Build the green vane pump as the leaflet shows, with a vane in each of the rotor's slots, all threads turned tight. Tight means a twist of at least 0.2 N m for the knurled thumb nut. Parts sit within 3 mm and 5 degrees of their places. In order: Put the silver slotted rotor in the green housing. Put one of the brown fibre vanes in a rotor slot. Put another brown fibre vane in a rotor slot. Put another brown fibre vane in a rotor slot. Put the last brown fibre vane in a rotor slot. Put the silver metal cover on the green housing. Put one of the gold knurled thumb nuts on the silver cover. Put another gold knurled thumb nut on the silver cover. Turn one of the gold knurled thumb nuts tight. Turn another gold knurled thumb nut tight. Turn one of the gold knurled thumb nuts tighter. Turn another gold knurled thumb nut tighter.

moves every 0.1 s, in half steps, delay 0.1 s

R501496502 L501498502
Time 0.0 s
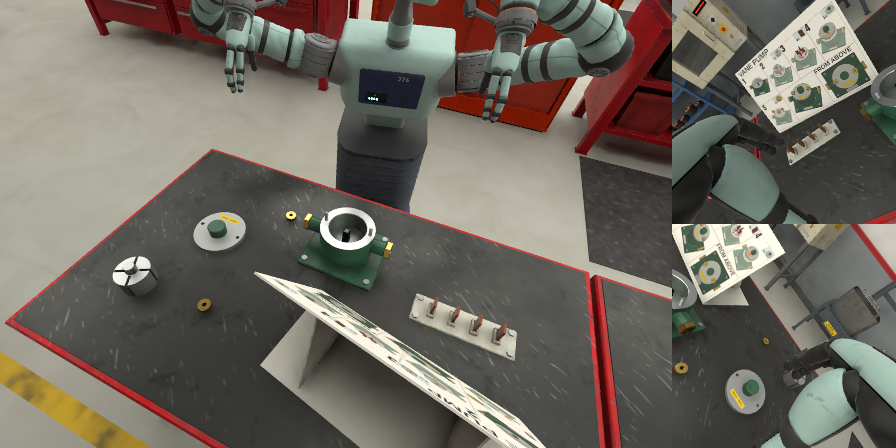C550 R455582422500600500483500401081t513490603i518589604m503590605e418575495 L574577395500600500517500599081t513510603i518411604m503410605e644565432

B503500498
B512501493
L502498499 B523503487
B534504481
B544504476
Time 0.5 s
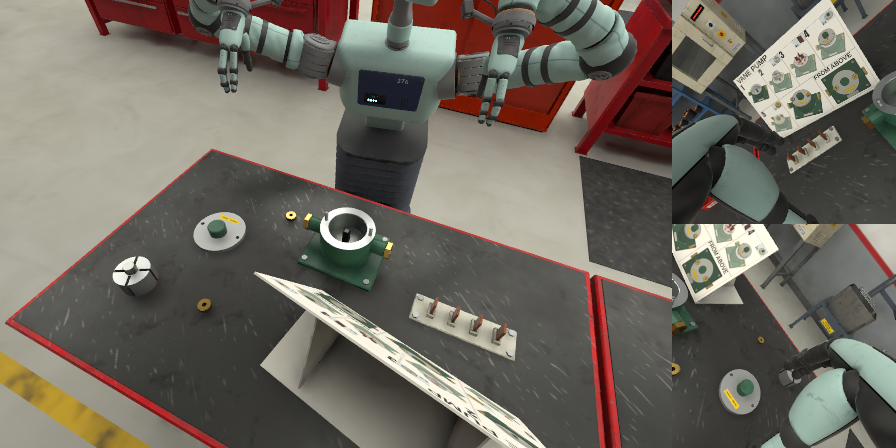C550 R451581419500600500480500402081t513490603i518589604m503590605e417575493 L570577388500600500520500598081t513510603i518411604m503410605e642565425

B551505472
B556505469
B558505468
R501496506 B558505468
B554505470
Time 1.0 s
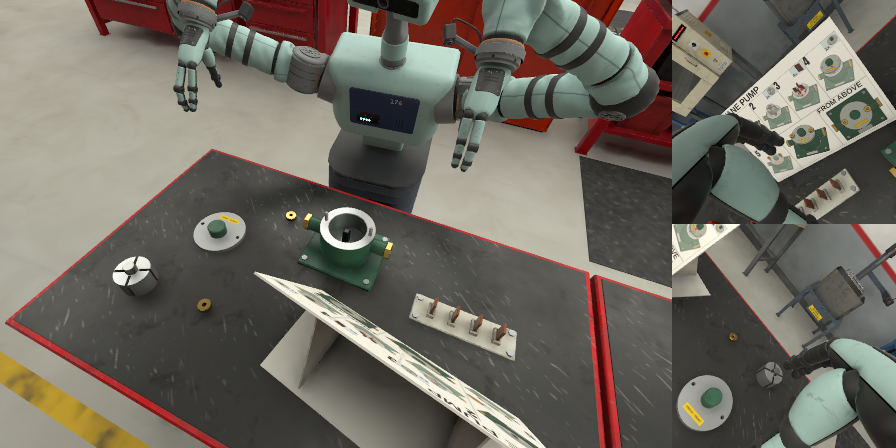C550 R436582400500600500469500405081t513490603i518589604m503590605e411575479 L551577356500600500531500595081t513510603i518411604m503410605e628565387

B549505472
B542504476
B533503482
B522503488
B510502494
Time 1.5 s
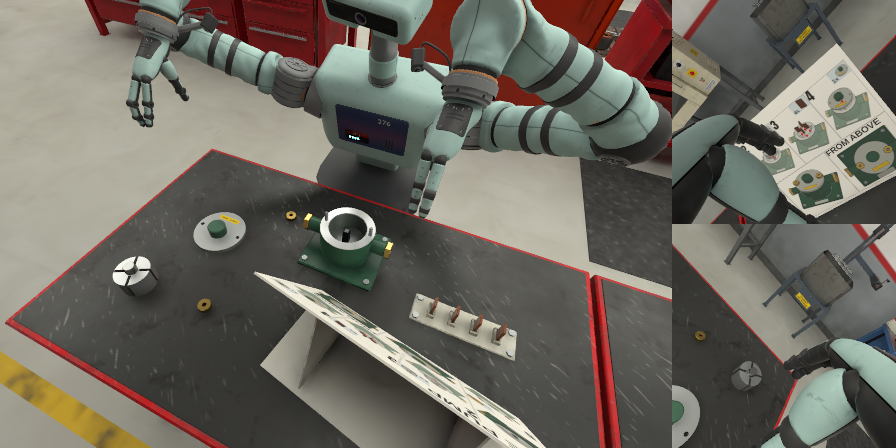C550 R423582387500600500461500408081t513490603i518589604m503590605e405575469 L534577333500600501539499592081t513510603i518411604m503410605e612565356

hold
hold
hold
hold
hold
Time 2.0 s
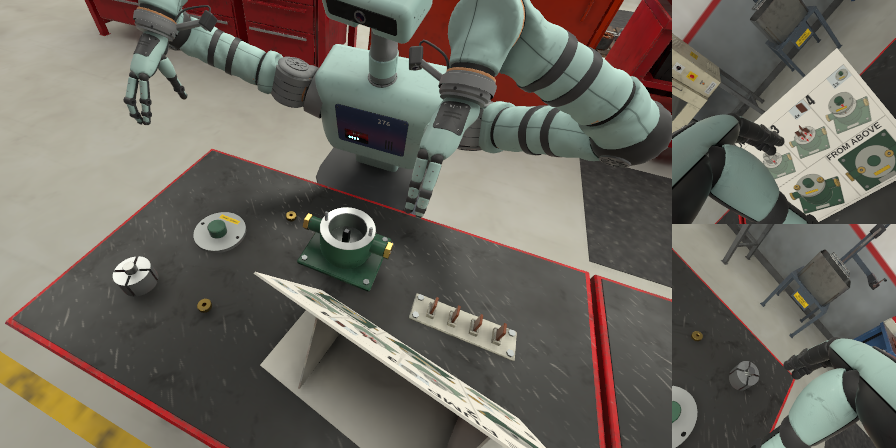C550 R423581388500600500460500408081t513490603i518589604m503590605e404575467 L533577334500600500540500592081t513510603i518411604m503410605e610565352

hold
hold
hold
hold
hold
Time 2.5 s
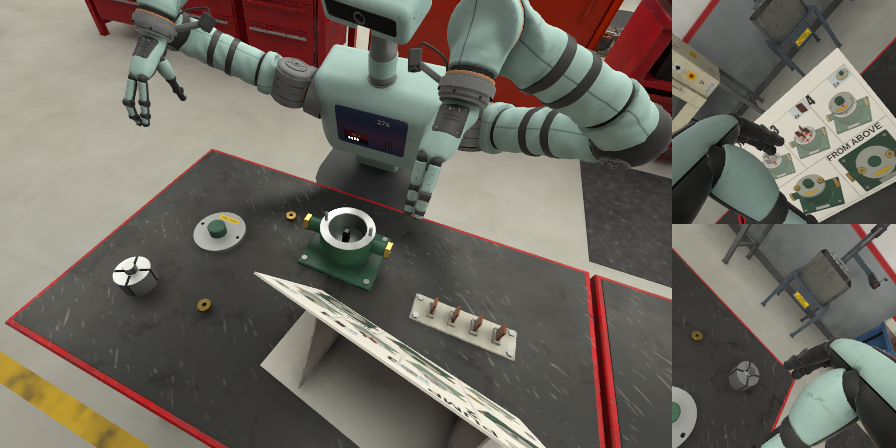C550 R423581387500600500460500408081t513490603i518589604m503590605e404575467 L533577333500600500540500592081t513510603i518411604m503410605e610565352

R502488503e502492499 L502488503e501488504
R503472505498500501500e502476503 L504472507498500501500e506466515
R506456508e503460505 L504454509e509448523
R506446508e506452501 L504446509e506440523
R503442505e505452497 L503444505e501444519
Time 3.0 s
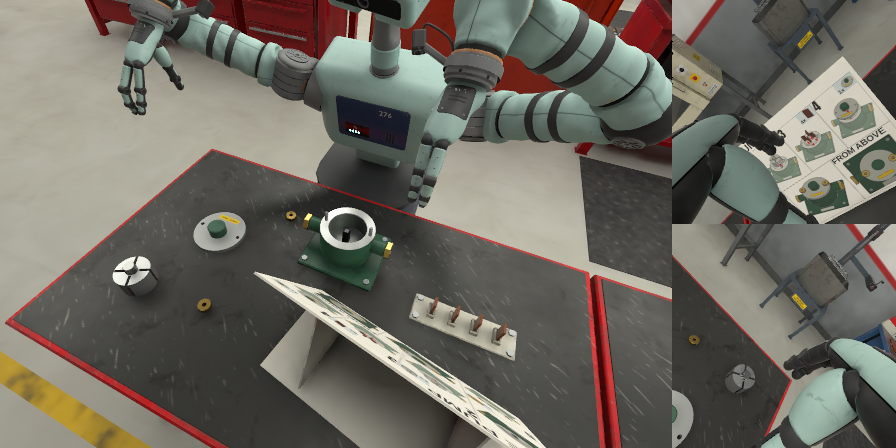C550 R423575388500600499460499408081t513490603i518589604m503590605e405570468 L533570334500600499540501592081t513510603i518411604m503410605e611558356

R500454500e503456498 L502452499e500450514
R499456498e506456501 L501458497e502452513
R502458499e505454504 L500460500e502452513
R503458501e505454504 L501458502e501454512
R502458499e506454501 L503458501e501454512
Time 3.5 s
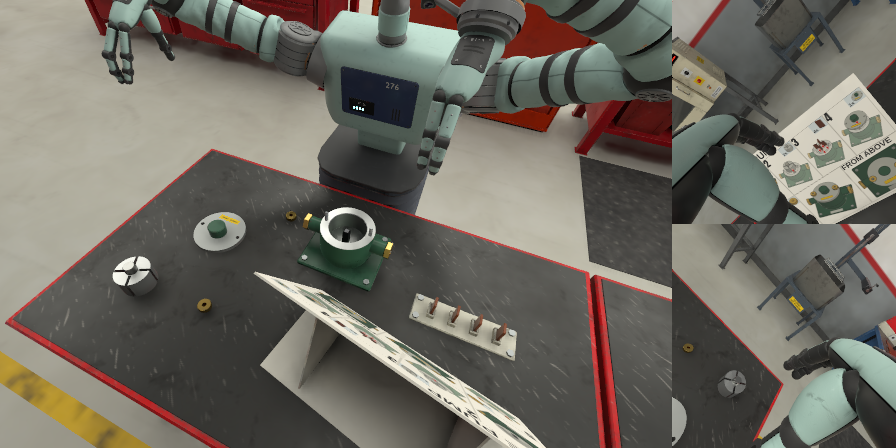C550 R423562388500600499460499408081t513490603i518589604m503590605e407556469 L533557334500600500540500592081t513510603i518411604m503410605e612543361

R500460500e506456501 L502462499e500454510
R501470497e505458504 L501470497500500500500e498458508
R499482496500500500500e502468503 L499482496e499470506
R501494497 L499496498
L502500499500500500500
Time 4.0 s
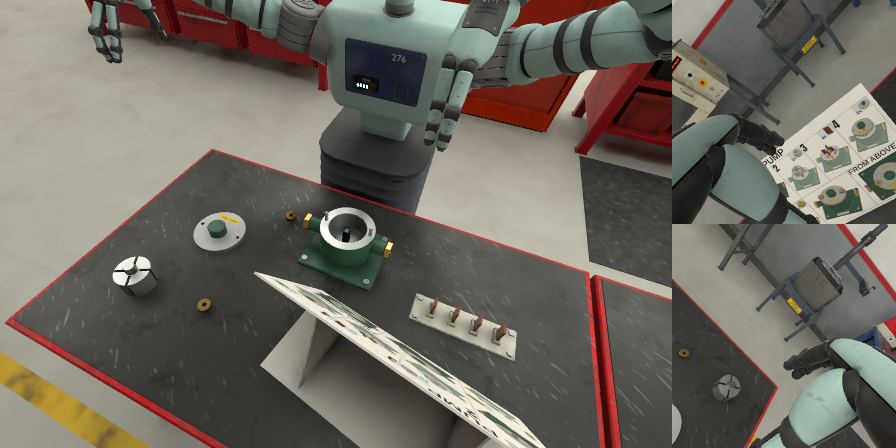C550 R423554388500600500460500408081t513490603i518589604m503590605e408545471 L533550333500600500539500592081t513510603i518411604m503410605e613531364

R500498500500500500500
R501494502 L501494502
hold
E504505
E518526
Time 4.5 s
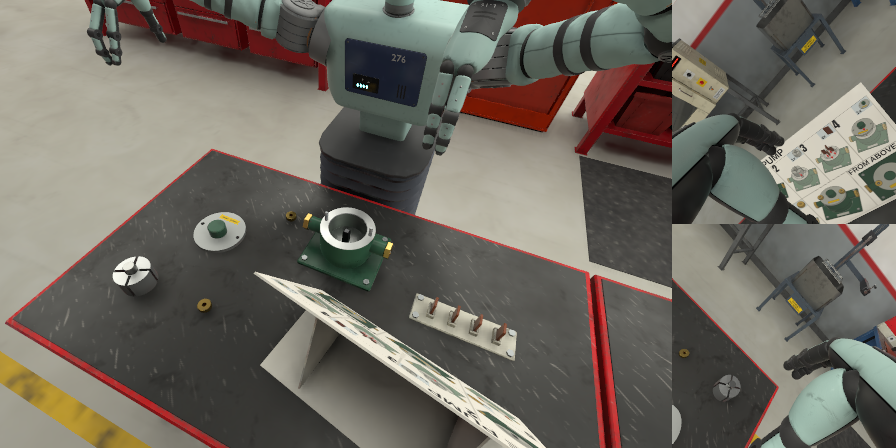C550 R423555387500600500460500408081t513490603i518589604m503590605e408545471 L533550333500600500539500592081t513510603i518411604m503410605e612531364

E540558
E563591
E578612
E581616
E570601
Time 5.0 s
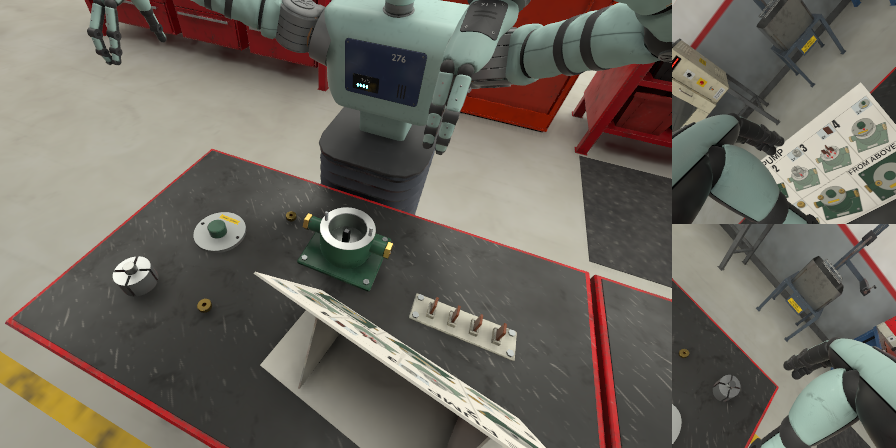C550 R423555387500600500460500408081t513490603i518589604m503590605e408545471 L533550333500600500539500592081t513510603i518411604m503410605e612531364

E548570
hold
hold
hold
hold
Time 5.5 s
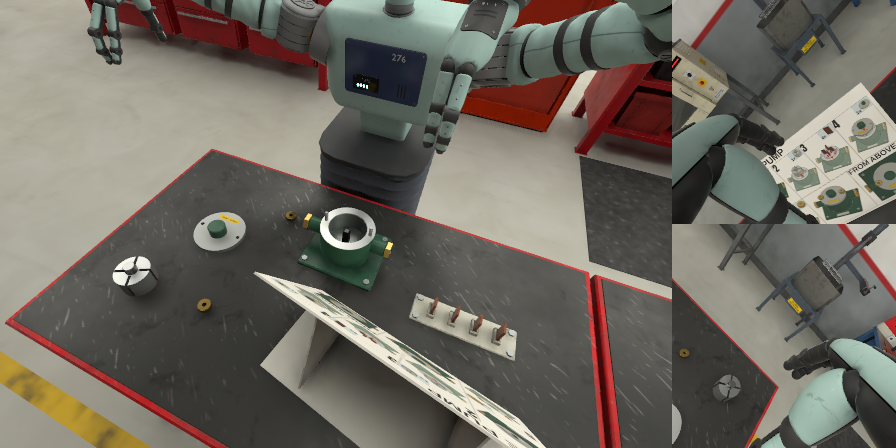C550 R423555387500600500460500408081t513490603i518589604m503590605e408545471 L533550333500600500539500592081t513510603i518411604m503410605e612531364

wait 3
R504498502
R508500501499500494500
R518504498500500486500
R529510493502500480500
R541514490503500470500
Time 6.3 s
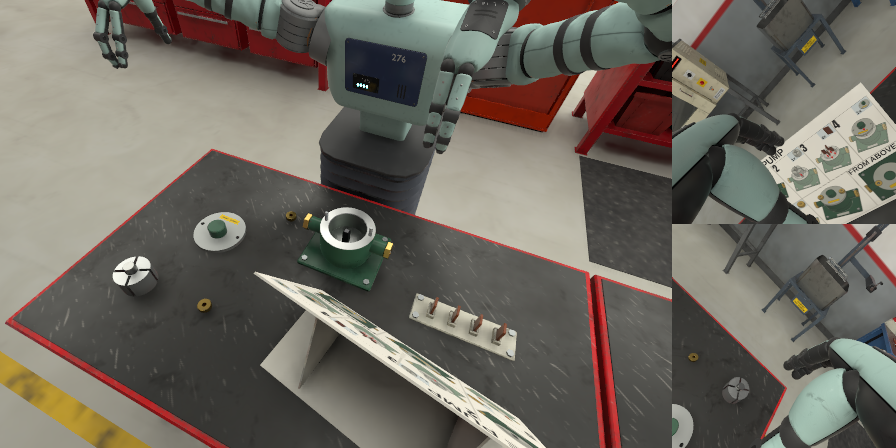C550 R426556387507600500460503408081t513490603i518589604m503590605e408545470 L533550333500600500539500592081t513510603i518411604m503410605e612531364

R553518488504502459500e497512486
R565516489505504451500e497512486
R576514492508506441500e494520485
R582508493513508430500e494524481
R586500493518510422500e494530479
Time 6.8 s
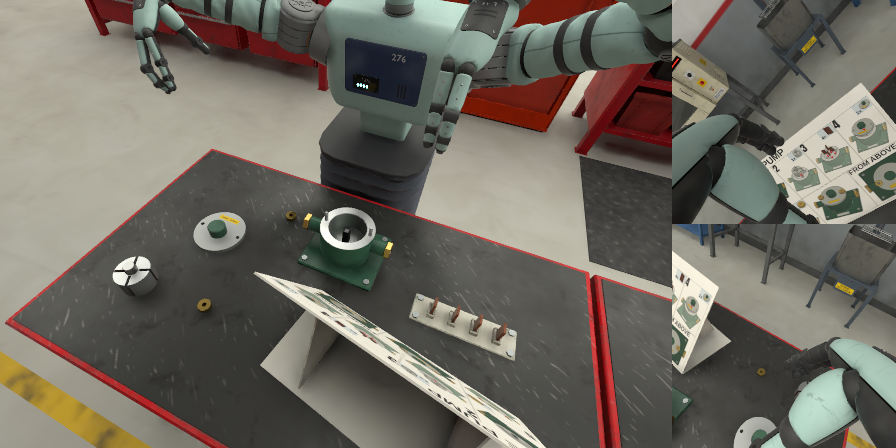C550 R444561383551586504463526411081t513490603i518589604m503590605e407549466 L533550333500600500539500592081t513510603i518411604m503410605e612531364

R588488495527514413500e493534477
R582474495536518406500e493538477
R572458494545520399500e494542479
R557446490555522392500e494550481
R537434484566522386500e496556478
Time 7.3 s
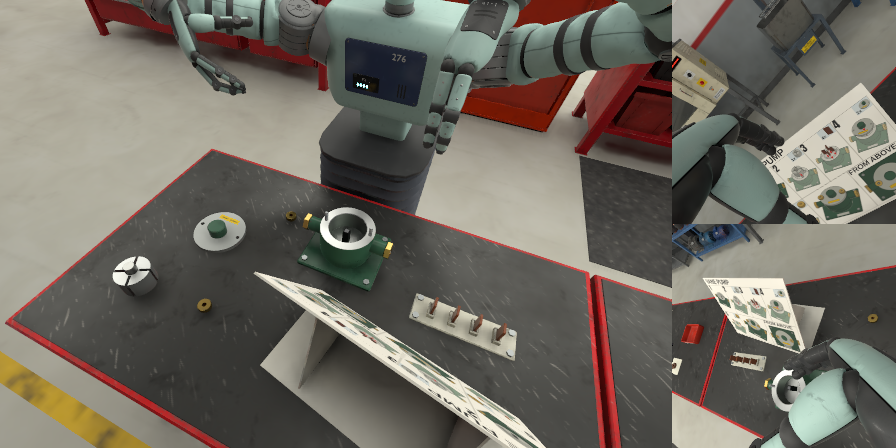C550 R467552381599514507495573432081t513490603i518589604m503590605e405558461 L533550333500600500540500592081t513510603i518411604m503410605e613531364

R507428471578520381500e496558484
R475430450585520374500e499560486
R440442428595520369500
R408466407602518364500
R382504392608516360500
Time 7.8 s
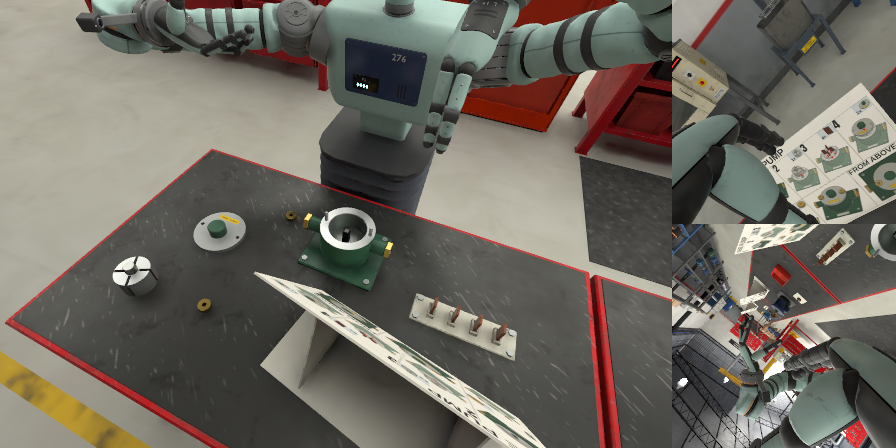C550 R459532365551425459578561487081t513490603i518589604m503590605e405572457 L533550333500600500539500592081t513510603i518411604m503410605e613531364

R363546386609516356500
R356578391600522365500
R359594403586532384500
R369600424576540403500
R386606446569542414500
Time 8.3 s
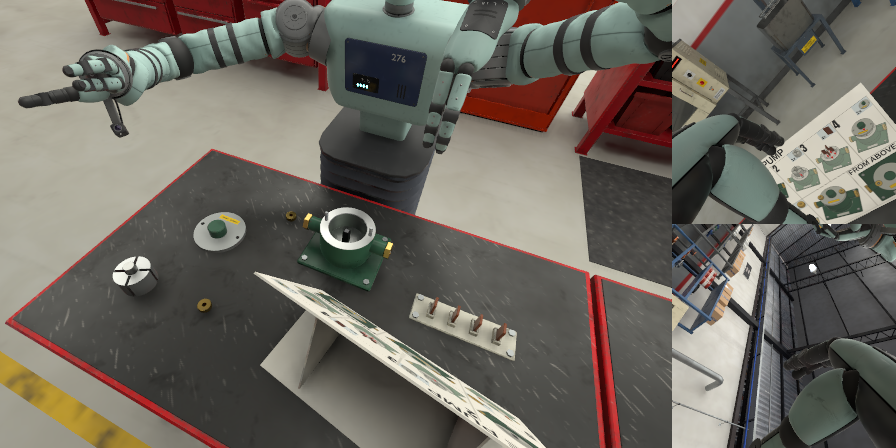C550 R418552335465485407586455475081t513490603i518589604m503590605e407586452 L533550333500600500539500592081t513510603i518411604m503410605e613531364

R404612466566540421500e515522470
R424616484562538425500e511510473
R444614502559536429500e513512472
R461612514557534434500e515514472
R478602522552530440500e515510472
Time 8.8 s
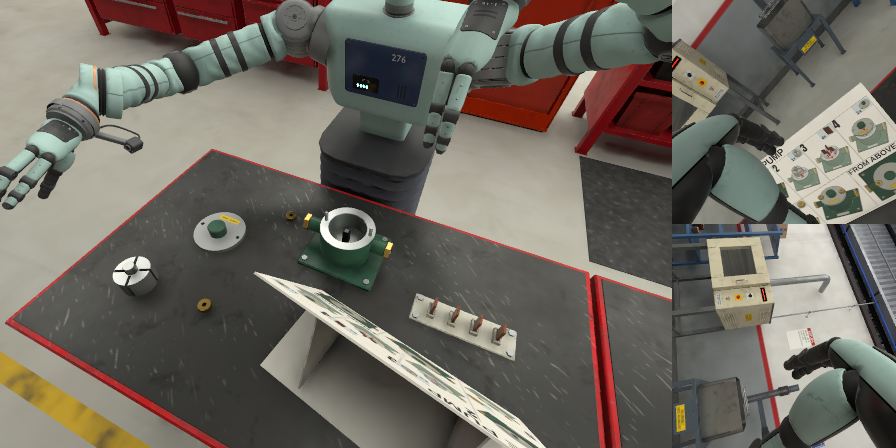C550 R395586330456565438527443422081t513490603i518589604m503590605e410591446 L533550333500600500539500592081t513510603i518411604m503410605e613531364

R493592529549528447500e513510474
R502578534545526455500e512506477
R508564533540520461500e512506479
R509550531535516468500e512504479
R511542531531514474500e510504481
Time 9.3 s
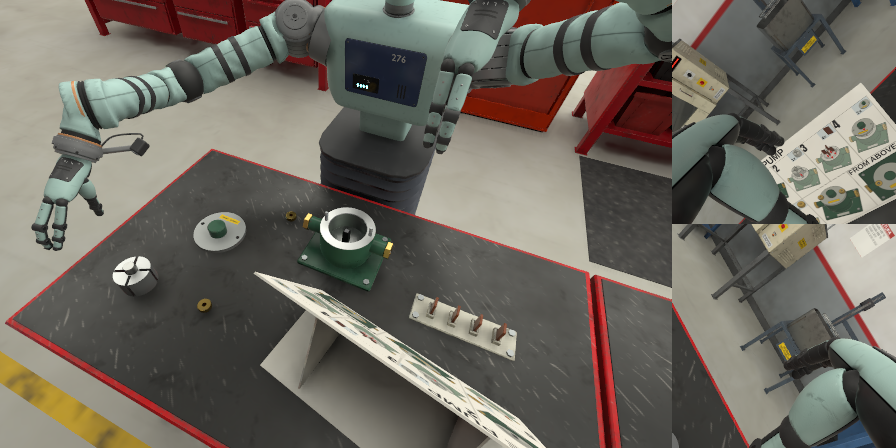C550 R395611339485597480487478403081t513490603i518589604m503590605e413594441 L533550333500600500539500592081t513510603i518411604m503410605e613531364

R511532527526512479500e508502485
R510522521518510484500e509502487
R508514515513506491500
R505506510508502495500
hold
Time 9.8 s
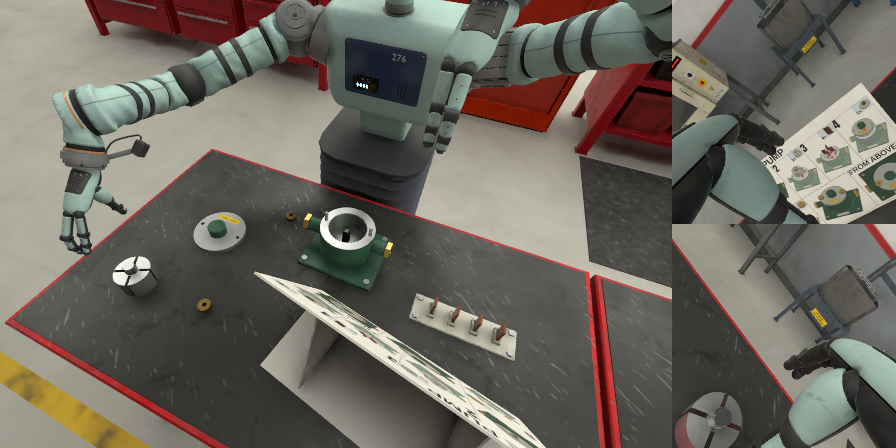C550 R398619345500600499476499403081t513490603i518589604m503590605e415595438 L533550333500600500539500592081t513510603i518411604m503410605e613531364

R502496504502500500500
hold
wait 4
R502494502
hold
R502494504
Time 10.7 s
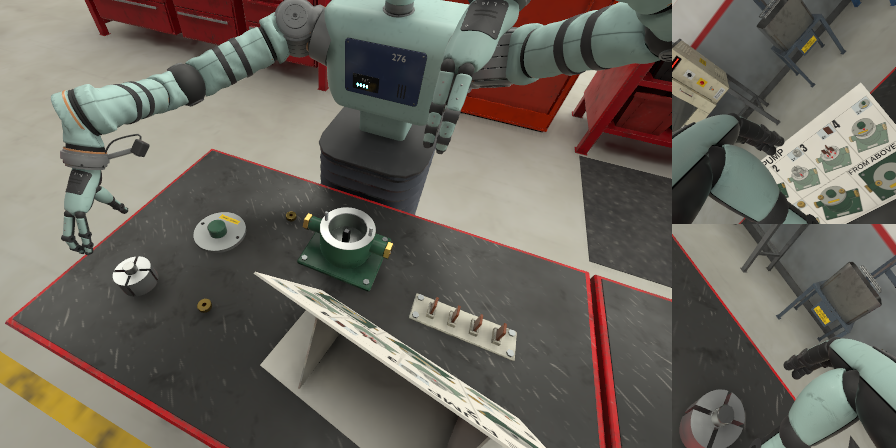C550 R398619345500600500476500403081t513490603i518589604m503590605e415595438 L533550333500600500540500592081t513510603i518411604m503410605e613531364

hold
hold
hold
hold
Ri501500500m501500500
Ri502500500
Rm502500500
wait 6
Li501500500m501500500
Li502500500
Lm502500500
hold
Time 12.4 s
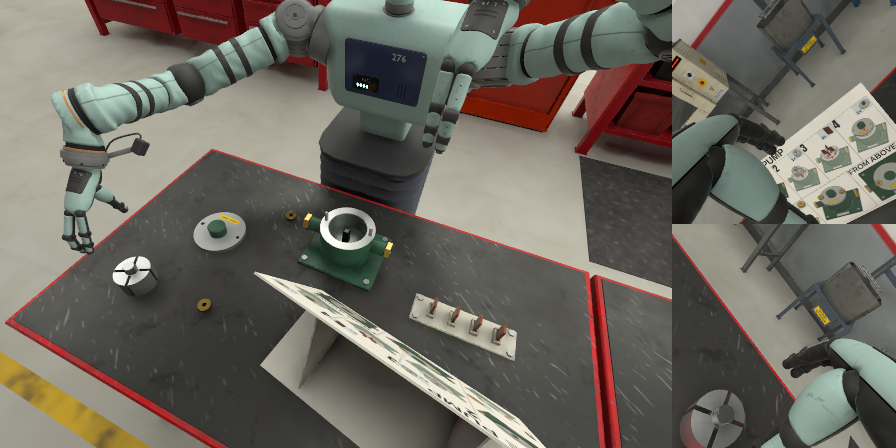C550 R398618345500600500476500403081t513490603i520589604m506590605e414595438 L533550333500600500540500592081t513510603i519411604m505410605e613531364

hold
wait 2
R500512498t500503501i500493501m500496500 L506520501500512500500t500497501i500507501m500504500
R495528492t500509501i500488501m500490500 L510550499500526500500t500491501i500512501m500509500
R495546487t500511501i500486501m500488500 L518578496500542500500t500489501i500514500m500512500
R494556483t500512500i500488500m500488500 L525600493502554500500t500488500i500511500m500512500
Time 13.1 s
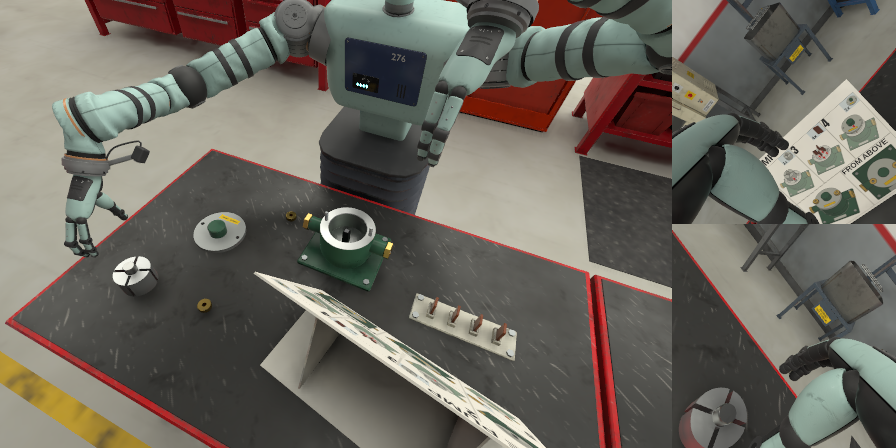C550 R397623344500600500476500403073t513496605i520579605m506583605e415596437 L534558333500600500552500586073t513504605i520421605m506417605e616535363

R495548487498502500500t500511500i500489500m500488500 L529608491502558500500t500489500i500512500m500512500
R495534492t500511500i500495500m500488500 L531608491500558500500t500489500i500512500m500512500
R498516498t500505500i500496500m500495500 L533606490500558502500t500488500i500512500m500512500
R500502502t500504500i500497500m500496500 L535606490500558502500t500489500i500510500m500512500
Rt500504500 L535606490500558500500t500490500i500505500m500510500
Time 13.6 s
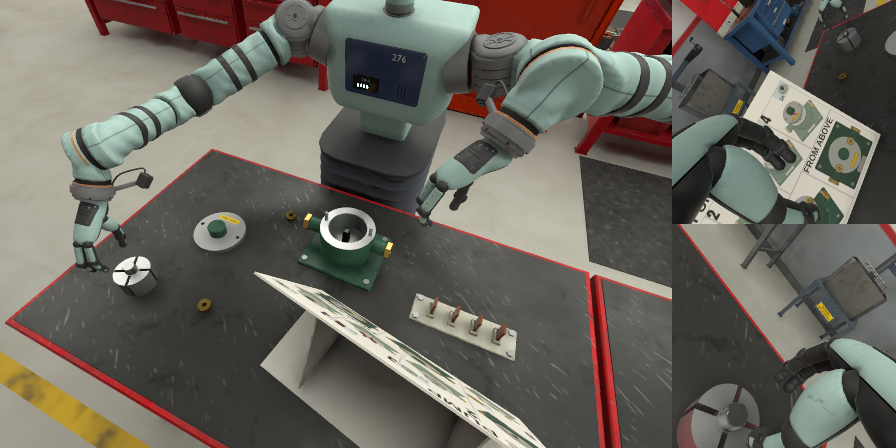C550 R396633341500600500476500403045t513510605i520567606m505568605e418600434 L542588329500600500589500546037t513487605i520439605m506436605e630553364

R500496502t500508499i500497499m500495499 L535606488500560500500t500492500i500504500m500505500
Rt500501500i500499500m500499500 L533608488500560500500t500496500m500503500
Rt499500500 L531608491500558498500t500498499m500502499
Rt500499500 L527608491500558498500t501491498i500505499m500506499
L523604493498558500500t500499500i501500500m500501500e474562481
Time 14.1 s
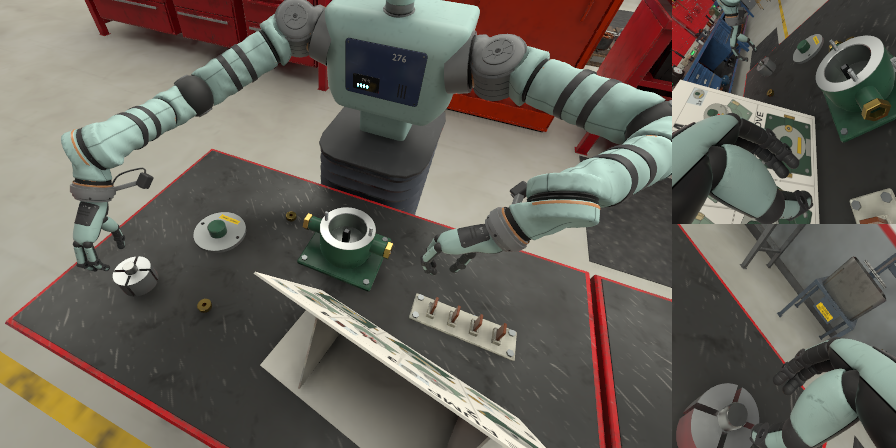C550 R396633341500600500476500403038t513514604i520565605m505565605e418600434 L551619326500600501600500492021t513478604i520445605m506444605e633570364

L518584498498546500500i500499500
L510560499498532500500
L506530501498518500500
L502506504500506498500m500499500
hold
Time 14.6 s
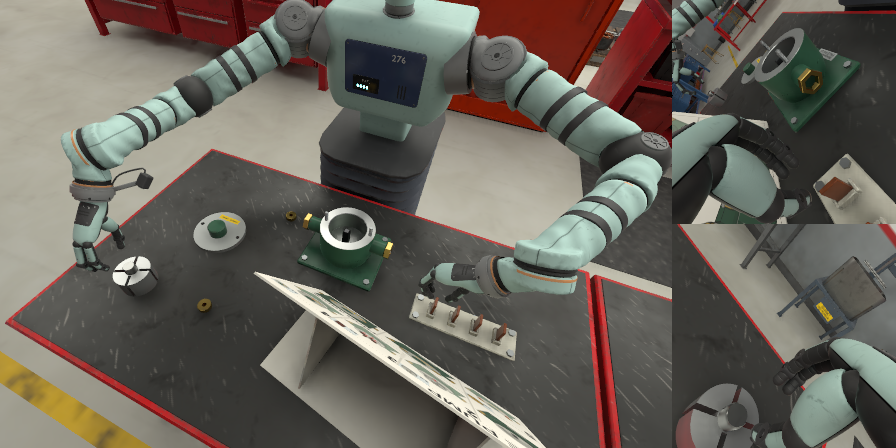C550 R396633341500600500476500403038t513514604i520565606m505565605e418600435 L554637325500600500592500461020t513477604i520445605m506445605e629582361

hold
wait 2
L500496502
L500494502
hold
hold
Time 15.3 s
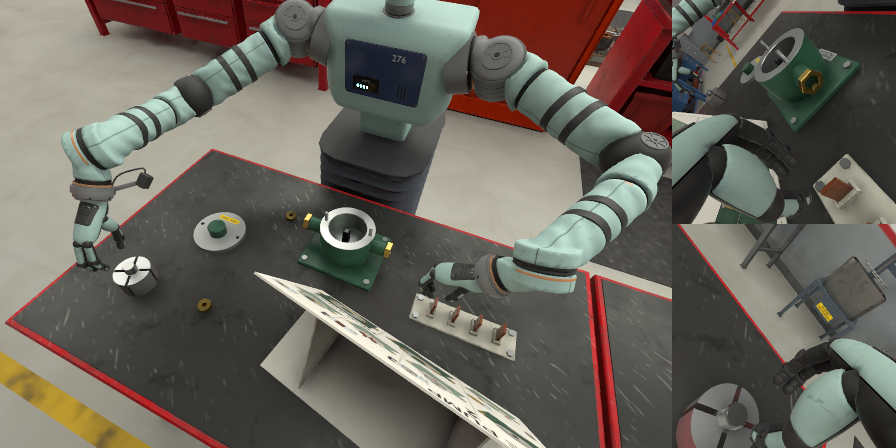C550 R396633341500600500476500403038t513514604i520565606m505565605e418600435 L554636325500600500592500461020t513477604i520445605m506444605e628581361

hold
R507510505
R513524507
R515538506500498502500
R513548509
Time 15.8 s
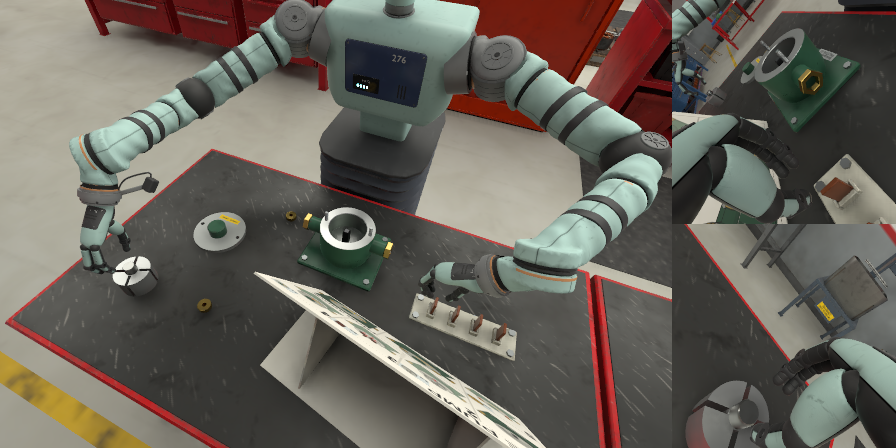C550 R397637341500600500476500403038t513514604i520565606m505565605e418602435 L554636325500600500592500461020t513477604i520445605m506444605e628581361

R507542507
R504528504
R502512502
R500502502
Rt500503500i500497500m500497500
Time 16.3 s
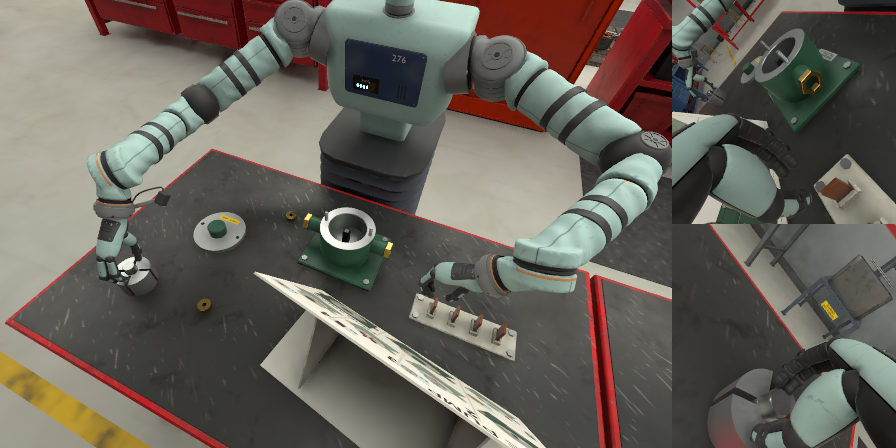C550 R399646342499600500476500403038t513514604i520565606m505565605e420606437 L554636325500600500592500461020t513477604i520445605m506444605e628581361

Rt500505500i500495500m500495500
Ri500495500
Rt500504500i500494500m500495500
Rt500504500i500494500m500495500
Rt500504500i500494500m500495500
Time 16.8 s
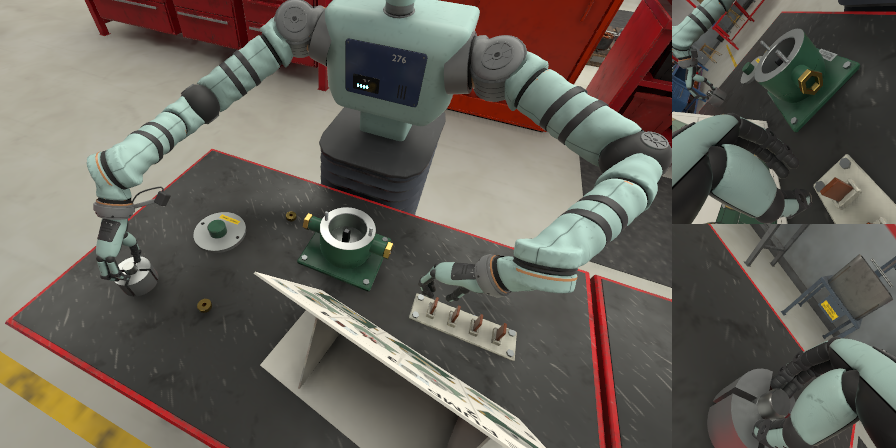C550 R399646342499600500476500403029t513517604i520559606m505559605e420606436 L554636325500600500592500461020t513477604i520445605m506444605e628581361

Rt500504500i500493500m500495500
Rt500505500i500493499m500495500
Rt500505500i500492499m500495500
Rt500505500i500492499m500500499
Rt500507498i500494498m500496498
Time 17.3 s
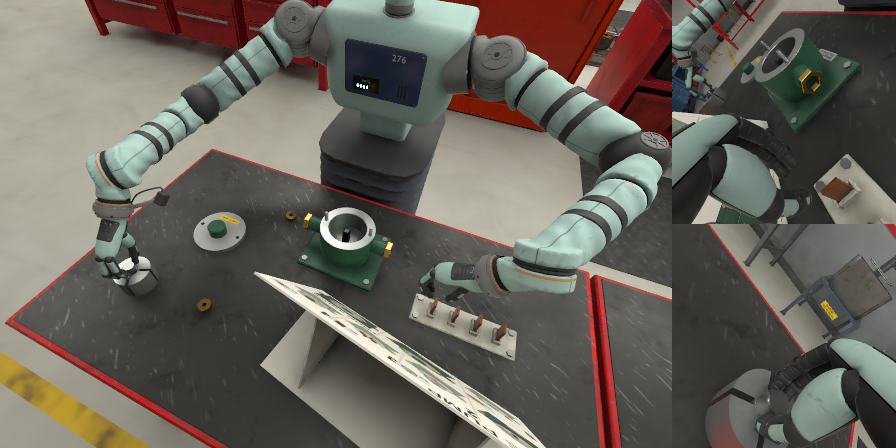C550 R398646342499600500476500403019t513522605i520554606m505553606e420606436 L554636325500600500592500461020t513477604i520445605m506444605e628581361

Rt502521492i498488495m499490495
Rt504533484i497481491m499484492
R502500504t504535482i497479491m499483491
hold
hold
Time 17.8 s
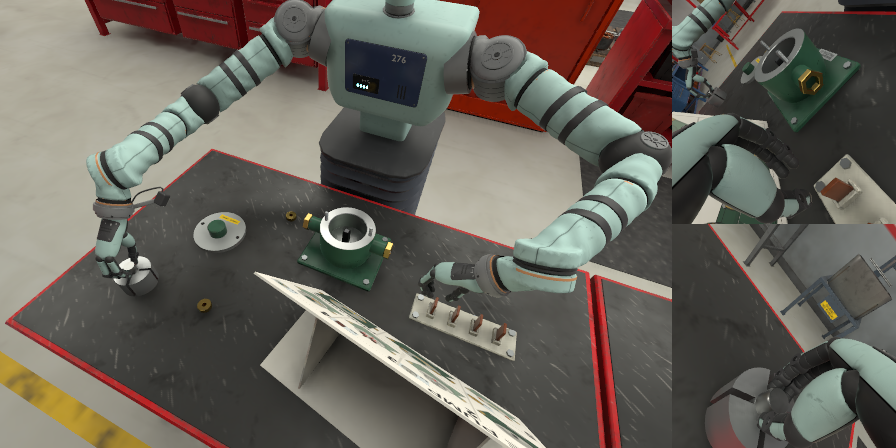C550 R398646342499600500476499403015t513524604i522553605m506552604e420606437 L554636325500600500592500461020t513477604i520445605m506444605e628581361

hold
Rt505534483
hold
R502498504
R502490504
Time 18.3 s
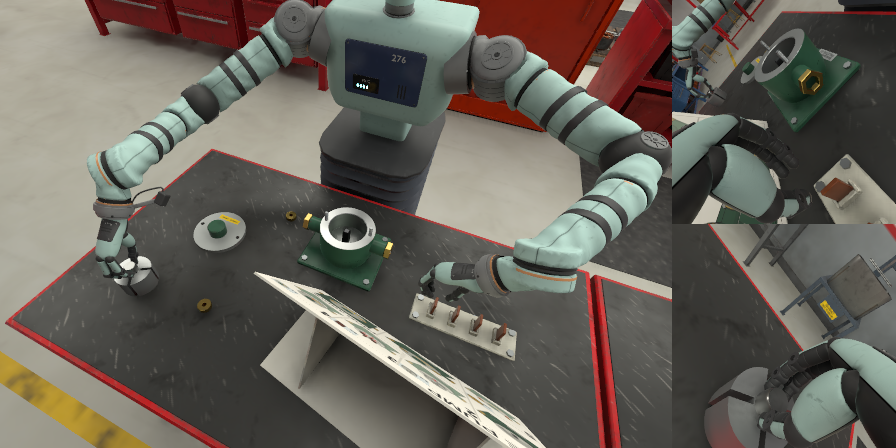C550 R398646342499600500476499403015t513524604i524551605m507552605e420606437 L554636325500600500592500461020t513477604i520445605m506444605e628581361

R504478504
R519456504502494498500 L502496504
R539434508500488498500t506534482i493480491m497482491
R564418513500480500500
R582420517500474500500
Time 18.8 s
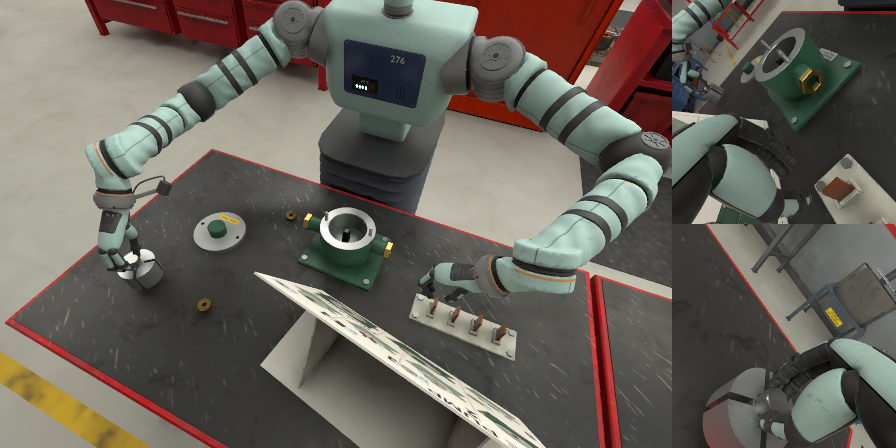C550 R404638343500600501482501402015t512524604i520553606m507552605e418605438 L554636325501600500592499461020t513477604i520445605m506444605e629581361

R594432516500472498500
R598444516500472498500
R600450517500472498500
R602454517500472498500
R605458519500470498500
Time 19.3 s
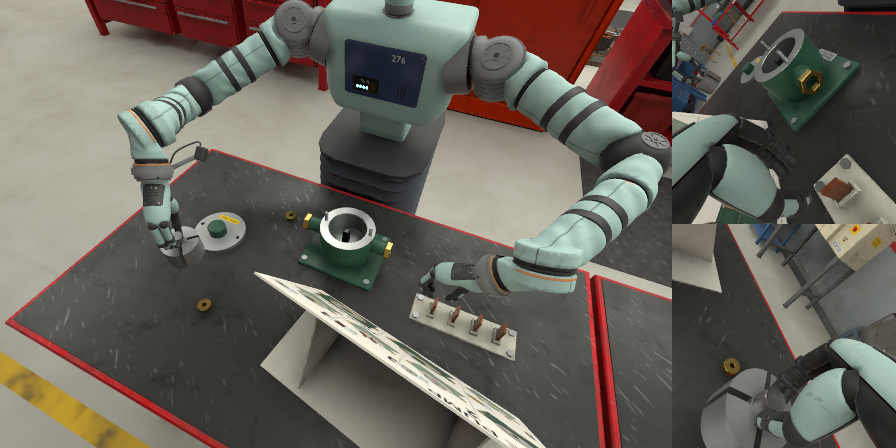C550 R430625347500600500508500400016t515524604i517553605m507551605e417603440 L554636325501600500592500461020t513477604i520445605m506444605e629581361

R607460519500470500500
R607462519502472500500
R607466519502472498500
R607468519500472498500
R607470519500472498500e528502463
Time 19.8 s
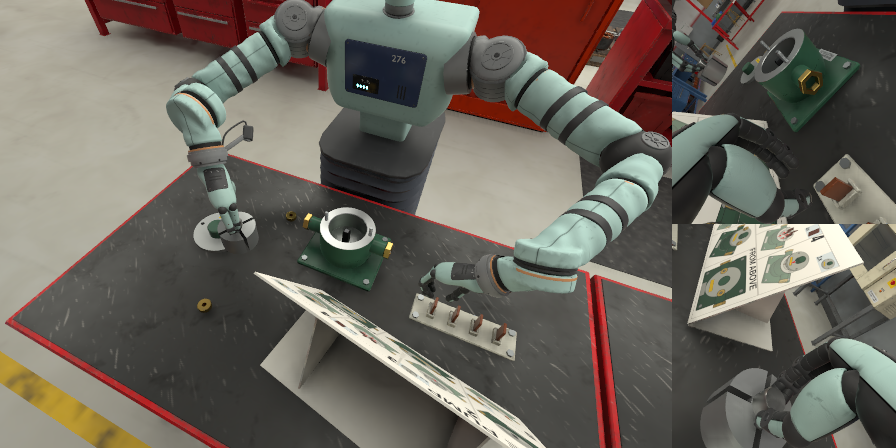C550 R458619351499600501534501406016t515524604i517553605m507551605e419601435 L554636325501600500592500461020t513477604i520445605m506444605e629581361

R607472519500470498500e534504458
R607474519500470498500e534498456
R607478521500472500500e535496454
R607480521500472500500e541496453
R607484521500472498500t502535482i499479492e545498455
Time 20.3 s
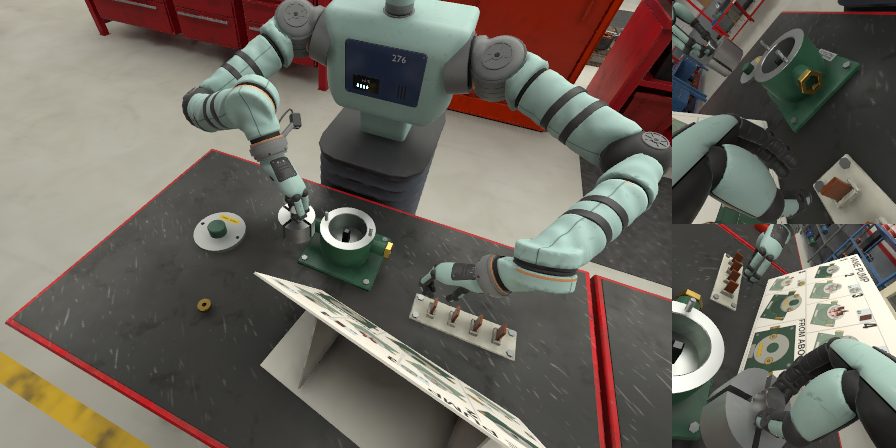C550 R487615356499600501558501419016t516524604i517553605m507551605e427601424 L554636325501600500592500461020t513477604i520445605m506444605e628581361

R603486519500474498500e548498457
R582488517500478498500e543498465
R558490514500484500500e532500476
R529492509500492500500t500536482i502479491e517500488
Re504500496
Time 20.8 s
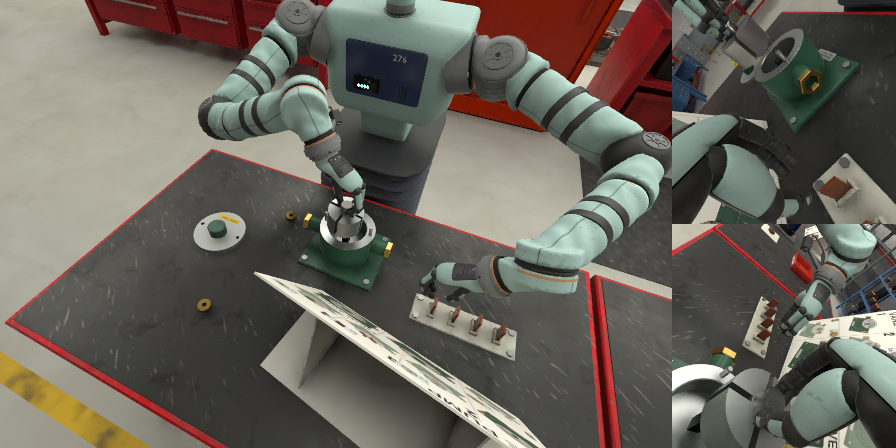C550 R510614359499600501573501432015t516524604i515553606m506550605e439601414 L555636325500600500592500461020t513477604i520445605m506444605e628581361

hold
Rt499536482
hold
hold
hold
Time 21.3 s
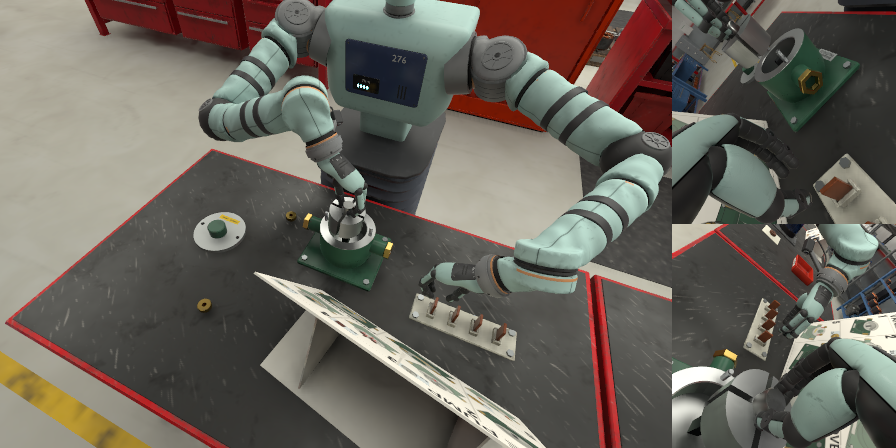C550 R510614359499600501574501432016t515523604i515553606m506550605e439601413 L554636325500600500592500461020t513477604i520445605m506444605e628581361

R498490504
Rt499536482
hold
hold
R500492514498496496500
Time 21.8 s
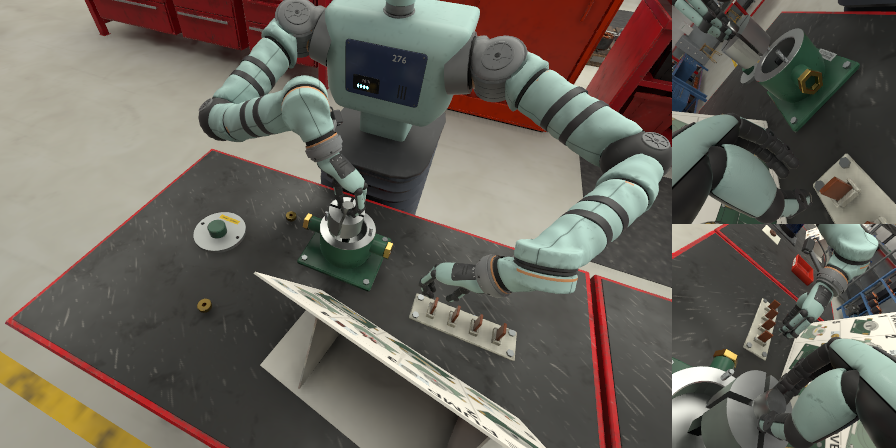C550 R510614359499600501574501432015t510524604i515553606m506551605e439601413 L554636325500600500592500461020t513477604i520445605m506444605e628581361

R501498524495494492500t509532483i501480491m498485492
R501520526493494493500t508521489i501490496m498488494
R500530522493496495500t504490506i504510504m499502503
R500520514496498496500t503493506i502506505m500499502
Rt502496504i501503503m501498501
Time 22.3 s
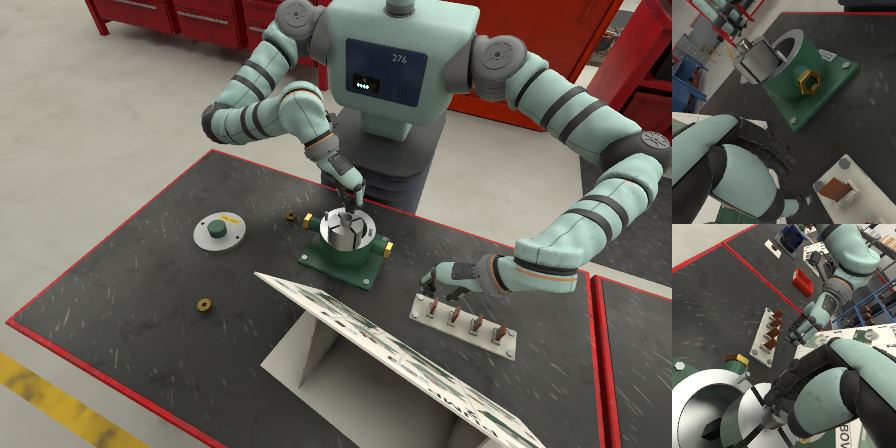C550 R510618364505600496576493436000t511538601i519542603m505546605e437608418 L554636325500600500592500461020t513477604i520445605m506444605e628581361

Rt501501501m501496500
Rt502512495i498494497m500494497
Rt504526487i497488494m499488493
R498498502
R498502502t502515493i497493497m500493496
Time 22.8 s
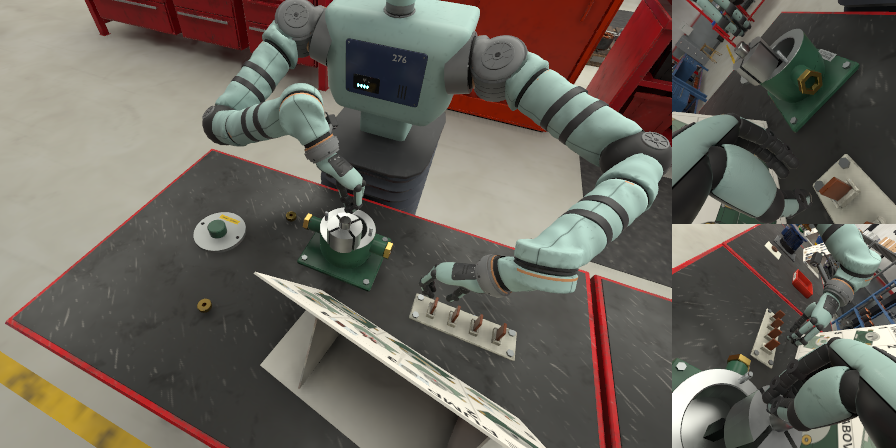C550 R510618364505600495576493436000t513543601i521540604m503540603e437609419 L555636325500600500592500461020t513477604i520445605m506444605e628581361

R500504502t500497502i498501501m502502502
R500504502t500487506i500505502m501508504
R500506504t499487506
R498508504i501502500
R498508502t498489505
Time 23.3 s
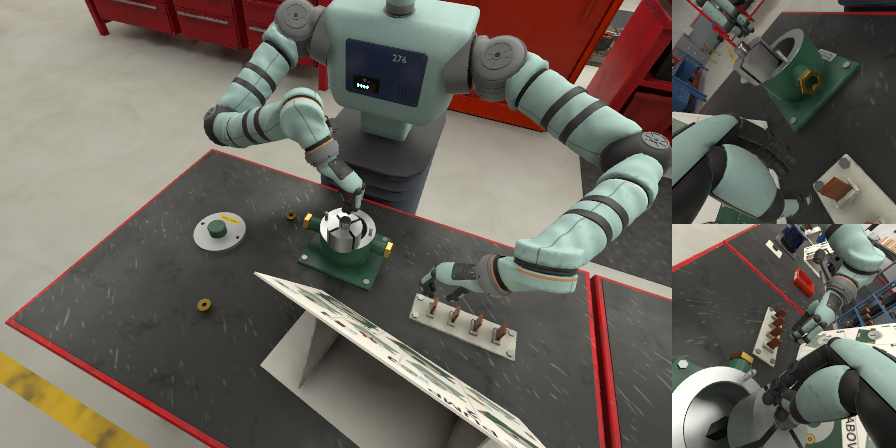C550 R511621364505600495576493436000t513549599i520540604m504536600e438610420 L555636325500600500592500461020t513477604i520445605m506444605e628581361

R498508502i501502501
R500508502t498489504
R500508504i501502501m500507503
R498510502t497489503i501502501m500508503
R498510500
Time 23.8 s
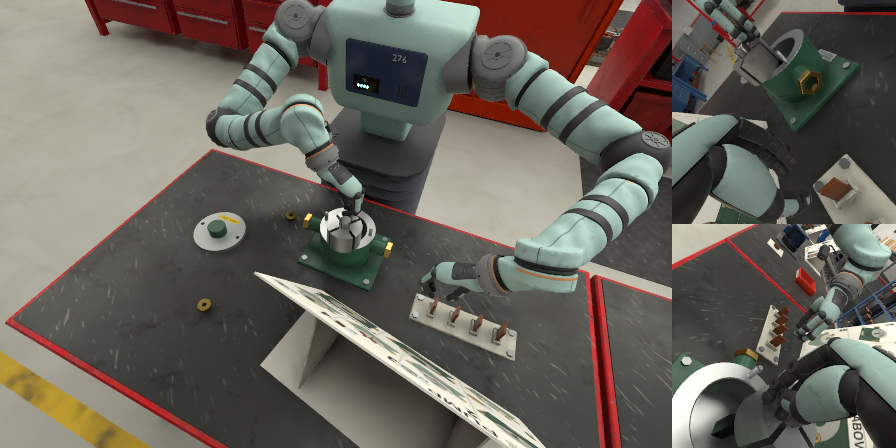C550 R511623364505600495576493436000t514549599i521541604m504536600e438612421 L555636325500600500592500461020t513477604i520445605m506444605e628581361

R498498502i502502502
Rt497490504i502503502
hold
Rt496491504
Ri501502500
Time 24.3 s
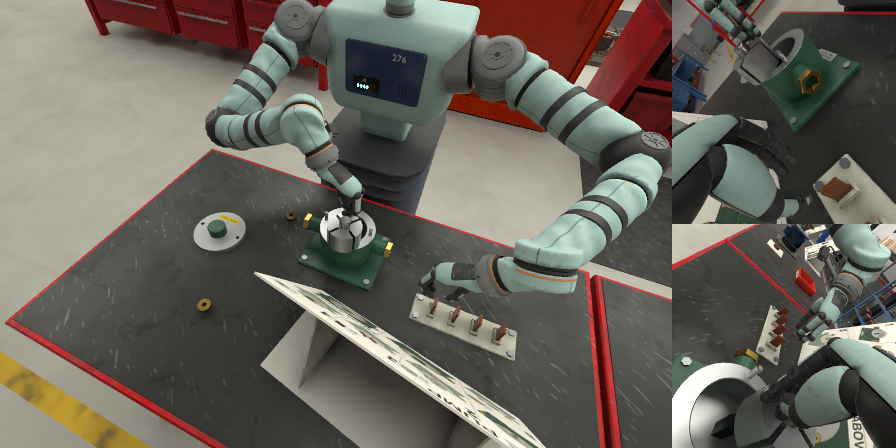C550 R511623364505600495576493436000t513546599i522541605m504536599e438612421 L554636325500600500592500461020t513477604i520445605m506444605e628582361

Rt496491504i502503500m499508505
R498498500i502503500
R498494500i502503500
R498486502502500502500i501503499
R498476504502500504500
R500470504502502504500i502502499m498508504
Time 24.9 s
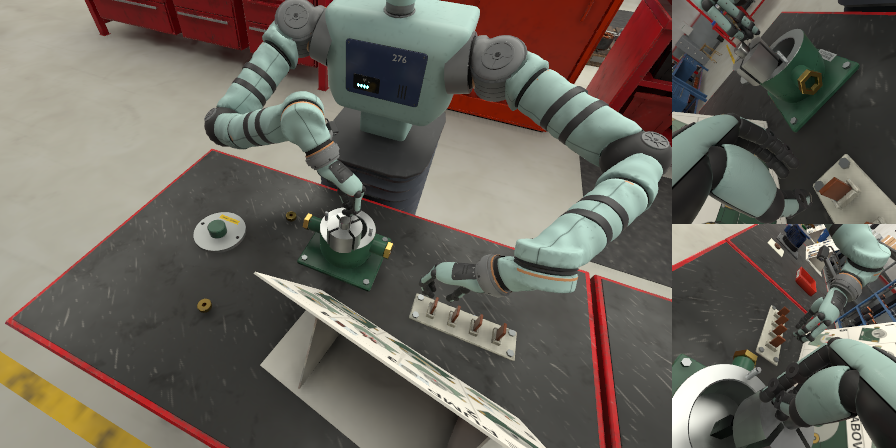C550 R511622364504600496576494436000t513545600i523541605m504537600e438611420 L554636325500600500592500461020t513477604i520445605m506444605e628581361

R500472500504508504500t496487504i502505501m499512505
R495476494504514504500t496476505i502514502m499521506
R493480487502522504500t496472503i500520501m500526503
R490484479502528504500t499477501i499518500m500519501
R489486475502532502500m501510499
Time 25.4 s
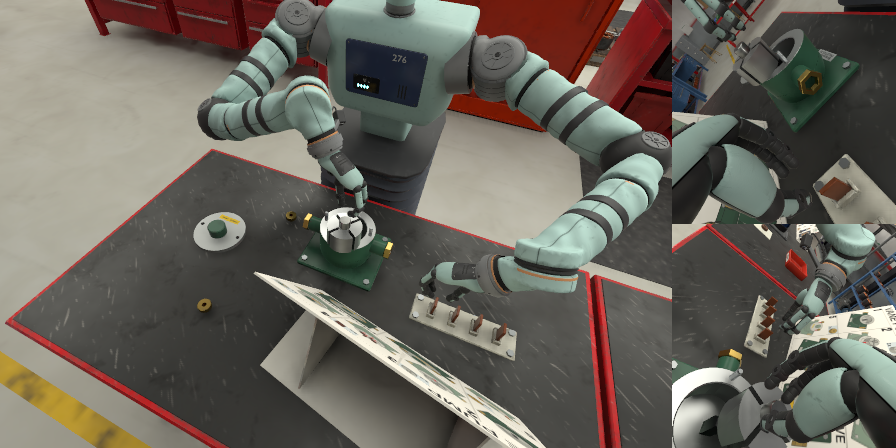C550 R510616362500600499567499426025t509521605i525558606m503560605e437603415 L555636325500600500592500461020t513477604i520445605m506444605e628581361

R489486475500532500500i498505500m501503500
R492488481498526500500t501498500i497502500
R493492489498520500500t502500500i498500500m501500501e508498495
R495494494m501499500
Ri499500500
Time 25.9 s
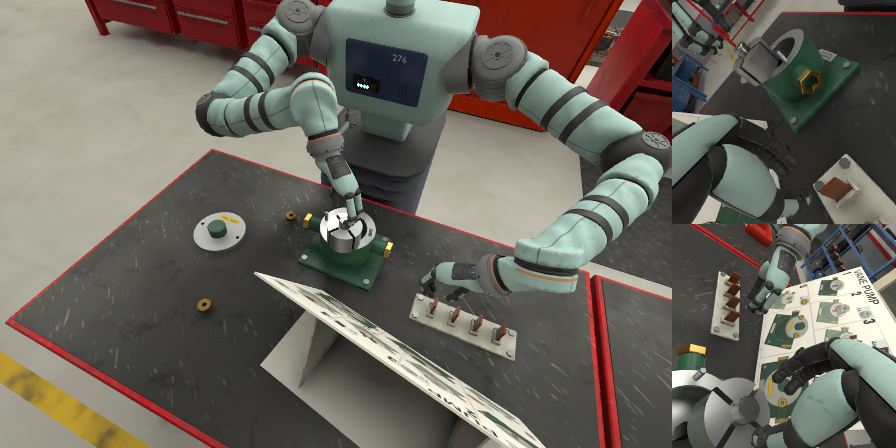C550 R507614356500600500548500412041t511513605i521566605m504566605e438599412 L555636325500600500592500461020t513477604i520445605m506444605e628581361

Ri499500500
hold
Rt501501500m501500500
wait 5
R496498502
hold
hold
hold
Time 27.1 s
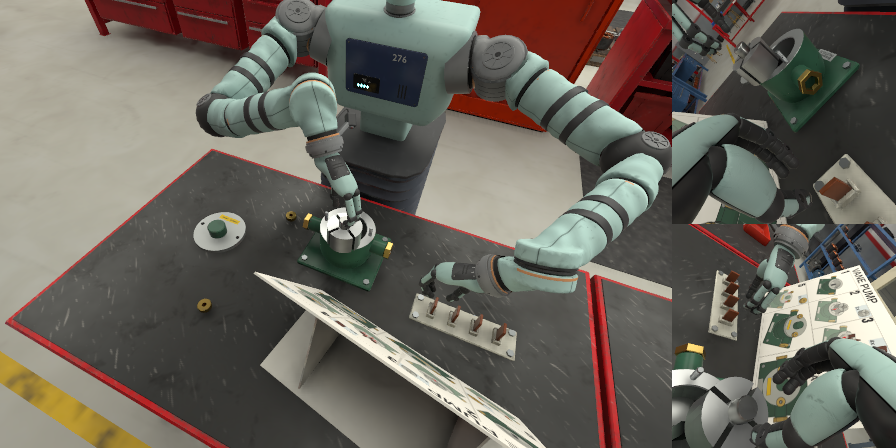C550 R507614355500600500548500412039t512514605i520566605m506565605e438599413 L554636325500600500592500461020t513477604i520445605m506444605e628581361

R503504506500502500500
R507514509
R509526511
R507534511
R505532508
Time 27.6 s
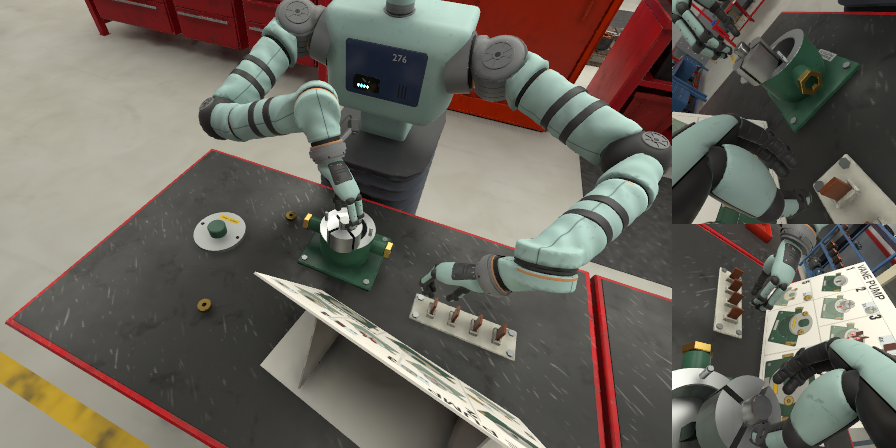C550 R509618357500600500547500412039t512514605i520566605m506565605e439601413 L555636325500600500592500461020t513477604i520445605m506444605e628581361

R500524504502500500500
R498512504
hold
hold
Rt500503500i499497500m500497500
Rt500505500i500495500m500495500
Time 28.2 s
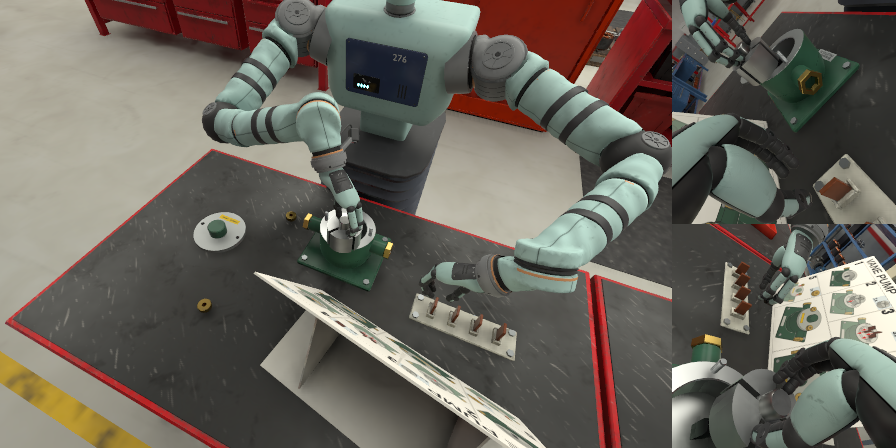C550 R509623357500600501547500412039t512514605i520566605m506566605e439605415 L555636325500600500592500461020t513477604i520445605m506444605e628581361

hold
Rt501506500i500495500m500495500
Rt501506500i500495500m500495500
Rt501506499i500495500m500495500
Rt500507499i500494500m500495500
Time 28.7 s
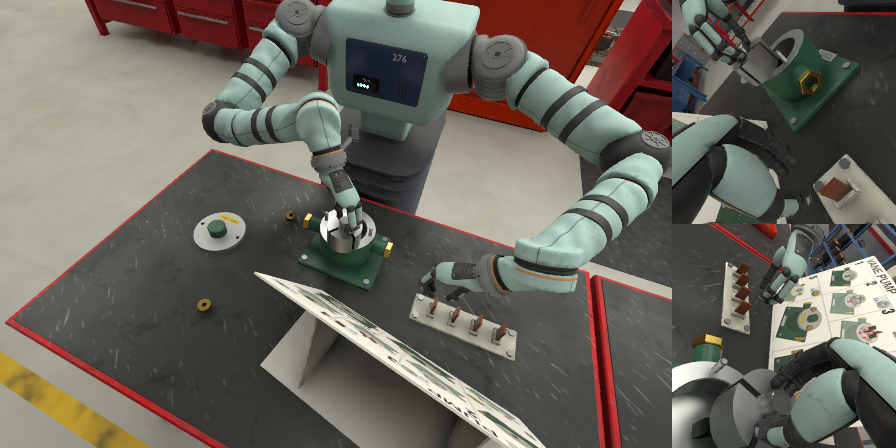C550 R509623357500600501547501412027t512518605i520559605m506558605e439605415 L554636325500600500592500461020t513477604i520445605m506444605e628581361

Ri500494500m500501500
Rt500504500i500494500m500501500
R498500504t500499500i500494500
hold
Rt501511497i498493498m500495498
Rt502523492i498488495m499489496
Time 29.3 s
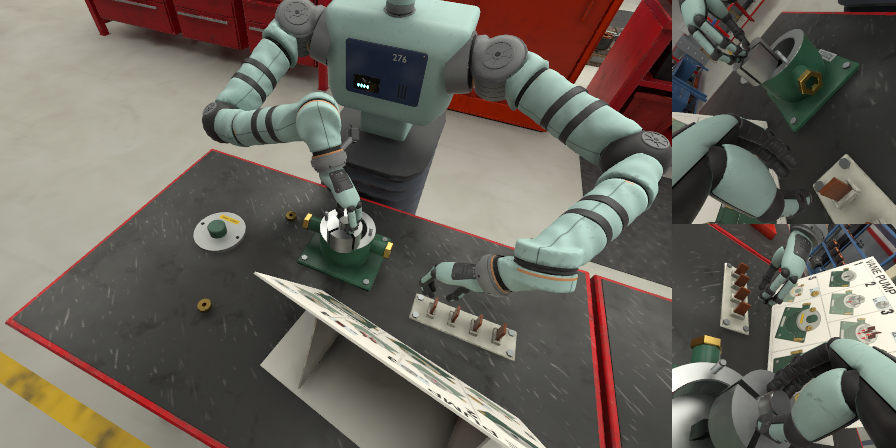C550 R509623357500600500547500412021t513522605i521553606m506557605e439605415 L555636325500600500592500461020t513477604i520445605m506444605e628581361

Rt503530487i497484493m499486494
hold
hold
R498496502t503528488
R498492502i497484494
R498488502
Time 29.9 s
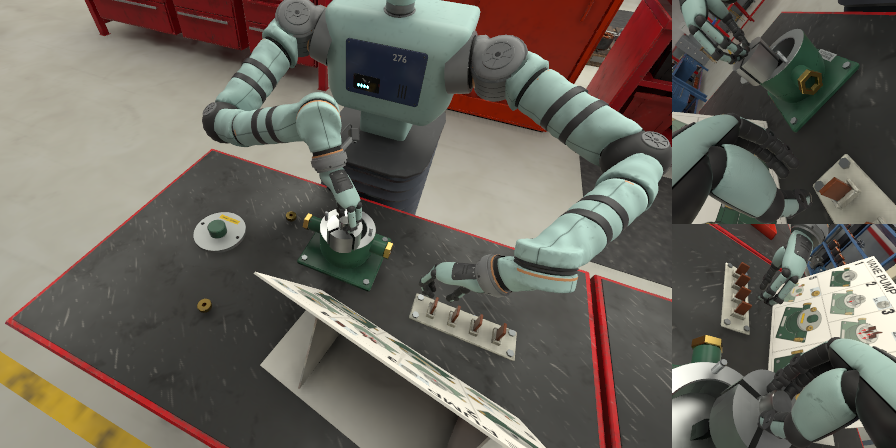C550 R509623357500600501547501412015t513525604i521552605m505554604e439605415 L555636325500600500592500461020t513477604i520445605m506444605e628581361

R498482502498498500500
R501480506498492498500
R503480512498482498500
R504484518500472500500
R502486520500464500500e498506504
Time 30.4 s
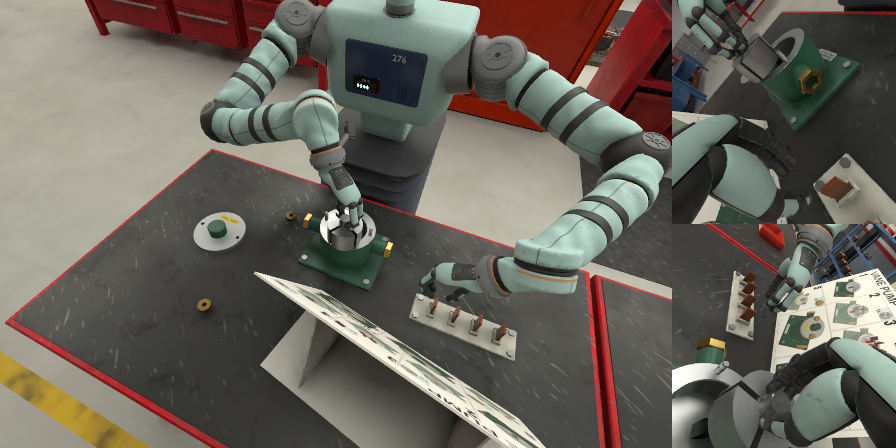C550 R509621358500600500555500417015t512526604i521551605m505555605e439604415 L554636325500600500592500461020t513477604i520445605m506444605e628581361

R502482518500460500500
R504484518500458500500
R504488520500458500500
R504490520500462500500
R504490516500468500500
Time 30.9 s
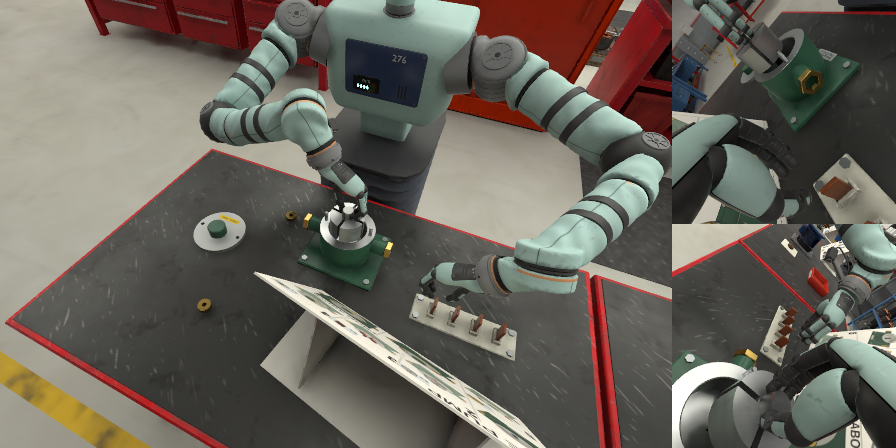C550 R511620363500600500582500443015t512526604i521551605m505555605e438605416 L554636325500600500592500461020t513477604i520445605m506444605e628581361

R501490512500478500500
R501490508500488500500
hold
hold
R498492504500502498500
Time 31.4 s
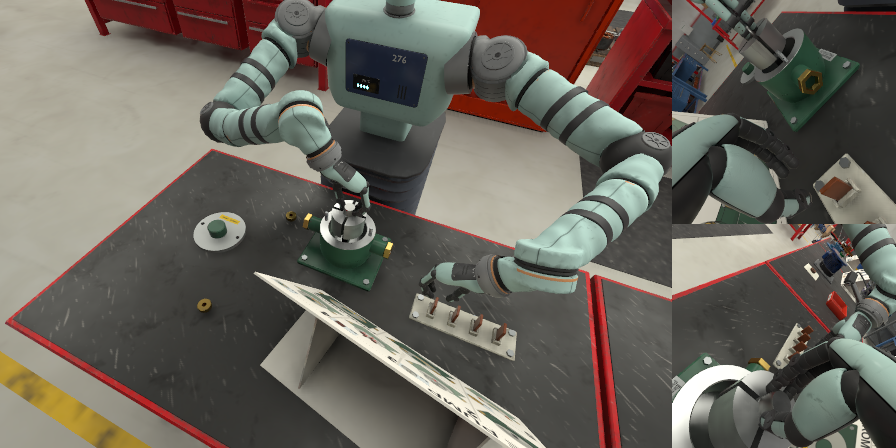C550 R511620364500600500590500456015t512526604i521551605m505555605e438605416 L554636325500600500592500461020t513477604i520445605m506444605e628581361

R498494504498506498500
R498498504498510500500
R498500504500508500500
R498500504500504500500m500486494
R498500504
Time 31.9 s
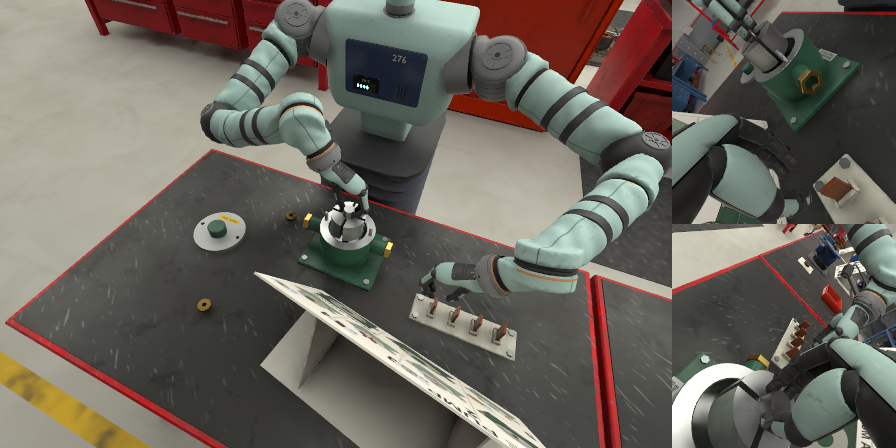C550 R511622364501600500587500451015t512526604i521551605m505555605e438606417 L554636325500600500592500461020t513477604i520445605m506444605e628581361

R498502504
R500502504
R500500504498500500500
R500500504
R498502504
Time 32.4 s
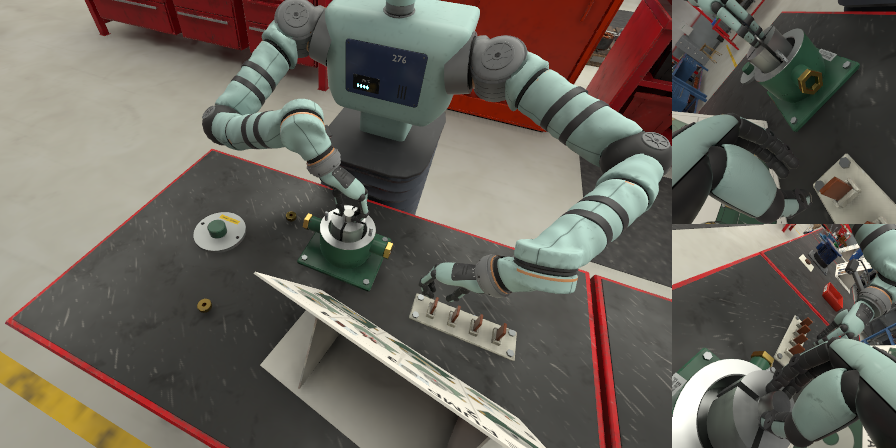C550 R511625364500600500587500451015t512526604i521551605m506555605e438608418 L554636325500600500592500461020t513477604i520445605m506444605e628581361

R498502504
R498500502
R500500502e508514503
R500502504e508514503
R500502504t505528488e502508504
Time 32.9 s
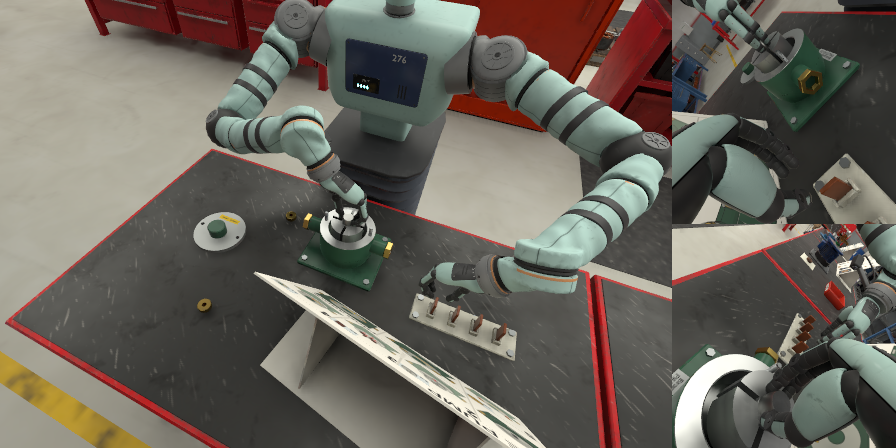C550 R511628364500600500587499451015t512526604i521551605m506555605e439611419 L554636325500600500592500461020t513477604i520445605m506444605e628581361

R498500504e500504502
R498500504e500504502
R500500504e500504502
R500500504e502502502
R498500504e502504502
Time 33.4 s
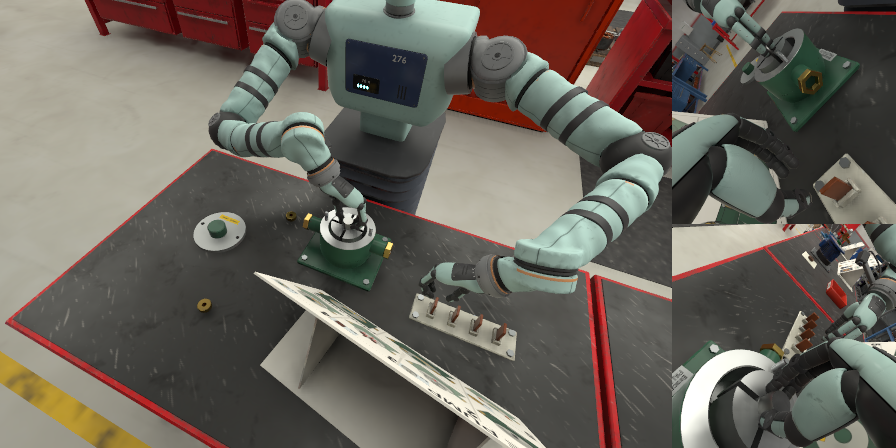C550 R511631364500600500587499451015t512526604i521551605m506555605e440613420 L554636325500600500592500461020t513477604i520445605m506444605e628581361

R500500504e502504502
R500500502e500504502
R500500502e500504502
R500502504e500504502
R500504504e500504504
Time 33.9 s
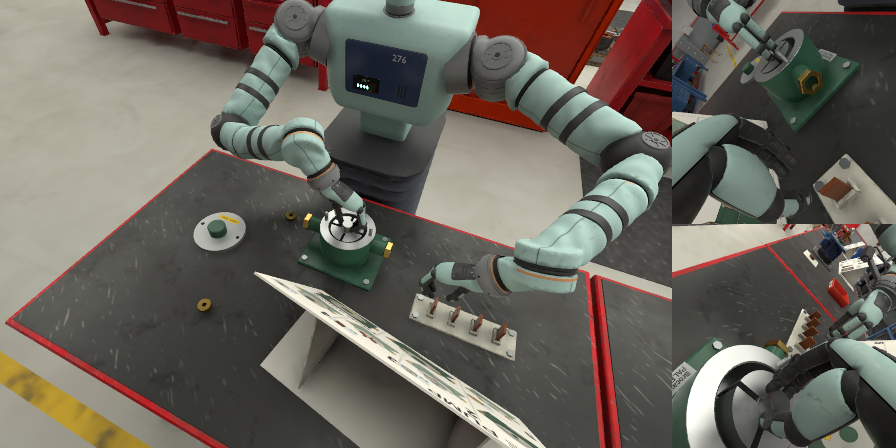C550 R511633364500600499587499451015t512525604i521551605m506555605e440615421 L554636325500600500592500461020t513477604i520445605m506444605e628581361

R500502502e502504504
R500490502t506529487i496486494m499486493e502500498
Re500498496
hold
hold
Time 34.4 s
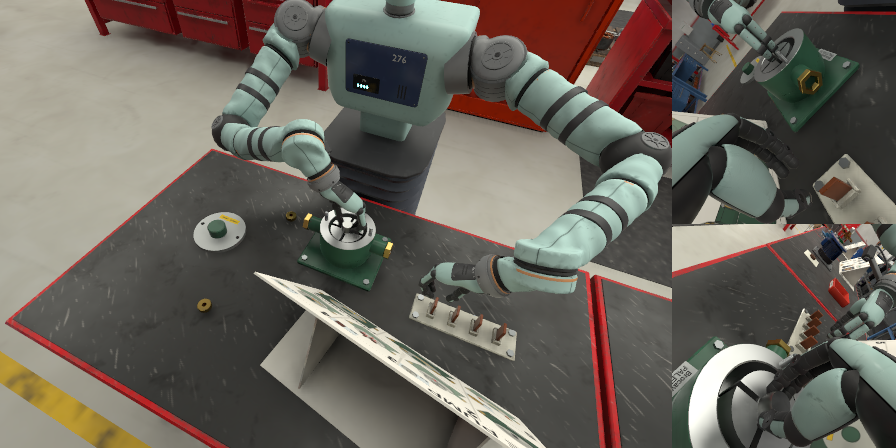C550 R511634365500600500587499451015t513525604i520551605m506554604e440616422 L554636325500600500592500461020t513477604i520445605m506444605e628581361

hold
hold
R500498502t503520493i498490497m499491496
Rt501505499i500498499m500498499
Rt500499500i500501500m500501500
Rt500499500i500502500m500501500
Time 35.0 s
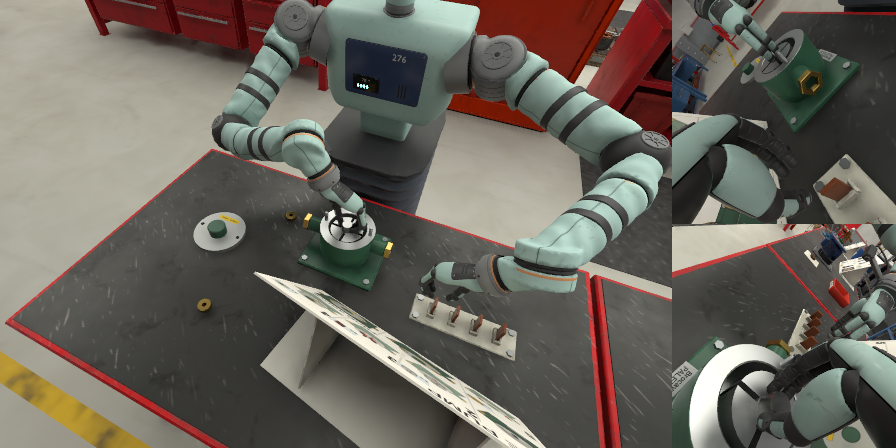C550 R511634365500600499587499451017t513523605i520552605m506555605e440616422 L554636325500600500592500461020t513477604i520445605m506444605e628581361

R498496502t500499500i500502500m500502500
Rt500499500i500503500m500503500
Rt500494499i500507500m500507500
Ri500507500
Rt500496500m500503501
hold
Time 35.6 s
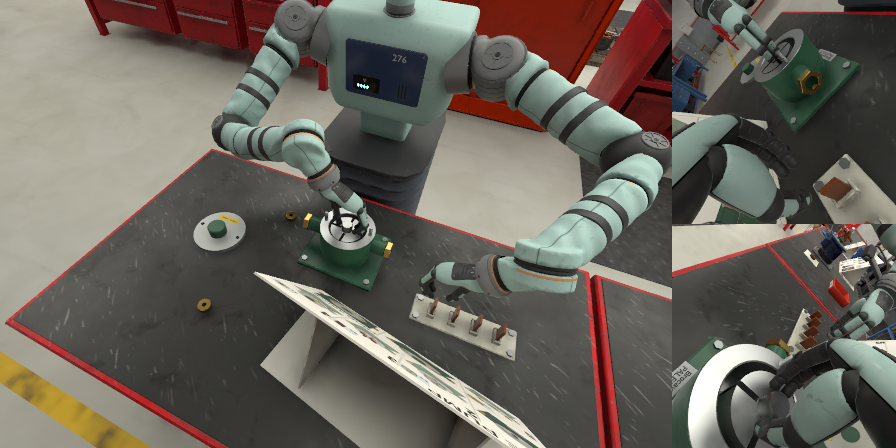C550 R511634365500600499587499451030t513518604i520559606m506562605e440616422 L554636325500600500592500461020t513477604i520445605m506444605e628581361

R498492502
R498478502t500501500
R492466503t500497500i500504500m500503500
R472462505500506500500t500492500i500509500m499509500
R447466508500512500500t500489500i500511500m499511500
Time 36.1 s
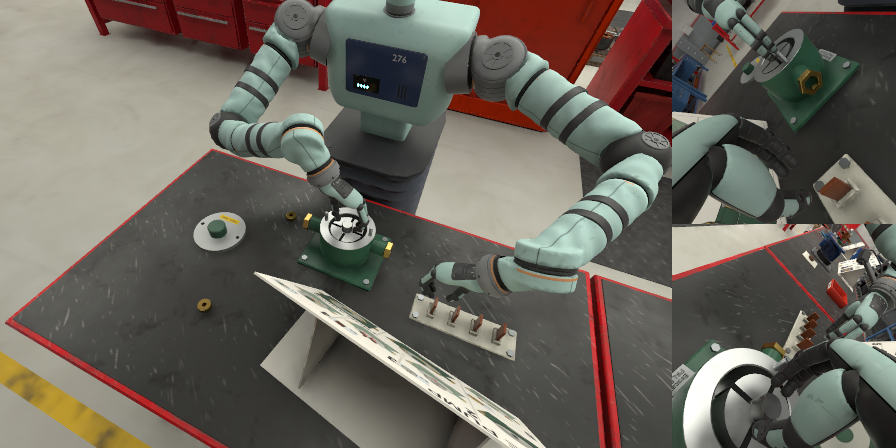C550 R510630365500600499587499451034t513516604i520562606m506563606e439613420 L555636325500600500592500461020t513477604i520445605m506444605e628581361

R419480513502516500500
R399496515502520500500
R393504514500522500500e447502564
R393508514500522502500e455504565
R393510514502522502500e459500567
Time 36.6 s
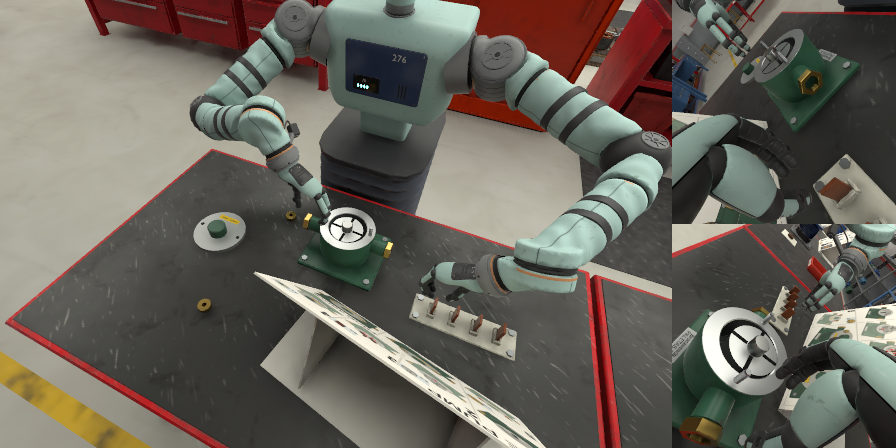C550 R488627367501600500578499437055t513505604i520573606m505573606e425610432 L554636325500600500592500461020t513477604i520445605m506444605e628581361

R395512513500522500500e463498566
R395514513500522500500e469500566
R393518514500522502500e476500561
R395520513500522502500e482500558
R399526513500522502500e486502554
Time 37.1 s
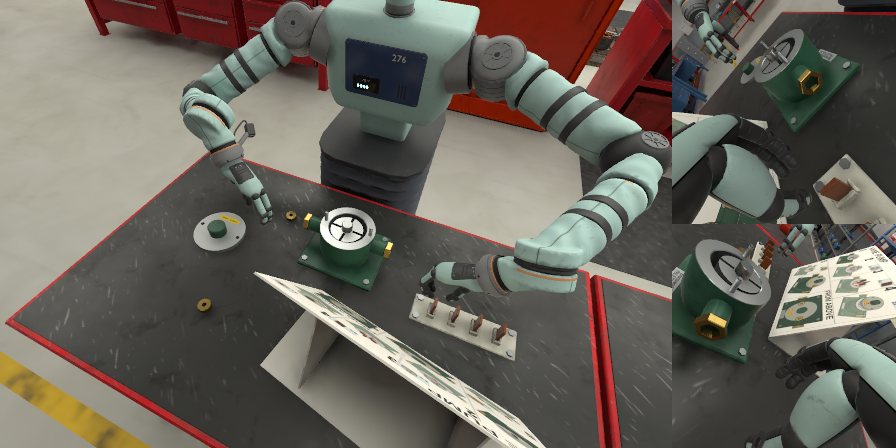C550 R459631371501600500563499422055t513505604i520573606m505573606e416610451 L554636325500600500592500461020t513477604i520445605m506444605e628581361

R401534513500522502500e491506547
R409536512500522502500e498510538
R431530509500518500500
R454522507500512502500
R478512504
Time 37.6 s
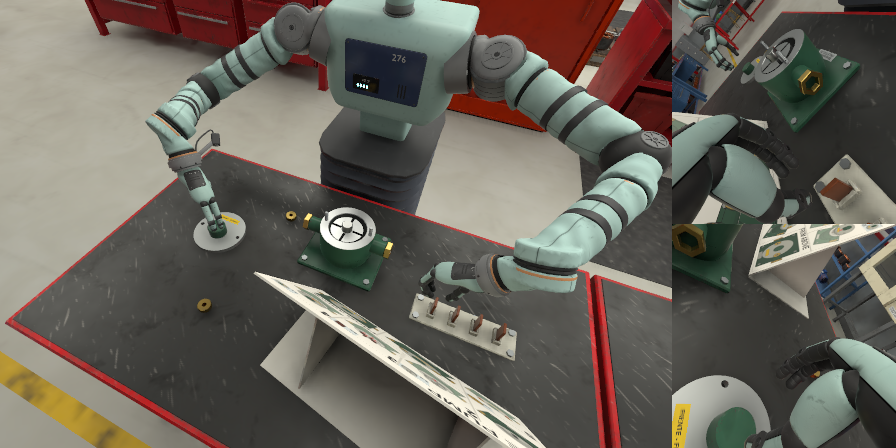C550 R433640374501600500547500412055t513505604i520573606m505573606e414612464 L554636325500600500592500461020t513477604i520445605m506444605e628581361

hold
hold
hold
hold
R502496502
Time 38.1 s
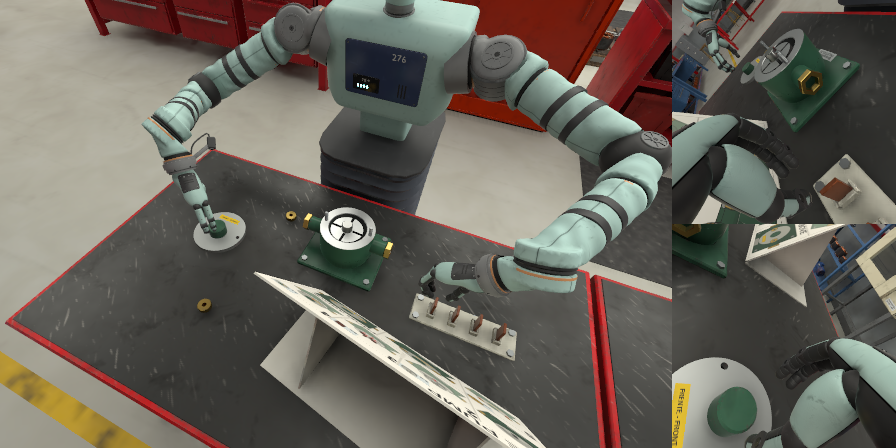C550 R430642374500600500545500410055t513505604i520573606m505573606e414612465 L554636325500600500592500461020t513477604i520445605m506444605e628581361

R504496500
hold
hold
L503504506
L505512508
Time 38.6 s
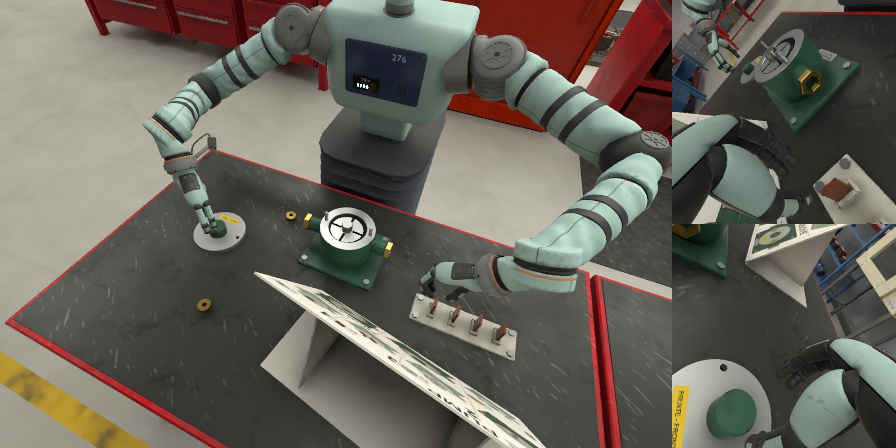C550 R431642374500600500545500410055t513505604i520573606m505573606e414612465 L554636325500600500592500461020t513477604i520445605m506444605e628581361

L505520510
L507526511
L507534511
L505536510
L503534506
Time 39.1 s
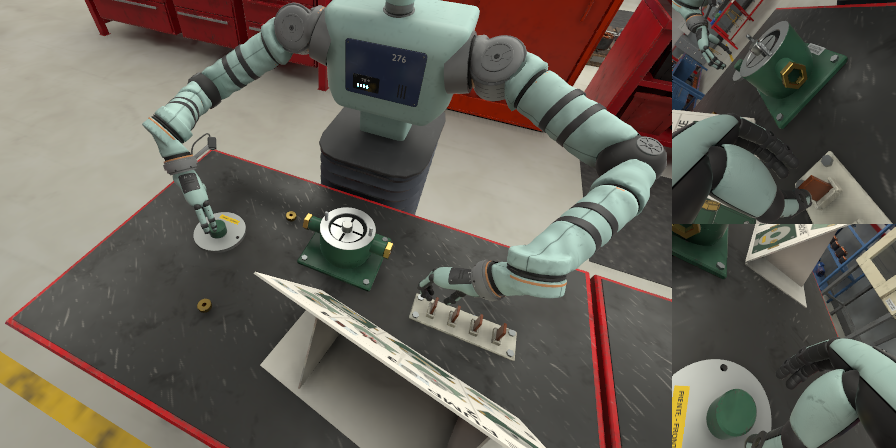C550 R431642374500600500545500410055t513505604i520573606m505573606e414612465 L556644327500600500592500461020t513477604i520445605m506444605e630585362

L500526504
L500512502
L500500502
hold
Lt500497500i500502500m500503500
Lt500495500i500505500m500505500
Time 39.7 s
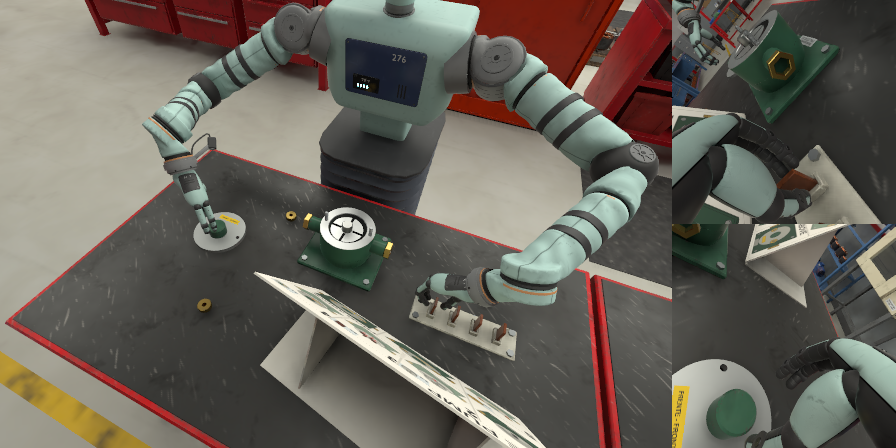C550 R431642374500600500545500410055t513505604i520573606m505573606e414612465 L556649328500600500592500461020t513477604i520445605m506444605e629588362

Lt500495500
Lt500495500i500505500m500505500
Lt500495500i500505500m500505500
Lt500495500i500505500m500505500
Lt500495500i500505500m500505500
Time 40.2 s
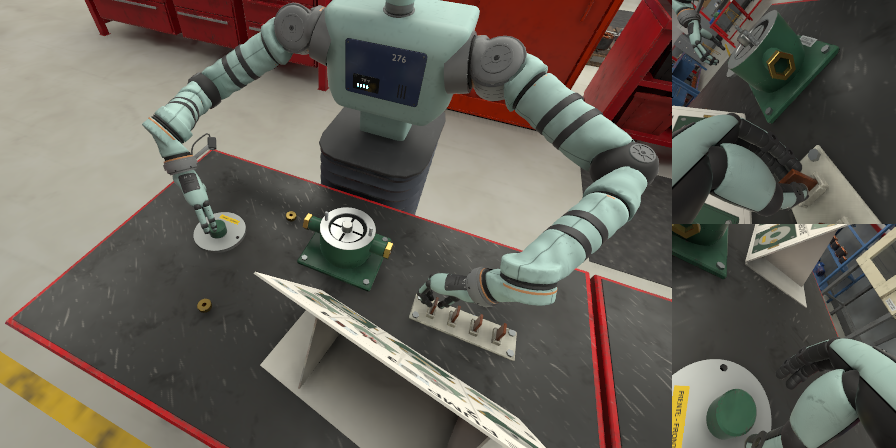C550 R431642374500600500545500410055t513505604i520573606m505573606e414612465 L556649328501600500592500461007t513470605i520451605m506451605e629588362

Lt500498500i500506500m500505500
Lt500496498i500502499m500502499
Lt501489495i499504497m499503497
Lt502483493i498506496m499505496
Lt502483493i498507496m499507496
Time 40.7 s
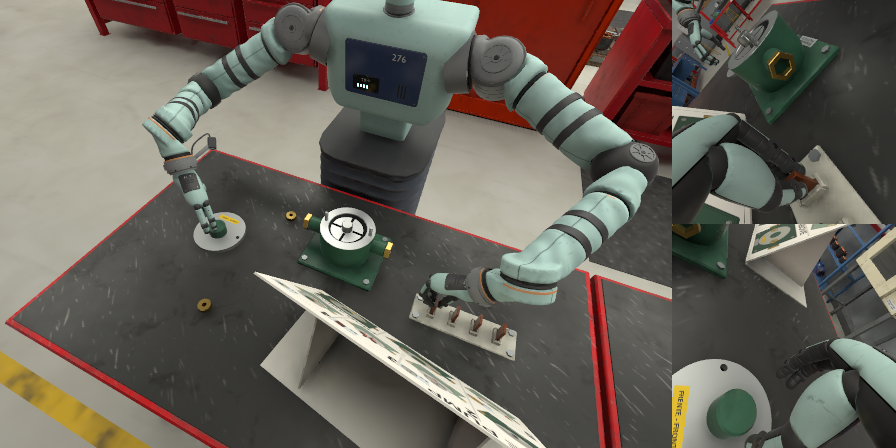C550 R431642374500600500545500410055t513505604i520573606m505573606e414612465 L556649328501600500592500461001t513469604i520455606m506454605e629588362

Lt502484494
hold
hold
L500488502
L502476502
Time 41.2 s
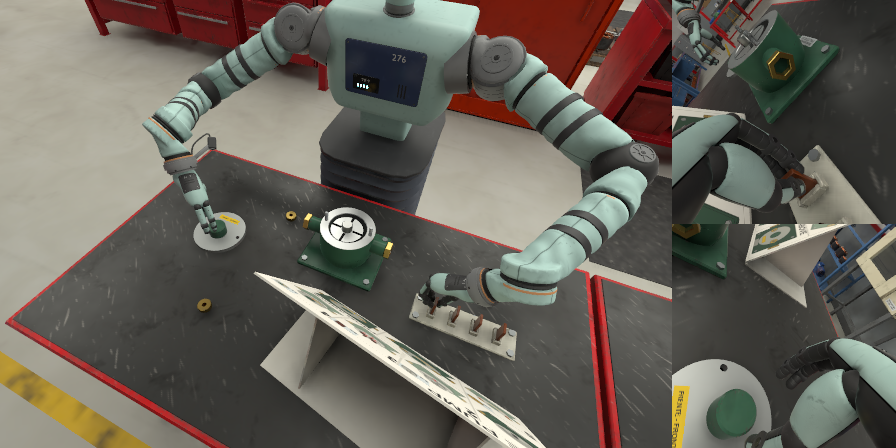C550 R431642374500600500545500410055t513505604i520573606m505573606e414612465 L556649328500600500592500461000t513467604i520454605m505454605e629588362

L502464502
L498456502500500502500
L487446509
L476440517
L459438527t502485494i498509496
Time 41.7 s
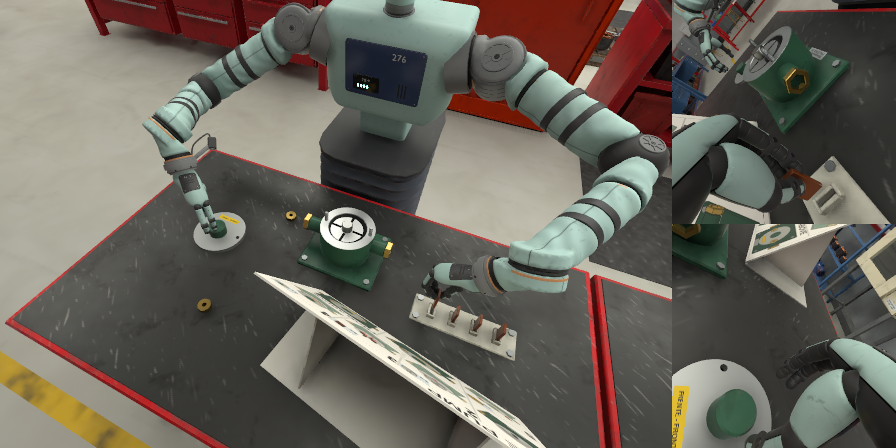C550 R431642374500600500545501410055t513505604i520573606m505573606e414612465 L555639328500600500592500461000t513467604i520454605m505454605e630583362

L443438534
L432446542
L425454546e463484476
L423462547
R500496502 L421468549
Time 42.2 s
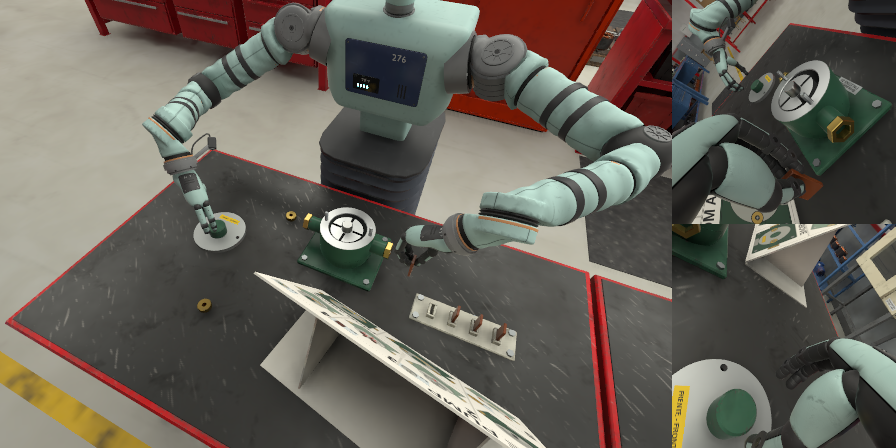C550 R431642374500600500545501410055t513505604i520573606m505573606e414612465 L539625338500600500592500461000t513467604i521455605m505454605e624577358

L421474549
L419480549
L419488551
L423494549
L436500539
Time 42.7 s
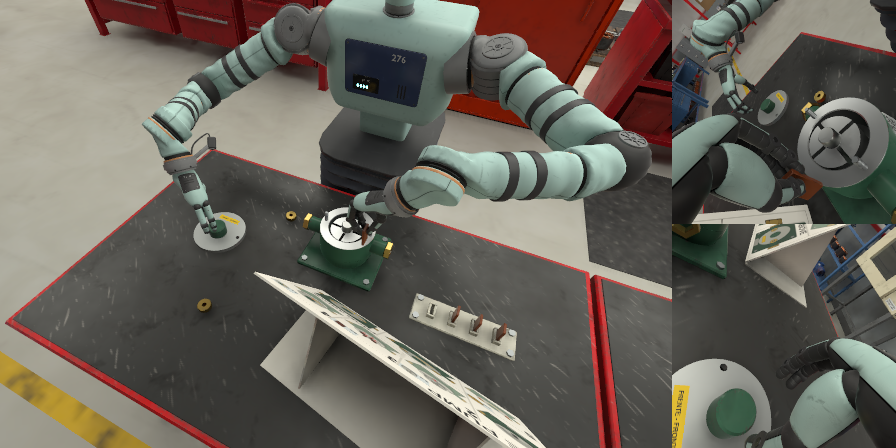C550 R431642374500600500545501410055t513505604i520573606m505573606e414612465 L516619351500600500592500461000t513467604i521455605m505454605e608577351

L455502529498502502500
L480500516
hold
L502496502
hold
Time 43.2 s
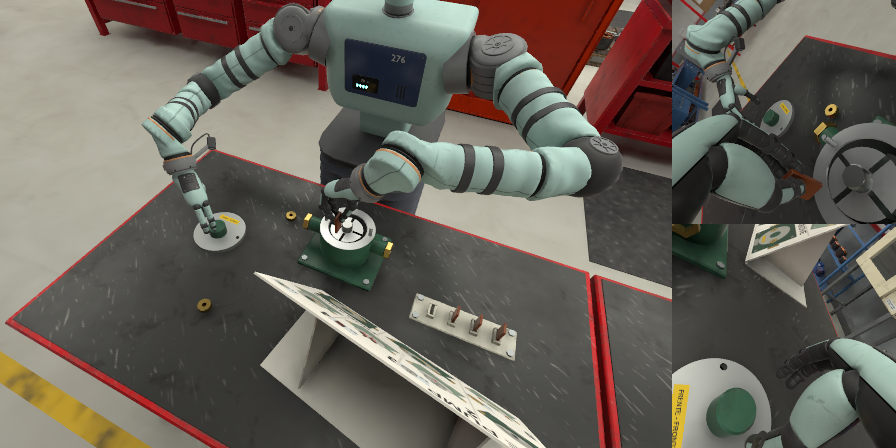C550 R431642374500600500545500410055t513505604i520573606m505573606e414612465 L506620357500600500592500460000t513467604i521455605m505454605e599578349

L502498502
L507504505500502500500
L513510509500504500500
L515518510500506500500
L513524511500506500500
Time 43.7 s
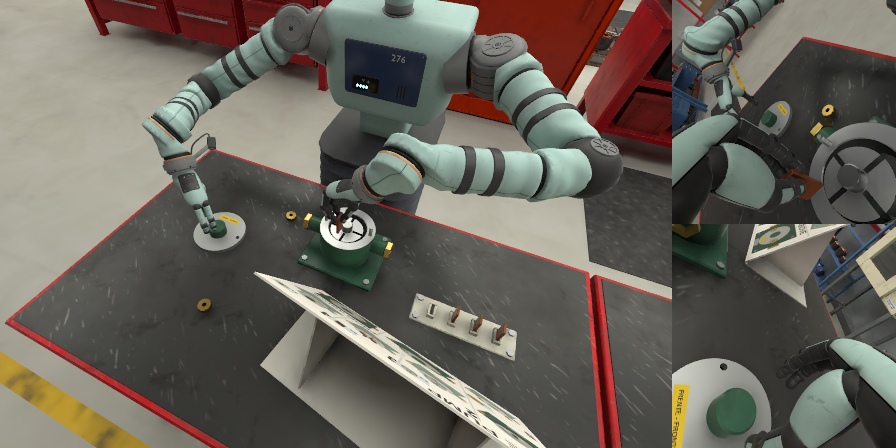C550 R431642374500600500545500410055t513505604i520573606m505573606e414612465 L507621358500600500591500459000t513467604i521455605m505454605e600579349

L509524507
L504516504
L502508502
hold
hold
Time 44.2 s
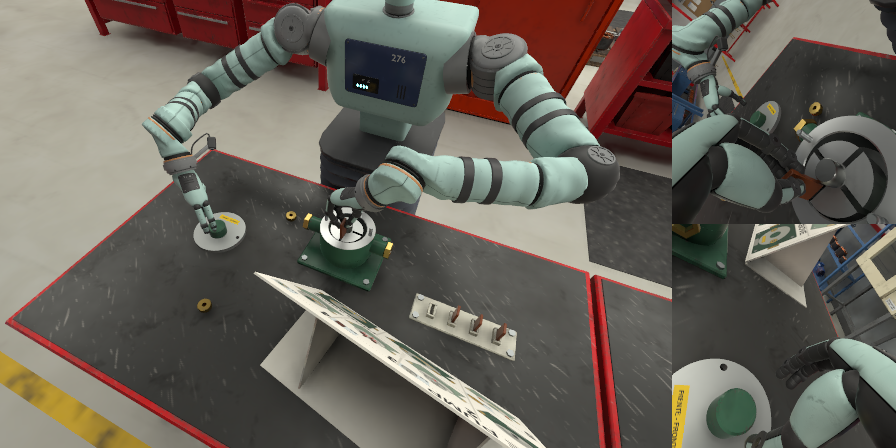C550 R431642374500600500545500410055t513505604i520573606m505573606e414612465 L509627359500600500590500456000t513467604i521455605m505454605e601582350

L500496502
Lt502486495i497510496
L500498502502496500500
L500500502502492500500
L500502502
L500504502
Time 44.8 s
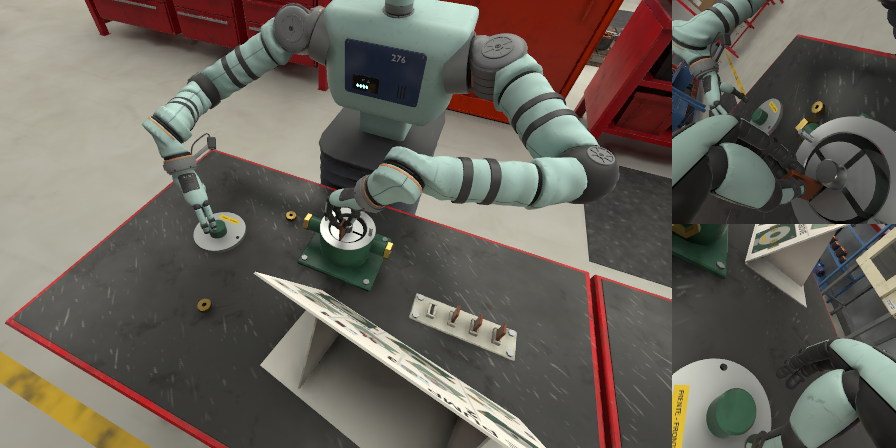C550 R431642374500600500545500410055t513505604i520573606m505573606e414612465 L508627359500600501591500459000t513467604i520455605m505454605e601582350

L502506502
L502506502
L502508502
L502508502
L502508500
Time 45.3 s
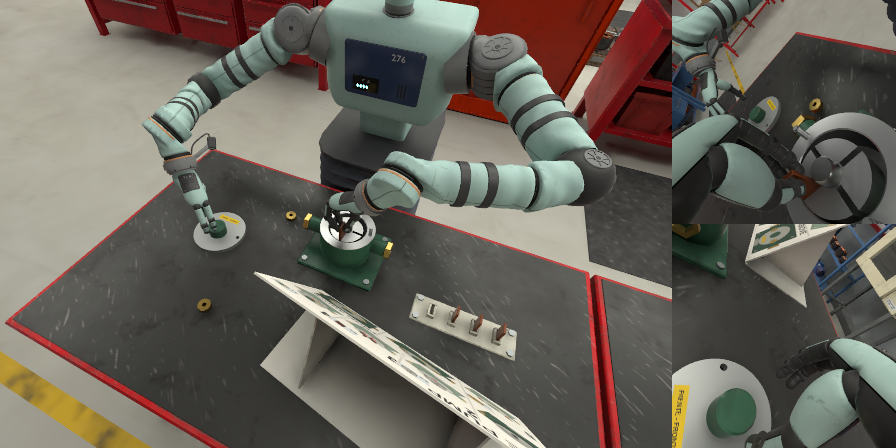C550 R431642374500600500545500410055t513505604i520573606m505573606e414612465 L508630359500600501591500459000t513467604i520455605m505454605e601584350

L502508500
L502508502
L502508502
L502508502
L500508502
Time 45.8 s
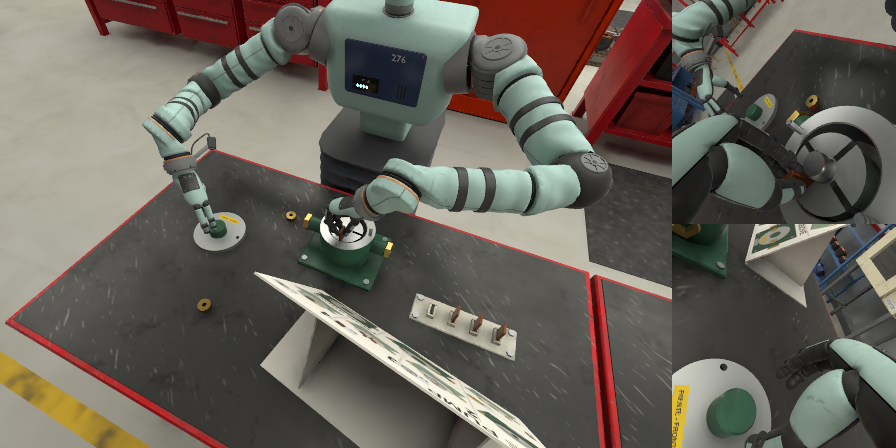C550 R431642374500600500545500410055t513505604i520573606m505573606e414612465 L508633359500600501591500459000t513467604i520455605m505454605e601585350

L500508502
L502508502
L502508502
L502510502
hold
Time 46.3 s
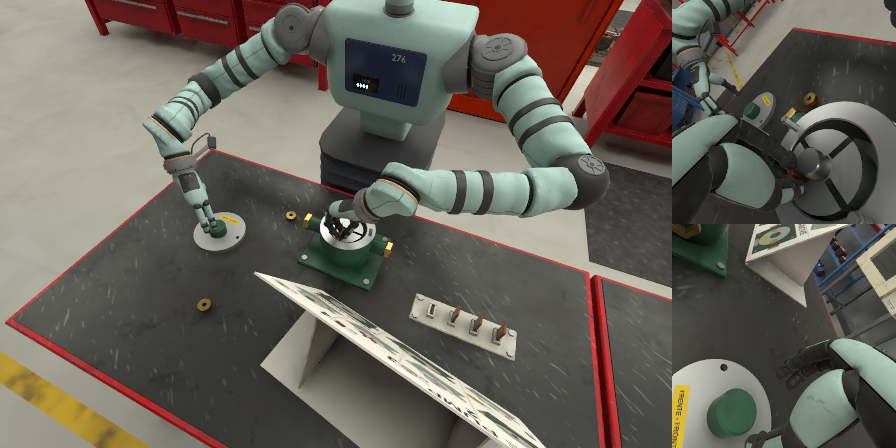C550 R431642374500600500545500410055t513505604i520573606m505573606e414612465 L508634359500600500591500459000t513467604i520455605m505454605e601587351

L502498500
hold
L500498502
hold
hold
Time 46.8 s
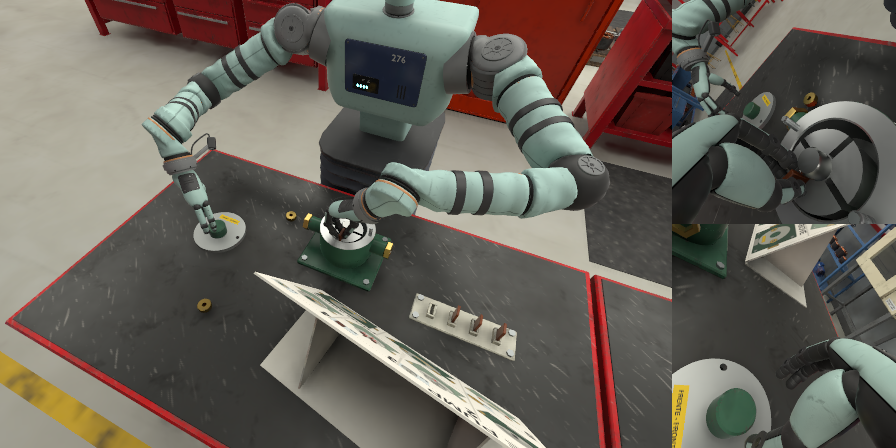C550 R431642374500600500545500410055t513505604i520573606m505573606e414612465 L508634359500600501591500459000t513467604i520455605m505454605e601587351

hold
Lt502491497i498505498m500504498
Lt500499500i500501500m500501500
Lt500501500i500499500m500499500
Lt500502500i500499500m500498500
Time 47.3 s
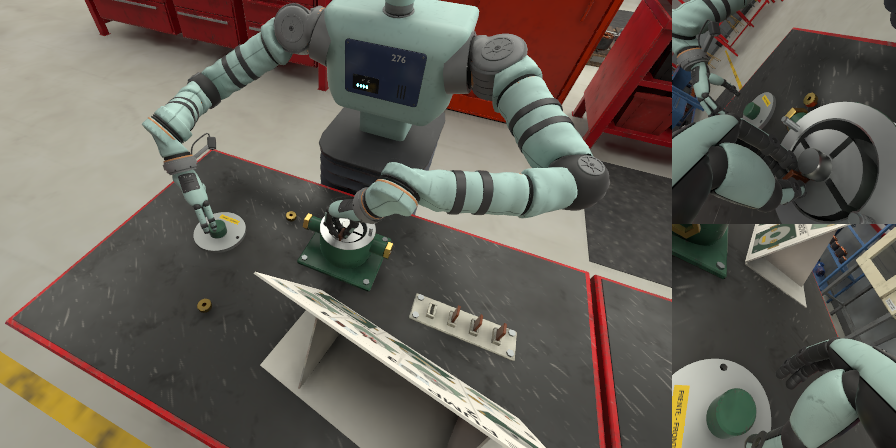C550 R431642374500600500545500410055t513505604i520573606m505573606e414612465 L508634359500600501591500459002t513468605i520454606m506454605e601587351

Lt500502500i500498500
Lt500503500i500497500m500497500
Lt500506500i500493500m500495500
Lt500507500
Lt500506500i500496500
Lt500505500
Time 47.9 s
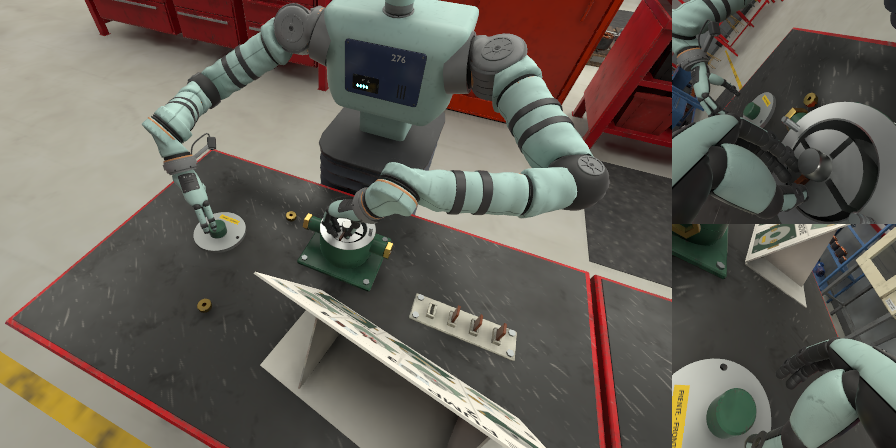C550 R431642374500600500545500410055t513505604i520573606m505573606e414612465 L508634359500600501591500459013t513473604i520448605m506448605e601587351

L502492502
L502476502
L512464497i500497500m500497500
L528460483t500499500
L549468469i500498500
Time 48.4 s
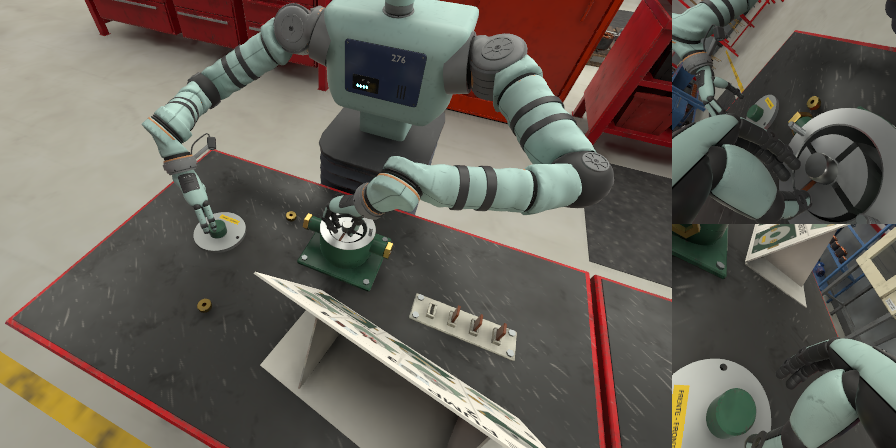C550 R431642374500600500545500410055t513505604i520573606m505573606e414612465 L509630359500600501591500459019t512478604i520446605m506447605e602584350

L570484454
L583498445498500498500
L588504440
L588506440
L586508442500498500500
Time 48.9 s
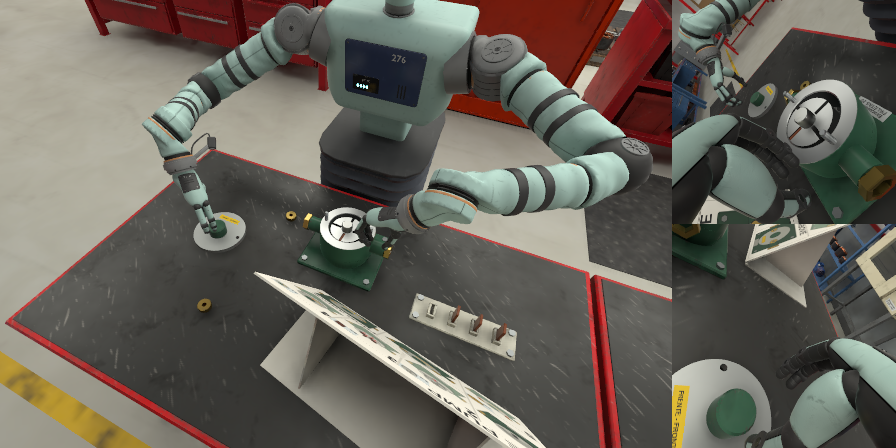C550 R431642374500600500545500410055t513505604i520573606m505573606e414612465 L527627346500600500591500459020t513477604i520444605m506444605e617580355

L587512444
L585514445
L584518443
L583524445
L573526452
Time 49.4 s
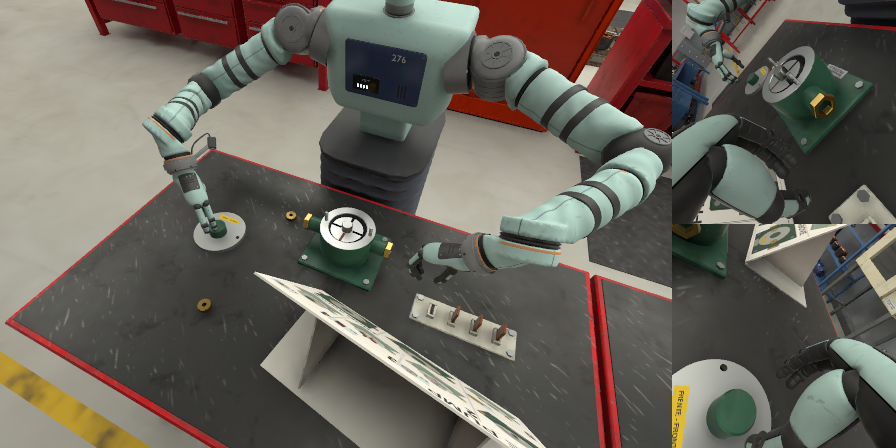C550 R431642374500600500545500410055t513505604i520573606m505573606e414612465 L551631329499600500592500460020t513477604i520444605m506444605e629580361

L554522464500498498500
L536516478
L515506492
hold
hold
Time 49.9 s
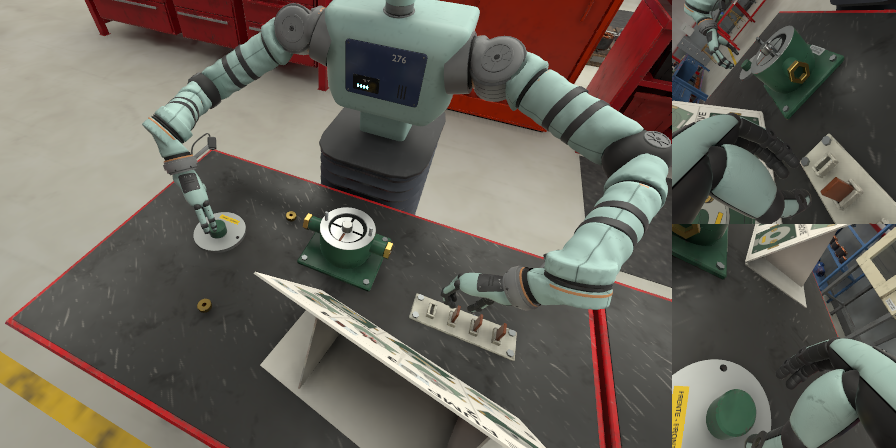C550 R431642374500600500545500410055t513505604i520573606m505573606e414612465 L564637320500600500592500461020t513477604i520444605m506444605e631582363

hold
hold
L505508506e498498498
L509522511
L509536513
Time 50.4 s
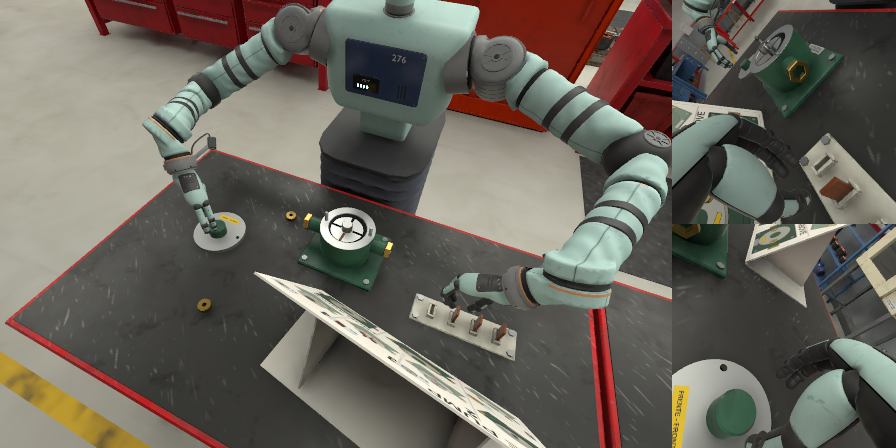C550 R431642374500600500545500410055t513505604i520573606m505573606e414612465 L564638321500600500592500461020t513477604i520444605m506444605e631582363

L507544513
L505540510500502500500
L502528504
L500512502
hold
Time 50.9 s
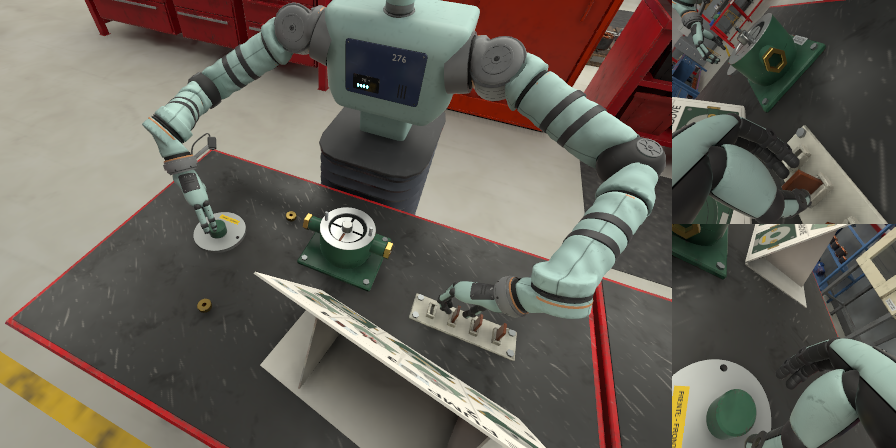C550 R431642374500600500545501410055t513505604i520573606m505573606e414612465 L566648323500600500592500460020t513477604i520444605m506444605e632587364

hold
Lt500498500i500503500m500503500
Lt500496500i500505500m500505500
Lt500496500i500505500m500505500
Lt500496500i500505500m500505500
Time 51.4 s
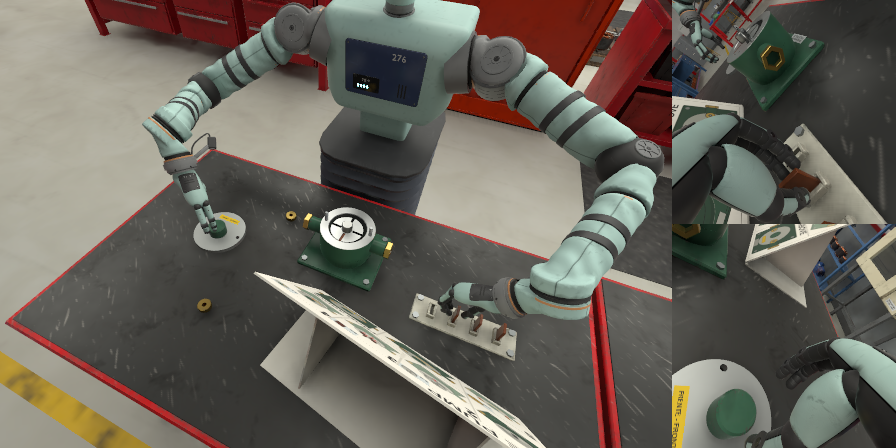C550 R431642374500600500545500410055t513505604i520573606m505573606e414612465 L566649323500600500592500460014t513474604i520448605m506448605e632587364

Lt500496500i500505500m500505500
Li500505500m500505500
Lt500496500i500506500m500505500
Lt500496500i500506500m500505500
Lt500498499i499502499m500501499
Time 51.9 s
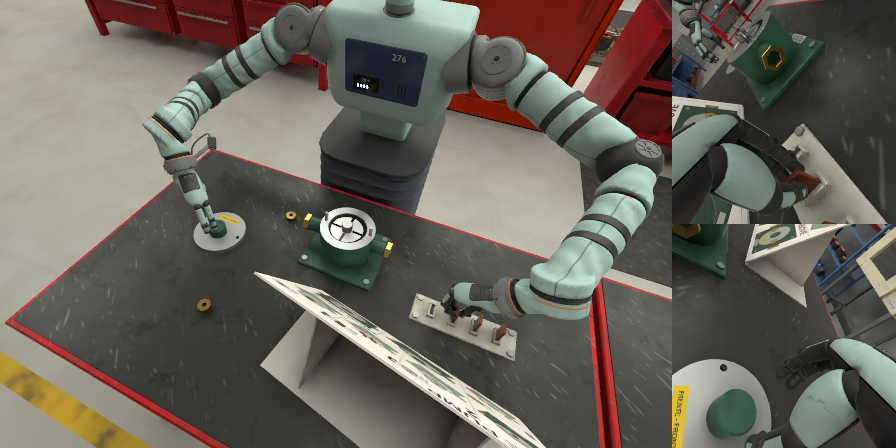C550 R431642374500600500545500410055t513505604i520573606m505573606e414612465 L566649323500600500592500460003t513470605i521455606m506455606e632587364

Lt501492497i498504498m499503498
Lt502485494i498505497m499505496
Lt502484494i498507497m499507496
Li498508497
hold
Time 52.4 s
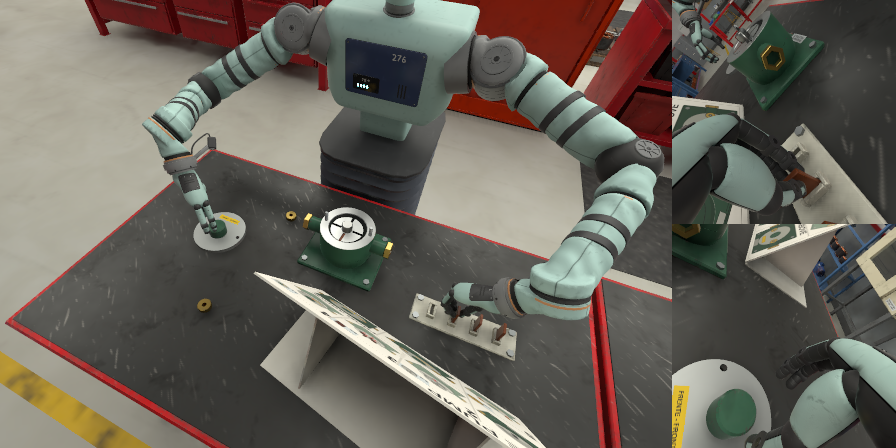C550 R431642374500600500545500410055t513505604i520573606m505573606e414612465 L566649323500600500592500460000t513468604i520455605m505456605e632587364

hold
L502488502
L502476502
L500464502
L498456504
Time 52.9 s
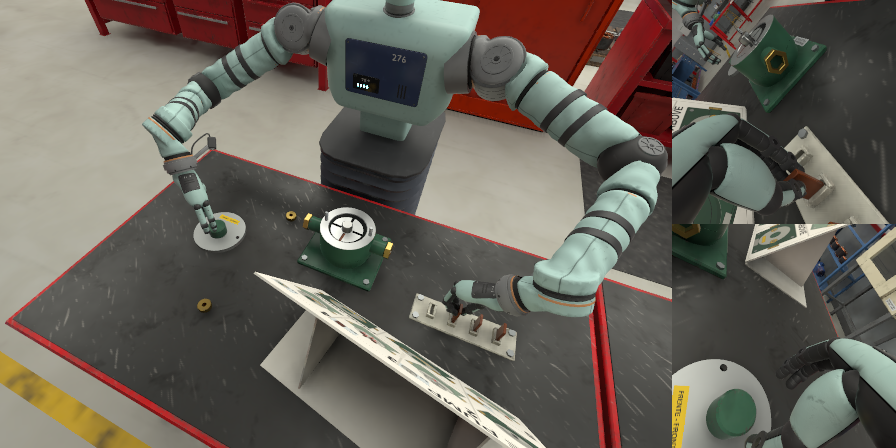C550 R431642374500600500545500410055t513505604i520573606m505573606e414612465 L566646323500600500592500460000t513468604i520456605m505456605e632586364

L489448511
L476442521
L458440537
L445442548
L438450555
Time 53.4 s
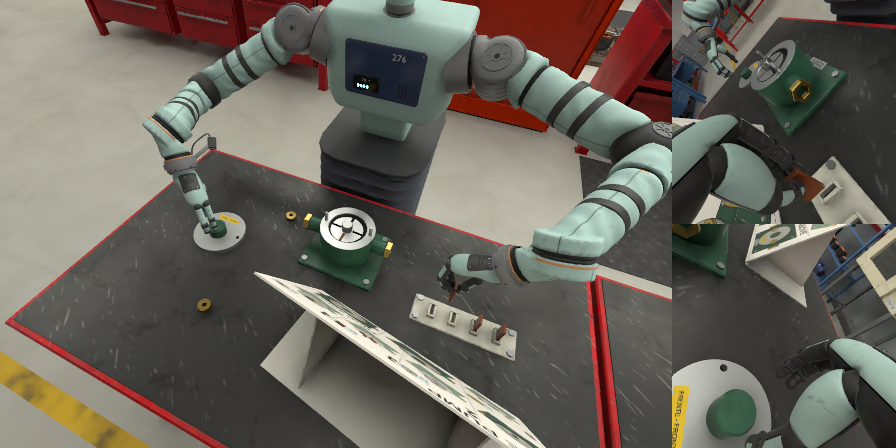C550 R431642374500600500545501410055t513505604i520573606m505573606e414612465 L559631328501600500592499460000t513468604i520456605m505456605e633579364

L432458560
L428464562e474488481
L428470562
L428474562
L426478564
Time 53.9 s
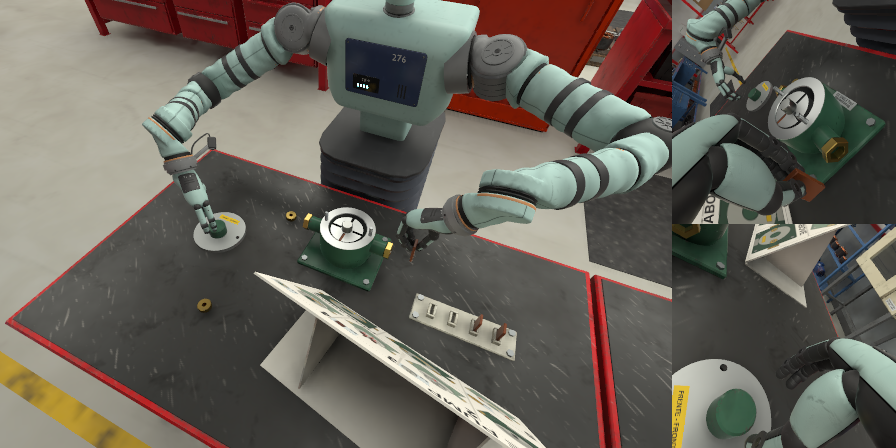C550 R431642374500600500545501410055t513505604i520573606m505573606e414612465 L540622345501600500592499460000t513468604i520456605m505456605e628575360

L426482564
L426486564
L426492564t501486495m500507497
L430496562
L443500552
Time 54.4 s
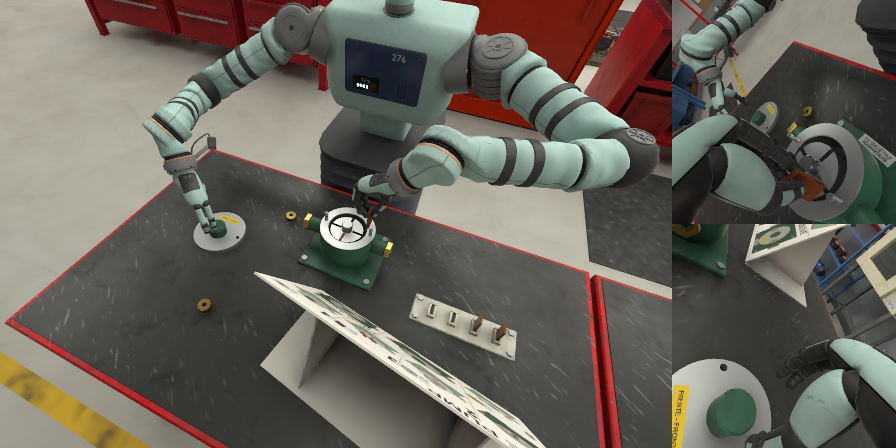C550 R431642374500600500545501410055t513505604i520573606m505573606e414612465 L519619362501600500592499460000t513468604i520456605m505456605e614576353

L460502539
L480500520
hold
L502498502500502502500
hold
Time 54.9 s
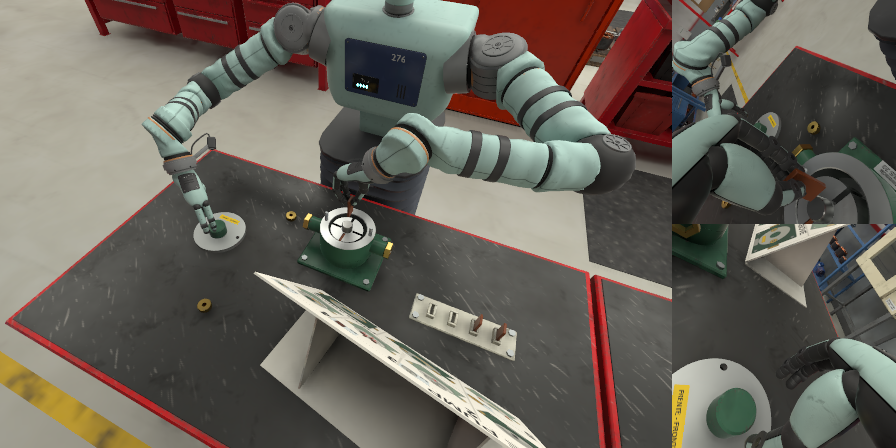C550 R431642374500600500545500410055t513505604i520573606m505573606e414612465 L511619369500600500592500460000t513468604i520456605m506456605e604577350

hold
L504502504
L509510507500504500500
L511518509
L511524509500504500500
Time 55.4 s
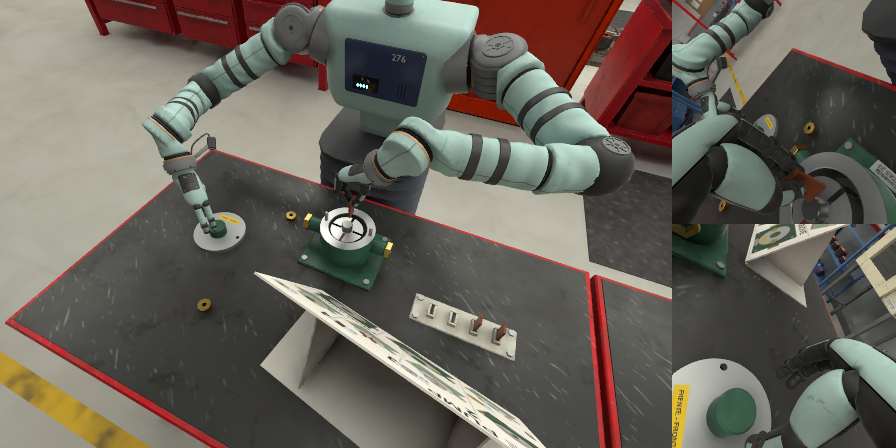C550 R431642374500600500545500410055t513505604i520573606m505573606e414612465 L512621369500600500591500458000t513468604i520456605m506456605e605578350

L507522505
L502516502
L502508502
L502500502498500500500
hold
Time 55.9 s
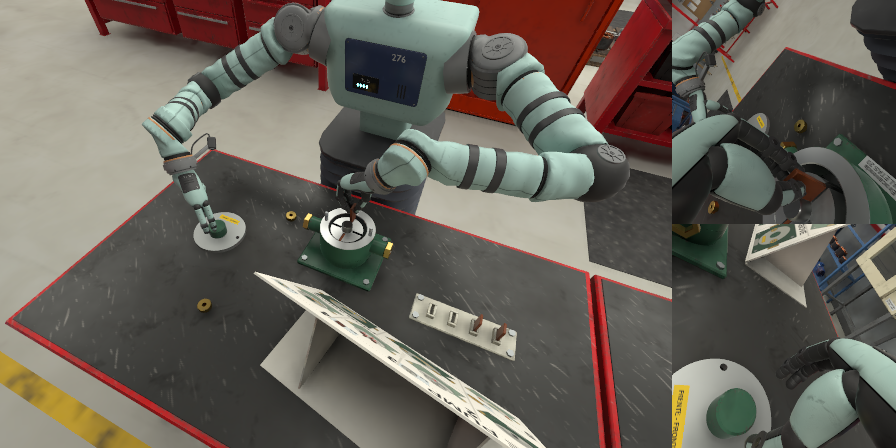C550 R431642374500600500545500410055t513505604i520573606m505573606e414612465 L513626370500600500590500457000t513468604i520456605m506456605e606582351

hold
hold
L500498502500502500500
L500500500
L500502500500502500500
L502504502
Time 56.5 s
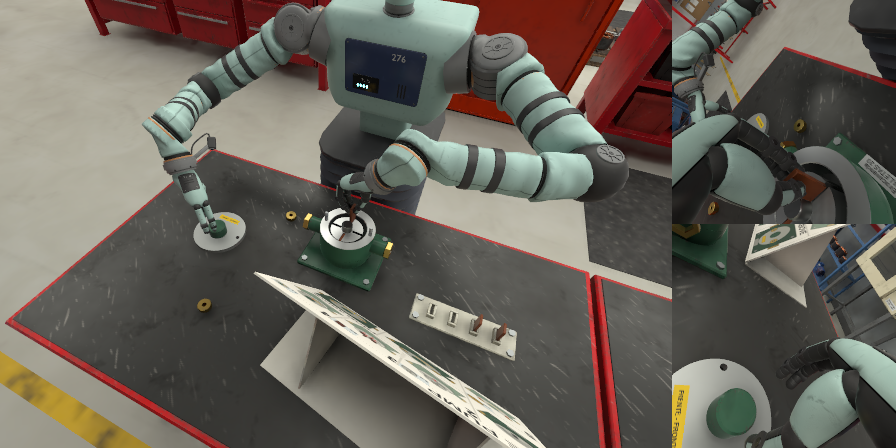C550 R431642374500600500545500410055t513505604i520573606m505573606e414612465 L513627370500600500590500455000t513468604i520456605m506456605e605582351

L502506502
L502508502
L502508502
L502508502
L502508502
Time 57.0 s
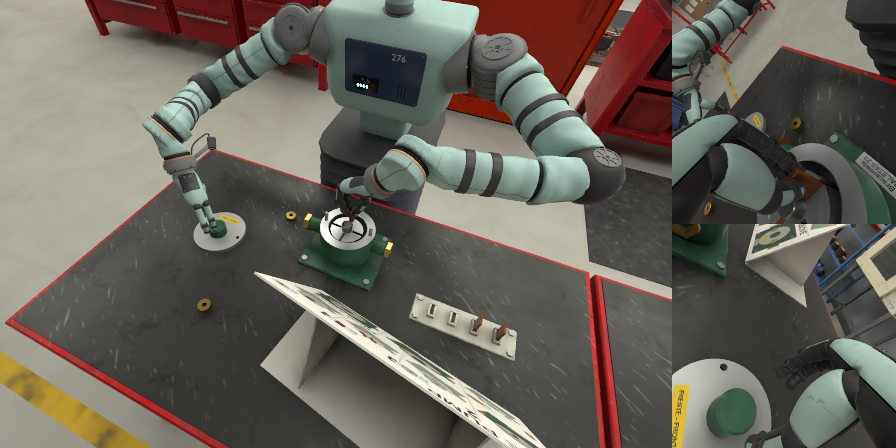C550 R431642374500600500545500410055t513505604i520573606m505573606e414612465 L513629370500600500589500455000t513468604i520456605m506456605e605584351

L502508502
L502508502
L500508502
L500508502
L502510502
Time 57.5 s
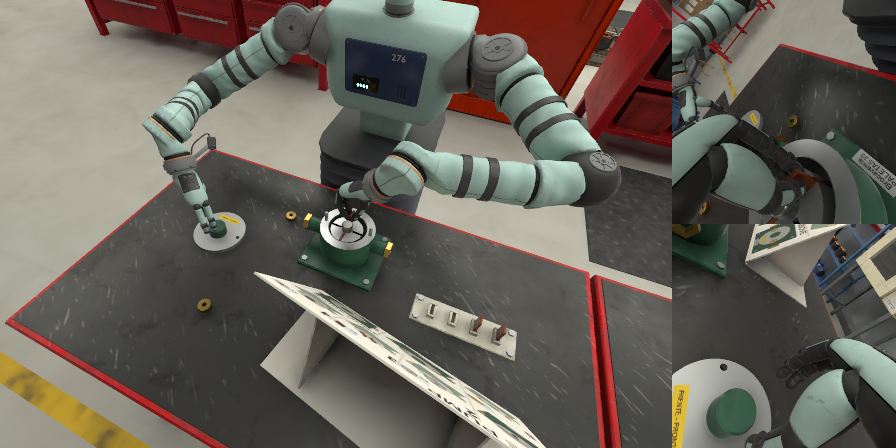C550 R431642374500600500545500410055t513505604i520573606m505573606e414612465 L513632370500600500589500455000t513468604i520456605m506456605e605586351

L502510502
L502508502
L502508502
L502508500
L502510500i499506497
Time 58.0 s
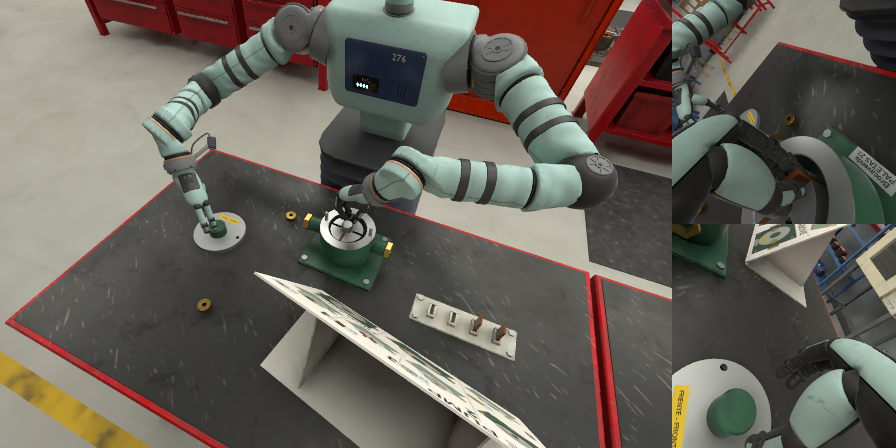C550 R431642374500600500545500410055t513505604i520573606m505573606e414612465 L513634370500600500589500455000t512469604i520456605m506456605e605587352

L502498500
hold
hold
hold
hold
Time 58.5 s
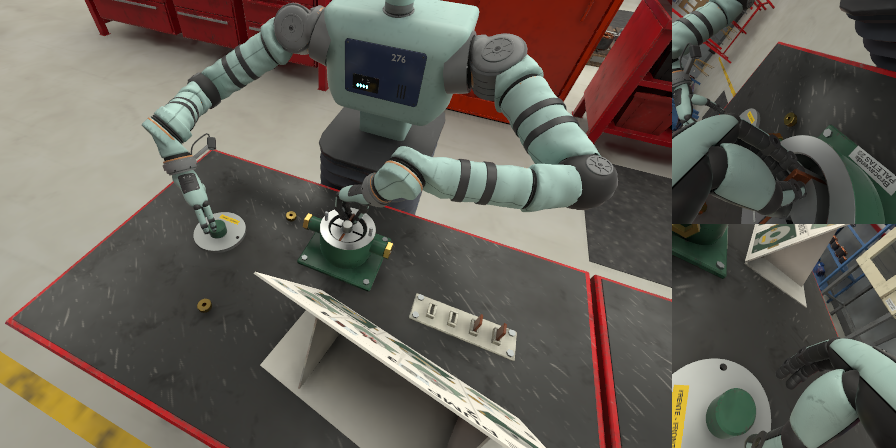C550 R431642374500600500545500410055t513505604i520573606m505573606e414612465 L513634370500600500589500455000t513469604i520456605m506456605e605587352

hold
Lt500492497i499503499m499503498
Lt499500500i500501500m500501500
L502498502t500501500i500499500m500499500
Lt500501500i500498500m500498500
Lt500502500i500497500m500497500
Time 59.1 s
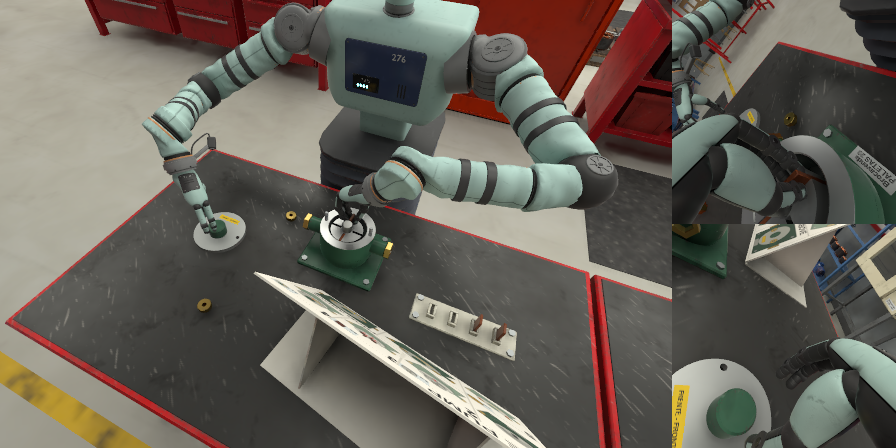C550 R431642374500600500545500410055t513505604i520573606m505573606e414612465 L513634370500600500589500455003t512470604i521455605m506455605e605587352

Lt500503500i500497500m500497500
Lt500506500i500492500m500493500
Lt501507500i500491500
Lt501506500i500492500
Lt501504500i500498500
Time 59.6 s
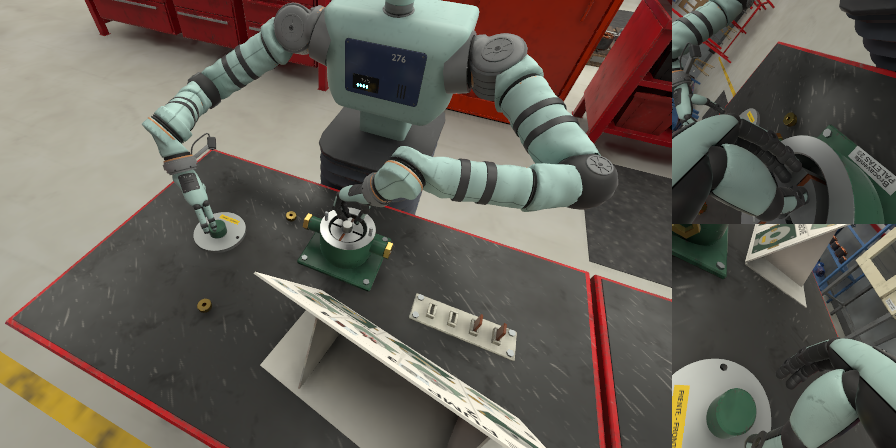C550 R431642374500600500545500410055t513505604i520573606m505573606e414612465 L513634370500600500589500455014t512475604i520448605m506448605e605587352

L502490502t500500501i500501500
L502474502t500494500m500502500
L511462493t500495499i499501500
L526460479502500500500t500498499i500499500m499500500
L548468461502498500500t500502500m500497500
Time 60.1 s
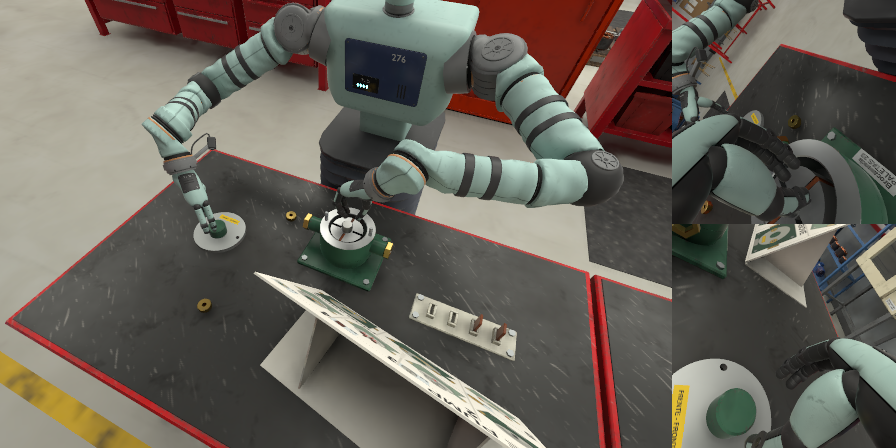C550 R431642374500600500545500410055t513505604i520573606m505573606e414612465 L514630369500600500589500455014t513474604i520446605m506448605e606584351

L568484444t500503501i500498500m500496500
L579496433500498500500
L581500431500498500500
L581504431500498500500t500501500
L581506431
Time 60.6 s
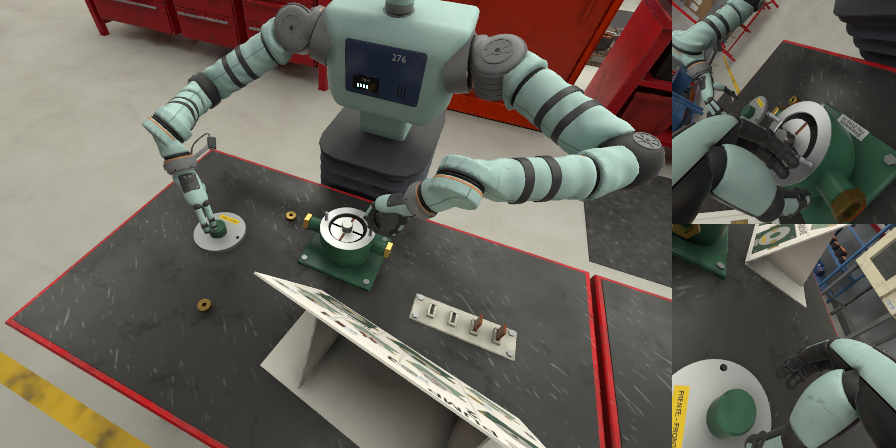C550 R431642374500600500545500410055t513505604i520573606m505573606e414612465 L532626354499600501590501457019t513477605i520444605m506445605e622579357

L579508431500498498500
L579510431500496498500
L579510431
L579514433
L579518433500498500500
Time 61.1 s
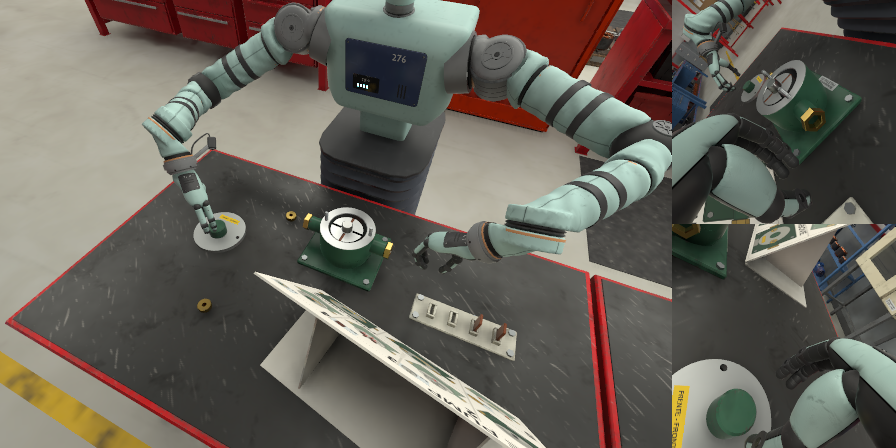C550 R431642374500600500545500410055t513505604i520573606m505573606e414612465 L553629334499600501591501459020t513477605i520444605m506445605e633578363

L577524433
L566524443498498498500
L550522458
L532514476498498498500
L511504491
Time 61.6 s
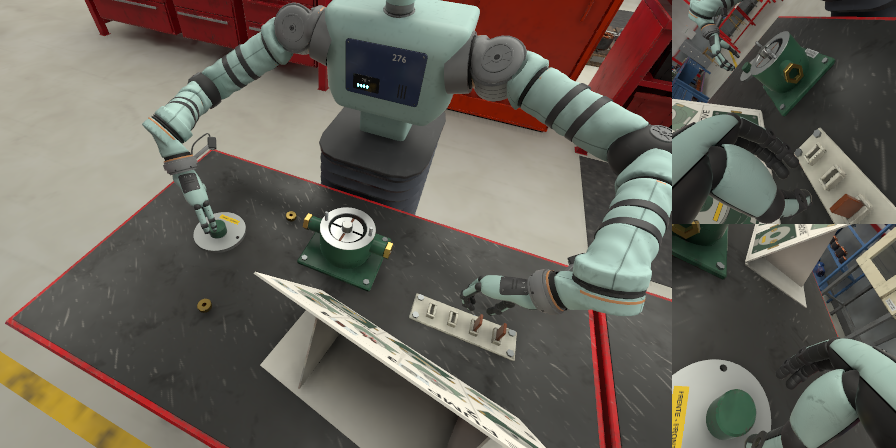C550 R431642374500600500545500410055t513505604i520573606m505573606e414612465 L572635317499600501592501460020t513477605i520444605m506445605e633581364

hold
L498498504500500498500
L500498504
L502504504
L505516510e502500502
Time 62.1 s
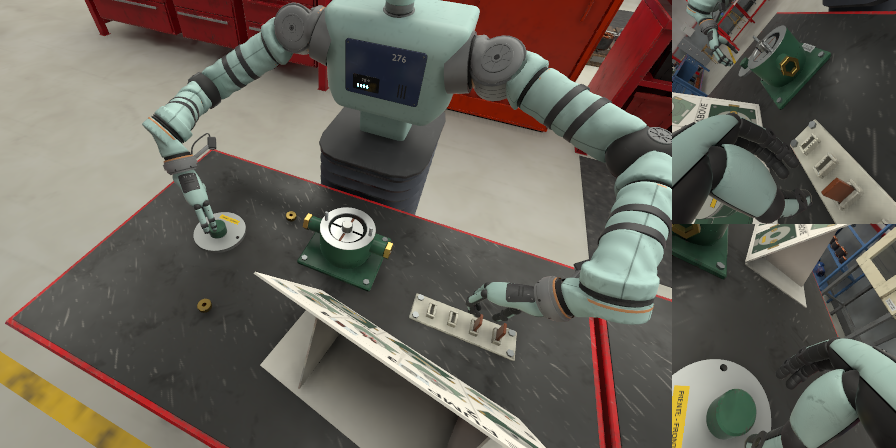C550 R431642374500600500545500410055t513505604i520573606m505573606e414612465 L574636316500600501592501461020t513477605i520444605m506445605e633581364

L508530515
L510542515
L507542511
L503534506500500498500
L500520504
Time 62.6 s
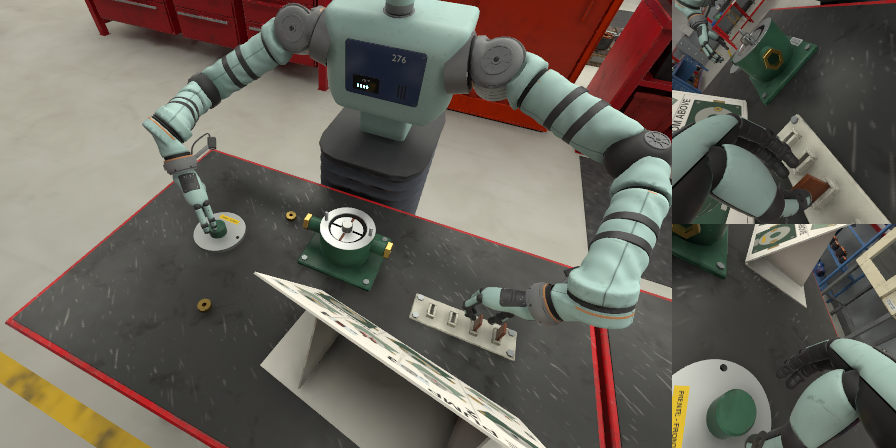C550 R431642374500600500545500410055t513505604i520573606m505573606e414612465 L576646318500600501592500461020t513477605i520444605m506445605e634584365

hold
L500498502
hold
Lt500495500i500504500m500505500
hold
Lt500495500i500504500m500505500
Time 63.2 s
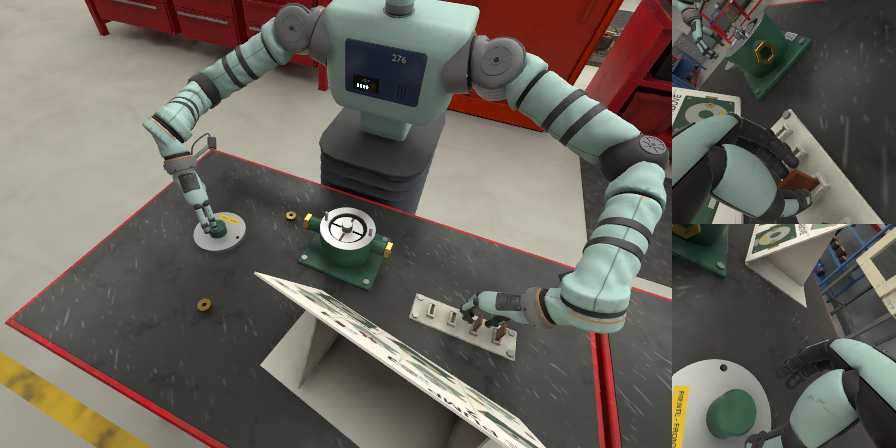C550 R431642374500600500545500410055t513505604i520573606m505573606e414612465 L576649319501600501592500461018t513476605i520445605m506446605e634586365

Lt500495500i500504500m500505500
Lt500495500i500504500m500505500
Lt500495500i500504500m500505500
Lt500495500i500504500m500505500
Lt499500500i500504500m500501500
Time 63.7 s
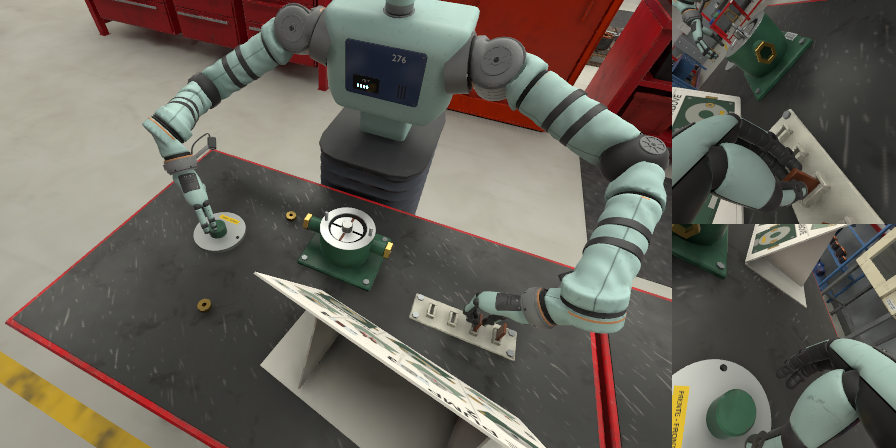C550 R431642374500600500545500410055t513505604i520573606m505573606e414612465 L576649318501600501592500461004t513469605i520452605m506453605e634586365

Li500505500m500500499
Lt500493498i500501499m499503498
Lt501486495i499502498m499506497
Lt502481493i498504497m499509496
Lt502482493i498507497m499509496
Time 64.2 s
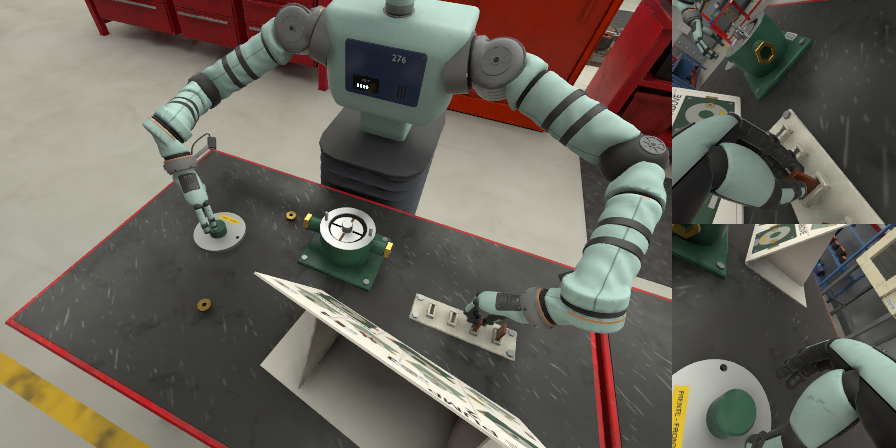C550 R431642374500600500545500410055t513505604i520573606m505573606e414612465 L576649318501600501592500461001t513468605i520454605m505454605e634586365

hold
hold
L500488502
L500476502498500500500
L500464502
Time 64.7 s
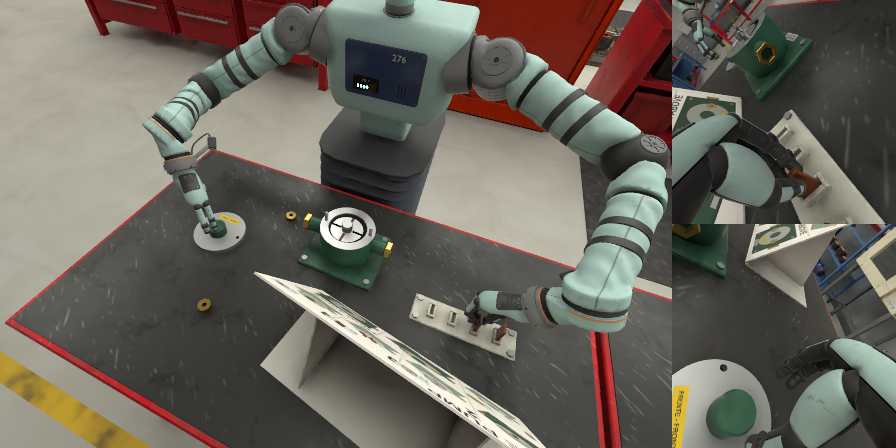C550 R431642374500600500545501410055t513505604i520573606m505573606e414612465 L576647318501600500592500461000t513467604i520454605m504455605e634586365

L498454504500498500500
L487448511500488500500
L472444521500476502500
L453444533500464502500
L438446543500454500500
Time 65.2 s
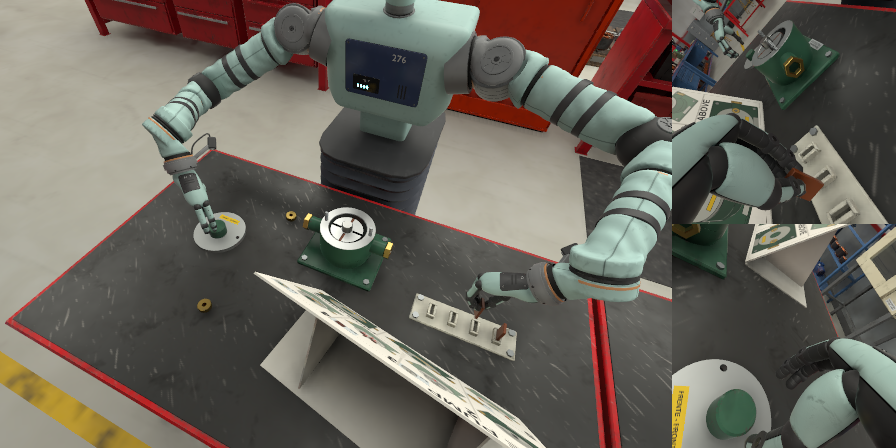C550 R431642374500600500545501410055t513505604i520573606m505573606e414612465 L572635321500600500596500473000t513467604i520454605m504455605e638579367

L429452550500450500500
L423460554500450502500
L421468555500448502500
L419470555500448502500
L420474557500450502500
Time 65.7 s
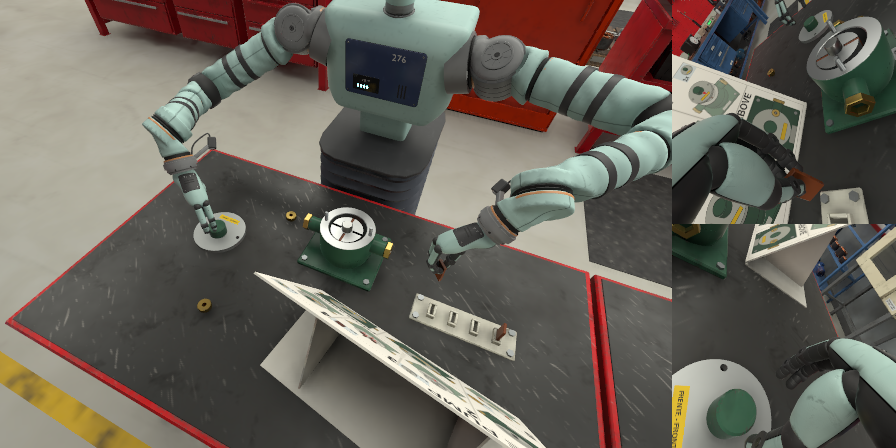C550 R431642374500600500545501410055t513505604i520573606m505573606e414612465 L551624335501600500598499520000t513467604i520454605m504455605e640569369

L418478557500450502500
L418480557500448502500
L420482557500448502500
L417484555500446502500
L417488555500446500500
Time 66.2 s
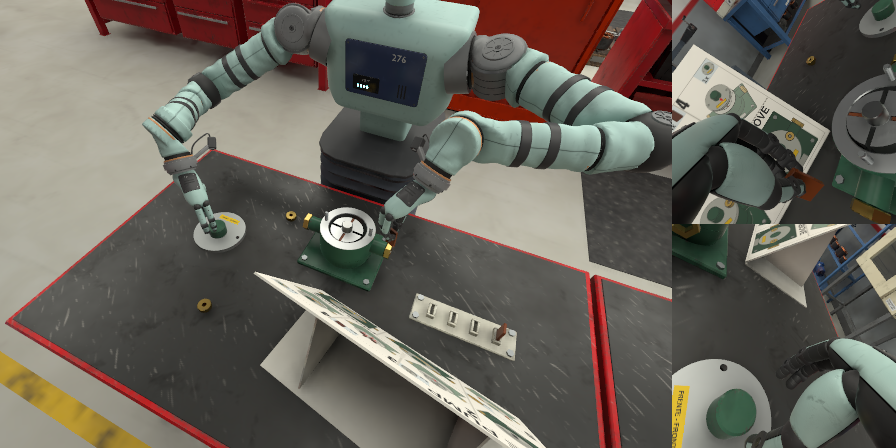C550 R431642374500600500545501410055t513505604i520573606m505573606e414612465 L529619350501600500577499564000t513467604i520453605m504455605e624571358

L418492557500448500500t501484494i499508497
L422498557498450500500
L436500545498460500500
L457500533498472500500
L482498518500484502500
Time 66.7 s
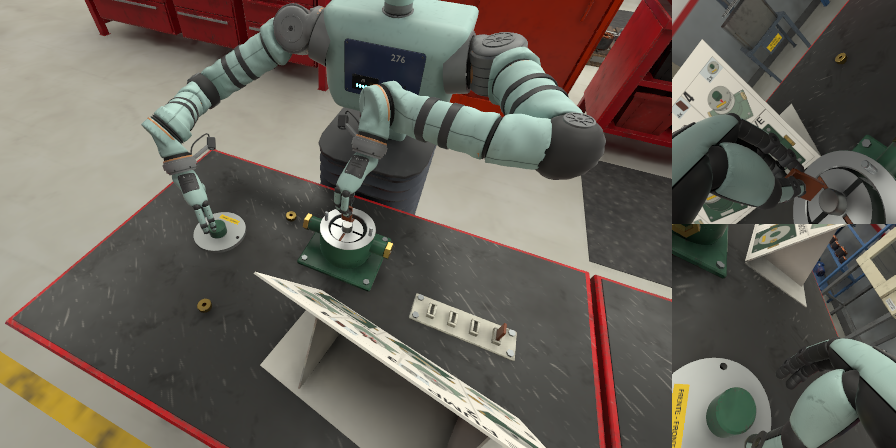C550 R430642374500600500545500410055t513505604i520573606m505573606e414612465 L508619364501600500544500590000t513467605i520454605m504455605e586568348

L499498506500494502500
hold
hold
hold
L500496502
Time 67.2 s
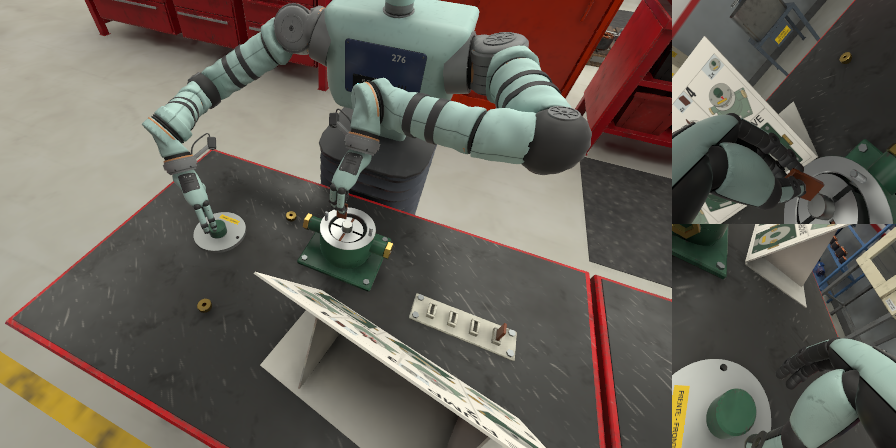C550 R431642374500600500545500410055t513505604i520573606m505573606e414612465 L507619365501600500539500592000t513467605i520454605m504455605e580566348

L498500504500504500500
L497506506500510500500
L495514509500514502500
L493522511500516502500
L495524509500512500500
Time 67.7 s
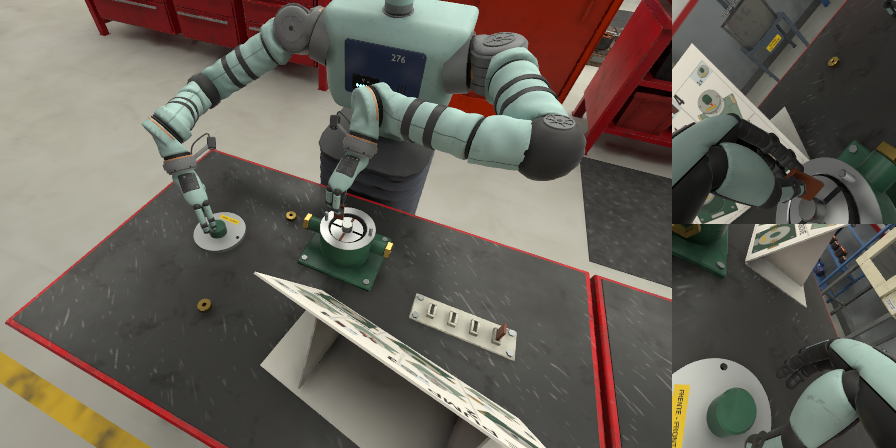C550 R431642374500600500545500410055t513505604i520573606m505573606e414612465 L505622367500600500546500589000t513467605i520454605m504455605e580569348

L500520504
L502512502
L502502502500500502500
L502498502
hold
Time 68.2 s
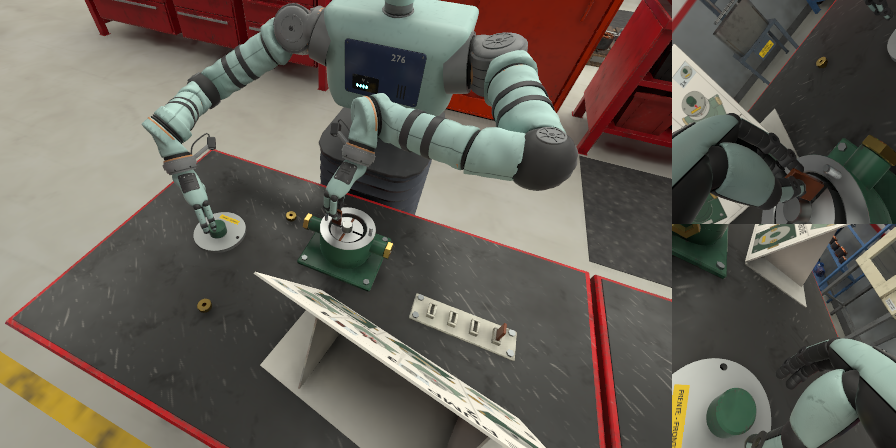C550 R431642374500600500545500410055t513505604i520573606m505573606e414612465 L505626367500600500550500587000t513467605i520454605m504455605e580574348

Lt500483493i497509497
hold
hold
L504498502
hold
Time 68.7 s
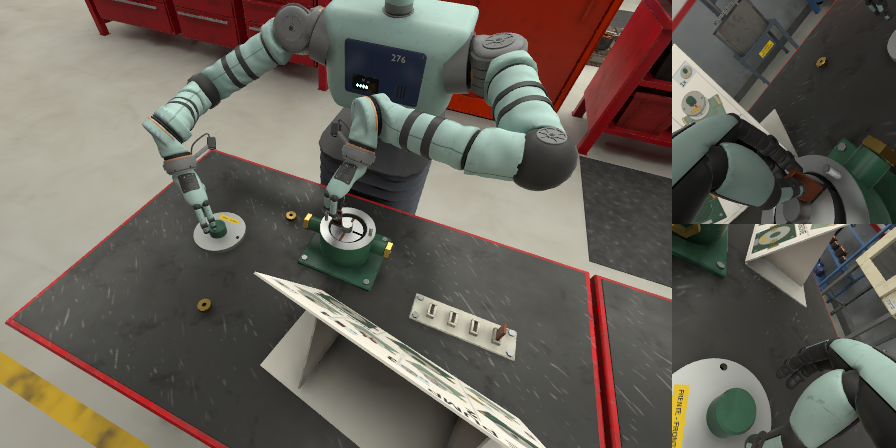C550 R431642374500600500545500410055t513505604i520573606m505573606e414612465 L505626367500600500550500587000t512467605i519454605m504455605e580574348

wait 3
L502498502500502500500
L502500502
L502502502500502500500
L502504502
L502506502
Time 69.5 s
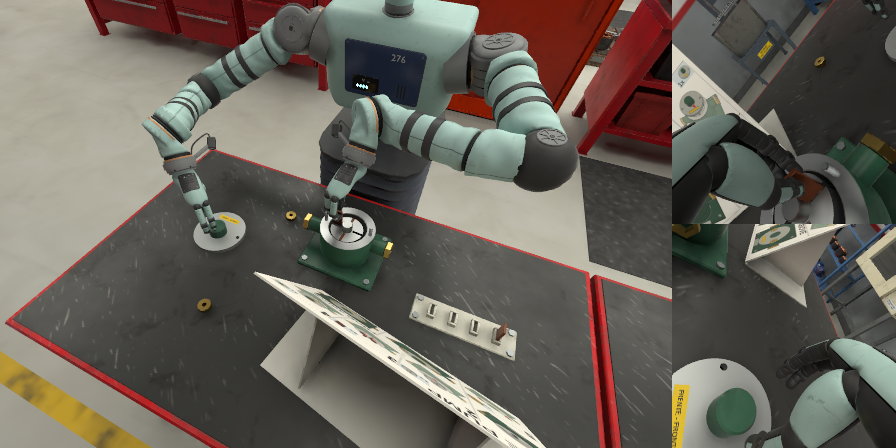C550 R431642374500600500545500410055t513505604i520573606m505573606e414612465 L505627367500600500551500586000t512467605i519454605m504455605e580575348

L502508502
L502510502
L502508502
L502508502
L502508502
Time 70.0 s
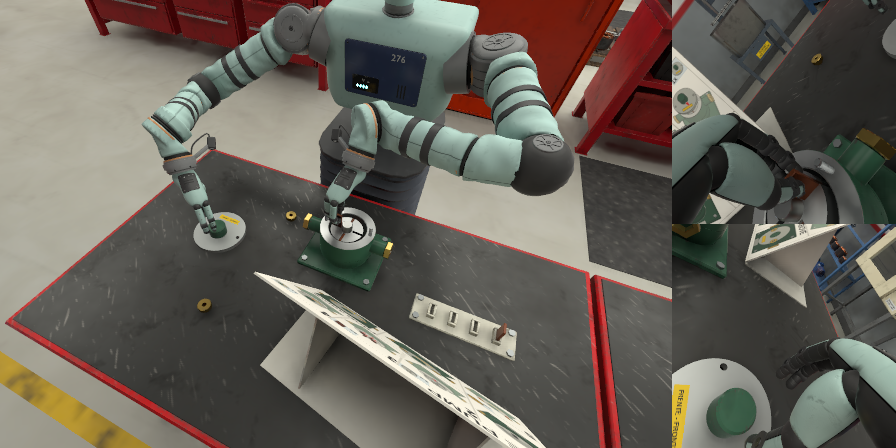C550 R431642374500600500545500410055t513505604i520573606m505573606e414612465 L505630367500600500551500586000t512467605i519454605m504455605e580577348

L502508502
L502508502
L502508502
L502508502
L502508502
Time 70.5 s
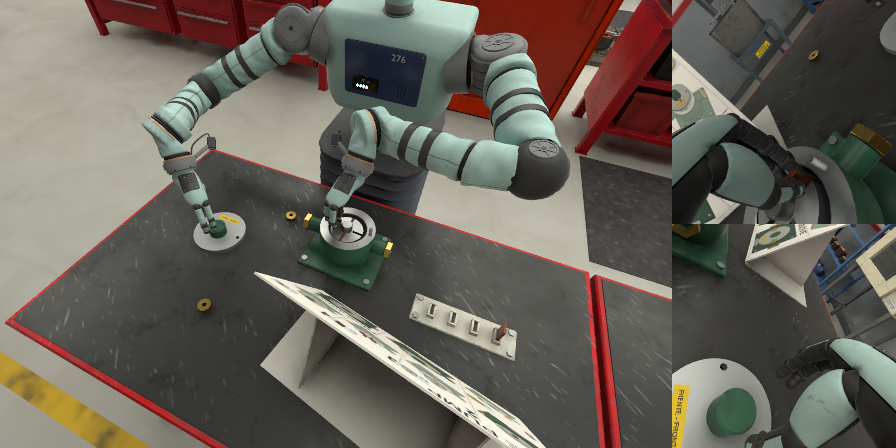C550 R431642374500600500545500410055t513505604i520573606m505573606e414612465 L505633367500600500551500586000t512467605i519454605m504455605e580580349

L502508502
L504508502
L504510502
L502498500
hold
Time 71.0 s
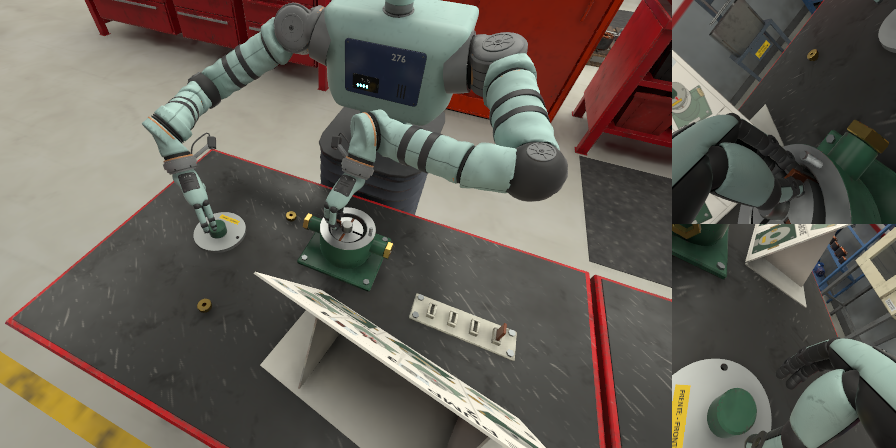C550 R431642374500600500545500410055t513505604i520573606m505573606e414612465 L505634367500600500551500586000t512467604i519454605m504455605e580581349

hold
hold
hold
hold
Lt501485494i499509496
L504498502t500493497i500504498m500504498
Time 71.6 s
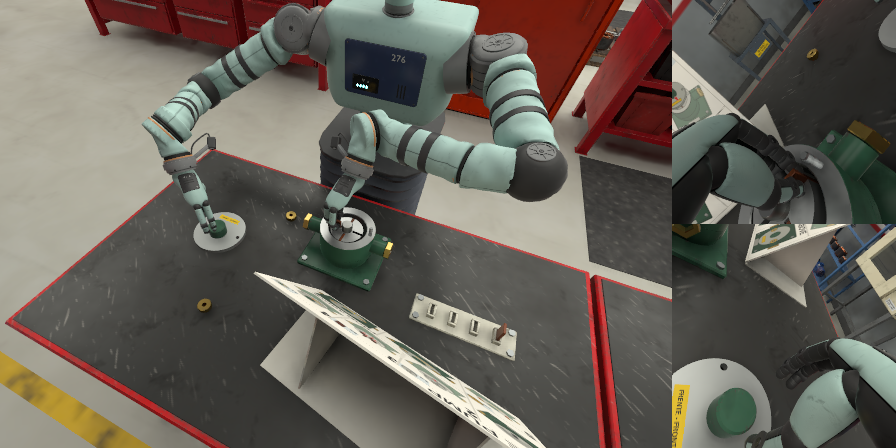C550 R431642374500600500545500410055t513505604i520573606m505573606e414612465 L505634367500600500551500586000t512467604i519454605m504455605e580581349

Lt500501500i500499500m500499500
hold
Lt500501500i499498500m500498500
Lt500502500i499498500m500498500
Lt500503500i500497500m500497500
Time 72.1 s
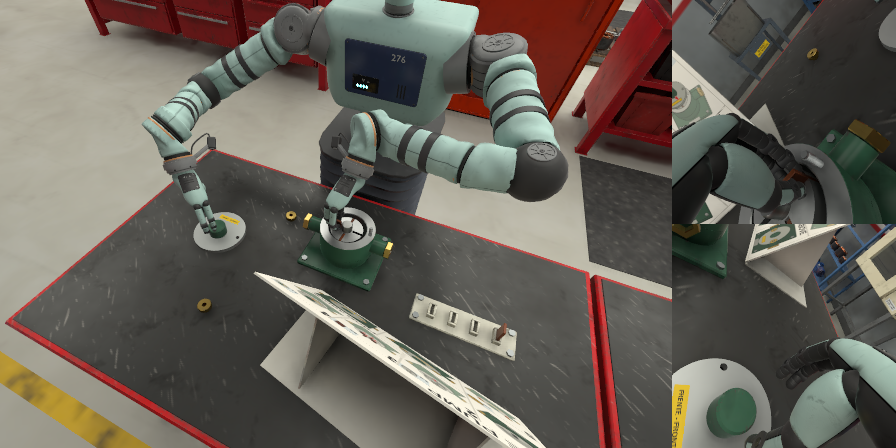C550 R431642374500600500545500410055t513505604i520573606m505573606e414612465 L505634367500600500551500586004t512469605i519452605m504453606e580581349

Lt500507500i501494500m500493500
Lt501508500i501495500m501494500
Lt501507500i501497500m501497500
Lt501505500
L502488502
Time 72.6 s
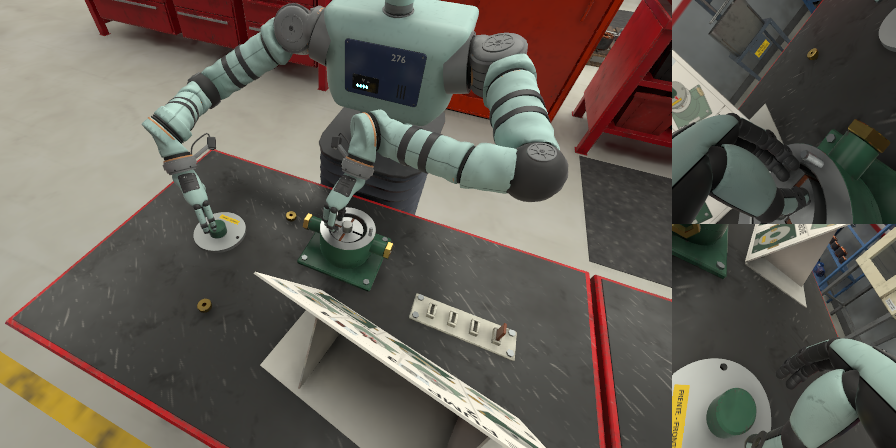C550 R431642374500600500545500410055t513505604i520573606m505573606e414612465 L505634367500600500551500586017t513476604i519446605m505447605e580581349

L502474502i500498500m501498500
L513462493500506500500m500497500
L532458480500516500500t500499500
L558468464502528500500m500499500
L581484449502540500500
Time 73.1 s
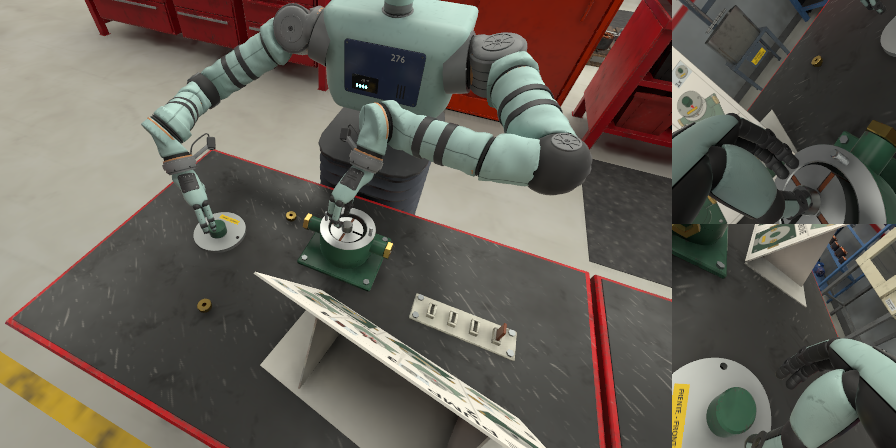C550 R430642374500600500545500410055t513505604i520573606m505573606e414612465 L509627364500600500558500581021t513478604i520445605m505444605e586576348

L592496440500546500500
L594500438500546500500
L592502440500548500500
L590504440500548500500
L592504438500548500500
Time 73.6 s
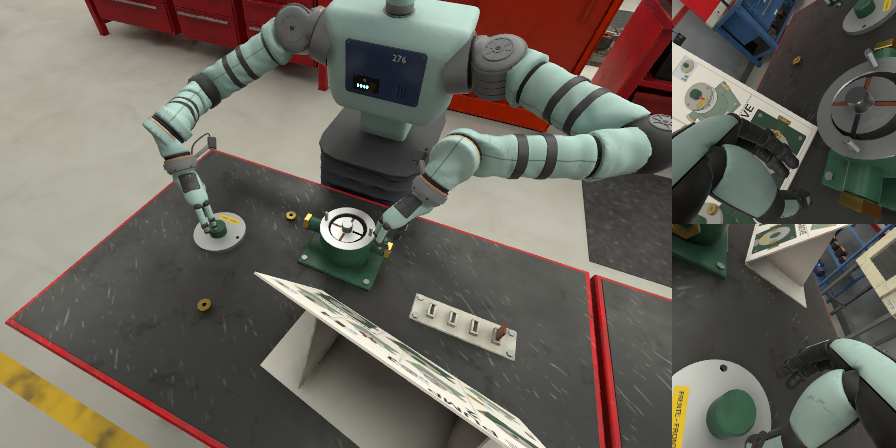C550 R431642374500600500545500410055t513505604i520573606m505573606e414612465 L534627347501600501587499549020t513477604i520444605m505444605e625573358

L592506438500548500500
L590508438500546500500
L590508438500548500500
L590510440500548500500
L588512440500548500500
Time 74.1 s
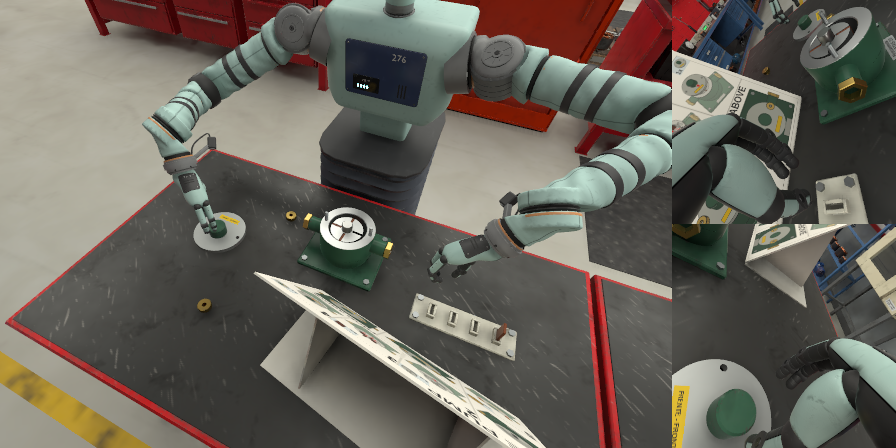C550 R431642374500600500545500410055t513505604i520573606m505573606e414612465 L559629329501600501600499507020t513477604i520444605m505444605e640568369

L586516442500550500500
L587522444500550500500
L573524452500542500500
L554520464500532498500
L532514480500520496500
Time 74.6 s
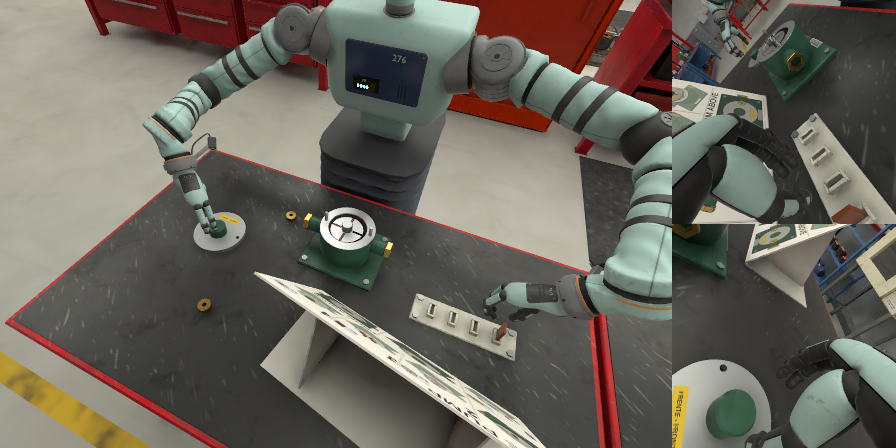C550 R431642374500600500545501410055t513505604i520573606m505573606e414612465 L582635314499600501594502467020t513477604i520444605m505444605e637576366

L512504495498510496500
hold
hold
hold
hold
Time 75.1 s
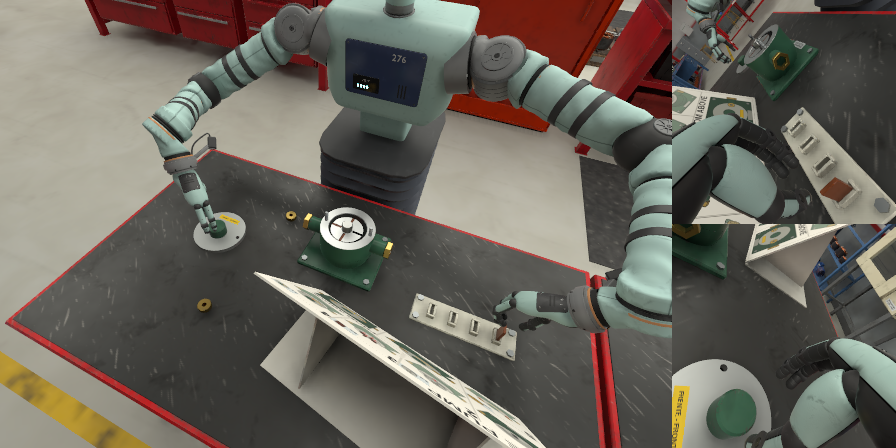C550 R431642374500600500545500410055t513505604i520573606m505573606e414612465 L584636312500600500592500460020t513477604i520444605m505444605e634578364

hold
L496498504
hold
hold
L500500502
L505510508
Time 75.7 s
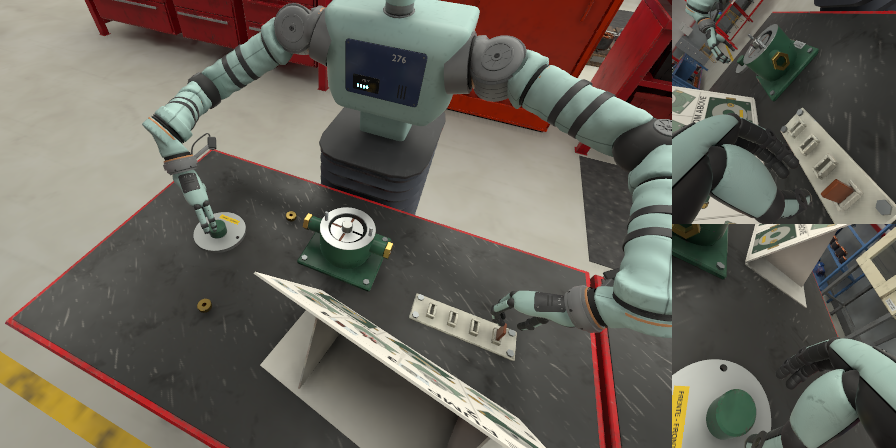C550 R431642374500600500545500410055t513505604i520573606m505573606e414612465 L584636312500600500592500460020t513477604i520444605m505444605e634578364

L509520511
L511534513e502510504
L509544513e500516502
L505538510e496518498
L503528506
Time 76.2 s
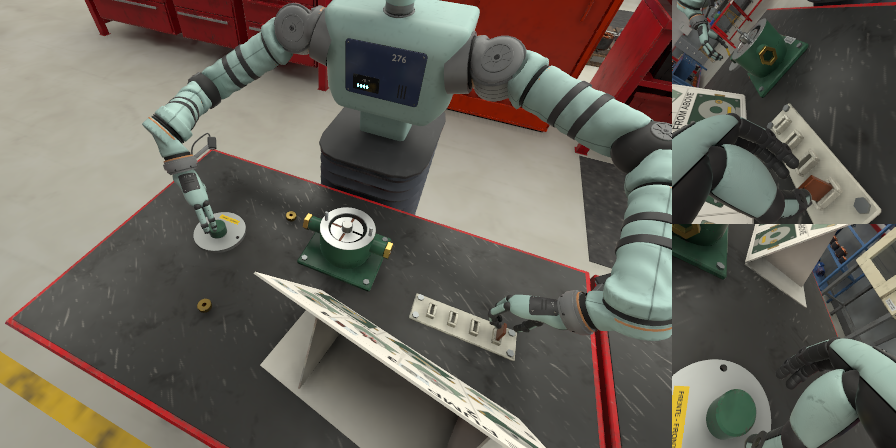C550 R431642374500600500545500410055t513505604i520573606m505573606e414612465 L586644314500600500592500460020t513477604i520444605m505444605e635580365

L500514504500498500500
hold
L500496502
Lt500498500i500503500m500503500
Lt500496500i500505500m500505500
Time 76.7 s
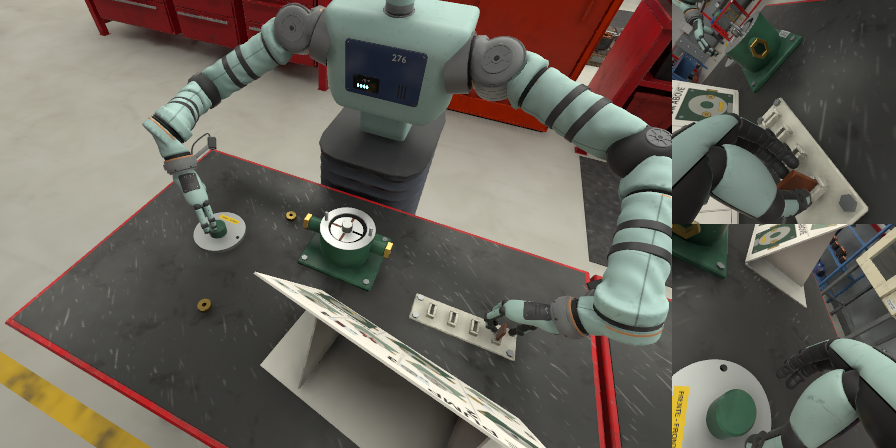C550 R431642374500600500545500410055t513505604i520573606m505573606e414612465 L586649314500600500592500461020t513477604i520445605m505444605e635582365

Lt500496500m500505500
Lt500496500i500505500m500505500
Lt500496500i500505500m500505500
Li500505500m500505500
Lt499496500i500505500m500506500
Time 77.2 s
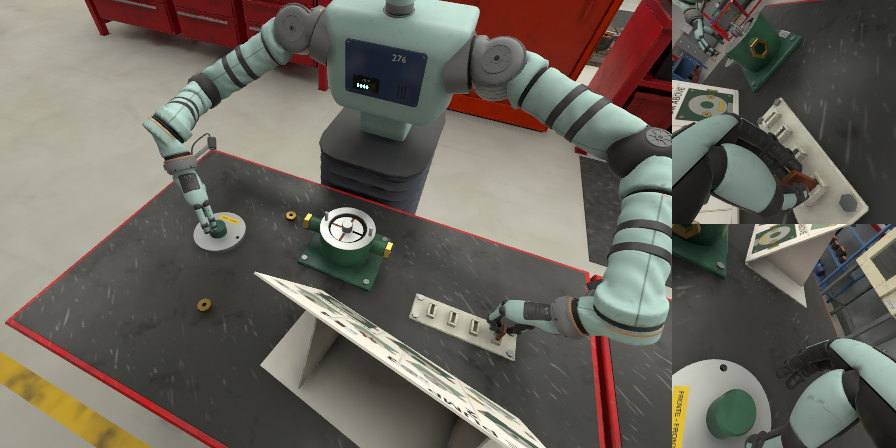C550 R431642374500600500545501410055t513505604i520573606m505573606e414612465 L586649314500600500592500461007t513471604i520452606m505452606e635582365

Lt499496500i500506500m500505500
Lt500499499i500502499m500501499
Lt501493497i499503498m499503497
Lt502487495i499505497m499506496
Lt502484494i498506497m499507496
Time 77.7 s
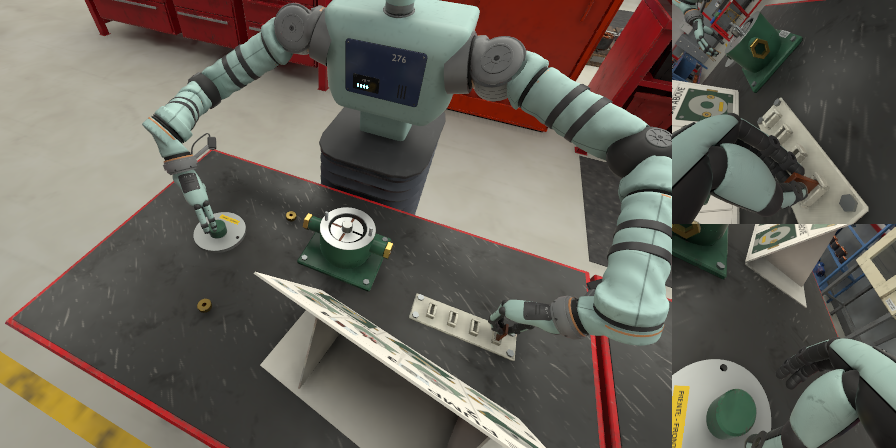C550 R431642374500600500545501410055t513505604i520573606m505573606e414612465 L586649314500600500592500461002t513470604i520456605m505455605e635582365

hold
hold
Li499507497
hold
hold
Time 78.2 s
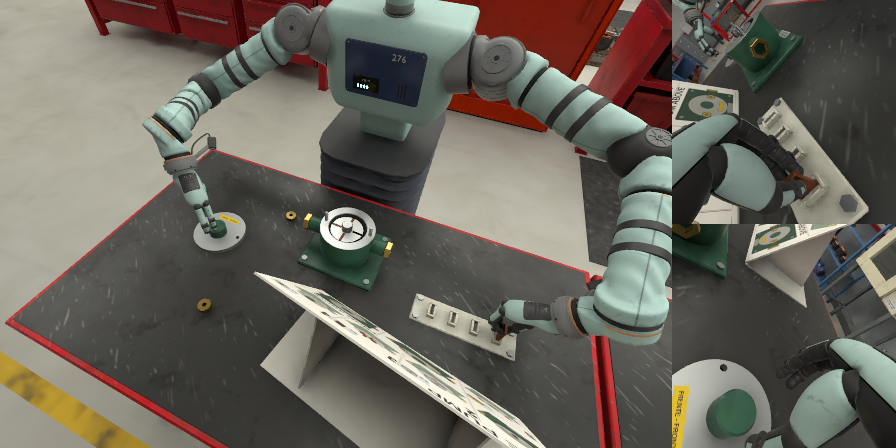C550 R431642374500600500545500410055t513505604i520573606m505573606e414612465 L586649314500600500592500461000t513468604i519455605m505456605e635582365

L500496502
hold
hold
L502486502
L502474502
L500464502
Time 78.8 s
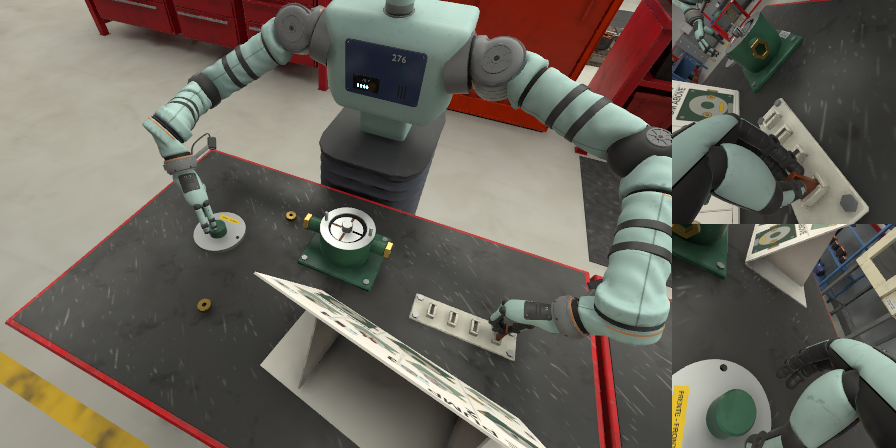C550 R431642374500600500545501410055t513505604i520573606m505573606e414612465 L586648314500600500592500461000t513468604i520456605m505456605e635582366

L496454504500498502500
L483448514500488502500
L468444524500476500500
L446442538500460500500
L427444548500448500500
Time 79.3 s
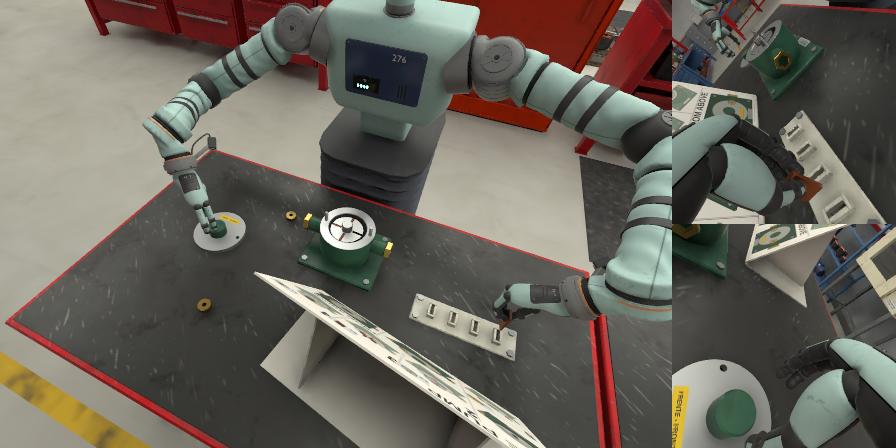C550 R431642374500600500545501410055t513505604i520573606m505573606e414612465 L583636317500600500595500470000t513468604i520456605m505456605e639575368

L417452555500442500500
L414460560500440502500
L410466560500442502500
L408472562500442502500
L408476564500442502500
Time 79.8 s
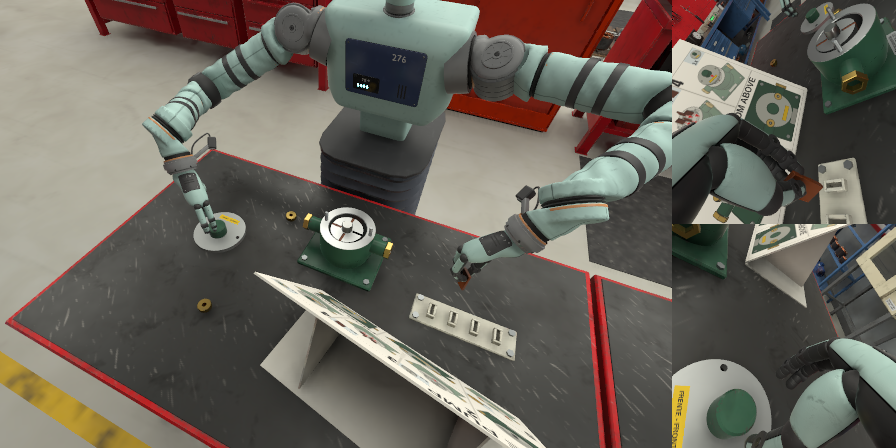C550 R431642374500600500545500410055t513505604i520573606m505573606e414612465 L561624331502600500597499523000t513468604i520456605m505456605e643564373

L406478562500442502500e448508449
L406480560500440502500
L408482560498440502500
L408488560498440502500
L410492558500442502500
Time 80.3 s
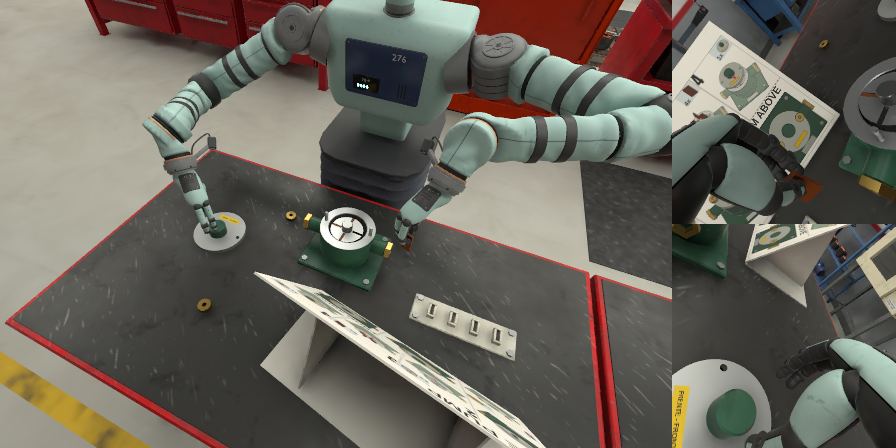C550 R431642374500600500545501410055t513505604i520573606m505573606e414612465 L535620348501600500571499571000t513468604i520456605m505456605e626566359

L427494550500452502500
L448496538498466500500
L474498521498482500500
hold
hold
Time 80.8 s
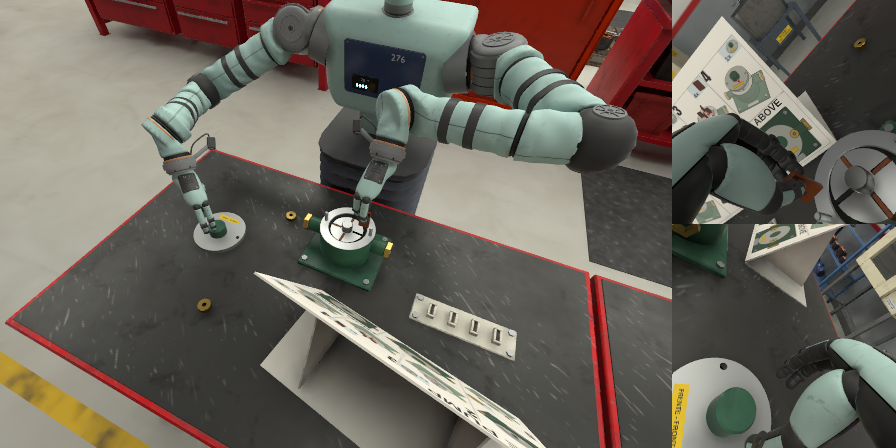C550 R430642374500600500545500410055t513505604i520573606m505573606e414612465 L518619359500600499540500592000t513468604i520455605m505456605e595565349

hold
hold
hold
L497502506500504500500
L491510513500508500500
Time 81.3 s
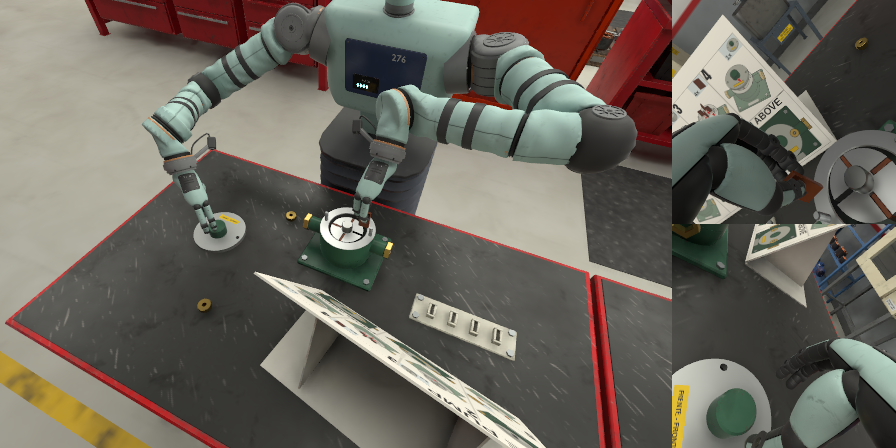C550 R431642374500600500545500410055t513505604i520573606m505573606e414612465 L518619359500600500540500592000t513468604i520455605m505456605e594565348

L490520515500510500500
L491526513502510500500
L495524509
L500516504
L502508502
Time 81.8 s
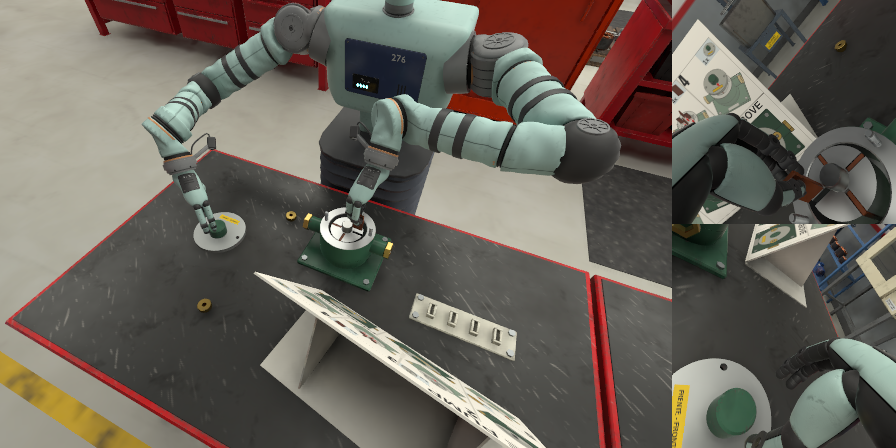C550 R431642374500600500545500410055t513505604i520573606m505573606e414612465 L515625362501600500547499589000t513468604i520455605m505456605e592570348

hold
hold
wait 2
Lt501486495i498508497m500506497
L504498502
hold
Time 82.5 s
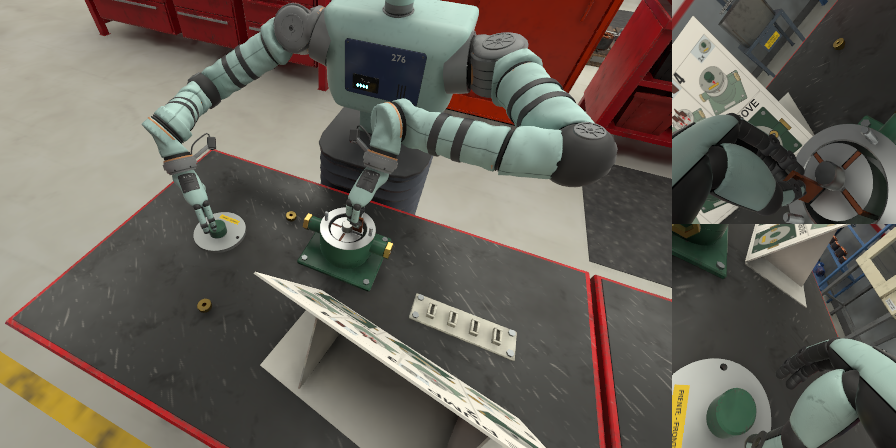C550 R431642374500600500545500410055t513505604i520573606m505573606e414612465 L515626362500600500547499589000t513468604i520455605m505456605e592572348

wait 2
L502498500
L502498500500498500500
L502500500
L502502500
L502504502498500502500
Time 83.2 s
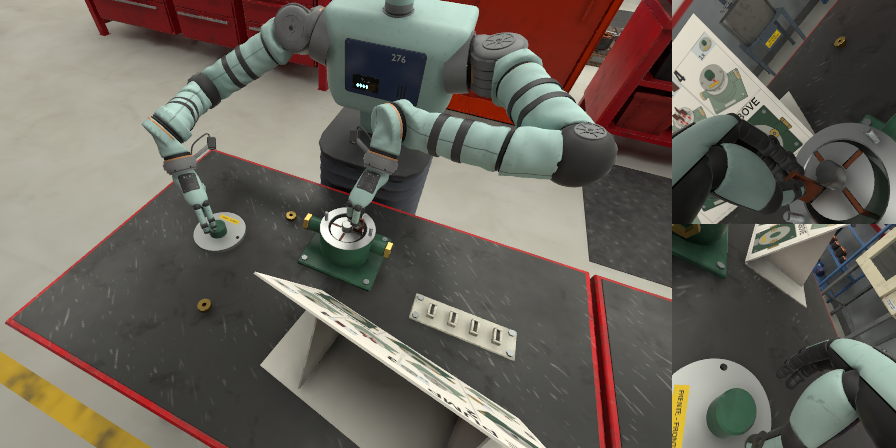C550 R431642374500600500545500410055t513505604i520573606m505573606e414612465 L516627361500600501546499589000t513468604i520456605m505456605e592572348

L502506502
L502508502
L502510502
L502508502
L502508502
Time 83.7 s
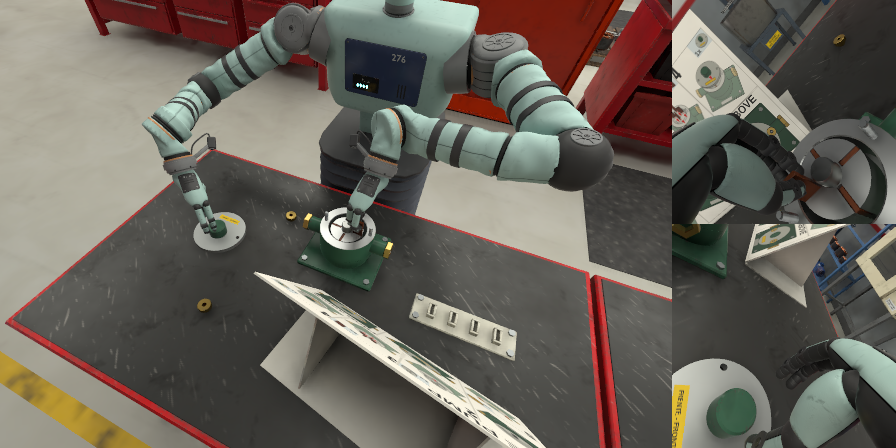C550 R431642374500600500545500410055t513505604i520573606m505573606e414612465 L516629361500600500546500589000t513468604i520456605m505455605e592574348

L502508502
L502508502
L502508502
L502508502
L500508502
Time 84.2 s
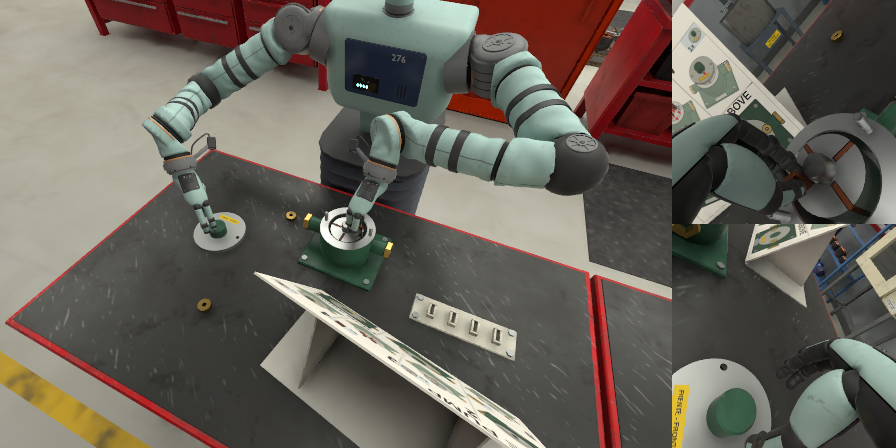C550 R431642374500600500545500410055t513505604i520573606m505573606e414612465 L516632361500600500546500589000t513468604i520456605m505455605e592576348

L500508502
L502508502
L502508502
L502508502
L502498502
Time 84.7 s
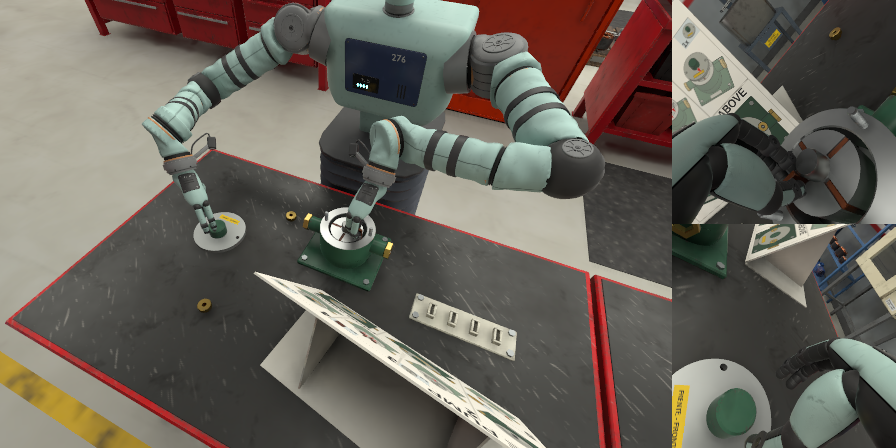C550 R431642374500600500545500410055t513505604i520573606m505573606e414612465 L516634361499600500546501589000t513468604i520456605m505456605e592578348

hold
hold
hold
hold
hold
Lt501487495m500505498
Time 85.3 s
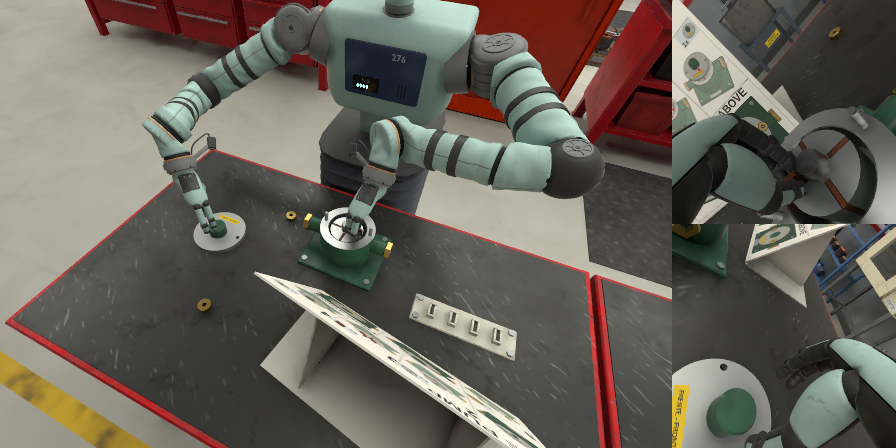C550 R431642374500600500545500410055t513505604i520573606m505573606e414612465 L516634361500600500546500589000t513468604i520456605m505456605e592578348

Lt500494498i499503499m500502499
Lt500501500i500499500m499500500
Lt500501500i500499500m500499500
Lt500501500i500498500m500498500
Lt500502500i500497500m500497500
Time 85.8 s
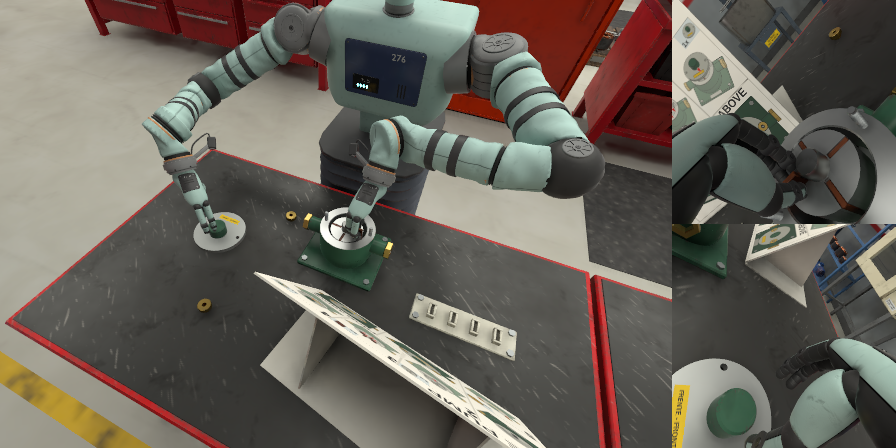C550 R431642374500600500545500410055t513505604i520573606m505573606e414612465 L516634361500600500546500589003t513470604i519455605m505454605e592578348

Lt500504500i500496500m500496500
Lt500506500i500492500m500493500
Lt500507500i501492500
Lt500506500i501493500m500497500
Lt500505501
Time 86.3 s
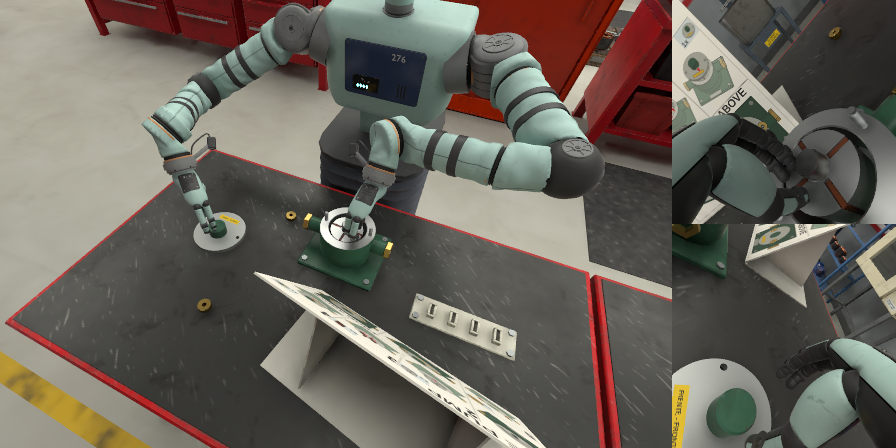C550 R431642374500600500545500410055t513505604i520573606m505573606e414612465 L516634361500600500546500589016t513476604i520446605m505447605e592578348

L502486502t500501500m500499500
L502470502t501493499i499503500m500502499
L516456496500502500500t501486497i499506499m500505498
L535446486500506500500t500501501i500499501m500499501
L560448475500512500500t500503501i500499500m500498501
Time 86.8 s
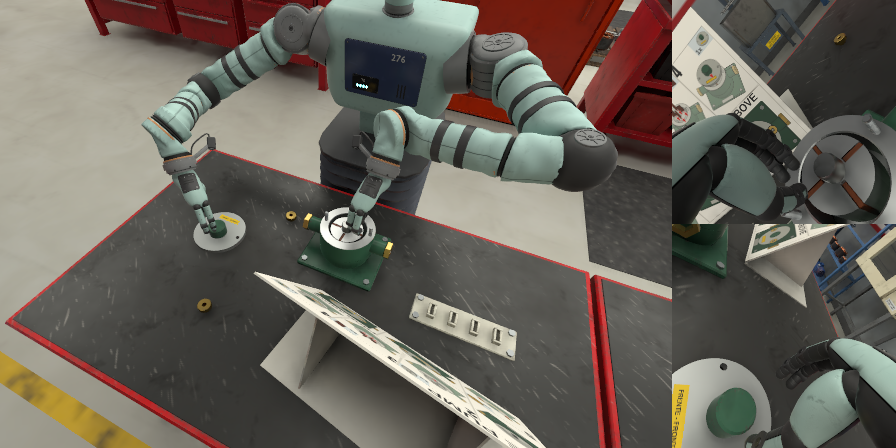C550 R431642374500600500545500410055t513505604i520573606m505573606e414612465 L518628361500600500547500588008t513470603i519448605m505450604e594574348

L583456465500518500500i501499501
L596464460500520498500i500501500
L598466457500520498500i500501500
L596468458500518500500
L596470458500518500500
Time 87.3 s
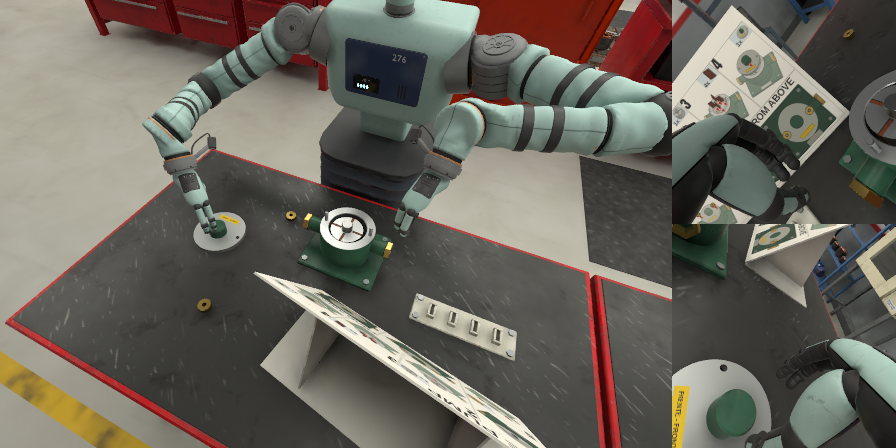C550 R431642374500600500545500410055t513505604i520573606m505573606e414612465 L541617350500600500561500579015t513474604i520446605m505447605e626564359

L596468458502520498500
L594464458502520498500
L579466463500516500500
L558472474500512500500
L533482486500508500500
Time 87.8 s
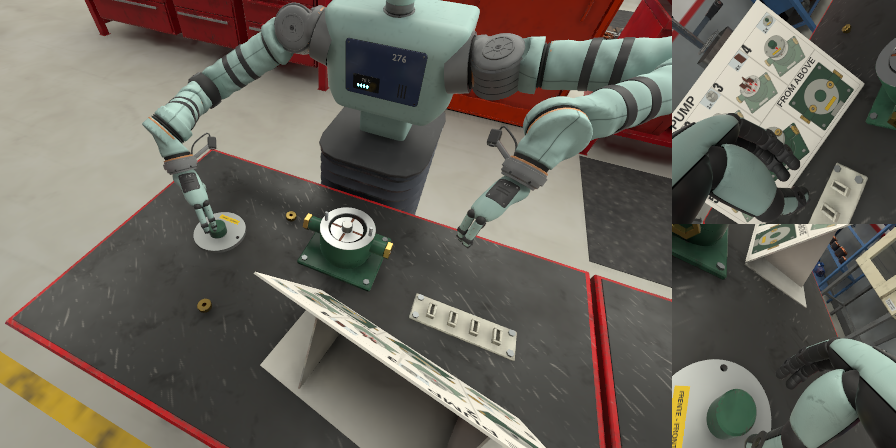C550 R431642374500600500545500410055t513505604i520573606m505573606e414612465 L565609339500600500573500568015t513474604i520447605m505447605e648552383

L512492497
hold
hold
hold
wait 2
L498498502
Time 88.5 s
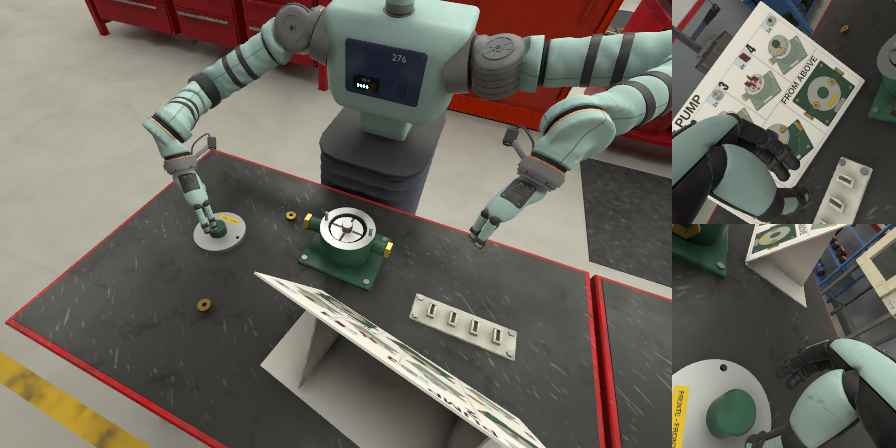C550 R431642374500600500545500410055t513505604i520573606m505573606e414612465 L567607337500600500575500566015t513474604i520447605m505447605e649550387

hold
hold
R505508508
R509522513
R510536515
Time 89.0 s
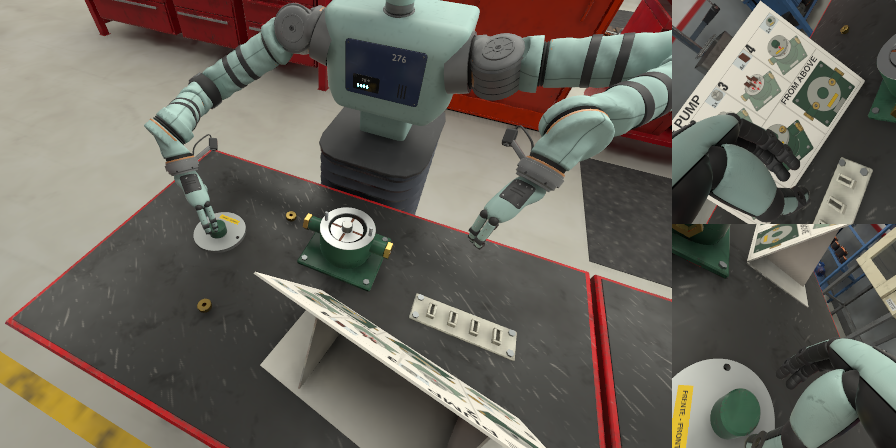C550 R431644375500600500545501410055t513505604i520573606m505573606e414612465 L567607337500600500575500566015t513474604i520447605m505447605e649550386

R510544515
R507540509
R502528504
R500514502
hold
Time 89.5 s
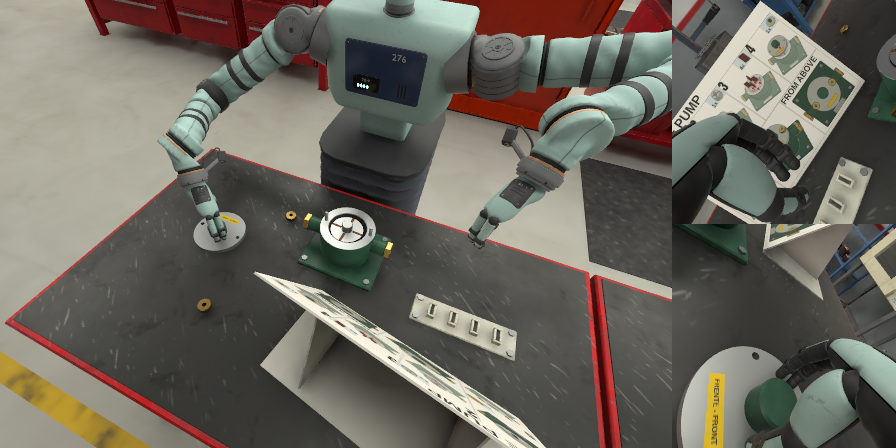C550 R433654377500600500545501410055t513505604i520573606m505573606e417618469 L567607337500600500575500566015t513474604i520447605m505447605e649550386

hold
Rt500503500i500498500m500497500
Rt500506500i500496500m500495500
Rm500495500
R500496502t500505500i500496500m500495500
Rt500504500i500495500m500495500
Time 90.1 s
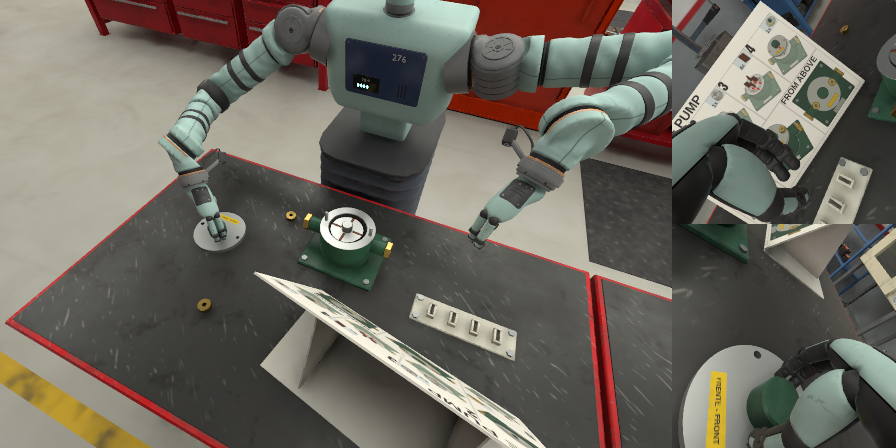C550 R433654377500600500545501410046t513510605i520570606m505569606e417618469 L567607337500600500575500566015t513474604i520447605m505447605e649550386

Rt500504500i500495500m500494500
Rt500504500i500495500m500494500
Rt500504500i500494500m501499500
Rt500501500i500499500m500498499
Rt501512498i499494499m500493498
Rt502525493i498488497m500487495
Rt503532490i498484496m500483494
hold
Rt503532489i498483496m499482494
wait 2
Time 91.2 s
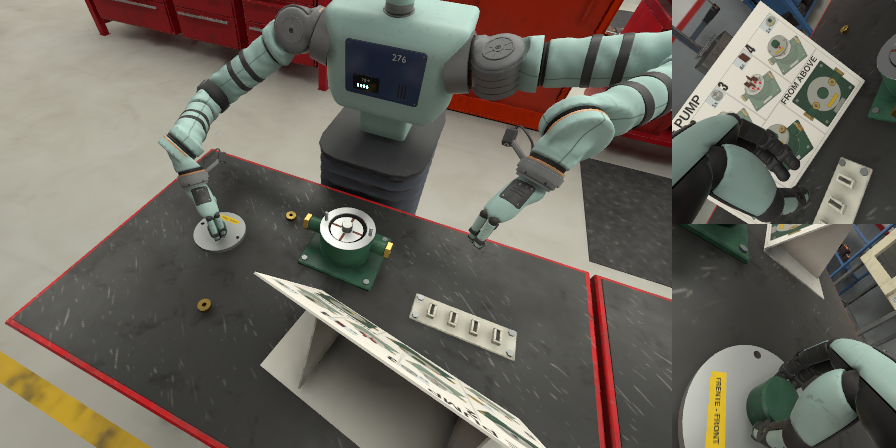C550 R433654377500600500545501411034t513516604i520563605m505563605e417618469 L567607337500600500575500566015t513474604i520447605m505447605e649550386

hold
R500488502
R502474502498500498500
R514454499
R532436495
R553424488e490478465
R571422482
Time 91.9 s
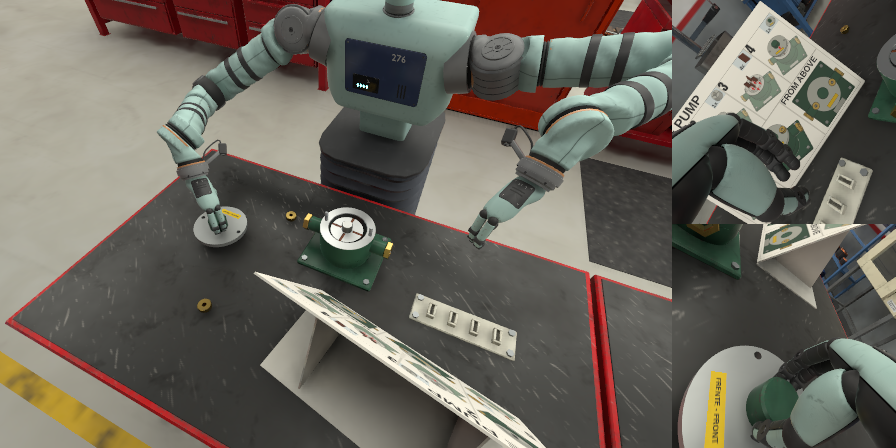C550 R436645376500600499545499411034t513516605i520562605m505563605e415614467 L567607337500600500575500566015t513474604i520447605m505447605e649550386

R584430477
R590440476
R596448476e516490428
R598454477e524494423
R600460477
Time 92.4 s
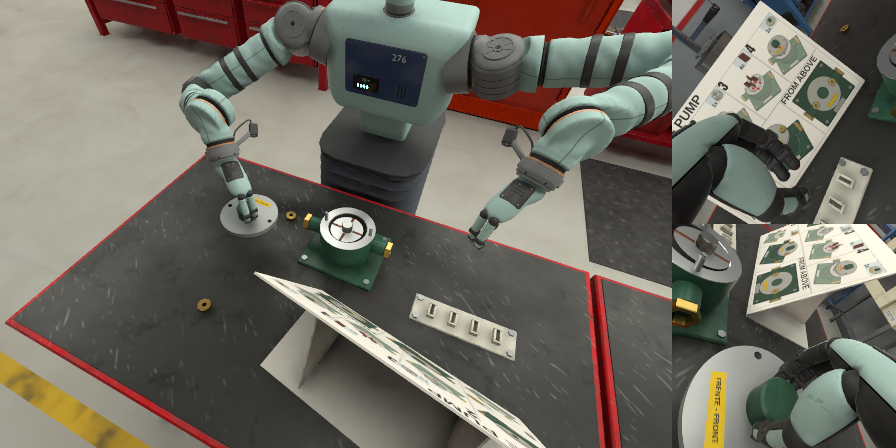C550 R459629369500600500544500410034t513516605i520562605m505562605e416609451 L567607337500600500575500566015t513474604i520447605m505447605e649550386

R600466475
R602468473
R604474475500498498500e554494420
R604480475e562498425 L500496504
R600484477
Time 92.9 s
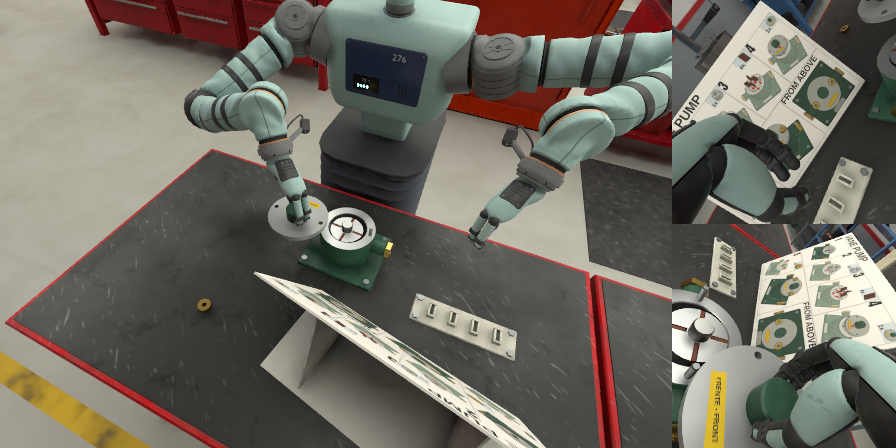C550 R487621361500600500545500411034t513516605i520562605m505562605e426606428 L567608337500600500575500566015t513474604i520447605m505447605e649550386

R580490481
R557494488
R530496495
hold
hold
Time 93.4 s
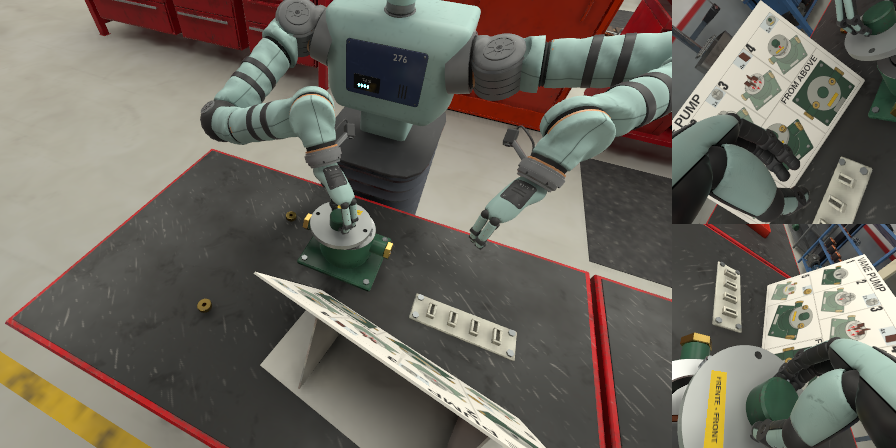C550 R507620356500600500545500411034t513516605i520562605m505562605e439604415 L568608337500600501575500566015t513474604i520447605m505447605e649550386

hold
hold
hold
R498494504
R496494504
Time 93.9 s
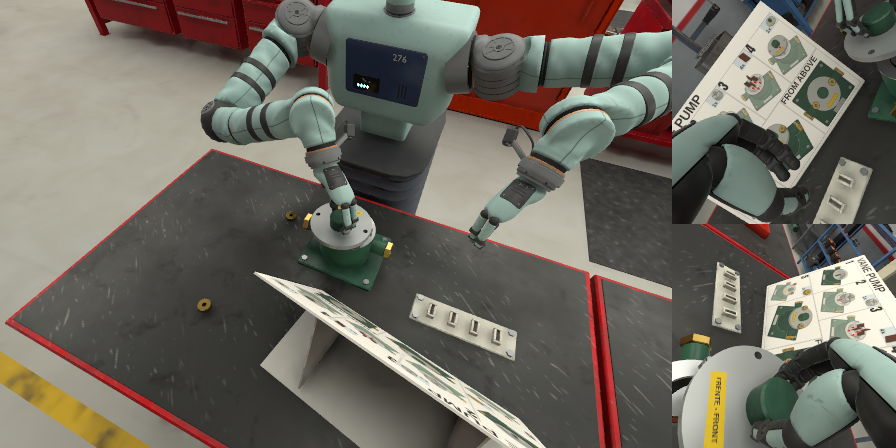C550 R506620356501600500545500411034t513516605i520562605m505562605e439604415 L567607337500600501575500566015t513474604i520447605m505447605e649550386

hold
Rt502532489m500484495
hold
hold
R503498512
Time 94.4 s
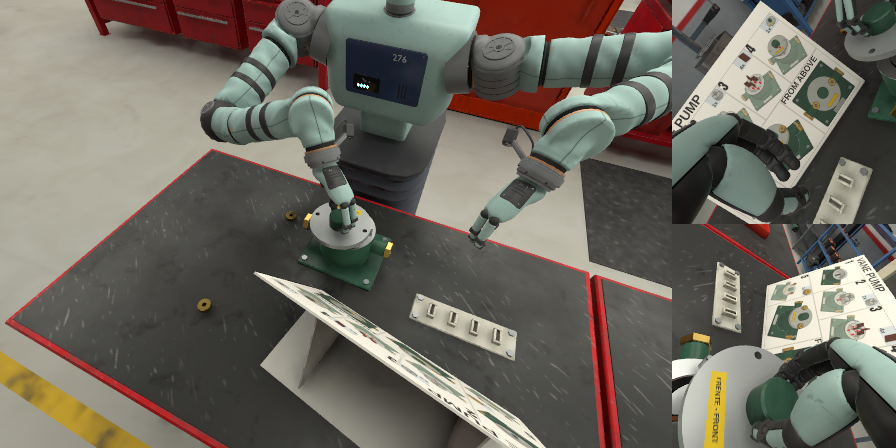C550 R506620356501600500545500411034t513516605i520562605m505563605e438604415 L567607337500600501575500566015t513474604i520447605m505447605e649550386

R508500521500498500500
R515504529
R518506534500496500500
R516506533
R511504525500498502500
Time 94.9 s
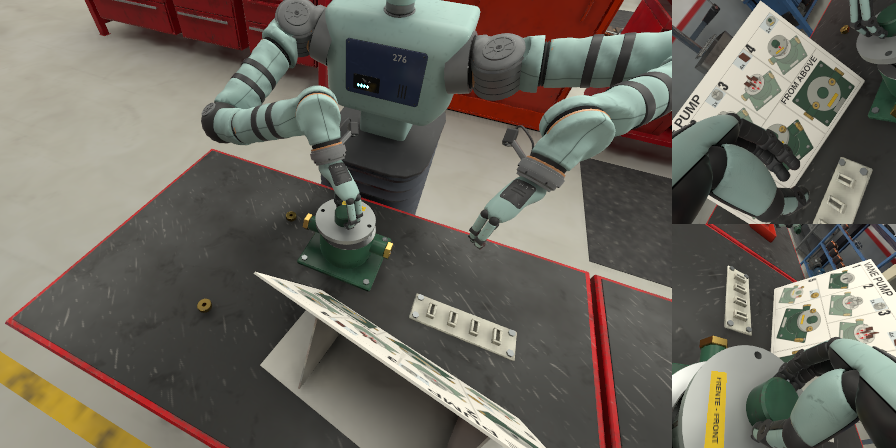C550 R509622362501600500547500412034t513516605i520562605m505563605e438606416 L567607337500600501575500566015t513474604i520447605m505447605e649550386

R505504513
R501502506e504512504
Re504510502
hold
hold
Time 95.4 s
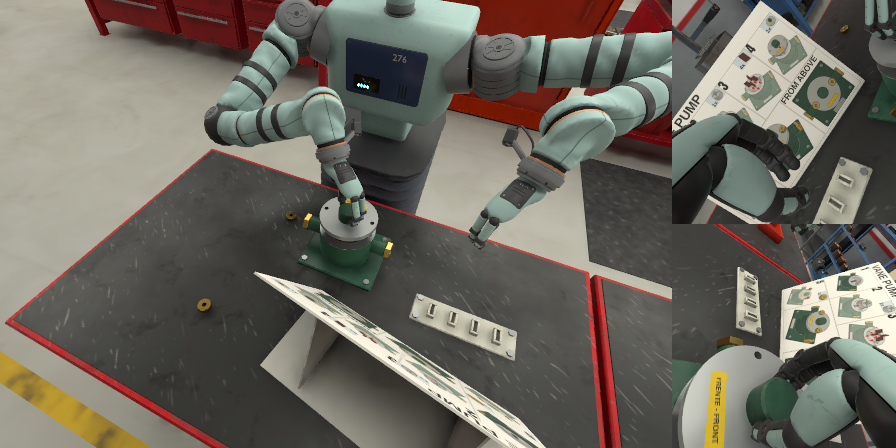C550 R511624364500600500548500412034t513516605i520562605m505563605e439608417 L567608337500600501575500566015t513474604i520447605m505447605e649550386

hold
hold
R498496504500502500500
R498498504
R500500502500502500500
R500502502
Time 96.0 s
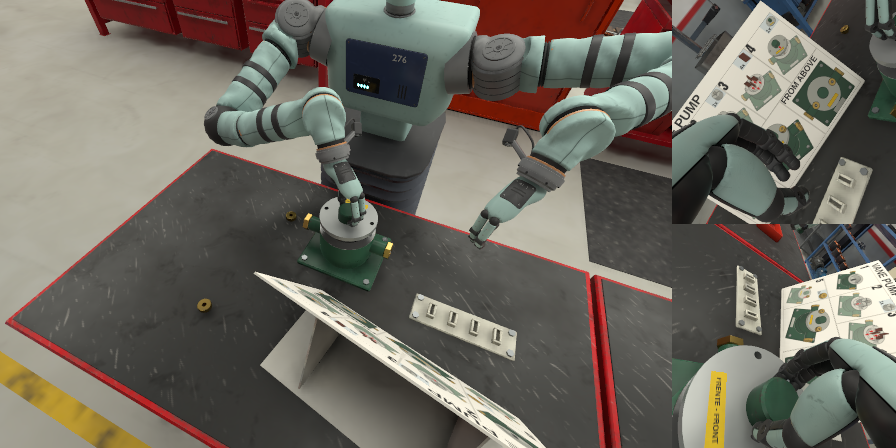C550 R511624365500600500547500412034t513516605i520562605m505563605e439608417 L567607337500600501575500566015t513474604i520447605m505447605e649550386

R498504502
R498504504
R498504504
R498506502
R500506502
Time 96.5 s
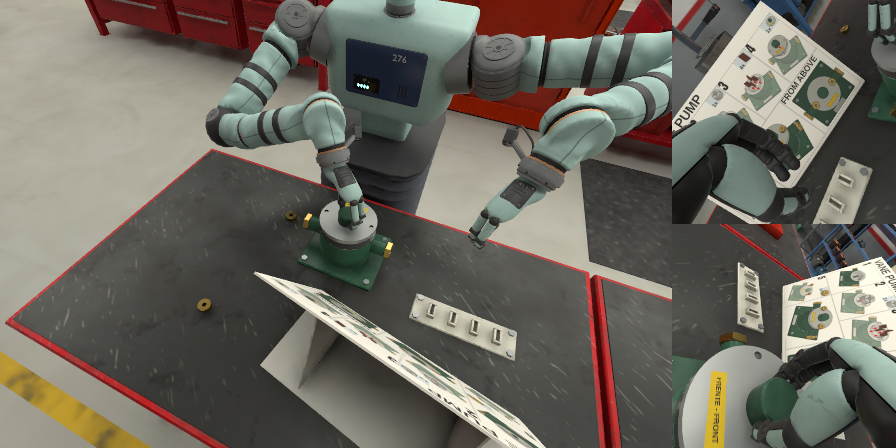C550 R511627365500600500546500411034t513516605i520562605m505563605e439610418 L567607337500600501575500566015t513474604i520447605m505447605e649550386

R500504504
R498504504
R498504502
R498506502
R500506504
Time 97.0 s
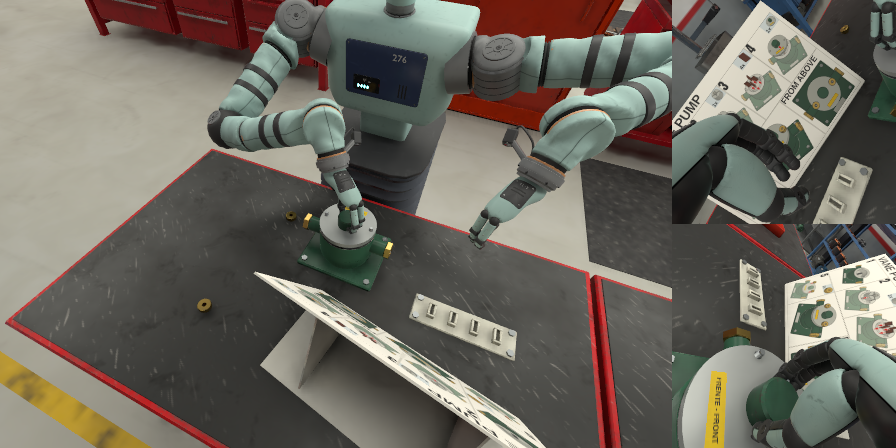C550 R511630364500600500546500411034t513516605i520562605m505563605e439611419 L567607337500600501575500566015t513474604i520447605m505447605e649550386

R500504504t501532489
R498502504
hold
hold
R498494502
hold
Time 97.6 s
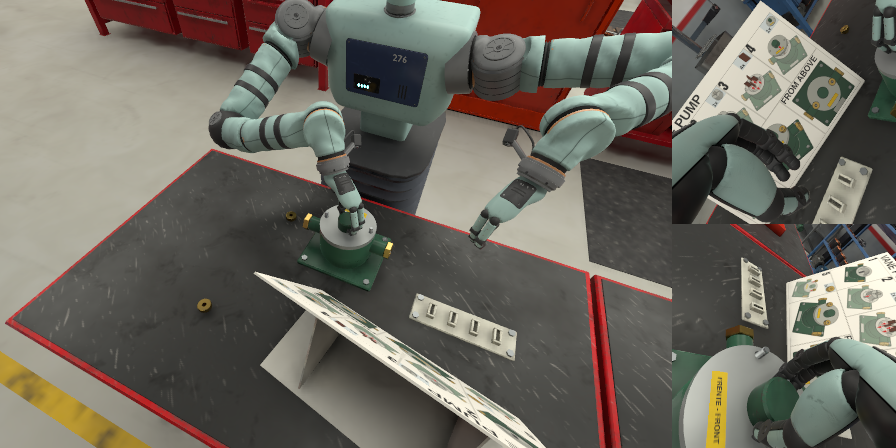C550 R511631365500600500546500411034t512516604i520563605m504563605e440613420 L567607337500600501575500566015t513474604i520447605m505447605e649550386

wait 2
R500498504t502529490i498485496m500485495
Rt501514497i499493498m500493498
Rt500499500i500501500m500500501
Rm500501500
Rt500499500i500501500m500501500
Rt500499500i500502500m500502499
Rt500497500i500504500m500503500
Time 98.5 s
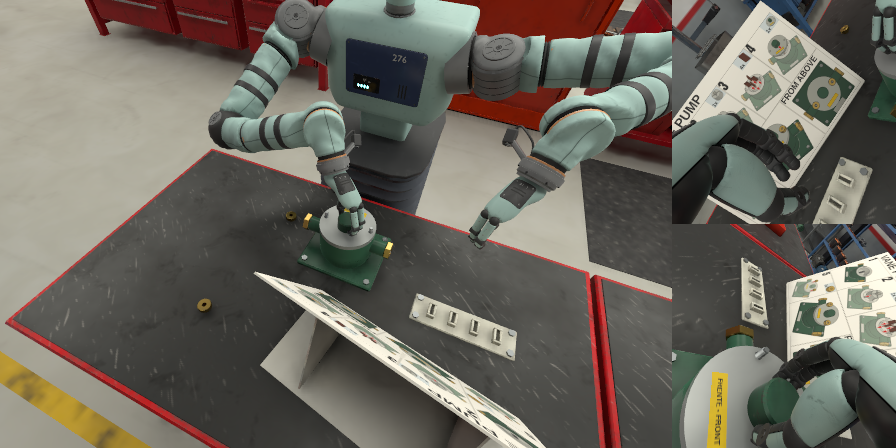C550 R511631365500600500546500411039t512513604i520565605m504566606e440612420 L567607337500600501575500566015t513474604i520447605m505447605e649550386

Rt501492500i500507500m501508500
Rt501494500i500504500m501505500
Rt501497500m501502499
R498496502
R498488502t500501500m500499500
R498474502t500502500i500499500m500499500
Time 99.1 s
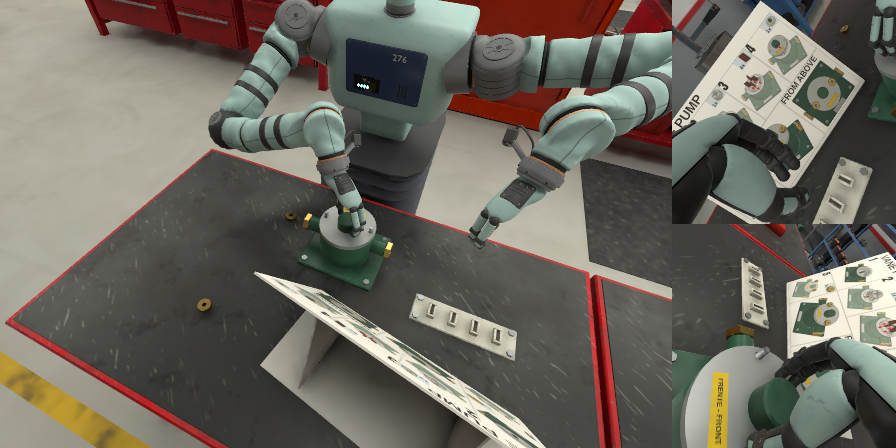C550 R511631365500600500546500411051t513507605i520570605m505571605e440612420 L567607337500600501575500566015t513474604i520447605m505447605e649550386

R483468494500502498500
R462470484500506498500t500511499i499495499m500495499
R436482471500508500500t500503500i500497500m500497500
R413500457500512500500t500508500i500496500m500496500
R400512450498514500500t500498500i500499500m500499500
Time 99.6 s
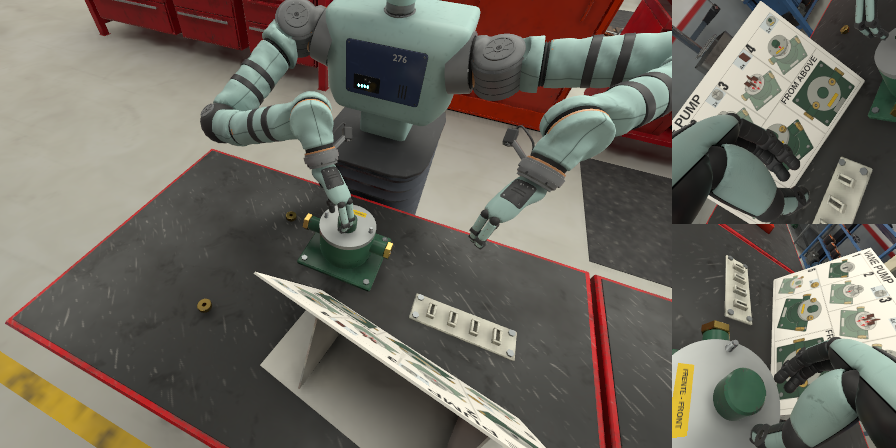C550 R503625361500600500543500410040t513514604i520567605m505567605e435608420 L567607337500600500575500566015t513474604i520447605m505447605e649550386

R398514451498514500500t500498500e477508529
R400516450500514500500
R402516450500514500500
R400518450498514502500
R400520450498514502500
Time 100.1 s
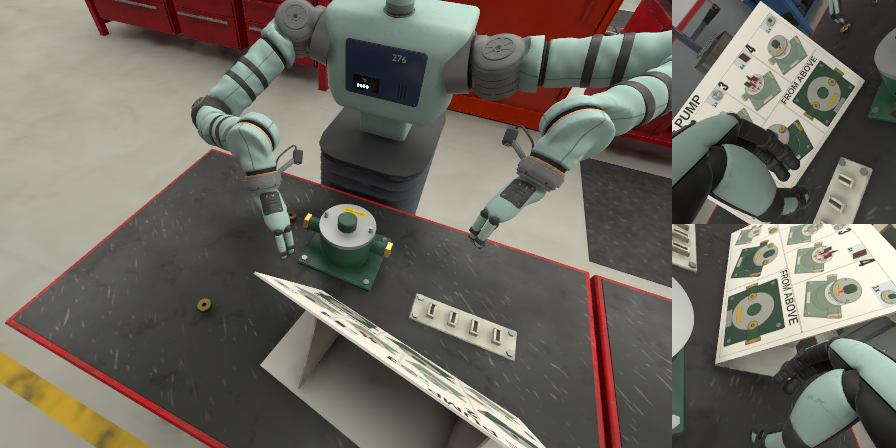C550 R476629346501600501531500405040t513513604i520566605m505566605e429608427 L567607337500600500575500566015t513474604i520447605m505447605e649550386

R402522450498514500500
R402526450498514500500
R404532452498514502500
R407538454498514502500
R423536462498512502500
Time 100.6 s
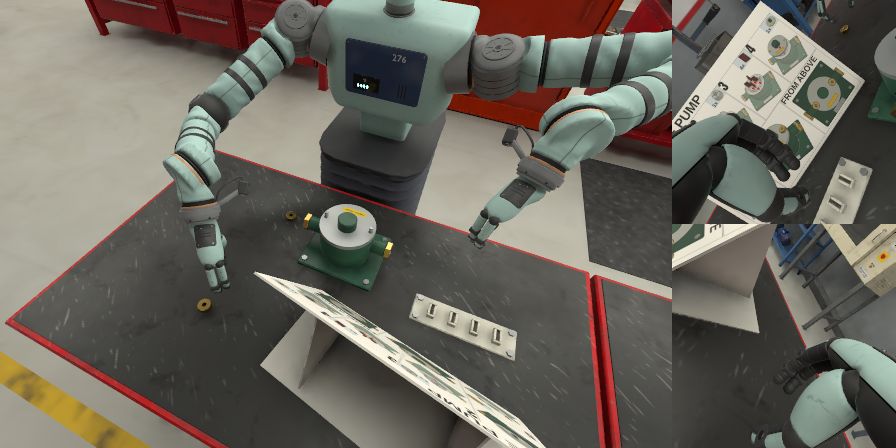C550 R448637332501600501519500402041t513513604i520566605m505566605e428606426 L567607337500600500575500566015t513474604i520447605m505447605e649550386

R445528474498510502500
R470516485
R489504495
R500498502498502500500
hold
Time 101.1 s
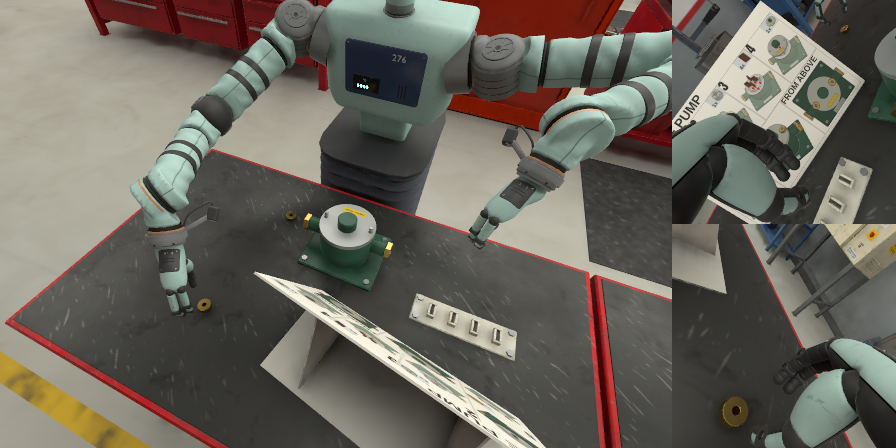C550 R435644325501600500512500401041t513513604i520566605m505566605e431605422 L567607337500600500575500566015t513474604i520447605m505447605e649550387

hold
R505508506
R511522507500500502500
R513536509
R513544511
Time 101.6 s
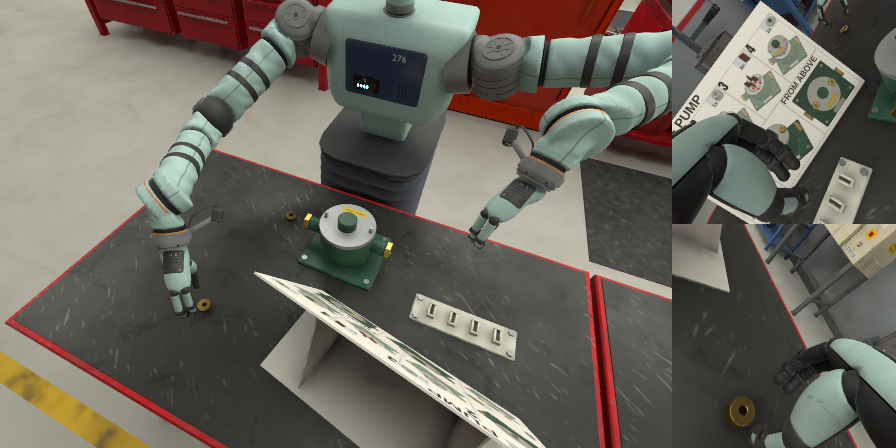C550 R436647326500600500511500401041t513513604i520566605m505566605e432607422 L567607337500600500575500566015t513474604i520447605m505447605e649550387

R509538507
R502528504
R500512502
hold
hold
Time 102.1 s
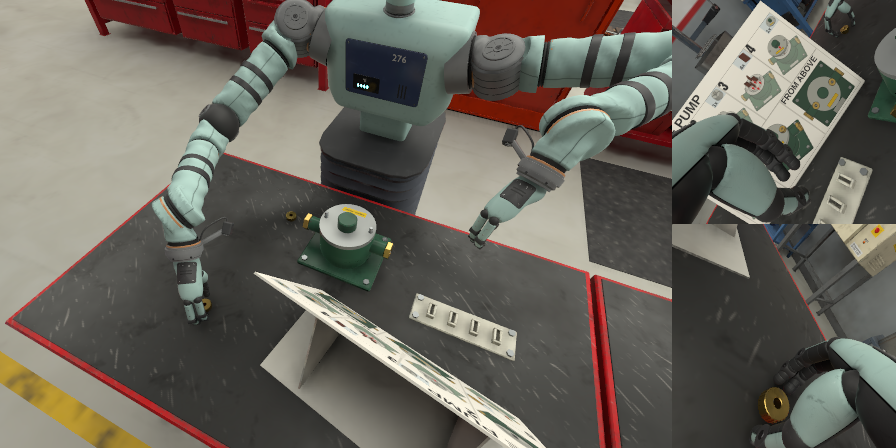C550 R438656327500600500511500401041t513513604i520566605m505566605e434611423 L567607337500600500575500566015t513474604i520447605m505447605e649550387

Rt500505500i500495500m500496500
hold
Rm500496500
Rt500504500i500496500m500496500
R500498504t500504500i500496500m500496500
Rt500504500i500496500m500496500
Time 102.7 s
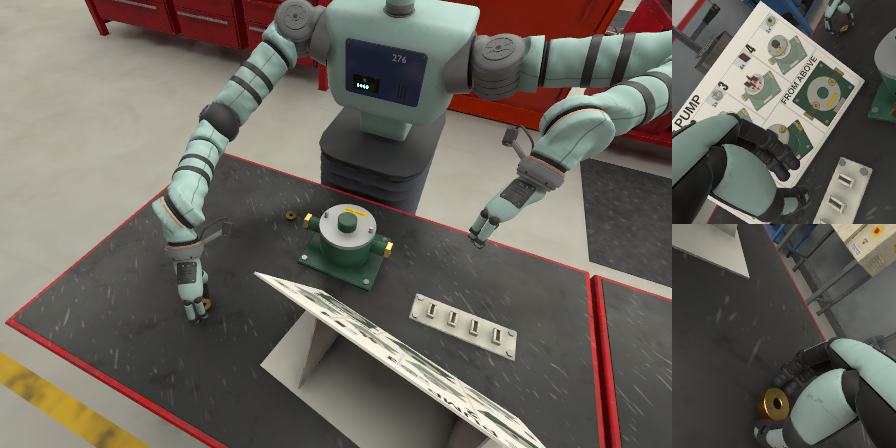C550 R438656327500600500511500401031t513518604i520560605m505561605e434611423 L567607337500600500575500566015t513474604i520447605m505447605e649550387

Rt500504500i500496500m500496500
Rt500504500i500496500m500496500
Rt500499500i500501500m500496500
Rt500506498i500498499m500498499
Rt501519494i499492497m500494497
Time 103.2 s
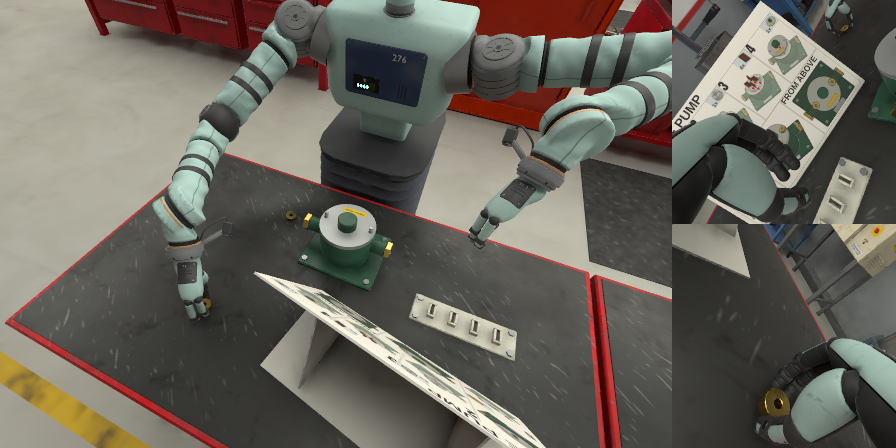C550 R438656327500600500511500401023t513520605i520557605m505556605e434611423 L567607337500600500575500566015t513474604i520447605m505447605e649550387

Rt502524492i499490497m500491496
Rt502521493
Ri498490497
Rm499490496
hold
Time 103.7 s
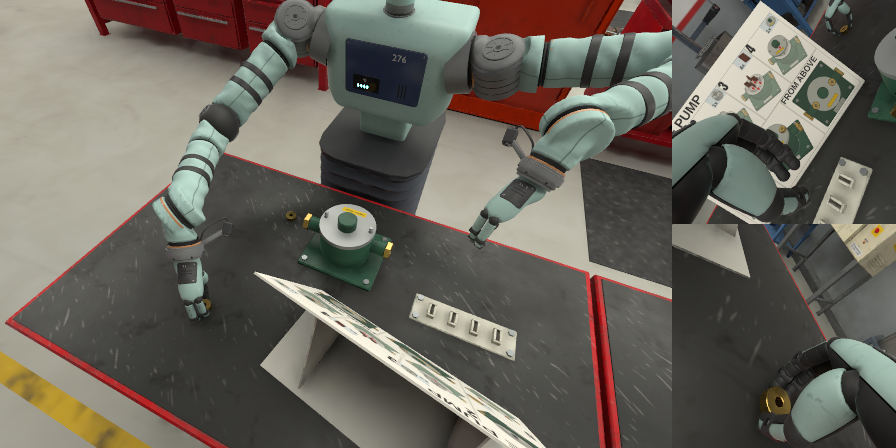C550 R438656327500600500511500401020t513524604i520556605m506556605e434611423 L567607337500600500575500566015t513474604i520447605m505447605e649550387

hold
R498486502
R500474504
R513460513500498500500
R529448523500494500500
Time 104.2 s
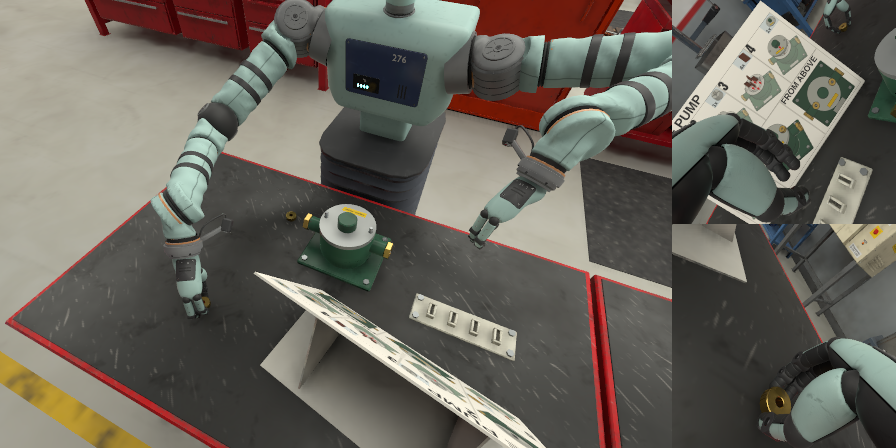C550 R439653327500600500511500401020t513524604i520556605m504556604e433610424 L567607337500600501575500566015t513474604i520447605m505447605e649550387

R546442535500490500500t502522492i499488497m500489496
R561442548500488500500t503525490i499487496m500488495
R570448555500488500500t503527489i498485496m500487495
R574454556502486500500t503528488i498485495m500486494
R578460556502486498500
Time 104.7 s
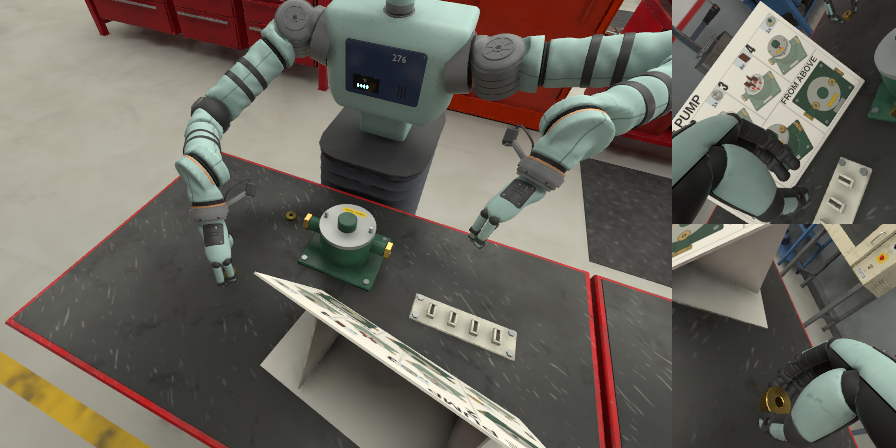C550 R454639338499600499521499402019t513524604i520555605m504556604e427610429 L567607337500600501575500566015t513474604i520447605m505447605e649550387

R579464558502486498500
R581466560502486498500
R579466560502486500500
R579468560502486500500
R581470560502486498500e509498487
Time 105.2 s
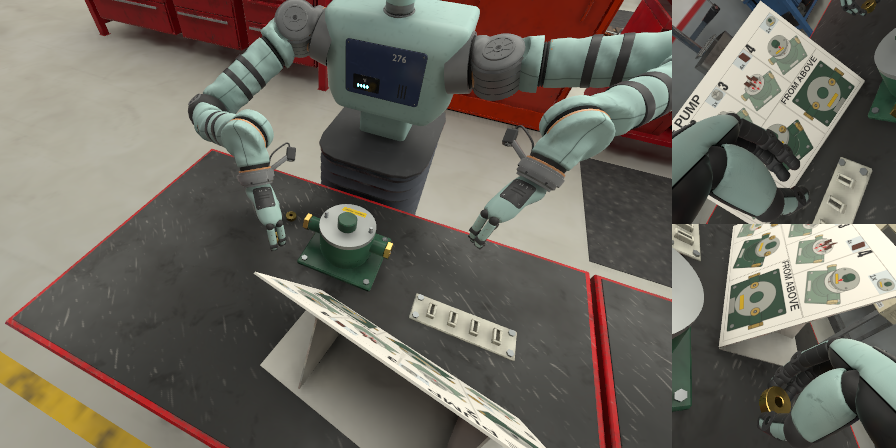C550 R476630353499600499533500406018t513524604i521555605m505556604e425609431 L567607337500600501575500566015t513474604i520447605m505447605e649550386

R581468560502486498500e514498480
R577468558502486500500
R563474547502490500500
R546478533502492498500
R524486520
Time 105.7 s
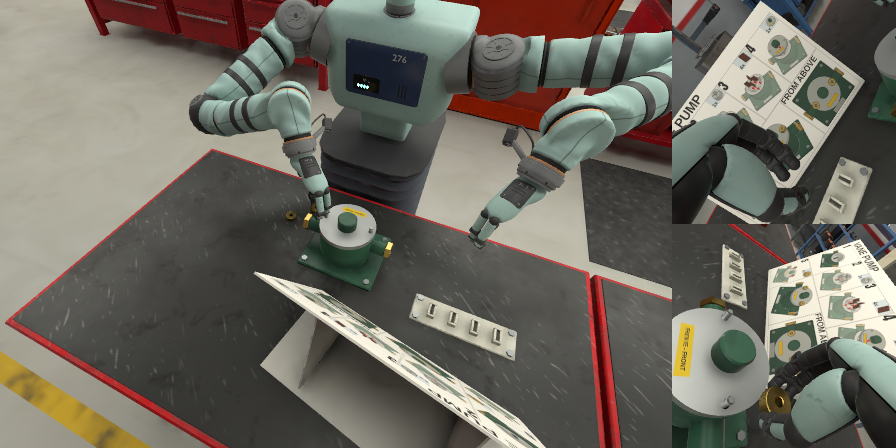C550 R495623367499600500543500410018t513524604i521555605m505556604e428607426 L567607337500600501575500566015t513474604i520447605m505447605e649550386

hold
R498498504500500500500
R498498502
hold
R503502508
R505508512
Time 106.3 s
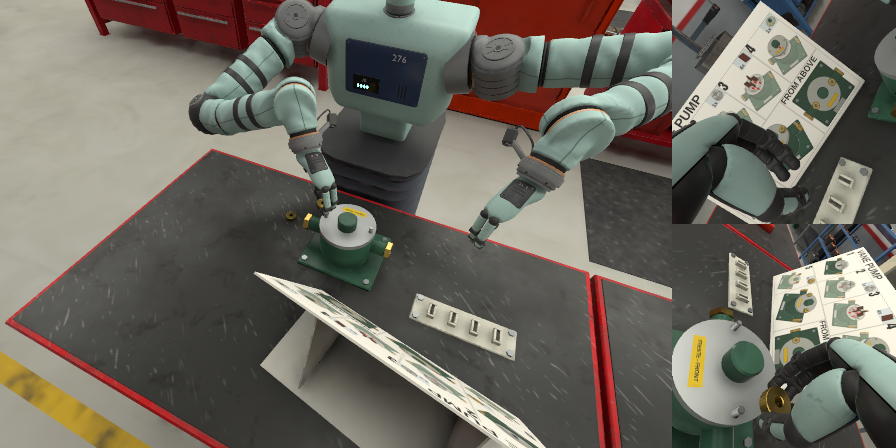C550 R497622368500600500544500410018t513524604i521555605m505556604e429606425 L567607337500600500575500566015t513474604i520447605m505447605e649550386

R505514513t504528488i496485494
R505516512
R503512508
R500506504
hold
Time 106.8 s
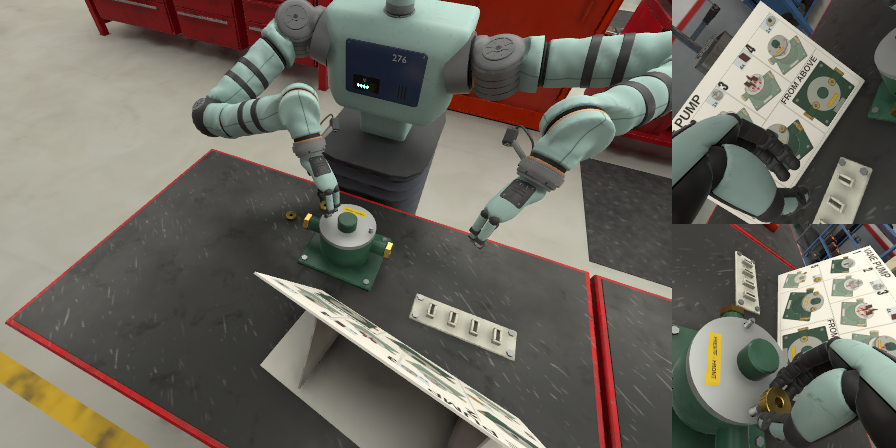C550 R499626371500600500544500410019t513524604i519555605m504555604e429609427 L567607337500600500575500566015t513474604i520447605m505447605e649550386

R498498502
hold
hold
hold
R498498504
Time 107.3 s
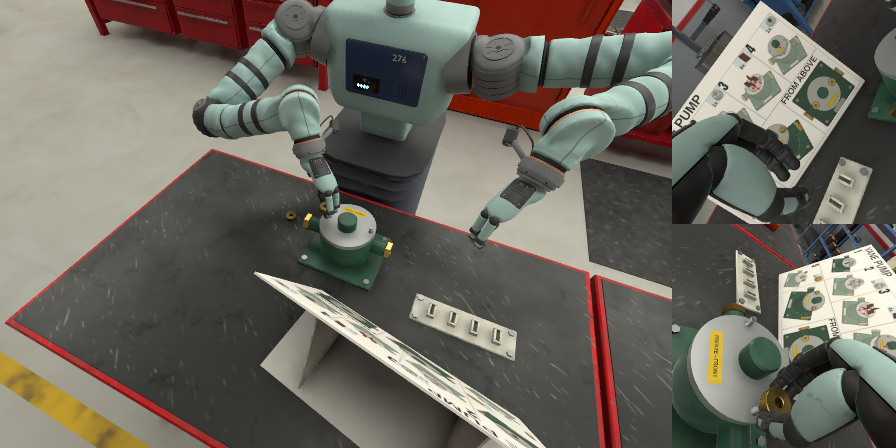C550 R499626371500600500544500410019t514524604i519555605m504555604e429609427 L567607337500600501575500566015t513474604i520447605m505447605e649550386

hold
R500500504
R500504502t501528488
R498506502500500498500
R498506504
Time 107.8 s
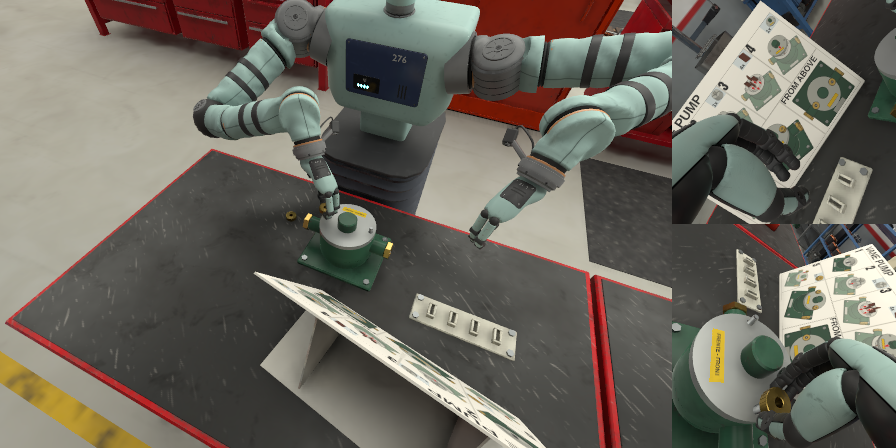C550 R499627371500600500545500410019t514524604i519555605m504555604e429610427 L567607337500600500575500566015t513474604i520447605m505447605e649550386

R498508504
R498512502
R500496502
R500490502
Ri499490497
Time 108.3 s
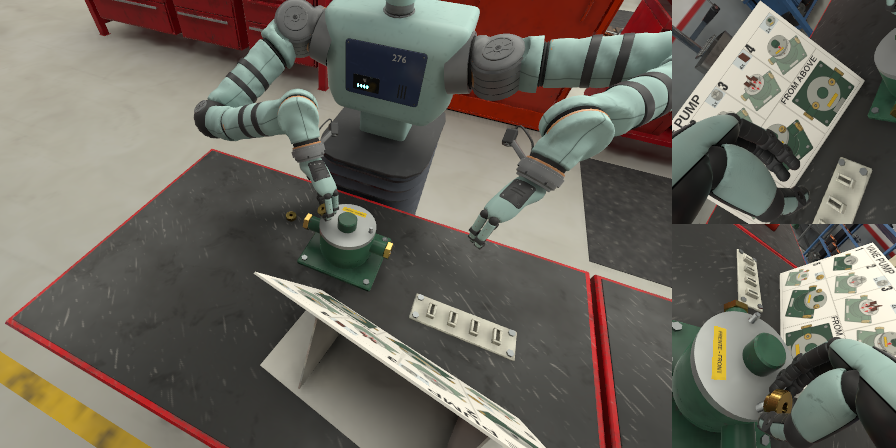C550 R499628371500600500544500410017t512524604i519552604m504556604e429611428 L567608337500600501575500566015t513474604i520447605m505447605e649550386

hold
hold
hold
hold
R498500502
R500504504
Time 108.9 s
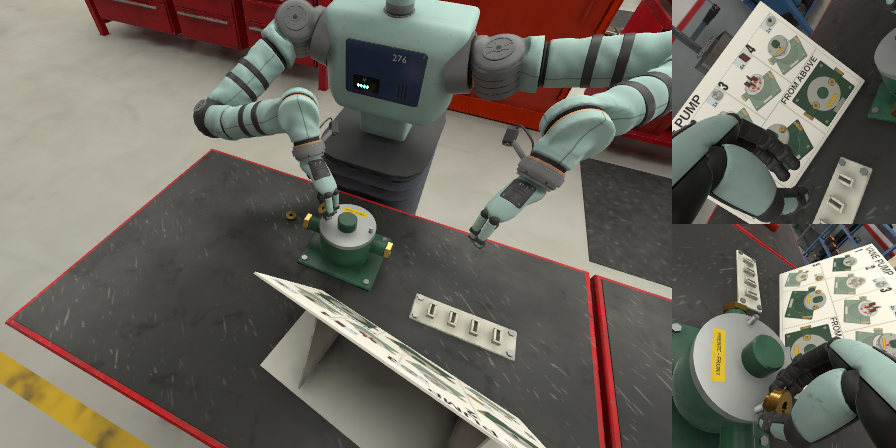C550 R499628371500600500544500410017t513524604i519552604m504556605e429610428 L567607337500600500575500566015t513474604i520447605m505447605e649550386

R500504504
R500502502
R500500502
hold
R500500502
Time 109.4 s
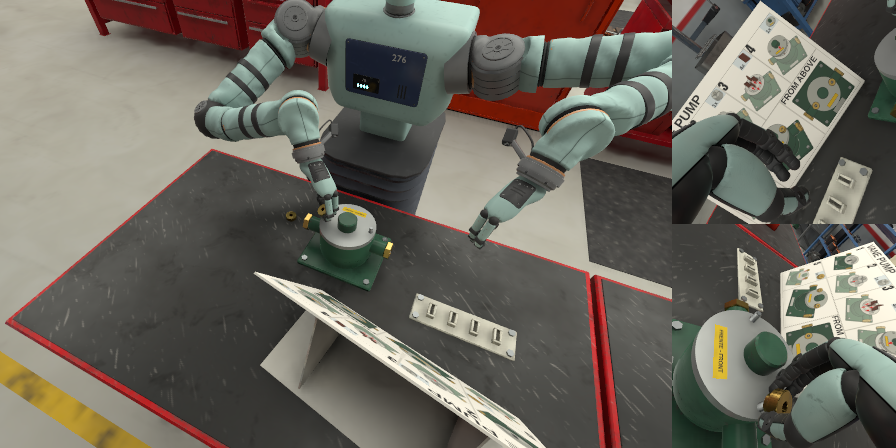C550 R499629371500600500544500410017t512524604i519552604m504556604e429611428 L567607337500600500575500566015t513474604i520447605m505447605e649550386

R500502502
R500502504
R500502502
R500502502
R500502502
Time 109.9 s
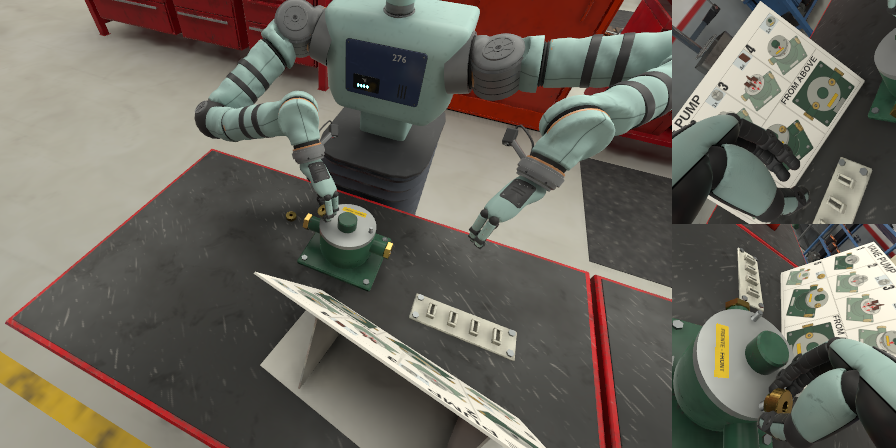C550 R499630371500600500544500410017t512524604i519552604m504556604e429612429 L567607337500600500575500566015t513474604i520447605m505447605e649550386

hold
R500500502
R500498502
hold
R502498502
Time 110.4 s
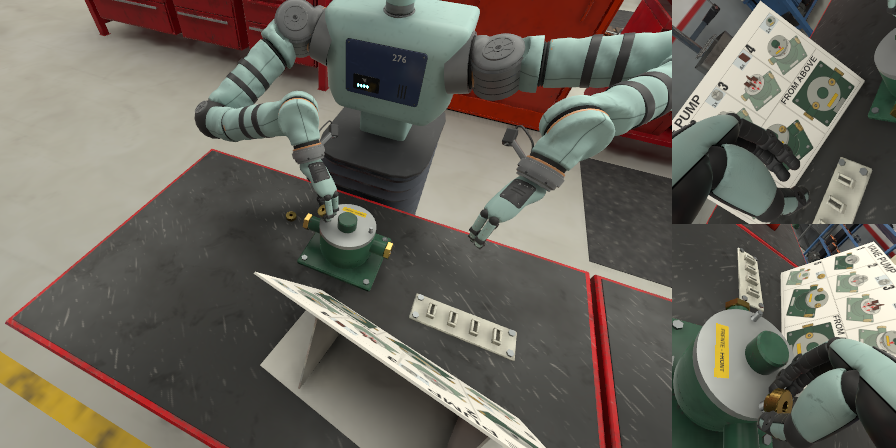C550 R499630371500600500544500410017t512524604i519552604m504556604e429612429 L567607337500600500575500566015t513474604i520447605m505447605e649550386

R500496500
R500498500
R500502500
hold
R500502502
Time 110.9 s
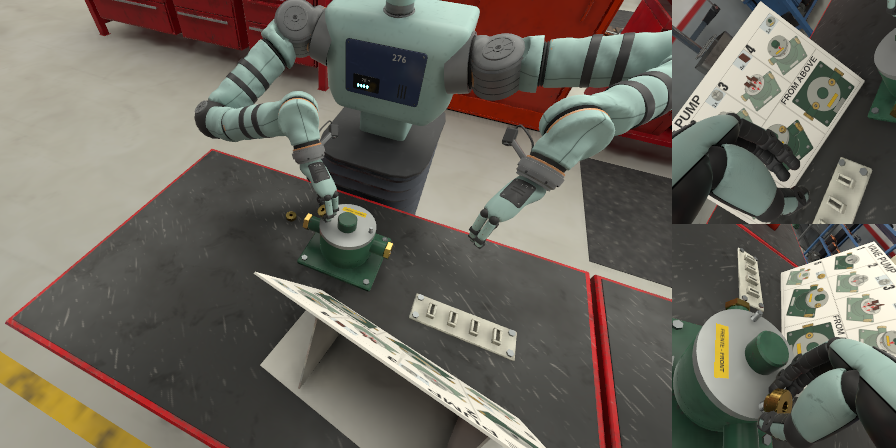C550 R499630371500600500544500410017t512524604i519552604m504556604e429612429 L567607338500600500575500566015t513474604i520447605m505447605e649550386

hold
R500504502
hold
Rt501528488i499490496
hold
R498504502
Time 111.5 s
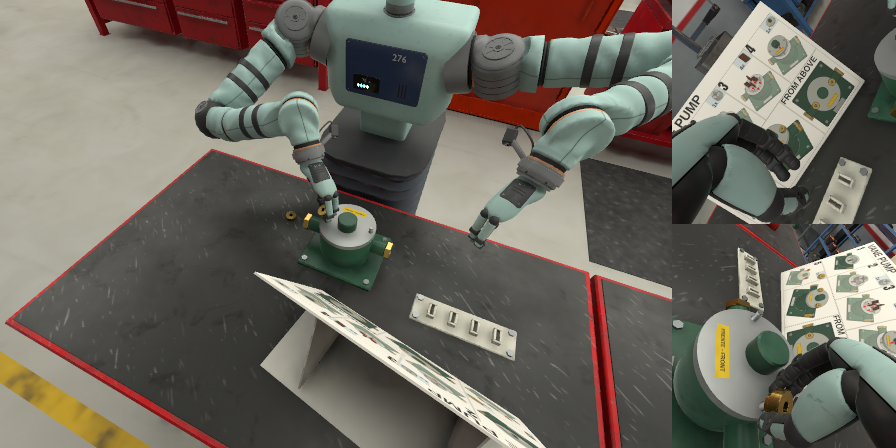C550 R499630371500600500544500410017t512524604i519552604m504556604e429612429 L567607337500600500575500566015t513474604i520447605m505447605e649550386

R498502502
hold
R498502500
R496500500
R494500503
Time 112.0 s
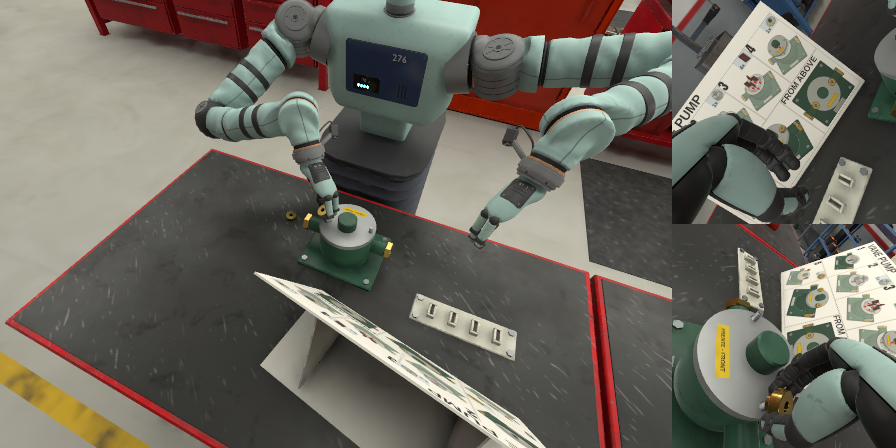C550 R499630371500600500544500410017t511524604i519551604m504556604e429612429 L567607337500600500575500566015t513474604i520447605m505447605e649550386

R496498502
R496496502t503527489m500484493
R496498504
R496500504
R498502504
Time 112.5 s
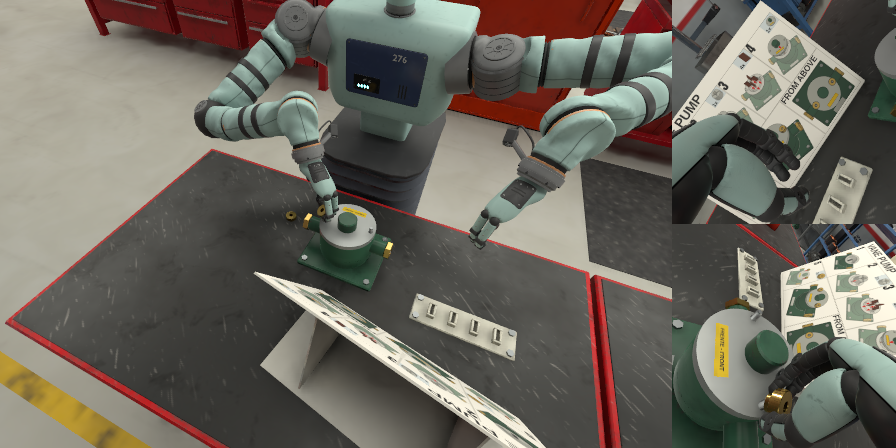C550 R498630371500600500544500410017t512524604i519552604m505556605e429611429 L567608337500600501575500566015t513474604i520447605m505447605e649550386

R498502504
R497502506
hold
R500500504
R501500506
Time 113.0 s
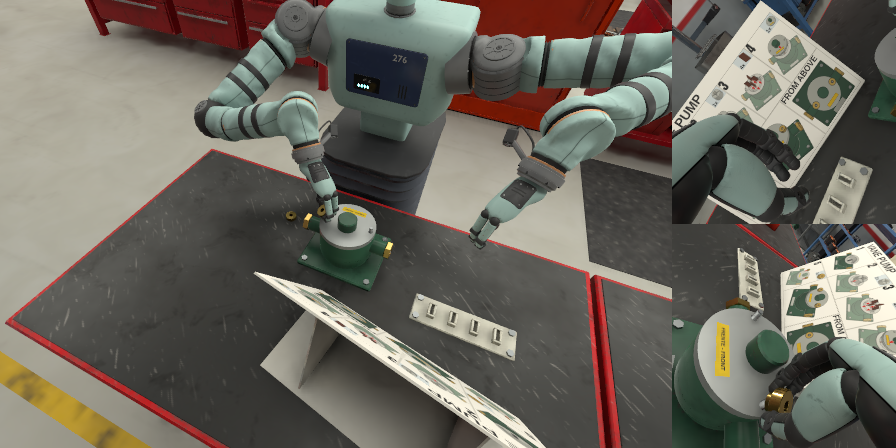C550 R498630371501600500544499410017t512525604i519552604m505557605e429612429 L567608337500600501575500566015t513474604i520447605m505447605e649550386

hold
R498502504
R498502502
R498504502
R500504504
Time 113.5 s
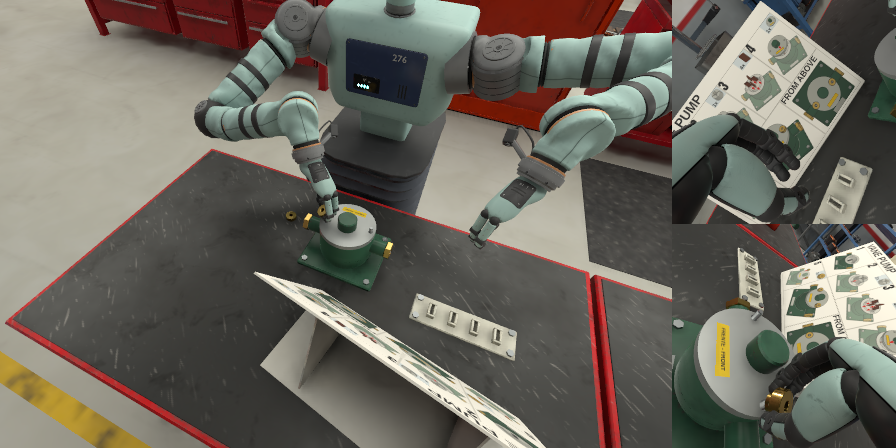C550 R498630371500600500544499410017t512525604i519552604m505557605e429612429 L567607337500600500575500566015t513474604i520447605m505447605e649550386

R502500502
R504500502
R504500502t504527489m500483492
R502498498
R502498502
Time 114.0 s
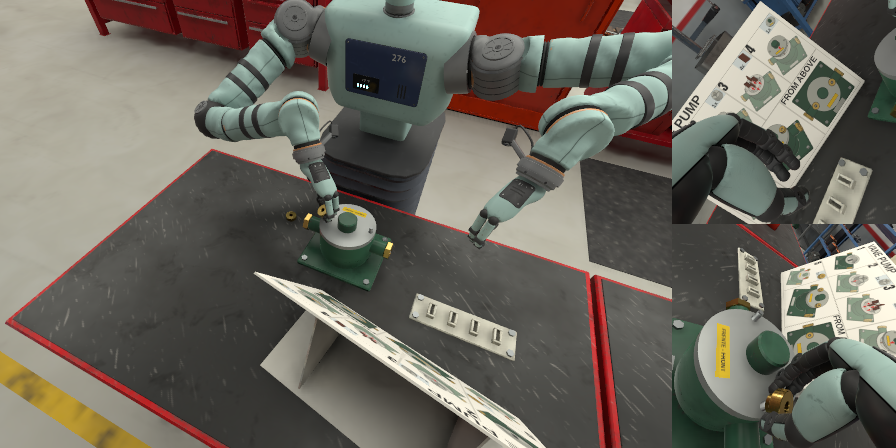C550 R499630371500600500544500410017t511524604i519551604m505556604e429611429 L567607337500600500575500566015t513474604i520447605m505447605e649550386

R502500504
R500502504
R500502504
hold
R502502502
R500500500t505528487i499492497
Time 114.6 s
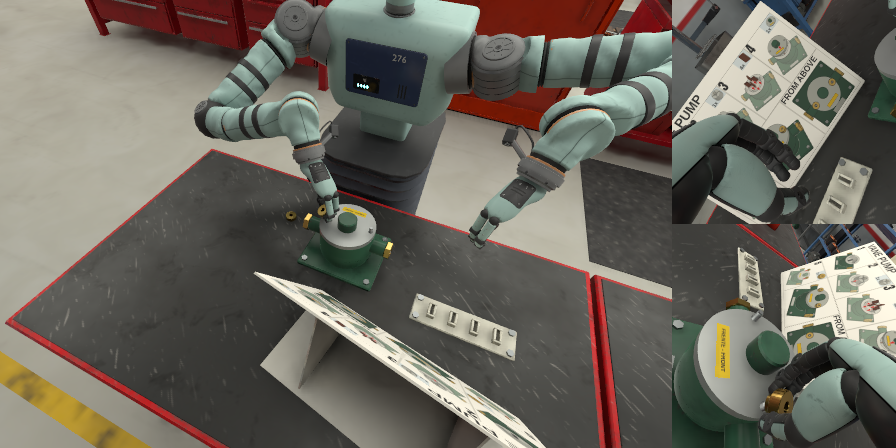C550 R499630371500600500544500410017t511524604i519551604m505556604e429611429 L567607337500600500575500566015t513474604i520447605m505447605e649550386

R500500498
R502498498
R500496500
R498498500
R498500502
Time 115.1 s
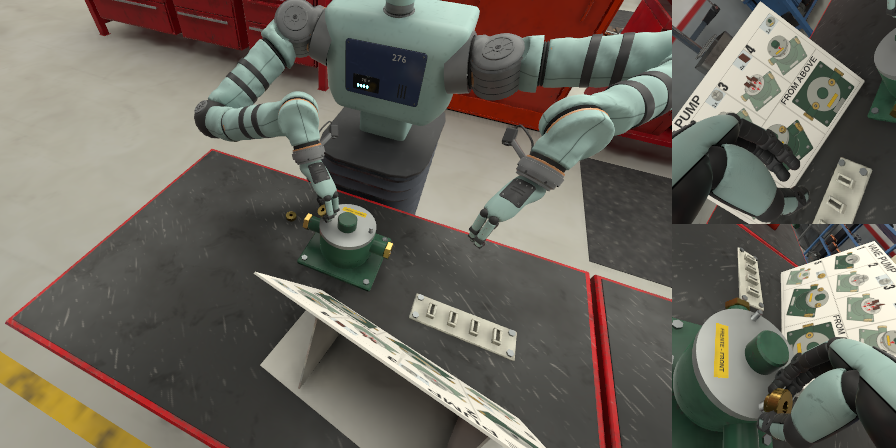C550 R499630371500600500544500410017t513524604i520551604m505556604e429611429 L567607338500600500575500566015t513474604i520447605m505447605e649550386

R500502502
hold
R500502502
R498502500
R498500500
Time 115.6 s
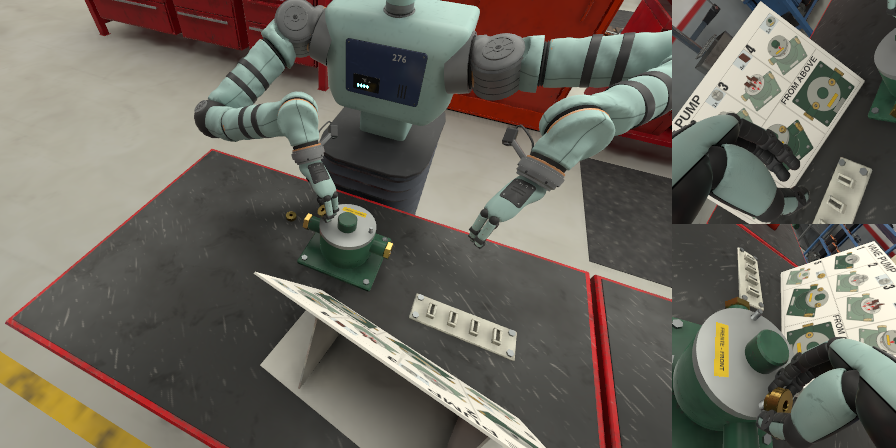C550 R498630371500600500544500410017t514524604i520552604m505556604e429611429 L567607337500600500575500566015t513474604i520447605m505447605e649550386

R500500502
Rt501528488
R500502502
hold
R500504502
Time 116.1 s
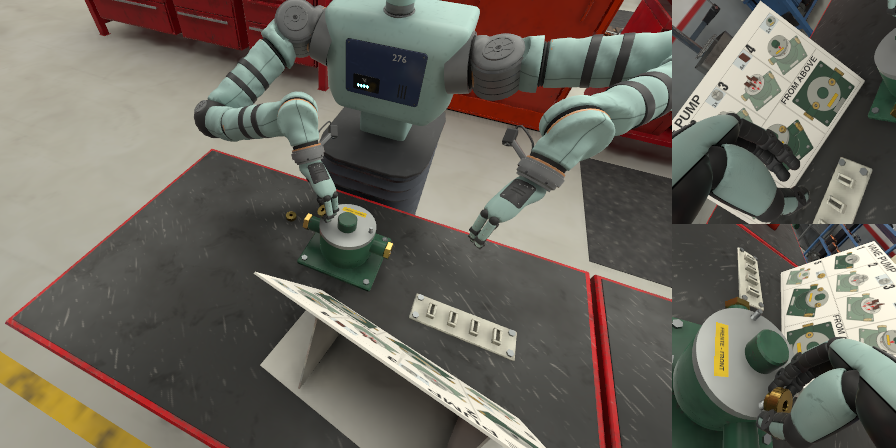C550 R498630371500600500544500410017t514524604i520552604m505556604e429611429 L567607337500600500575500566015t513474604i520447605m505447605e649550386

R498502502
R496500502
R498500502
R498502502
hold
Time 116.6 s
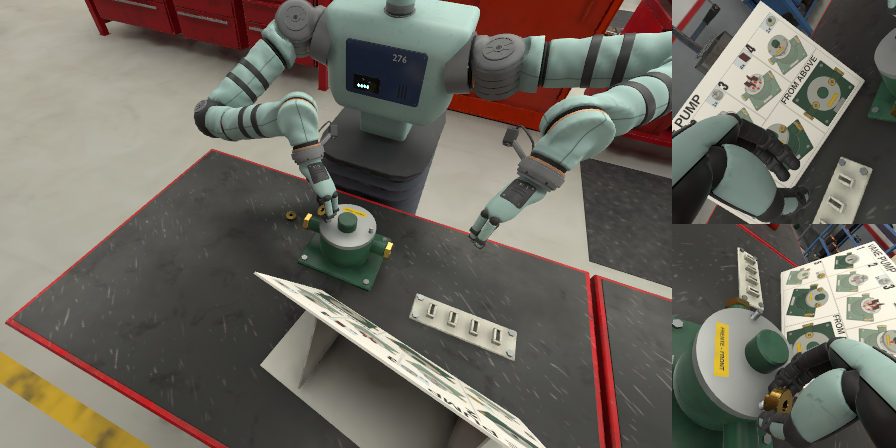C550 R498630371500600500544500410017t513524604i520552604m505556604e429611429 L567607337500600501575500566015t513474604i520447605m505447605e649550386

R498504502
hold
R497502506
R496500504
R498502502
hold
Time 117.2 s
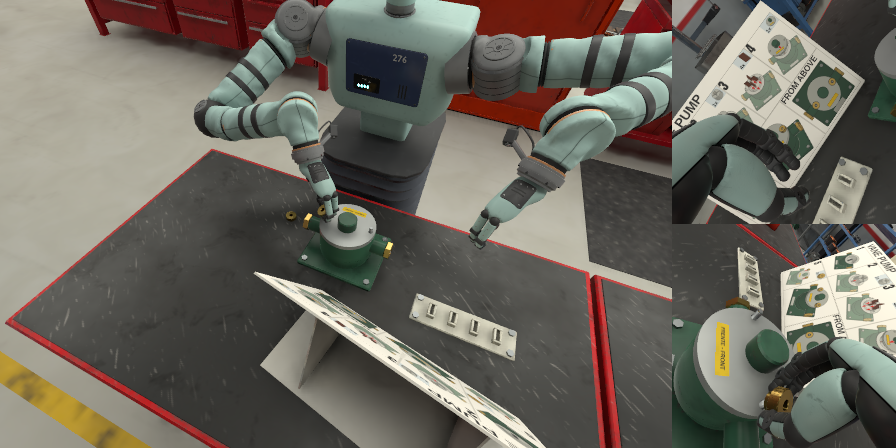C550 R498630371501600500544500410017t514525604i520552604m505556604e429611429 L567608337500600501575500566015t513474604i520447605m505447605e649550386

R498504502
hold
R498502502
R499500506
R499500508
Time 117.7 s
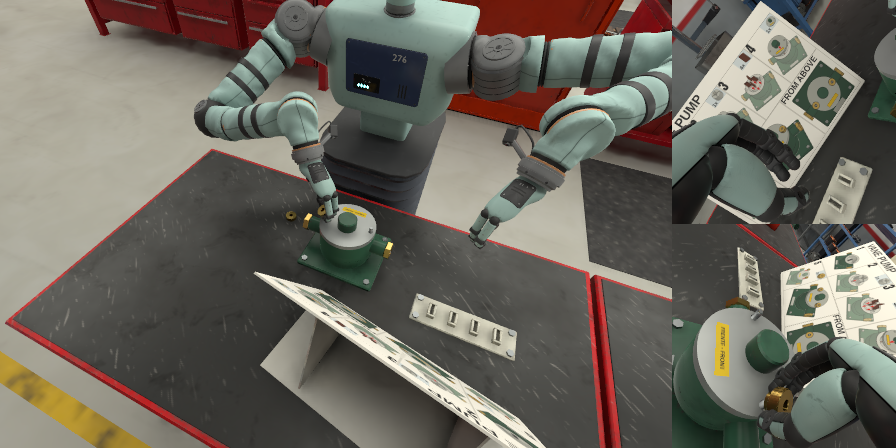C550 R498630371501600500544499410017t513525604i520552604m505556604e429611429 L567607337500600500575500566015t513474604i520447605m505447605e649550386

R501498506
R501496508
R501498506
R500500504t501526489i498490497
R500502504
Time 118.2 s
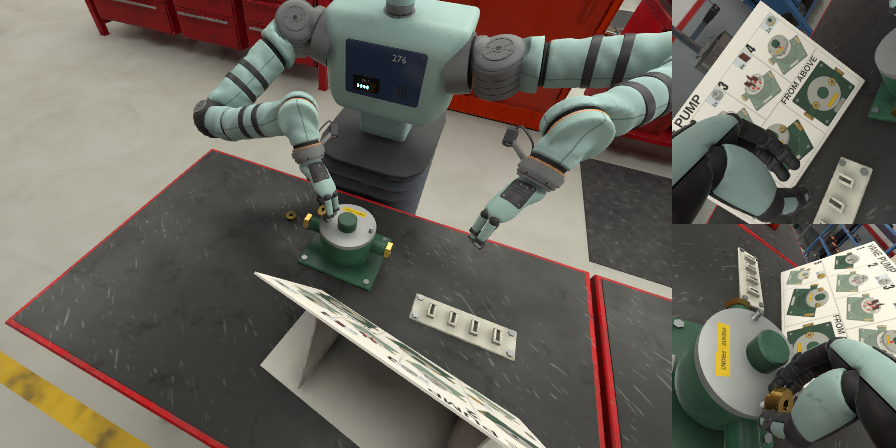C550 R498630371500600500544500410017t513525603i520553604m505557604e429611429 L567607337500600501575500566015t513474604i520447605m505447605e649550387

R500502502
R498504502
R500502504
R503500506
R504500504
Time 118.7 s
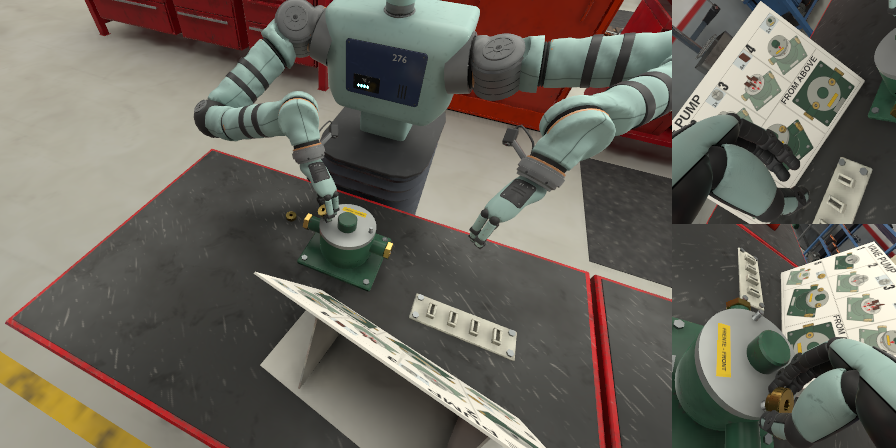C550 R499630371500600500544500410017t511525603i520552604m505557604e429611429 L567607337500600500575500566015t513474604i520447605m505447605e649550386

R502498504
R504496504t504527488
R502498504
R500500502
hold
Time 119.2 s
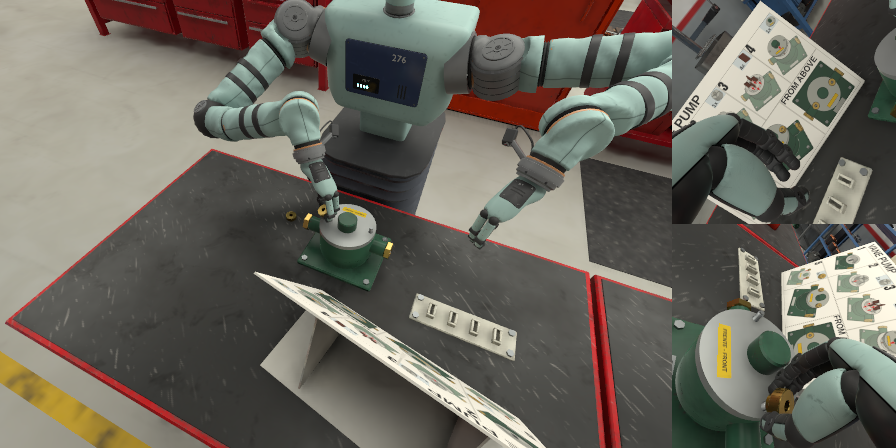C550 R499630371500600500544500410017t511525603i520552604m505557604e429611429 L567607337500600500575500566015t513474604i520447605m505447605e649550386

R500502502
Rt505527488
R502500502
R502498500
R500500500
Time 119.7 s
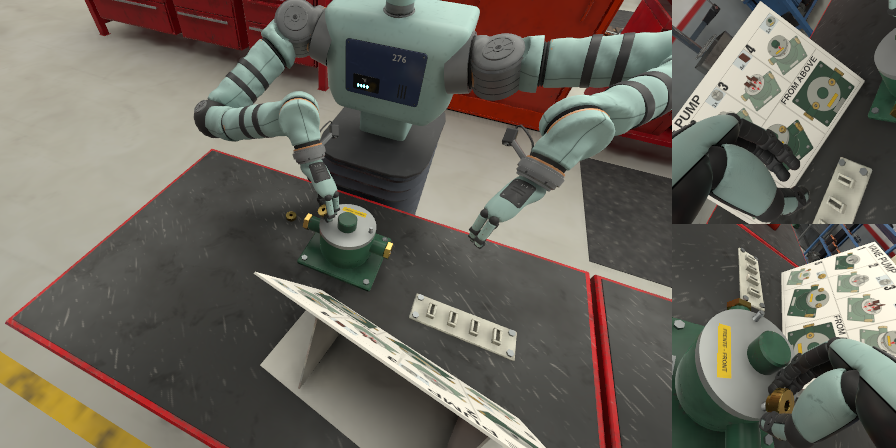C550 R499630371500600500544500410017t511525604i520551604m505557604e429611429 L567607337500600500575500566015t513474604i520447605m505447605e649550386

hold
R500502500
R500504500
hold
R502500498
R500500500t505528488
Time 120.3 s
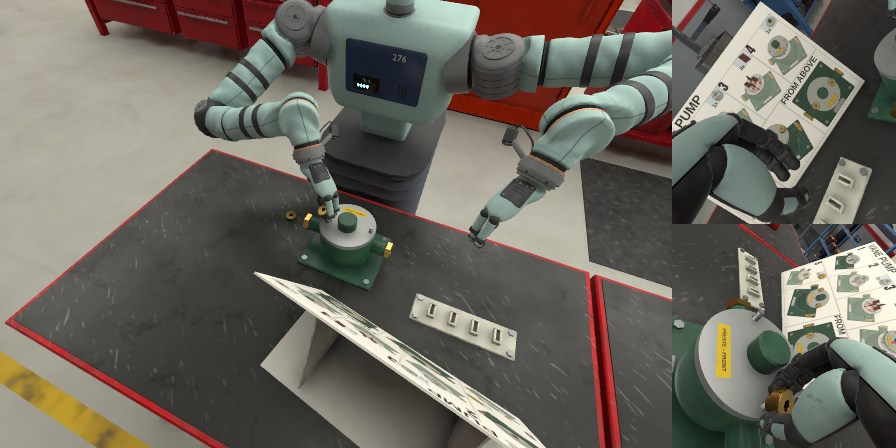C550 R499630371500600500544500410017t512524604i520551604m505556604e429611429 L567607338500600500575500566015t513474604i520447605m505447605e649550386

hold
hold
R500502502
R500504502
hold
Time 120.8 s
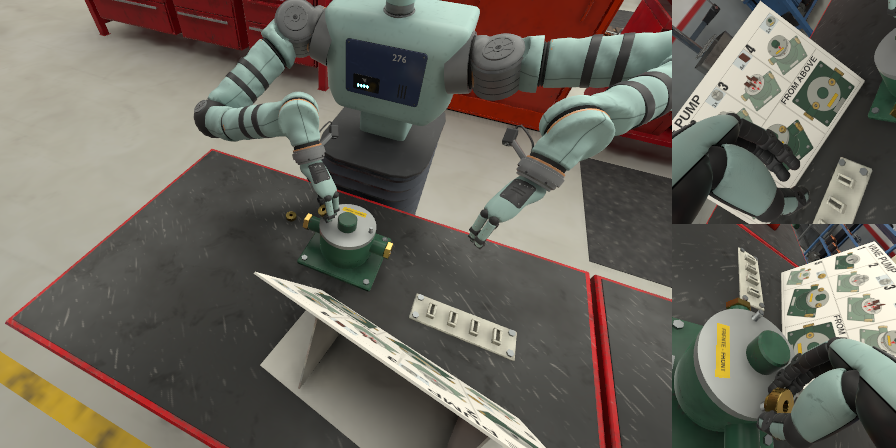C550 R499630371500600500544500410017t513524604i520551604m505556603e429611429 L567607337500600500575500566015t513474604i520447605m505447605e649550386

R500500498
hold
R498498502t501522490
R498498502t501521490i499492498m500494500
R500504500t501514494m500500503
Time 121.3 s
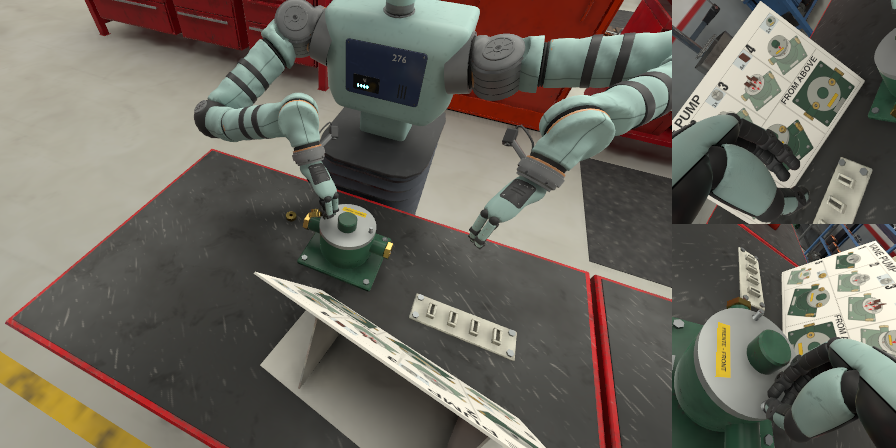C550 R499630371501600500545500410000t515538599i519547603m505542598e429611429 L567607338500600500575500566015t513474604i520447605m505447605e649550386

Rt501514493i499491497m500500502
R498506498t502515492i499491496m500499500
R498506500
R498504500
R498502498502500500500
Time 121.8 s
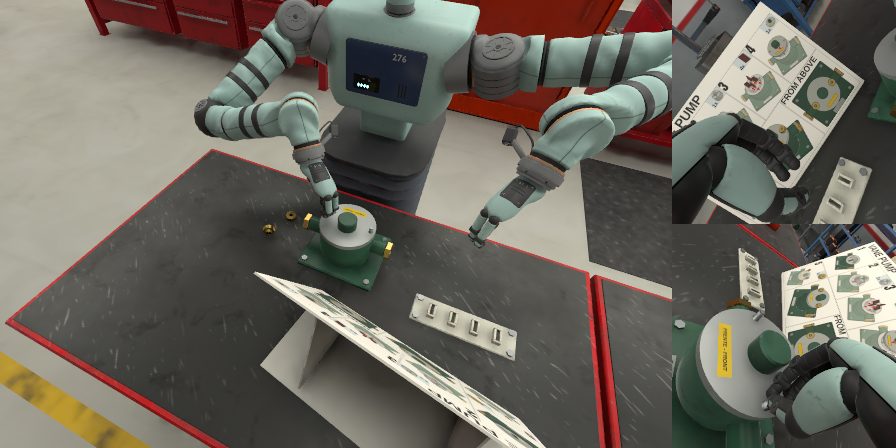C550 R499630371501600500545500410000t515540600i520546603m505541600e429611429 L567607338500600500575500566015t513474604i520447605m505447605e649550386

R498502500
hold
R498502502
hold
hold
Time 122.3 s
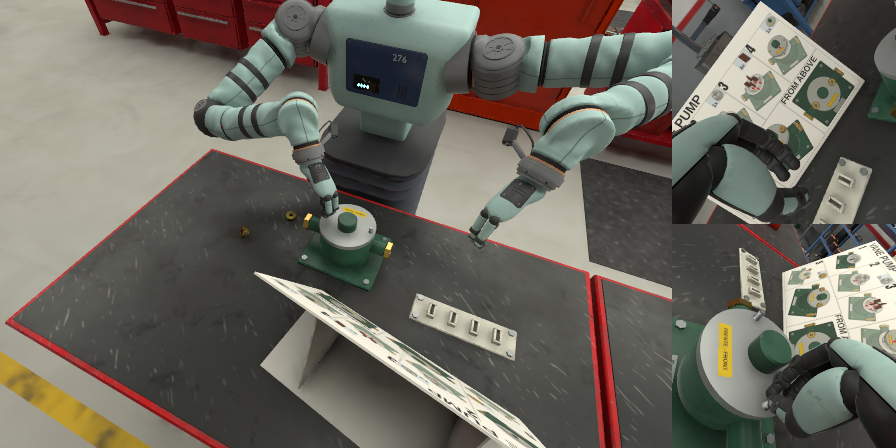C550 R499630371501600501545500410000t515540599i520547603m505541600e429611429 L567607337500600500575500566015t513474604i520447605m505447605e649550386

R498500500
R498498498
R500498500
R500496500
hold
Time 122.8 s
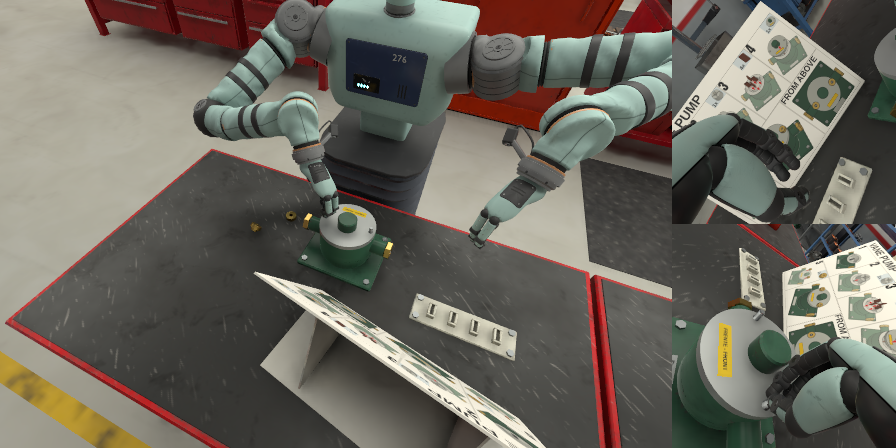C550 R499630371501600501545500410000t515540600i520546603m505541600e429611429 L567607337500600500575500566015t513474604i520447605m505447605e649550386

R498500500
R498502502
hold
R498504500
R500502498
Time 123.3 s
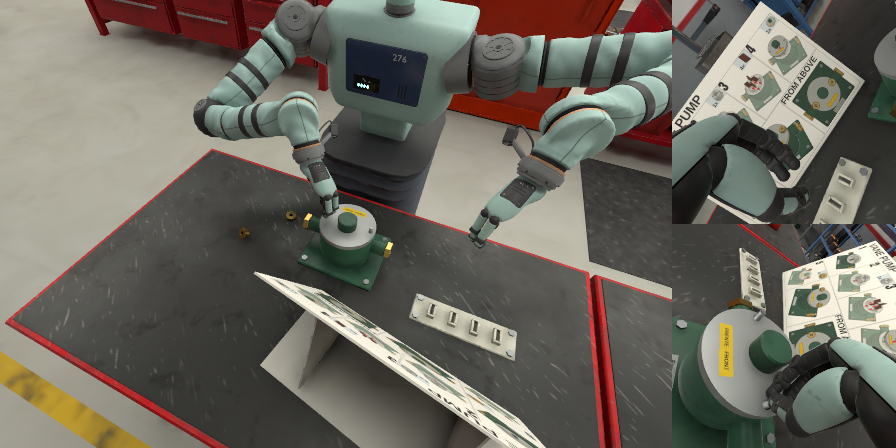C550 R499630372501600501545500410000t514541599i520546603m505541600e428611429 L567607338500600500575500566015t513474604i520447605m505447605e649550386

R498500496t502513493
R496500500
hold
R498502500
R498504502
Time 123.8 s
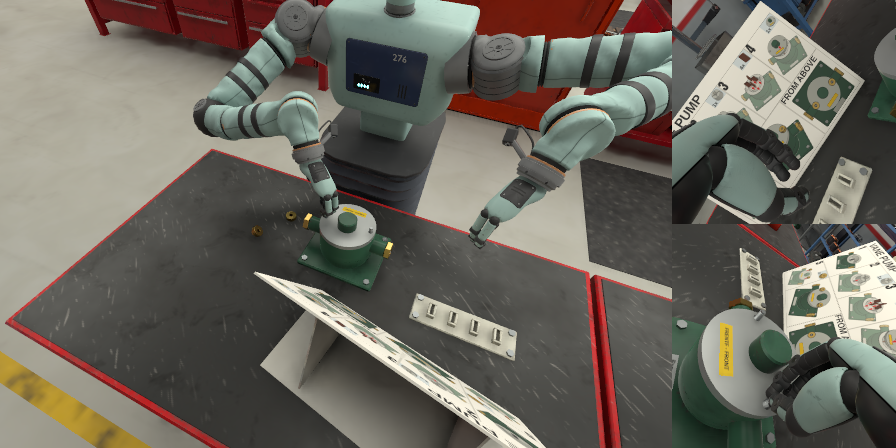C550 R499630372501600501545500411000t514541599i520546603m505541600e428611429 L567607337500600500575500566015t513474604i520447605m505447605e649550386

hold
R496502498
R496500496
R497500494
R496498496
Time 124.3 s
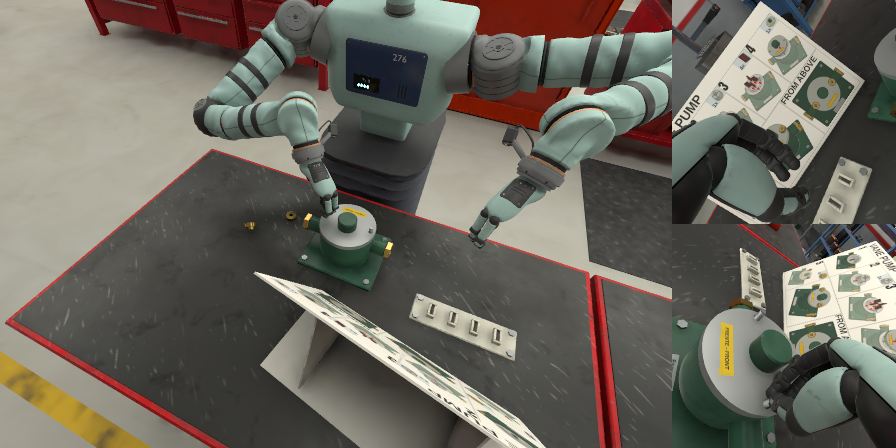C550 R499630372501600501545500411000t515542599i520546603m505541600e428611429 L567607338500600500575500566015t513474604i520447605m505447605e649550386

R496498500
R496500502
hold
R496502500
R498504502t498488505i500506502m500504505
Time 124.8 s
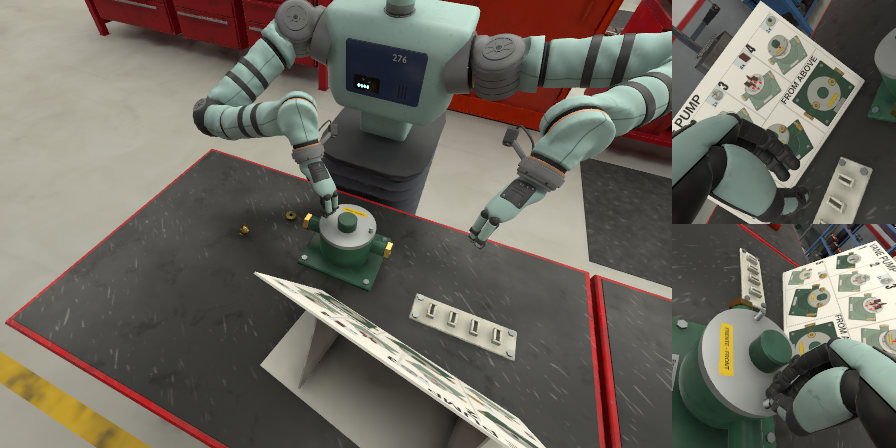C550 R499630372501600501545500411000t514542599i520546603m505541600e428611429 L567607337500600500575500566015t513474604i520447605m505447605e649550386

R498502502
R498500500m500502504
R498500498m501500503
R500496500t501510497i499495498m500497498
R502492504t503523490i498488496m499492494
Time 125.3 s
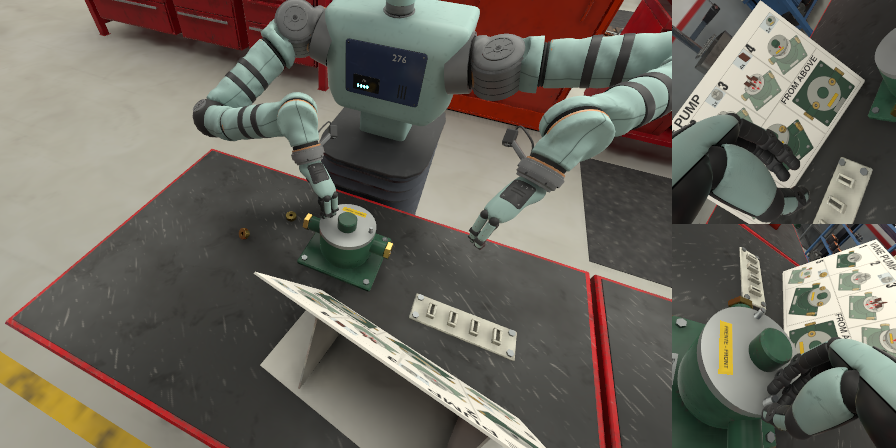C550 R498631371501600501545500410005t513531604i520552605m505544605e428611429 L567608337500600501575500566015t513474604i520447605m505447605e649550386

R498498504t504529485i498485495m499489492
Rt503524486m499491494
Rt502517490i498492496m500495497
R498502496m500498499
Rt502515490
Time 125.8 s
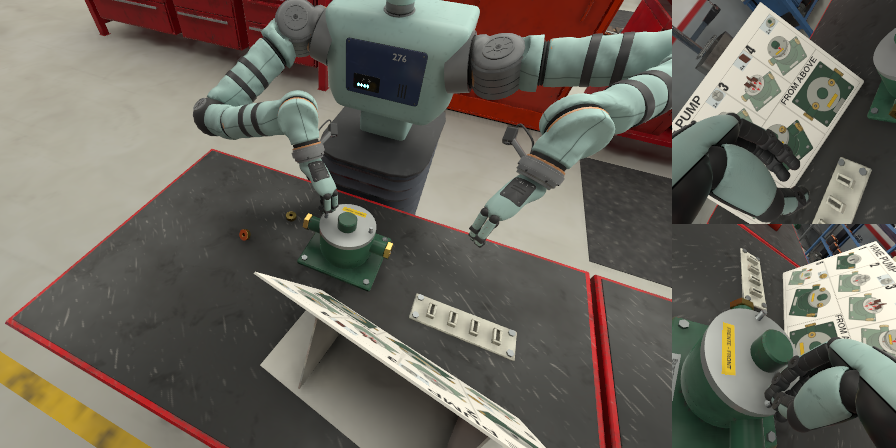C550 R499630372501600501545500411000t514544600i520545603m504535599e428611429 L567607338500600500575500566015t513474604i520447605m505447605e649550386

R498496496t499487505i501502503m501507507
R498490496t499488505i500501502
R498480496i500498502
R498470500i500495500
R484468504502496496500t498491501i500504499m501513501
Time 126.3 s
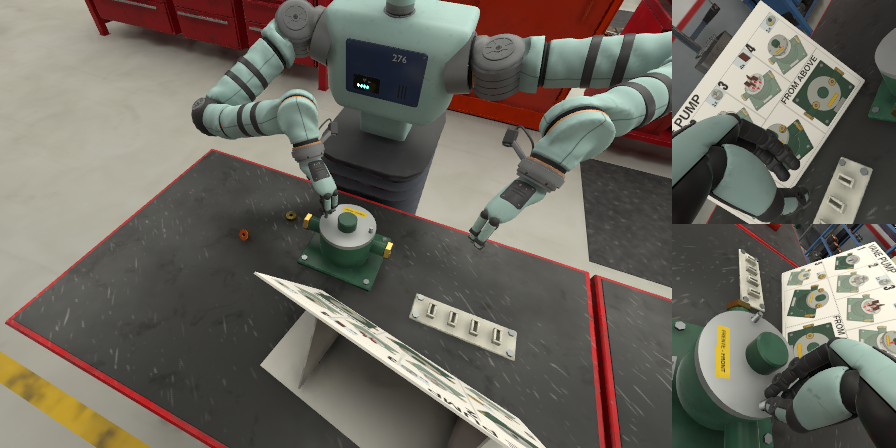C550 R498628371501600501545500411000t514536603i520547606m505538604e428609428 L567608337500600501575500566015t513474604i520447605m505447605e649550386

R460474500507490489500t499488501i500511500m501519502
R429488492516484482500t499484500i501517500m500519500e466496542
R398498485524476475500t500484500i500517500m500517500e465500550
R386510484523474471500e472500543
R394522485521476474500e485502526
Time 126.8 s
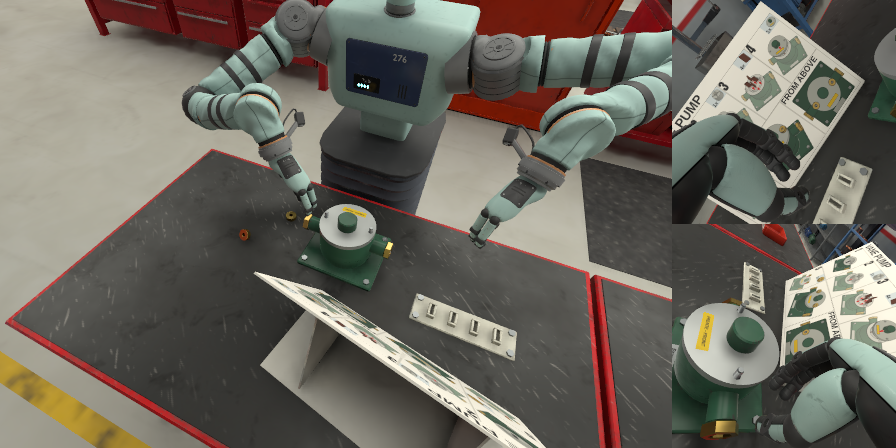C550 R484624370513598513556504417029t513519605i521560606m506561606e421606435 L567607337500600500575500566015t513474604i520447605m505447605e649550386

R412534489518478478500e499506508
R431546491514482482500e508510497
R439554492513484487500e515512488
R439556492513484487500
R439556490513486487500
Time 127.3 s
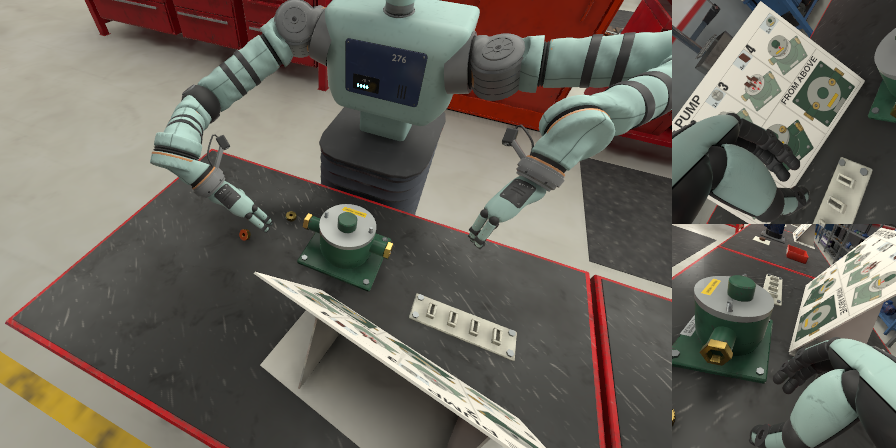C550 R461634367528590533571503430041t513513604i520566605m506567606e420608438 L567607337500600500575500566015t513474604i520447605m505447605e649550387

R439558490513486489500
R447550494511486489500
R461536496509490491500
R476522499506494497500
hold
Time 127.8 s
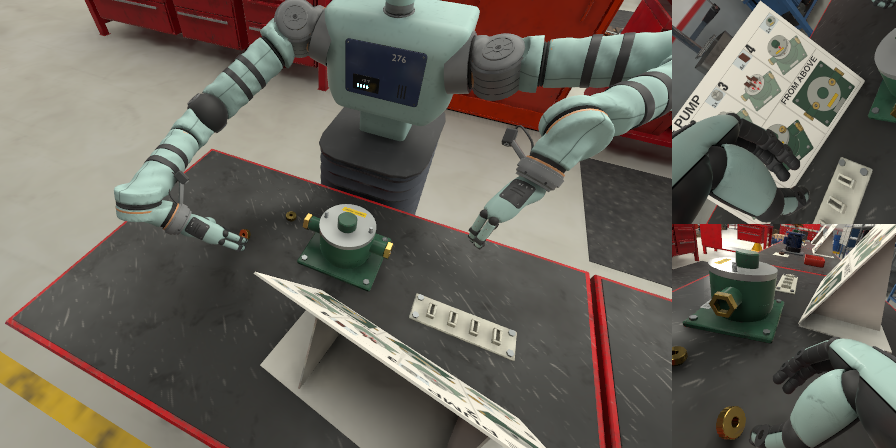C550 R446649365536581546580499440041t513513604i520566605m506567606e427607427 L567607337500600500575500566015t513474604i520447605m505447605e649550386

hold
hold
hold
R503502512506498495500
R509506523511494493500
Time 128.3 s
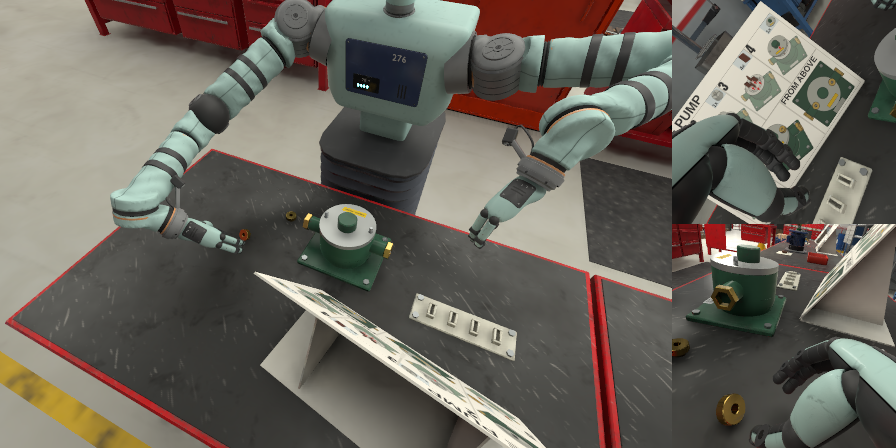C550 R445650365535581547581500441041t513513604i520566605m506567606e428606426 L567607337500600500575500566015t513474604i520447605m505447605e649550387

R511510531513494493500
R512514533513494493500
R511516527
R510514519502500498500
R508510515
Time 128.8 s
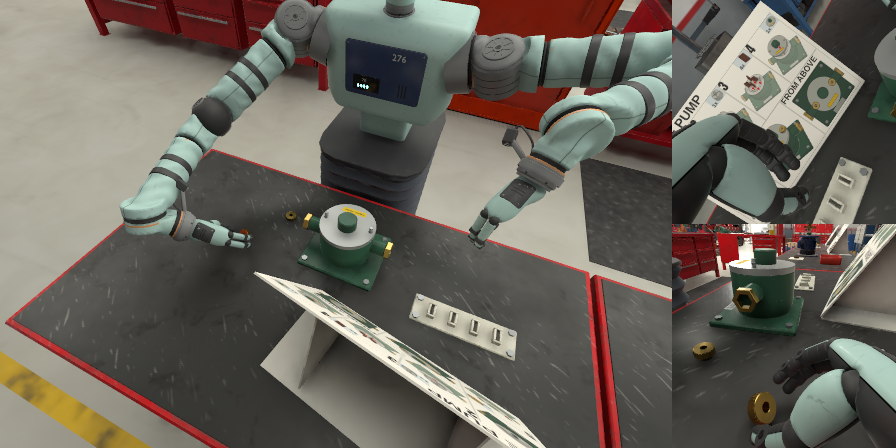C550 R448654372537574557583501445041t513513604i520566605m506567606e429609427 L567607337500600500575500566015t513474604i520447605m505447605e649550387

R505506512
hold
hold
hold
Rt500505500i500495500m500494500
hold
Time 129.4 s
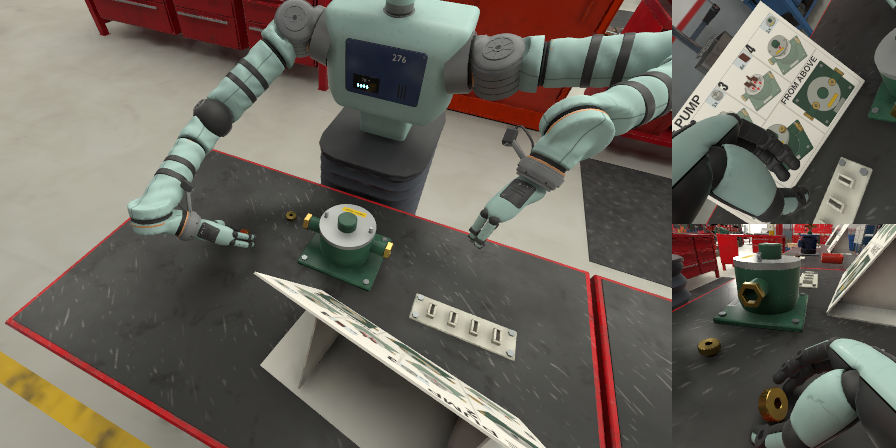C550 R449656374538573557583500444041t513513604i520566605m506567606e428611430 L567607337500600500575500566015t513474604i520447605m505447605e649550386

Rt500505500i500495500m500494500
Rt500504500i500495500m500494500
Rt500504500i500495500m500494500
Rt500504500i500495500m500494500
Rt500504500i500495500m500494500
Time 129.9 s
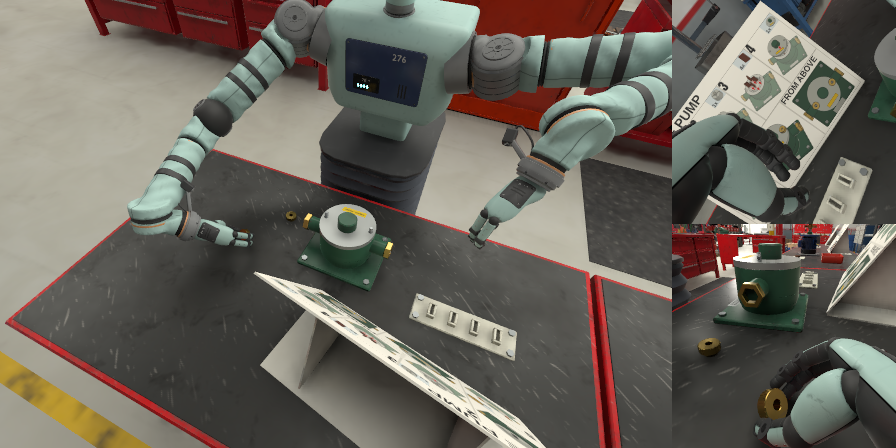C550 R449656374538573557583500444026t513519604i520558605m506557606e428611429 L567607337500600500575500566015t513474604i520447605m505447605e649550386

Rt500499500i500495500m500499499
Rt500504499i499498499m499496498
Rt501515496i499495498m499493497
Rt502524493i498491497m499489496
Rt502526491i498489496m500488495
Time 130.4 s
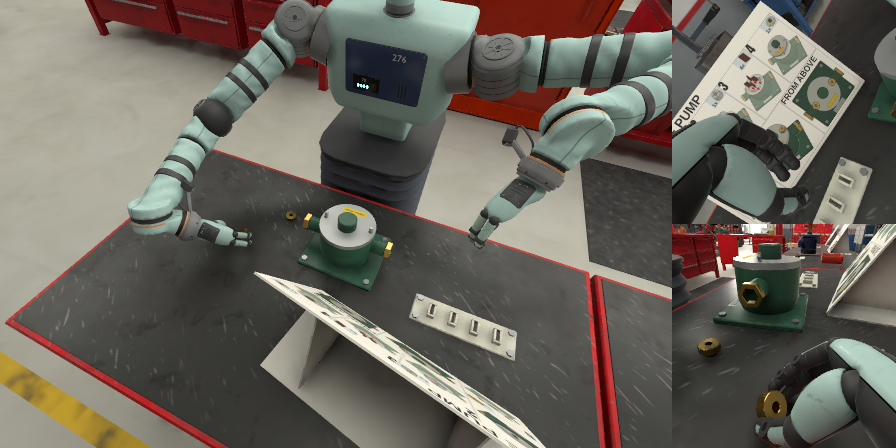C550 R449656374538573557583500444022t513520604i520554605m505554605e428611429 L567607337500600500575500566015t513474604i520447605m505447605e649550386

Rt502524492m500487495
Ri499488496
hold
hold
R500486504
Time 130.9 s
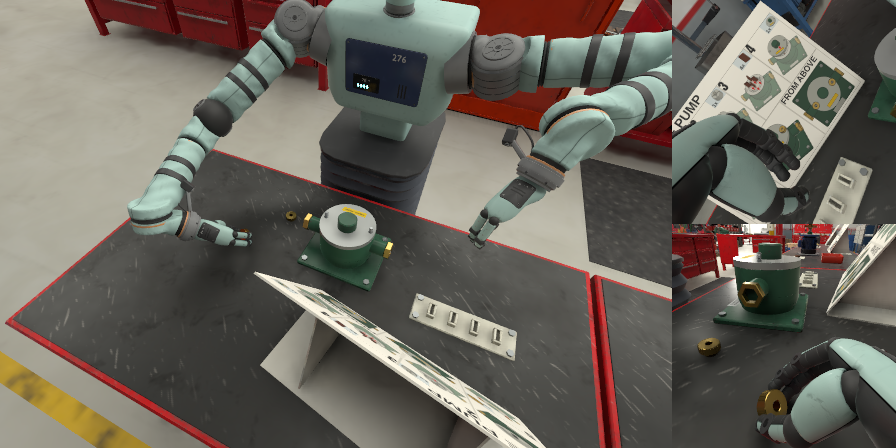C550 R449656374538573557583501444020t513522604i521554605m506554606e428611429 L567607337500600500575500566015t513474604i520447605m505447605e649550387

R504470504
R518450500495504507500
R532432501488508515500
R552422500481514526500
R570416500475520533500
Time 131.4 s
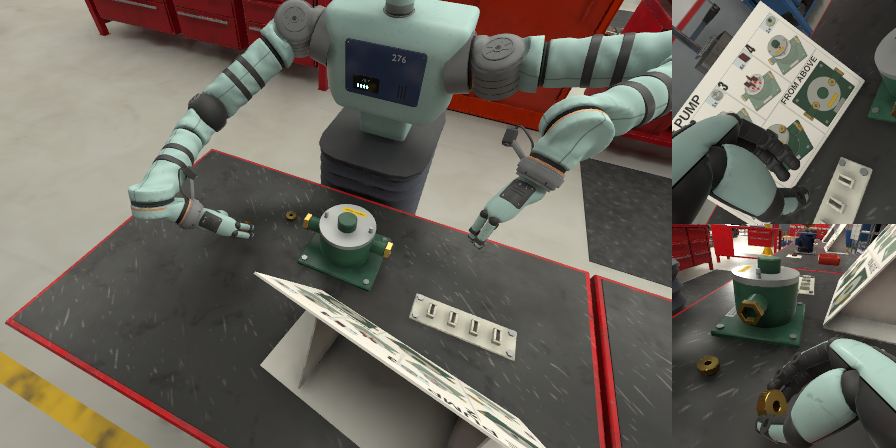C550 R453646373534578552581503442019t513522604i521553605m506554606e423610435 L567607337500600501575500566015t513474604i520447605m505447605e649550387

R578412500474522535500
R580414499474520535500e487472493
R580430497476520535500e499474476
R578452498475520533500
R578474500477518531500
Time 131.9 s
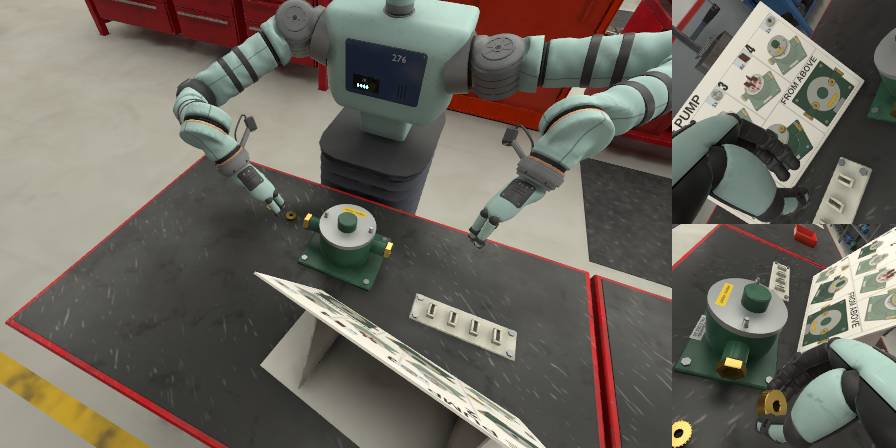C550 R473626371511596527566513426019t513522604i521553605m506554606e418603437 L567607337500600501575500566015t513474604i520447605m505447605e649550386

R578490500477516529500
R576496498477516529500
R574498498479516526500
R560498500482514522500e546490445
R544498501486510516500
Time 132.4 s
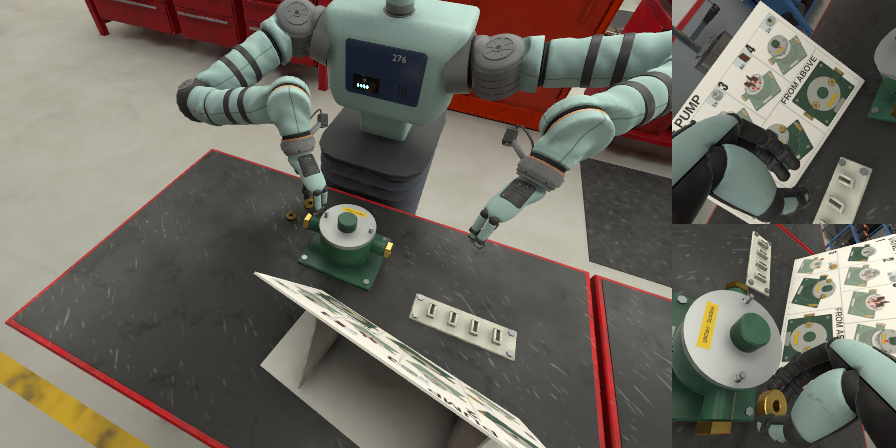C550 R493623369485599507548513414019t513522604i521553605m506554606e426597422 L567607337500600500575500566015t513474604i520447605m505447605e649550386

R522496502493504507500
R504496504498500502500
hold
hold
R503502510500500496500
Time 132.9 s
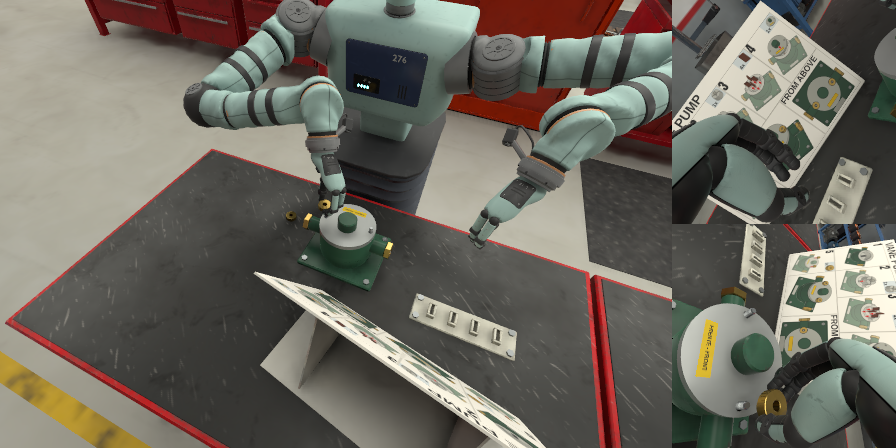C550 R499623369478597501544511411019t513522604i521553605m506554606e431595416 L567607337500600500575500566015t513474604i520447605m505447605e649550386

R508506515501502494500
R503508512
R501508506
hold
hold
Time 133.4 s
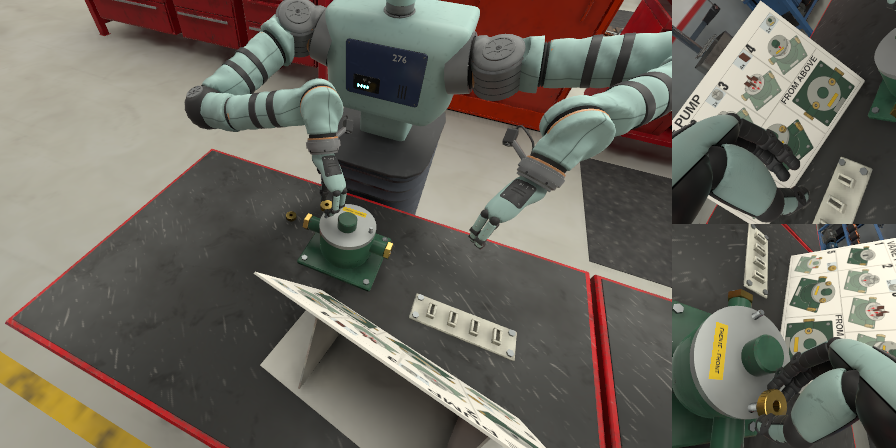C550 R500625371480598502543511410019t513522604i521553605m506554606e431598417 L567607337500600500575500566015t513474604i520447605m505447605e649550386

R498498502
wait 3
R498498504
R498502504
R498504504
R500504502
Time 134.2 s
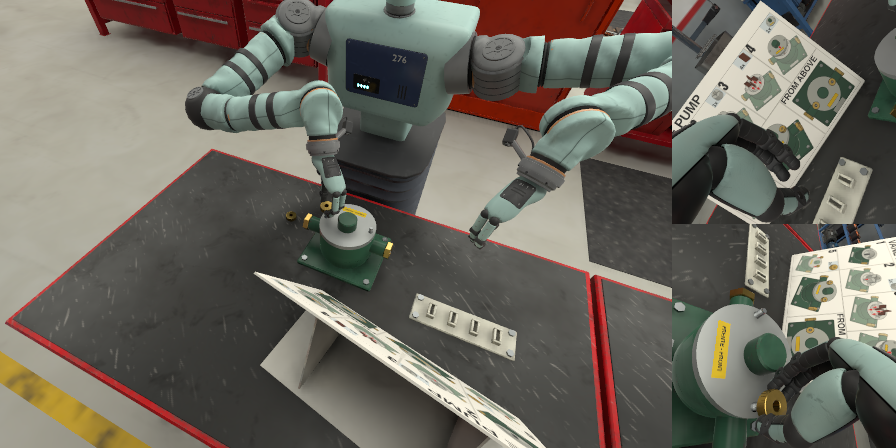C550 R500626371480598502543511410019t513522604i521553605m506554606e431598418 L567607337500600500575500566015t513474604i520447605m505447605e649550386

R500504502
R498508502t503525491i497490497m499487494
R498510502
R498496502
R498494502
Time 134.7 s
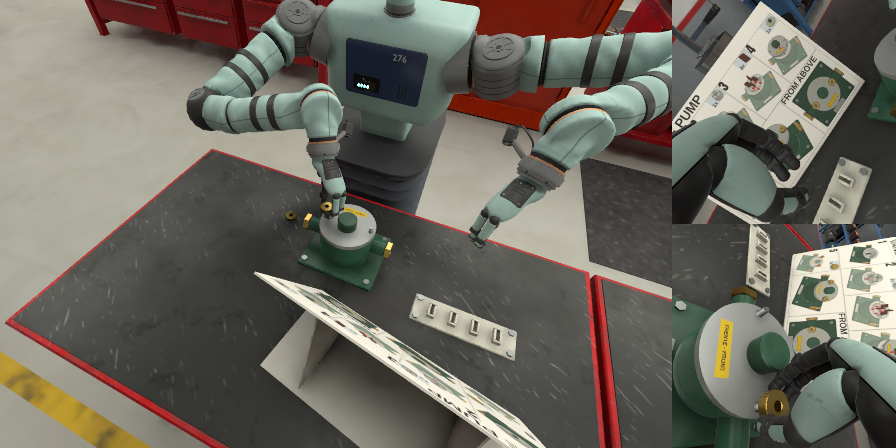C550 R500627371480598502543510410019t513521604i520553605m506553605e431599418 L567607338500600500575500566015t513474604i520447605m505447605e649550386

hold
hold
hold
hold
R498498502500500498500
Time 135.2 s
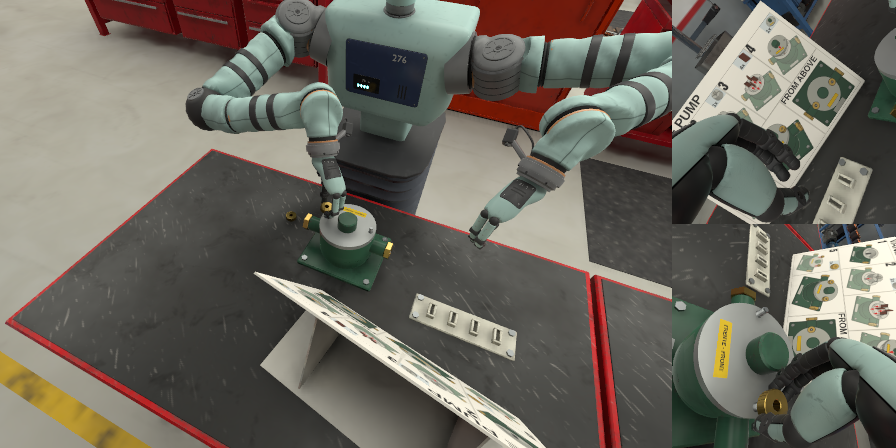C550 R500627371480598502543511410019t514521604i519554605m506553605e431599418 L567607337500600500575500566015t513474604i520447605m505447605e649550386

R498496502499500492500
R496494502501500488500
R496494502501500488500
R498496502499500492500t500524491m499488495
R500500504
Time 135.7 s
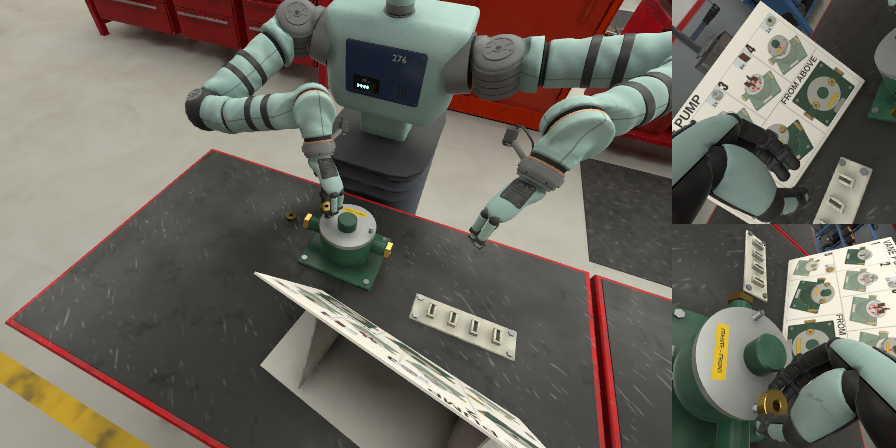C550 R500627371488599502544508410019t514522604i519554605m506553605e429601421 L567607337500600501575500566015t513474604i520447605m505447605e649550386

hold
R500500502
R498502502
R498504504
R498506504
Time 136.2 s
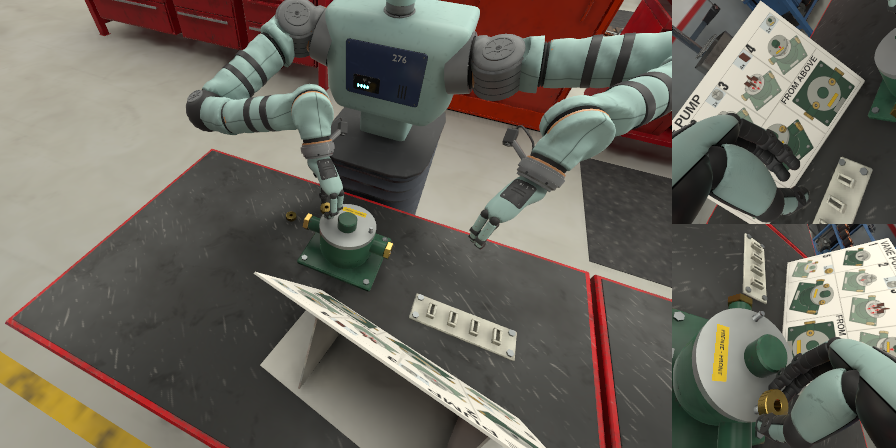C550 R500627371489599502544507410019t513522604i519554605m505554606e429602421 L567607337500600501575500566015t513474604i520447605m505447605e649550386

R498508504
R498506504
R498506504
hold
R498502504
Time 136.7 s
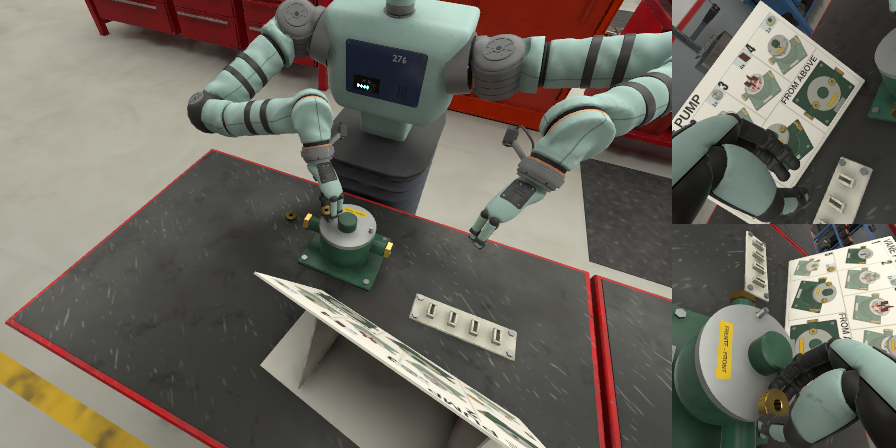C550 R500629371489599502544507410019t513522604i520554605m505554606e429603422 L567607337500600501575500566015t513474604i520447605m505447605e649550386

hold
hold
R498502504502538500500
R498502504502578500500
R498502502500590500500e535470454
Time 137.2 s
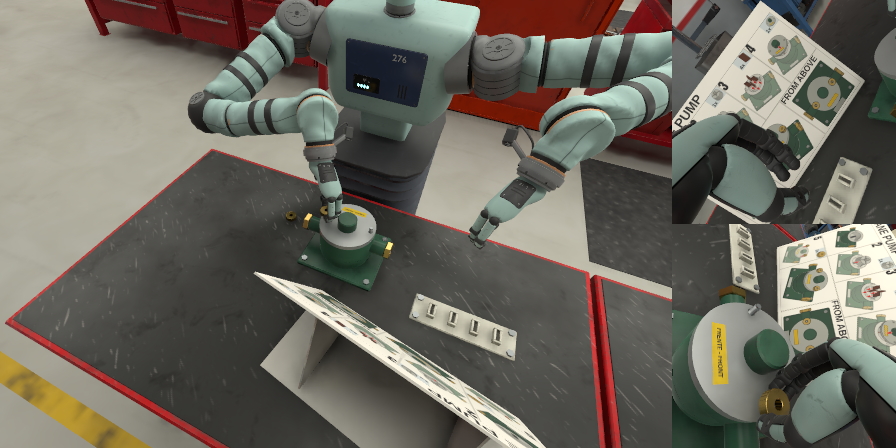C550 R500629371490599504525507404019t512523604i520555605m505555606e430602421 L567607337500600500575500566015t513474604i520447605m505447605e649550386

R498502504500592500500
R498502504500592500500
R498502504502586500500
R498500504502554502500e530428465
R499500506500520502500
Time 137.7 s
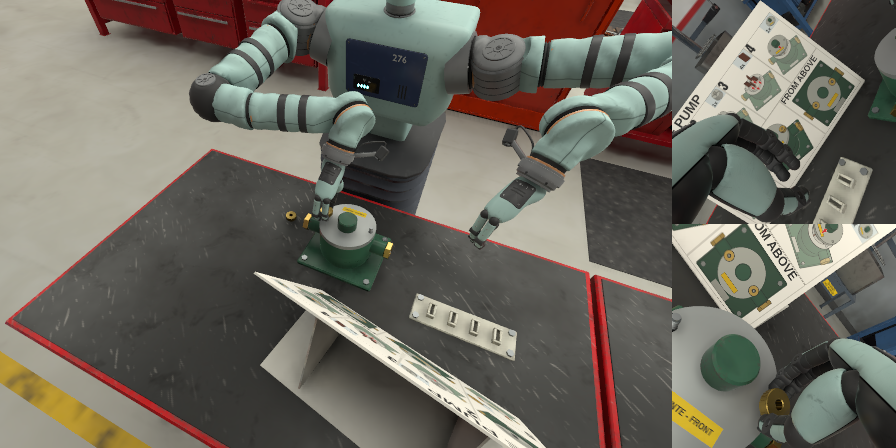C550 R500630370496599510448507415019t512523604i520554605m505555605e440586407 L567608337500600500575500566015t513474604i520447605m505447605e649550386

hold
hold
R498496504500500500500
hold
hold
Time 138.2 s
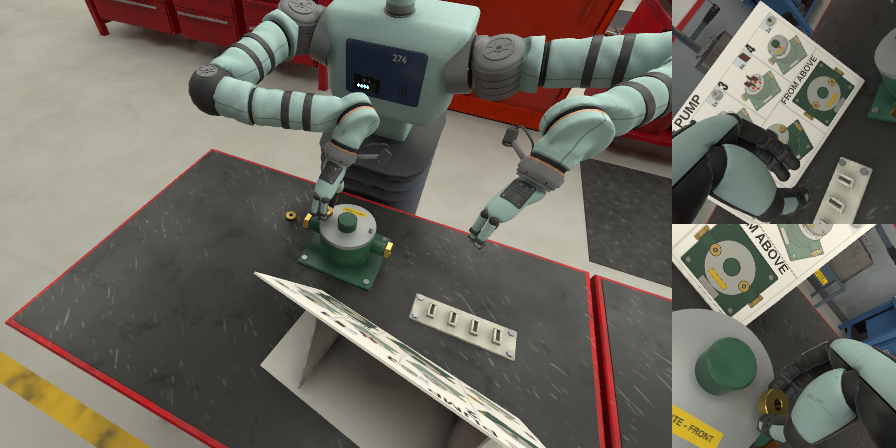C550 R500629370496599510445506417019t512523604i520555605m505555606e442581405 L567608337500600501575500566015t513474604i520447605m505447605e649550386

hold
Ri499488496
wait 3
Rt502521493
Rt501511497i499494498m500494498
Rt499500500i500501500m500500501
Rt500499500m500501500
Rt500499500i500502500m500502500
Rt500498500i500502500m500502499
Rt500497500i500503500m500503500
Rt500496500i499505500m500505499
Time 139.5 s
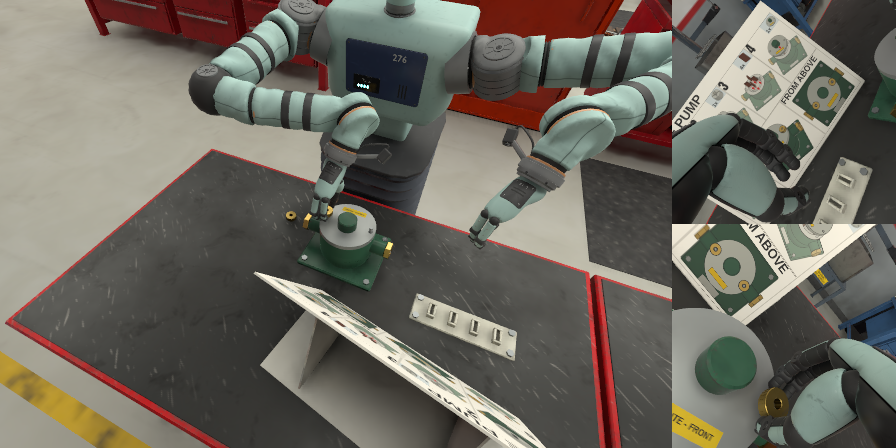C550 R500629371496599510445506417025t513520604i521557605m506558606e442581405 L567607337500600500575500566015t513474604i520447605m505447605e649550386

Rt500498500
Rt500499500i499502500m500502500
hold
R498488502
R498476504502500500500t500499500e500464496
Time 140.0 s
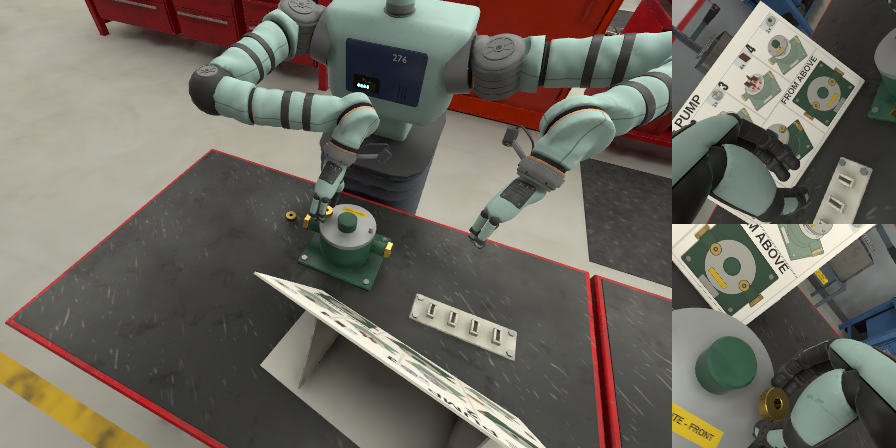C550 R500629371496599510445506417032t513517604i520562605m506562605e442581405 L567607337500600500575500566015t513474604i520447605m505447605e649550386

R493472509502492498500t500495501i500504500m500504500e488466503
R485470514500480498500
R474484521498464496500t500497500i500504500
R461506528498448496500
R455520533498442496500
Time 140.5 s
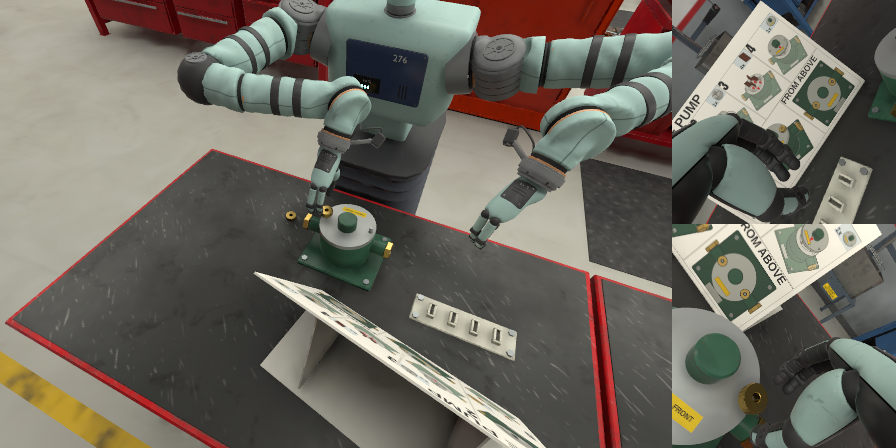C550 R497624373496599509458507409040t512513605i520565605m506566606e435578409 L568607337500600501575500566015t513474604i520447605m505447605e649550386

R455524533497440494500
R457526533497438494500
R459530533497440494500
R459532531497440494500e455540609
R461534528496438496500
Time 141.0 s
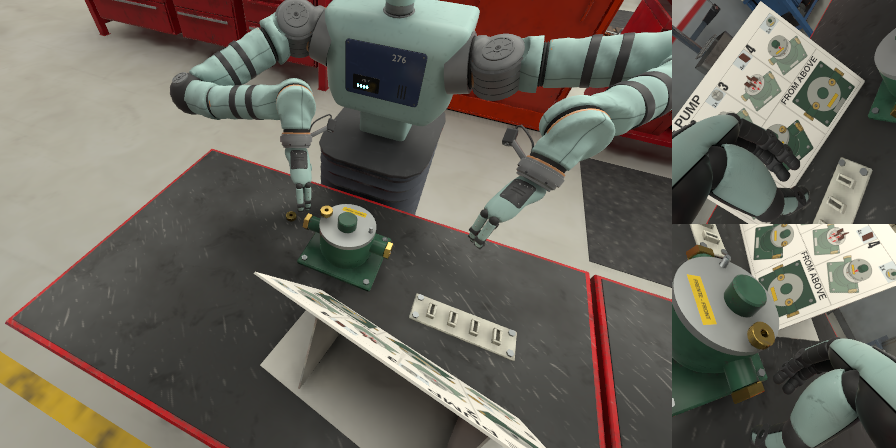C550 R485631381497600505514506401041t512513604i520566605m506566606e417598435 L567607337500600500575500566015t513474604i520447605m505447605e649550387

R465538526496438496500
R468542524497440494500
R474536517497448494500
R483528512498460496500
R491516507498476498500
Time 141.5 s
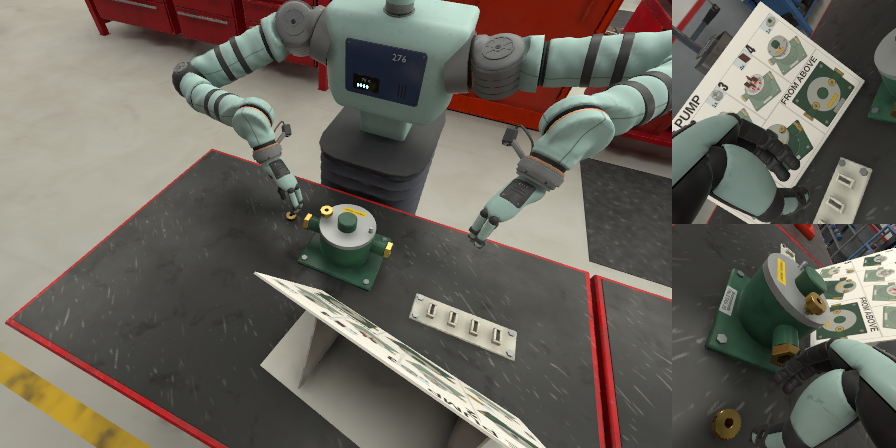C550 R476642387500600501564501424041t512513604i520566605m506566606e410601457 L567607337500600500575500566015t513474604i520447605m505447605e649550386

R496506504500490500500
hold
hold
R500498504
R503508508
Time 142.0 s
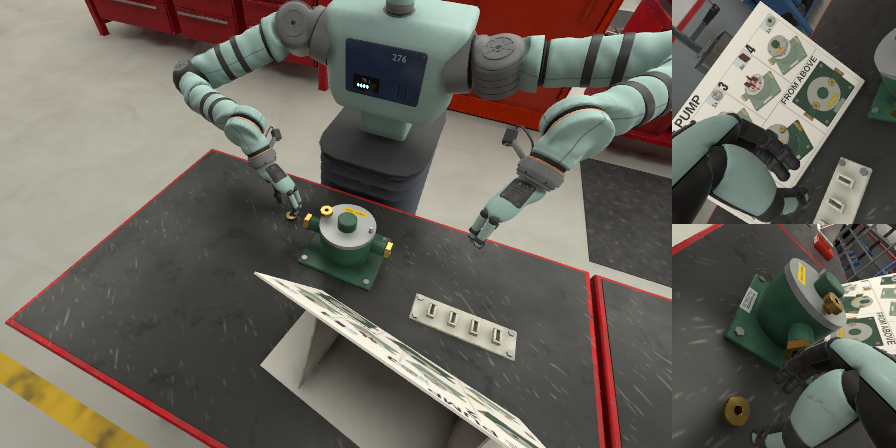C550 R475644388500600501573500431041t512513604i520566605m506566606e410602459 L567607337500600500575500566015t513474604i520447605m505447605e649550386

R505522512
R508536515
R508544515
R505538510498500500500
R500528504
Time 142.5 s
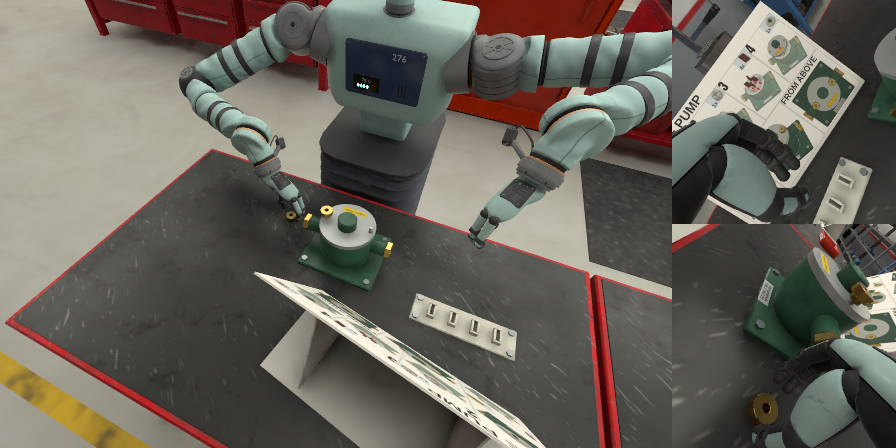C550 R476653391500600501573500431041t512513604i520566605m506566606e411606461 L567607337500600500575500566015t513474604i520447605m505447605e649550386

R500514502
hold
hold
Rt500504500i500497500m500496500
Rt500506500i500495500m500494500
Ri500495500
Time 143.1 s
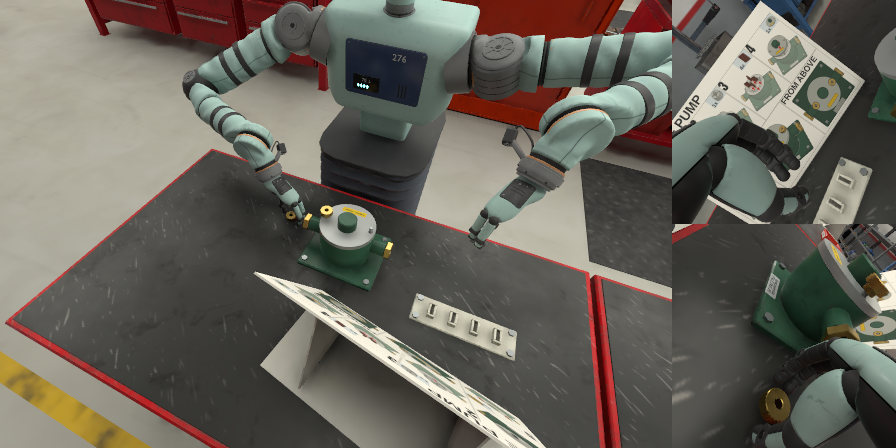C550 R476656391500600500573500431039t512514604i520566605m506565606e412609462 L567607337500600500575500566015t513474604i520447605m505447605e649550386

Rt500505500i500494500m500494500
Rt500504500i500494500m500494500
Rt500504500i500494500m500494500
Rt500504500i500494500m500494500
Rt500499500i500494500m500500499
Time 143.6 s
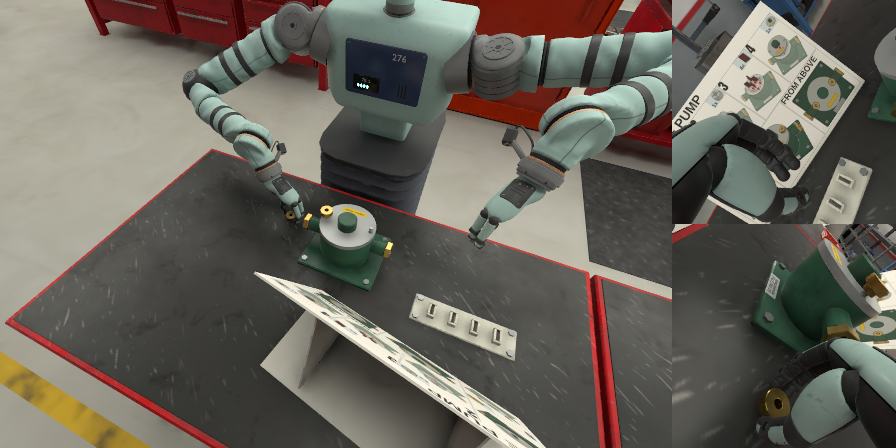C550 R476656391500600500573500431024t513520605i520557606m506557606e412609462 L567607337500600500575500566015t513474604i520447605m505447605e649550386

Rt500506499i500497499m500496498
Rt501516496i499494498m499493497
Rt502520494i498494497m499491497
Ri498493498
Ri499492498m500490497
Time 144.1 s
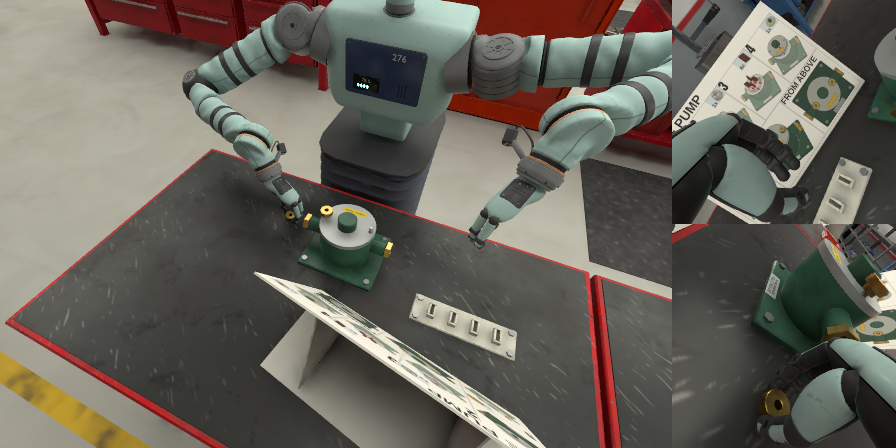C550 R476656391500600500573500431020t513522604i520554605m505555605e412609462 L567607337500600500575500566015t513474604i520447605m505447605e649550386

Ri499491497
Rm500489496
hold
hold
R500488502
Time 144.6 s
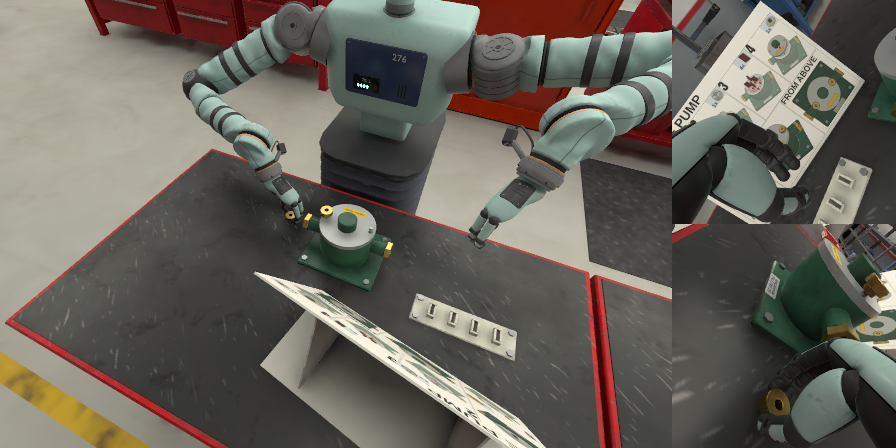C550 R476656391500600500573500431020t513522604i520554605m505555606e412609462 L567607337500600500575500566015t513474604i520447605m505447605e649550386

R500474502
R506452499e495484487
R511430493500502500500
R521414488500504500500
R530406481500506500500t501519495
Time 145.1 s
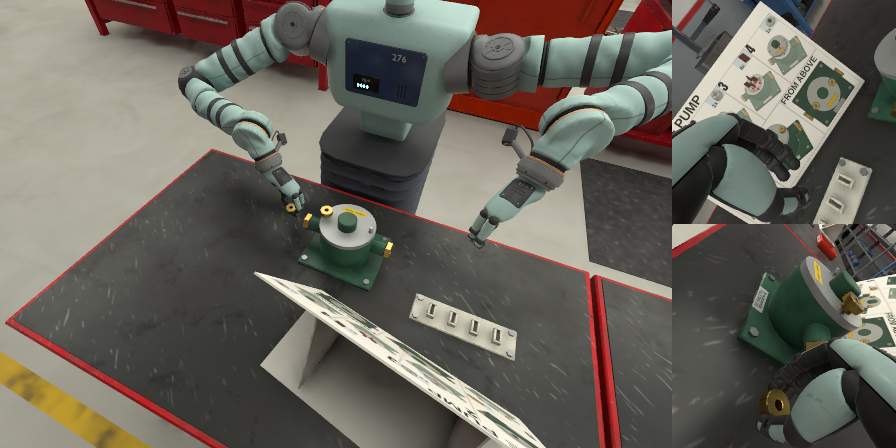C550 R478647390500600500572500431020t513522604i520554605m505555606e411605459 L567607337500600500575500566015t513474604i520447605m505447605e649550386

R539406474t501521493i498490497m500489495
R547410469500504500500t502524492i498489497m500488495
R556418464500506500500t502525491m499487494
R564428457500506500500t502522493i498490497m499489495
R571440452500504498500t501518495i499492498m499490497
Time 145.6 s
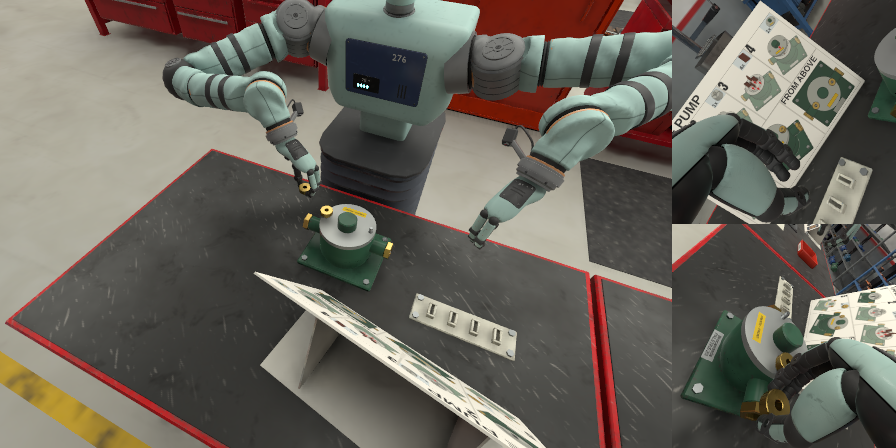C550 R489623382499600500568501427019t512522604i520553605m505555606e413592439 L567607337500600500575500566015t513474604i520447605m505447605e649550386

R577454449500504498500t501519494i499492497m500490496e561480409
R581472447498506498500t502521493i498490497m500489496e569492416
R583492447498506500500t502523492i498489496m500487494e574498426
R577518449498504500500t502524491e572516442
R568540455498504498500
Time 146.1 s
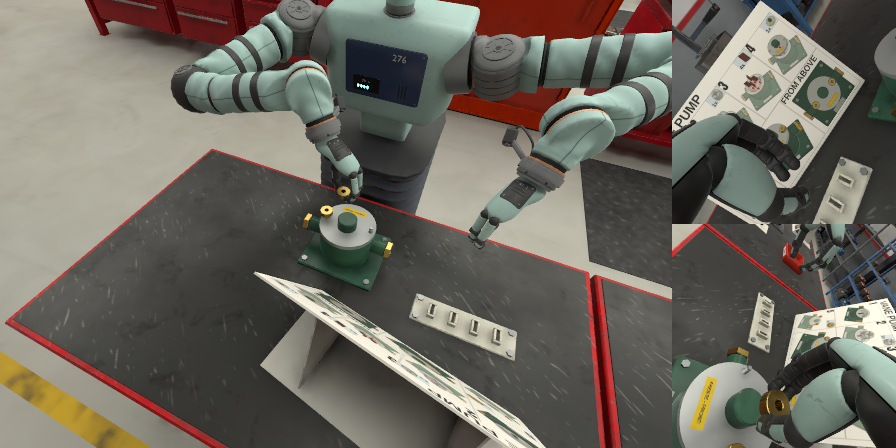C550 R510613367499600501565501424019t512522604i520554605m505555606e430586414 L567607337500600500575500566015t513474604i520447605m505447605e649550386

R549546469498504498500i498489496
R530540481498504498500
R513522493
hold
Rt502521493i498490497m500488495
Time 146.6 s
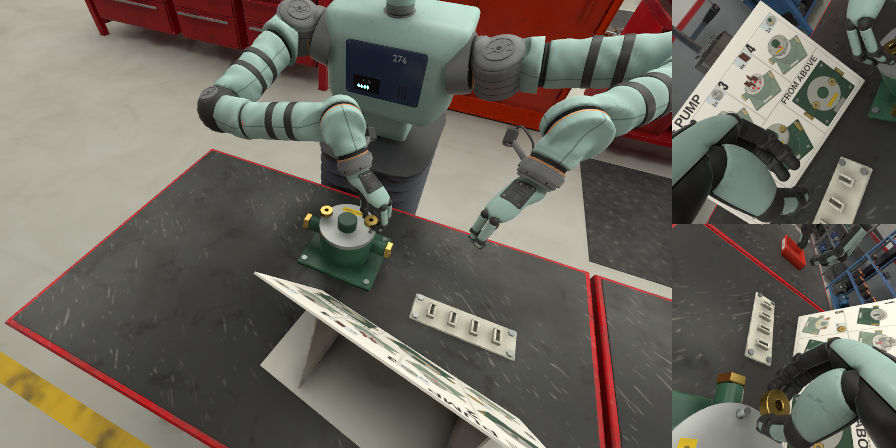C550 R523623358500600501562501422019t512522604i520553605m505555606e442593407 L567607337500600501575500566015t513474604i520447605m505447605e649550386

R498498502t502517495i498492498m500490496
hold
hold
R503506510498500502500
R506512517498500504500
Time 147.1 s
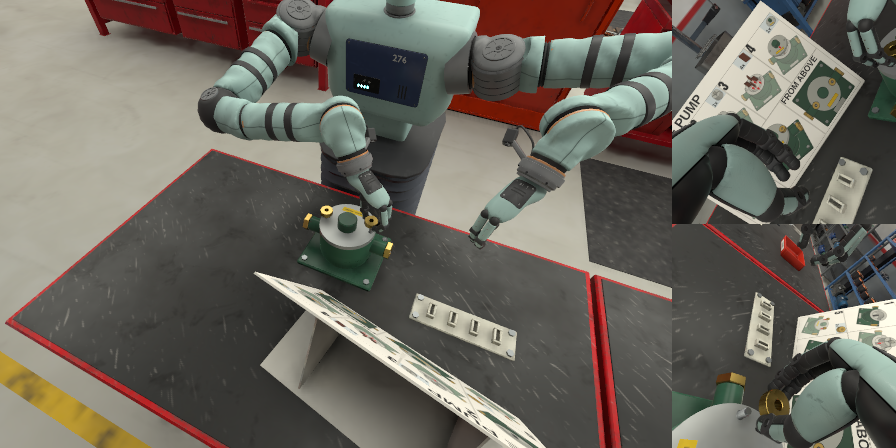C550 R523623358500600500562500422020t513522604i520554606m506555606e442593408 L567607337500600501575500566015t513474604i520447605m505447605e649550386

R505512513
R501510506
R498506504
hold
hold
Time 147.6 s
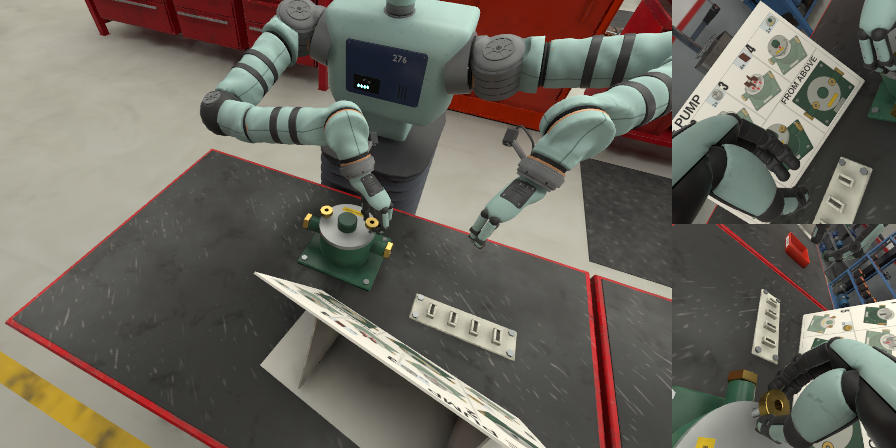C550 R523627360498600500562501422020t513522604i520554606m506555606e443595408 L567607337500600500575500566015t513474604i520447605m505447605e649550386

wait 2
R500500502
R500504502
R498506502
R498506502
R498504502
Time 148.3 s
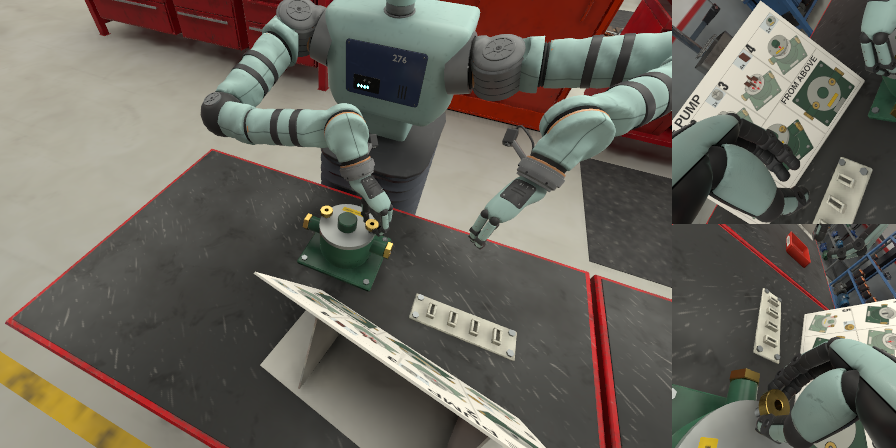C550 R524628360498600500562501422020t512522604i520554606m506555606e443596408 L567607337500600500575500566015t513474604i520447605m505447605e649550386

R500504504
R500506504
R498504502
Rt502521494i499491497m499490496
Rt502523492i498490496m499489495
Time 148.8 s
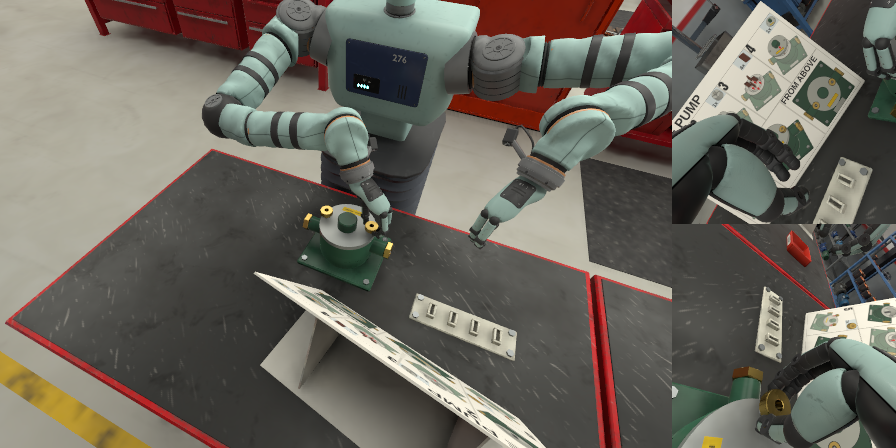C550 R524630360498600500562501422020t513522604i520553606m506554605e443597409 L567607337500600500575500566015t513474604i520447605m505447605e649550386

Rt503525491i498489496m499488495
hold
R498502502500520502500
R498502502500558502500
R498502502500584500500e536496480
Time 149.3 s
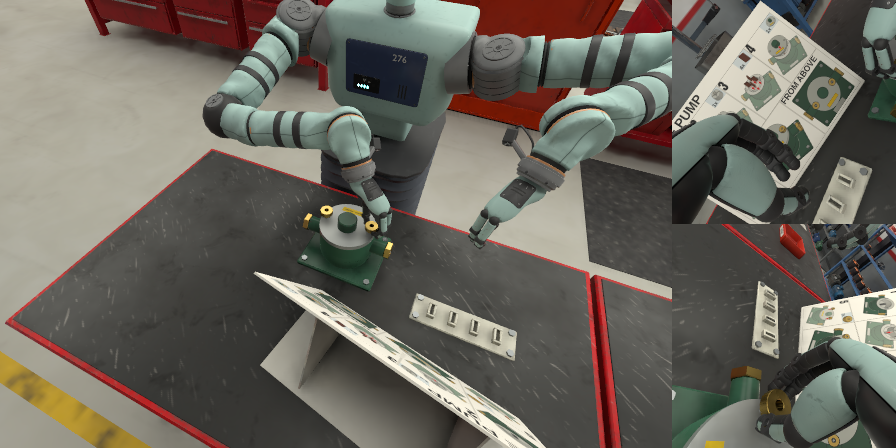C550 R524630360498600500552501415019t513522604i520553605m505554605e443597408 L567607337500600500575500566015t513474604i520447605m505447605e649550386

R498502502500592500500
R498502502500592500500
R498502504500592502500
R498502504500572502500t501513497i499494498m500494498
R498502504498534502500t500499500i500499500m500499500
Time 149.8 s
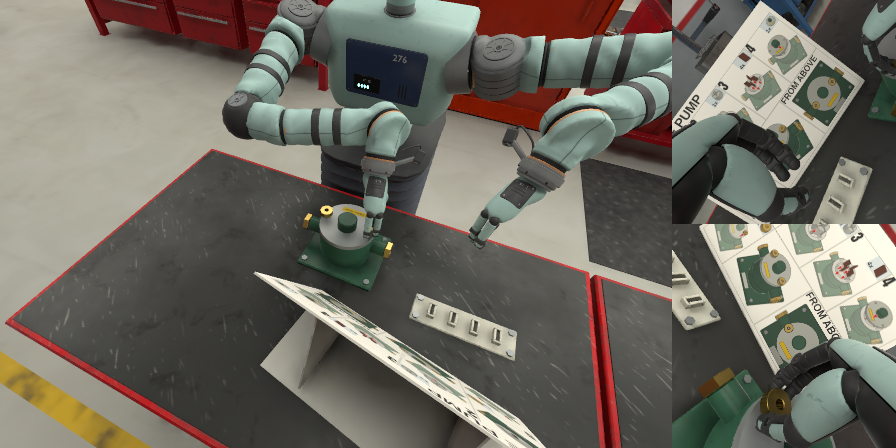C550 R524630360499600502472502404019t513523604i520554605m505555605e456592401 L567608337500600501575500566015t513474604i520447605m505447605e649550386

Rt500499500i500501500m500501500
R498502504500502500500t501499500i500501500m500501500
Rt500498500i500502500m500502500
Rt500497500i500502500m500502500
Rt500495500i499506500m500505500
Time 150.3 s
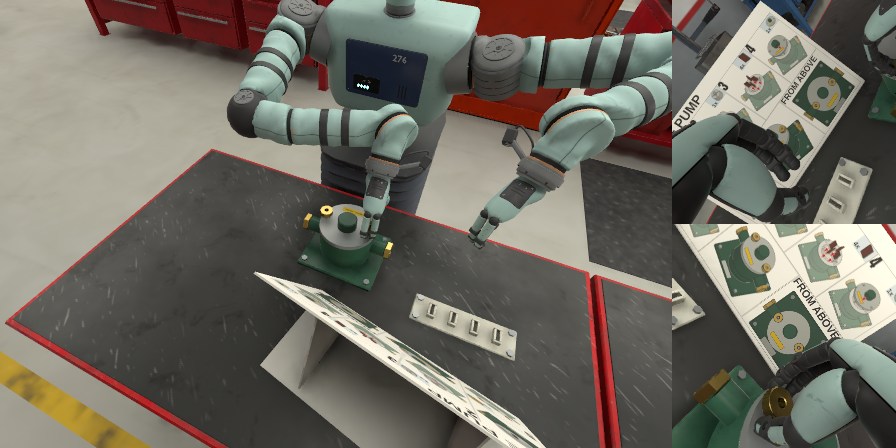C550 R523631360499600502463501407025t513520604i520556605m505557606e460590399 L567607337500600500575500566015t513474604i520447605m505447605e649550386

Rt500497500
Rt500499500i500503500
hold
R498488502
R498474502
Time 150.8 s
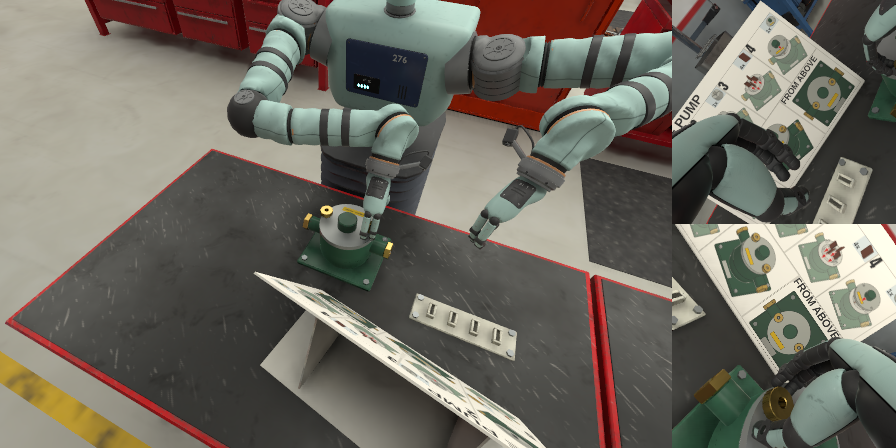C550 R524630360499600502463501407032t513517604i520561605m505562606e460590399 L567607337500600500575500566015t513474604i520447605m505447605e649550386

R496464502502494498500
R494460501502484498500
R490468497500472498500
R485484494500458500500
R483494492500450500500
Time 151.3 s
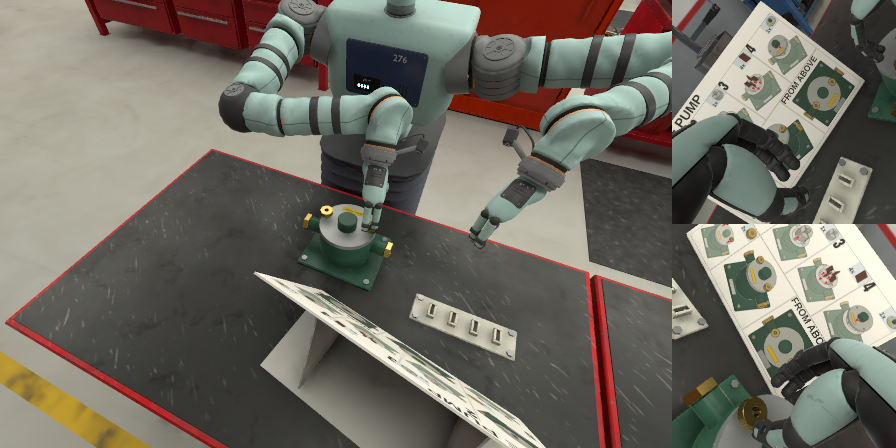C550 R522622359499600502479502402032t513517604i520561605m505562606e456587400 L567607337500600500575500566015t513474604i520447605m505447605e649550386

R483496492500448498500
R485496494500454498500
R489496495500466500500e480524518
R494496499500478500500
hold
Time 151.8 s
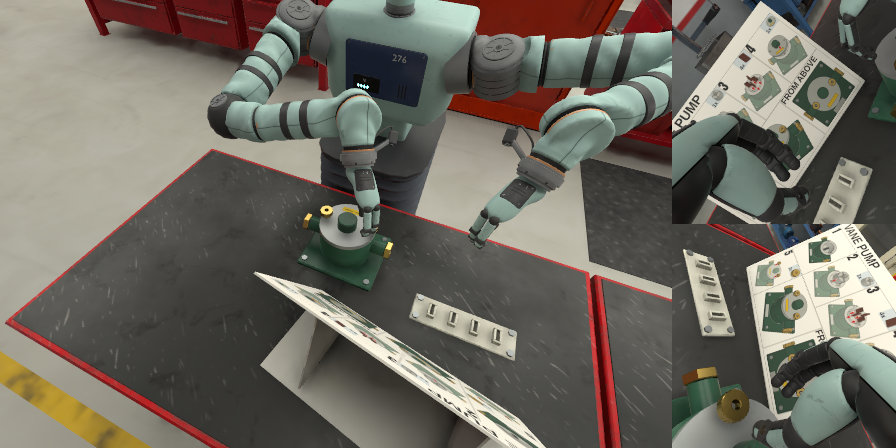C550 R518622357499600503519503402032t513517604i520561605m505562606e447595406 L567607337500600500575500566015t513474604i520447605m505447605e649550386

R498498502
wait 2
Rt504502500i500504500
Rt524514498i501519499m501510502
Rt540531488i502538492m500526502
Rt539546474i502545484m499553489
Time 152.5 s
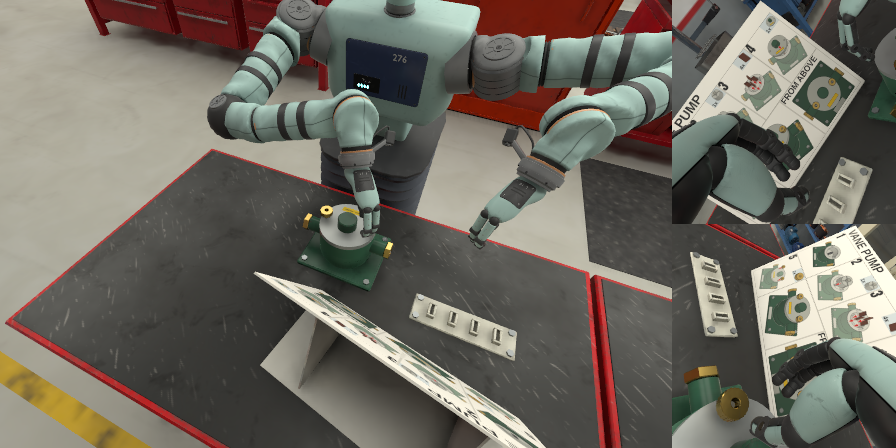C550 R518622357499600502521503402033t521520605i521568606m505564606e447596406 L567607337500600500575500566015t513474604i520447605m505447605e649550386

Rt517553464i501537479m498553481
Rt495543468i500520485m499536480
Rt487525482i500509491
Rt493507496i499501500m500503497
Rt497495504i494482515m499482512
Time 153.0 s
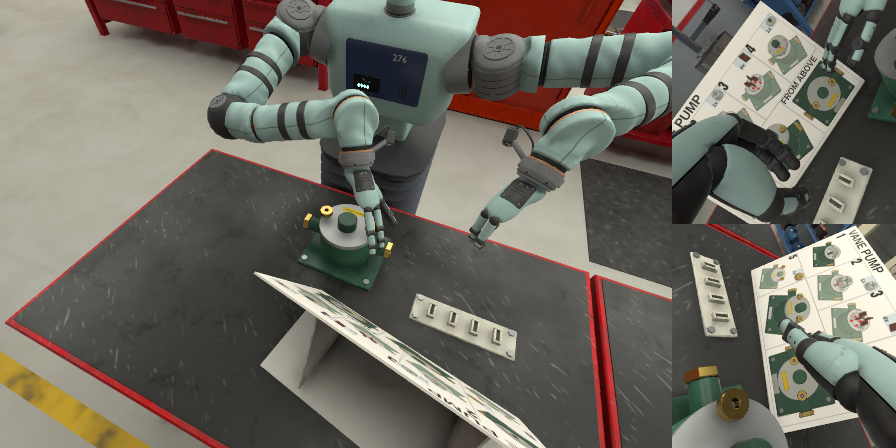C550 R518622357499600502521503402026t553583565i522617584m504626589e447596406 L567607337500600500575500566015t513474604i520447605m505447605e649550386

Rt494483510i491453524m499442516
Rt485472509i494434518m501418488
Rt475464501i498442505m502434464
Rt477470495m503469463
Rt483479494
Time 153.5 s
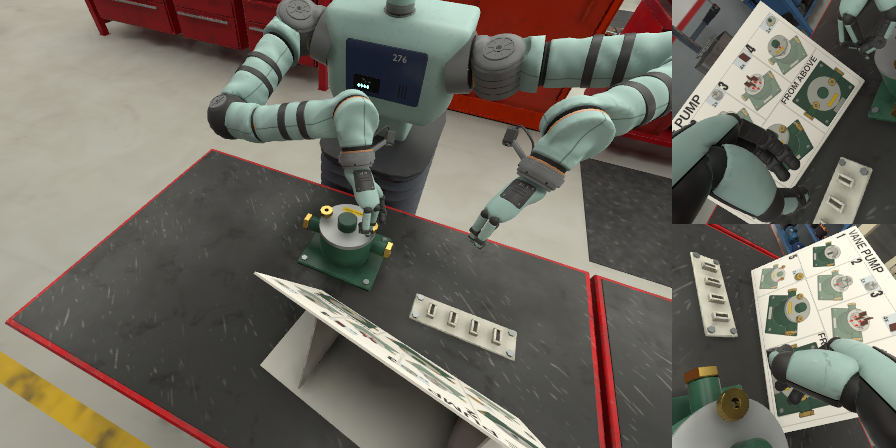C550 R518622357499600502521503402000t535559574i514555608m504544584e447596406 L567607337500600500575500566015t513474604i520447605m505447605e649550386

Rm500497493
Rm500500496
R498500502t498498499i500499500
R498508502498500498500i500499500
R500518504
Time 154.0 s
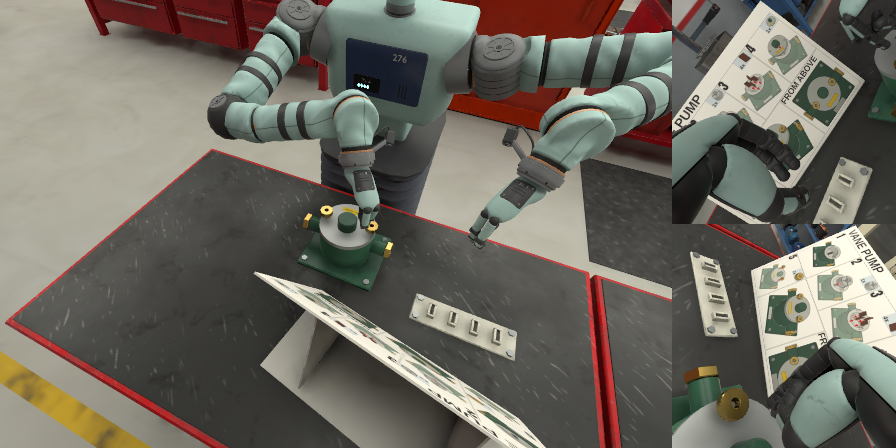C550 R518622357499600502521503402000t518538568i514541605m505537563e447596407 L567607337500600500575500566015t513474604i520447605m505447605e649550386

R500526504498500500500
R498526504498500500500
R498520504498500498500
R500512502
hold
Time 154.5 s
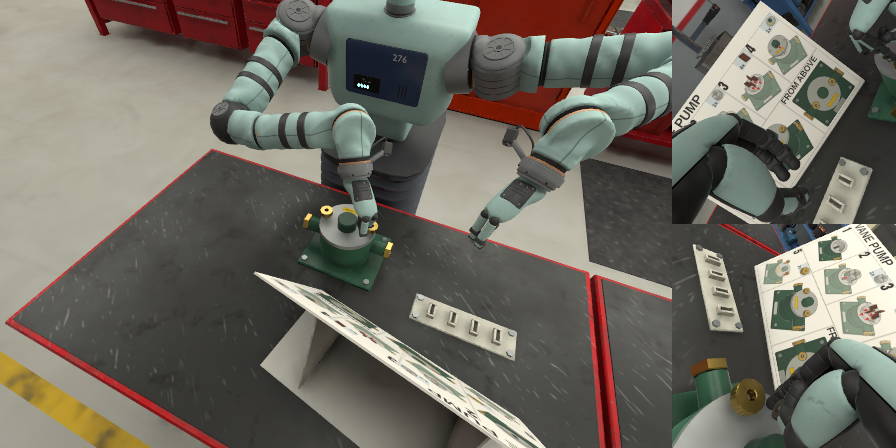C550 R518629357500600501521501402000t518537568i514540605m505537563e446601409 L567607337500600501575500566015t513474604i520447605m505447605e649550386

R498498502498500500500
hold
hold
R505496508
R508496515
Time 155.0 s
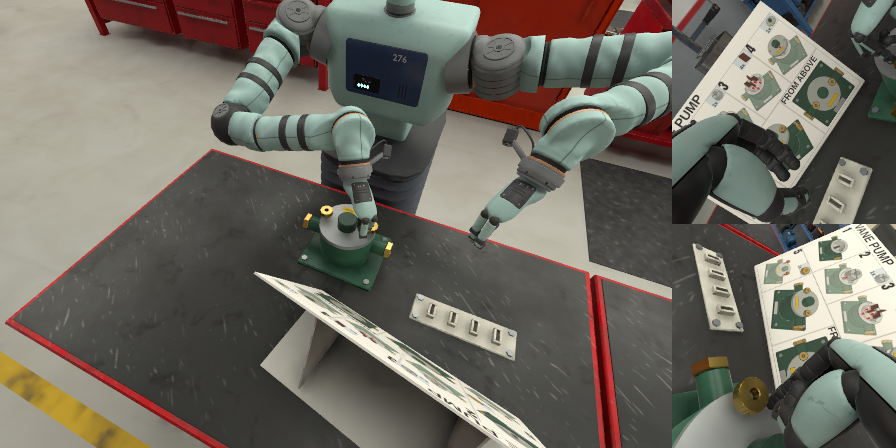C550 R518630357500600500521500402000t518537568i514540605m505537563e446602409 L567607337500600500575500566015t513474604i520447605m505447605e649550386

R503496528
R498498536
R508498539
R524498536i501496499
R540496520i501495498
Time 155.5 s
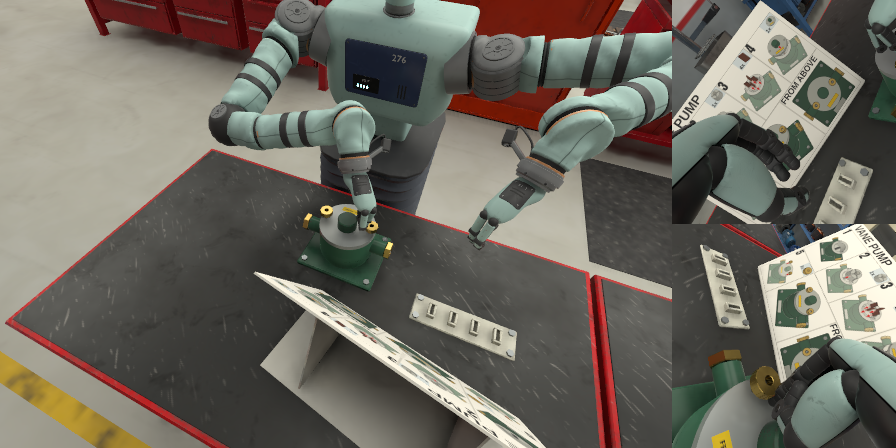C550 R518630363500600499521499402000t518537568i514543606m505537563e445603410 L567608337500600501575499566015t513474604i520447605m505447605e649550386

R542496495
R527500475502500500500i500499500
R508500465i500502501
R487496469
R473496477
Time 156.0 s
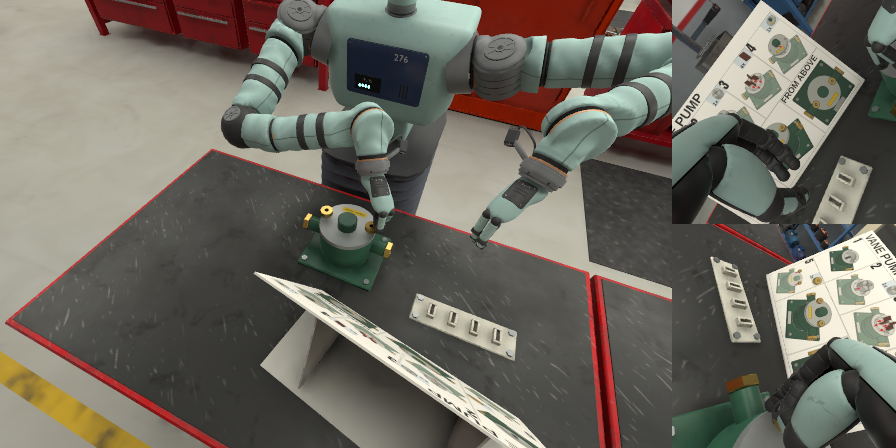C550 R527630360500600501521501402000t518537568i515536603m505537563e452602406 L568608337500600501575500566015t513474604i520447605m505447605e649550386

R461496490i499503501
R459498510
R469498527i499498499
R486496540i500495498
R508496539i501494498
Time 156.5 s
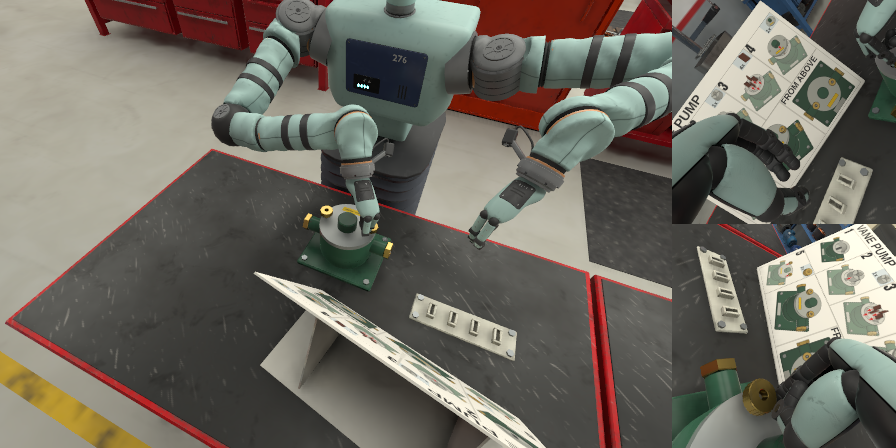C550 R519630359501600500521500402000t518537568i514545606m505537563e446602409 L567607337500600501575500566015t513474604i520447605m505447605e649550386

R526498531
R538498516i501495499
R538498496i500501500
R526498477i499501501
R511498467i499502501
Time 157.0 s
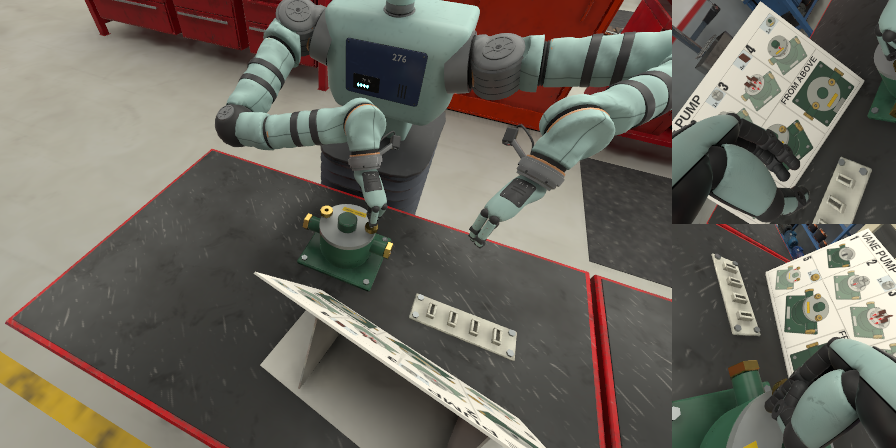C550 R525630364500600500521500402000t518537568i515537603m505537563e450602408 L568607338500600500575500566015t513474604i520447605m505447605e649550387

R488496467i500501501
R473496475i499503501
R459496490i499504501
R455498509i499502500
R467498530i500499500
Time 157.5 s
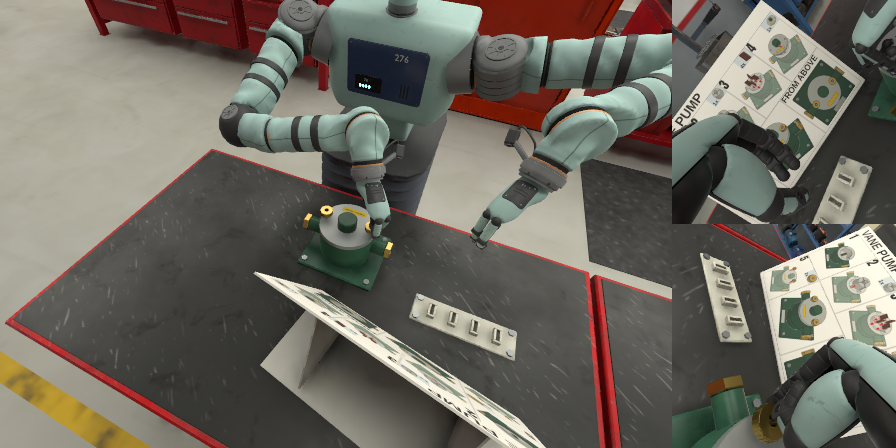C550 R523630357500600500521500402000t518537568i514542605m505537563e449602407 L568608337500600501575500566015t513474604i520447605m505447605e649550386

R485498544i500498499
R508496541
R526496531i500498499
R538498516i500496499
R538500494i500499500
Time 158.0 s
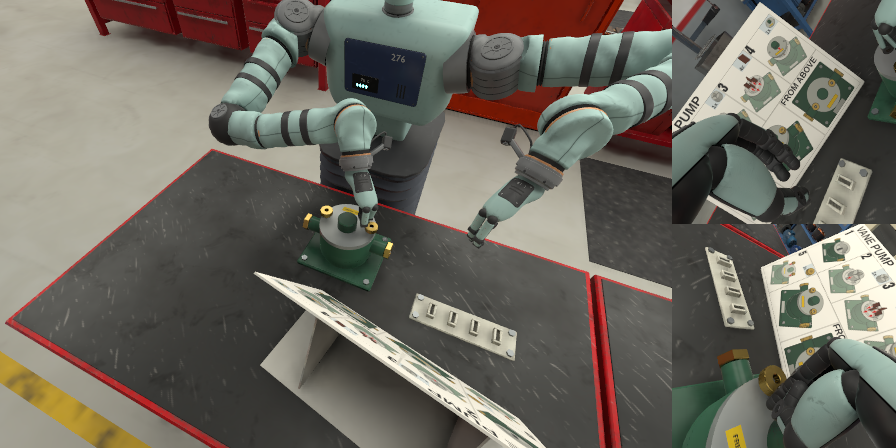C550 R520630365501600500521500402000t518537568i515539604m505537563e446602410 L567607338500600500575500566015t513474604i520447605m505447605e649550387

R526498477i500499500
R509498467i499502501
R489496469i500502500
R473496475
R459496488i499503501
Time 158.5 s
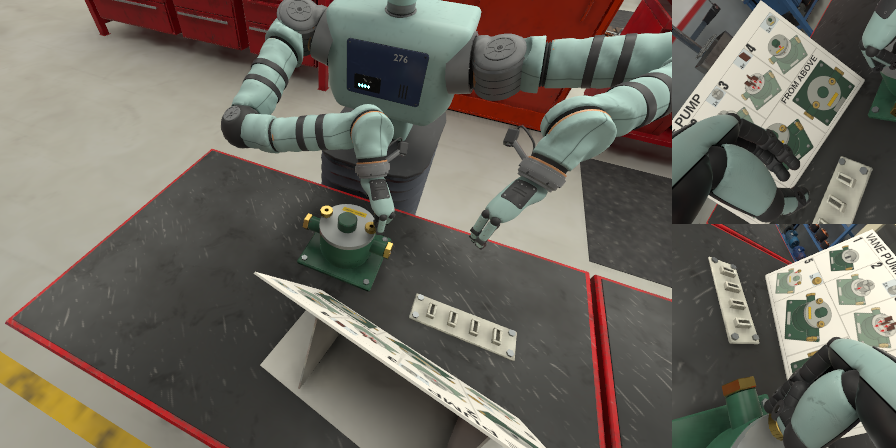C550 R527630359500600501522501402000t517537568i515537603m505537563e452602406 L568608337500600501575500566015t513474604i520447605m505447605e649550386

R455498509i499503501
R467498530i499501500
R484498542i500499499
R508496541i500498499
R526496533i500498499
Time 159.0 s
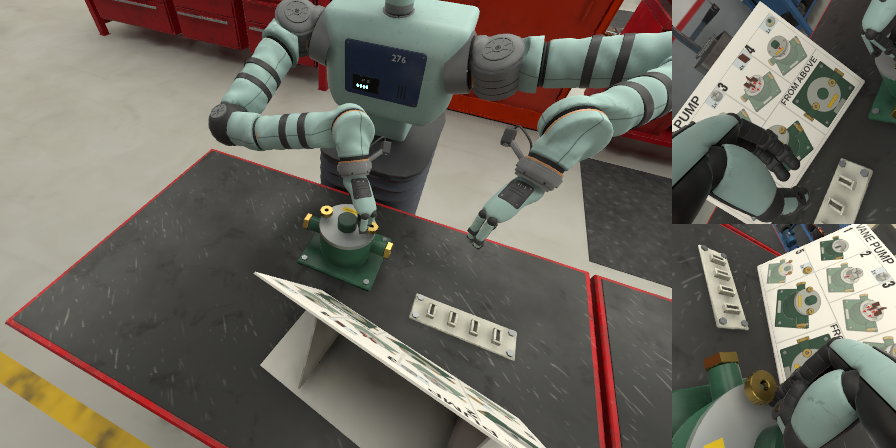C550 R518630361501600500521500402000t518537568i514543605m505537563e445602410 L567607337500600500575500566015t513474604i520447605m505447605e649550386

R536496514
R536498494i500501500
R524498479
R509496469i500502501
R490496467i499502501
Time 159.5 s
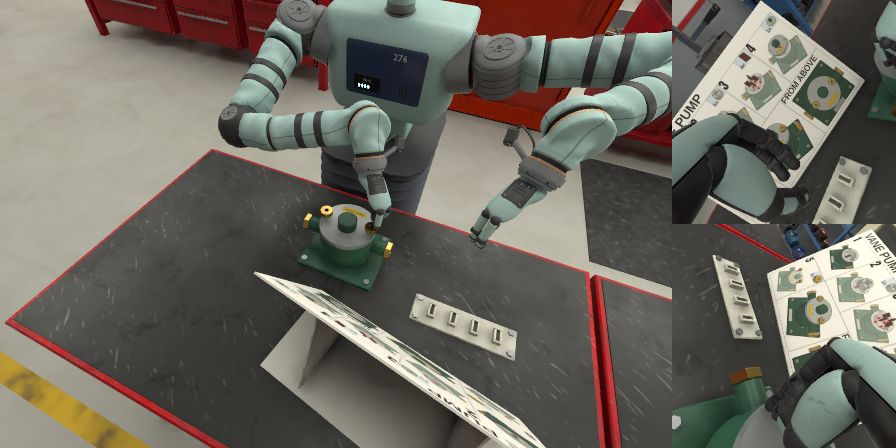C550 R526630363500600501521501402000t517537568i515537603m505537563e451602407 L568608337500600501575500566015t513474604i520447605m505447605e649550386

R473498473i499503501
R459498488i499504501
R457498509i499501500
R469498529i499500500
R486496542i500499500
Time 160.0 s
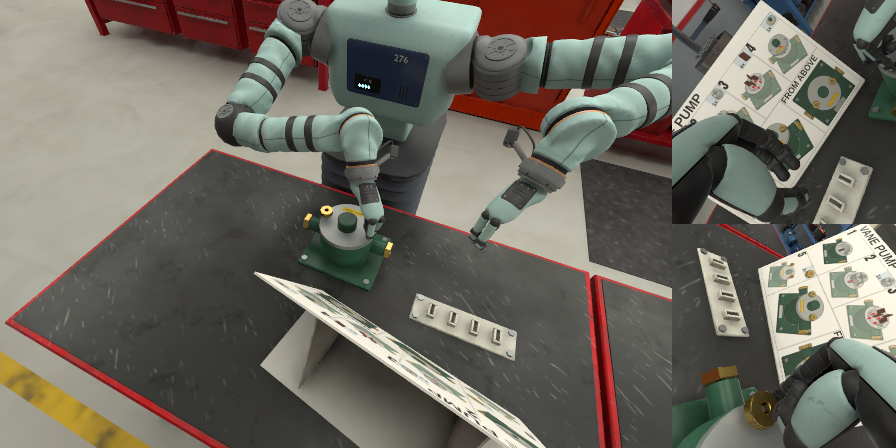C550 R521630357500600500521500402000t518537568i514544606m505537563e447602408 L567608337500600501575500566015t513474604i520447605m505447605e649550386

R508496539
R526498531
R540498516i500496499
R542496493i500497499e536506484
R530496477
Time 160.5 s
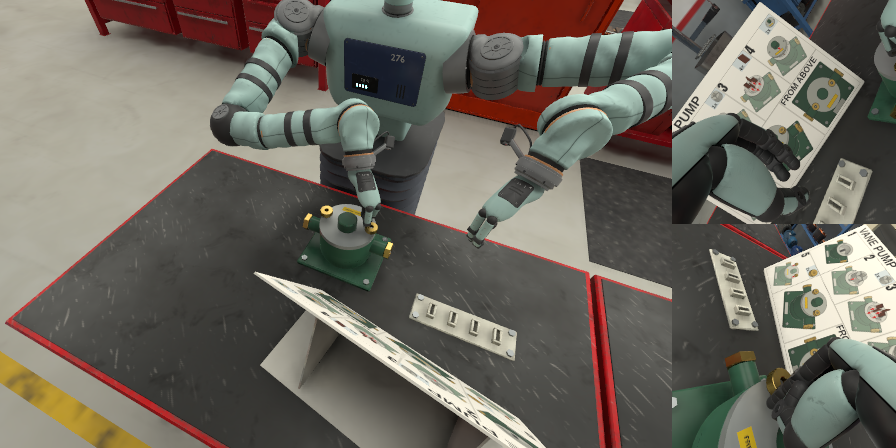C550 R522630365501600500521500402000t518537568i515539604m505537563e447602409 L567607338500600500575500566015t513474604i520447605m505447605e649550387

R510498465
R488498467
R473498475
R456498487i499503501
R452498503i499500500
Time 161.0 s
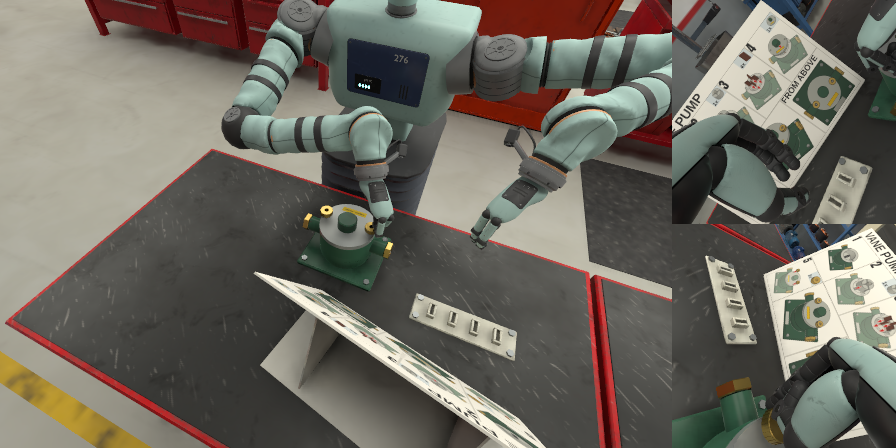C550 R526630357500600501521501402000t518537568i514541605m505537563e451602407 L568608337500600501575500566015t513474604i520447605m505447605e649550386

R467498508i500498499
R486496503i500498499
hold
R502496500i500499500
Ri500498500
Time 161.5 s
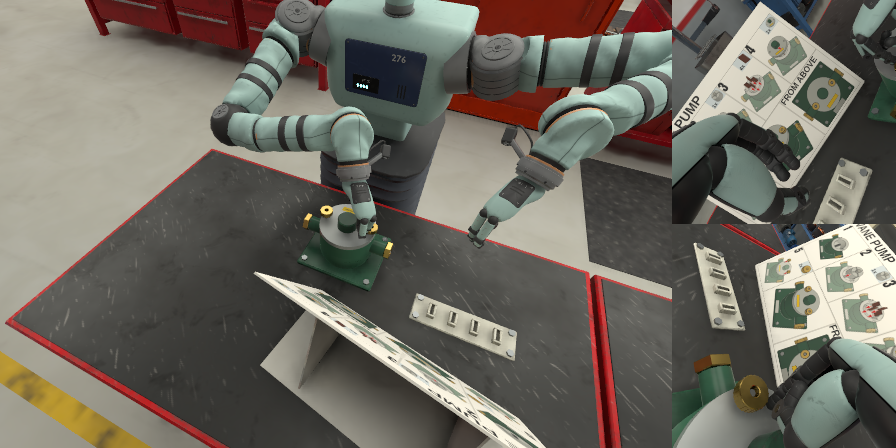C550 R518630357500600500521500402000t518537568i515540604m505537563e446603409 L567607337500600500575500566015t513474604i520447605m505447605e649550387

Ri500499500
Ri500501500
hold
R503498506
R507498507
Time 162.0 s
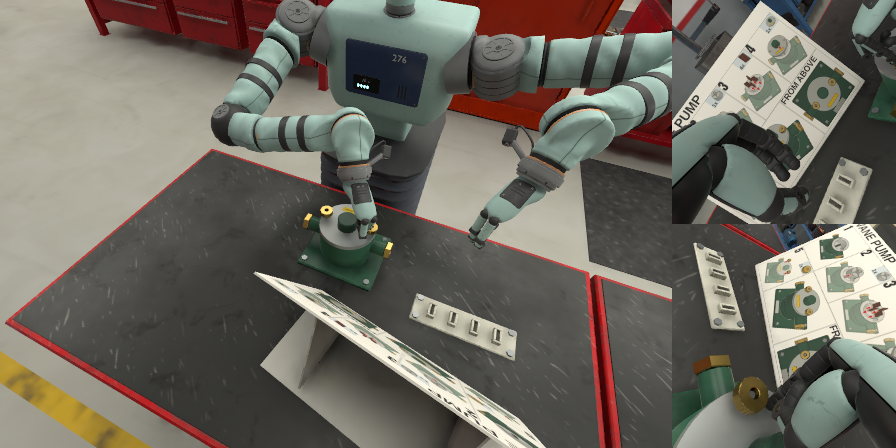C550 R518631357500600500521500402000t518537568i515539604m505537563e446603409 L567607337500600500575500566015t513474604i520447605m505447605e649550386

R504498518i500501500
R495496533
R501498542i500501500
R517498542
R531498527i500501500
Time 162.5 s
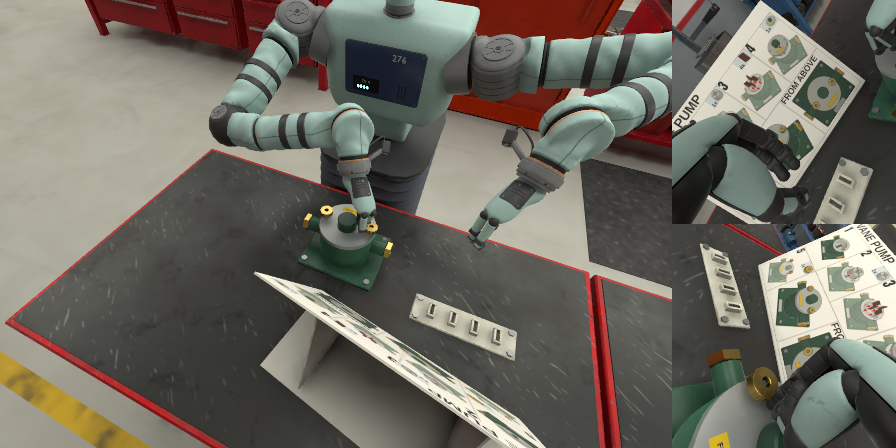C550 R518631362500600500521500402000t518537568i515539604m505537563e445603410 L567608337500600501575500566015t513474604i520447605m505447605e649550386

R537498504i500501500
R531498485
R519498470i499500500
R500496466i500501500
R480496468498500500500
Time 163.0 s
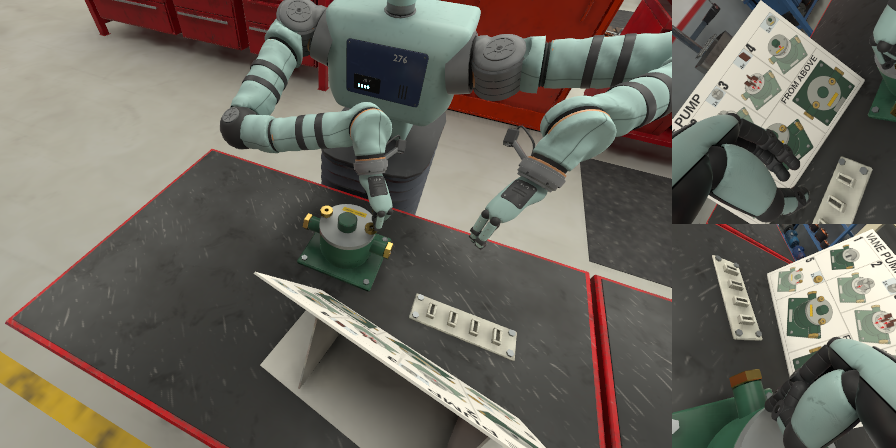C550 R527631362500600501521501402000t517537568i515536603m505537563e452603407 L568608337500600501575500566015t513474604i520447605m505447605e649550386

R465496478
R453498497i499502501
R456498521i499502501
R472496539
R497496545i500499500
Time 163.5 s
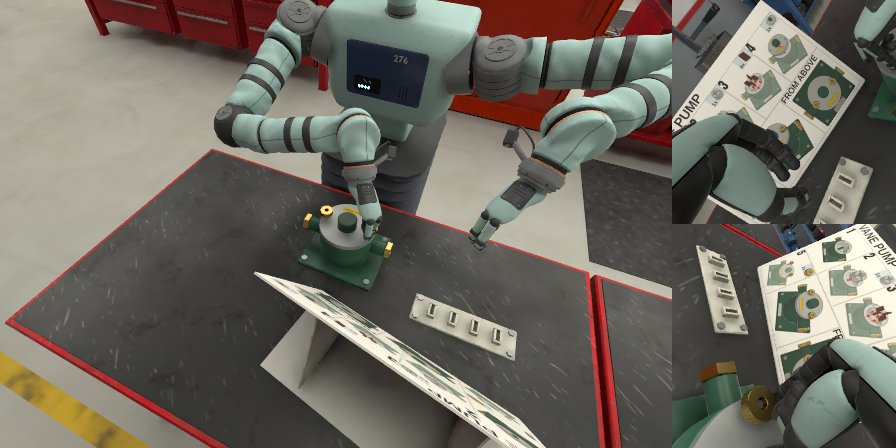C550 R520631358500600500521500402000t518537568i514543605m505537563e447603409 L567608337500600501575500566015t513474604i520447605m505447605e649550386

R518498538
R533498523i500498499
R541498504i500499500
R533498484
R517498470
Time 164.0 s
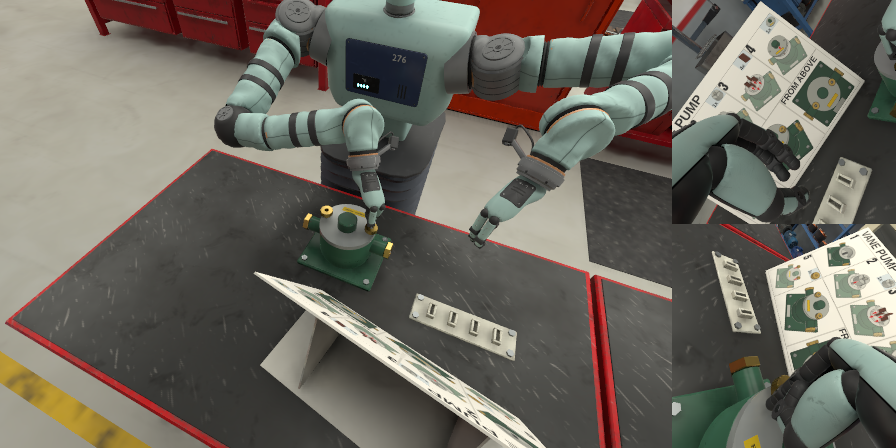C550 R524631365500600500521500402000t518537568i515539604m505537563e449603408 L568607337500600500575500566015t513474604i520447605m505447605e649550386

R498496466
R480496468
R465496478
R453498497i499503501
R460498520
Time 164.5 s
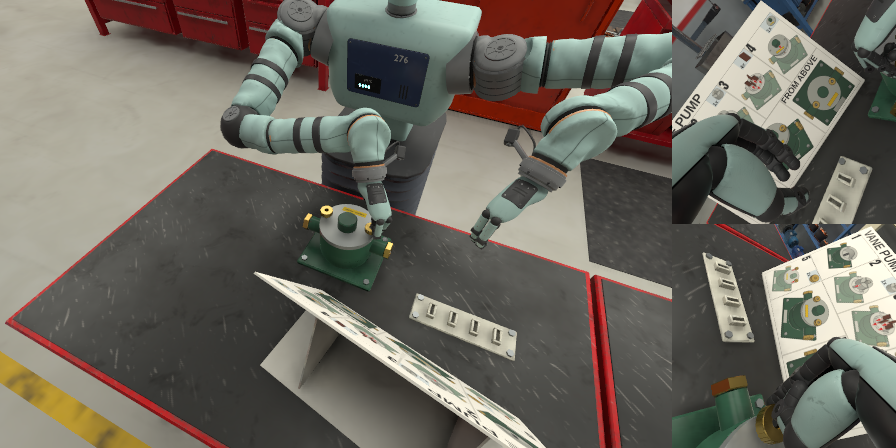C550 R524631357500600500521500402000t518537568i514543605m505537563e450602407 L568608337500600501575500566015t513474604i520447605m505447605e649550386

R478496537
R499496542i500498499
R518496538i500497499
R531498523
R539498504i500501500
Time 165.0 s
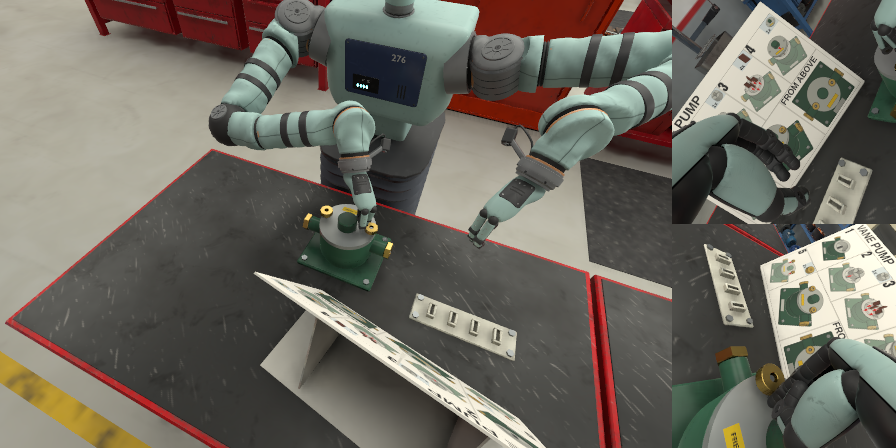C550 R519631364500600499521499402000t518537568i514541605m505537563e445603410 L567607337500600500575500566015t513474604i520447605m505447605e649550387

R535498484i500501500
R521498468
R500498464i499504502
R480496468
R466496480i499503501
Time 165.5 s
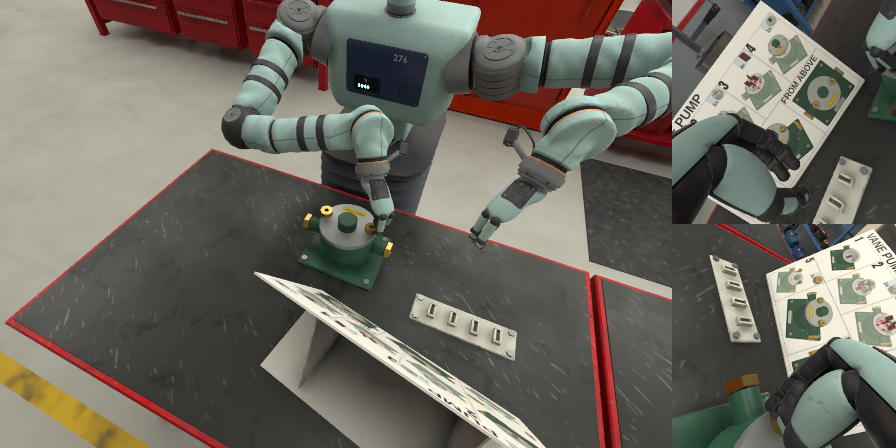C550 R527631360500600500521500402000t518537568i515537603m505537563e452602406 L568608337500600501575500566015t513474604i520447605m505447605e649550386

R456498499
R462498520i500498499
R478496537i501494498
R499496542i500496499
R518498538
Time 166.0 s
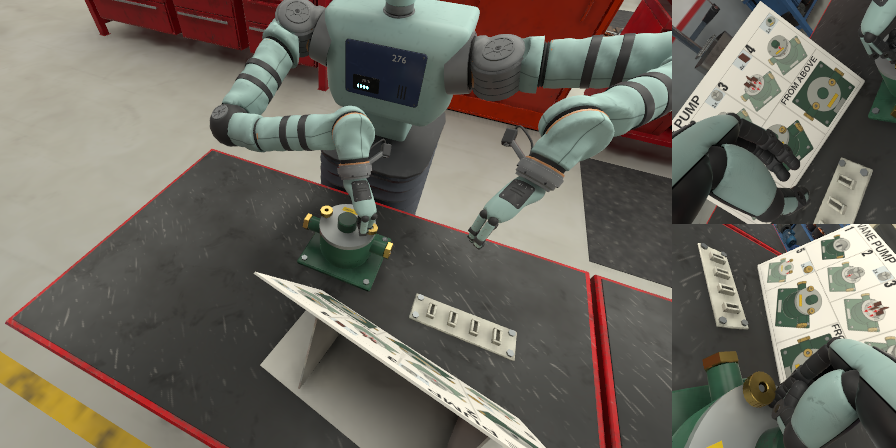C550 R518631360500600500521500402000t518537568i514543605m505537563e445603410 L567607337500600500575500566015t513474604i520447605m505447605e649550386

R533498523i500499500
R536498502
R531498485
R519498470
R500496464i499503501
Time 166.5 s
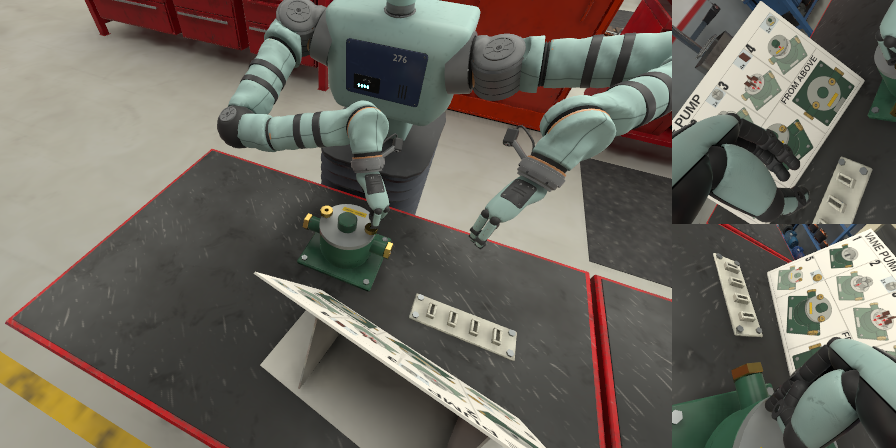C550 R526631364500600500521500402000t518537568i515537604m505537563e450603407 L568607337500600501575500566015t513474604i520447605m505447605e649550386

R480496468i499504501
R463496478
R449498493
R456498507i500501500
R475496507
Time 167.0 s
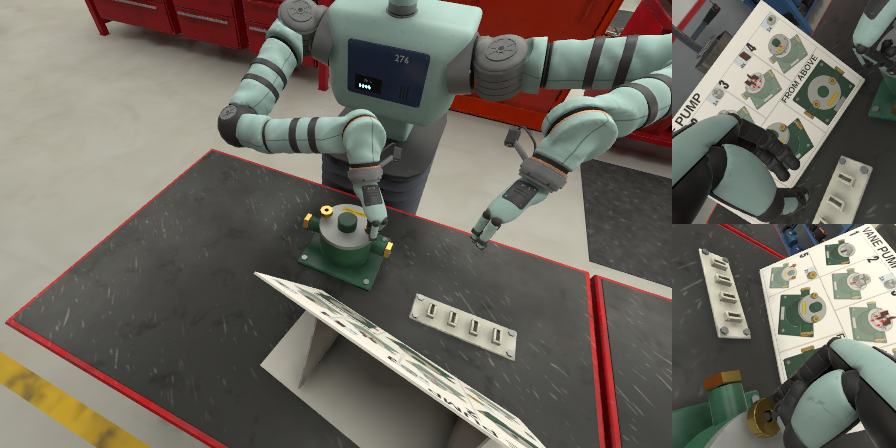C550 R522631356500600500521500402000t518537568i514542605m505537563e448602408 L568608337500600501575500566015t513474604i520447605m505447605e649550386

Ri500502501
R502496502i500501500
hold
hold
Ri500499500
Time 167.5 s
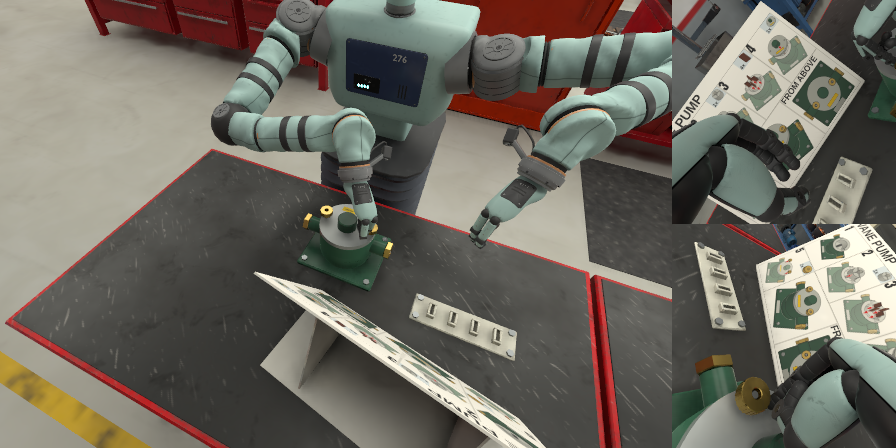C550 R519631357500600500521500402000t518537568i515540604m505537563e446602409 L568607337500600500575500566015t513474604i520447605m505447605e649550386

Ri500498500
Ri500499500
R498496504i500501500
hold
hold
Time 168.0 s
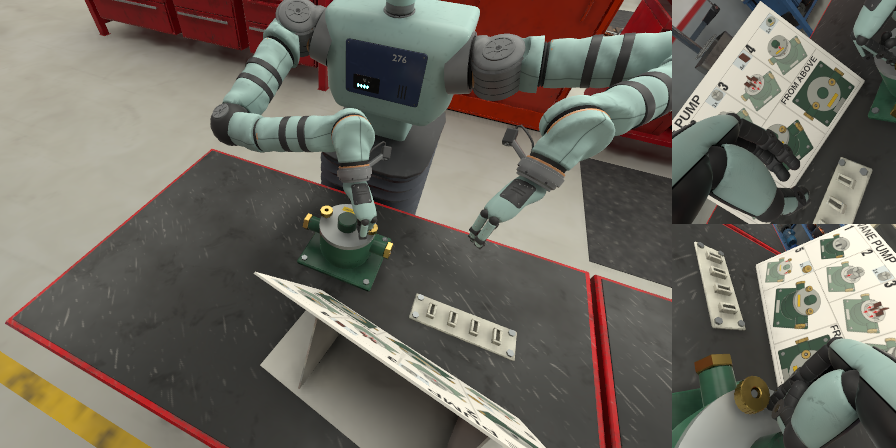C550 R518631357500600500521500402000t518537568i515539604m505537563e446602409 L567607337500600500575500566015t513474604i520447605m505447605e649550386

hold
R498486502i500501500
R496472504
R485466510i500501500
R467468516i500501500
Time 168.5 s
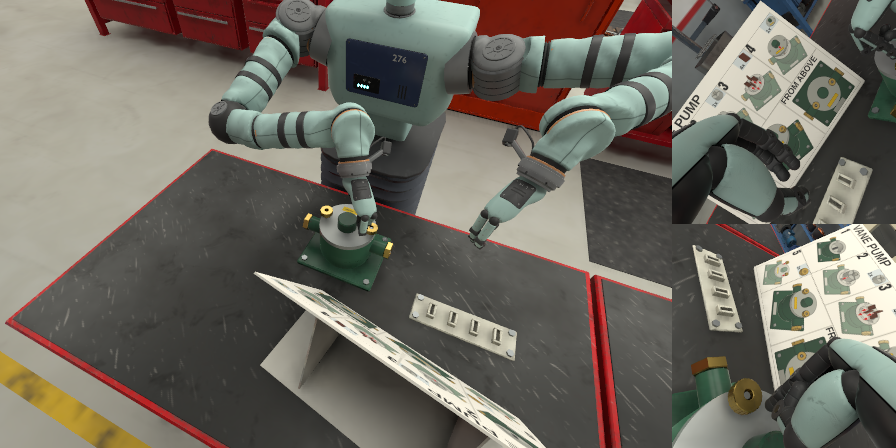C550 R518628357500600500521500402000t517537568i515538604m505537563e445601409 L567607337500600501575500566015t513474604i520447605m505447605e649550386

R448478524i499502501
R433488529
R427492532i500501500
R429496532i500501500e445506550
R444502526
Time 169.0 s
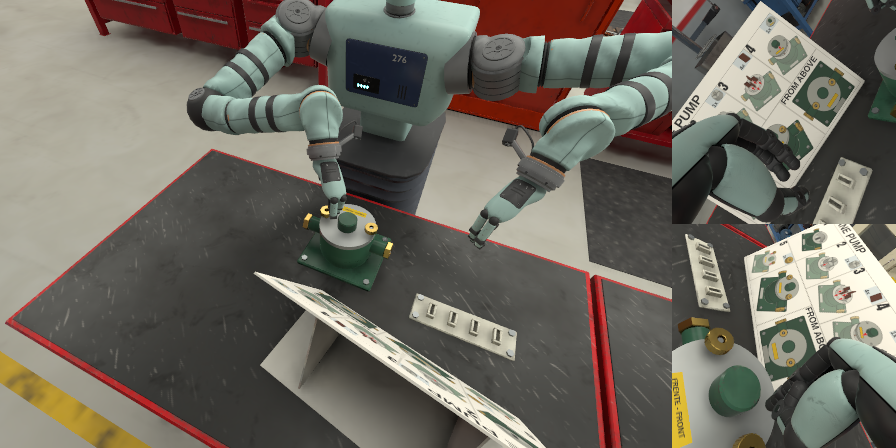C550 R502624364500600499521499402000t517537568i515538604m505537563e432598417 L567607337500600501575500566015t513474604i520447605m505447605e649550386

R462508518
R479518510
R492524505
R498520502
R500514502
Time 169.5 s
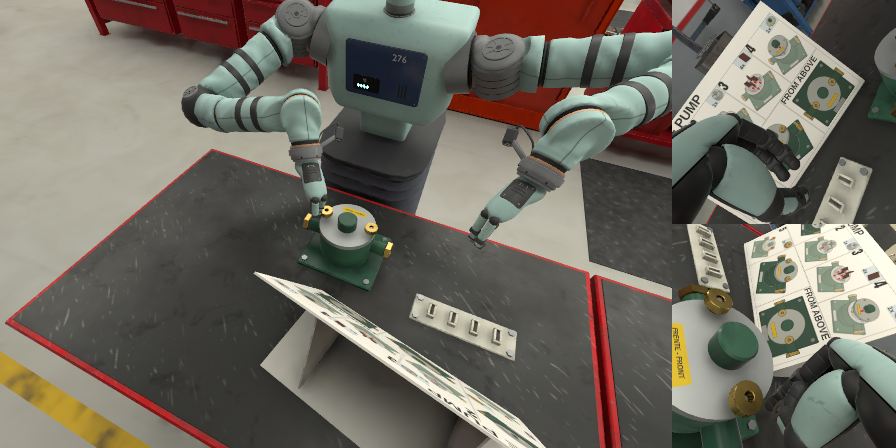C550 R494628367500600500521500402000t517537568i515538604m505537563e426601425 L567607337500600501575500566015t513474604i520447605m505447605e649550386

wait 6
R500498502
hold
hold
R503496506
R505496513
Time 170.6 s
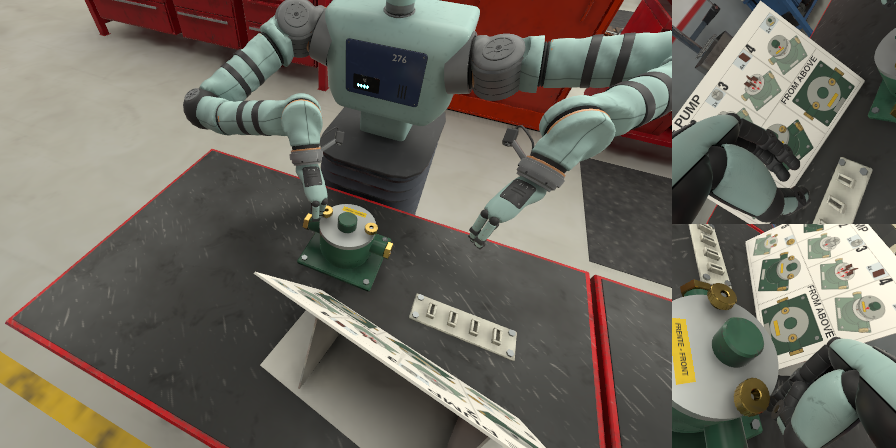C550 R495630367500600500521500402000t517537568i515538604m505537563e426603426 L567607337500600500575500566015t513474604i520447605m505447605e649550386

R501496526
R498496536i500502501
R508498541i500501500
R524498536
R538498516i500501500
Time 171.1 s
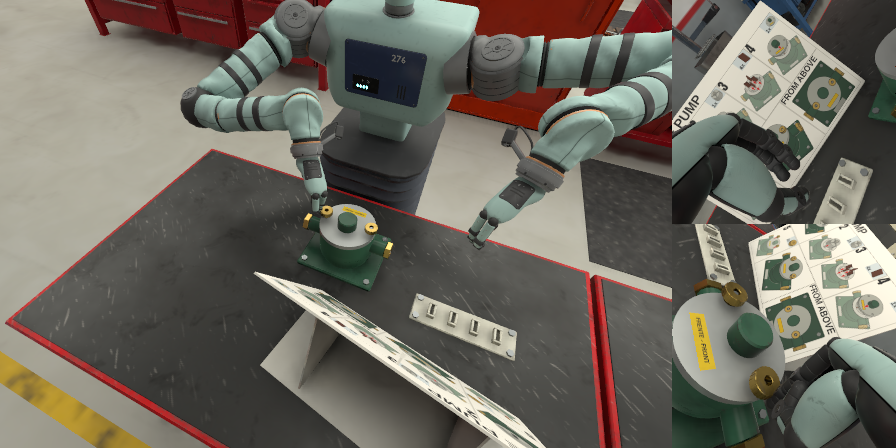C550 R495630373500600500521500402000t518537568i514540605m505537563e424603428 L567607337500600501575500566015t513474604i520447605m505447605e649550387

R538498494
R525498475i500501500
R511498467i499505502
R488498467
R473496473
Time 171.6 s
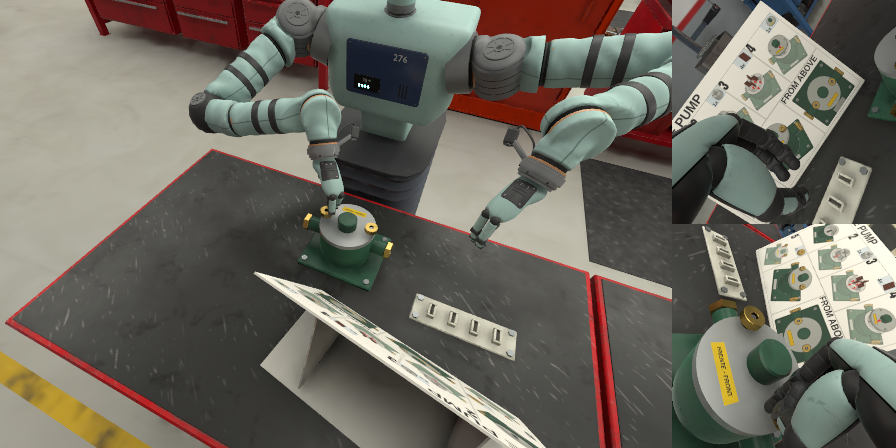C550 R503630371500600500522500402000t517537568i515536603m505537563e430603421 L568607337500600501575500566015t513474604i520447605m505447605e649550386

R461498488
R459498510
R471498529
R488496539i500498499
R508496537i500497499
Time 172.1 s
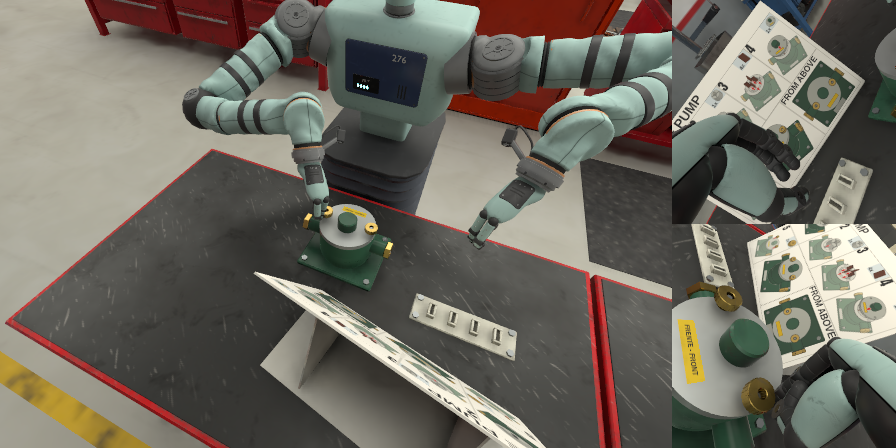C550 R495630370500600500521500402000t518537568i514544606m505537563e425603426 L567607337500600501575500566015t513474604i520447605m505447605e649550386

R526498531
R538498514i500499500e524510481
R538496494e529510473
R528498477i500501500
R512500464i499503501
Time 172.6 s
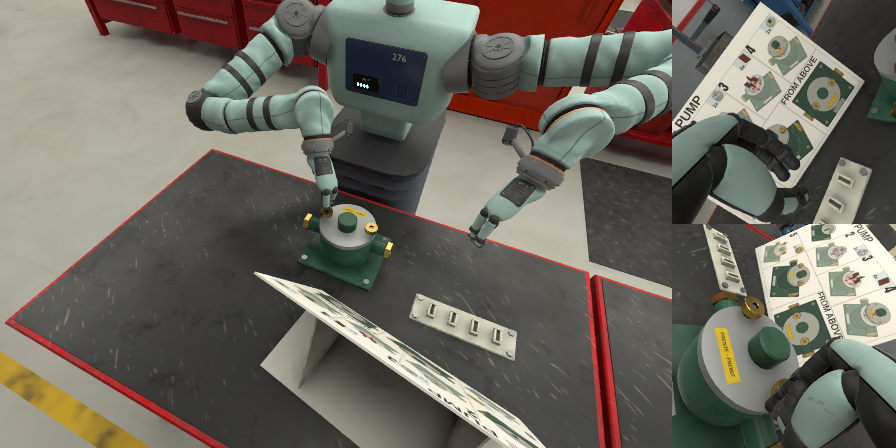C550 R501630375500600500521500402000t518537568i515537603m505537563e428604424 L567607338500600500575500566015t513474604i520447605m505447605e649550386

R490498465
R473496473
R457498489i499507502
R455500509i499504501
R469498527i499502500
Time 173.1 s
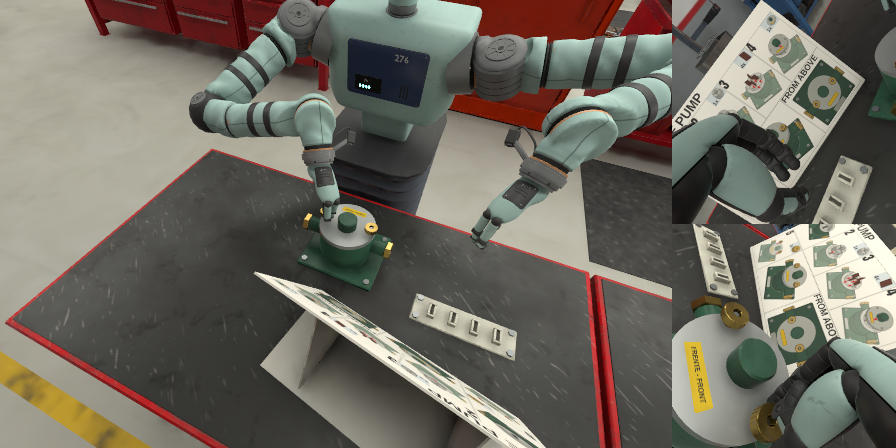C550 R499630367500600500521500402000t518537568i514543605m505537563e429604423 L568608337500600501575500566015t513474604i520447605m505447605e649550386

R488496539i499500500
R508496537i500499500
R525496529
R538498516
R551498503i501492498
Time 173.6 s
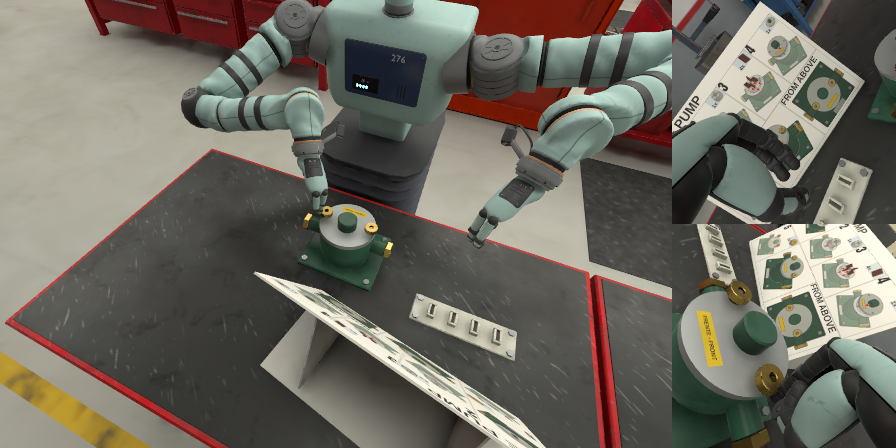C550 R495630374499600499520499402000t518537568i513551607m505537563e425603427 L567607337500600500575499566015t513474604i520447605m505447605e649550386

R555498488i501491498
R516494502500500502500i501493498 B500500500
R515494510i501494498
hold
Ri502491497
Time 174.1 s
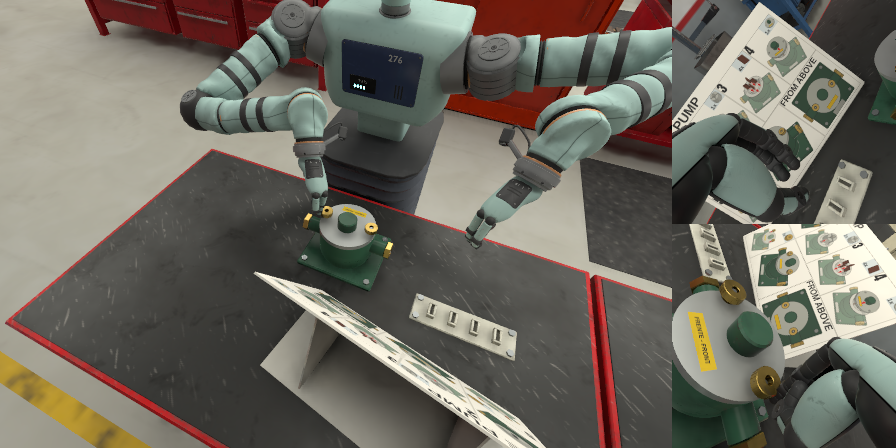C550 R495630372497600499517499401000t518537568i513547606m505537563e426602425 L567607337500600501575500566015t513474604i520447605m505447605e649550387

R519496508i502489497
R519496506i502488496
hold
R515494504i502491496
R508494501
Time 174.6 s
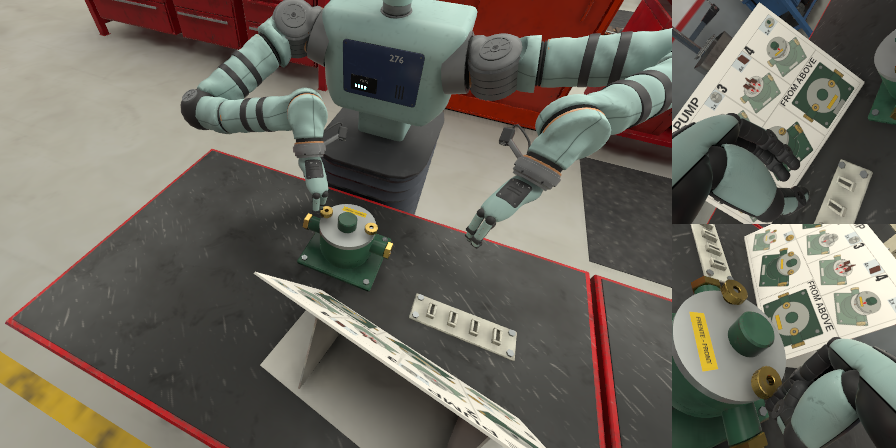C550 R495630373498600499518499402000t518537568i515535602m505537563e426603425 L566607338500600500575500566015t513474604i520447605m505447605e649550387

Ri500501501
R496500502500498500500i499503502
R492502515502494498500
R492500519502494496500i499505502
R497498512500496498500i499503501
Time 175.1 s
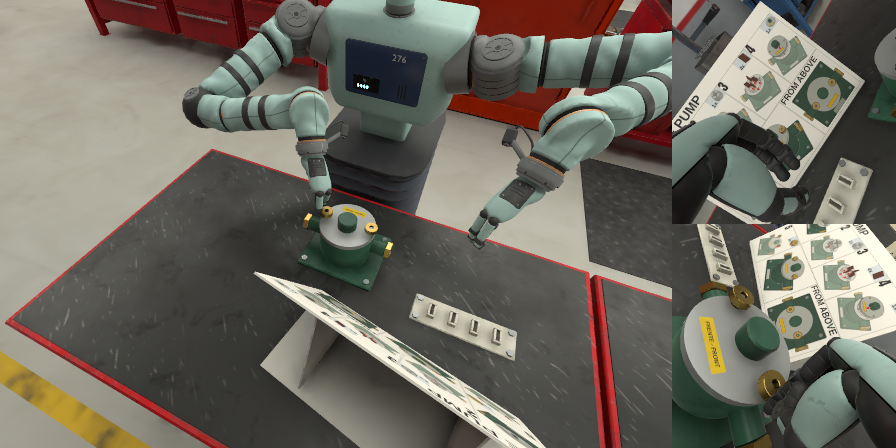C550 R496630374499600500521500402000t517537568i515535603m505537563e425603427 L567607337500600501575500566015t513474604i520447605m505447605e649550386

R501498506i499504501
Ri499504501
hold
R502498504i499504501
R509498507i500501501
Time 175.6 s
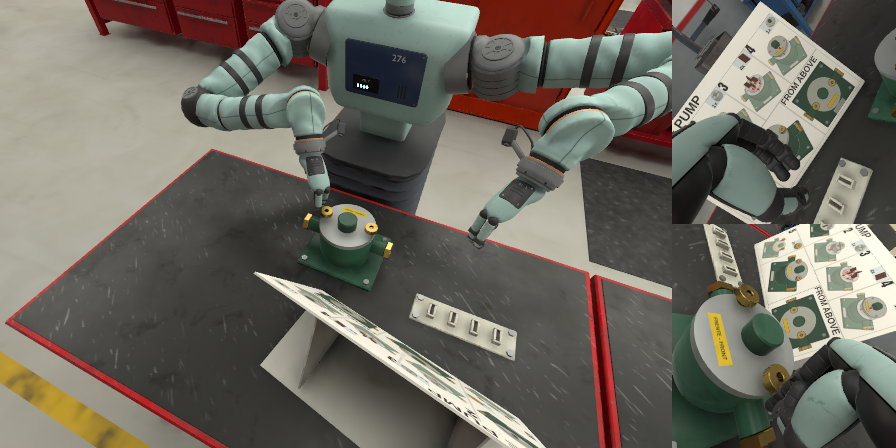C550 R496630375499600500522500403000t517537568i515538604m505537563e424603428 L567607337500600500575500566015t513474604i520447605m505447605e649550386

R519498504
R530498495i500501500
R531498485
R521498470i499504501
R504498463i499505502
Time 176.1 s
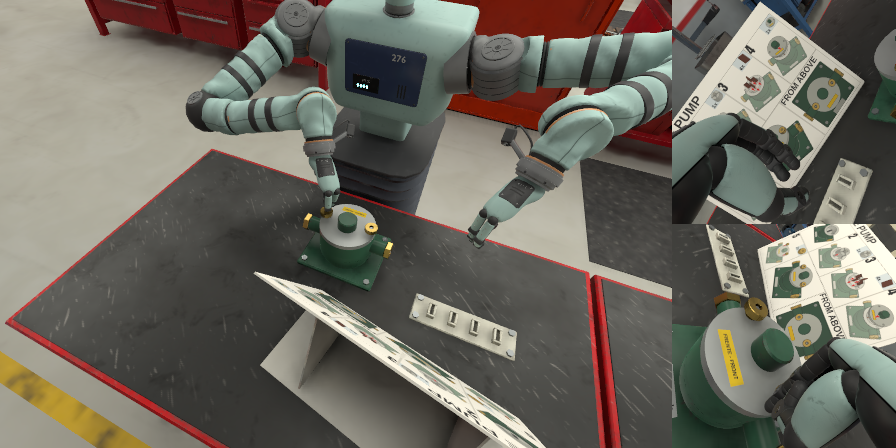C550 R502630374499600500522500403000t518537568i515536603m505537563e429604423 L567607337500600500575500566015t513474604i520447605m505447605e649550386

R484498466i498508503
R465498478500500500500
R453498497i499506502
R460498518i500500501
R476496535
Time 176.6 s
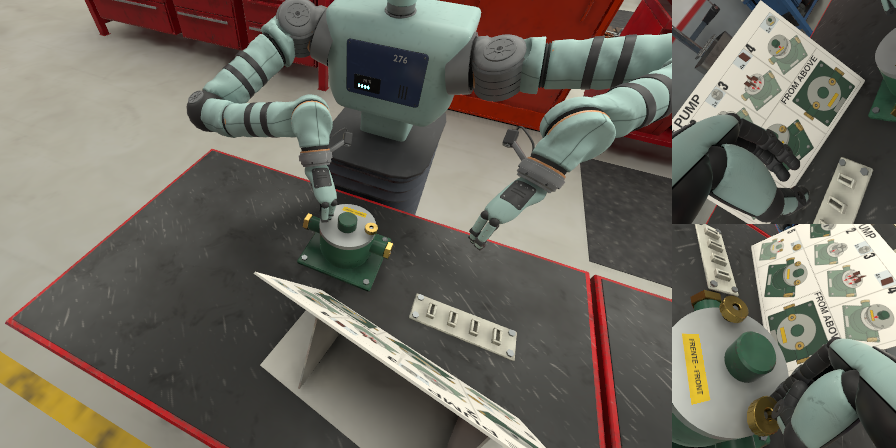C550 R498630367500600500522500403000t518537568i514544605m505537563e427603424 L567608337500600501575500566015t513474604i520447605m505447605e649550386

R494496541i500497499
R516498538
R531498525
R537498504e527510475
R533498486i500501501
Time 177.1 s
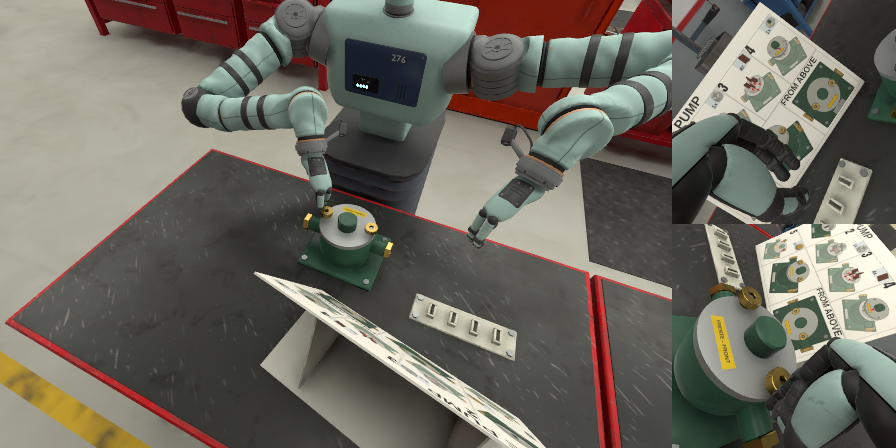C550 R498630376500600500522500403000t518537568i515539604m505537563e425603426 L567607337500600500575500566015t513474604i520447605m505447605e649550386

R521498470
R502498464i500502501
R482498466i499507502
R465498478
R455498497i499504501
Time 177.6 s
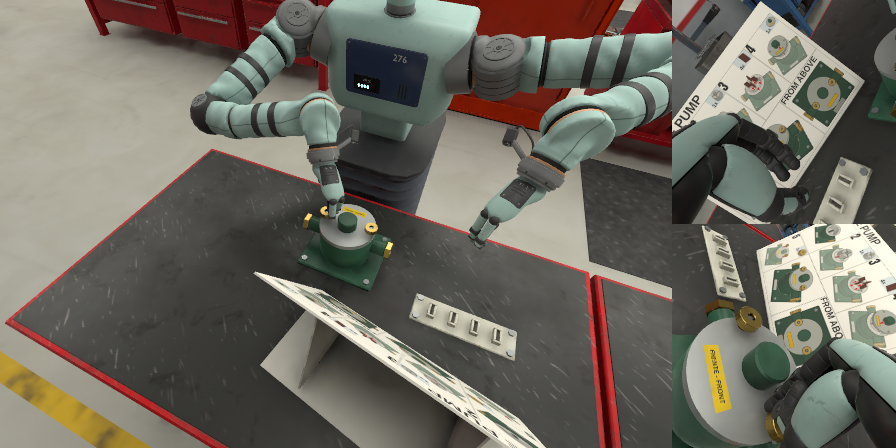C550 R503630368500600501523501403000t518537568i515539604m505537563e430604421 L568607337500600500575500566015t513474604i520447605m505447605e649550386

R460498518i499503501
R472498537
R493496543i499500500
R516496538
R531498525
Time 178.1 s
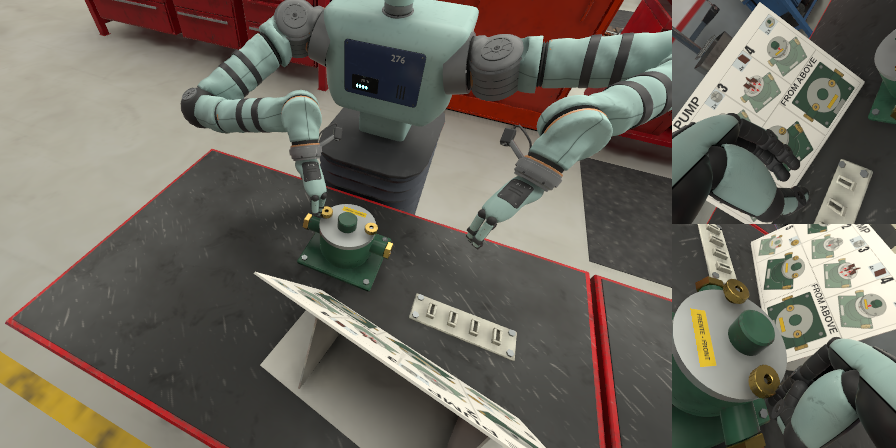C550 R494631373500600500522500403000t518537568i514545606m505537563e424603428 L566607337500600500575500566015t513474604i520447605m505447605e649550386

R541498504i500498499
R538498484i500498499
R525498467i500501500
R504498463i499502501
R482498466
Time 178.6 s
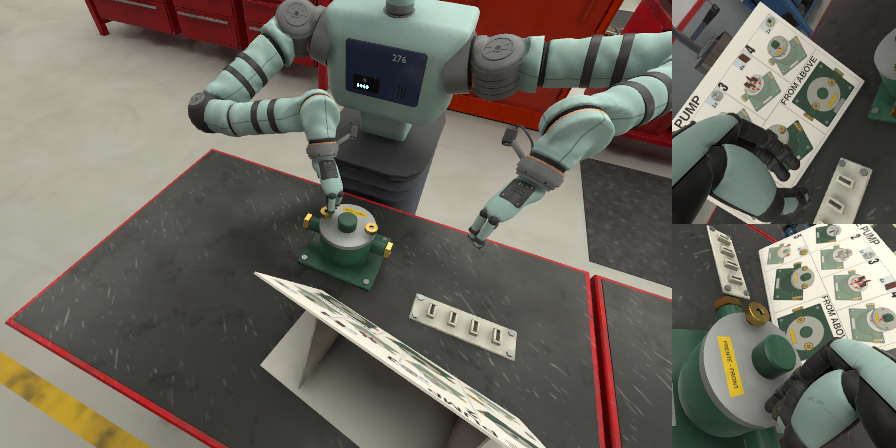C550 R503631372499600500523500403000t518537568i515535602m505537563e430604422 L567607337500600500575500566015t513474604i520447605m505447605e649550386

R465498478i499505502
R453498497i499504501
R458498519i500501500
R474498535
R496496541i500498500
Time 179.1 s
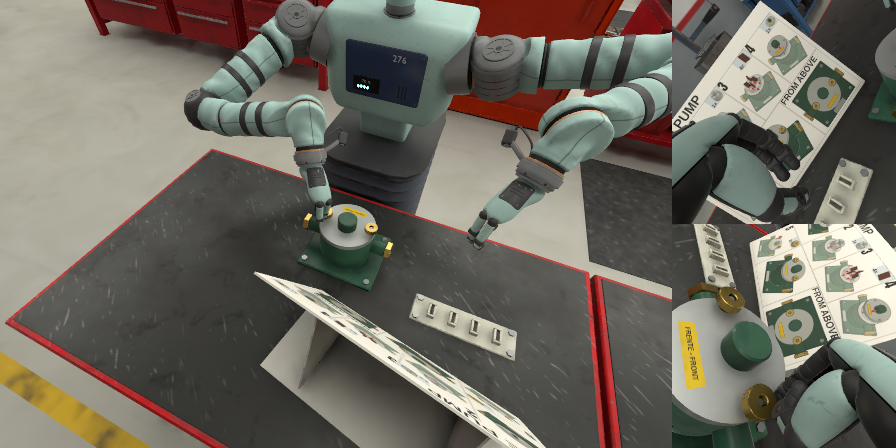C550 R496631368500600500522500403000t518537568i514543605m505537563e426603426 L566608337500600501575500566015t513474604i520447605m505447605e649550386

R516496538
R529498525i500501500e515510490
R541498506i500499500
R536498484i500501500
R523498467
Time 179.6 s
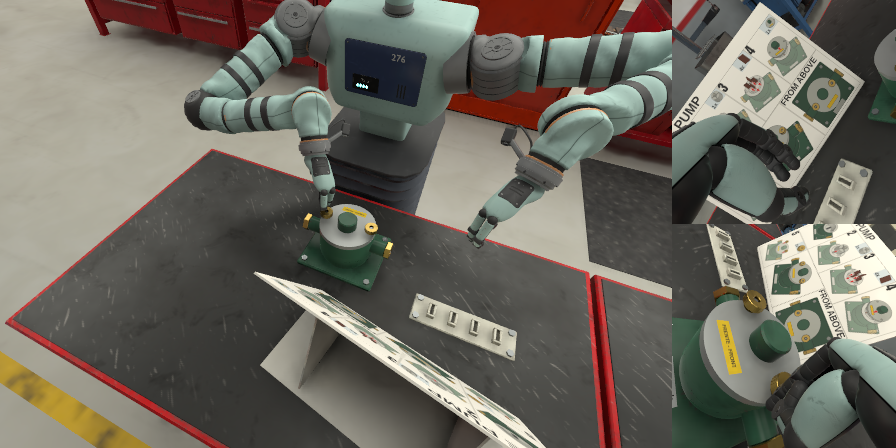C550 R500631376500600500522500403000t518537568i515538604m505537563e427604425 L567607337500600500575500566015t513474604i520447605m505447605e649550386

R502498462
R482498466
R465498478
R455498497i498506502
R462498518i500499499
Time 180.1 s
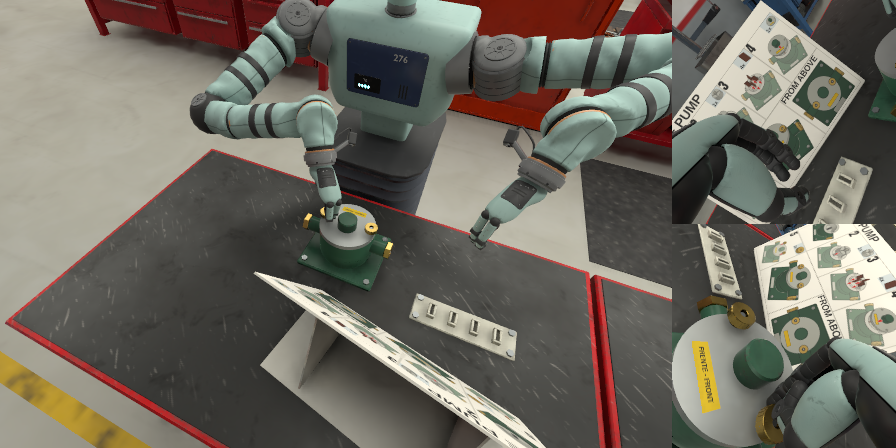C550 R500631367499600500523501403000t518537568i514542605m505537563e429604423 L567608337500600501575500566015t513474604i520447605m505447605e649550386

R476496535i500497499
R494496541
R516498536i500497499
R531498525i500497499
R539498506
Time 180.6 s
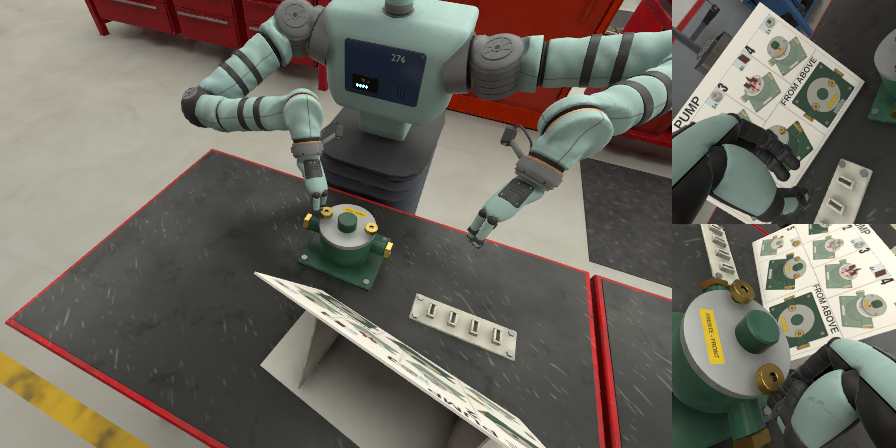C550 R495631375500600500522500402000t518537568i514540604m505537563e424604428 L567607337500600500575500566015t513474604i520447605m505447605e649550386

R534498484i499504501
R523500467i499504501
R504498463i499504501
R482498466i499505502
R465498476i499502501
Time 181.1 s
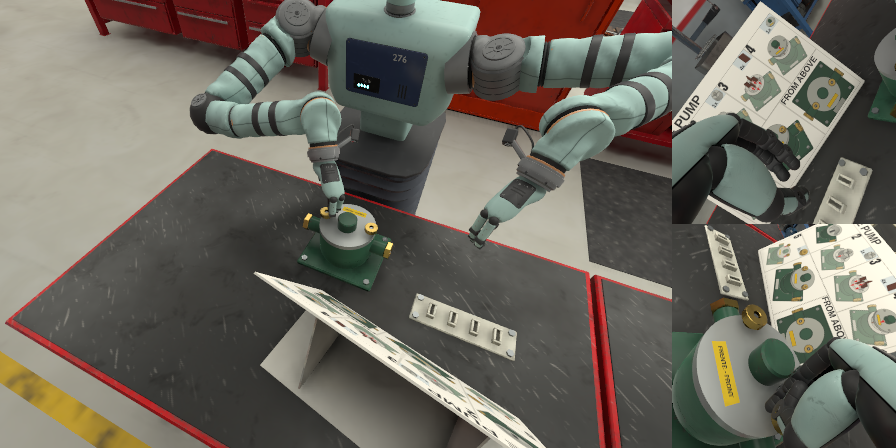C550 R503631370500600501523501403000t518537568i515536602m505537563e431604422 L567607337500600500575500566015t513474604i520447605m505447605e649550386

R451498493i499502501
R456498507i501494498
R477496507i501493497
R494496501i500498500
Ri500502502
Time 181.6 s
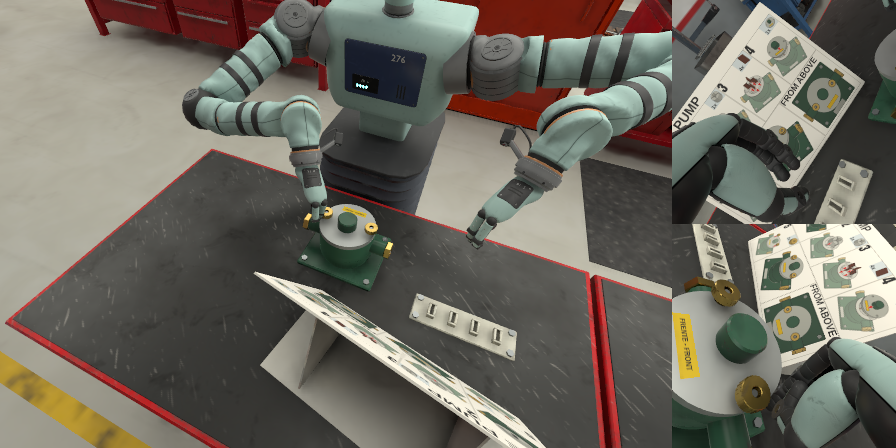C550 R494631368500600500522500403000t518537568i515537603m505537563e426603426 L566607337500600500575500566015t513474604i520447605m505447605e649550386

Ri499503502
hold
Ri500501500
hold
hold
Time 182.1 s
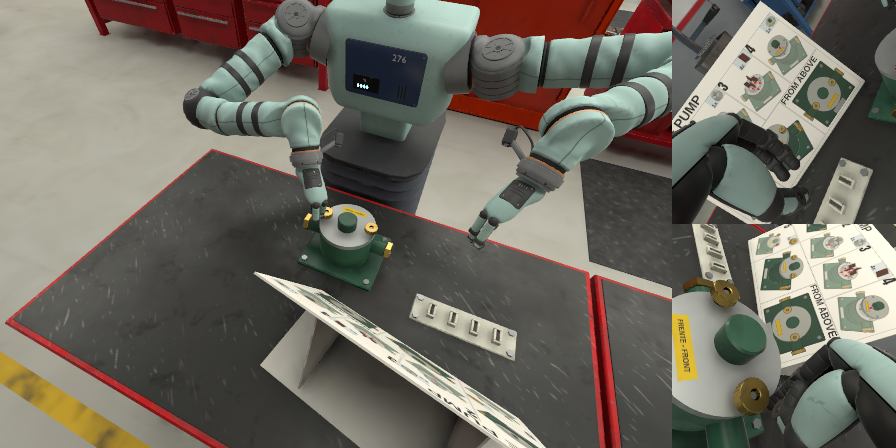C550 R495631367500600500522500403000t518537568i515539604m505537563e426603426 L567608337500600501575500566015t513474604i520447605m505447605e649550386

R500486502
R500474504
R507464509500490498500
R516460516500476498500e497486494
R519468522500470500500e498492496
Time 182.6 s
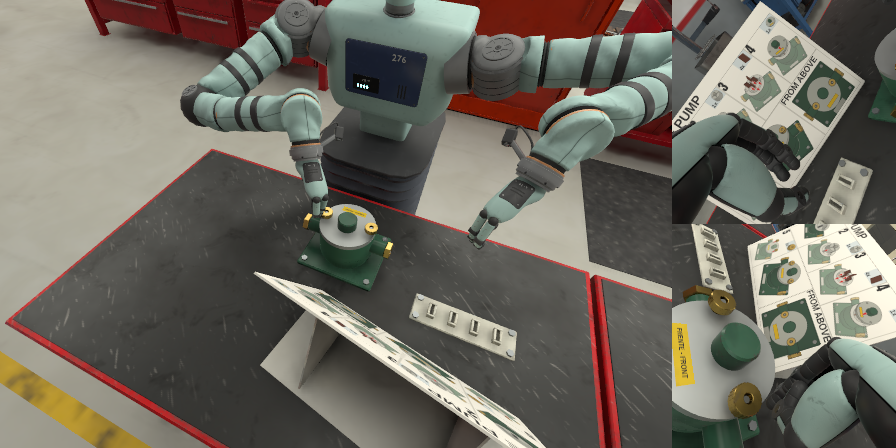C550 R495626368500600500525500403000t518537568i515540604m505537563e425600425 L567607337500600501575500566015t513474604i520447605m505447605e649550386

R518478520500470500500e500498498
R513488513500482498500
R505496506500494498500
hold
hold
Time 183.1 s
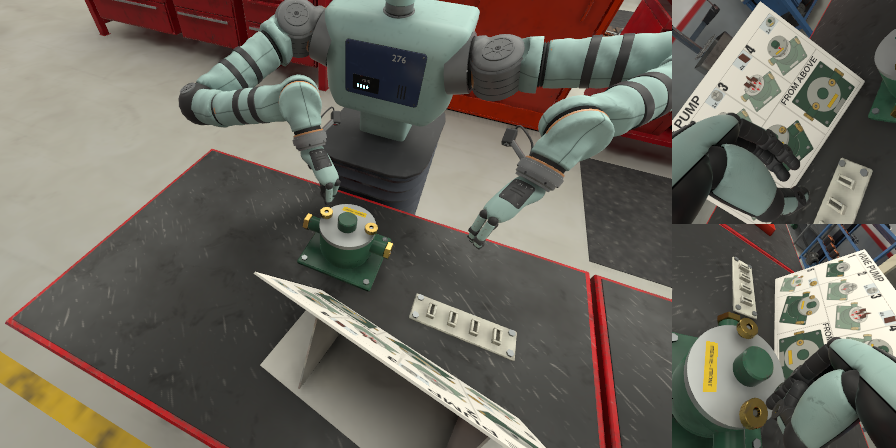C550 R499622371501600500544500410000t518537568i515540604m505537563e425599424 L567607337500600500575500566015t513474604i520447605m505447605e649550386

R498496504
Rt500500505i499506502m500500502
Rt499494522i500522504m499503516
Rt497475535i501537502m499518534
Rt496459530i503539498m500540538
Rt497459514i505527497m501542525
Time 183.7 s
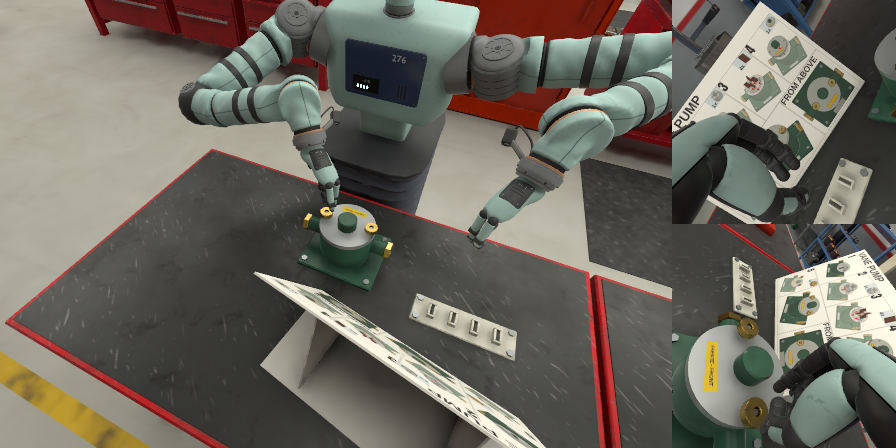C550 R499622371501600500544500410020t515525597i515569608m504545590e425599424 L567607337500600500575500566015t513474604i520447605m505447605e649550386

Rt498475501i505514497m501532508
Rt499488497m501519500
hold
hold
Rt500499500
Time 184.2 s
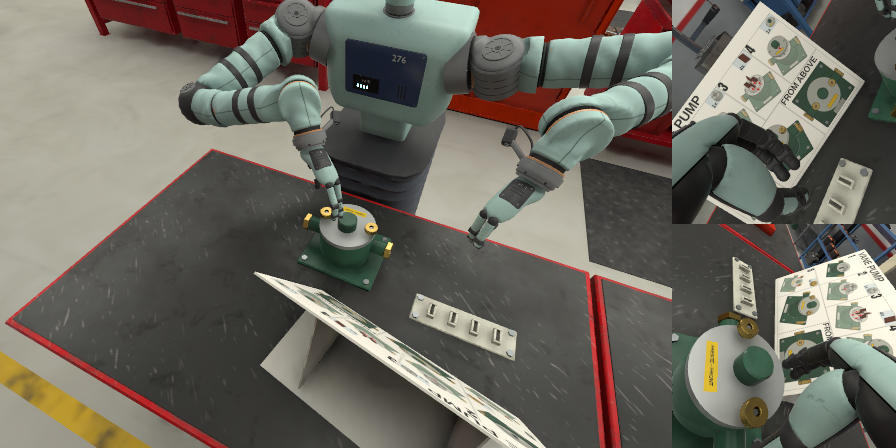C550 R499622371501600500544500410081t513490603i520589604m505589605e425599424 L567607337500600500575500566015t513474604i520447605m505447605e649550386

Rt500509501i500494501m500496500
R500498502t500515502i500489501m500490500
R500500502t500515501i500487500m500488500
R498502502500500502500t500512500i500489500m500488500
R498502502t500510500i500489500m500488500
R500500502t500511500i500488500m500488500
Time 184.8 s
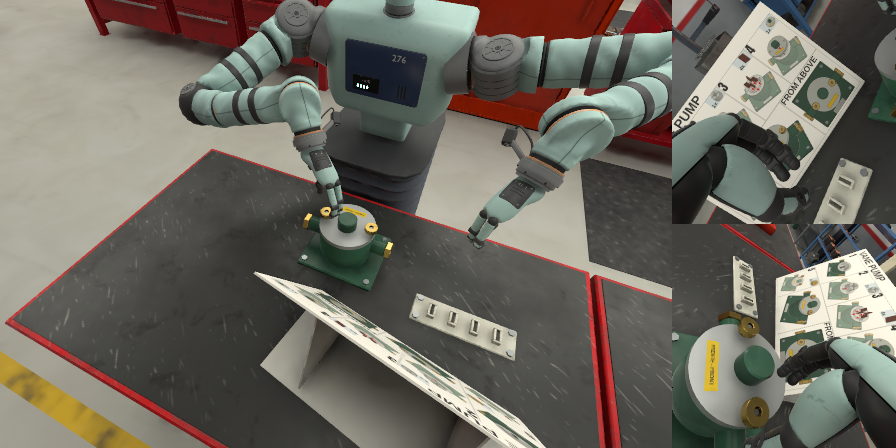C550 R499623371500600500544500410057t513505605i520574605m505577605e425599424 L567607337500600500575500566015t513474604i520447605m505447605e649550386

R500502502t500505500i500494500m500489500
Rt500503500i500495500m500495500
R498502504t500500499i500499500m500499500
R498502504t500507499i500495499m500498499
R500502502500498500500t500502500i500499500m500498500
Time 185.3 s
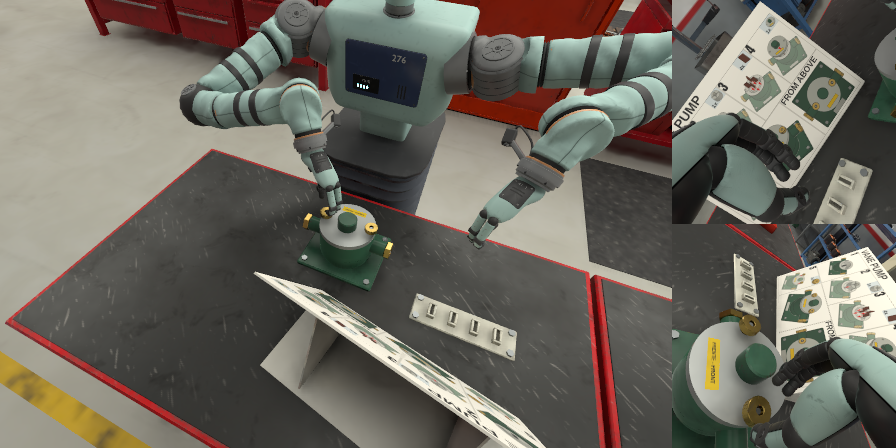C550 R499624371500600500544500410037t513514605i520563605m505564605e425600425 L567607337500600500575500566015t513474604i520447605m505447605e649550386

R500502502t500506500i500496500m500496500
R500502502t500499500i500501500m500500501
R500502502i500501500
R498502502m500501500
R498506502
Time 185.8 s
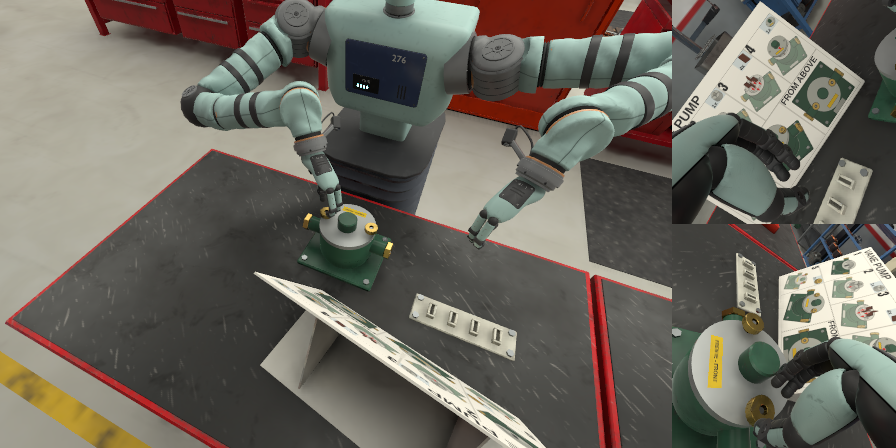C550 R500625371500600500545500411031t513518604i520561605m505562606e426601425 L567607337500600500575500566015t513474604i520447605m505447605e649550386

R498512502
R500518504
R500520504
R498516502
R498508502
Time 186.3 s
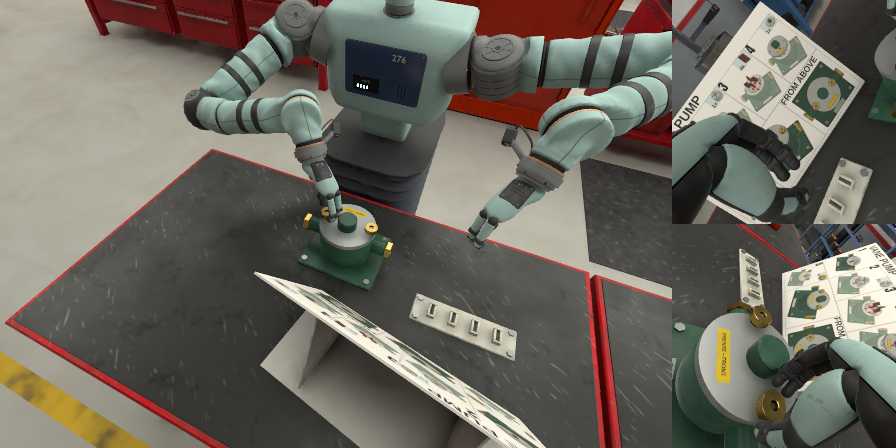C550 R500629371500600500545500411032t513517604i520562605m505562605e426604426 L567607337500600500575500566015t513474604i520447605m505447605e649550386

R500506502
hold
Ri501503500
hold
Rt500503500i501498500m500496500
Rt500504500i501497500m500495500
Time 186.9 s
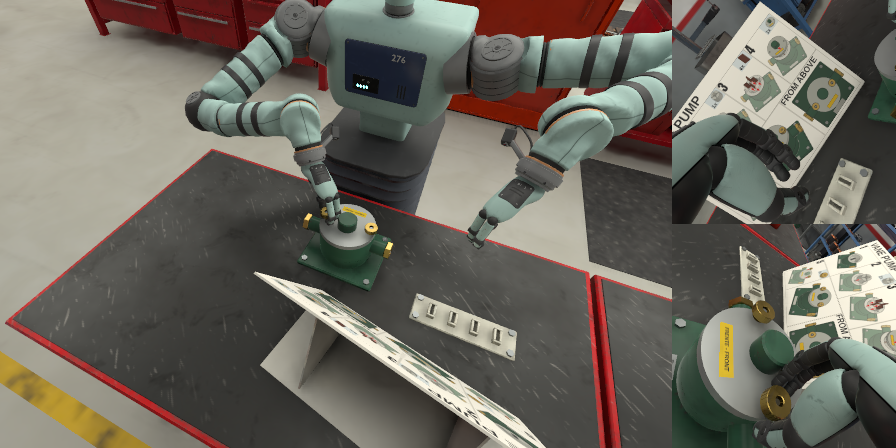C550 R499631371500600500544500410031t513517604i519560605m505562605e426605427 L567607337500600500575500566015t513474604i520447605m505447605e649550386

R504498504t500504500m500495500
Rt500504500i500502500m500495500
R502496504500508500500m500499500
R501498506500534500500t500503501
R501498506500558500500t501508498i500496499m500494497
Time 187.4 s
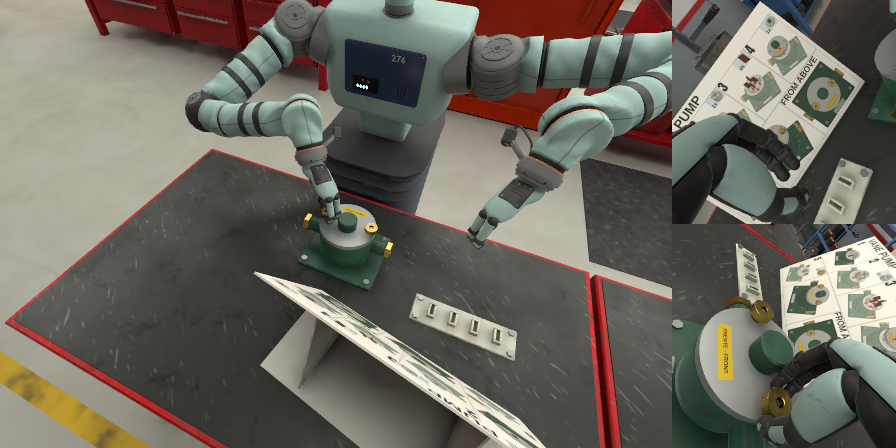C550 R499631371500600500539500408024t513521604i520558605m505558606e426605427 L567607337500600500575500566015t513474604i520447605m505447605e649550386

R501496506500566502500t502522492i499488497m500486494
R499496506500568502500t504532484i498482495m499480491
R499496508498570500500t504531484i498483494m499479490e538486460
R499494508498570500500t504531484i497482494m499478490
R501494510500570502500t503530485i497481494m498477490e538438442
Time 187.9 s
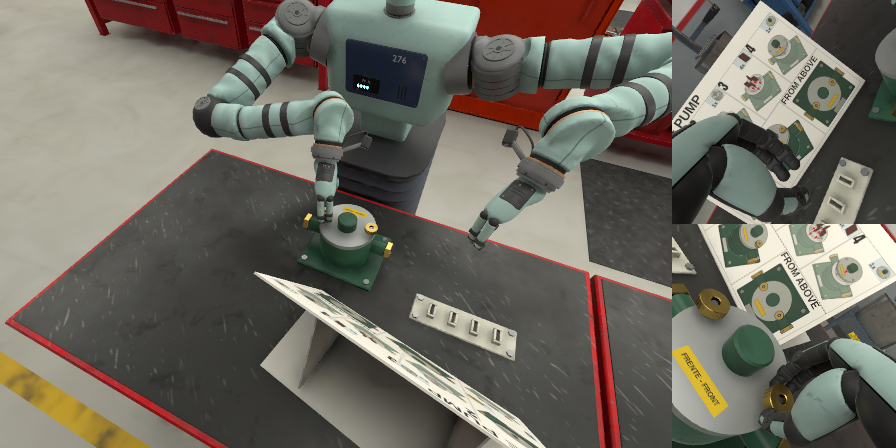C550 R500631372500600500477500403019t514527603i521557605m507559606e434603418 L567608337500600501575500566015t513474604i520447605m505447605e649550386

R501494510500560502500e532406440
R499494510500534502500t503529485i497480493m497476489e516432466
R497494510500512500500i496479492m503480490e507474489
Rt502530484i496476491m505482491
hold
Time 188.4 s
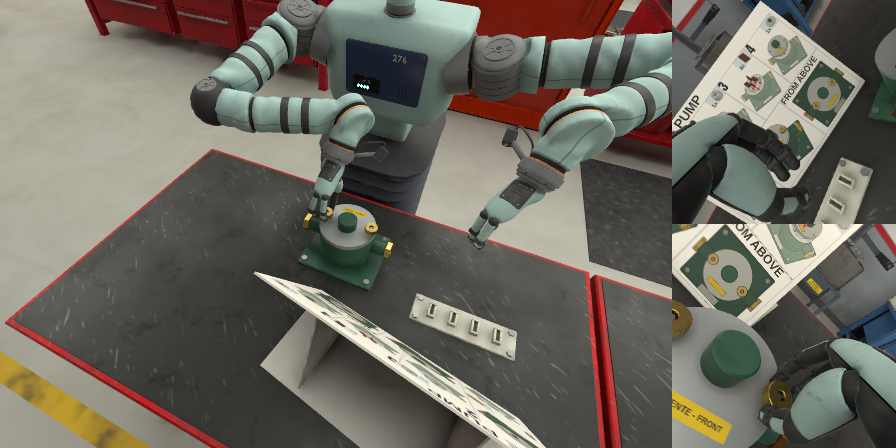C550 R500631372500600500445499417015t516529603i521560605m501553604e440588408 L567608337500600501575500566015t513474604i520447605m505447605e649550386

R502494504t499520492i496482495m501488495
Rt499506498i496496499m497495498
R506496499t499500499i497501500m495500499e502490496
Ri499502500m498501500e500484496
R500496498t501499500i499502500m499501500
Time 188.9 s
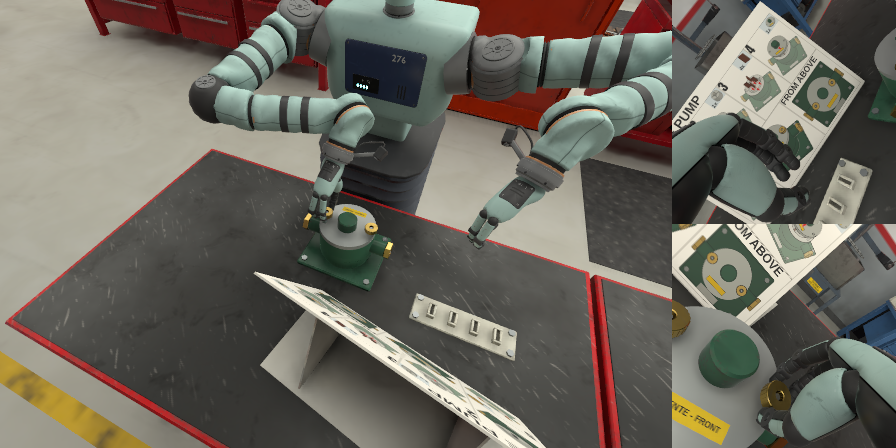C550 R500631372500600500445500417019t515526603i522561606m501555605e440587407 L567608337500600501575500566015t513474604i520447605m505447605e649550386

R500496496t501499500i499502500m499501500
R500496498500488500500t500493501i499504500m500505500
R500496500500454500500t499492501i499502500m503507500
R498496502500422500500t498492501i499499500m503506500e450572560
R496498502500410498500t498496501i499497500m504503500
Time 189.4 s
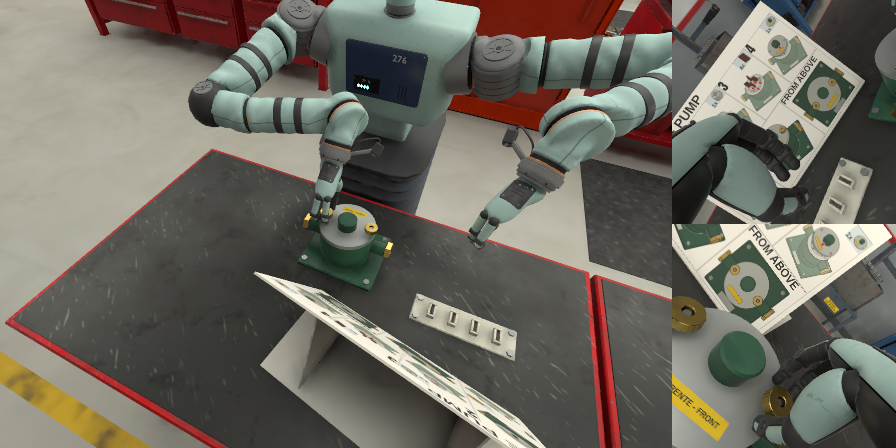C550 R500631371500600501466501406032t515519604i521565606m502561605e437591410 L567608337500600501575500566015t513474604i520447605m505447605e649550386

R498498504500408498500t498499500m503500500
R498496504498408498500
R498496500498420498500t499505500i500496500m501497500
R500496500498454498500i500494500m500495500
Rt500505500i501495500m500495500
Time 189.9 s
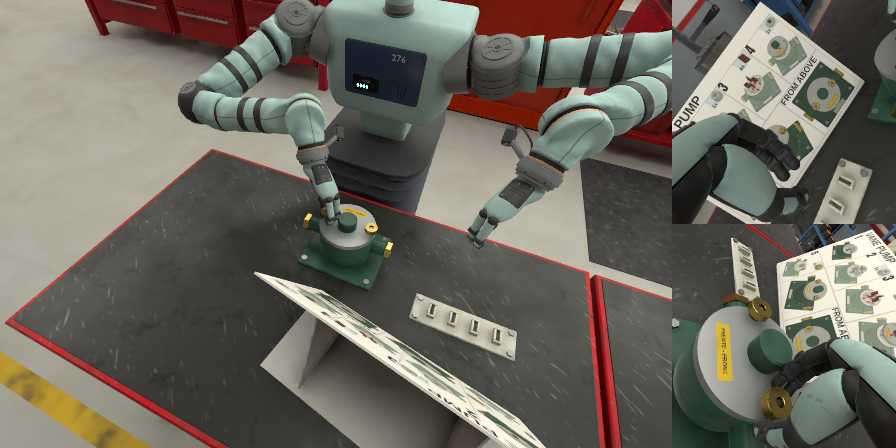C550 R499631371499600500542501409029t513518605i519559606m505561605e425599425 L567607337500600500575500566015t513474604i520447605m505447605e649550386

Rt500505500i501495500m500495500
Rt500505500i501500500m501500500
Rt500503499i500498499m500499499
Rt502517495i499491497m499491497
Rt503529487i498484494m499484493
R500498502500508500500t504534483i497481493m499482492
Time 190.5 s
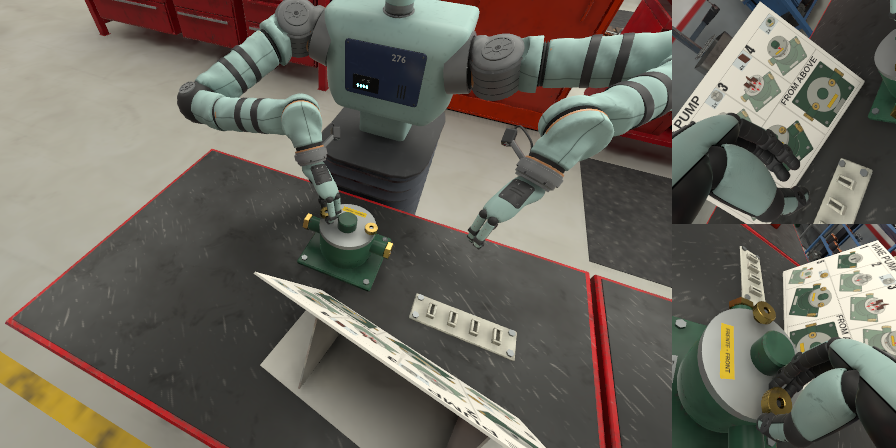C550 R500631371500600500544500410020t513523604i520555605m505557605e424599426 L567607337500600500575500566015t513474604i520447605m505447605e649550386

R498496504500534500500t504532485i497483494
R499496506500558500500t504533484i497482493
R499498506500568500500t502525489i498485494m500486494
R499496508500568500500t502527488i498484494m500485494
R497496510500568502500t503530485i497482493m500483492
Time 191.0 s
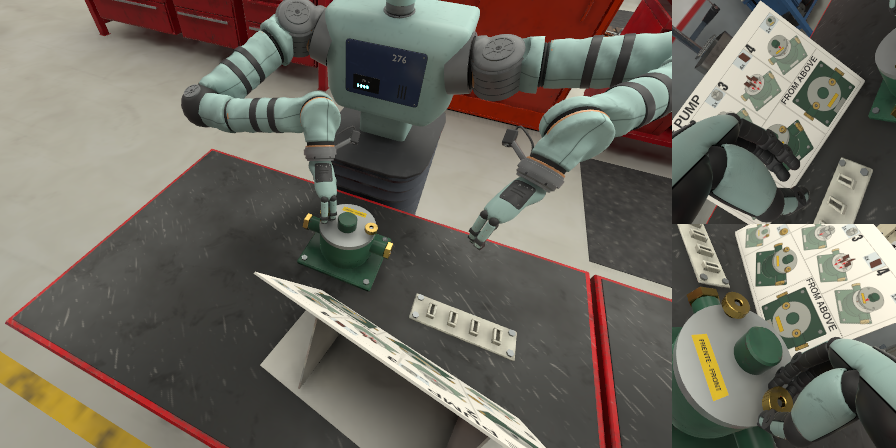C550 R500631371500600500502500400018t513525604i521555605m504557605e428598421 L567608337500600501575500566015t513474604i520447605m505447605e649550386

R497498510500568502500t504531484i496480492m500481491
R499496510500570502500
R499496512502560502500t503530485e541430449
R499496510502534500500i496478491
R497496510
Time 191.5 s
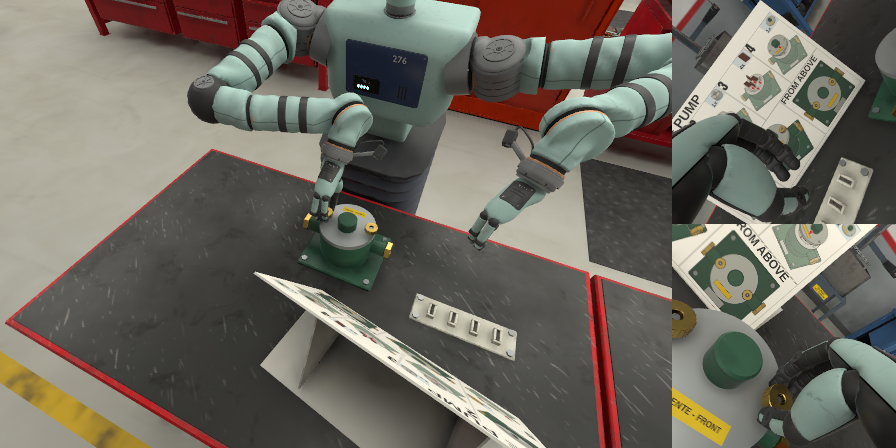C550 R500631371500600500447500415018t515527603i521557605m504557605e439587408 L567608337500600501575500566015t513474604i520447605m505447605e649550386

R497496512
Rt500529485i497477491
Rt499520492i498484495m501487495
R499496508t499505499i498496499m500497499
R498496504t500499500i498501500m500501500
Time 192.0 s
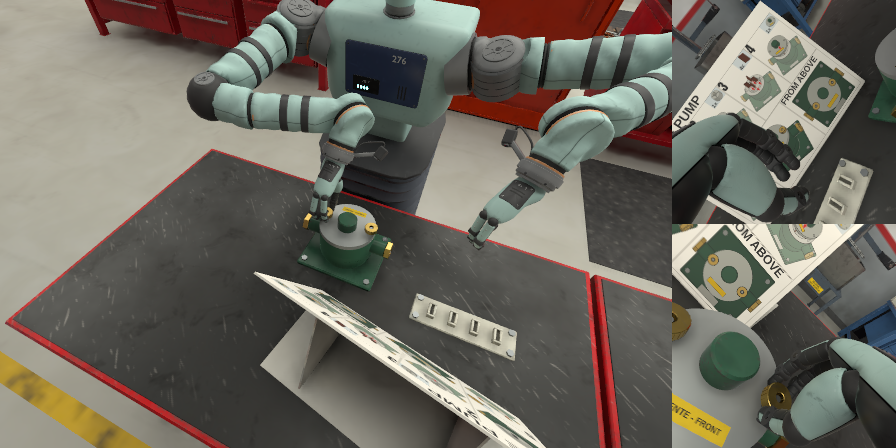C550 R500631372500600500445500416018t516527603i522558606m504557605e440585407 L567608337500600501575500566015t513474604i520447605m505447605e649550386

Rt500499500i499501500
R498498502t500498500i499501500m500501500
R498498498t500498500i499501500m500502500
R498498498500490500500t499492500i499503500m500505500
R500498500500454500500t498491501m501504500
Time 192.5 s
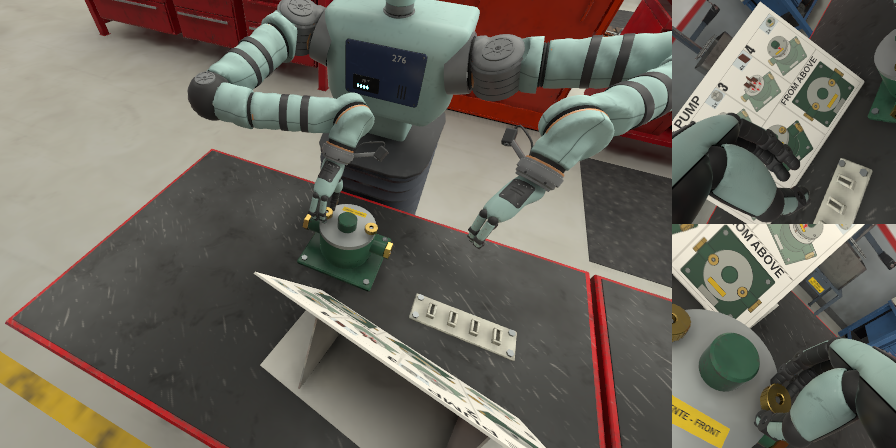C550 R500631371500600501446501416025t516523604i520561606m504561605e440585407 L567607337500600500575500566015t513474604i520447605m505447605e649550386

R500498502500422500500t498493501i500501500m501501500
R496498504498410500500t498498501m501499500
R496498504498408498500t499500500i500499500
R498496502498408498500t499501500m501499500
R500496500498418498500t499505500i500494500m501496500
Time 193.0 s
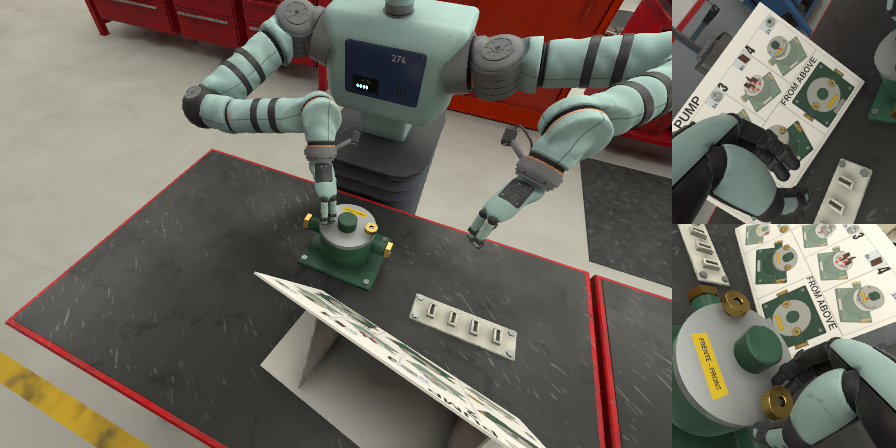C550 R500631371499600501517501401034t513516605i520563606m505562605e429599420 L567607337500600500575500566015t513474604i520447605m505447605e649550386

R500496500498454498500t499505500i500493500m500495500
R500498502500486498500t500505500i500494500m500495500
Rt500505500i500495500m500495500
R500496504t500505500i500499500m500495500
Rt501510497i499494498m500496498
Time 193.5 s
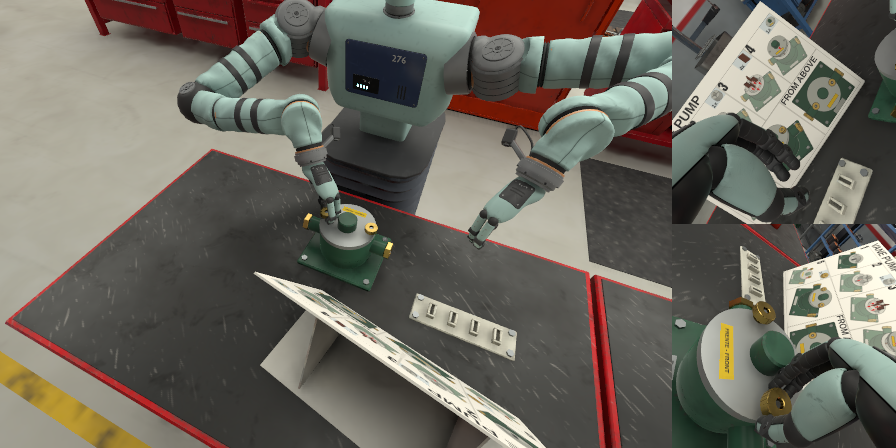C550 R500631371500600500545500410022t512521605i520556606m505557606e424599426 L567607337500600501575500566015t513474604i520447605m505447605e649550386

Rt503523491i498487495m499489495
Rt505535483i497480492m499483491
R500496502500508500500t505535482i497480492m499482491
R498496504500534500500i497479492m500482492
R499496506500558500500
R499496506500568500500t504534483
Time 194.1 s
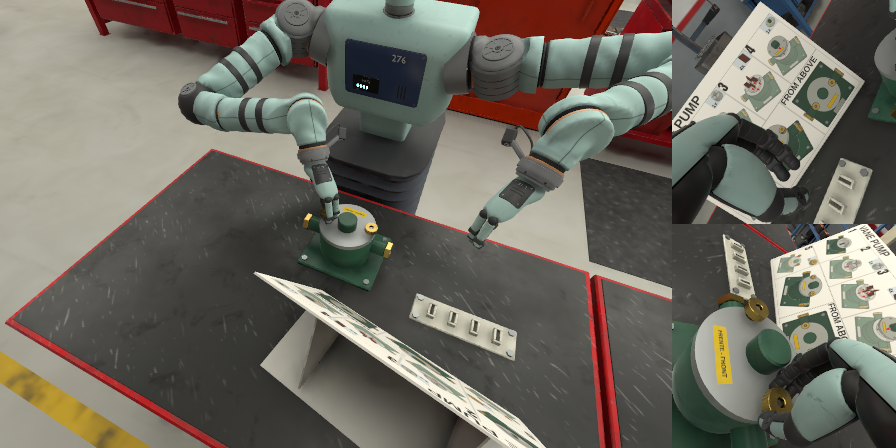C550 R500631371500600500528500404018t513525604i519555606m505557605e425599424 L567607337500600500575500566015t513474604i520447605m505447605e649550386

R499496508500570500500m498481491
R499496510500568502500
R499498510500568502500
R499498512500568502500i497476491
R499496512502560502500
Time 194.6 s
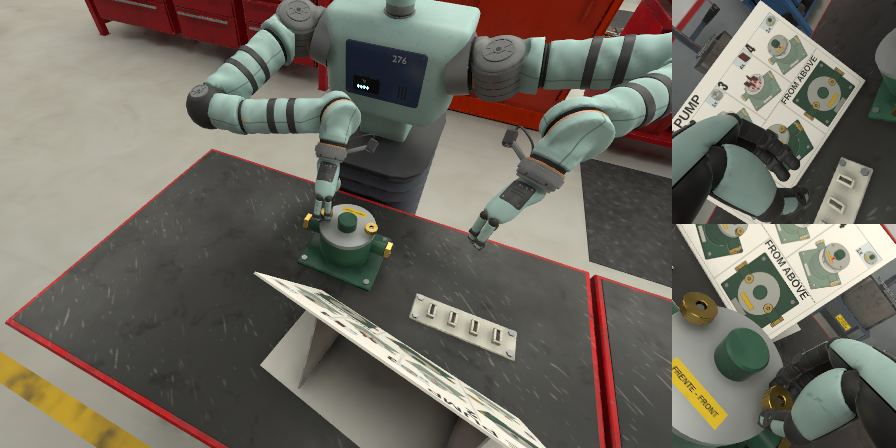C550 R500631371500600500464500407018t514526604i520557606m502556605e434594413 L567608337500600501575500566015t513474604i520447605m505447605e649550386

R497496510502534500500t502531484i497474489m502481491
R497496512502512500500
hold
hold
R501496508t499521492i492485495m500487495
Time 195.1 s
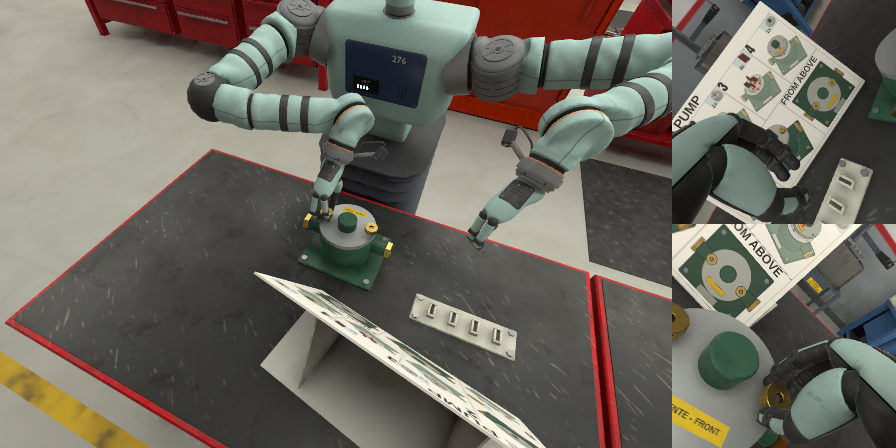C550 R500631372500600500445500417016t515527604i527554606m505557605e440585407 L567608337500600501575500566015t513474604i520447605m505447605e649550386

R501496506t500505499i497497500m500496499
R498496504t501499500i500501500m499500500
R498498502t501499500i501501500m500501500
R498498500t501499499i500502499m500501499
R500498498500494500500t500498499i500502499m500502499
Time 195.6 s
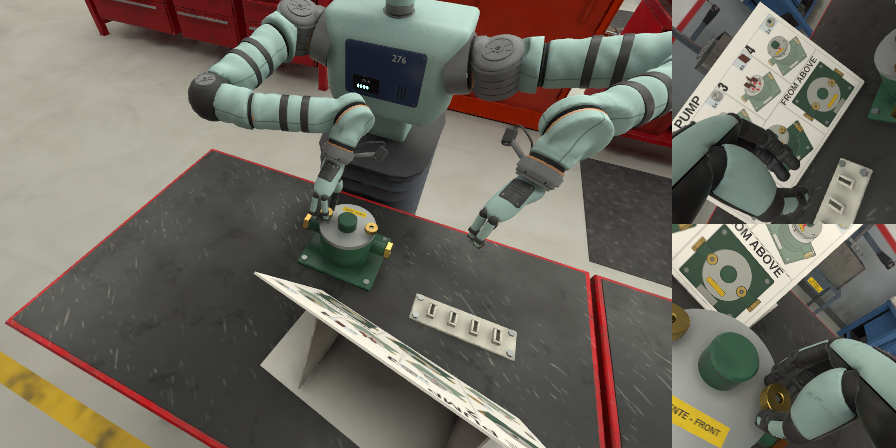C550 R500631372500600500445500417021t515524604i527557606m504559606e440586407 L567607337500600500575500566015t513474604i520447605m505447605e649550386

R500498498500462500500t499493500i499508499m500506500e475544529
R498498502500426500500t498491500i497506500m500507500
R496498504500410498500t498494501i496503500m501503500
R496498504498408498500i496500500m501499500
R500496502498408498500t499500500i497499500m501497500
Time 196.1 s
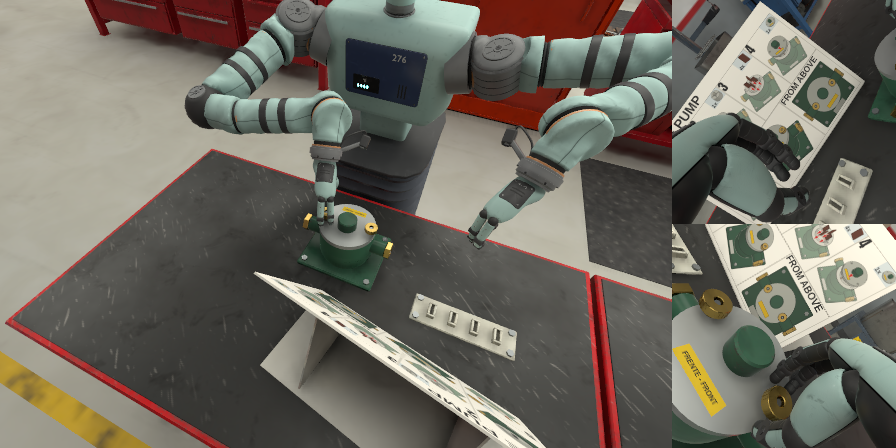C550 R500631371500600501496501400036t513516604i523563605m505565605e432597417 L567607337500600500575500566015t513474604i520447605m505447605e649550386

R500496502498414498500t499504500i498497500m500498500
R500496500498446498500t500505500i499495500m500495500
R502496502498480498500i500496500
Rt500504500i500496500m500495500
Rt500504500i500498500m500495500
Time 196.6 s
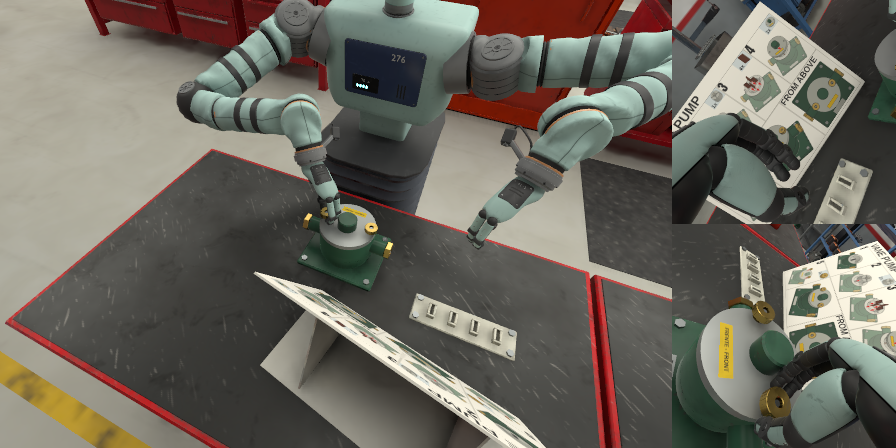C550 R499631371500600500545500411025t513520604i520557605m505559605e424599426 L567607337500600501575500566015t513474604i520447605m505447605e649550386

Rt500504500i501502500m500495500
Rt500501500i501500500m500499500
Rt501514496i500493498m500494497
Rt503528489i498486496m499487494
Rt504536482i498482493m499482491
R500498502500504500500t503529487i498486495m499486494
R498498504500530500500t503526489i498488496m499487495
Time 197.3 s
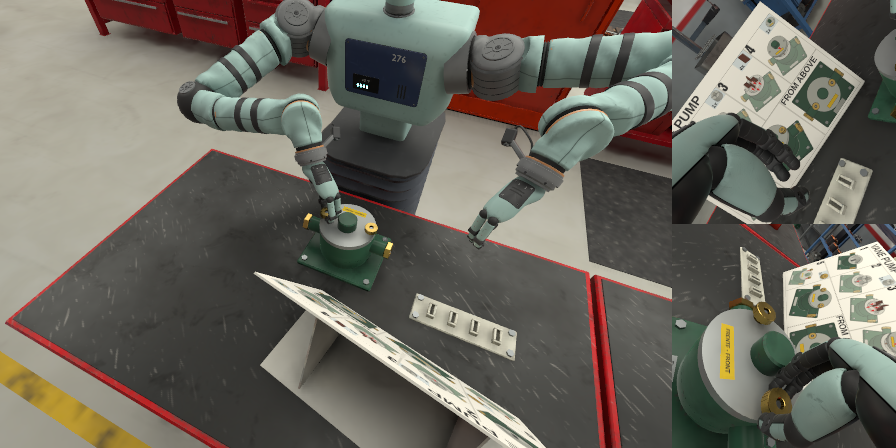C550 R500631371500600500544500410019t513524604i520554605m505556605e424599426 L567607337500600500575500566015t513474604i520447605m505447605e649550386

R499498506500556500500t504529487i497486495m499485494
R499498506500566500500t503525490i498487496m500487495
R499498506502568500500t504527488i498484494m501485493
R499498508500570502500t504531485i498482493m500483492
R499498510500570502500t504532484i497481493m500481491
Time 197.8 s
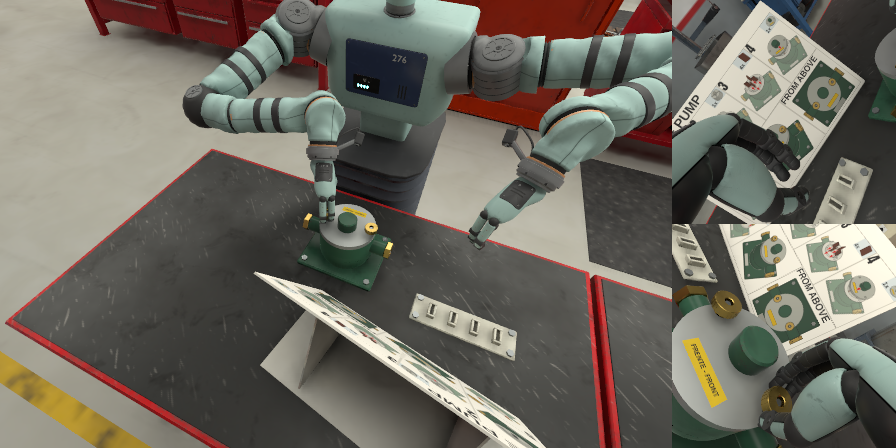C550 R500631371500600500492500400019t513525604i521556605m505557605e429598419 L567608337500600501575500566015t513474604i520447605m505447605e649550386

R499496510500568500500
R499498512502564500500t504530485
R501498512502540502500i496480492
R501496510500514502500
hold
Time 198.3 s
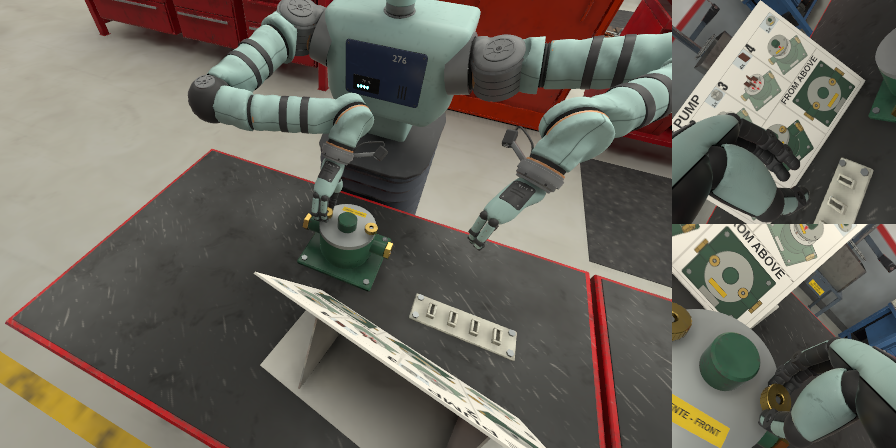C550 R500631371500600500445500416019t513526603i522557605m508558605e439586407 L567608337500600501575500566015t513474604i520447605m505447605e649550386

R499498510502500500500
hold
Rt503523490i496484495m497485494
Rt501508498i498494499m499494499
R499496506t500499500i500501500m501500500
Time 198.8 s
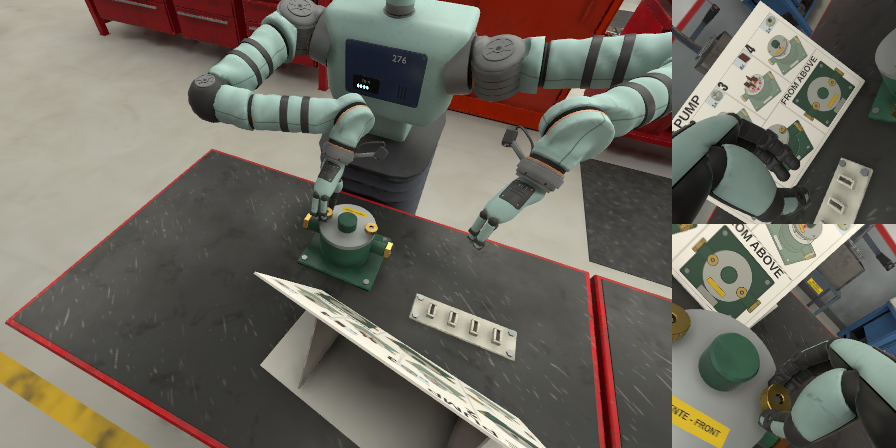C550 R500631371500600500445500416019t513526603i522557605m507558605e440586407 L567608337500600501575500566015t513474604i520447605m505447605e649550386

R498498504i500501500m501501500
R498498502t500498500i500501500m501501500
R498498500t500498500i500501500m500501500
R500498498500494500500t500493500i499504499m500504499
R500498498500462500500t499493500m499505499
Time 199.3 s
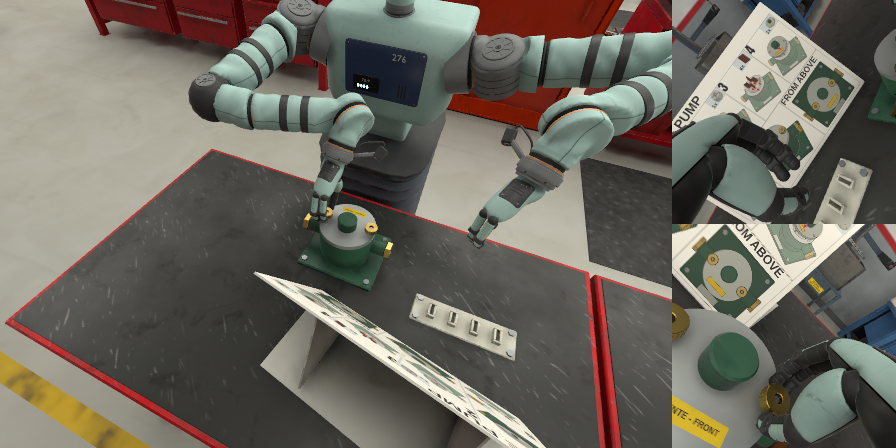C550 R500631371500600500446500416025t513523604i522560606m508561606e440586407 L567607337500600500575500566015t513474604i520447605m505447605e649550386

R500498502500428498500i498502500m498502500
R496498504500412498500i499500500m498499500
R496498504498408500500i499499500
R498496502498408500500t500500501m499498500
R500496500498414498500t500501501i500498500m500497500
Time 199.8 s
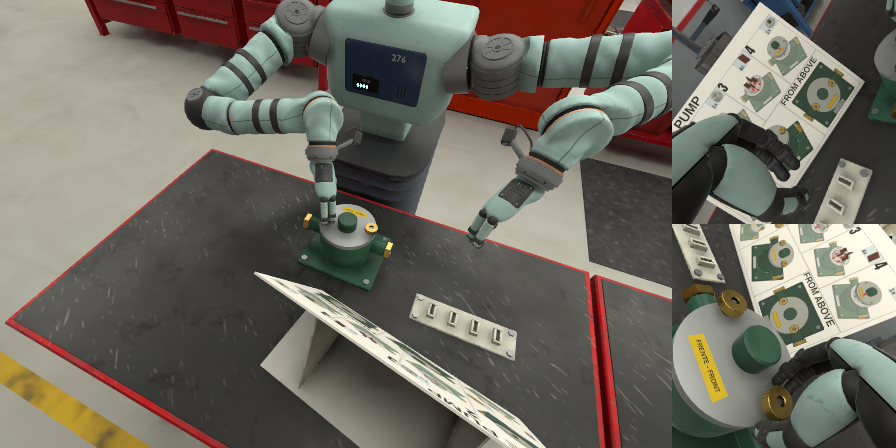C550 R500631371499600501513501401034t513517604i520563605m506563605e430600420 L567607337500600500575500566015t513474604i520447605m505447605e649550386

R500496500498446496500t500504500i500496500m500495500
R500496504498480498500t500505500i501496500m500495500
Rt500505500i501497500m500495500
Rt500504500i500499500m500495500
Rt500504500i500502500m500501500
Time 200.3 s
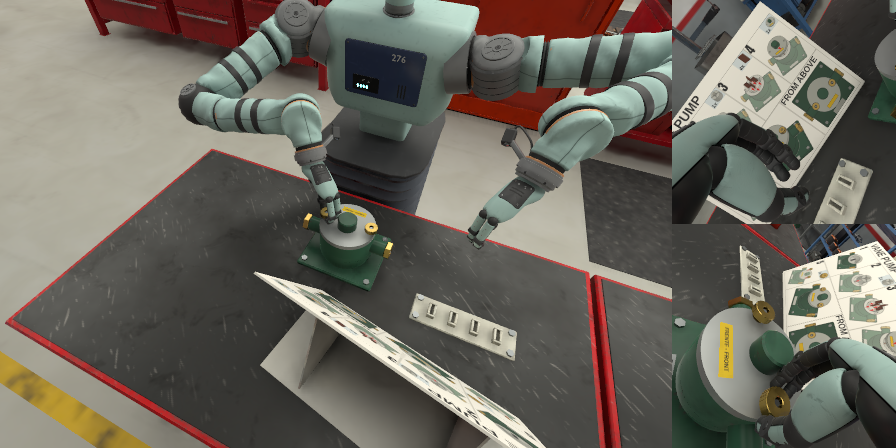C550 R499631371499600499545500411023t513521604i520557605m506558605e424600426 L567607337500600501575500566015t513474604i520447605m505447605e649550386

Rt501506499i500498500m500497499
Rt502520493i499491497m499489495
Rt504532485i498483494m499482492
Rt503526489i498486496m499485494
R500496502500504500500t503523491i498488497m500487495
R500498504500530500500t503527489i498487496m500486494
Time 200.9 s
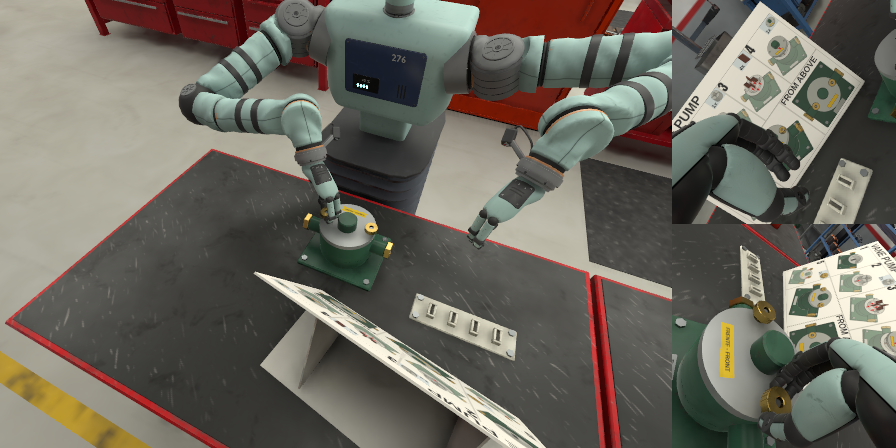C550 R499631371499600500545500411019t512524604i520556604m505556605e424600426 L567607337500600500575500566015t513474604i520447605m505447605e649550386

R500498504500556500500t503523491i499488497m500487495
R499498506500566500500t504525490i498487496
R499498508500568500500t505528487i498486495m499484493
R499498508500570500500t506531485i497483494m499482492
R497498508500570500500t506532484i497482493m499480491
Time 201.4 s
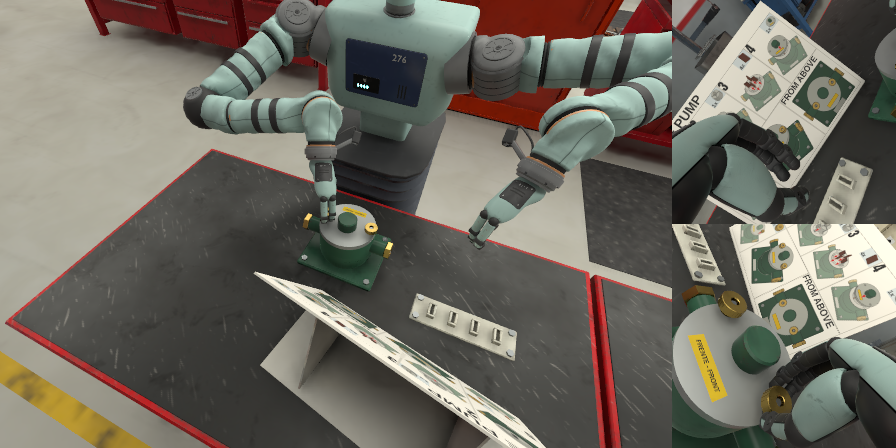C550 R500631371500600500499500400019t511525604i520556605m505557605e430599419 L567608337500600501575500566015t513474604i520447605m505447605e649550386

R499498510500570500500t506531485
R499498510502564502500t507530485
R499496508502540502500t507528486i496479492e528442463
R499496508500516502500
Ri495477491m503484492
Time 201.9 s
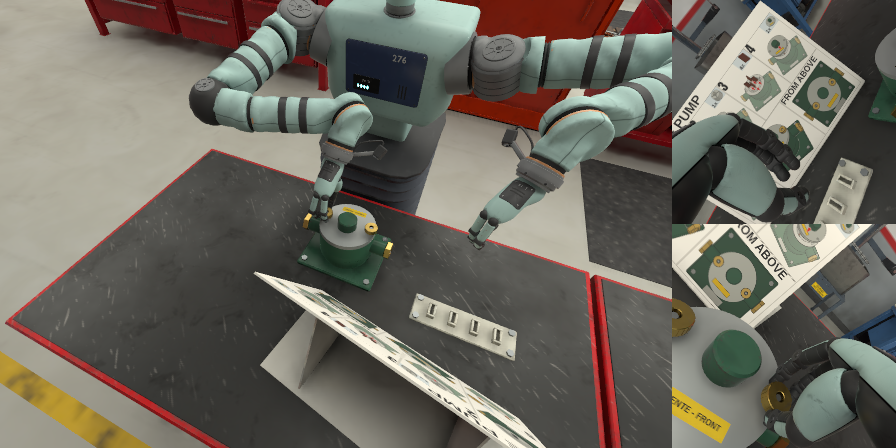C550 R500631372500600500446500416015t510529603i522559605m501554605e439587408 L567608337500600501575500566015t513474604i520447605m505447605e649550386

hold
Rt506521491i496481494m503488494
R500496504t502507498i499493499m501496499
R502496502t499500500i501500500m499500500
R502496500t499499500i500501500m499501500
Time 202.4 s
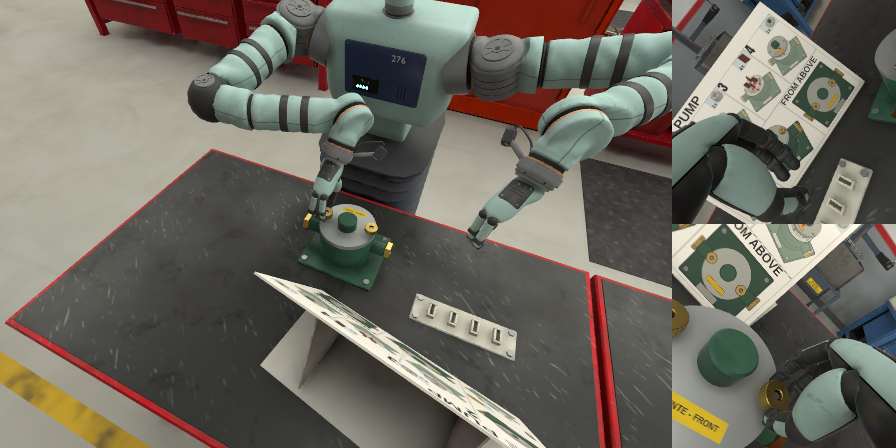C550 R499631372499600500445500417016t511528603i522560606m502553604e440586407 L567607337500600500575500566015t513474604i520447605m505447605e649550386

R502496498t500499500i500501500m499501500
R500496496t500498500i500502500m499502500
R500498496500494500500t501493500i500505500m500505500
R500498498500460498500t502492501i499502500m502507500
R498496502500426498500t504492501i498499500m503505500
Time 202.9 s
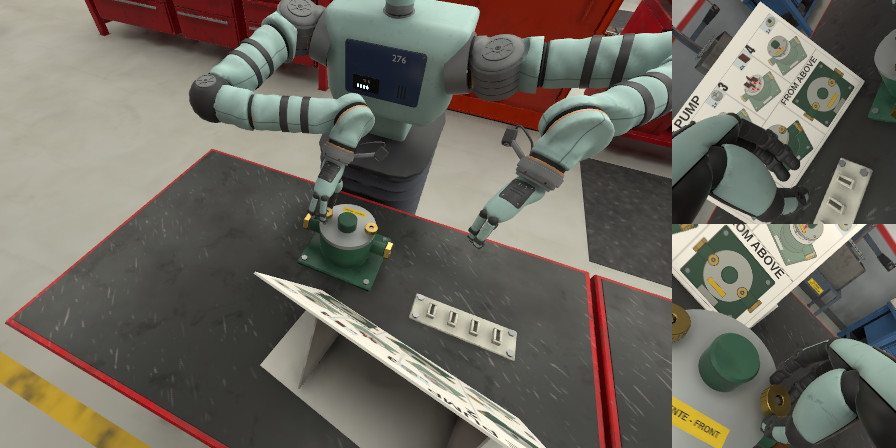C550 R500631371499600500446500416025t509523603i523563606m500557605e440587407 L567607337500600501575500566015t513474604i520447605m505447605e649550386

R494496505500412500500t502496501
R496498504498408500500m503500500
R498498502498408498500
R500496502498414498500t500504500i499496500m502498500
R500496500498446498500t500506500i499494500m501496500
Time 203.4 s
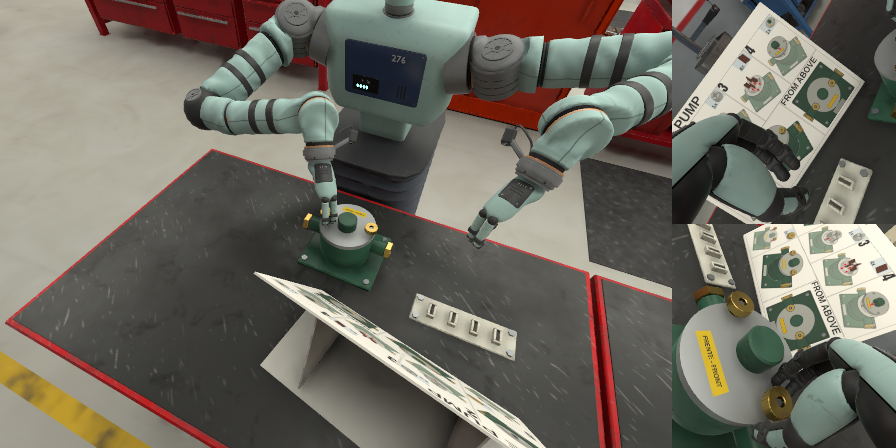C550 R500631371499600501522501402034t512516605i521563606m505562605e427601423 L567607337500600500575500566015t513474604i520447605m505447605e649550386

R500496502i500494500m500496500
Rt500505500i501494500m500496500
Rt500505500i500499500m500496501
Rt500501500i500498499m500500501
Rt502514496i499491498m500494498
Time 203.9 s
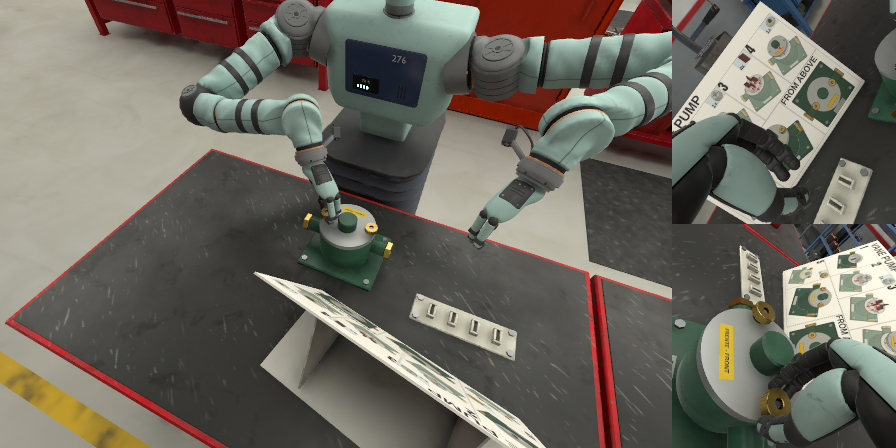C550 R500631371500600500544500410022t512522605i520556606m505557606e425601426 L567607337500600501575500566015t513474604i520447605m505447605e649550386

Rt503528489i498484495m499487494
R500498502500504500500t505536482i497479492m499482491
R498498504500528500500
R499498506500554500500t505536482i496479492m499482492
R499496506500566500500
R499496506500570500500t508534482i494479491m500480491
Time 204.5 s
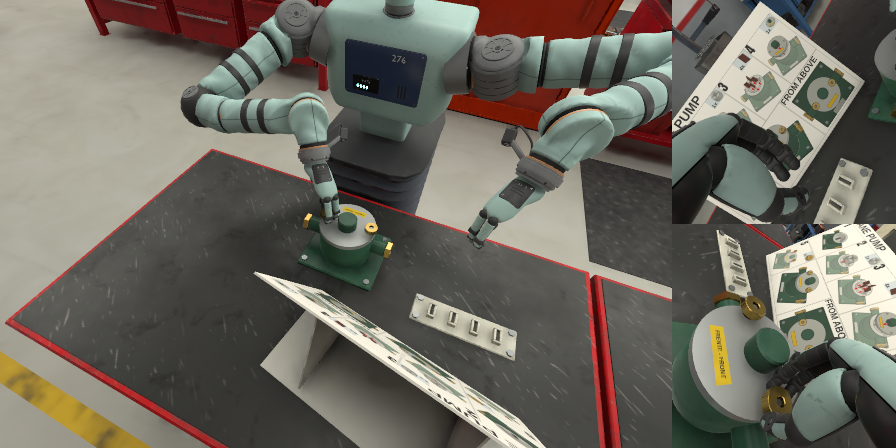C550 R500631371500600500525500403017t510525604i522554606m505557605e426601424 L567607337500600500575500566015t513474604i520447605m505447605e649550386

R497498506500570502500
R495498509500568502500t513533483m500479490
R499496512500568500500i500475490
R504496514502564500500i501476491
R505496511502540502500t515532484i497475490
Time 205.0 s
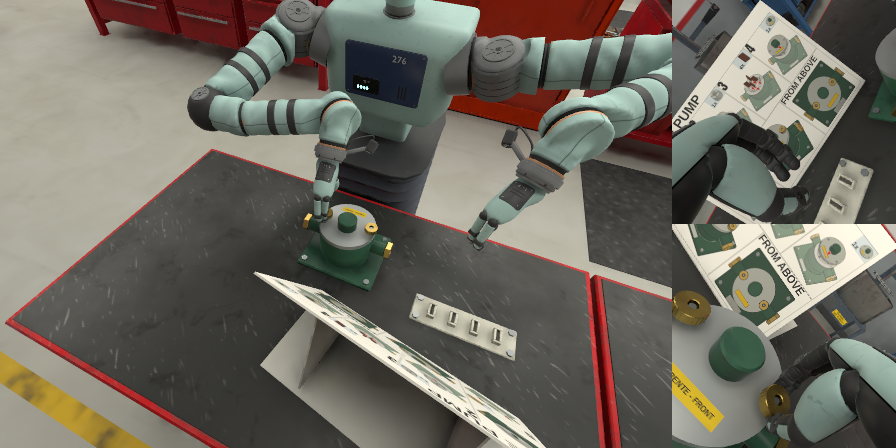C550 R499631371500600500461500408016t506527603i519557606m509556605e436594412 L567608337500600501575499566015t513474604i520447605m505447605e649550386

R507496509502514502500t515530484i492475489m494481491
hold
Rt515529484i488474488m498486493
Rt512522490i495477492m501495498
R508494503t504507498i501489498m501501501
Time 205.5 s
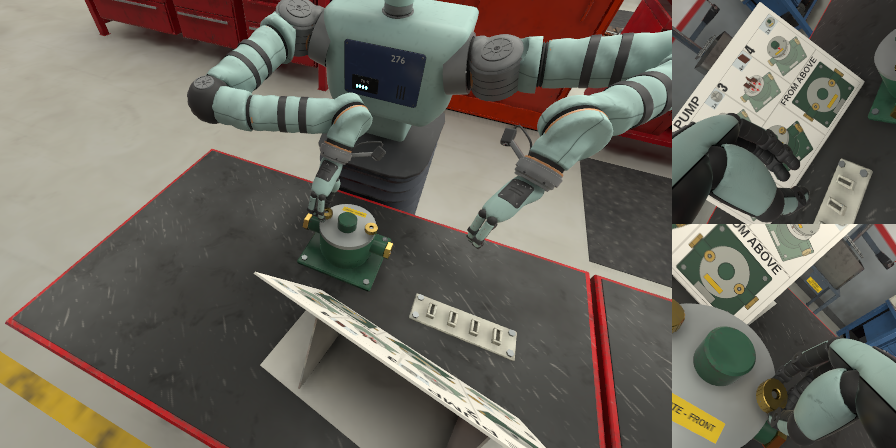C550 R498631372500600500445500417008t508531602i520559606m503545601e439587408 L567607337500600500575500566015t513474604i520447605m505447605e649550387

R510494499t498499500i504499500m499504501
R510494497t498498500i503500499m500505501
R510496497t500498500i502500499m500504501
R508496495t501498500i501501500m500504501
R505494493t502493500i499503499m500508501e504494498
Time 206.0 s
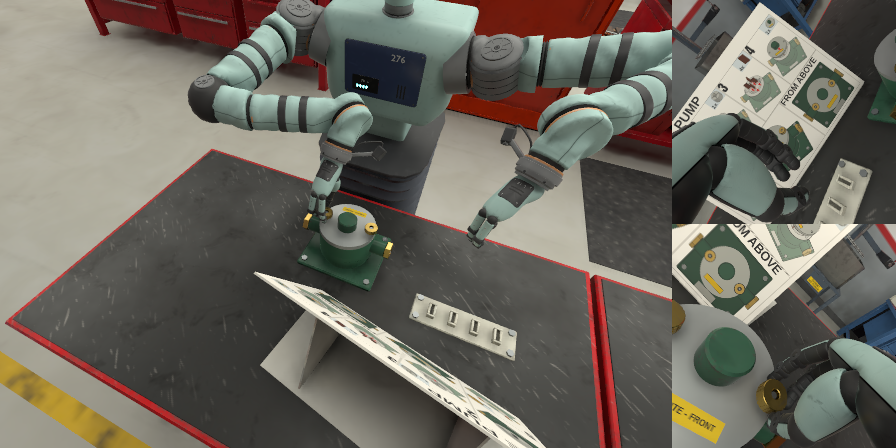C550 R499631372500600500444500417014t506529603i525561606m503550602e439587407 L567607338500600500575500566015t513474604i520447605m505447605e649550386

R506482495t505488501i497504499m501513501e501472494
R506470497500498500500t507488501i496502499m502513501e499456492
R510464499500486500500t506492501i497500500m502507502e498474496
R518466496500470500500t502498501i498499500m501500501
R529480491500454500500t500501501i499499500m501497501
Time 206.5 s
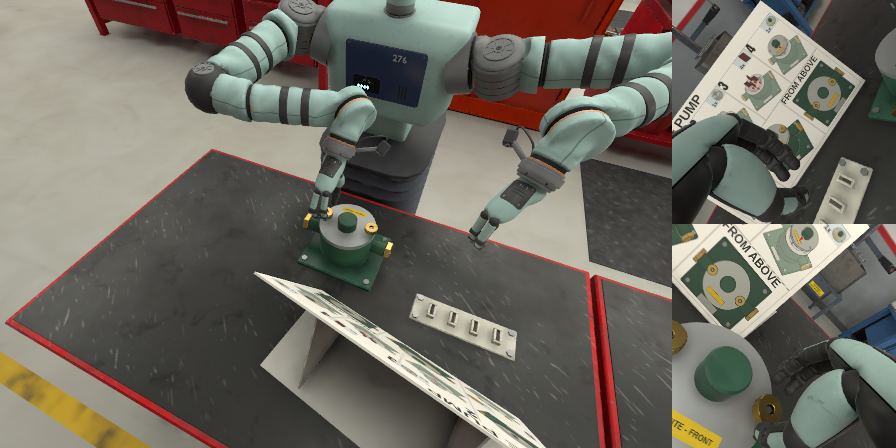C550 R501626370500600500449500414037t512515604i521564605m505565604e440580406 L567608337500600501575500566015t513474604i520447605m505447605e649550386

R539494486500440498500i499499500
R542498481500434498500t500502500
R544500481500434500500
R546500483498434498500
R544500483498434498500
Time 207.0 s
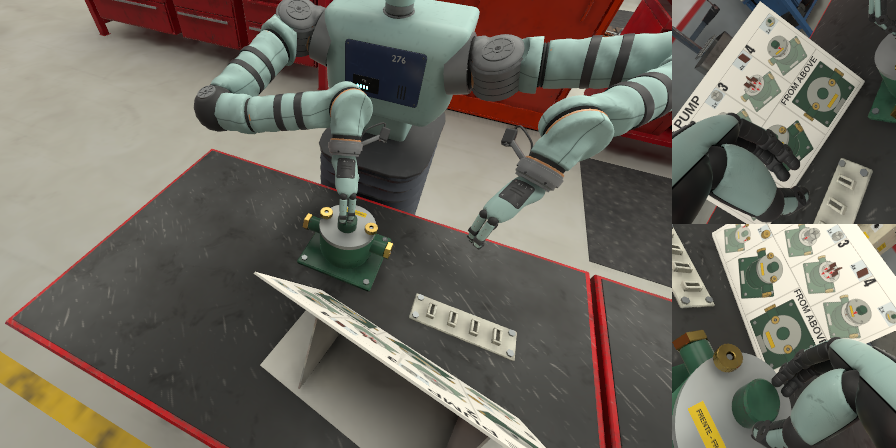C550 R511624366499600501500501400033t513516605i520562605m506562605e441594409 L567607337500600501575500566015t513474604i520447605m505447605e649550386

R544500483500434498500
R542500483500436498500
R535500486498448498500
R523498491498462498500
R514498496500480498500
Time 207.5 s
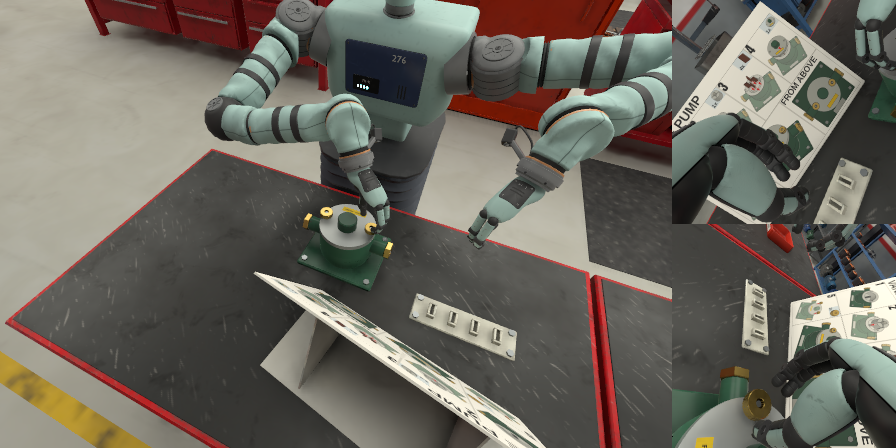C550 R523625360498600500555501416033t513517604i520562605m506562605e444599408 L567607337500600500575500566015t513474604i520447605m505447605e649550386

R504498502500494498500
hold
hold
hold
hold
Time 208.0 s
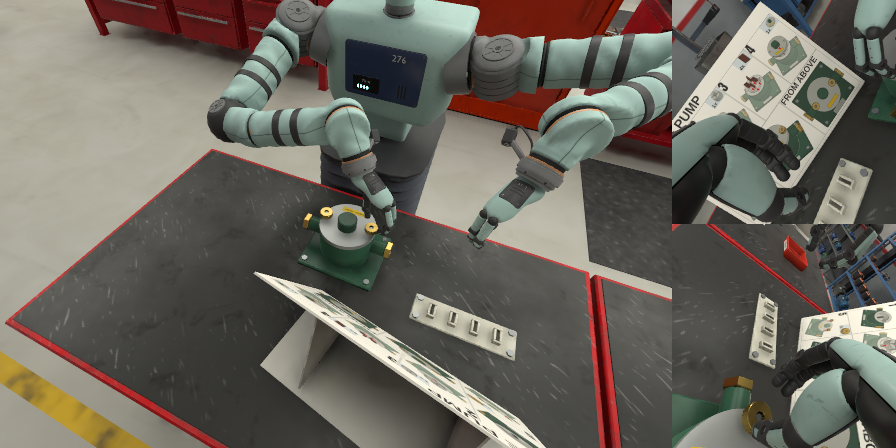C550 R525625360499600500562500422033t513517604i520562605m506562605e445599408 L567607337500600500575500566015t513474604i520447605m505447605e649550386

R496504504
R494510505
R495518507
R495522507
R495518507
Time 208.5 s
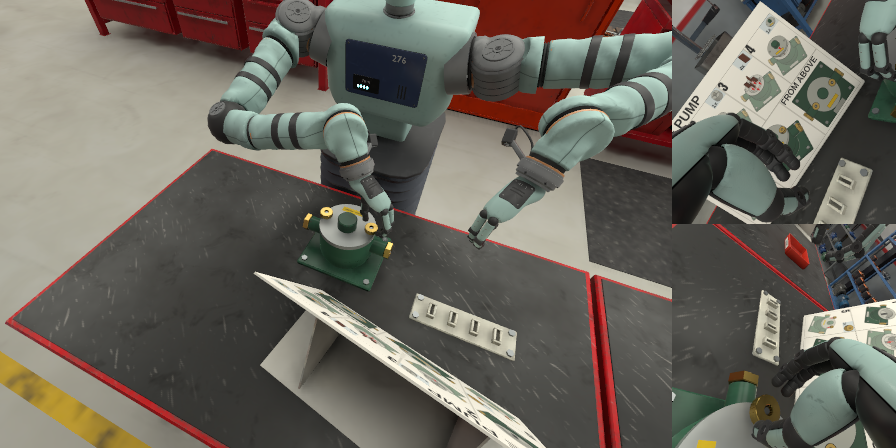C550 R524628360499600500562500422033t513517604i520562605m506562605e445601409 L567607337500600501575500566015t513474604i520447605m505447605e649550386

R495512507500500498500
R496506504
hold
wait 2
R500496502t500505500i500495500m500495500
R502494504
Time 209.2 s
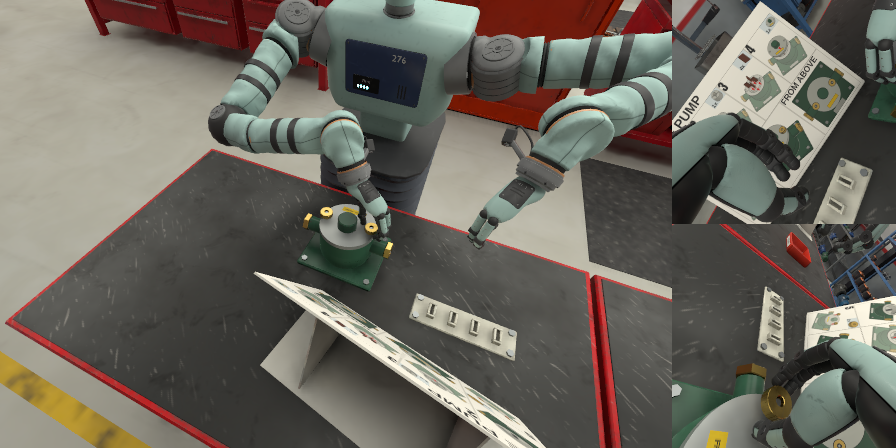C550 R523631361500600500562500422033t513517604i520562605m506562605e444604411 L567607337500600500575500566015t513474604i520447605m505447605e649550386

Ri500495500m500494500
R498496502500506500500t500504500i500495500m500494500
R498498504500530500500t500504500i500495500m500500499e510506499
R497498506500554500500t500501500i500499500m500498499
R497498506500566500500t501514496i499493498m499490496
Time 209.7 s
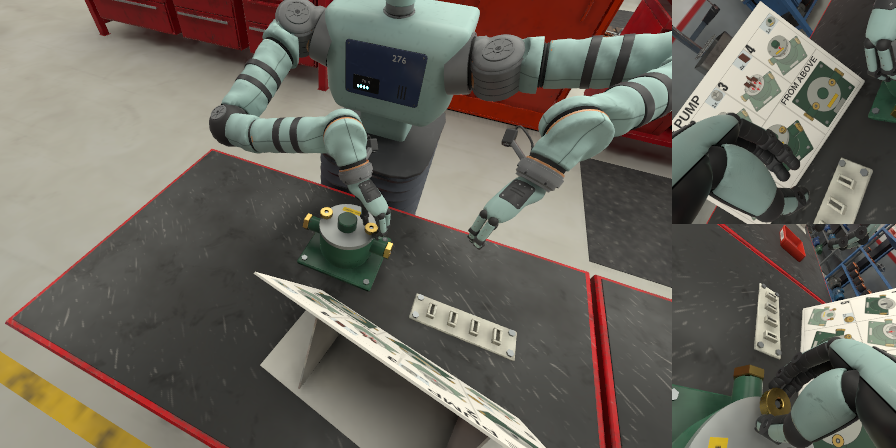C550 R523631361500600500555500416022t513522605i520556606m506558606e445604411 L567607337500600501575500566015t513474604i520447605m505447605e649550386

R497498506500570502500t503527489i498486495m499483494
R495498507500570502500t504534483i497481492m499478490
R495496509498570500500t505531484
R495496509498570502500m497477489
R493496509500564502500t509530485m494475489e541456469
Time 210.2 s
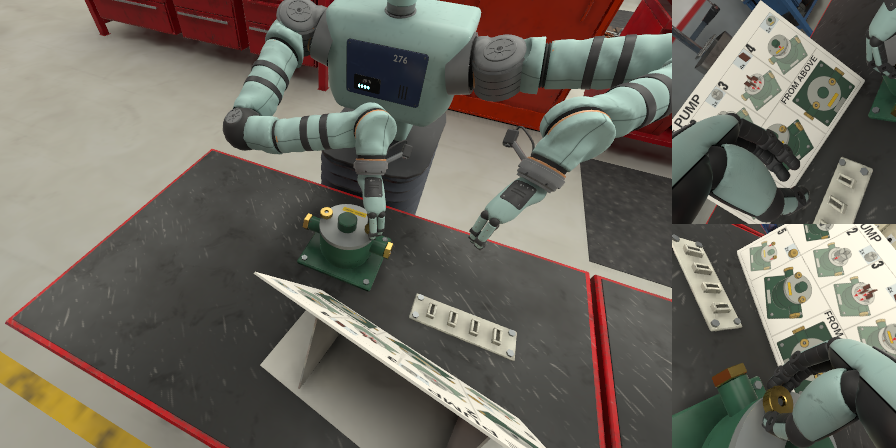C550 R524631361501600500494500400017t509527603i523554605m510560606e454603406 L567608337500600501575500566015t513474604i520447605m505447605e649550386

R491496509500540502500t509529485m495474488e521456476
Re507480489
R493496507500504500500i494480492m504479490
hold
Rt505522490i494482494m500485493
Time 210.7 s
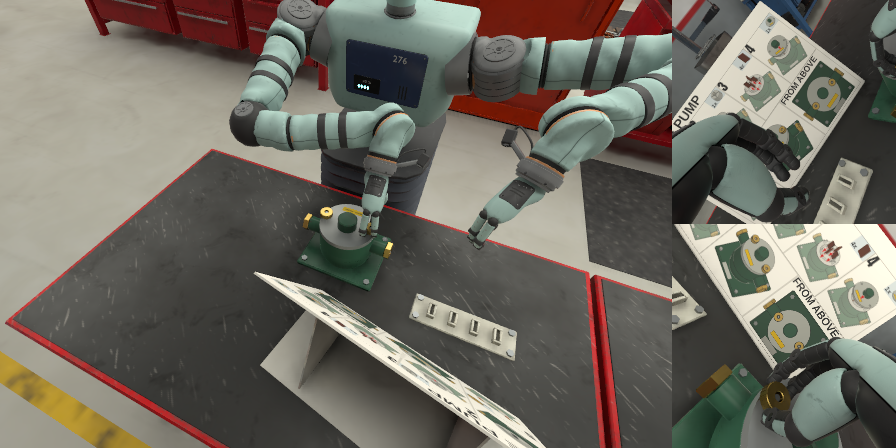C550 R523631362500600499464500407016t513528603i524558605m504557605e459596401 L567608337500600501575500566015t513474604i520447605m505447605e649550386

Rt501508498i497494499m501495499
R498496504t499500500i499501500m501501500
R498496502t500499500i500501500m501501500
R500498500t500499500i500502500m500502500
R500498498t500498500i500502500m500502500
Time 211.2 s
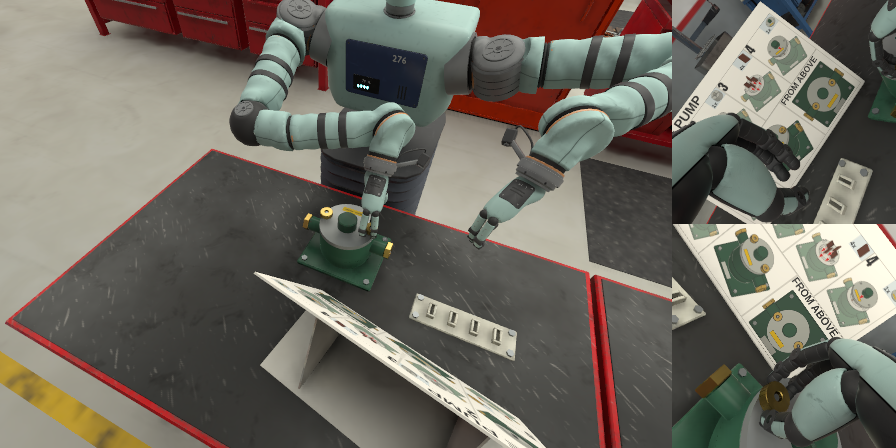C550 R523631362500600500464500407020t512526604i525560606m504559606e459596401 L567607337500600500575500566015t513474604i520447605m505447605e649550386

R500496496500494500500t500493500i499505500m500505500
R500496498500462500500t501491500i497503499m501504499
R500498502502428500500t501491500i496500499m501501499
R498498504500412500500t501496501i497499500
R496496504498408498500t500499501
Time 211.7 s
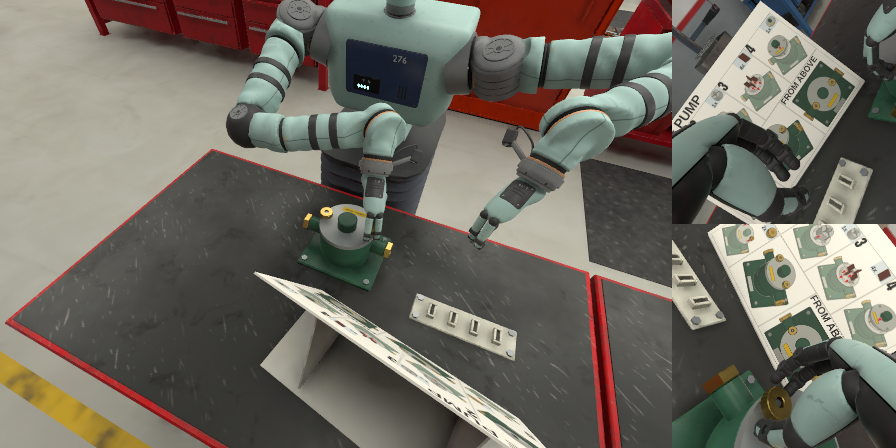C550 R524631361500600501491501400033t513517604i522563605m505563605e455600404 L567608337500600501575500566015t513474604i520447605m505447605e649550386

R498496502500406498500
R500496502500414498500t500503500i499497500m500498500
R500496500498446496500t500506500i499495500m500495500
Ri499495500
Rt500505500i500495500m500495500
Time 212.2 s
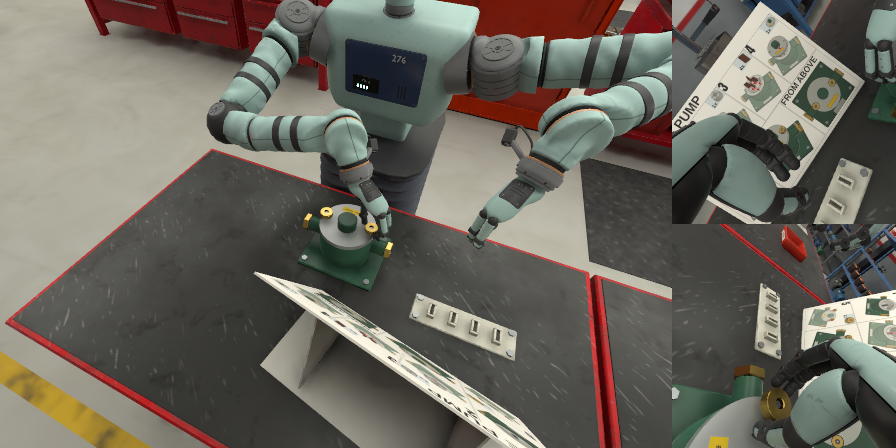C550 R523631361500600500561500421030t513518605i520560605m505560605e444602410 L567607337500600501575500566015t513474604i520447605m505447605e649550386

Rt500505500i500495500m500495500
Rt500499500i500495500m500498500
Rt500502500i500499500m500499500
Rt501516495i499493498m500493497
Rt503530488i498487495m500487494
Rt503530488i498486495m500486494
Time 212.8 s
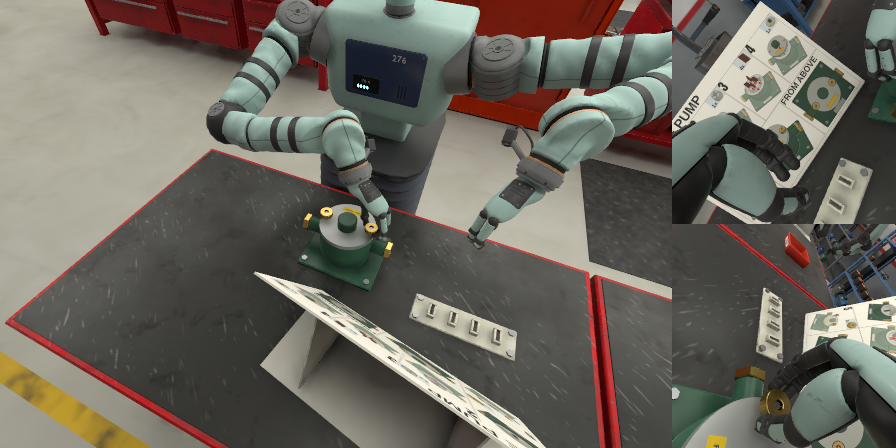C550 R524631361501600500562499422020t513523604i520554605m505556605e443602411 L567607337500600501575500566015t513474604i520447605m505447605e649550386

R498496502500504500500t502526490i498488496m499487495
R498496504500528502500
R497498506500554502500
R497498506500566500500t504526489i497487495m500486494
R495496507500570500500t507529487i497485494m500483492
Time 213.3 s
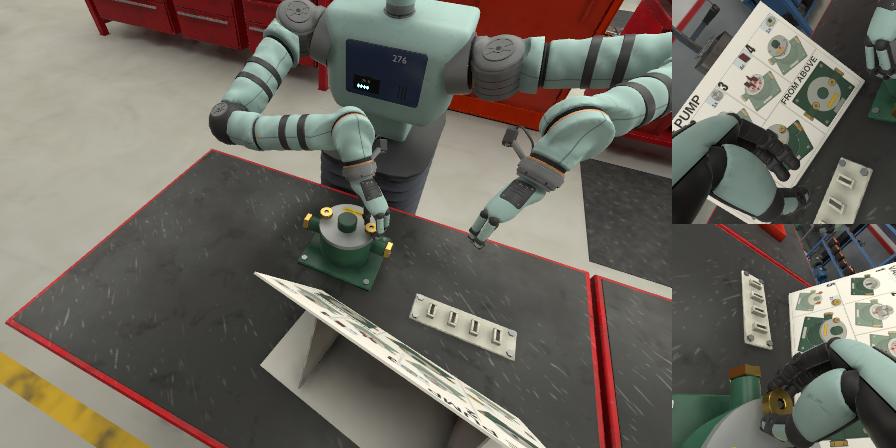C550 R524631361500600500539500408018t509525604i521554605m504557606e445602409 L567608337500600501575500566015t513474604i520447605m505447605e649550386

R495496507500570500500t509532485i497483493m500480491
R493498507500570502500t510532484i497482492m499478489
R491498509500572502500i496483493m499476489
R491496509500566500500t509529485m500475488
R491496507500542502500t509529485i493481492m502473487
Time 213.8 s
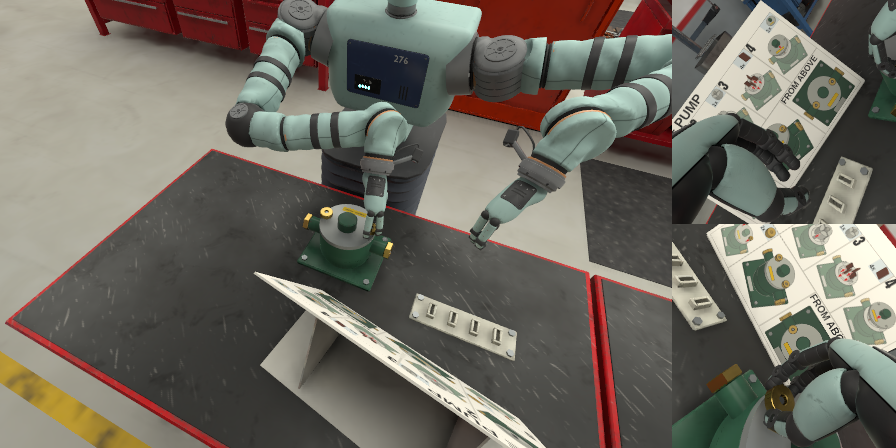C550 R524631362501600500475500403015t511529603i524553605m504561606e456598403 L568608337500600501575500566015t513474604i520447605m505447605e649550386

R491496507500516502500
Rt505531484i494480493m497475490
hold
Rt504525489i497483495m500482493
R491498507t501508497i498494498m500493498
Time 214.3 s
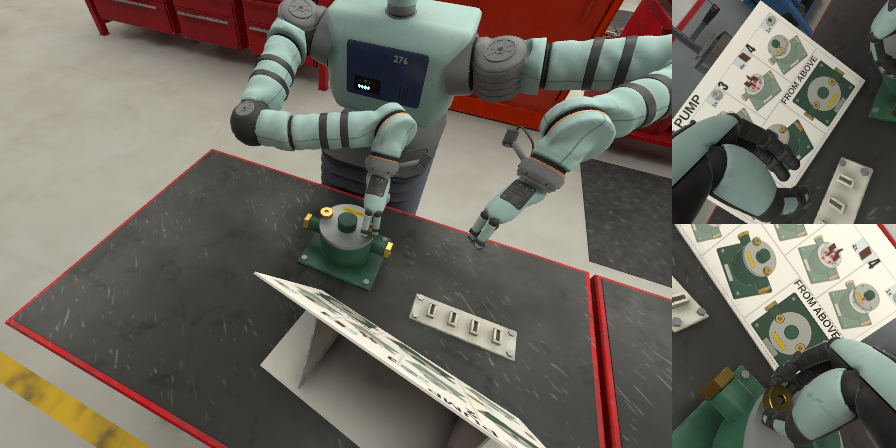C550 R524631361500600500464500407017t512529603i523557606m504560607e459596401 L567608337500600501575500566015t513474604i520447605m505447605e649550386

R492498503t500499500i498500500m500500499
R494498501t500498500i498500500m500501500
R496498500t500498500i498501500m500502500
R498498498t499498500i499501499m500503500
R500498498500494500500t499493500i499504499m500505500
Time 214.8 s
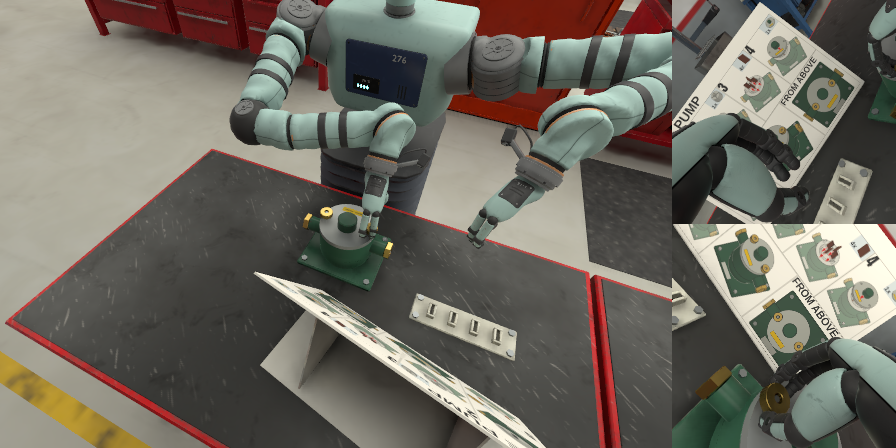C550 R523631361500600500463500407024t512525604i522560606m504562606e459596401 L567607337500600500575500566015t513474604i520447605m505447605e649550386

R500498500500462500500t500491500i499504499m501503499
R500498502500428500500t501492500i499502499m501499499
R496498502500412500500t501497501i499499500m501497499
R496496502500408498500
R498496502500406498500
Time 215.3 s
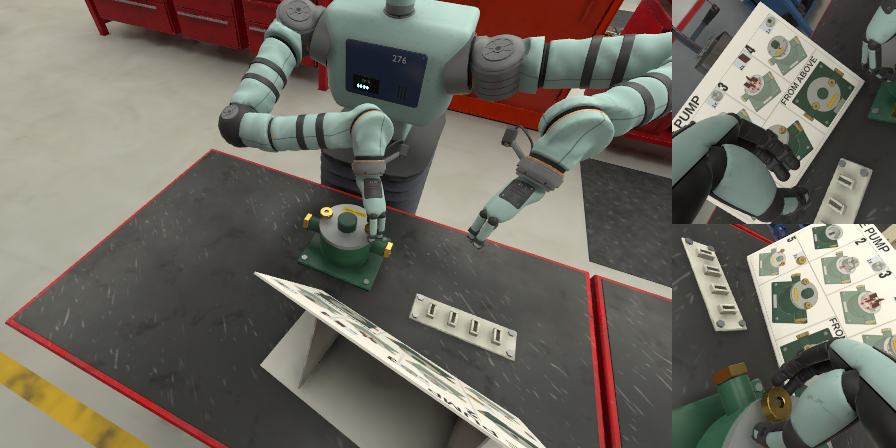C550 R523631361499600501516501401035t512516604i520563605m505563605e451601406 L567607337500600500575500566015t513474604i520447605m505447605e649550386

R500496502500414498500t500503500i500498500m500497500
R500496502498446498500t500505500i500495500m500495500
Rt500505500i500495500m500495500
Rt500505500i500495500m500495500
Rt500505500i500495500m500495500
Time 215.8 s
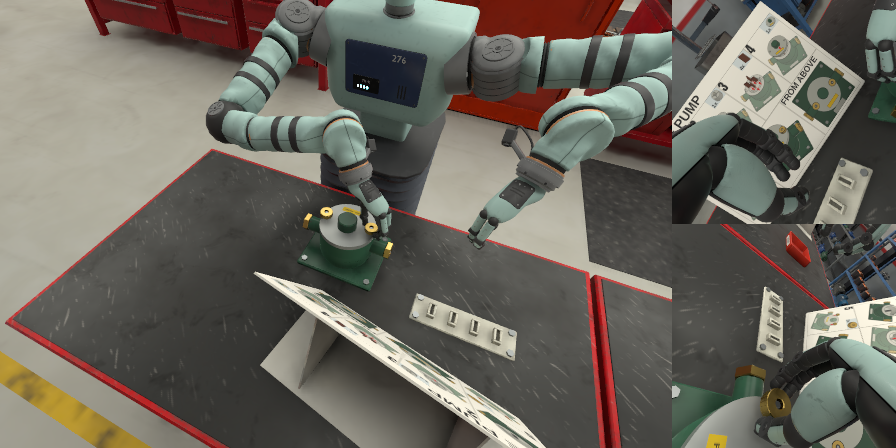C550 R523631361500600499562500422025t513520605i520558605m505558605e443602410 L567607337500600501575500566015t513474604i520447605m505447605e649550386

Rt500500499i500495500m500500499
Rt501506498i500497499m500496498
Rt502521493i498491497m499489496
Rt504533486i497485494m499484493
Rt503527490i498488496m499487495
R498496502500504500500t502527489i499487495m500486494
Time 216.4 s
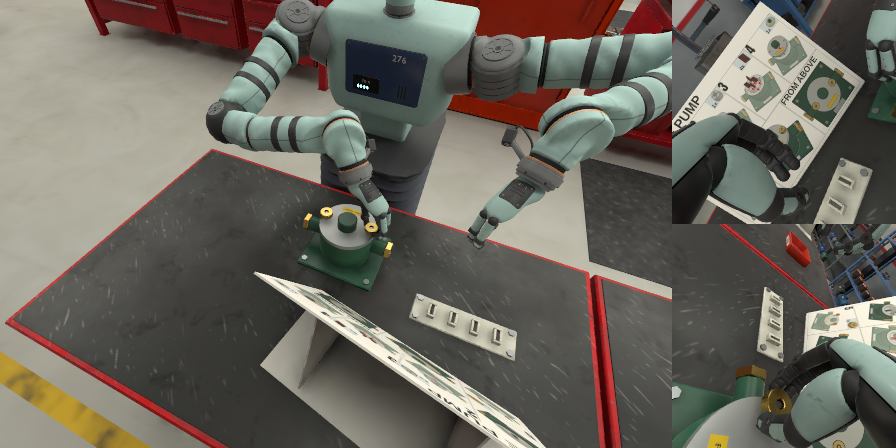C550 R524631361500600500562500422019t513524604i519554605m505556605e443602410 L567607337500600500575500566015t513474604i520447605m505447605e649550386

R496496502500528500500t502525490
R496496504500556500500i498488496m500486495
R497496506500568500500t503527489i497487495m499485494
R497496506500570500500t505529487i497485494m499482492
R495496507500570500500t508531485i496483494m498479490e540498482
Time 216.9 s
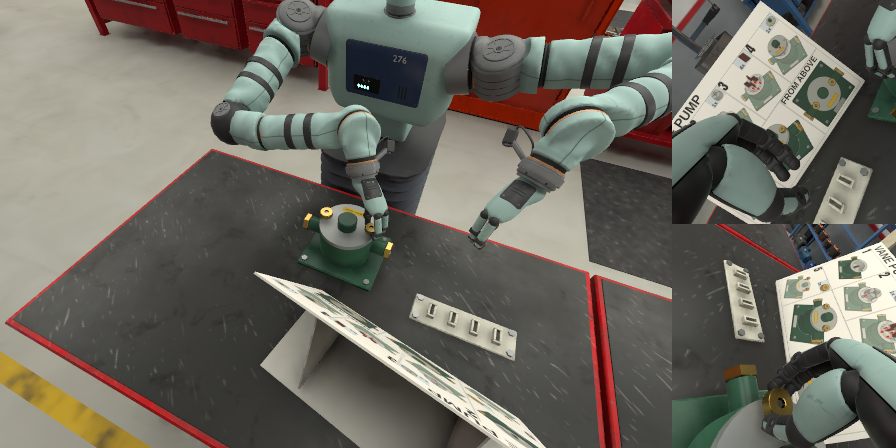C550 R524631361500600500526500403018t508525603i521554605m506558606e446601408 L567608337500600501575500566015t513474604i520447605m505447605e649550386

R493496509500570500500t511532484i496483493m498477489
R493496511500570502500t513531485
R495496511500564502500t514530485i495480492e545462471
R501496512500540502500e530464477
Rt515529485i495477491e515482488
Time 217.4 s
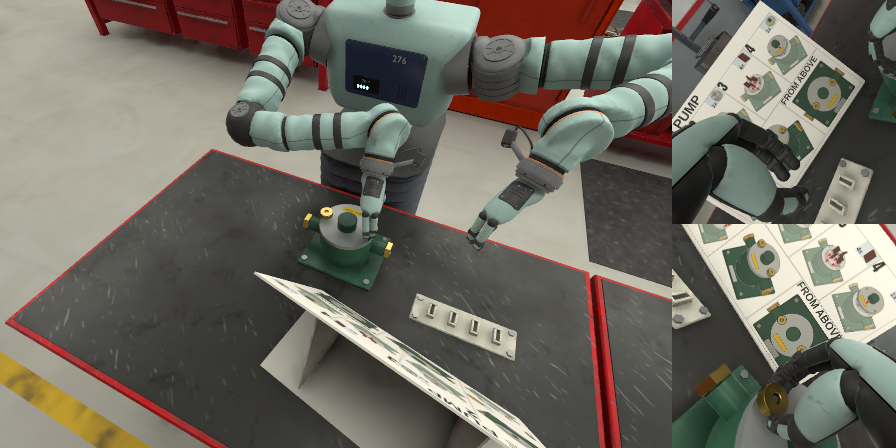C550 R522631361500600500466500406015t506528602i521557606m510556605e457597402 L567608337500600501575499566015t513474604i520447605m505447605e649550386

R507494511500502500500
Ri497476490m496485493 L502496504
Rt505521490i499484495m498492496
R516494502t501505498i501494498m501503501
R516496498t500495501i503501500m503508503
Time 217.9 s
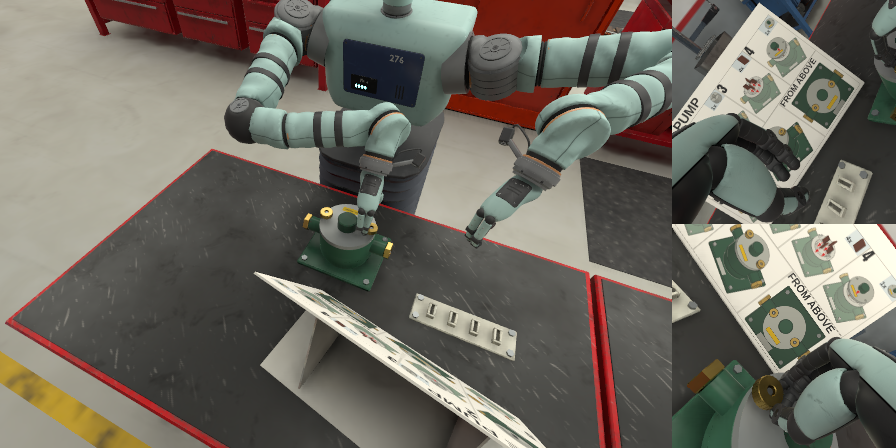C550 R521631362500600499463499407003t508535600i516558606m505543600e458594401 L566607338500600500575500566015t513474604i520447605m505447605e649550386

R514496498t501494502i502501500m502508503
R516496496t501495501i501501500m502509503
R515496494t501496501i501501500m502510503
R515494492500492500500t501492501i501504500m503515505
R515494492500460500500t502490502i501505500m503521506
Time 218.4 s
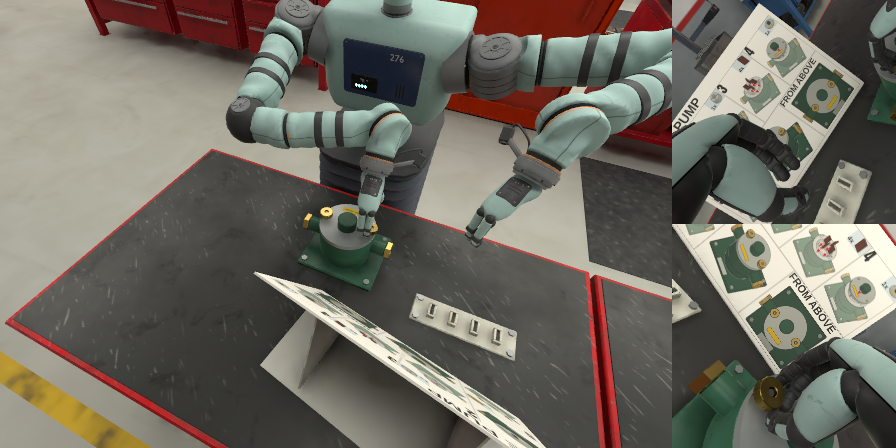C550 R521631362500600500463500407012t509528602i518561606m505544599e459595401 L566607338500600500575500566015t513474604i520447605m505447605e649550386

R515494494500426500500t503491502i501503500m502526507
R515496494500410498500t503494501i501499499m502530507
R518498496500406498500i501497500m501529506
R508496499500406500500m500507501
R498494504500412498500t501504500i500498500m499496499
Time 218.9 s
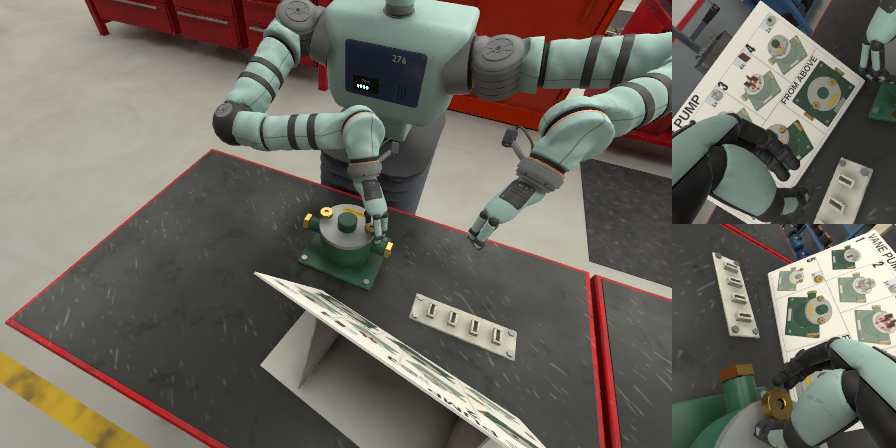C550 R524631360499600501534501406038t512518604i520563606m506574606e448600407 L567608337500600501575500566015t513474604i520447605m505447605e649550386

R494494505498446496500i500494500m499496499
Ri500494499m499494499
R498498502t500503501i500494500m500495500
Rt500502500i500495500m500495500
Rt500501500i500501500m500495500
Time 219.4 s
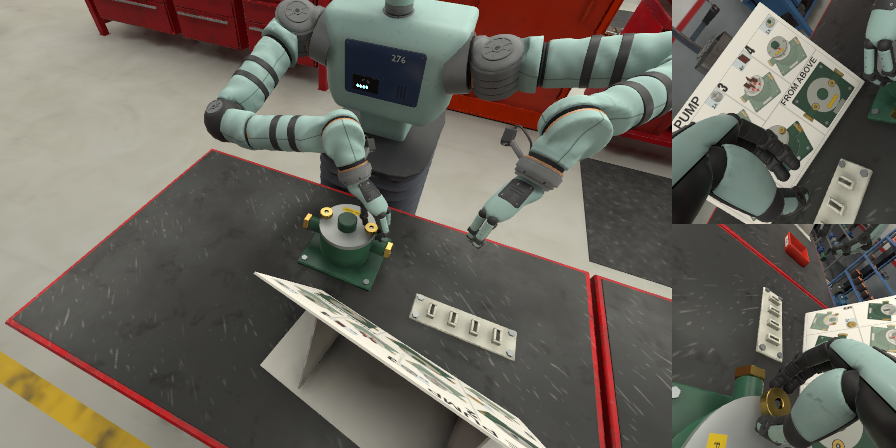C550 R523631361500600500562500421027t513521605i520557606m505566605e443601410 L567607337500600500575500566015t513474604i520447605m505447605e649550386

Rt500499500i500501500m500495500
Rt500499500m500495500
Rm500495500
Rm500495500
Rm500495500
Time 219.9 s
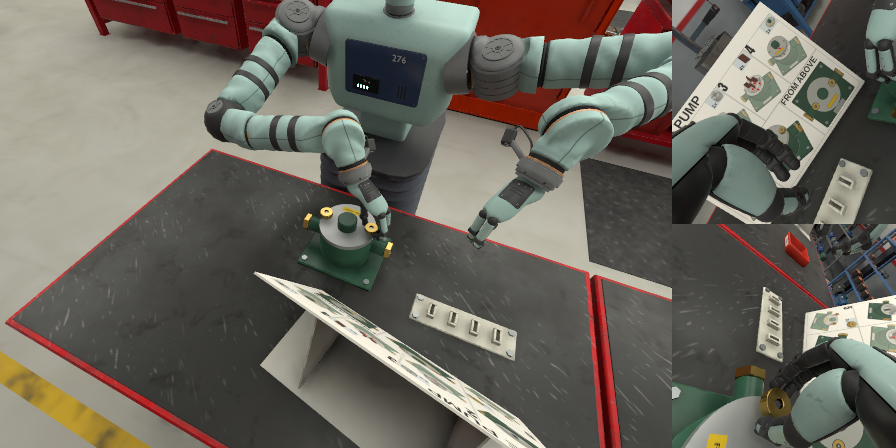C550 R523631361500600500562500421025t512520605i520557606m505558605e443601410 L567607337500600500575500566015t513474604i520447605m505447605e649550386

Rt501507499i500496499m500497499
Rt502520494i499489497m499491496
Rt503528489i498486495m499488494
R498496502500504500500t502526490
R498496504500528500500i498487496m500487495
R496496504500554500500
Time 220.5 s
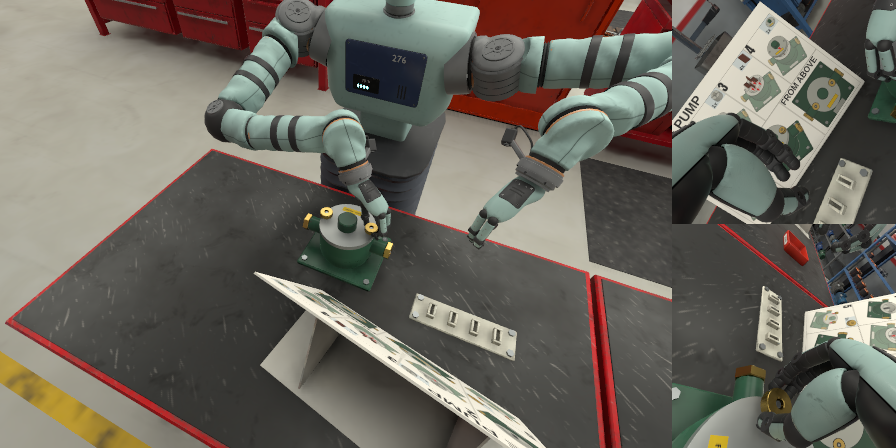C550 R523631361500600500558500419019t513524604i520554605m505556605e443601410 L567607337500600500575500566015t513474604i520447605m505447605e649550386

R496496504500566502500t503526489i498486495m500485494
R497498506500570502500t506529487i497484494m499483492
R495496507500570500500t509532485i496483494m499480491
R495496509500570500500t511532484i495483493m499478490
R495496509500570502500t513531485i495482493
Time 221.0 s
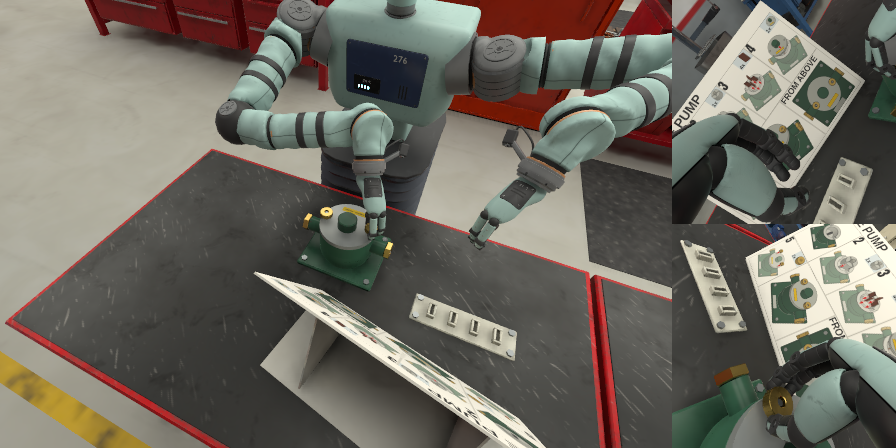C550 R524631361501600500500500400017t505527603i522554605m506559606e450599405 L567608337500600501575500566015t513474604i520447605m505447605e649550386

R495496511500564502500t515530485i495480491m498477489e550480476
R499494512498540502500i495477490m499480490e535486486
Rt515528485i493475489m500484492
Rt514530484i489471488m500486494
R511494507502500500500i486471487
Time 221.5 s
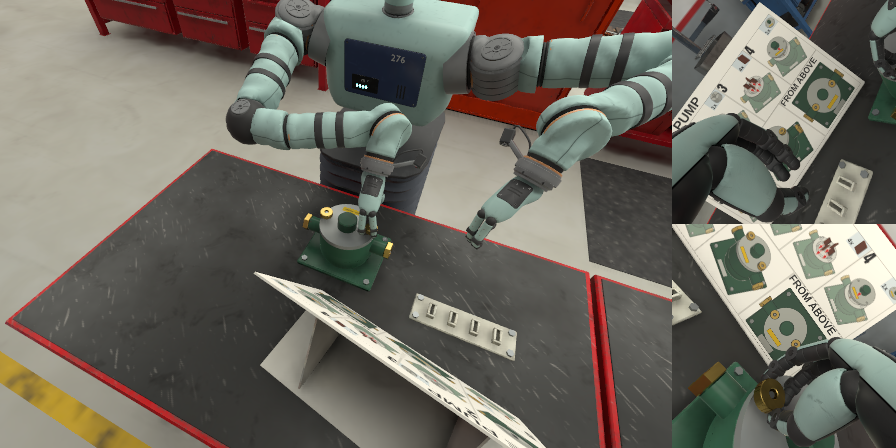C550 R522631362500600499463499407009t508531602i530556605m506550603e458595401 L566607337500600500575500566015t513474604i520447605m505447605e649550386

hold
Rt511523490i492476491m498490496
R513496505t504508498i500490498m499497499
Rt500499500i506500500m501503501
R512496501t500499500i507501500m501505501
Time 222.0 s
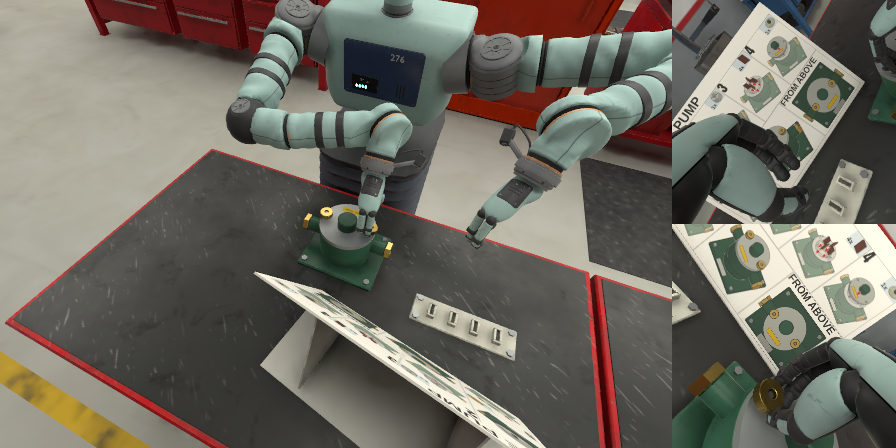C550 R522631362500600499463499407010t508530603i521559607m505547603e459595401 L566607337500600500575500566015t513474604i520447605m505447605e649550386

R512496499t501498499i504501499m501504500
R512498497t501498499i502501499m501503499
R510498497500492500500t503494500i500504499m501506500
R508496499500460500500t506490502i497505500m501509501
R504496504502426498500t508490502i495502500m500509501
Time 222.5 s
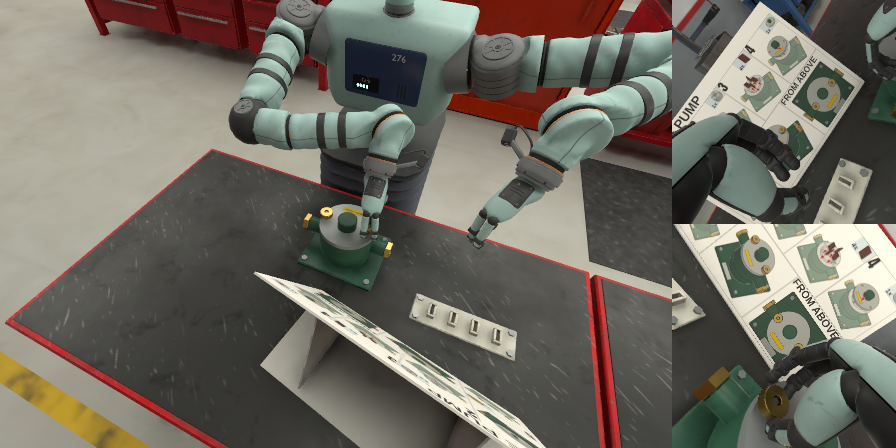C550 R523631361499600500469500405024t507523603i526562606m506558604e459595401 L567607337500600501575500566015t513474604i520447605m505447605e649550386

R498498504500410498500m499507501
R494498503500408498500t502498501i497499500m499501501
R496496502500408498500m499498500
R500496502500414498500i499499500
R500496502498446498500i499499500m500498500
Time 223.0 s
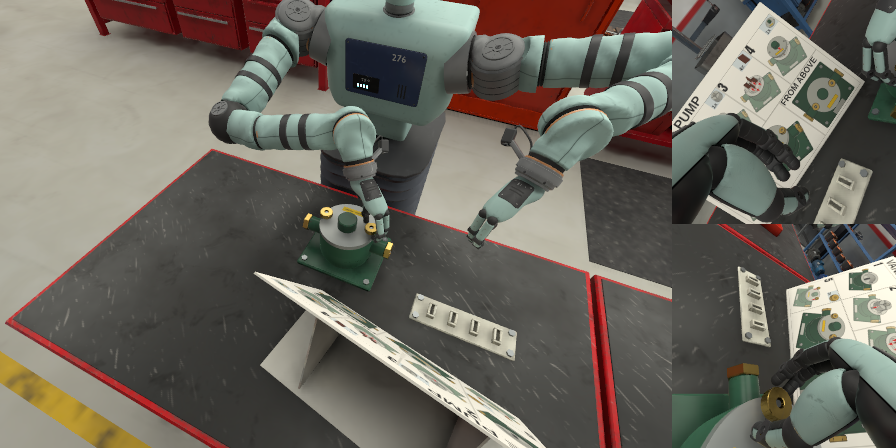C550 R523631361499600501549501413035t513516605i521563606m505563605e446601409 L567607337500600500575500566015t513474604i520447605m505447605e649550386

hold
hold
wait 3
R498498502
hold
hold
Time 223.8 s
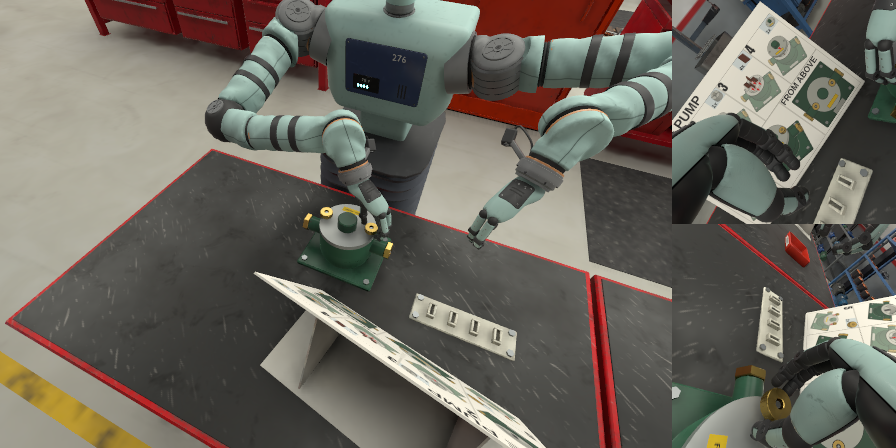C550 R523631361500600500562500421033t513516605i520562606m506562605e443601410 L567607337500600501575500566015t513474604i520447605m505447605e649550386

R498498504t499504500i500496500m500497500
Rt499506500i500494500m500495500
Rt500506500i500494500m500495500
Rt500506500i500493500m500495500
Rt500505500i500498500m500500499
Rt500506499i499496499m500497499
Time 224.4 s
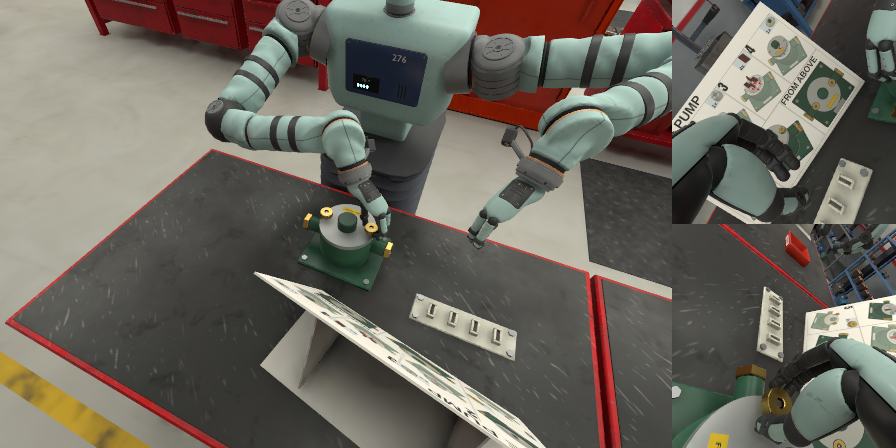C550 R523631361500600500562500421023t513522605i520556606m506558606e443601410 L567607337500600501575500566015t513474604i520447605m505447605e649550386

Rt501517494i498491497m499492497
R498498502t503526489i498486495m499486495
Rt503528488i498484494m499485494
Rt503528488i498484494m500485494
R498496502500502500500t502525490i498486495m500486495
R498496502500514500500t501520493i498489497m500489496
R498496502500526500500
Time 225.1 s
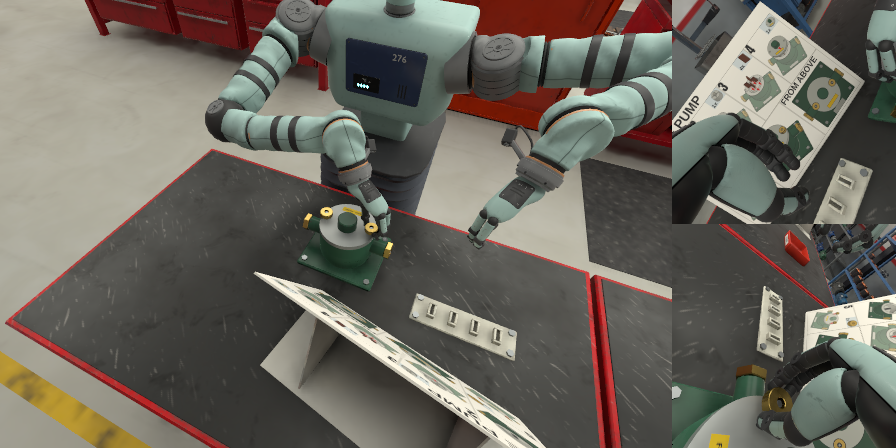C550 R523631361500600500560500420019t513524604i521554605m506557605e443601411 L567607337500600501575500566015t513474604i520447605m505447605e649550386

R496496502500532500500
R496496504500532500500t502522492i497488496m499488496
R496496502500520500500t504524490i497486495m499486494
R496496502500508500500t506526489i497485494m499484493
Rt507527488m499483493
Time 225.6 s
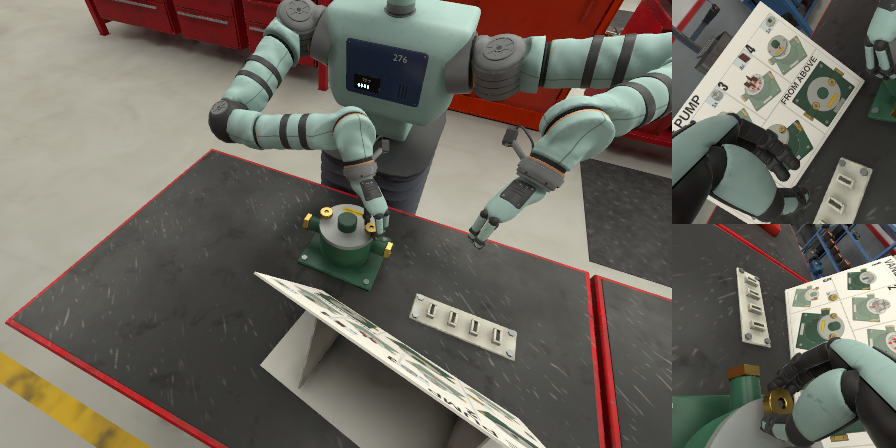C550 R524631361501600500540500409018t510525604i521554605m505558605e445601409 L567608337500600501575500566015t513474604i520447605m505447605e649550386

hold
R494496503498504500500
R494496503500516500500
R496496502500526502500
R496496502500520502500t508527489i496484495
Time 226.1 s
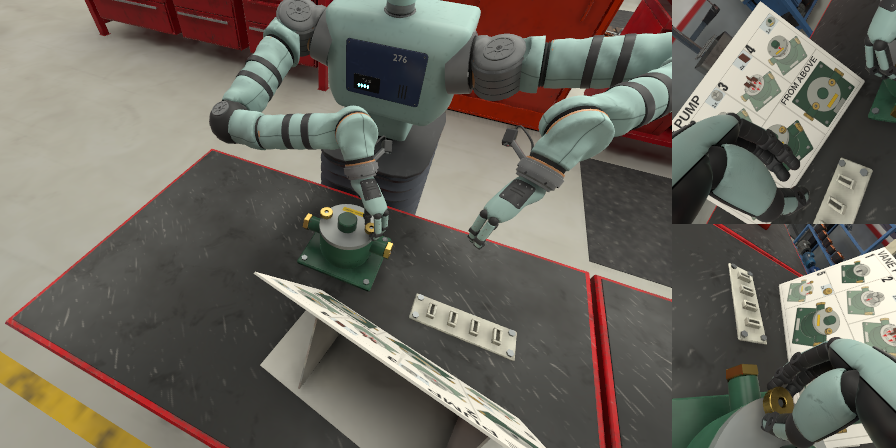C550 R524631361501600500533500406018t509526604i522554605m504558606e446601409 L567607337500600500575500566015t513474604i520447605m505447605e649550386

hold
hold
R494496503500502500500t510527489i496484494
hold
R494496503500504500500
R494496503500516500500t511527488i497483493
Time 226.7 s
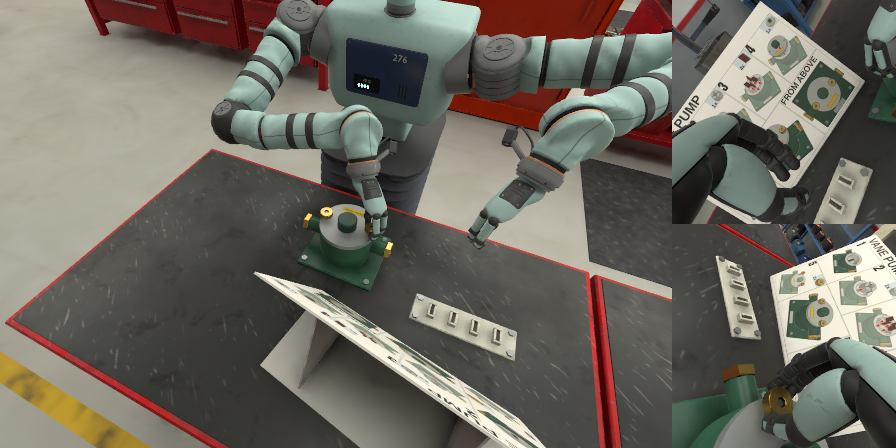C550 R524631361500600500527500404018t509525604i520555606m504557605e447600408 L567608337500600501575500566015t513474604i520447605m505447605e649550386

R494496505500528500500
R494496505500522502500
hold
Rt504525489m500483492
Rt497521491i497484494m500482492
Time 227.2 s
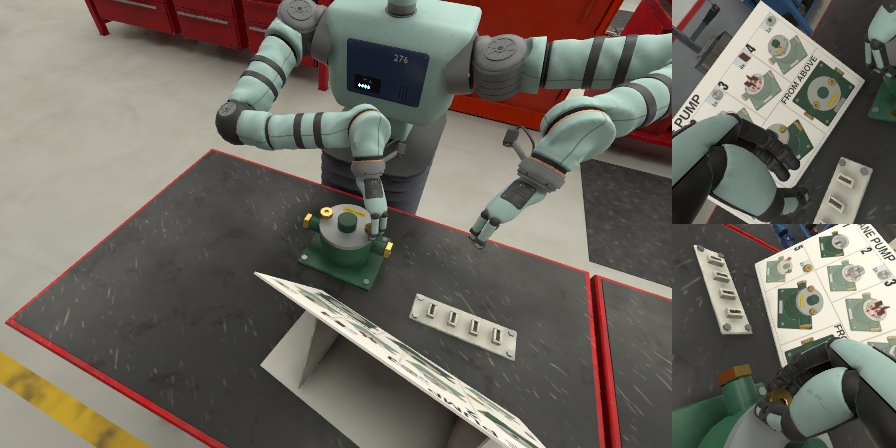C550 R524631361500600500514500401012t522531602i520553605m504558606e449600407 L568608337500600501575500566015t513474604i520447605m505447605e649550386

R490496505500504500500t493518492i498487495m501485494
R489496507500516500500t492511494
R489496507500528500500
R489496507500520500500t491506497m499485494
R489496509500508500500
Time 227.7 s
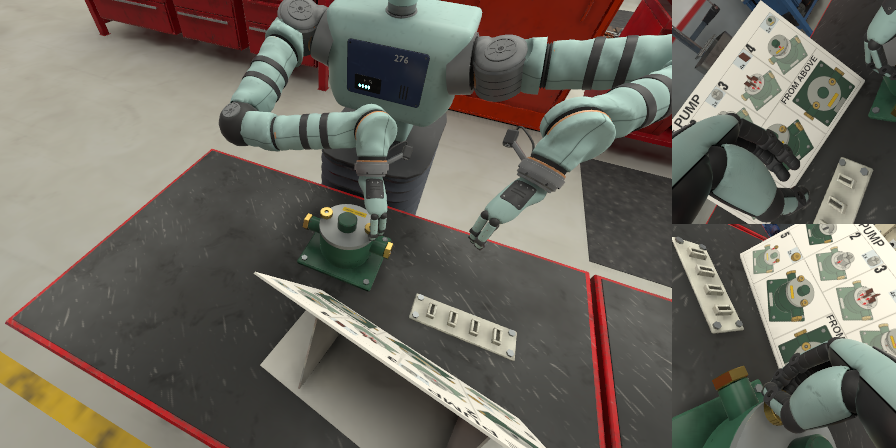C550 R524631360500600500501500400000t525543597i521550604m506557605e451599405 L567608337500600501575500566015t513474604i520447605m505447605e649550386

hold
hold
R487496509500516502500
R487496509500528502500
R487496509500522500500
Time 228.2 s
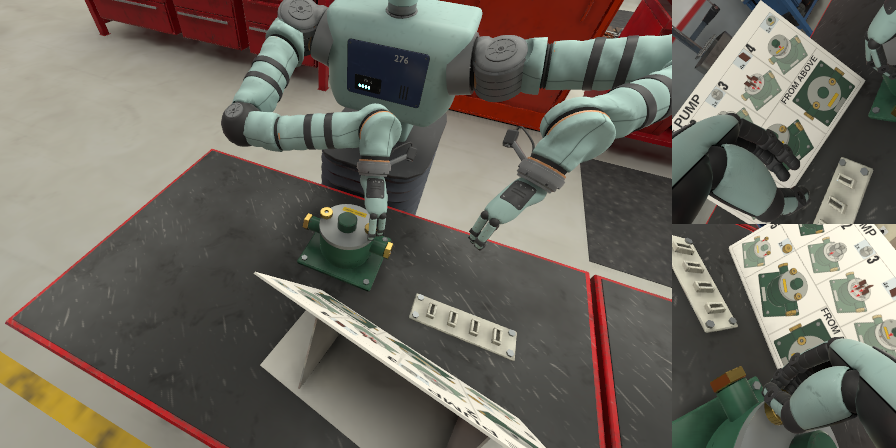C550 R525631361500600500492500400000t525542598i521550604m505558606e453599405 L567608337500600501575500566015t513474604i520447605m505447605e649550386

Rt492510496i496487496m499482493
hold
hold
R495496507500500500500t492510495i497485494m500480492
hold
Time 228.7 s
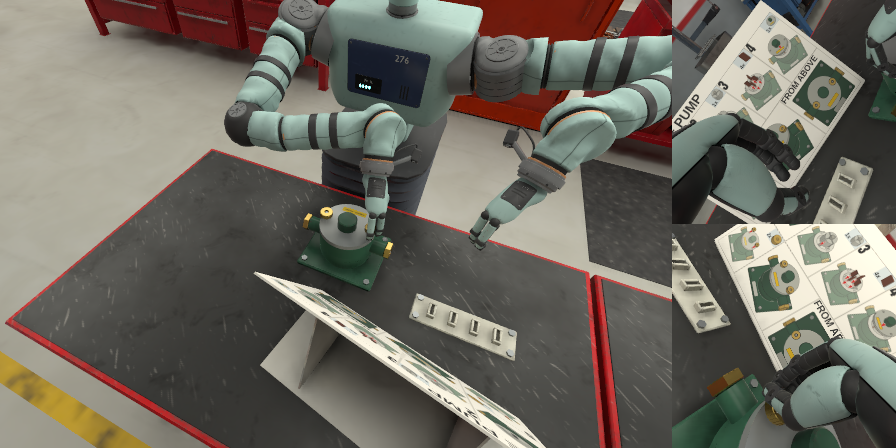C550 R525631360500600500486500401000t524544598i520550605m505558606e455598404 L567608337500600501575500566015t513474604i520447605m505447605e649550386

R493496509
hold
hold
R499496506500500500500
Rt493510494i496486494m498481492
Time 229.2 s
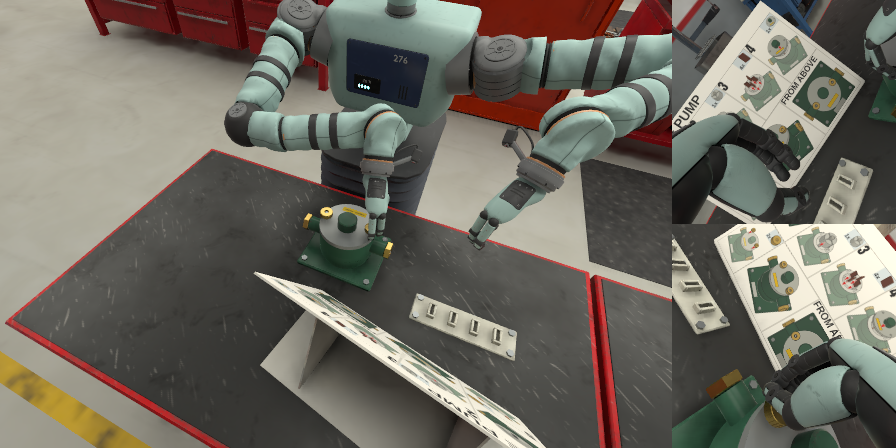C550 R525631360500600499486499401000t524544598i522549605m506556606e455598403 L567608337500600501575500566015t513474604i520447605m505447605e649550386

Ri496487495
Rt493510494
Rt495509494i496488495
R497496508t495500499i498494498m499488495
Rt492484504i500506501m499499498
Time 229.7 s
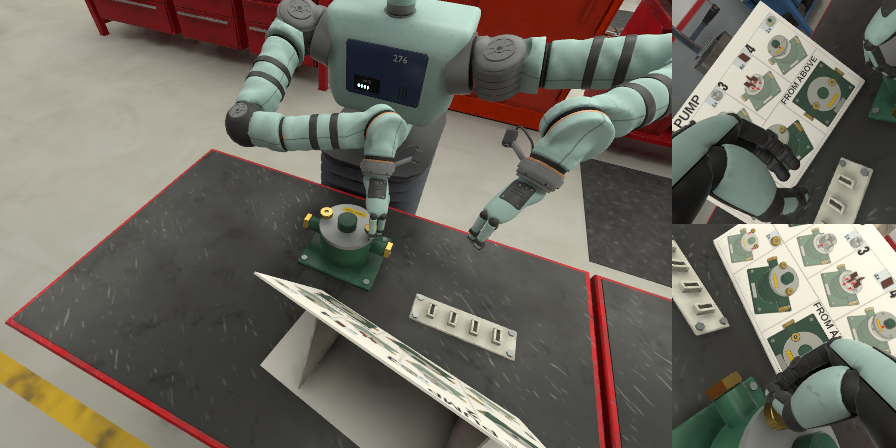C550 R525631360500600499486499401000t523543598i519548605m506555606e456598403 L567608337500600501575500566015t513474604i520447605m505447605e649550386

Rt491473505i501515501m500507499
Rt490470506i501515501m500508499
Rt488468506m500507500
Rt488477502i500503500m500503501
Rt497496500
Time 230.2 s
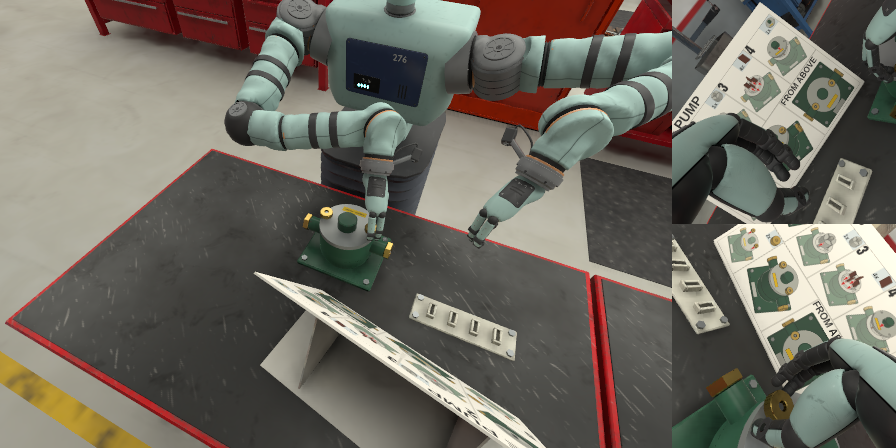C550 R525631361501600499486499401037t513513604i520563606m505562605e456598403 L567607338500600500575500566015t513474604i520447605m505447605e649550386

R500498500500496500500t501504500m500499500
R494498505500478502500t503507500i500499499
R489500511500458502500t502505501
R489498509500448500500
R494496505500450498500
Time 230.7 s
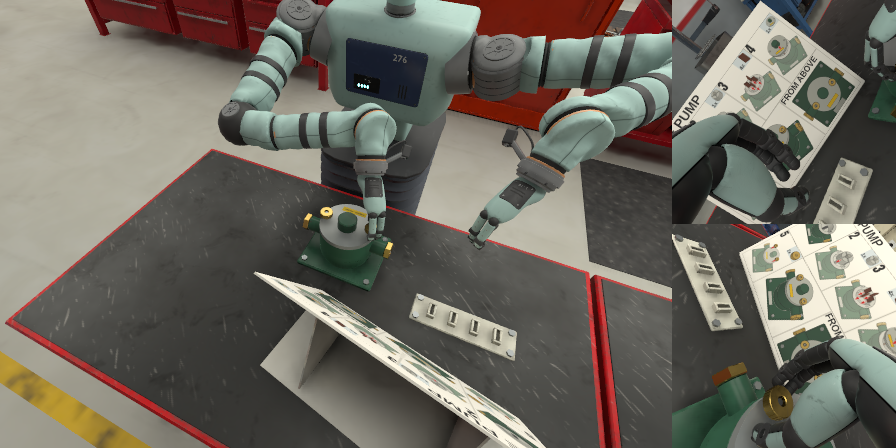C550 R523631361499600500507500400034t512515604i520562605m505562605e452599405 L567608337500600501575500566015t513474604i520447605m505447605e649550386

R498496502500468498500t500501500
hold
hold
hold
R498498502
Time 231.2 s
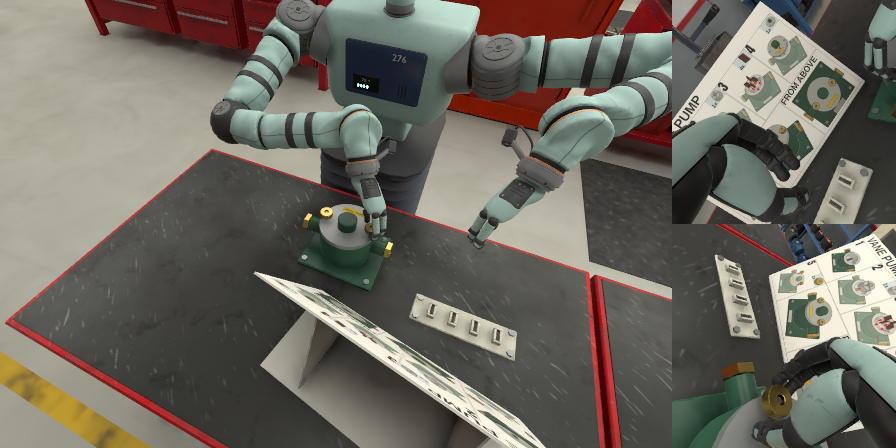C550 R523631361500600500527500404033t513516605i520562605m505562605e447600408 L567608337500600501575500566015t513474604i520447605m505447605e649550386

R498500500t500503500i500498500m500497500
Rt500505500i500495500m500495500
Rm500495500
Rt500505500i500495500m500499500
Rt500504500i500501500m500501500
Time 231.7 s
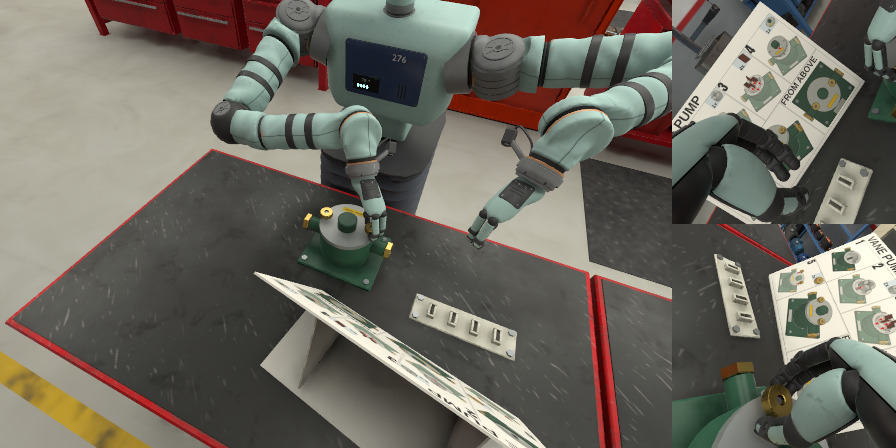C550 R523631361500600500526500404025t513521605i520559605m505559606e447600408 L567608337500600501575500566015t513474604i520447605m505447605e649550386

Rt500504500i500501500
Rt500502500
Rt501512496i499491498m500492497
Rt503525489i498483495m499484494
Rt504534482i497479492m499480491
Rt504533483i498480493m499482492
hold
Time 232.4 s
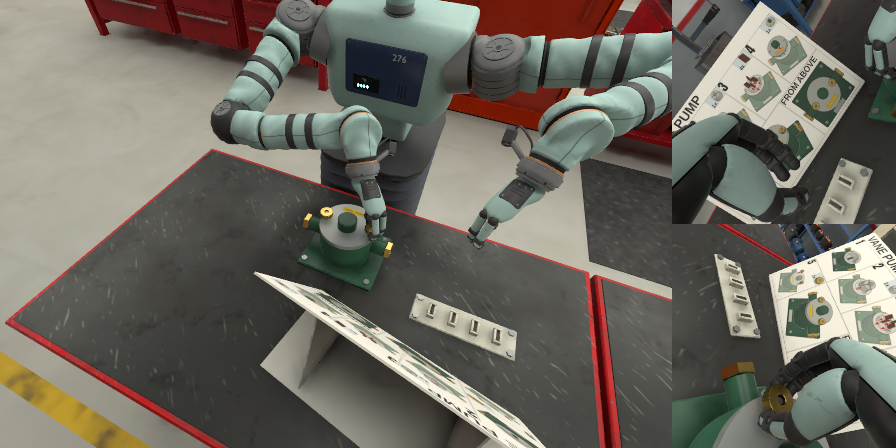C550 R523632361500600500526500404019t513526604i520557605m505558605e447600408 L567608337500600501575500566015t513474604i520447605m505447605e649550386

hold
Rm500482492
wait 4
R498494502
hold
hold
R496496502500512500500
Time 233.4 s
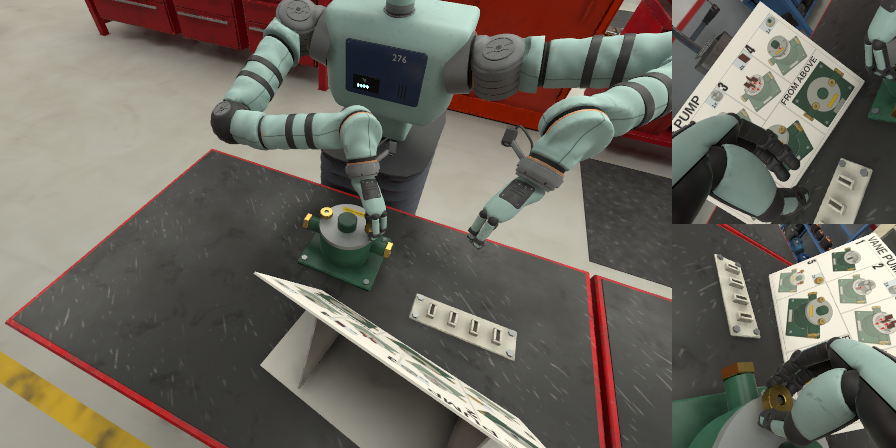C550 R523631361500600500526500404018t513526604i523555605m505558605e447600408 L567607337500600501575500566015t513474604i520447605m505447605e649550386

R492494501500524500500
R492494501500518500500
hold
hold
R490496501500518500500
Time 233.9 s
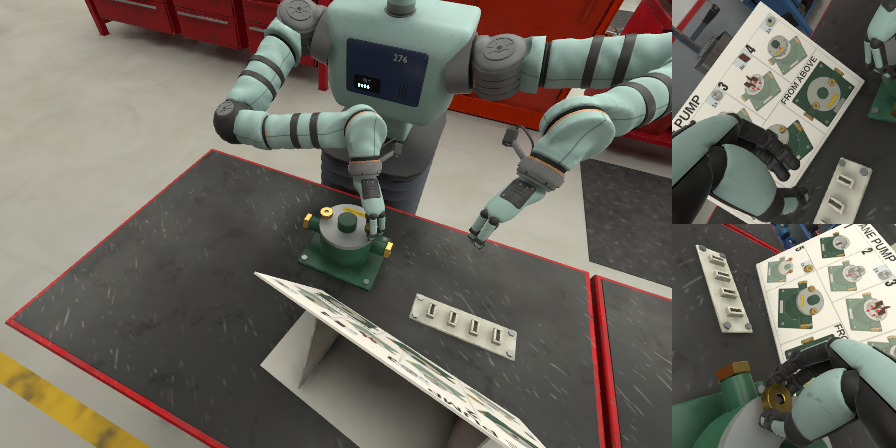C550 R523631361500600500516500401018t513526604i523556605m506557605e448600407 L567607337500600501575500566015t513474604i520447605m505447605e649550386

R490496501500530500500
R490494501498522502500t506533483i494480493
hold
R492496501i493479492m499484493
R492496501500502500500
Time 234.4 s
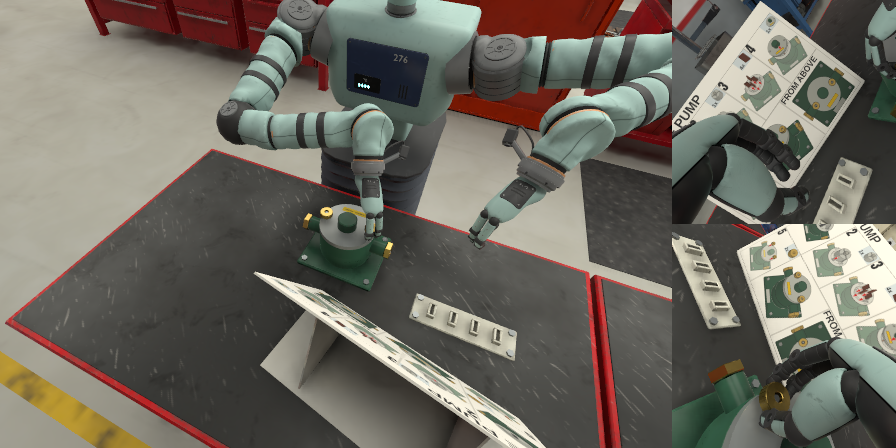C550 R522631361500600500502500400017t513526604i524557605m506556604e450599406 L567608337500600501575500566015t513474604i520447605m505447605e649550386

R494496503500504500500
R496496504500512500500
R497496508500524500500t506533482i495478491m499486494
R497496508500532500500
R499496510500534500500
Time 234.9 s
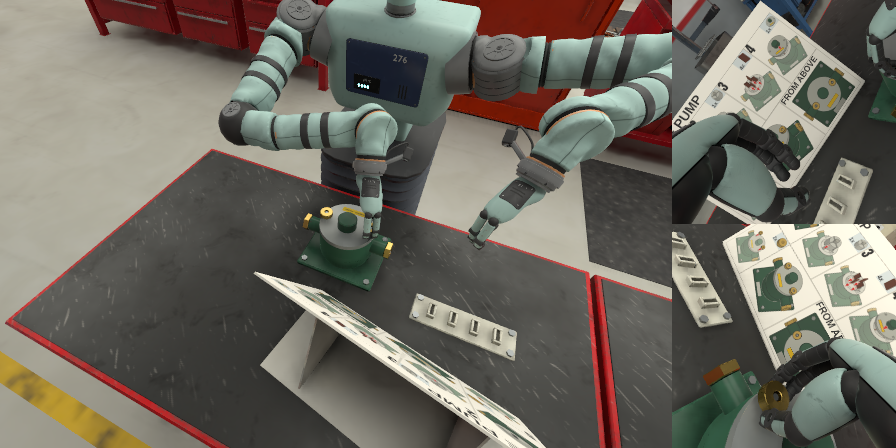C550 R522631361500600500489500401017t512527604i521559606m505554604e452599405 L567608337500600501575500566015t513474604i520447605m505447605e649550386

R501494510500526500500
R503494508500518500500t506531484i497474490m500492497
R505494506500514500500t506532483i497471489m500493498
R504494504502512500500
R505494506502512500500i496470488m500496499
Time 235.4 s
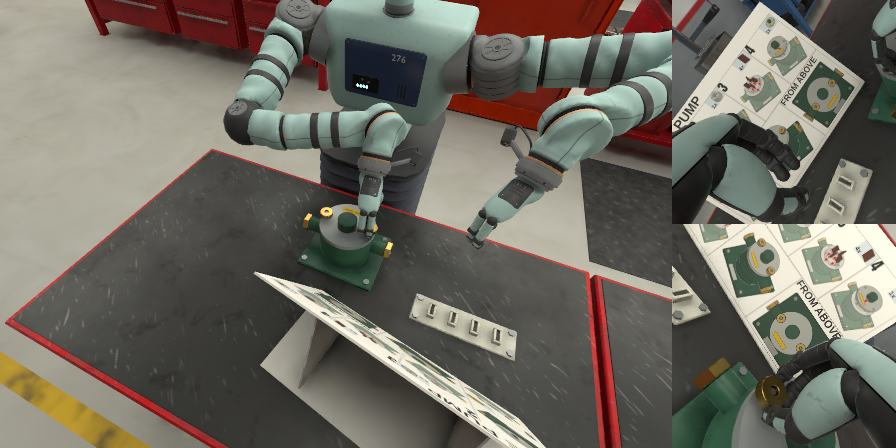C550 R521632362500600499469499405010t512531603i522560606m505546602e456597403 L567607337500600500575500566015t513474604i520447605m505447605e649550386

R509494505500510500500i493469487
R511494507500506500500t509524486i494475491m499490495
Rt507519489
Ri498479492m500486493
R515496512t507518489i494478492
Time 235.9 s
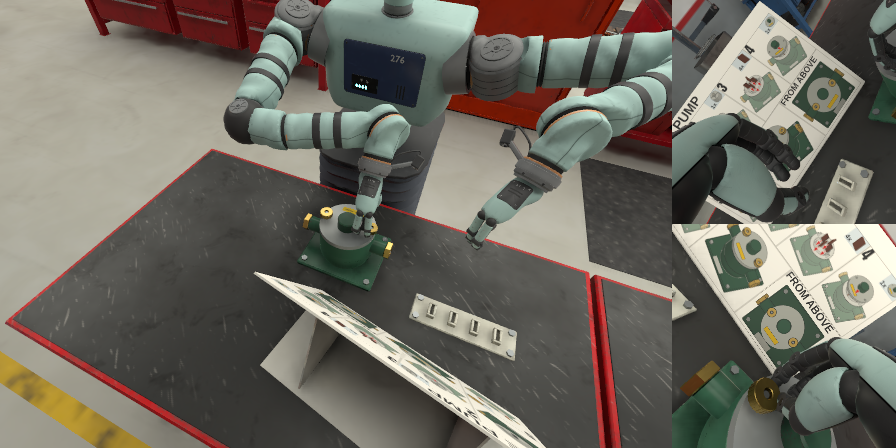C550 R520631361500600499462499407000t511546598i523554605m502547603e458594401 L566608337500600501575499566015t513474604i520447605m505447605e649550386

R505496506500500500500t505512492
Rt502503499i495476491m501498500
Ri498476490
Rt503504497m500498500
Rt501506497i494476490m500498500
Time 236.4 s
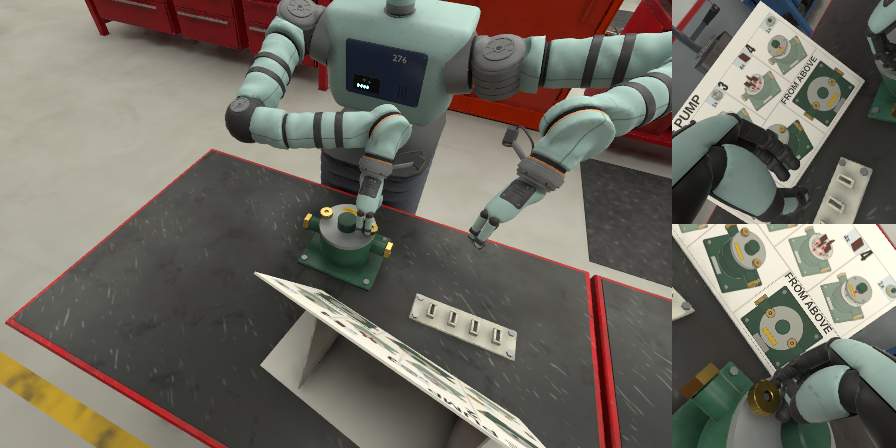C550 R520631361499600499461499408000t516557592i522553606m504534597e457594401 L567608337500600501575500566015t513474604i520447605m505447605e649550386

Rt501506496
hold
Rt502506496m500497499
R501496506500500500500t501505496i493478490
hold
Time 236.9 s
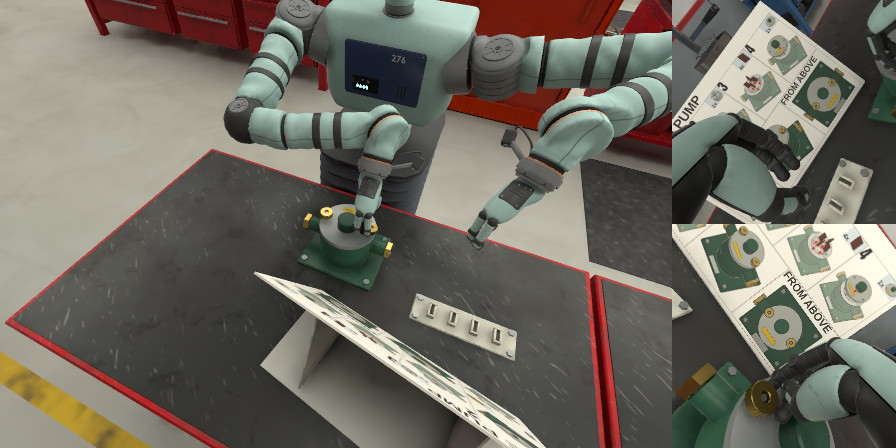C550 R520631360499600499461499408000t515558592i523550606m504533598e457594401 L567608337500600501575500566015t513474604i520447605m505447605e649550386

hold
Rt502505496i496480490
Rt502505497
R498496504500500500500t502504497i498481490m499499499
Rt502504497i500482490
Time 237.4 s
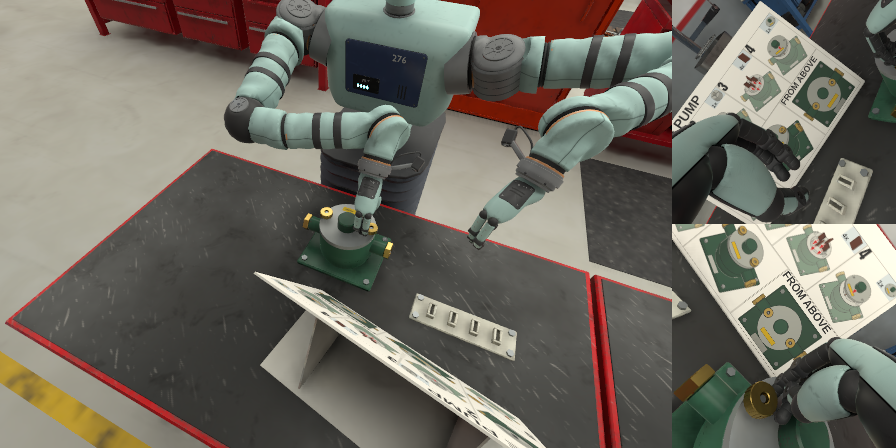C550 R519631360499600499461498408000t512558592i518548605m504533598e457594401 L567608337500600501575500566015t513474604i520447605m505447605e649550386

Ri501484491
Rt501503497m499502500
Ri501488492
hold
Rt500503498i503493494m500508504
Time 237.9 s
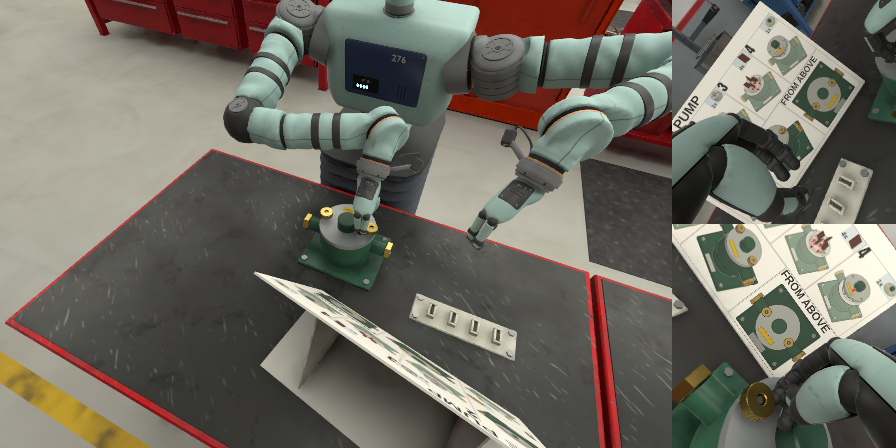C550 R519631359498600499460498408000t512556593i517542601m502529593e457594402 L567608337500600501575500566015t513474604i520447605m505447605e649550386

Ri504493494m499508504
Rt498497503i503494495m496509504
Rt497479512i499503500m496513505
Rt496463515i500515503m497522506
Rt496461511i500520504m498524506
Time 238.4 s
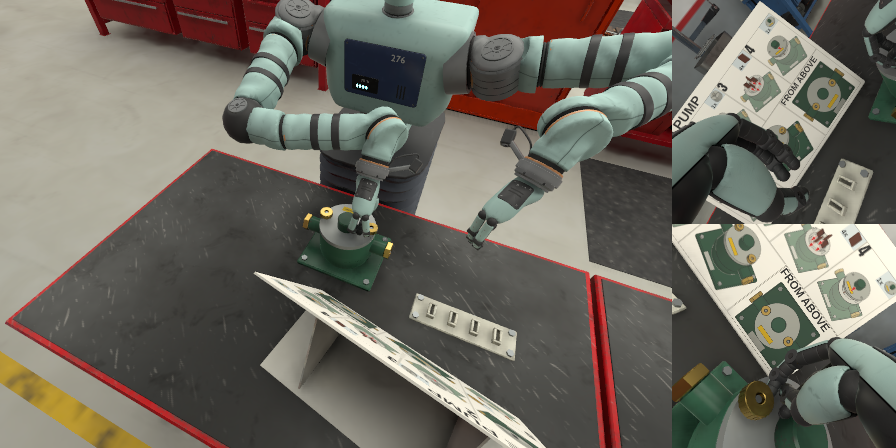C550 R518631360498600499460498408000t512549598i524546600m502541599e457594402 L567608337500600501575500566015t513474604i520447605m505447605e649550386

Rt497467506i498517503m500518503
Rt503476501i499508502
Rt503492500i498502501m501503501
Rt502500499i498499500m501500501
Rt501504499i498498500m502499501
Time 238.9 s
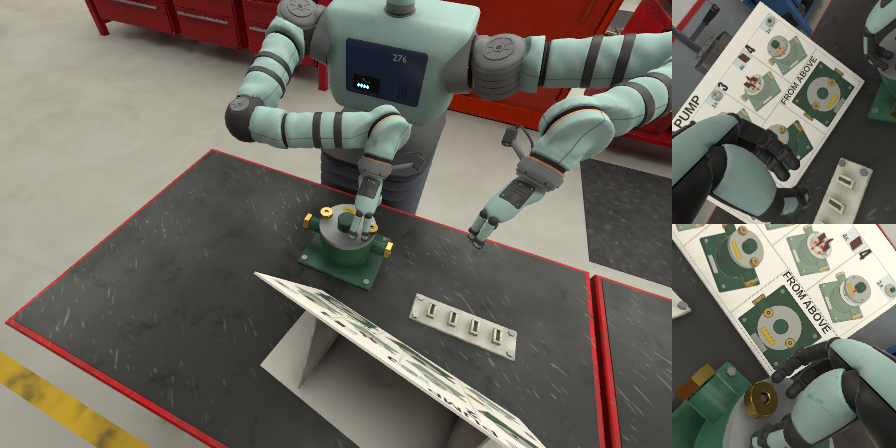C550 R520631360499600499461498408040t510511606i522565605m501564604e457594402 L567608337500600501575500566015t513474604i520447605m505447605e649550386

hold
Rm502500500
Rt501501499m502500500
Rt501501500
hold
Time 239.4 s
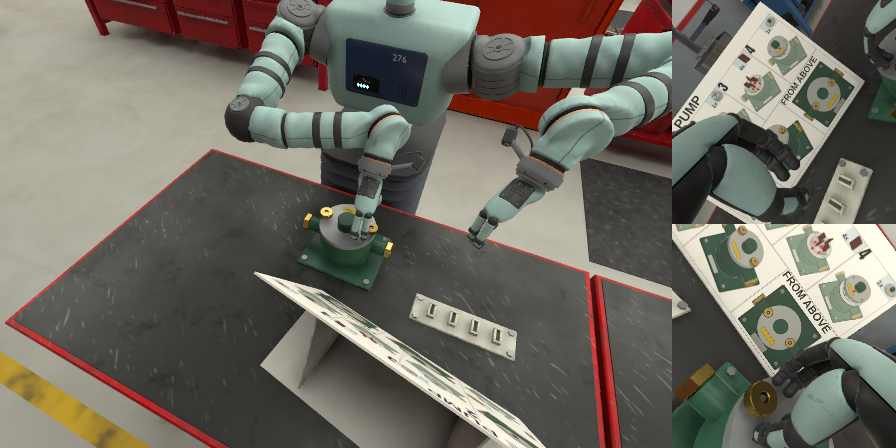C550 R520631360499600499461498408035t512515605i521563605m505563605e457594402 L567607337500600500575500566015t513474604i520447605m505447605e649550386

Rt501501500i499499501
R505490510500498498500
R516480516502496498500
R516474514504488498500
R509470509502478498500
R505474506502466498500
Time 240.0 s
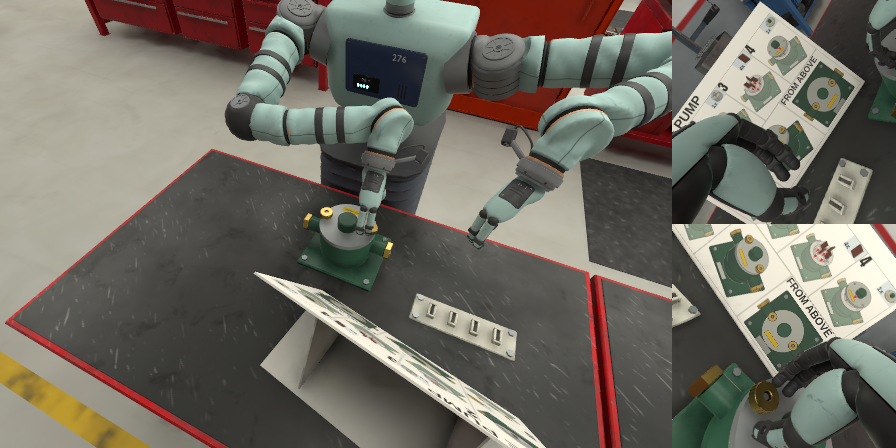C550 R522628362500600500465500406033t512517605i520562606m505563605e458592401 L567607337500600500575500566015t513474604i520447605m505447605e649550386

R504484504500454500500
R504490502500446500500
R504492504502444498500
R504490504500444498500
R506490503500444500500
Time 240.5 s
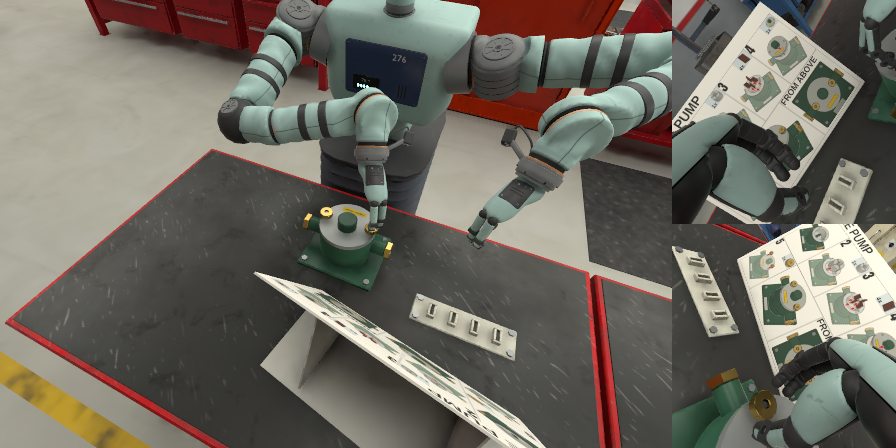C550 R524624363501600502508502400033t512517605i520562606m505563605e451598405 L567607337500600500575500566015t513474604i520447605m505447605e649550386

R506492503500444500500e486520516
R504492504500444498500
R504492504500452498500
R502492502500464500500
R500494502500478500500
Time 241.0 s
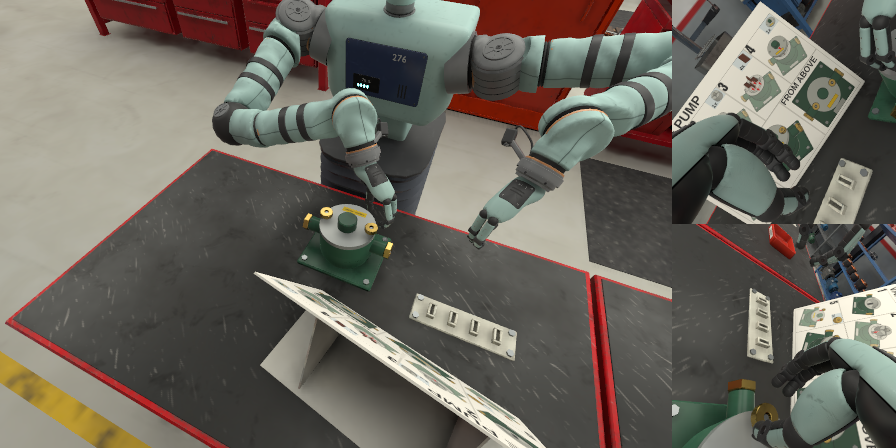C550 R526623363500600502556502417033t512517605i520562606m505563605e447601408 L567607337500600500575500566015t513474604i520447605m505447605e649550386

hold
hold
hold
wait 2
R500500504
hold
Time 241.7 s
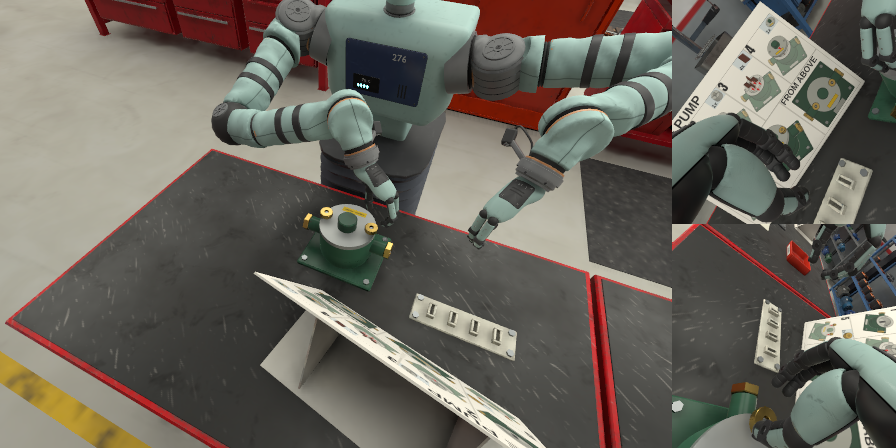C550 R526622363500600502563502423033t512517605i520562606m505563605e447601409 L567607337500600500575500566015t513474604i520447605m505447605e649550386

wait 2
Rt500499500i500502500m500498500
Rt500493501i499509501m500491497
Rt500483501i496519501m499480482
Rt501477499i496523498m500476465
Rt501480498i495517497m501484466
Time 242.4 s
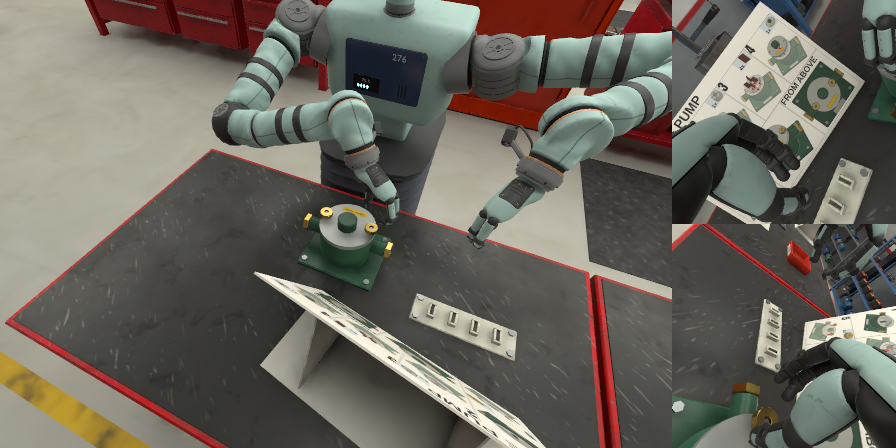C550 R526623363500600502563502423040t512509606i518572607m504552599e447602409 L567607337500600500575500566015t513474604i520447605m505447605e649550386

Ri496508497m501495480
Rm500499493
Rm500500496
hold
hold
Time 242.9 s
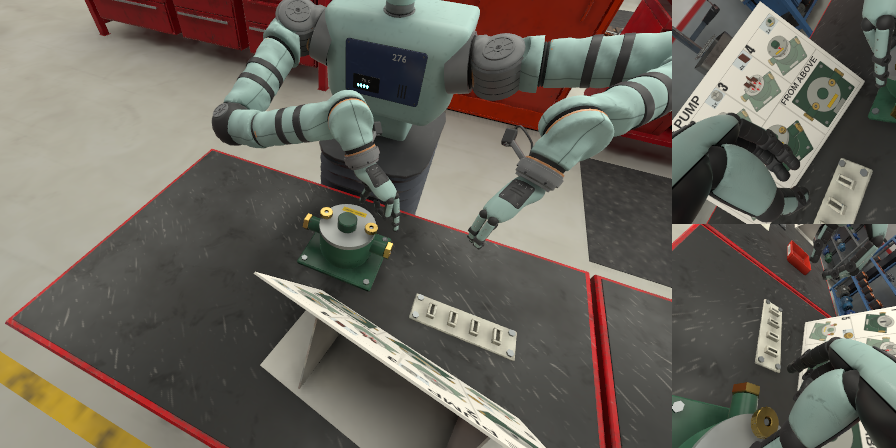C550 R526623363500600502563502423060t513490603i513589604m505536565e447602409 L567607337500600500575500566015t513474604i520447605m505447605e649550386

Rt499508502i500492502
R498498500498500500500t499514502i500486502
R496500500t500516501i500484501
R494500501498500500500i500488500
R494500501t500509500i500489500
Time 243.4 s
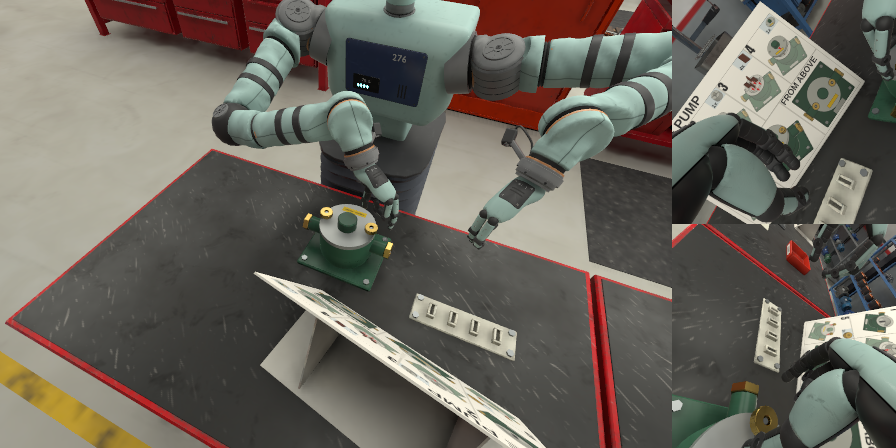C550 R526623362500600501563501423038t513504605i513574605m505536563e447602409 L567607337500600500575500566015t513474604i520447605m505447605e649550386

R496502500498500500500t500511500i500493500
R496502500t500510499i501492499m500500499
R496500500498502500500t500499500i500498500
R496500498t500501500i500498500
R496502498t500509499i500490499
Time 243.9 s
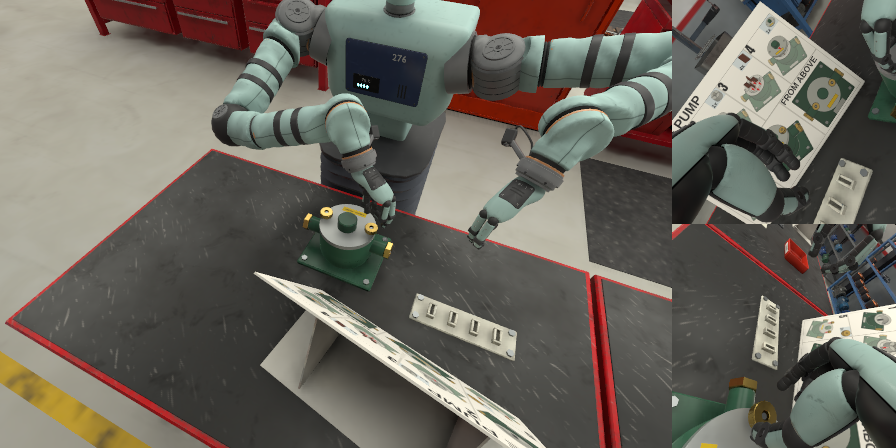C550 R525624362499600500563500422024t513513605i513564605m505536562e446603410 L567607337500600500575500566015t513474604i520447605m505447605e649550386

R496502500t501524494i502478494m500500498
R494500501t500502500i500499500m500501500
R494500501t499492501i499509502
R496502500i499513503
R498500500500502498500t500494501m500500501
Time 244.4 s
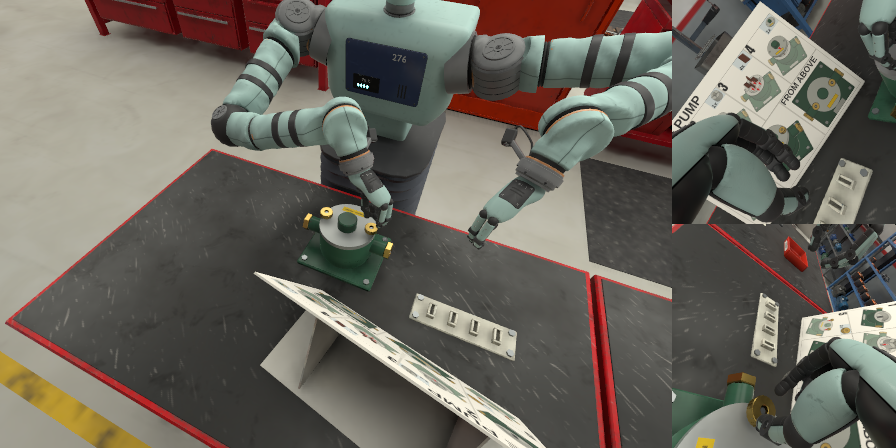C550 R523625361499600500563500422016t513520604i513559605m505537562e446604410 L567607337500600500575500566015t513474604i520447605m505447605e649550386

R498498500
R498498502
hold
hold
R498502502
R498508502
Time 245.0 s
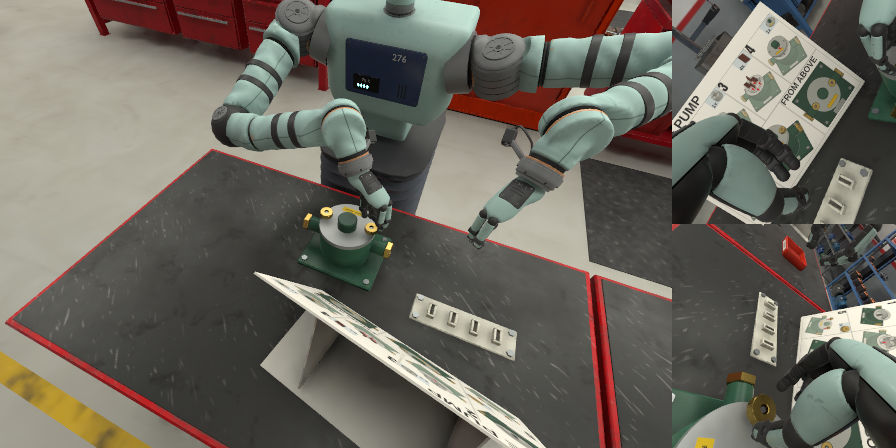C550 R523626361500600500562500422021t513516605i513562606m505537562e446604411 L567607337500600500575500566015t513474604i520447605m505447605e649550386

R498516502500500502500
R498520504
R500516504
R500510502
R498504502
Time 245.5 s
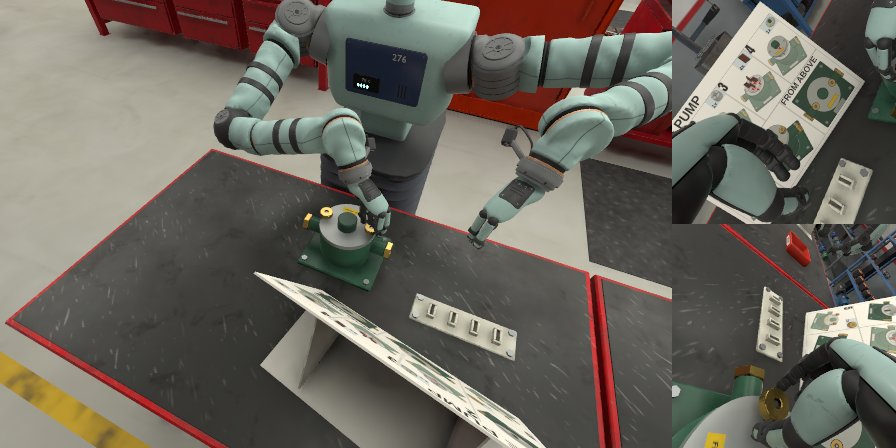C550 R523631361499600500562500422021t513516605i513563606m505537562e446607412 L567607337500600501575500566015t513474604i520447605m505447605e649550386

hold
hold
Rt500504500i500497500
Rt500506500i500494500
Rt500506500
Rt500506500i500494500
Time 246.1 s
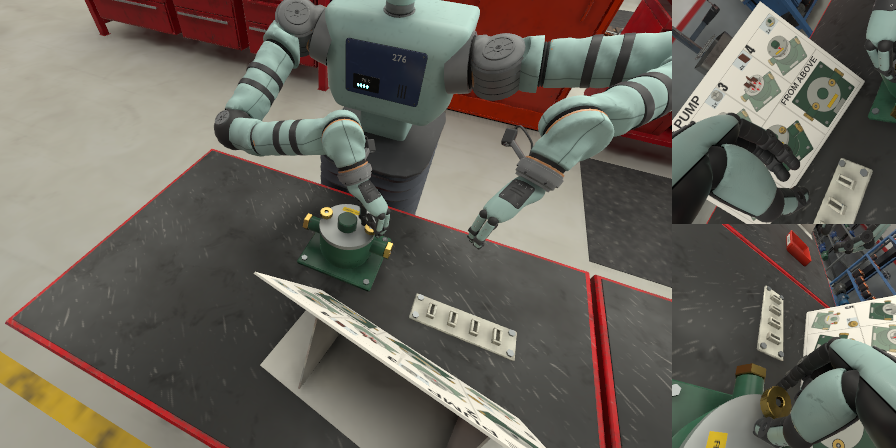C550 R523631361499600500562500422015t513520605i513559606m505537562e446607412 L567607337500600500575500566015t513474604i520447605m505447605e649550386

Rt500505500i500499500
Rt500502499i500495499
Rt501508497i501489497m500500498
Rt501514496i502483495m500500497
Rt501515495i502482494
Rt501516496m500500497
Ri503483495
Rm500500497
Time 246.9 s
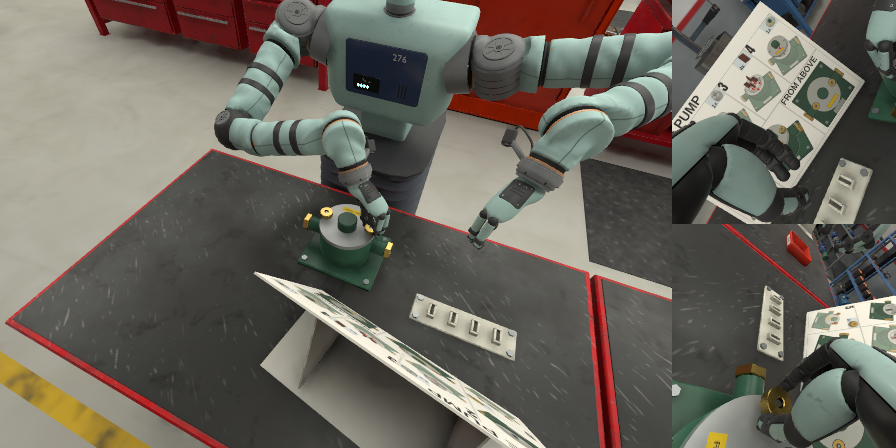C550 R523631361499600500562500422011t513523604i512557605m505537559e446607412 L567608337500600501575500566015t513474604i520447605m505447605e649550386

hold
hold
Rm500500498
hold
hold
Rm500500498
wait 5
Rt501509498i501491498m500500501
Rt500496500i500504500m500500502
Rt498495500i502505500m500500503
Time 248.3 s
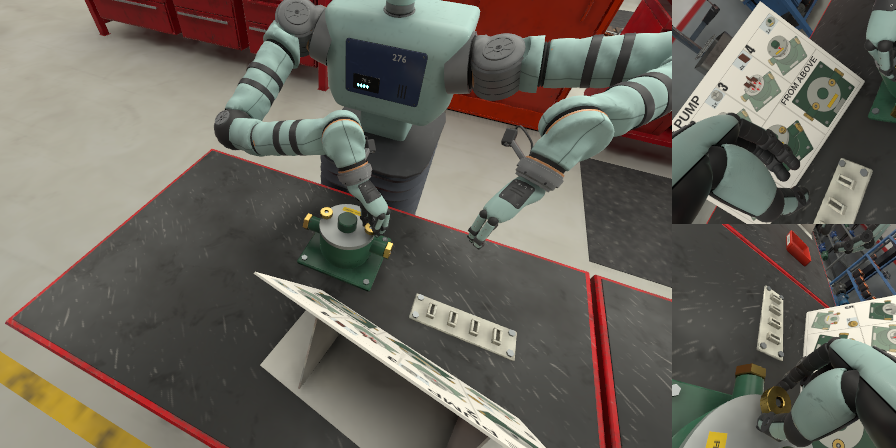C550 R523631361499600500562500422012t513523605i513558606m505537554e446607412 L567607337500600501575500566015t513474604i520447605m505447605e649550386

Rt493497500i507502500
Rt488502500i512498500m500500502
Rt486506500i513494500
Rt491508500i509492500m500500501
Rt500511500i500490499m500500501
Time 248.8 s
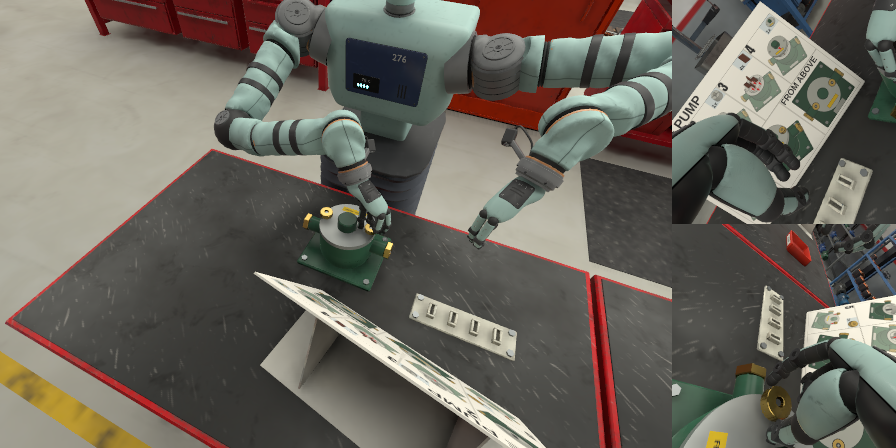C550 R523631361499600500562500422012t499523605i527557606m505537557e446607412 L567607337500600500575500566015t513474604i520447605m505447605e649550386

Rt510515499i493486497m500500501
Rt513517497i490484494m500500501
Rt515511499i493488496
Rt515510498m500500501
Ri494488495
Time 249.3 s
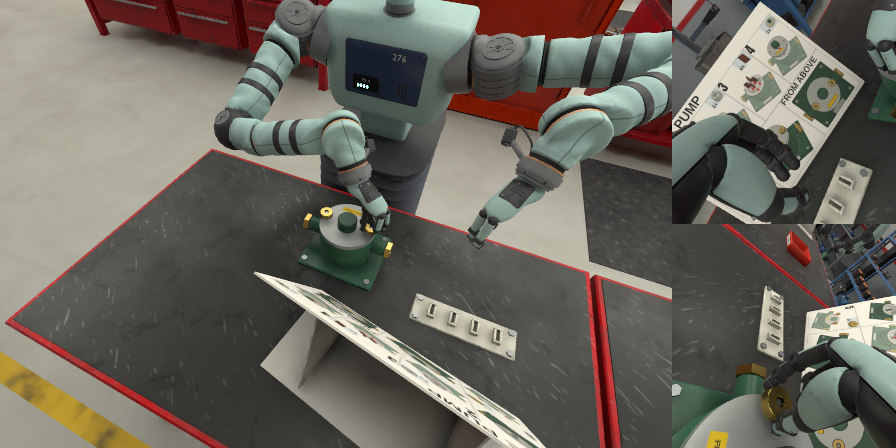C550 R523631361499600500562500422003t501529605i525552606m505537558e446607412 L567607337500600500575500566015t513474604i520447605m505447605e649550386

Rt515512496i493487494
Rt514514495i492487494
Rt514516494
hold
Rt510518494i496485495
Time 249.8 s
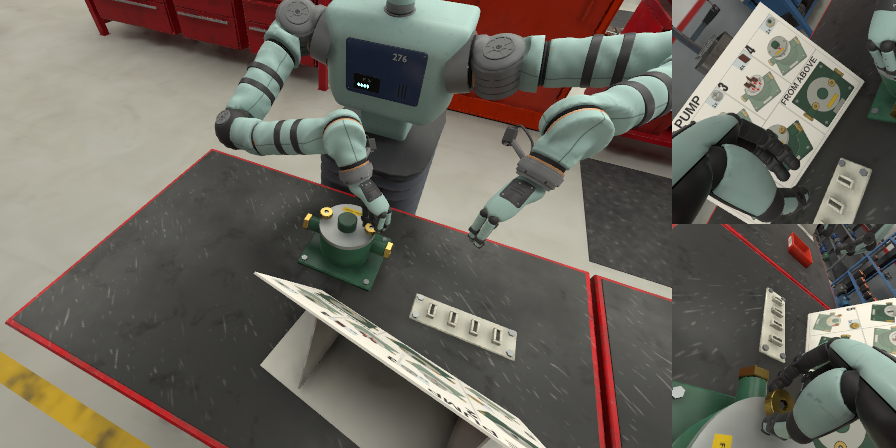C550 R524631362500600500563500422008t511525605i518554605m505537559e446607412 L567607338500600500575500566015t513474604i520447605m505447605e649550386

Rt506517494
Rt498496500i495505500
Rt495489501i497509500
Rt494488501i498509500
Rt491494500i504504500
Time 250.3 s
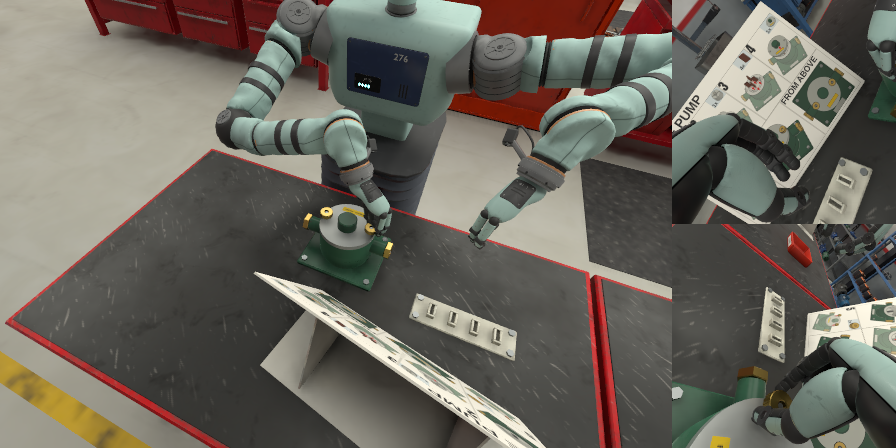C550 R523631361499600500562500422013t517523605i513560605m505537559e446607412 L567607337500600501575500566015t513474604i520447605m505447605e649550386

Rt487500500i510499500
Rt484505500i514495500
Rt486508500i512493500
Rt495509500i505491500
Rt506513499i496487498
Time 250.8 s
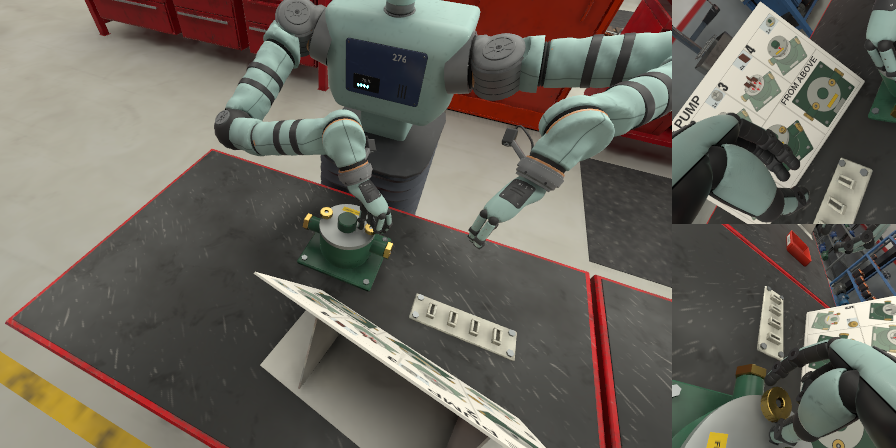C550 R523631361499600500562500422010t497524605i528556606m505537559e446607412 L567607337500600500575500566015t513474604i520447605m505447605e649550386

Rt513517498i491484495
Rt515511499
Rt514510499i493488496
Rt514510498
hold
Rt515512497i494487495
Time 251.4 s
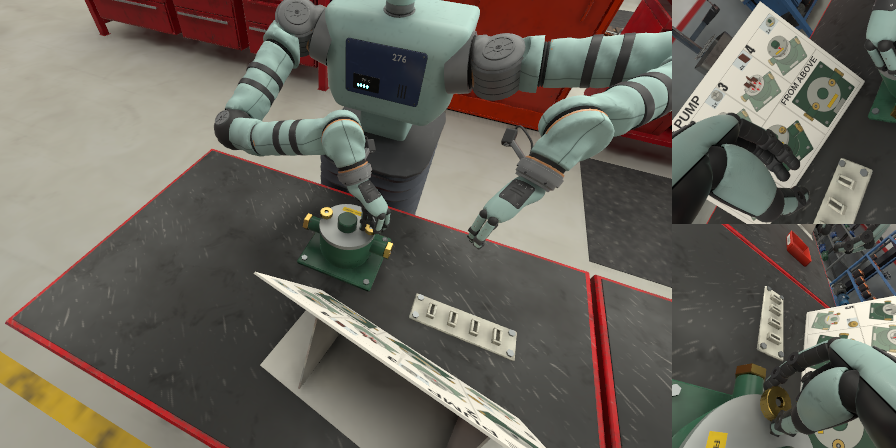C550 R523631361499600500562500422004t501528605i524552606m505537559e446607412 L567607337500600500575500566015t513474604i520447605m505447605e649550386

Rt514513496i493487494
Rt513515495
Rt513515495
hold
Rt502500500i497503500
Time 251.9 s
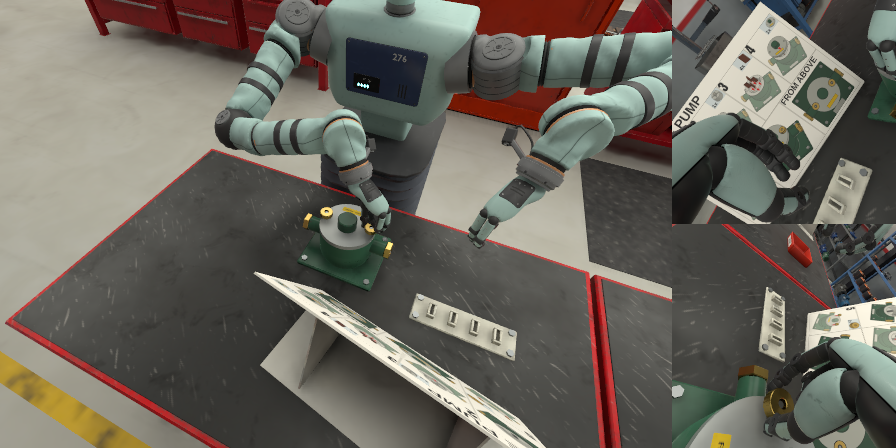C550 R524631361499600500563500422008t506525605i520553605m505537559e446607412 L567607337500600500575500566015t513474604i520447605m505447605e649550386

Rt498497499i498506500
Rt497496499i499507500
Rt496498500i502503500
Rt494500500i506500500
Rt491504500i508496500
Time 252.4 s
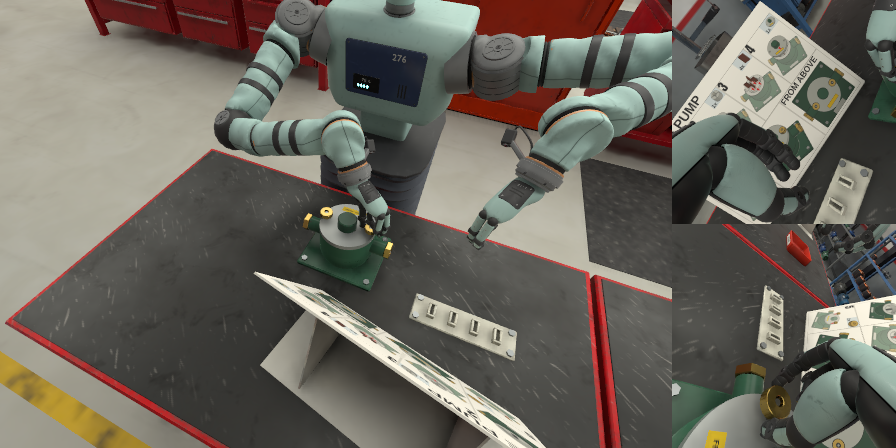C550 R523631360499600500562500422015t507521604i519560605m505537559e446607412 L567608337500600501575500566015t513474604i520447605m505447605e649550386

Rt491506500i508494500
Rt495507500i504494500
Rt504511500i498490499
Rt512515498i493486496
Rt514516497i491484494
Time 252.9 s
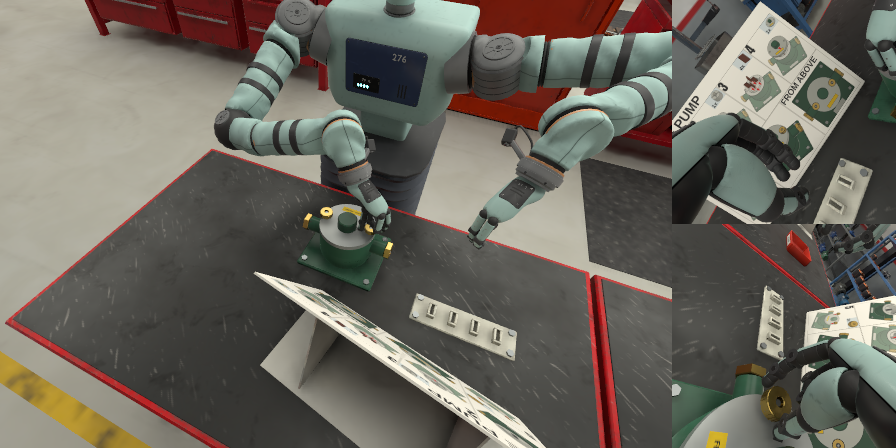C550 R523631361499600500562500422004t498528605i527552605m505537559e446607412 L567607337500600500575500566015t513474604i520447605m505447605e649550386

Rt515510499i493488496
Ri493488496
hold
hold
Rt514511498i494488495
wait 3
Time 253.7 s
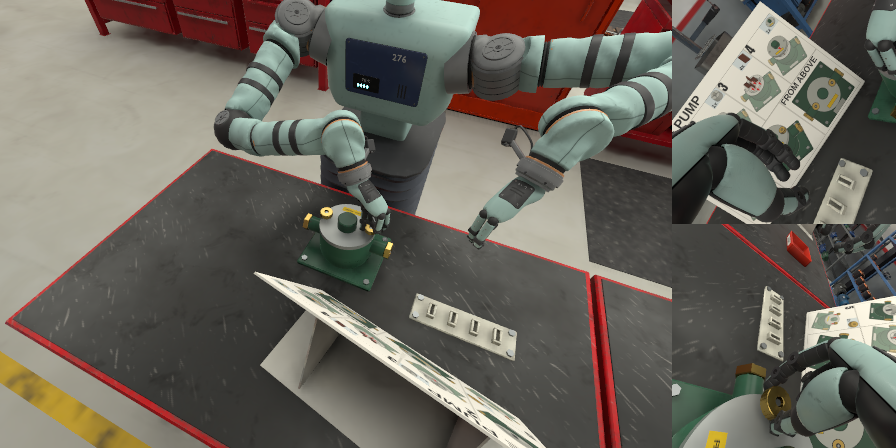C550 R523631361499600500562500422004t501528605i524552606m505537559e446607412 L567607337500600501575500566015t513474604i520447605m505447605e649550386

Rt513513497
Rt507514497i495489496
Rt501505499i499498499
Rt496498499i503504500
Rt498497500i502505500
Rt502495500i498506500
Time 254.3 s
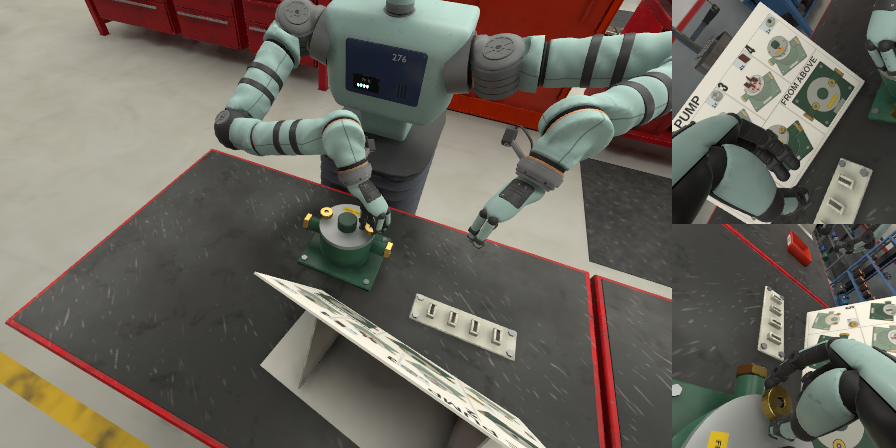C550 R523631361499600500562500422008t501525604i525555605m505537559e446607412 L567607337500600500575500566015t513474604i520447605m505447605e649550386

Rt507494500i492506500
Rt511495500i490505500
Rt499500500i501500500
Rt501499500i499499500m500500501
Rt505498500i495500500m500500504
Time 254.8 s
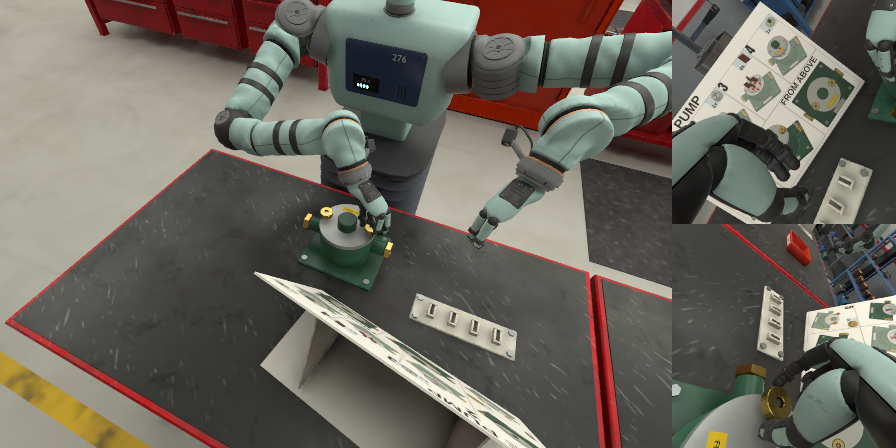C550 R523631361499600500562500422016t506520605i520561606m505537559e446607412 L567607337500600500575500566015t513474604i520447605m505447605e649550386

hold
Rt504508500i495499500m500500502
Rt501507500i498495500
Rt500506500i499494500
Rt501501499
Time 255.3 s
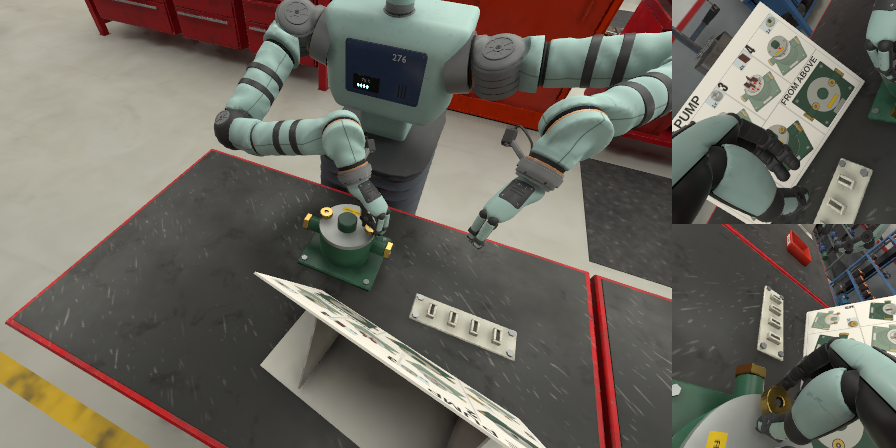C550 R523631361499600500562500422013t512523605i513560606m505537562e446607412 L567607337500600500575500566015t513474604i520447605m505447605e649550386

Rt502514496i502488497m500500499
Rt503528489i504474490m500500497
Rt505539480i507464481
Rm500500497
Rt505538480m500500497
hold
Rm500500497
hold
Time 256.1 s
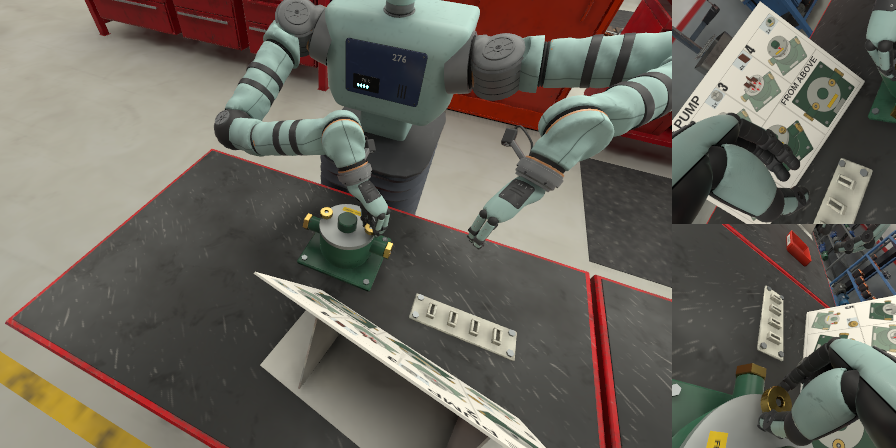C550 R523631361499600500562500422010t512525605i512557605m505537557e446607412 L567607337500600500575500566015t513474604i520447605m505447605e649550386

hold
R498496502500516500500m500500498
R498496502500532500500
R500496502498536500500e516506496
R498496502498536500500m500501498
R498496500500538500500
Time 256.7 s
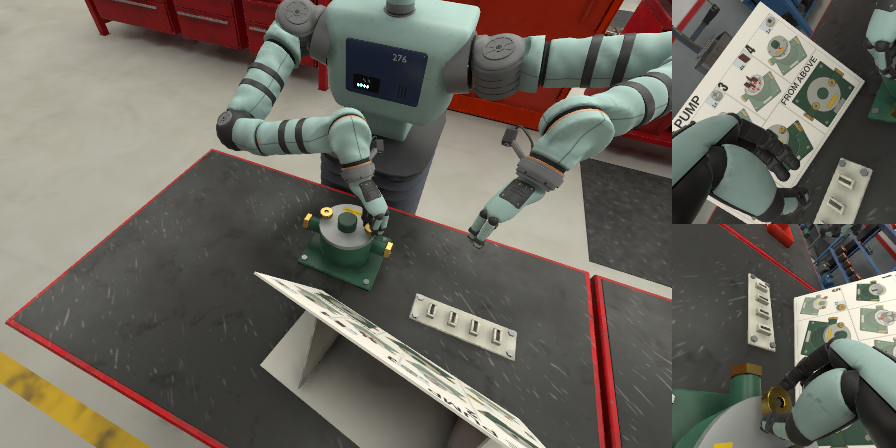C550 R523631361499600500547500412009t509525604i513557605m505537554e448608412 L567607337500600500575500566015t513474604i520447605m505447605e649550386

R496496500500536500500t511537480
R496496502500522500500
hold
Rt514537480
hold
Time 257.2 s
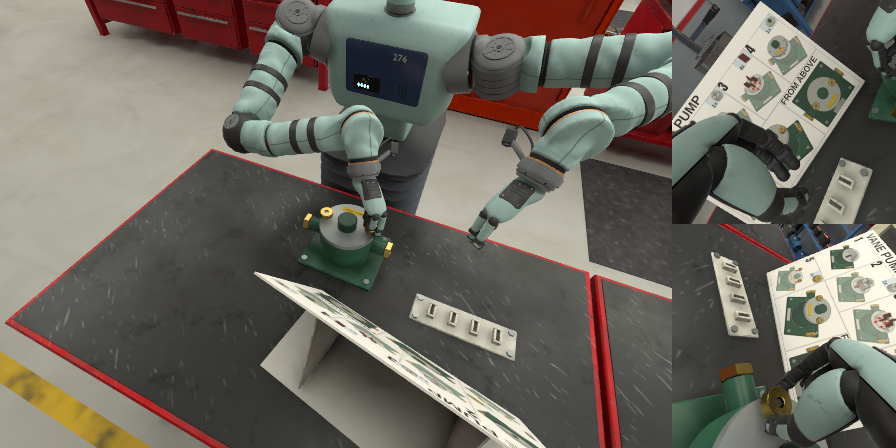C550 R523631361500600500524500403009t506526604i514557605m505538552e451608410 L567608337500600501575500566015t513474604i520447605m505447605e649550386

R498496502500502500500
R498496502500516500500
R498496502500530502500t515538480
R498496502500524502500
hold
hold
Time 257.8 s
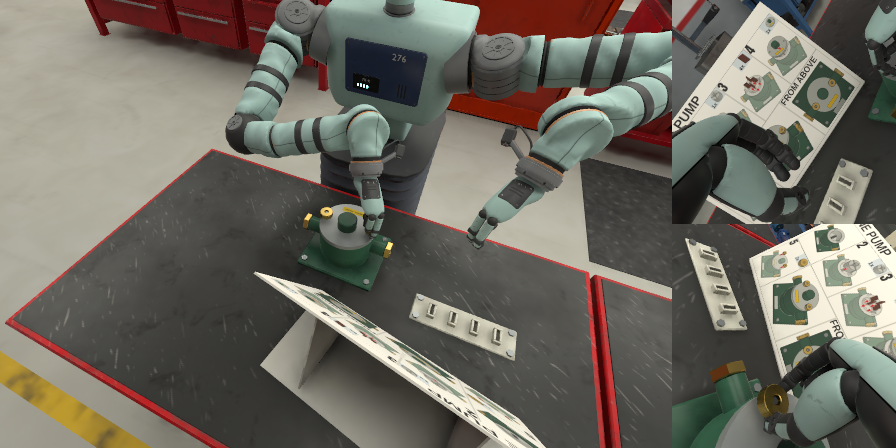C550 R522631360499600500510500400008t508526604i513556605m505538552e453608409 L567607337500600500575500566015t513474604i520447605m505447605e649550386

hold
R502496504500500500500
Rt514537479i507467483
R502496504
hold
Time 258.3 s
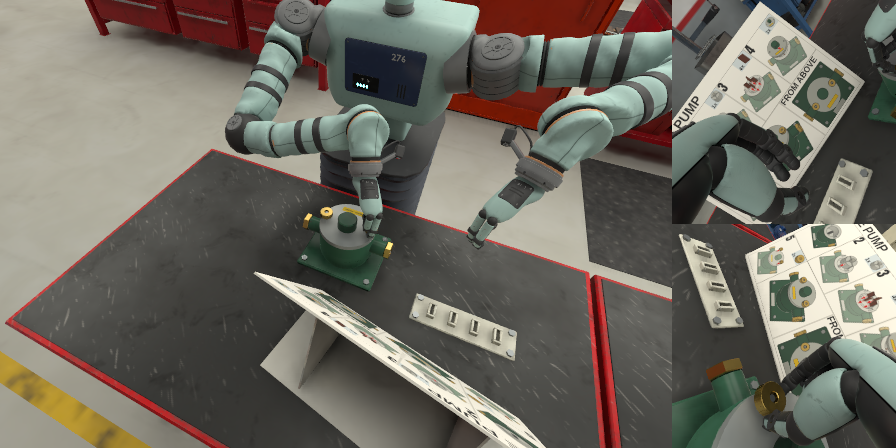C550 R521631360499600500509500400006t509527604i513554605m505538552e453608409 L567607337500600500575500566015t513474604i520447605m505447605e649550386

hold
Rt508527484i506471483
Rt506518490
Rt506517489i506473484
Rt507514490i506474485m500500501
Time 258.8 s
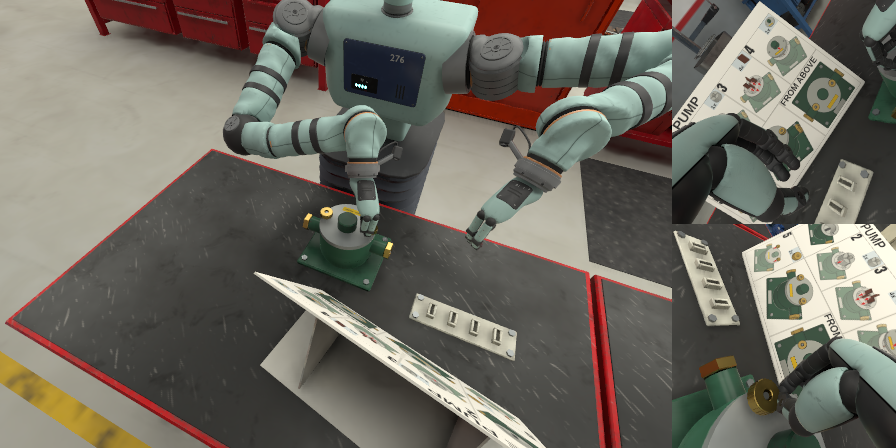C550 R520631359499600500508500400000t510545597i514548603m505538552e453608409 L566608337500600501575499566015t513474604i520447605m505447605e649550386

Rt505501497i503485493m500500503
Rt503480505i501504501m500499507
Rt502469506i500515503m500498507
Rt501466507i499517503m500499506
Rt503462507m500500504
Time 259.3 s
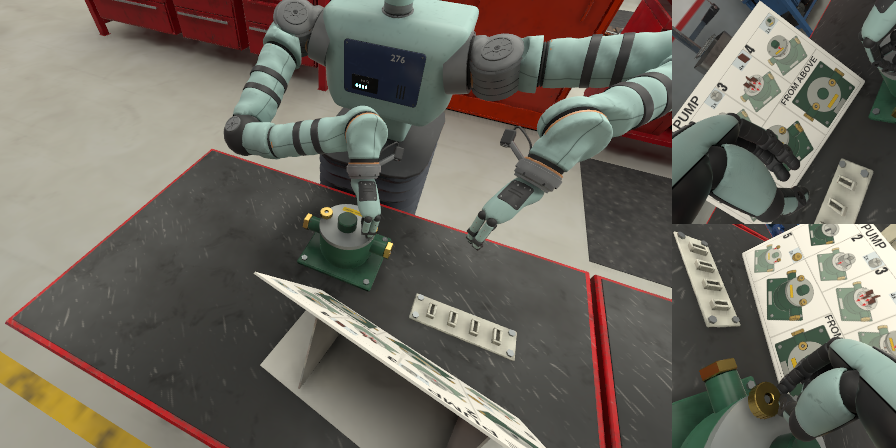C550 R521631359499600500508500400000t507543596i514554605m505537558e453608409 L566608337500600501575499566015t513474604i520447605m505447605e649550387

Rt506460507i500504500
Rt508457507i500499500
Rt515467502i500498499
R500500500t505501501
Rt500514501
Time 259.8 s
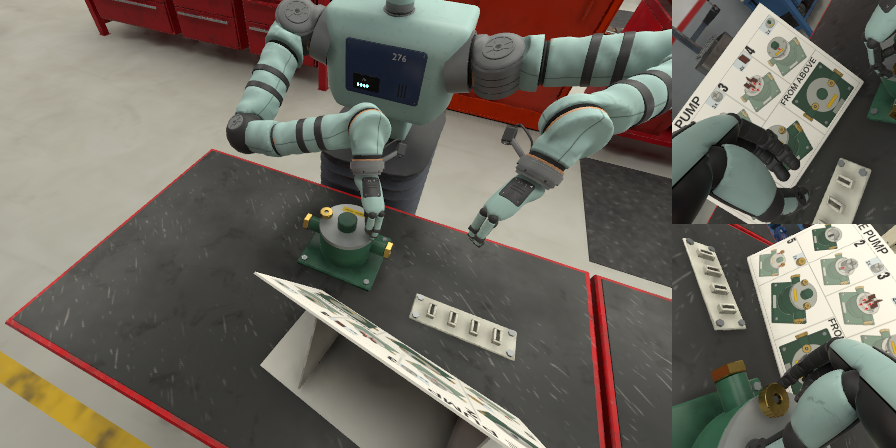C550 R523631361499600500509500400038t513499603i513564606m505537562e453608409 L567607338500600500575500566015t513474604i520447605m505447605e649550386

Rt497517501i499499500
hold
hold
Rt500502500
hold
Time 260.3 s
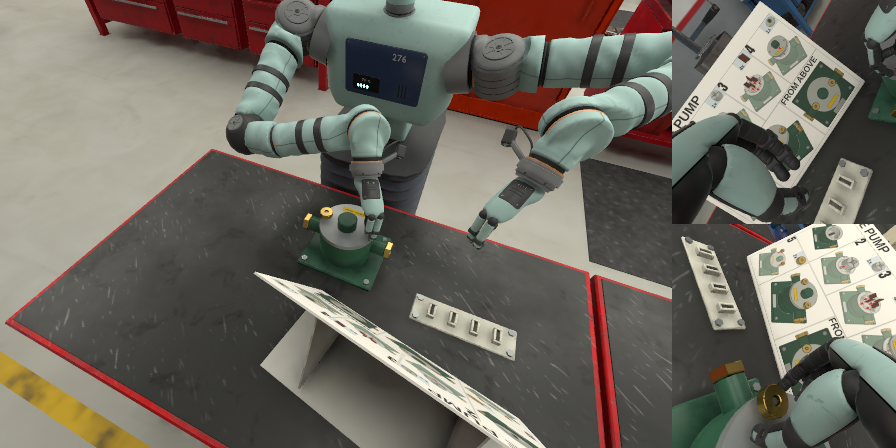C550 R522631360499600500509500400022t513515604i512562606m505537562e453608409 L567607337500600501575500566015t513474604i520447605m505447605e649550386

Rt500501500
hold
hold
hold
R502488504
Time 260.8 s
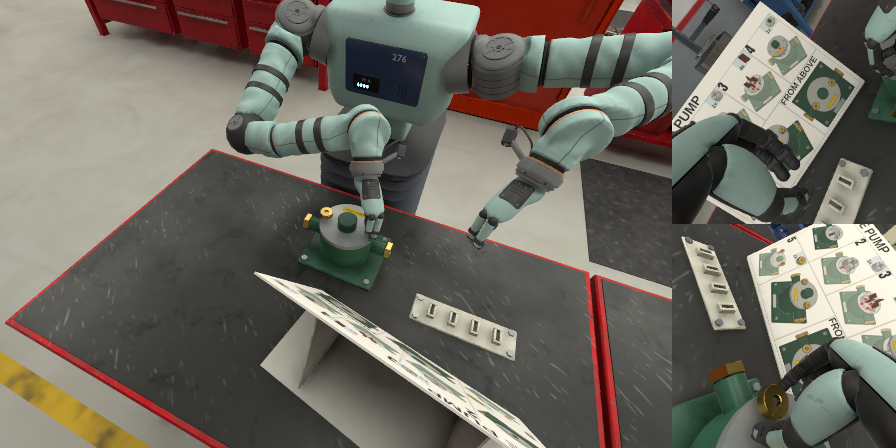C550 R522631360499600500509500400021t513516604i512562606m505537562e453608409 L567607337500600501575500566015t513474604i520447605m505447605e649550386

R505478506
R502470504500500498500
R498464504500498498500
R483466510500494500500
R468474518500488500500
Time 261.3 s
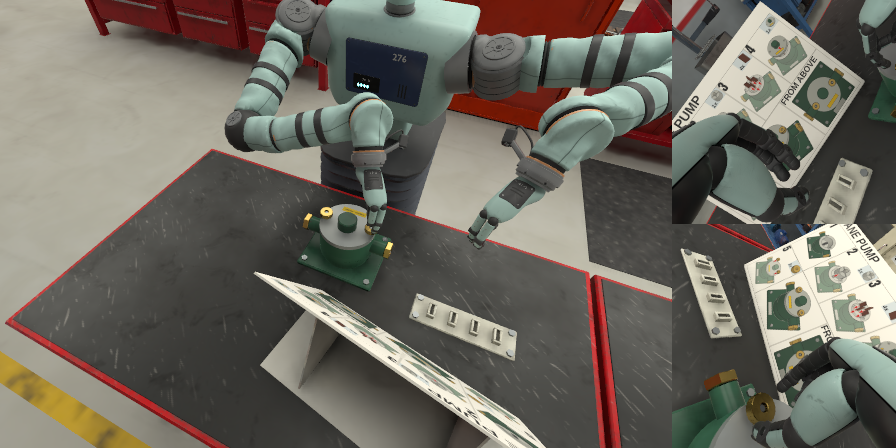C550 R523625361500600500510500401021t513516604i512562606m505537562e453605407 L567607337500600501575500566015t513474604i520447605m505447605e649550386

R450484526500482498500
R435492531500478498500
R429496534500474500500
R431498534500474500500
R445504528500480500500e451518552
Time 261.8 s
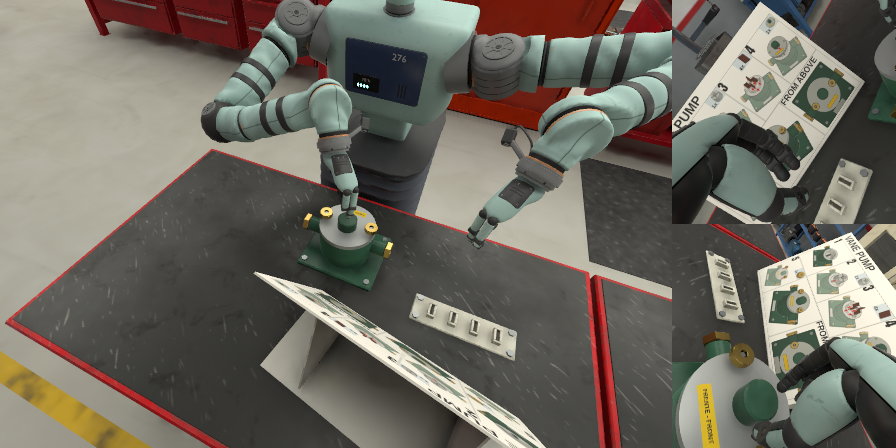C550 R507622368501600499530499405021t513516604i512562606m506537562e438605416 L567607337500600500575500566015t513474604i520447605m505447605e649550386

R460512520502486502500e470520541
R479516510502492502500
R492514503
R498508502
hold
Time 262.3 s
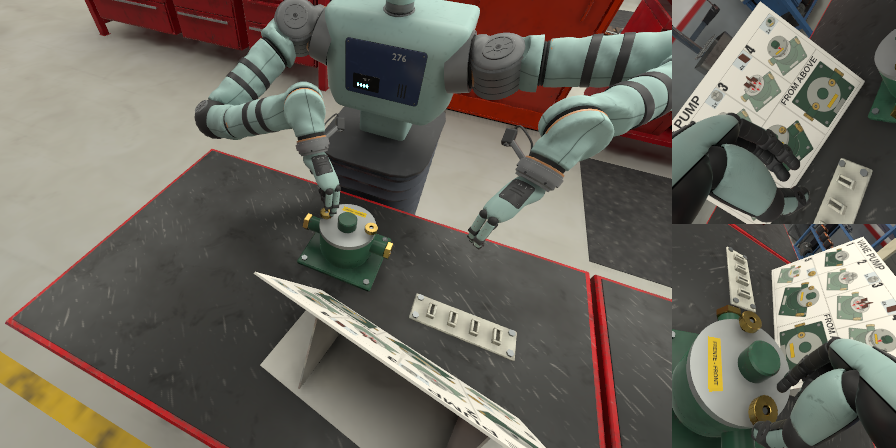C550 R500626371500600500538500408021t513516604i512562606m506537562e431610426 L567607337500600501575500566015t513474604i520447605m505447605e649550386

hold
R498502502
R498508502
R498514502
R498516502
R496514502
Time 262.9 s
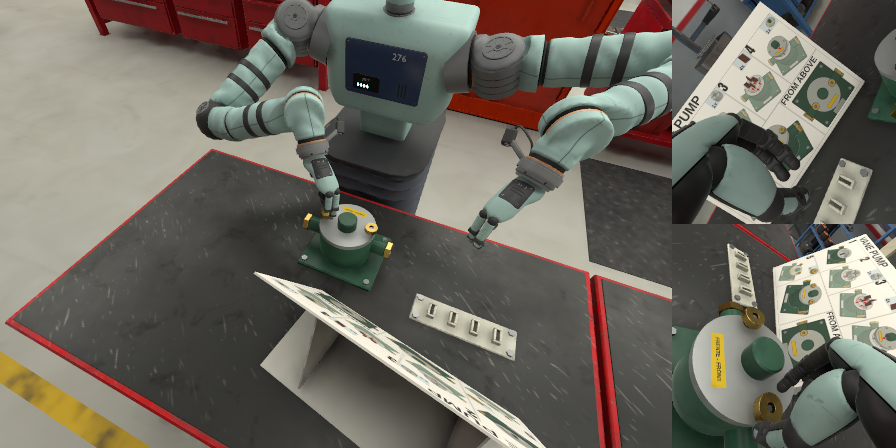C550 R500628371500600500538500408021t513516604i512562606m506537562e431611427 L567607337500600500575500566015t513474604i520447605m505447605e649550386

R496510502
R498504502
hold
hold
Rt500502500i500498500
R498498500t500504500i501495499
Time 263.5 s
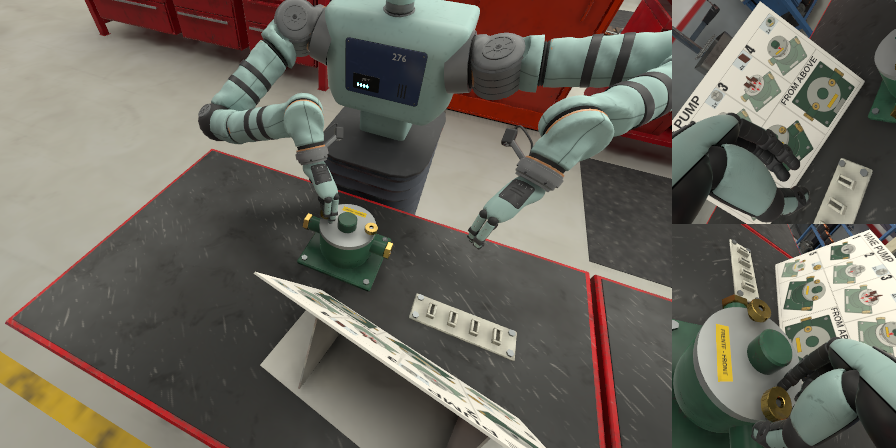C550 R499631371500600500538500408021t513516604i512562606m506537562e431613429 L567607337500600500575500566015t513474604i520447605m505447605e649550386

Rt500502500i500496500
Rt500504500i500494500
Rt500504500
Rt500504500i500500499
Rt500504500i500500499
Rt501509498i502488497
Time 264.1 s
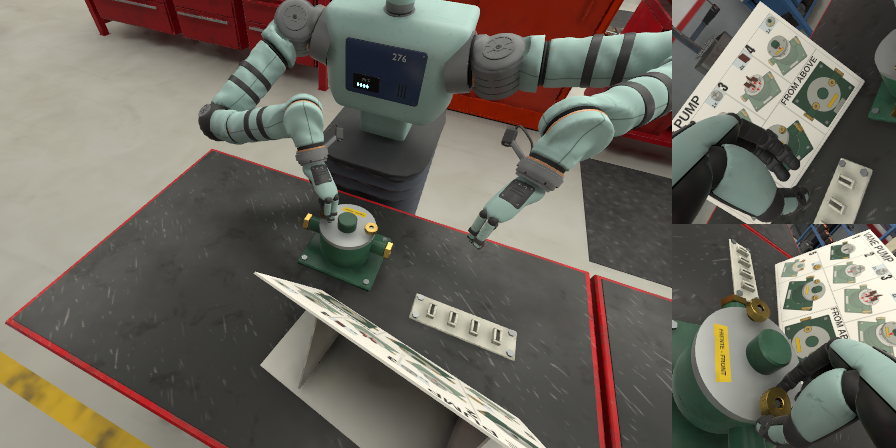C550 R499631371500600500538500408014t513521605i512558605m506537562e431613429 L567607337500600501575500566015t513474604i520447605m505447605e649550386

Rt502522492i504474491m500500498
Rt504533484i507463482m500500497
Rt504534483i507463480
Rm500500497
R498496504498504500500i507464481
R498496504498518500500t504534483m500500497
R500496504500532500500
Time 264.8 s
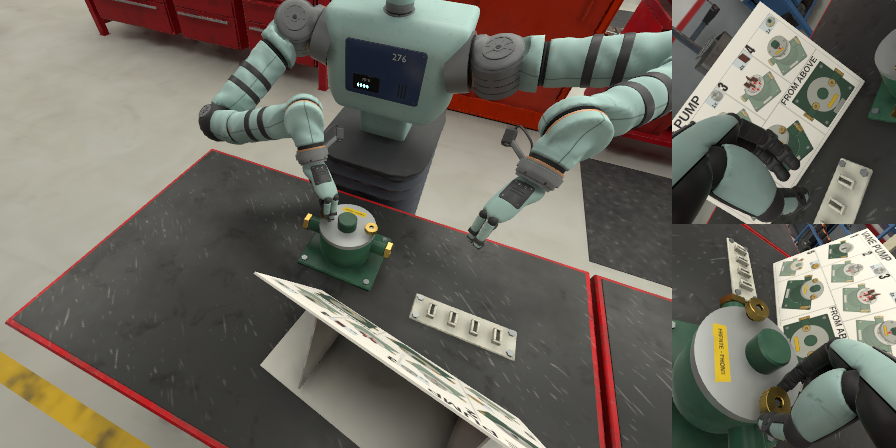C550 R499631371500600499535499406010t513524604i513556605m506537557e431613429 L567607337500600501575500566015t513474604i520447605m505447605e649550386

R500496502500538500500
R498496502500538500500t507534483m500500498
R496496502500538500500
R496496502500536500500
R498496504500522500500t511534483m500501498
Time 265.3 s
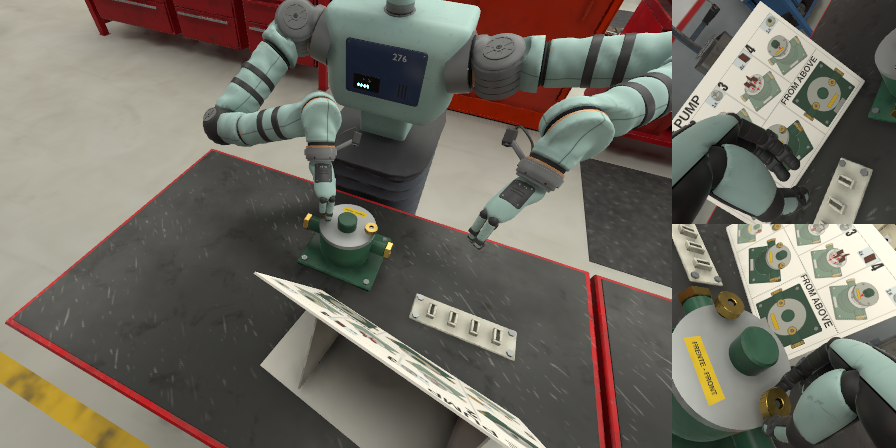C550 R499631371500600499501499400010t507524604i514555605m506537554e435613425 L567608337500600501575500566015t513474604i520447605m505447605e649550386

R498496504500508500500
Rt514534483
hold
R496496504500504500500
R496498504500516500500
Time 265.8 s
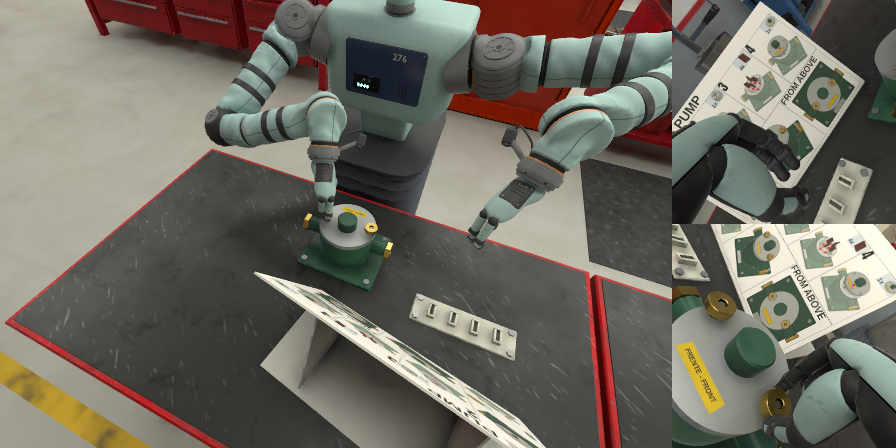C550 R500631371501600499494499400010t508523604i514555605m506538553e436613423 L567607337500600501575500566015t513474604i520447605m505447605e649550386

R498498504502526502500t514535482
R498496504502520502500
R498496504500508500500
hold
Rt516535482i506465481
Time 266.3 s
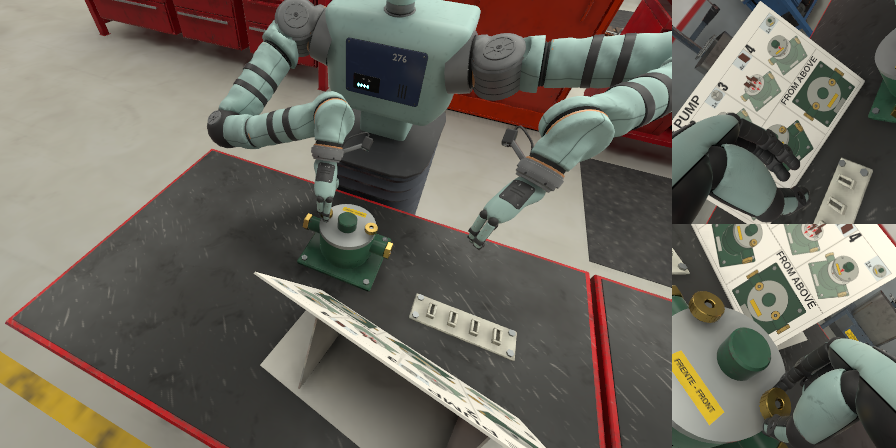C550 R500631371500600499481499402010t507524604i515555605m506538553e438612421 L567608337500600501575500566015t513474604i520447605m505447605e649550386

R498498504500504500500
R498498504500516500500
R500496504502530500500t515536481i507466482
R506496503502536500500e517472468
R510496501500534500500e508452463
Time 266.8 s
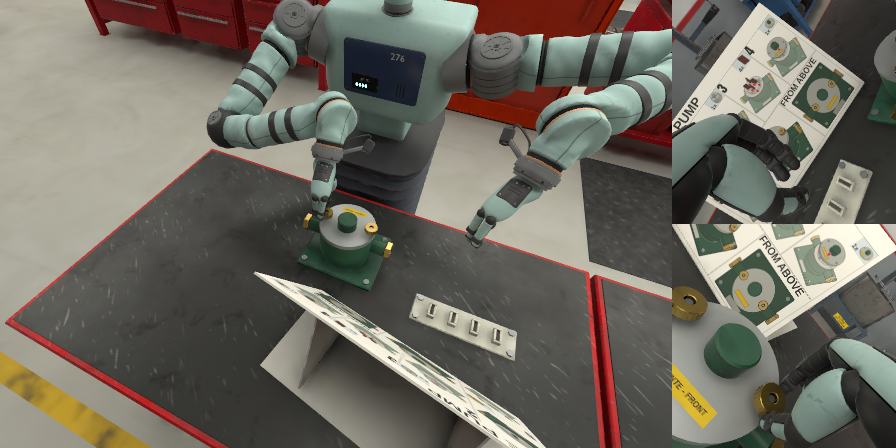C550 R498631371500600500466500406008t512524604i513553605m506538553e440611419 L566607338500600500575500566015t513474604i520447605m505447605e649550386

R512496501500522500500t505533484i507467481
hold
hold
R514496500t511526486
R507496505500500500500t509513493i507468481
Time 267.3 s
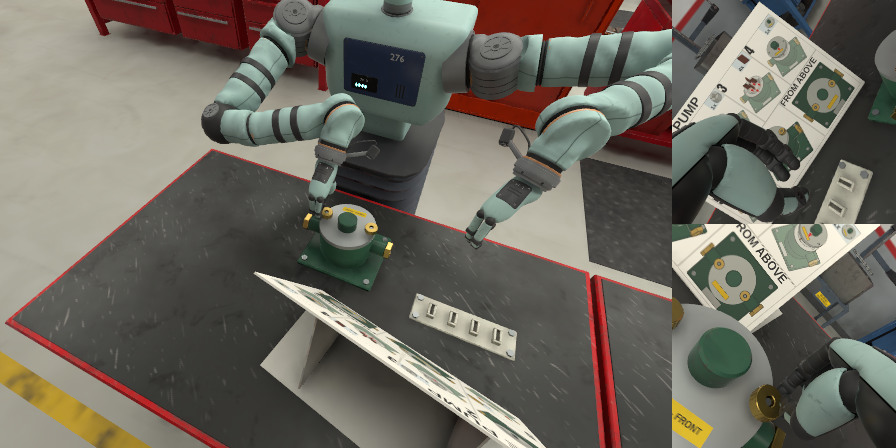C550 R497631370500600499453499412000t508547595i514548603m506538552e440604415 L566608337500600501575499566015t513474604i520447605m505447605e649550386

Rt507509496
hold
Rt508511494i507470480
Ri507469480
hold
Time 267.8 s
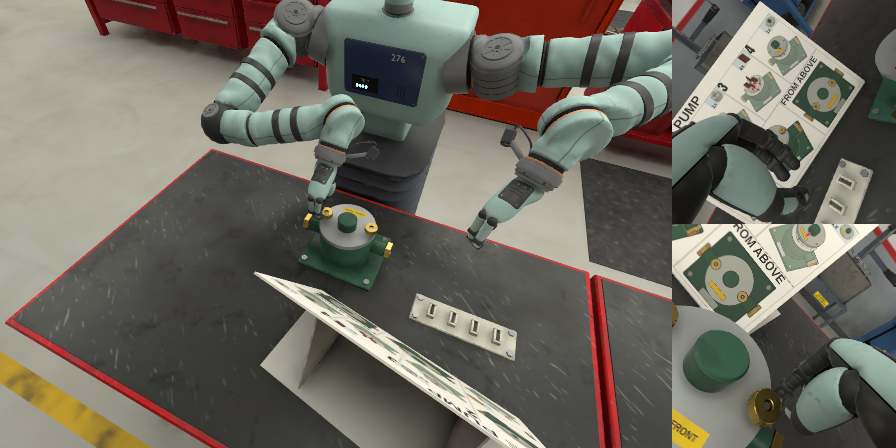C550 R496631370499600498453498412000t508548595i514545604m506538553e439604415 L566608337500600501575499566015t513474604i520447605m505447605e649550387

Rt508512493
Rt508512492
Rt507510493i507471482
Rt505498499i504484492m500500502
Rt502479505i501506501m500499506
Rt503469507i500518503
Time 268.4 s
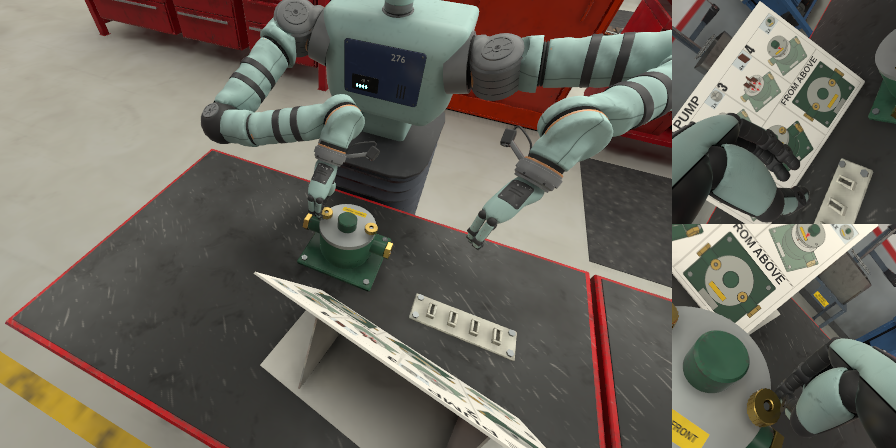C550 R497631370499600498453498412000t507546595i514546605m506538553e439604415 L567608337500600501575500566015t513474604i520447605m505447605e649550387

Rt500468507i500520503
R509500509502498500500t502465508i500515501
Rt505463508i500504499m500499504
Rt509464507i500499499
Rt509486503
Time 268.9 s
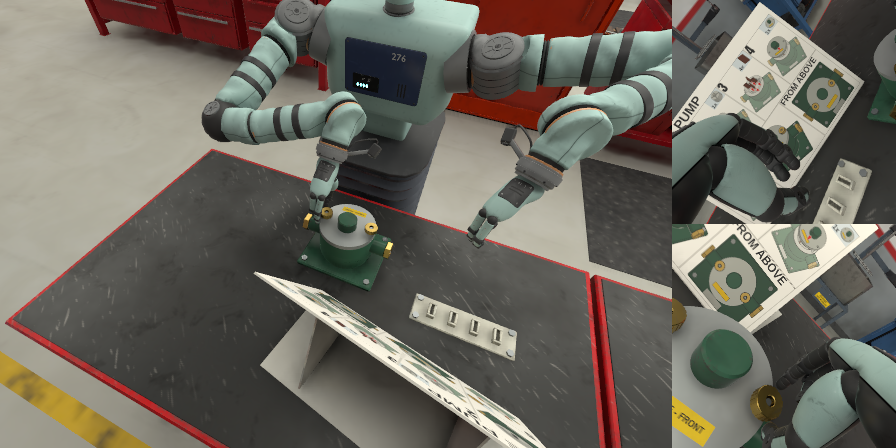C550 R498631371499600499453498412026t509512602i514565607m506537560e440604414 L567607338500600500575500566015t513474604i520447605m505447605e649550386

Rt502505501
Rt499512500i499499499
Rt499511501
hold
hold
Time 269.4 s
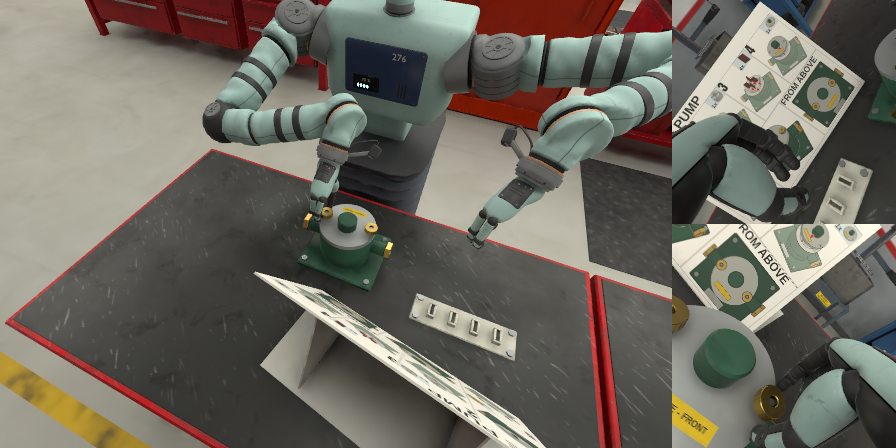C550 R498631371499600499453499412023t513514604i513563606m506536562e440604414 L567607337500600500575500566015t513474604i520447605m505447605e649550386

Rt500501500
hold
hold
R504488504
R509478505502498498500e500470484
R506468503e494450481
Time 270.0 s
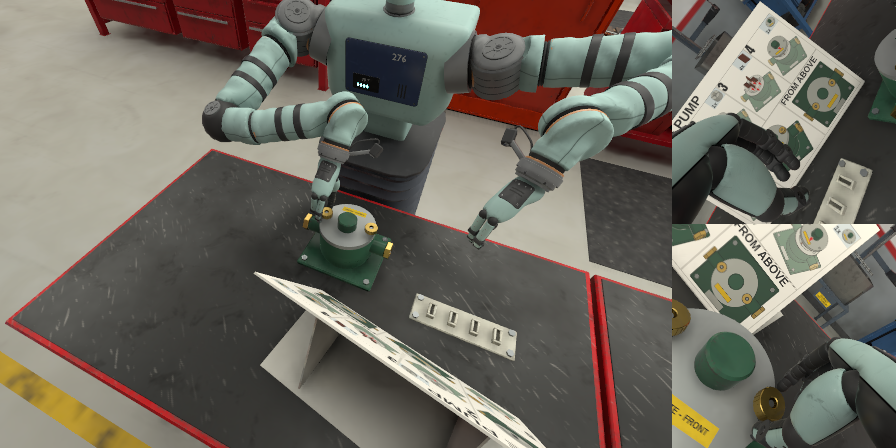C550 R499630371499600499454499411021t513516605i513563605m506536562e440603414 L567607337500600500575500566015t513474604i520447605m505447605e649550386

R498462504e486436483
R477460511502496498500e468436500
R454462521502490498500e444450524
R425464530502484500500
R404468539502480500500
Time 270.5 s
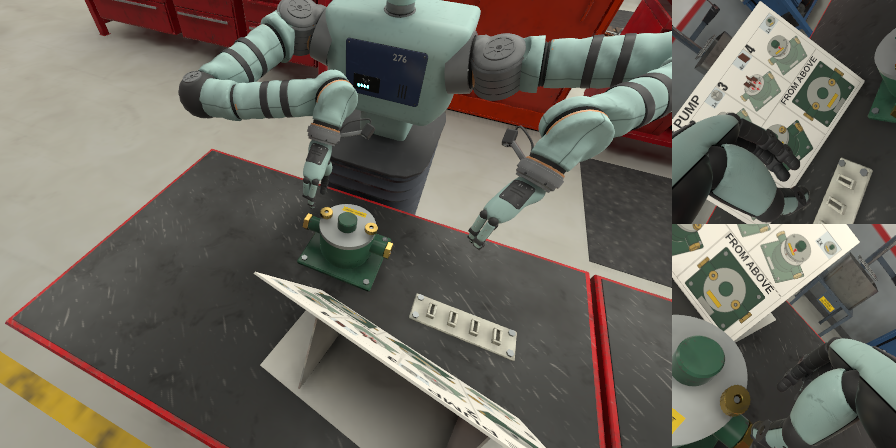C550 R492621374501600500459500409021t513516605i513563605m506536562e432588413 L567608337500600501575500566015t513474604i520447605m505447605e649550386

R396476542500480500500
R394480542500478500500e425528625
R394480542500478500500e438524634
R394480542500478502500e449510636
R394480542500478502500e463496637
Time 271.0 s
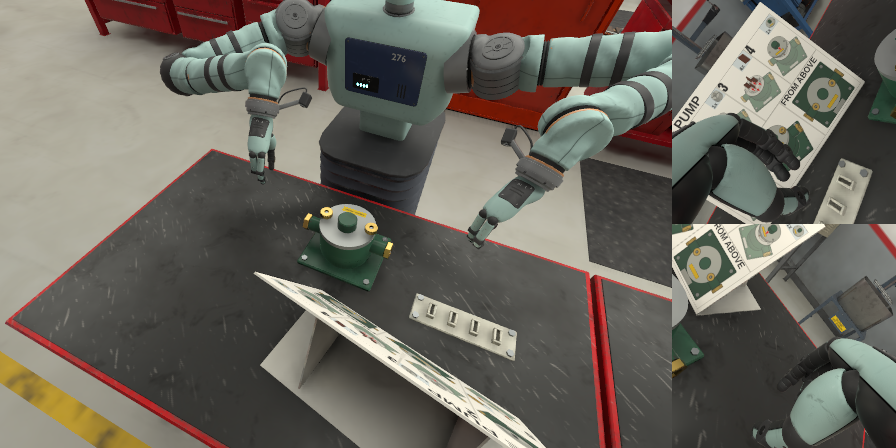C550 R464614385501600500479501402021t513516605i513563605m506536562e411592444 L567607337500600500575500566015t513474604i520447605m505447605e649550386

R396480542500478500500e476488633
R396478542500478502500e489484622
R400476539500480502500e499486603
R419478531500484502500e504492572
R442482522502488502500e503498544
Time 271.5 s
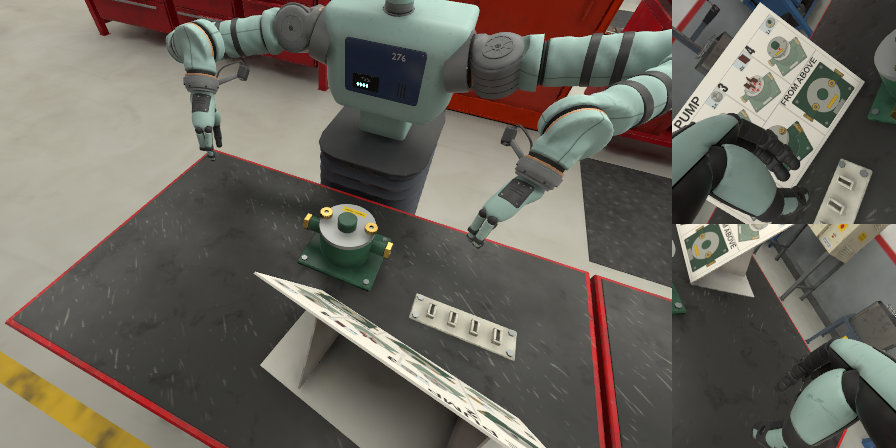C550 R436609395501600500499500400021t513516605i513563605m506536562e405589479 L567607337500600500575500566015t513474604i520447605m505447605e649550386

R469490513502494502500
R492496505
hold
R502498502500500500500
hold
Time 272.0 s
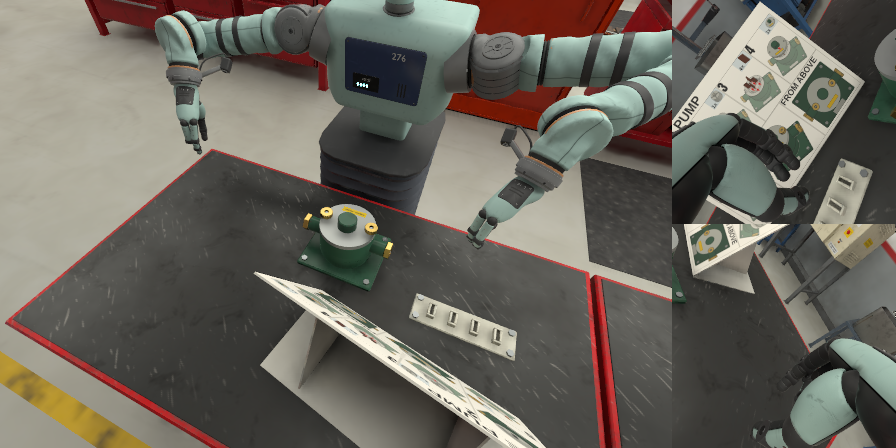C550 R430607397500600501503501400021t513516605i513563605m506536562e406588485 L567607337500600501575500566015t513474604i520447605m505447605e649550386

hold
R500496502
hold
hold
hold
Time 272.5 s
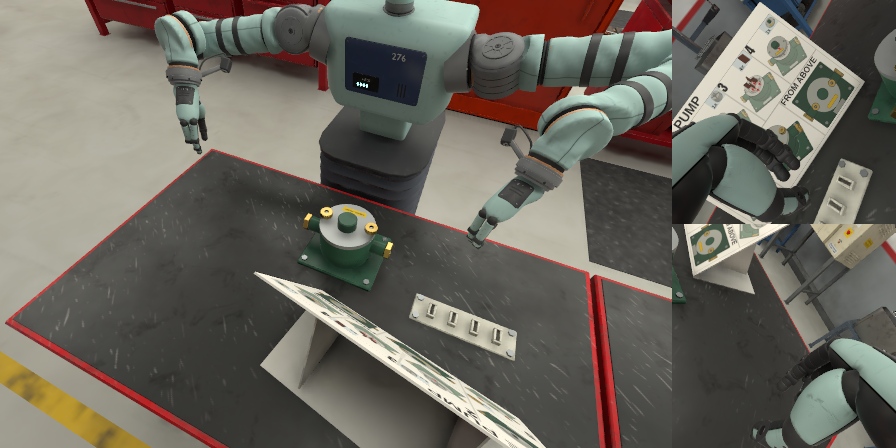C550 R430607397501600501503501400021t513516605i513563605m506536562e406588485 L567607337500600500575500566015t513474604i520447605m505447605e649550386

hold
hold
hold
hold
hold
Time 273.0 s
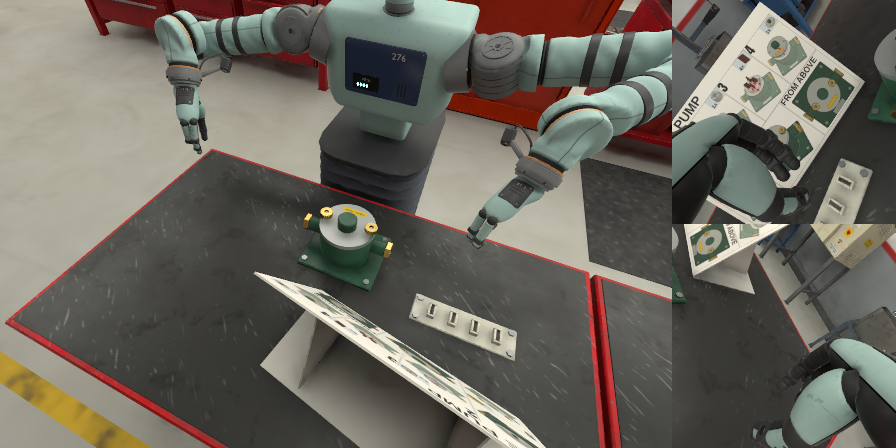C550 R430607397501600501503501400021t513516605i513563605m506536562e406588485 L567607337500600500575500566015t513474604i520447605m505447605e649550386

done
